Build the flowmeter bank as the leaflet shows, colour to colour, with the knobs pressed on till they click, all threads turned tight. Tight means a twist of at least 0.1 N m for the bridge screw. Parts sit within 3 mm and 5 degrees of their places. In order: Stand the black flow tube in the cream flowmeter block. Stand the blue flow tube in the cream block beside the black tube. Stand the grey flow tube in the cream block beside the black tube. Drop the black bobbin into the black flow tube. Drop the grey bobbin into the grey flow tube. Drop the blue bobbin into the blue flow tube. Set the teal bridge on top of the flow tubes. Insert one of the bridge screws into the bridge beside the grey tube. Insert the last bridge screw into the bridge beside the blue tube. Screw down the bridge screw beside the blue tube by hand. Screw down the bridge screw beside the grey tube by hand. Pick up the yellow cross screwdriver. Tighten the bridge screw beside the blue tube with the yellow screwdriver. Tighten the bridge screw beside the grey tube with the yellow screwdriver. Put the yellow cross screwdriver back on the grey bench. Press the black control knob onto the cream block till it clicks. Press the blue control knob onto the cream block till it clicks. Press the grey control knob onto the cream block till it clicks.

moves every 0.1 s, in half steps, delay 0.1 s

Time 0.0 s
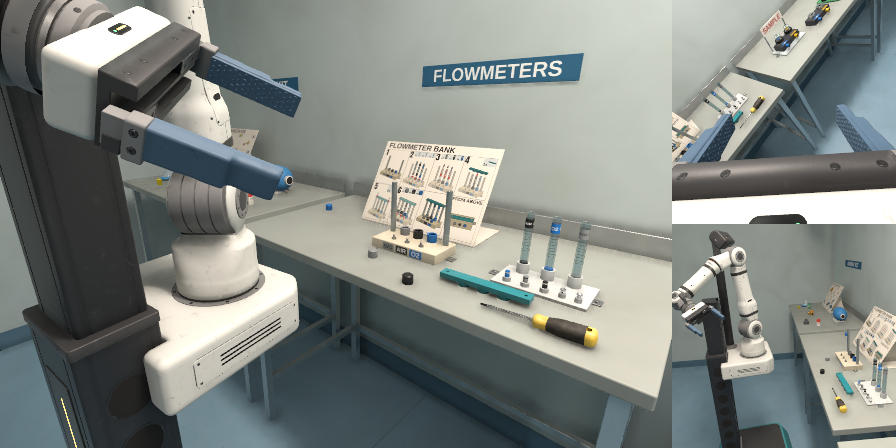C518 R492505318590541513497537407110e444438393

hold
B498500494
B493500480
B488500460
R496500497 B483501440
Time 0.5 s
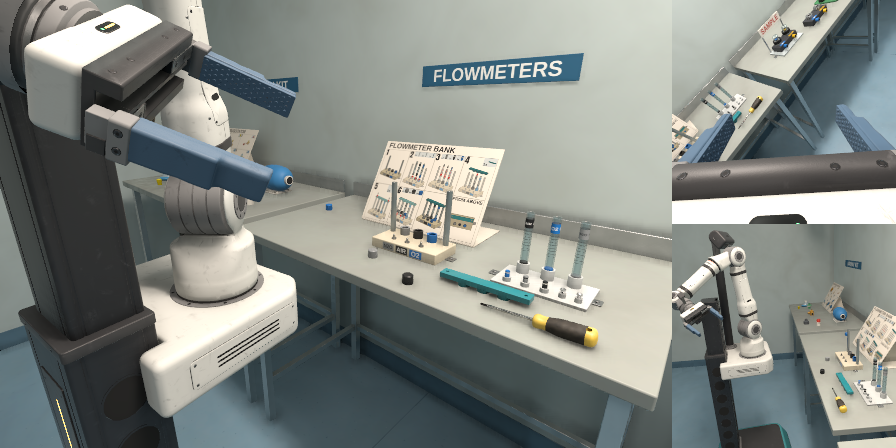C518 R489505315590541512495537407110e443438392

B480502425
B478503419
B481504424
B486505437
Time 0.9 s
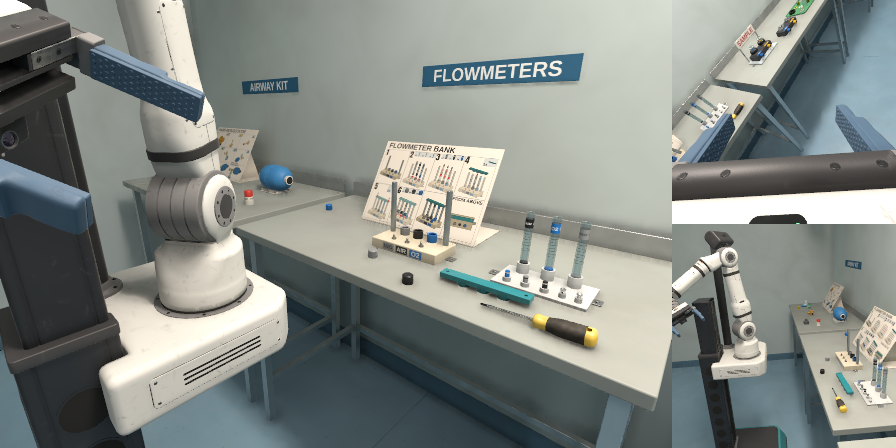C518 R471505301591541497481537409110e438438384

B492507463
B499510483
B505511482
B509510465
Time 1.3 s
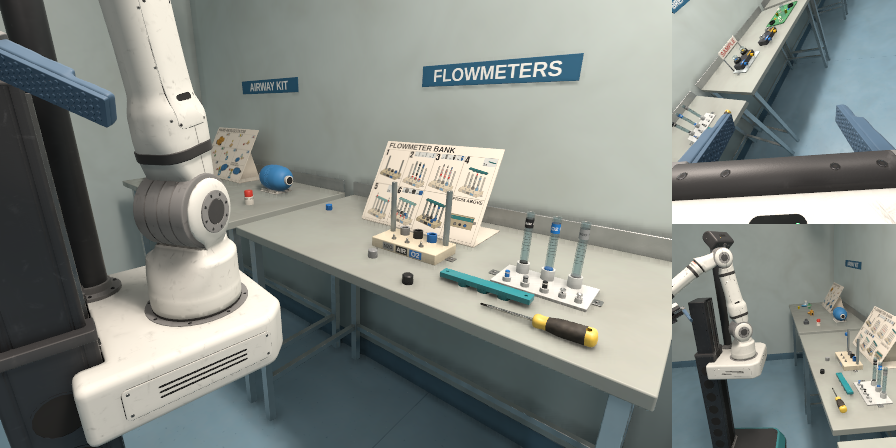C518 R462505294591541490473537411110e436438379

B512510443
R498500500 B515510422
B517510403
R500500500 B518510390
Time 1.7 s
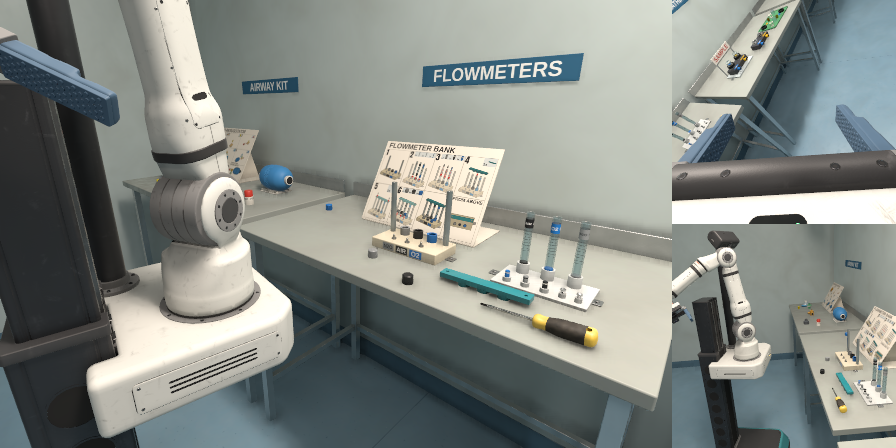C518 R461505295589541482466537413110e440438381

R498500500500502500500 B518510379
B518510375
B515512378
R500500500 B511514389
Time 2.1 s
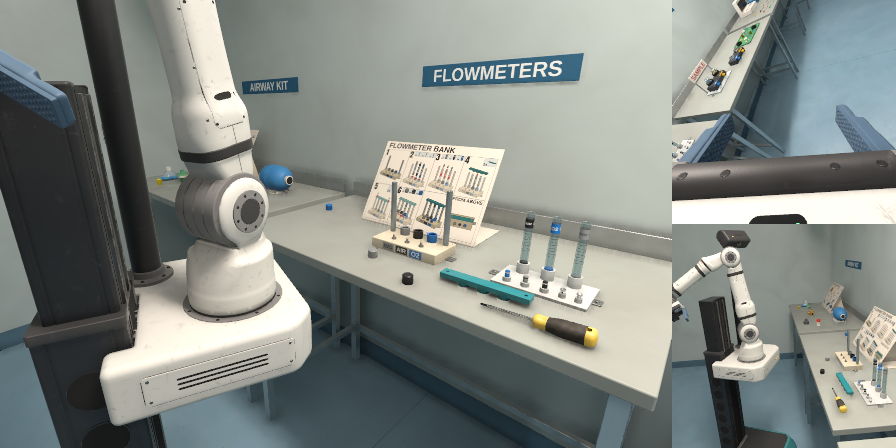C518 R450505294583541463448537423110e449438383

B508513404
B505512422
R507500497
hold
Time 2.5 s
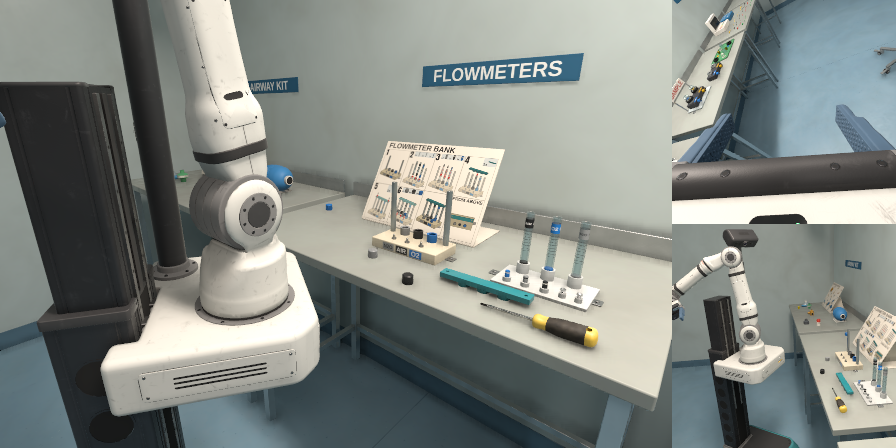C518 R438505294577541451436537432110e451438383

R500500500500498500500
hold
R502500500
hold
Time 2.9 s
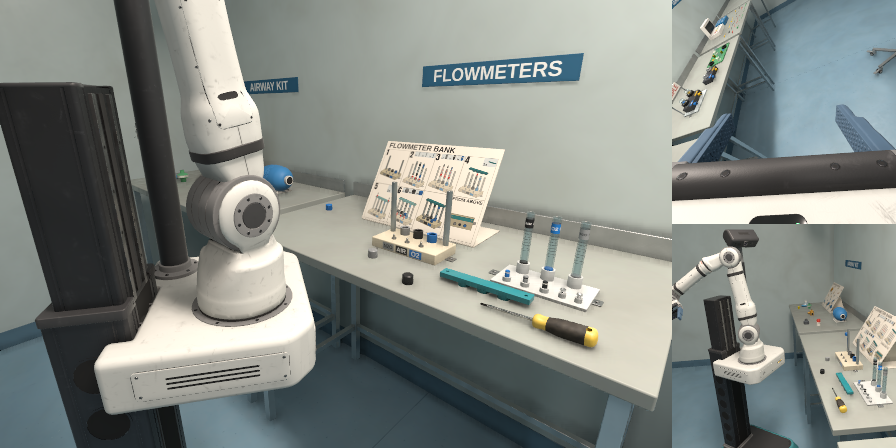C518 R435505294576541450436537433110e450438382

hold
hold
hold
hold
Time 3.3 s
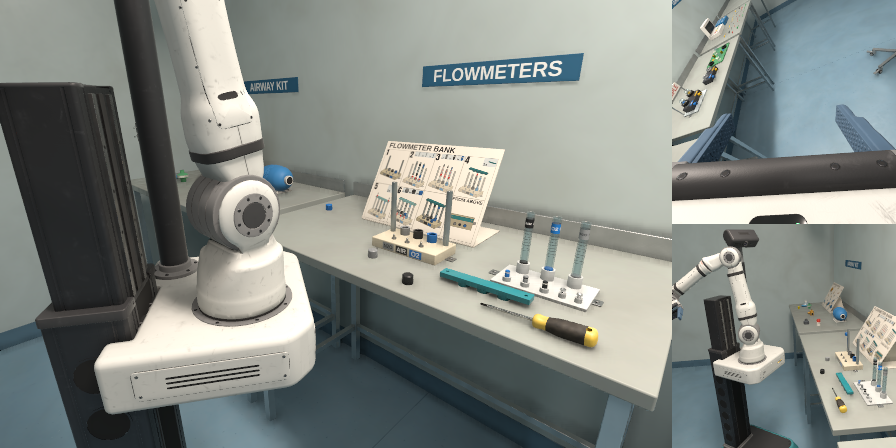C518 R435505294576541450436537433110e450438382

hold
R528498513498494502460 B500500500
R558498529493486505460
R586496542488476508460
R597496548486470510460
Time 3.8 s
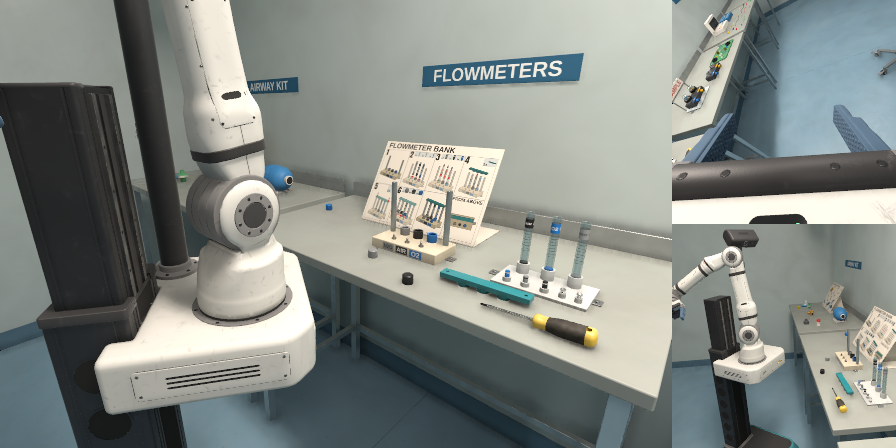C518 R441505297578541452438534429100e454438385

R600496551481466513460
R604496554479462514460
R604496554475456514461
R602496553473452513500
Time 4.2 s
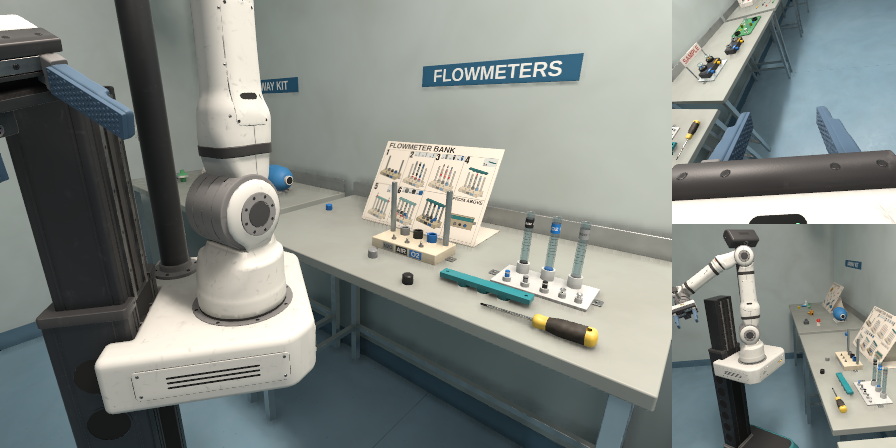C518 R462504307583543466455519413064e462438395

R600496555469450515500
R600496555467448514500
R594496552467446512500
R589498549465444512500
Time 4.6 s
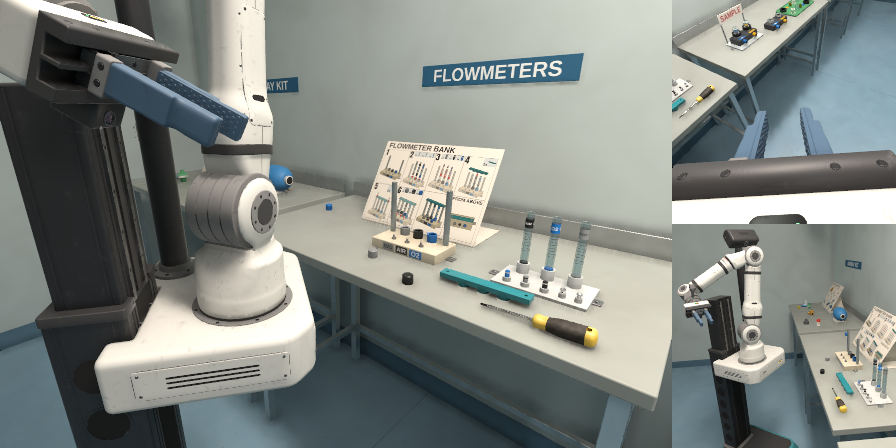C518 R484503319587547487487495401034e465439406

R587498547461444511500
R587496547460444509500
R585498548460442507500
R583498546458440505500
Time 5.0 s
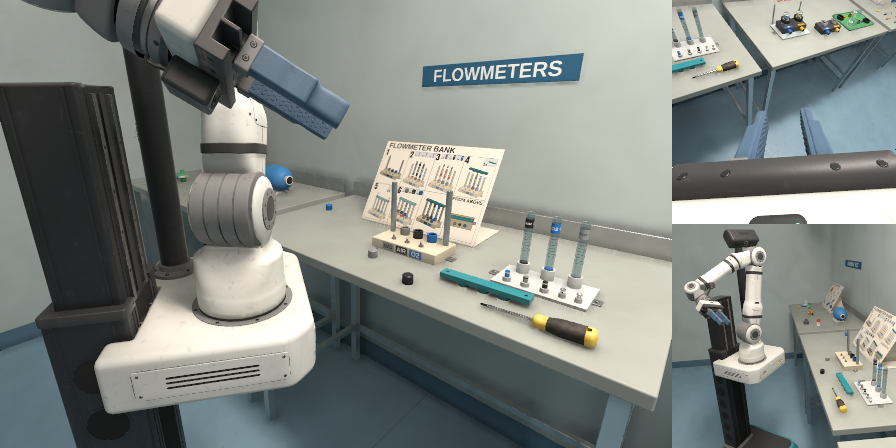C518 R505503330583555510533467412034e459440412

R585496544455440502500
R589496545451440499500
R593496548450438497500
R595496548448436494500
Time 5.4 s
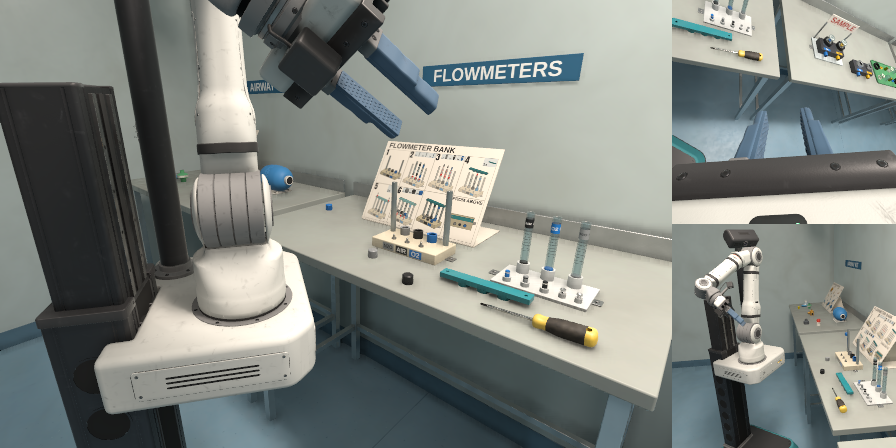C518 R523502340574562525565444449034e452440410

R597496548449436491500
R596496550449438489500
R595496558450438485500
R592494564450438483500
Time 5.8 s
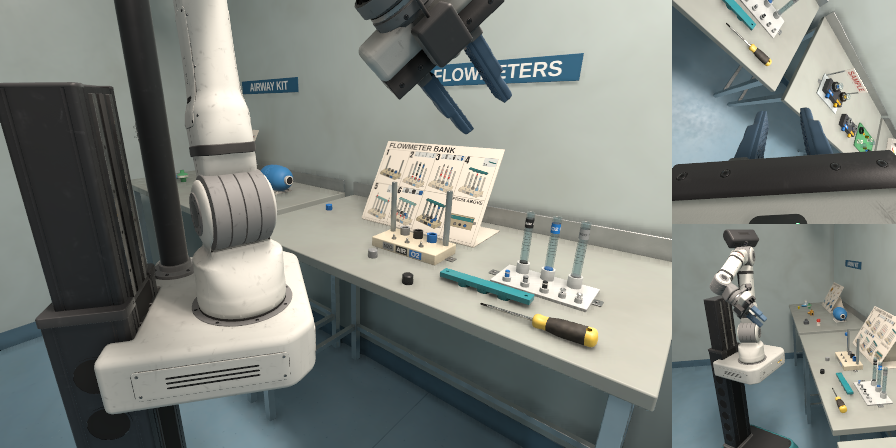C518 R543502351565569532572431505034e449439402

R585494571453440481500
R579494578457440480500
R574492585459440478500
R569492588459440478500
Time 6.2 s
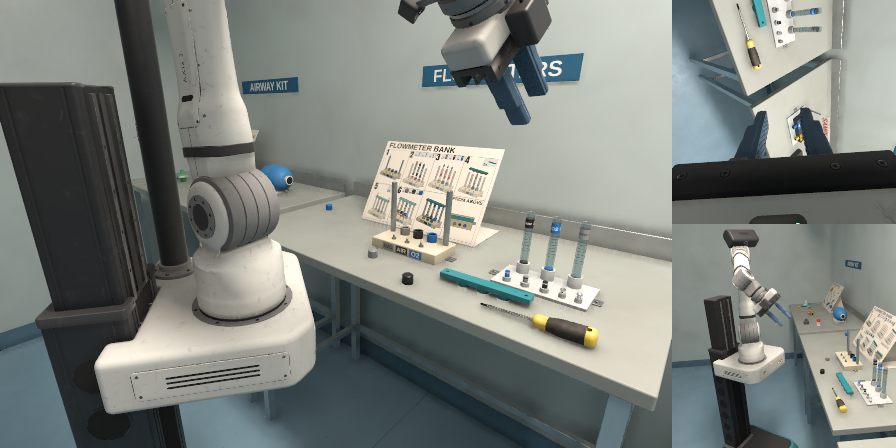C518 R558501364559572535553432550034e450438397

R562492593462442477500
R557492598466444477500
R553492599468444476500
R553492599470446476500
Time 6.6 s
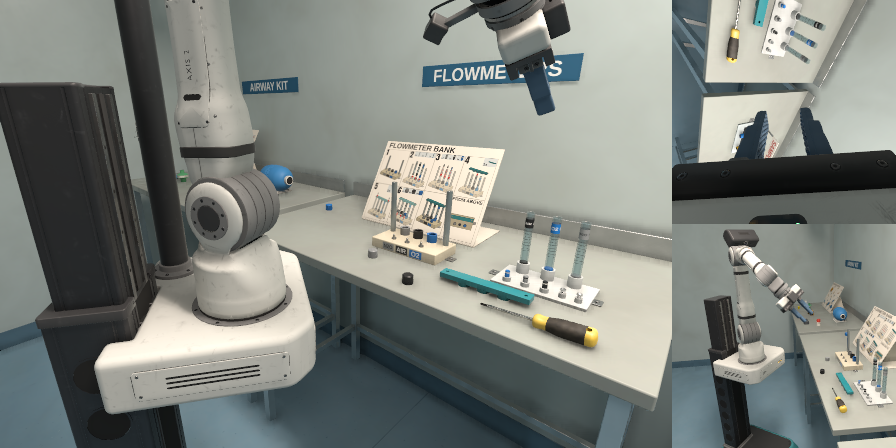C518 R571500384555574539515445582034e453438393

R552494601472448476500
R552492601472450476500
R552492601476452475500
R552492601478454476500
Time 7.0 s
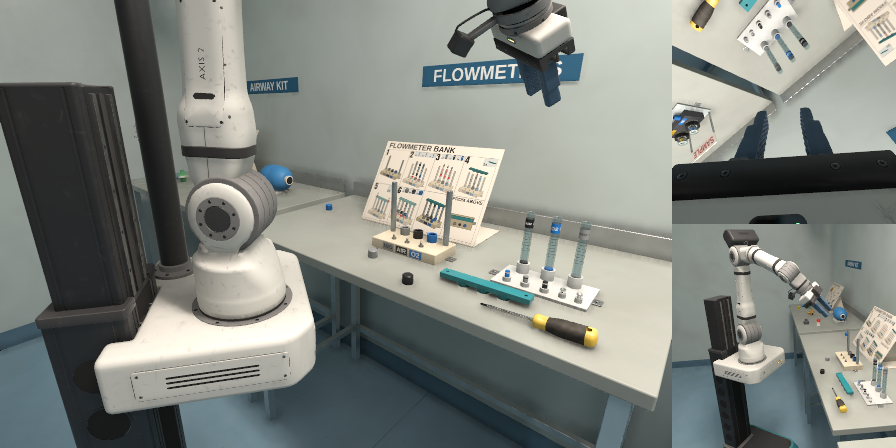C518 R582498405552574543474465590034e460437390

R552492601480456478500
R554492604482458478500
R552492603486460479500
R551492599487464481500
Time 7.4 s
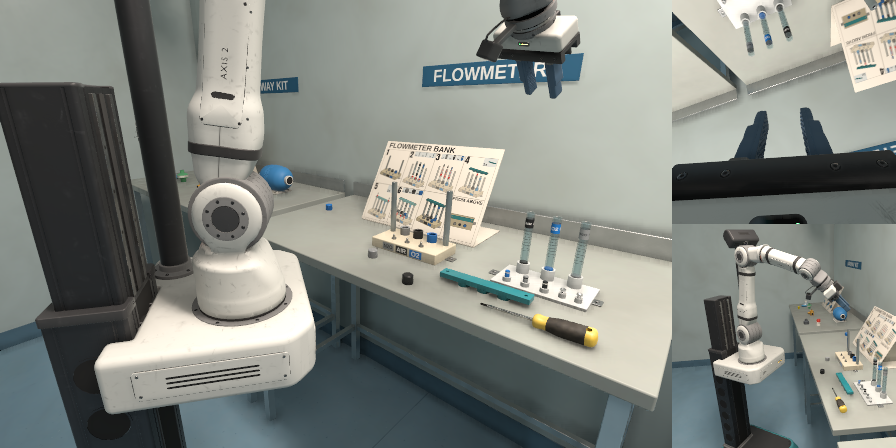C518 R594497429548573549439488578034e475439392

R544492583491472484500
R533494563494480489500
R518496534497490493500
hold
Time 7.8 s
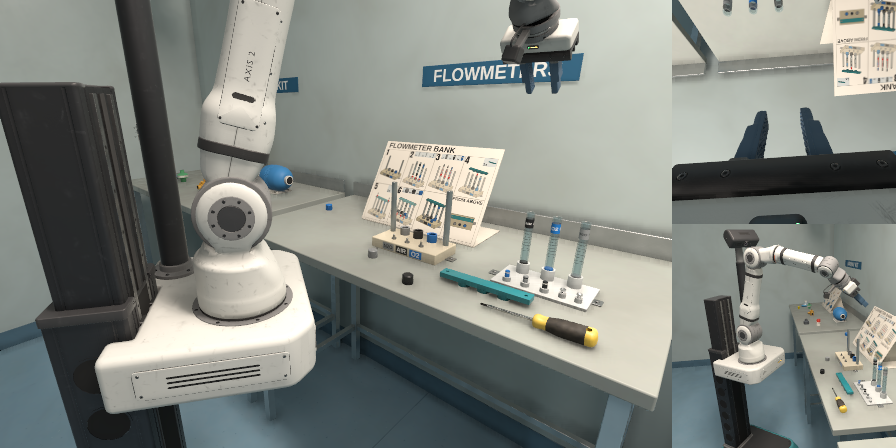C518 R601496444546572552426499567034e483441395

hold
hold
R500500500
hold
R500504500
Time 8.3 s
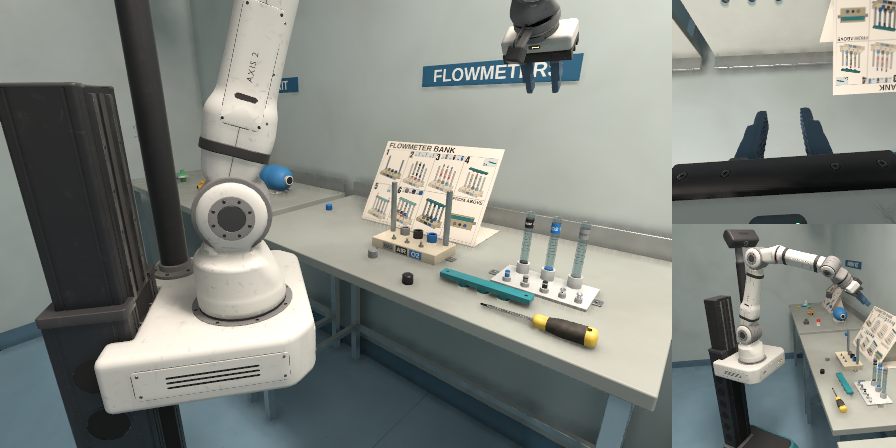C518 R602495446546571553425500566034e484441396

R500514500e500514500
R500526500e500528500
R500536500e500540500
R500544500e500542500
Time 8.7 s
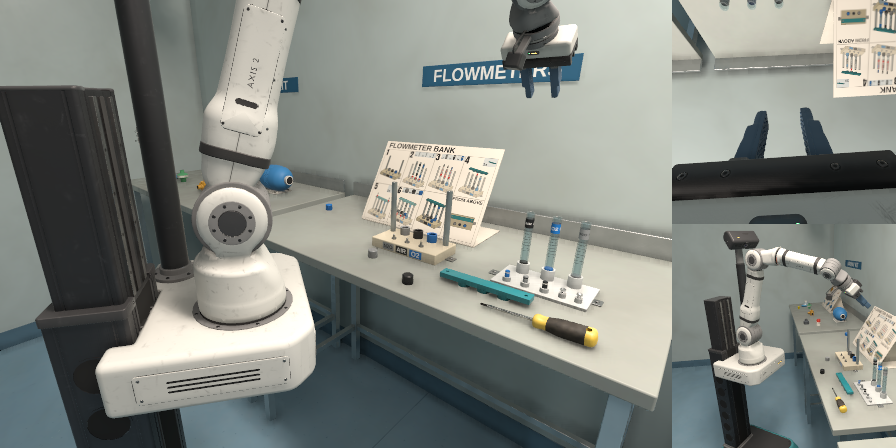C518 R602499446546571553425500566034e484444396

R500552500e502544500
R500550500e500544500
R500548500e500544500
R500544500e500544500
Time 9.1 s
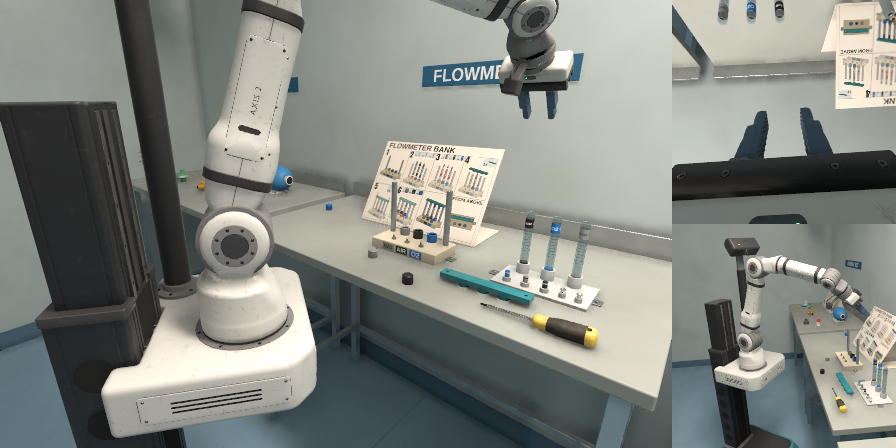C518 R602509446546571553425500566034e485453396

R500542500e500544500
R500542500e500544500
R500540500e500542500
R500538500e500542500
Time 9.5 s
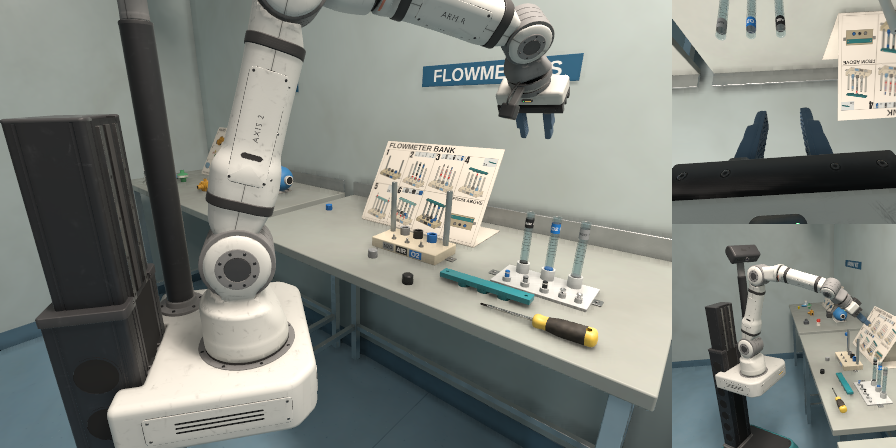C518 R602519446546571553425500566034e485464396

R500540500e500542500
R498544500e500542500
R498542500e500542500
R500540500e500542500
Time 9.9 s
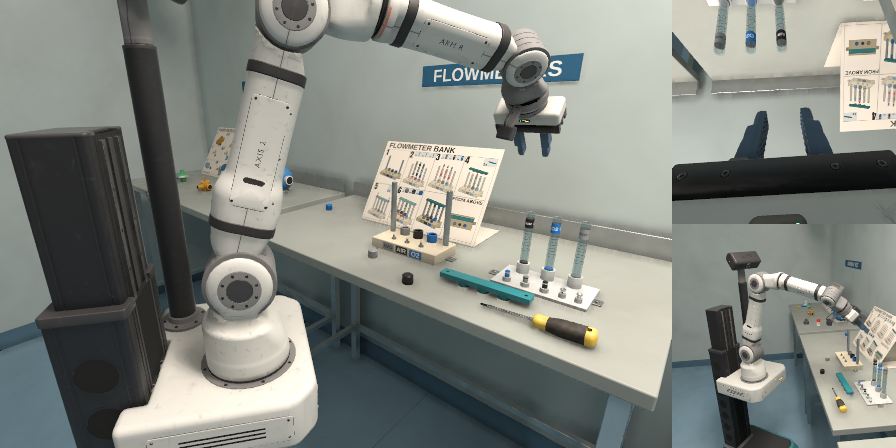C518 R602528446546571553425500566034e485473396

R500540500e500542500
R500542500e500542500
R500542500e500542500
R500542500e500542500
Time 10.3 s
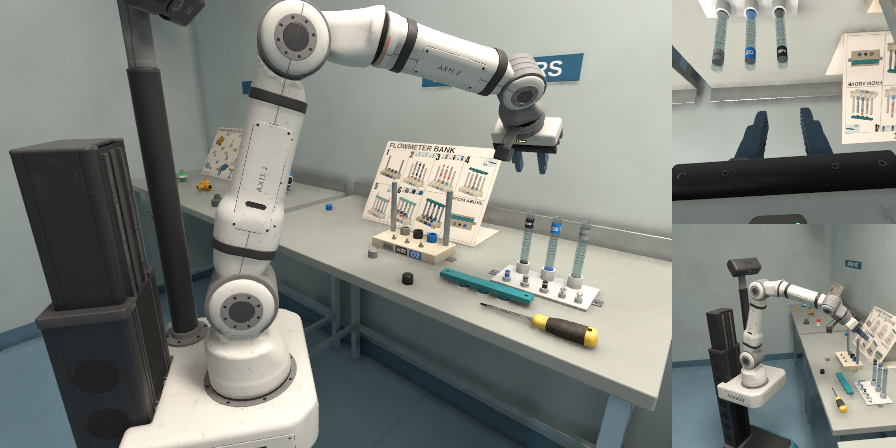C518 R602537446546571553425500566034e485482396

R500542500e500542500
R500542500e500542500
R500538500e500542500
R500532500e498542500
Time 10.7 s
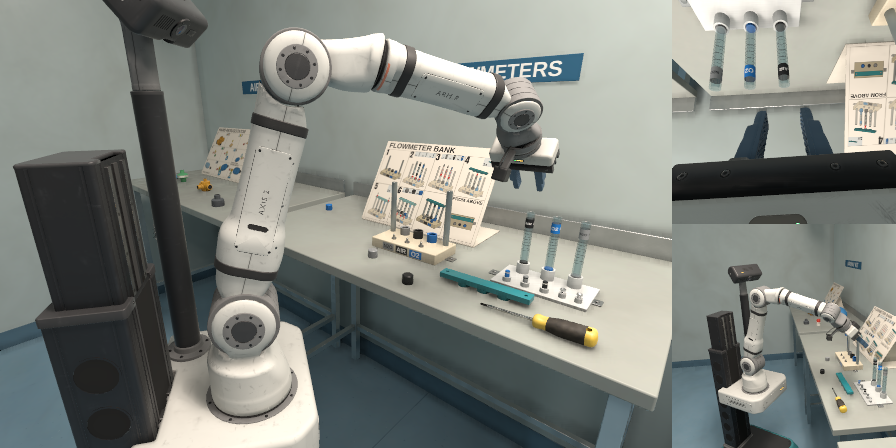C518 R602545446546571553425500566034e485489396

R500522500e498536500
R500512500e498520500
hold
hold
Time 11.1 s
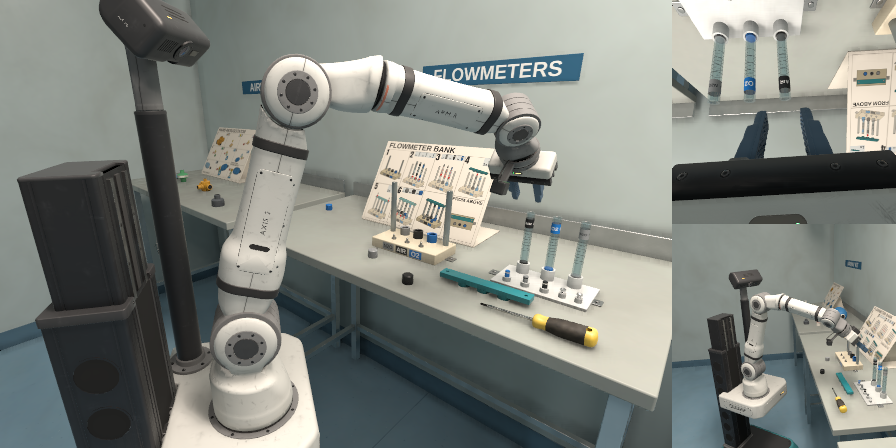C518 R602550446546571553425500566034e484496396

R506516509500498500500
R516532521
R528548534
R532552538
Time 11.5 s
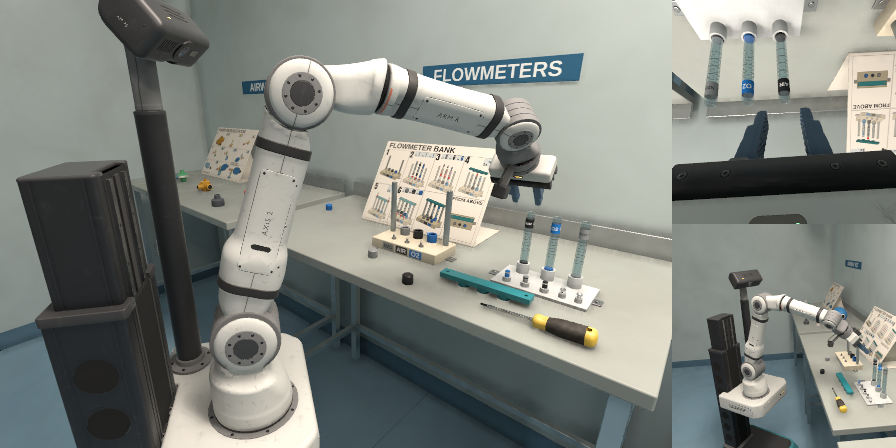C518 R604553448546571553424500565034e487496397

R530552538
R528546534500500498500
R522534526
R515524519
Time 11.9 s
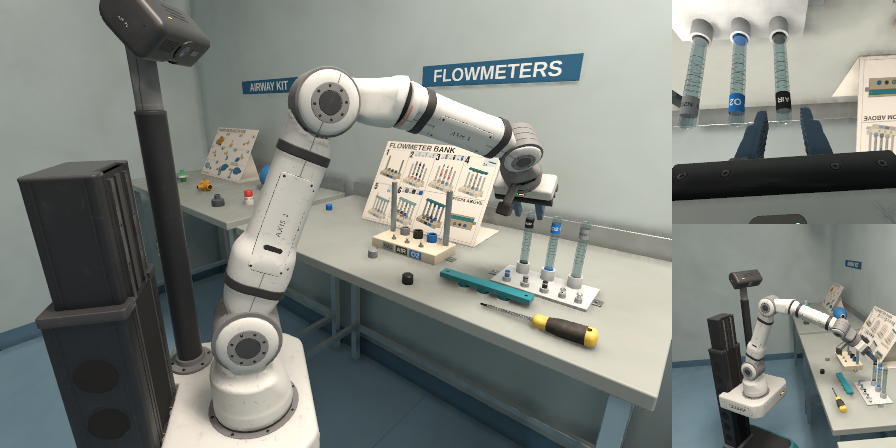C518 R611565456546571553424500565034e497500401

R508512510
hold
hold
R498500498500500500480
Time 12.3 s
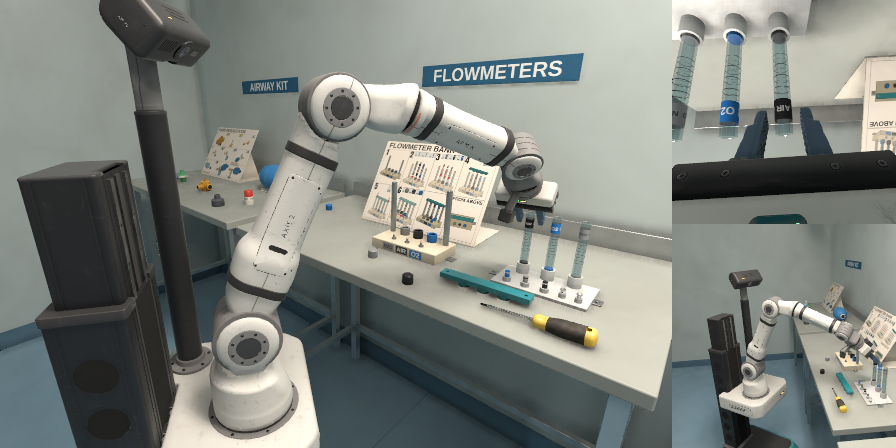C518 R612567458546571553424500565034e499501402

hold
hold
hold
hold
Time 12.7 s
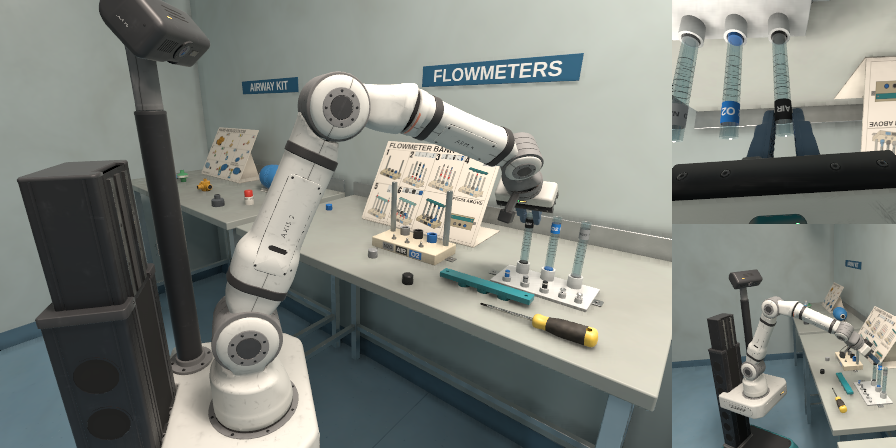C518 R612567458546571553424500565017e498501402

hold
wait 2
R500470500
R495438503
R477418512
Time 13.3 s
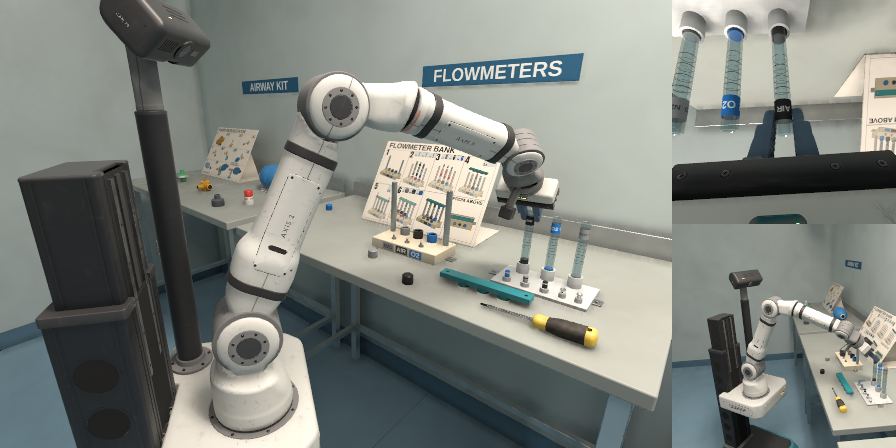C518 R612563458546571553424500565017e498501402

R457422525
R432448540498502500500
R413476551496504501500
R402496557496506501500
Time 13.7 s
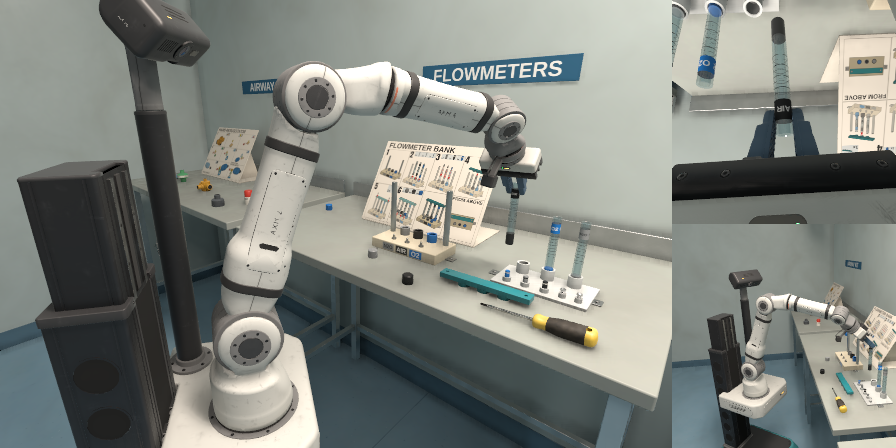C518 R602550464547571552425501566017e489497401

R402502555498506502500
R402502555500506500500
R404502556
R402502557
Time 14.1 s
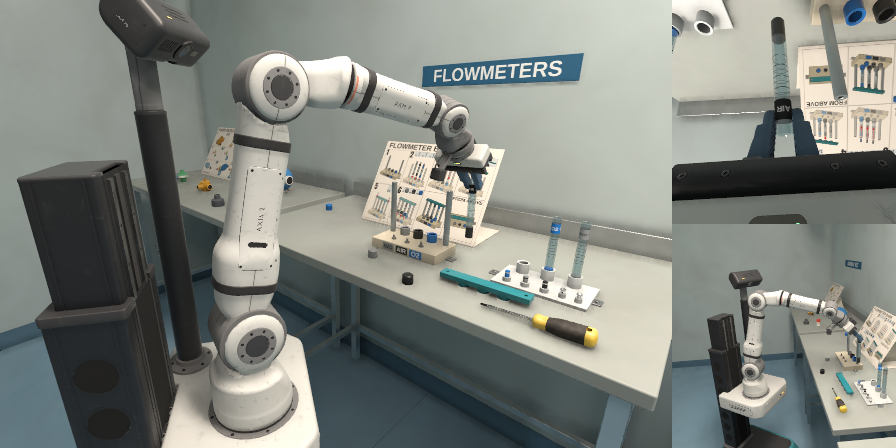C518 R578550478549572549428502569017e472493399

R402504557502498500500
R402504559502496500500
R404502558502494500500
R420500548502492500500
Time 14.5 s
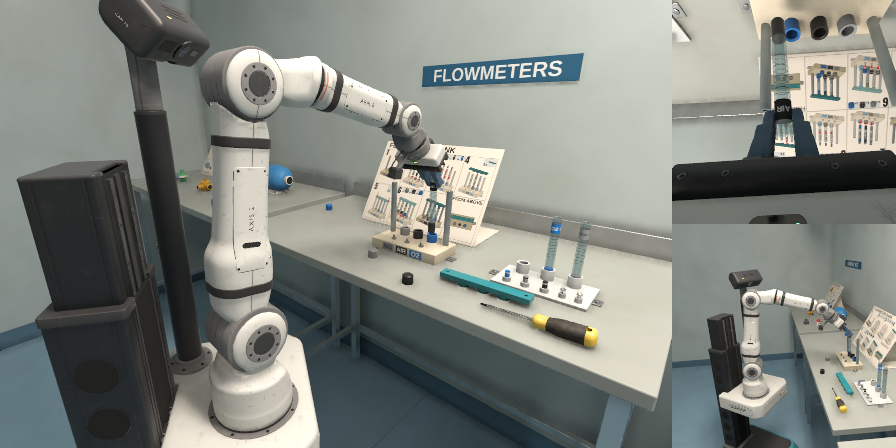C518 R558551490548571551427501568017e464492395

R438502537502492500500
R466502520502494500500
hold
hold
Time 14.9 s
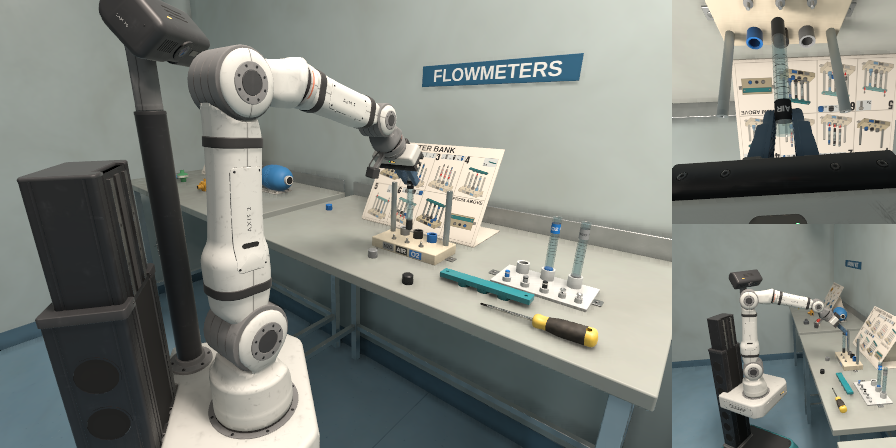C518 R549551495546571553424501565017e462492394

hold
R515500517
R530502534502500500500
R540508546
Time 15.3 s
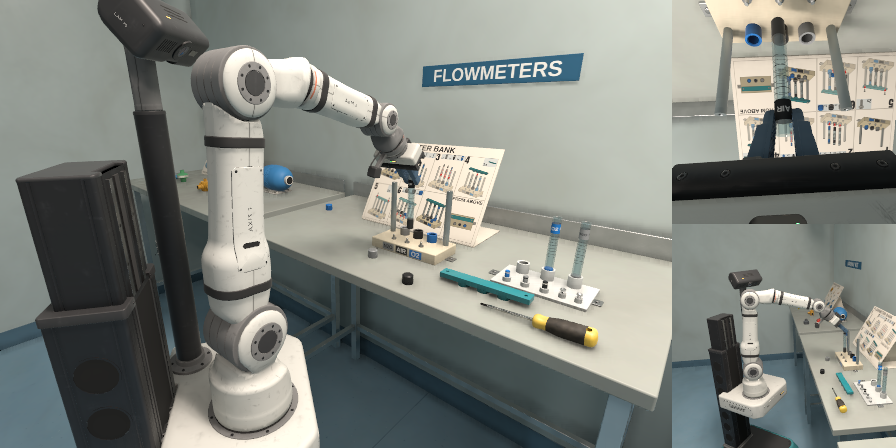C518 R551551497546571554424500565017e463492395

R539510544502500500500
R527516529
R514524515
R502528502
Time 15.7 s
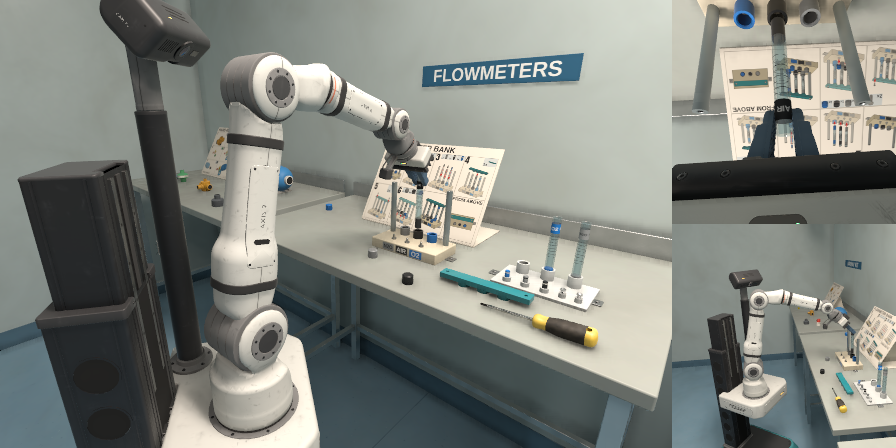C518 R558555505546571554424499565017e471494404

R500530502
R500530500
R500526500
R500518500
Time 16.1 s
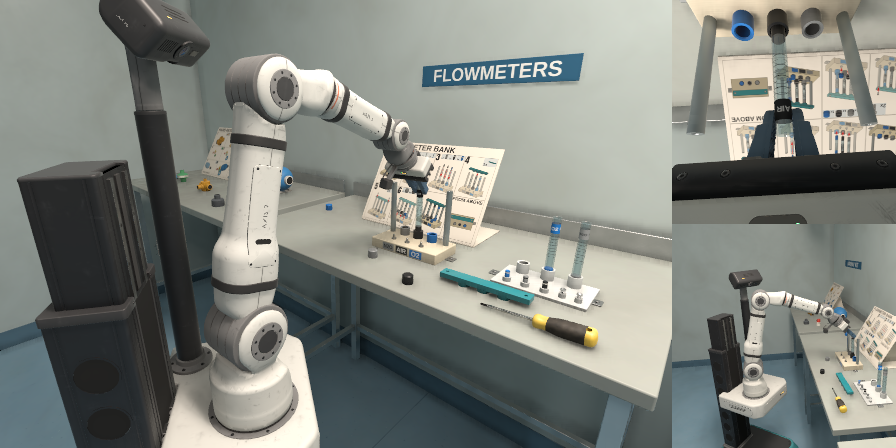C518 R558560505546570554424499565017e472494405

hold
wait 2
R500504500500500500510
hold
hold
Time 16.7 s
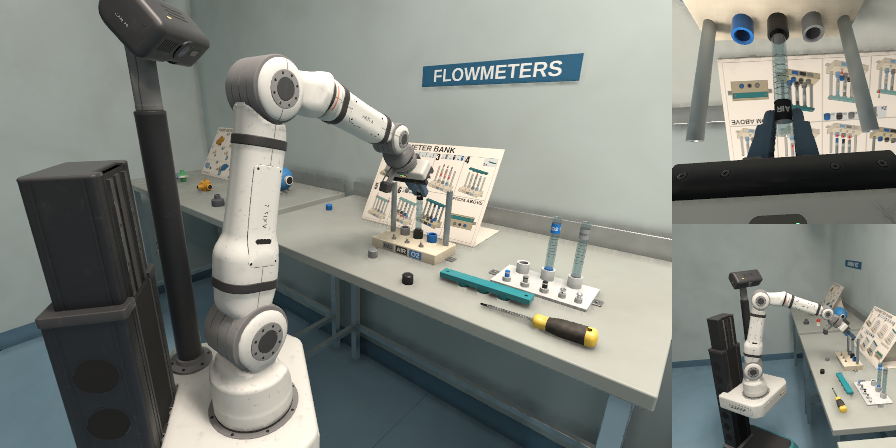C518 R558561505546570555424500565017e472494405

hold
hold
hold
hold
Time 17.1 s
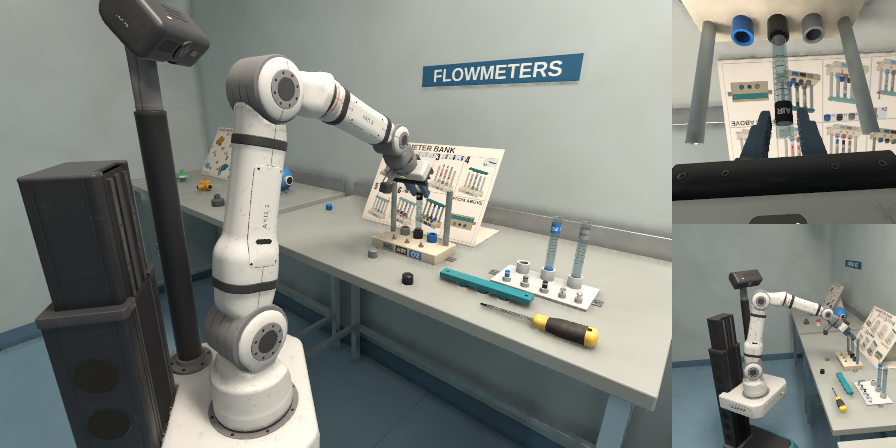C518 R558562505546570554424500565027e472494406

hold
hold
hold
R487480483
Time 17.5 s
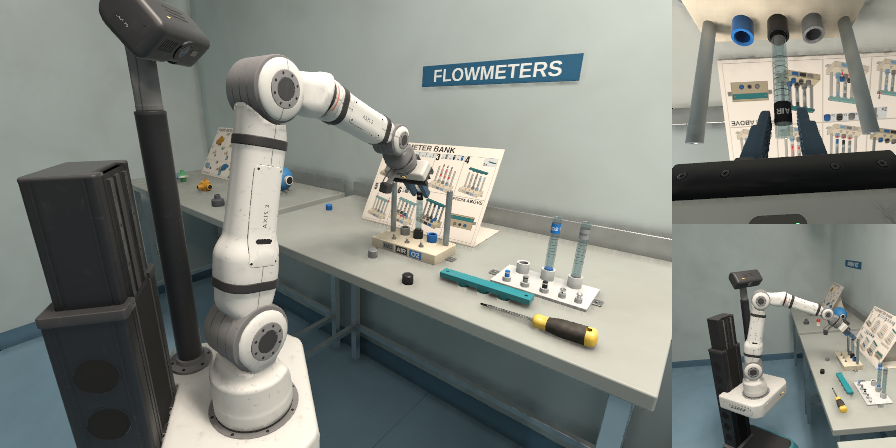C518 R558562505546570554424500565027e472494406

R478460465500500500507
R495454440498504500500
R526466424498508500500
R558484419498508502500
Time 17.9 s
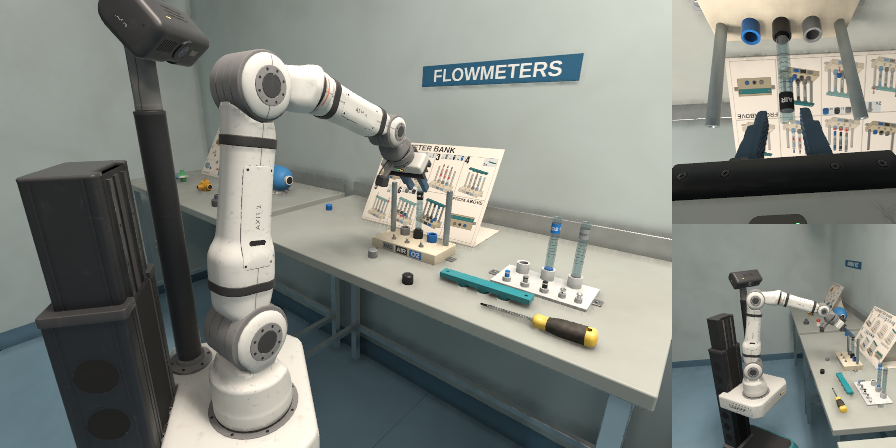C518 R556556498547570554425500566034e467493400

R573496422496508501500
R584506428496508501500
R584510428496506501500
R582510428
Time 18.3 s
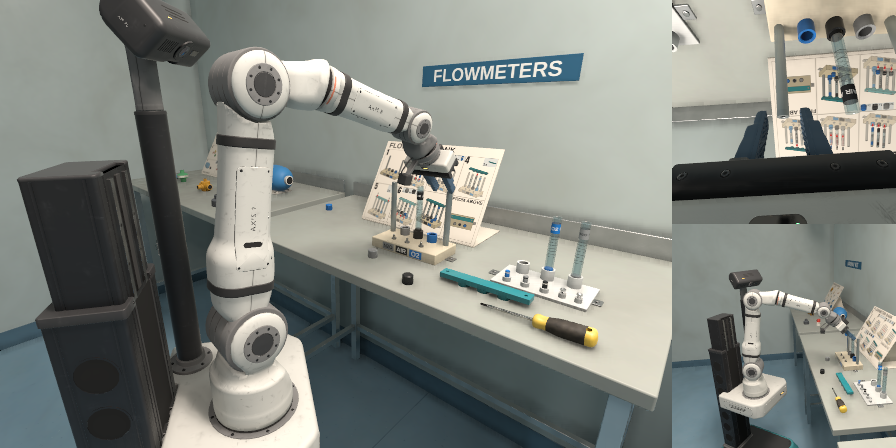C518 R570554482549572550428501570034e468493398

R584508430498502502500
R584508430
R584508432
R582508432500498500500
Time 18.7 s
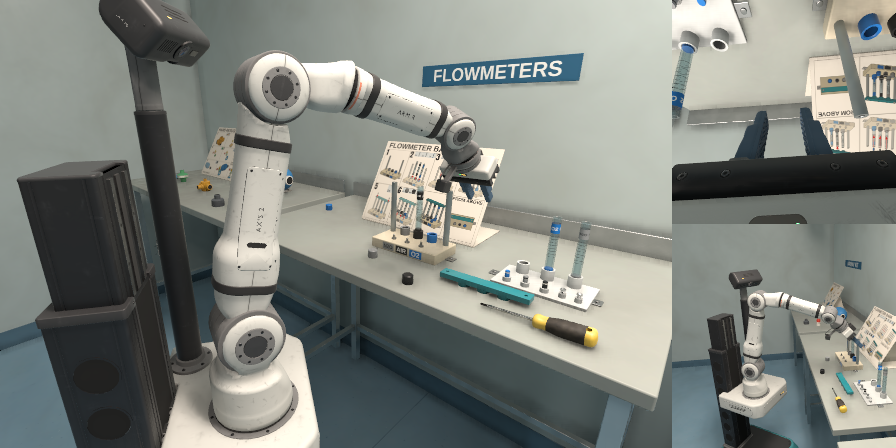C518 R590556465549573548429501571034e479495399

R582508432502498500500
R584508430502500498500
R581508434503500496500
R567506443503500496500
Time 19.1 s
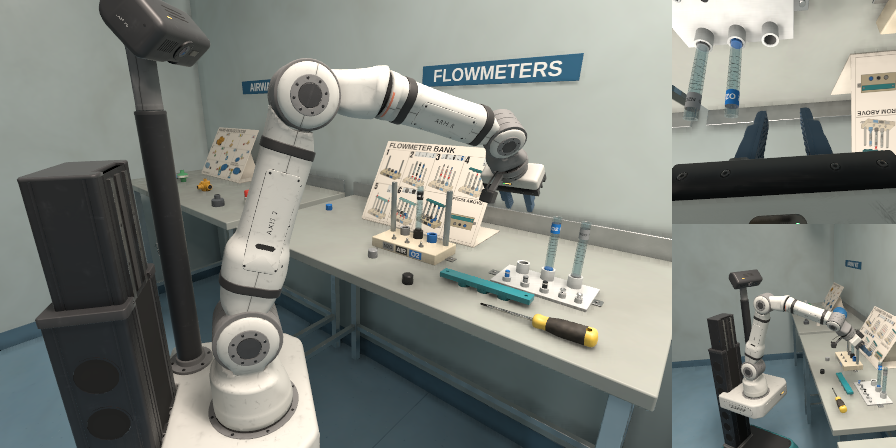C518 R608558451548572549429500570034e492498398

R551504456502502498500
R527502476
R509500494
hold
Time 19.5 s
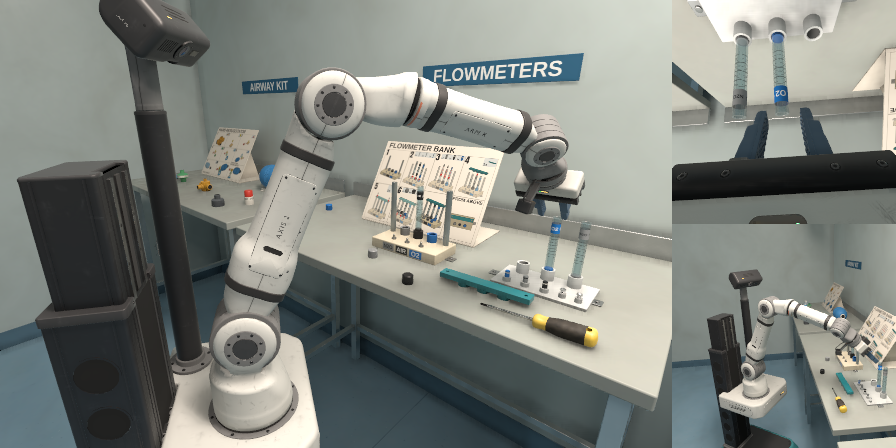C518 R617559443549571550429500570034e497500397

R500500502500500498500
R500500500
hold
hold
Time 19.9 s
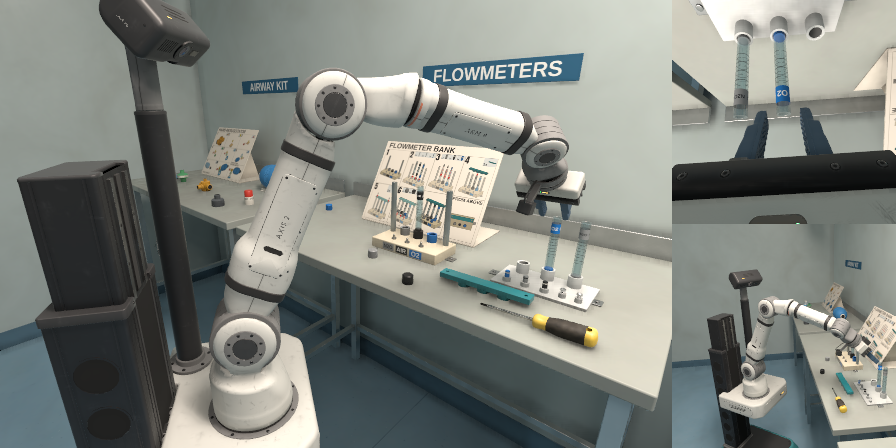C518 R617559443550571550429500570034e497500397

hold
R507512507
R516524515
R521530520
R519526518
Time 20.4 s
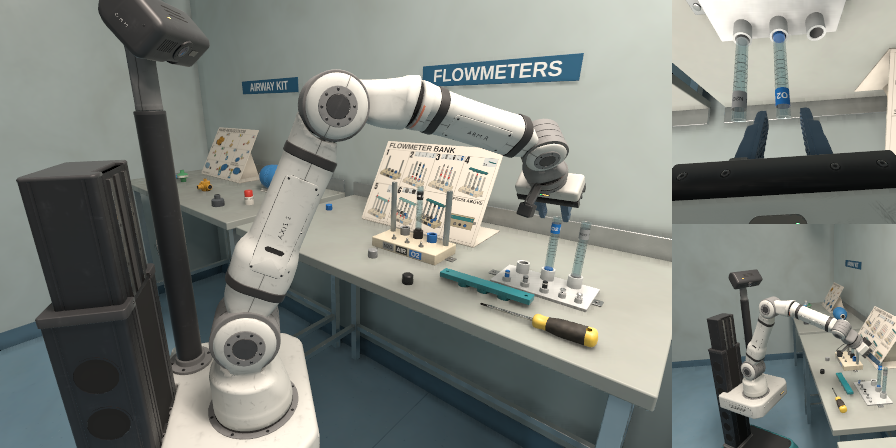C518 R619562445550571550429500570034e500502399

R515524517
R514520515
hold
hold
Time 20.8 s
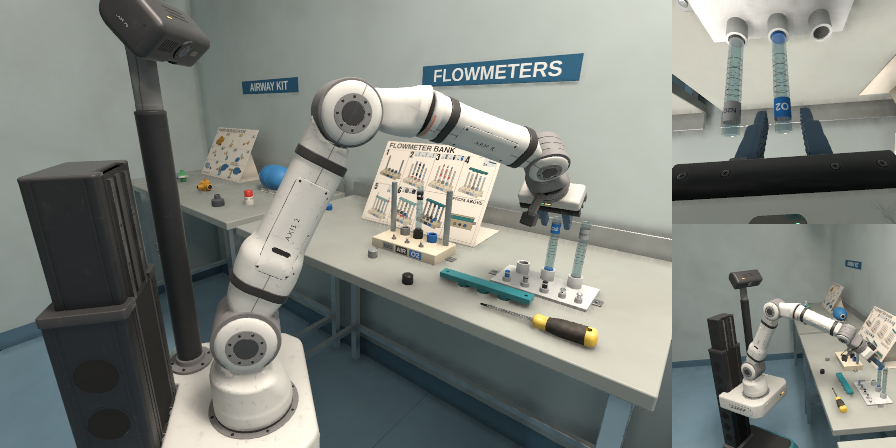C518 R622567448550571550429500570034e504503400

hold
R500500500500500500480
hold
hold
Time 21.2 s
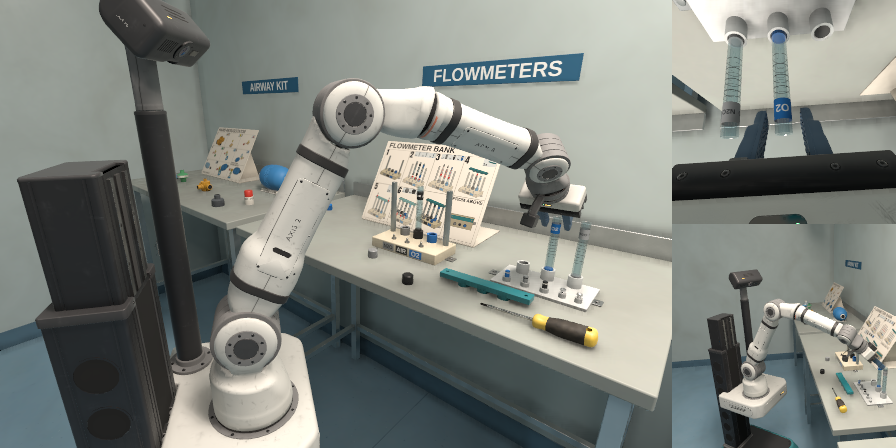C518 R622567448550571550429500570034e504503400

hold
hold
hold
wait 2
R500472500
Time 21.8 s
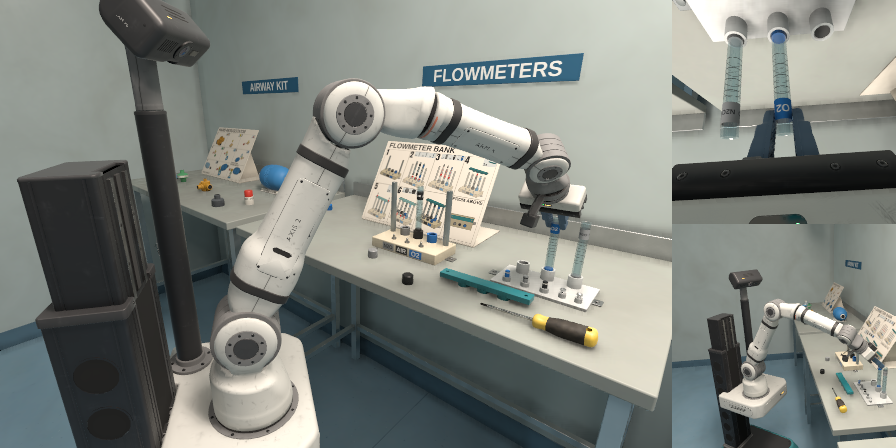C518 R622567448550571550429500570017e504503400

R498444500
R484424507
R468422519
R443442534498502500500
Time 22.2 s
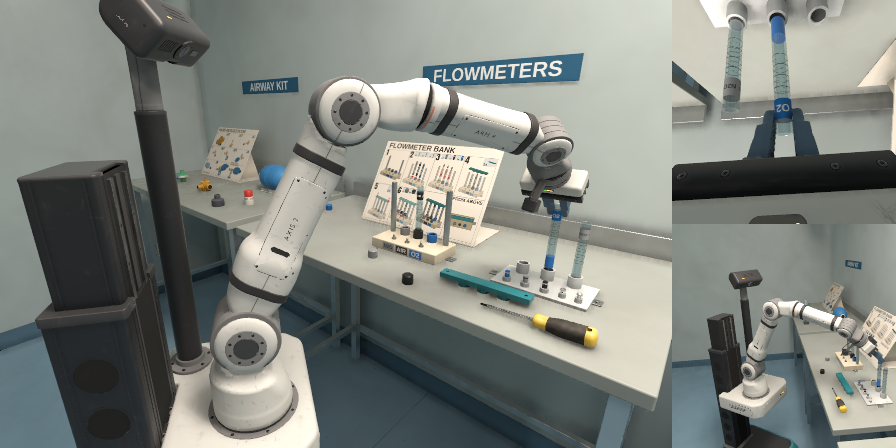C518 R620555450550571550429500570017e499501400

R423470545498504502500
R411490551497506504500
R411498553497506504500
R411502553498506502500
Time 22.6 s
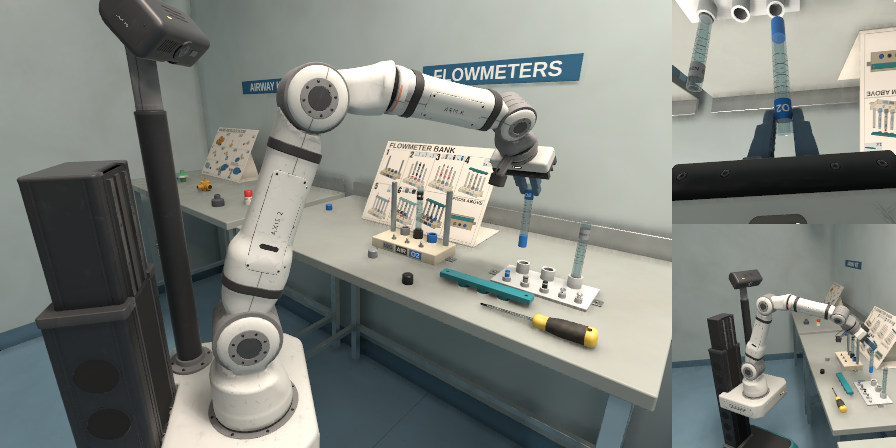C518 R604549459551572547431500573017e485496400

R411504553500504500500
R411502553
R411502553502502498500
R411502555
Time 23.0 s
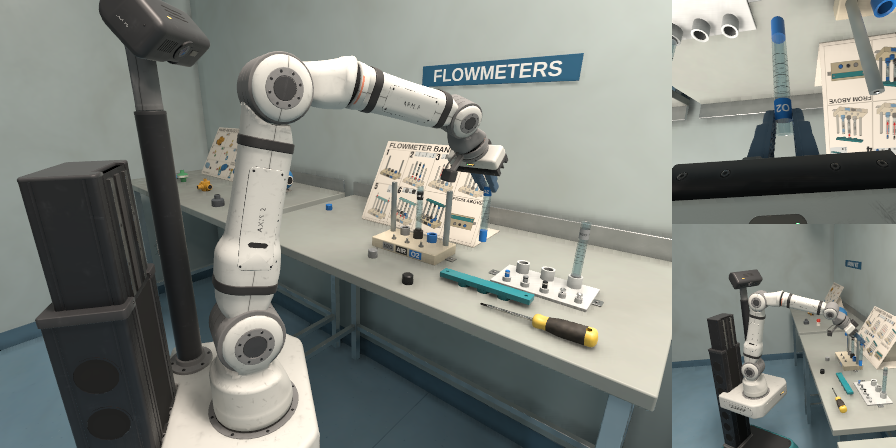C518 R585550470552572546433501575017e472493398

R409500554502498500500
R411500553502494500500
R413502551504492501500
R427502545504490501500
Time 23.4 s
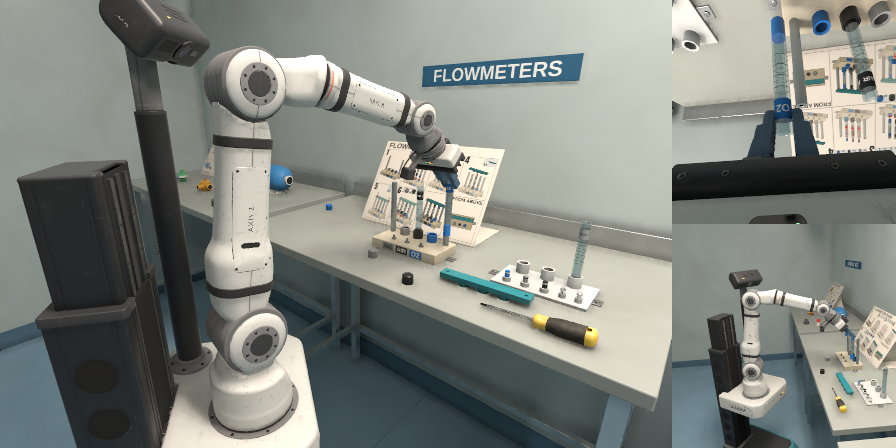C518 R566550482552571548432500574017e464492395

R445500535502492500500
R470500517
R491500506500498500500
R500500500
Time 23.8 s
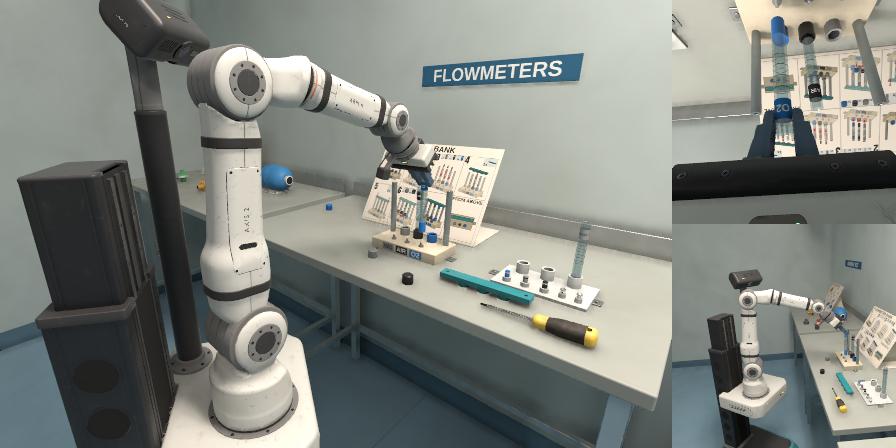C518 R556550487550570551429499571017e462492393

hold
R504500503
R517502515
R533504531
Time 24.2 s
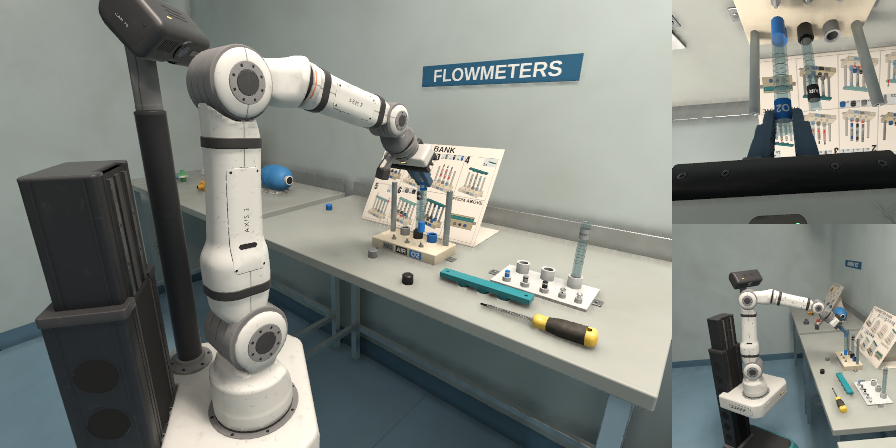C518 R557550488550570551429499570017e462492393

R543508543
R543512543500500500500
R531518530
R514524515
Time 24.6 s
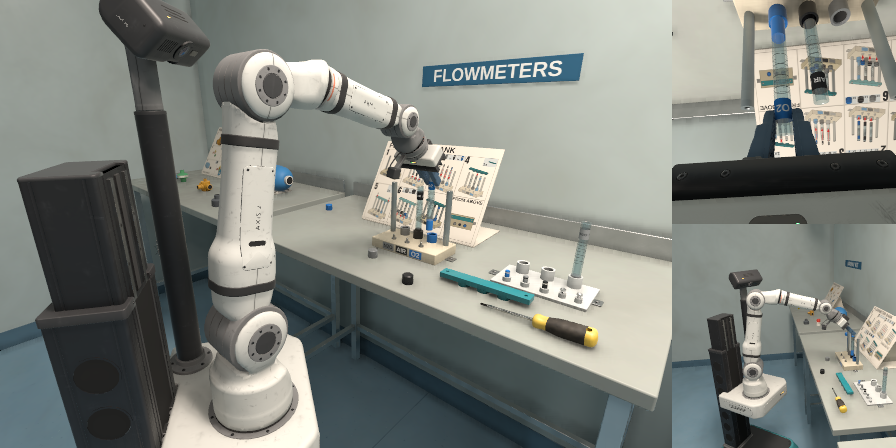C518 R564552495549571550429499570017e470493401

R504528503
R500530500
R500530500
R500526500
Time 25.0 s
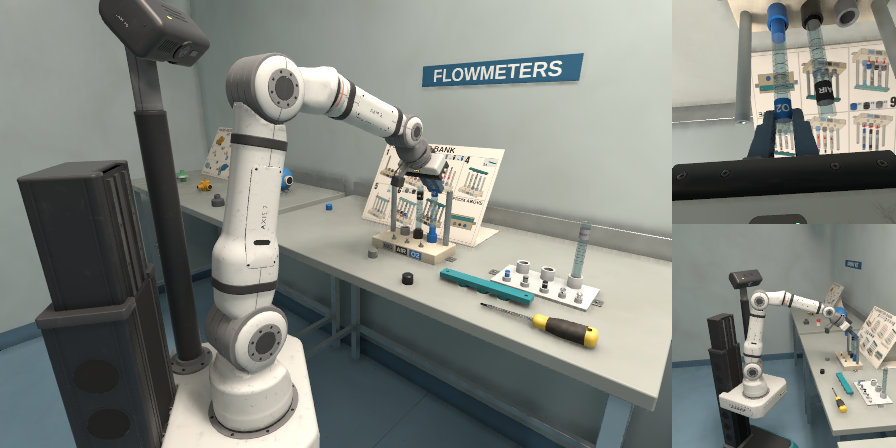C518 R566558497550571551429499570017e473494404

R500518500
hold
hold
hold
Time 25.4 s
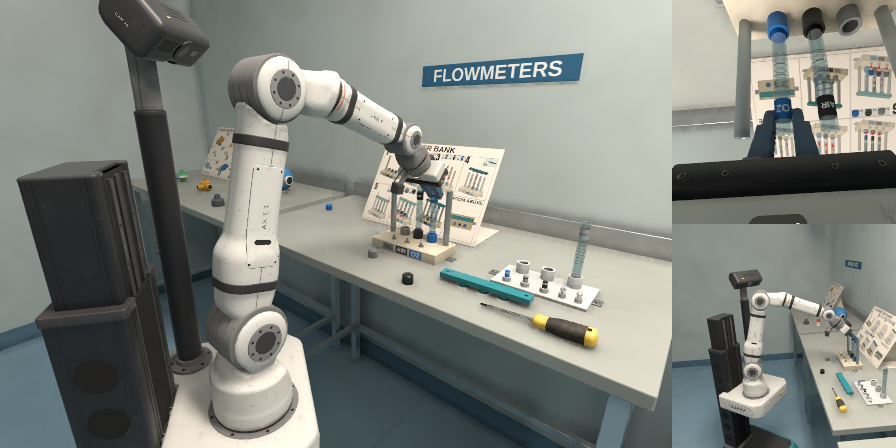C518 R566561497550570551429499570017e473494404

R498502500500500502510
R498500500
hold
hold
hold
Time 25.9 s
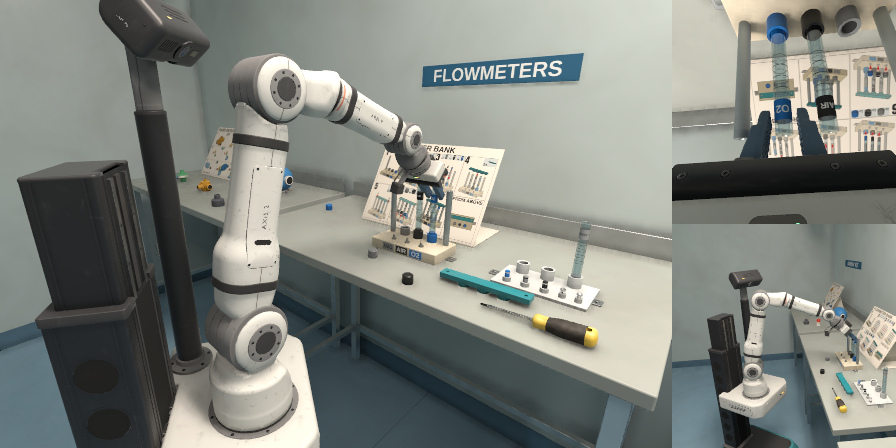C518 R566561497549571551429499570027e473494404

hold
hold
hold
hold
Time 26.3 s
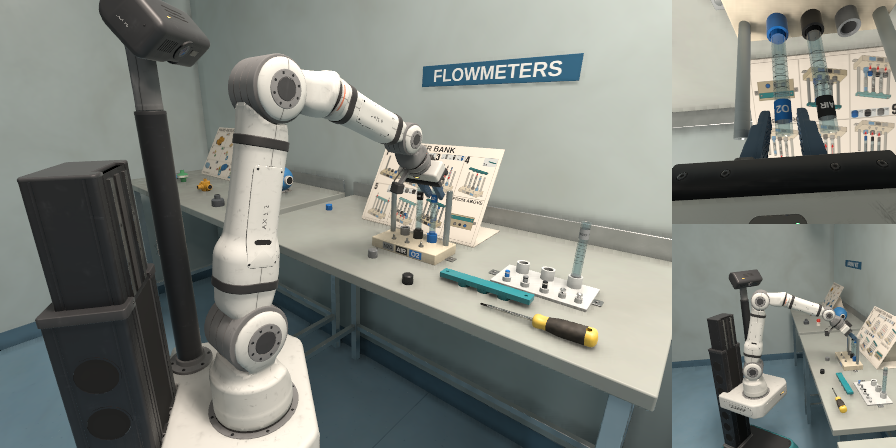C518 R566561497549571551429499570027e473494404

R487478483
R476458465498500500507
R495452438498502500500
R531468420496506501500
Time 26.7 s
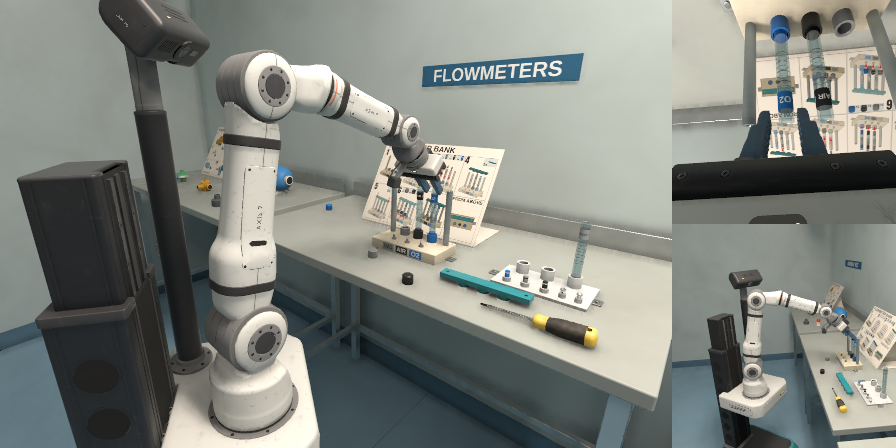C518 R563556492550571550429500570032e470493401

R563488414494506501500
R576500418494504501500
R585510424493502503500
R587512425495500503500
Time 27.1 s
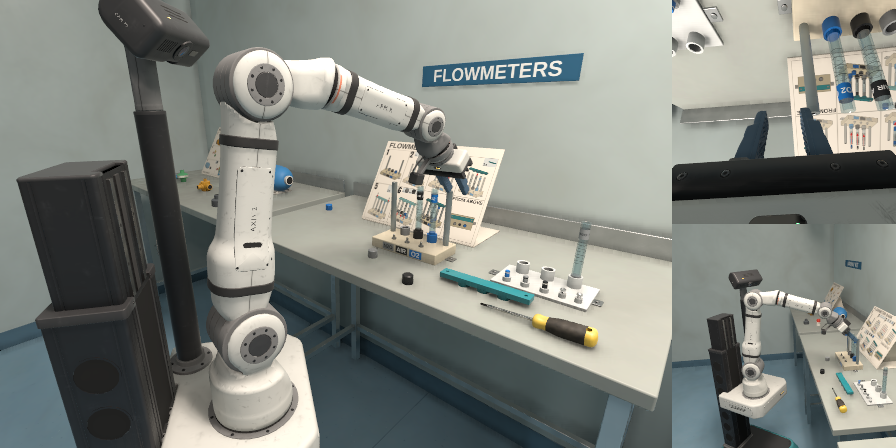C518 R579554473550574546431502573034e471493398

R587510427495496503500
R585508426497492504500
R584510428499490504500
R584510428502490502500
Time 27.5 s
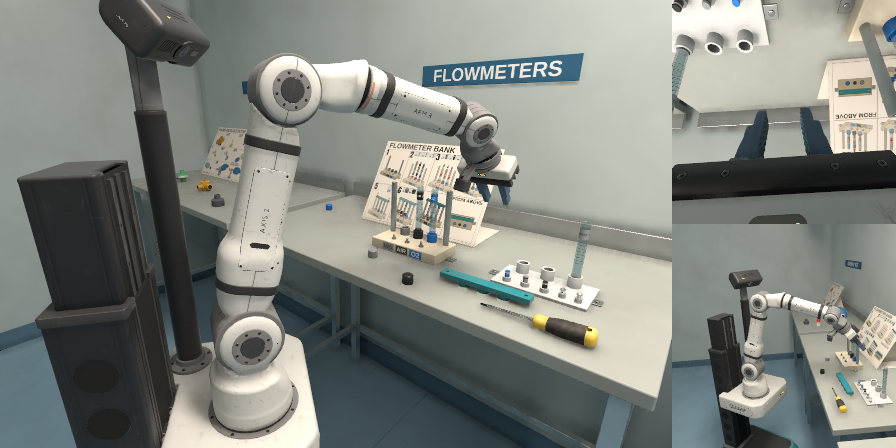C518 R595556459546576546428501570034e480495399

R584508430504488501500
R586508429504488499500
R586508429507488495500
R584508432507490493500
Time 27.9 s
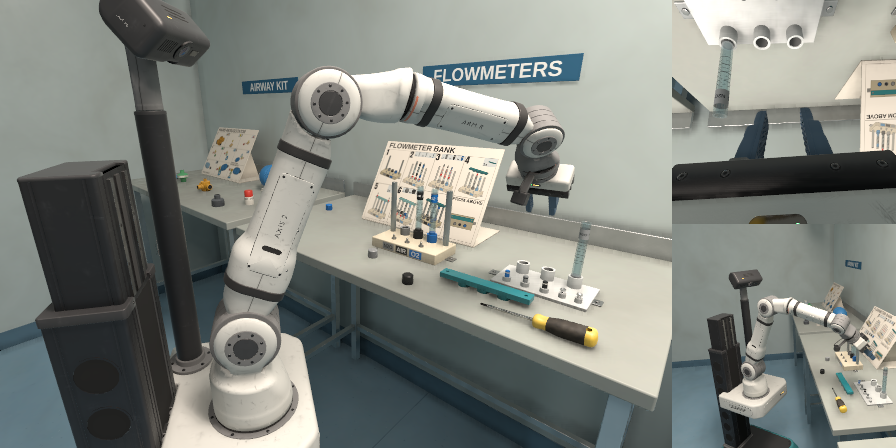C518 R613558444541575552422499563034e495499398

R570506442505494493500
R553504455503498494500
R529502475
hold
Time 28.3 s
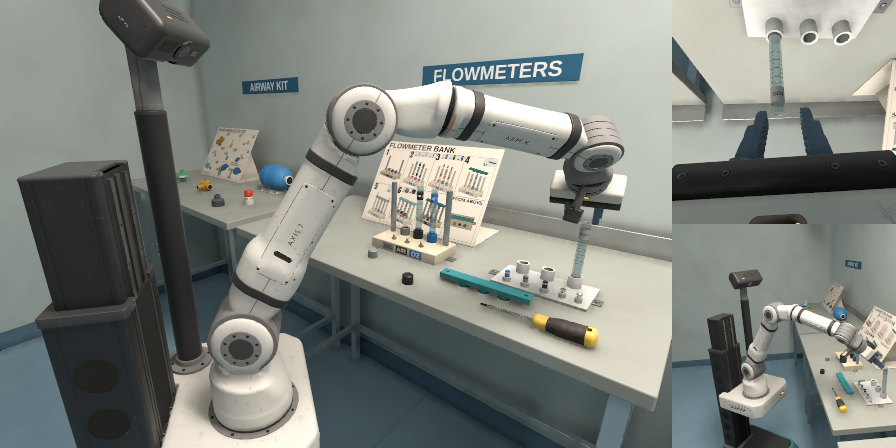C518 R627559433542571557420500560034e508505394

hold
hold
R506510509
R513522519
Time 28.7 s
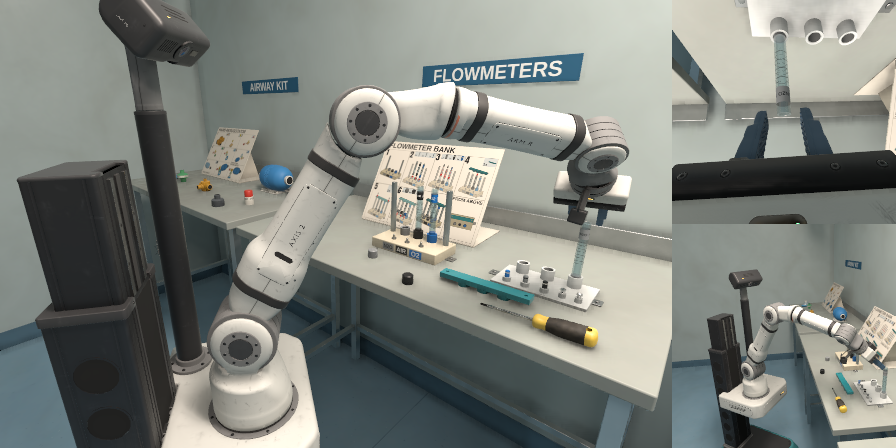C518 R627560433542571557420500560034e510506394

R518528524
R516526523
R515524519
R512518514
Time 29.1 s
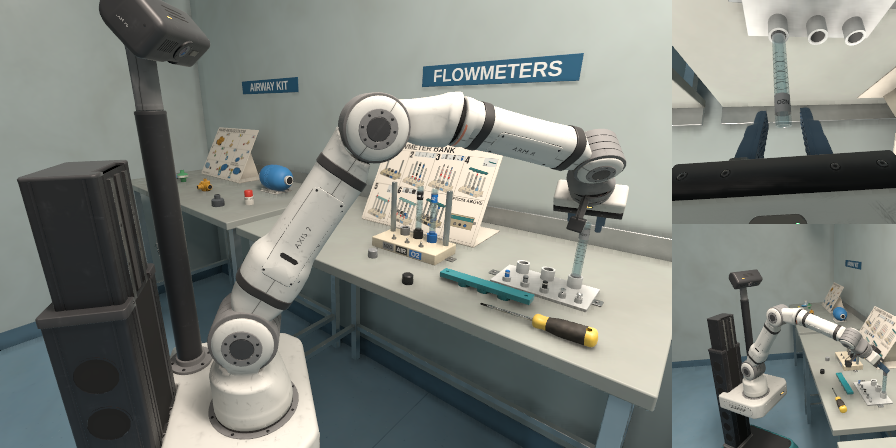C518 R631565438542571556420500560034e514509396

R506510509
hold
hold
R498500498502500500480
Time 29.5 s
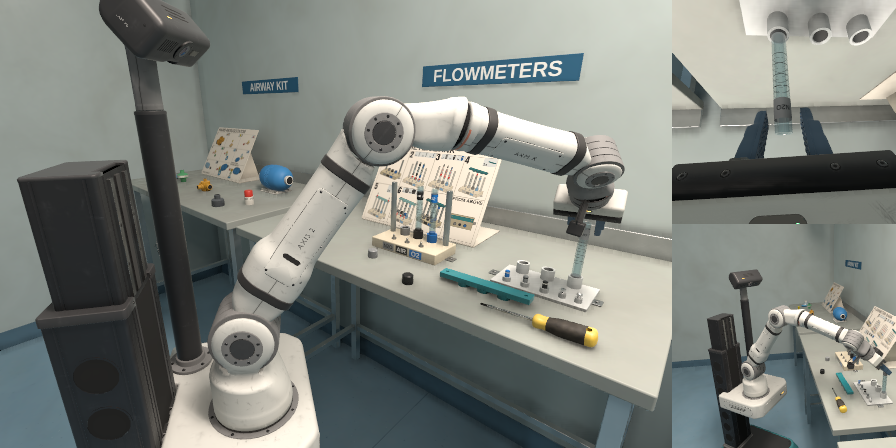C518 R632567439542571556420500560034e515510396

hold
hold
R500498502
hold
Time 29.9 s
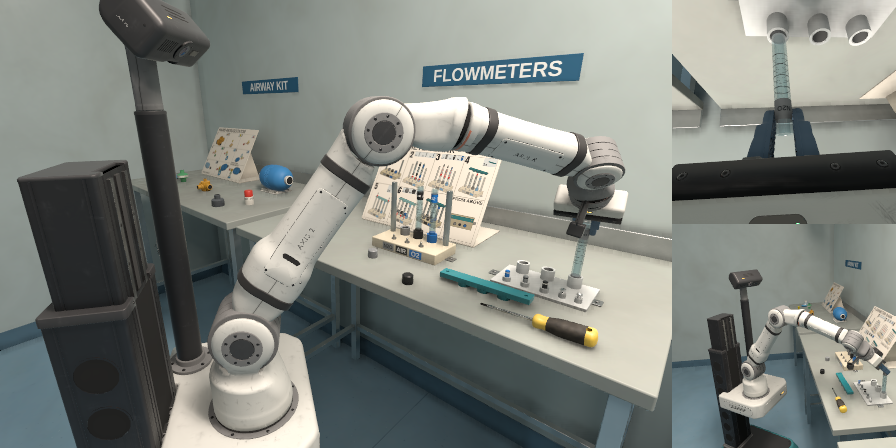C518 R632567439542571557420499560017e515510396

hold
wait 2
R500468500
R496438501
R479418512498500498500
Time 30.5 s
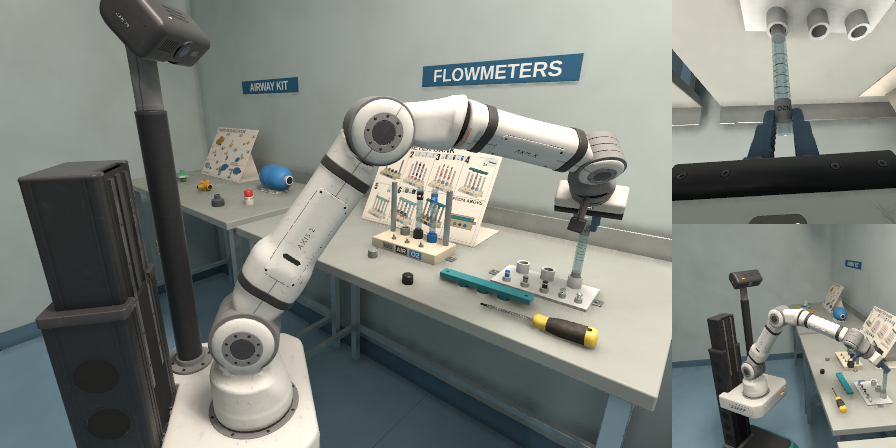C518 R632563439542571557420499560017e515509396

R458424529498500500500
R434446547498502502500
R416476556495506505500
R407494562495508505500
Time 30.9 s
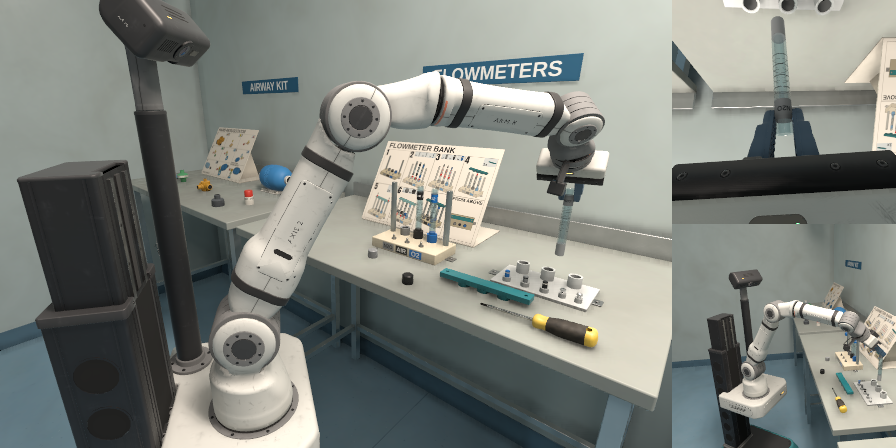C518 R619549448543572554421500562017e502502399

R407500564495508505500
R407502564495508503500
R407502564496508501500
R407500564498508500500
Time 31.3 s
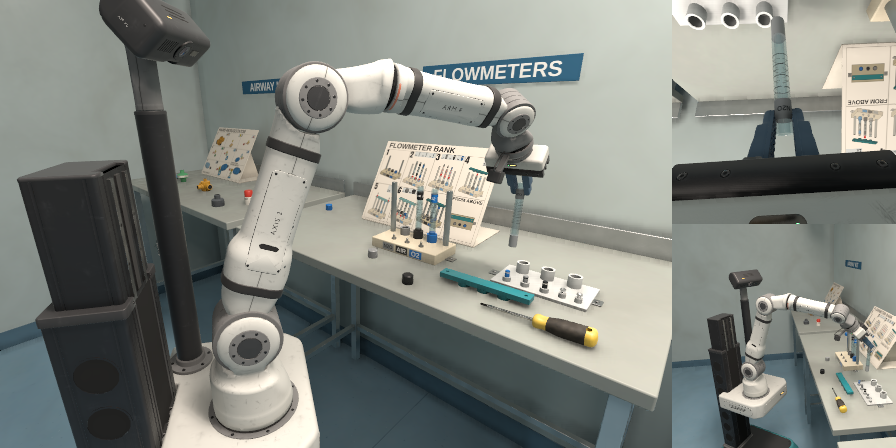C518 R602550460544575550425500566017e490498400

R409500564500506498500
R409502564
R406500566500502498500
R406500566503500496500
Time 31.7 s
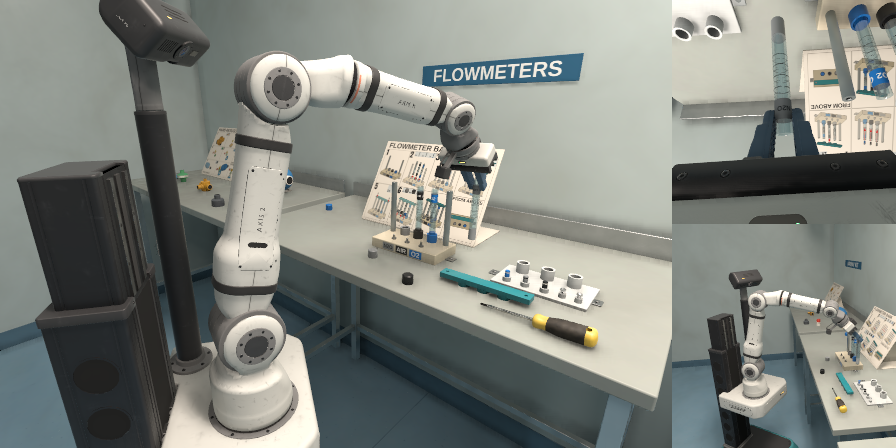C518 R580550475547574548428502569017e473494399

R406500568505496497500
R408500566504494499500
R408500568504492501500
R406500568506488501500
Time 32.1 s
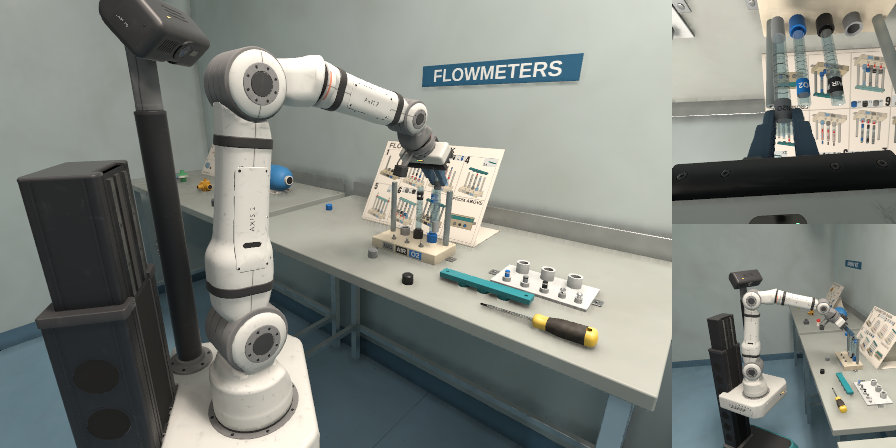C518 R560550490547572551425501567017e465493396

R409500564506486501500
R421500555504488501500
R439500544502490500500
R467500524
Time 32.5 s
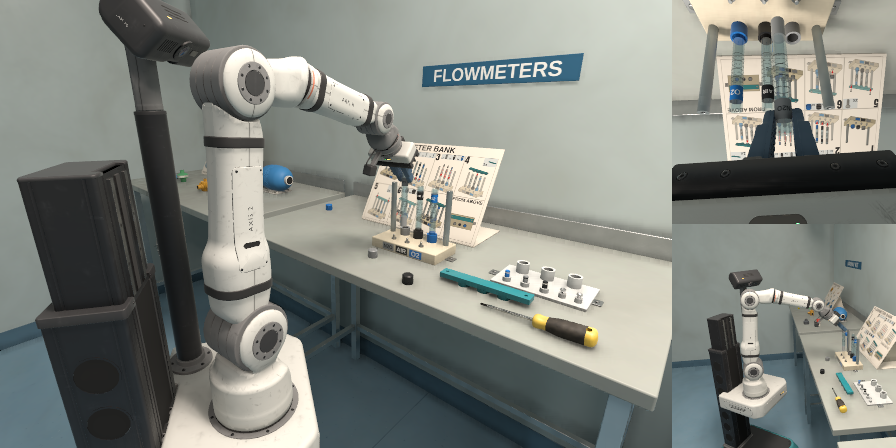C518 R545550500543570557421500561017e462492395

hold
hold
hold
R513502517
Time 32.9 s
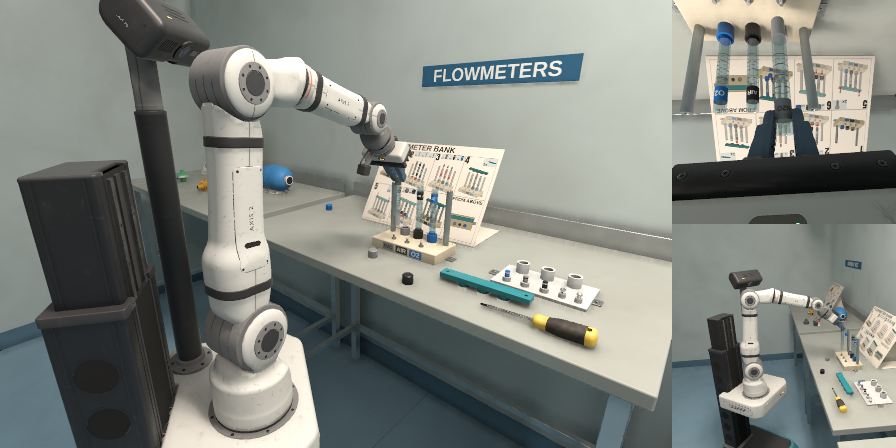C518 R542550502542570557420499560017e462492395

R528506536
R538510550
R536514547
R524518533
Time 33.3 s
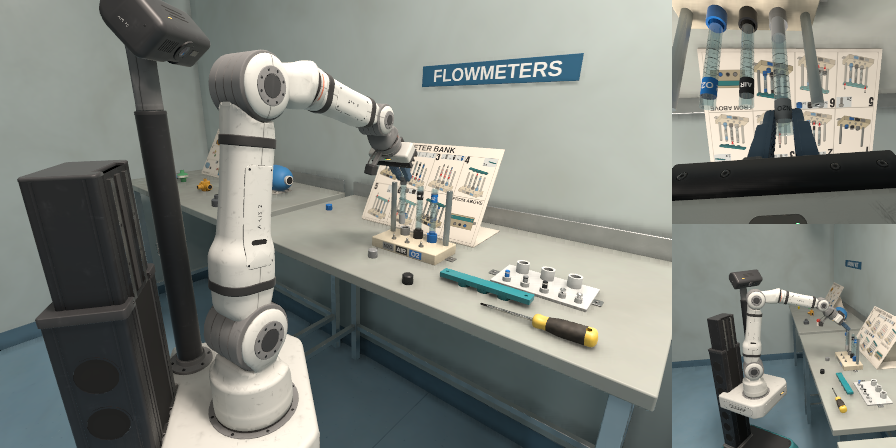C518 R548552511542571557420499559017e469494404

R511526516
R501528504
R500528500
R500530500
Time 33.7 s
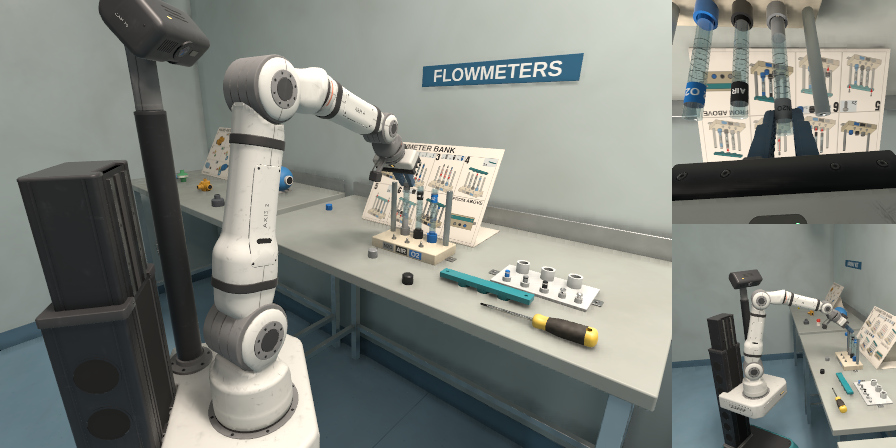C518 R550557513542570557420499559017e471494406

R500528500
R500518500
hold
hold
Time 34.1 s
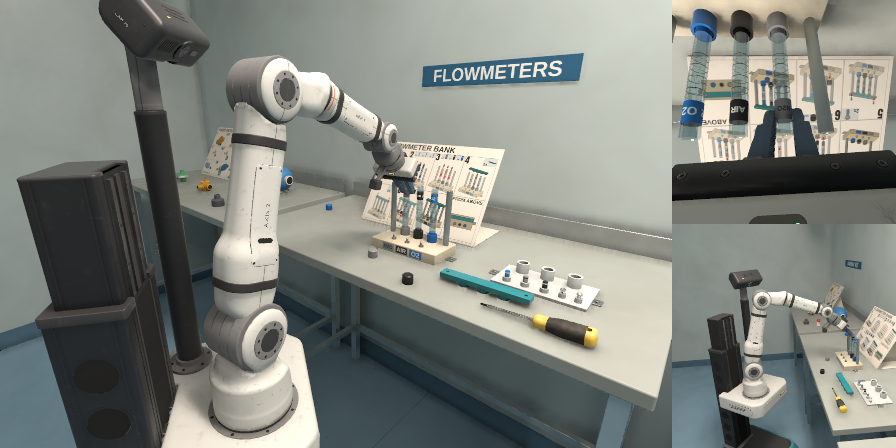C518 R550561513542570558420499559017e472494407

hold
R500502500498500500510
R500500500
hold
hold
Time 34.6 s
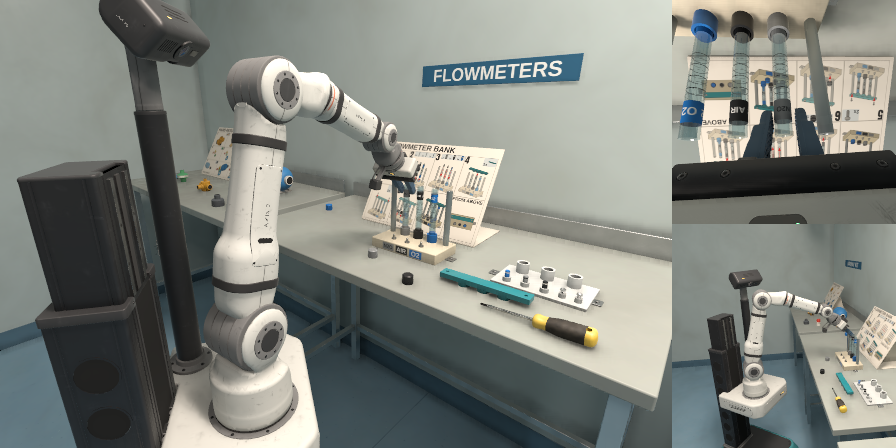C518 R550561513542570557420500559027e472494407

hold
hold
hold
hold
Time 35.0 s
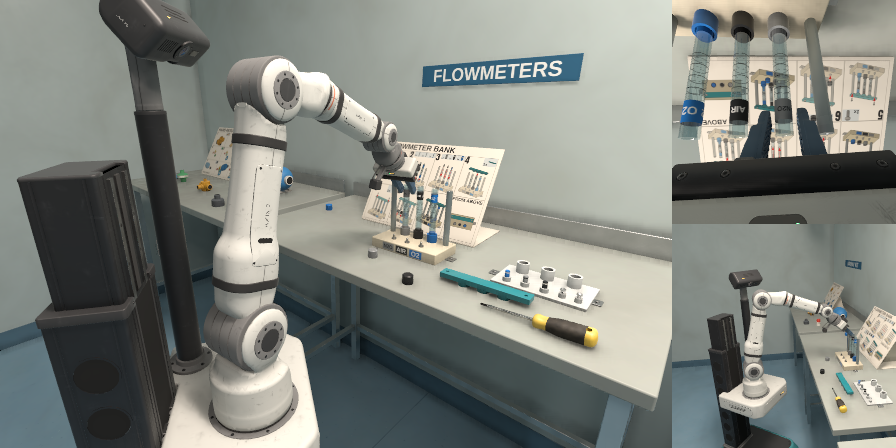C518 R550561513542571557420500559027e472494407

hold
hold
R487478481
R479460461500500500497
R494464432500506500500
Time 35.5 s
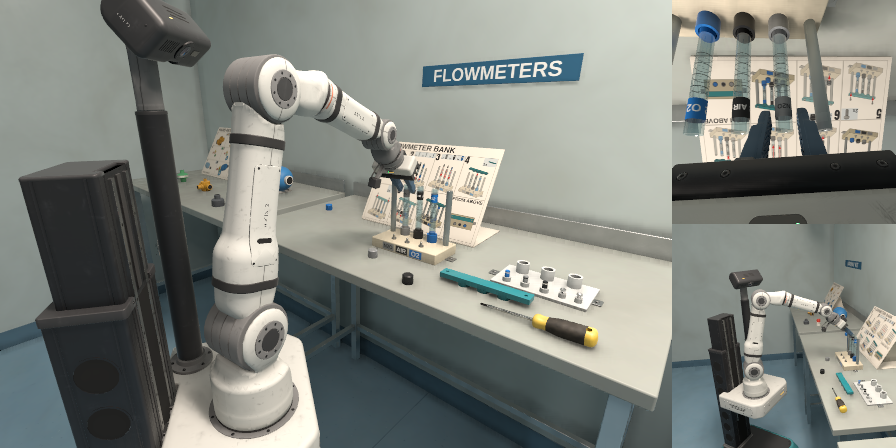C518 R548557509542570557420500560027e469493403

R522486415500514502500
R550510407497520504500
R561526410498522502500
R571538415498524502500
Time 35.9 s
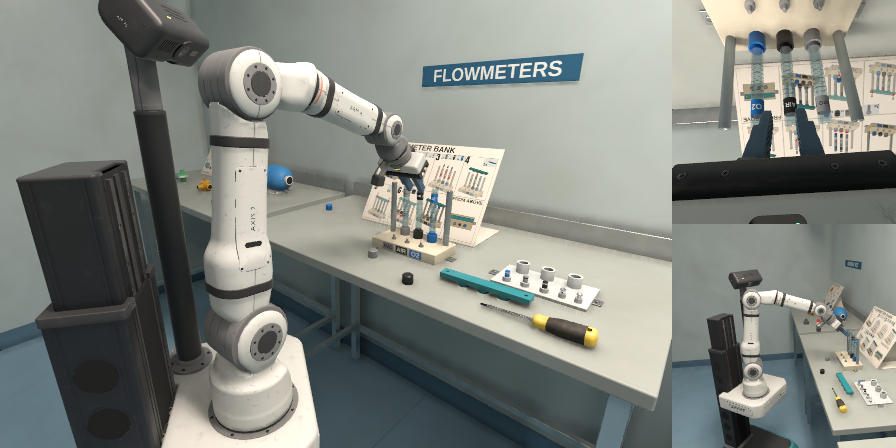C518 R556558491548571551428499569024e465493396

R571540415498524502500
R571540415495524503500
R571538415496524501500
R571540415498524502500
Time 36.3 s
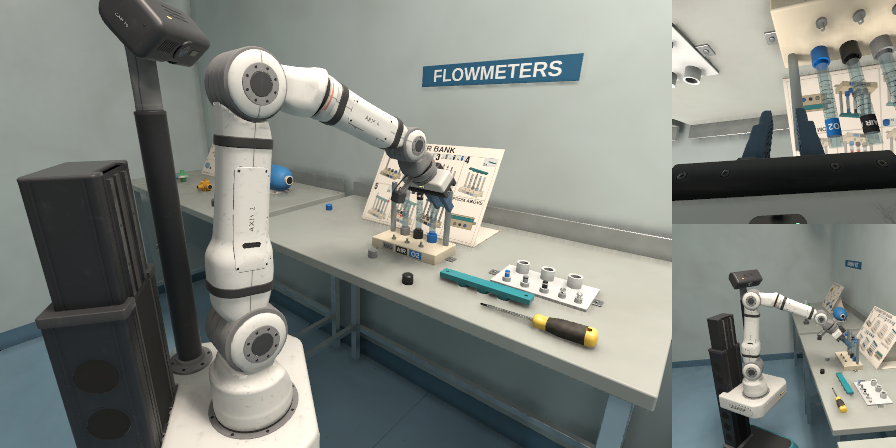C518 R571566473554573541440499580024e468493397

R571540415498522502500
R571540415497522504500
R571538415497522504500
R571538415498522502500
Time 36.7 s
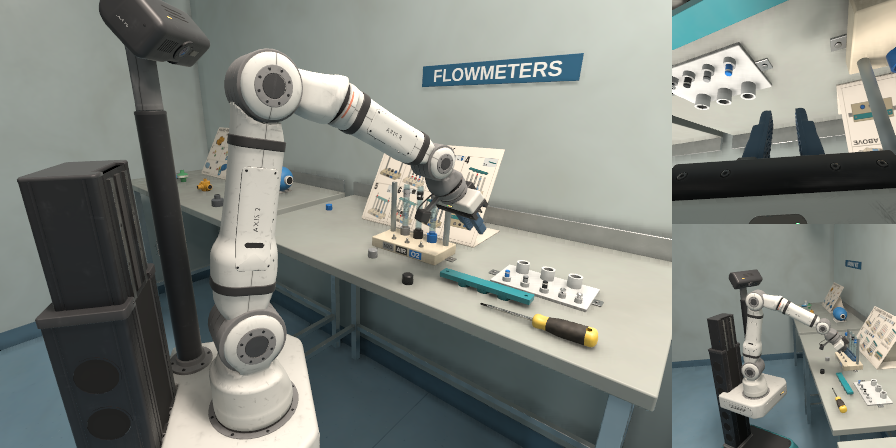C518 R584574458558575532452499588024e472493398

R571538415498522502500
R568538417498522502500
R566536419498520502500
R555530431500516502500
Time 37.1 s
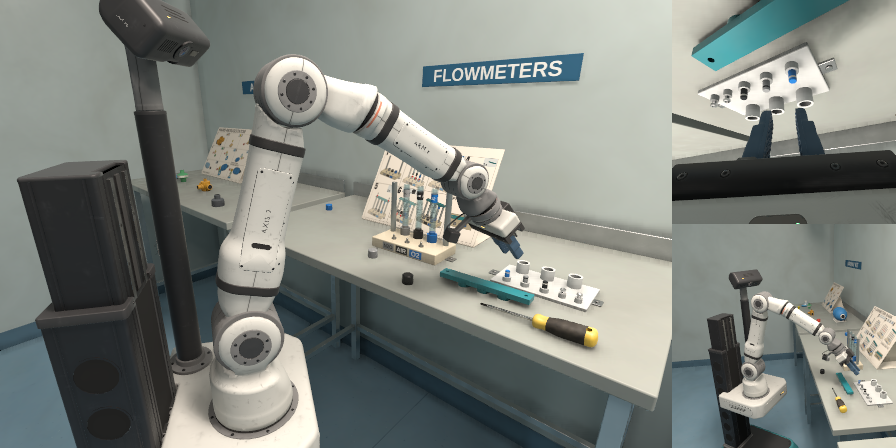C518 R599582440561576522466500594024e482495399

R542524447500512500500
R524512472498508500500
hold
hold
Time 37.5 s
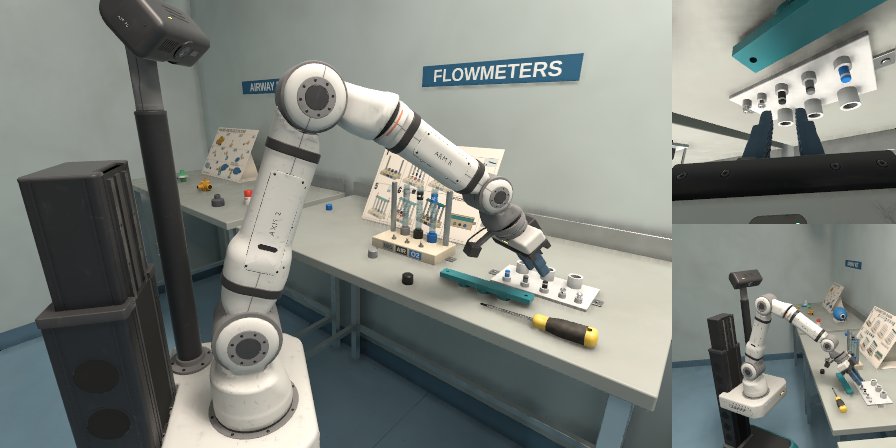C518 R606586431562577517473500596024e490497399

hold
R510512502
R519524506
R525534507
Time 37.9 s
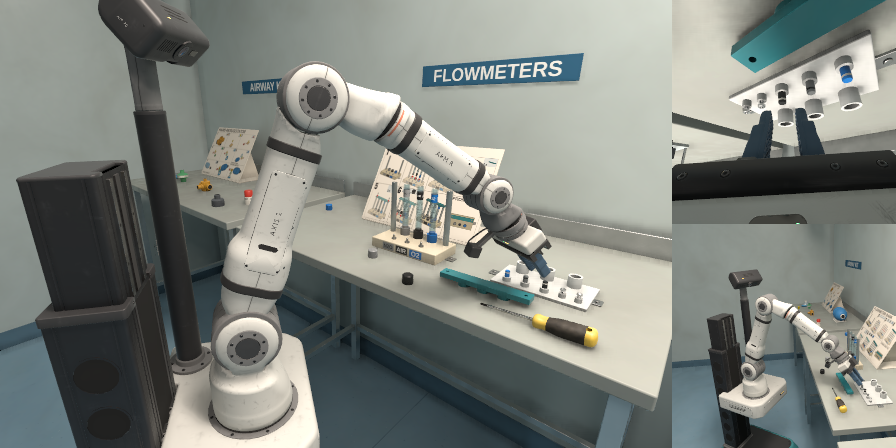C518 R608588431562577517473500596024e493498400

R525530507
R522526504
R518520503
R508512501
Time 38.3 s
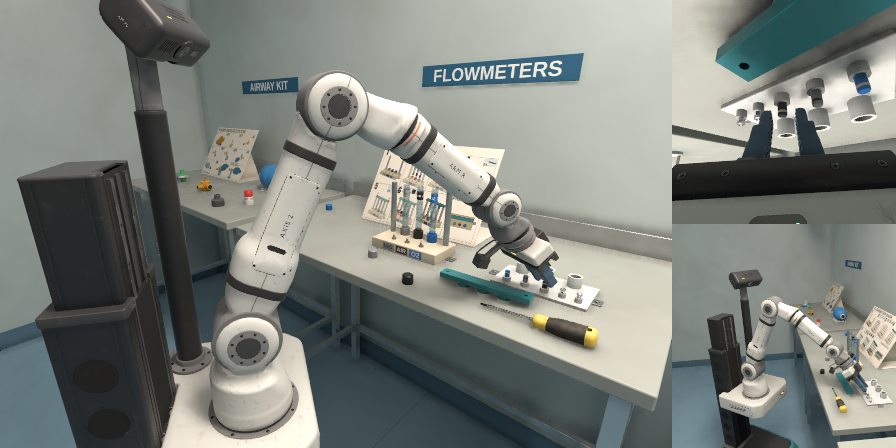C518 R612594432562577517473500596024e498501401

hold
hold
R500498500502500498476
hold
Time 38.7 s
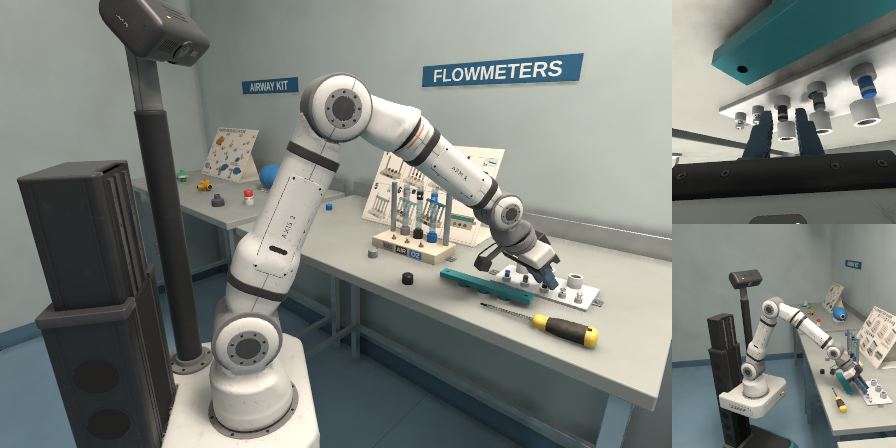C518 R613595433562577517473500596024e499501401

R500500500500500500500
hold
hold
hold
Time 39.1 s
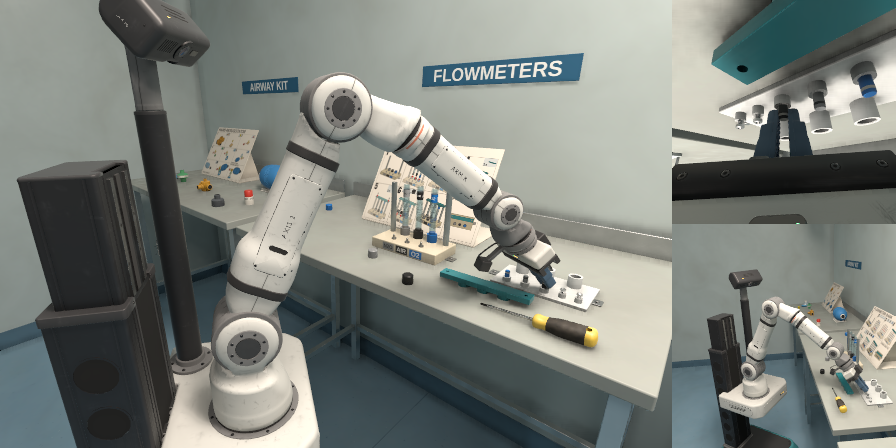C518 R613594432562576517474500596009e499501401

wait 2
R500472502
R495444507
R473424526500494500500
R453428546500490500500
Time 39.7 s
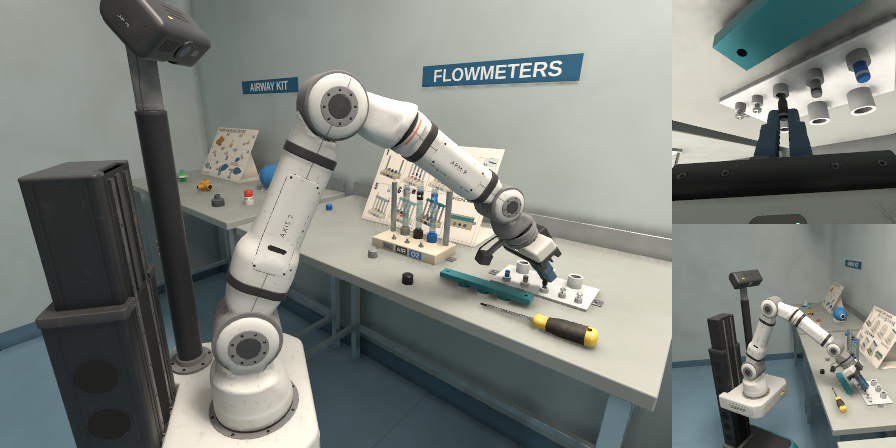C518 R613589433562576517473500596009e497500401

R440434562500486500500
R432444569500484500500
R430450570500482500500
R430452572500480500500
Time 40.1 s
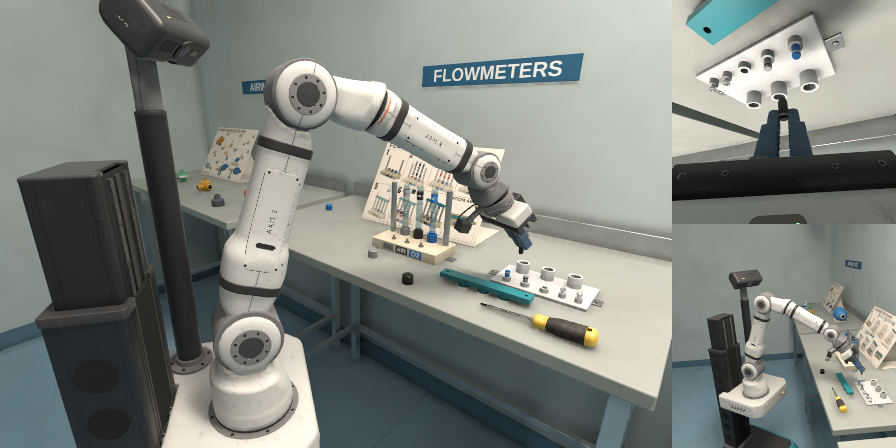C518 R601575445560576523465500594009e484496400

R430452572500480500500
R428452572502480502500
R428452572502480502500
R430452572500480500500
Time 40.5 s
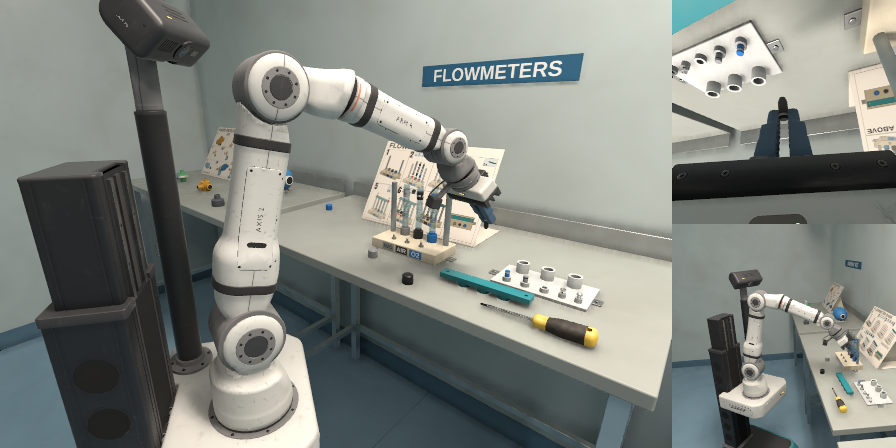C518 R584564462556576532450500587009e472493398

R431452575500480500500
R433454577500478500500
R436458582502478500500
R439464586502478500500
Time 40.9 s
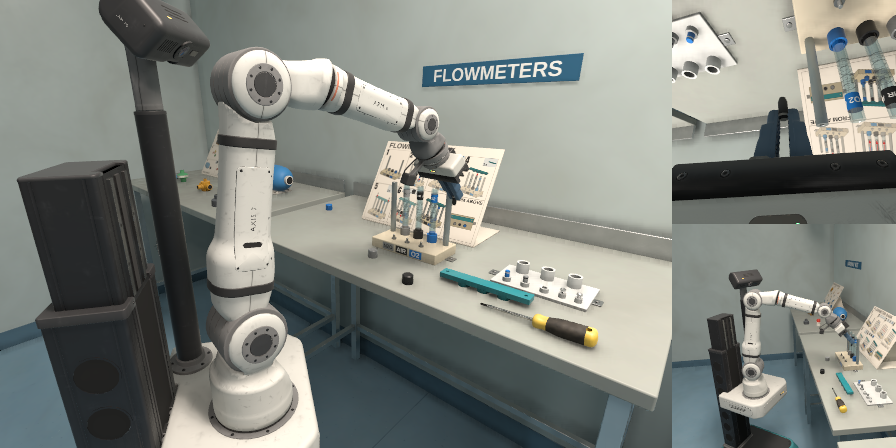C518 R569554478551576540438501578009e467493397

R446472594500478500500
R456478596500480500500
R470488584500484500500
R482494564502488500500
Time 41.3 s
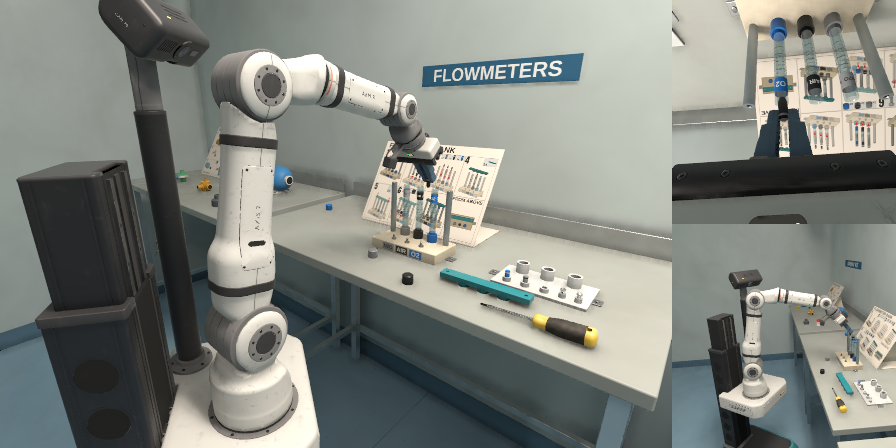C518 R559548497545576547427501569009e470494402

R491498537502492500500
hold
hold
hold
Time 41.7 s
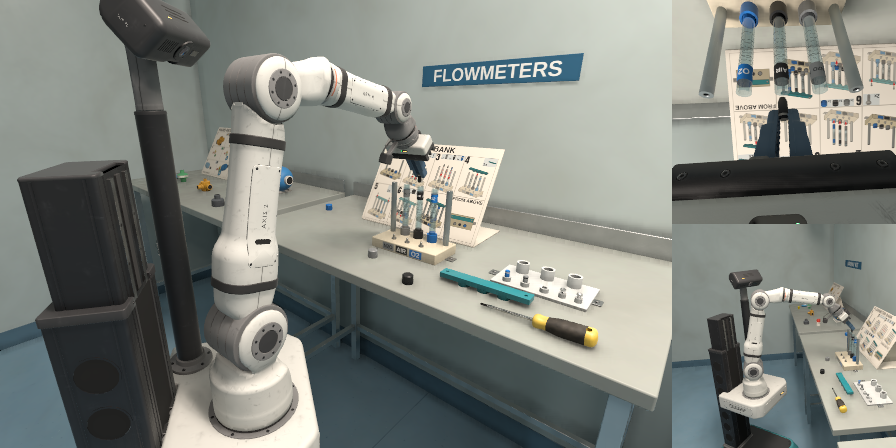C518 R557548504542576549424500565009e471494405

R505510505
R510522510
R508530510
R502526502
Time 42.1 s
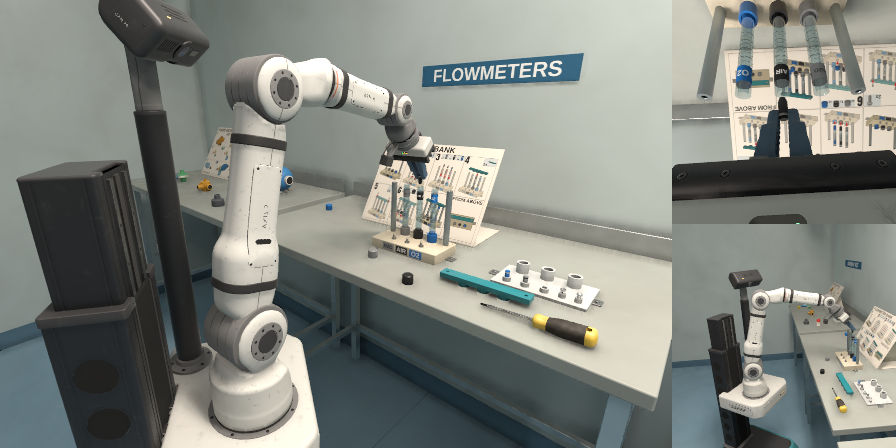C518 R558550505542576549424500565009e472494406

R498514500
hold
hold
hold
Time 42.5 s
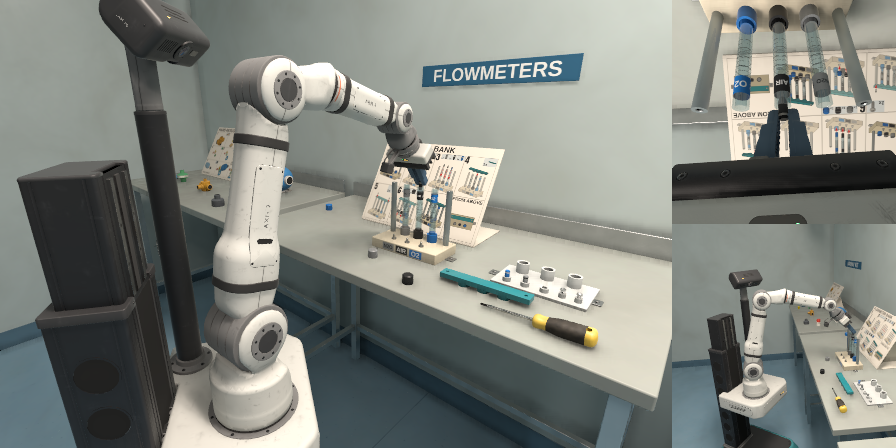C518 R558554505542576549424500565009e473494407

R500500500500500500510
R500500500500500500509
hold
hold
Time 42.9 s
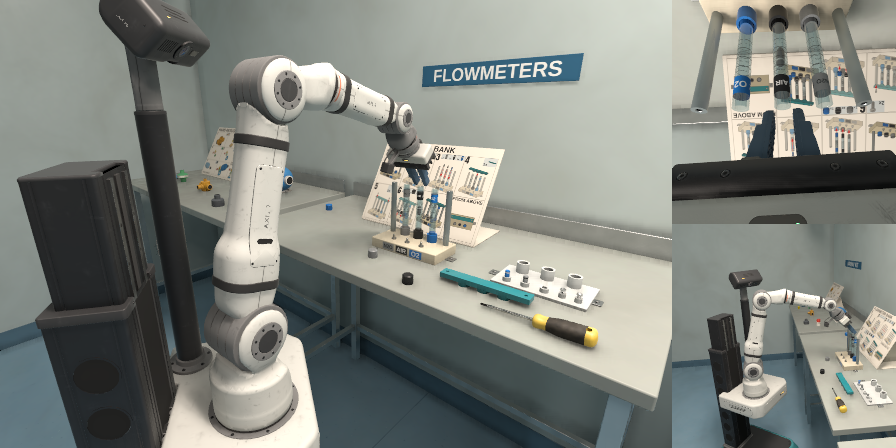C518 R558554505542576549424500565019e473495407

hold
hold
hold
hold
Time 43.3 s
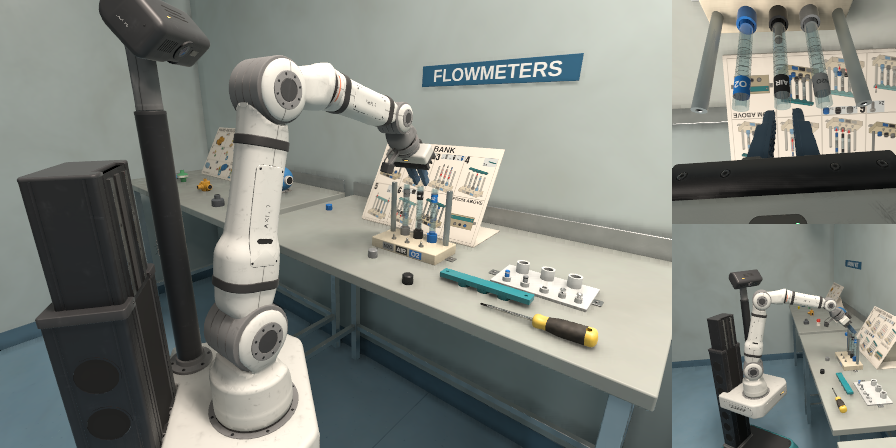C518 R558554505542576549424500565018e473494407

hold
R493480482500502500506
R492466464500504500500
R512474437500510500500
R541498422500516500500
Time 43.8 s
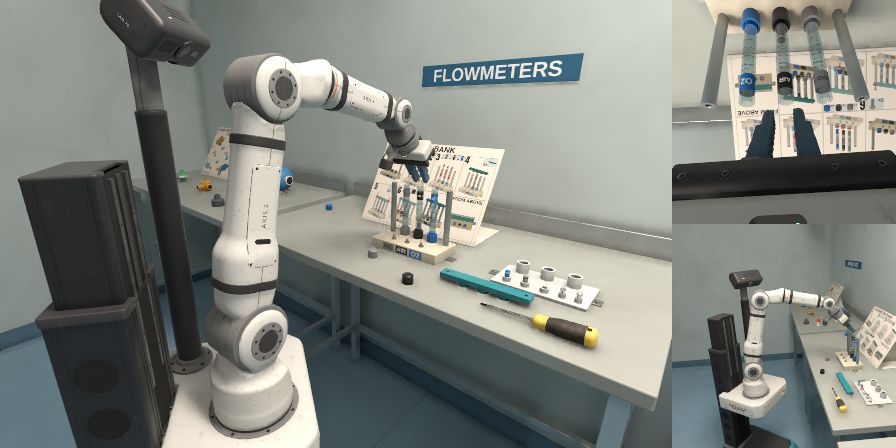C518 R557550502543576549425500566023e471494404

R556522415500520502500
R556536417500520500500
R553548420498520500500
R553552420498520500500
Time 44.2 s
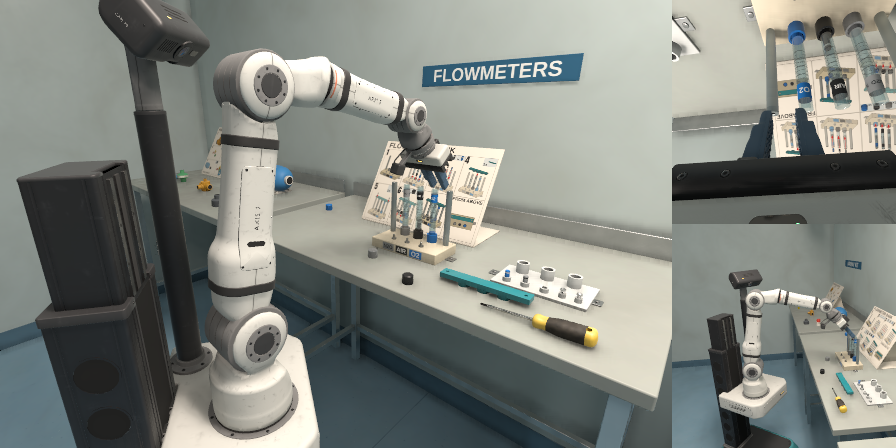C518 R568555483549576542435500576024e469493399

R553552420500520500500
R553552422500520500500
R553554422498520500500
R553554422498518500500
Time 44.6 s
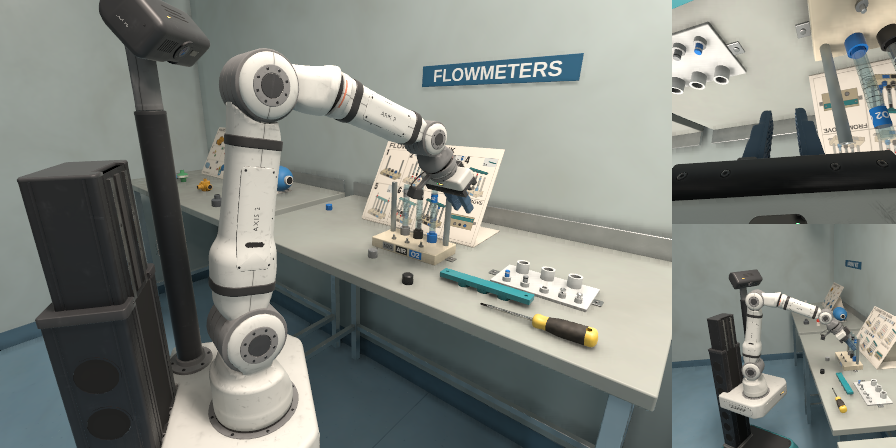C518 R578564468554576536445499584024e471493399

R551554422500518500500
R551552422500520500500
R551552422500520500500
R550550426498518500500
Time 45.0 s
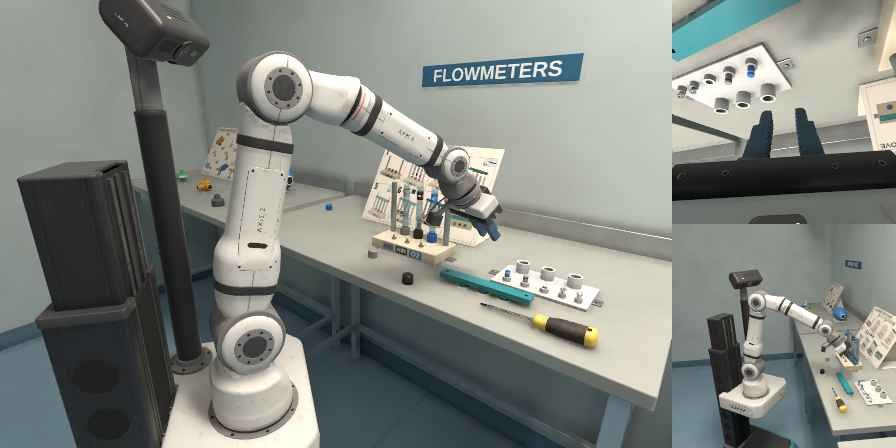C518 R589576452558577528457499590024e477494399

R542542437498514500500
R531532453500510500500
R515518474500506500500
R504506491
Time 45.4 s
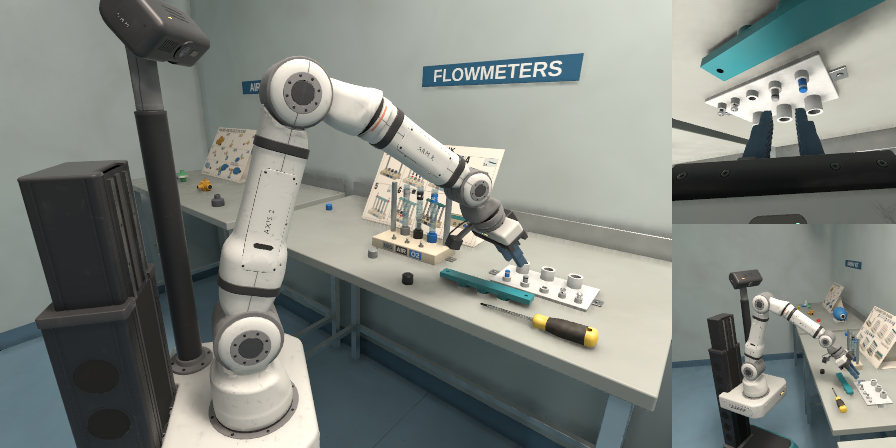C518 R598585439560577521467500594024e485496399

hold
hold
R509512504
R521524508
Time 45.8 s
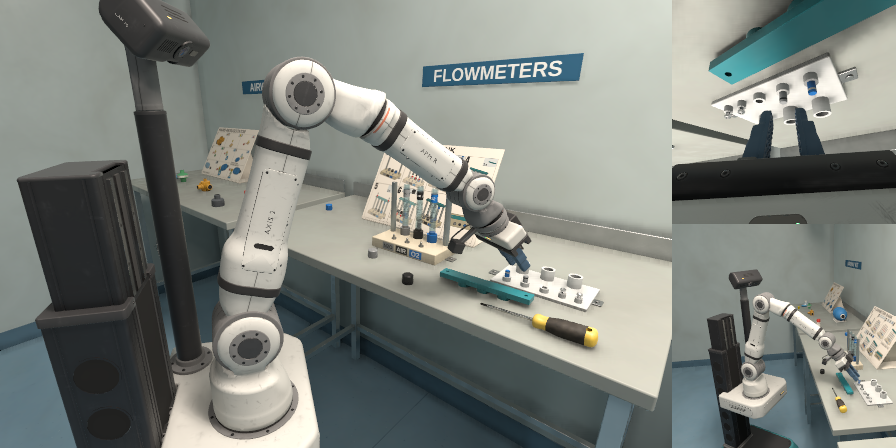C518 R599586437561577521468500595024e485496399

R527532509
R525530509
R521524506
R517520505
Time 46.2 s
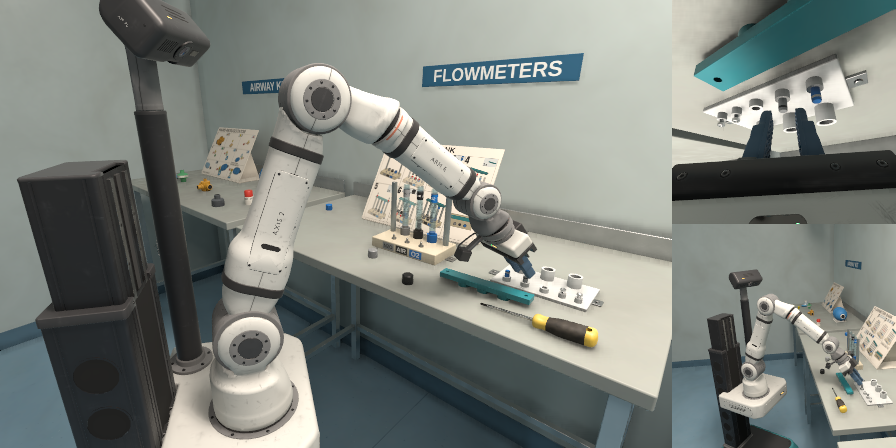C518 R604592439561577520468500595024e493499402

hold
R502502500
hold
R500500500500500500476
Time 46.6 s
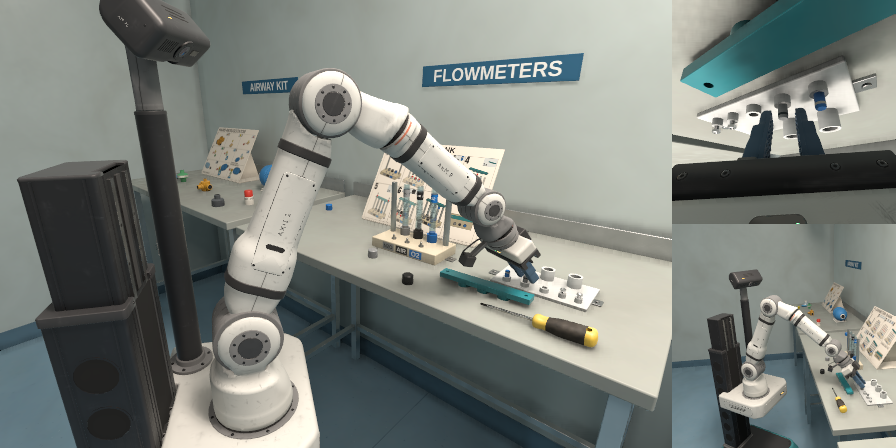C518 R606594440561577520468500595024e495500402

hold
R500500500
hold
hold
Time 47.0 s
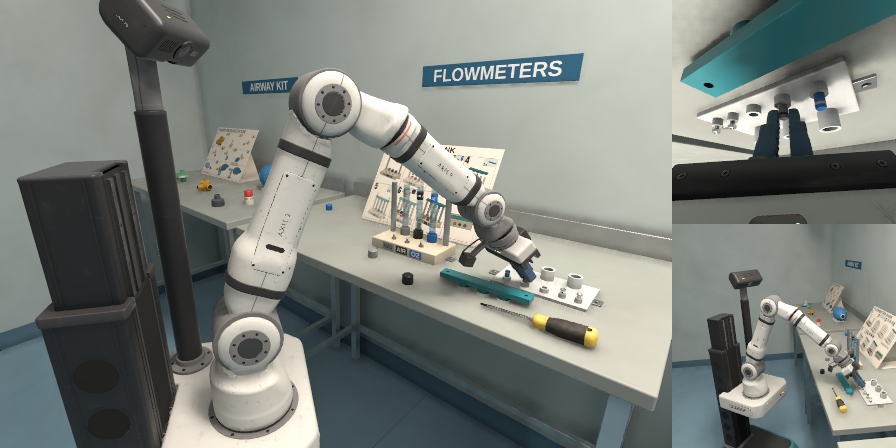C518 R606594440561577521468500595009e495500402

hold
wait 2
R498472502
R493442507
R475424526500494500500
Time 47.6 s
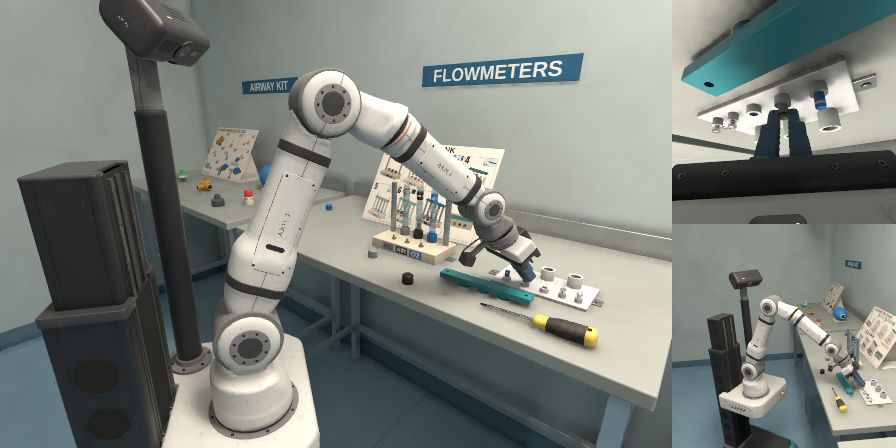C518 R606591440561577521468500595008e492498402

R452428548500488500500
R439436564500484500500
R430444570500482500500
R430450572500482500500
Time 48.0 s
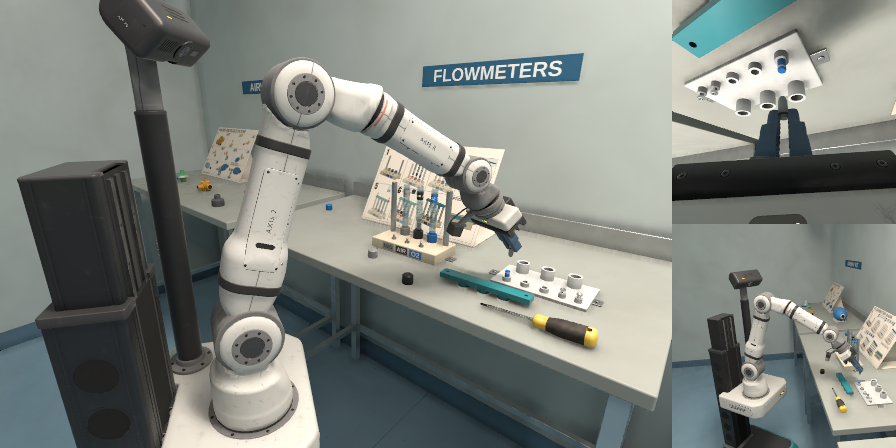C518 R596576450559577525460500592008e481495400

R430450572502480500500
R430452572502480500500
R430452572500480500500
R427452574500480500500
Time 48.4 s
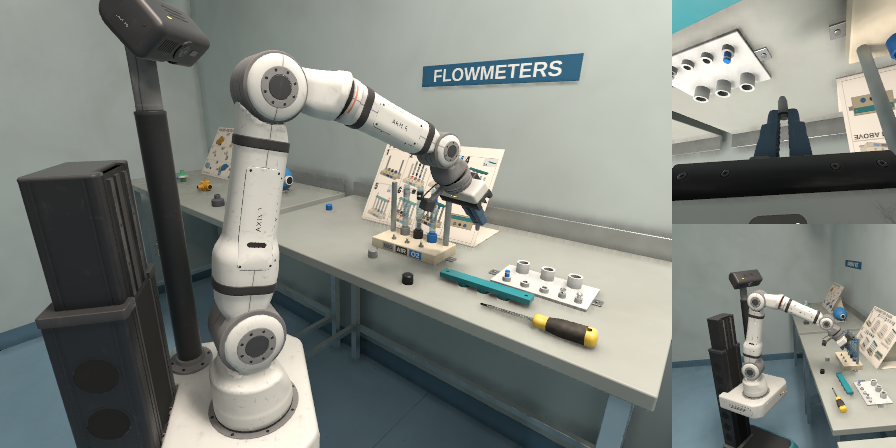C518 R582567464555577533449500586008e473494399

R427452574500478500500
R429454576502478502500
R433456579502478502500
R436458582500478500500
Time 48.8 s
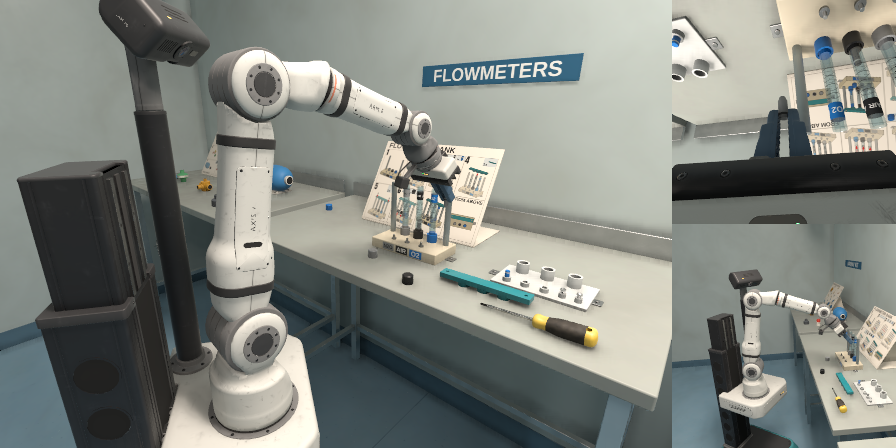C518 R565556481549577541435500576008e467493397

R439464586500478500500
R446470594500478500500
R454478597500480500500
R468488586502484500500
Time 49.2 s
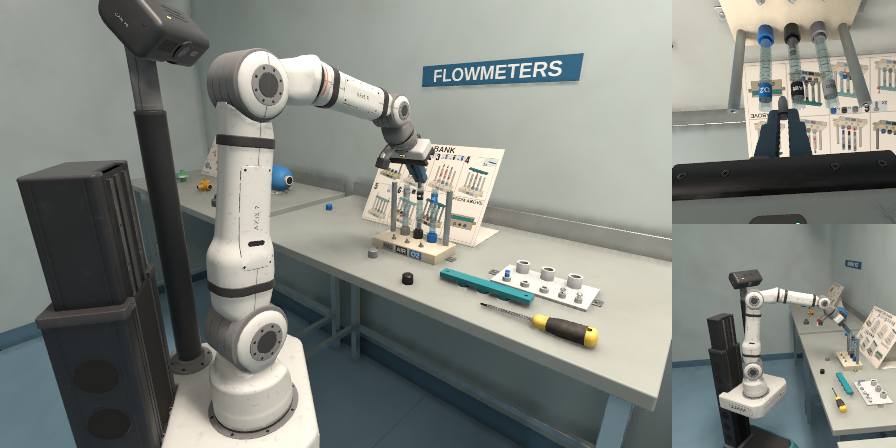C518 R554549498543577547426500567008e468493400

R480496565502488500500
R491500535
hold
R500498500
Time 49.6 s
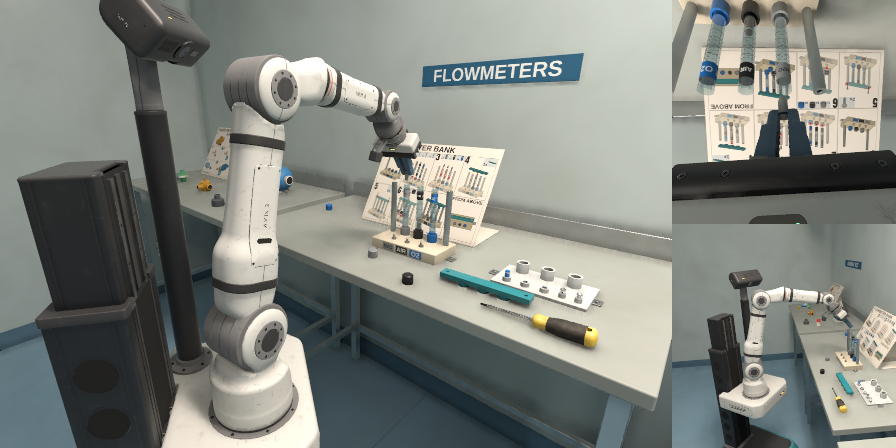C518 R549548512539577551420500560008e471494407

hold
hold
hold
R505512505
R510524512500498500500
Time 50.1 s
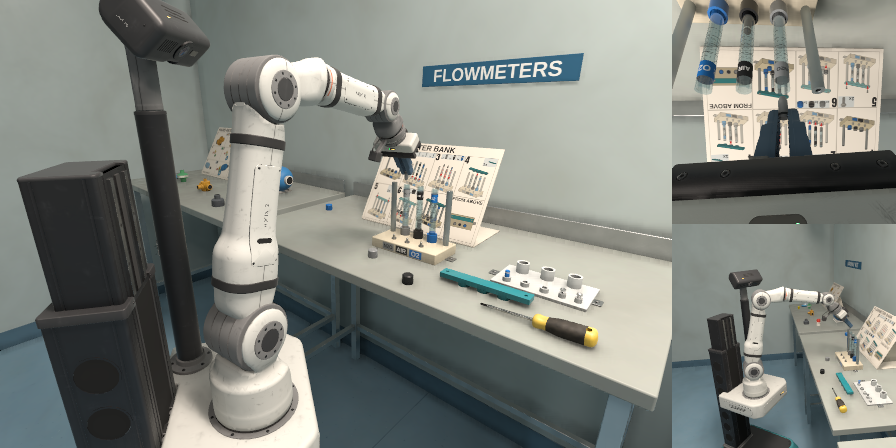C518 R549548512539576552420500560008e471494407

R508530512
R503526505
R498516500
hold
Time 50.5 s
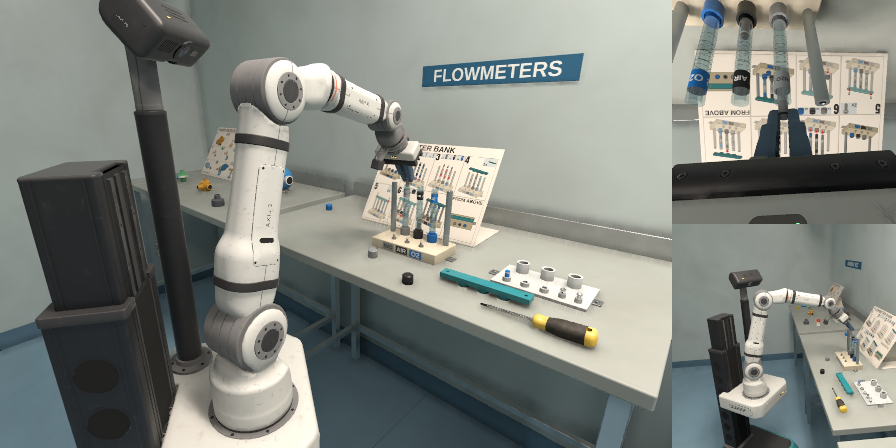C518 R550554514538576552419500559008e473495409

hold
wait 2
R500498498500500500510
hold
R500500500
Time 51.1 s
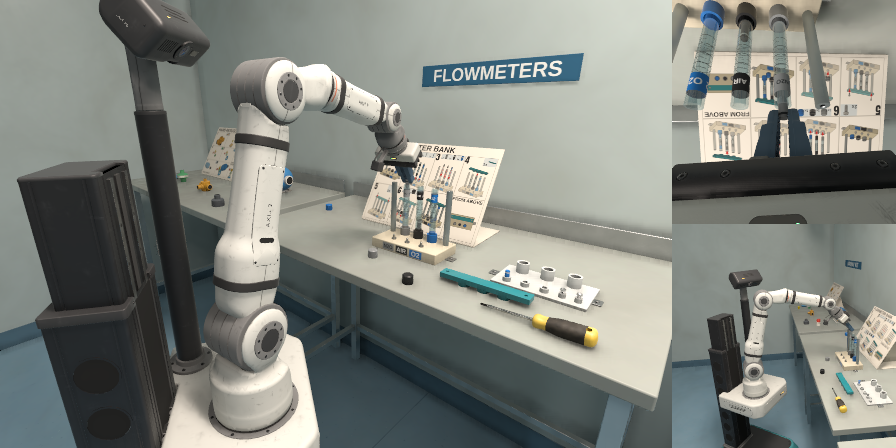C518 R550554513538577552419500559014e473495409

hold
hold
hold
hold
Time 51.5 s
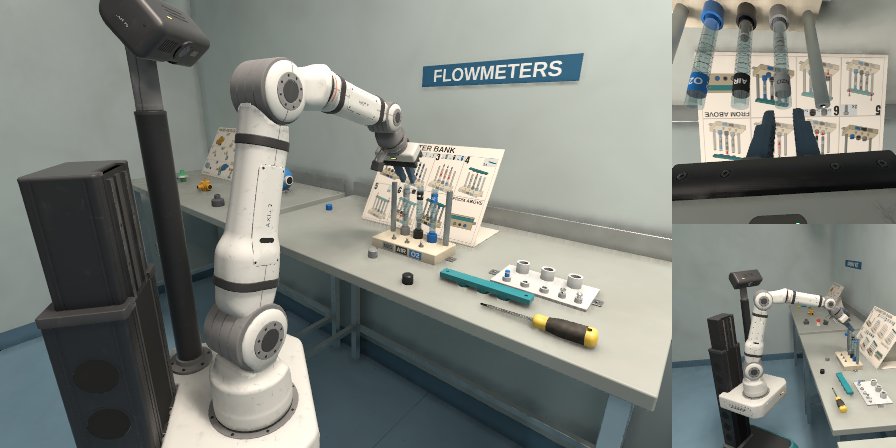C518 R550554514538577552419500559018e473495409

hold
R499496496500500500505
R495480483500502500500
R495466462500504500500
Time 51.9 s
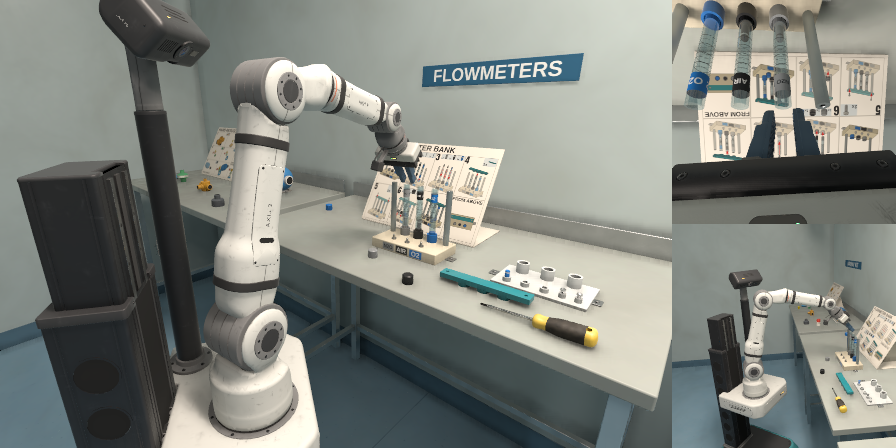C518 R550554513538577552419500559018e473495409

R514474437500510500500
R539498420500516502500
R556524415500520502500
R558538415500520500500
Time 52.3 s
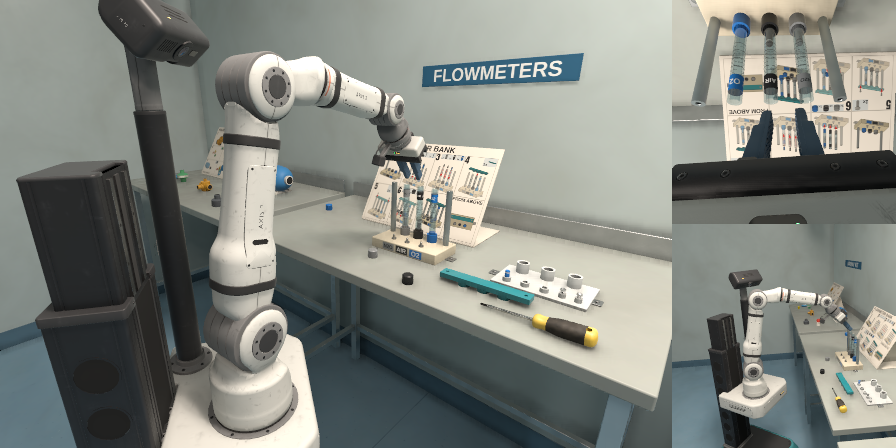C518 R553550502541577549424500565023e469493402

R556548419498520500500
R554550418498520500500
R553552420498520500500
R553552420500520500500
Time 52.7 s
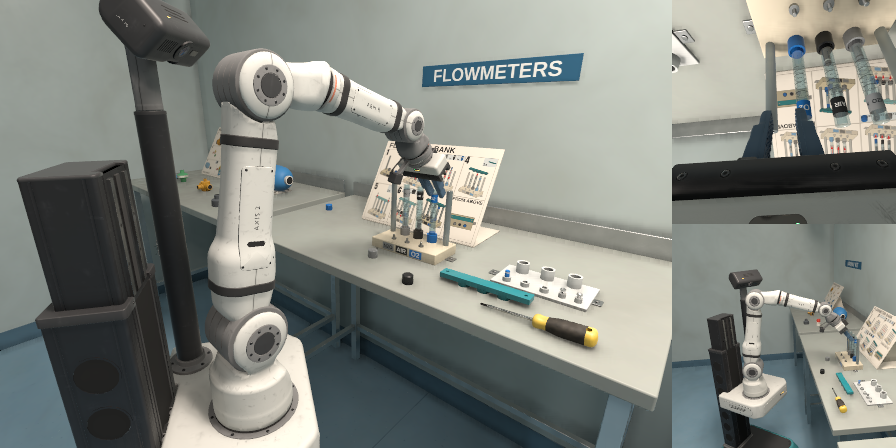C518 R567560482548577542435500576023e469493399

R553554420500520500500
R553554420498520500500
R551554420498520500500
R553554420500520500500
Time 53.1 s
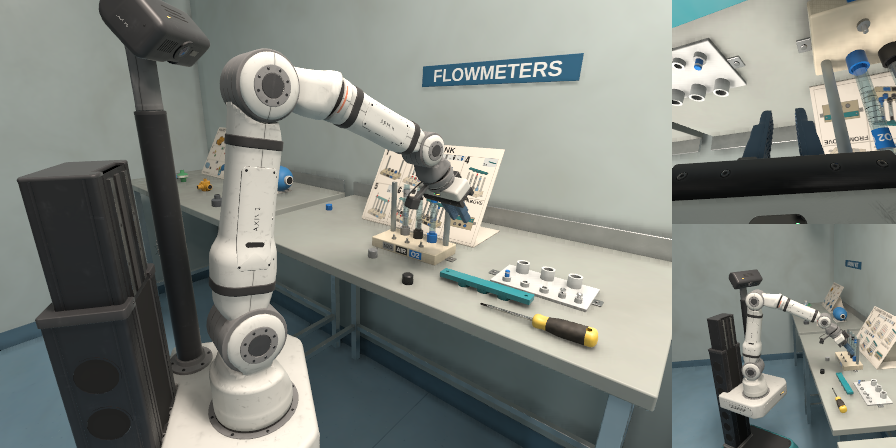C518 R578572465554577534447500585023e473494399

R553552420500520500500
R551550424498520500500
R542542437498516498500
R531532451500512498500
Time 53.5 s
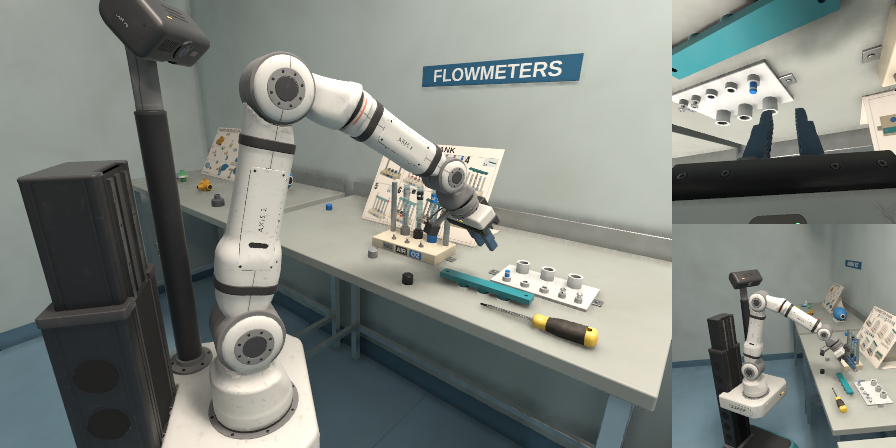C518 R589583449558577526459500591023e480495400

R517516473
hold
hold
hold
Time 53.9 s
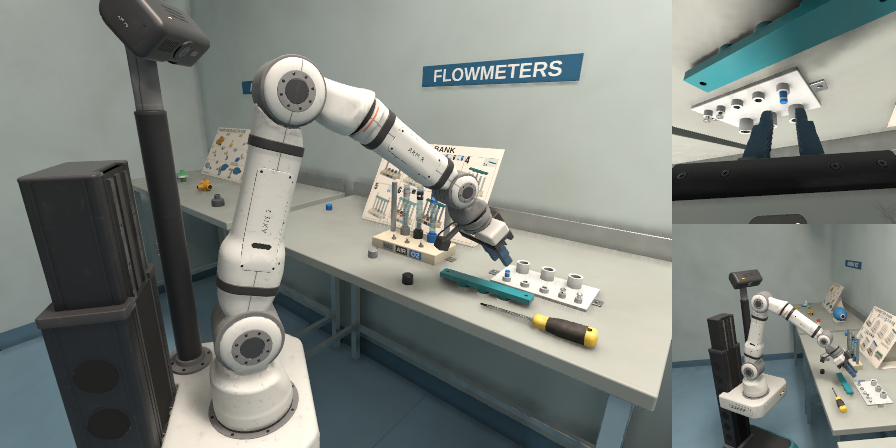C518 R592586444559577524463500593023e482495400

R500500500
hold
R504506503
R513518506
R523528508
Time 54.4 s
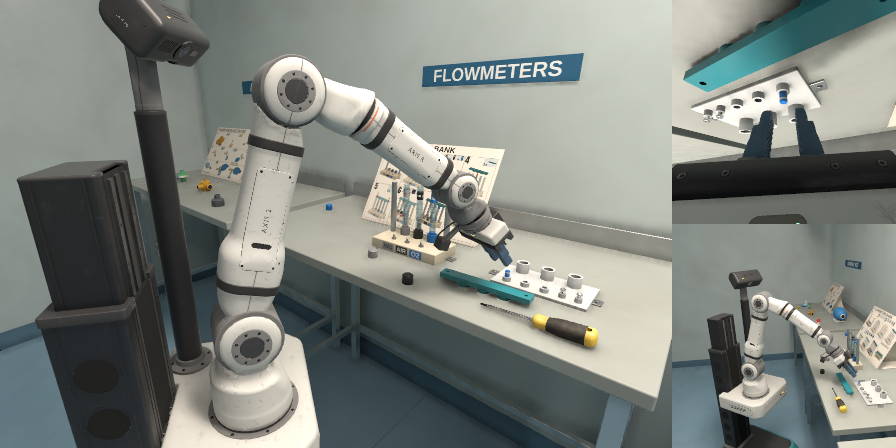C518 R592586444559577524463500593023e482495400

R525532509
R521530508
R517524507
R513516506
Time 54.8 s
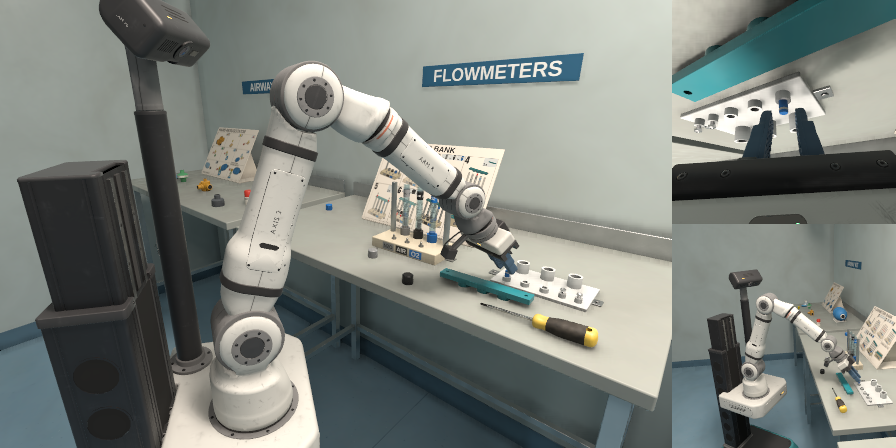C518 R597592446559577524463500593023e489497402

hold
hold
hold
R500500500500500502476
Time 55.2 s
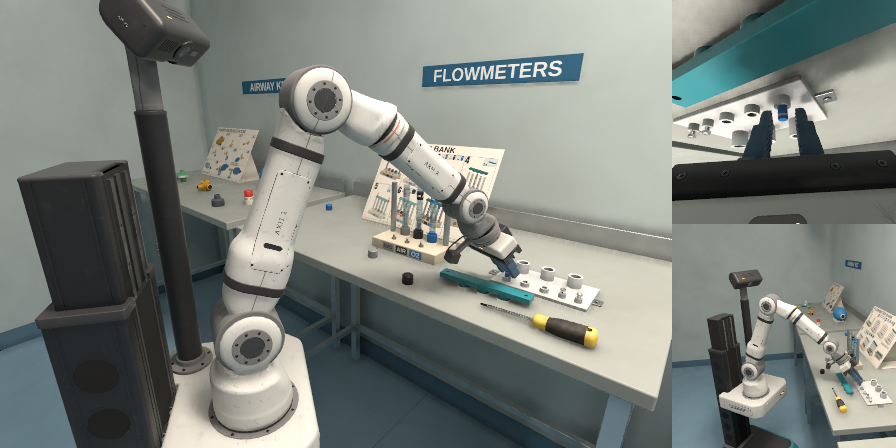C518 R599594447559577524463500593023e491498403

hold
hold
hold
hold
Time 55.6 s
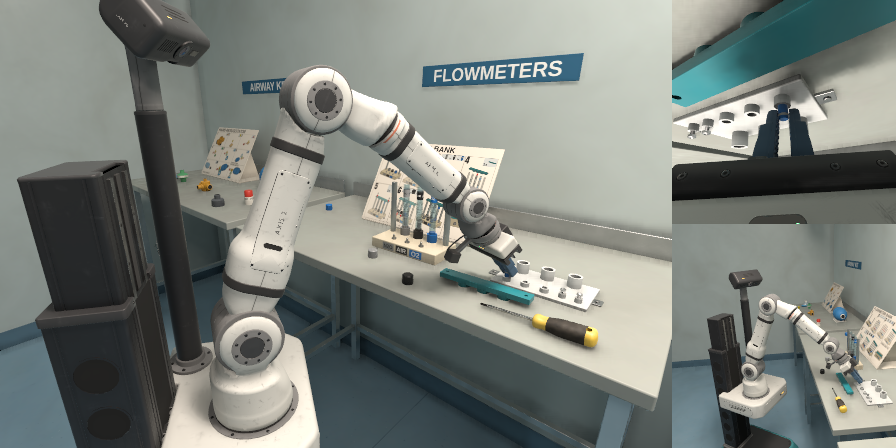C518 R599594447559577524463500593009e491498403

hold
hold
hold
R498472500
R495444503
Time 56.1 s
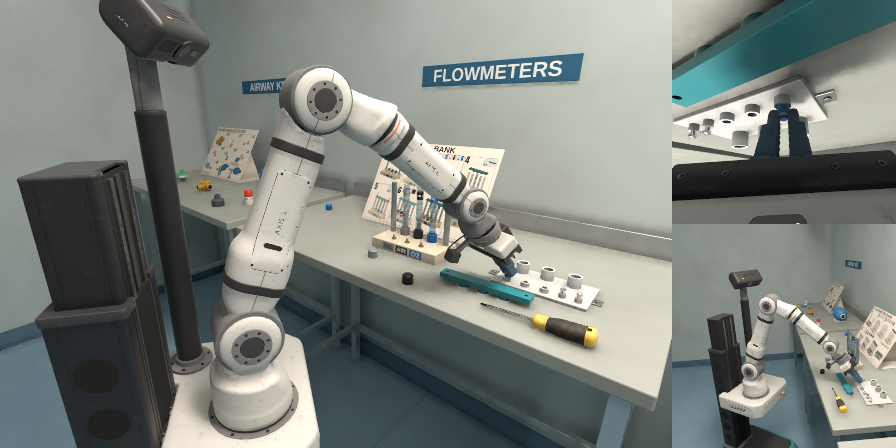C518 R599593447559577524463500593008e491498403

R478424520500496498500
R462422540500490500500
R450424552500486500500
R444428559500484500500
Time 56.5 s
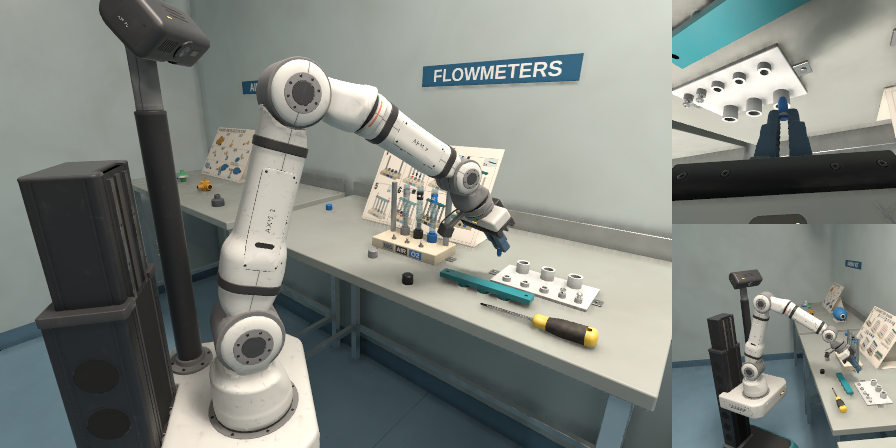C518 R593579452558577526458500591008e483496401

R442434562500484500500
R439436564500484500500
R439438564500482500500
R441438566500482500500
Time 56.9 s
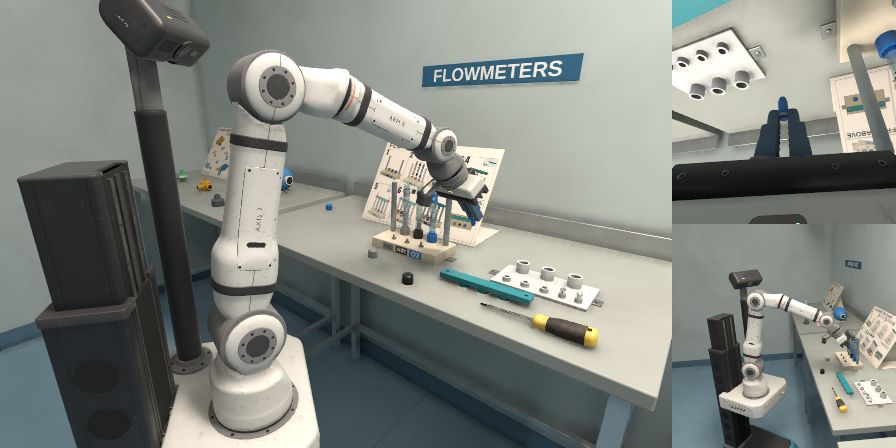C518 R581565465555577533448501585008e473494399

R443442569502482500500
R448444574502480500500
R454450583500480500500
R463460589500482502500
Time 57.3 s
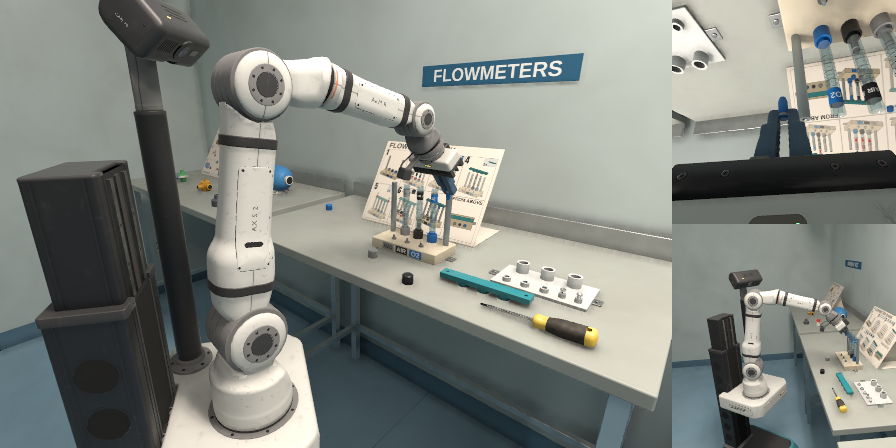C518 R568551483549577541436500576008e469493399

R479478580500486500500
R493490562502488500500
R498496534
R500498512
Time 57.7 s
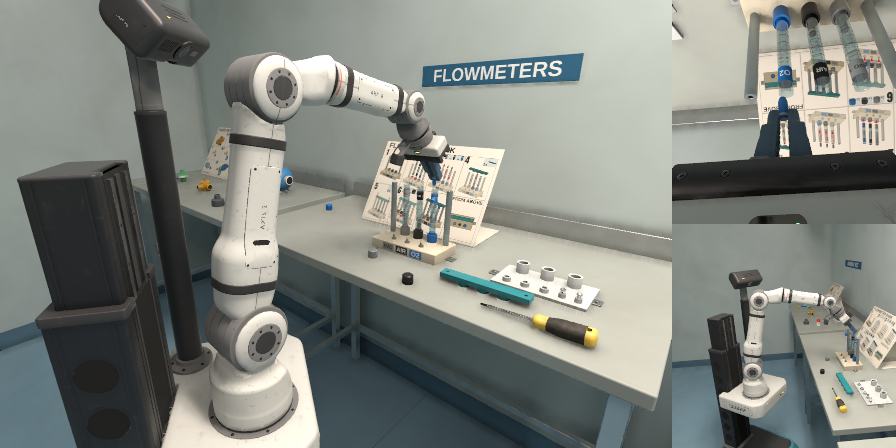C518 R565548496545577545429500571008e472494404

hold
hold
R508512503
R513522508
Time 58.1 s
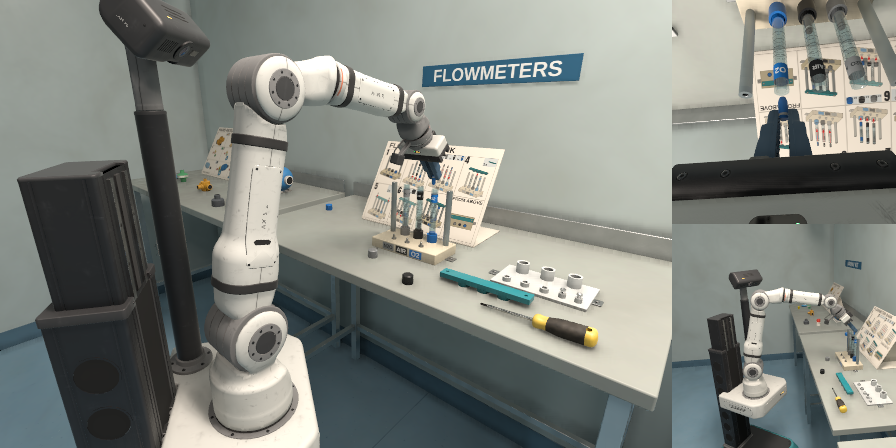C518 R565549496545577545429500571008e473494404

R511530508
R504526503
R498514498
hold
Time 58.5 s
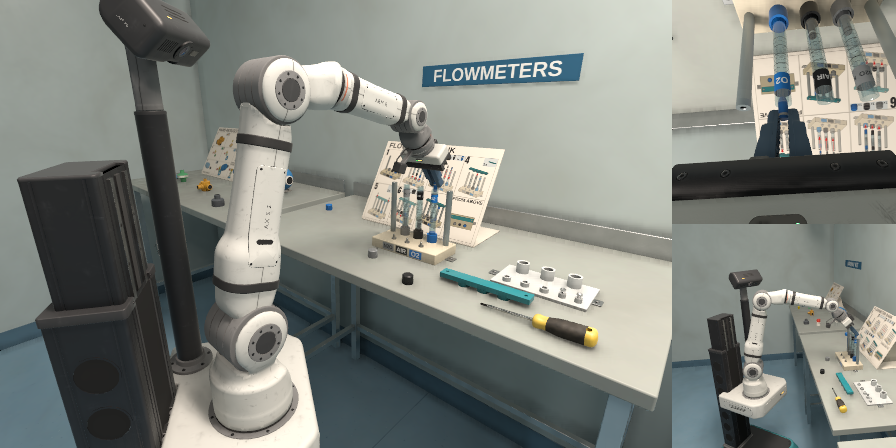C518 R567554497545577545430500571008e475495406

hold
hold
R500500500500500500510
hold
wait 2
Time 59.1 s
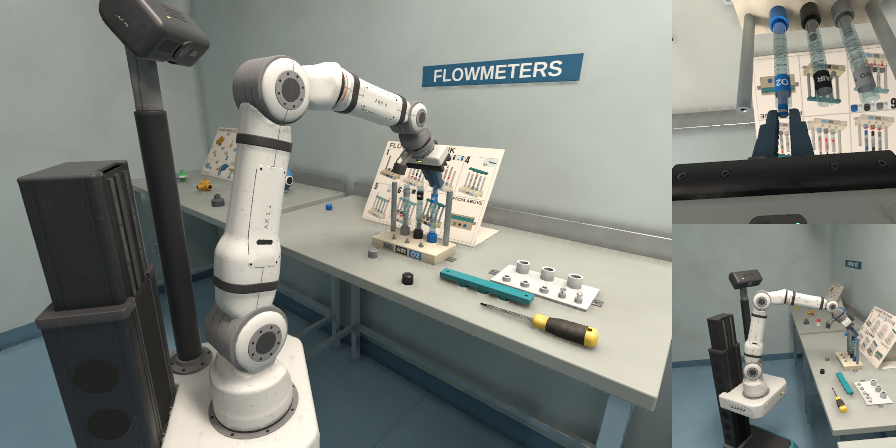C518 R567554497545577545430500571015e474495406

hold
hold
hold
hold
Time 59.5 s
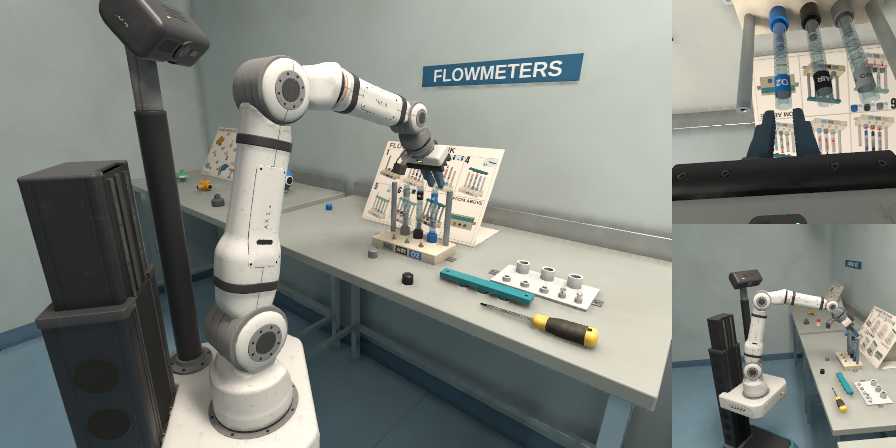C518 R567554497545577545430500571018e474495406

R491486480500506502532
R486480457499516504500
R495498430500534510500
R511528417501552514500
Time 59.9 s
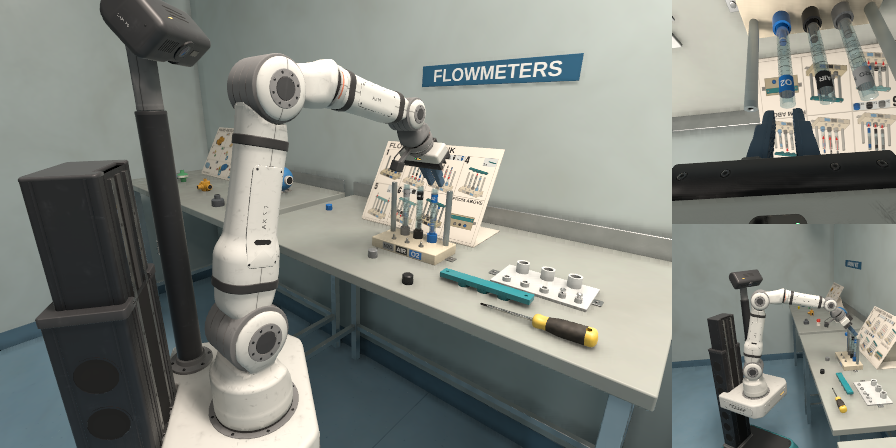C518 R565552493546578543433499574021e472494403

R519544418501560516500
R515544428499560514500
R514542437498558512500
R513544441496558509500
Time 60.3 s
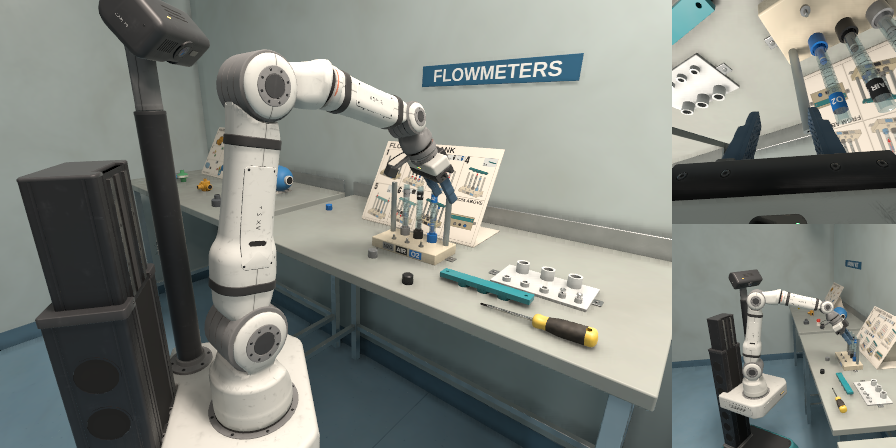C518 R568560475551583521473493596050e471493401

R512540445495556507500
R511540449493554503500
R509540451492554499500
R509540451491554496500
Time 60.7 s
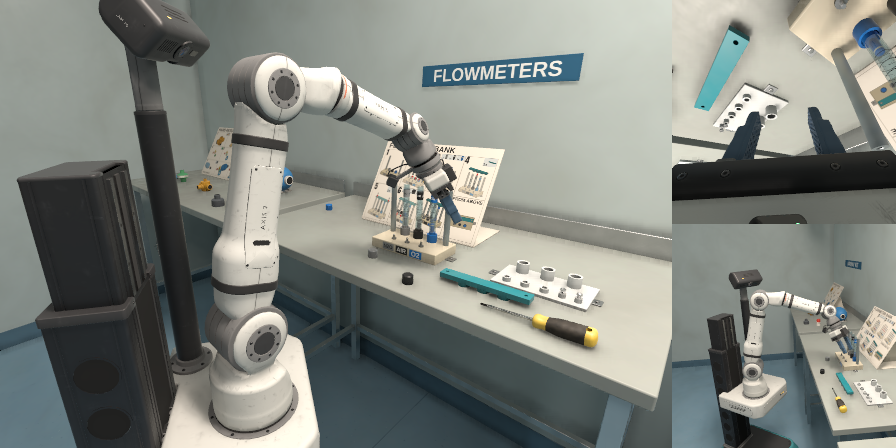C518 R571569464551586497513496599050e475494405

R509540451489552492500
R511542449490550490500
R510546447490548486500
R512550445489546484500
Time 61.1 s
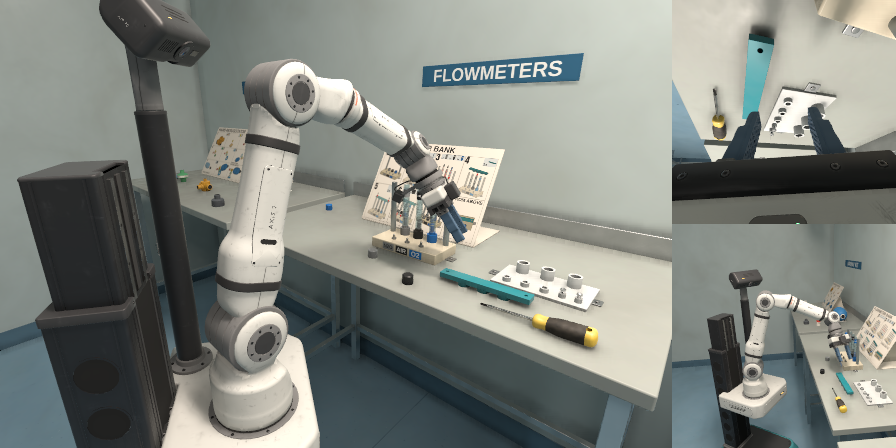C518 R572577454550583475544501590050e479496409

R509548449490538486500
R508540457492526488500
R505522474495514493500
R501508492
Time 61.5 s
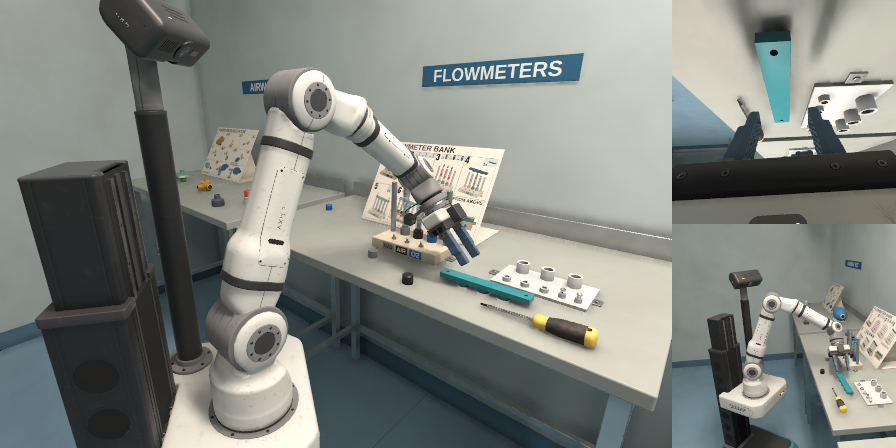C518 R575587443549575454568500573050e486499415

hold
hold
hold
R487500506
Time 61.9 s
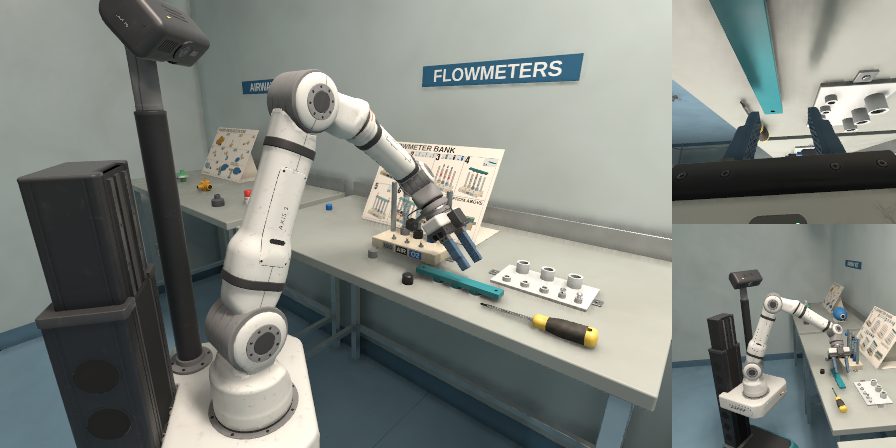C518 R575588443549574454569500573050e486499415

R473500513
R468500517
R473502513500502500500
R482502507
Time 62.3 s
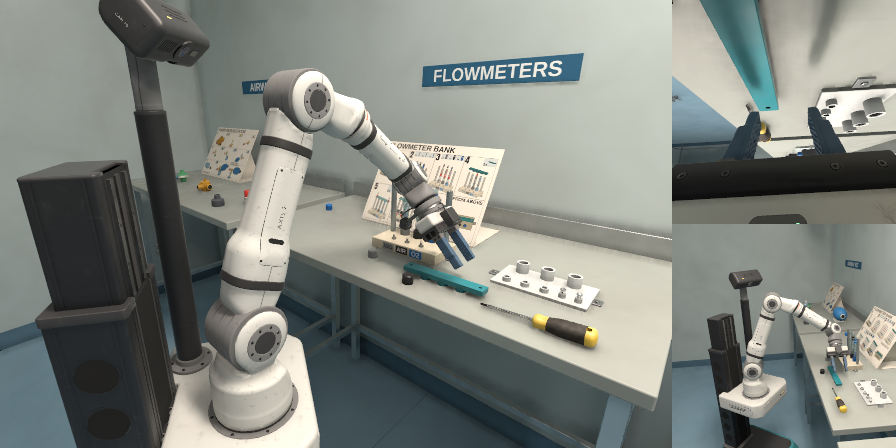C518 R570588445549574454569500573050e484498415

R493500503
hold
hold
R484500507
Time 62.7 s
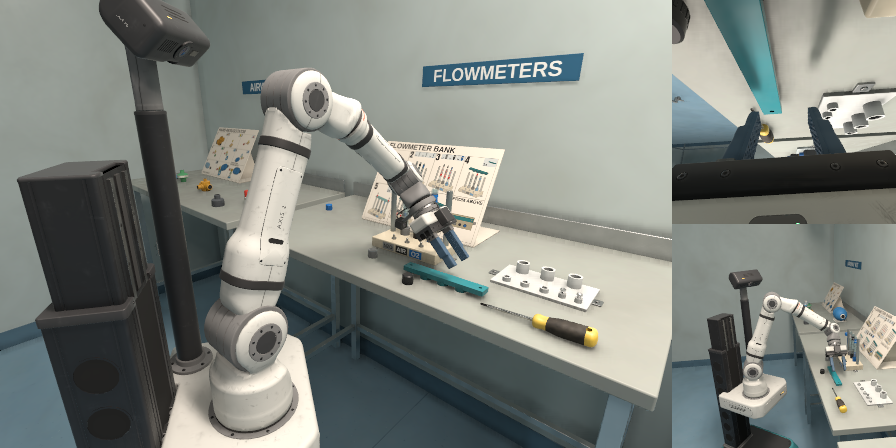C518 R569588446548574453569500572050e483498415

R467498516
R451498523
R444498526502502500500
R451500523
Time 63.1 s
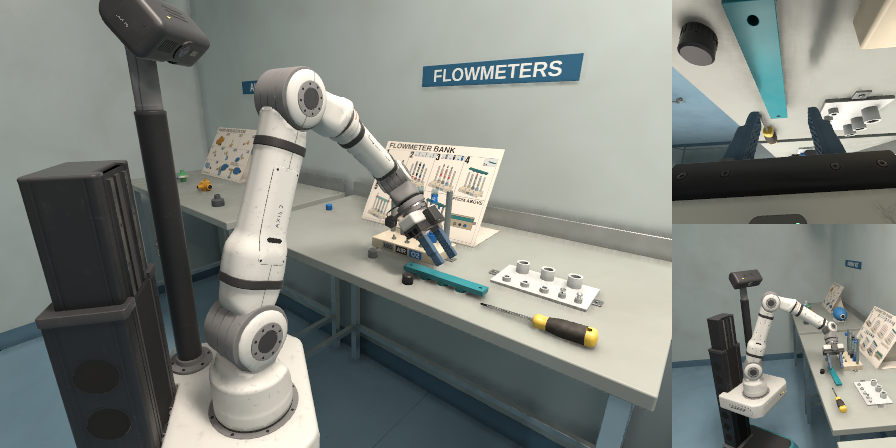C518 R561588449548574453569500572050e481498415

R464500518500500500500
R482500509
R493500503
hold
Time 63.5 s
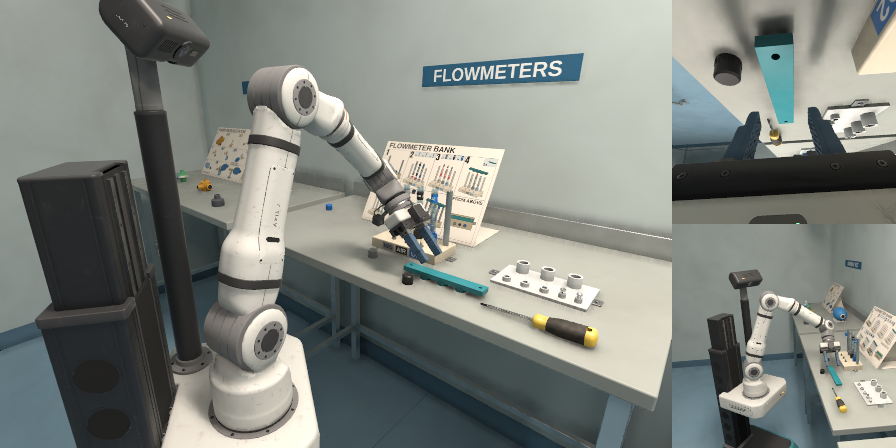C518 R554588453548574453569500572050e478497415

hold
R508514491
R518528481
R523538476
R522538478
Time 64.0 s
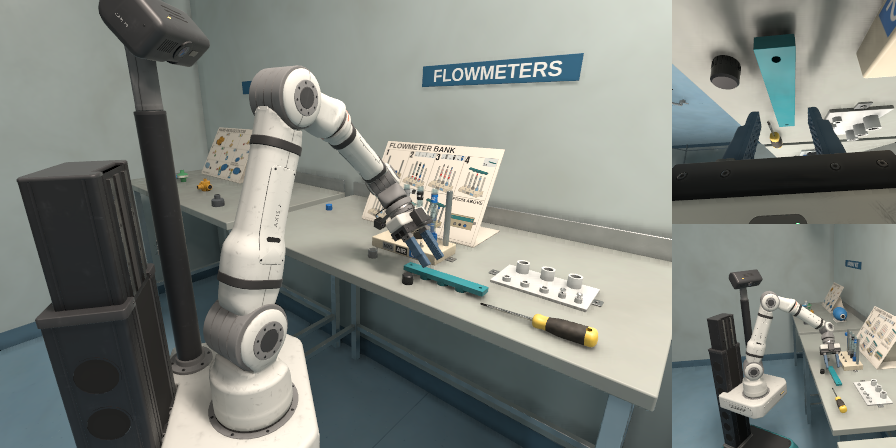C518 R556591451548574453569500572050e479498416

R520532481
R515522484
R508512491
hold
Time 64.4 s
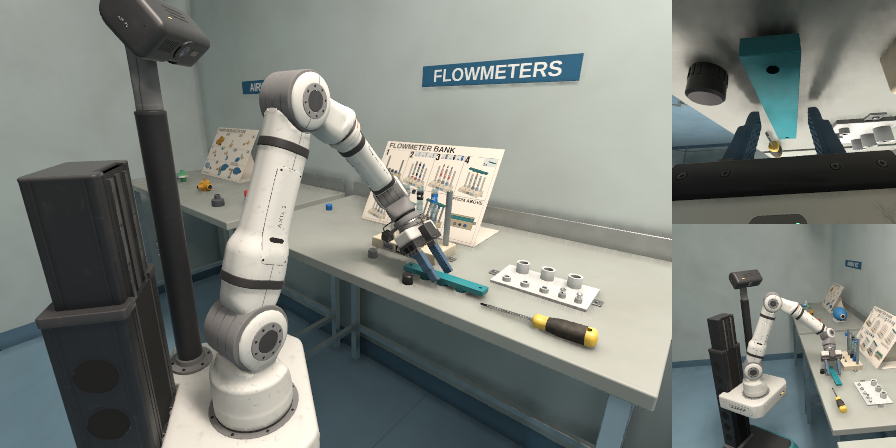C518 R561598446548574453570500572050e483499417

hold
R498500500500500500460
R498500500500500500460
R500498500500500500460
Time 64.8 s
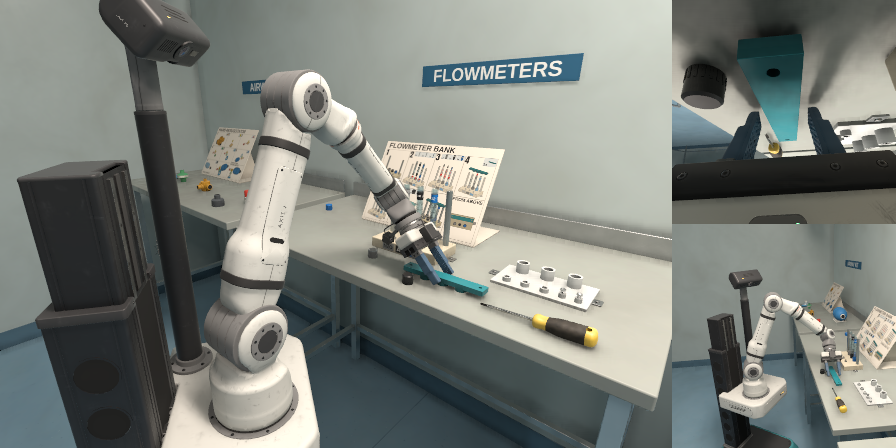C518 R561598446548574453570500572050e483499417

R500498500500500500460
R500500500500500500463
hold
hold
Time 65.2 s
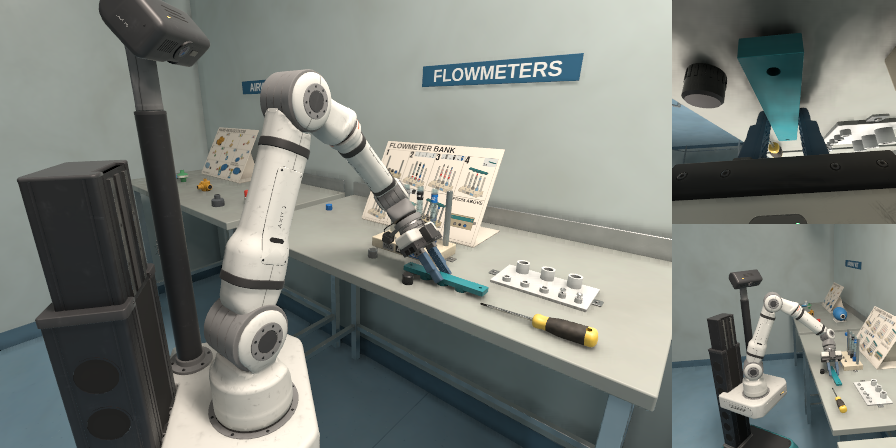C518 R561598446548574453569500572029e483499417

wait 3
R500472500
R499442504500502498500
R496418524501502496500
R491412549499500494500
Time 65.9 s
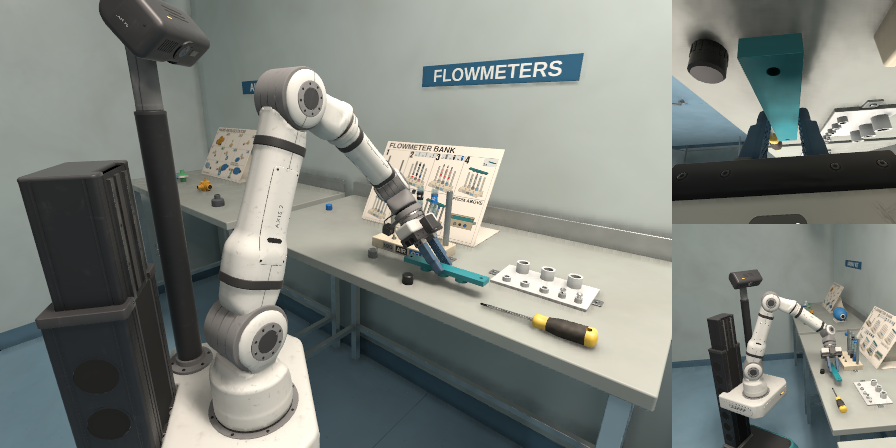C518 R560590447548574453570499571029e481498415

R485416570499496496500
R482422578498496498500
R481428582498498500500
R482432584498500502500
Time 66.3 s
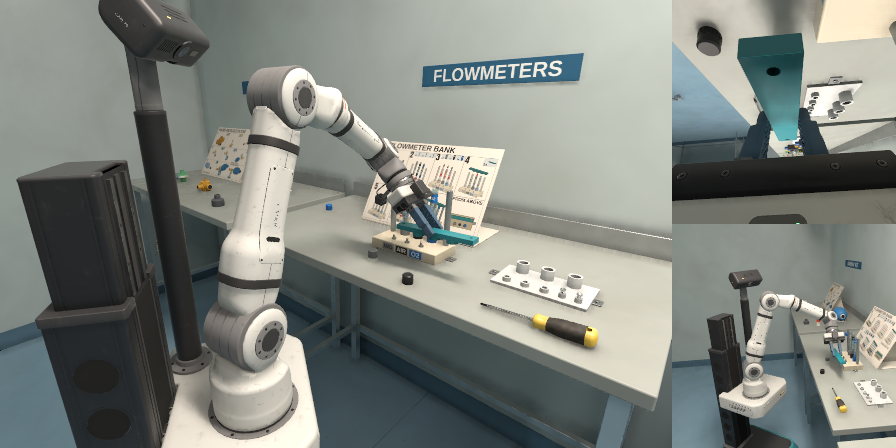C518 R557573462551572454568498573029e477497416

R480434584497500504500
R480434584499502504500
R480434586
R481436582502502502500
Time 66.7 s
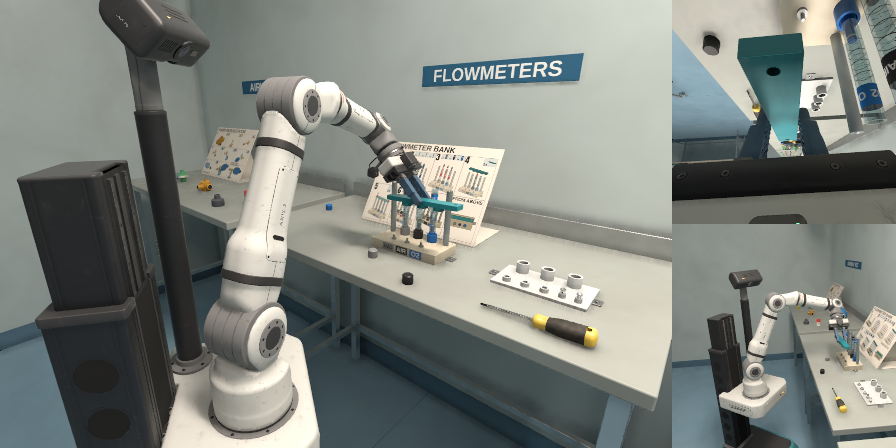C518 R552557482549573453569501572029e480502428

R483446570504504503500
R489460551504504501500
R493478527
hold
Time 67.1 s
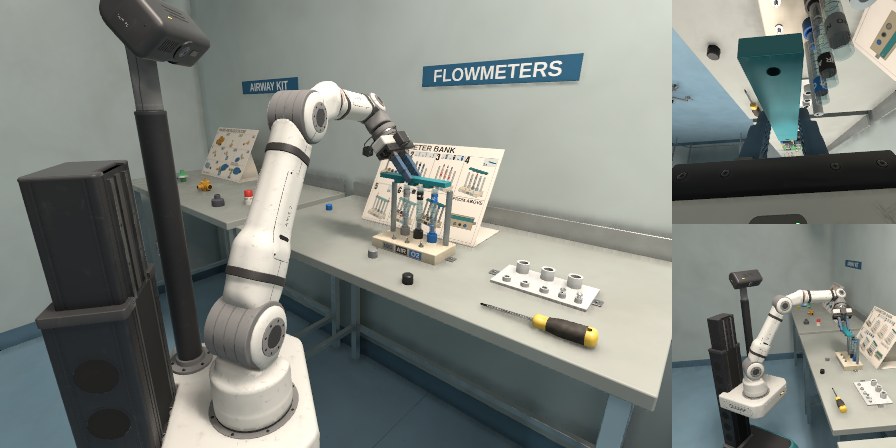C518 R550549493547575453571500571029e481506436

R500498500
hold
R504500503
R515502517
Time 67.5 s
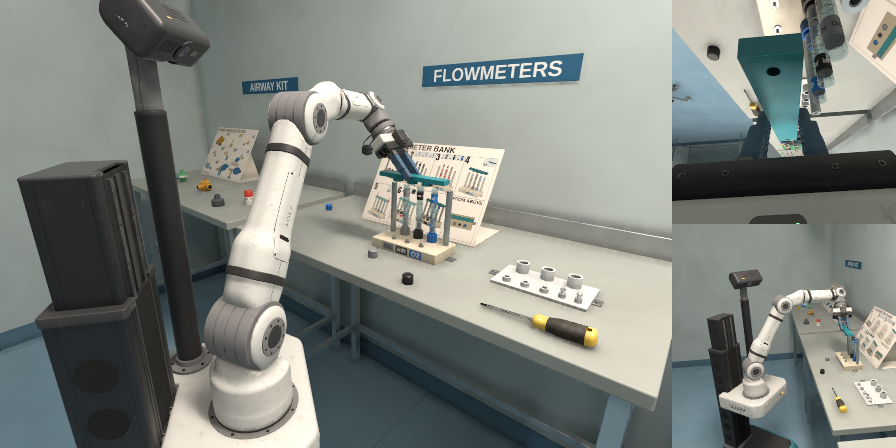C518 R550548494547575453571500571029e482507437

R528506534
R538512546
R537516543498498498500
R523520529
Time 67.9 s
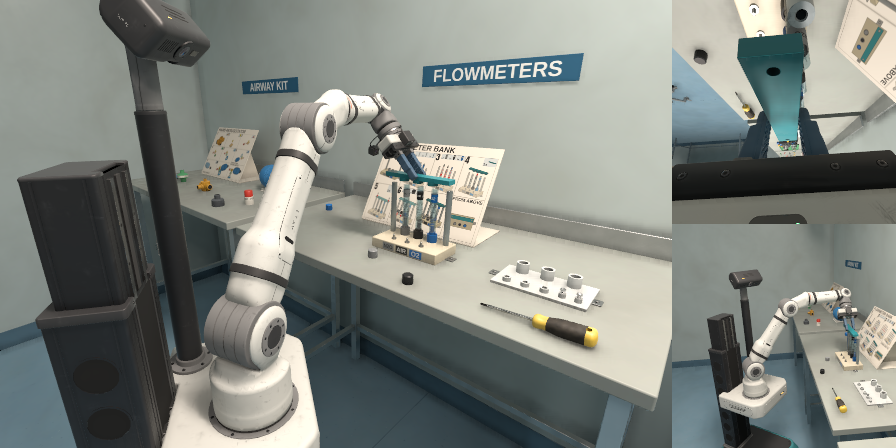C518 R556551502547575453571500571029e487514446

R508522512
R502520500
R500518500
R500512500
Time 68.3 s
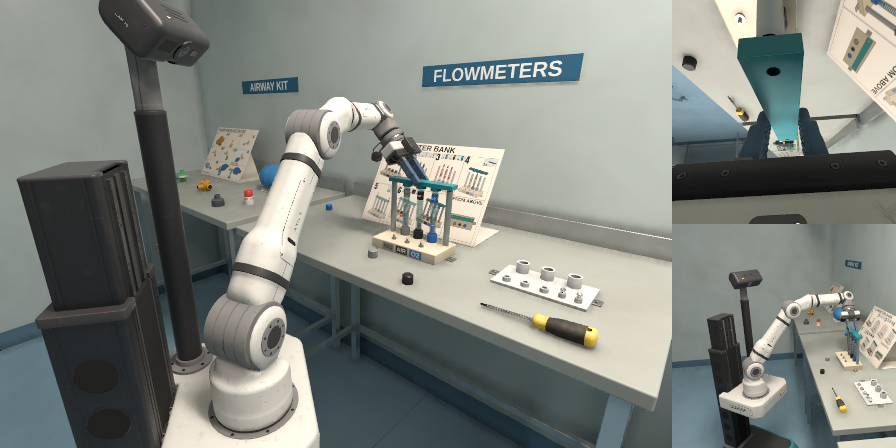C518 R558555503548574453570500571029e488515448

hold
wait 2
R500502500500500500513
R502500500
hold
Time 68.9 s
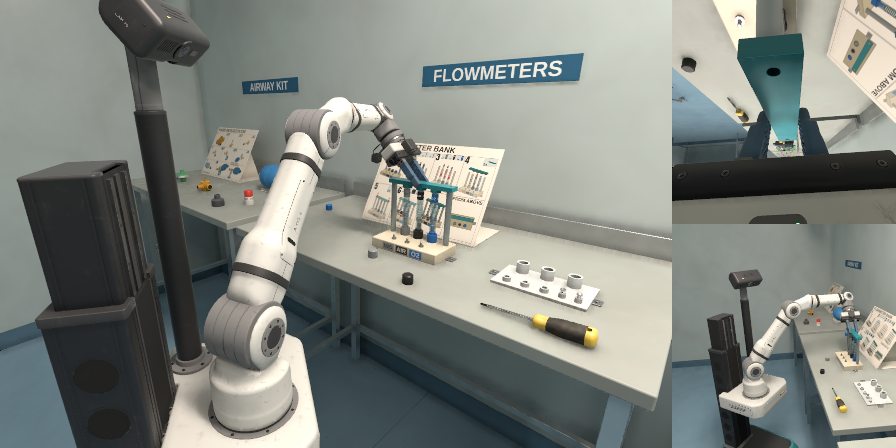C518 R558555503548574453570500571029e488515448

hold
hold
hold
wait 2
R488478512502498500500
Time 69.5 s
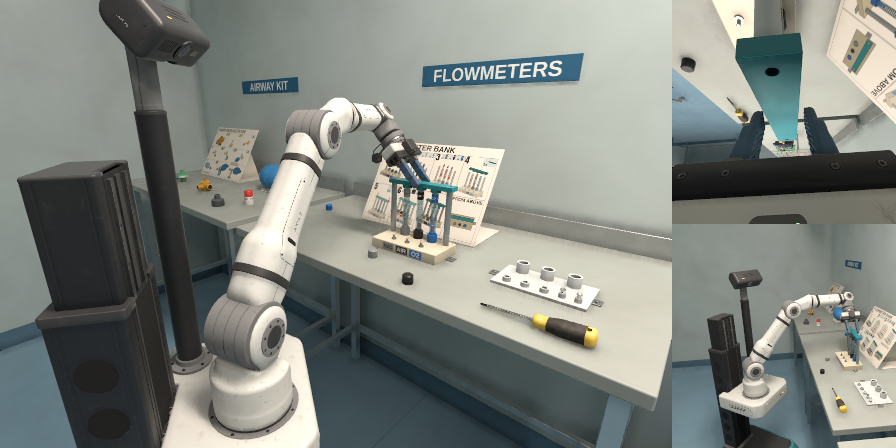C518 R558555503548574453570500571042e488515448

R483460517502496502480
R510458492500494510500
R551472456496494522500
R576486433495488530500
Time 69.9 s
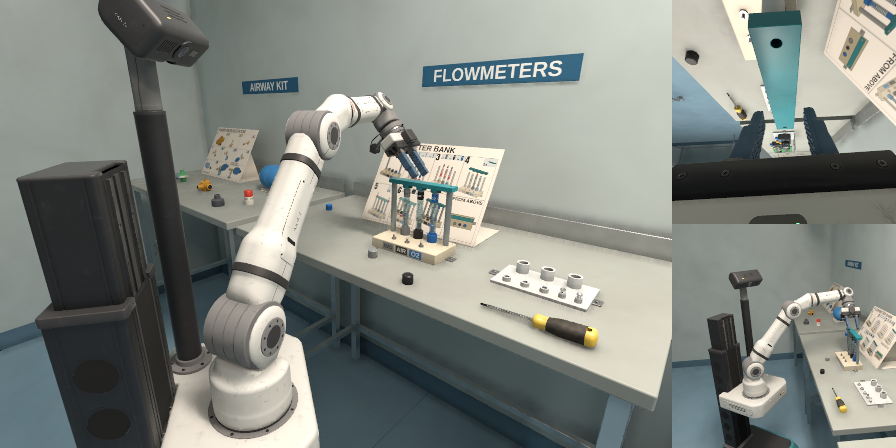C518 R561548501544578455567505574032e490516447

R578496431494482533500
R576500431493476535500
R578504431495470538500
R576510429497462540500
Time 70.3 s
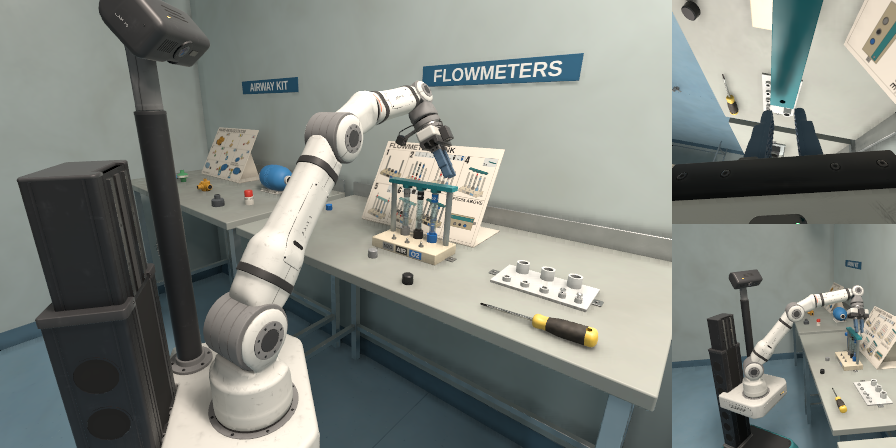C518 R575548489532584457553522582022e498516443

R571514426499458540500
R567522425501454539500
R564530426505448538500
R559538423508444536500
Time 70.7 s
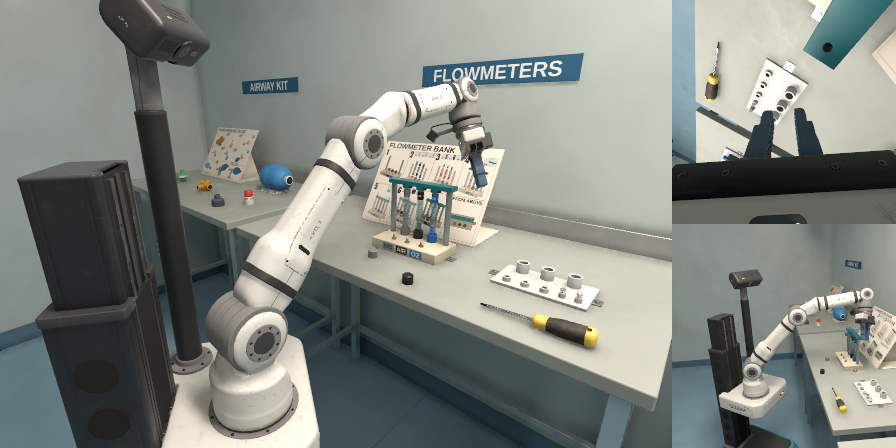C518 R592553471517593467511532594022e511518433

R553542424508444532500
R546550425511442528500
R544556427513442527500
R540558424514446521500
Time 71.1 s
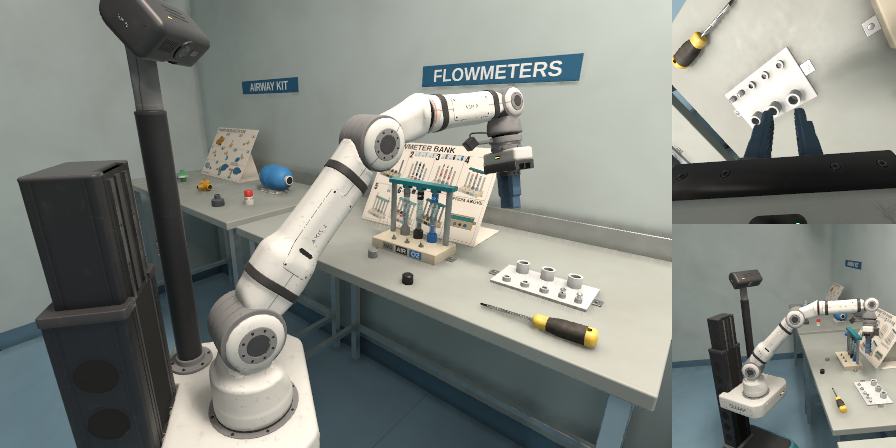C518 R602563455507598479466522591022e517517422

R538562426515448517500
R536562425516454513500
R538564426514458511500
R538564428513464508500
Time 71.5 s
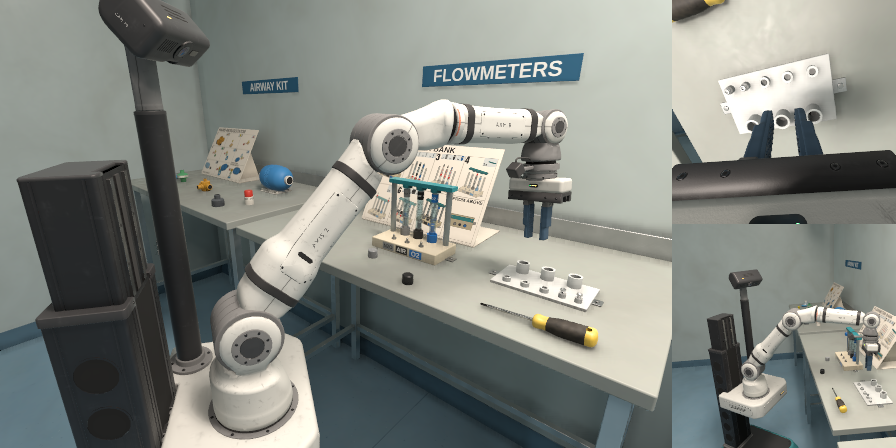C518 R609575441502600491438509578022e520517415

R535558429513470505500
R532548439510480502500
R523538453506488501500
R513520476
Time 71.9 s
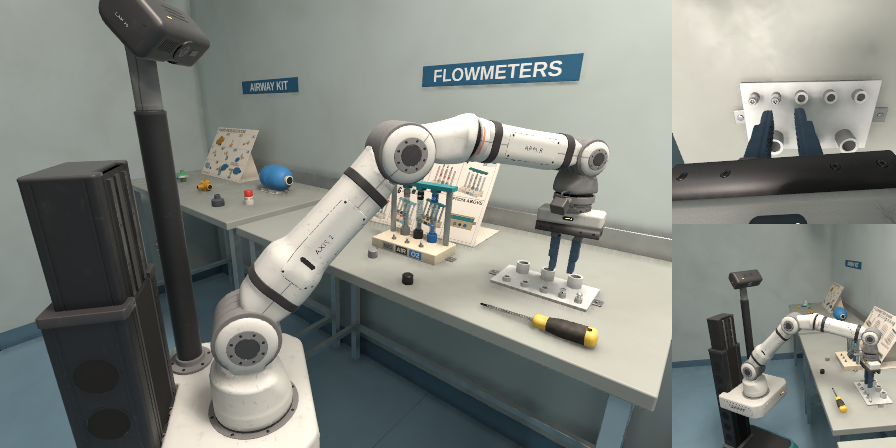C518 R617587427500600500424500564022e527520406

hold
hold
hold
R498518500
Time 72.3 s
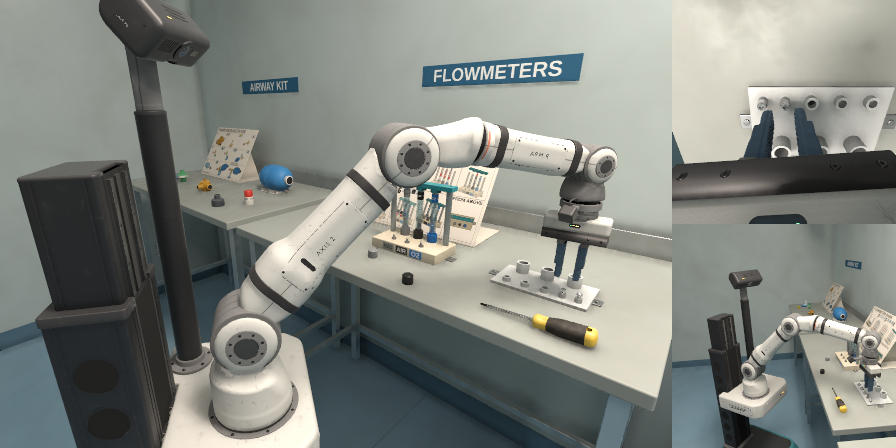C518 R618588426500600500423500564022e527520405

R498534502
R500538502
R500530502
hold
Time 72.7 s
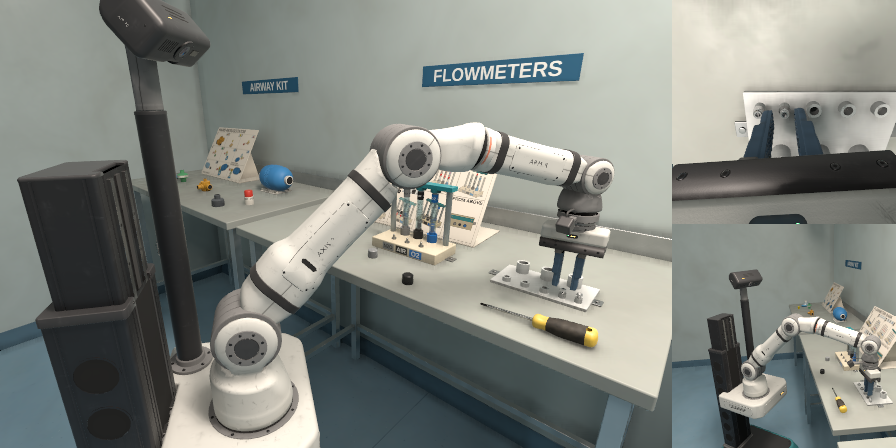C518 R617595426500600500423500564022e528521406

R500504500
hold
R500500500502500500478
hold
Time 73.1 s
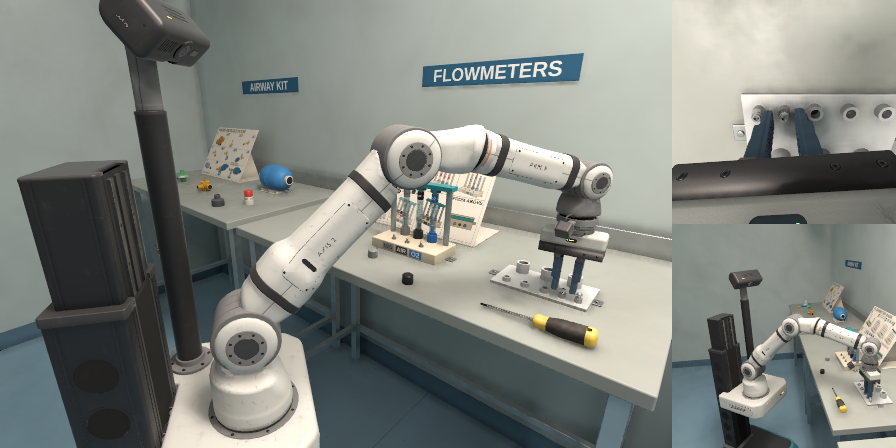C518 R618595426500600500423500564022e528521406

R498500500500500500500
hold
hold
hold
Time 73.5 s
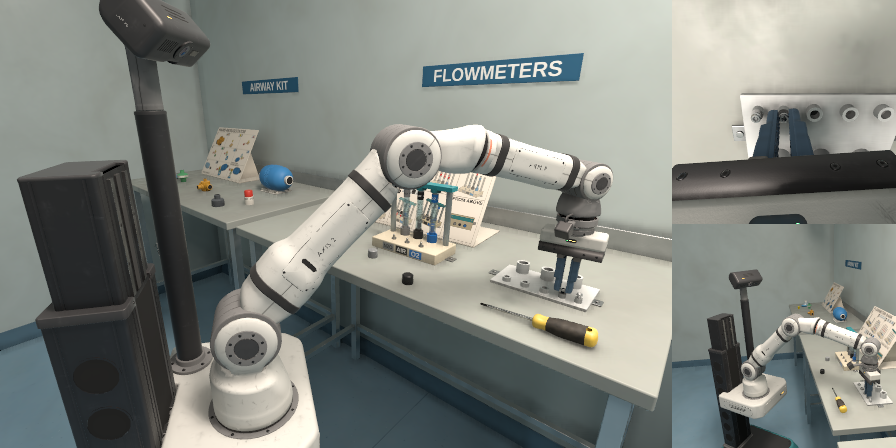C518 R617596426500600500423500564009e528521406

hold
hold
R500472500500498500500
R495444505500494500500
R475428524500478500500
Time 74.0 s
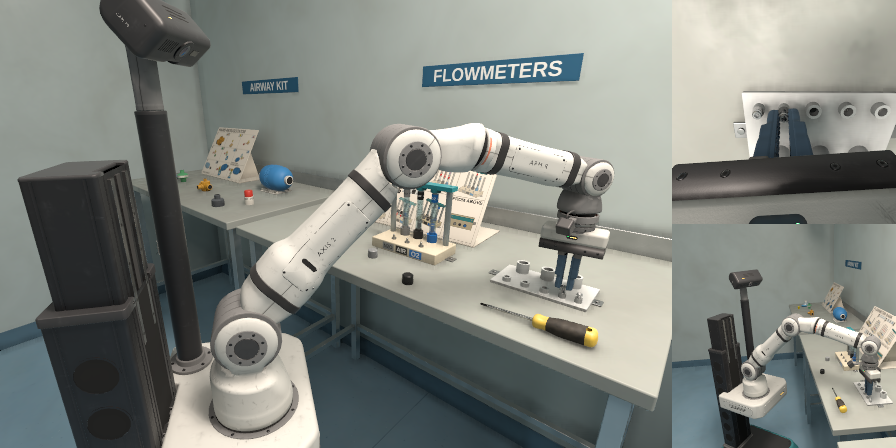C518 R617590426500600500422500563009e527520406

R455430547500462500500
R439438564500448500500
R434446569500442500500
R432454571500436500500
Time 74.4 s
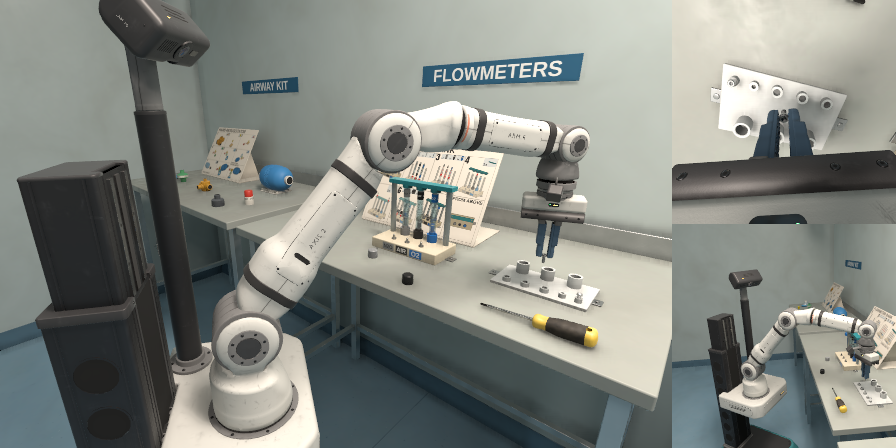C518 R608578436500600500407500538009e520515408

R430456570500432500500
R430456570500426502500
R432456571500424502500
R432456571502422502500
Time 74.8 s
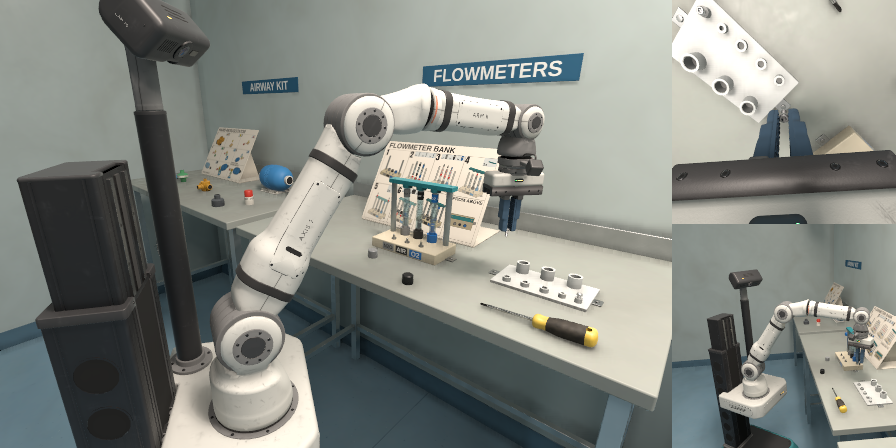C518 R591568453500600499402500480009e507507413

R432454571502420500500
R432456571500416500500
R432456571500416500500
R432456571500416502500
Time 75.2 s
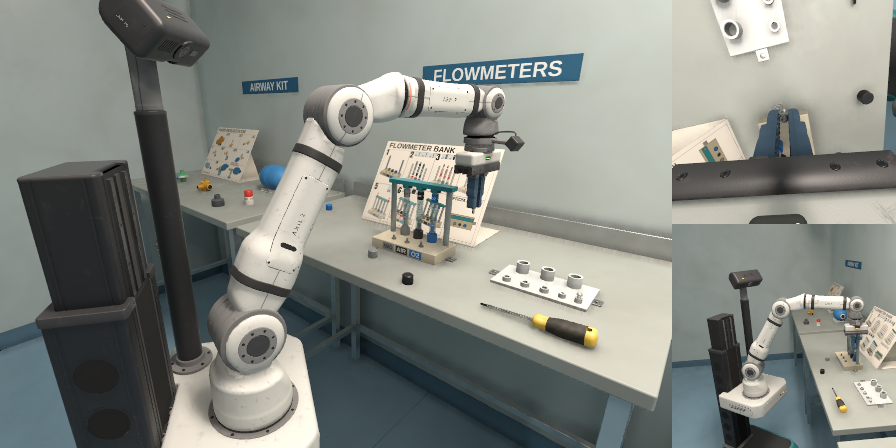C518 R579559466501600500425500434009e500505416

R432456571502416502500
R434458573502416502500
R434458573500418500500
R433462577500420500500
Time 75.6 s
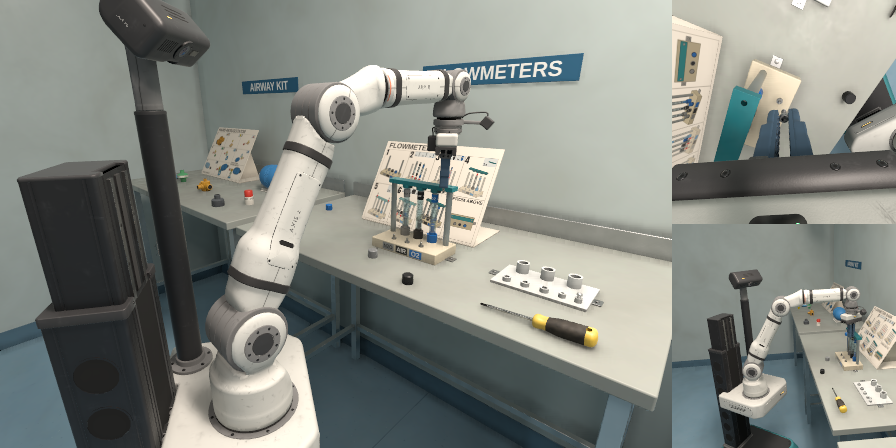C518 R562549484500600500485500401009e494504422

R436468582500424500500
R441478587502428502500
R445486589502430502500
R450496593500436500500
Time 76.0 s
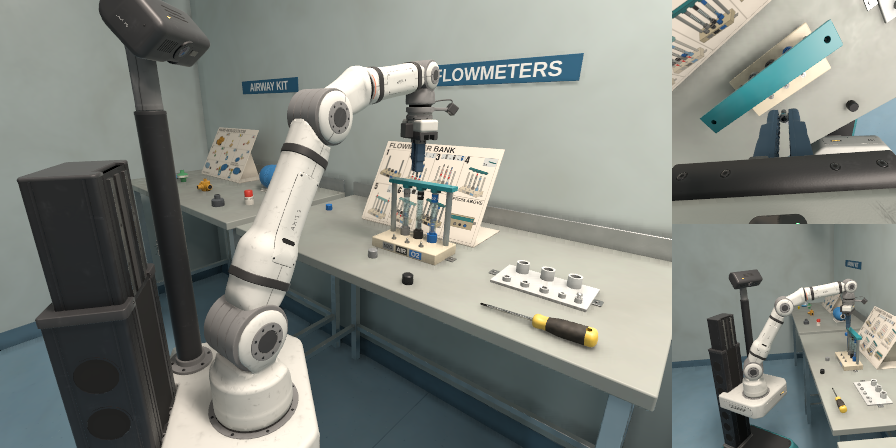C518 R551544499500600500532500405009e492506428

R456504594500444500500
R467512581500456500500
R479514561502470500500
R490508531502486500500
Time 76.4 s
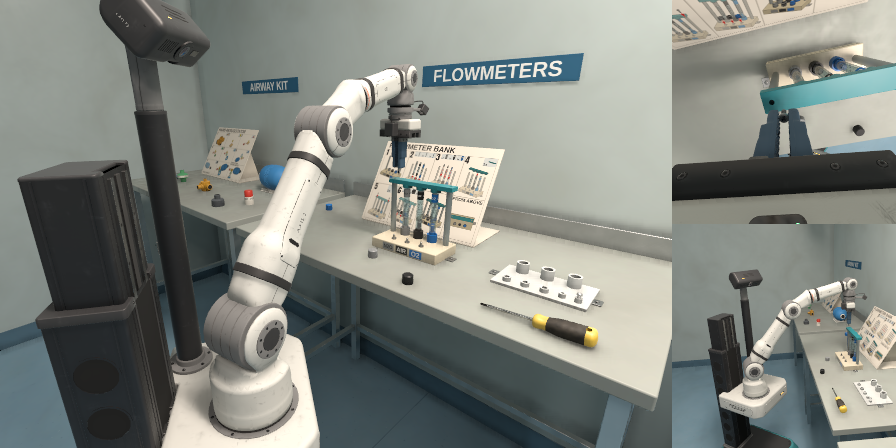C518 R542546518500600500566500425009e494515443

R496502509
hold
R500500500500500500500
hold
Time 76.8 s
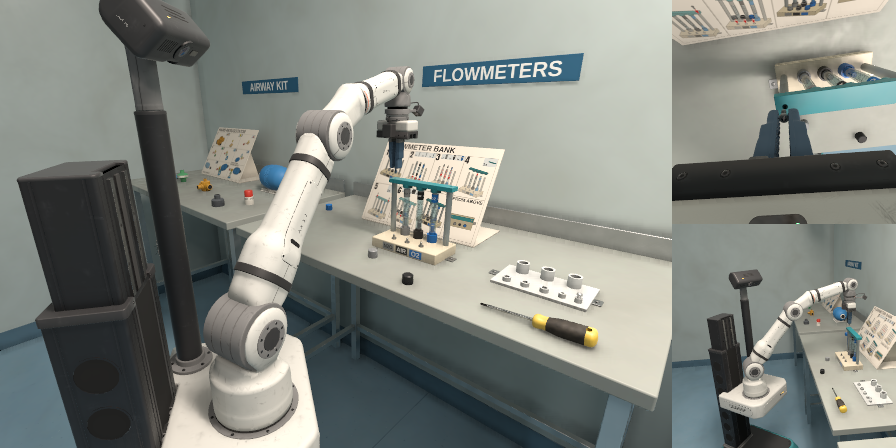C518 R541546520500600500567500426009e494515444

hold
R500506498
R503514496
R502516498
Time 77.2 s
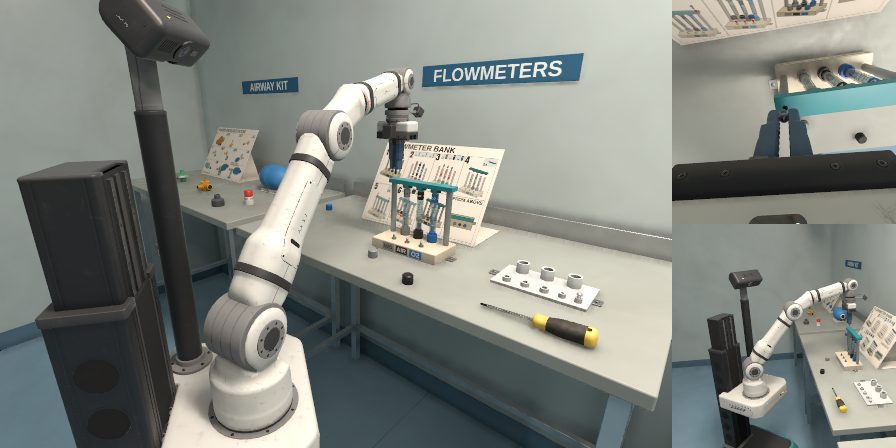C518 R542547520500600500567500426009e494515444

R500512498
R500510500
R500510500
hold
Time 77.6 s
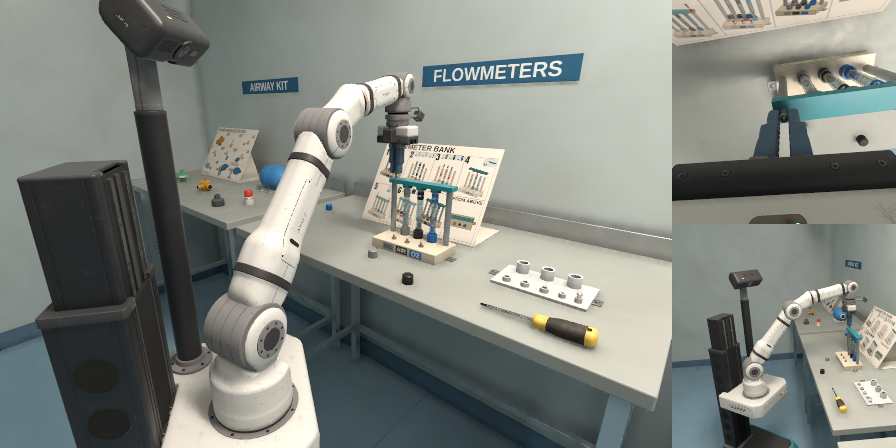C518 R542550519500600500567500426009e493514443

hold
hold
R500508500
R500516500
R498514500
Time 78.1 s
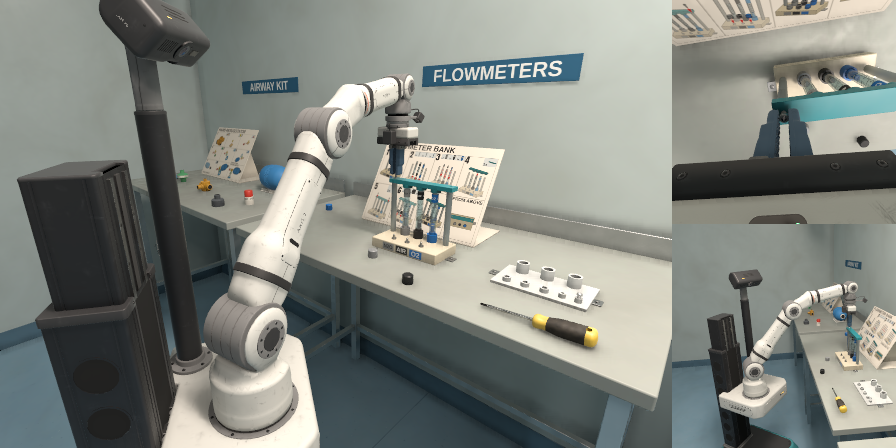C518 R542552519500600500567500426009e493514443

hold
hold
hold
R502502500500546500500
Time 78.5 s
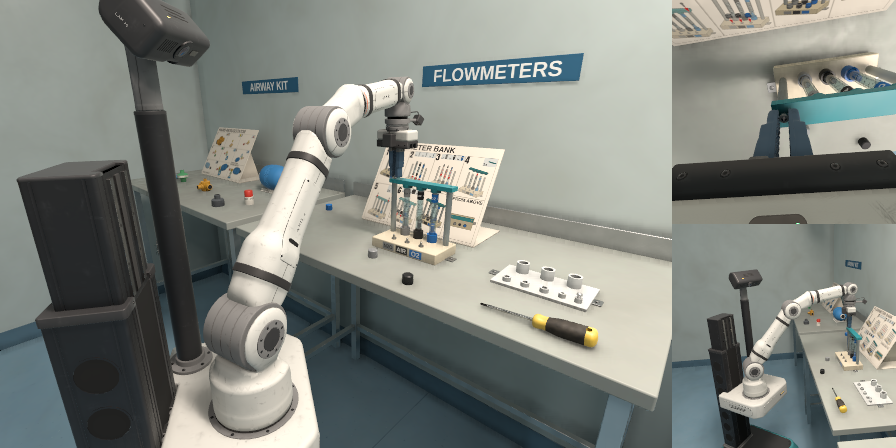C518 R542552519500600500567500426009e492513442

R502502500500592500500
R502502500500614500500
R500502500500616500500
R500502500500616500500
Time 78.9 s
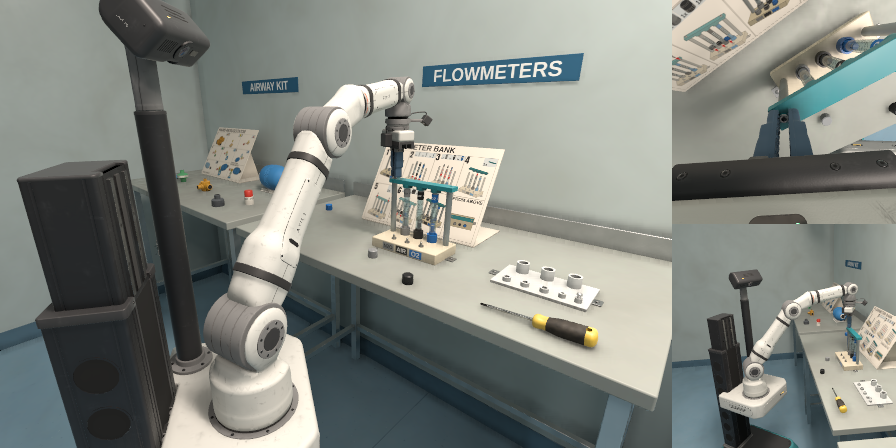C518 R542552520500600500511500401009e493514443

R500502500500614500500
R500502500500614500500
R500502500500614500500
R500502500500614500500
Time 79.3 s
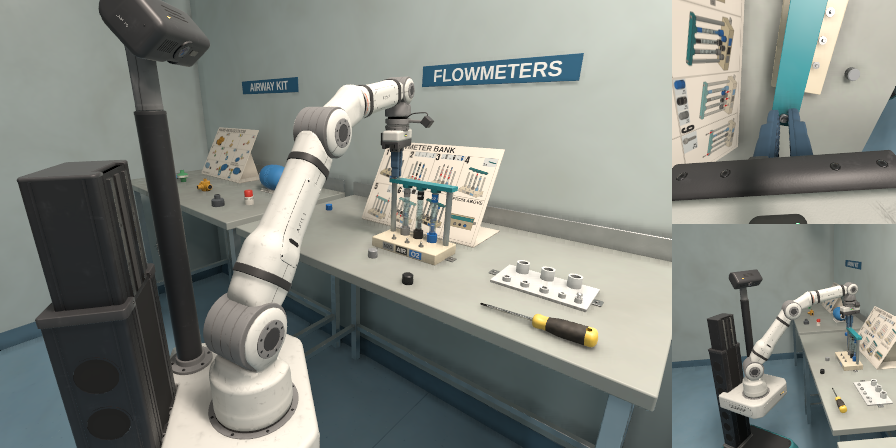C518 R542552519500600500434500425009e493514443

R500502500500614500500
R500502500500616500500
R500502500500616500500
R500502500500614500500
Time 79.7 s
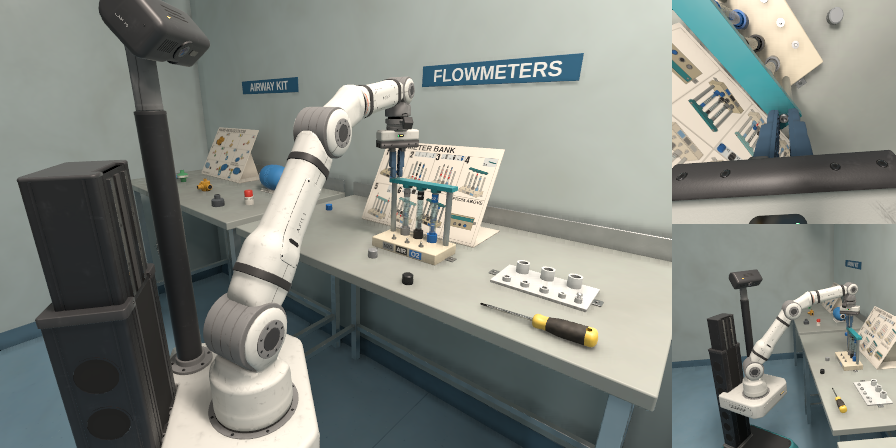C518 R542552519500600500401500488009e493514443

R500502500500614500500
R500502500500614500500
R500502500500614500500
R500502500500614500500
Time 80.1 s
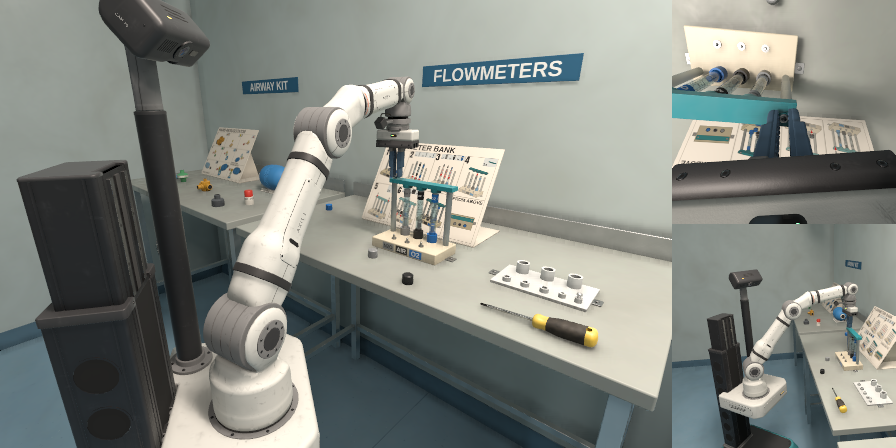C518 R542552519500600500432500573009e493514443

R500502500500616500500
R500502502500616500500
R502502502500614498500
R502502500500614498500
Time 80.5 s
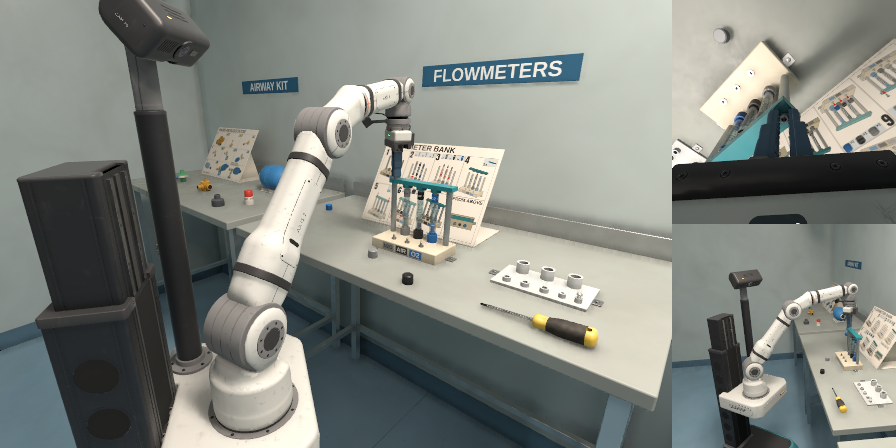C518 R542552520500600500508500600009e493514443

R500502500500614500500
R500502500500614500500
R500502500500616500500
R500502500500616498500
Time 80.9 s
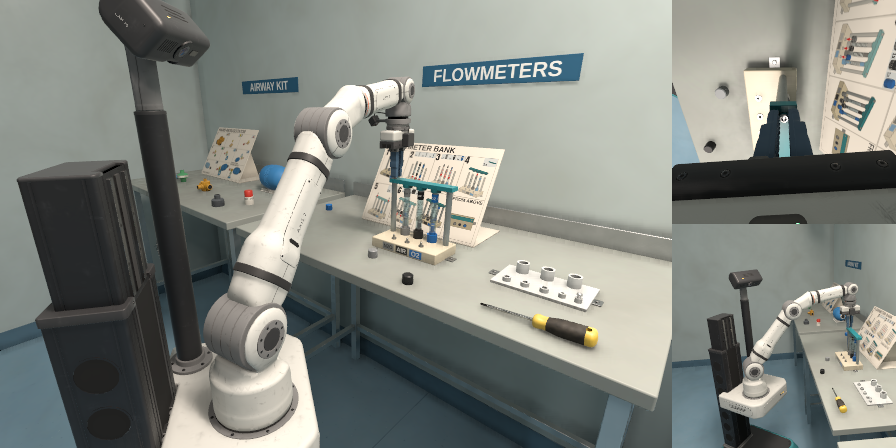C518 R542552519500600500572500569009e493514443

R500502500500614498500
R500502500500614500500
R500502500500608500500
R502502500500568500500
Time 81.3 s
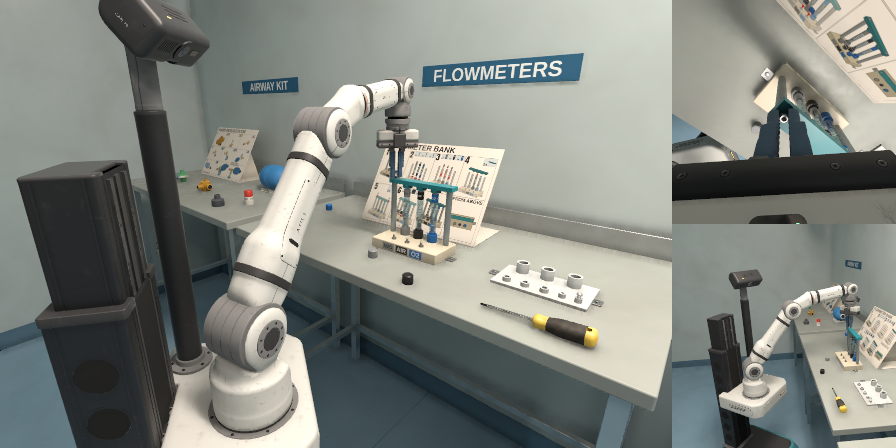C518 R542552519500600500600500493009e493514443

R500502500500526500500
hold
hold
R500502500500498500510
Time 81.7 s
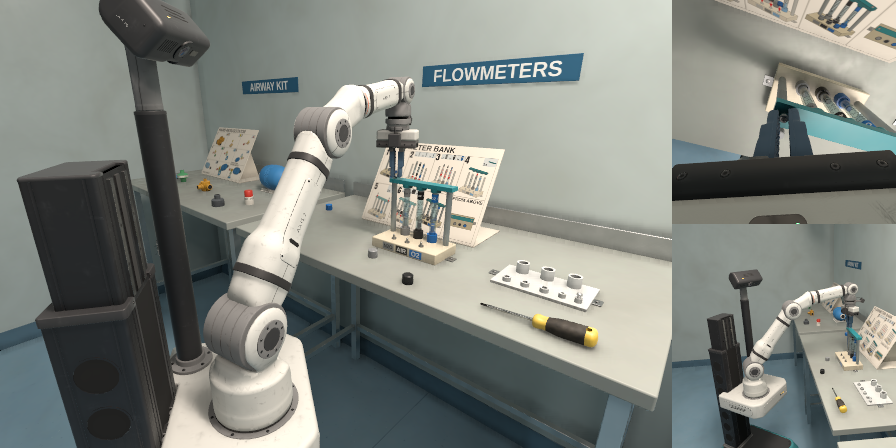C518 R542552519500600500593500463009e493514443

R500502500500498500507
hold
R500498500500500500500
hold
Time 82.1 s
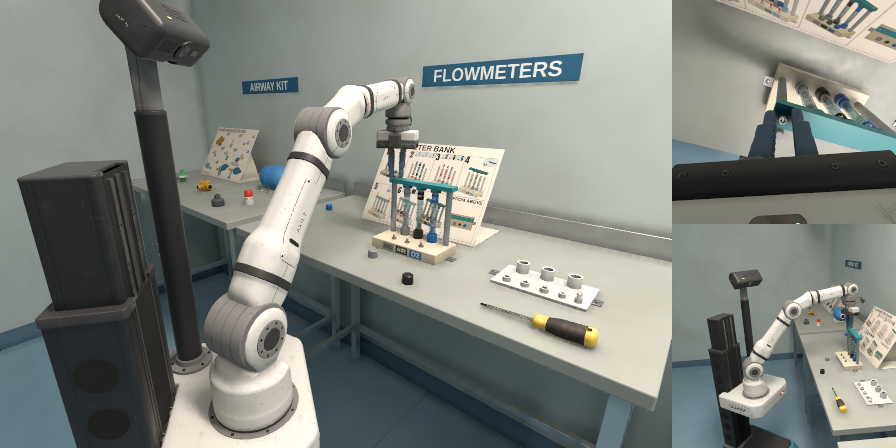C518 R542553519500600500593500463016e493514443

R500500500
hold
hold
R508478491500496500506
R518458477500490500500
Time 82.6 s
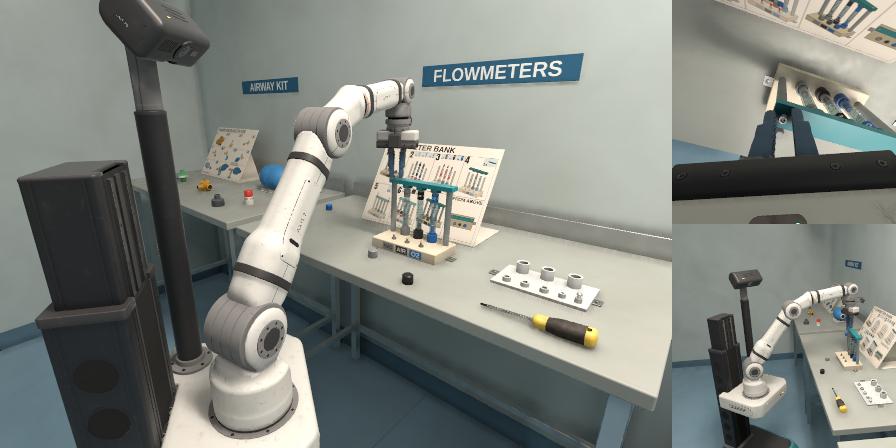C518 R542553520500600500593500463016e493514443

R540462450500478500500
R558482427500466500500
R569494413500456500500
R569498411500448500500
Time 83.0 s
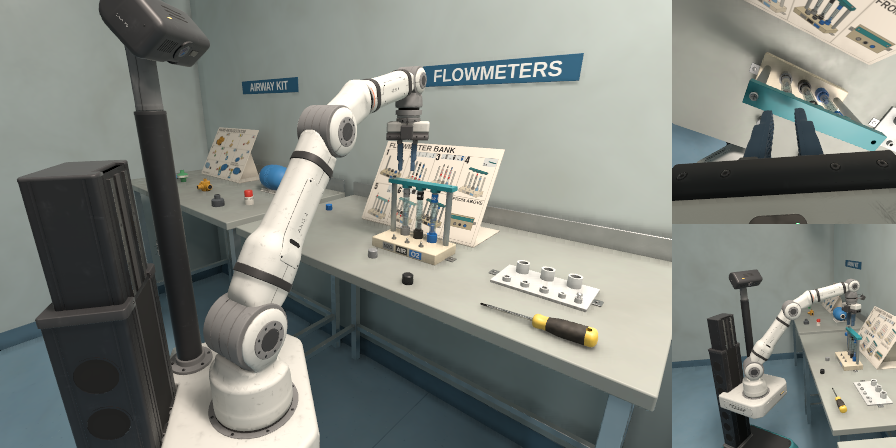C518 R552546508500600500598500481022e496511436

R569500413500440500500
R571504411500434500500
R571506411500430500500
R569510413498426500500
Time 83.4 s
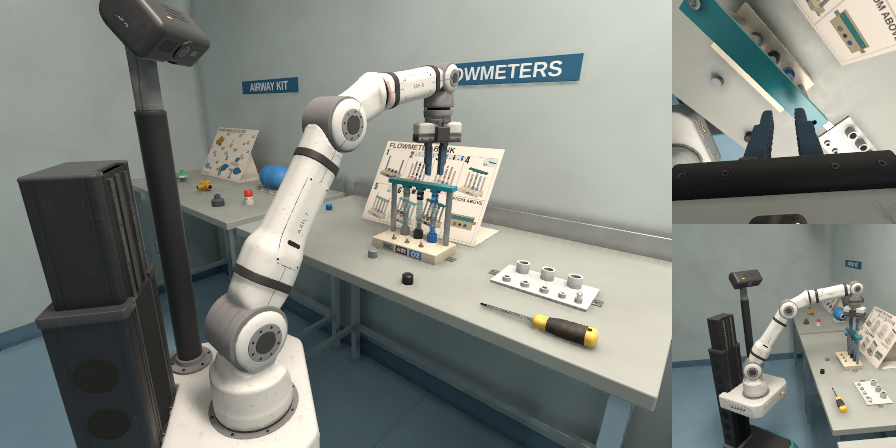C518 R567547489500600501597500525022e500508426

R566516417498422500500
R566522419500422500500
R564526420500420500500
R563532422500420500500
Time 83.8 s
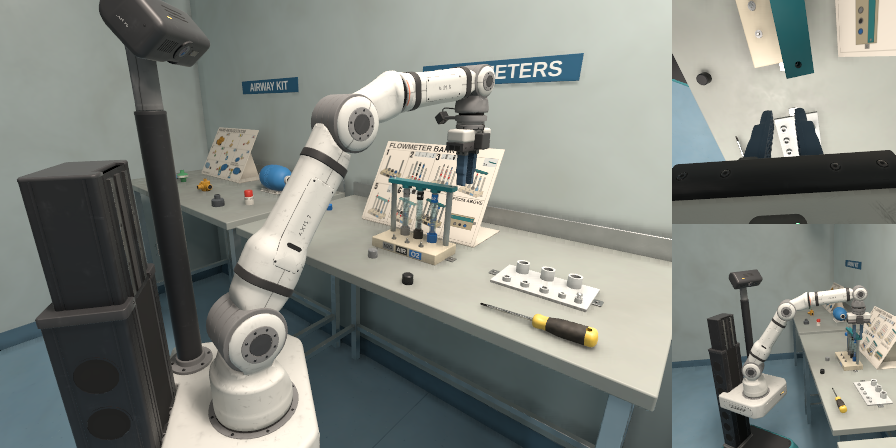C518 R579550474500600500574500568022e504508421

R561540424500418500500
R560546426500418500500
R558552427500418500500
R558556427500418498500
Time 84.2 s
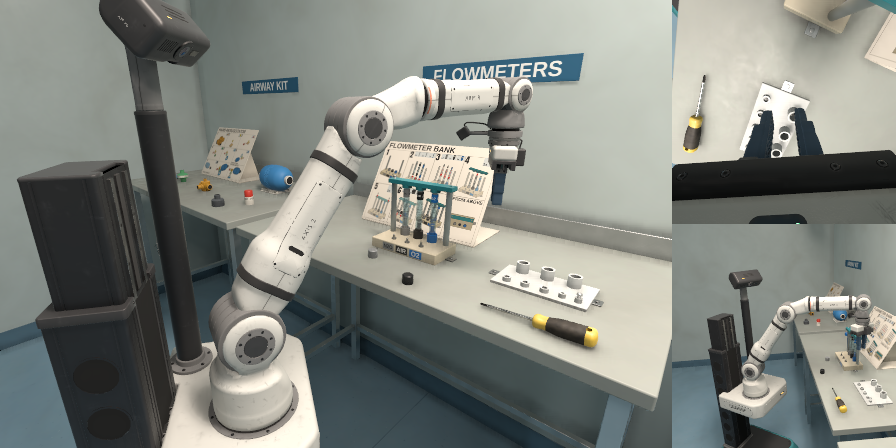C518 R593558457499600501523500597022e510510416

R560558426500422498500
R559560425498424500500
R558560427498430500500
R558560427500434500500
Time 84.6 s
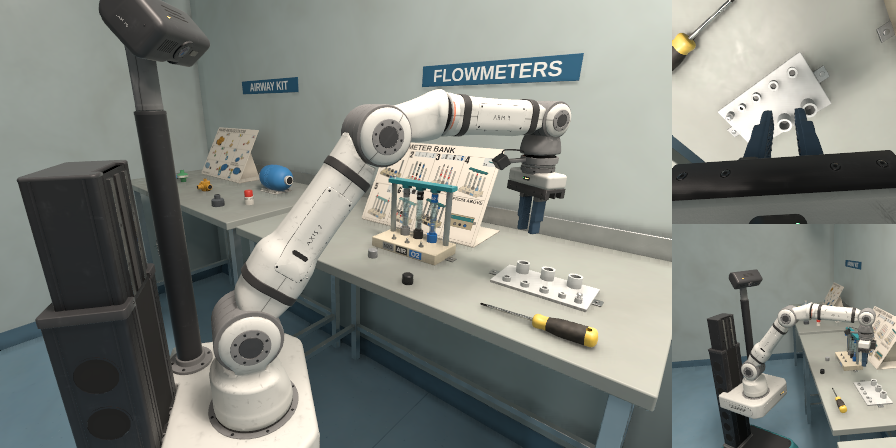C518 R605570442500600500467499594022e517513411

R560558428500442498500
R558558429500450500500
R547548442500464500500
R537536456500476500500
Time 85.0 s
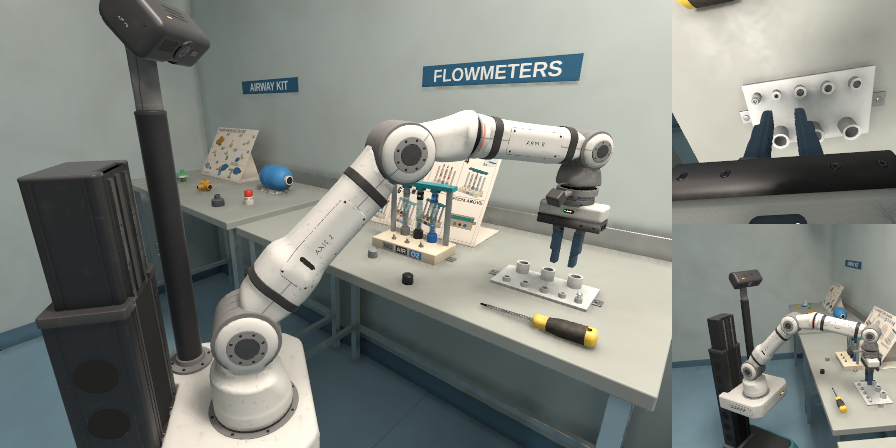C518 R618583426499600500431499572022e527520406

R519518475498488498500
R506508491
hold
hold
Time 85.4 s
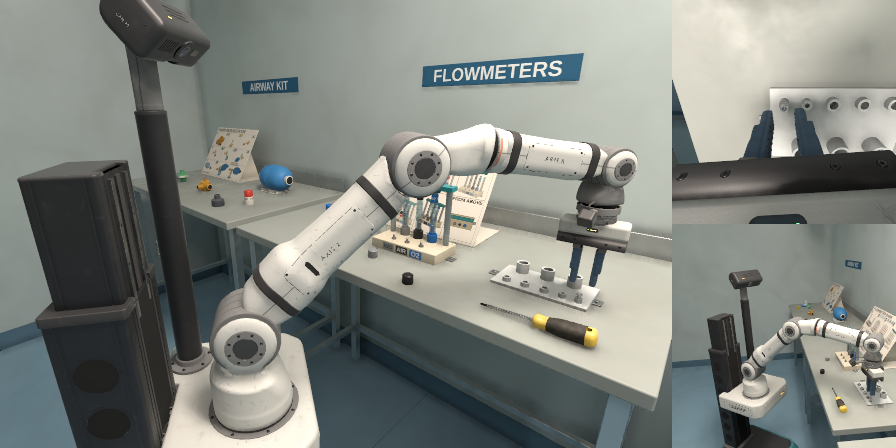C518 R623588420500600500423500564022e531524403

R500516500
R500530502
R502536502
R502530500
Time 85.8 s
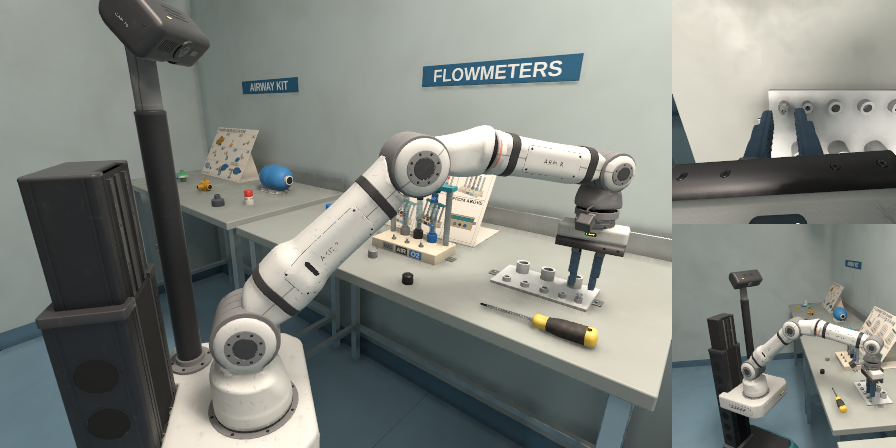C518 R623592421500600500423500564022e531524404

R500518500
hold
hold
R498498500500500500478
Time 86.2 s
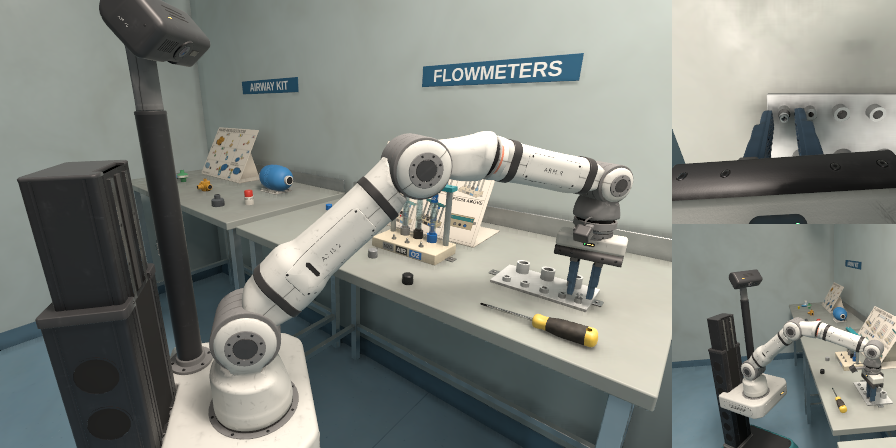C518 R623596421500600500423500564022e532525404

hold
hold
hold
hold
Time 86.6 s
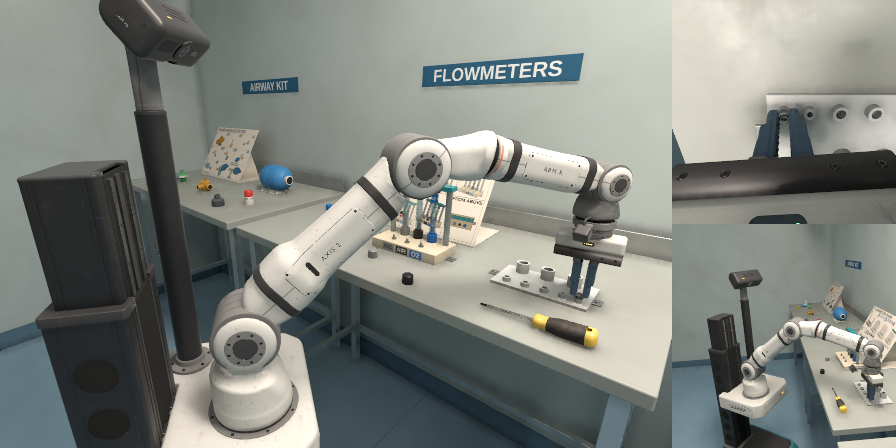C518 R623595421500600500423500564010e531524404

hold
hold
hold
R500472500500498500500
R497440504500492500500
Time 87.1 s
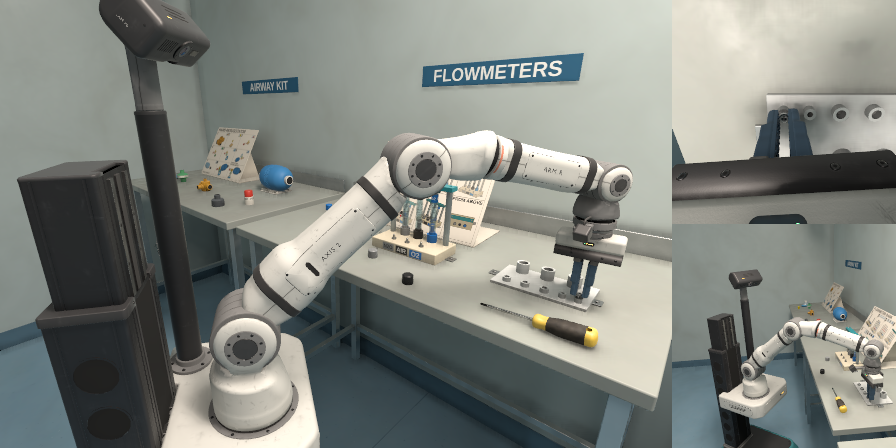C518 R623595421500600500423500564009e531524404

R487416518500472500500
R473410536500450500500
R459420557500432500500
R448432570500420500500
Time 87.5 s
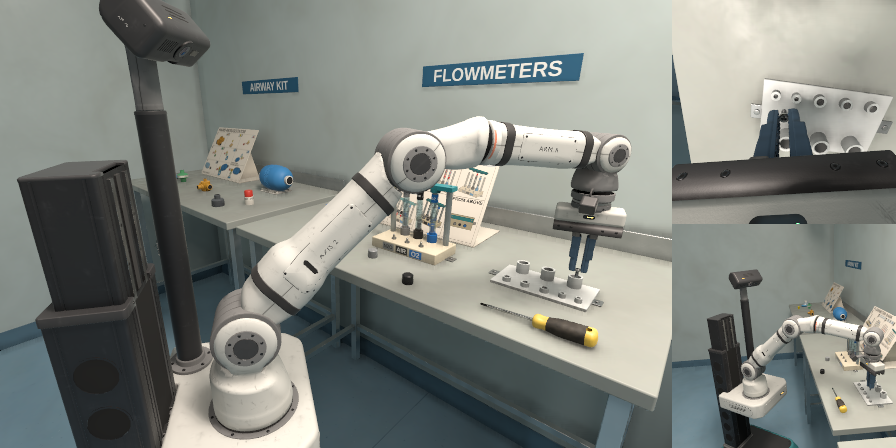C518 R620580424500600500412500548009e528522405

R445444577500412502500
R443448577502408502500
R445454577502404502500
R445456575500404500500
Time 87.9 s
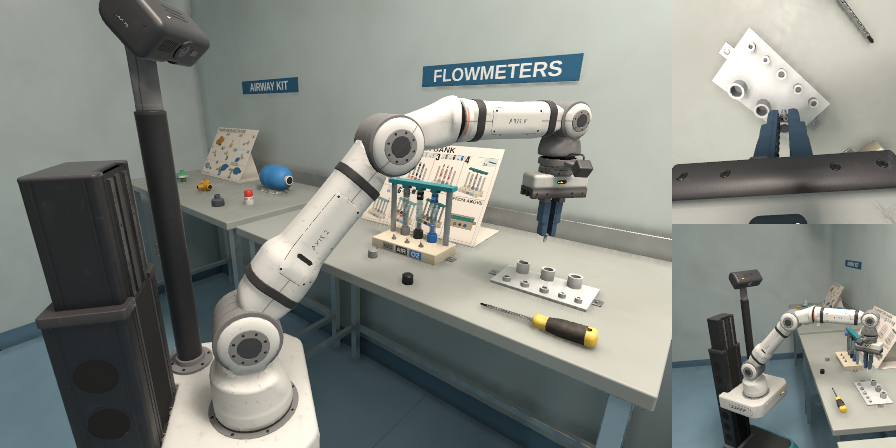C518 R607566442500600500402500479009e519515412

R445456575500404500500
R446458573500404500500
R446458573502404500500
R445458577502404502500
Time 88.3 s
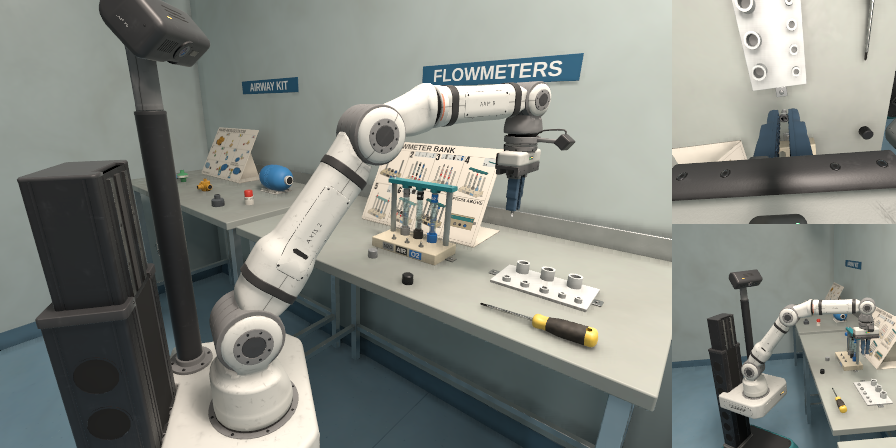C518 R597558456500600500432500426009e513512416

R442458581500406502500
R442460583500408500500
R440464584500412500500
R440470582502420500500
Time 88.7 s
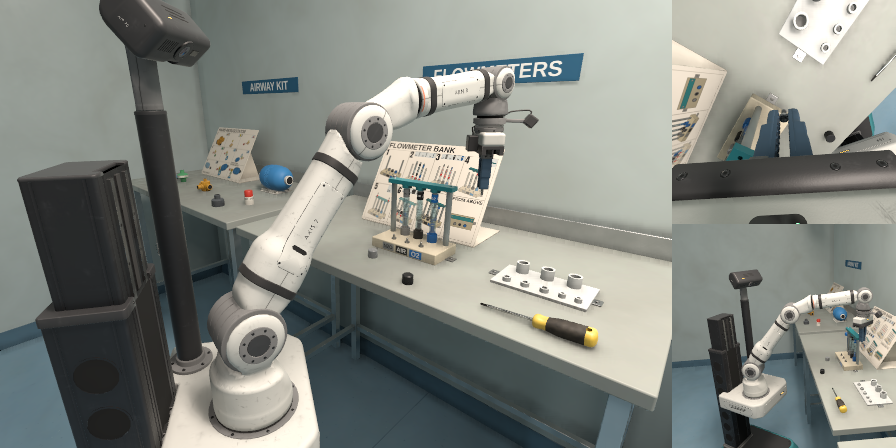C518 R585550473500600500495500400009e509512423

R448484572502438502500
R462496554500458502500
R478502531500478500500
hold
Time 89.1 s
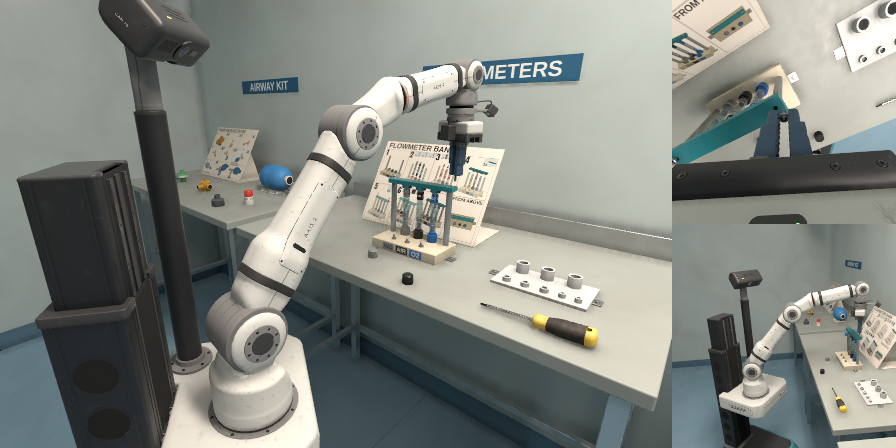C518 R574546489500600499542500409009e506513431

hold
hold
hold
hold
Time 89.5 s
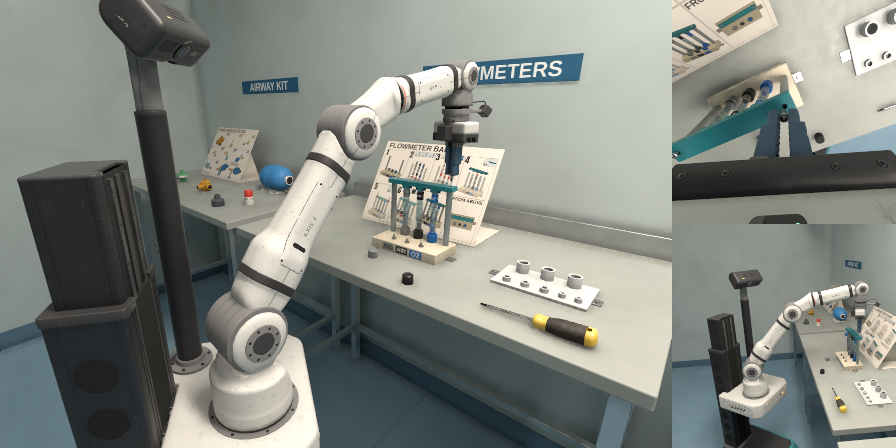C518 R573546489500600500543500410009e505513430

R500508500
R500516500
R500516498
R500514498
R500512500
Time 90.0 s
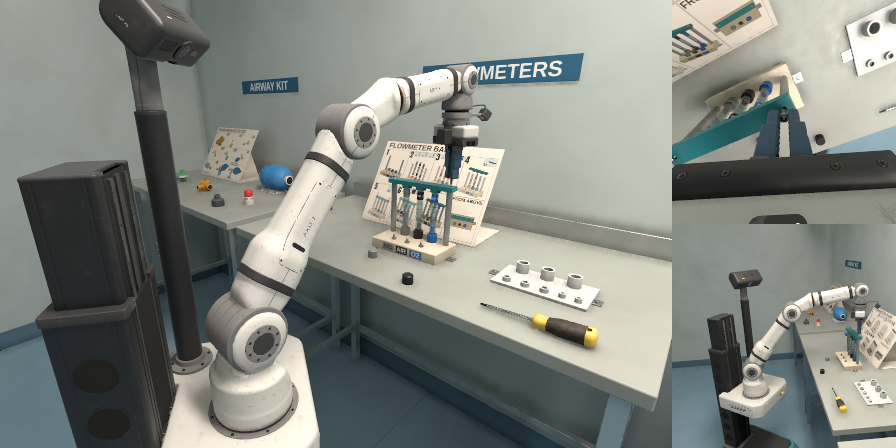C518 R573548489500600500543500410009e505512430

R500510500
R500506500
hold
hold
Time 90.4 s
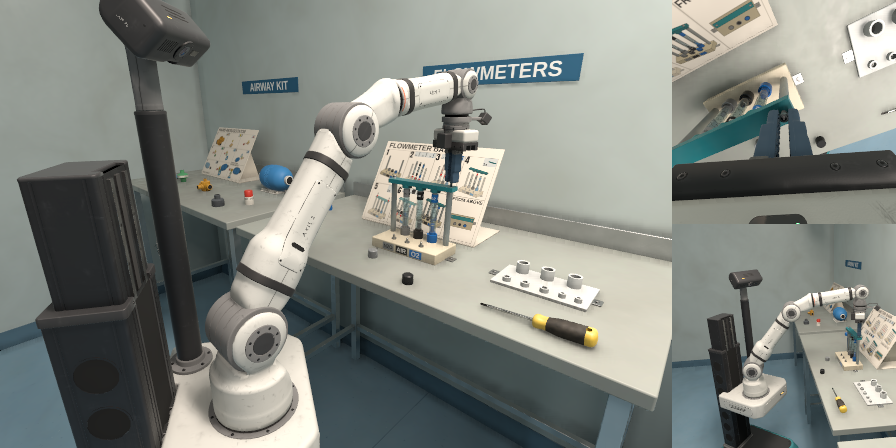C518 R573550489500600500543500410009e504512429

hold
R498508500
R496516499
hold
hold
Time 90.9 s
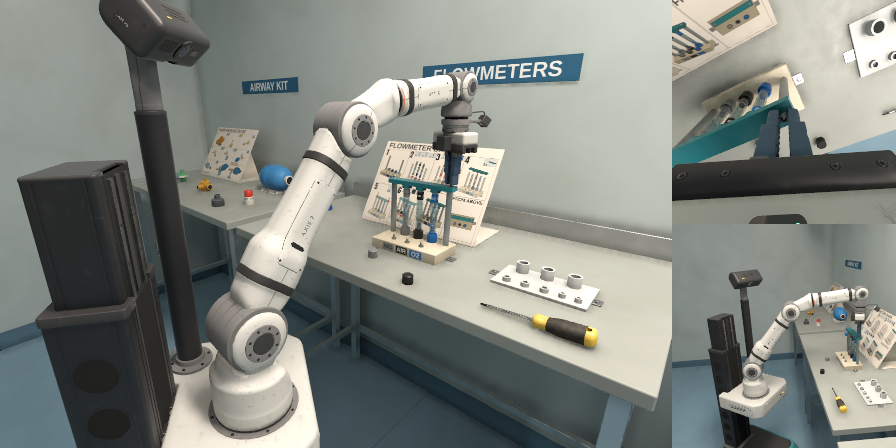C518 R573552488500600500543500410009e504511429

hold
R502502500500546500500
R502502500500592500500
R502502500500614500500
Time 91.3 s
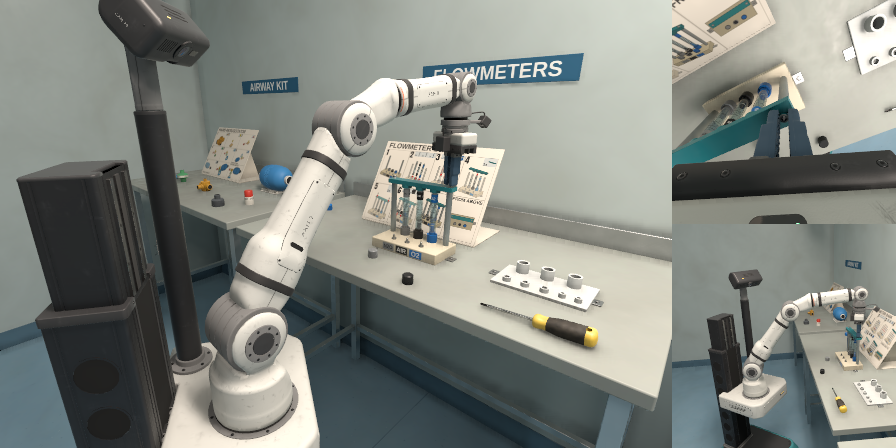C518 R573552488500600500533500405009e503511429

R502500500500616500500
R502500500500616500500
R502500500500616498500
R502500502500614498500
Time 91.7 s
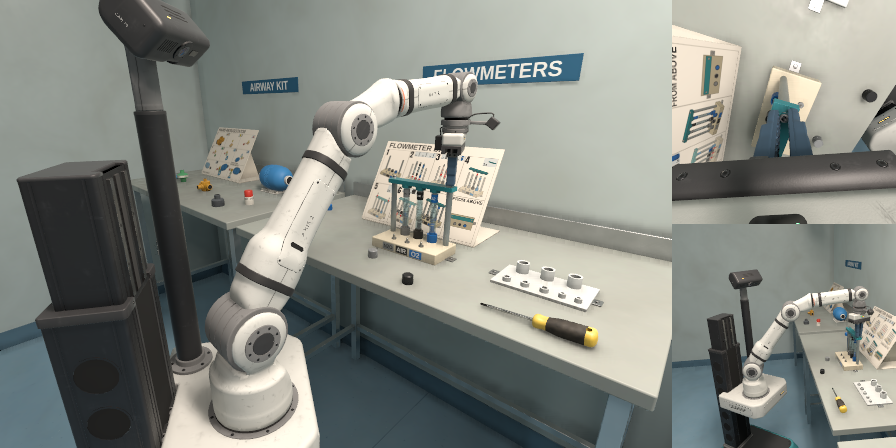C518 R573552488500600500444500417009e504511429

R502500502500614500500
R502500502500616500500
R502500502500616498500
R502500502500616498500
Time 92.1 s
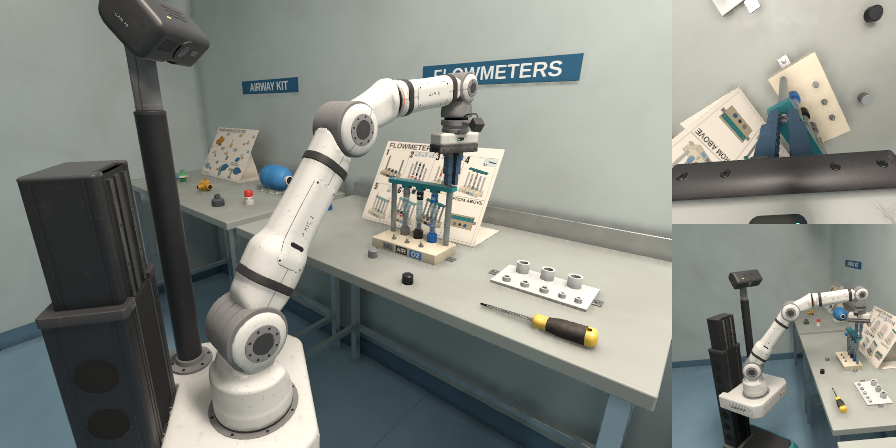C518 R573552488499600500403499476009e504511429

R502500502500614498500
R504500503500614498500
R504500503500616498500
R504500503500616498500
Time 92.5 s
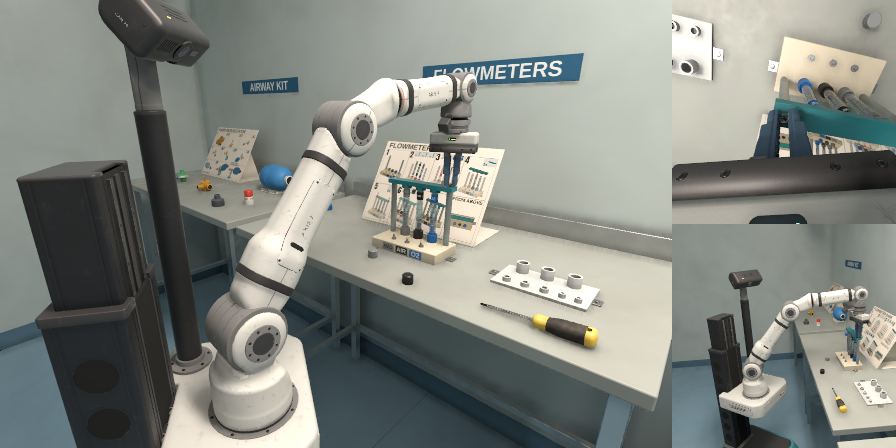C518 R573552488500600500423500564009e504511429

R504500503500616498500
R504500501500616498500
R504500501500616498500
R504500501500614498500
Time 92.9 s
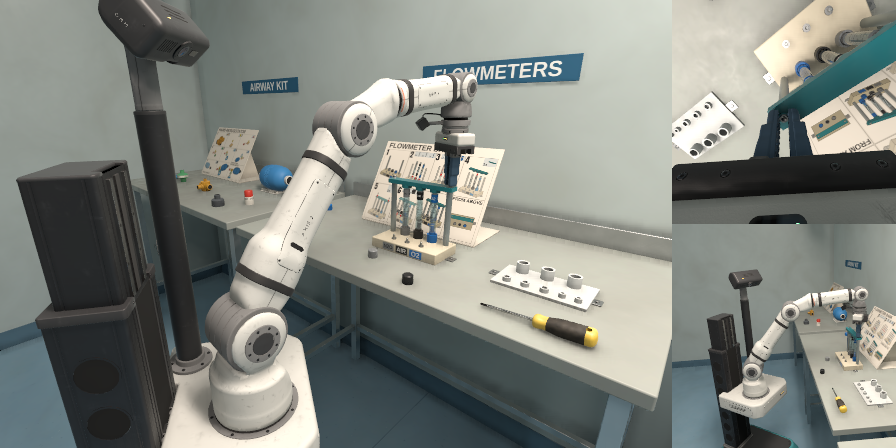C518 R573552488499600500485500599009e504511429

R504500501500614498500
R504500501500616498500
R504500501500616498500
R504500501500616498500
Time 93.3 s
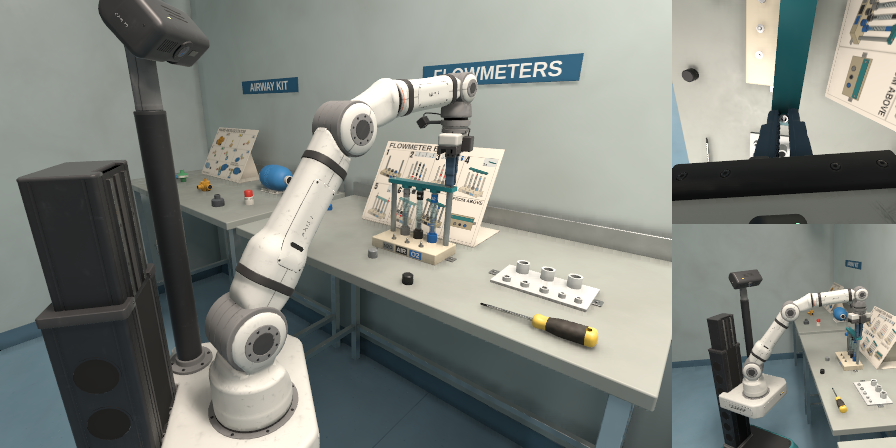C518 R573552488500600500571500570009e503511428

R504500501498616500500
R502500500498614500500
R502500500500614498500
R502500500500616498500
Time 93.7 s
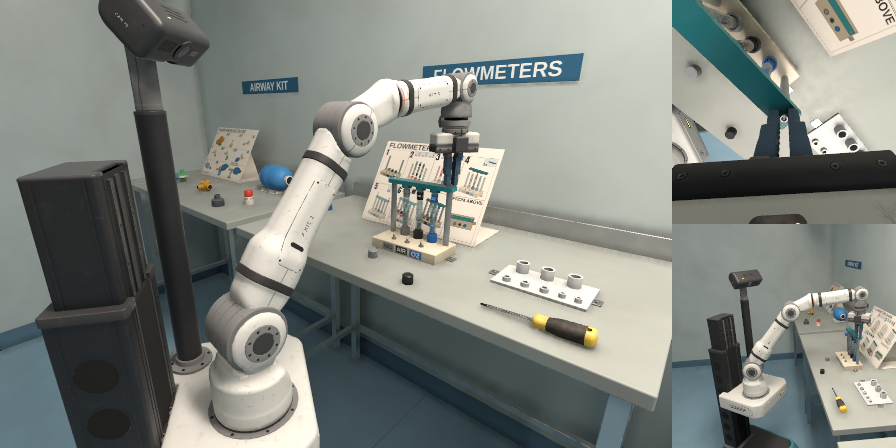C518 R573552489499600500600501495009e504511429

R502500500500608498500
R502500500500568500500
R502500500500526500500
hold
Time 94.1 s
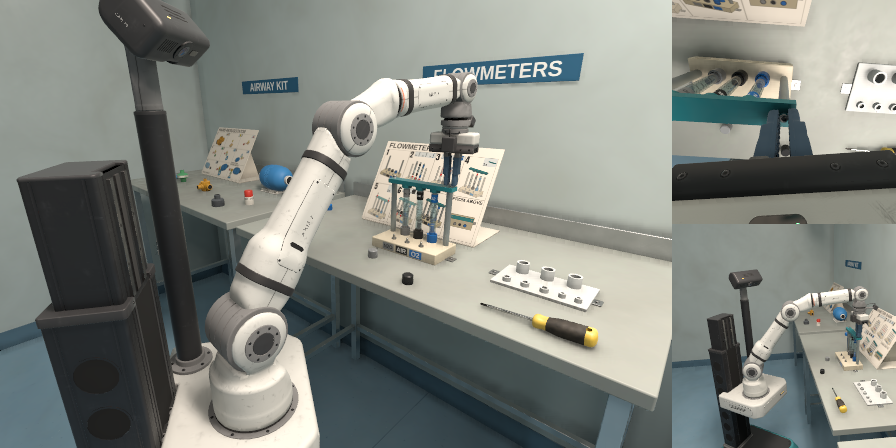C518 R573552488500600500580501440009e504511429

hold
R502500500500500498510
R502500500500500498508
hold
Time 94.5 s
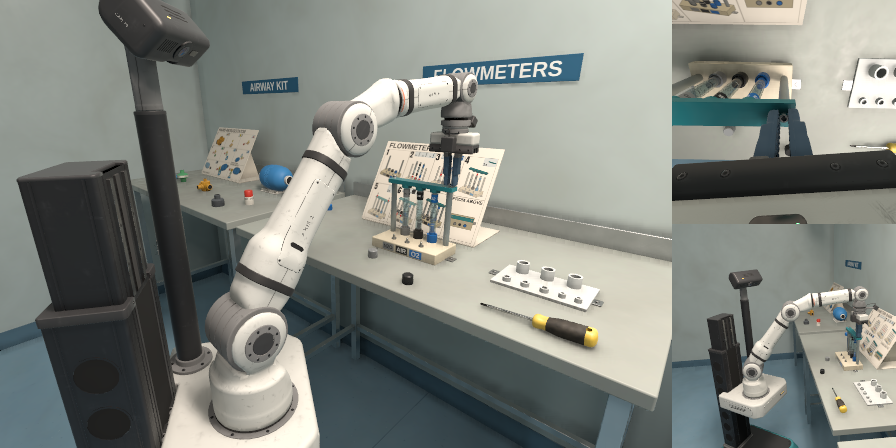C518 R573552489500600500578500437016e503511428

hold
R500498500500492500500
R500500500500456500500
R498500500500416502500
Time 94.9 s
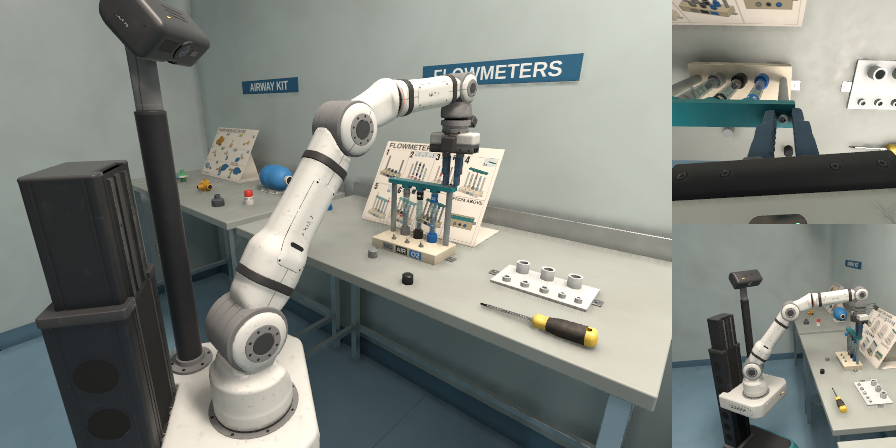C518 R573552489500600500579500439017e503511429

R498500500500396502500
R500500500500392500500
R500500500500392500500
R498498500500392500500
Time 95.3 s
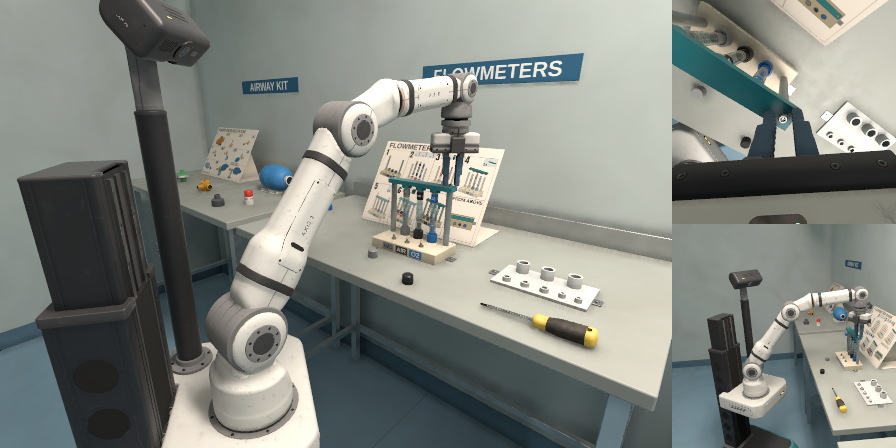C518 R573553489500600500599500512017e504511429

R500500500500392500500
R500500500500392500500
R500500500500392500500
R500500500500392502500
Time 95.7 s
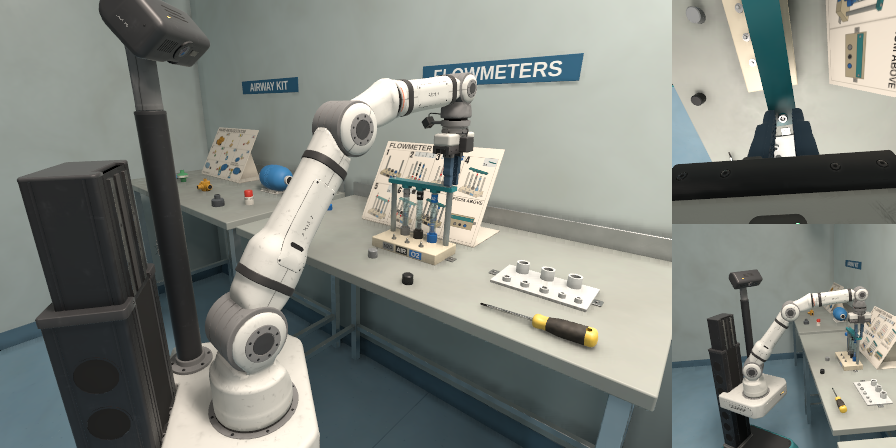C518 R573553489500600500562500579017e503511429

R500498500500394502500
R500500500500394500500
R498500500500392500500
R498498500500392500500
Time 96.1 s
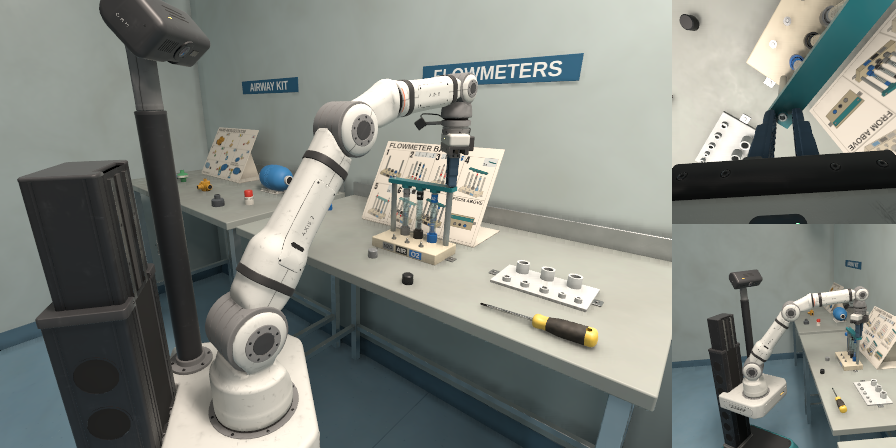C518 R573553489500600500489500599017e503511429

R500500500500392500500
R500500498500392500500
R500500498500392500500
R500500500500392502500
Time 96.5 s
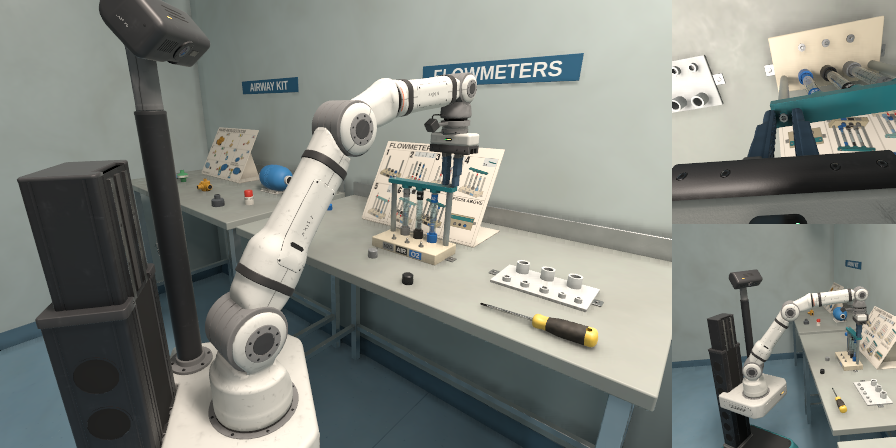C518 R573553489500600500428500569017e503511428

R500500500500392502500
R500500500500392500500
R500498500500392500500
R498498500500392500500
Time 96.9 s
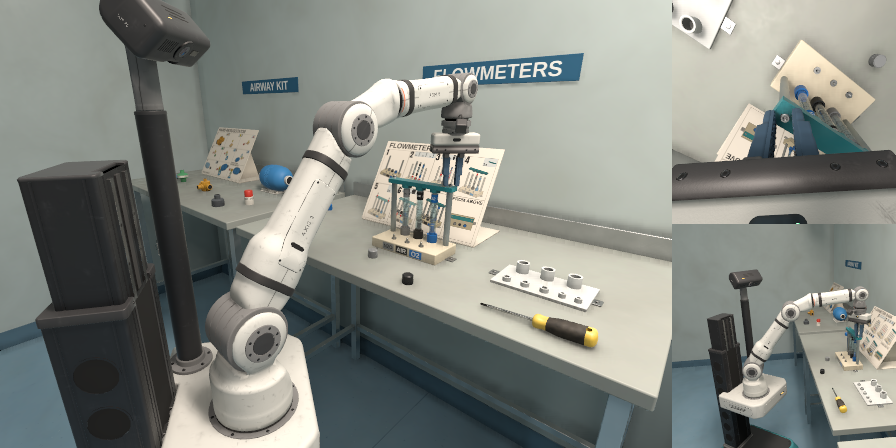C518 R573553488500600500400500498017e504511429

R500500500500392500500
R500500500500392500500
R500500500500394500500
R500500500500394500500
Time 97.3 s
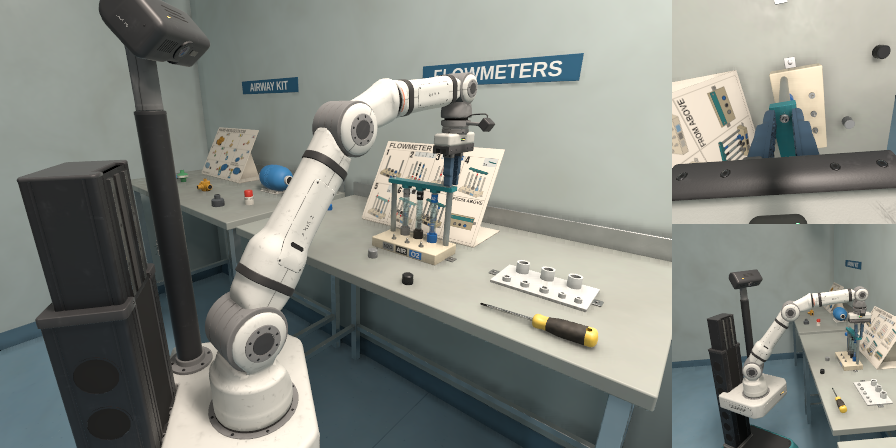C518 R573553489500600500438500422017e504511429

R500498500500392500500
R500498500500392500500
R500500500500392500500
R500500500500400500500
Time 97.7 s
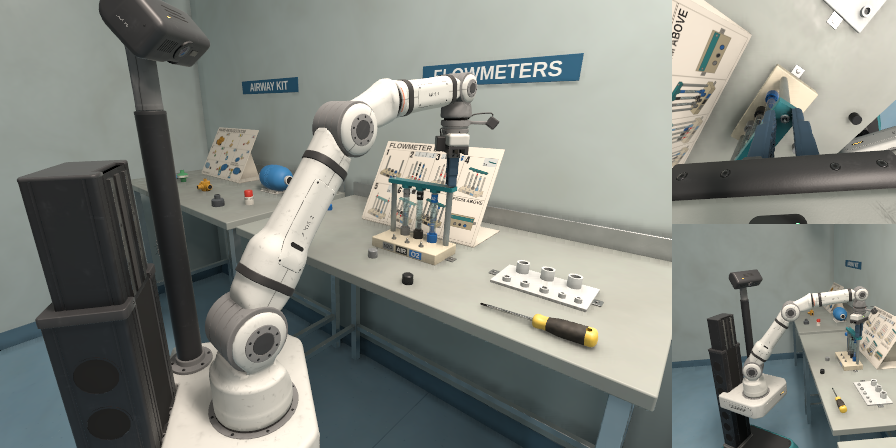C518 R573552489500600500511500401017e503511429

R500500500500436500500
R500500500500474502500
hold
R500500500500500500483
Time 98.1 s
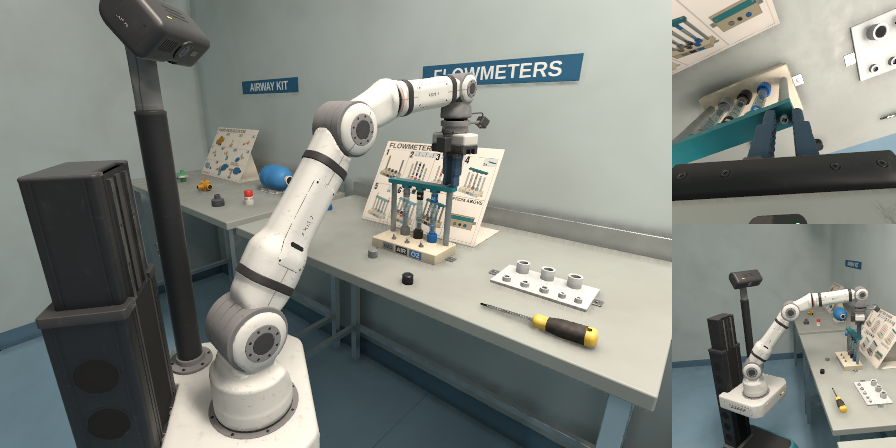C518 R573553489500600500548500412017e504511429

hold
hold
hold
hold
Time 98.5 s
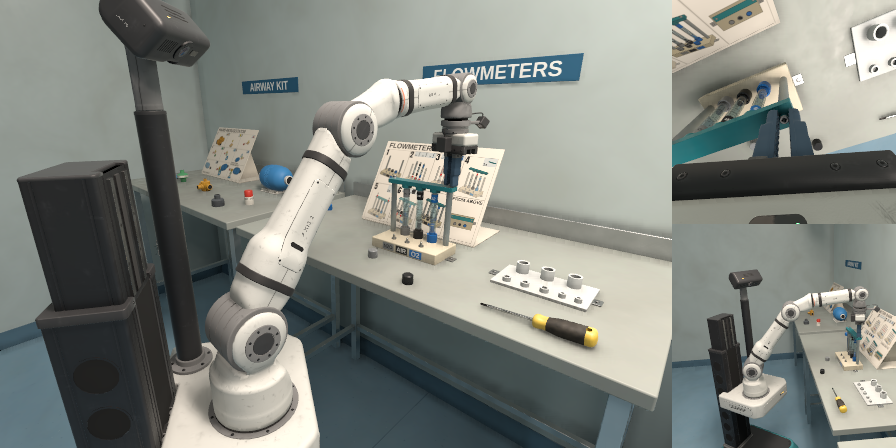C518 R573553489500600500548500412010e504511429

hold
R500500500500508500500
R500500500500548500500
R500500500500590500500
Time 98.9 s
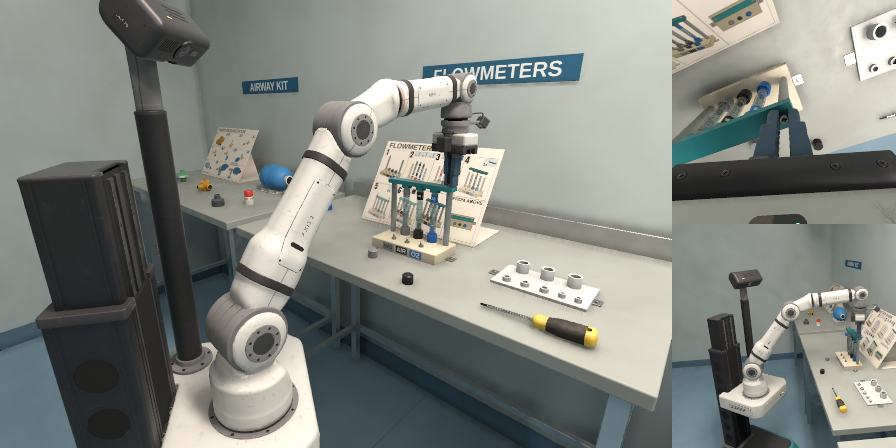C518 R573553489500600500546500411009e504511429

R500500500500610500500
R498500500500614498500
R500500502500614498500
R500500502500614500500
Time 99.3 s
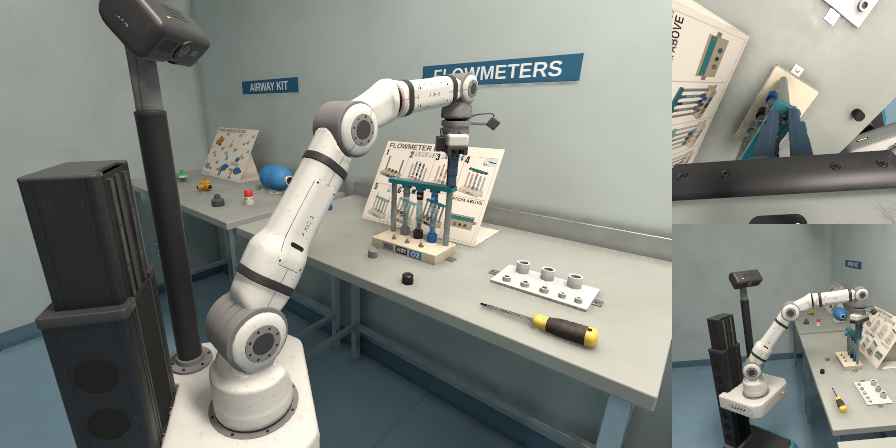C518 R573553488500600500476500403009e503511428

R500500502500616500500
R500500502500616500500
R499500504500614500500
R499500504500614498500
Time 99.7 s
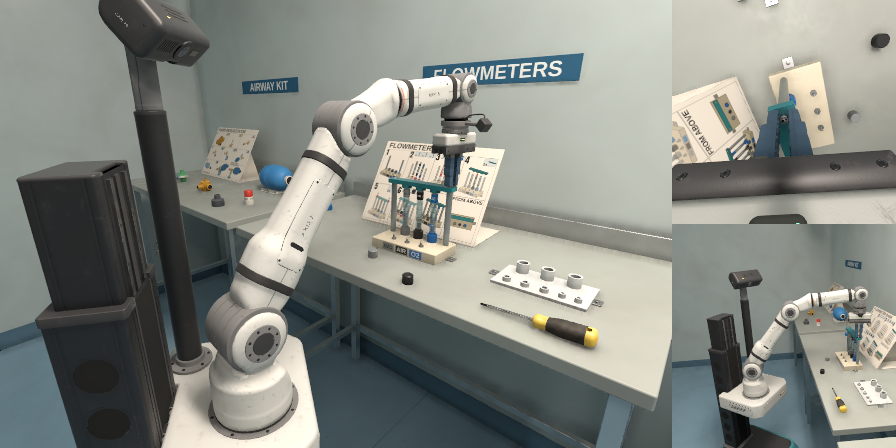C518 R573553488500600500407500462009e504511429

R501500504500616498500
R501500504502616498500
R501500504502616498500
R503500505500614498500
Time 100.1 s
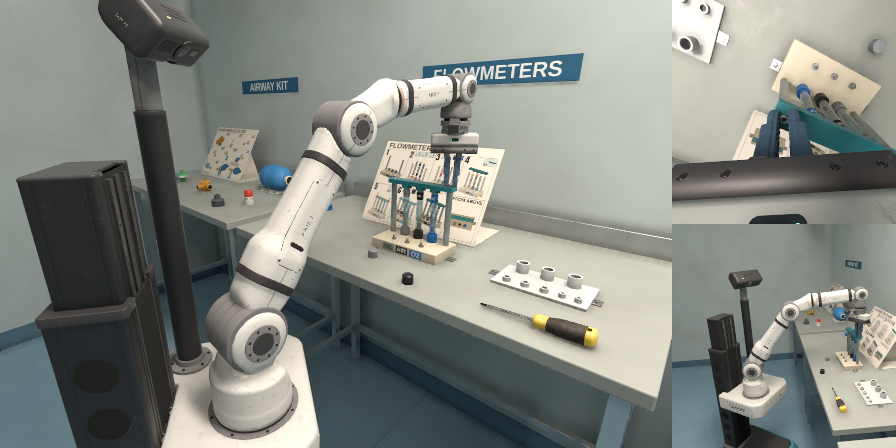C518 R572553488500600500410500544009e503511428

R504500503500614498500
R504500503500616498500
R504500503500616498500
R504500503500616498500
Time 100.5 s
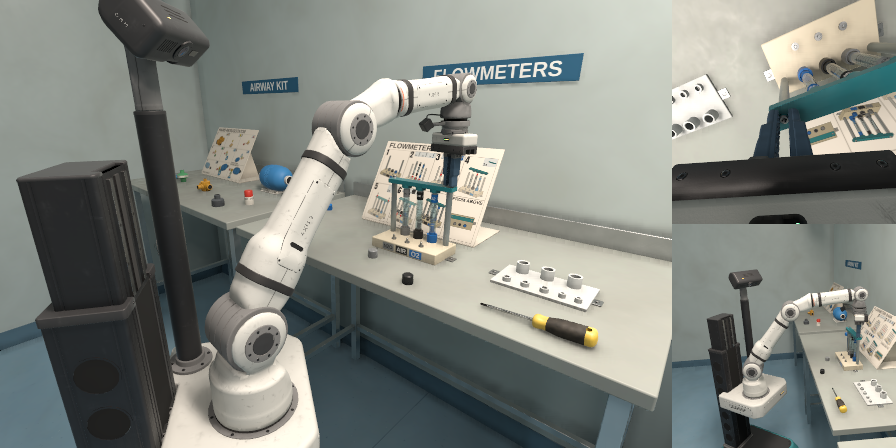C518 R572553488499600499462500593009e503511429

R504500501500614498500
R504500501500614498500
R504500501500616498500
R504500501500616498500
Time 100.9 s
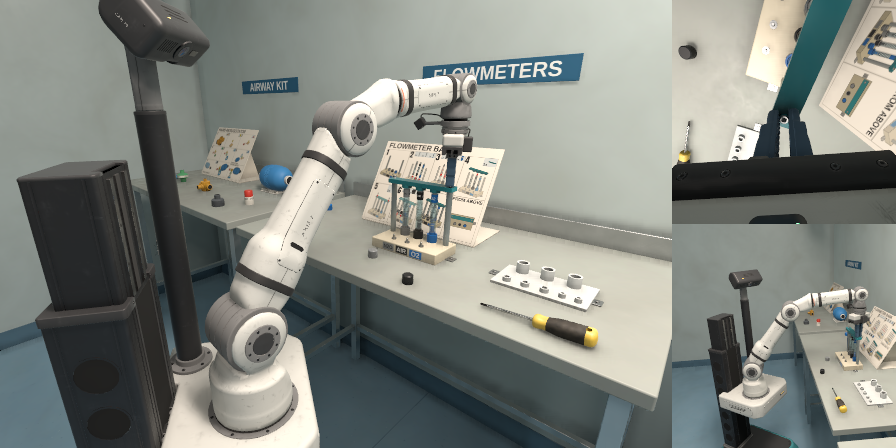C518 R572553489499600500543500590009e504511429

R504500499498616498500
R504500499498616498500
R502500498498614498500
R502500498500614498500
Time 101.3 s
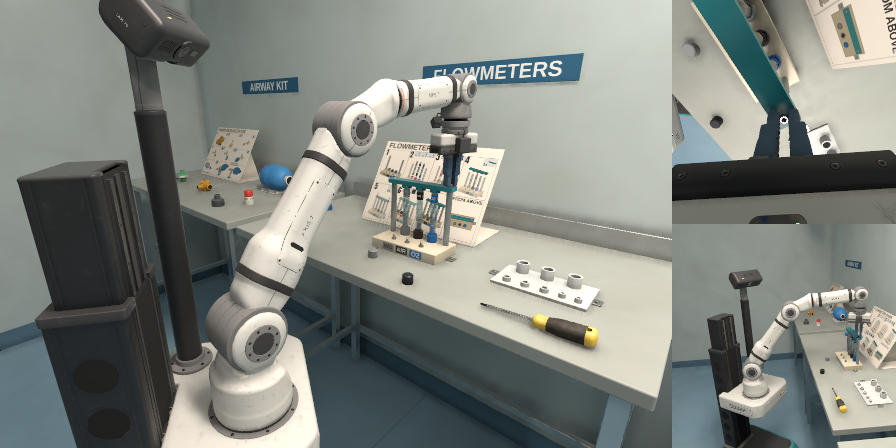C518 R573553489499600500598501518009e504511429

R502500498500616498500
R502500498500608500500
R500500498498568500500
R500500498498526500500
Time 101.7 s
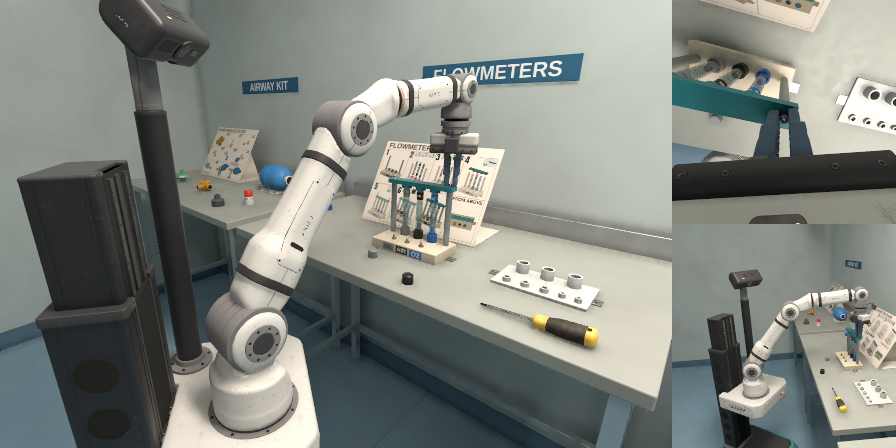C518 R573553489499600501586501449009e504511428

hold
hold
R500500500500500500510
R500500500500500500507
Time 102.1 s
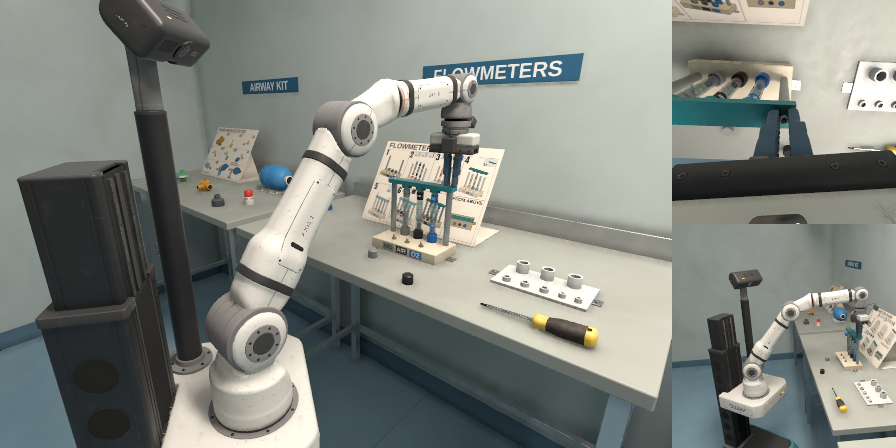C518 R573553489499600500580500440009e504511429

hold
hold
R500500500500492500500
R500500500500454500500
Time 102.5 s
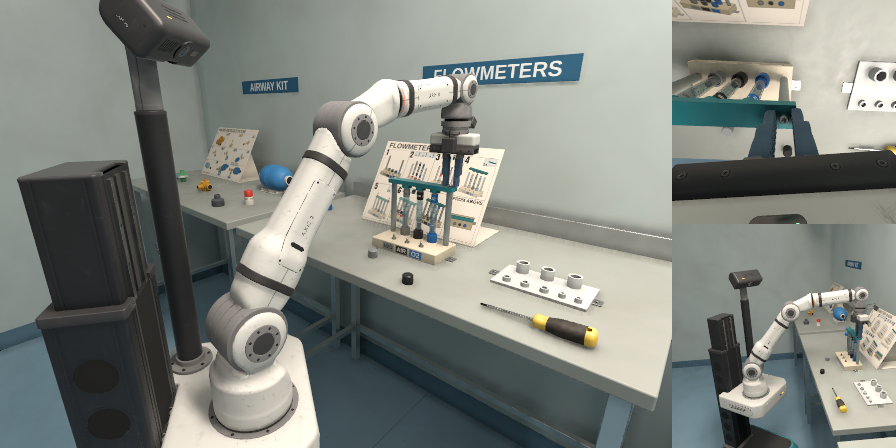C518 R573553489499600500580501439016e504511429

R500498500500412500500
R498498500500390500500
R498500500500386500500
R500500498500384500500
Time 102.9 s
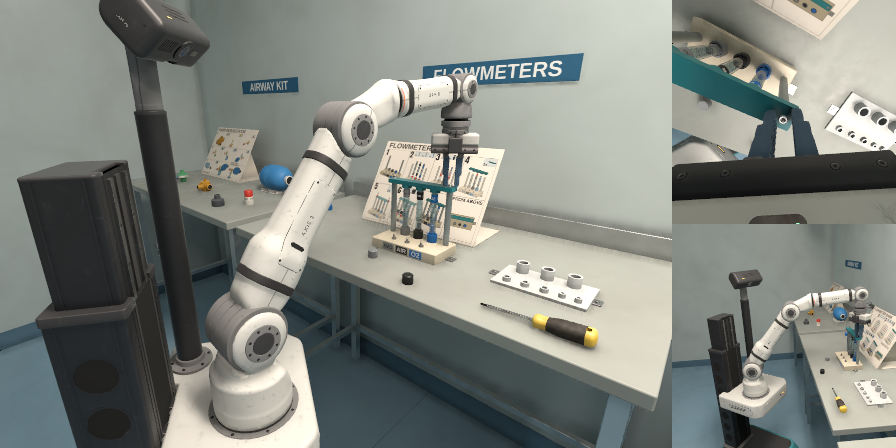C518 R573553489500600500599500488016e504511429

R500500498500384500500
R500500500500384500500
R500498500500384500500
R500498500500386502500
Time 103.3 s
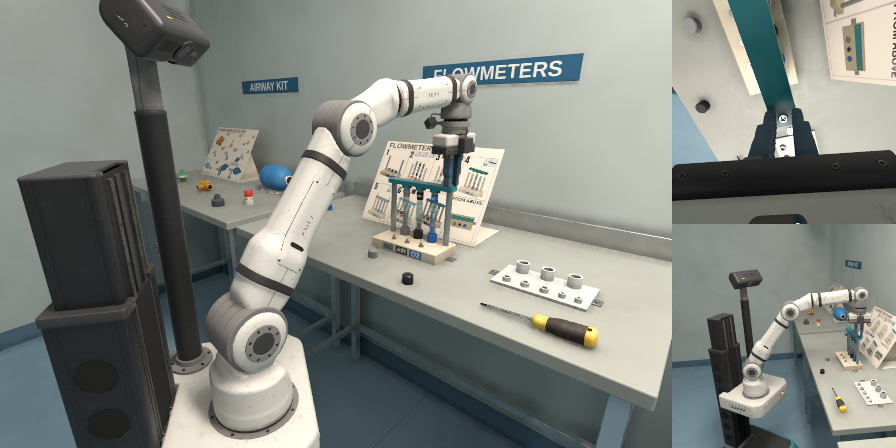C518 R573553489500600500568500573016e503511428

R500500500500386502500
R500500500500384500500
R500500500500384500500
R498498500500386500500
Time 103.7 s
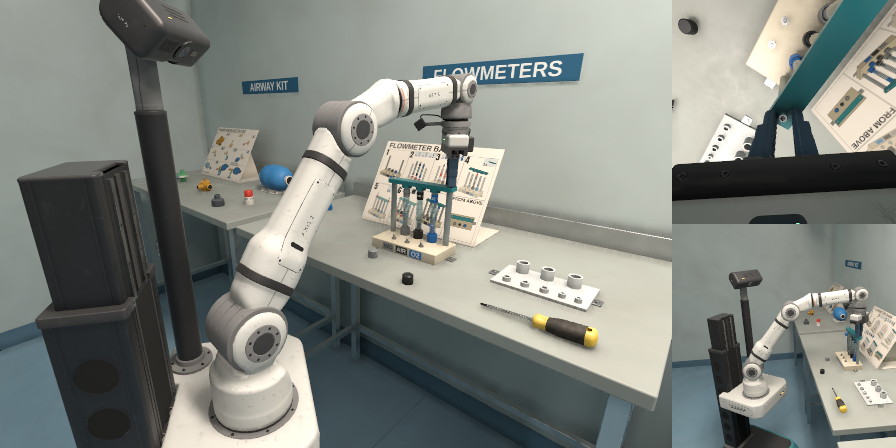C518 R573553489500600500501500600016e503511429

R500500500500386502500
R500500500500384502500
R500500500500384500500
R500500500500386500500
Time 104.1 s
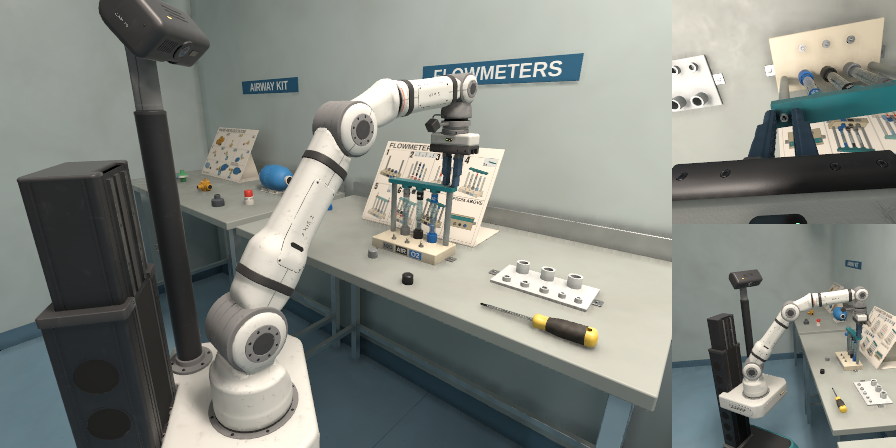C518 R573553489500600500420500560016e504511429

R498498500500386500500
R500500500500384500500
R500500500500384500500
R500500500500384500500
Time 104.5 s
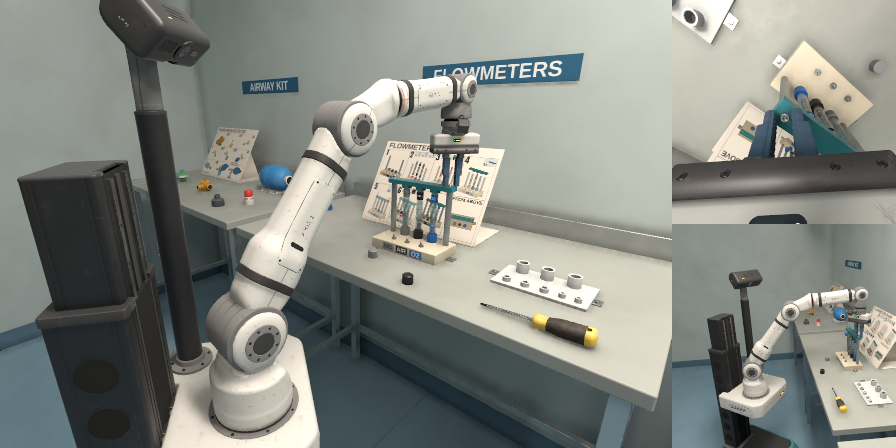C518 R573553489500600500400500491016e503511429

R500500500500386500500
R500500500500386500500
R498498500500384500500
R500500500500384500500
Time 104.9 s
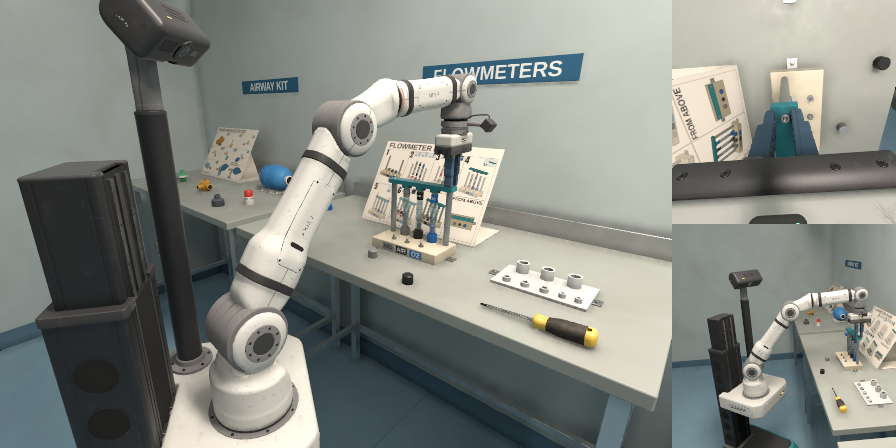C518 R573553489500600500448500414016e503511429

R500500500500386500500
R500500500500386500500
R500500500500392502500
R500498500500430500500
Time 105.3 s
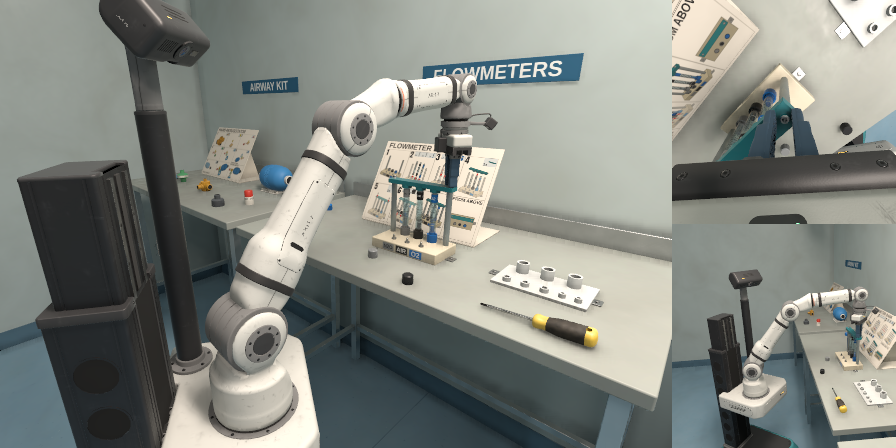C518 R573553489500600500519500402016e503511428

R500498498500474500500
R498498498
R500500500500500500484
hold
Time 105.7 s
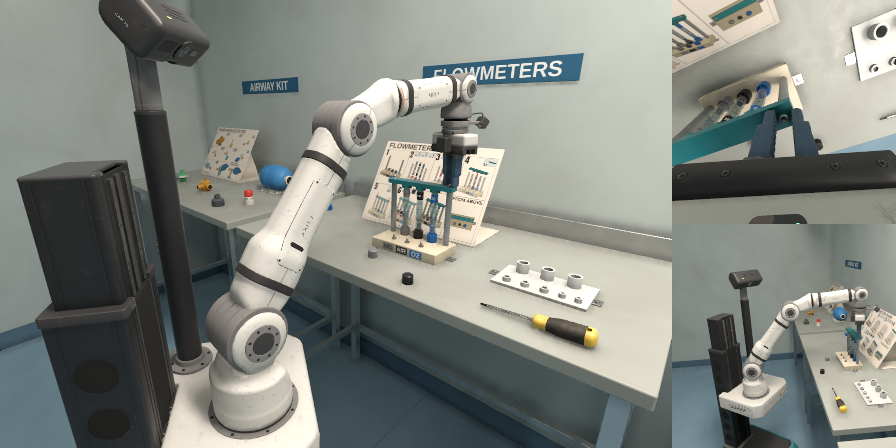C518 R573553488500600500548500412016e503511428

hold
hold
R500500500500508500500
R500500500500548500500
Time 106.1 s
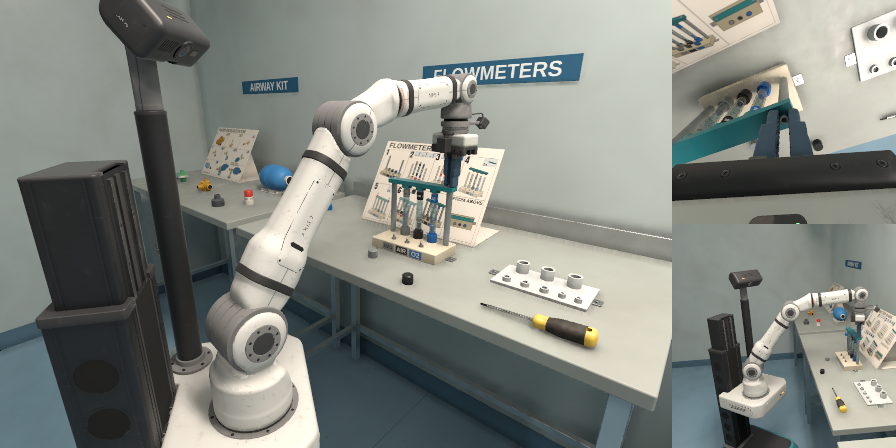C518 R573553489500600500548500412009e503511429

R500500500500590500500
R500500500500610500500
R500500500500614500500
R500500502500614500500
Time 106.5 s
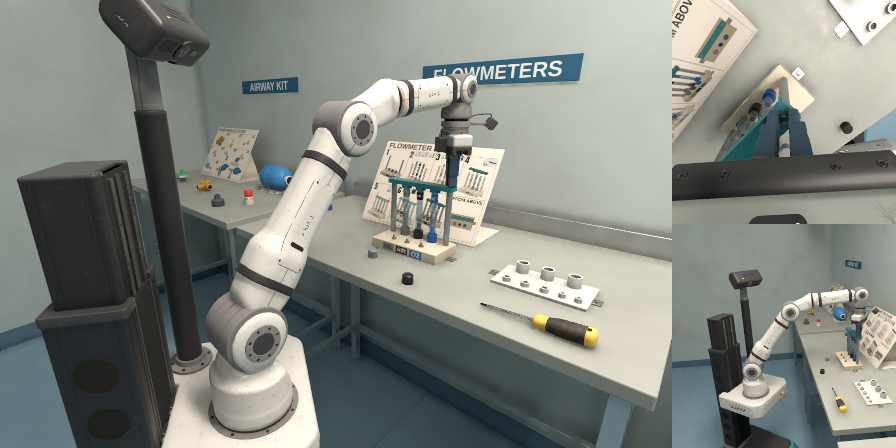C518 R573553488500600500486500401009e504511429

R500498502500614500500
R500498502500616498500
R500498502500616498500
R500498502500614500500
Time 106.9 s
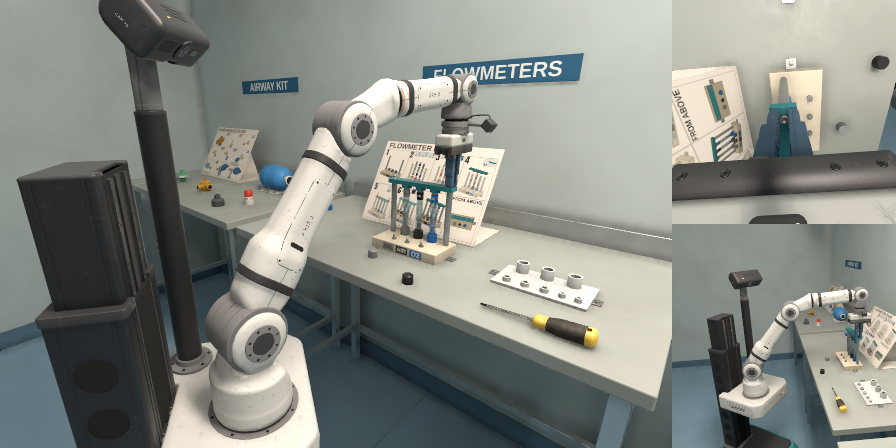C518 R573553488500600500424500436009e503511428

R499498504500614500500
R501498504500616498500
R501498504500616498500
R501498504500616498500
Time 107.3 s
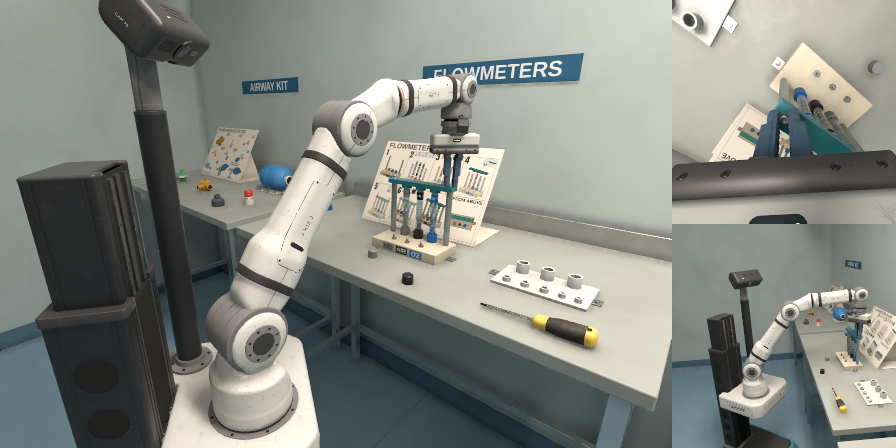C518 R573553488499600499401500514009e503511429

R502498502502614498500
R504498503502614498500
R504498503500616498500
R504498503500616498500
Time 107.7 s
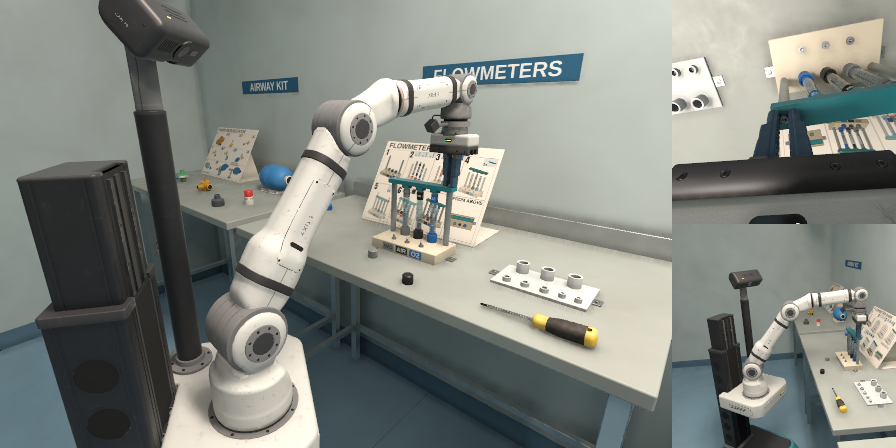C518 R572553488499600500443500582009e503511428

R504498503500616498500
R504498501500614498500
R504498501500614498500
R504498501498616498500
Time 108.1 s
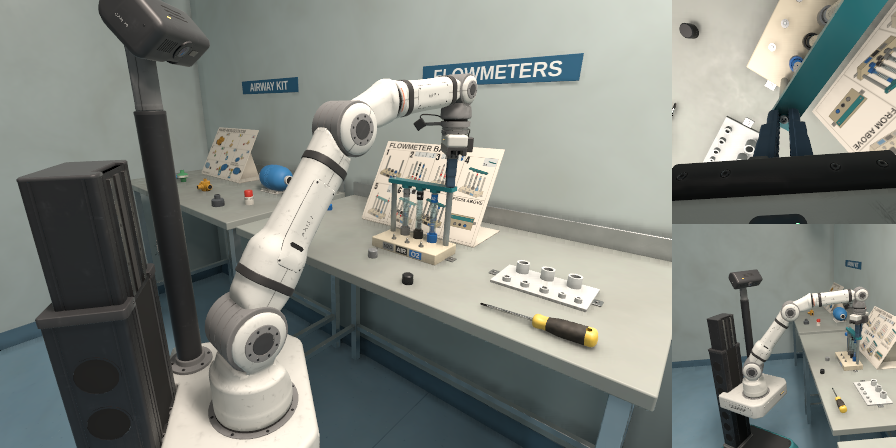C518 R572553489499600500533500594009e503511428

R504498501498616498500
R504498499498616498500
R502498498500616498500
R502498498500614498500
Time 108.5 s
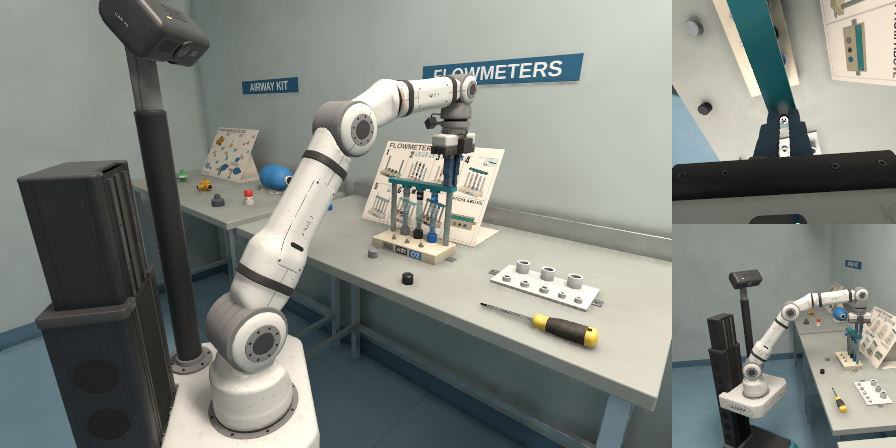C518 R572553489499600500588501547009e504511429

R502498498500614498500
R502498498498616498500
R500498498498608498500
R500498498500568498500
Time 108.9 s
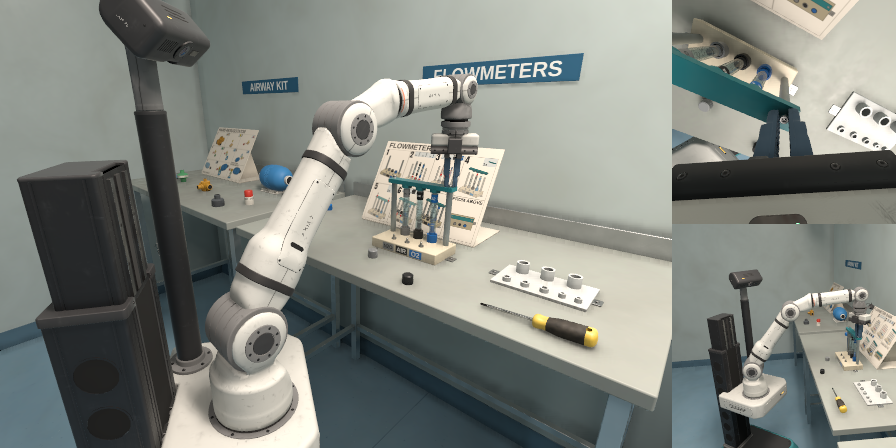C518 R573553489499600500594501466009e503511429

R500498498500526500500
hold
hold
R500498498500500500510
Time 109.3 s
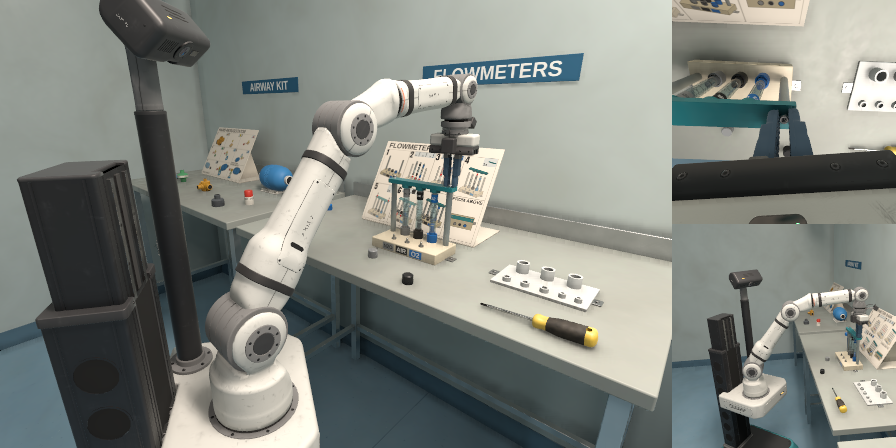C518 R573553489500600500580500439009e503511428

R500498498500500500507
R500498500
hold
R498500502500492500500
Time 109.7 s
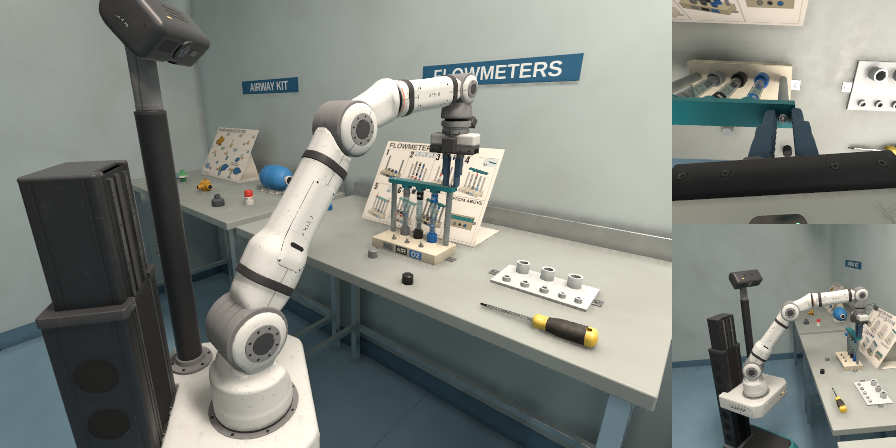C518 R573553488500600500579500439016e504511428

R498500500500454500500
R500498500500412500500
R500498500500388500500
R500500500500384500500
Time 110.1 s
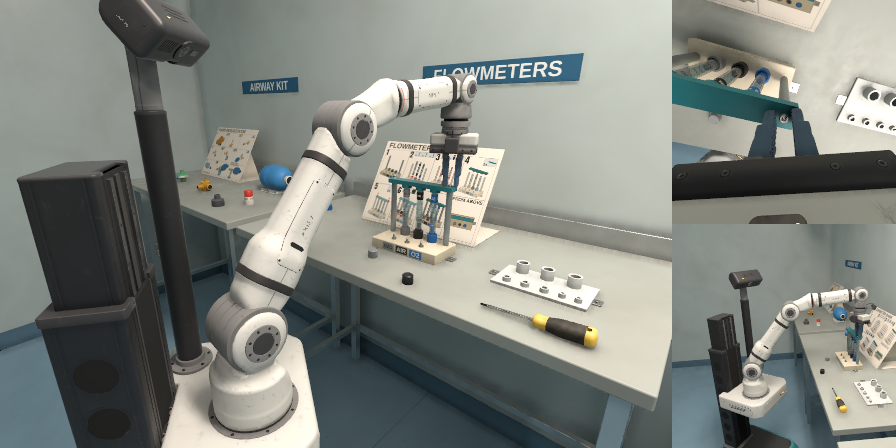C518 R573553489500600500595500468016e503511429

R500500500500384500500
R500500500500386500500
R500500500500386500500
R498498500500386500500
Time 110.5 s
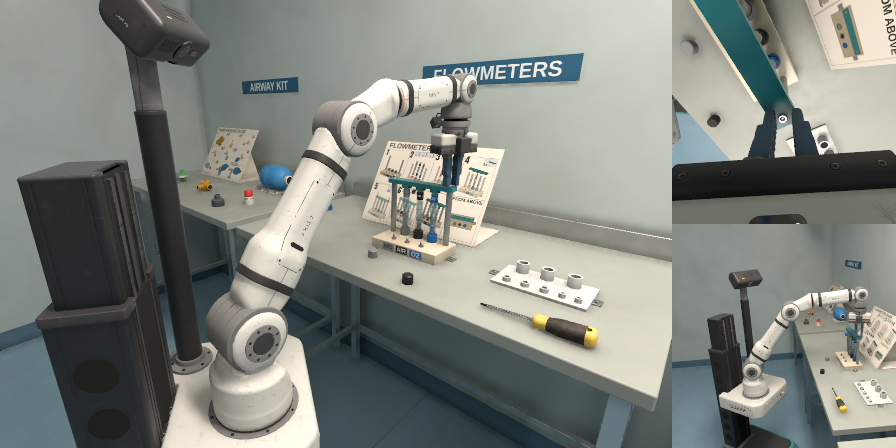C518 R573553489500600500587500549016e503511429

R500498500500384502500
R500500500500384502500
R500502500500384500500
R498500498500386500500
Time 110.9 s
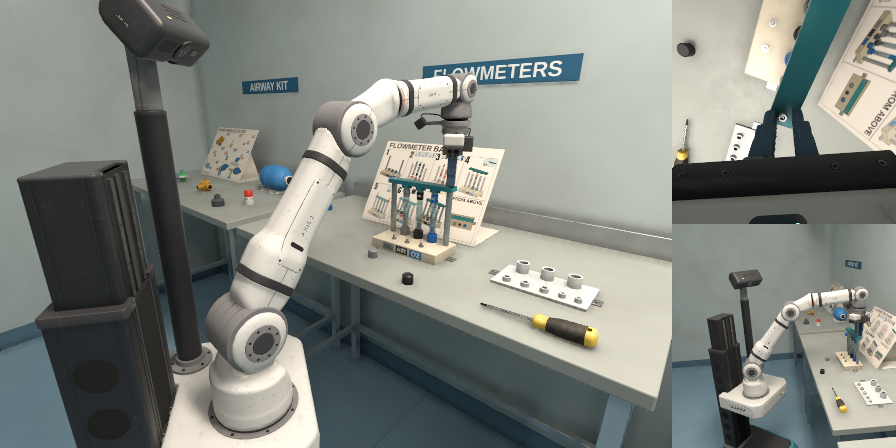C518 R573553489500600500512500599016e503511429

R498498500500386500500
R502500500500384500500
R500500500500384500500
R500498500500386500500
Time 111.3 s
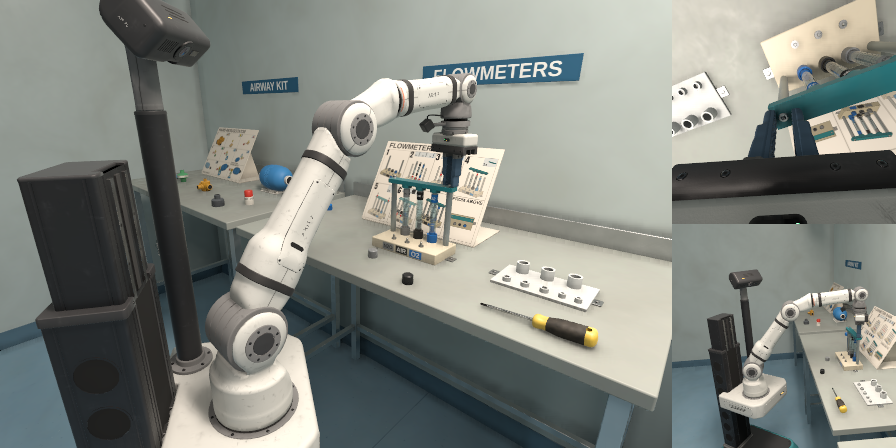C518 R573553489500600500434500575016e503511428

R500498500500386500500
R500500500500384500500
R500500500500384500500
R500500500500386500500
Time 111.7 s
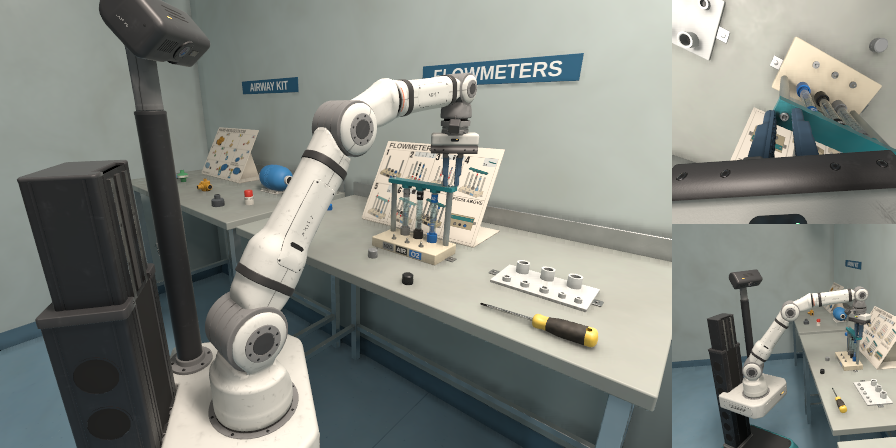C518 R573553489500600500401500512016e503511428

R500500500500386500500
R500500500500384500500
R500498500500384500500
R500500500500384500500
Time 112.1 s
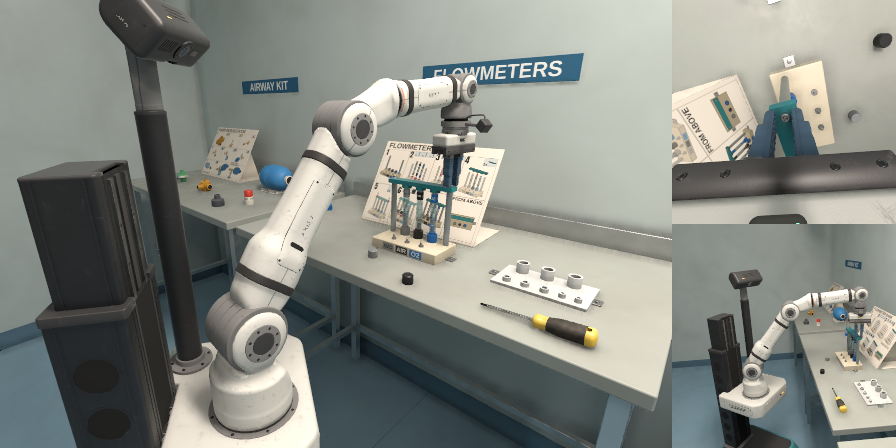C518 R573553489500600500424500434016e503511428

R498500500500386500500
R498500500500386500500
R500498500500384500500
R500500500500392500500
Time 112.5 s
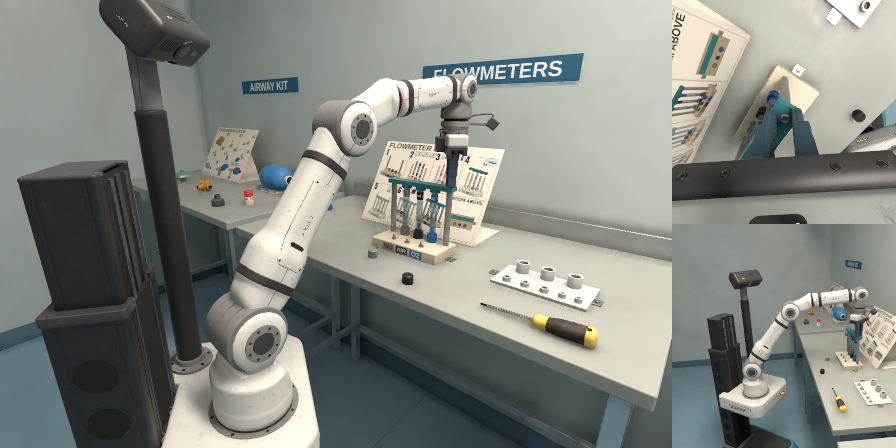C518 R573553489500600500508500400016e503511429

R500500500500432500500
R500498498500474500500
R500498498
R500500500500500500484
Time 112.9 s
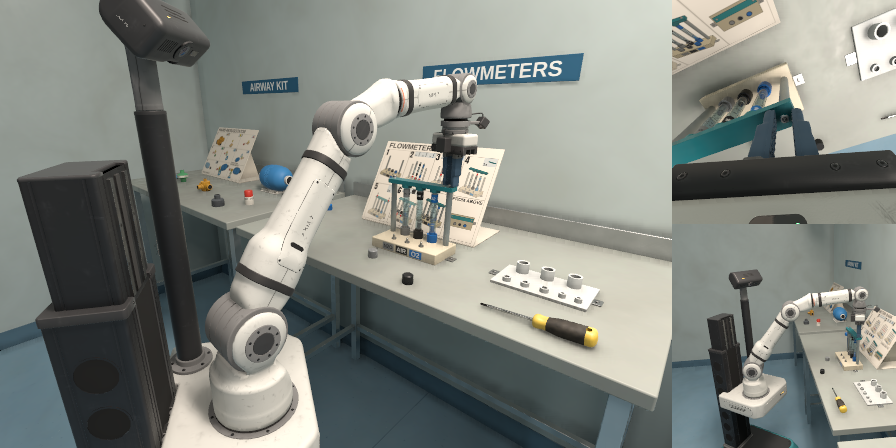C518 R573553489500600500548500412016e503511429

hold
hold
hold
R500500500500508500500
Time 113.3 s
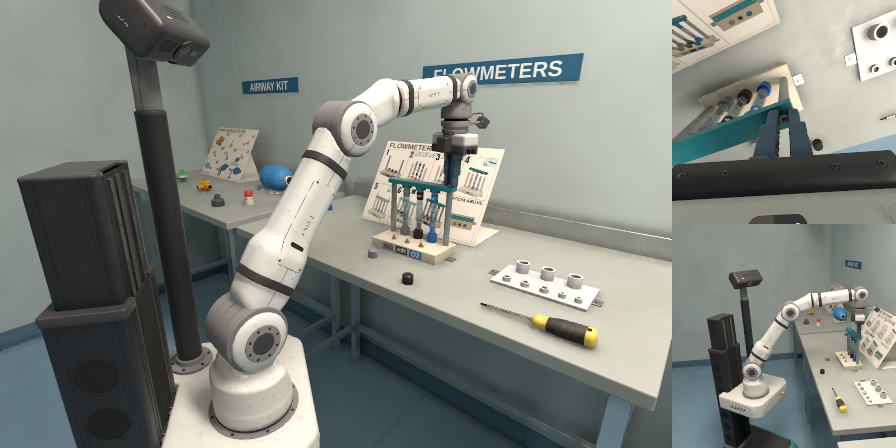C518 R573553489500600500548500412009e503511429

R500500500500546500500
R500500500500588500500
R500500500500610500500
R500500502500616500500
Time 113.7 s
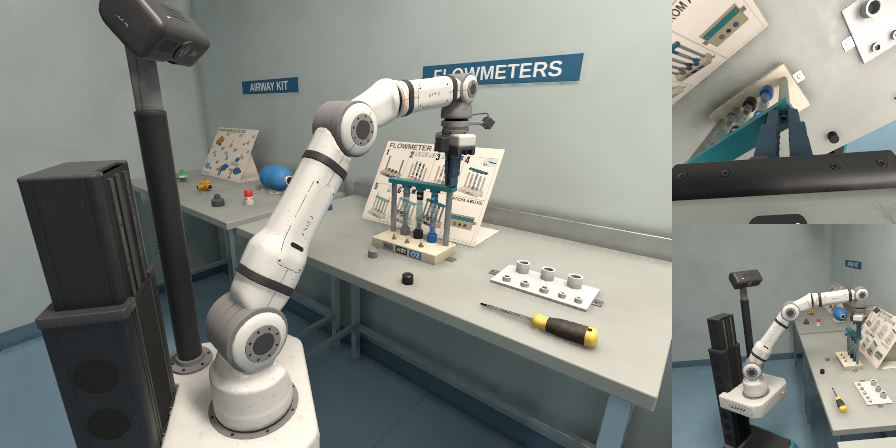C518 R573553488500600500518500402009e503511428

R500500502500616500500
R500500502500614500500
R500500502500614500500
R500500502500616500500
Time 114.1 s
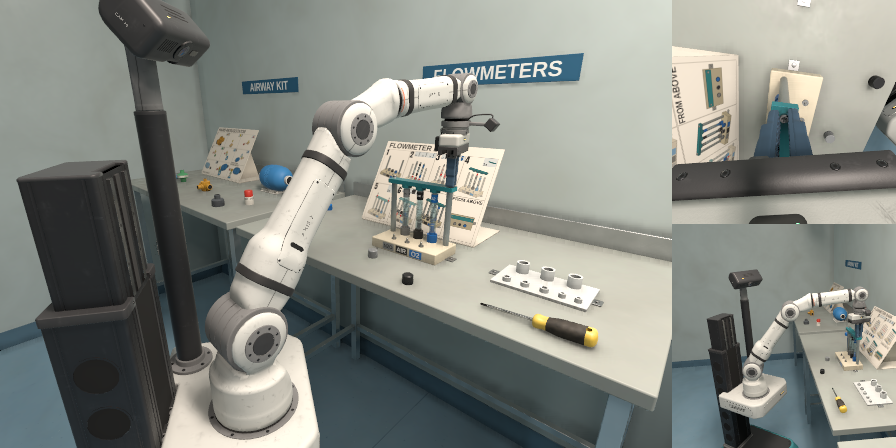C518 R573553488500600500431500428009e503511428

R499500504500616500500
R499500504500614500500
R501500504500614500500
R501500504500616498500
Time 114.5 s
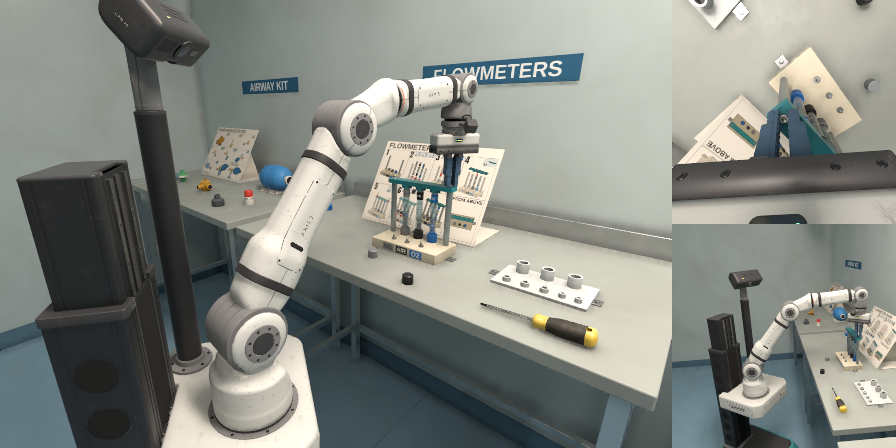C518 R573553488500600500400500503009e503511428

R501500504500616498500
R501500504500616498500
R504498503500614500500
R504498503500614498500
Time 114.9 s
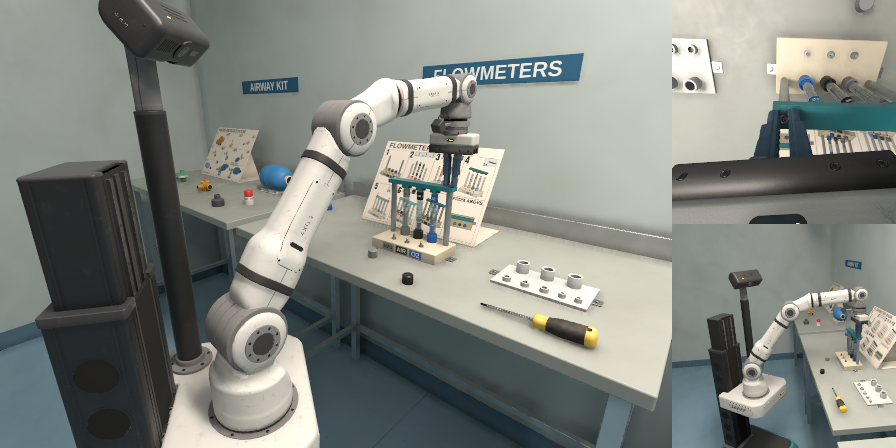C518 R572553488500600500428500569009e503511428

R504498503500616498500
R504498503500616498500
R504498503500614498500
R504498501500614498500
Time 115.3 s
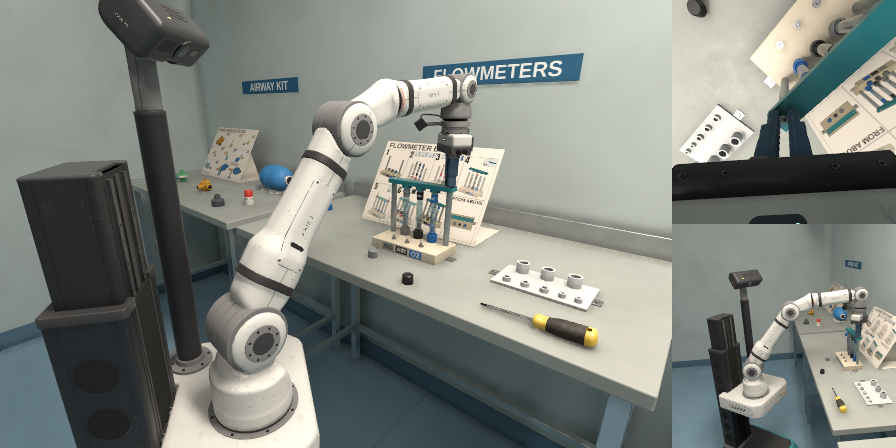C518 R572553488499600500503500600009e504511429

R504498501500616498500
R504498501500616498500
R504498501498616498500
R502498500498616498500
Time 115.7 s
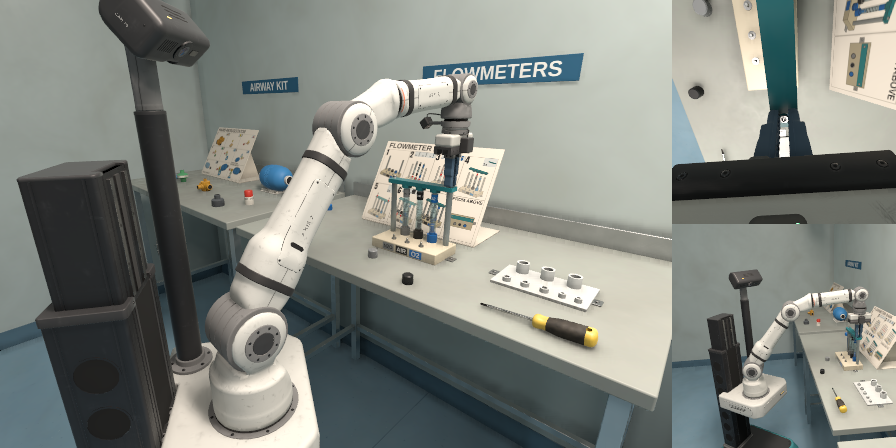C518 R572553489499600500583501556009e504511429

R502498498500614498500
R502498498500614498500
R502498498498616498500
R500498498498608498500
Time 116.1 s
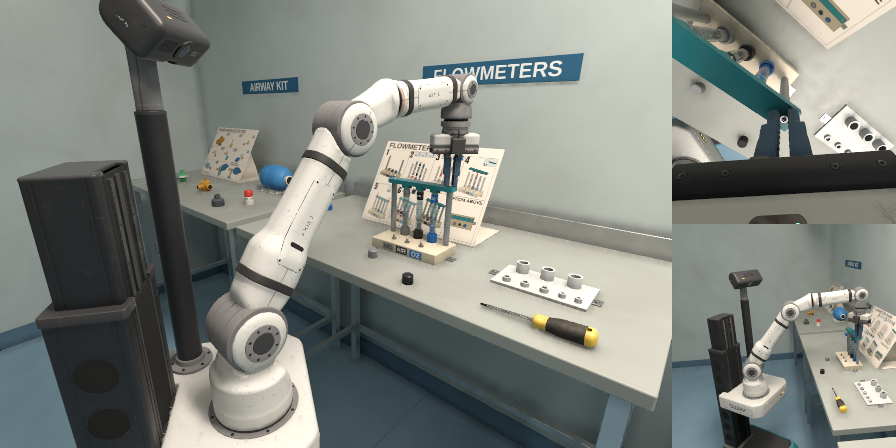C518 R573553489499600500597501477009e504511429

R500498500500568498500
R500498500500526500500
hold
hold
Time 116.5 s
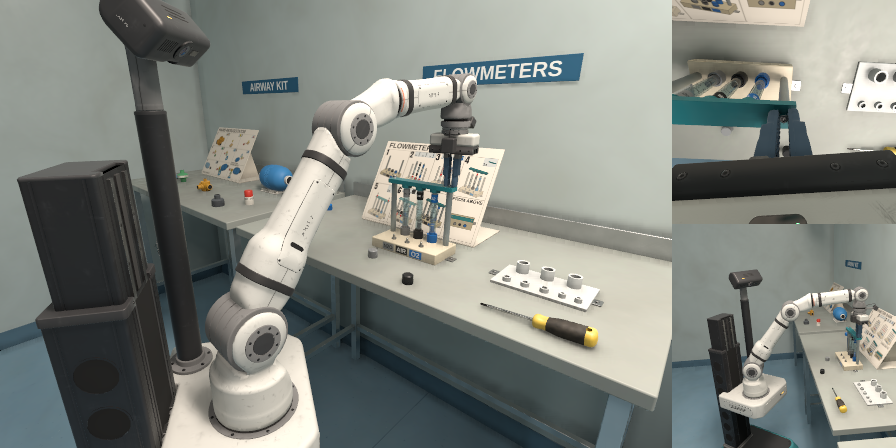C518 R573553489500600500580500440008e504511429

R500498500500500500510
R500498500500500500508
hold
hold
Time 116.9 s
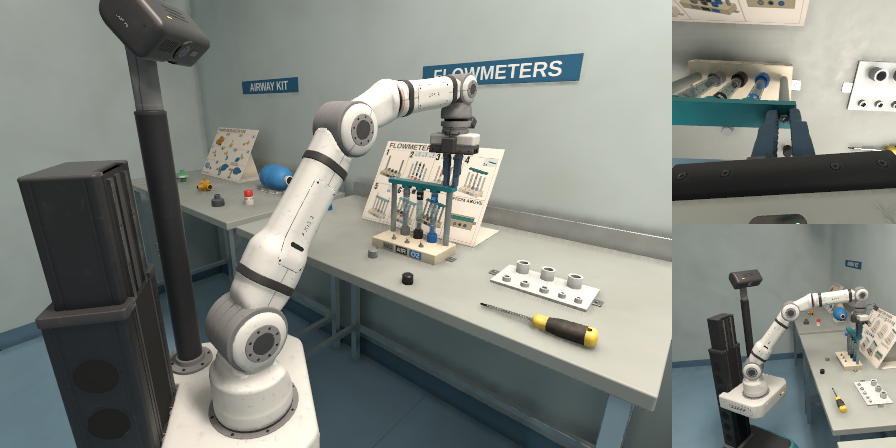C518 R573553489500600500580500439018e504511429

R500500500500494500500
R500500500500460500500
R500498500500422500500
R498498500500404500500
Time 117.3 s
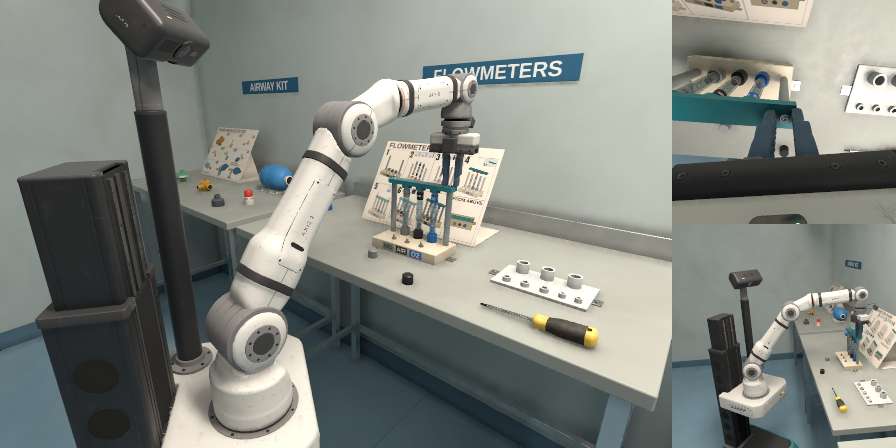C518 R573553489500600500586500449017e504511429

R498500500500400500500
R500500498500400500500
R500500498500400500500
R500500500500400500500
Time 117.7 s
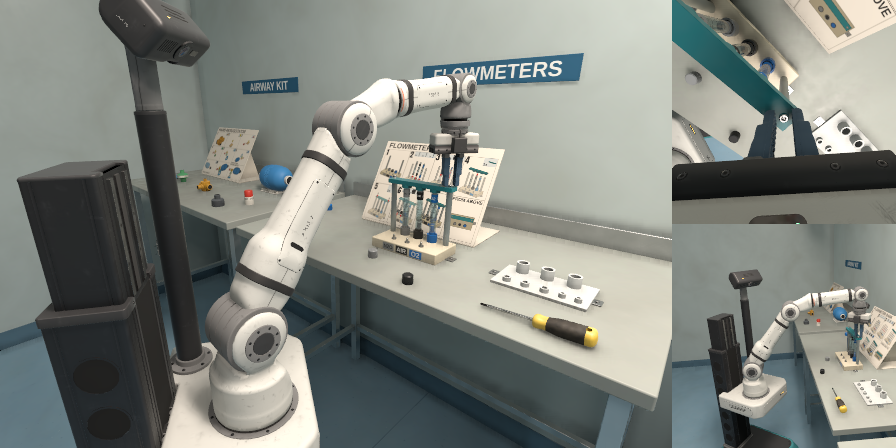C518 R573553489500600500596500526017e503511429

R500498500500400500500
R500500500500400502500
R500500500500400502500
R500500500500400500500
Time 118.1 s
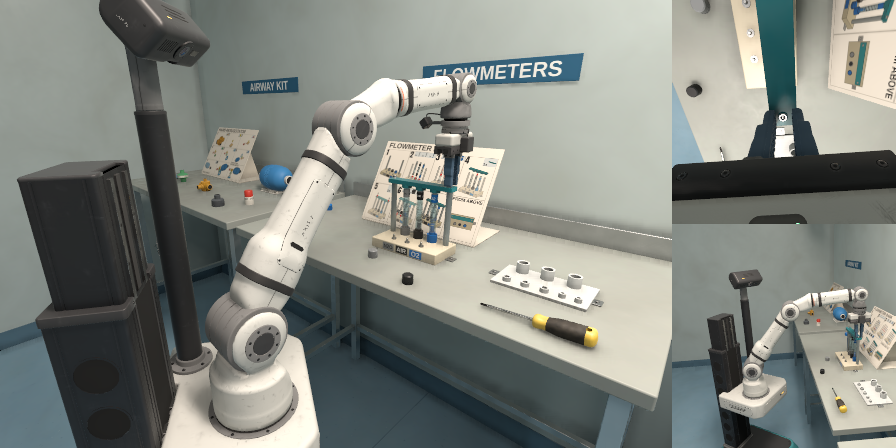C518 R573553488500600500554500584017e504511429

R500498500500400500500
R498498500500400500500
R500500500500406502500
R500500500500440500500
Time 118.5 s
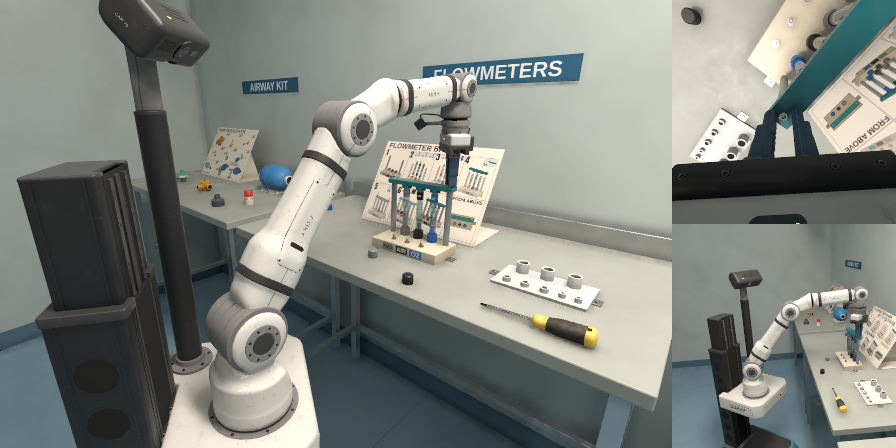C518 R573553489500600500485500599017e503511429

R500500500500476500500
hold
R500500500500500500483
R500500500500502500500
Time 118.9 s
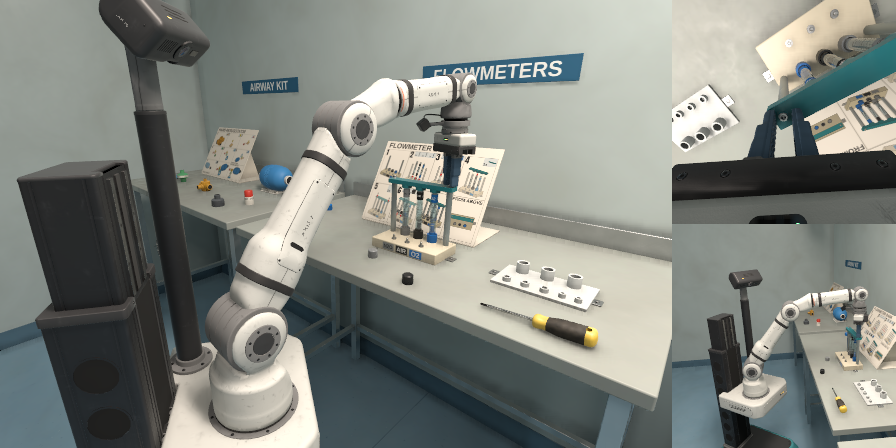C518 R573553489500600500467500594017e503511429

hold
hold
R498500500500506500500
R498500500500540500500
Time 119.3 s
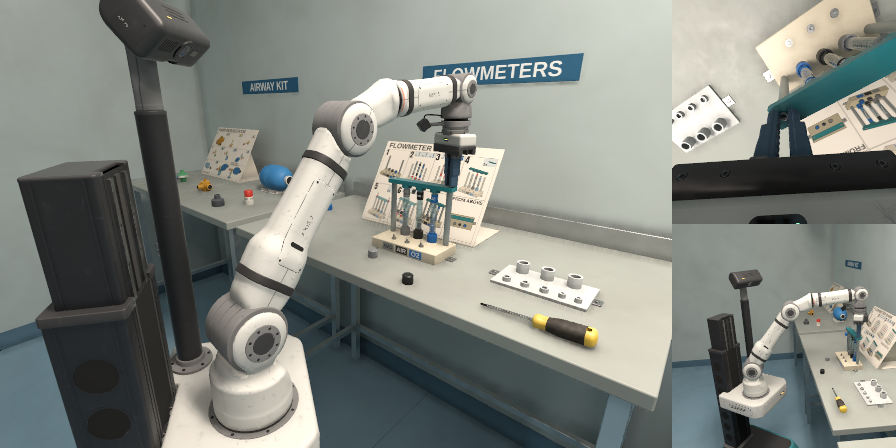C518 R573553489500600500467500595009e503511429

R498500500500578500500
R498500500500598500500
R498500502500600500500
R500500502500600500500
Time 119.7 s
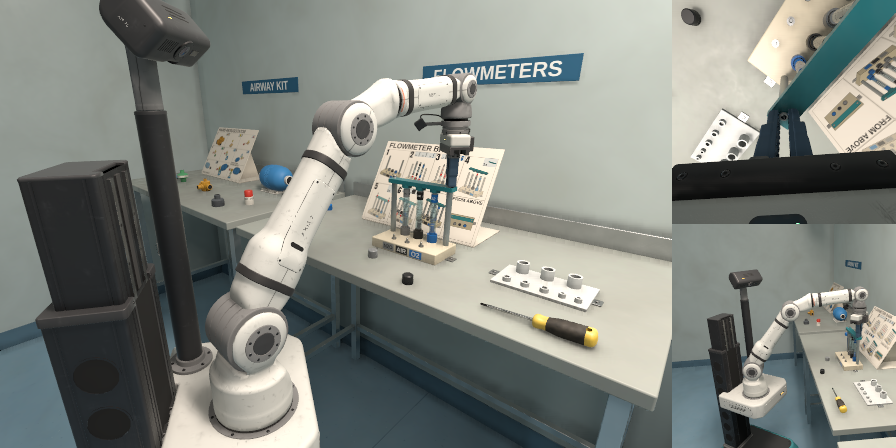C518 R573553488500600500522500598009e503511429

R500500502500602500500
R500500502500602500500
R500500502500602498500
R500500502500602498500
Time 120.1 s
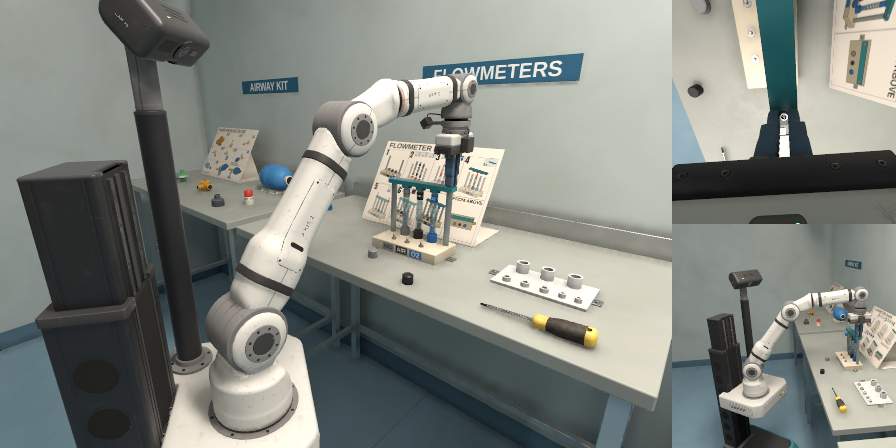C518 R573553488500600500575501566009e504511429

R499500504500602498500
R499500504502600498500
R502500502502602498500
R502500502502602500500
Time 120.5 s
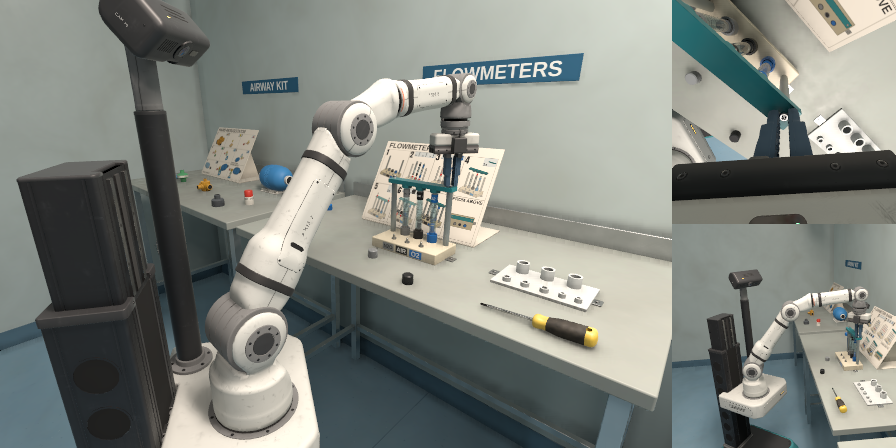C518 R573553488500600500600500499009e503511429

R502500500500596500500
R500500500500562500500
hold
hold
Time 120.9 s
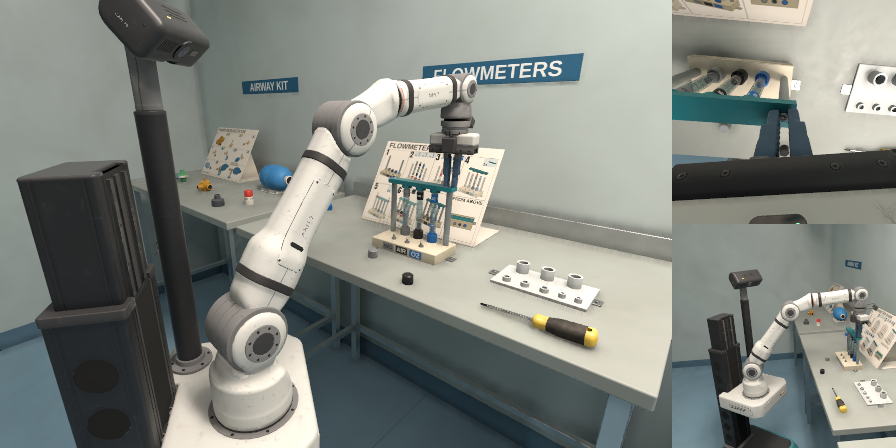C518 R573553488500600500580500440008e503511428

hold
R502500500500500500510
R502500500500500500508
hold
hold
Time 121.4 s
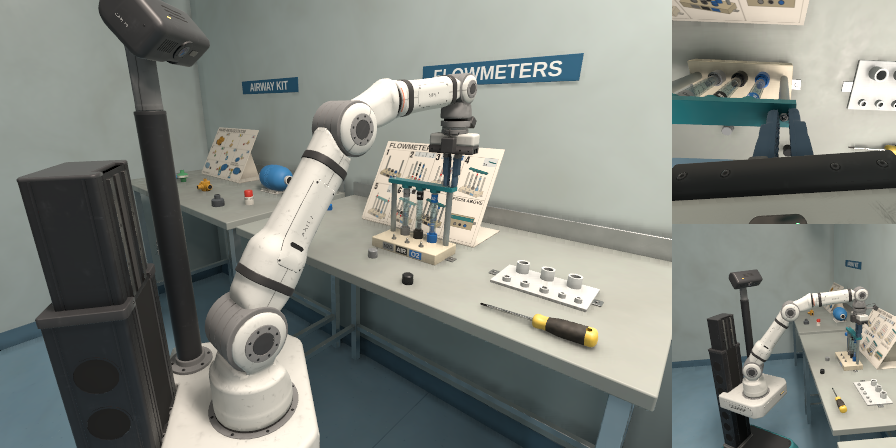C518 R573553489500600500579500439017e504511429

hold
hold
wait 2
R497480504500486500500
R493464507500466500504
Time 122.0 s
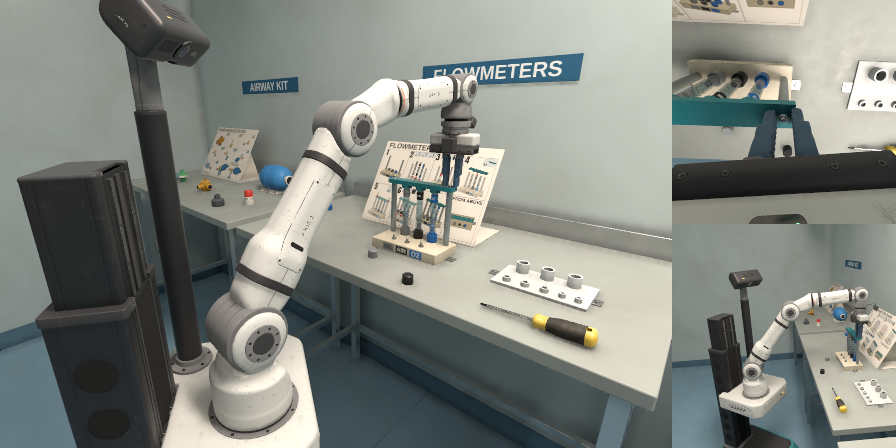C518 R573553489500600500580500440016e503511428

R485468514500438500500
R480484519500414500500
R480494523500404500500
R480496521500402500500
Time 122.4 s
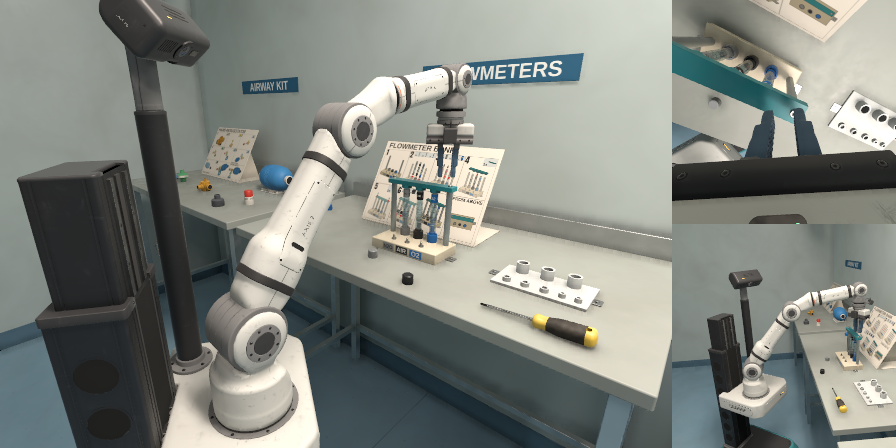C518 R569547492500600500600500494020e503512431

R480498519500400500500
R483500517500400500500
R483500517500400500500
R485500516500400502500
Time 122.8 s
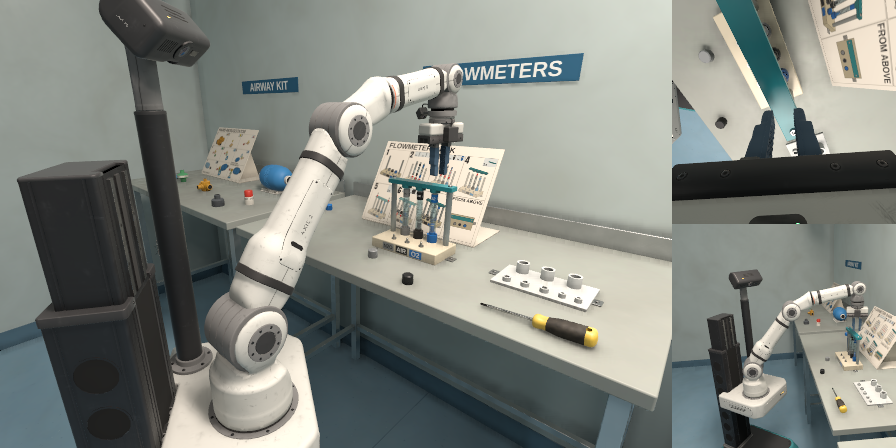C518 R565547496500600500578500562020e501512432

R485500516500400502500
R485502516500400500500
R483502515500400500500
R483500515500400500500
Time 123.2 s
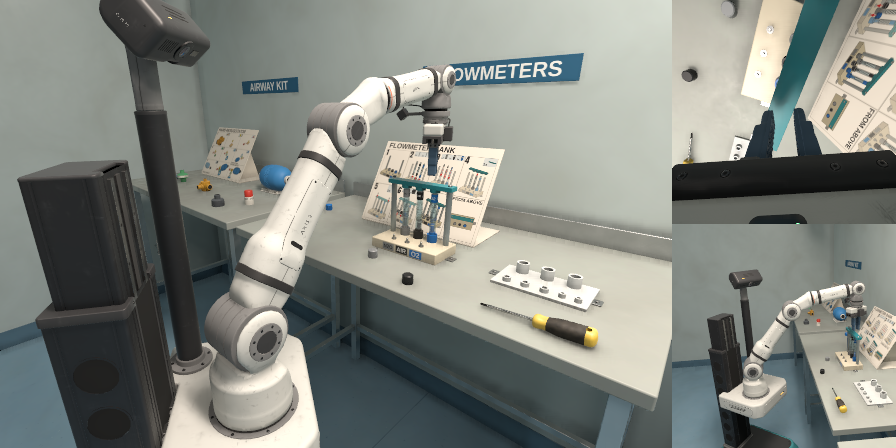C518 R562547499500600500517500599020e500512434

R485500516500400502500
R485500514500400502500
R487502514500402500500
R487502514500402500500
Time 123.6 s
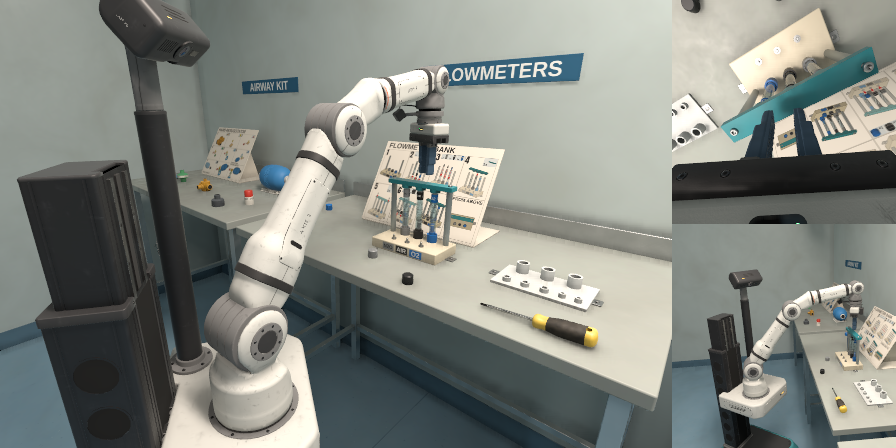C518 R559547503500600500447500585020e499512435

R485500514500400500500
R485502514500400502500
R485502516500400502500
R485502516500400500500
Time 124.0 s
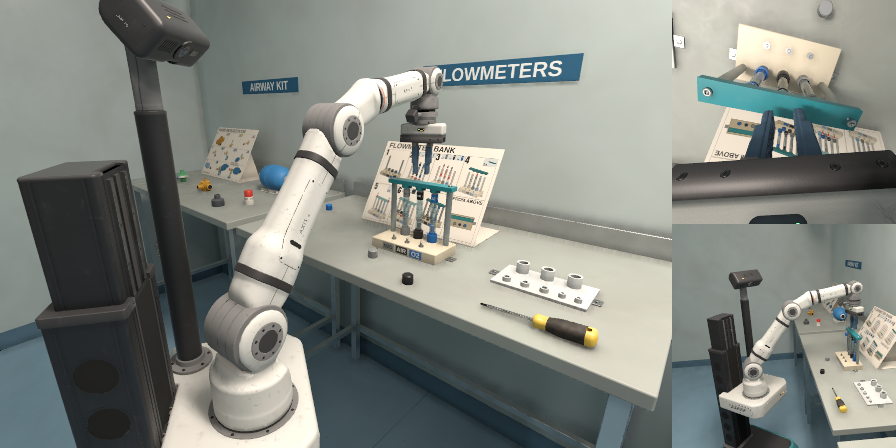C518 R556548505500600500407500537020e498512436

R485500514500400500500
R485500514500400500500
R487502516500400500500
R485502516500400500500
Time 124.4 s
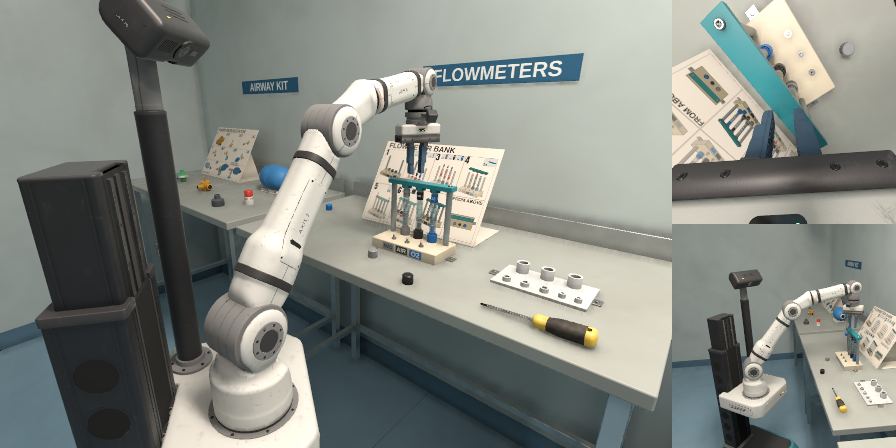C518 R553548508500600500406500466020e497512438

R483500515500402500500
R485502516500402502500
R485502516500400502500
R483502517500400500500
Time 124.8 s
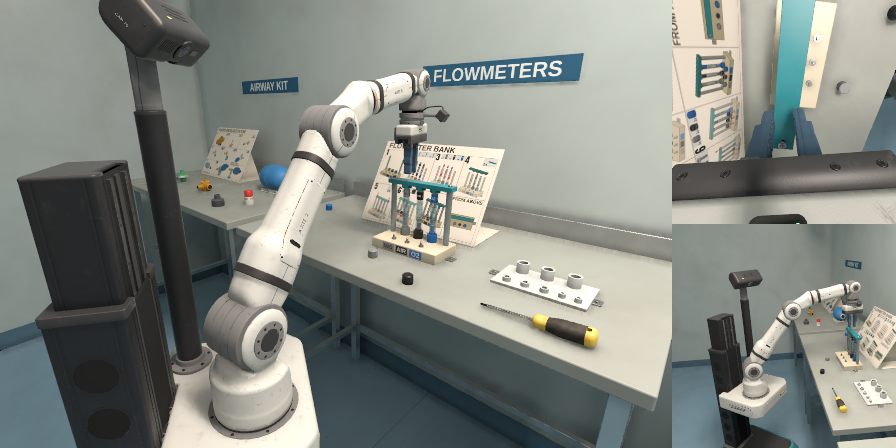C518 R550549512500600500452499412020e496513439

R480500519502400500500
R480500519502400500500
R480502521500400500500
R478502522500404500500
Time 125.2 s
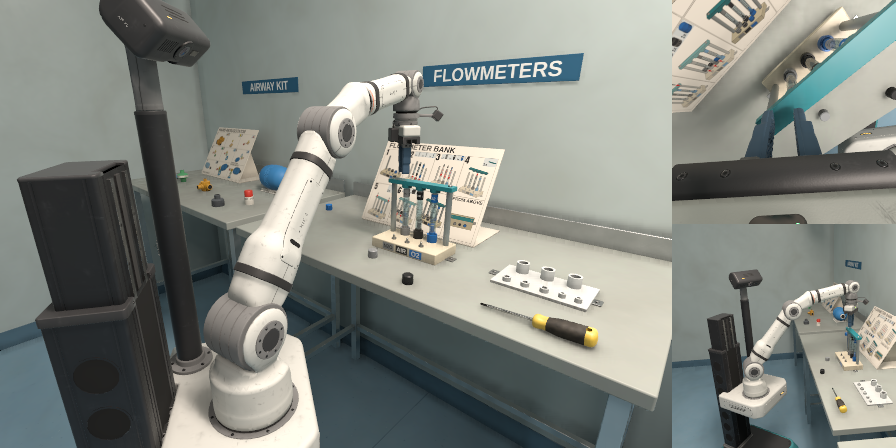C518 R546549516500600500523500403020e495513441

R480502521500420500500
R485502516500438500500
R490500510500464500500
hold
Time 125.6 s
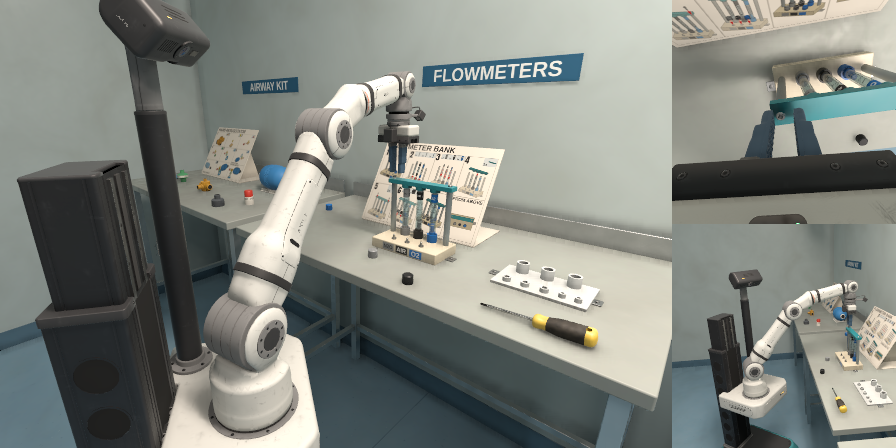C518 R542549520500600500570500429020e493515444

hold
R500500498
hold
hold
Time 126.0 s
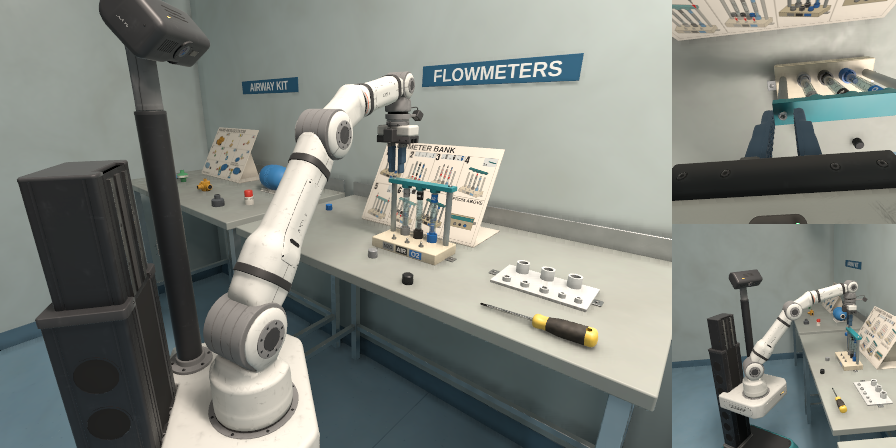C518 R542549520500600500571500429020e493515444

R496506499
R492514497
R494516497
R498512498
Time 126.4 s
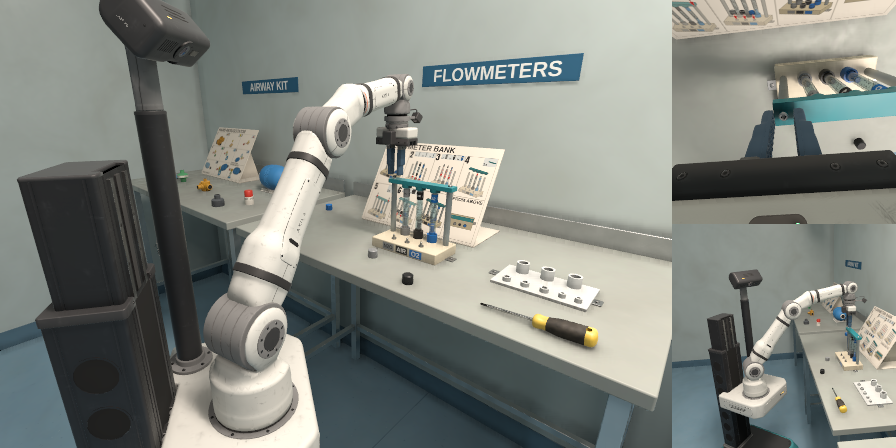C518 R541551519500600500571500429020e493514443

R500508500
hold
hold
R500498500500500500480
hold
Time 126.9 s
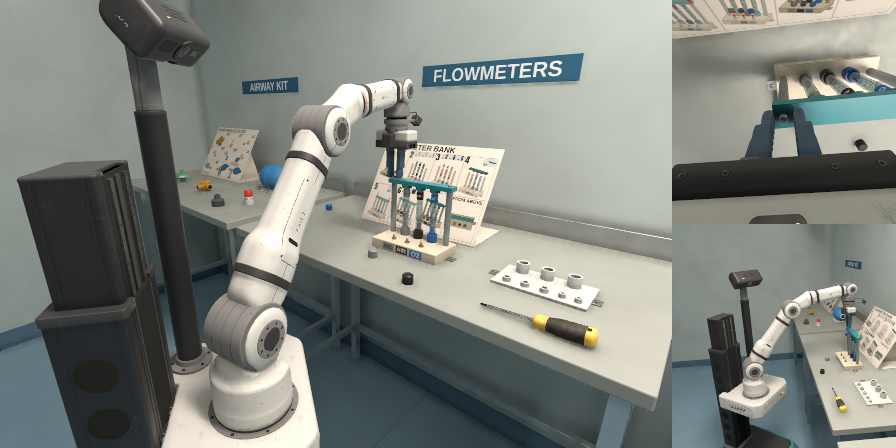C518 R541553519500600500571500429020e492513442

hold
hold
hold
hold
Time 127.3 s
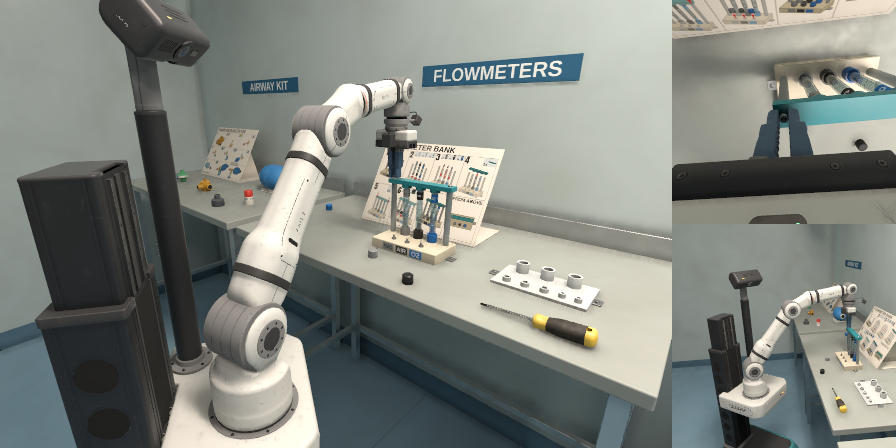C518 R541553519500600500571500429009e492513442

R500500500500508500500
R500500500500546500500
R500500500500588500500
R500500500500610500500
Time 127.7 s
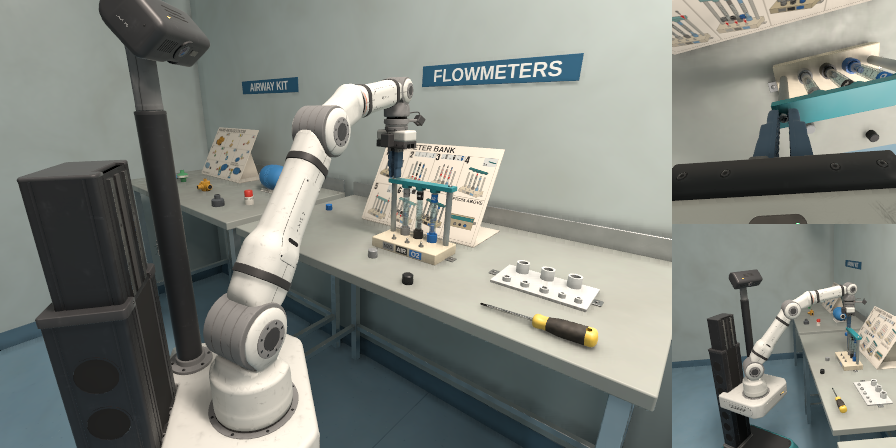C518 R541553519500600500545500410009e492513442

R500500500500614500500
R500500500500614500500
R500500500500616500500
R500500500500616500500
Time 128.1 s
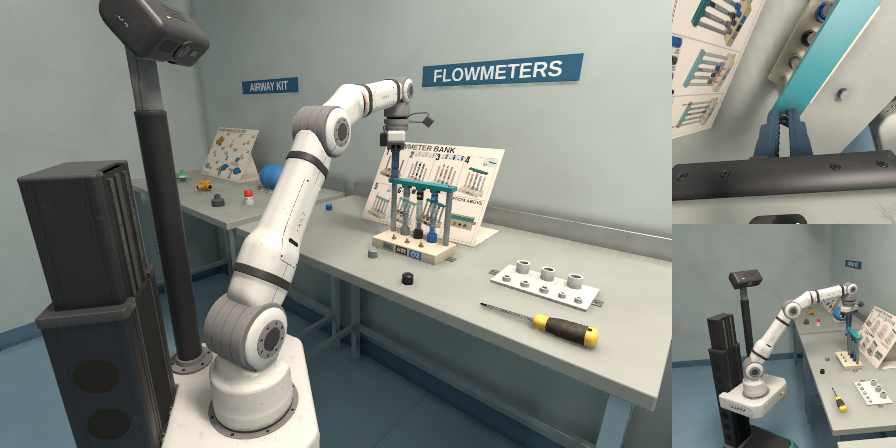C518 R541553519500600500464500407009e492513442

R500500500500614500500
R500500500500614498500
R500500498500616500500
R500500498500616500500
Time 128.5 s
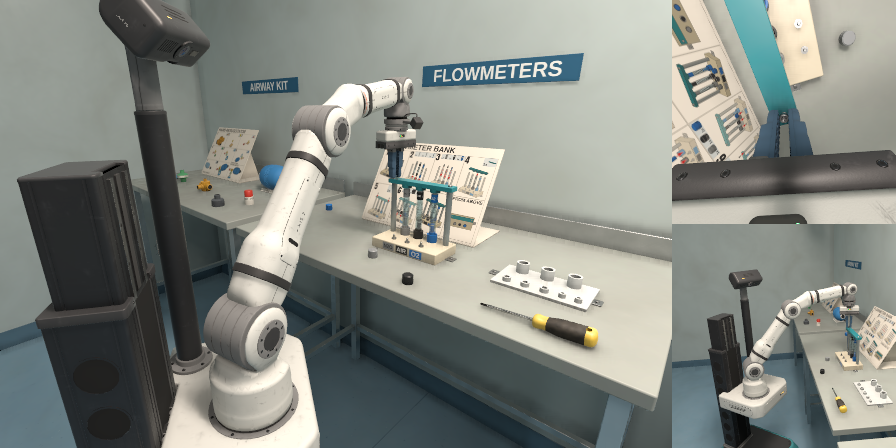C518 R541553519500600500407500465009e492513442

R500500498500616500500
R500500498498614500500
R500500498498614500500
R500500498500616500500
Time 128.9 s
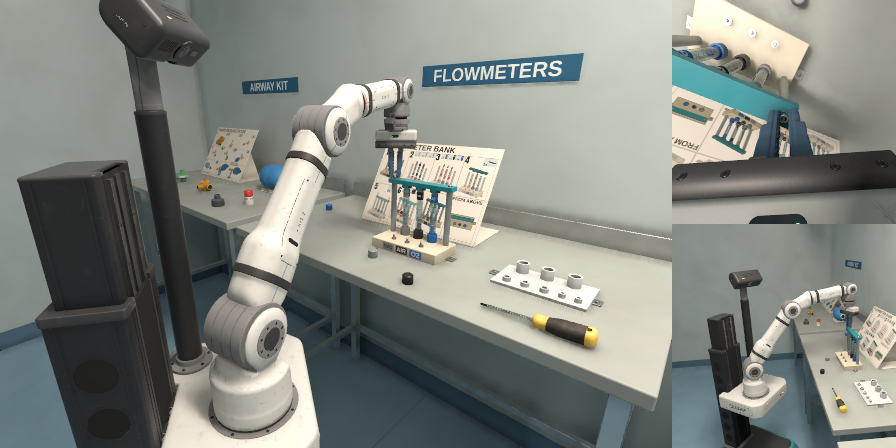C518 R541553519500600500407500536009e492513442

R500500500500616500500
R500500500500616500500
R500500500500614500500
R500500500500614500500
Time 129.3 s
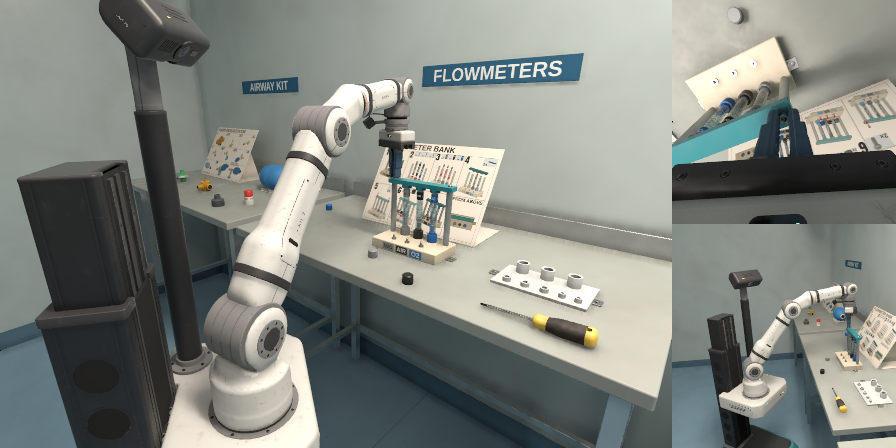C518 R541553519500600500465500594009e492513442

R500500500500616500500
R500500500500616500500
R500500500500614500500
R500502500500614500500
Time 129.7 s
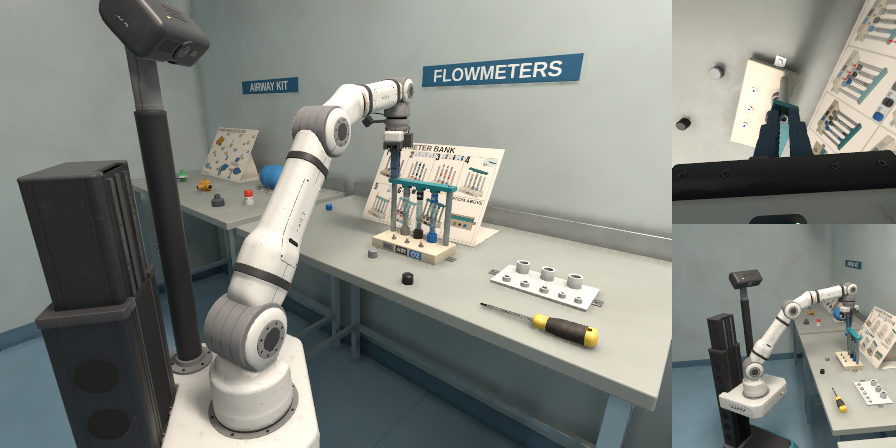C518 R541553519500600500546500589009e492513442

R500502500500616500500
R500502500500616500500
R500502500500616500500
R500502500500616500500
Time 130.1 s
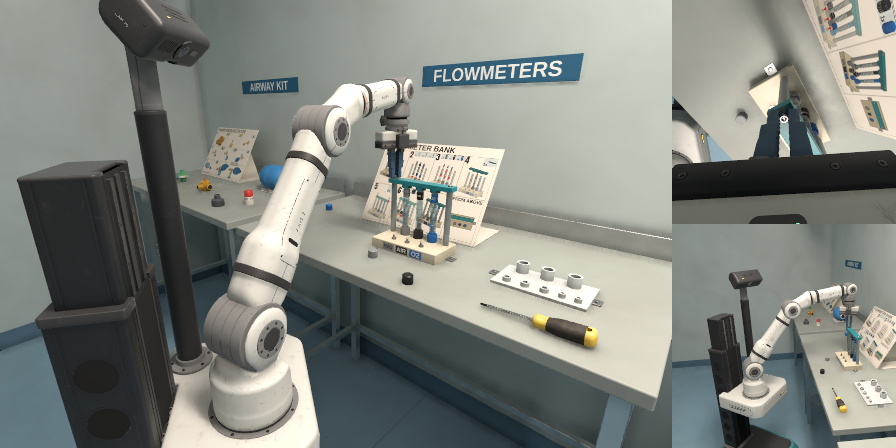C518 R541553519500600500597500526009e492513442

R500502500500608500500
R500502500498568500500
R500500500498526500500
R500500500500504500500
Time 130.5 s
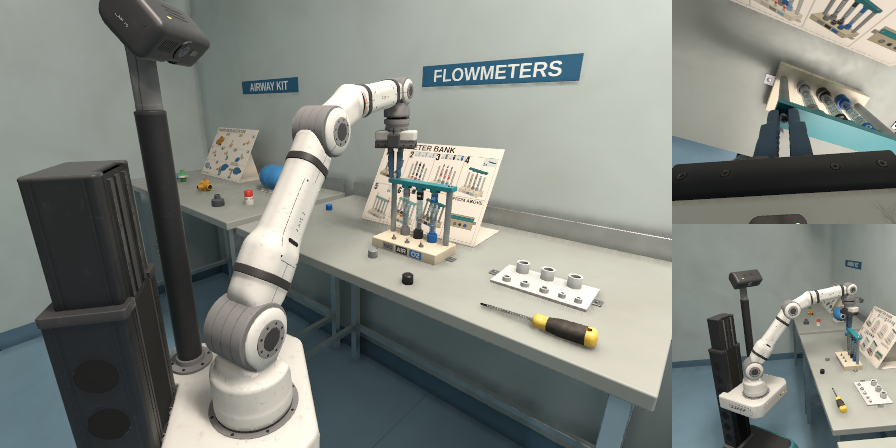C518 R541553519500600500594500465009e492513442

hold
hold
R500500500500500500510
R500500500500500500507
hold
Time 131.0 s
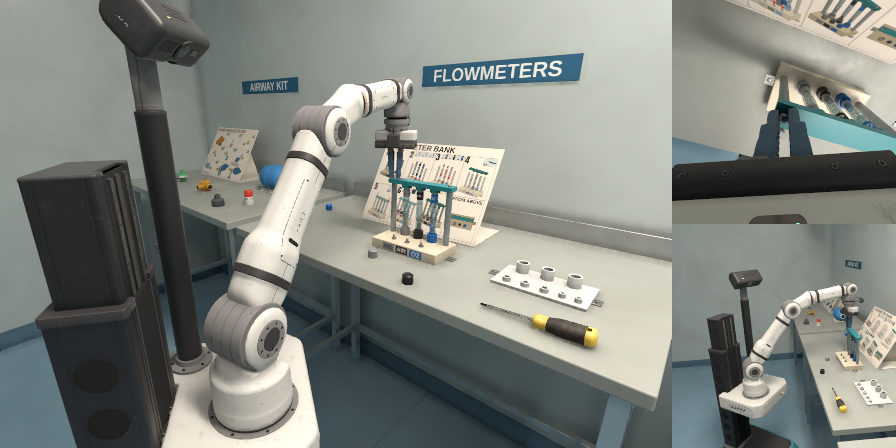C518 R541553519500600500593500464012e492513442

hold
R500500500500492500500
R500500500500456500500
R500500500500418500500
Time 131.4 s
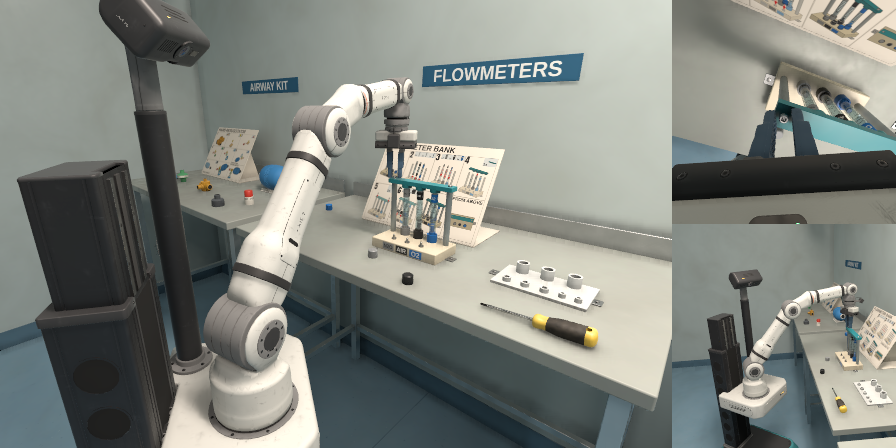C518 R541553519500600500597500477016e492513442

R500500500500398500500
R500500500500392500500
R500500500500392500500
R498498500500392500500
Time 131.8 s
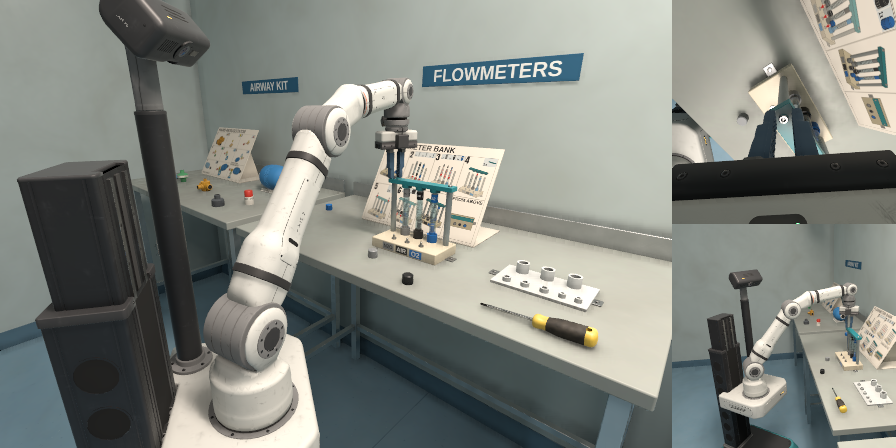C518 R541553519500600500591500542016e492513442

R498498500500392502500
R500500500500392502500
R502502498500394500500
R500500498500394500500
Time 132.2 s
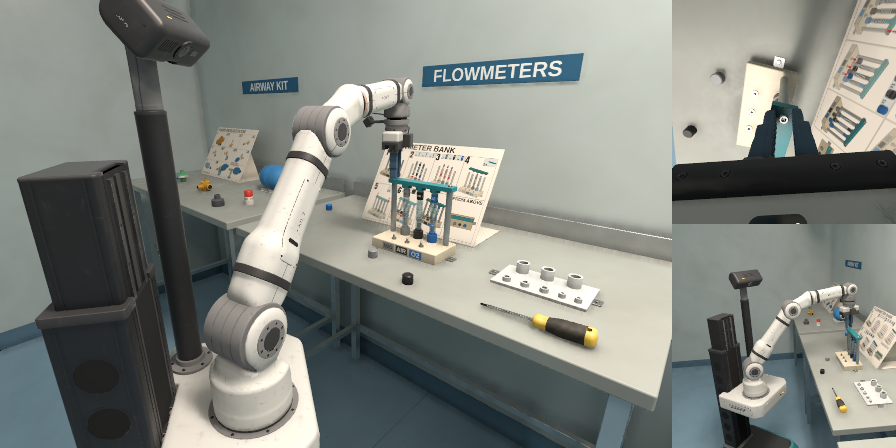C518 R541553519500600500526500597016e492513442

R498498500500392500500
R500500502500392500500
R500500500500392500500
R500498498500392500500
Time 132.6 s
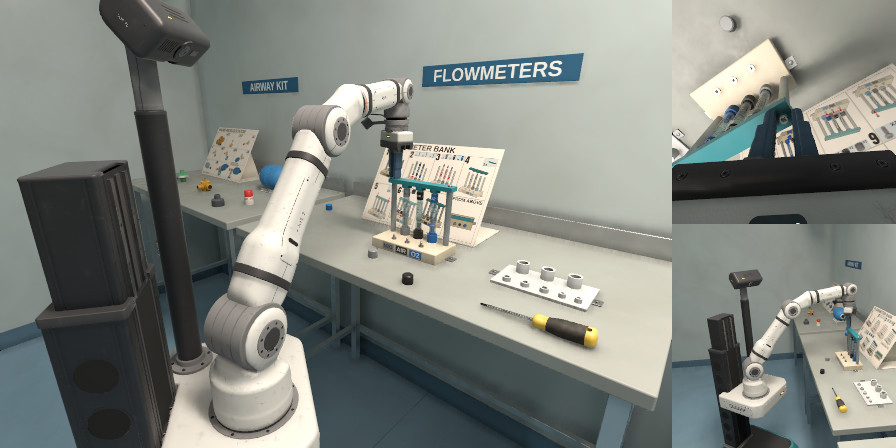C518 R541553519500600500450500587016e492513442

R500500500500392500500
R500500500500394500500
R500500500500394500500
R500500500498392500500
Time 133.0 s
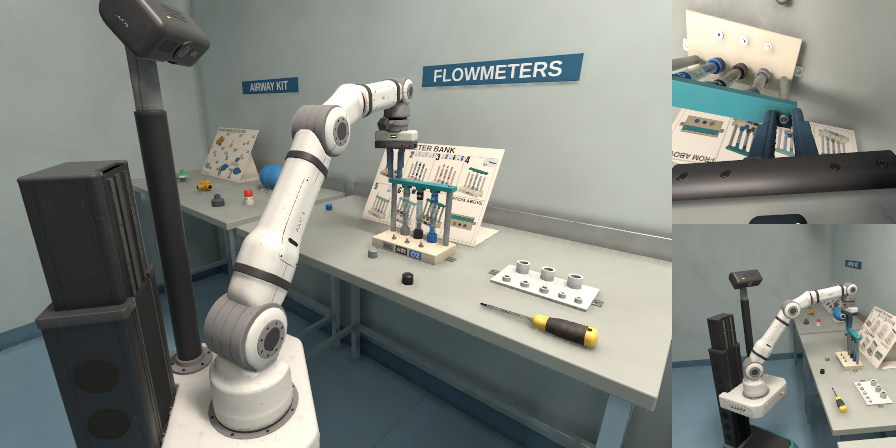C518 R541553519500600501404500527016e492513442

R500500500498392500500
R500500500500392500500
R500498500500392500500
R500498500500392500500
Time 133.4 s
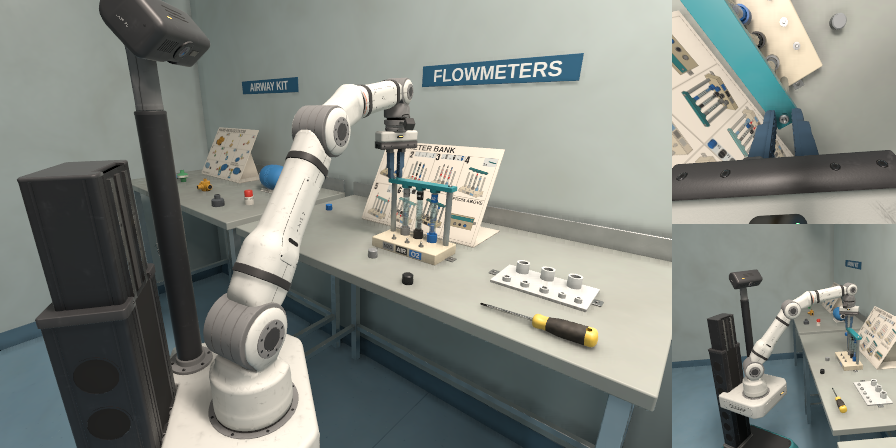C518 R541553519500600500413500451016e492513442

R500500500500394500500
R500500498500394502500
R498498500500392500500
R500500502500392500500
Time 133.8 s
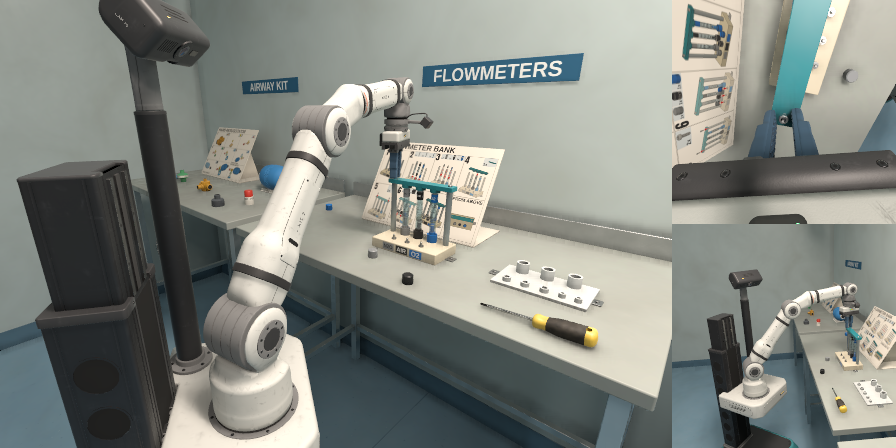C518 R541553519500600500463500407016e492513442

R500500500500392500500
R500500498500392500500
R500500500500392500500
R498498500500400500500
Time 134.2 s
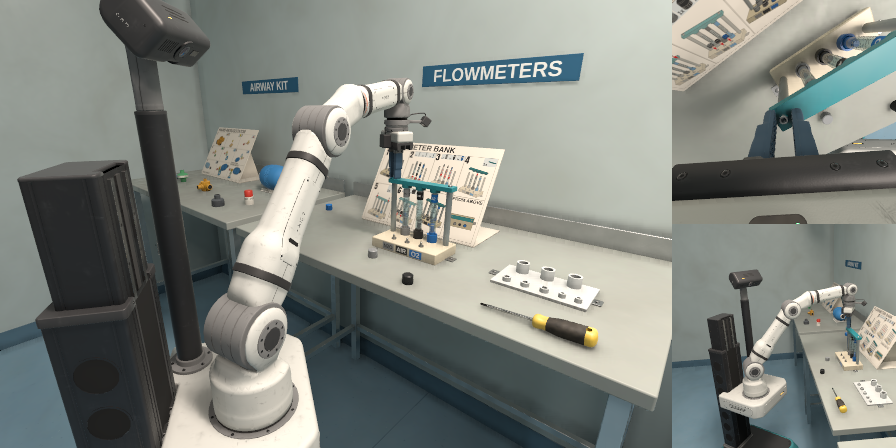C518 R541553519500600500540500408016e492513442

R500500500500436500500
hold
hold
R500500500500500500484
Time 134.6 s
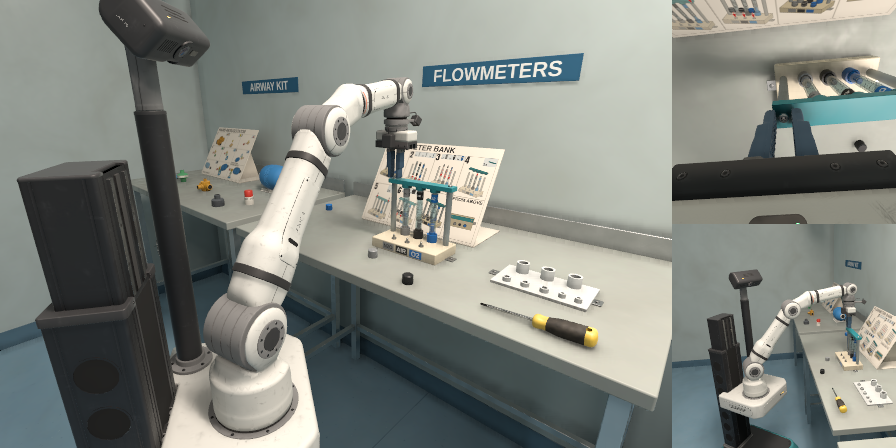C518 R541553519500600500571500430016e492513442

hold
hold
hold
R500500500500508500500
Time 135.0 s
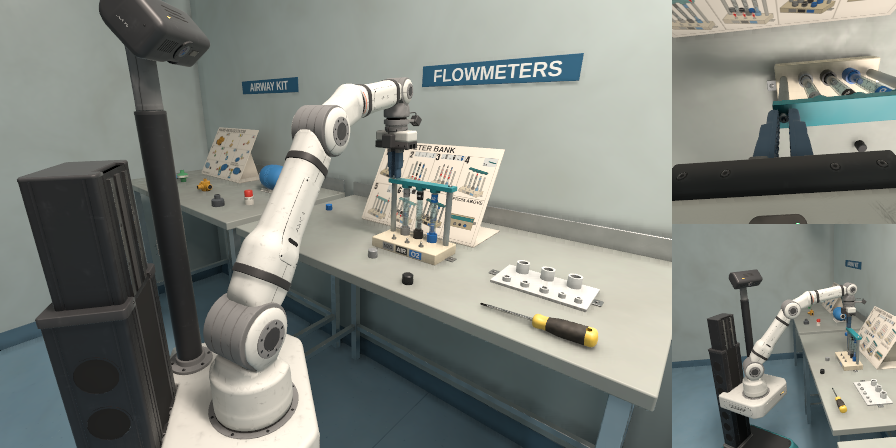C518 R541553519500600500571500430009e492513442

R500500500500548500500
R500500500500590500500
R500500500500610500500
R500500500500614500500
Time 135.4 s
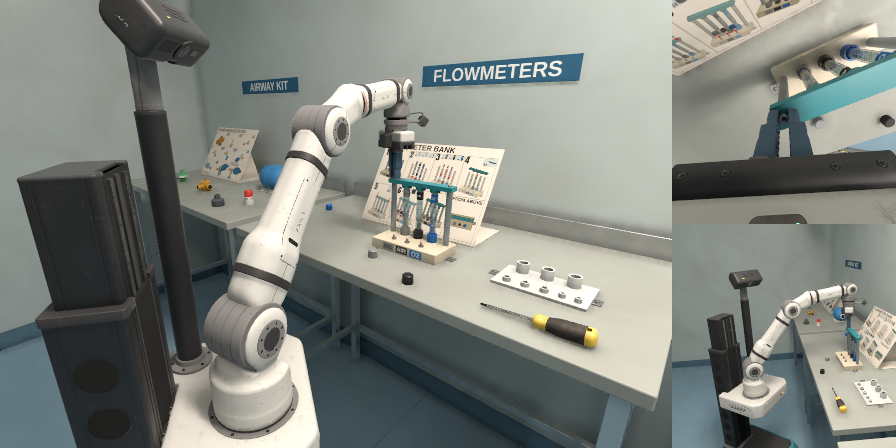C518 R541553519500600500526500403009e492513442

R500500500500614500500
R500500500500614500500
R500500500500616500500
R500500498500616500500
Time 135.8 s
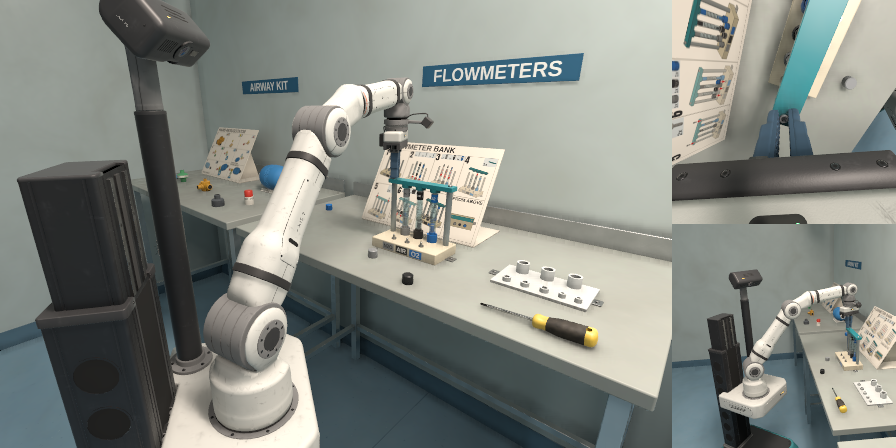C518 R541553519500600500446500416009e492513442

R500500498500616500500
R500500498500614500500
R500500498500614498500
R500500498500616498500
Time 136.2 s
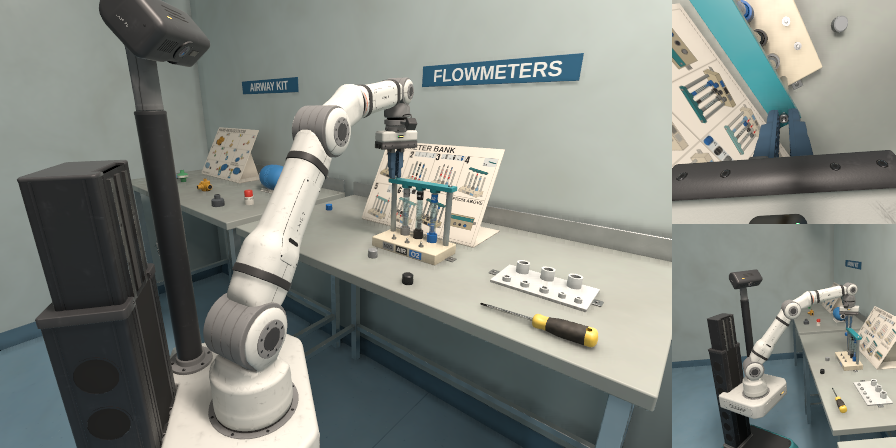C518 R541553519500600500404500474009e492513442

R500500498500616500500
R500498498500616500500
R500498498498614500500
R500498498500614500500
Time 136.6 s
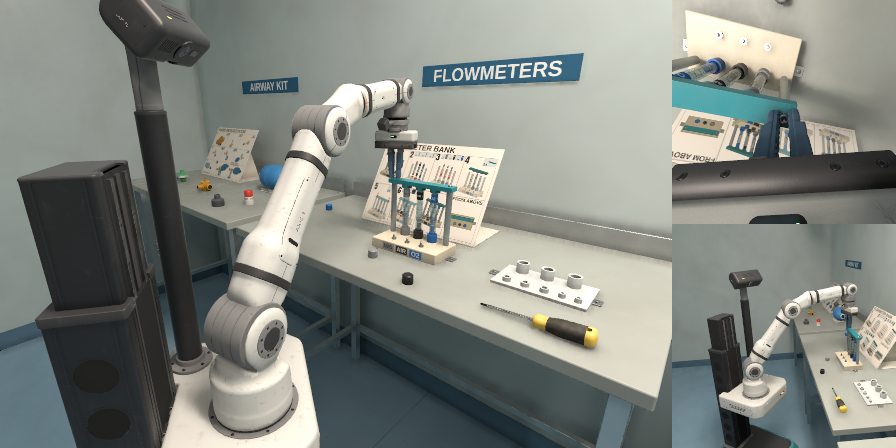C518 R541553519500600500416500555009e492513442

R500498498500616500500
R500498500500616500500
R500498500500616500500
R500498500500614500500
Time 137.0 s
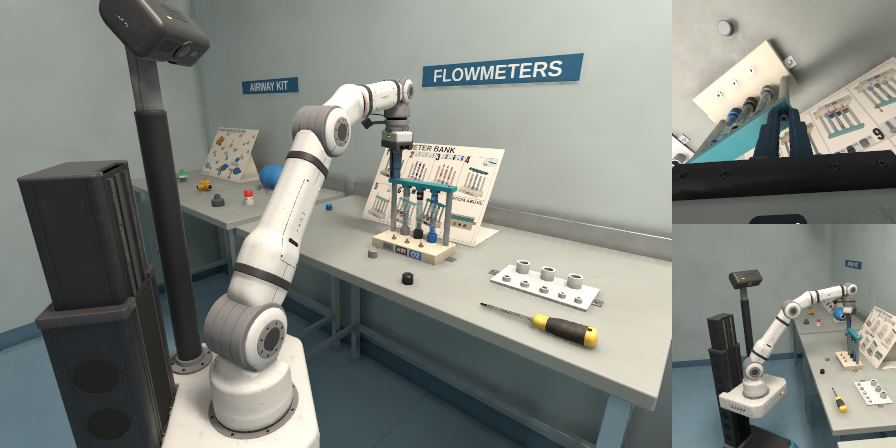C518 R541553519500600500484500599009e492513442

R500498500500614500500
R500498500500616500500
R500498500500616500500
R500498500500616500500
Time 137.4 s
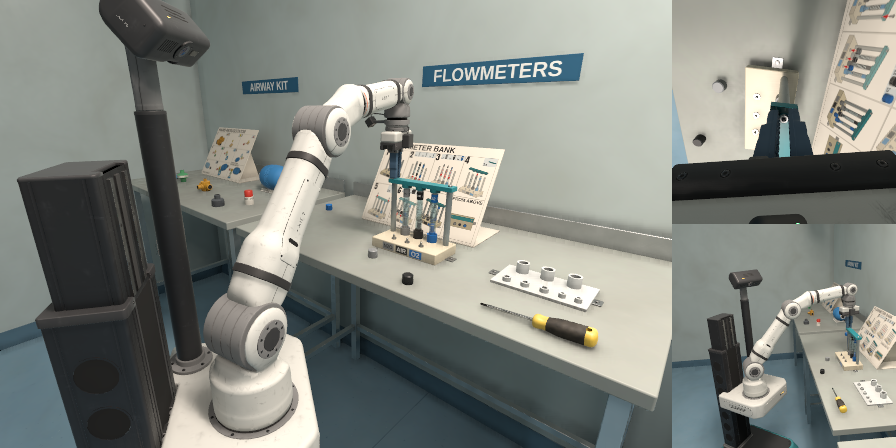C518 R541553519500600500571500571009e492513442

R500498500500614500500
R500498500500614498500
R500498500498616500500
R500498500500608500500
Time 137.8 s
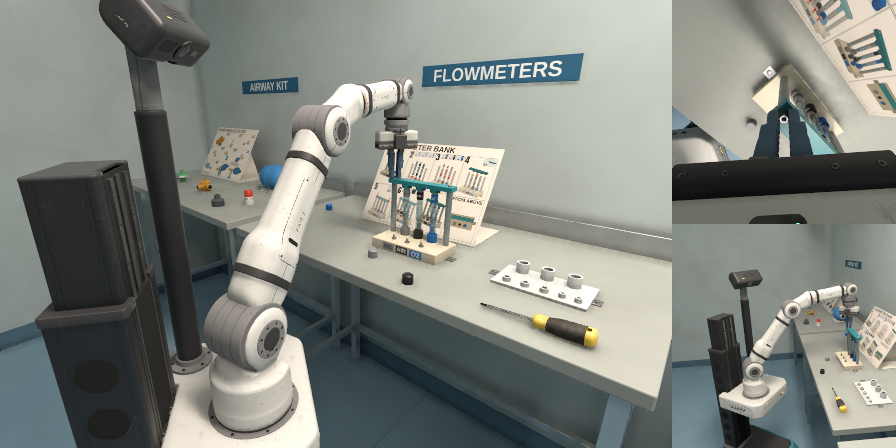C518 R541553519500600500600500506009e492513442

R500498500500568500500
R500498500500526498500
hold
hold
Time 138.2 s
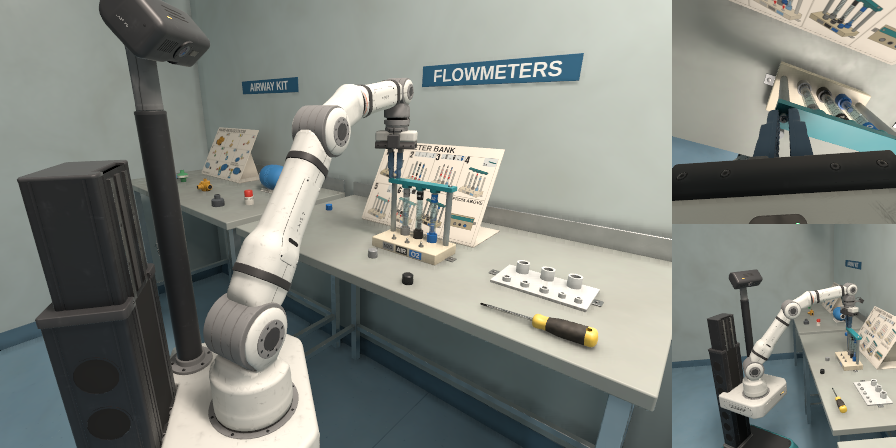C518 R541553519500600500594500465009e492513442

R500498500500500500500
hold
R500498500500500500510
R500498500500500500507
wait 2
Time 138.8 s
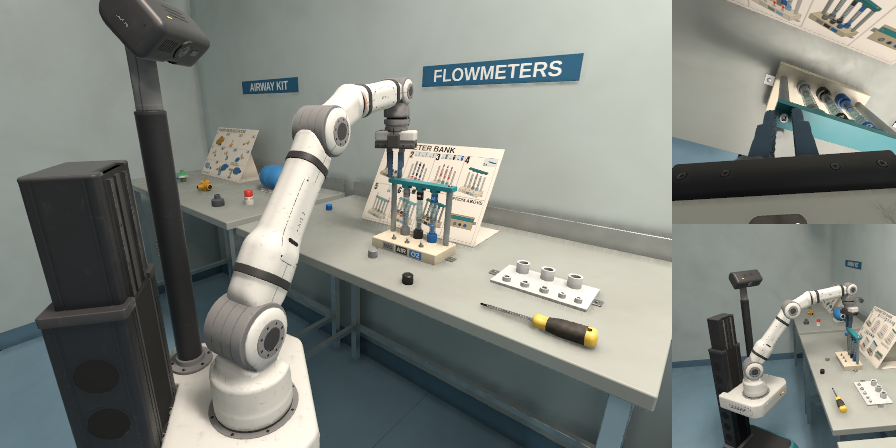C518 R541553519500600500594500465016e492513442

R500500500500474500500
R500500500500430500500
R500500500500398500500
R498500500500386500500
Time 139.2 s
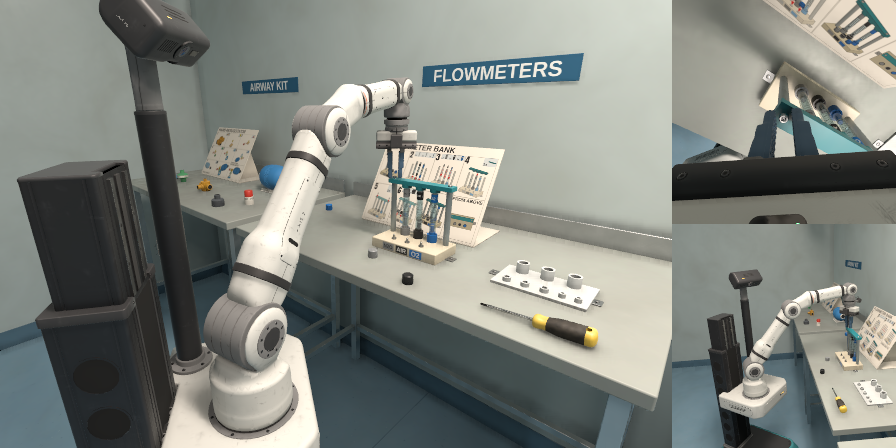C518 R541553519500600500600500497016e492513442

R498498500500386500500
R500498500500386502500
R500500500500384502500
R500502500500384500500
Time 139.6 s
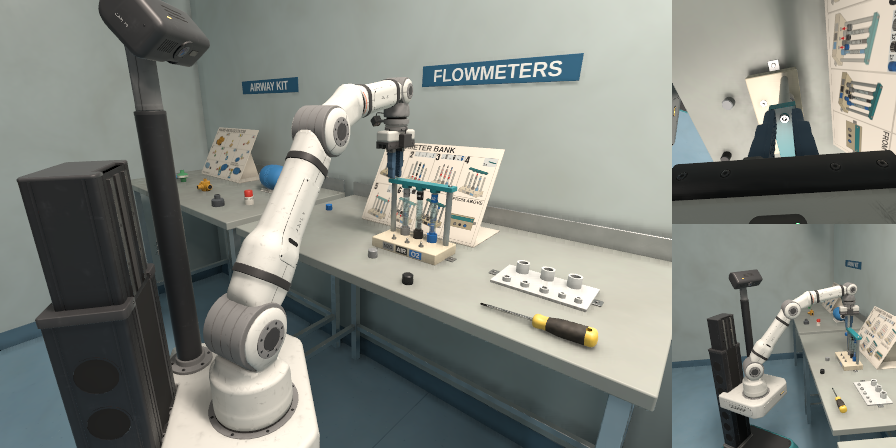C518 R541553519500600500562500579016e492513442

R498498498500384500500
R500498498500386500500
R502500500500386500500
R500500500500384500500
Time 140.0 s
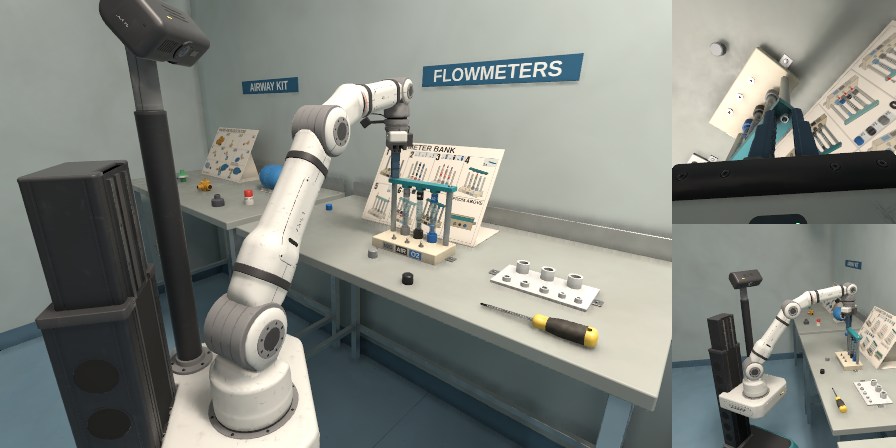C518 R541553519500600500483500599016e492513442

R500500500500384500500
R500500500500386500500
R500500500500386500500
R498500500500384500500
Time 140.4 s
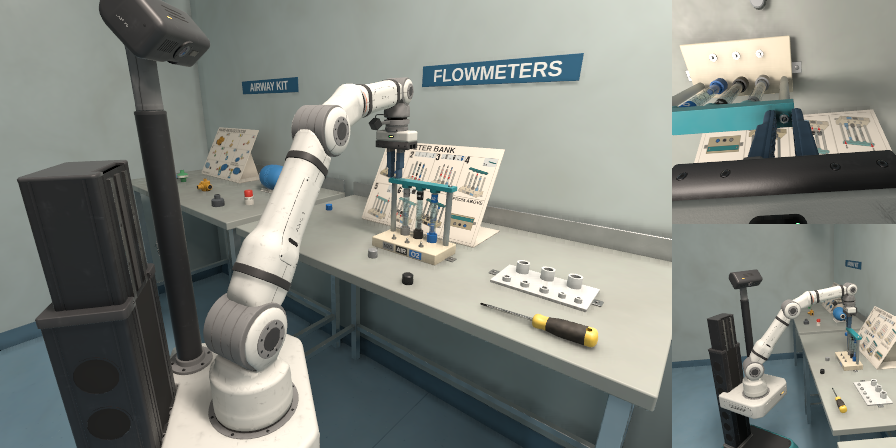C518 R541553519500600501415500553016e492513442

R500500500498384500500
R500498500498384500500
R500500500500386500500
R500498500500386500500
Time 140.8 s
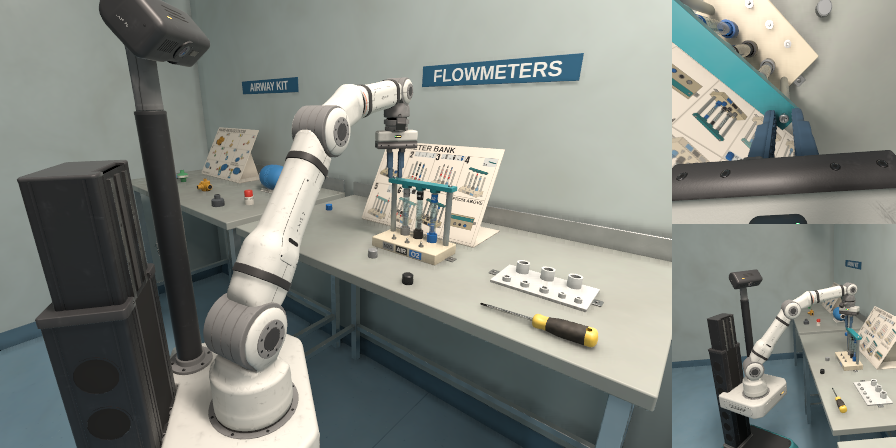C518 R541553519500600500404500473016e492513442

R500498500500384500500
R500500500500384502500
R500500498500386502500
R500500500500386500500
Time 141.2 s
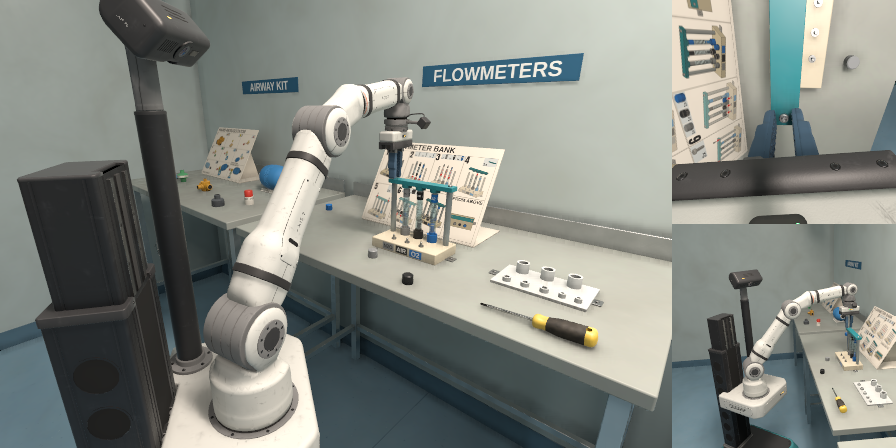C518 R541553519499600500456500410016e492513442

R498500500500384500500
R498500500500384500500
R500498500500386500500
R500498500500386500500
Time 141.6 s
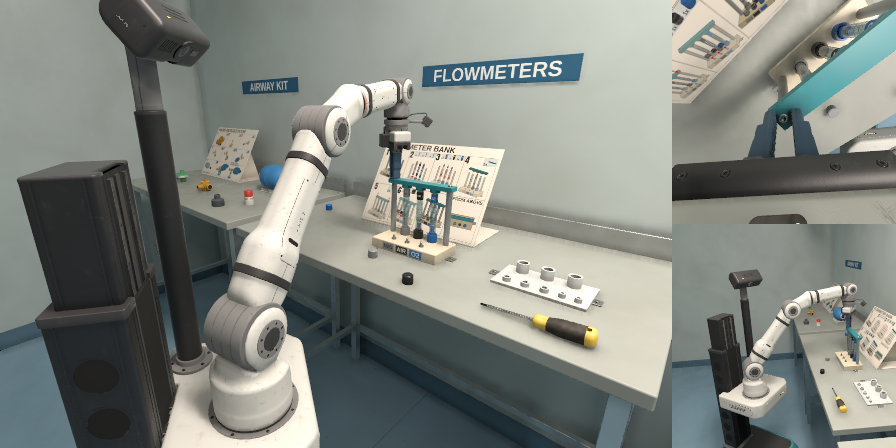C518 R541553519500600500527500404016e492513442

R500500500500410500500
R500500500500454500500
hold
hold
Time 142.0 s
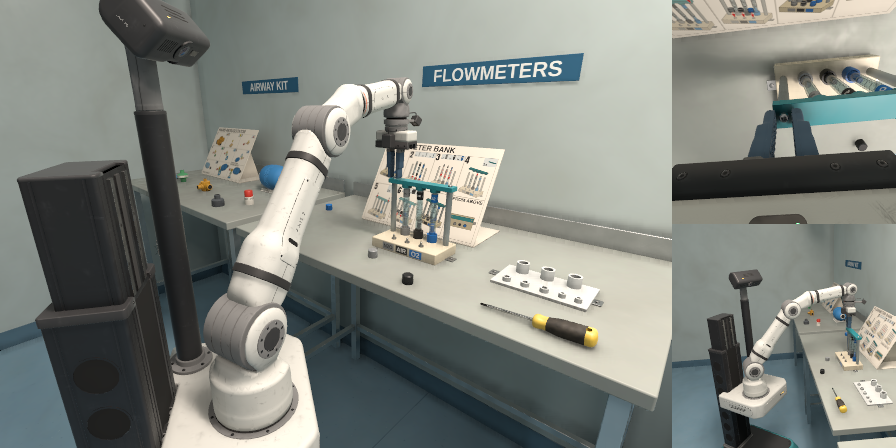C518 R541553519500600500571500430016e492513442

R500500498502500500484
hold
R500498500500500500500
hold
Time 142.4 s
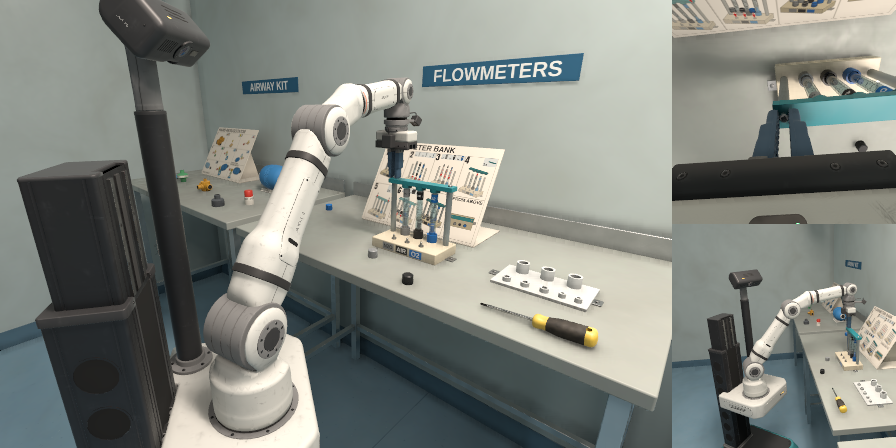C518 R541553519500600501571500430010e492513442

hold
hold
R500498500500526500500
R500498500500570500500
R500498500500602500500
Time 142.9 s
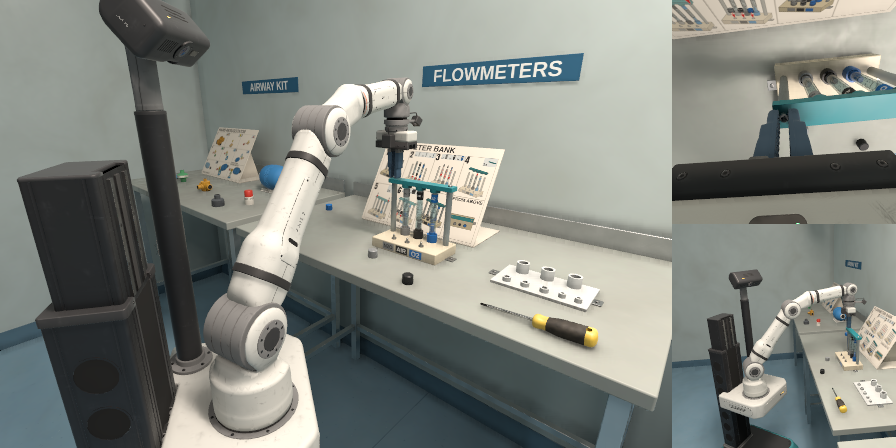C518 R541553519500600500561500421009e492513442

R500498500500612500500
R500498500500614498500
R500498500500616498500
R500498498500616500500
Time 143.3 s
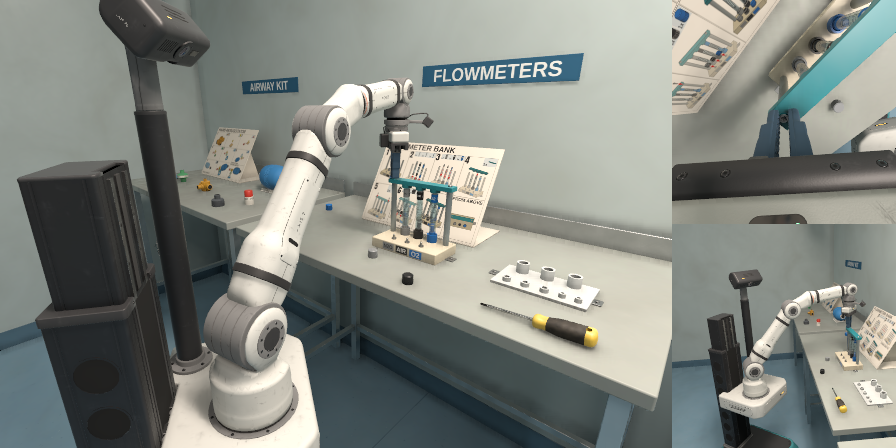C518 R541553519500600500485500401009e492513442

R500498498500616500500
R500498498500616500500
R500498498500614500500
R500498498500614500500
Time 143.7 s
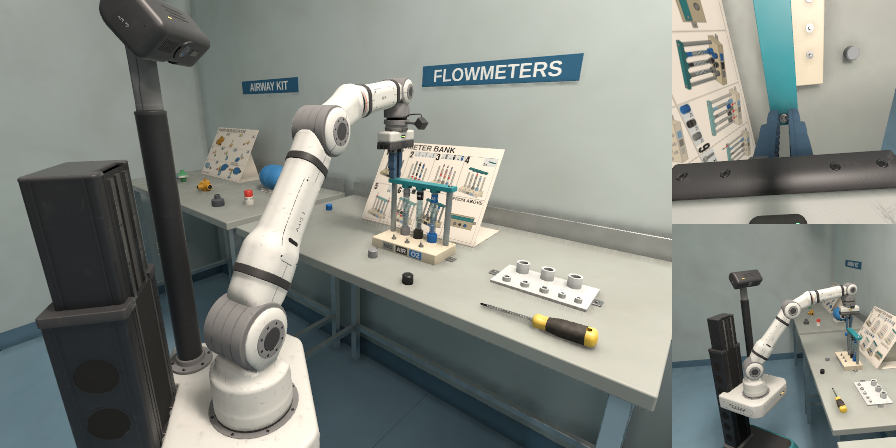C518 R541553519500600500416500446009e492513442

R500498498500616500500
R500498498498616500500
R500498498498614500500
R498498498500614500500
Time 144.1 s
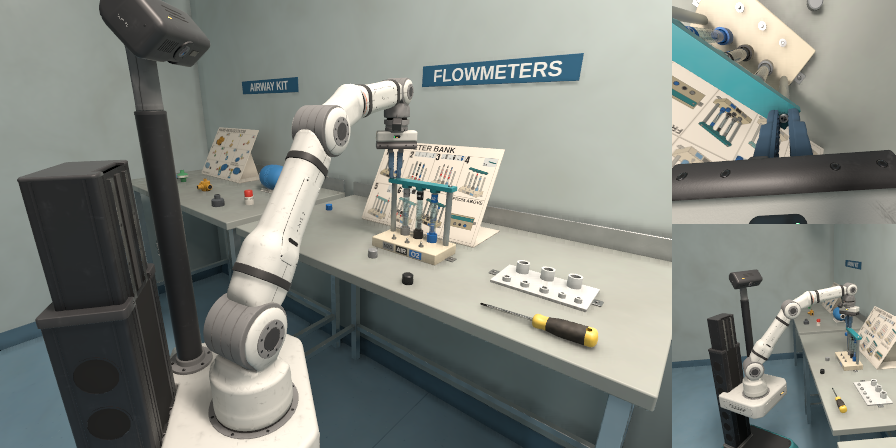C518 R541553519500600500401500516009e492513442

R498498498500616500500
R498498498500616500500
R498498498500616500500
R498498498500614500500
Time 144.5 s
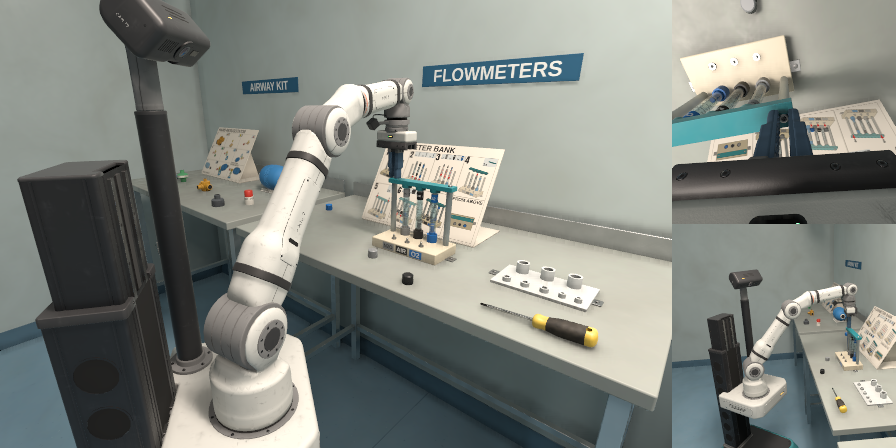C518 R541553519500600500455500589009e492513442

R498498498500614500500
R498498500500616500500
R498498500500616500500
R498498500500614500500
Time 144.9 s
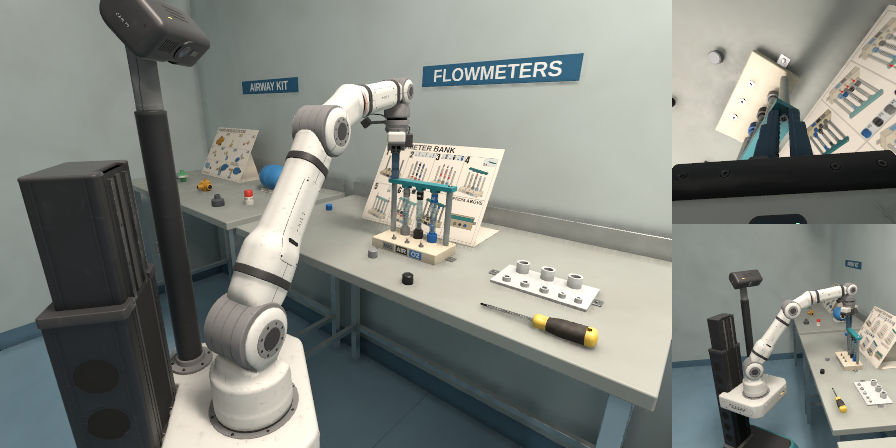C518 R541553519500600500536500593009e492513442

R498498500500614500500
R498498500500616500500
R498498500500616500500
R498498500500616500500
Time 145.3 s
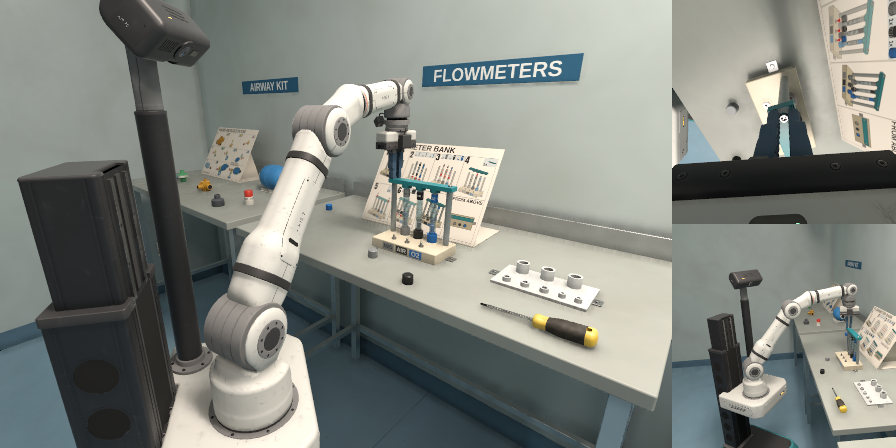C518 R541553519500600500593500536009e492513442

R500498500500614500500
R500498500500590500500
R500496500500546500500
hold
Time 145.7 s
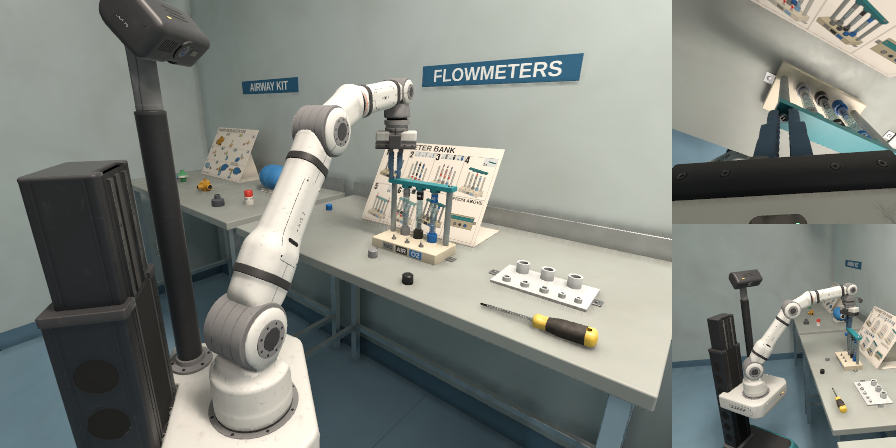C518 R541553519499600500596501471009e492513442

hold
R500496500500500498510
R500496500500500498507
hold
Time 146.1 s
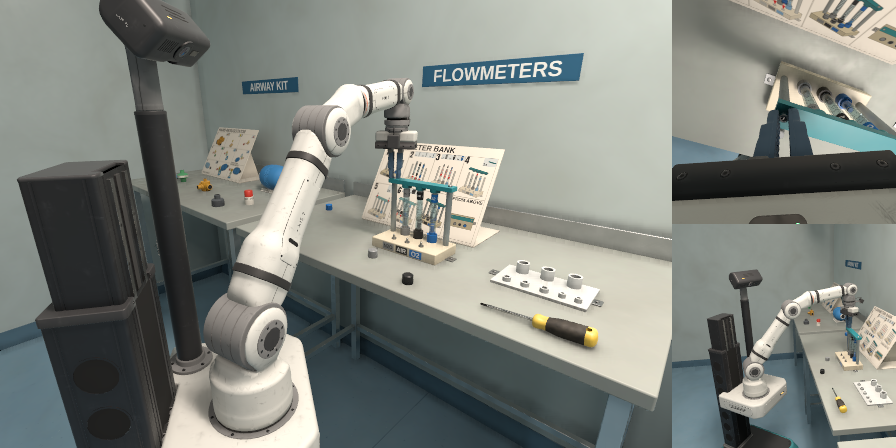C518 R541553519500600500594500465009e492513442

R500498500
R500502500500492500500
R500502500500460500500
R498500500500424500500
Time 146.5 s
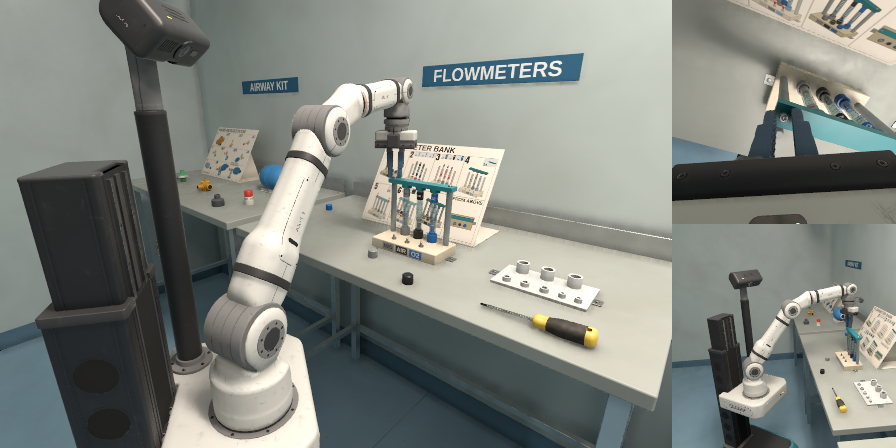C518 R541553519500600500594500467016e492513442

R498500500500404502500
R500500500500400502500
R502500500500400500500
R500498500500400500500
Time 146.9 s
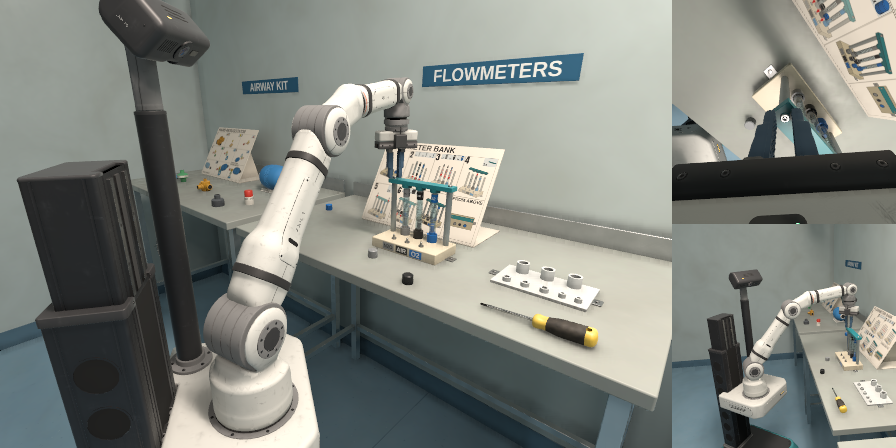C518 R541553519500600500593500537016e492513442

R498498500500400500500
R500500500500400500500
R500500500500400500500
R500500500500400500500
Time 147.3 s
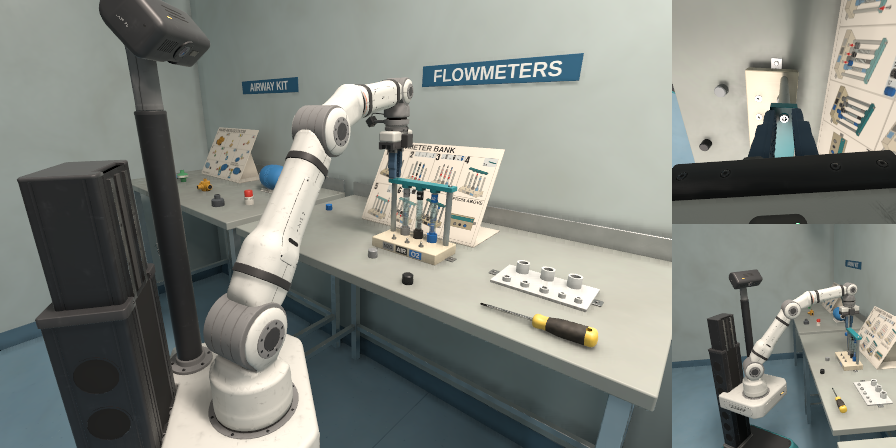C518 R541553519500600500553500585016e492513442

R500500500500400500500
R500498500500400500500
R500498498500400500500
R500500500500406500500
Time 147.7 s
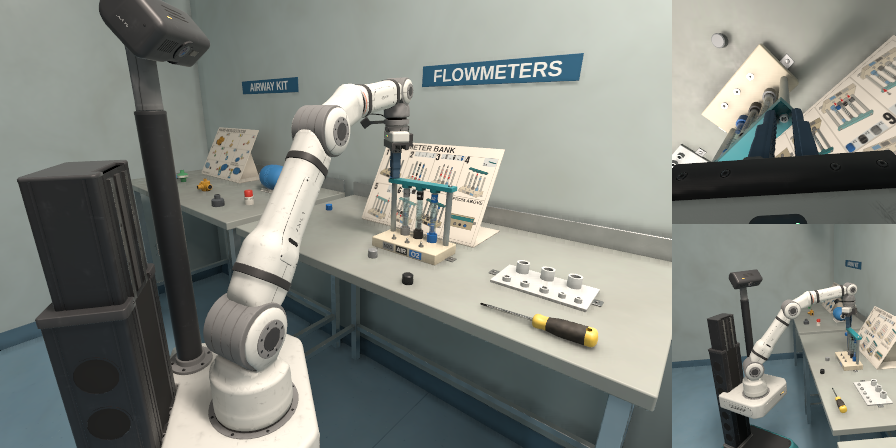C518 R541553519500600500483500598016e492513442

R500500500500440500500
R500500500500476500500
hold
R498500500500500500484
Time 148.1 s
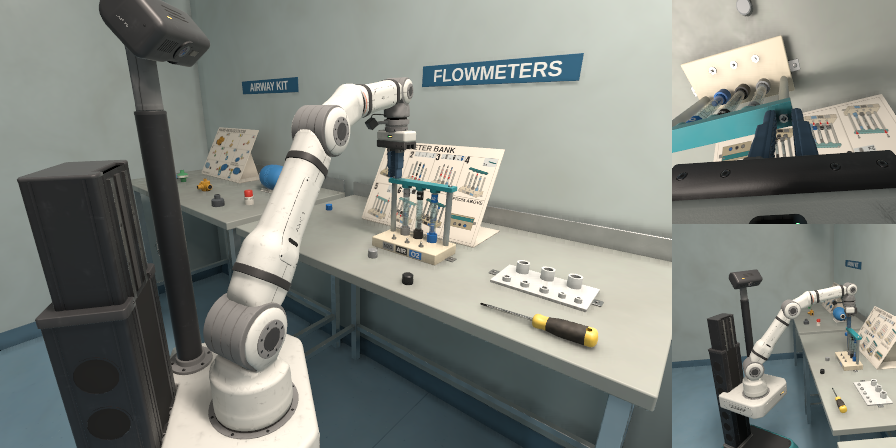C518 R541553519500600500441500581016e492513442

R498500500
hold
hold
hold
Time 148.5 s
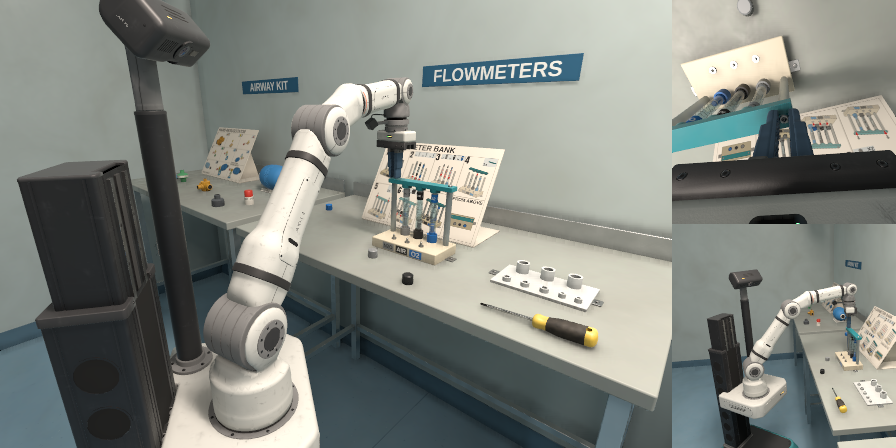C518 R541553519500600500441500581009e492513442

hold
R500500500500508500500
R500500500500542500500
R500500500500576500500
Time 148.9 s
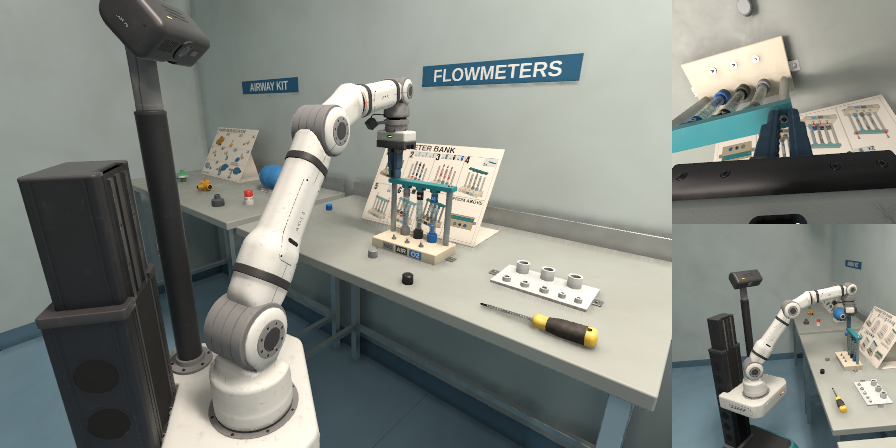C518 R541553519500600500443500582009e492513442

R500500500500596500500
R500500500500600500500
R500500500500600500500
R500500500500600500500
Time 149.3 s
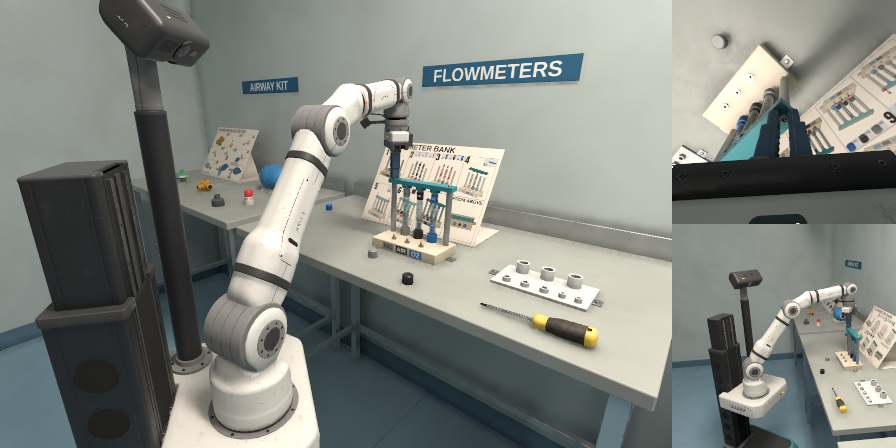C518 R541553519500600500502500600009e492513442

R500500498500600500500
R500500498500600500500
R500500498500600500500
R500500498500600500500
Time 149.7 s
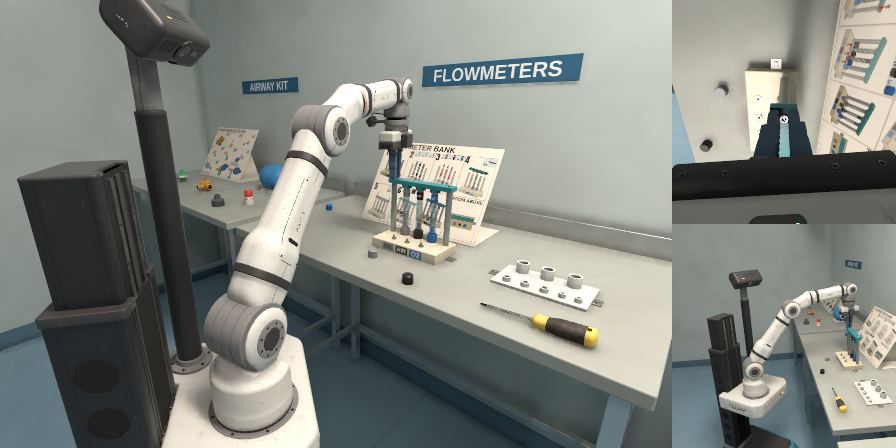C518 R541553519500600500574500567009e492513442

R500500498500600500500
R500500498500600500500
R500500498500600500500
R498500498500594500500
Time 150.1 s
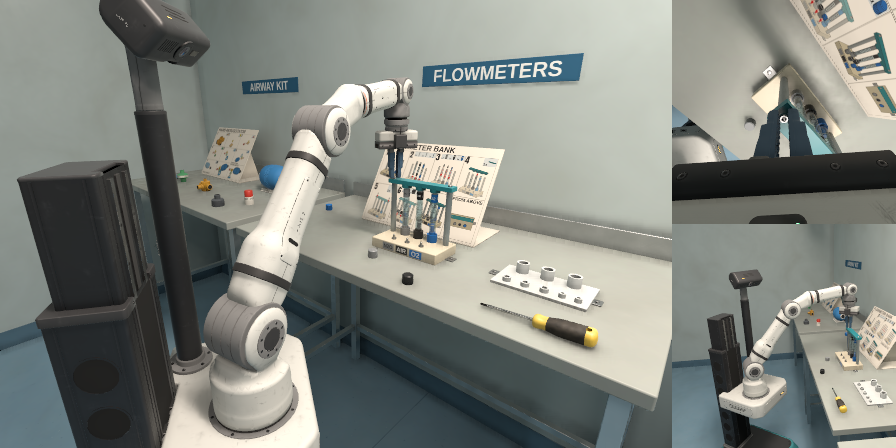C518 R541553520500600500600500510009e492513442

R498500498498560500500
R498500498498524500500
hold
hold
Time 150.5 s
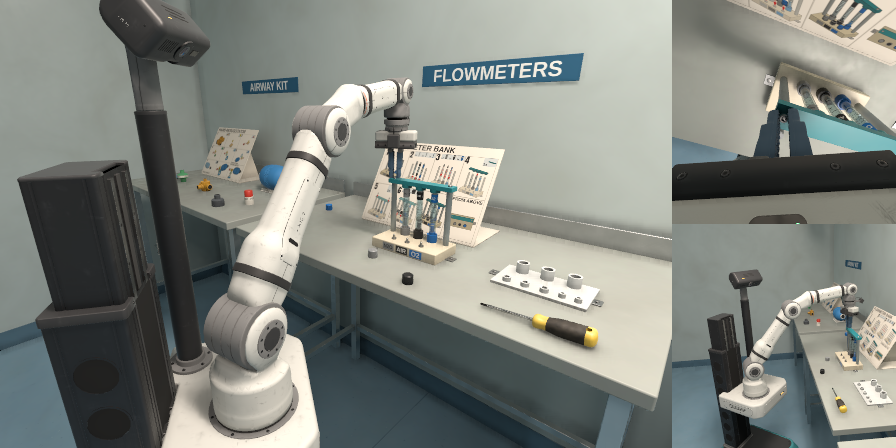C518 R541553519500600500593500464009e492513442

R498500498500498500510
R498500498500498500508
hold
hold
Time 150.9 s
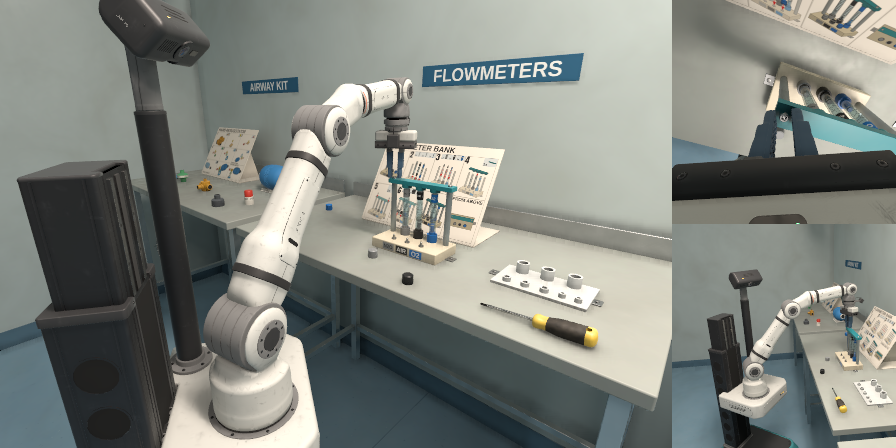C518 R541553519500600500594500465017e492513442

hold
hold
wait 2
R502476488500492502537
R503456472500484502500
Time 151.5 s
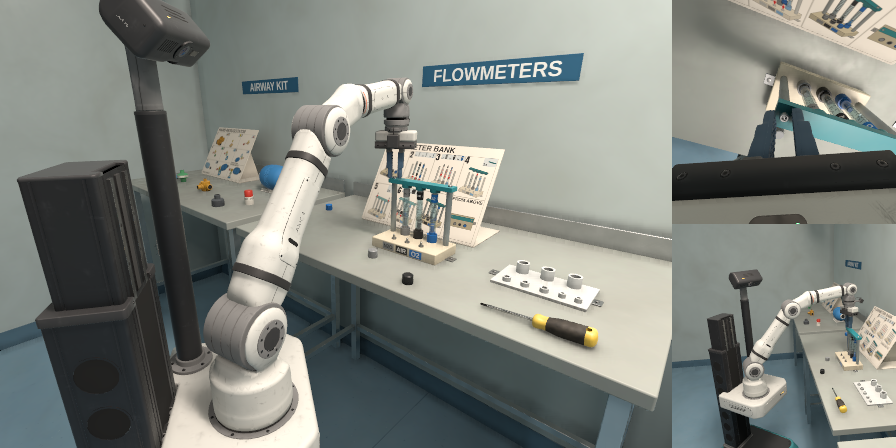C518 R541553519500600500594500466017e492513442

R507462438499466504500
R513482409499450506500
R520498392500438510500
R526508393502430511500
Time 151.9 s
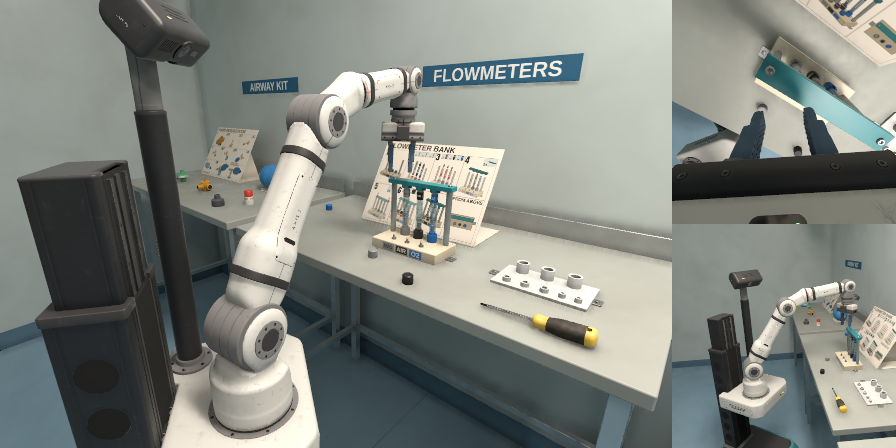C518 R543546505497600499600503493045e491508434

R530518404504424511500
R533522410506424511500
R536524417508424512500
R537524421510424512500
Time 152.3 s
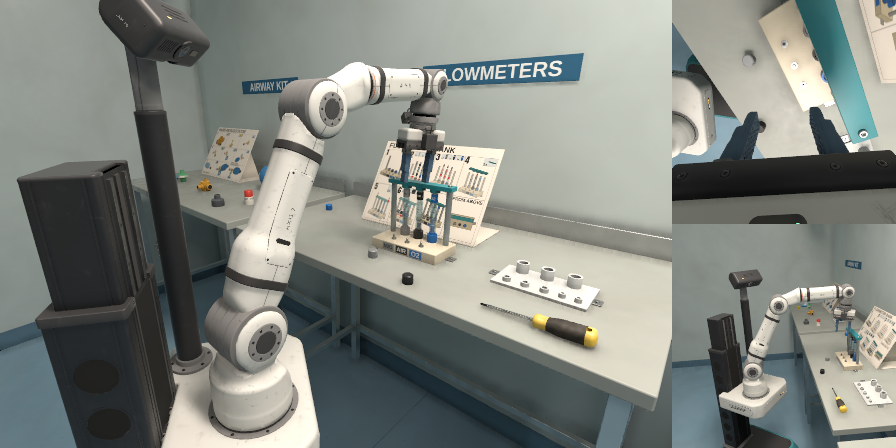C518 R551551482488599500585511552054e490501419

R536524427514422511500
R535526431516422511500
R535526433517424509500
R536528436519424510500
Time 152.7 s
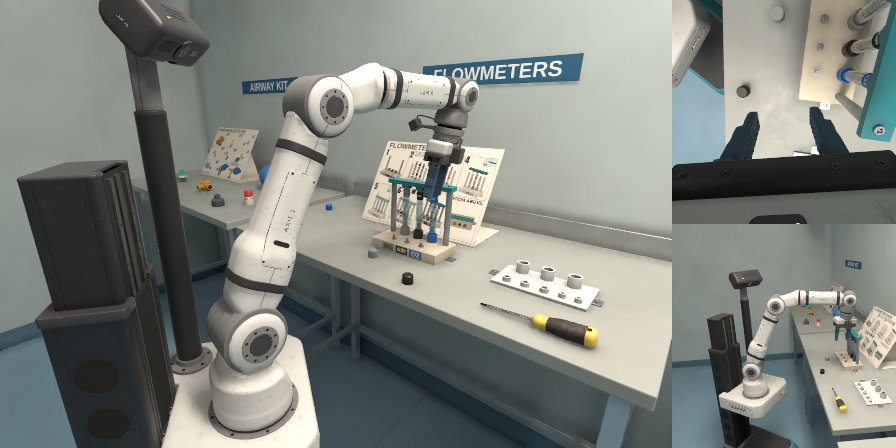C518 R558556469481598502550508586054e492501415

R536526437523424508500
R534526437525424507500
R534524437526424505500
R534524437528424505500
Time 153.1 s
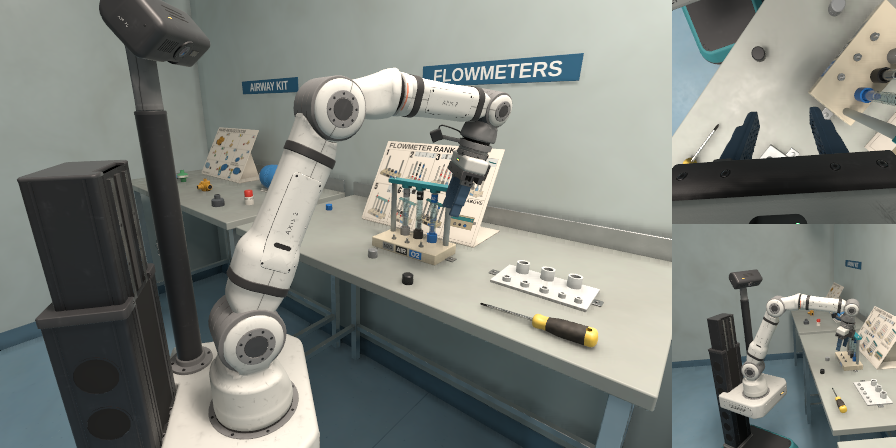C518 R565561456474596506497493600054e497502410

R536526437530426503500
R534524437532426502500
R534524439535426500500
R536526437537428499500
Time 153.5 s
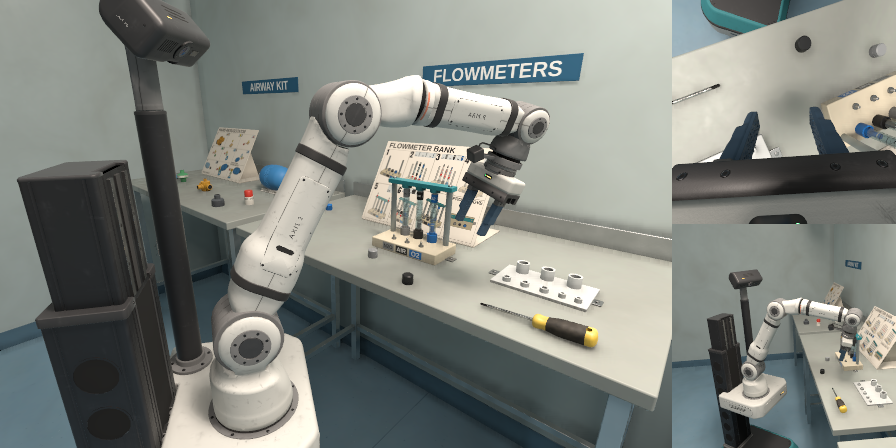C518 R573567441466593512442469575054e505504405

R538526436537430497500
R536524436540430493500
R538526436542430492500
R539528432543430490500
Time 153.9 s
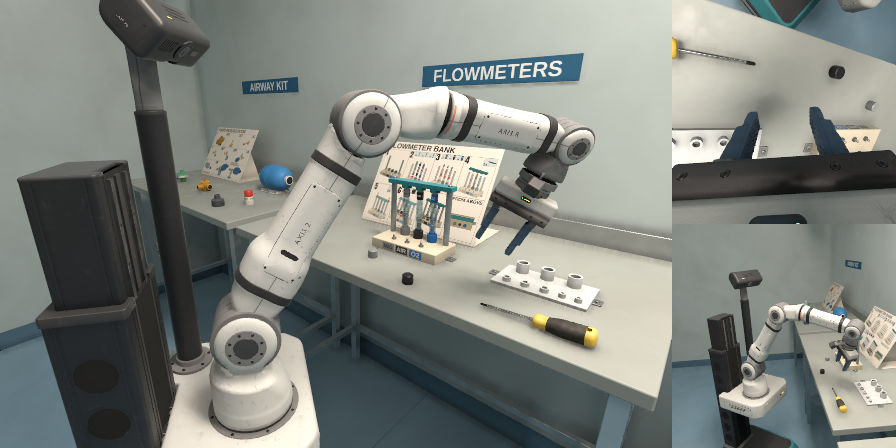C518 R581573427461590521414457526054e513508399

R542530428543430488500
R544530427546432484500
R549532422546434482500
R550534416544438480500
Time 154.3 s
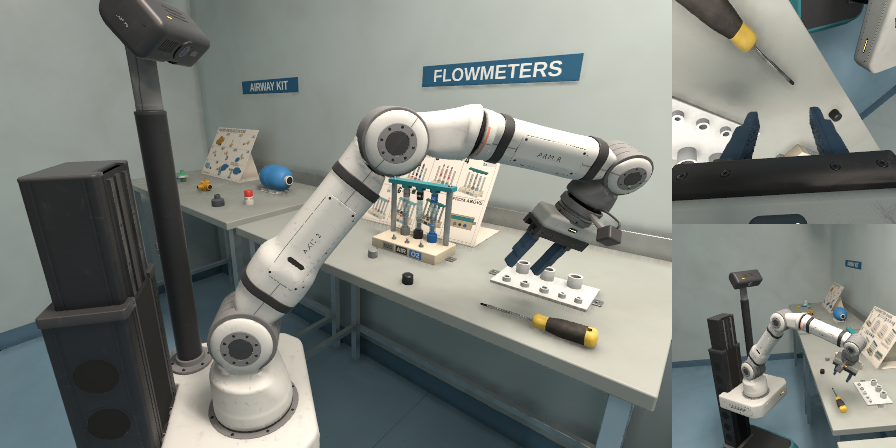C518 R590578414459586529410465476054e520513394

R551534414543442477500
R550534416539448477500
R543528431530462481500
R532522447521474486500
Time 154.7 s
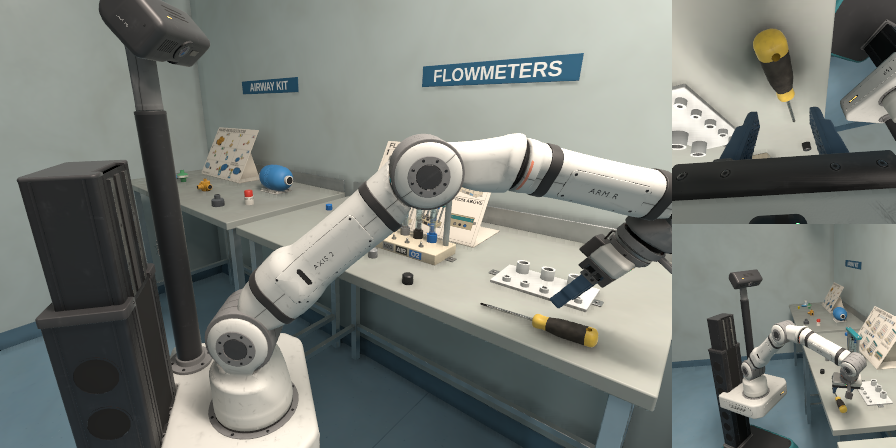C518 R601586394459583538426494433054e533526382

R516512470512486492500
hold
hold
R500498502
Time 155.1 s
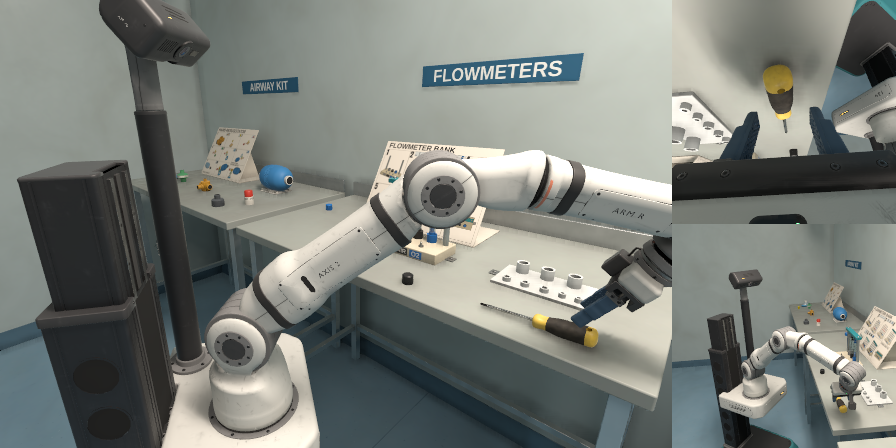C518 R603588391459582540430500428054e535529380

R500502502
R494516509
R487530518
R482540521
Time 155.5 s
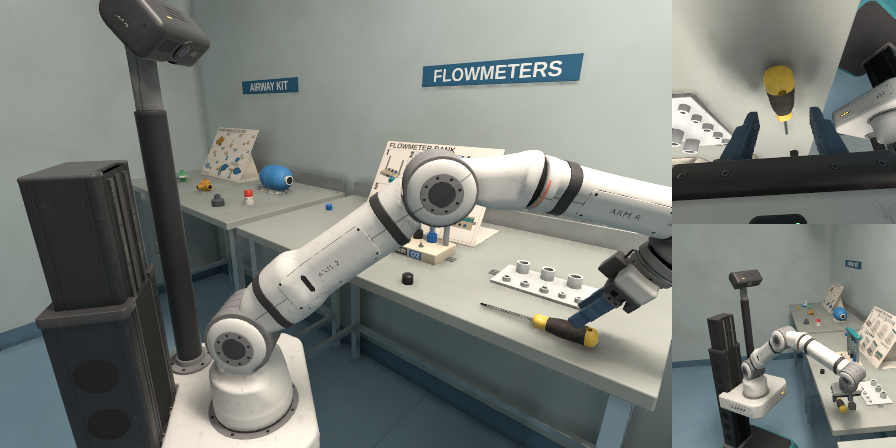C518 R603590392459582540430500428054e535528380

R482542521
R485536517
R487526514
R492514509
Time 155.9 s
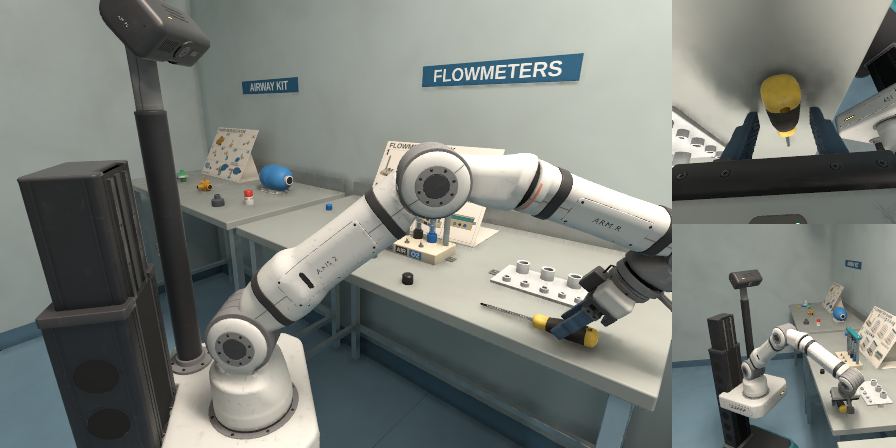C518 R599598396459582540430500428054e534526382

hold
hold
R498500498500502500460
R498500498500502500460
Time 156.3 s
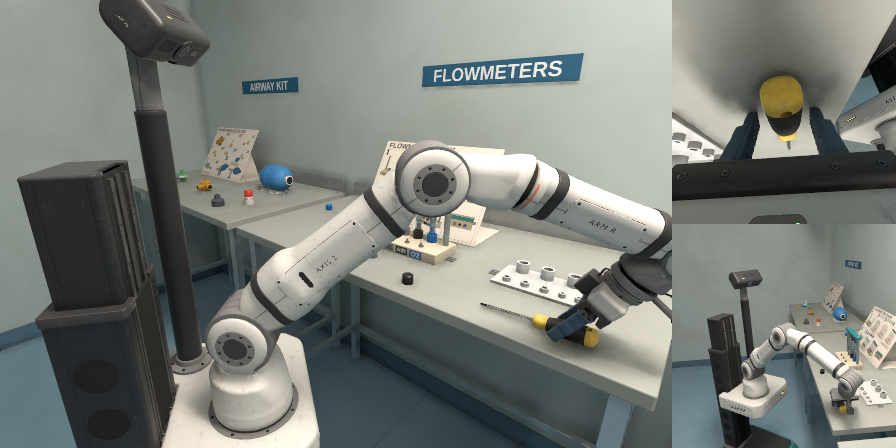C518 R599599397459582540430500429054e533525382

R500498500500500500460
R500498500500500500460
R500500500500500500460
hold
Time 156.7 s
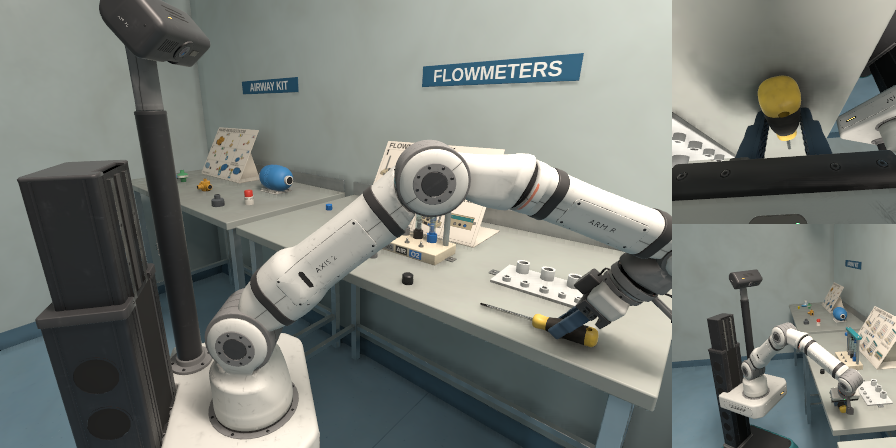C518 R599599396460582540430500429032e533525382

hold
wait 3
R500472500
R499442504496498497500
R490420521491492492500
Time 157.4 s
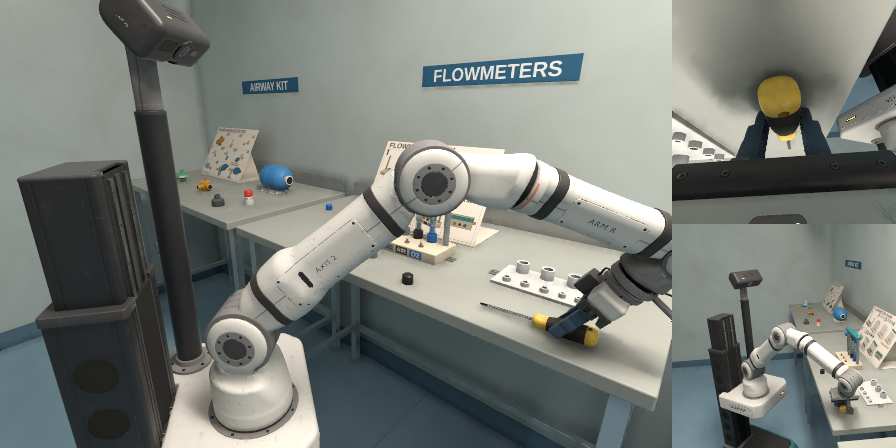C518 R599596396460582540430500429032e532524383

R484414542484484487500
R479420557479482484500
R478428563477482480500
R478438563478482478500
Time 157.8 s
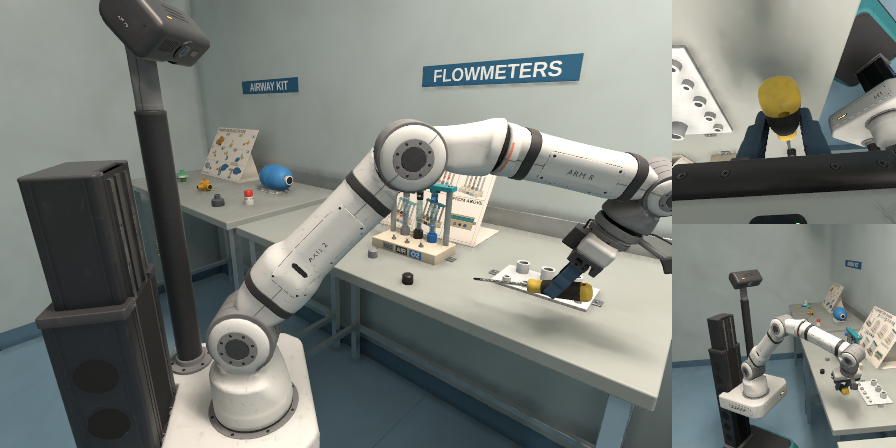C518 R596581404464589527436498423032e525517389

R481442561480482476500
R483448558480482474500
R486450554483484472500
R486452552485486471500
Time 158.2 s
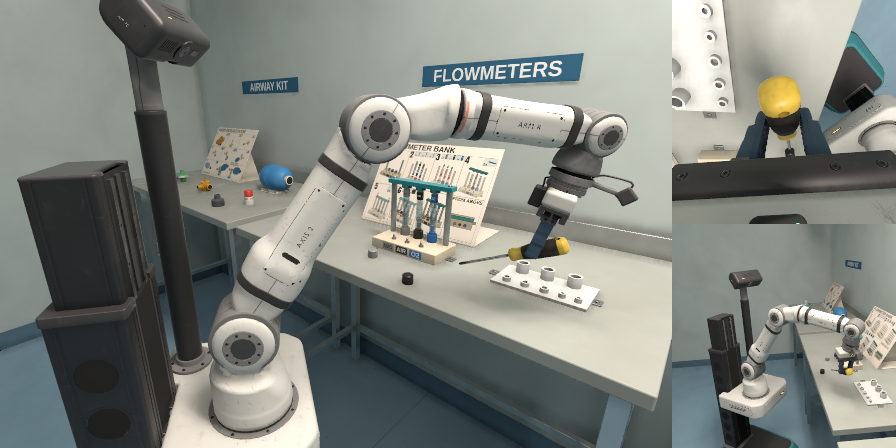C518 R592567418481598507448495415032e509506400

R489454549485486469500
R489456549488484467500
R489456549490484468500
R491454547492484468500
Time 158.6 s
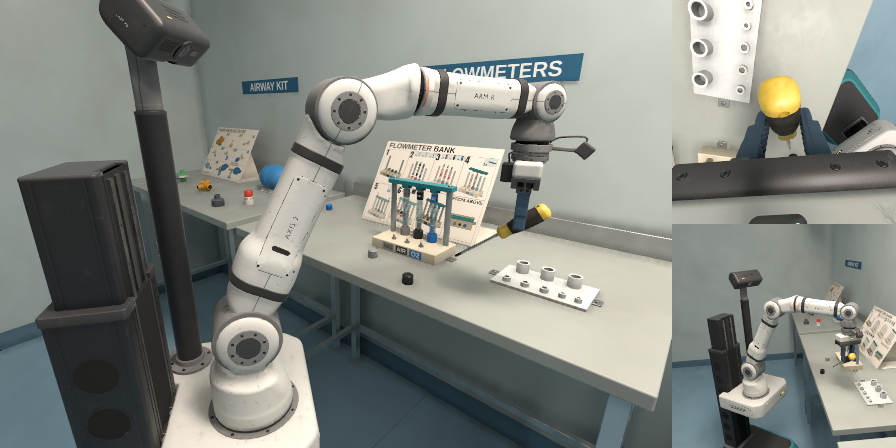C518 R589559428500600497455497411032e500502403

R491454549492482468500
R491454551492482468500
R488452553494482466500
R488450553496480467500
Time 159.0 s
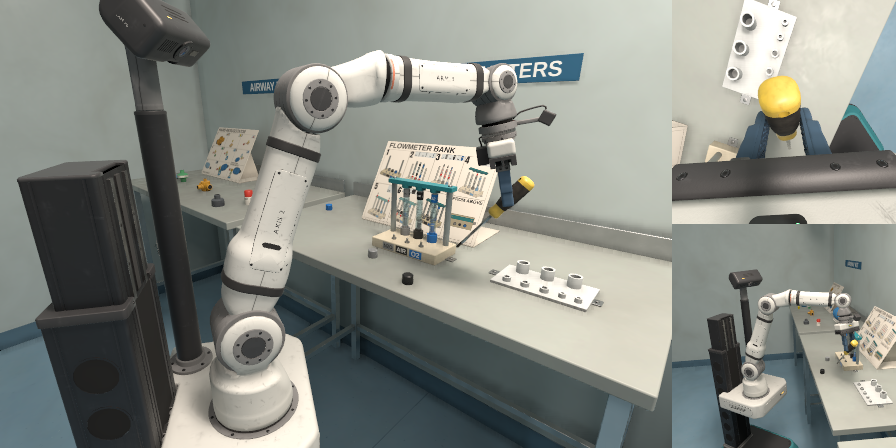C518 R587548440528596492468501405032e485497404

R488448555496480469500
R487446561495480471500
R486442565496480469500
R483438570496480469500
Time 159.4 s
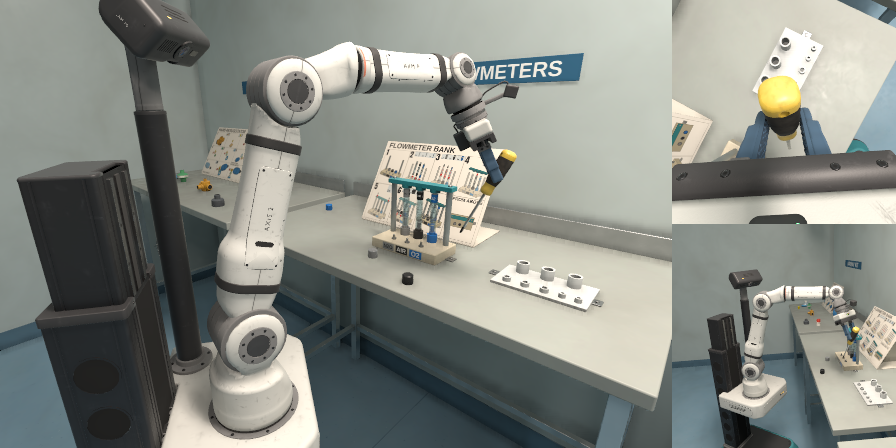C518 R584537452550586494483503402032e477495403

R480436576496478469500
R478436583497478471500
R476434587497478473500
R473438593496480477500
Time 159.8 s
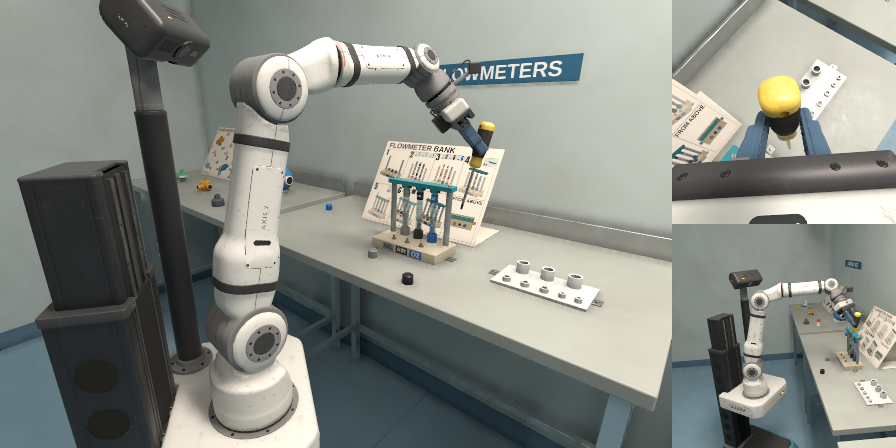C518 R580524469568573501499502400032e473494404

R473446593498482479500
R477458579501486484500
R481470558502490488500
R490484533501494494500
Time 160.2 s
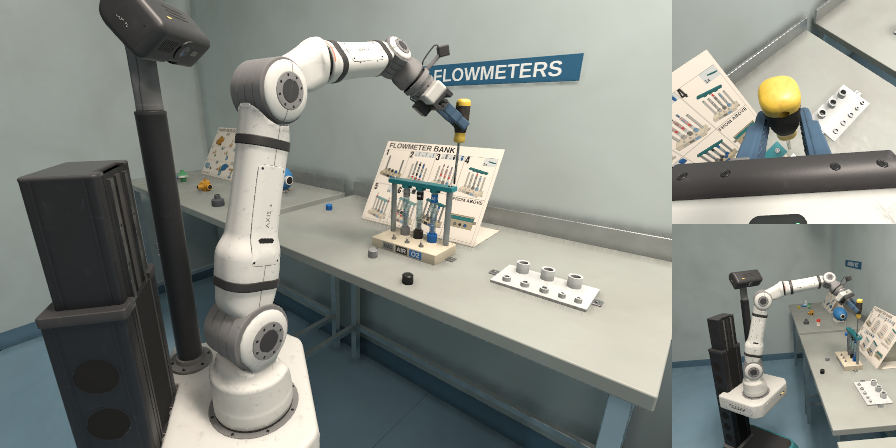C518 R575513486577563509511500401032e473495409

hold
hold
hold
hold
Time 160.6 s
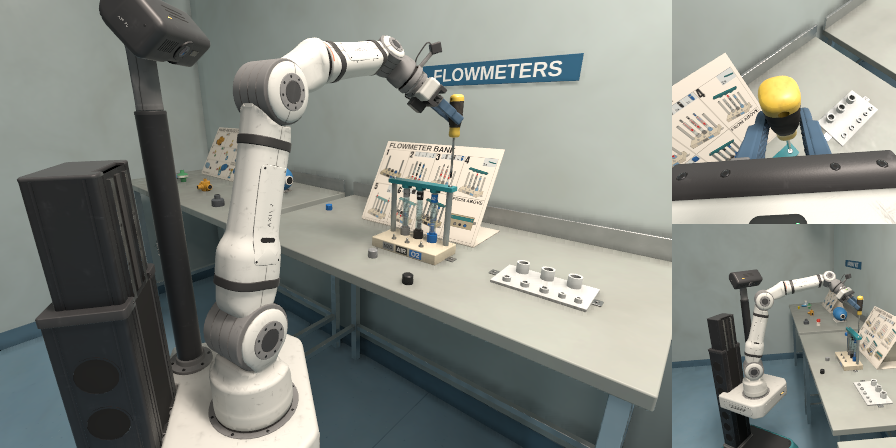C518 R574512489578562510512500401032e473495410

hold
R498512500
R496524499
R496524499
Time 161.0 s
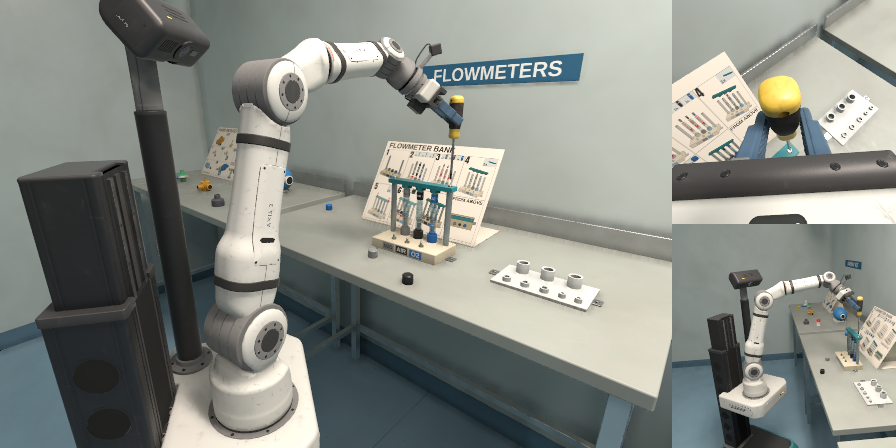C518 R574514489578562510512500401032e473495410

R498518500
R502514500
R502512500
hold
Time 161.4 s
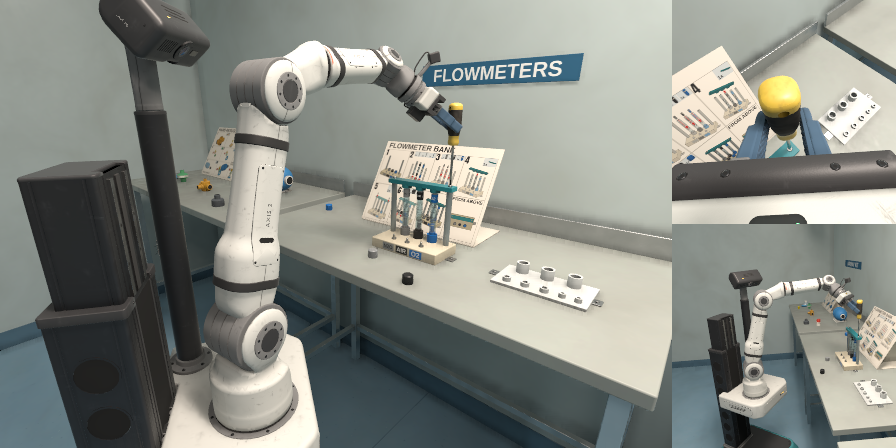C518 R573517489578561510512501401032e472495409

R500510500
hold
hold
R502508500499514504500
R504506501499530504500
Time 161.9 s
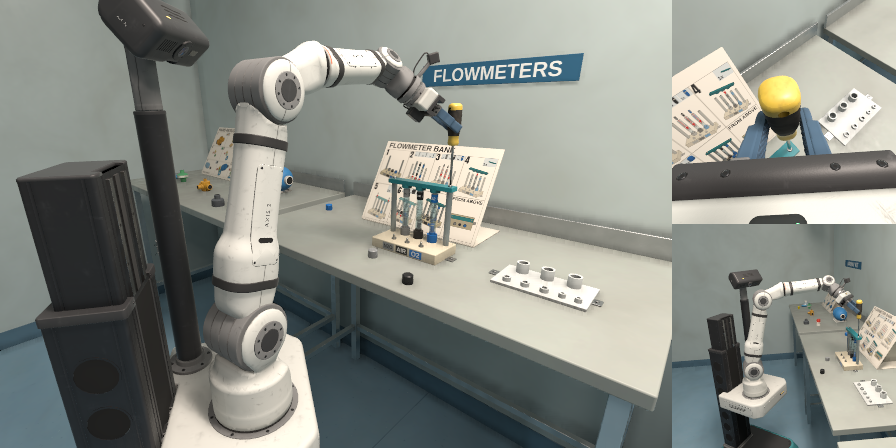C518 R573517489579561510512501401032e472495408

R504506501500538502500
R502506498500538500500
R500504498500536500500
R500504498500538500500
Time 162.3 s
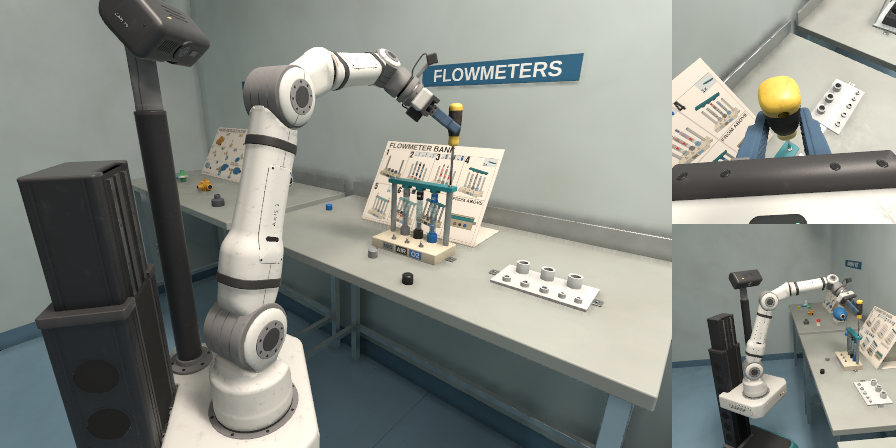C518 R573518489578562489486501401032e478498419

R500504498500538500500
R500504498500540500500
R503504496500540500500
R501502496500538500500
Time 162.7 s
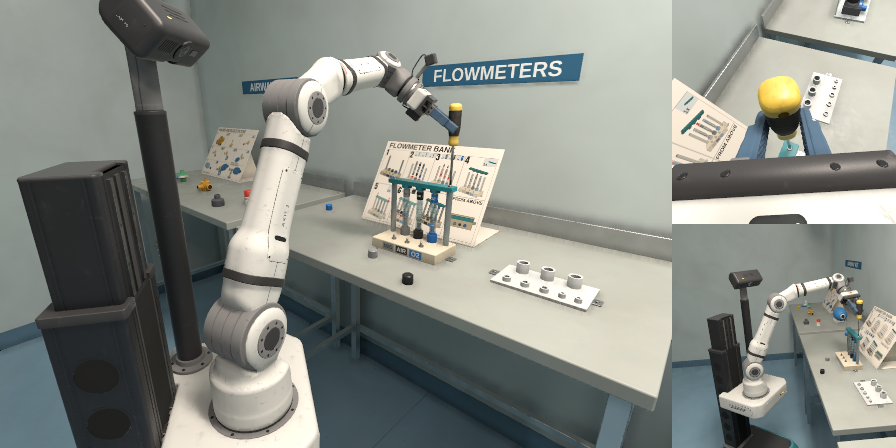C518 R573518489573562472464501407032e482502428

R500504498500526500500
hold
hold
hold
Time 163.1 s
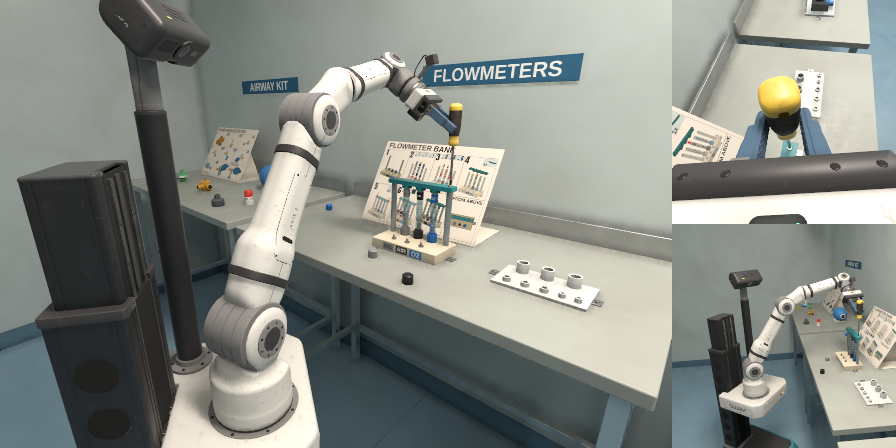C518 R573518488568562460449500414032e487507435

R500492498
R500480498
R498470498
R497462495501504496500
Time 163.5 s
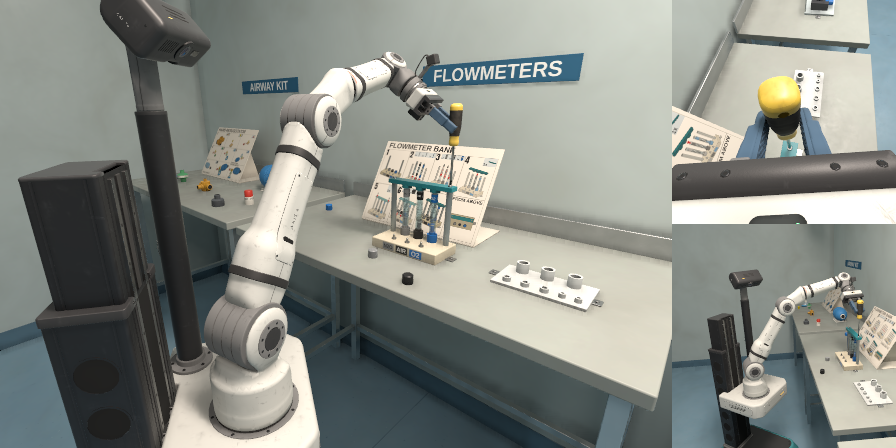C518 R574518489566563460449499414032e488508436

R492468497
hold
R502502502
hold
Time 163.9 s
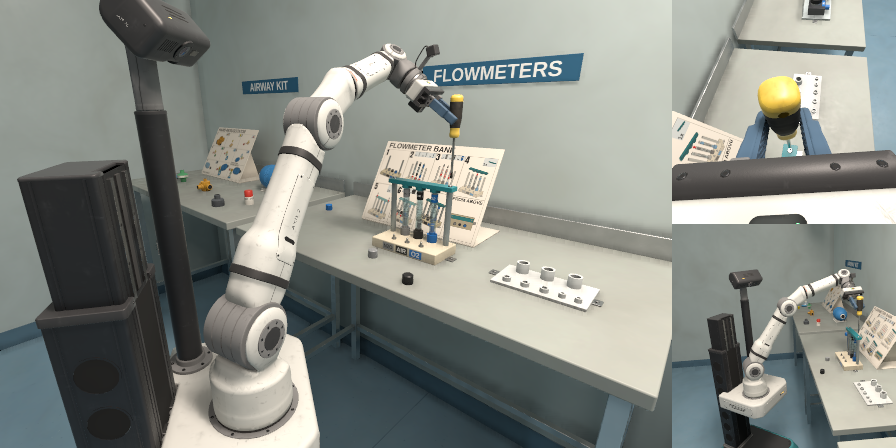C518 R574513488567562459447500415032e489509438

hold
hold
R500492500e498488498
R500476500e498474498
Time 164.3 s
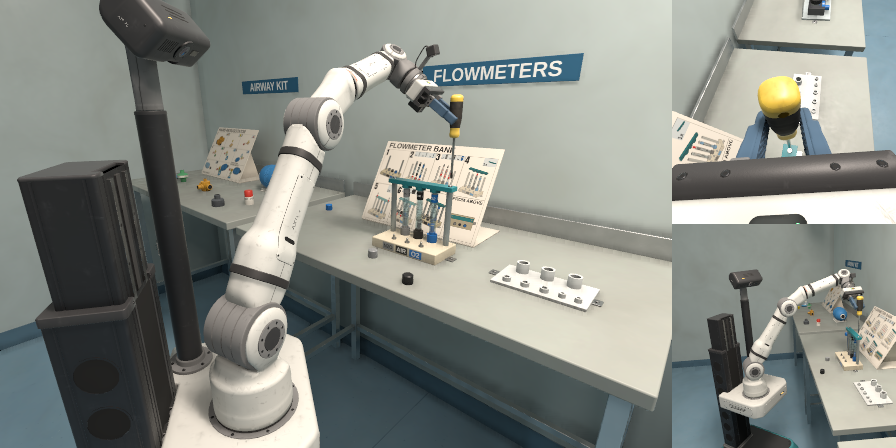C518 R574512488567562459447500415032e489509438

R498460500e498460498
R498450500e500456500
R500442500e502456502
R500444500e502456502
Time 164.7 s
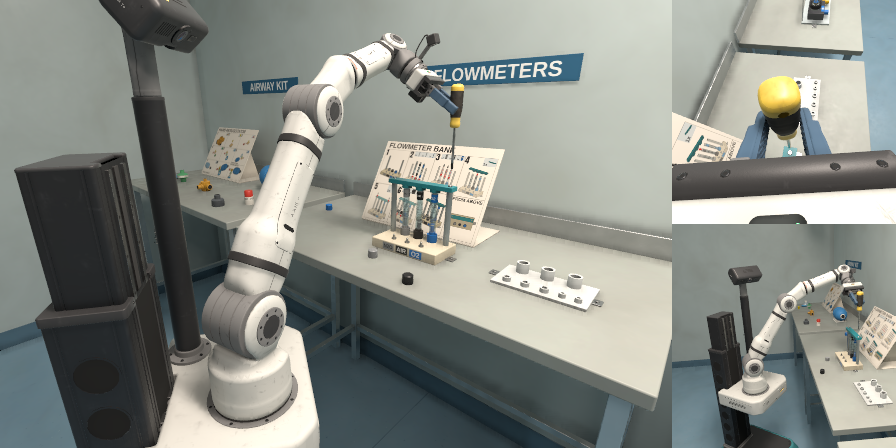C518 R573505488567562459447500415032e489502438

R500450500e500454500
R500452500e498454498
R500454500e498452498
R500458500e497450495
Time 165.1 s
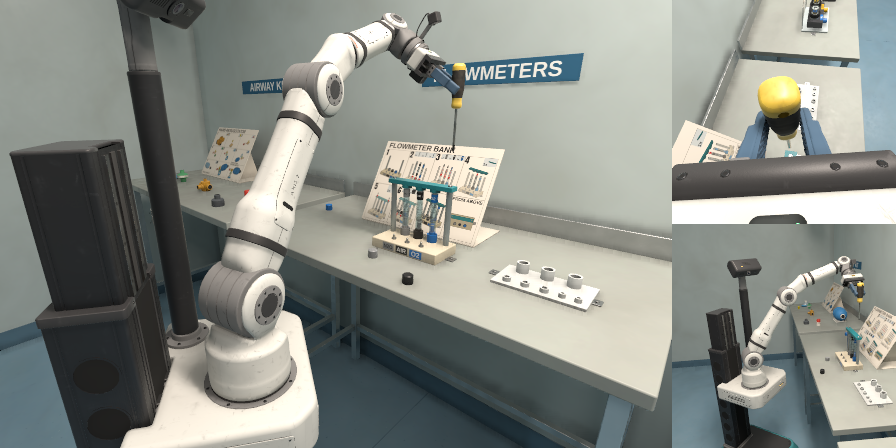C518 R574494488567562459447500415032e489493439

R500470500e496452491
R500484500e495474493
R500496500e499494496
Re500504498
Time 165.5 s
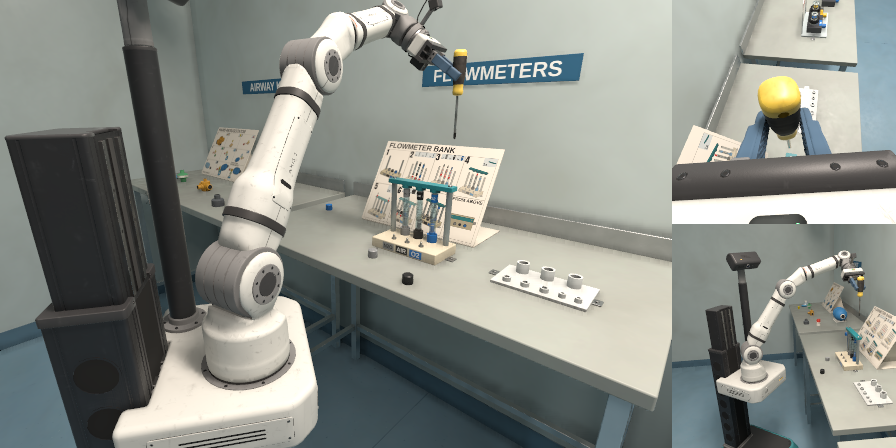C518 R574488488567562459447500415032e488484438

hold
hold
R481514517498490500500
R461530537496482501500
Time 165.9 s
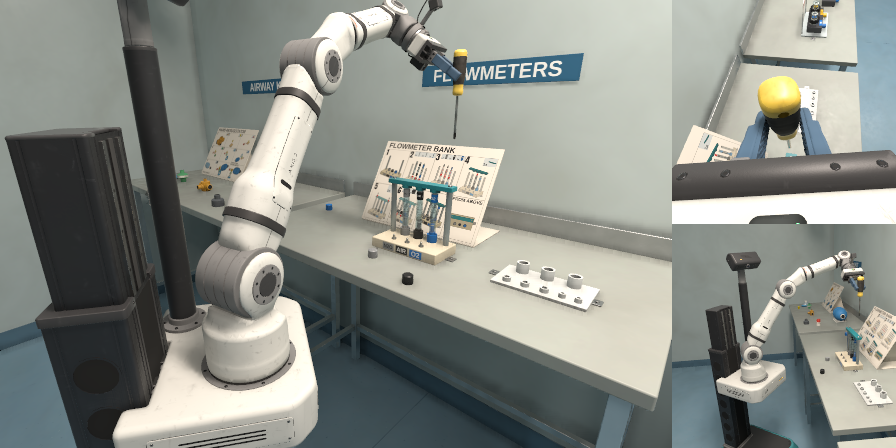C518 R574488488567562459447500415032e488484438

R441540554496476499500
R435550565498472500500
R430556570500470500500
R428554572502470500500
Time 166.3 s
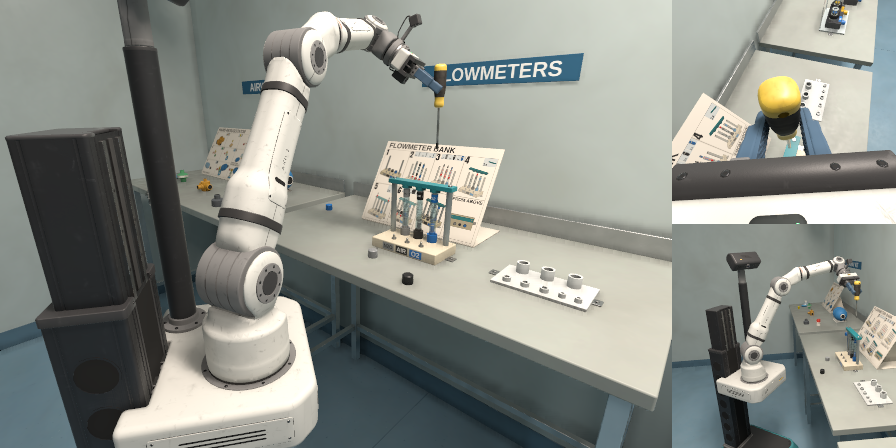C518 R563496499573561469462498408032e480480435

R428554570504472501500
R431554567506474501500
R441546556504478503500
R456534543502484502500
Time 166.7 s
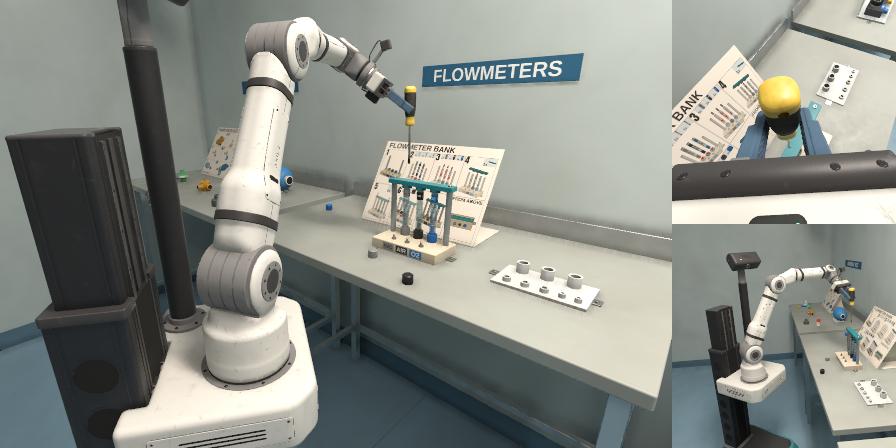C518 R546509515578561487483501401032e472478433

R475518524
R490506508
hold
hold
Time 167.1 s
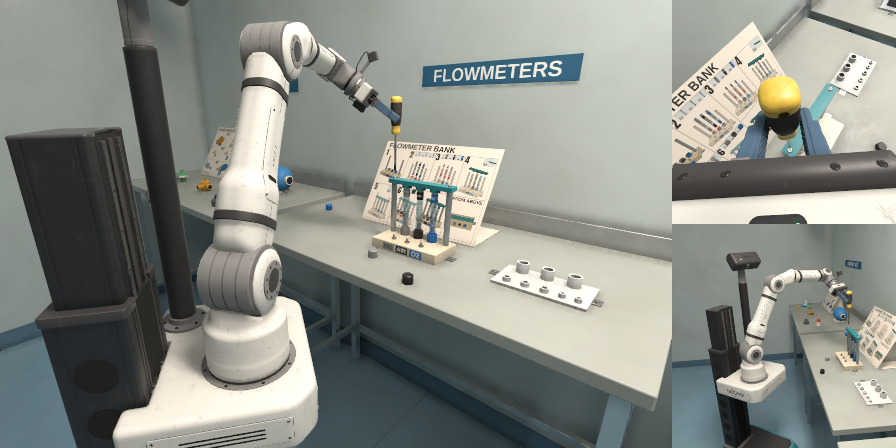C518 R541513519578562491488501401032e471478434

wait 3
R502496498
hold
R500498500
hold
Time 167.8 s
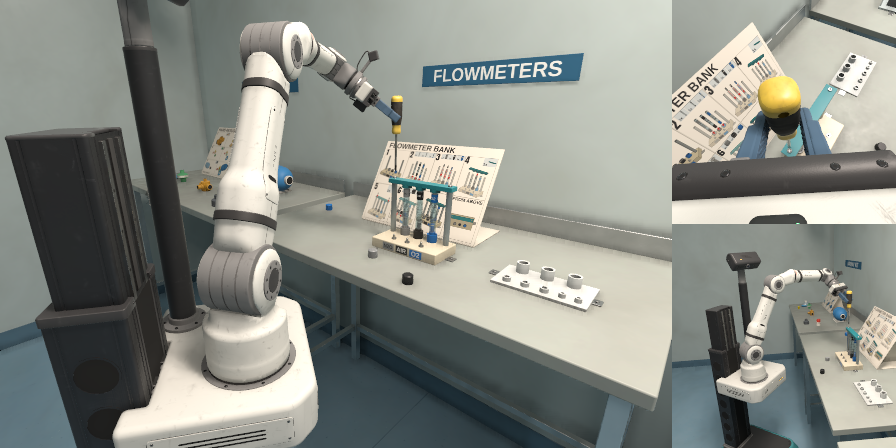C518 R542512519578562491488501401032e471478434

hold
R498510500
R498522502502500502500
R498522502
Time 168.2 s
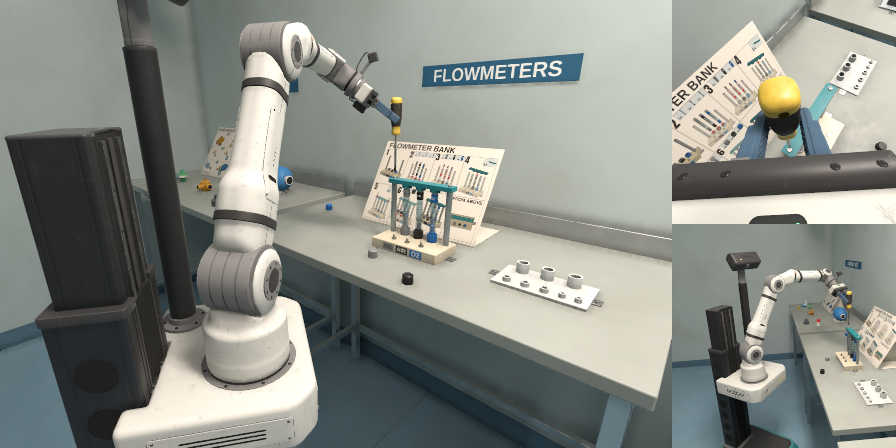C518 R541515519578562492488501401032e471478434

R500518500
R502512500
R502510500
R502512500
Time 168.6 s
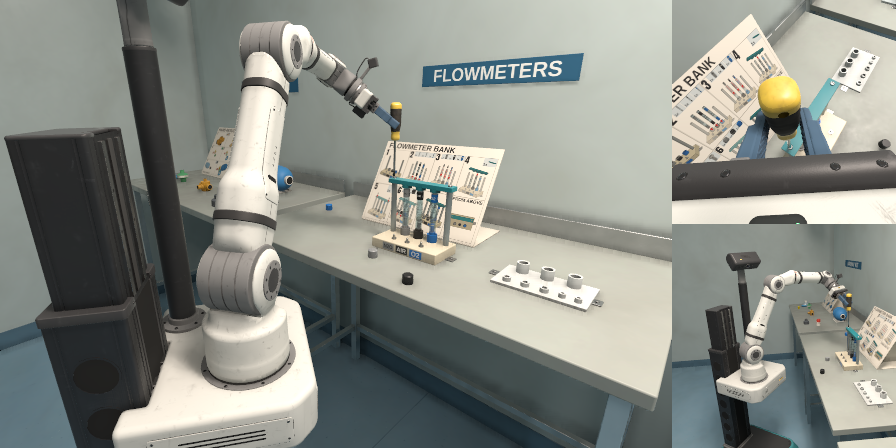C518 R541517519578563492488502401032e471478434

hold
hold
hold
R504510501498512502500
R504508501498526502500
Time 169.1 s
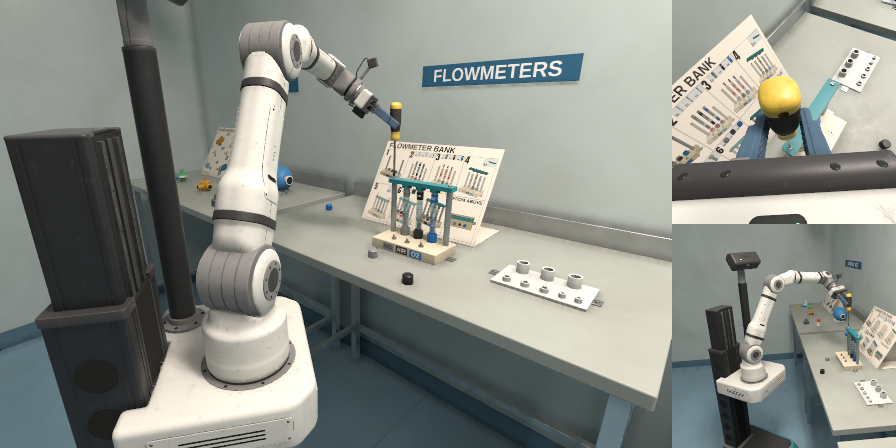C518 R541517519578562492488502401032e471478434

R504506503498534502500
R502506500500534502500
R502506498502534500500
R502506500502534500500
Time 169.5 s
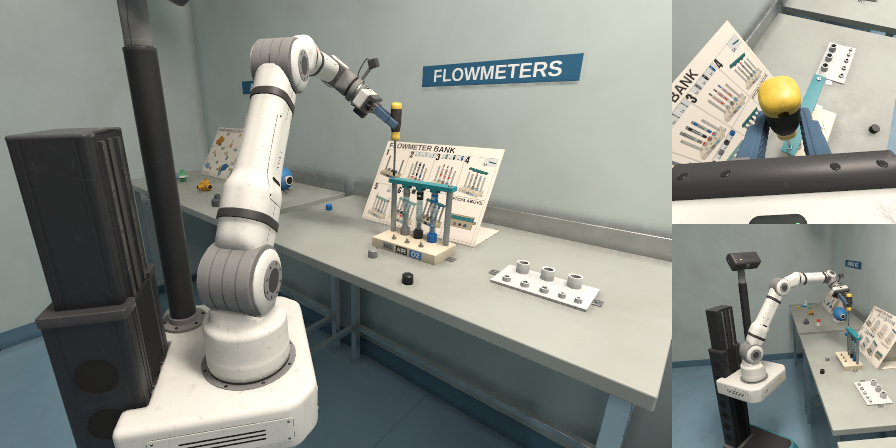C518 R542517519573563473465501406032e475485446

R502504500500534500500
R502504500500534498500
R502504500502534498500
R502504500502532498500
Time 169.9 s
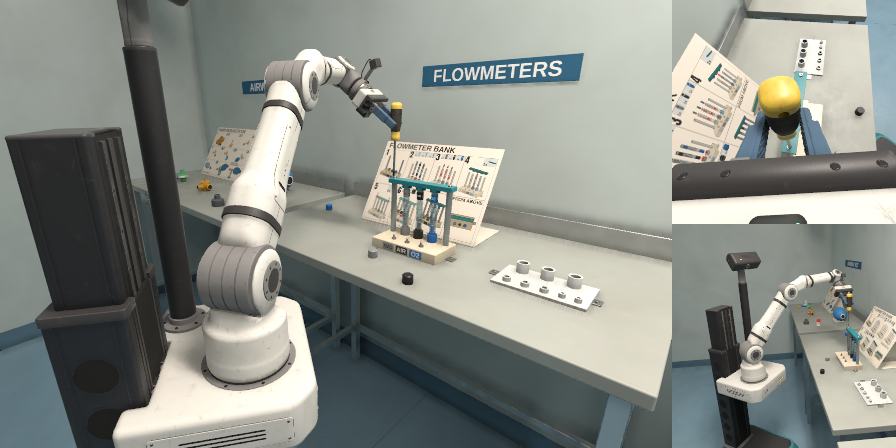C518 R541517519565563458446500416032e478493455

R502504500502520498500
hold
hold
hold
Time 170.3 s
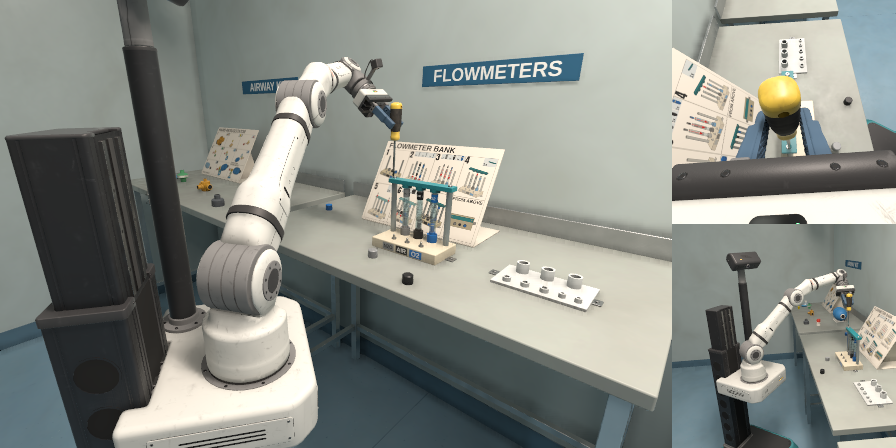C518 R541517519558563449434501425032e481500462

hold
R504496501e500492500
R504482501e500478498
R502462500e500466500
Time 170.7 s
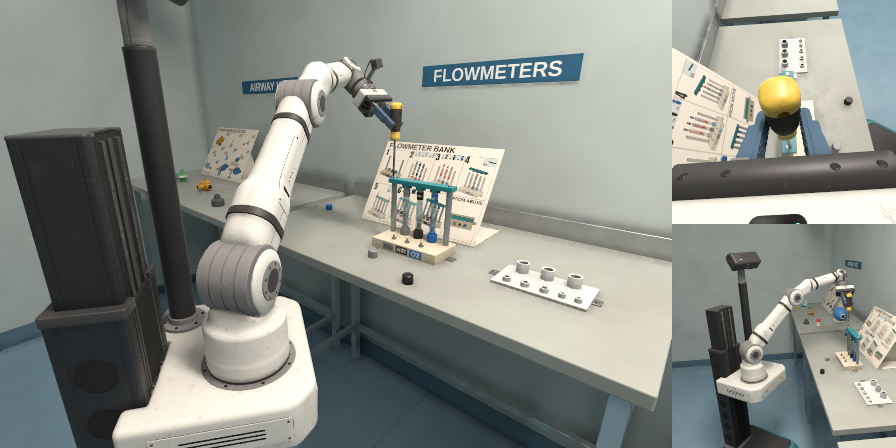C518 R541517519558563449434501425032e481500462

R498446500e501464504
R498452500e501462504
R500460500e500462502
R500460500e500462500
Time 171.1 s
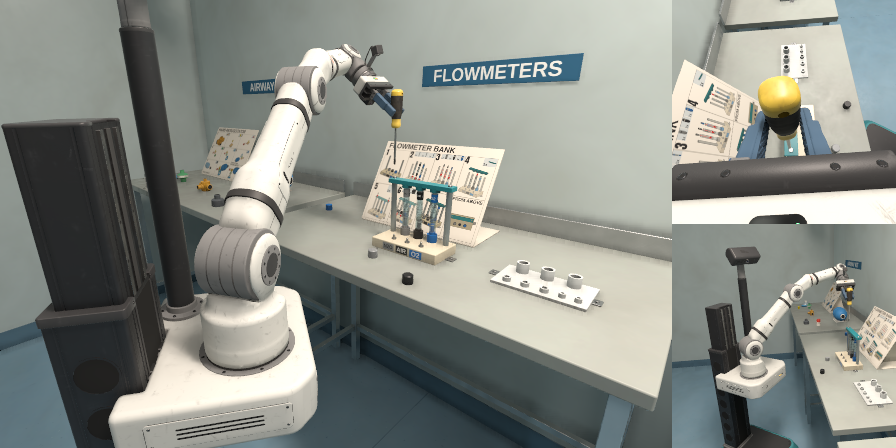C518 R542507519559563449434501425032e481491462

R500460500e500460500
R500460500e500458500
R500460500e500458500
R500458500e500458500
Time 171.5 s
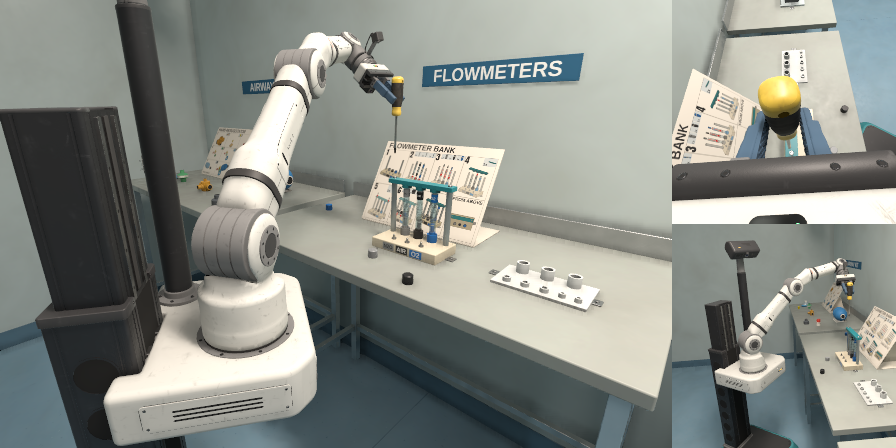C518 R542498519559563449434501425032e481482462

R500466500e498454498
R500480500e499464496
hold
hold
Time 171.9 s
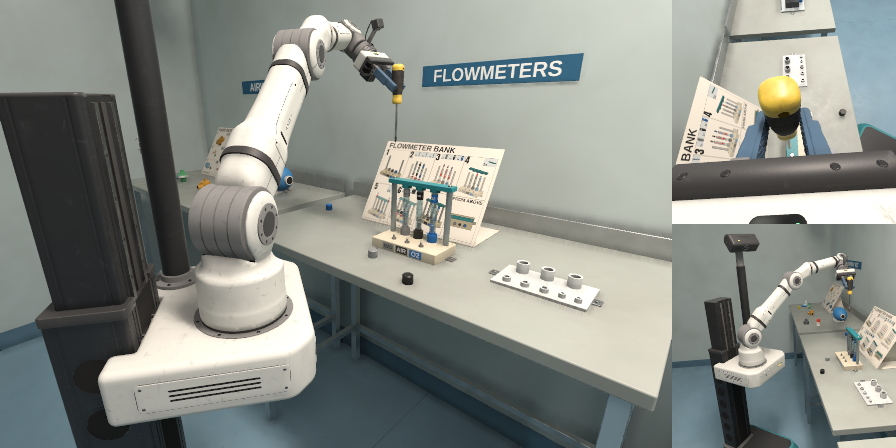C518 R542492519559563449434502425032e481475462

hold
hold
R498500498
R500510500500492500500
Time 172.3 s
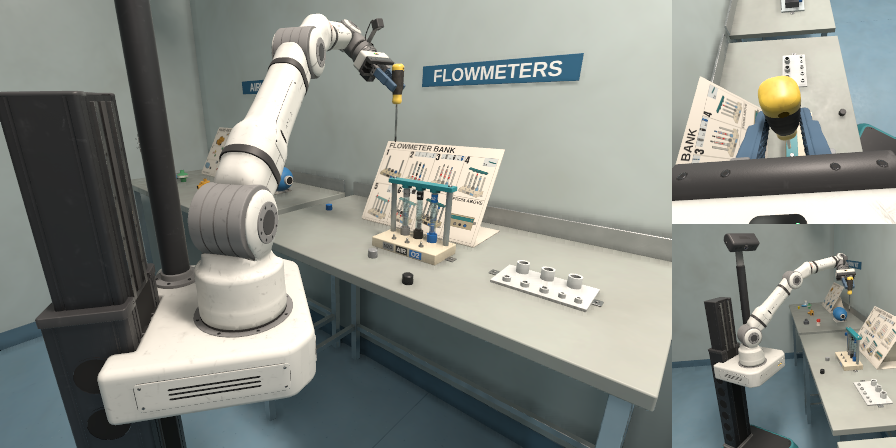C518 R542493519559563449434501425032e481475462

R500518500500486500500
R498522498500480500500
R500522498500478500500
R500520500500478500500
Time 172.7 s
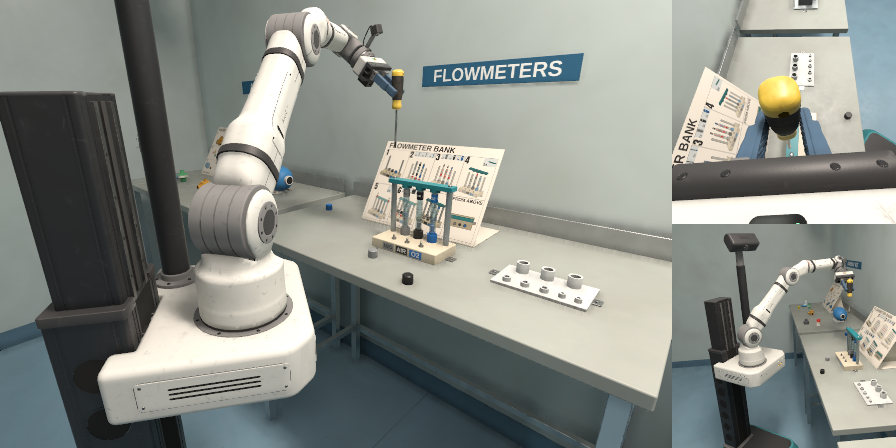C518 R542497519564563456442501418032e479470457

R500518500500478502500
R500518502500478502500
R500516502500478500500
R500518502500476500500
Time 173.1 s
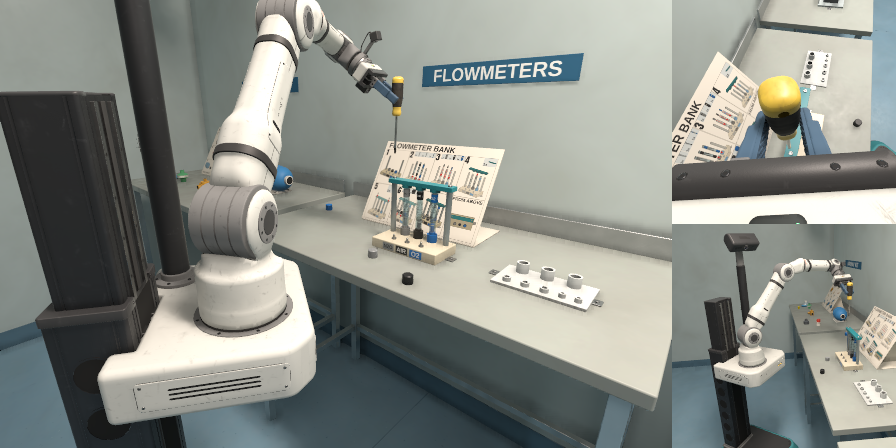C518 R542501519570563466456501410032e476463450

R500518500500476500500
R500516500500478500500
R500518502500478500500
R500522502500478500500
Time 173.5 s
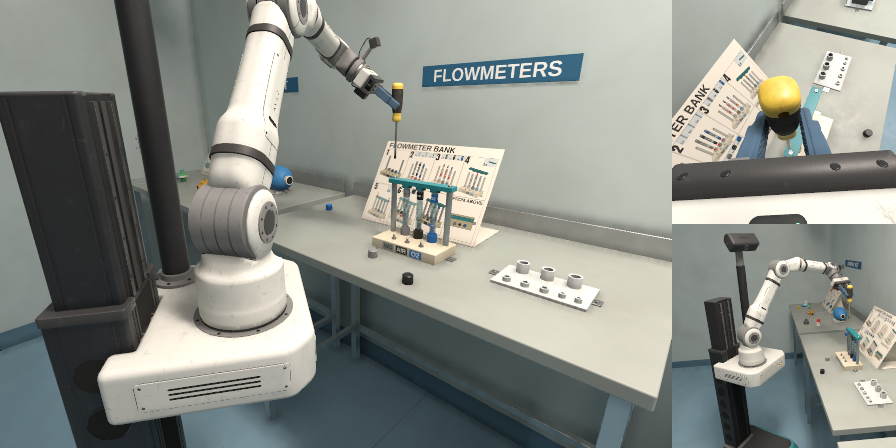C518 R542505519575563478472501404032e474458443

R498522500500478500500
R498522500500482500500
R498522500500486500500
R498524500
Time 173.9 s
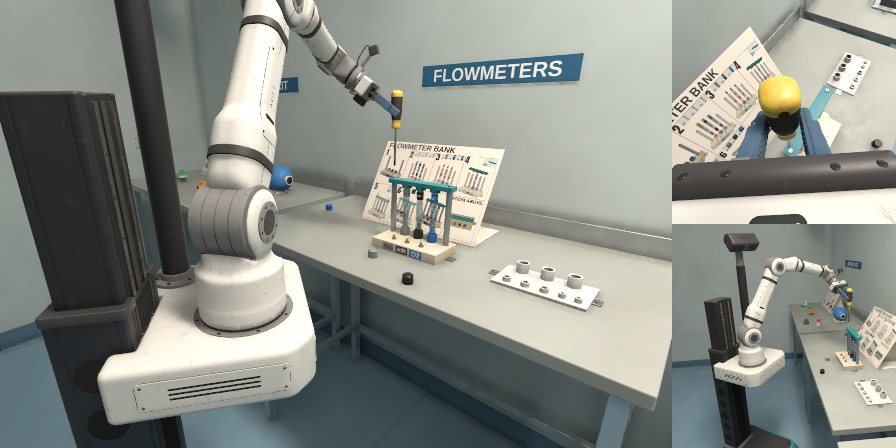C518 R542510520577563489486501401032e472455438

R498522498
R498514498
hold
hold
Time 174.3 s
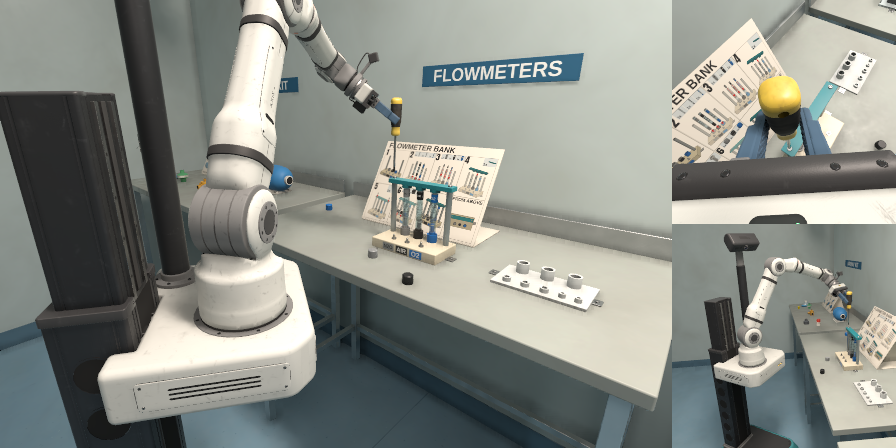C518 R542514519577563491488501401032e472455437

hold
R500504500
R502510500
R502514498
R502512498
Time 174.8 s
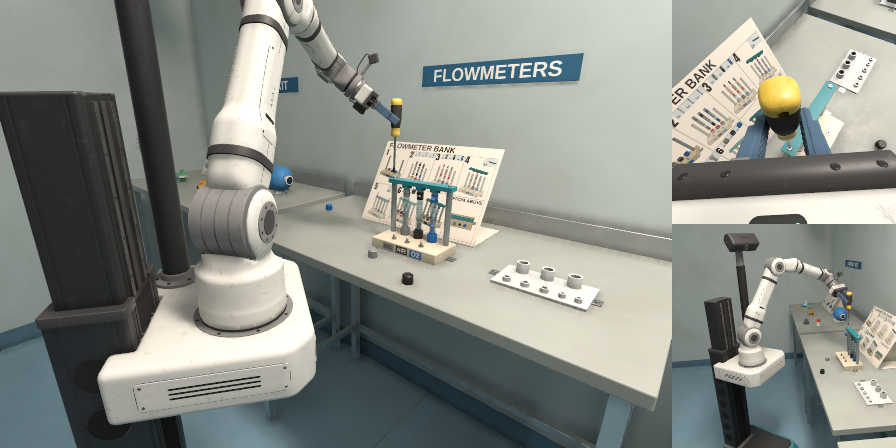C518 R542515519577563491488501401032e472455437

hold
hold
hold
R500504500
R500510502
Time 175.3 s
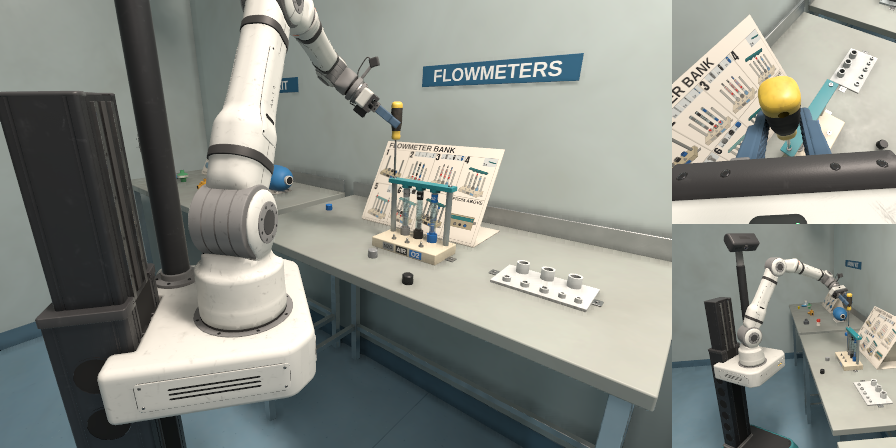C518 R542516519577563491488501401032e472455438

R502512500
R502510500500500502500
R502512500
hold
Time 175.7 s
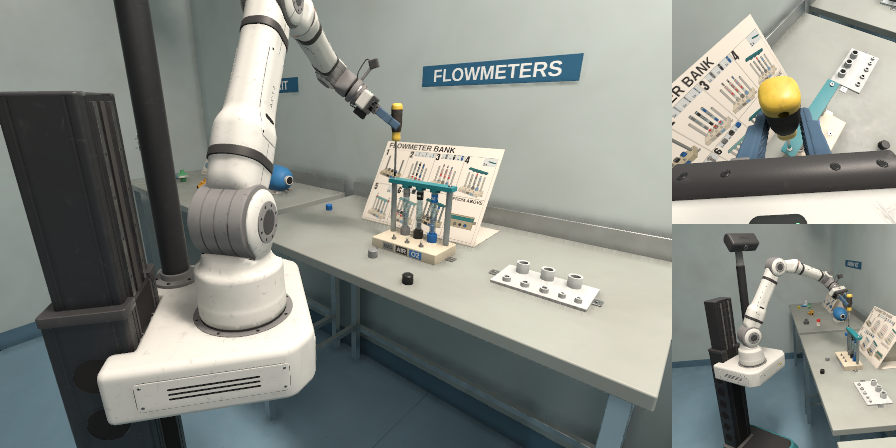C518 R542517519578562491488501401032e472455438

hold
R500510500500514502500
R500510500500530502500
R500508500498538502500
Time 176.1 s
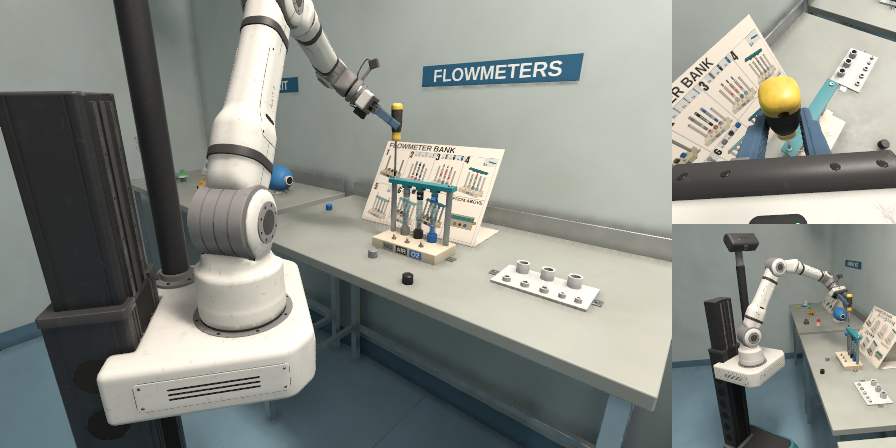C518 R542517519577562489484501401032e473456439

R500508500500538502500
R500508498502538500500
R500508498502538500500
R500506498500538500500
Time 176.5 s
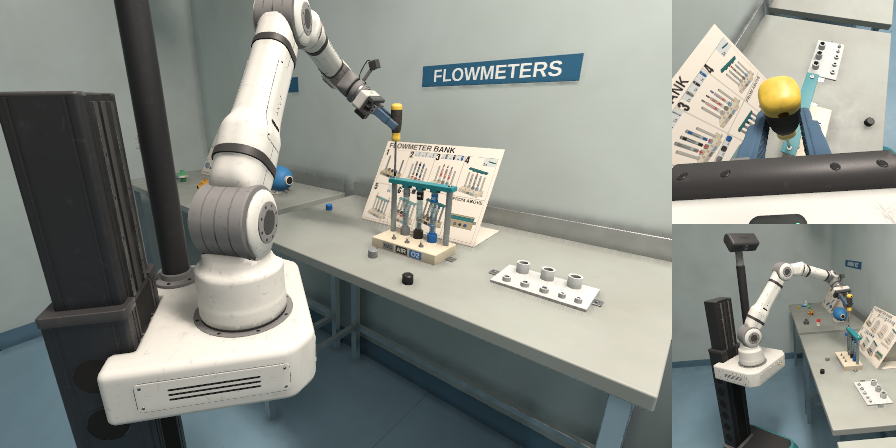C518 R542518519570563465455500411032e477465452

R500506498500538500500
R500506498500538500500
R500506498500536500500
R500506498500522500500
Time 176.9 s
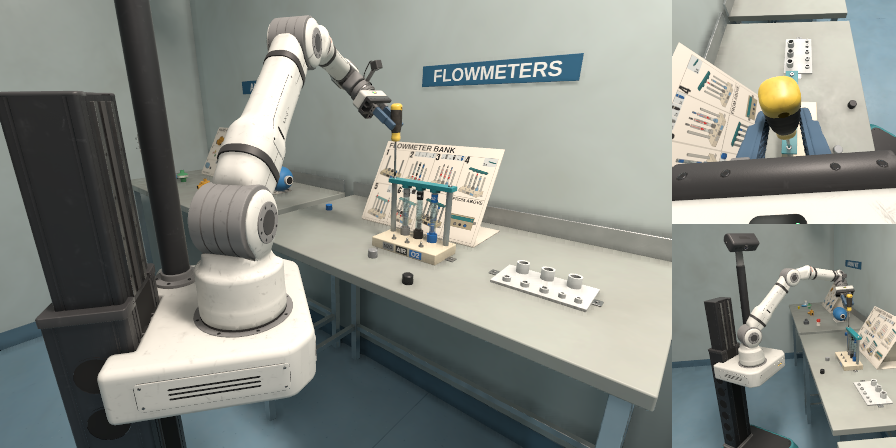C518 R542518519559563450435500424032e480473459

hold
hold
hold
R502504500500516500500
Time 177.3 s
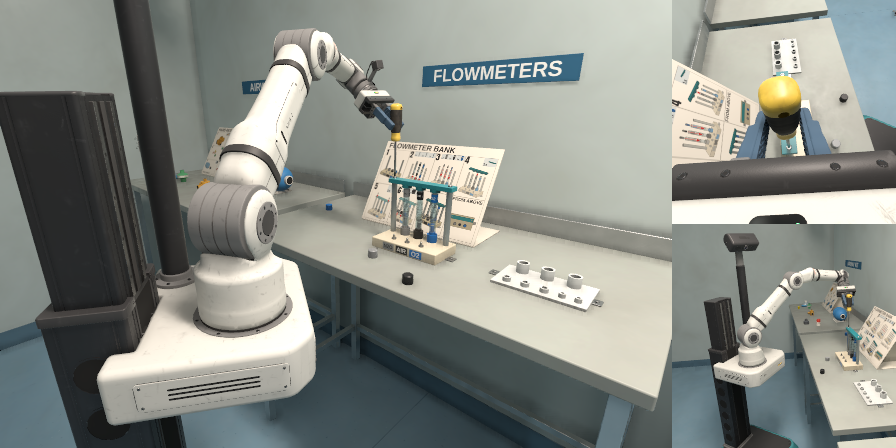C518 R541518519555563444428501430032e482476462

R500504498500530500500
R502504500500524500500
hold
hold
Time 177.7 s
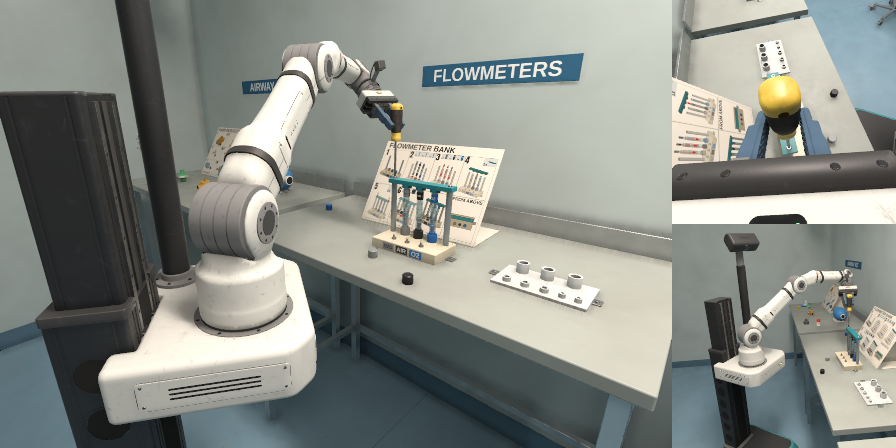C518 R541518519546563437419500441032e485483467

hold
R502494500
R502484498
R500476498500492500500
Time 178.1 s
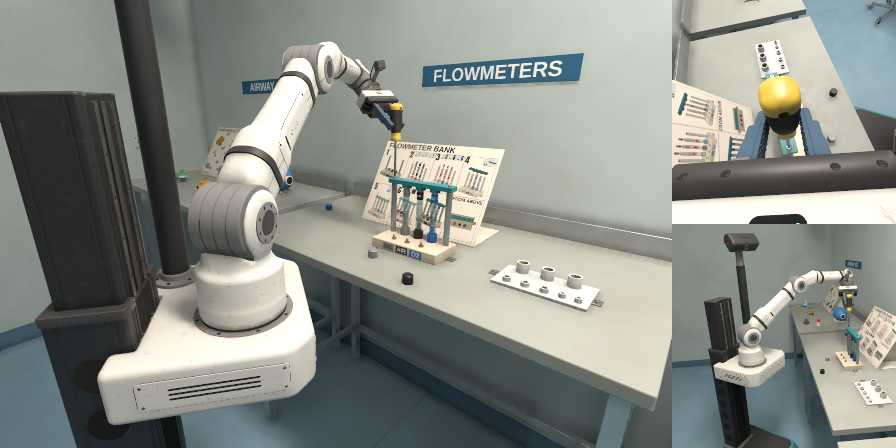C518 R541517519546563437419500441032e485483467

R498478498500484500500
R498484500500470500500
R500488500500460500500
R500492500500448500500
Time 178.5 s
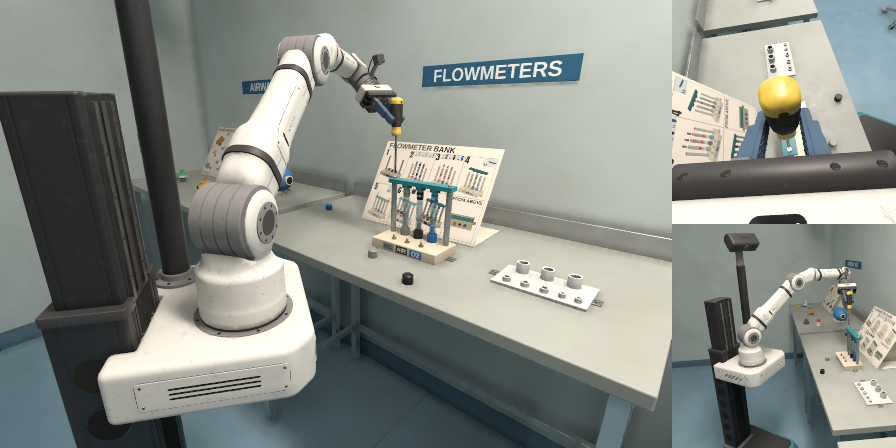C518 R542513519555562445429500429032e481474460

R500496500500440500500
R500498500500434500500
R500500502502432502500
R500500502502432502500
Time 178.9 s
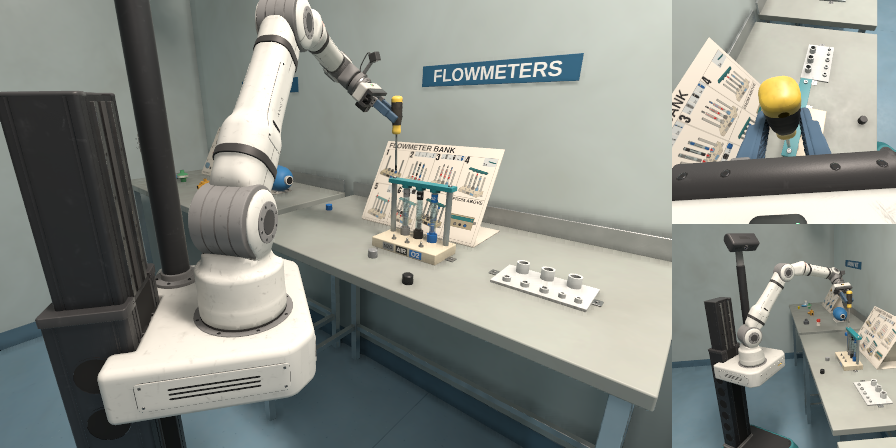C518 R542513519572562469460500408032e475462448

R500500502500432500500
R500500502500430500500
R500500502500432502500
R500500502500436502500
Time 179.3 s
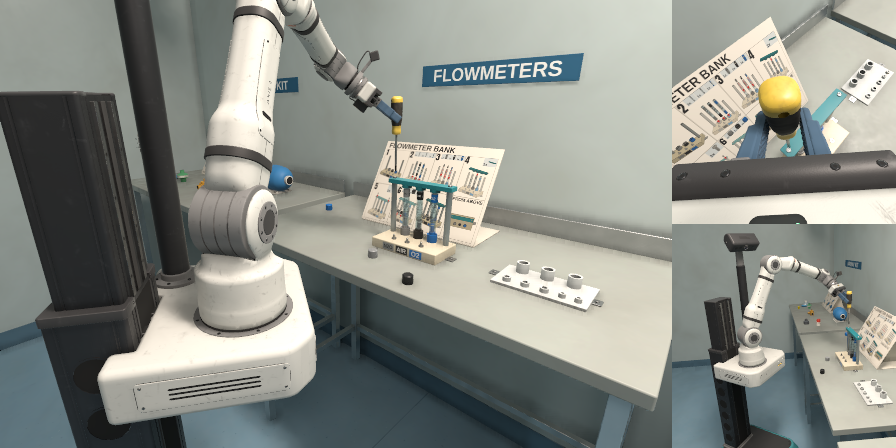C518 R542513519577563513516500401032e470449424

R497500504500440500500
R498500502502446500500
R498498500502456500500
R500498502500466500500
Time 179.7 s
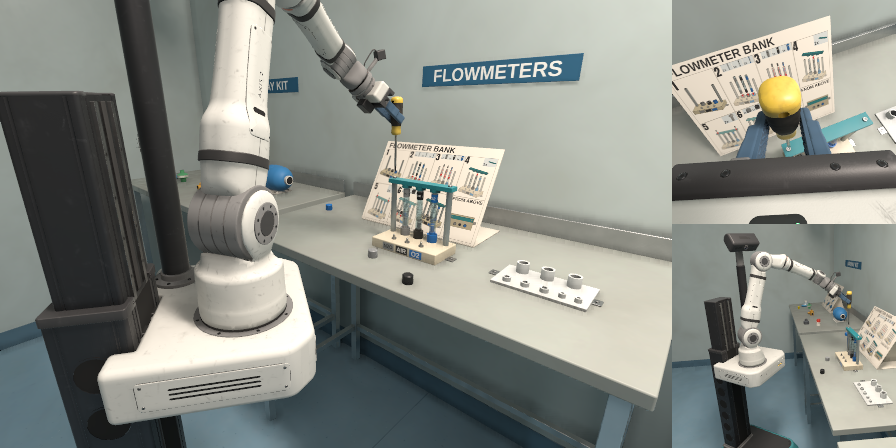C518 R542513519567563540551501414032e469446414

R500500502500474500500
R500500502500486500500
hold
hold
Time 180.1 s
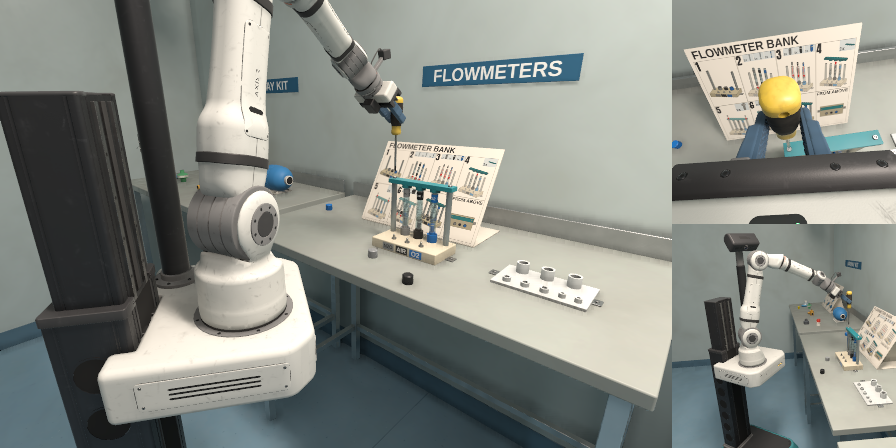C518 R542513519558563552567501426032e469445410

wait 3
R500500500
hold
R500500500
hold
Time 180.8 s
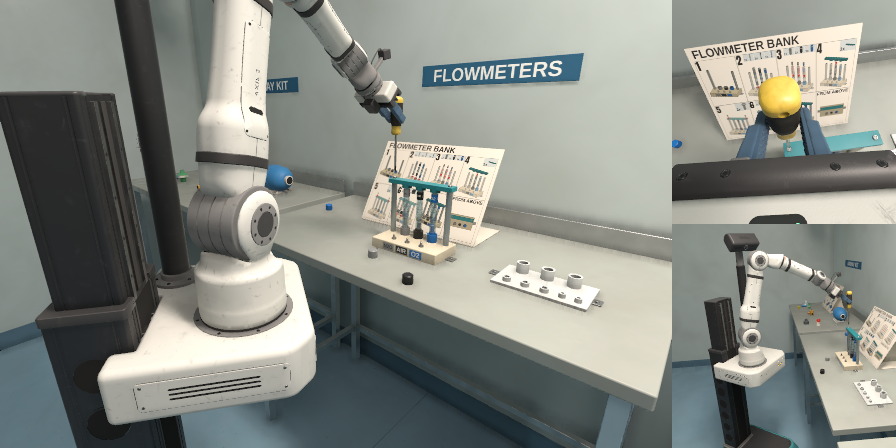C518 R542513520558563552567501425032e469445410

hold
R498508500
R498516498
R498518498
R498514498
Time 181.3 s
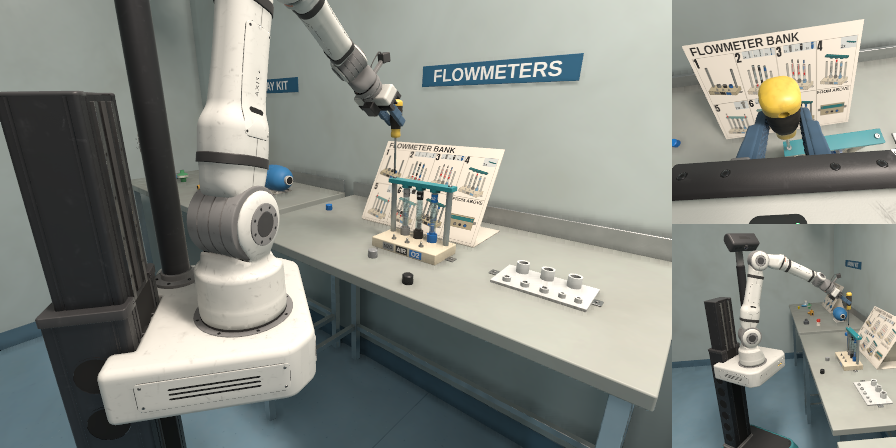C518 R541515520558563552567501425032e469445410

R498508500
hold
hold
hold
R502504500
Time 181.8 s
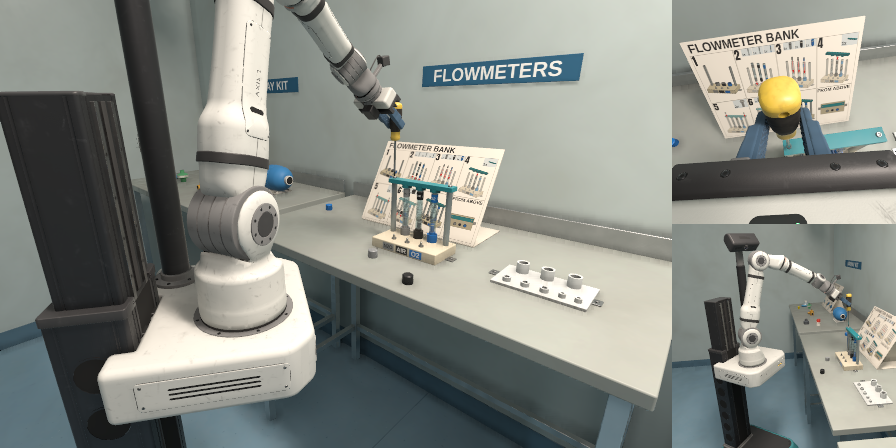C518 R541517519558563552567501425032e469445411

R504508503
R504510503
R502510502
hold
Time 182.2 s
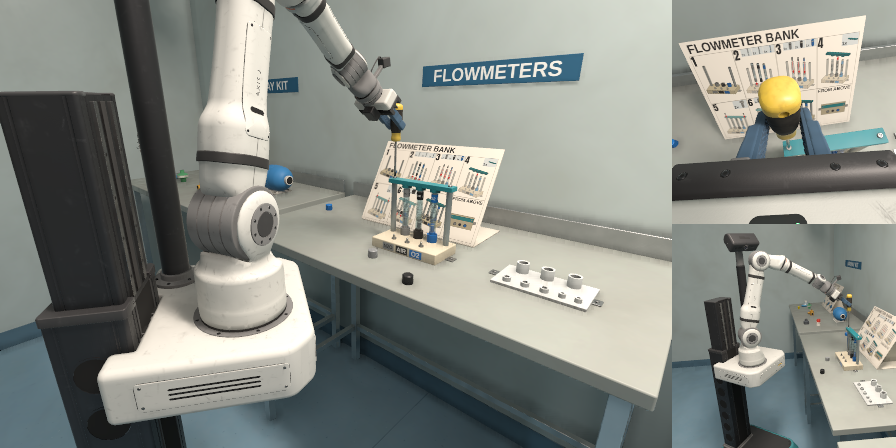C518 R542517520558562552567501425032e469445412

hold
R503510505497514504500
R503510505495528503500
R503510505498536502500
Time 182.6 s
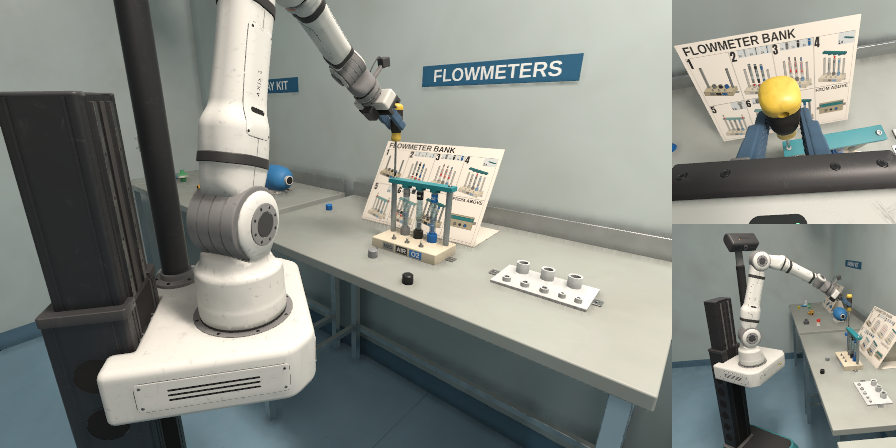C518 R542517520561563548562500421032e470445413

R502508500500538500500
R502508500502540502500
R502508500500540502500
R502508500500538502500
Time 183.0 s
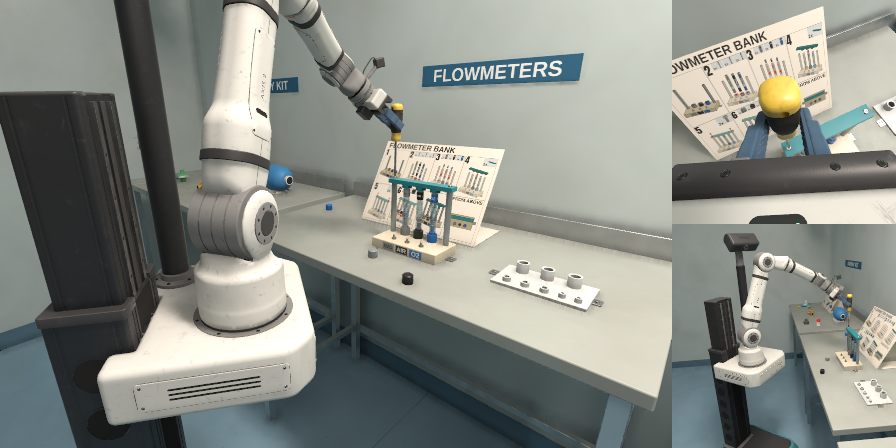C518 R542518520573563526534499406032e470448422

R502508500502536502500
R502508500502524500500
hold
R502508500
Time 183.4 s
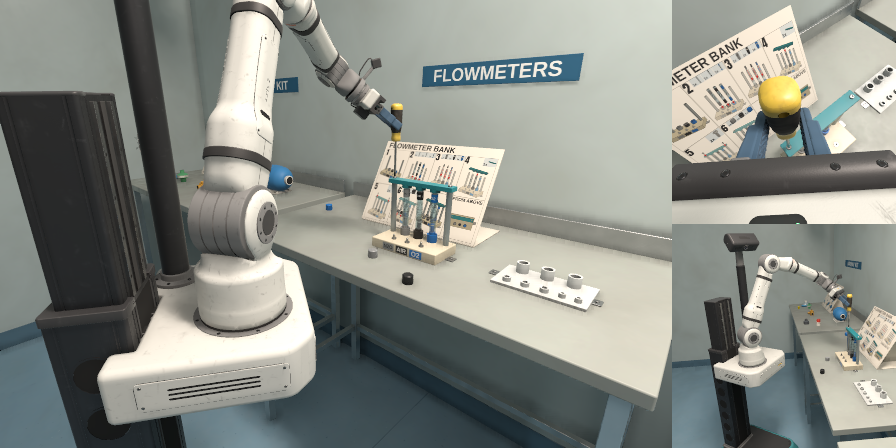C518 R542518520576563513518499402032e471450428

hold
R502508502500502502500
R502508502500514502500
R502508500500526502500
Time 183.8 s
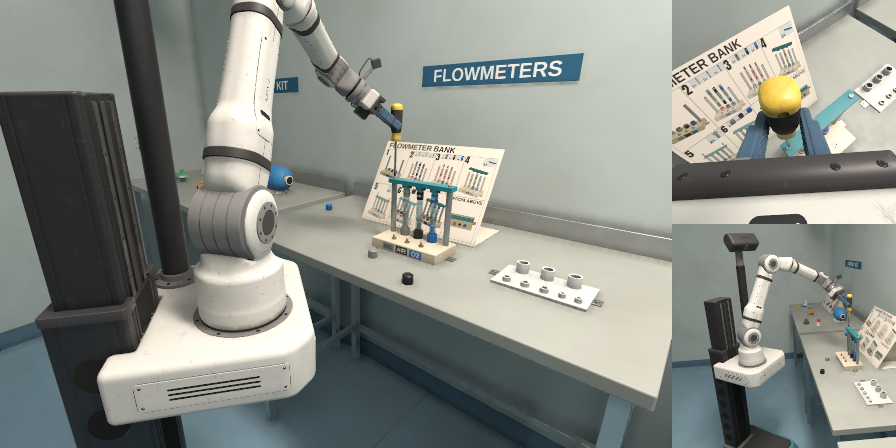C518 R542518520576564510514500401032e471451429

R500508500500534500500
R500508500502536500500
R502508500502536500500
R502508500502532500500
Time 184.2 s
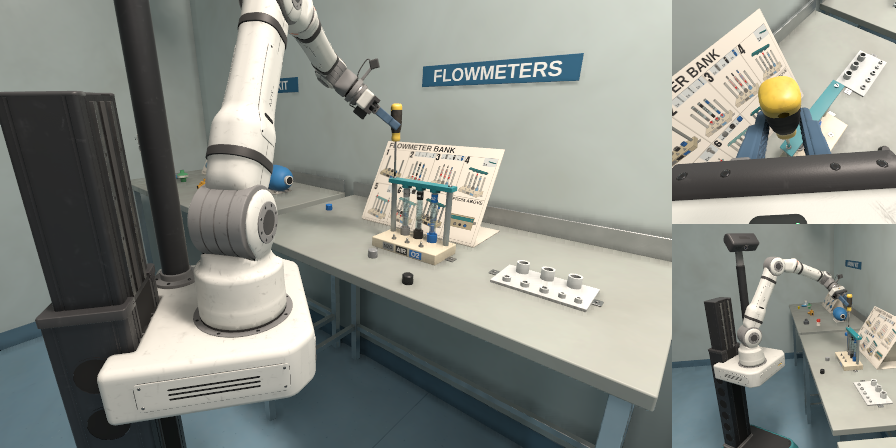C518 R542518520577564494492499400032e472454436

R502508500502520500500
R502508500502508500500
hold
hold
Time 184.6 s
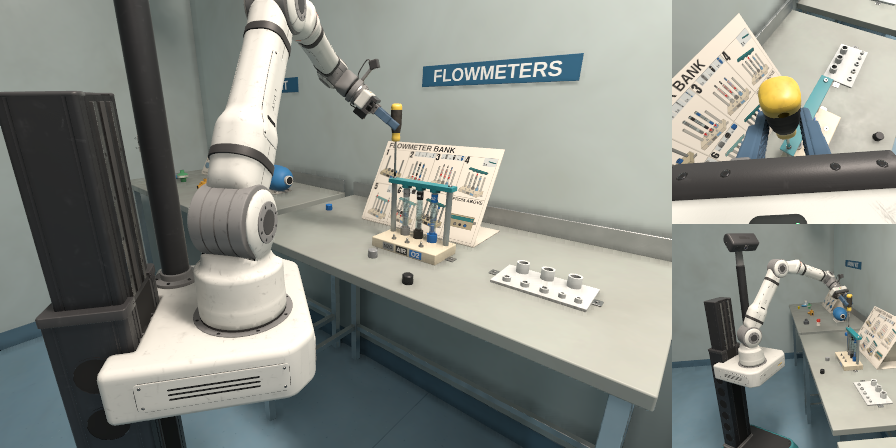C518 R542518519576563484480500402032e473457442

R502508502500514502500
R502506500500528500500
R502506500500536500500
R500506500502536500500
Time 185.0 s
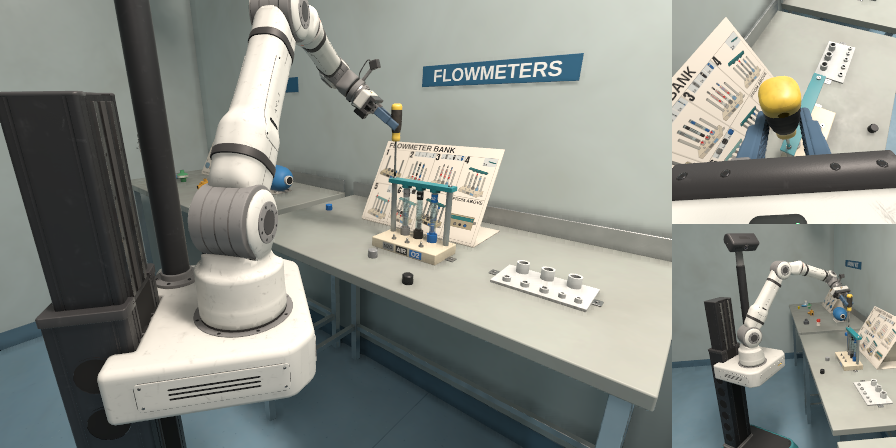C518 R542518519573563474467499405032e474460445

R500506498502536500500
R500506500500532500500
R500506500500520500500
hold
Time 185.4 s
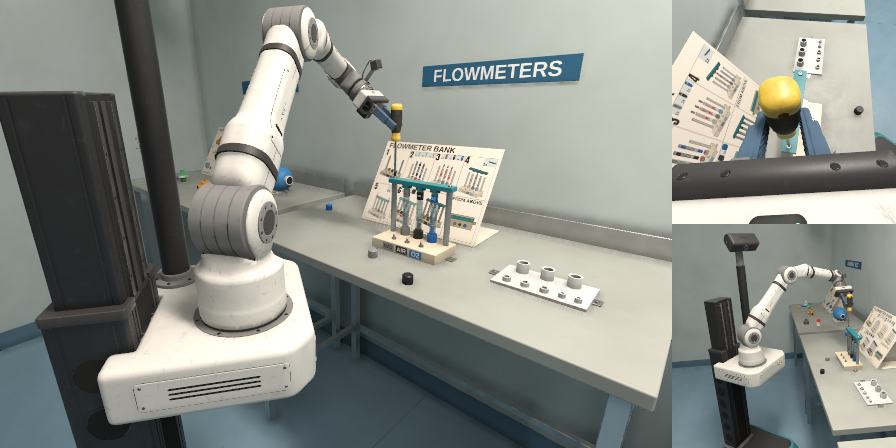C518 R542518519564563457445499416032e478469456

hold
hold
R502506500500514500500
R502506500500526500500
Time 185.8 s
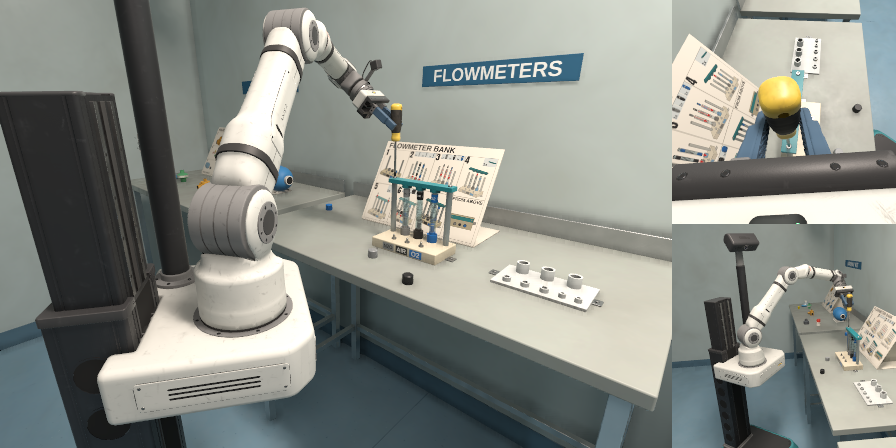C518 R542518519564563457444500417032e478469456

R502506500500532500500
R500506498502532500500
R500506498502532500500
R500506500500530500500
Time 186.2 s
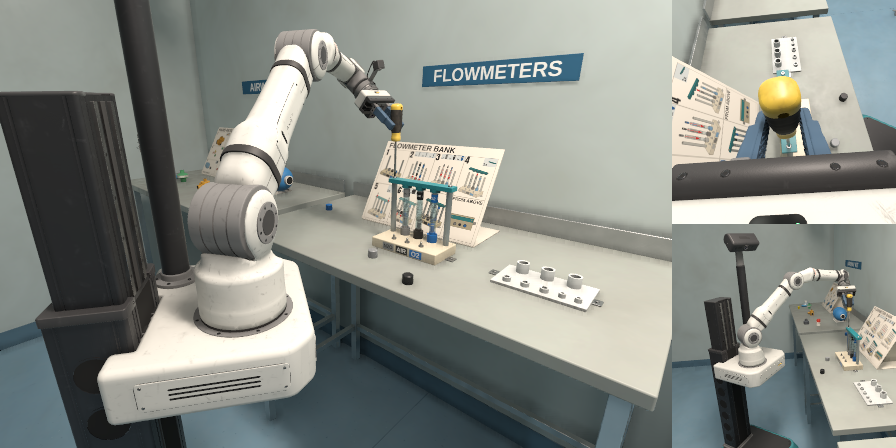C518 R542518519551564442425499434032e483479464

R500506500500520500500
hold
hold
hold
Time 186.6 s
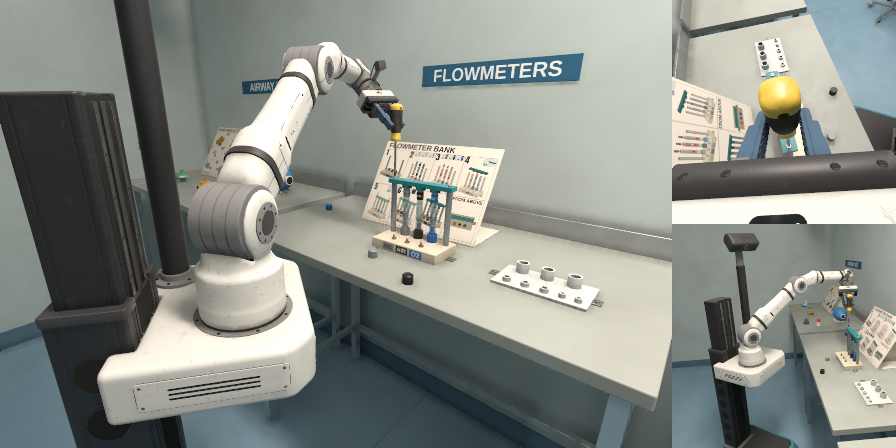C518 R541518519546564438419500441032e485483467

R502496500
R502486500
R498478498500492500500
R497478495500482500500
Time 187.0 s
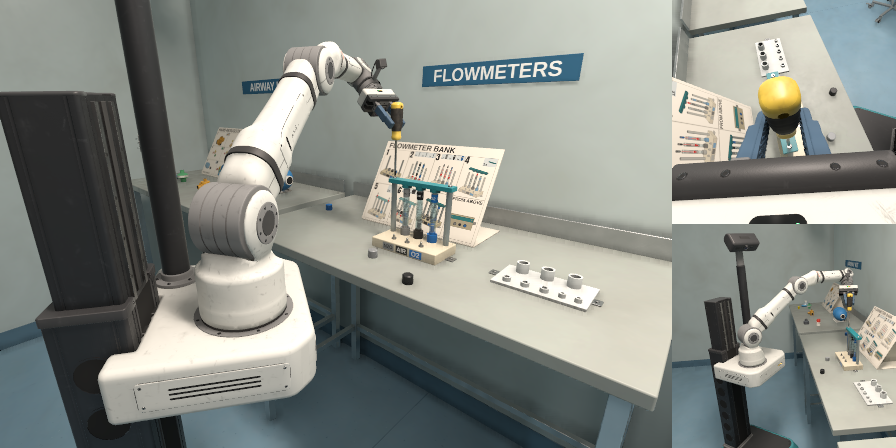C518 R542516519546564438420499441032e485484467

R496480497500470500500
R500486500500460500500
R500494500500448500500
R500498500500440500500
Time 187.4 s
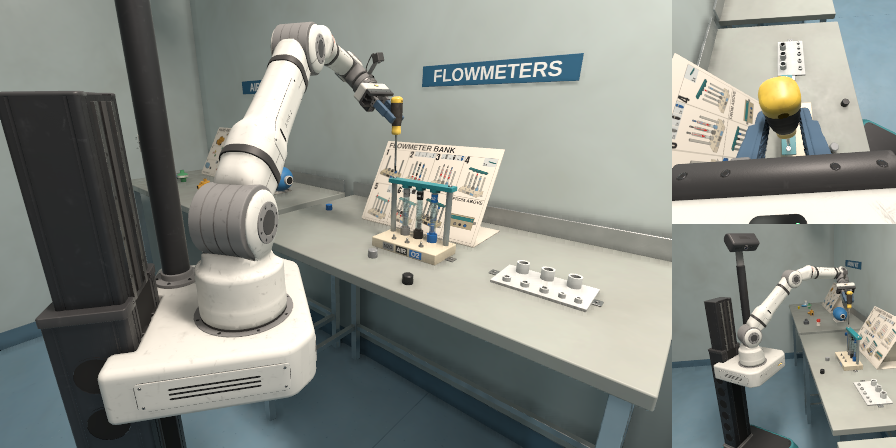C518 R542513519562563454441499420032e479470457

R500498500502434500500
R500498502502432500500
R500500502500432500500
R500500502500432502500
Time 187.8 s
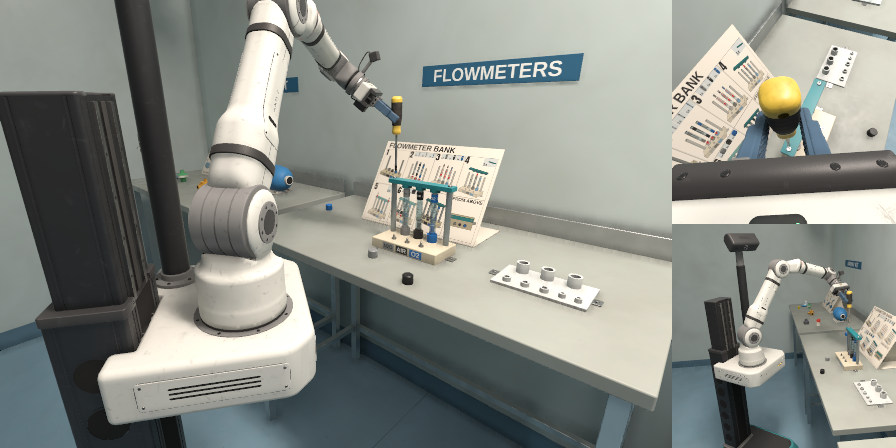C518 R542513519576563484479500402032e474458443

R500500502500432502500
R500498502500432500500
R498500502500434500500
R498500502502438500500
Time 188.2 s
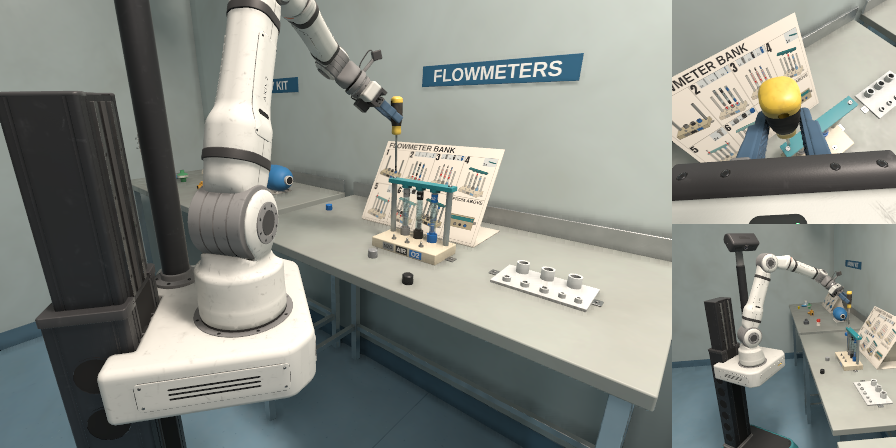C518 R542513519573563526534499406032e469447420

R500500502502448502500
R500500502500456500500
R499500504500466500500
R500498502500476500500
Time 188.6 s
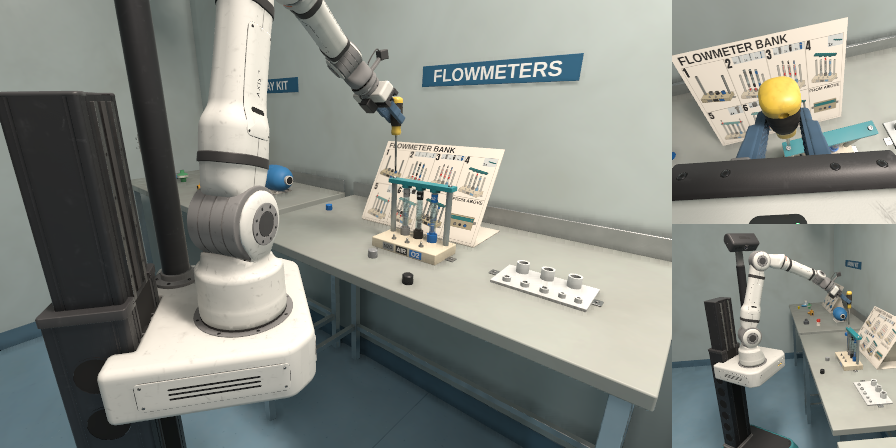C518 R541513520562563547561500421032e469445413

R500498500500486500500
hold
hold
hold
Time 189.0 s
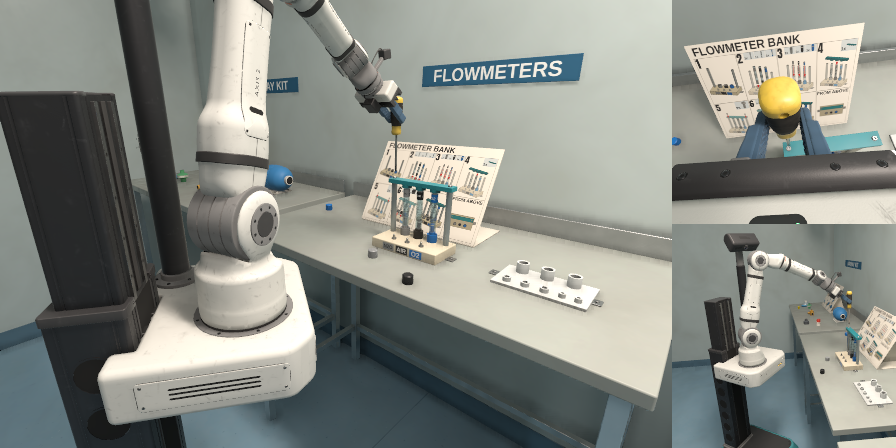C518 R542513520557563552567500426032e469445410

R496508499
R494516497
R494520497
R496514499
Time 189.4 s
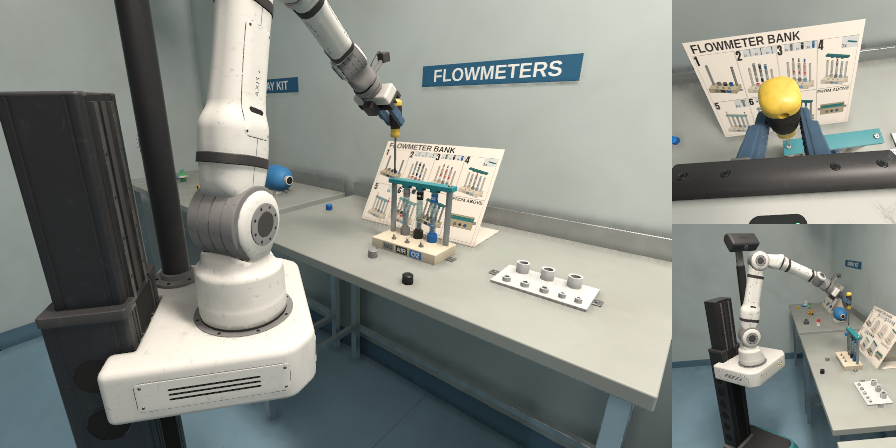C518 R541515520557563552567500426032e469445410

R498508500
hold
hold
R502504500
R504508503
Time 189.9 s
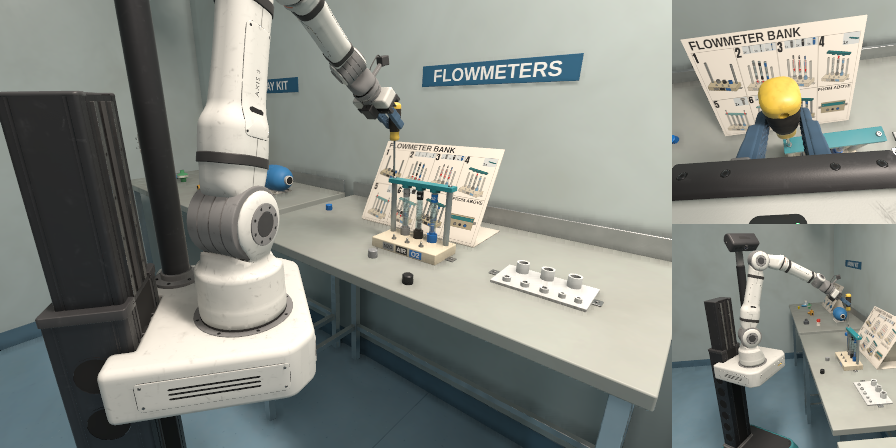C518 R540517519557563552567500426032e469445411

R504512503
R504516503
R504516503
hold
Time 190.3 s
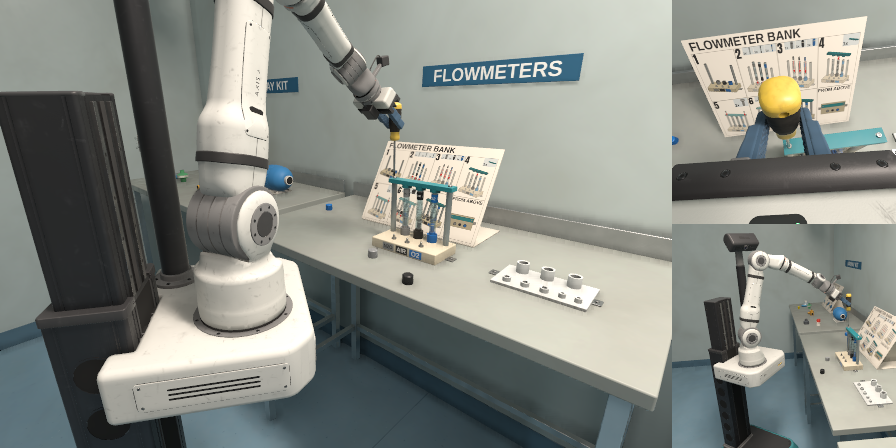C518 R541517520558563552567500426032e469445411

hold
R506516503497514506500
R508516503497528506500
R508516503497534506500
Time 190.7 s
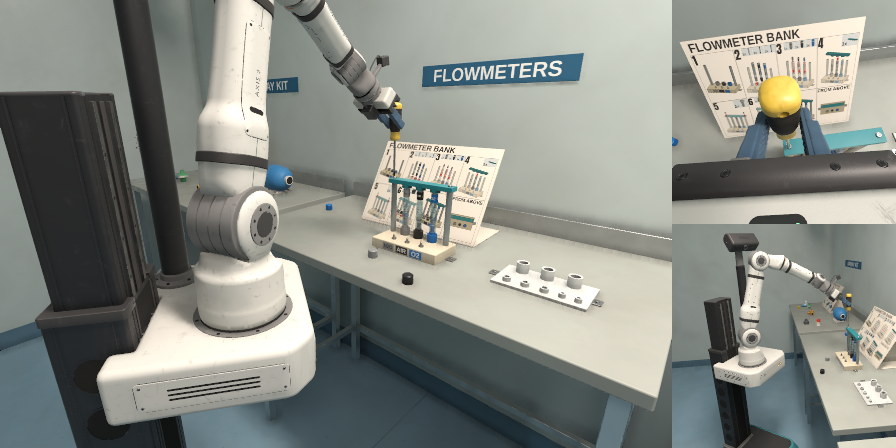C518 R541517520560563549563500422032e469445413

R504514501497534504500
R504514499499536504500
R502514498500536502500
R502514498500536502500
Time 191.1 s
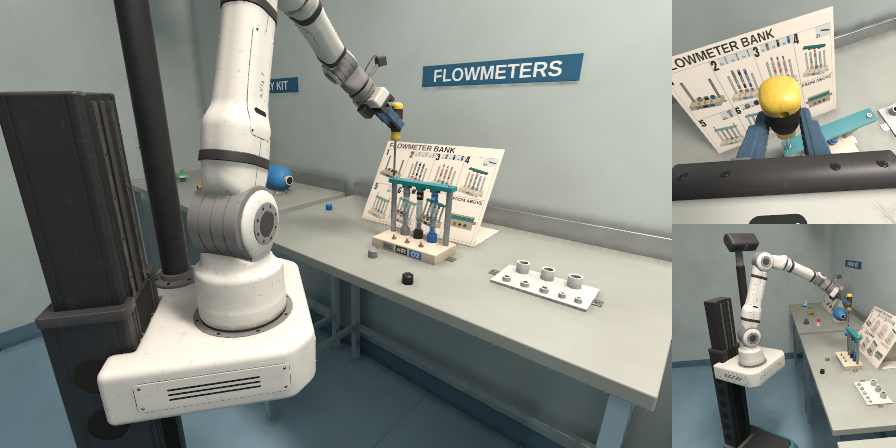C518 R542517520568564534544500410032e470447418

R502514500498534502500
R504514501498534502500
R504514499500534502500
R502514498500522502500
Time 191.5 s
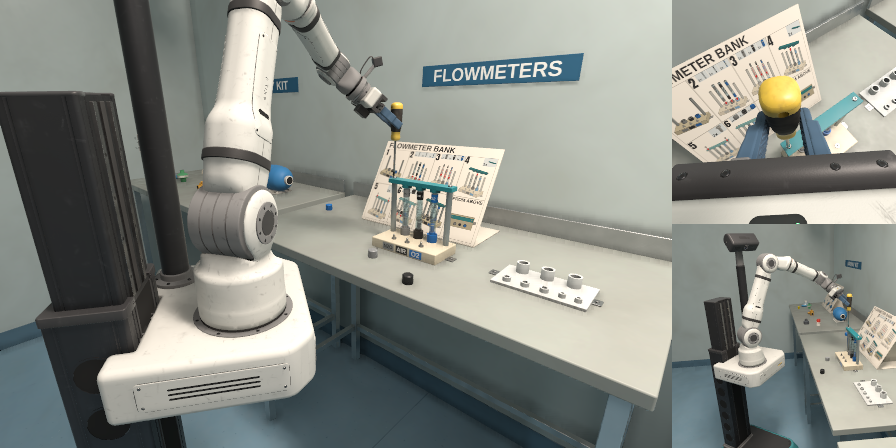C518 R542517520575564516521500402032e471449426

hold
hold
hold
R504514501499516504500
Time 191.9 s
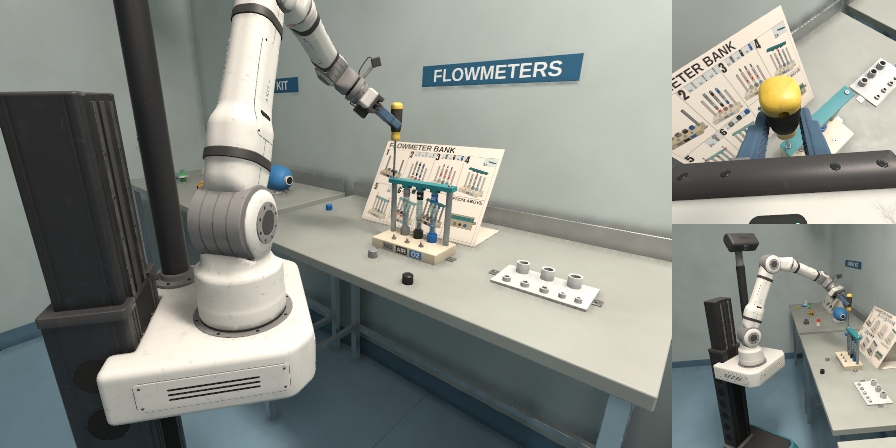C518 R542517519576564509512500401032e471451429

R504514499499530504500
R502512500498536502500
R502512500500536500500
R502512498500536500500
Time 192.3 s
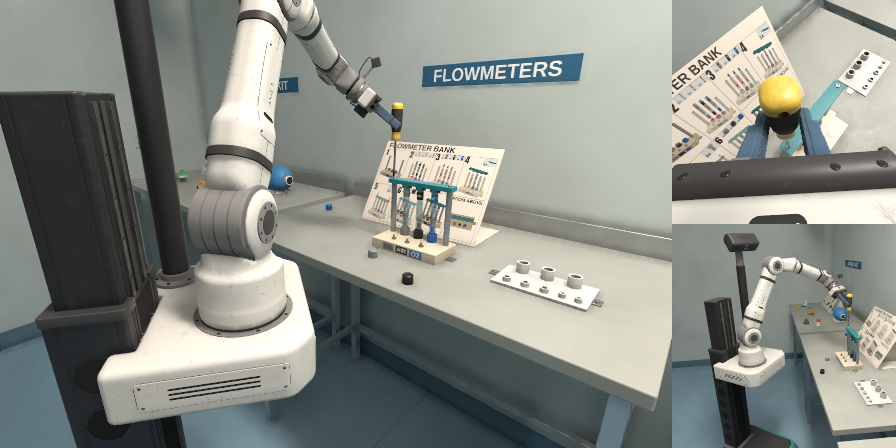C518 R542517519576565496495500400031e472454435

R502512498500536502500
R502512498500536502500
R500512498502534502500
R500512500502522500500
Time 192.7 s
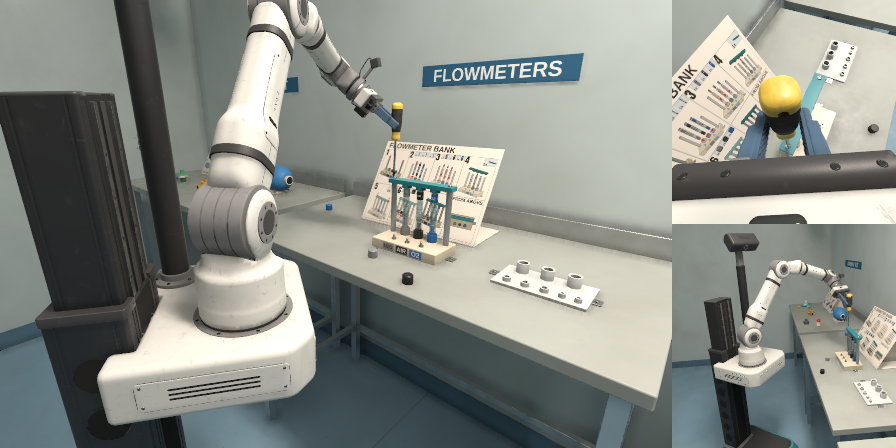C518 R542517519572565476469500405031e475460445

hold
hold
R504512501500500502500
hold
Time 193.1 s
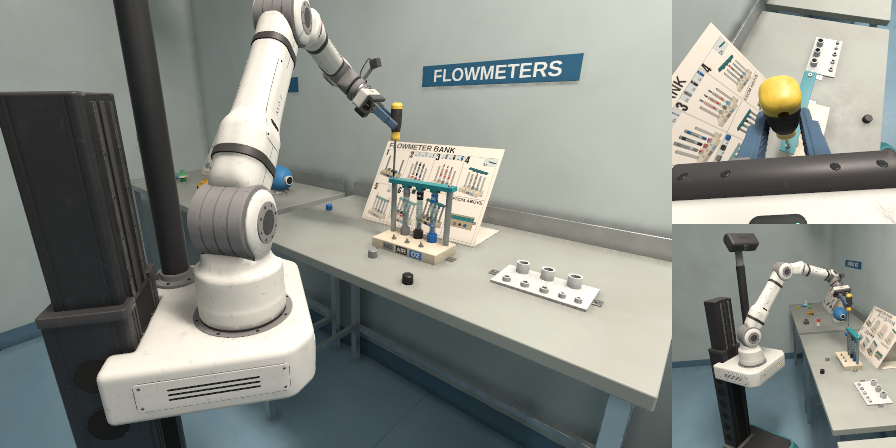C518 R542517519570565470460500408031e476462448

hold
R502512500500516502500
R502512500500530502500
R502512500500536502500
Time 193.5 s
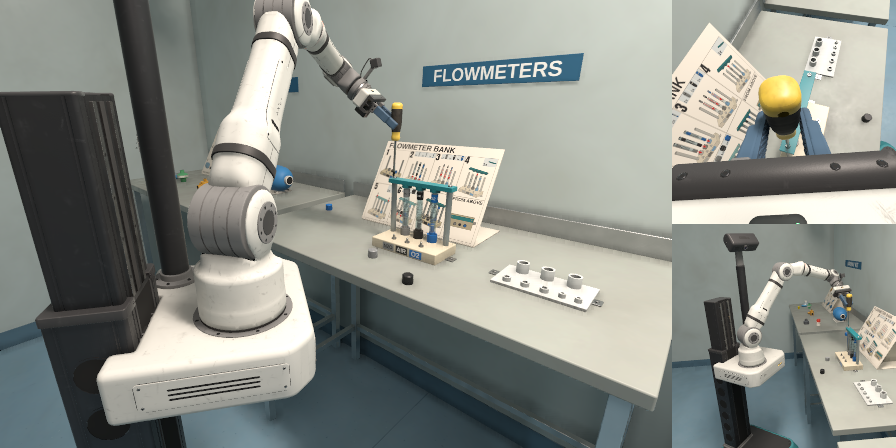C518 R542517518567565465454500411031e477465452

R500512500500536500500
R500512498502536500500
R502512500500536500500
R502512500500536500500
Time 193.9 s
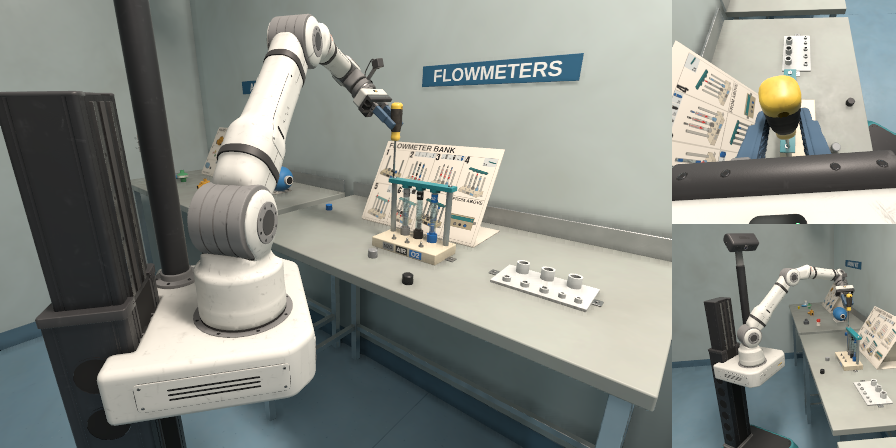C518 R541517518558565450435500424031e480472459

R500510500500534500500
R502512498502522500500
R502512498
hold
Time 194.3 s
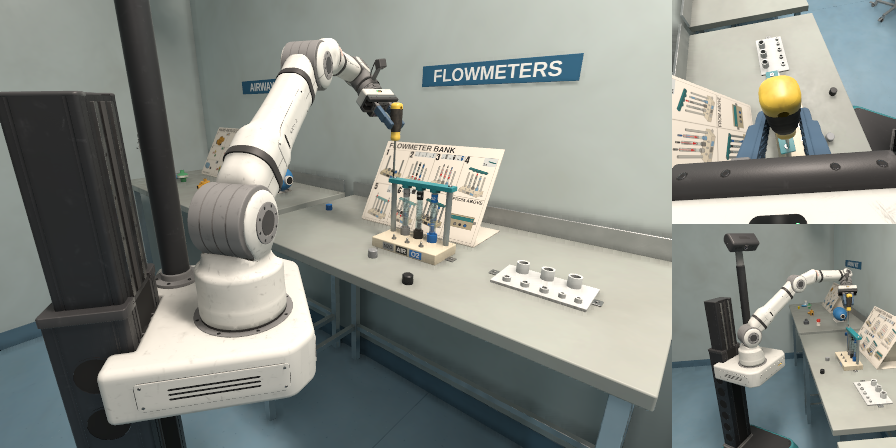C518 R541517518545565439420499440031e485481466

hold
R503500507498498500500
R502488509496496499500
R501482506496492497500
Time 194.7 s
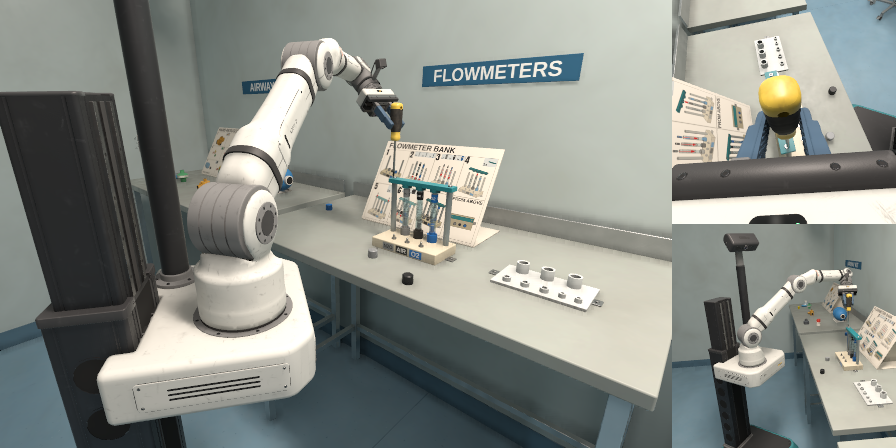C518 R541517518545565438420499440031e485482466

R498480502498484498500
R498486500500470500500
R500490502500458500500
R500492500500448500500
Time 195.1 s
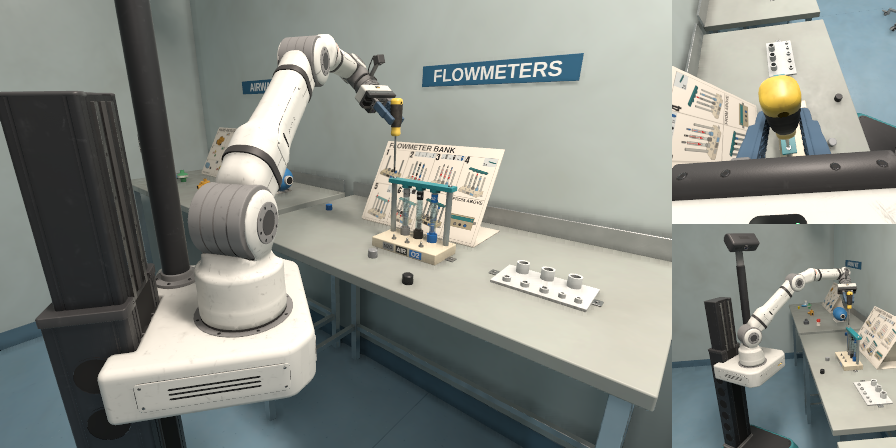C518 R541514519553563444428499431031e482477463

R500496500502440500500
R500498500502434500500
R500500500500432502500
R500502502500432502500
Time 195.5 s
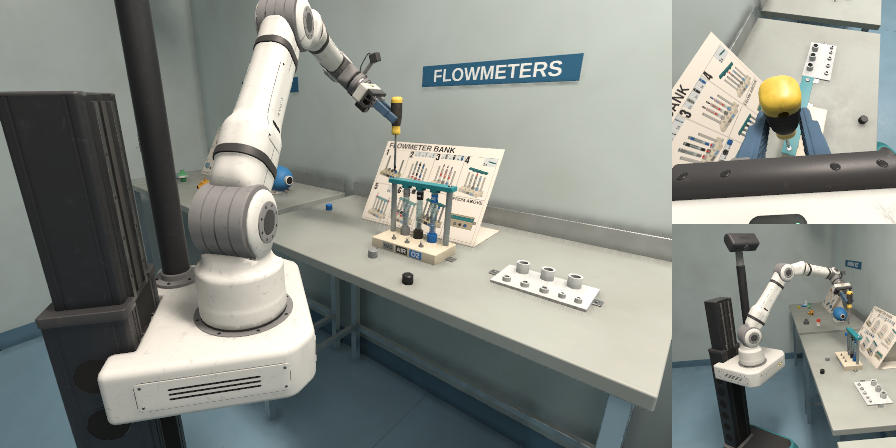C518 R542513519572563471463499407031e475462448

R500502502500432500500
R500502502500432500500
R498502502500432500500
R500504502502434502500
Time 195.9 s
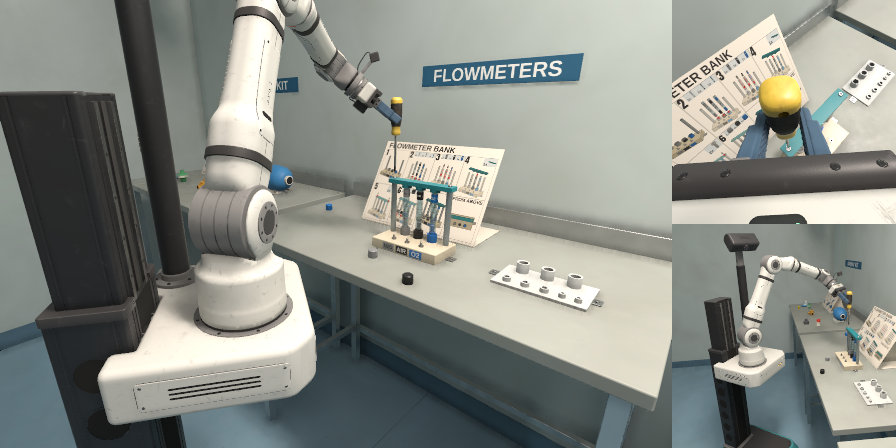C518 R542514520576563513518499402031e470449425

R500504502502440502500
R500504502500448500500
R497504504500456500500
R498504502500468500500
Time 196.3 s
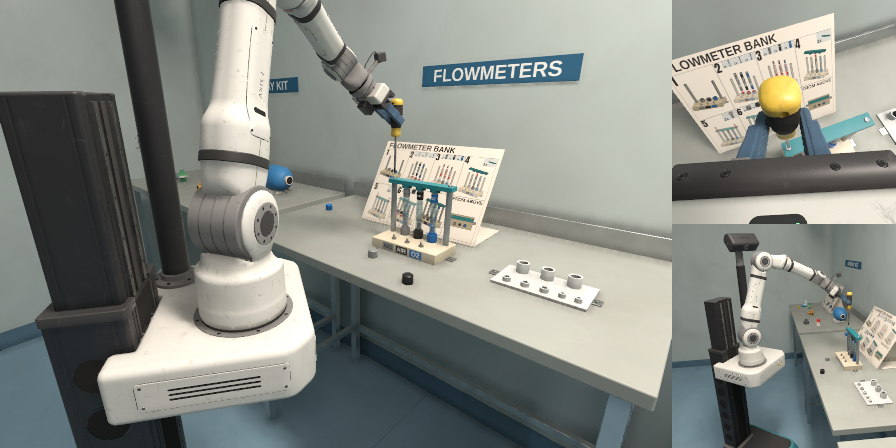C518 R541515520564563543556499417031e469445413

R500504500500478500500
R500504500500486500500
hold
R500500500500498500500
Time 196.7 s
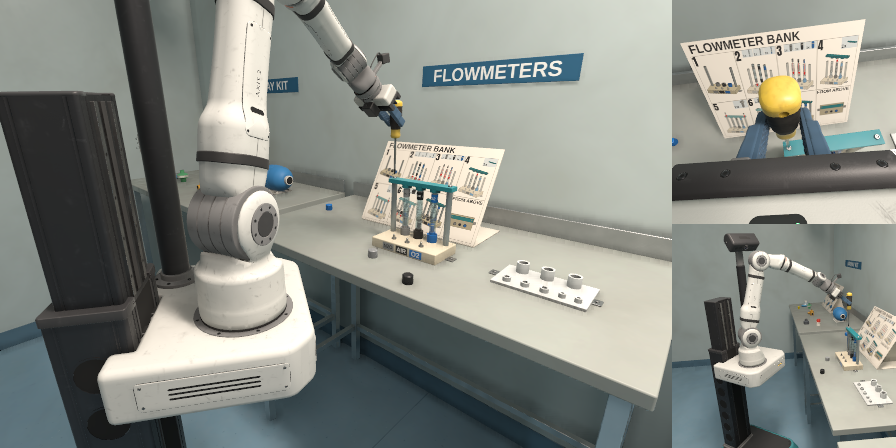C518 R541515520558563552567499426031e469445411

hold
hold
hold
R500502500
R500506498
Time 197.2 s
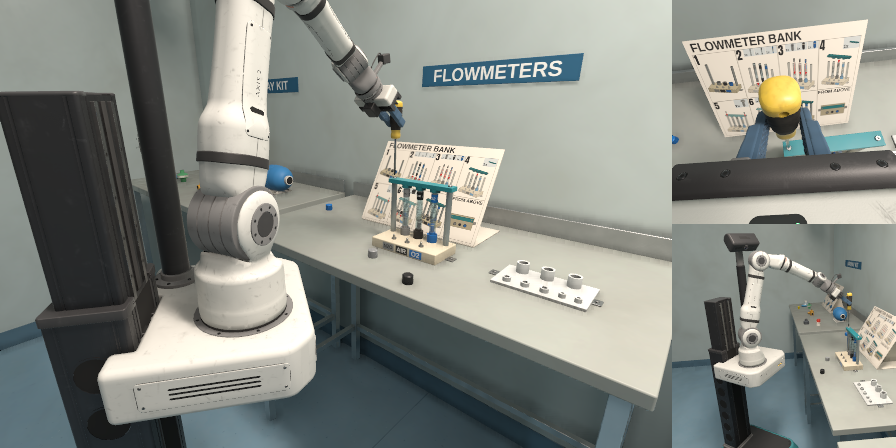C518 R541515520557563552568499427031e469445411

R500510498
R500512500
R502512502
R502512500
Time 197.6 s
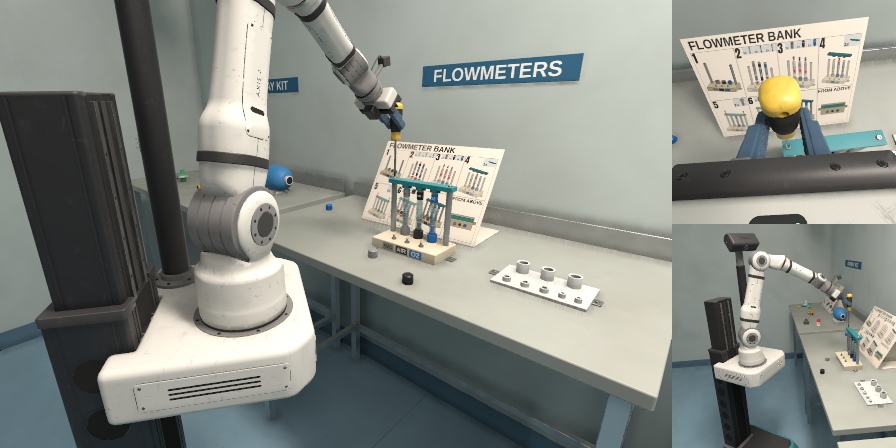C518 R542517520557563552568499427031e470445412

R502512500500500502500
hold
hold
hold
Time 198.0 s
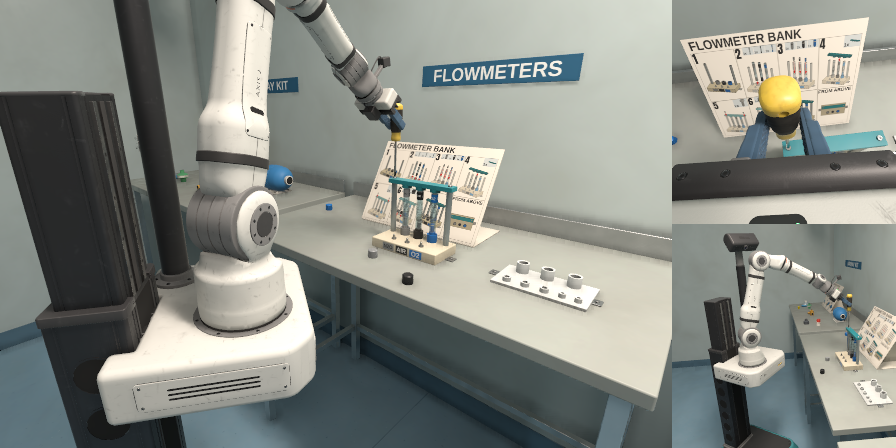C518 R542517520557563553568499427031e470445412

R502512502500512502500
R502512502500524502500
R504510503500532502500
R504510501500534502500
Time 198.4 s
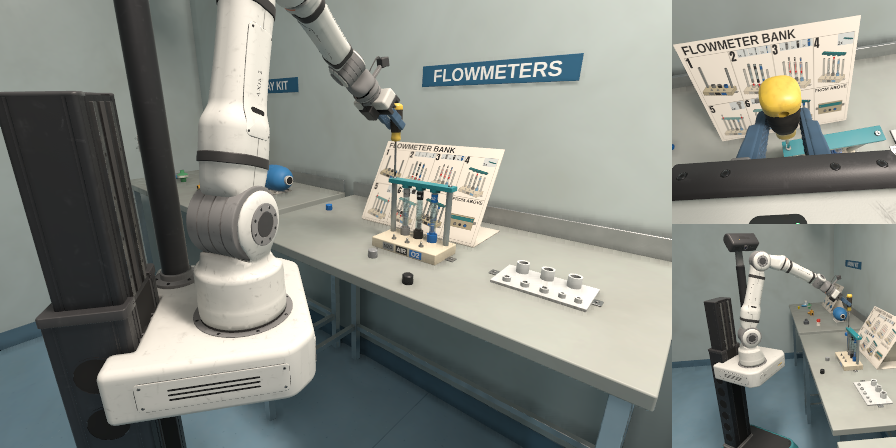C518 R542517520563563546560499420031e470446415

R504510501500536502500
R502510500500536500500
R502510498500534500500
R502510498502534502500
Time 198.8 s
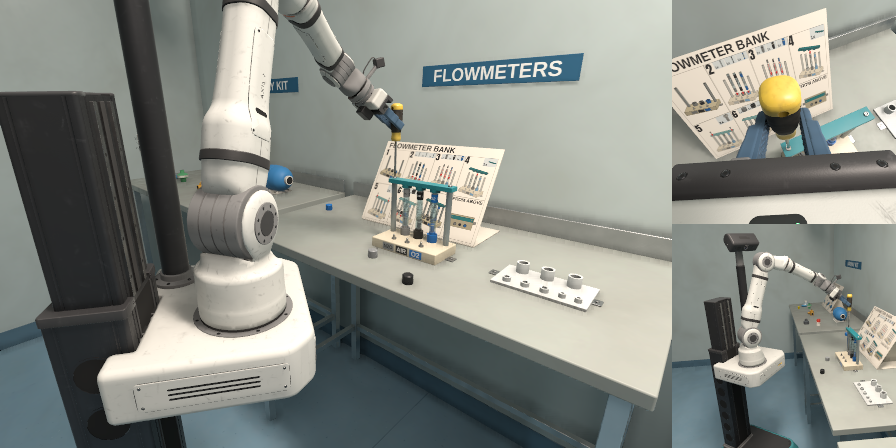C518 R542517520573563529538498407031e470448422

R504510499502536502500
R502510500500534502500
R502510500500520500500
hold
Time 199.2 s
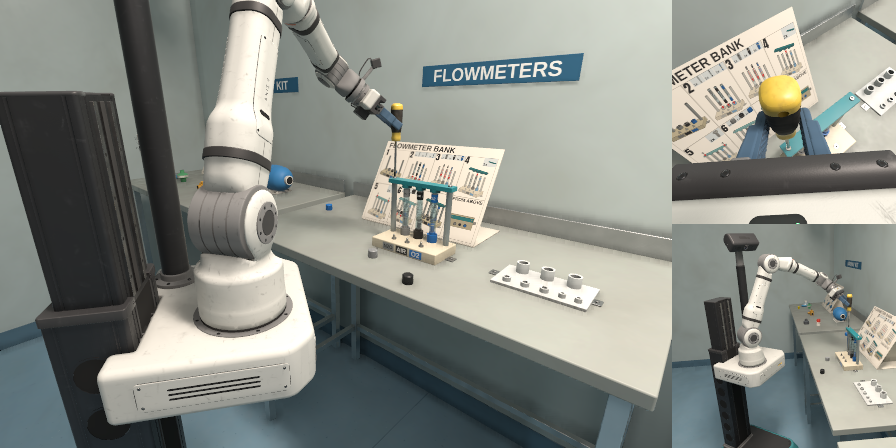C518 R542517520577563511515499401031e471451429

R502510498502502502500
hold
hold
R502510500500514502500
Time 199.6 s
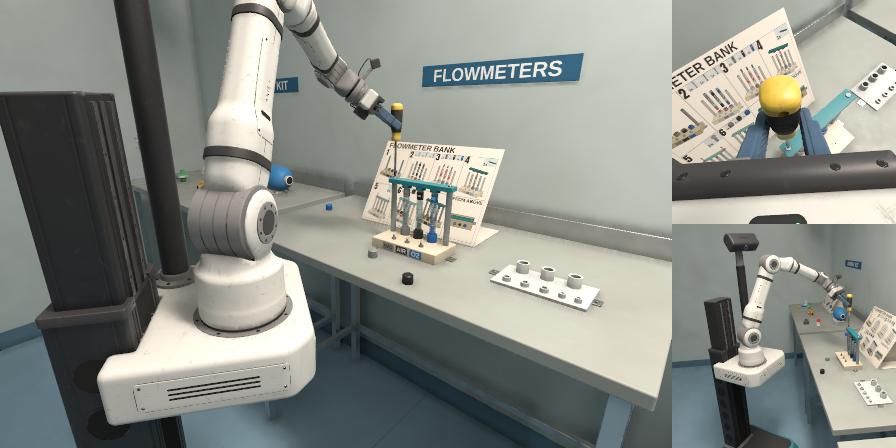C518 R542517520577563510514499401031e471451429

R502508500500528502500
R502508500500536502500
R502508498500538500500
R502508498502536500500
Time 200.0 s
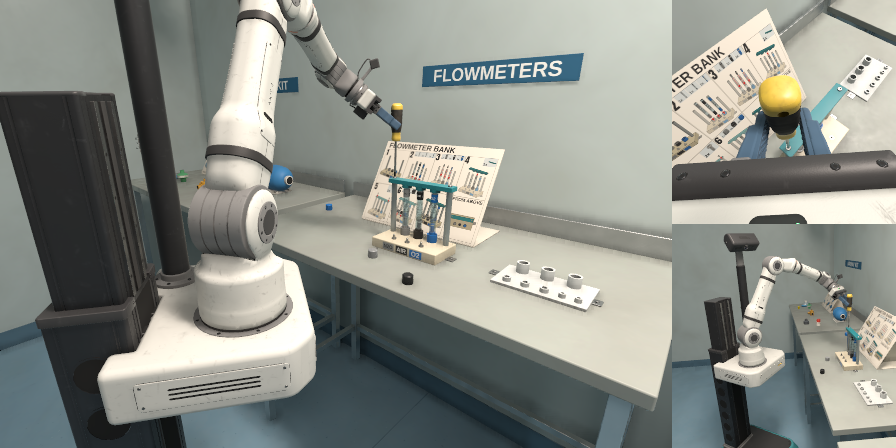C518 R542518520578563497497499400031e472454435

R502508498500536500500
R500508498500536500500
R500508498500534500500
R500508498502522500500
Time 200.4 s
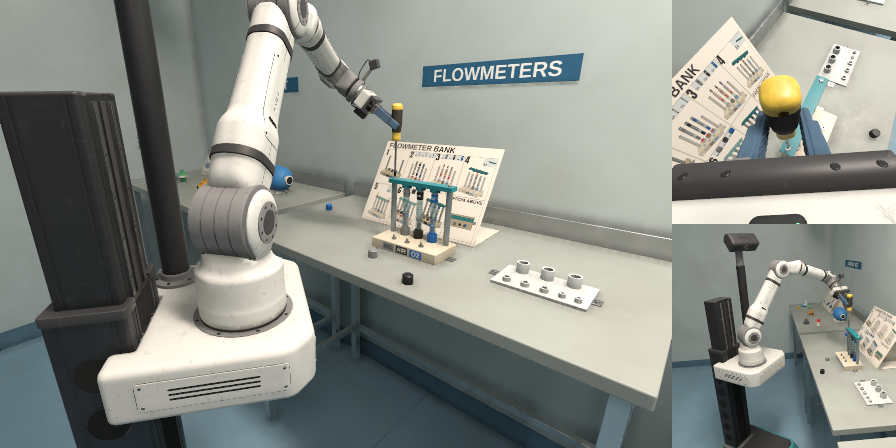C518 R542518519574563475469499405031e475461447

hold
hold
hold
R502506500500514502500
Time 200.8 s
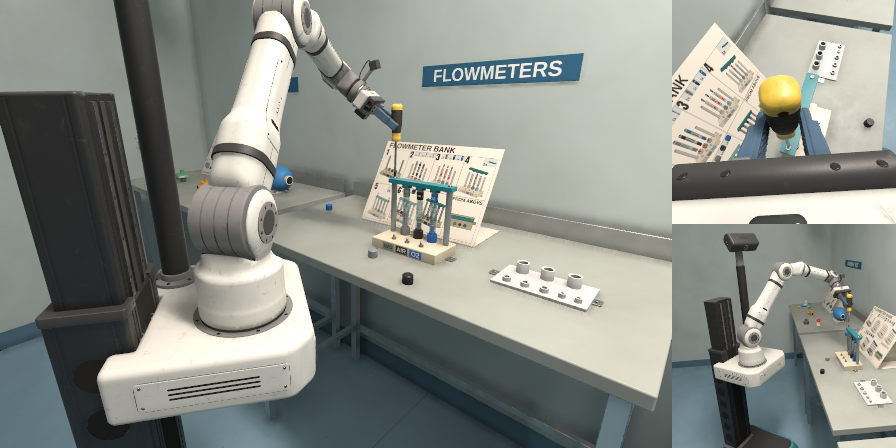C518 R542518519572563471462500407031e475462448

R502506500500530502500
R500506500500536500500
R500506500500536500500
R500506498502536500500
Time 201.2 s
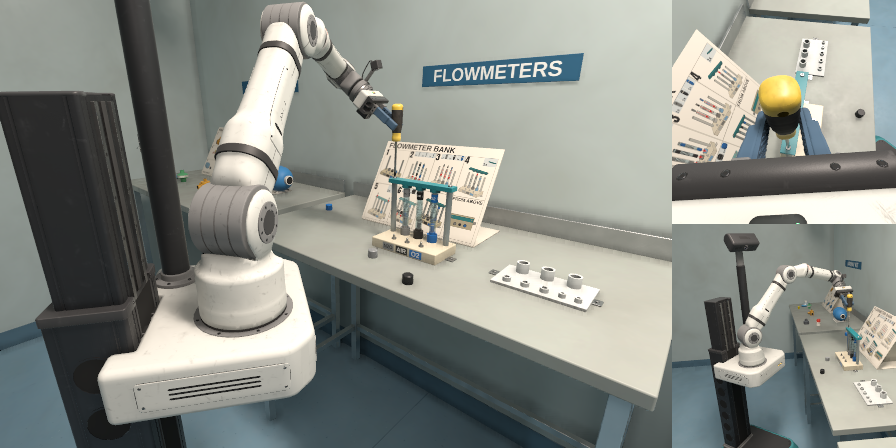C518 R542518519566563459448498415031e478467454

R500506498500536500500
R500506498500536498500
R500506498500534498500
R500506498500522500500
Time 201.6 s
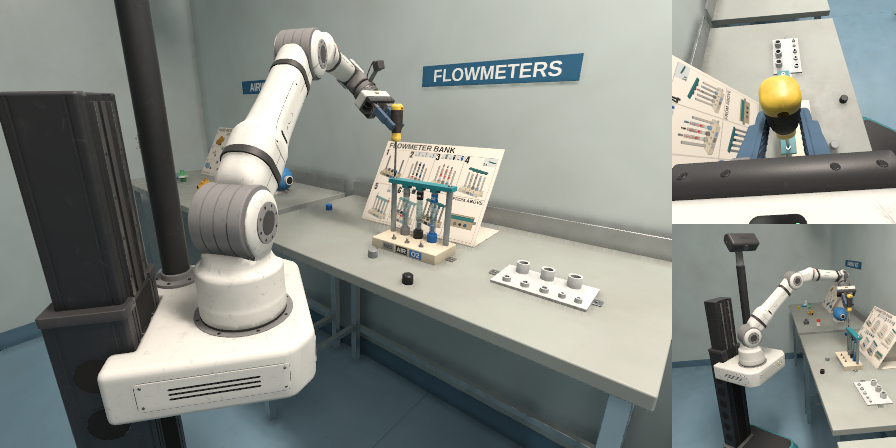C518 R542518519551563442425499433031e484480465

hold
hold
hold
R504494501
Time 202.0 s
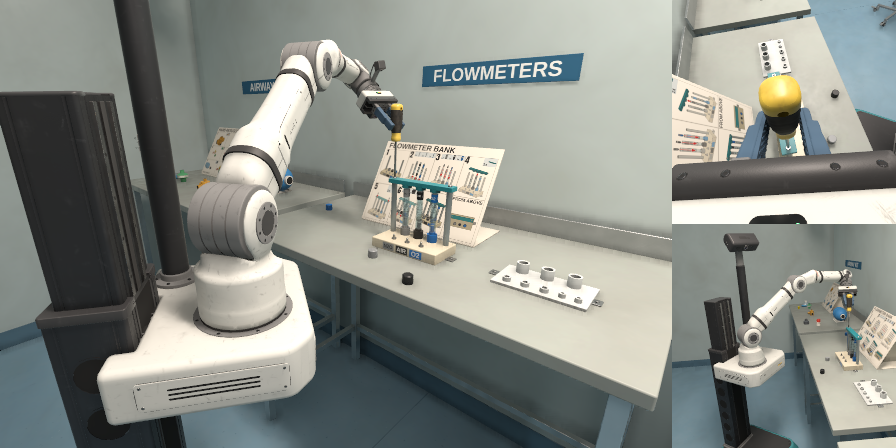C518 R541518518548563439421499438031e484482466

R502484500
R498478502500494500500
R493480503500484500500
R495484503500470500500
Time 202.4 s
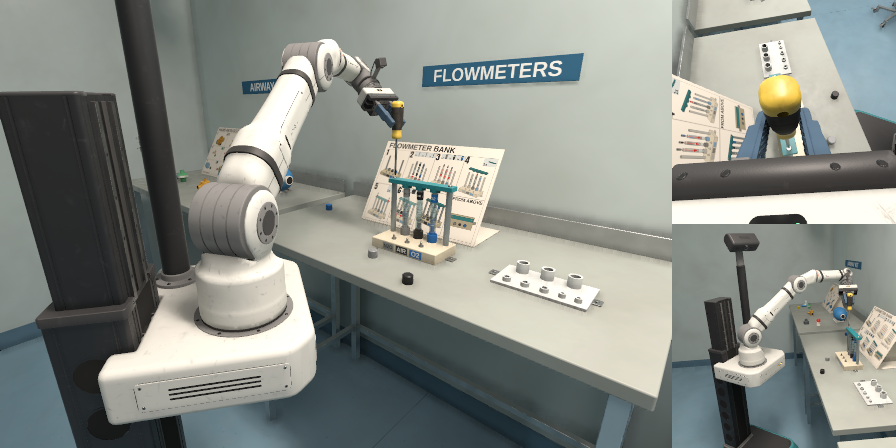C518 R542516519548563439422499437031e484481466

R500488502500458500500
R500492500502448500500
R500498500502440500500
R500500500500434500500
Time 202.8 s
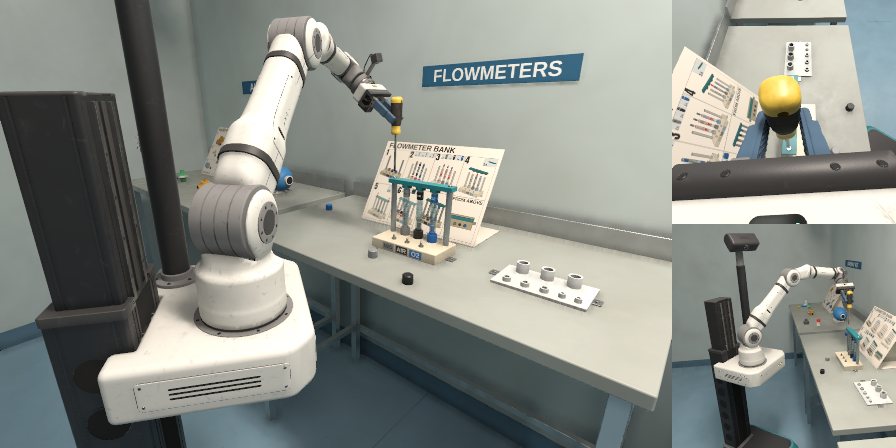C518 R541513520563563455443499418031e478469456

R500500502500432500500
R500500502500432502500
R500502502500432502500
R500502502502432500500
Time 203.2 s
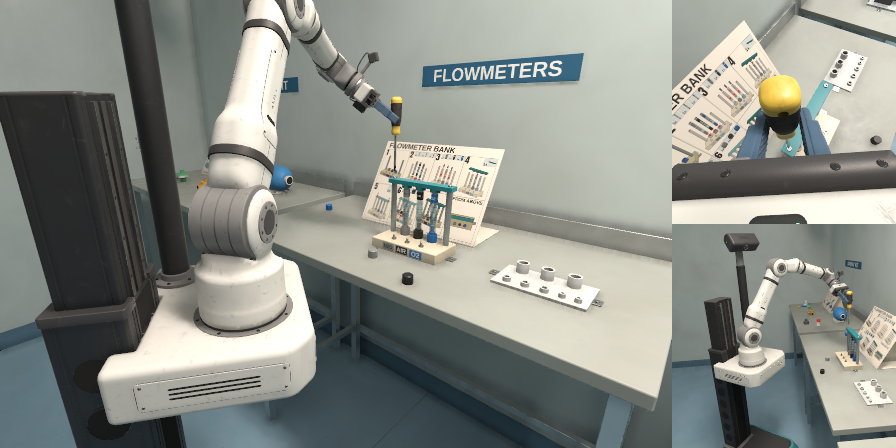C518 R542513520577563490488499401031e472455438

R498502502502432500500
R498502502500434500500
R500504502500440500500
R500504502500448500500
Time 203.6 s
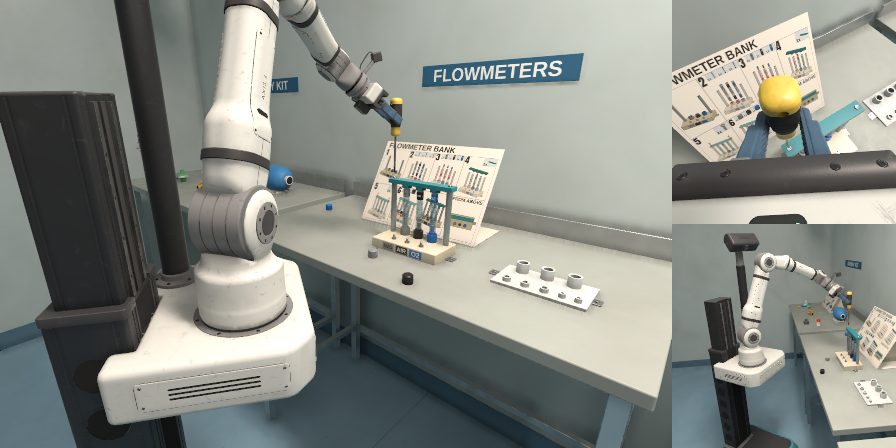C518 R541514520573563528536499407031e469447420

R500504502500456502500
R500504502500468502500
R500504502500478500500
R498504502500486500500
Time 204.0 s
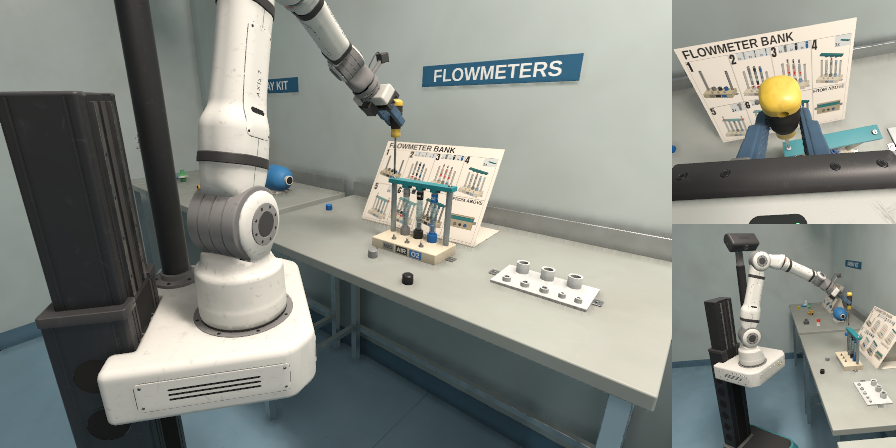C518 R541515520559563550565499424031e469445411

R500502500500492500500
R500500500
hold
hold
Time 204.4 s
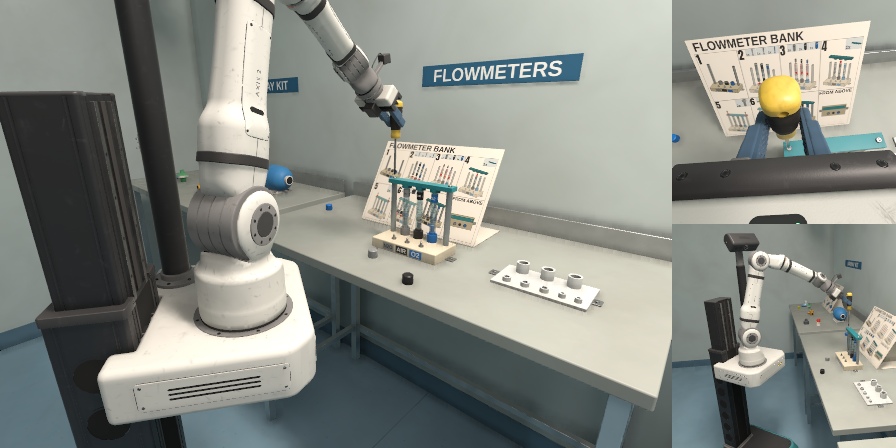C518 R541516520556563553569499428031e469445411

hold
R502502498
R503502496
hold
hold
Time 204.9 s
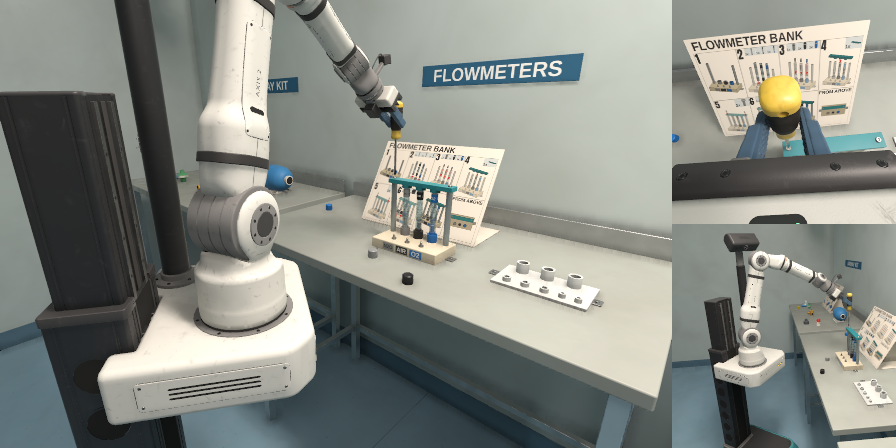C518 R542516520556563553569499428031e469445411

hold
R500502500
R500504500
R500508500
R500512500
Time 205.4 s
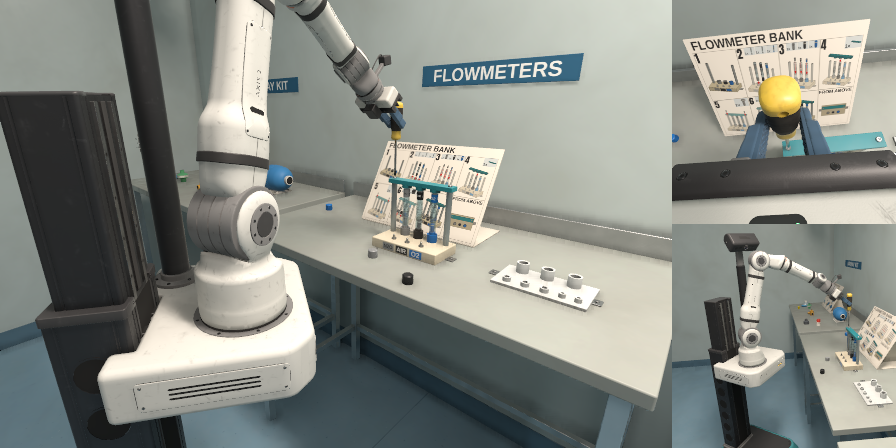C518 R542517520556563553569499428031e469445411

R500512500
R502510500
hold
hold
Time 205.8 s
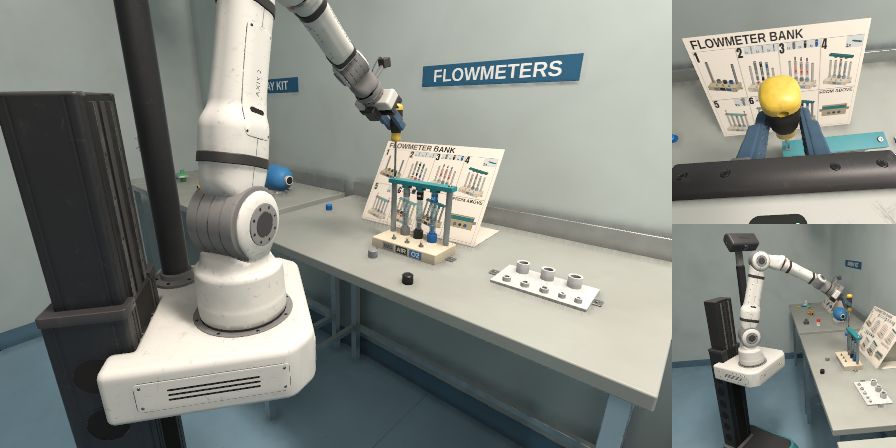C518 R542518520556563554569499428031e470445412

R502510502500514502500
R504510503500526500500
R504508503498532500500
R504508501500534502500
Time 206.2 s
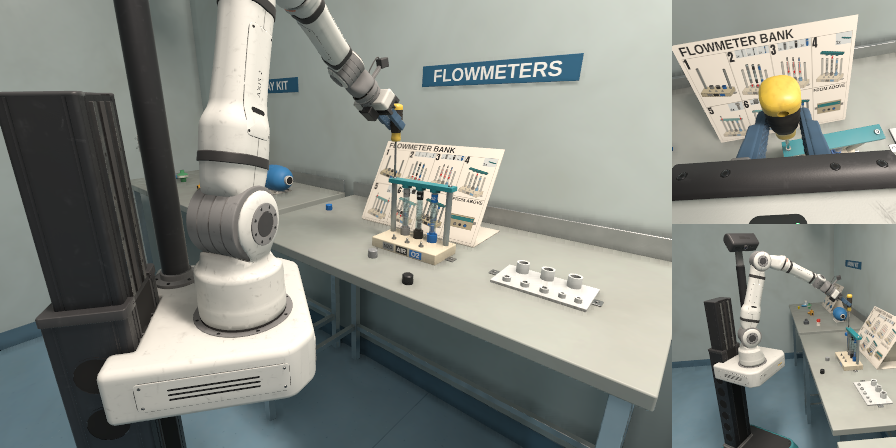C518 R542518520563562547560499420031e470445413

R504508499502534502500
R502508498502534500500
R502508500500536500500
R502508500500536500500
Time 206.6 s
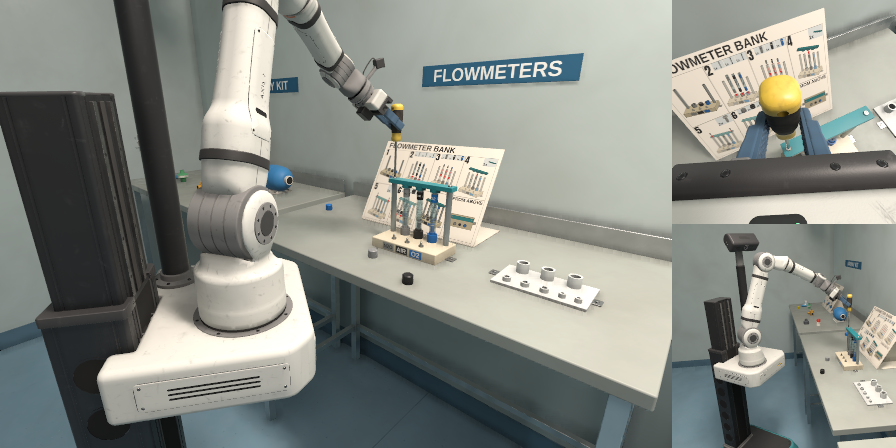C518 R542518520573563528536499407031e470448421

R502508498500536502500
R502508498502532502500
R502508498500520500500
R502508500500508500500
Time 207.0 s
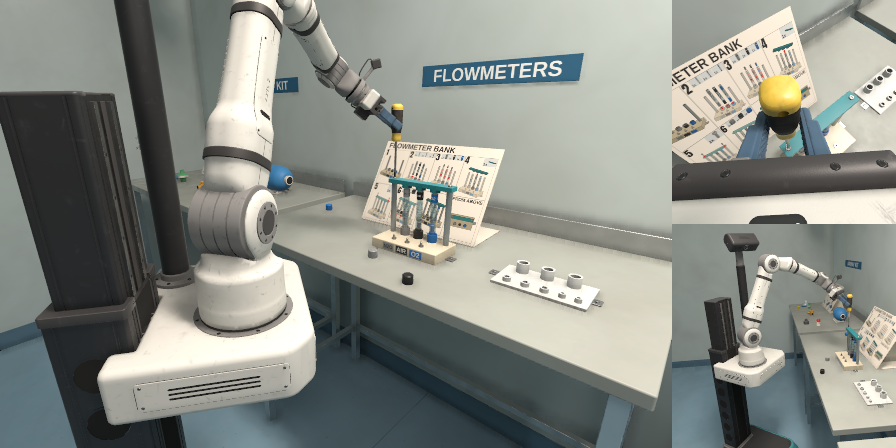C518 R542518520577563512516499401031e471450427

hold
R502508500
R502508500500502500500
R502508500500514500500
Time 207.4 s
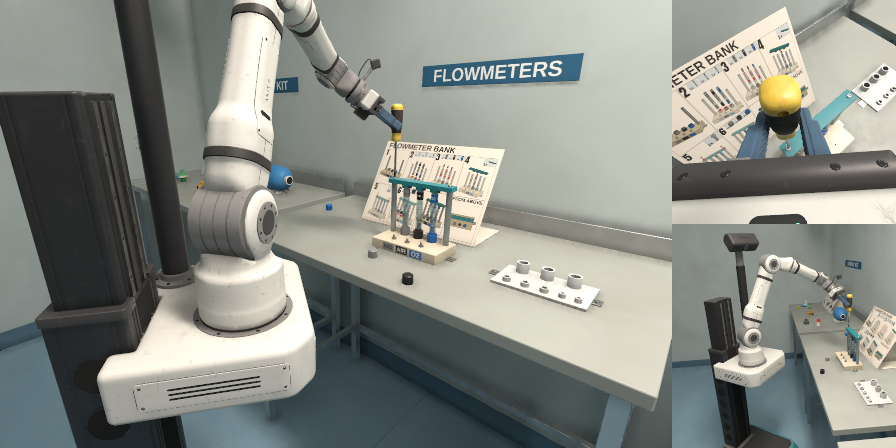C518 R542518520577562511515499401031e471451429

R502506500500528502500
R502506500500536502500
R502506498502538500500
R502506498502536500500
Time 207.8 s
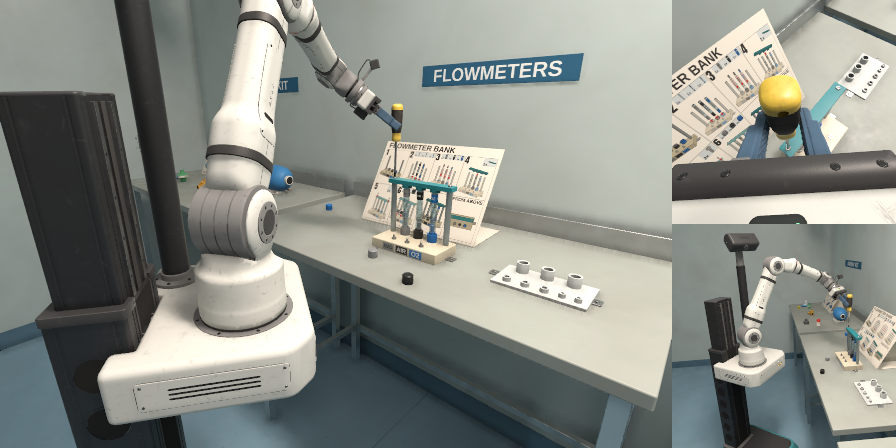C518 R542518519578563495495499400031e472453435

R502506498500536500500
R500506498500536500500
R500506498500534500500
R500506498500522500500
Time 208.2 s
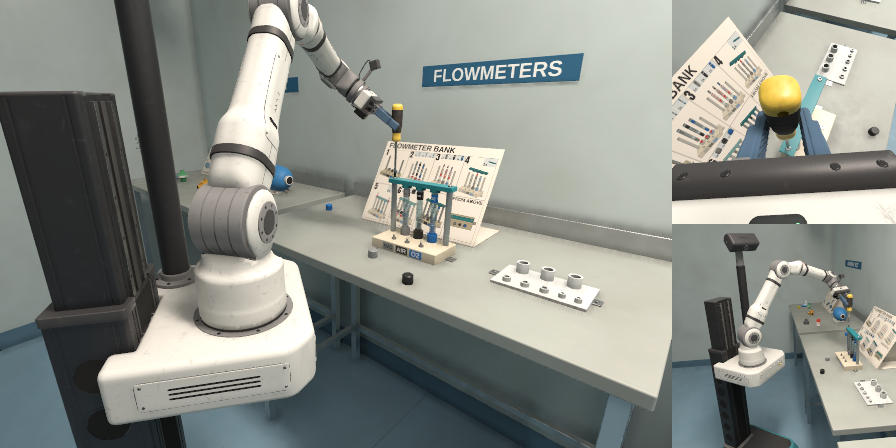C518 R542518519574563476470499405031e474459444

hold
hold
hold
R502506500500514500500
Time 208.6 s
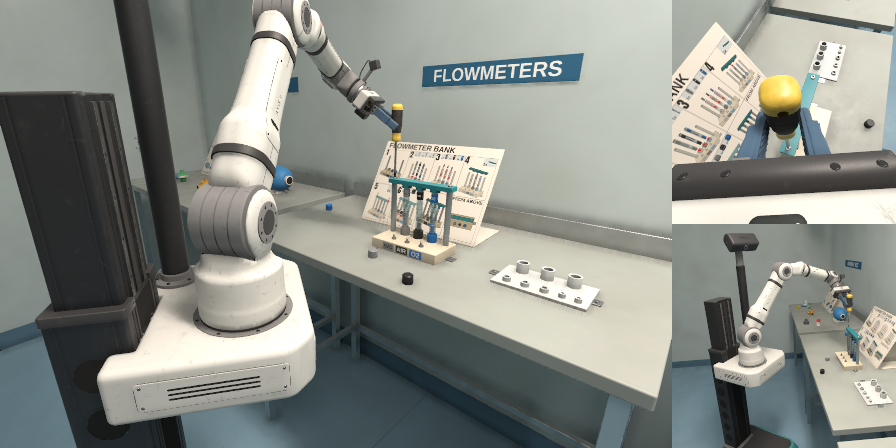C518 R542518519572563471463499407031e475462448

R502506500500530500500
R502506500500536500500
R500506498500536500500
R501506496502536498500
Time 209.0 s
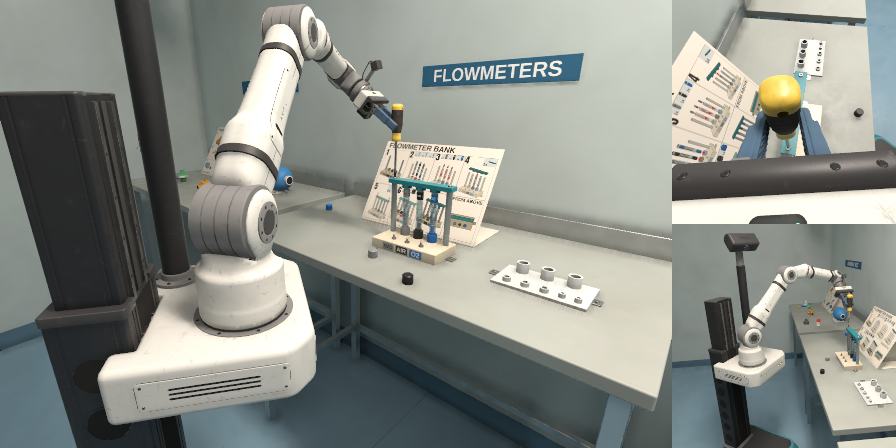C518 R542518519563563455443499418031e479469456

R500506498500536500500
R500506498500536500500
R500506498500534500500
R500506498500522500500
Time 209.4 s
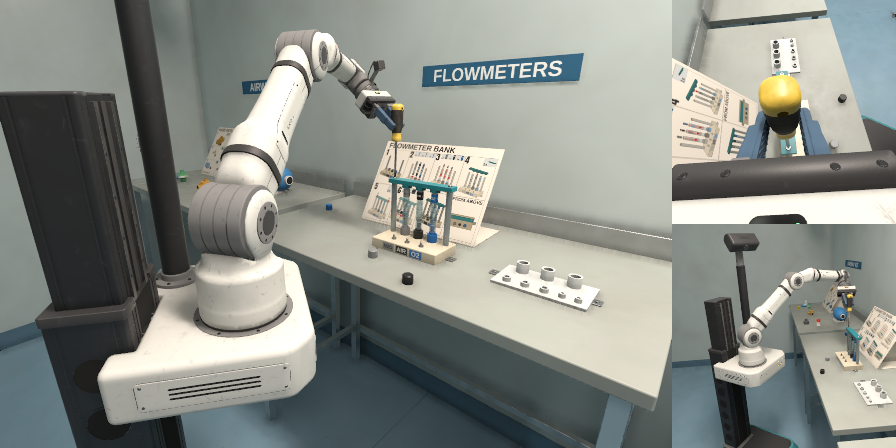C518 R542518519552563442426499432031e482477463

R500506498500510500500
hold
hold
R502494500
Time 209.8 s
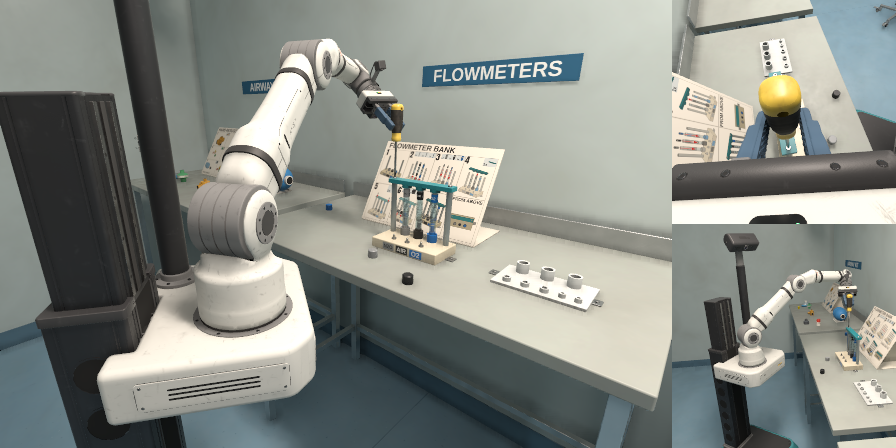C518 R542518518548563439422499437031e484481466

R502484500500500500500
R498476502500494500500
R493474503502484498500
R493486505500470500500
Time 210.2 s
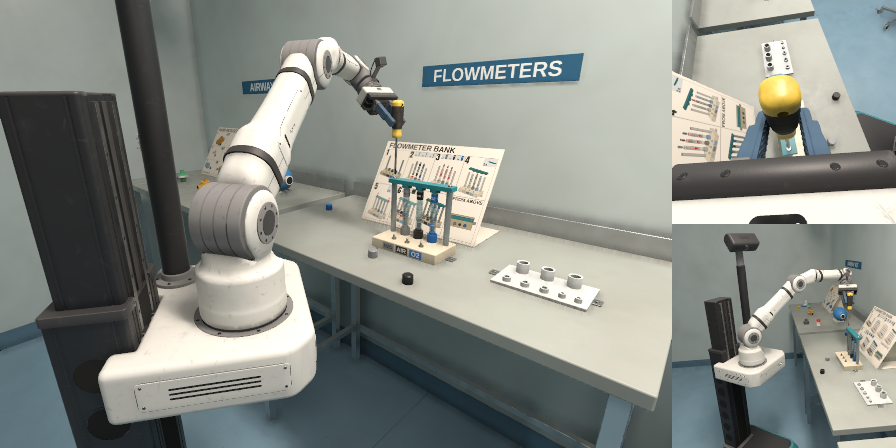C518 R542515519550563441424499435031e484481465

R497492504500460500500
R500492500500448500500
R500496498500440500500
R500498500500434500500
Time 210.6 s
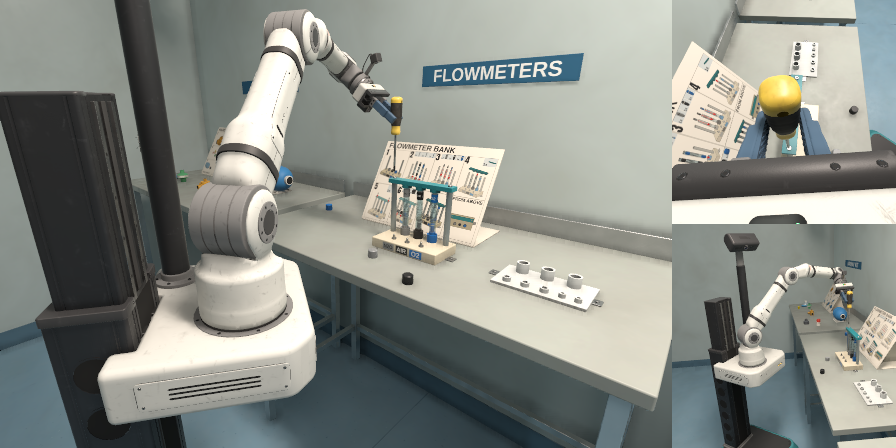C518 R542513520566563459448499414031e478469456

R500500502500432500500
R500500502502432500500
R500502502502432502500
R500502502500430502500
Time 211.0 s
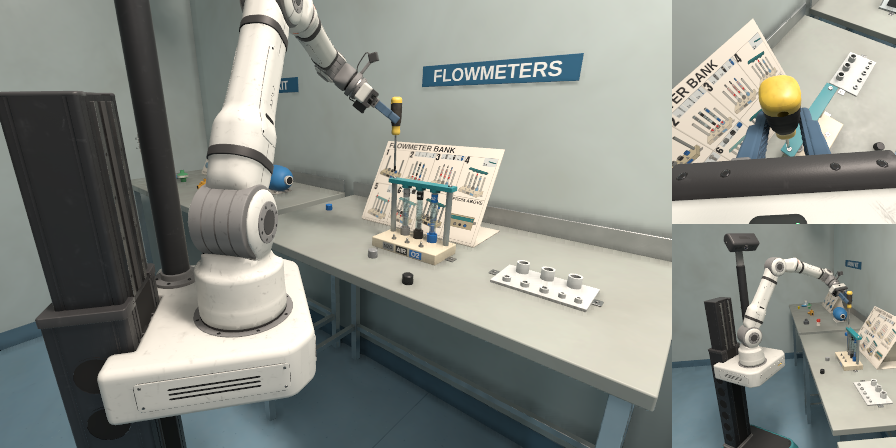C518 R542513520578563501501499400031e471452433

R500502502500432500500
R500504502500436500500
R498504502500440500500
R498504502500446500500
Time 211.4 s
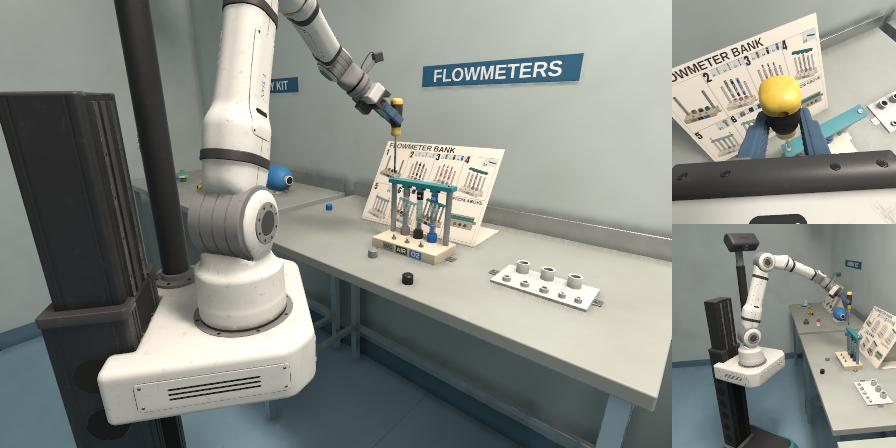C518 R541514520569563536547499412031e469446417

R498504502502456500500
R500506502502468502500
R500504502500478502500
R500504500500486500500
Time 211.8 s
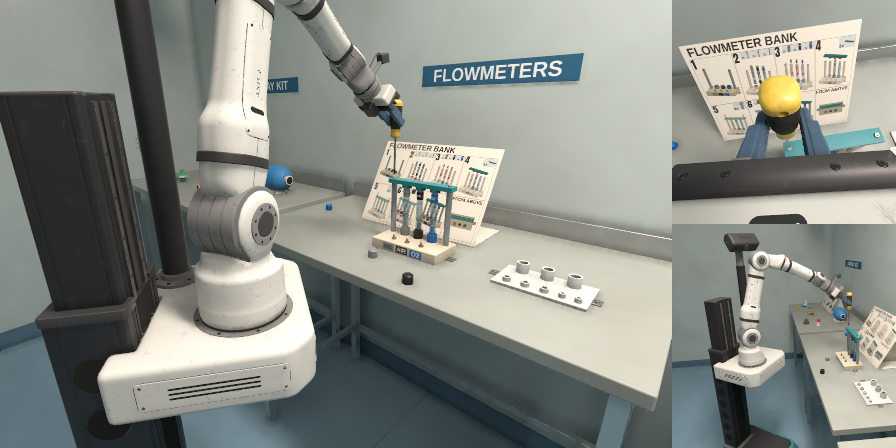C518 R541515520558563552567500425031e469445412

hold
R500500500500498500500
hold
hold
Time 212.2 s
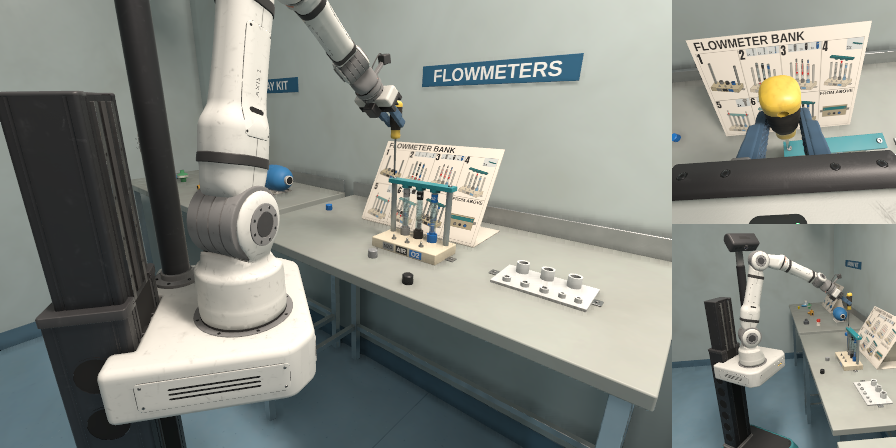C518 R541516520556563554570500429031e469445411

hold
R502502498
hold
hold
hold
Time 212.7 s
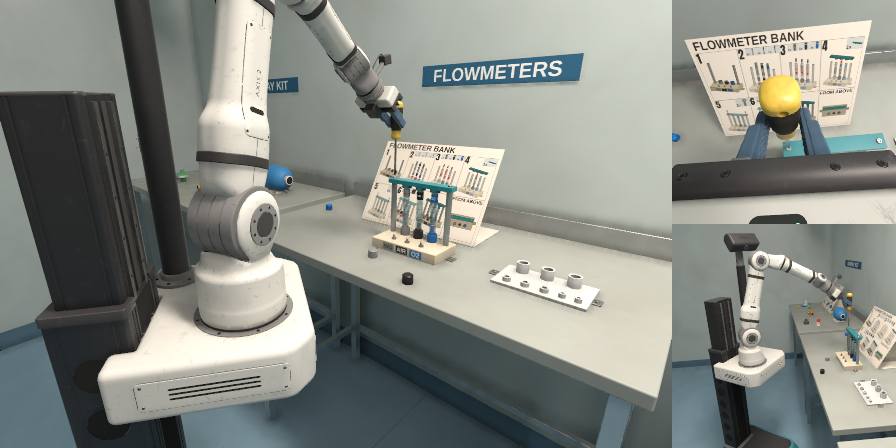C518 R542516520556563554570500428031e469445411

hold
R500502498
R500506498
R500510500
R500512500
R500510502
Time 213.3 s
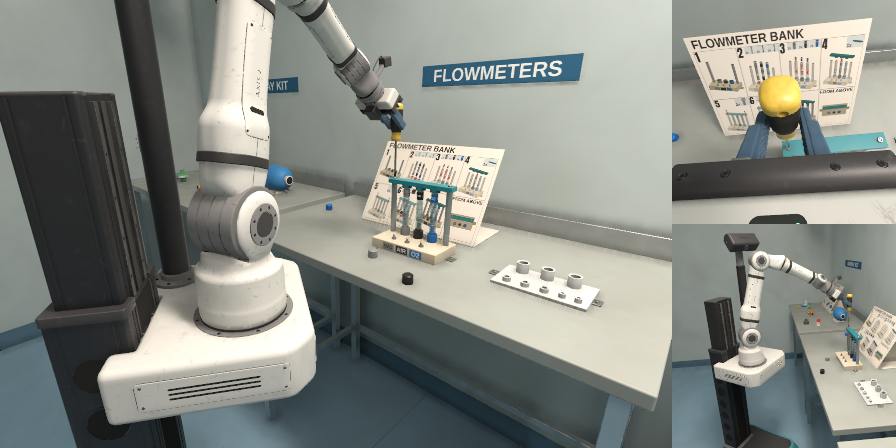C518 R542517520556563554570500428031e470445411

R500508500
hold
hold
R502508500500514502500
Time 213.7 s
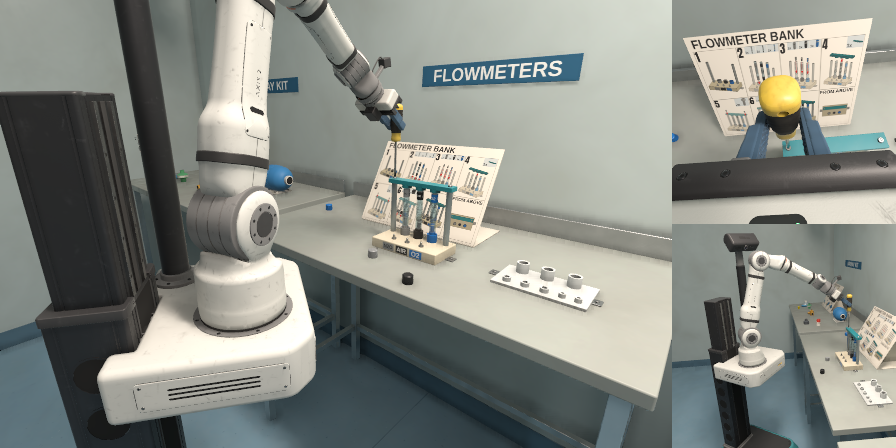C518 R542518520556562554570500428031e470445411

R504508501500528502500
R504506503498536500500
R504506501500538500500
R504506499500538500500
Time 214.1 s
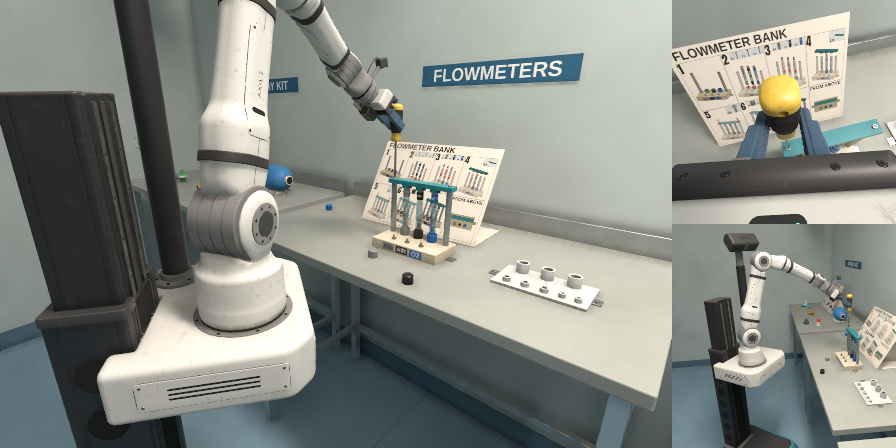C518 R542518520565563542555499417031e470446415

R502506498500538500500
R502506498500526500500
hold
hold
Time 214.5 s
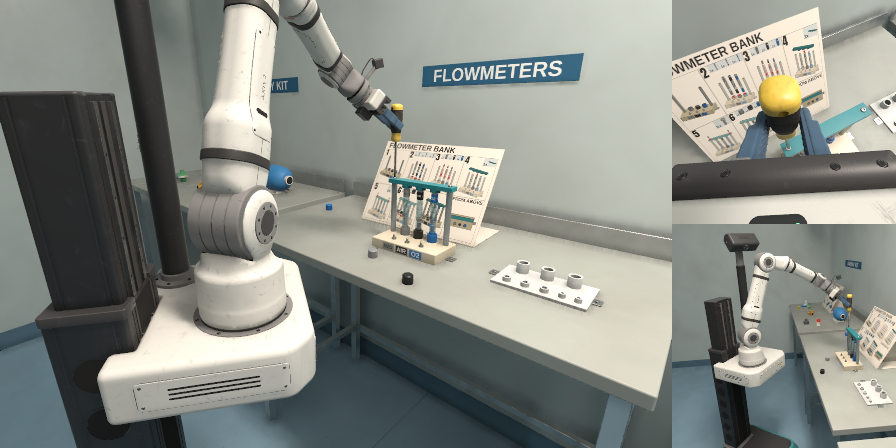C518 R542518520572563529538499407031e470448421

hold
R504478499500504500500
R508456489502506502500
R522464455499510504500
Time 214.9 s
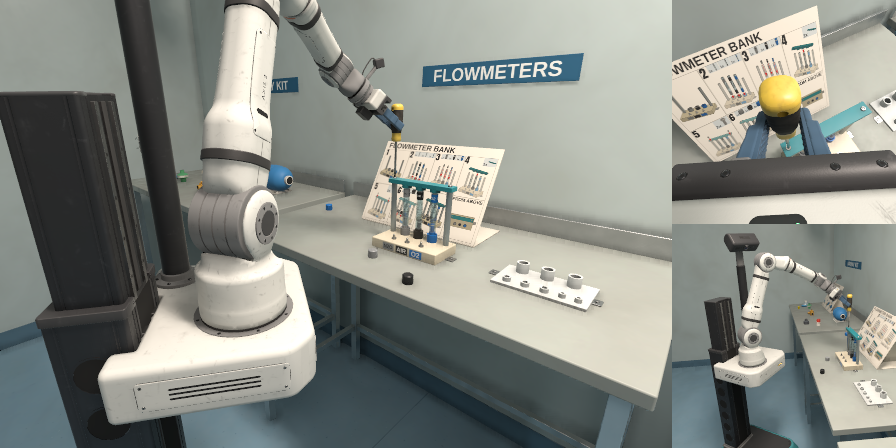C518 R542518520571564528537500407031e470448421

R530496414497514508500
R539544408493514515500
R545560413494514519500
R539562412494514521500
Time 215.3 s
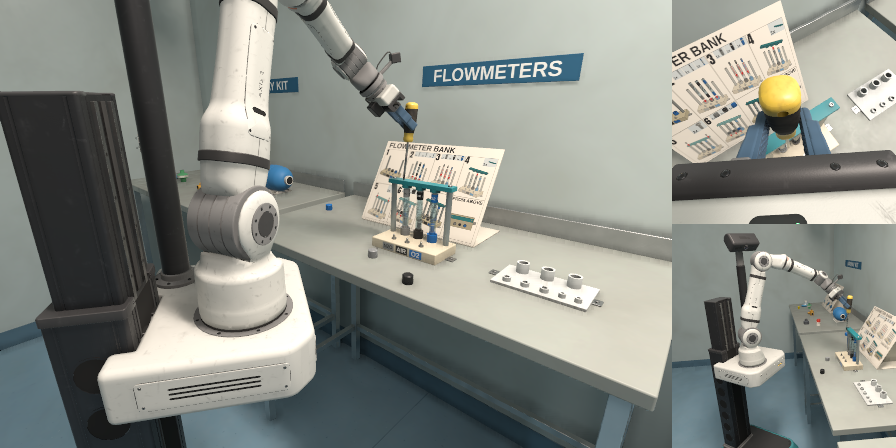C518 R551520502568571519527500404031e471445413

R537560411496514522500
R539562412498518524500
R539562412498520524500
R537560411498520524500
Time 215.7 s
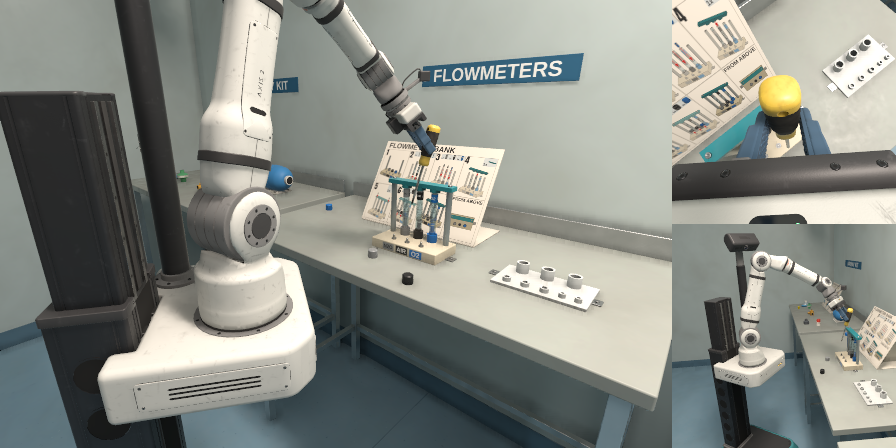C518 R558532485558581511516502401031e473445411

R536560413500522524500
R536558415499524526500
R534558415497526528500
R531554418497526528500
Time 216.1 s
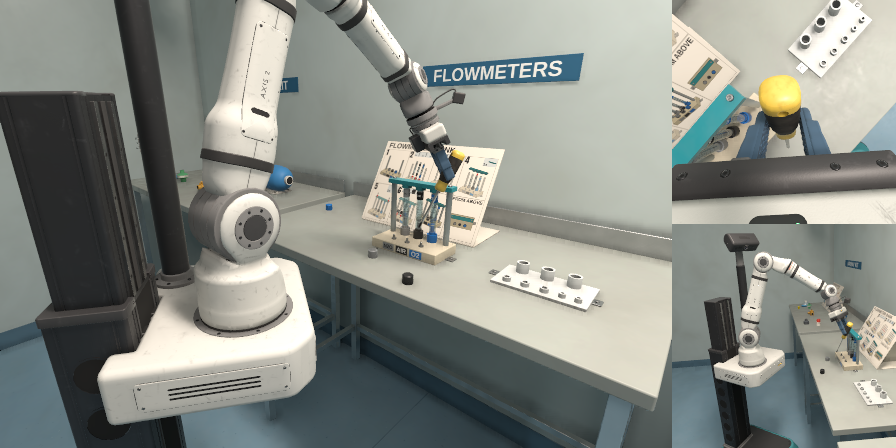C518 R566544467543590502500503400031e479446410

R528552424497524528500
R527548430497524528500
R525546433498524530500
R524542437500522531500
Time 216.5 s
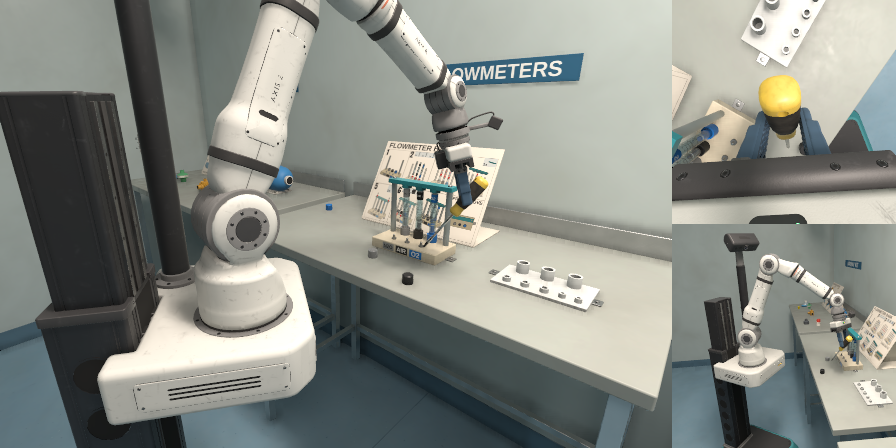C518 R573557450520598494479498402031e493451411

R524540437500522531500
R521540441502520531500
R521540443504520531500
R521540443506520532500
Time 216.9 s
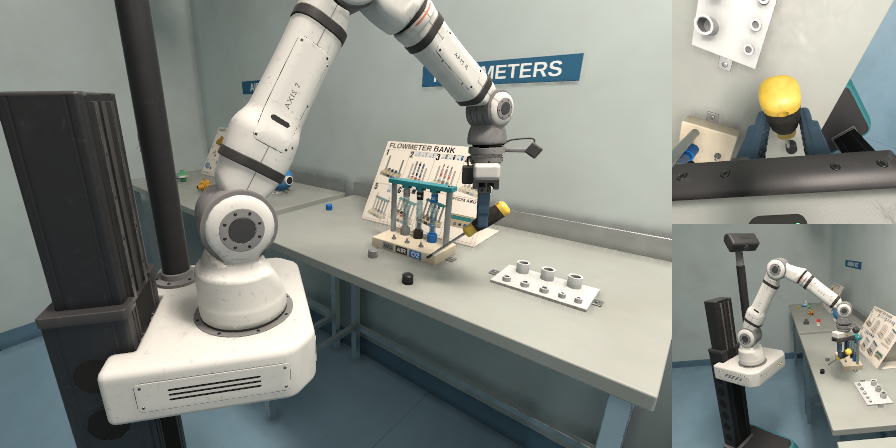C518 R578565437496600495466494406031e507457410

R523538443509520530500
R523540443513520529500
R525540442515520527500
R528542438518520526500
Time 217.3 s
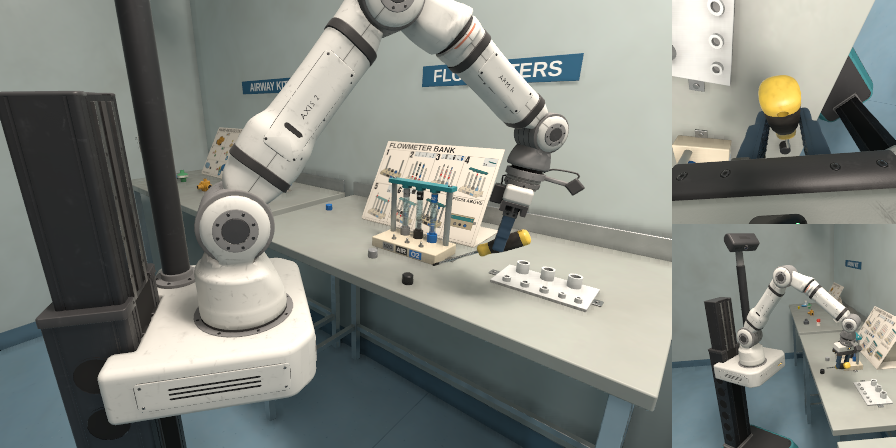C518 R583574425474596506454493412031e522465404

R530544436520520524500
R533548433523522520500
R535550431525522517500
R540550428524522515500
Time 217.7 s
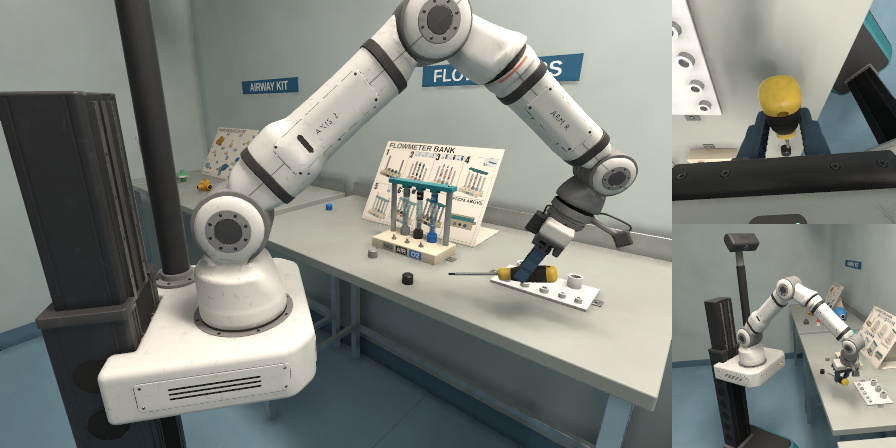C518 R590584411462589526441499419031e536478393

R540550426523520510500
R534544437519518506500
R525534452514514503500
R515516474
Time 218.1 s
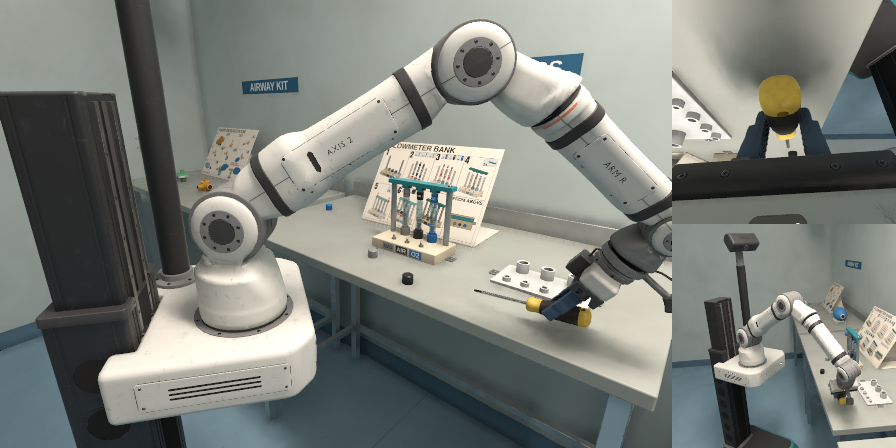C518 R597593398462582542432506427031e543488383

hold
hold
R498500502500500500500
hold
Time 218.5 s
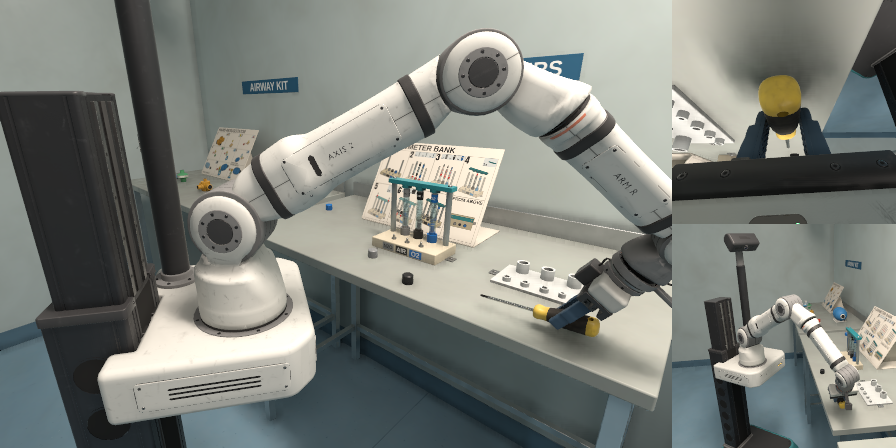C518 R598594396462582544431506428031e545491380

hold
R500514500
R500528500502500500500
R500532502
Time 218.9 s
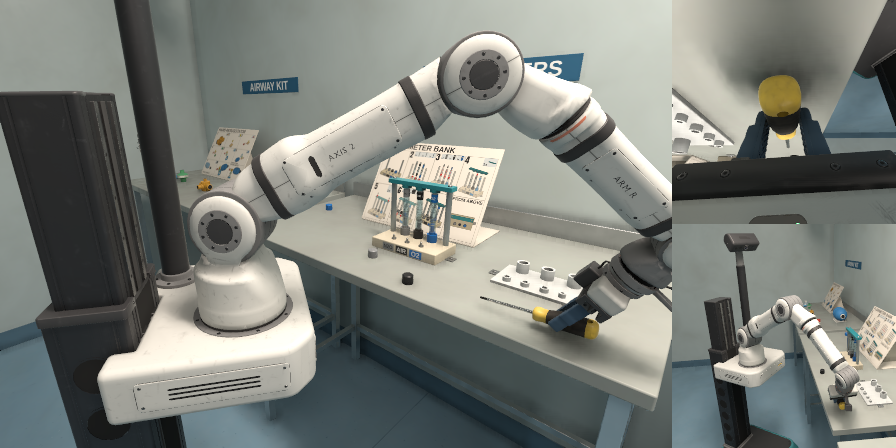C518 R598596396462581544431506428031e545492380

R498524500
R498512500
hold
hold
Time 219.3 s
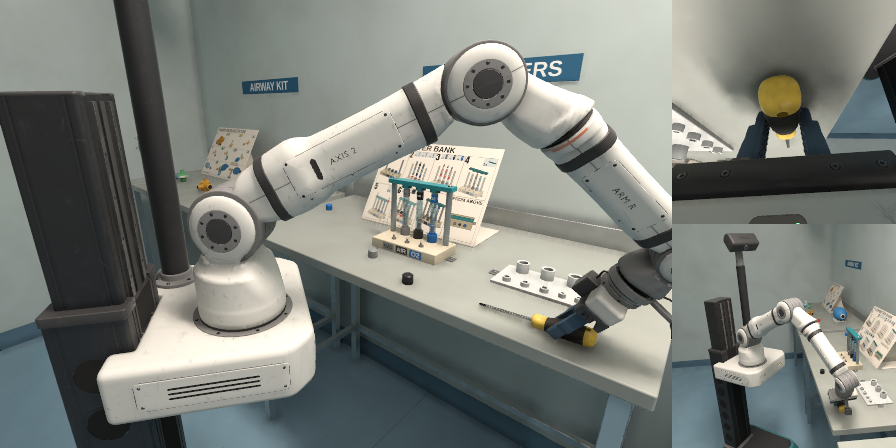C518 R598599397462581545431508428031e547495379

R496510499498500502515
R494508499
hold
hold
hold
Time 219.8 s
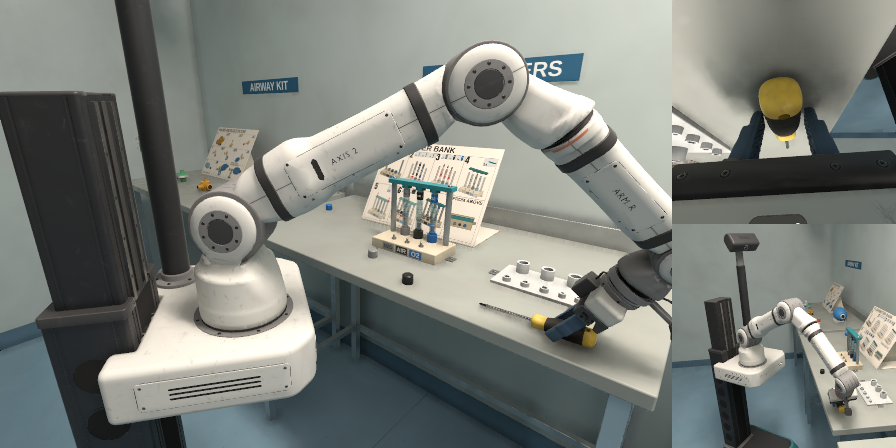C518 R598600397462581545431507428046e546495379

hold
hold
hold
R507480485
R515456476498502500497
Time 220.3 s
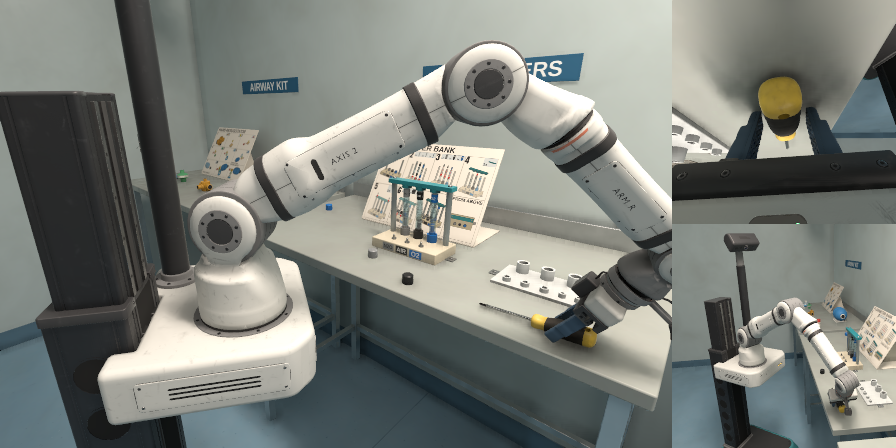C518 R597600396462581544431506428046e546495379

R505430483490514500500
R484420501479528504500
R459424525469538504500
R439438542462544505500
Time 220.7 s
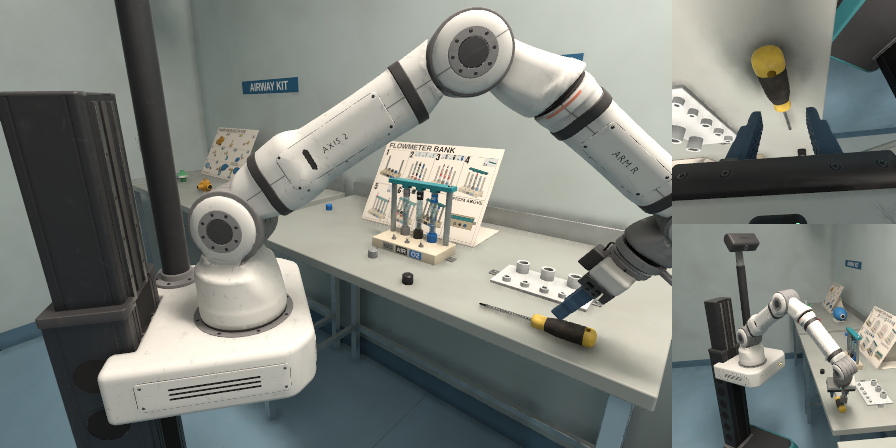C518 R597585394466585541421498438046e541486379

R432448548461548501500
R436454549464552497500
R441458546469554494500
R445462543474554489500
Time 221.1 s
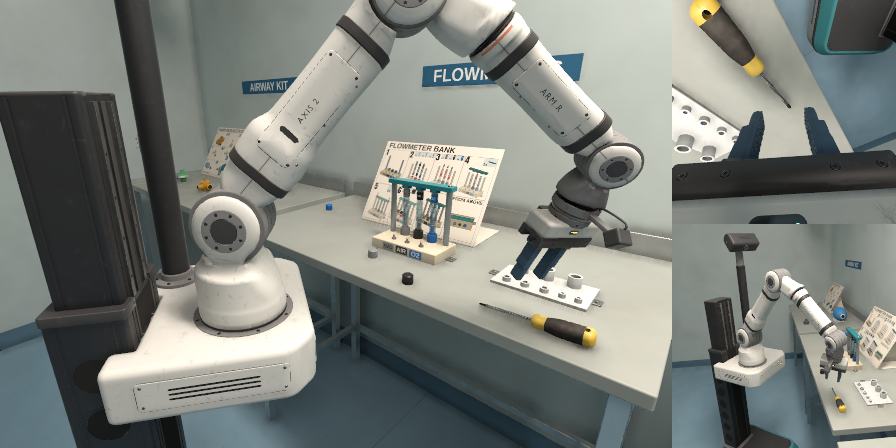C518 R582574406481595525403487478043e518462391

R448462541478552486500
R448462541483552483500
R450462542488552479500
R449462544494552477500
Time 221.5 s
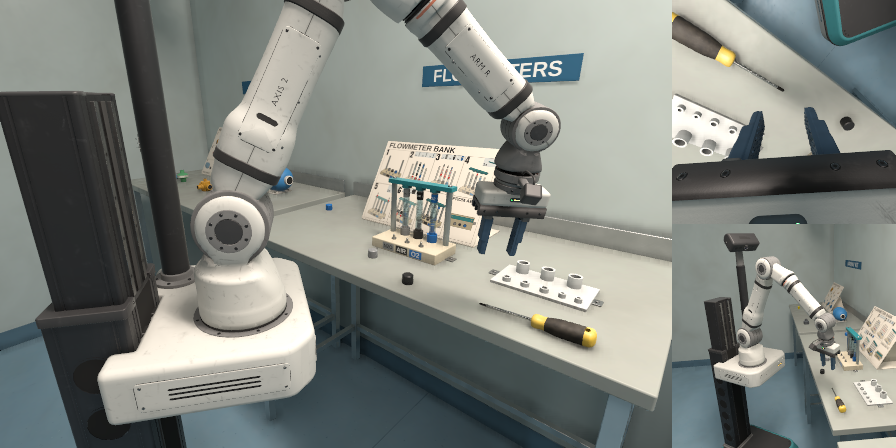C518 R571566414502599515401499517043e497450396

R449460545500552476500
R447456547506552477500
R442454552514552478500
R439452556520550477500
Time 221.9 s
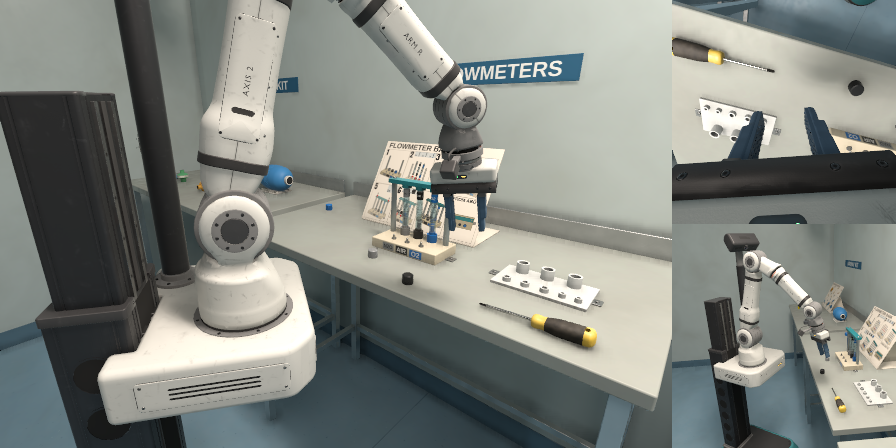C518 R561558423522597514413513548043e480445396

R434448559526546480500
R430446560531540485500
R430448562532530492500
R430450562529522495500
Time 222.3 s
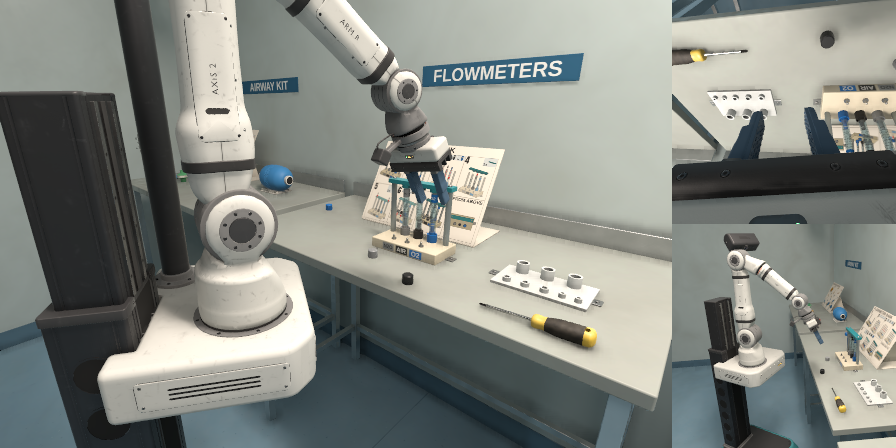C518 R547547436540589522435511575043e456442389

R442458552523514498500
R454466540516506501500
R476482522
R492494509
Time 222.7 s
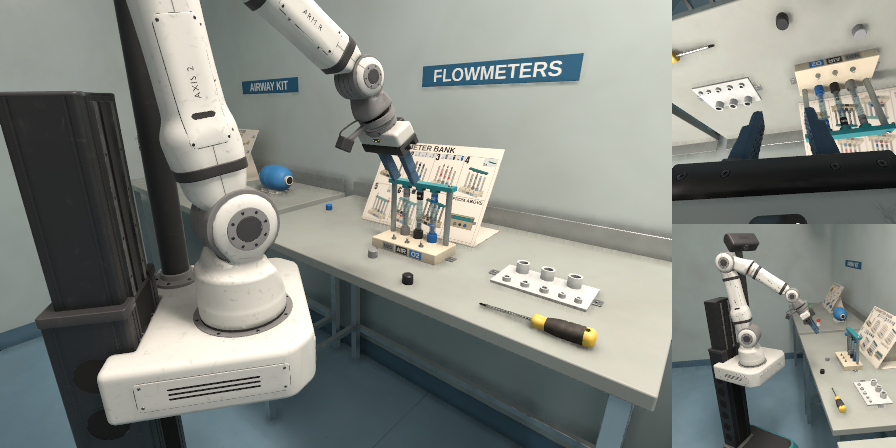C518 R535538446544584531442500581043e443444379

R500500502502500500500
hold
R500500500500500500500
hold
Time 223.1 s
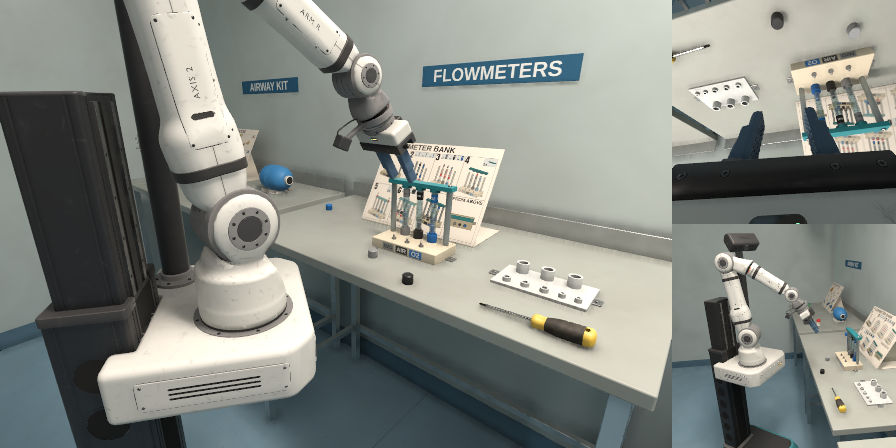C518 R535538446544584532442500581043e443444379

hold
hold
R500506500
R500516500e500516500
R500528500e498530500
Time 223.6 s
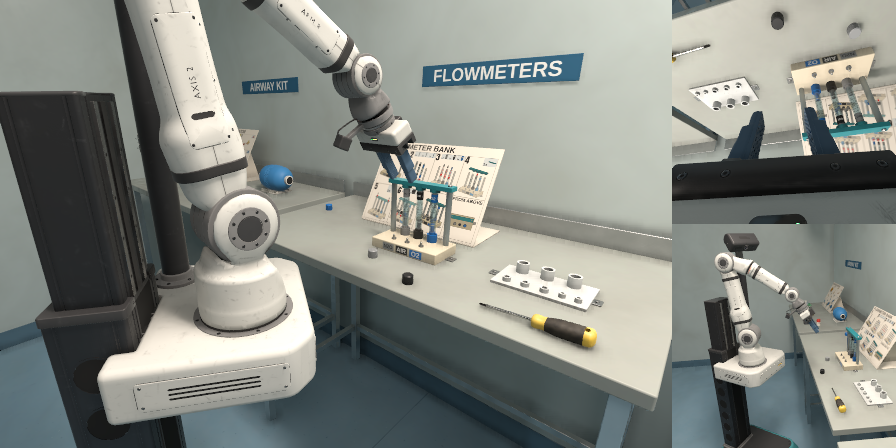C518 R535539446543584532442500581043e444445379

R500536500e498542500
R500544500e500542500
R500554500e506542503
R500550500e504542503
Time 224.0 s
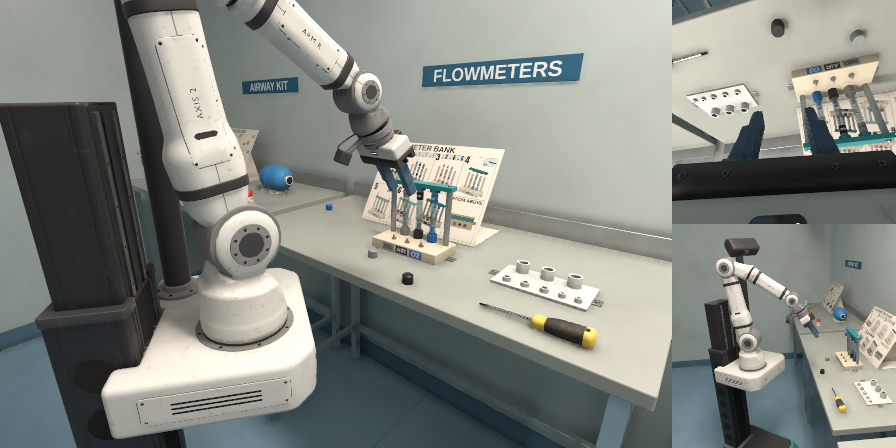C518 R535548446543584532442500581043e444454380

R500546500e502542502
R500540500e498542500
R500540500e500542500
R500542500e500542500
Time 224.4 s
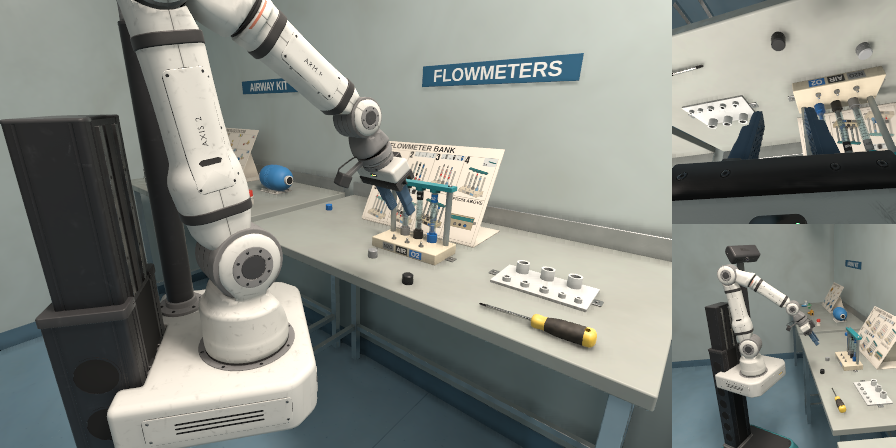C518 R535557446543584532442500581043e444460380

R500540500e500542500
R500542500e500542500
R500540500e498542500
R500540500e498542500
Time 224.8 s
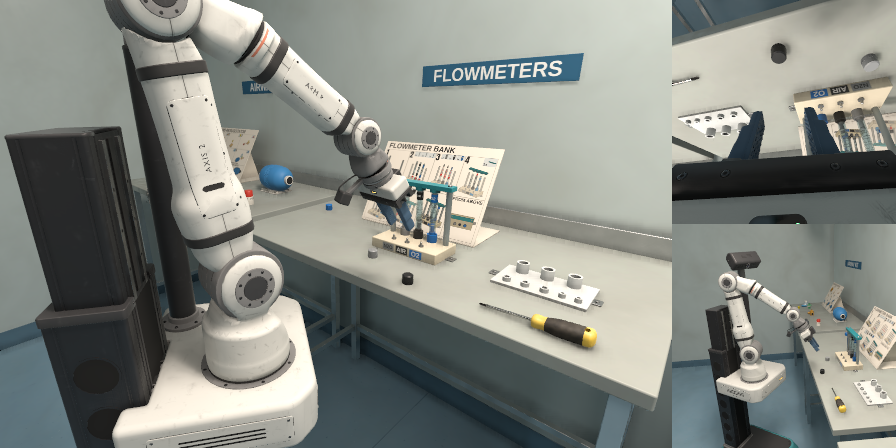C518 R535565446543584532442500581043e444469380

R500540500e498542500
R500540500e500542500
R500542500e500542500
R500542500e500542500
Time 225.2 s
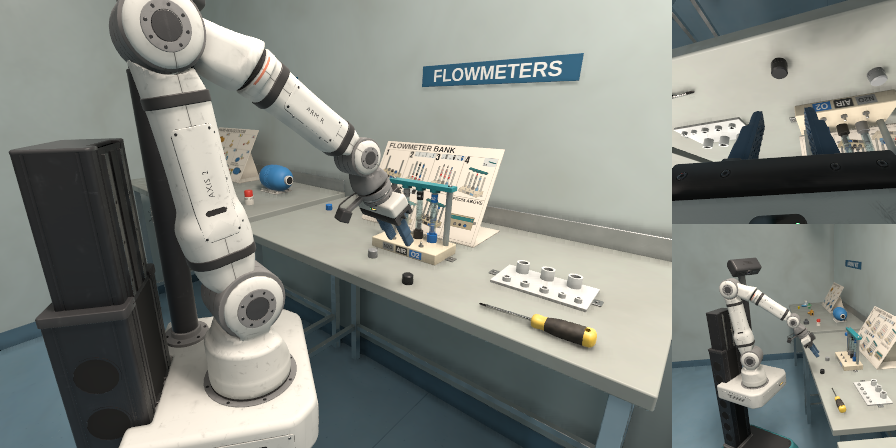C518 R535574446543584532442500581043e444478380

R500542500e500542500
R500540500e500542500
R500538498e498542500
R500532500e494542497
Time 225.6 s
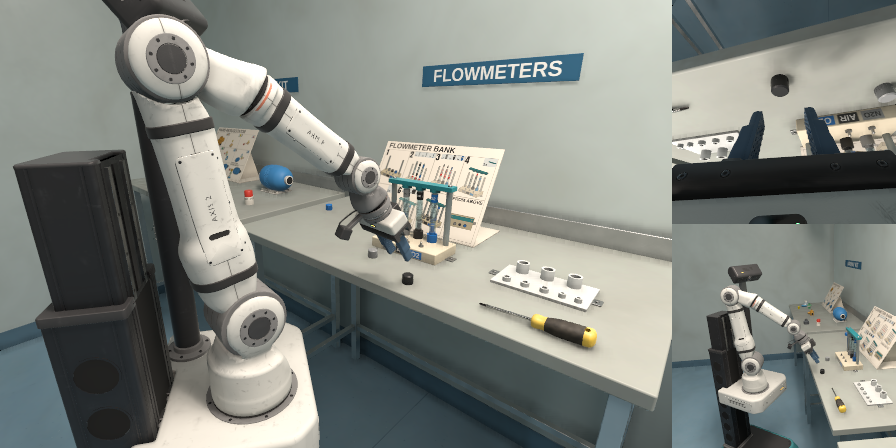C518 R535583446543584532442500581043e444487380

R500522500e495538495
R500512500e496522497
hold
hold
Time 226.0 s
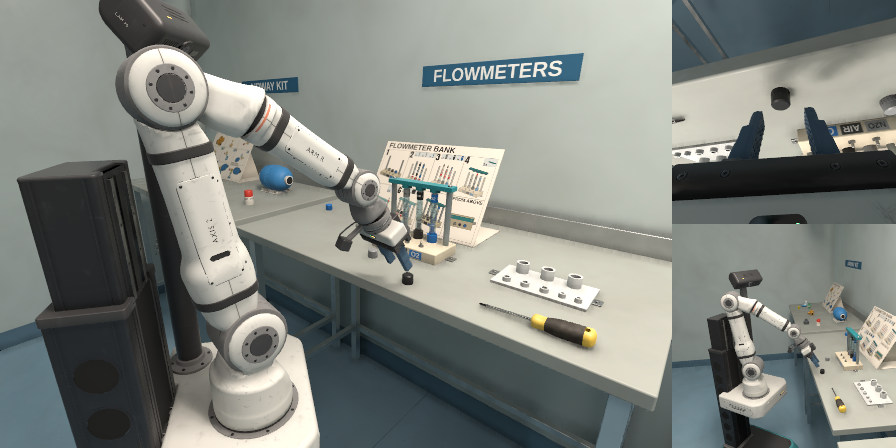C518 R535588446543584532442500581043e443494379

hold
hold
R511514506
R523528510
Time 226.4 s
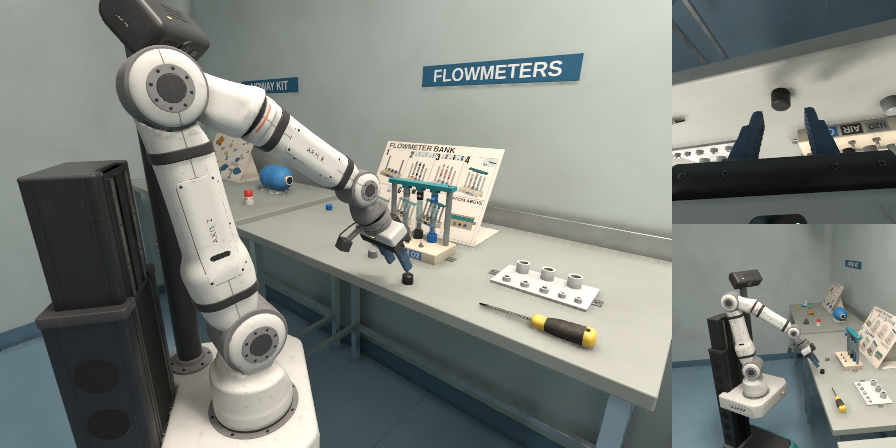C518 R535588446543584532442500581043e443494379

R530536514
R526536513
R520532512
R514526511
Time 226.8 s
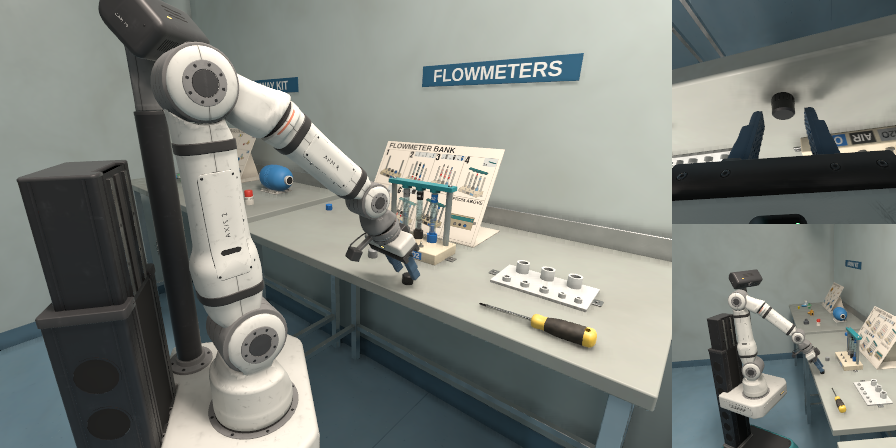C518 R541596449543584531442500581043e452493385

R507514505
hold
hold
R500500500500500500460
R500500500500500500460
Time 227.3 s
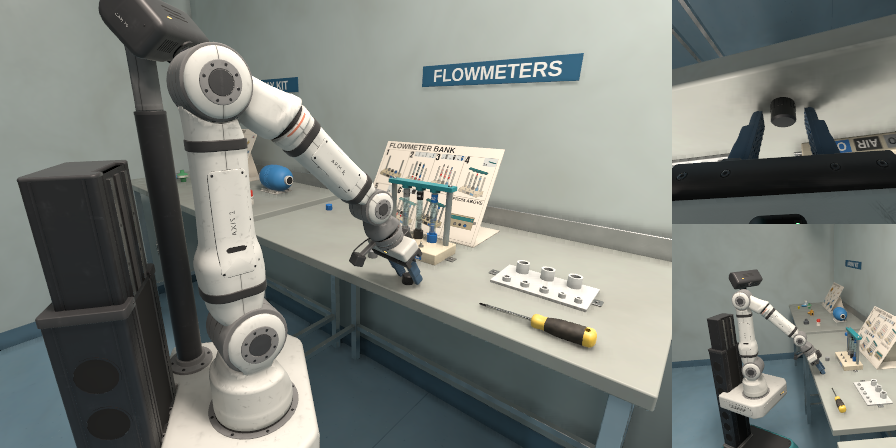C518 R542598450543584532442500581043e456492388

R500500500500500500460
hold
hold
hold
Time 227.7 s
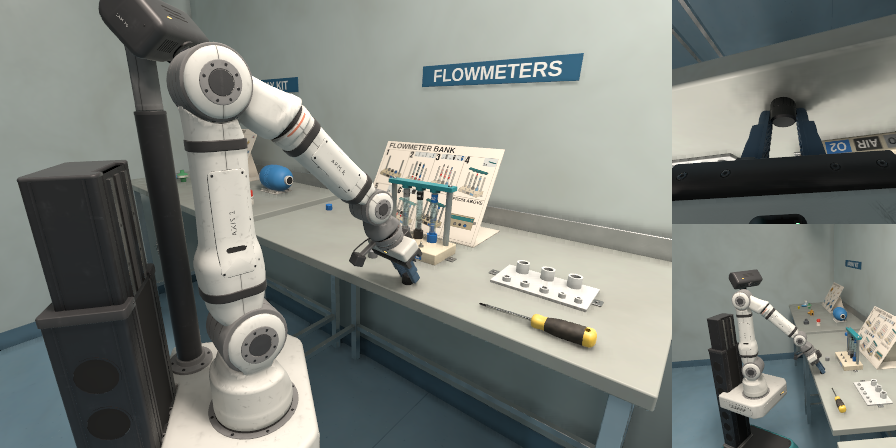C518 R542598450543584531442500581025e456492388

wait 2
R500476500
R501452506500498500500
R504444533500494500500
R510452567500488500500
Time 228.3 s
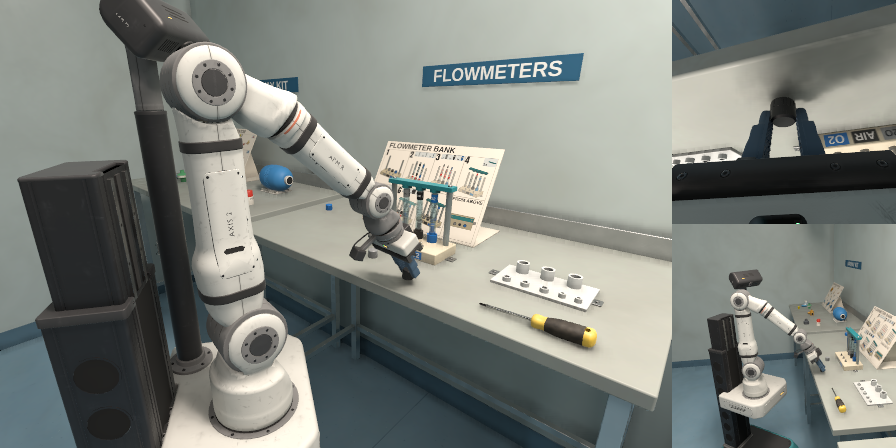C518 R542594450543584532441500581024e453493387

R514468590500484500500
R515480596500482500500
R514490600500484500500
R514492600502486500500
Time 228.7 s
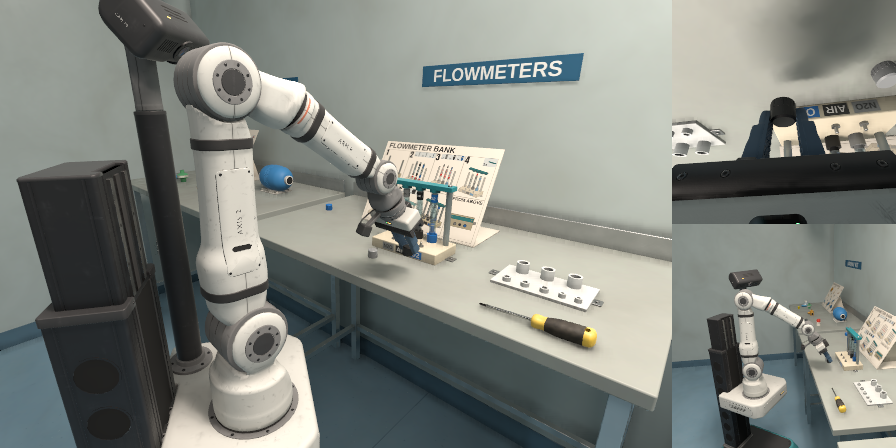C518 R545586467540585535433500574024e460492391

R514490598502486500500
R513492594502486500500
R512494579500490500500
R508494558500494498500
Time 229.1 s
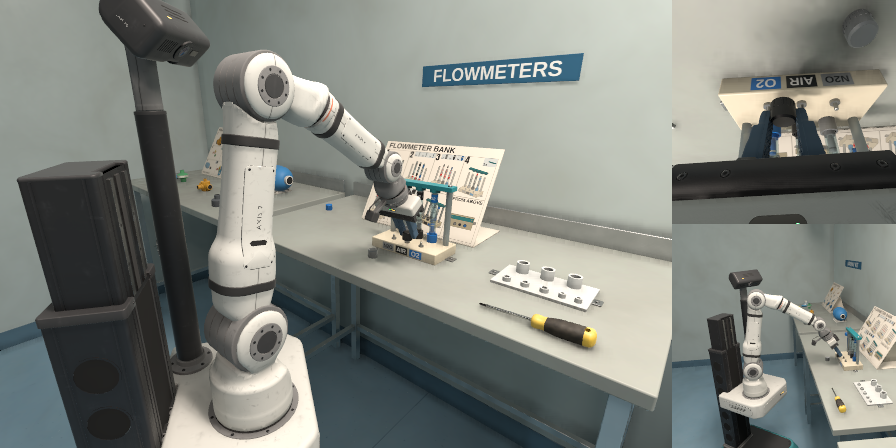C518 R548584490535585540425500567024e472494405

R505496529502496498500
hold
hold
hold
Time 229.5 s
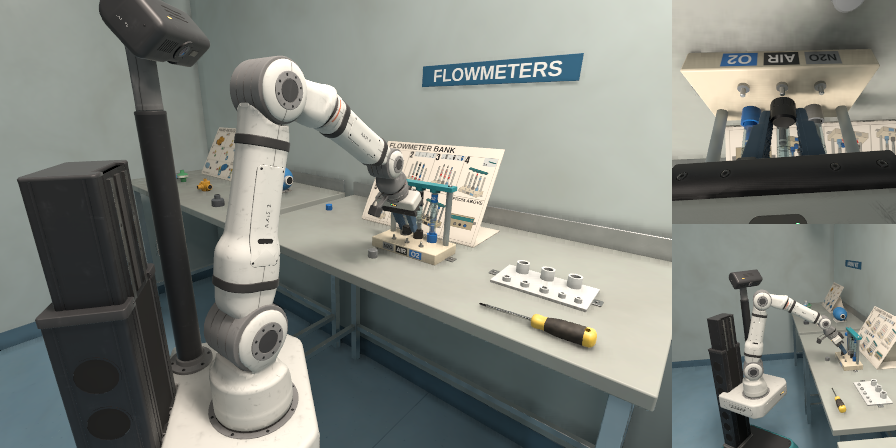C518 R549584496535584541424500565024e473495407

R502512502
R503524505
R501526504
R500520502
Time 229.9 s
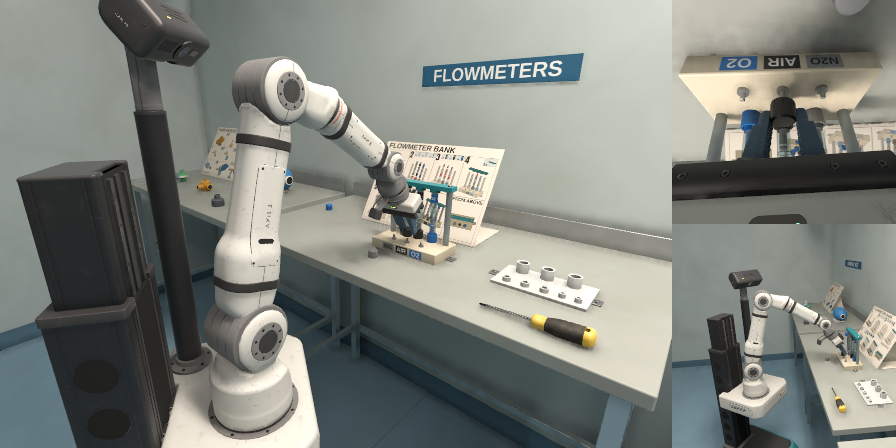C518 R549587496535584541424500565024e475495409

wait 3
R500500500
hold
R500502500
R500508500
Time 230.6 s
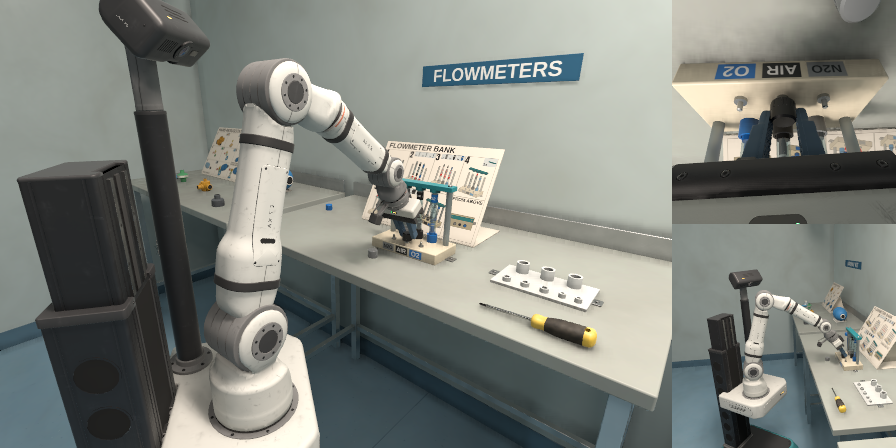C518 R549589496535584541424500565024e475495409

R500512500
R500512500
R502518502
R502524502
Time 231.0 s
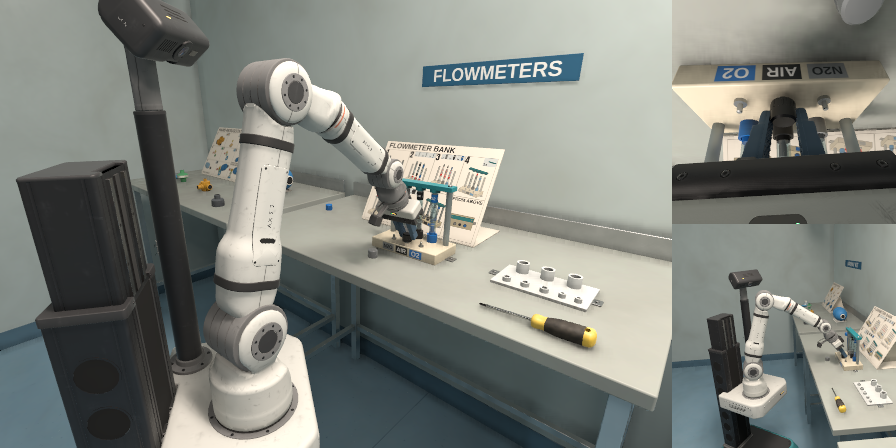C518 R549590496535584542424500565024e475495410

R502528502
R501532504
R503534505
hold
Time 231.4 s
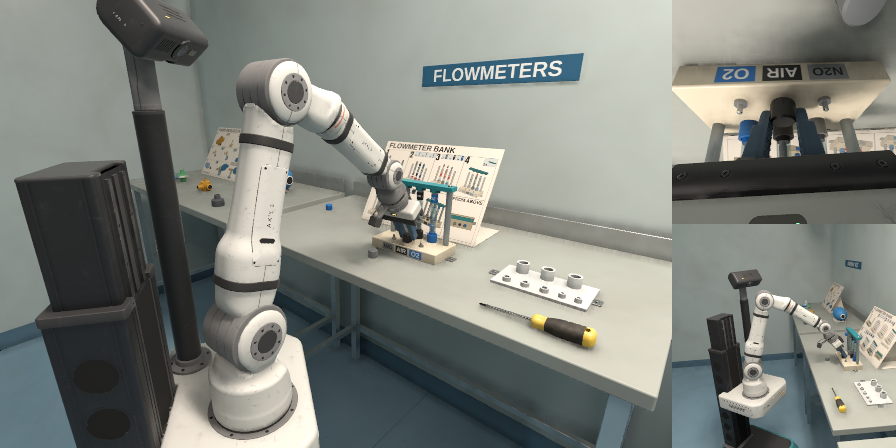C518 R549590496536583542424500565025e476495410

hold
R502526502
R500516502
R500506500
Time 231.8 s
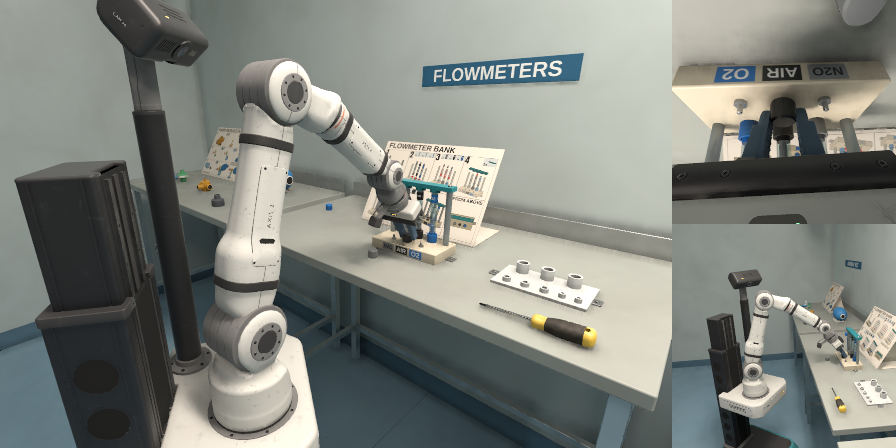C518 R549590496536583542424500565024e475495409

R500496500
R498494498
hold
hold
R500496500498500500510
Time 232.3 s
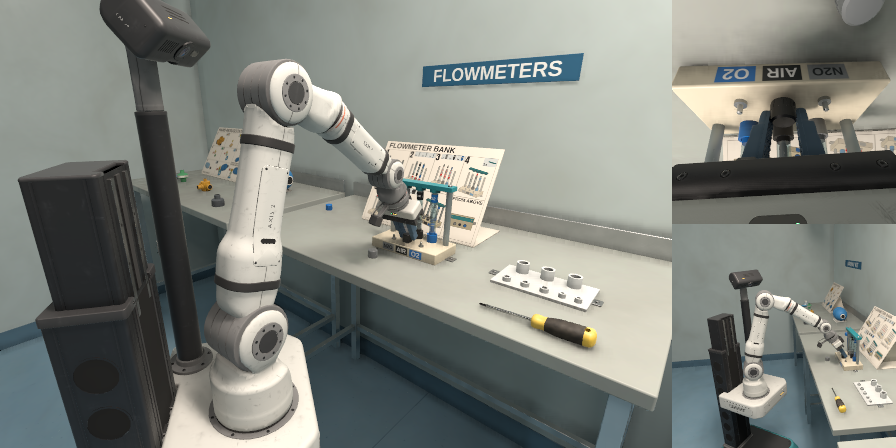C518 R549590496535584541424500565024e475495409

R500500500498500500508
hold
hold
hold
hold
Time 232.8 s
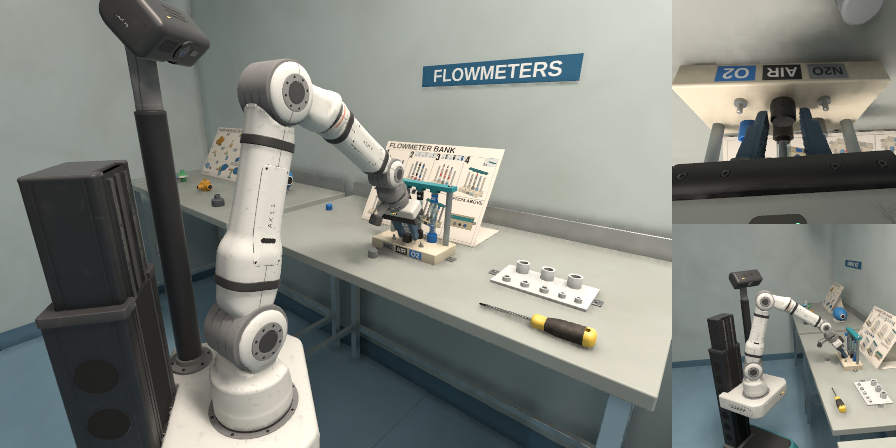C518 R549590496535584541424500565032e475495410

hold
R487478494500500500511
R471456493502496500500
R448448519502488500500
R431460552500482500500
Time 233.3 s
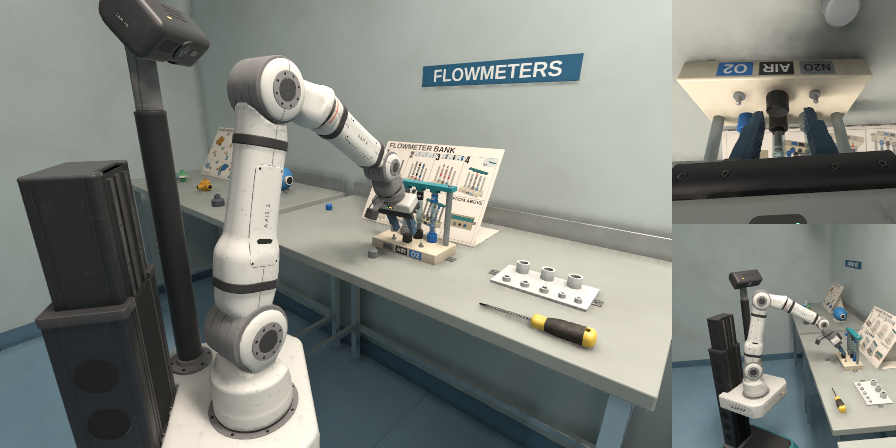C518 R543583497533584543422500562043e471494405

R425470576500478498500
R426474582502478498500
R427480584502478500500
R429484589504478501500
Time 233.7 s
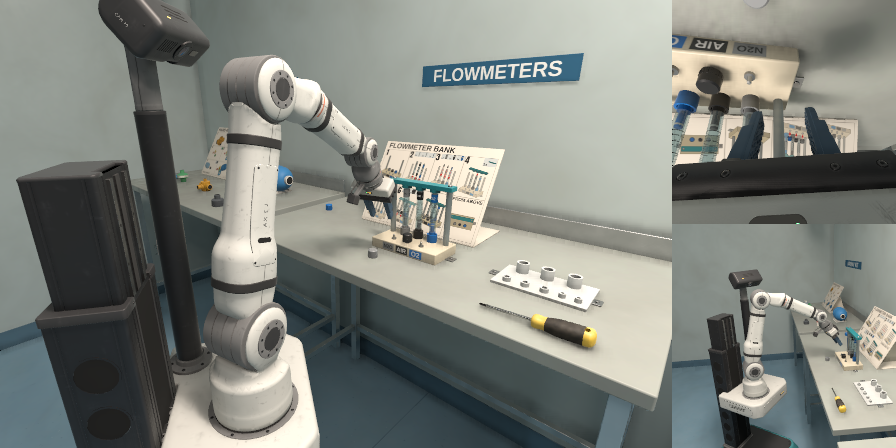C518 R527577513527584548413500549043e469494409

R433488589504478499500
R438492592504480499500
R441498597504482499500
R445502600504484499500
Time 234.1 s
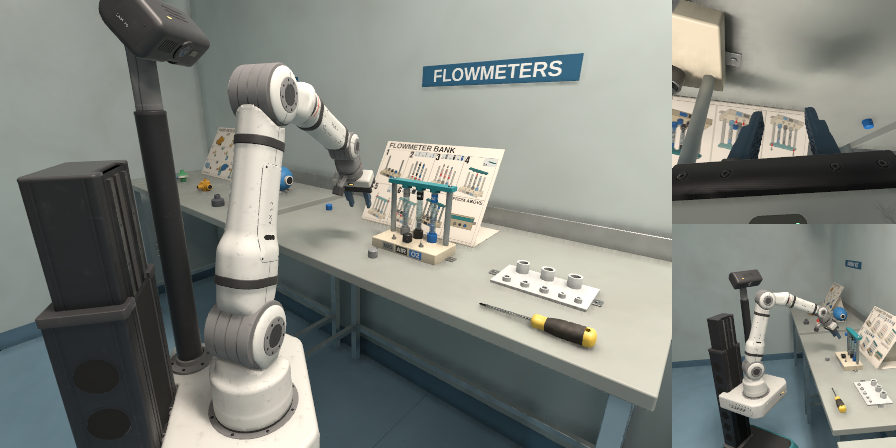C518 R515576530521582553407500537043e470496416

R451508601504486499500
R457512602504486501500
R463516603504488501500
R467520604504490499500
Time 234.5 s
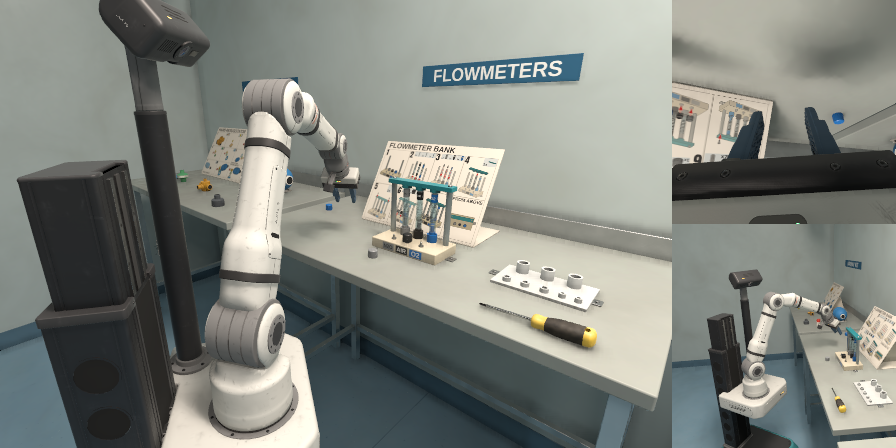C518 R505577551516581556404500528043e471501430

R468522606504490499500
R469522604504490499500
R469522604504492501500
R469522604504492501500
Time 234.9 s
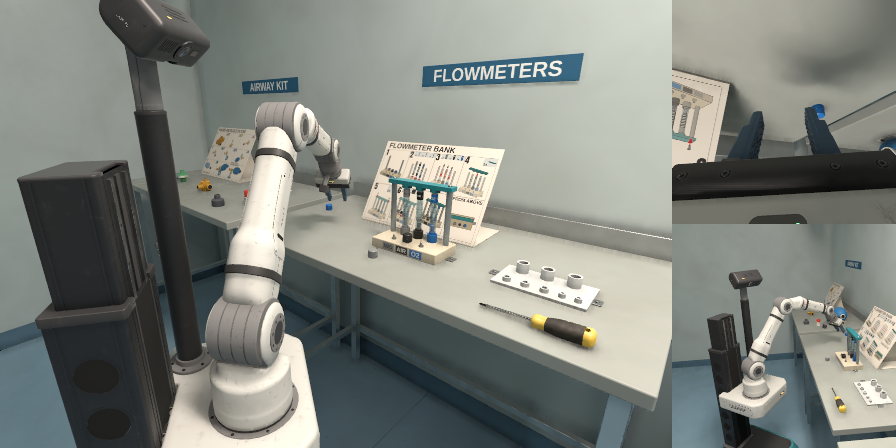C518 R497583576512580559402500520043e472515452

R469522604502492498500
R471522600502492498500
R474518585
R482514564504496501500
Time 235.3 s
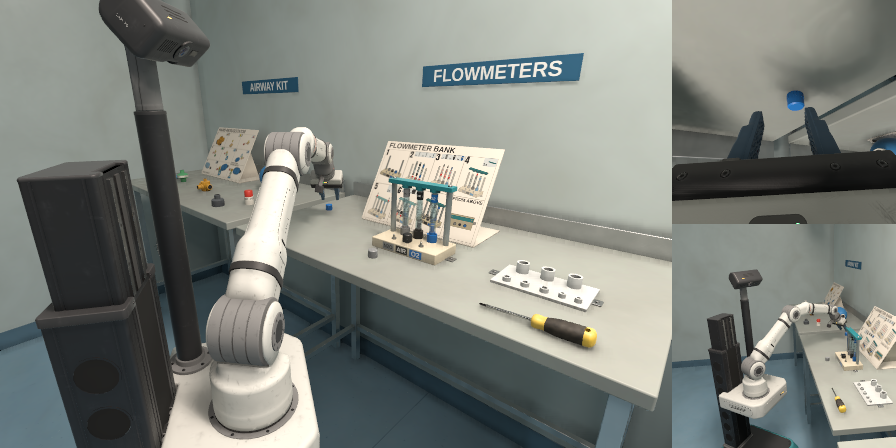C518 R491588597510579560401500515043e471532469

R490504535
hold
hold
hold
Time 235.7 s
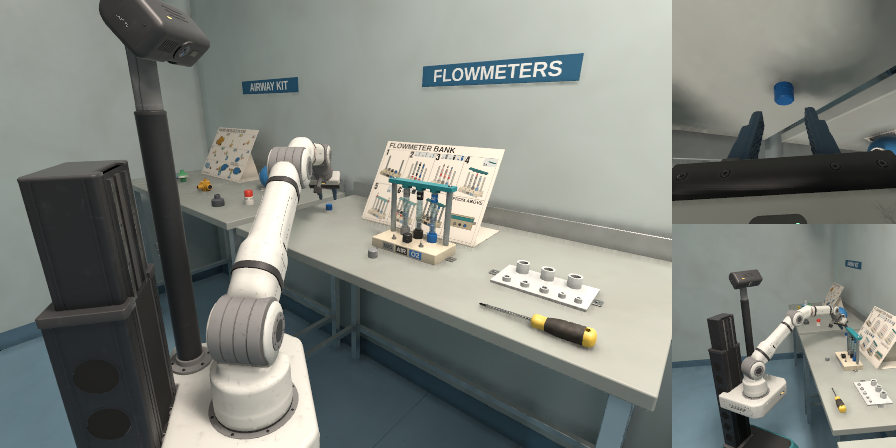C518 R490588601509578562401500514043e471536473

R502516509
R503530519
R503540527
R503536527
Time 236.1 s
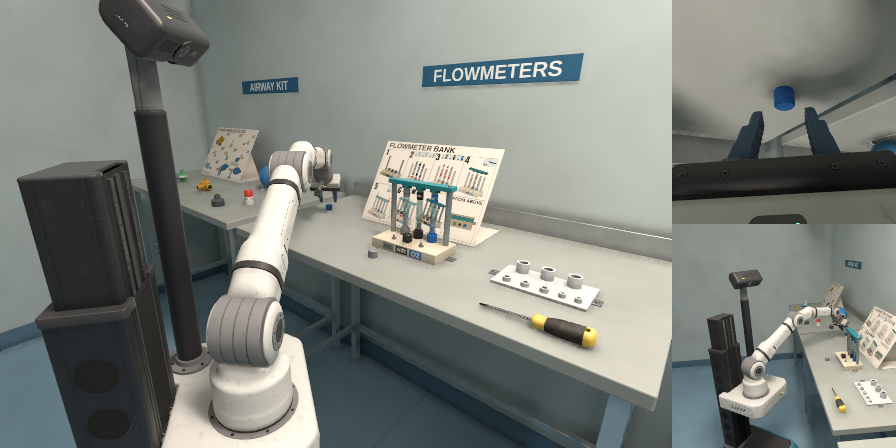C518 R490592604509578561401500514043e472539475

R502530521
R501524516
R500512510
R501504504
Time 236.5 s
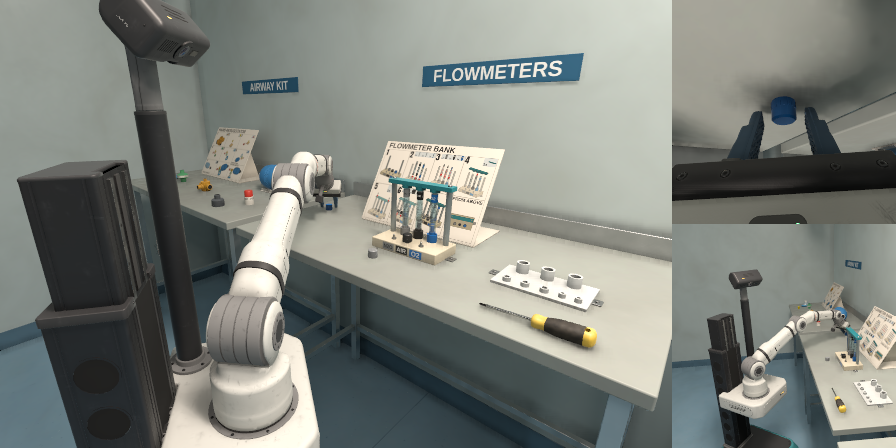C518 R490598608509578561401500514043e472547479

hold
R500500498500500500460
R500500500500500500460
R500498500500500500460
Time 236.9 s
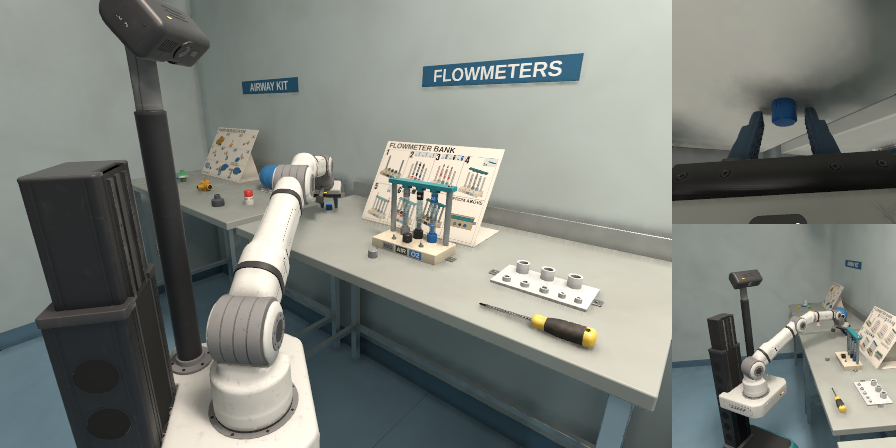C518 R491599608509578562401500514043e472548480

R500500500500500500460
R500500500500500500467
hold
hold
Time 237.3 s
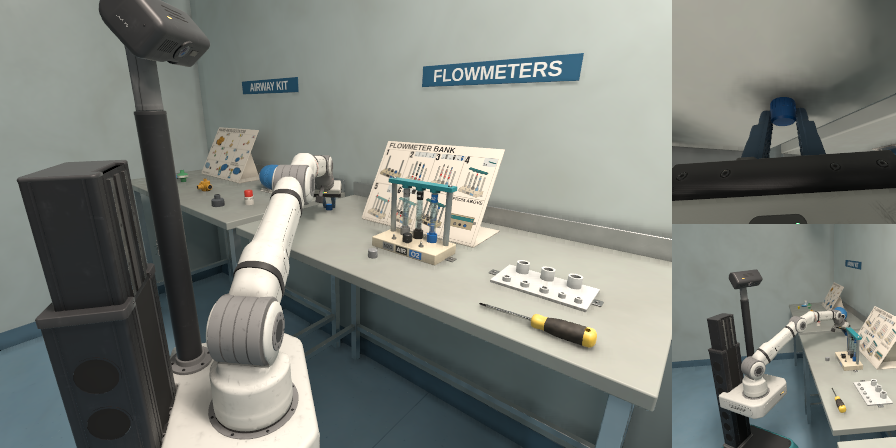C518 R491598608509578562401500514025e472548480

hold
R500472498
R501444492
R503432460500502500500
R508442426
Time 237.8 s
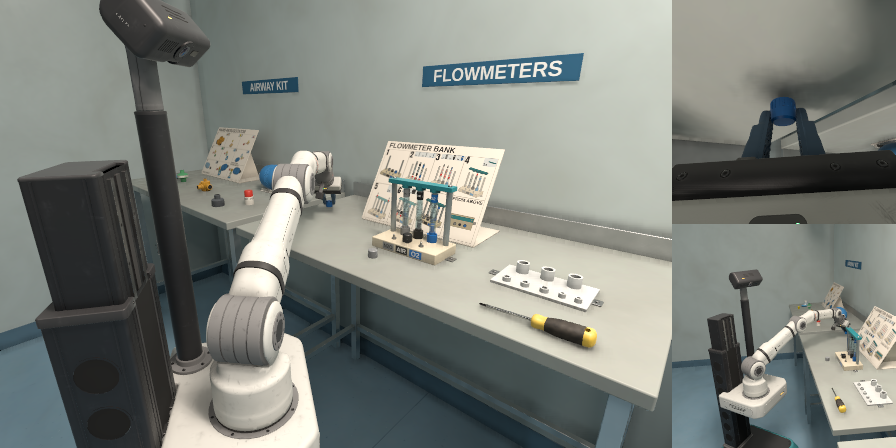C518 R491591607509578562401500514024e472542477

R512454403500504500500
R515470395498506500500
R522482394498506500500
R526484393498506500500
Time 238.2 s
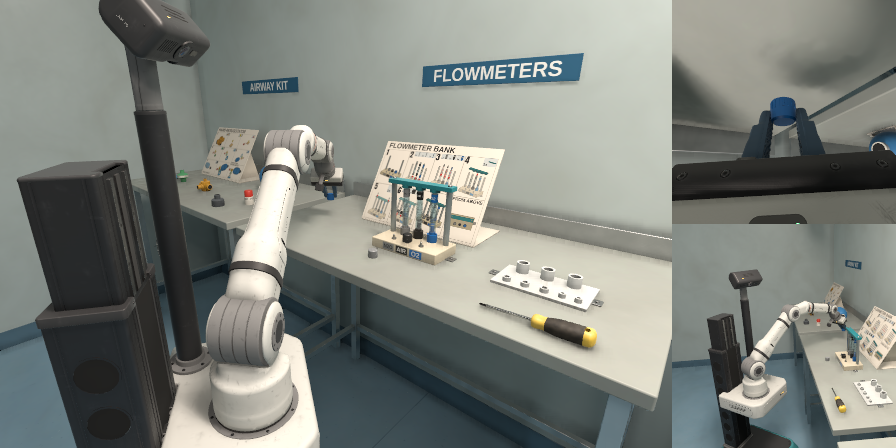C518 R493583590511578562401500517024e471524462

R532490394498508500500
R538492395498510500500
R541494398498510502500
R545494399498510502500
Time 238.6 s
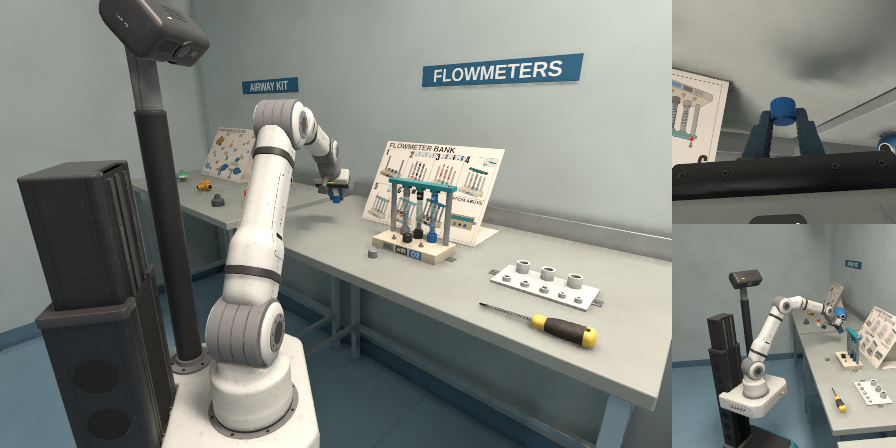C518 R501580565515578561403500524024e472506440

R545496399500512500500
R547496399500514500500
R547496399498514500500
R547498401498514500500
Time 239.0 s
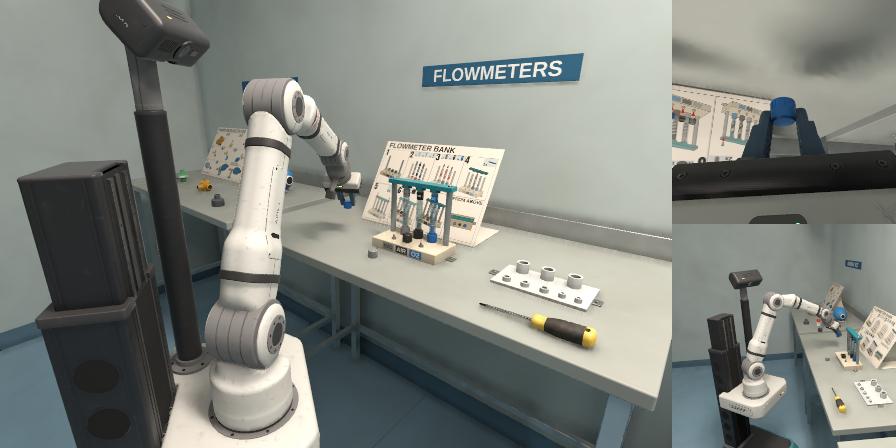C518 R511579543520578559405499532024e471499424

R547496401498516500500
R549496399500516500500
R549496399500518500500
R549498399498518500500
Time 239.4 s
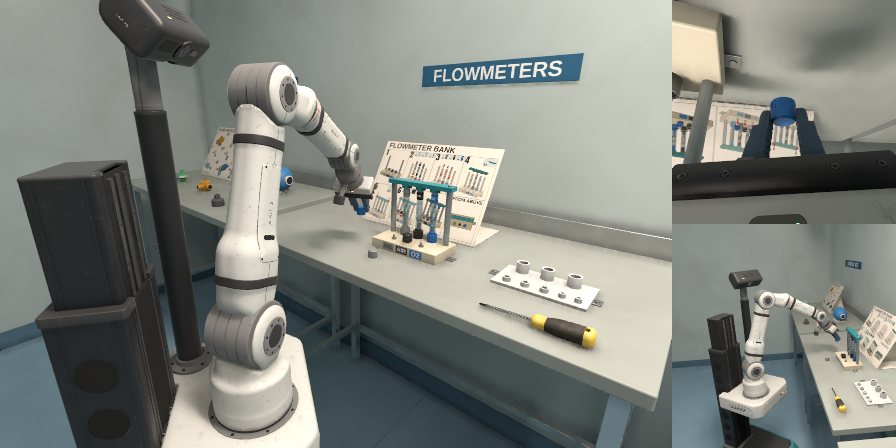C518 R519579525525578557409499541024e469495413

R551498402498520500500
R555500402498522500500
R562502408498522500500
R573506416498524500500
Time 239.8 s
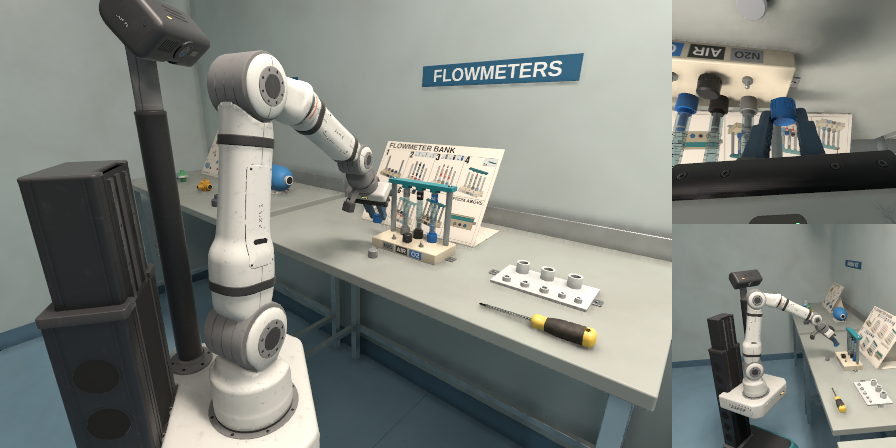C518 R530578504533578553415500553024e466493401

R586514430500524500500
R591518446500524498500
R583520469498518498500
R565518488498512500500
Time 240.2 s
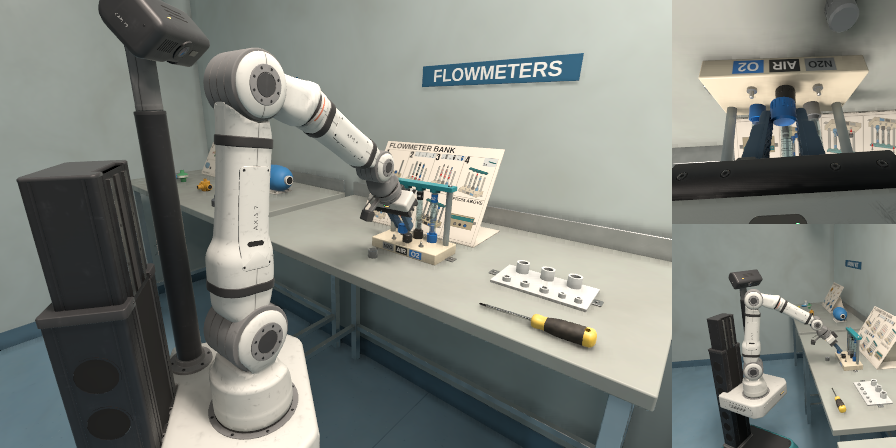C518 R549581488542578546427500568024e469493400

R539510499500506500500
hold
hold
hold
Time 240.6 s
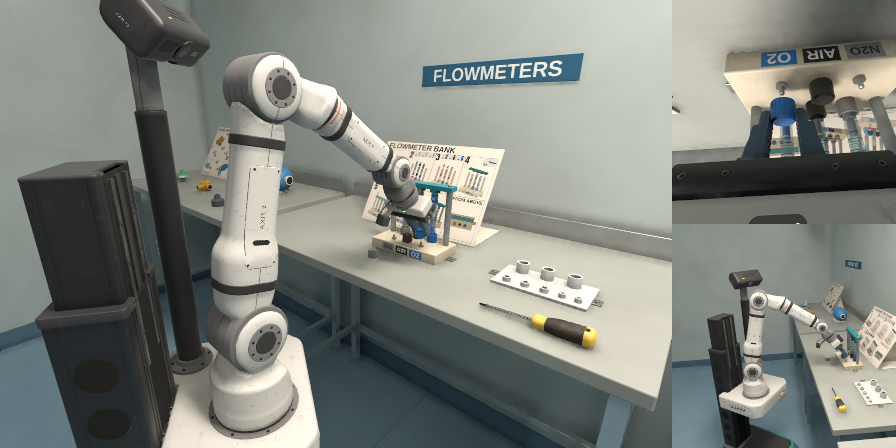C518 R556583487544578544429500571024e471494403

hold
hold
R504514503
R507526507
R507528505
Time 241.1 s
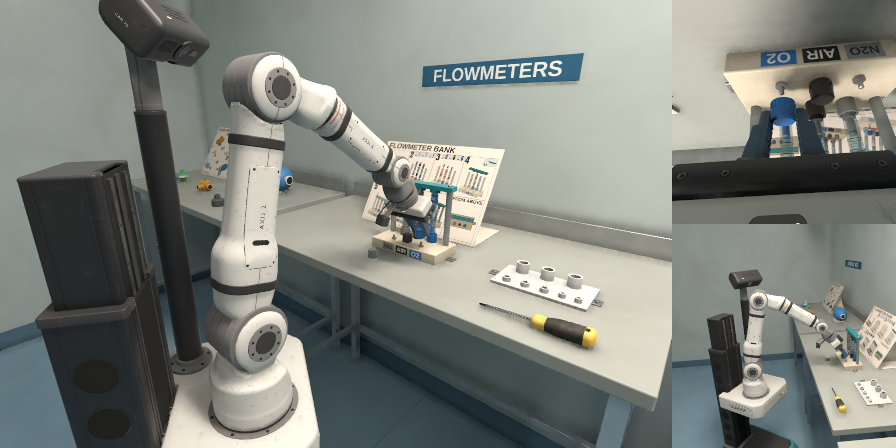C518 R556584487544578544429500571024e472494403

R504518503
R500510500
hold
hold
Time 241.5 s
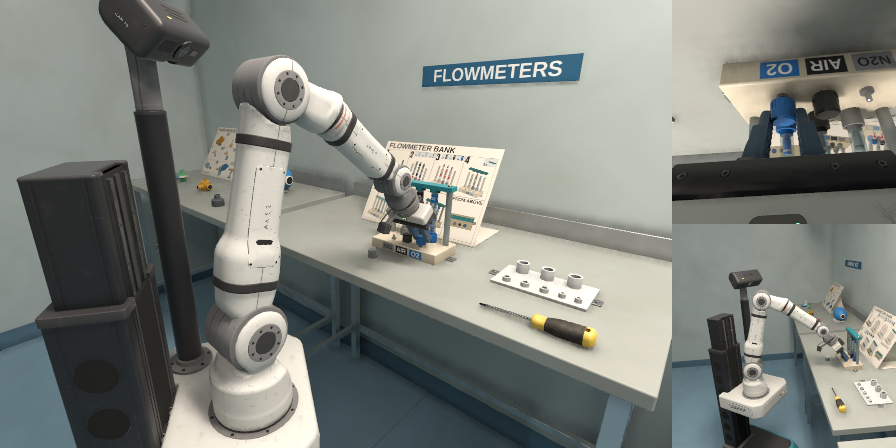C518 R557589488544579544429500571024e474495406

hold
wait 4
R500502502
R500508502
R500512502
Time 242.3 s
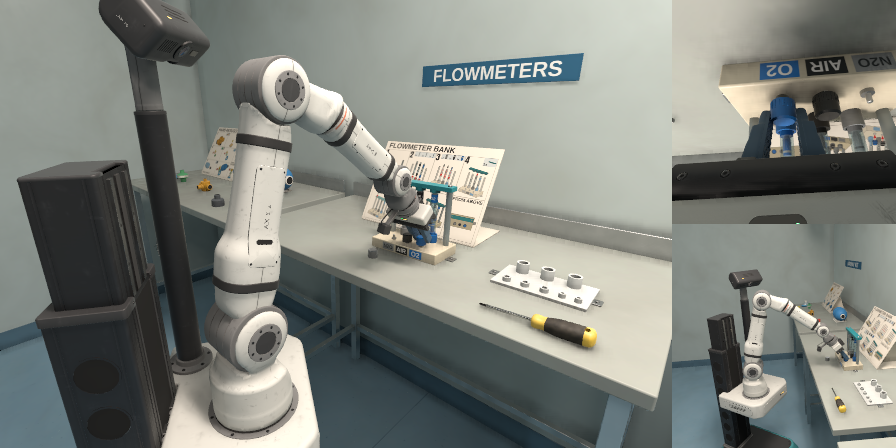C518 R557589488544578544429500571024e475495406

R500514502
R502520502
R501524504
R501530504
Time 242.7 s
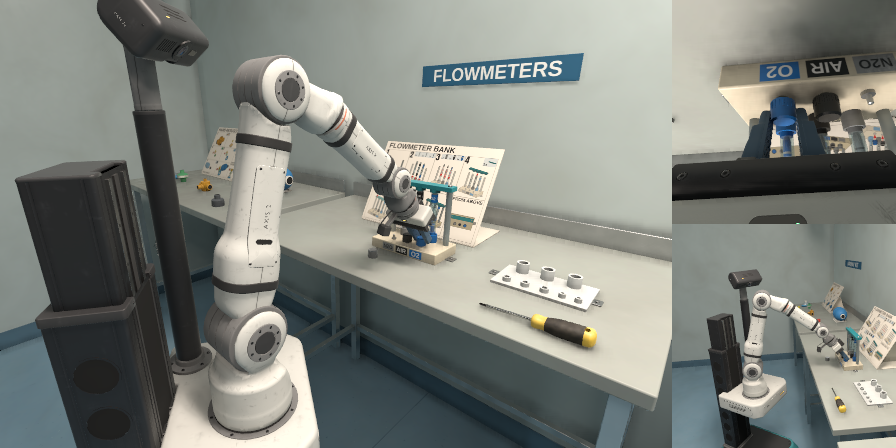C518 R557589488545578545429500571024e475495406

R501534504
hold
R501534504
hold
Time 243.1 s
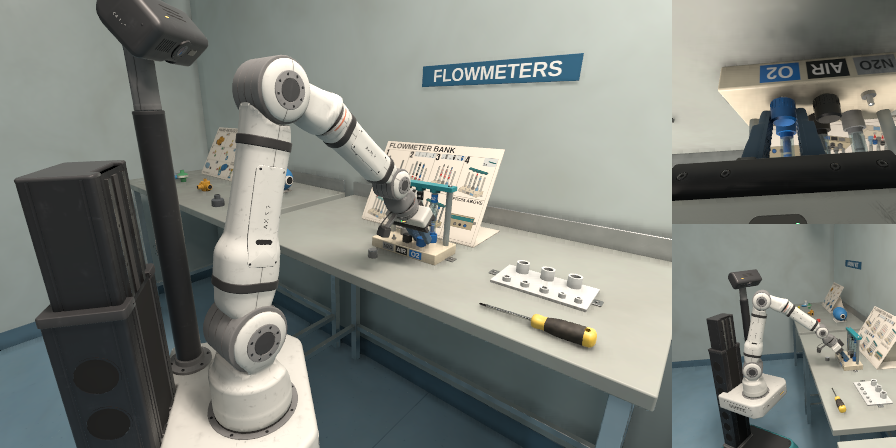C518 R557590488545577545429500571024e475495406

hold
R501524504
R500514502
R500504502
R498496500
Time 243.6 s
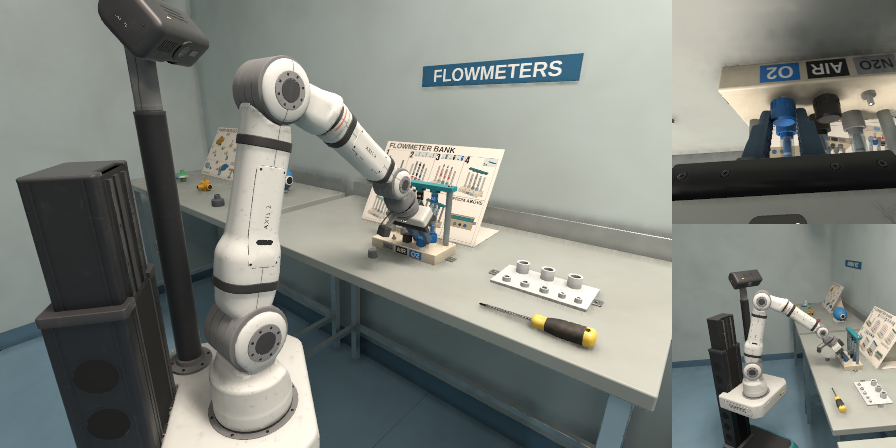C518 R557590488544578544429500571024e475495406

R498492500
hold
hold
R498496500500500500510
R500498500500502500508
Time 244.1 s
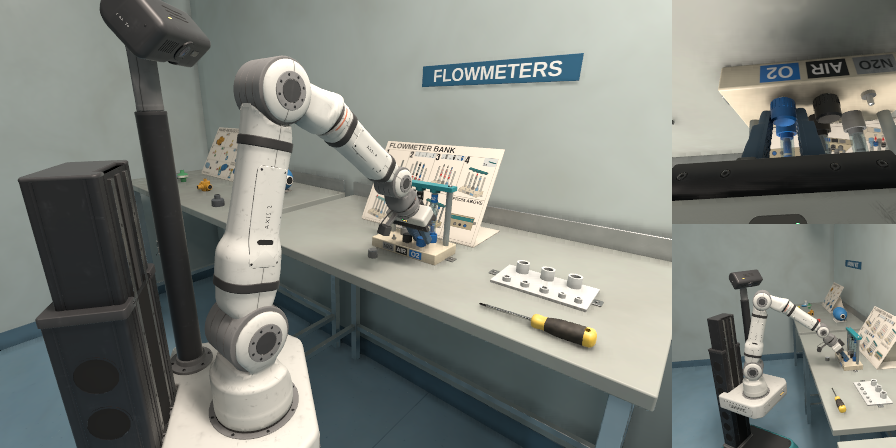C518 R557590488544579544429500571024e475495406

hold
R498500500500500500500
hold
hold
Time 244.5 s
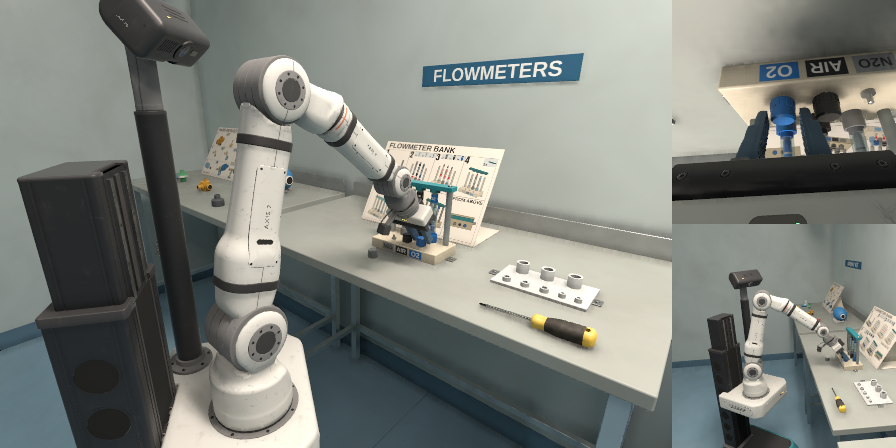C518 R557589488544578544430500571032e475495406

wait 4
R502502500
hold
hold
hold
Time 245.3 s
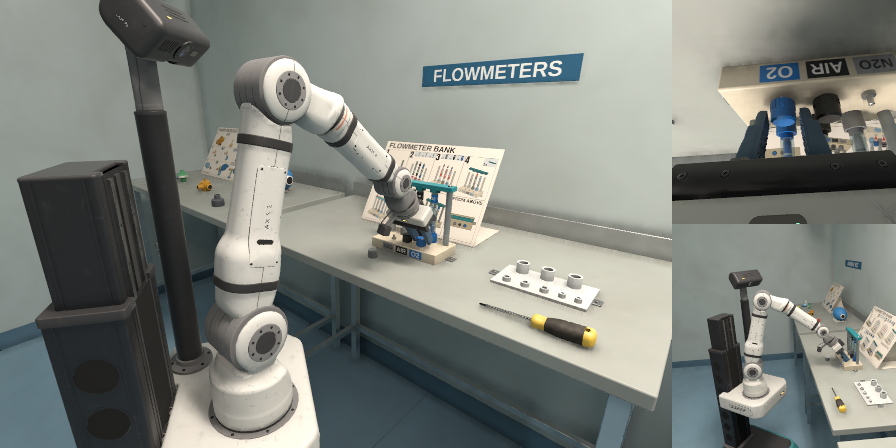C518 R557590488544578544430500571032e475495406

R488484490
R473468481500498500511
R445468480498494502500
R421486485495490503500
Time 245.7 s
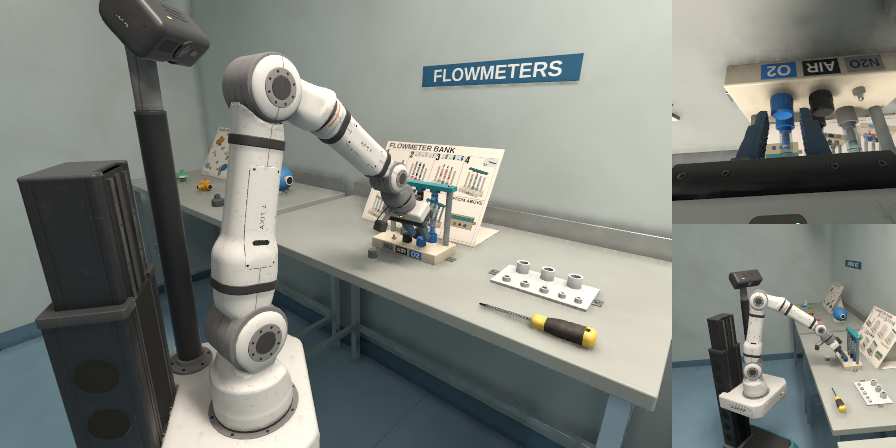C518 R553585485544578544429500570032e471494403

R408500493495486505500
R405508497495484505500
R406512501493482505500
R408514501493482505500
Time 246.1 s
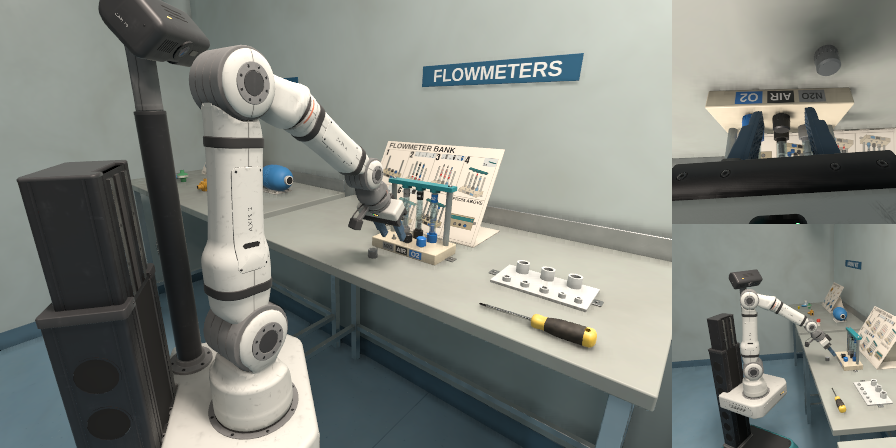C518 R532586484536582545421501562043e461492393

R425512500495484505500
R445508500497488504500
R471504501
hold
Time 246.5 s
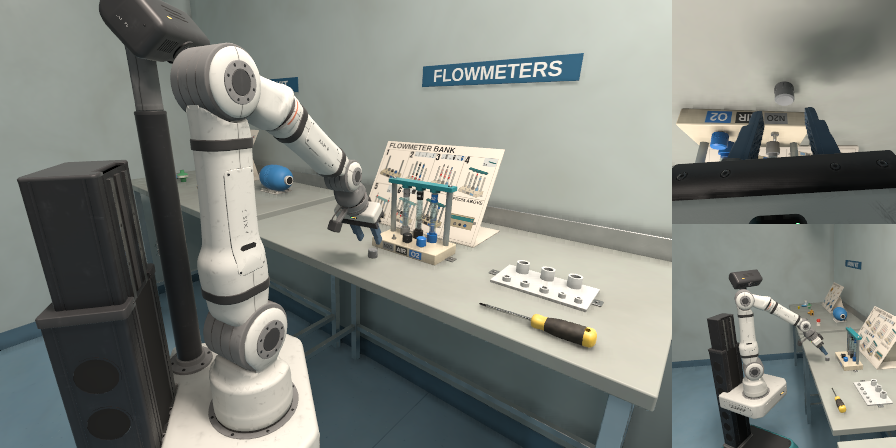C518 R520587484530583546416500555043e458492389

hold
hold
R507514507
R514528515
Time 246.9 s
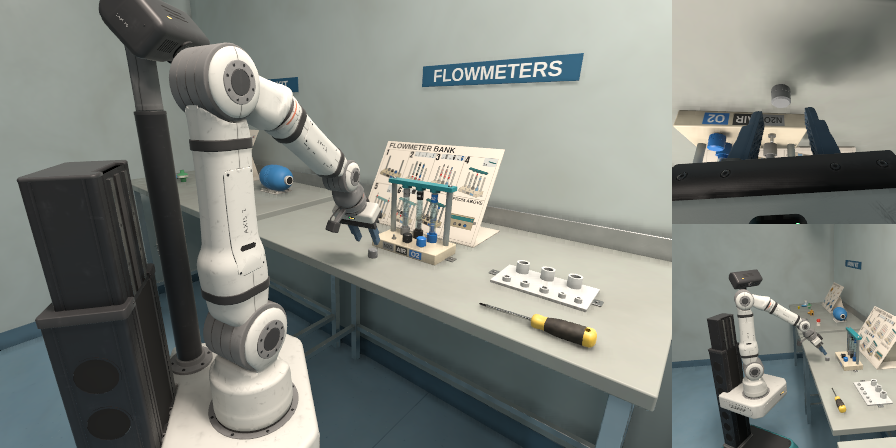C518 R520589485530584546416500555043e459492390

R519538520
R517536519
R513532517
R510524514
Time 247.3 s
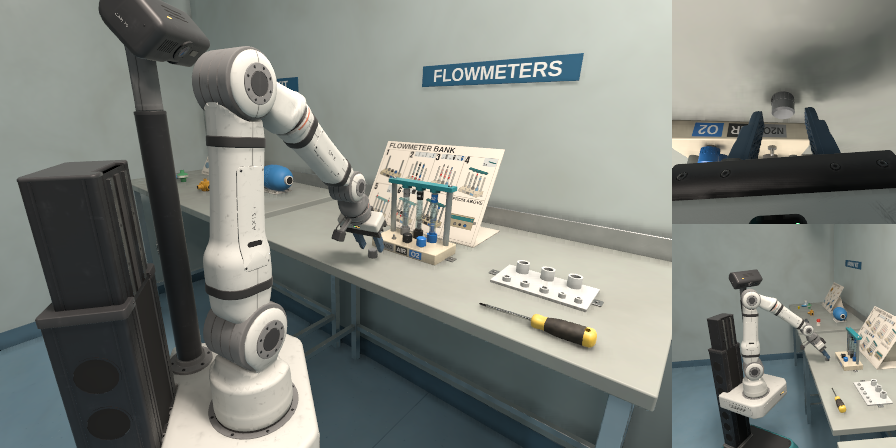C518 R523595488530584546416500555043e463492396

R505514507
hold
hold
R500498500500500500460
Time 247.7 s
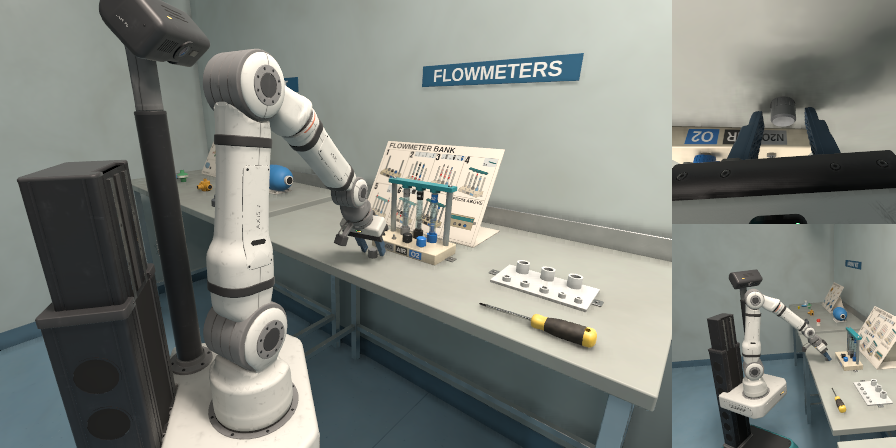C518 R524598490530584546416500555043e465493400

R500500500500500500460
R500500500500500500460
hold
hold
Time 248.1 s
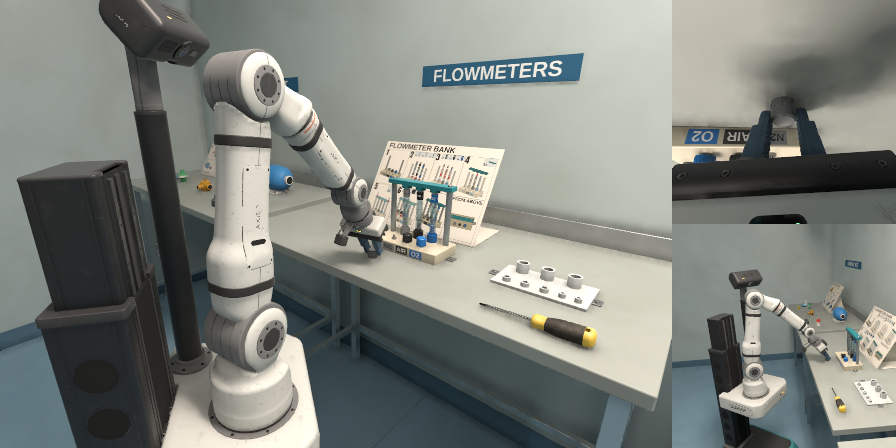C518 R524598490530584546416500555025e465493400

hold
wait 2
R500478500
R504454503
R521442516500502500500
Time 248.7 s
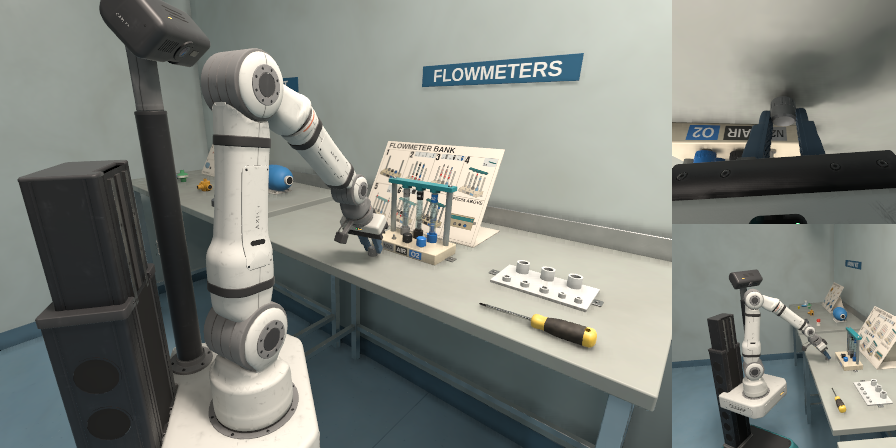C518 R524594490530584546416500555024e464493398

R542446534500504500500
R558460549500506500500
R562470552500506500500
R553482544
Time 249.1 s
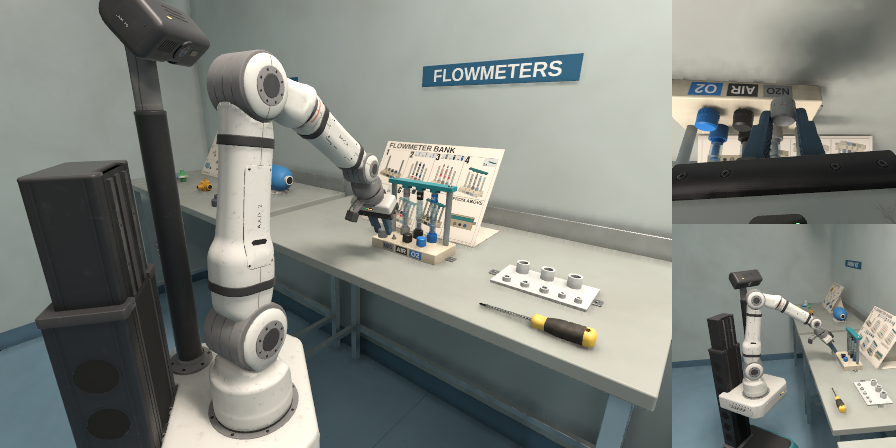C518 R535585499531584544418500557024e468494404

R539488534502502500500
R521492518502502498500
hold
R500500500
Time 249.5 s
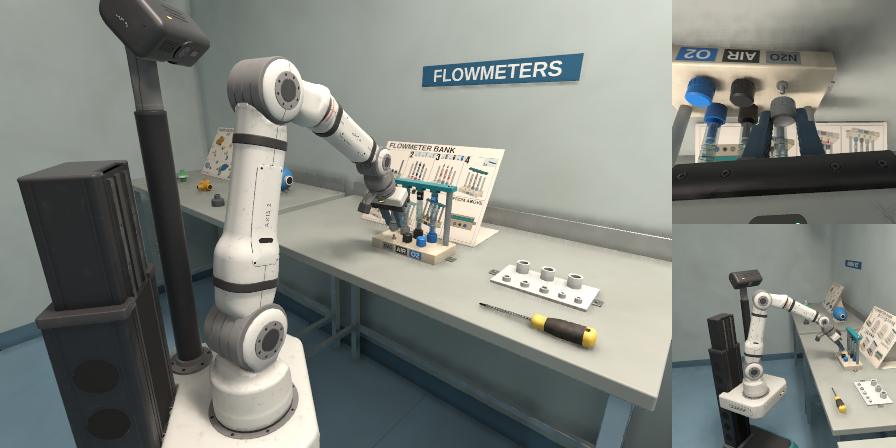C518 R540583503532584545419500558024e472495408

hold
R500502500
R502514502
R503526505
R503528505
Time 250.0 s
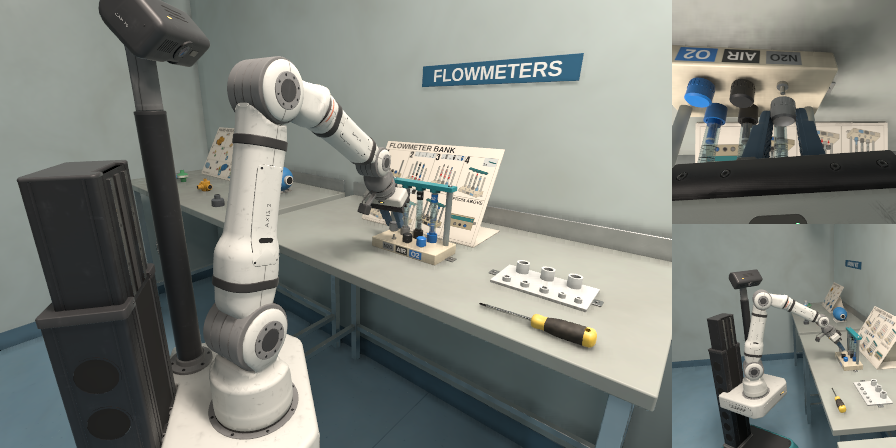C518 R540584503532583545419500558024e472495409

R500520502
R500510500
R500506500
hold
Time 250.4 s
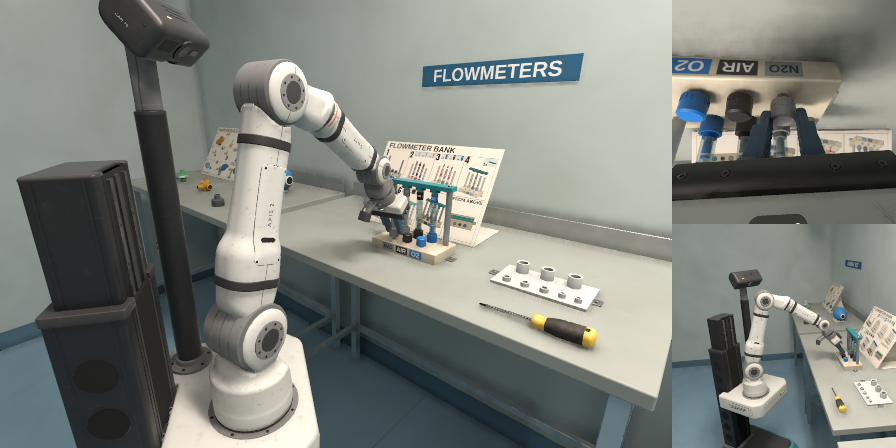C518 R541589504532583545419500559024e474495411

hold
R500504500
R500510500
R502512502
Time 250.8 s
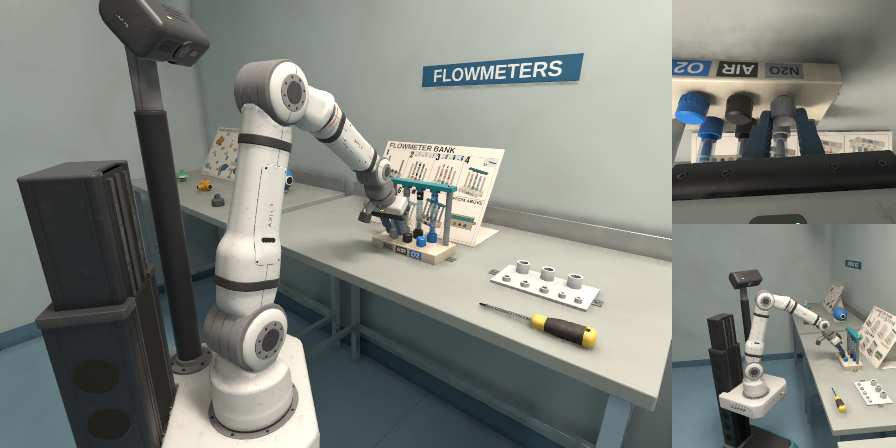C518 R541589504532583545419500559024e474495411

R502516502
R502522502
R502526502
R502532502
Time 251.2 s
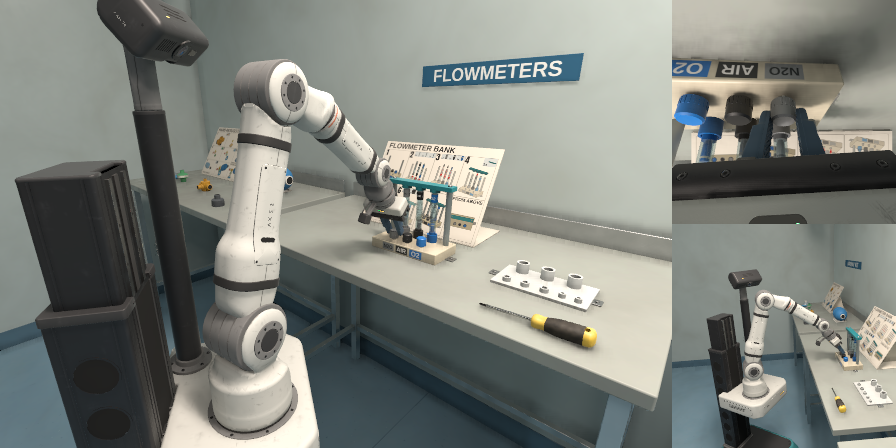C518 R541589504533583546419500559024e474495411

R504534503
R504536503
hold
hold
R502526502
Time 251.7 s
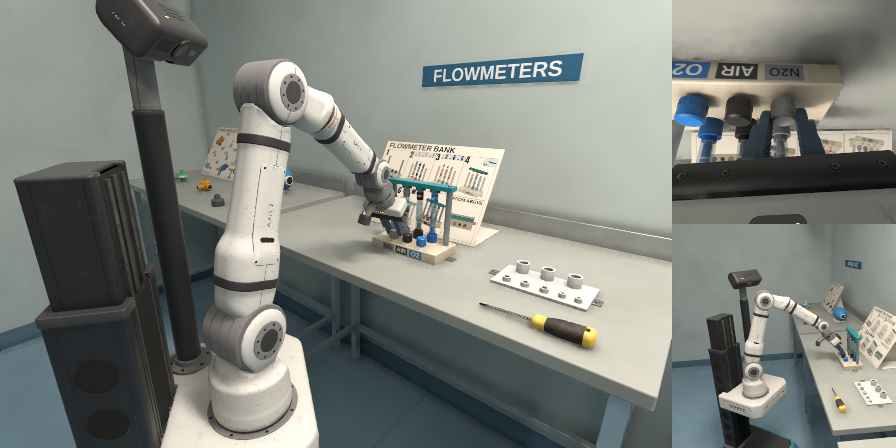C518 R541590504533582546419500559024e474495411

R502516500
R500506500
R498498498
R498494498
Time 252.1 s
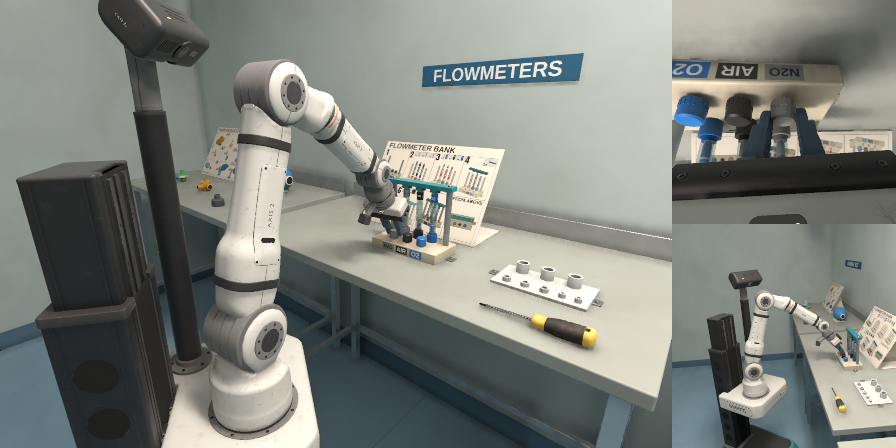C518 R541590504533583545419500559024e474496411

hold
hold
R500498498500500502510
R500500500500500502508
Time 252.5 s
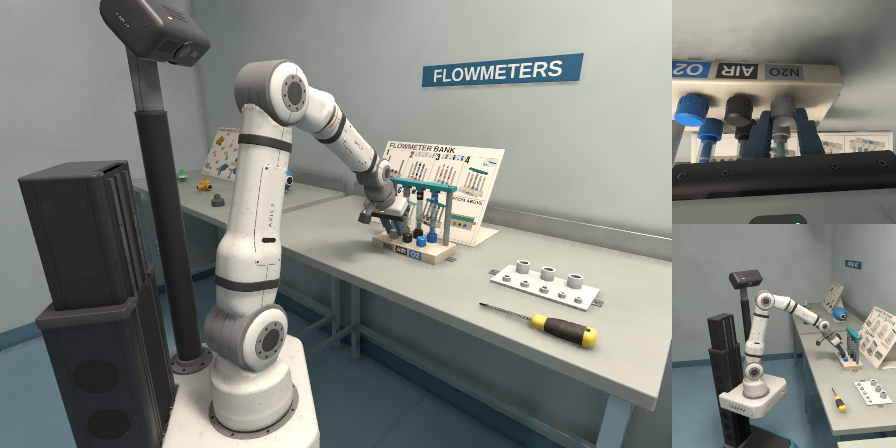C518 R541590504532583545419500559024e474496411

hold
hold
hold
hold
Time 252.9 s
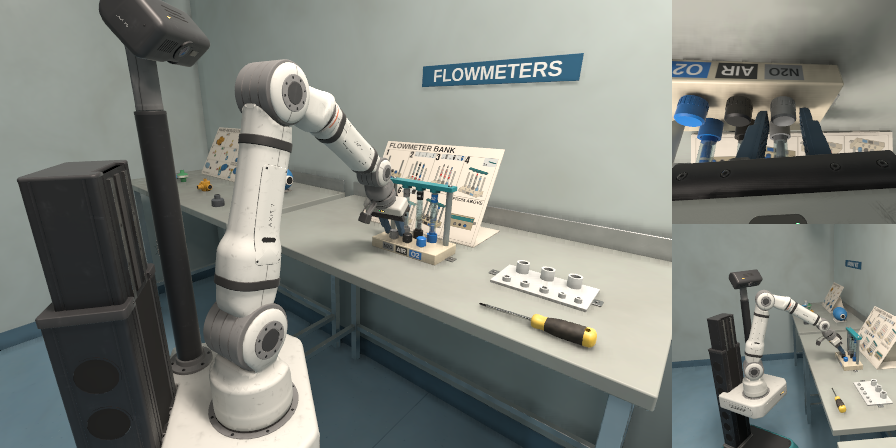C518 R541590504532584545419499559032e474496411

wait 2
R488478486500500498540
R476456467503500496540
R460442444507500495540
R450448430509500494535
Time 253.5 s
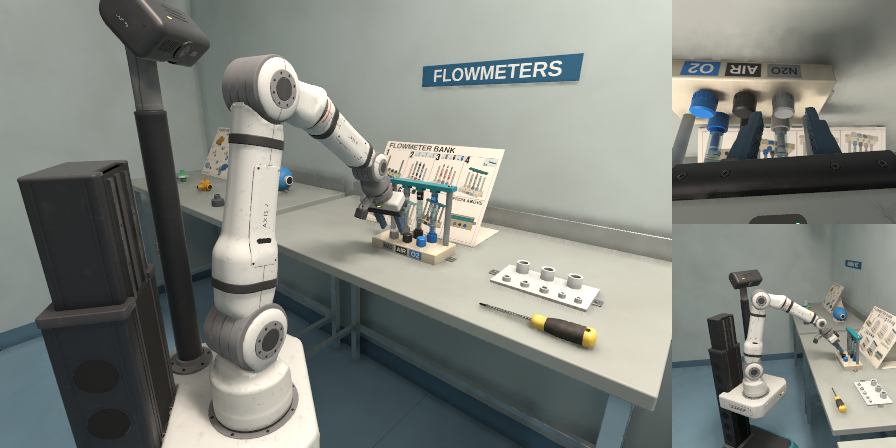C518 R537584499533582546419500559049e470494406

R443452422512500492500
R441458422512500490500
R451468434509500494500
R463476448507500497500
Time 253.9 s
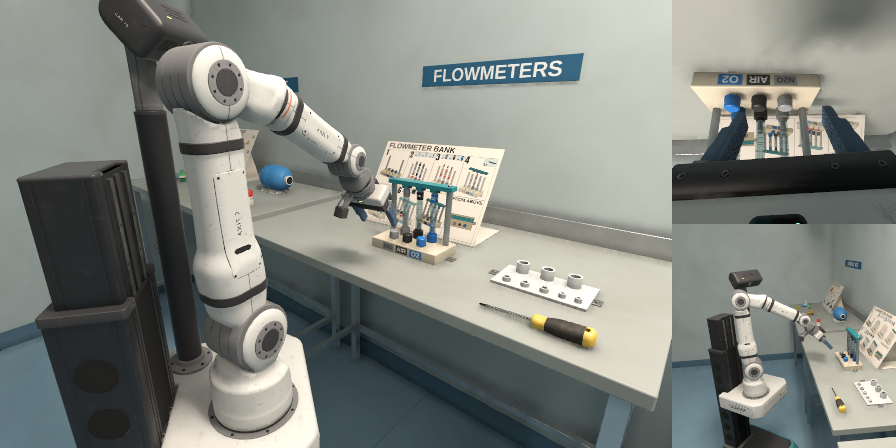C518 R526574483538576553419500559080e455492385

R481488472502500498500
R494496491
hold
hold
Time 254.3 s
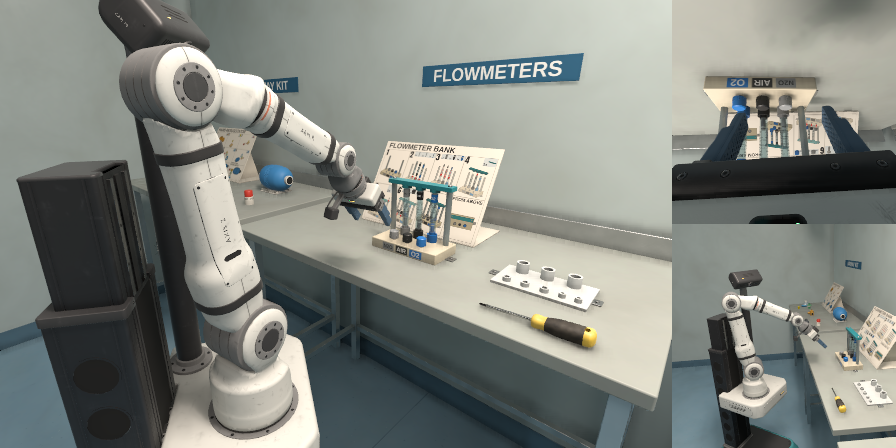C518 R522572478539574554419500559080e448494376

hold
hold
hold
hold
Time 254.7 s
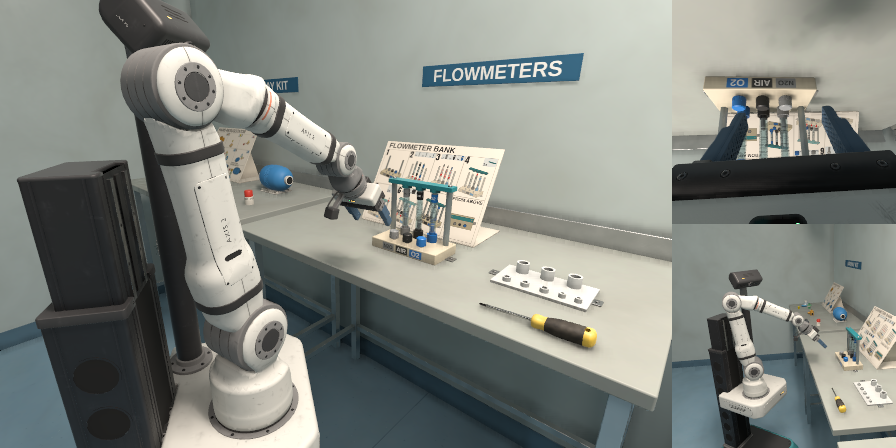C518 R522571478539575554419500559080e448494376

hold
hold
hold
hold
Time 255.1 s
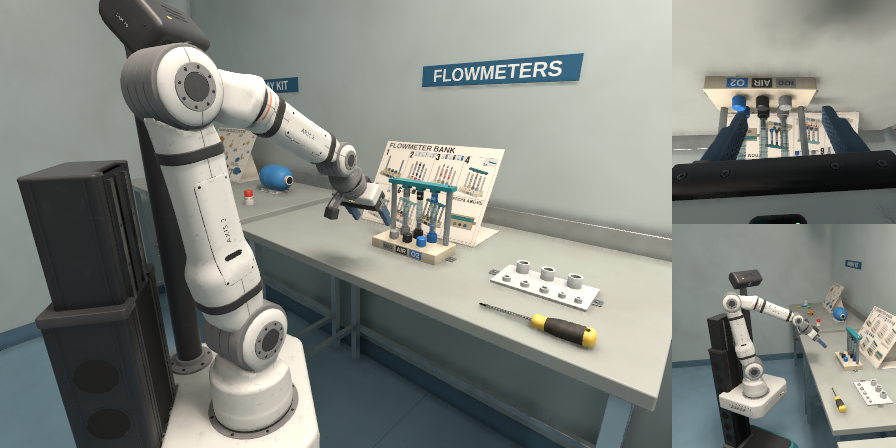C518 R522571478539575554419500559080e448494376

done
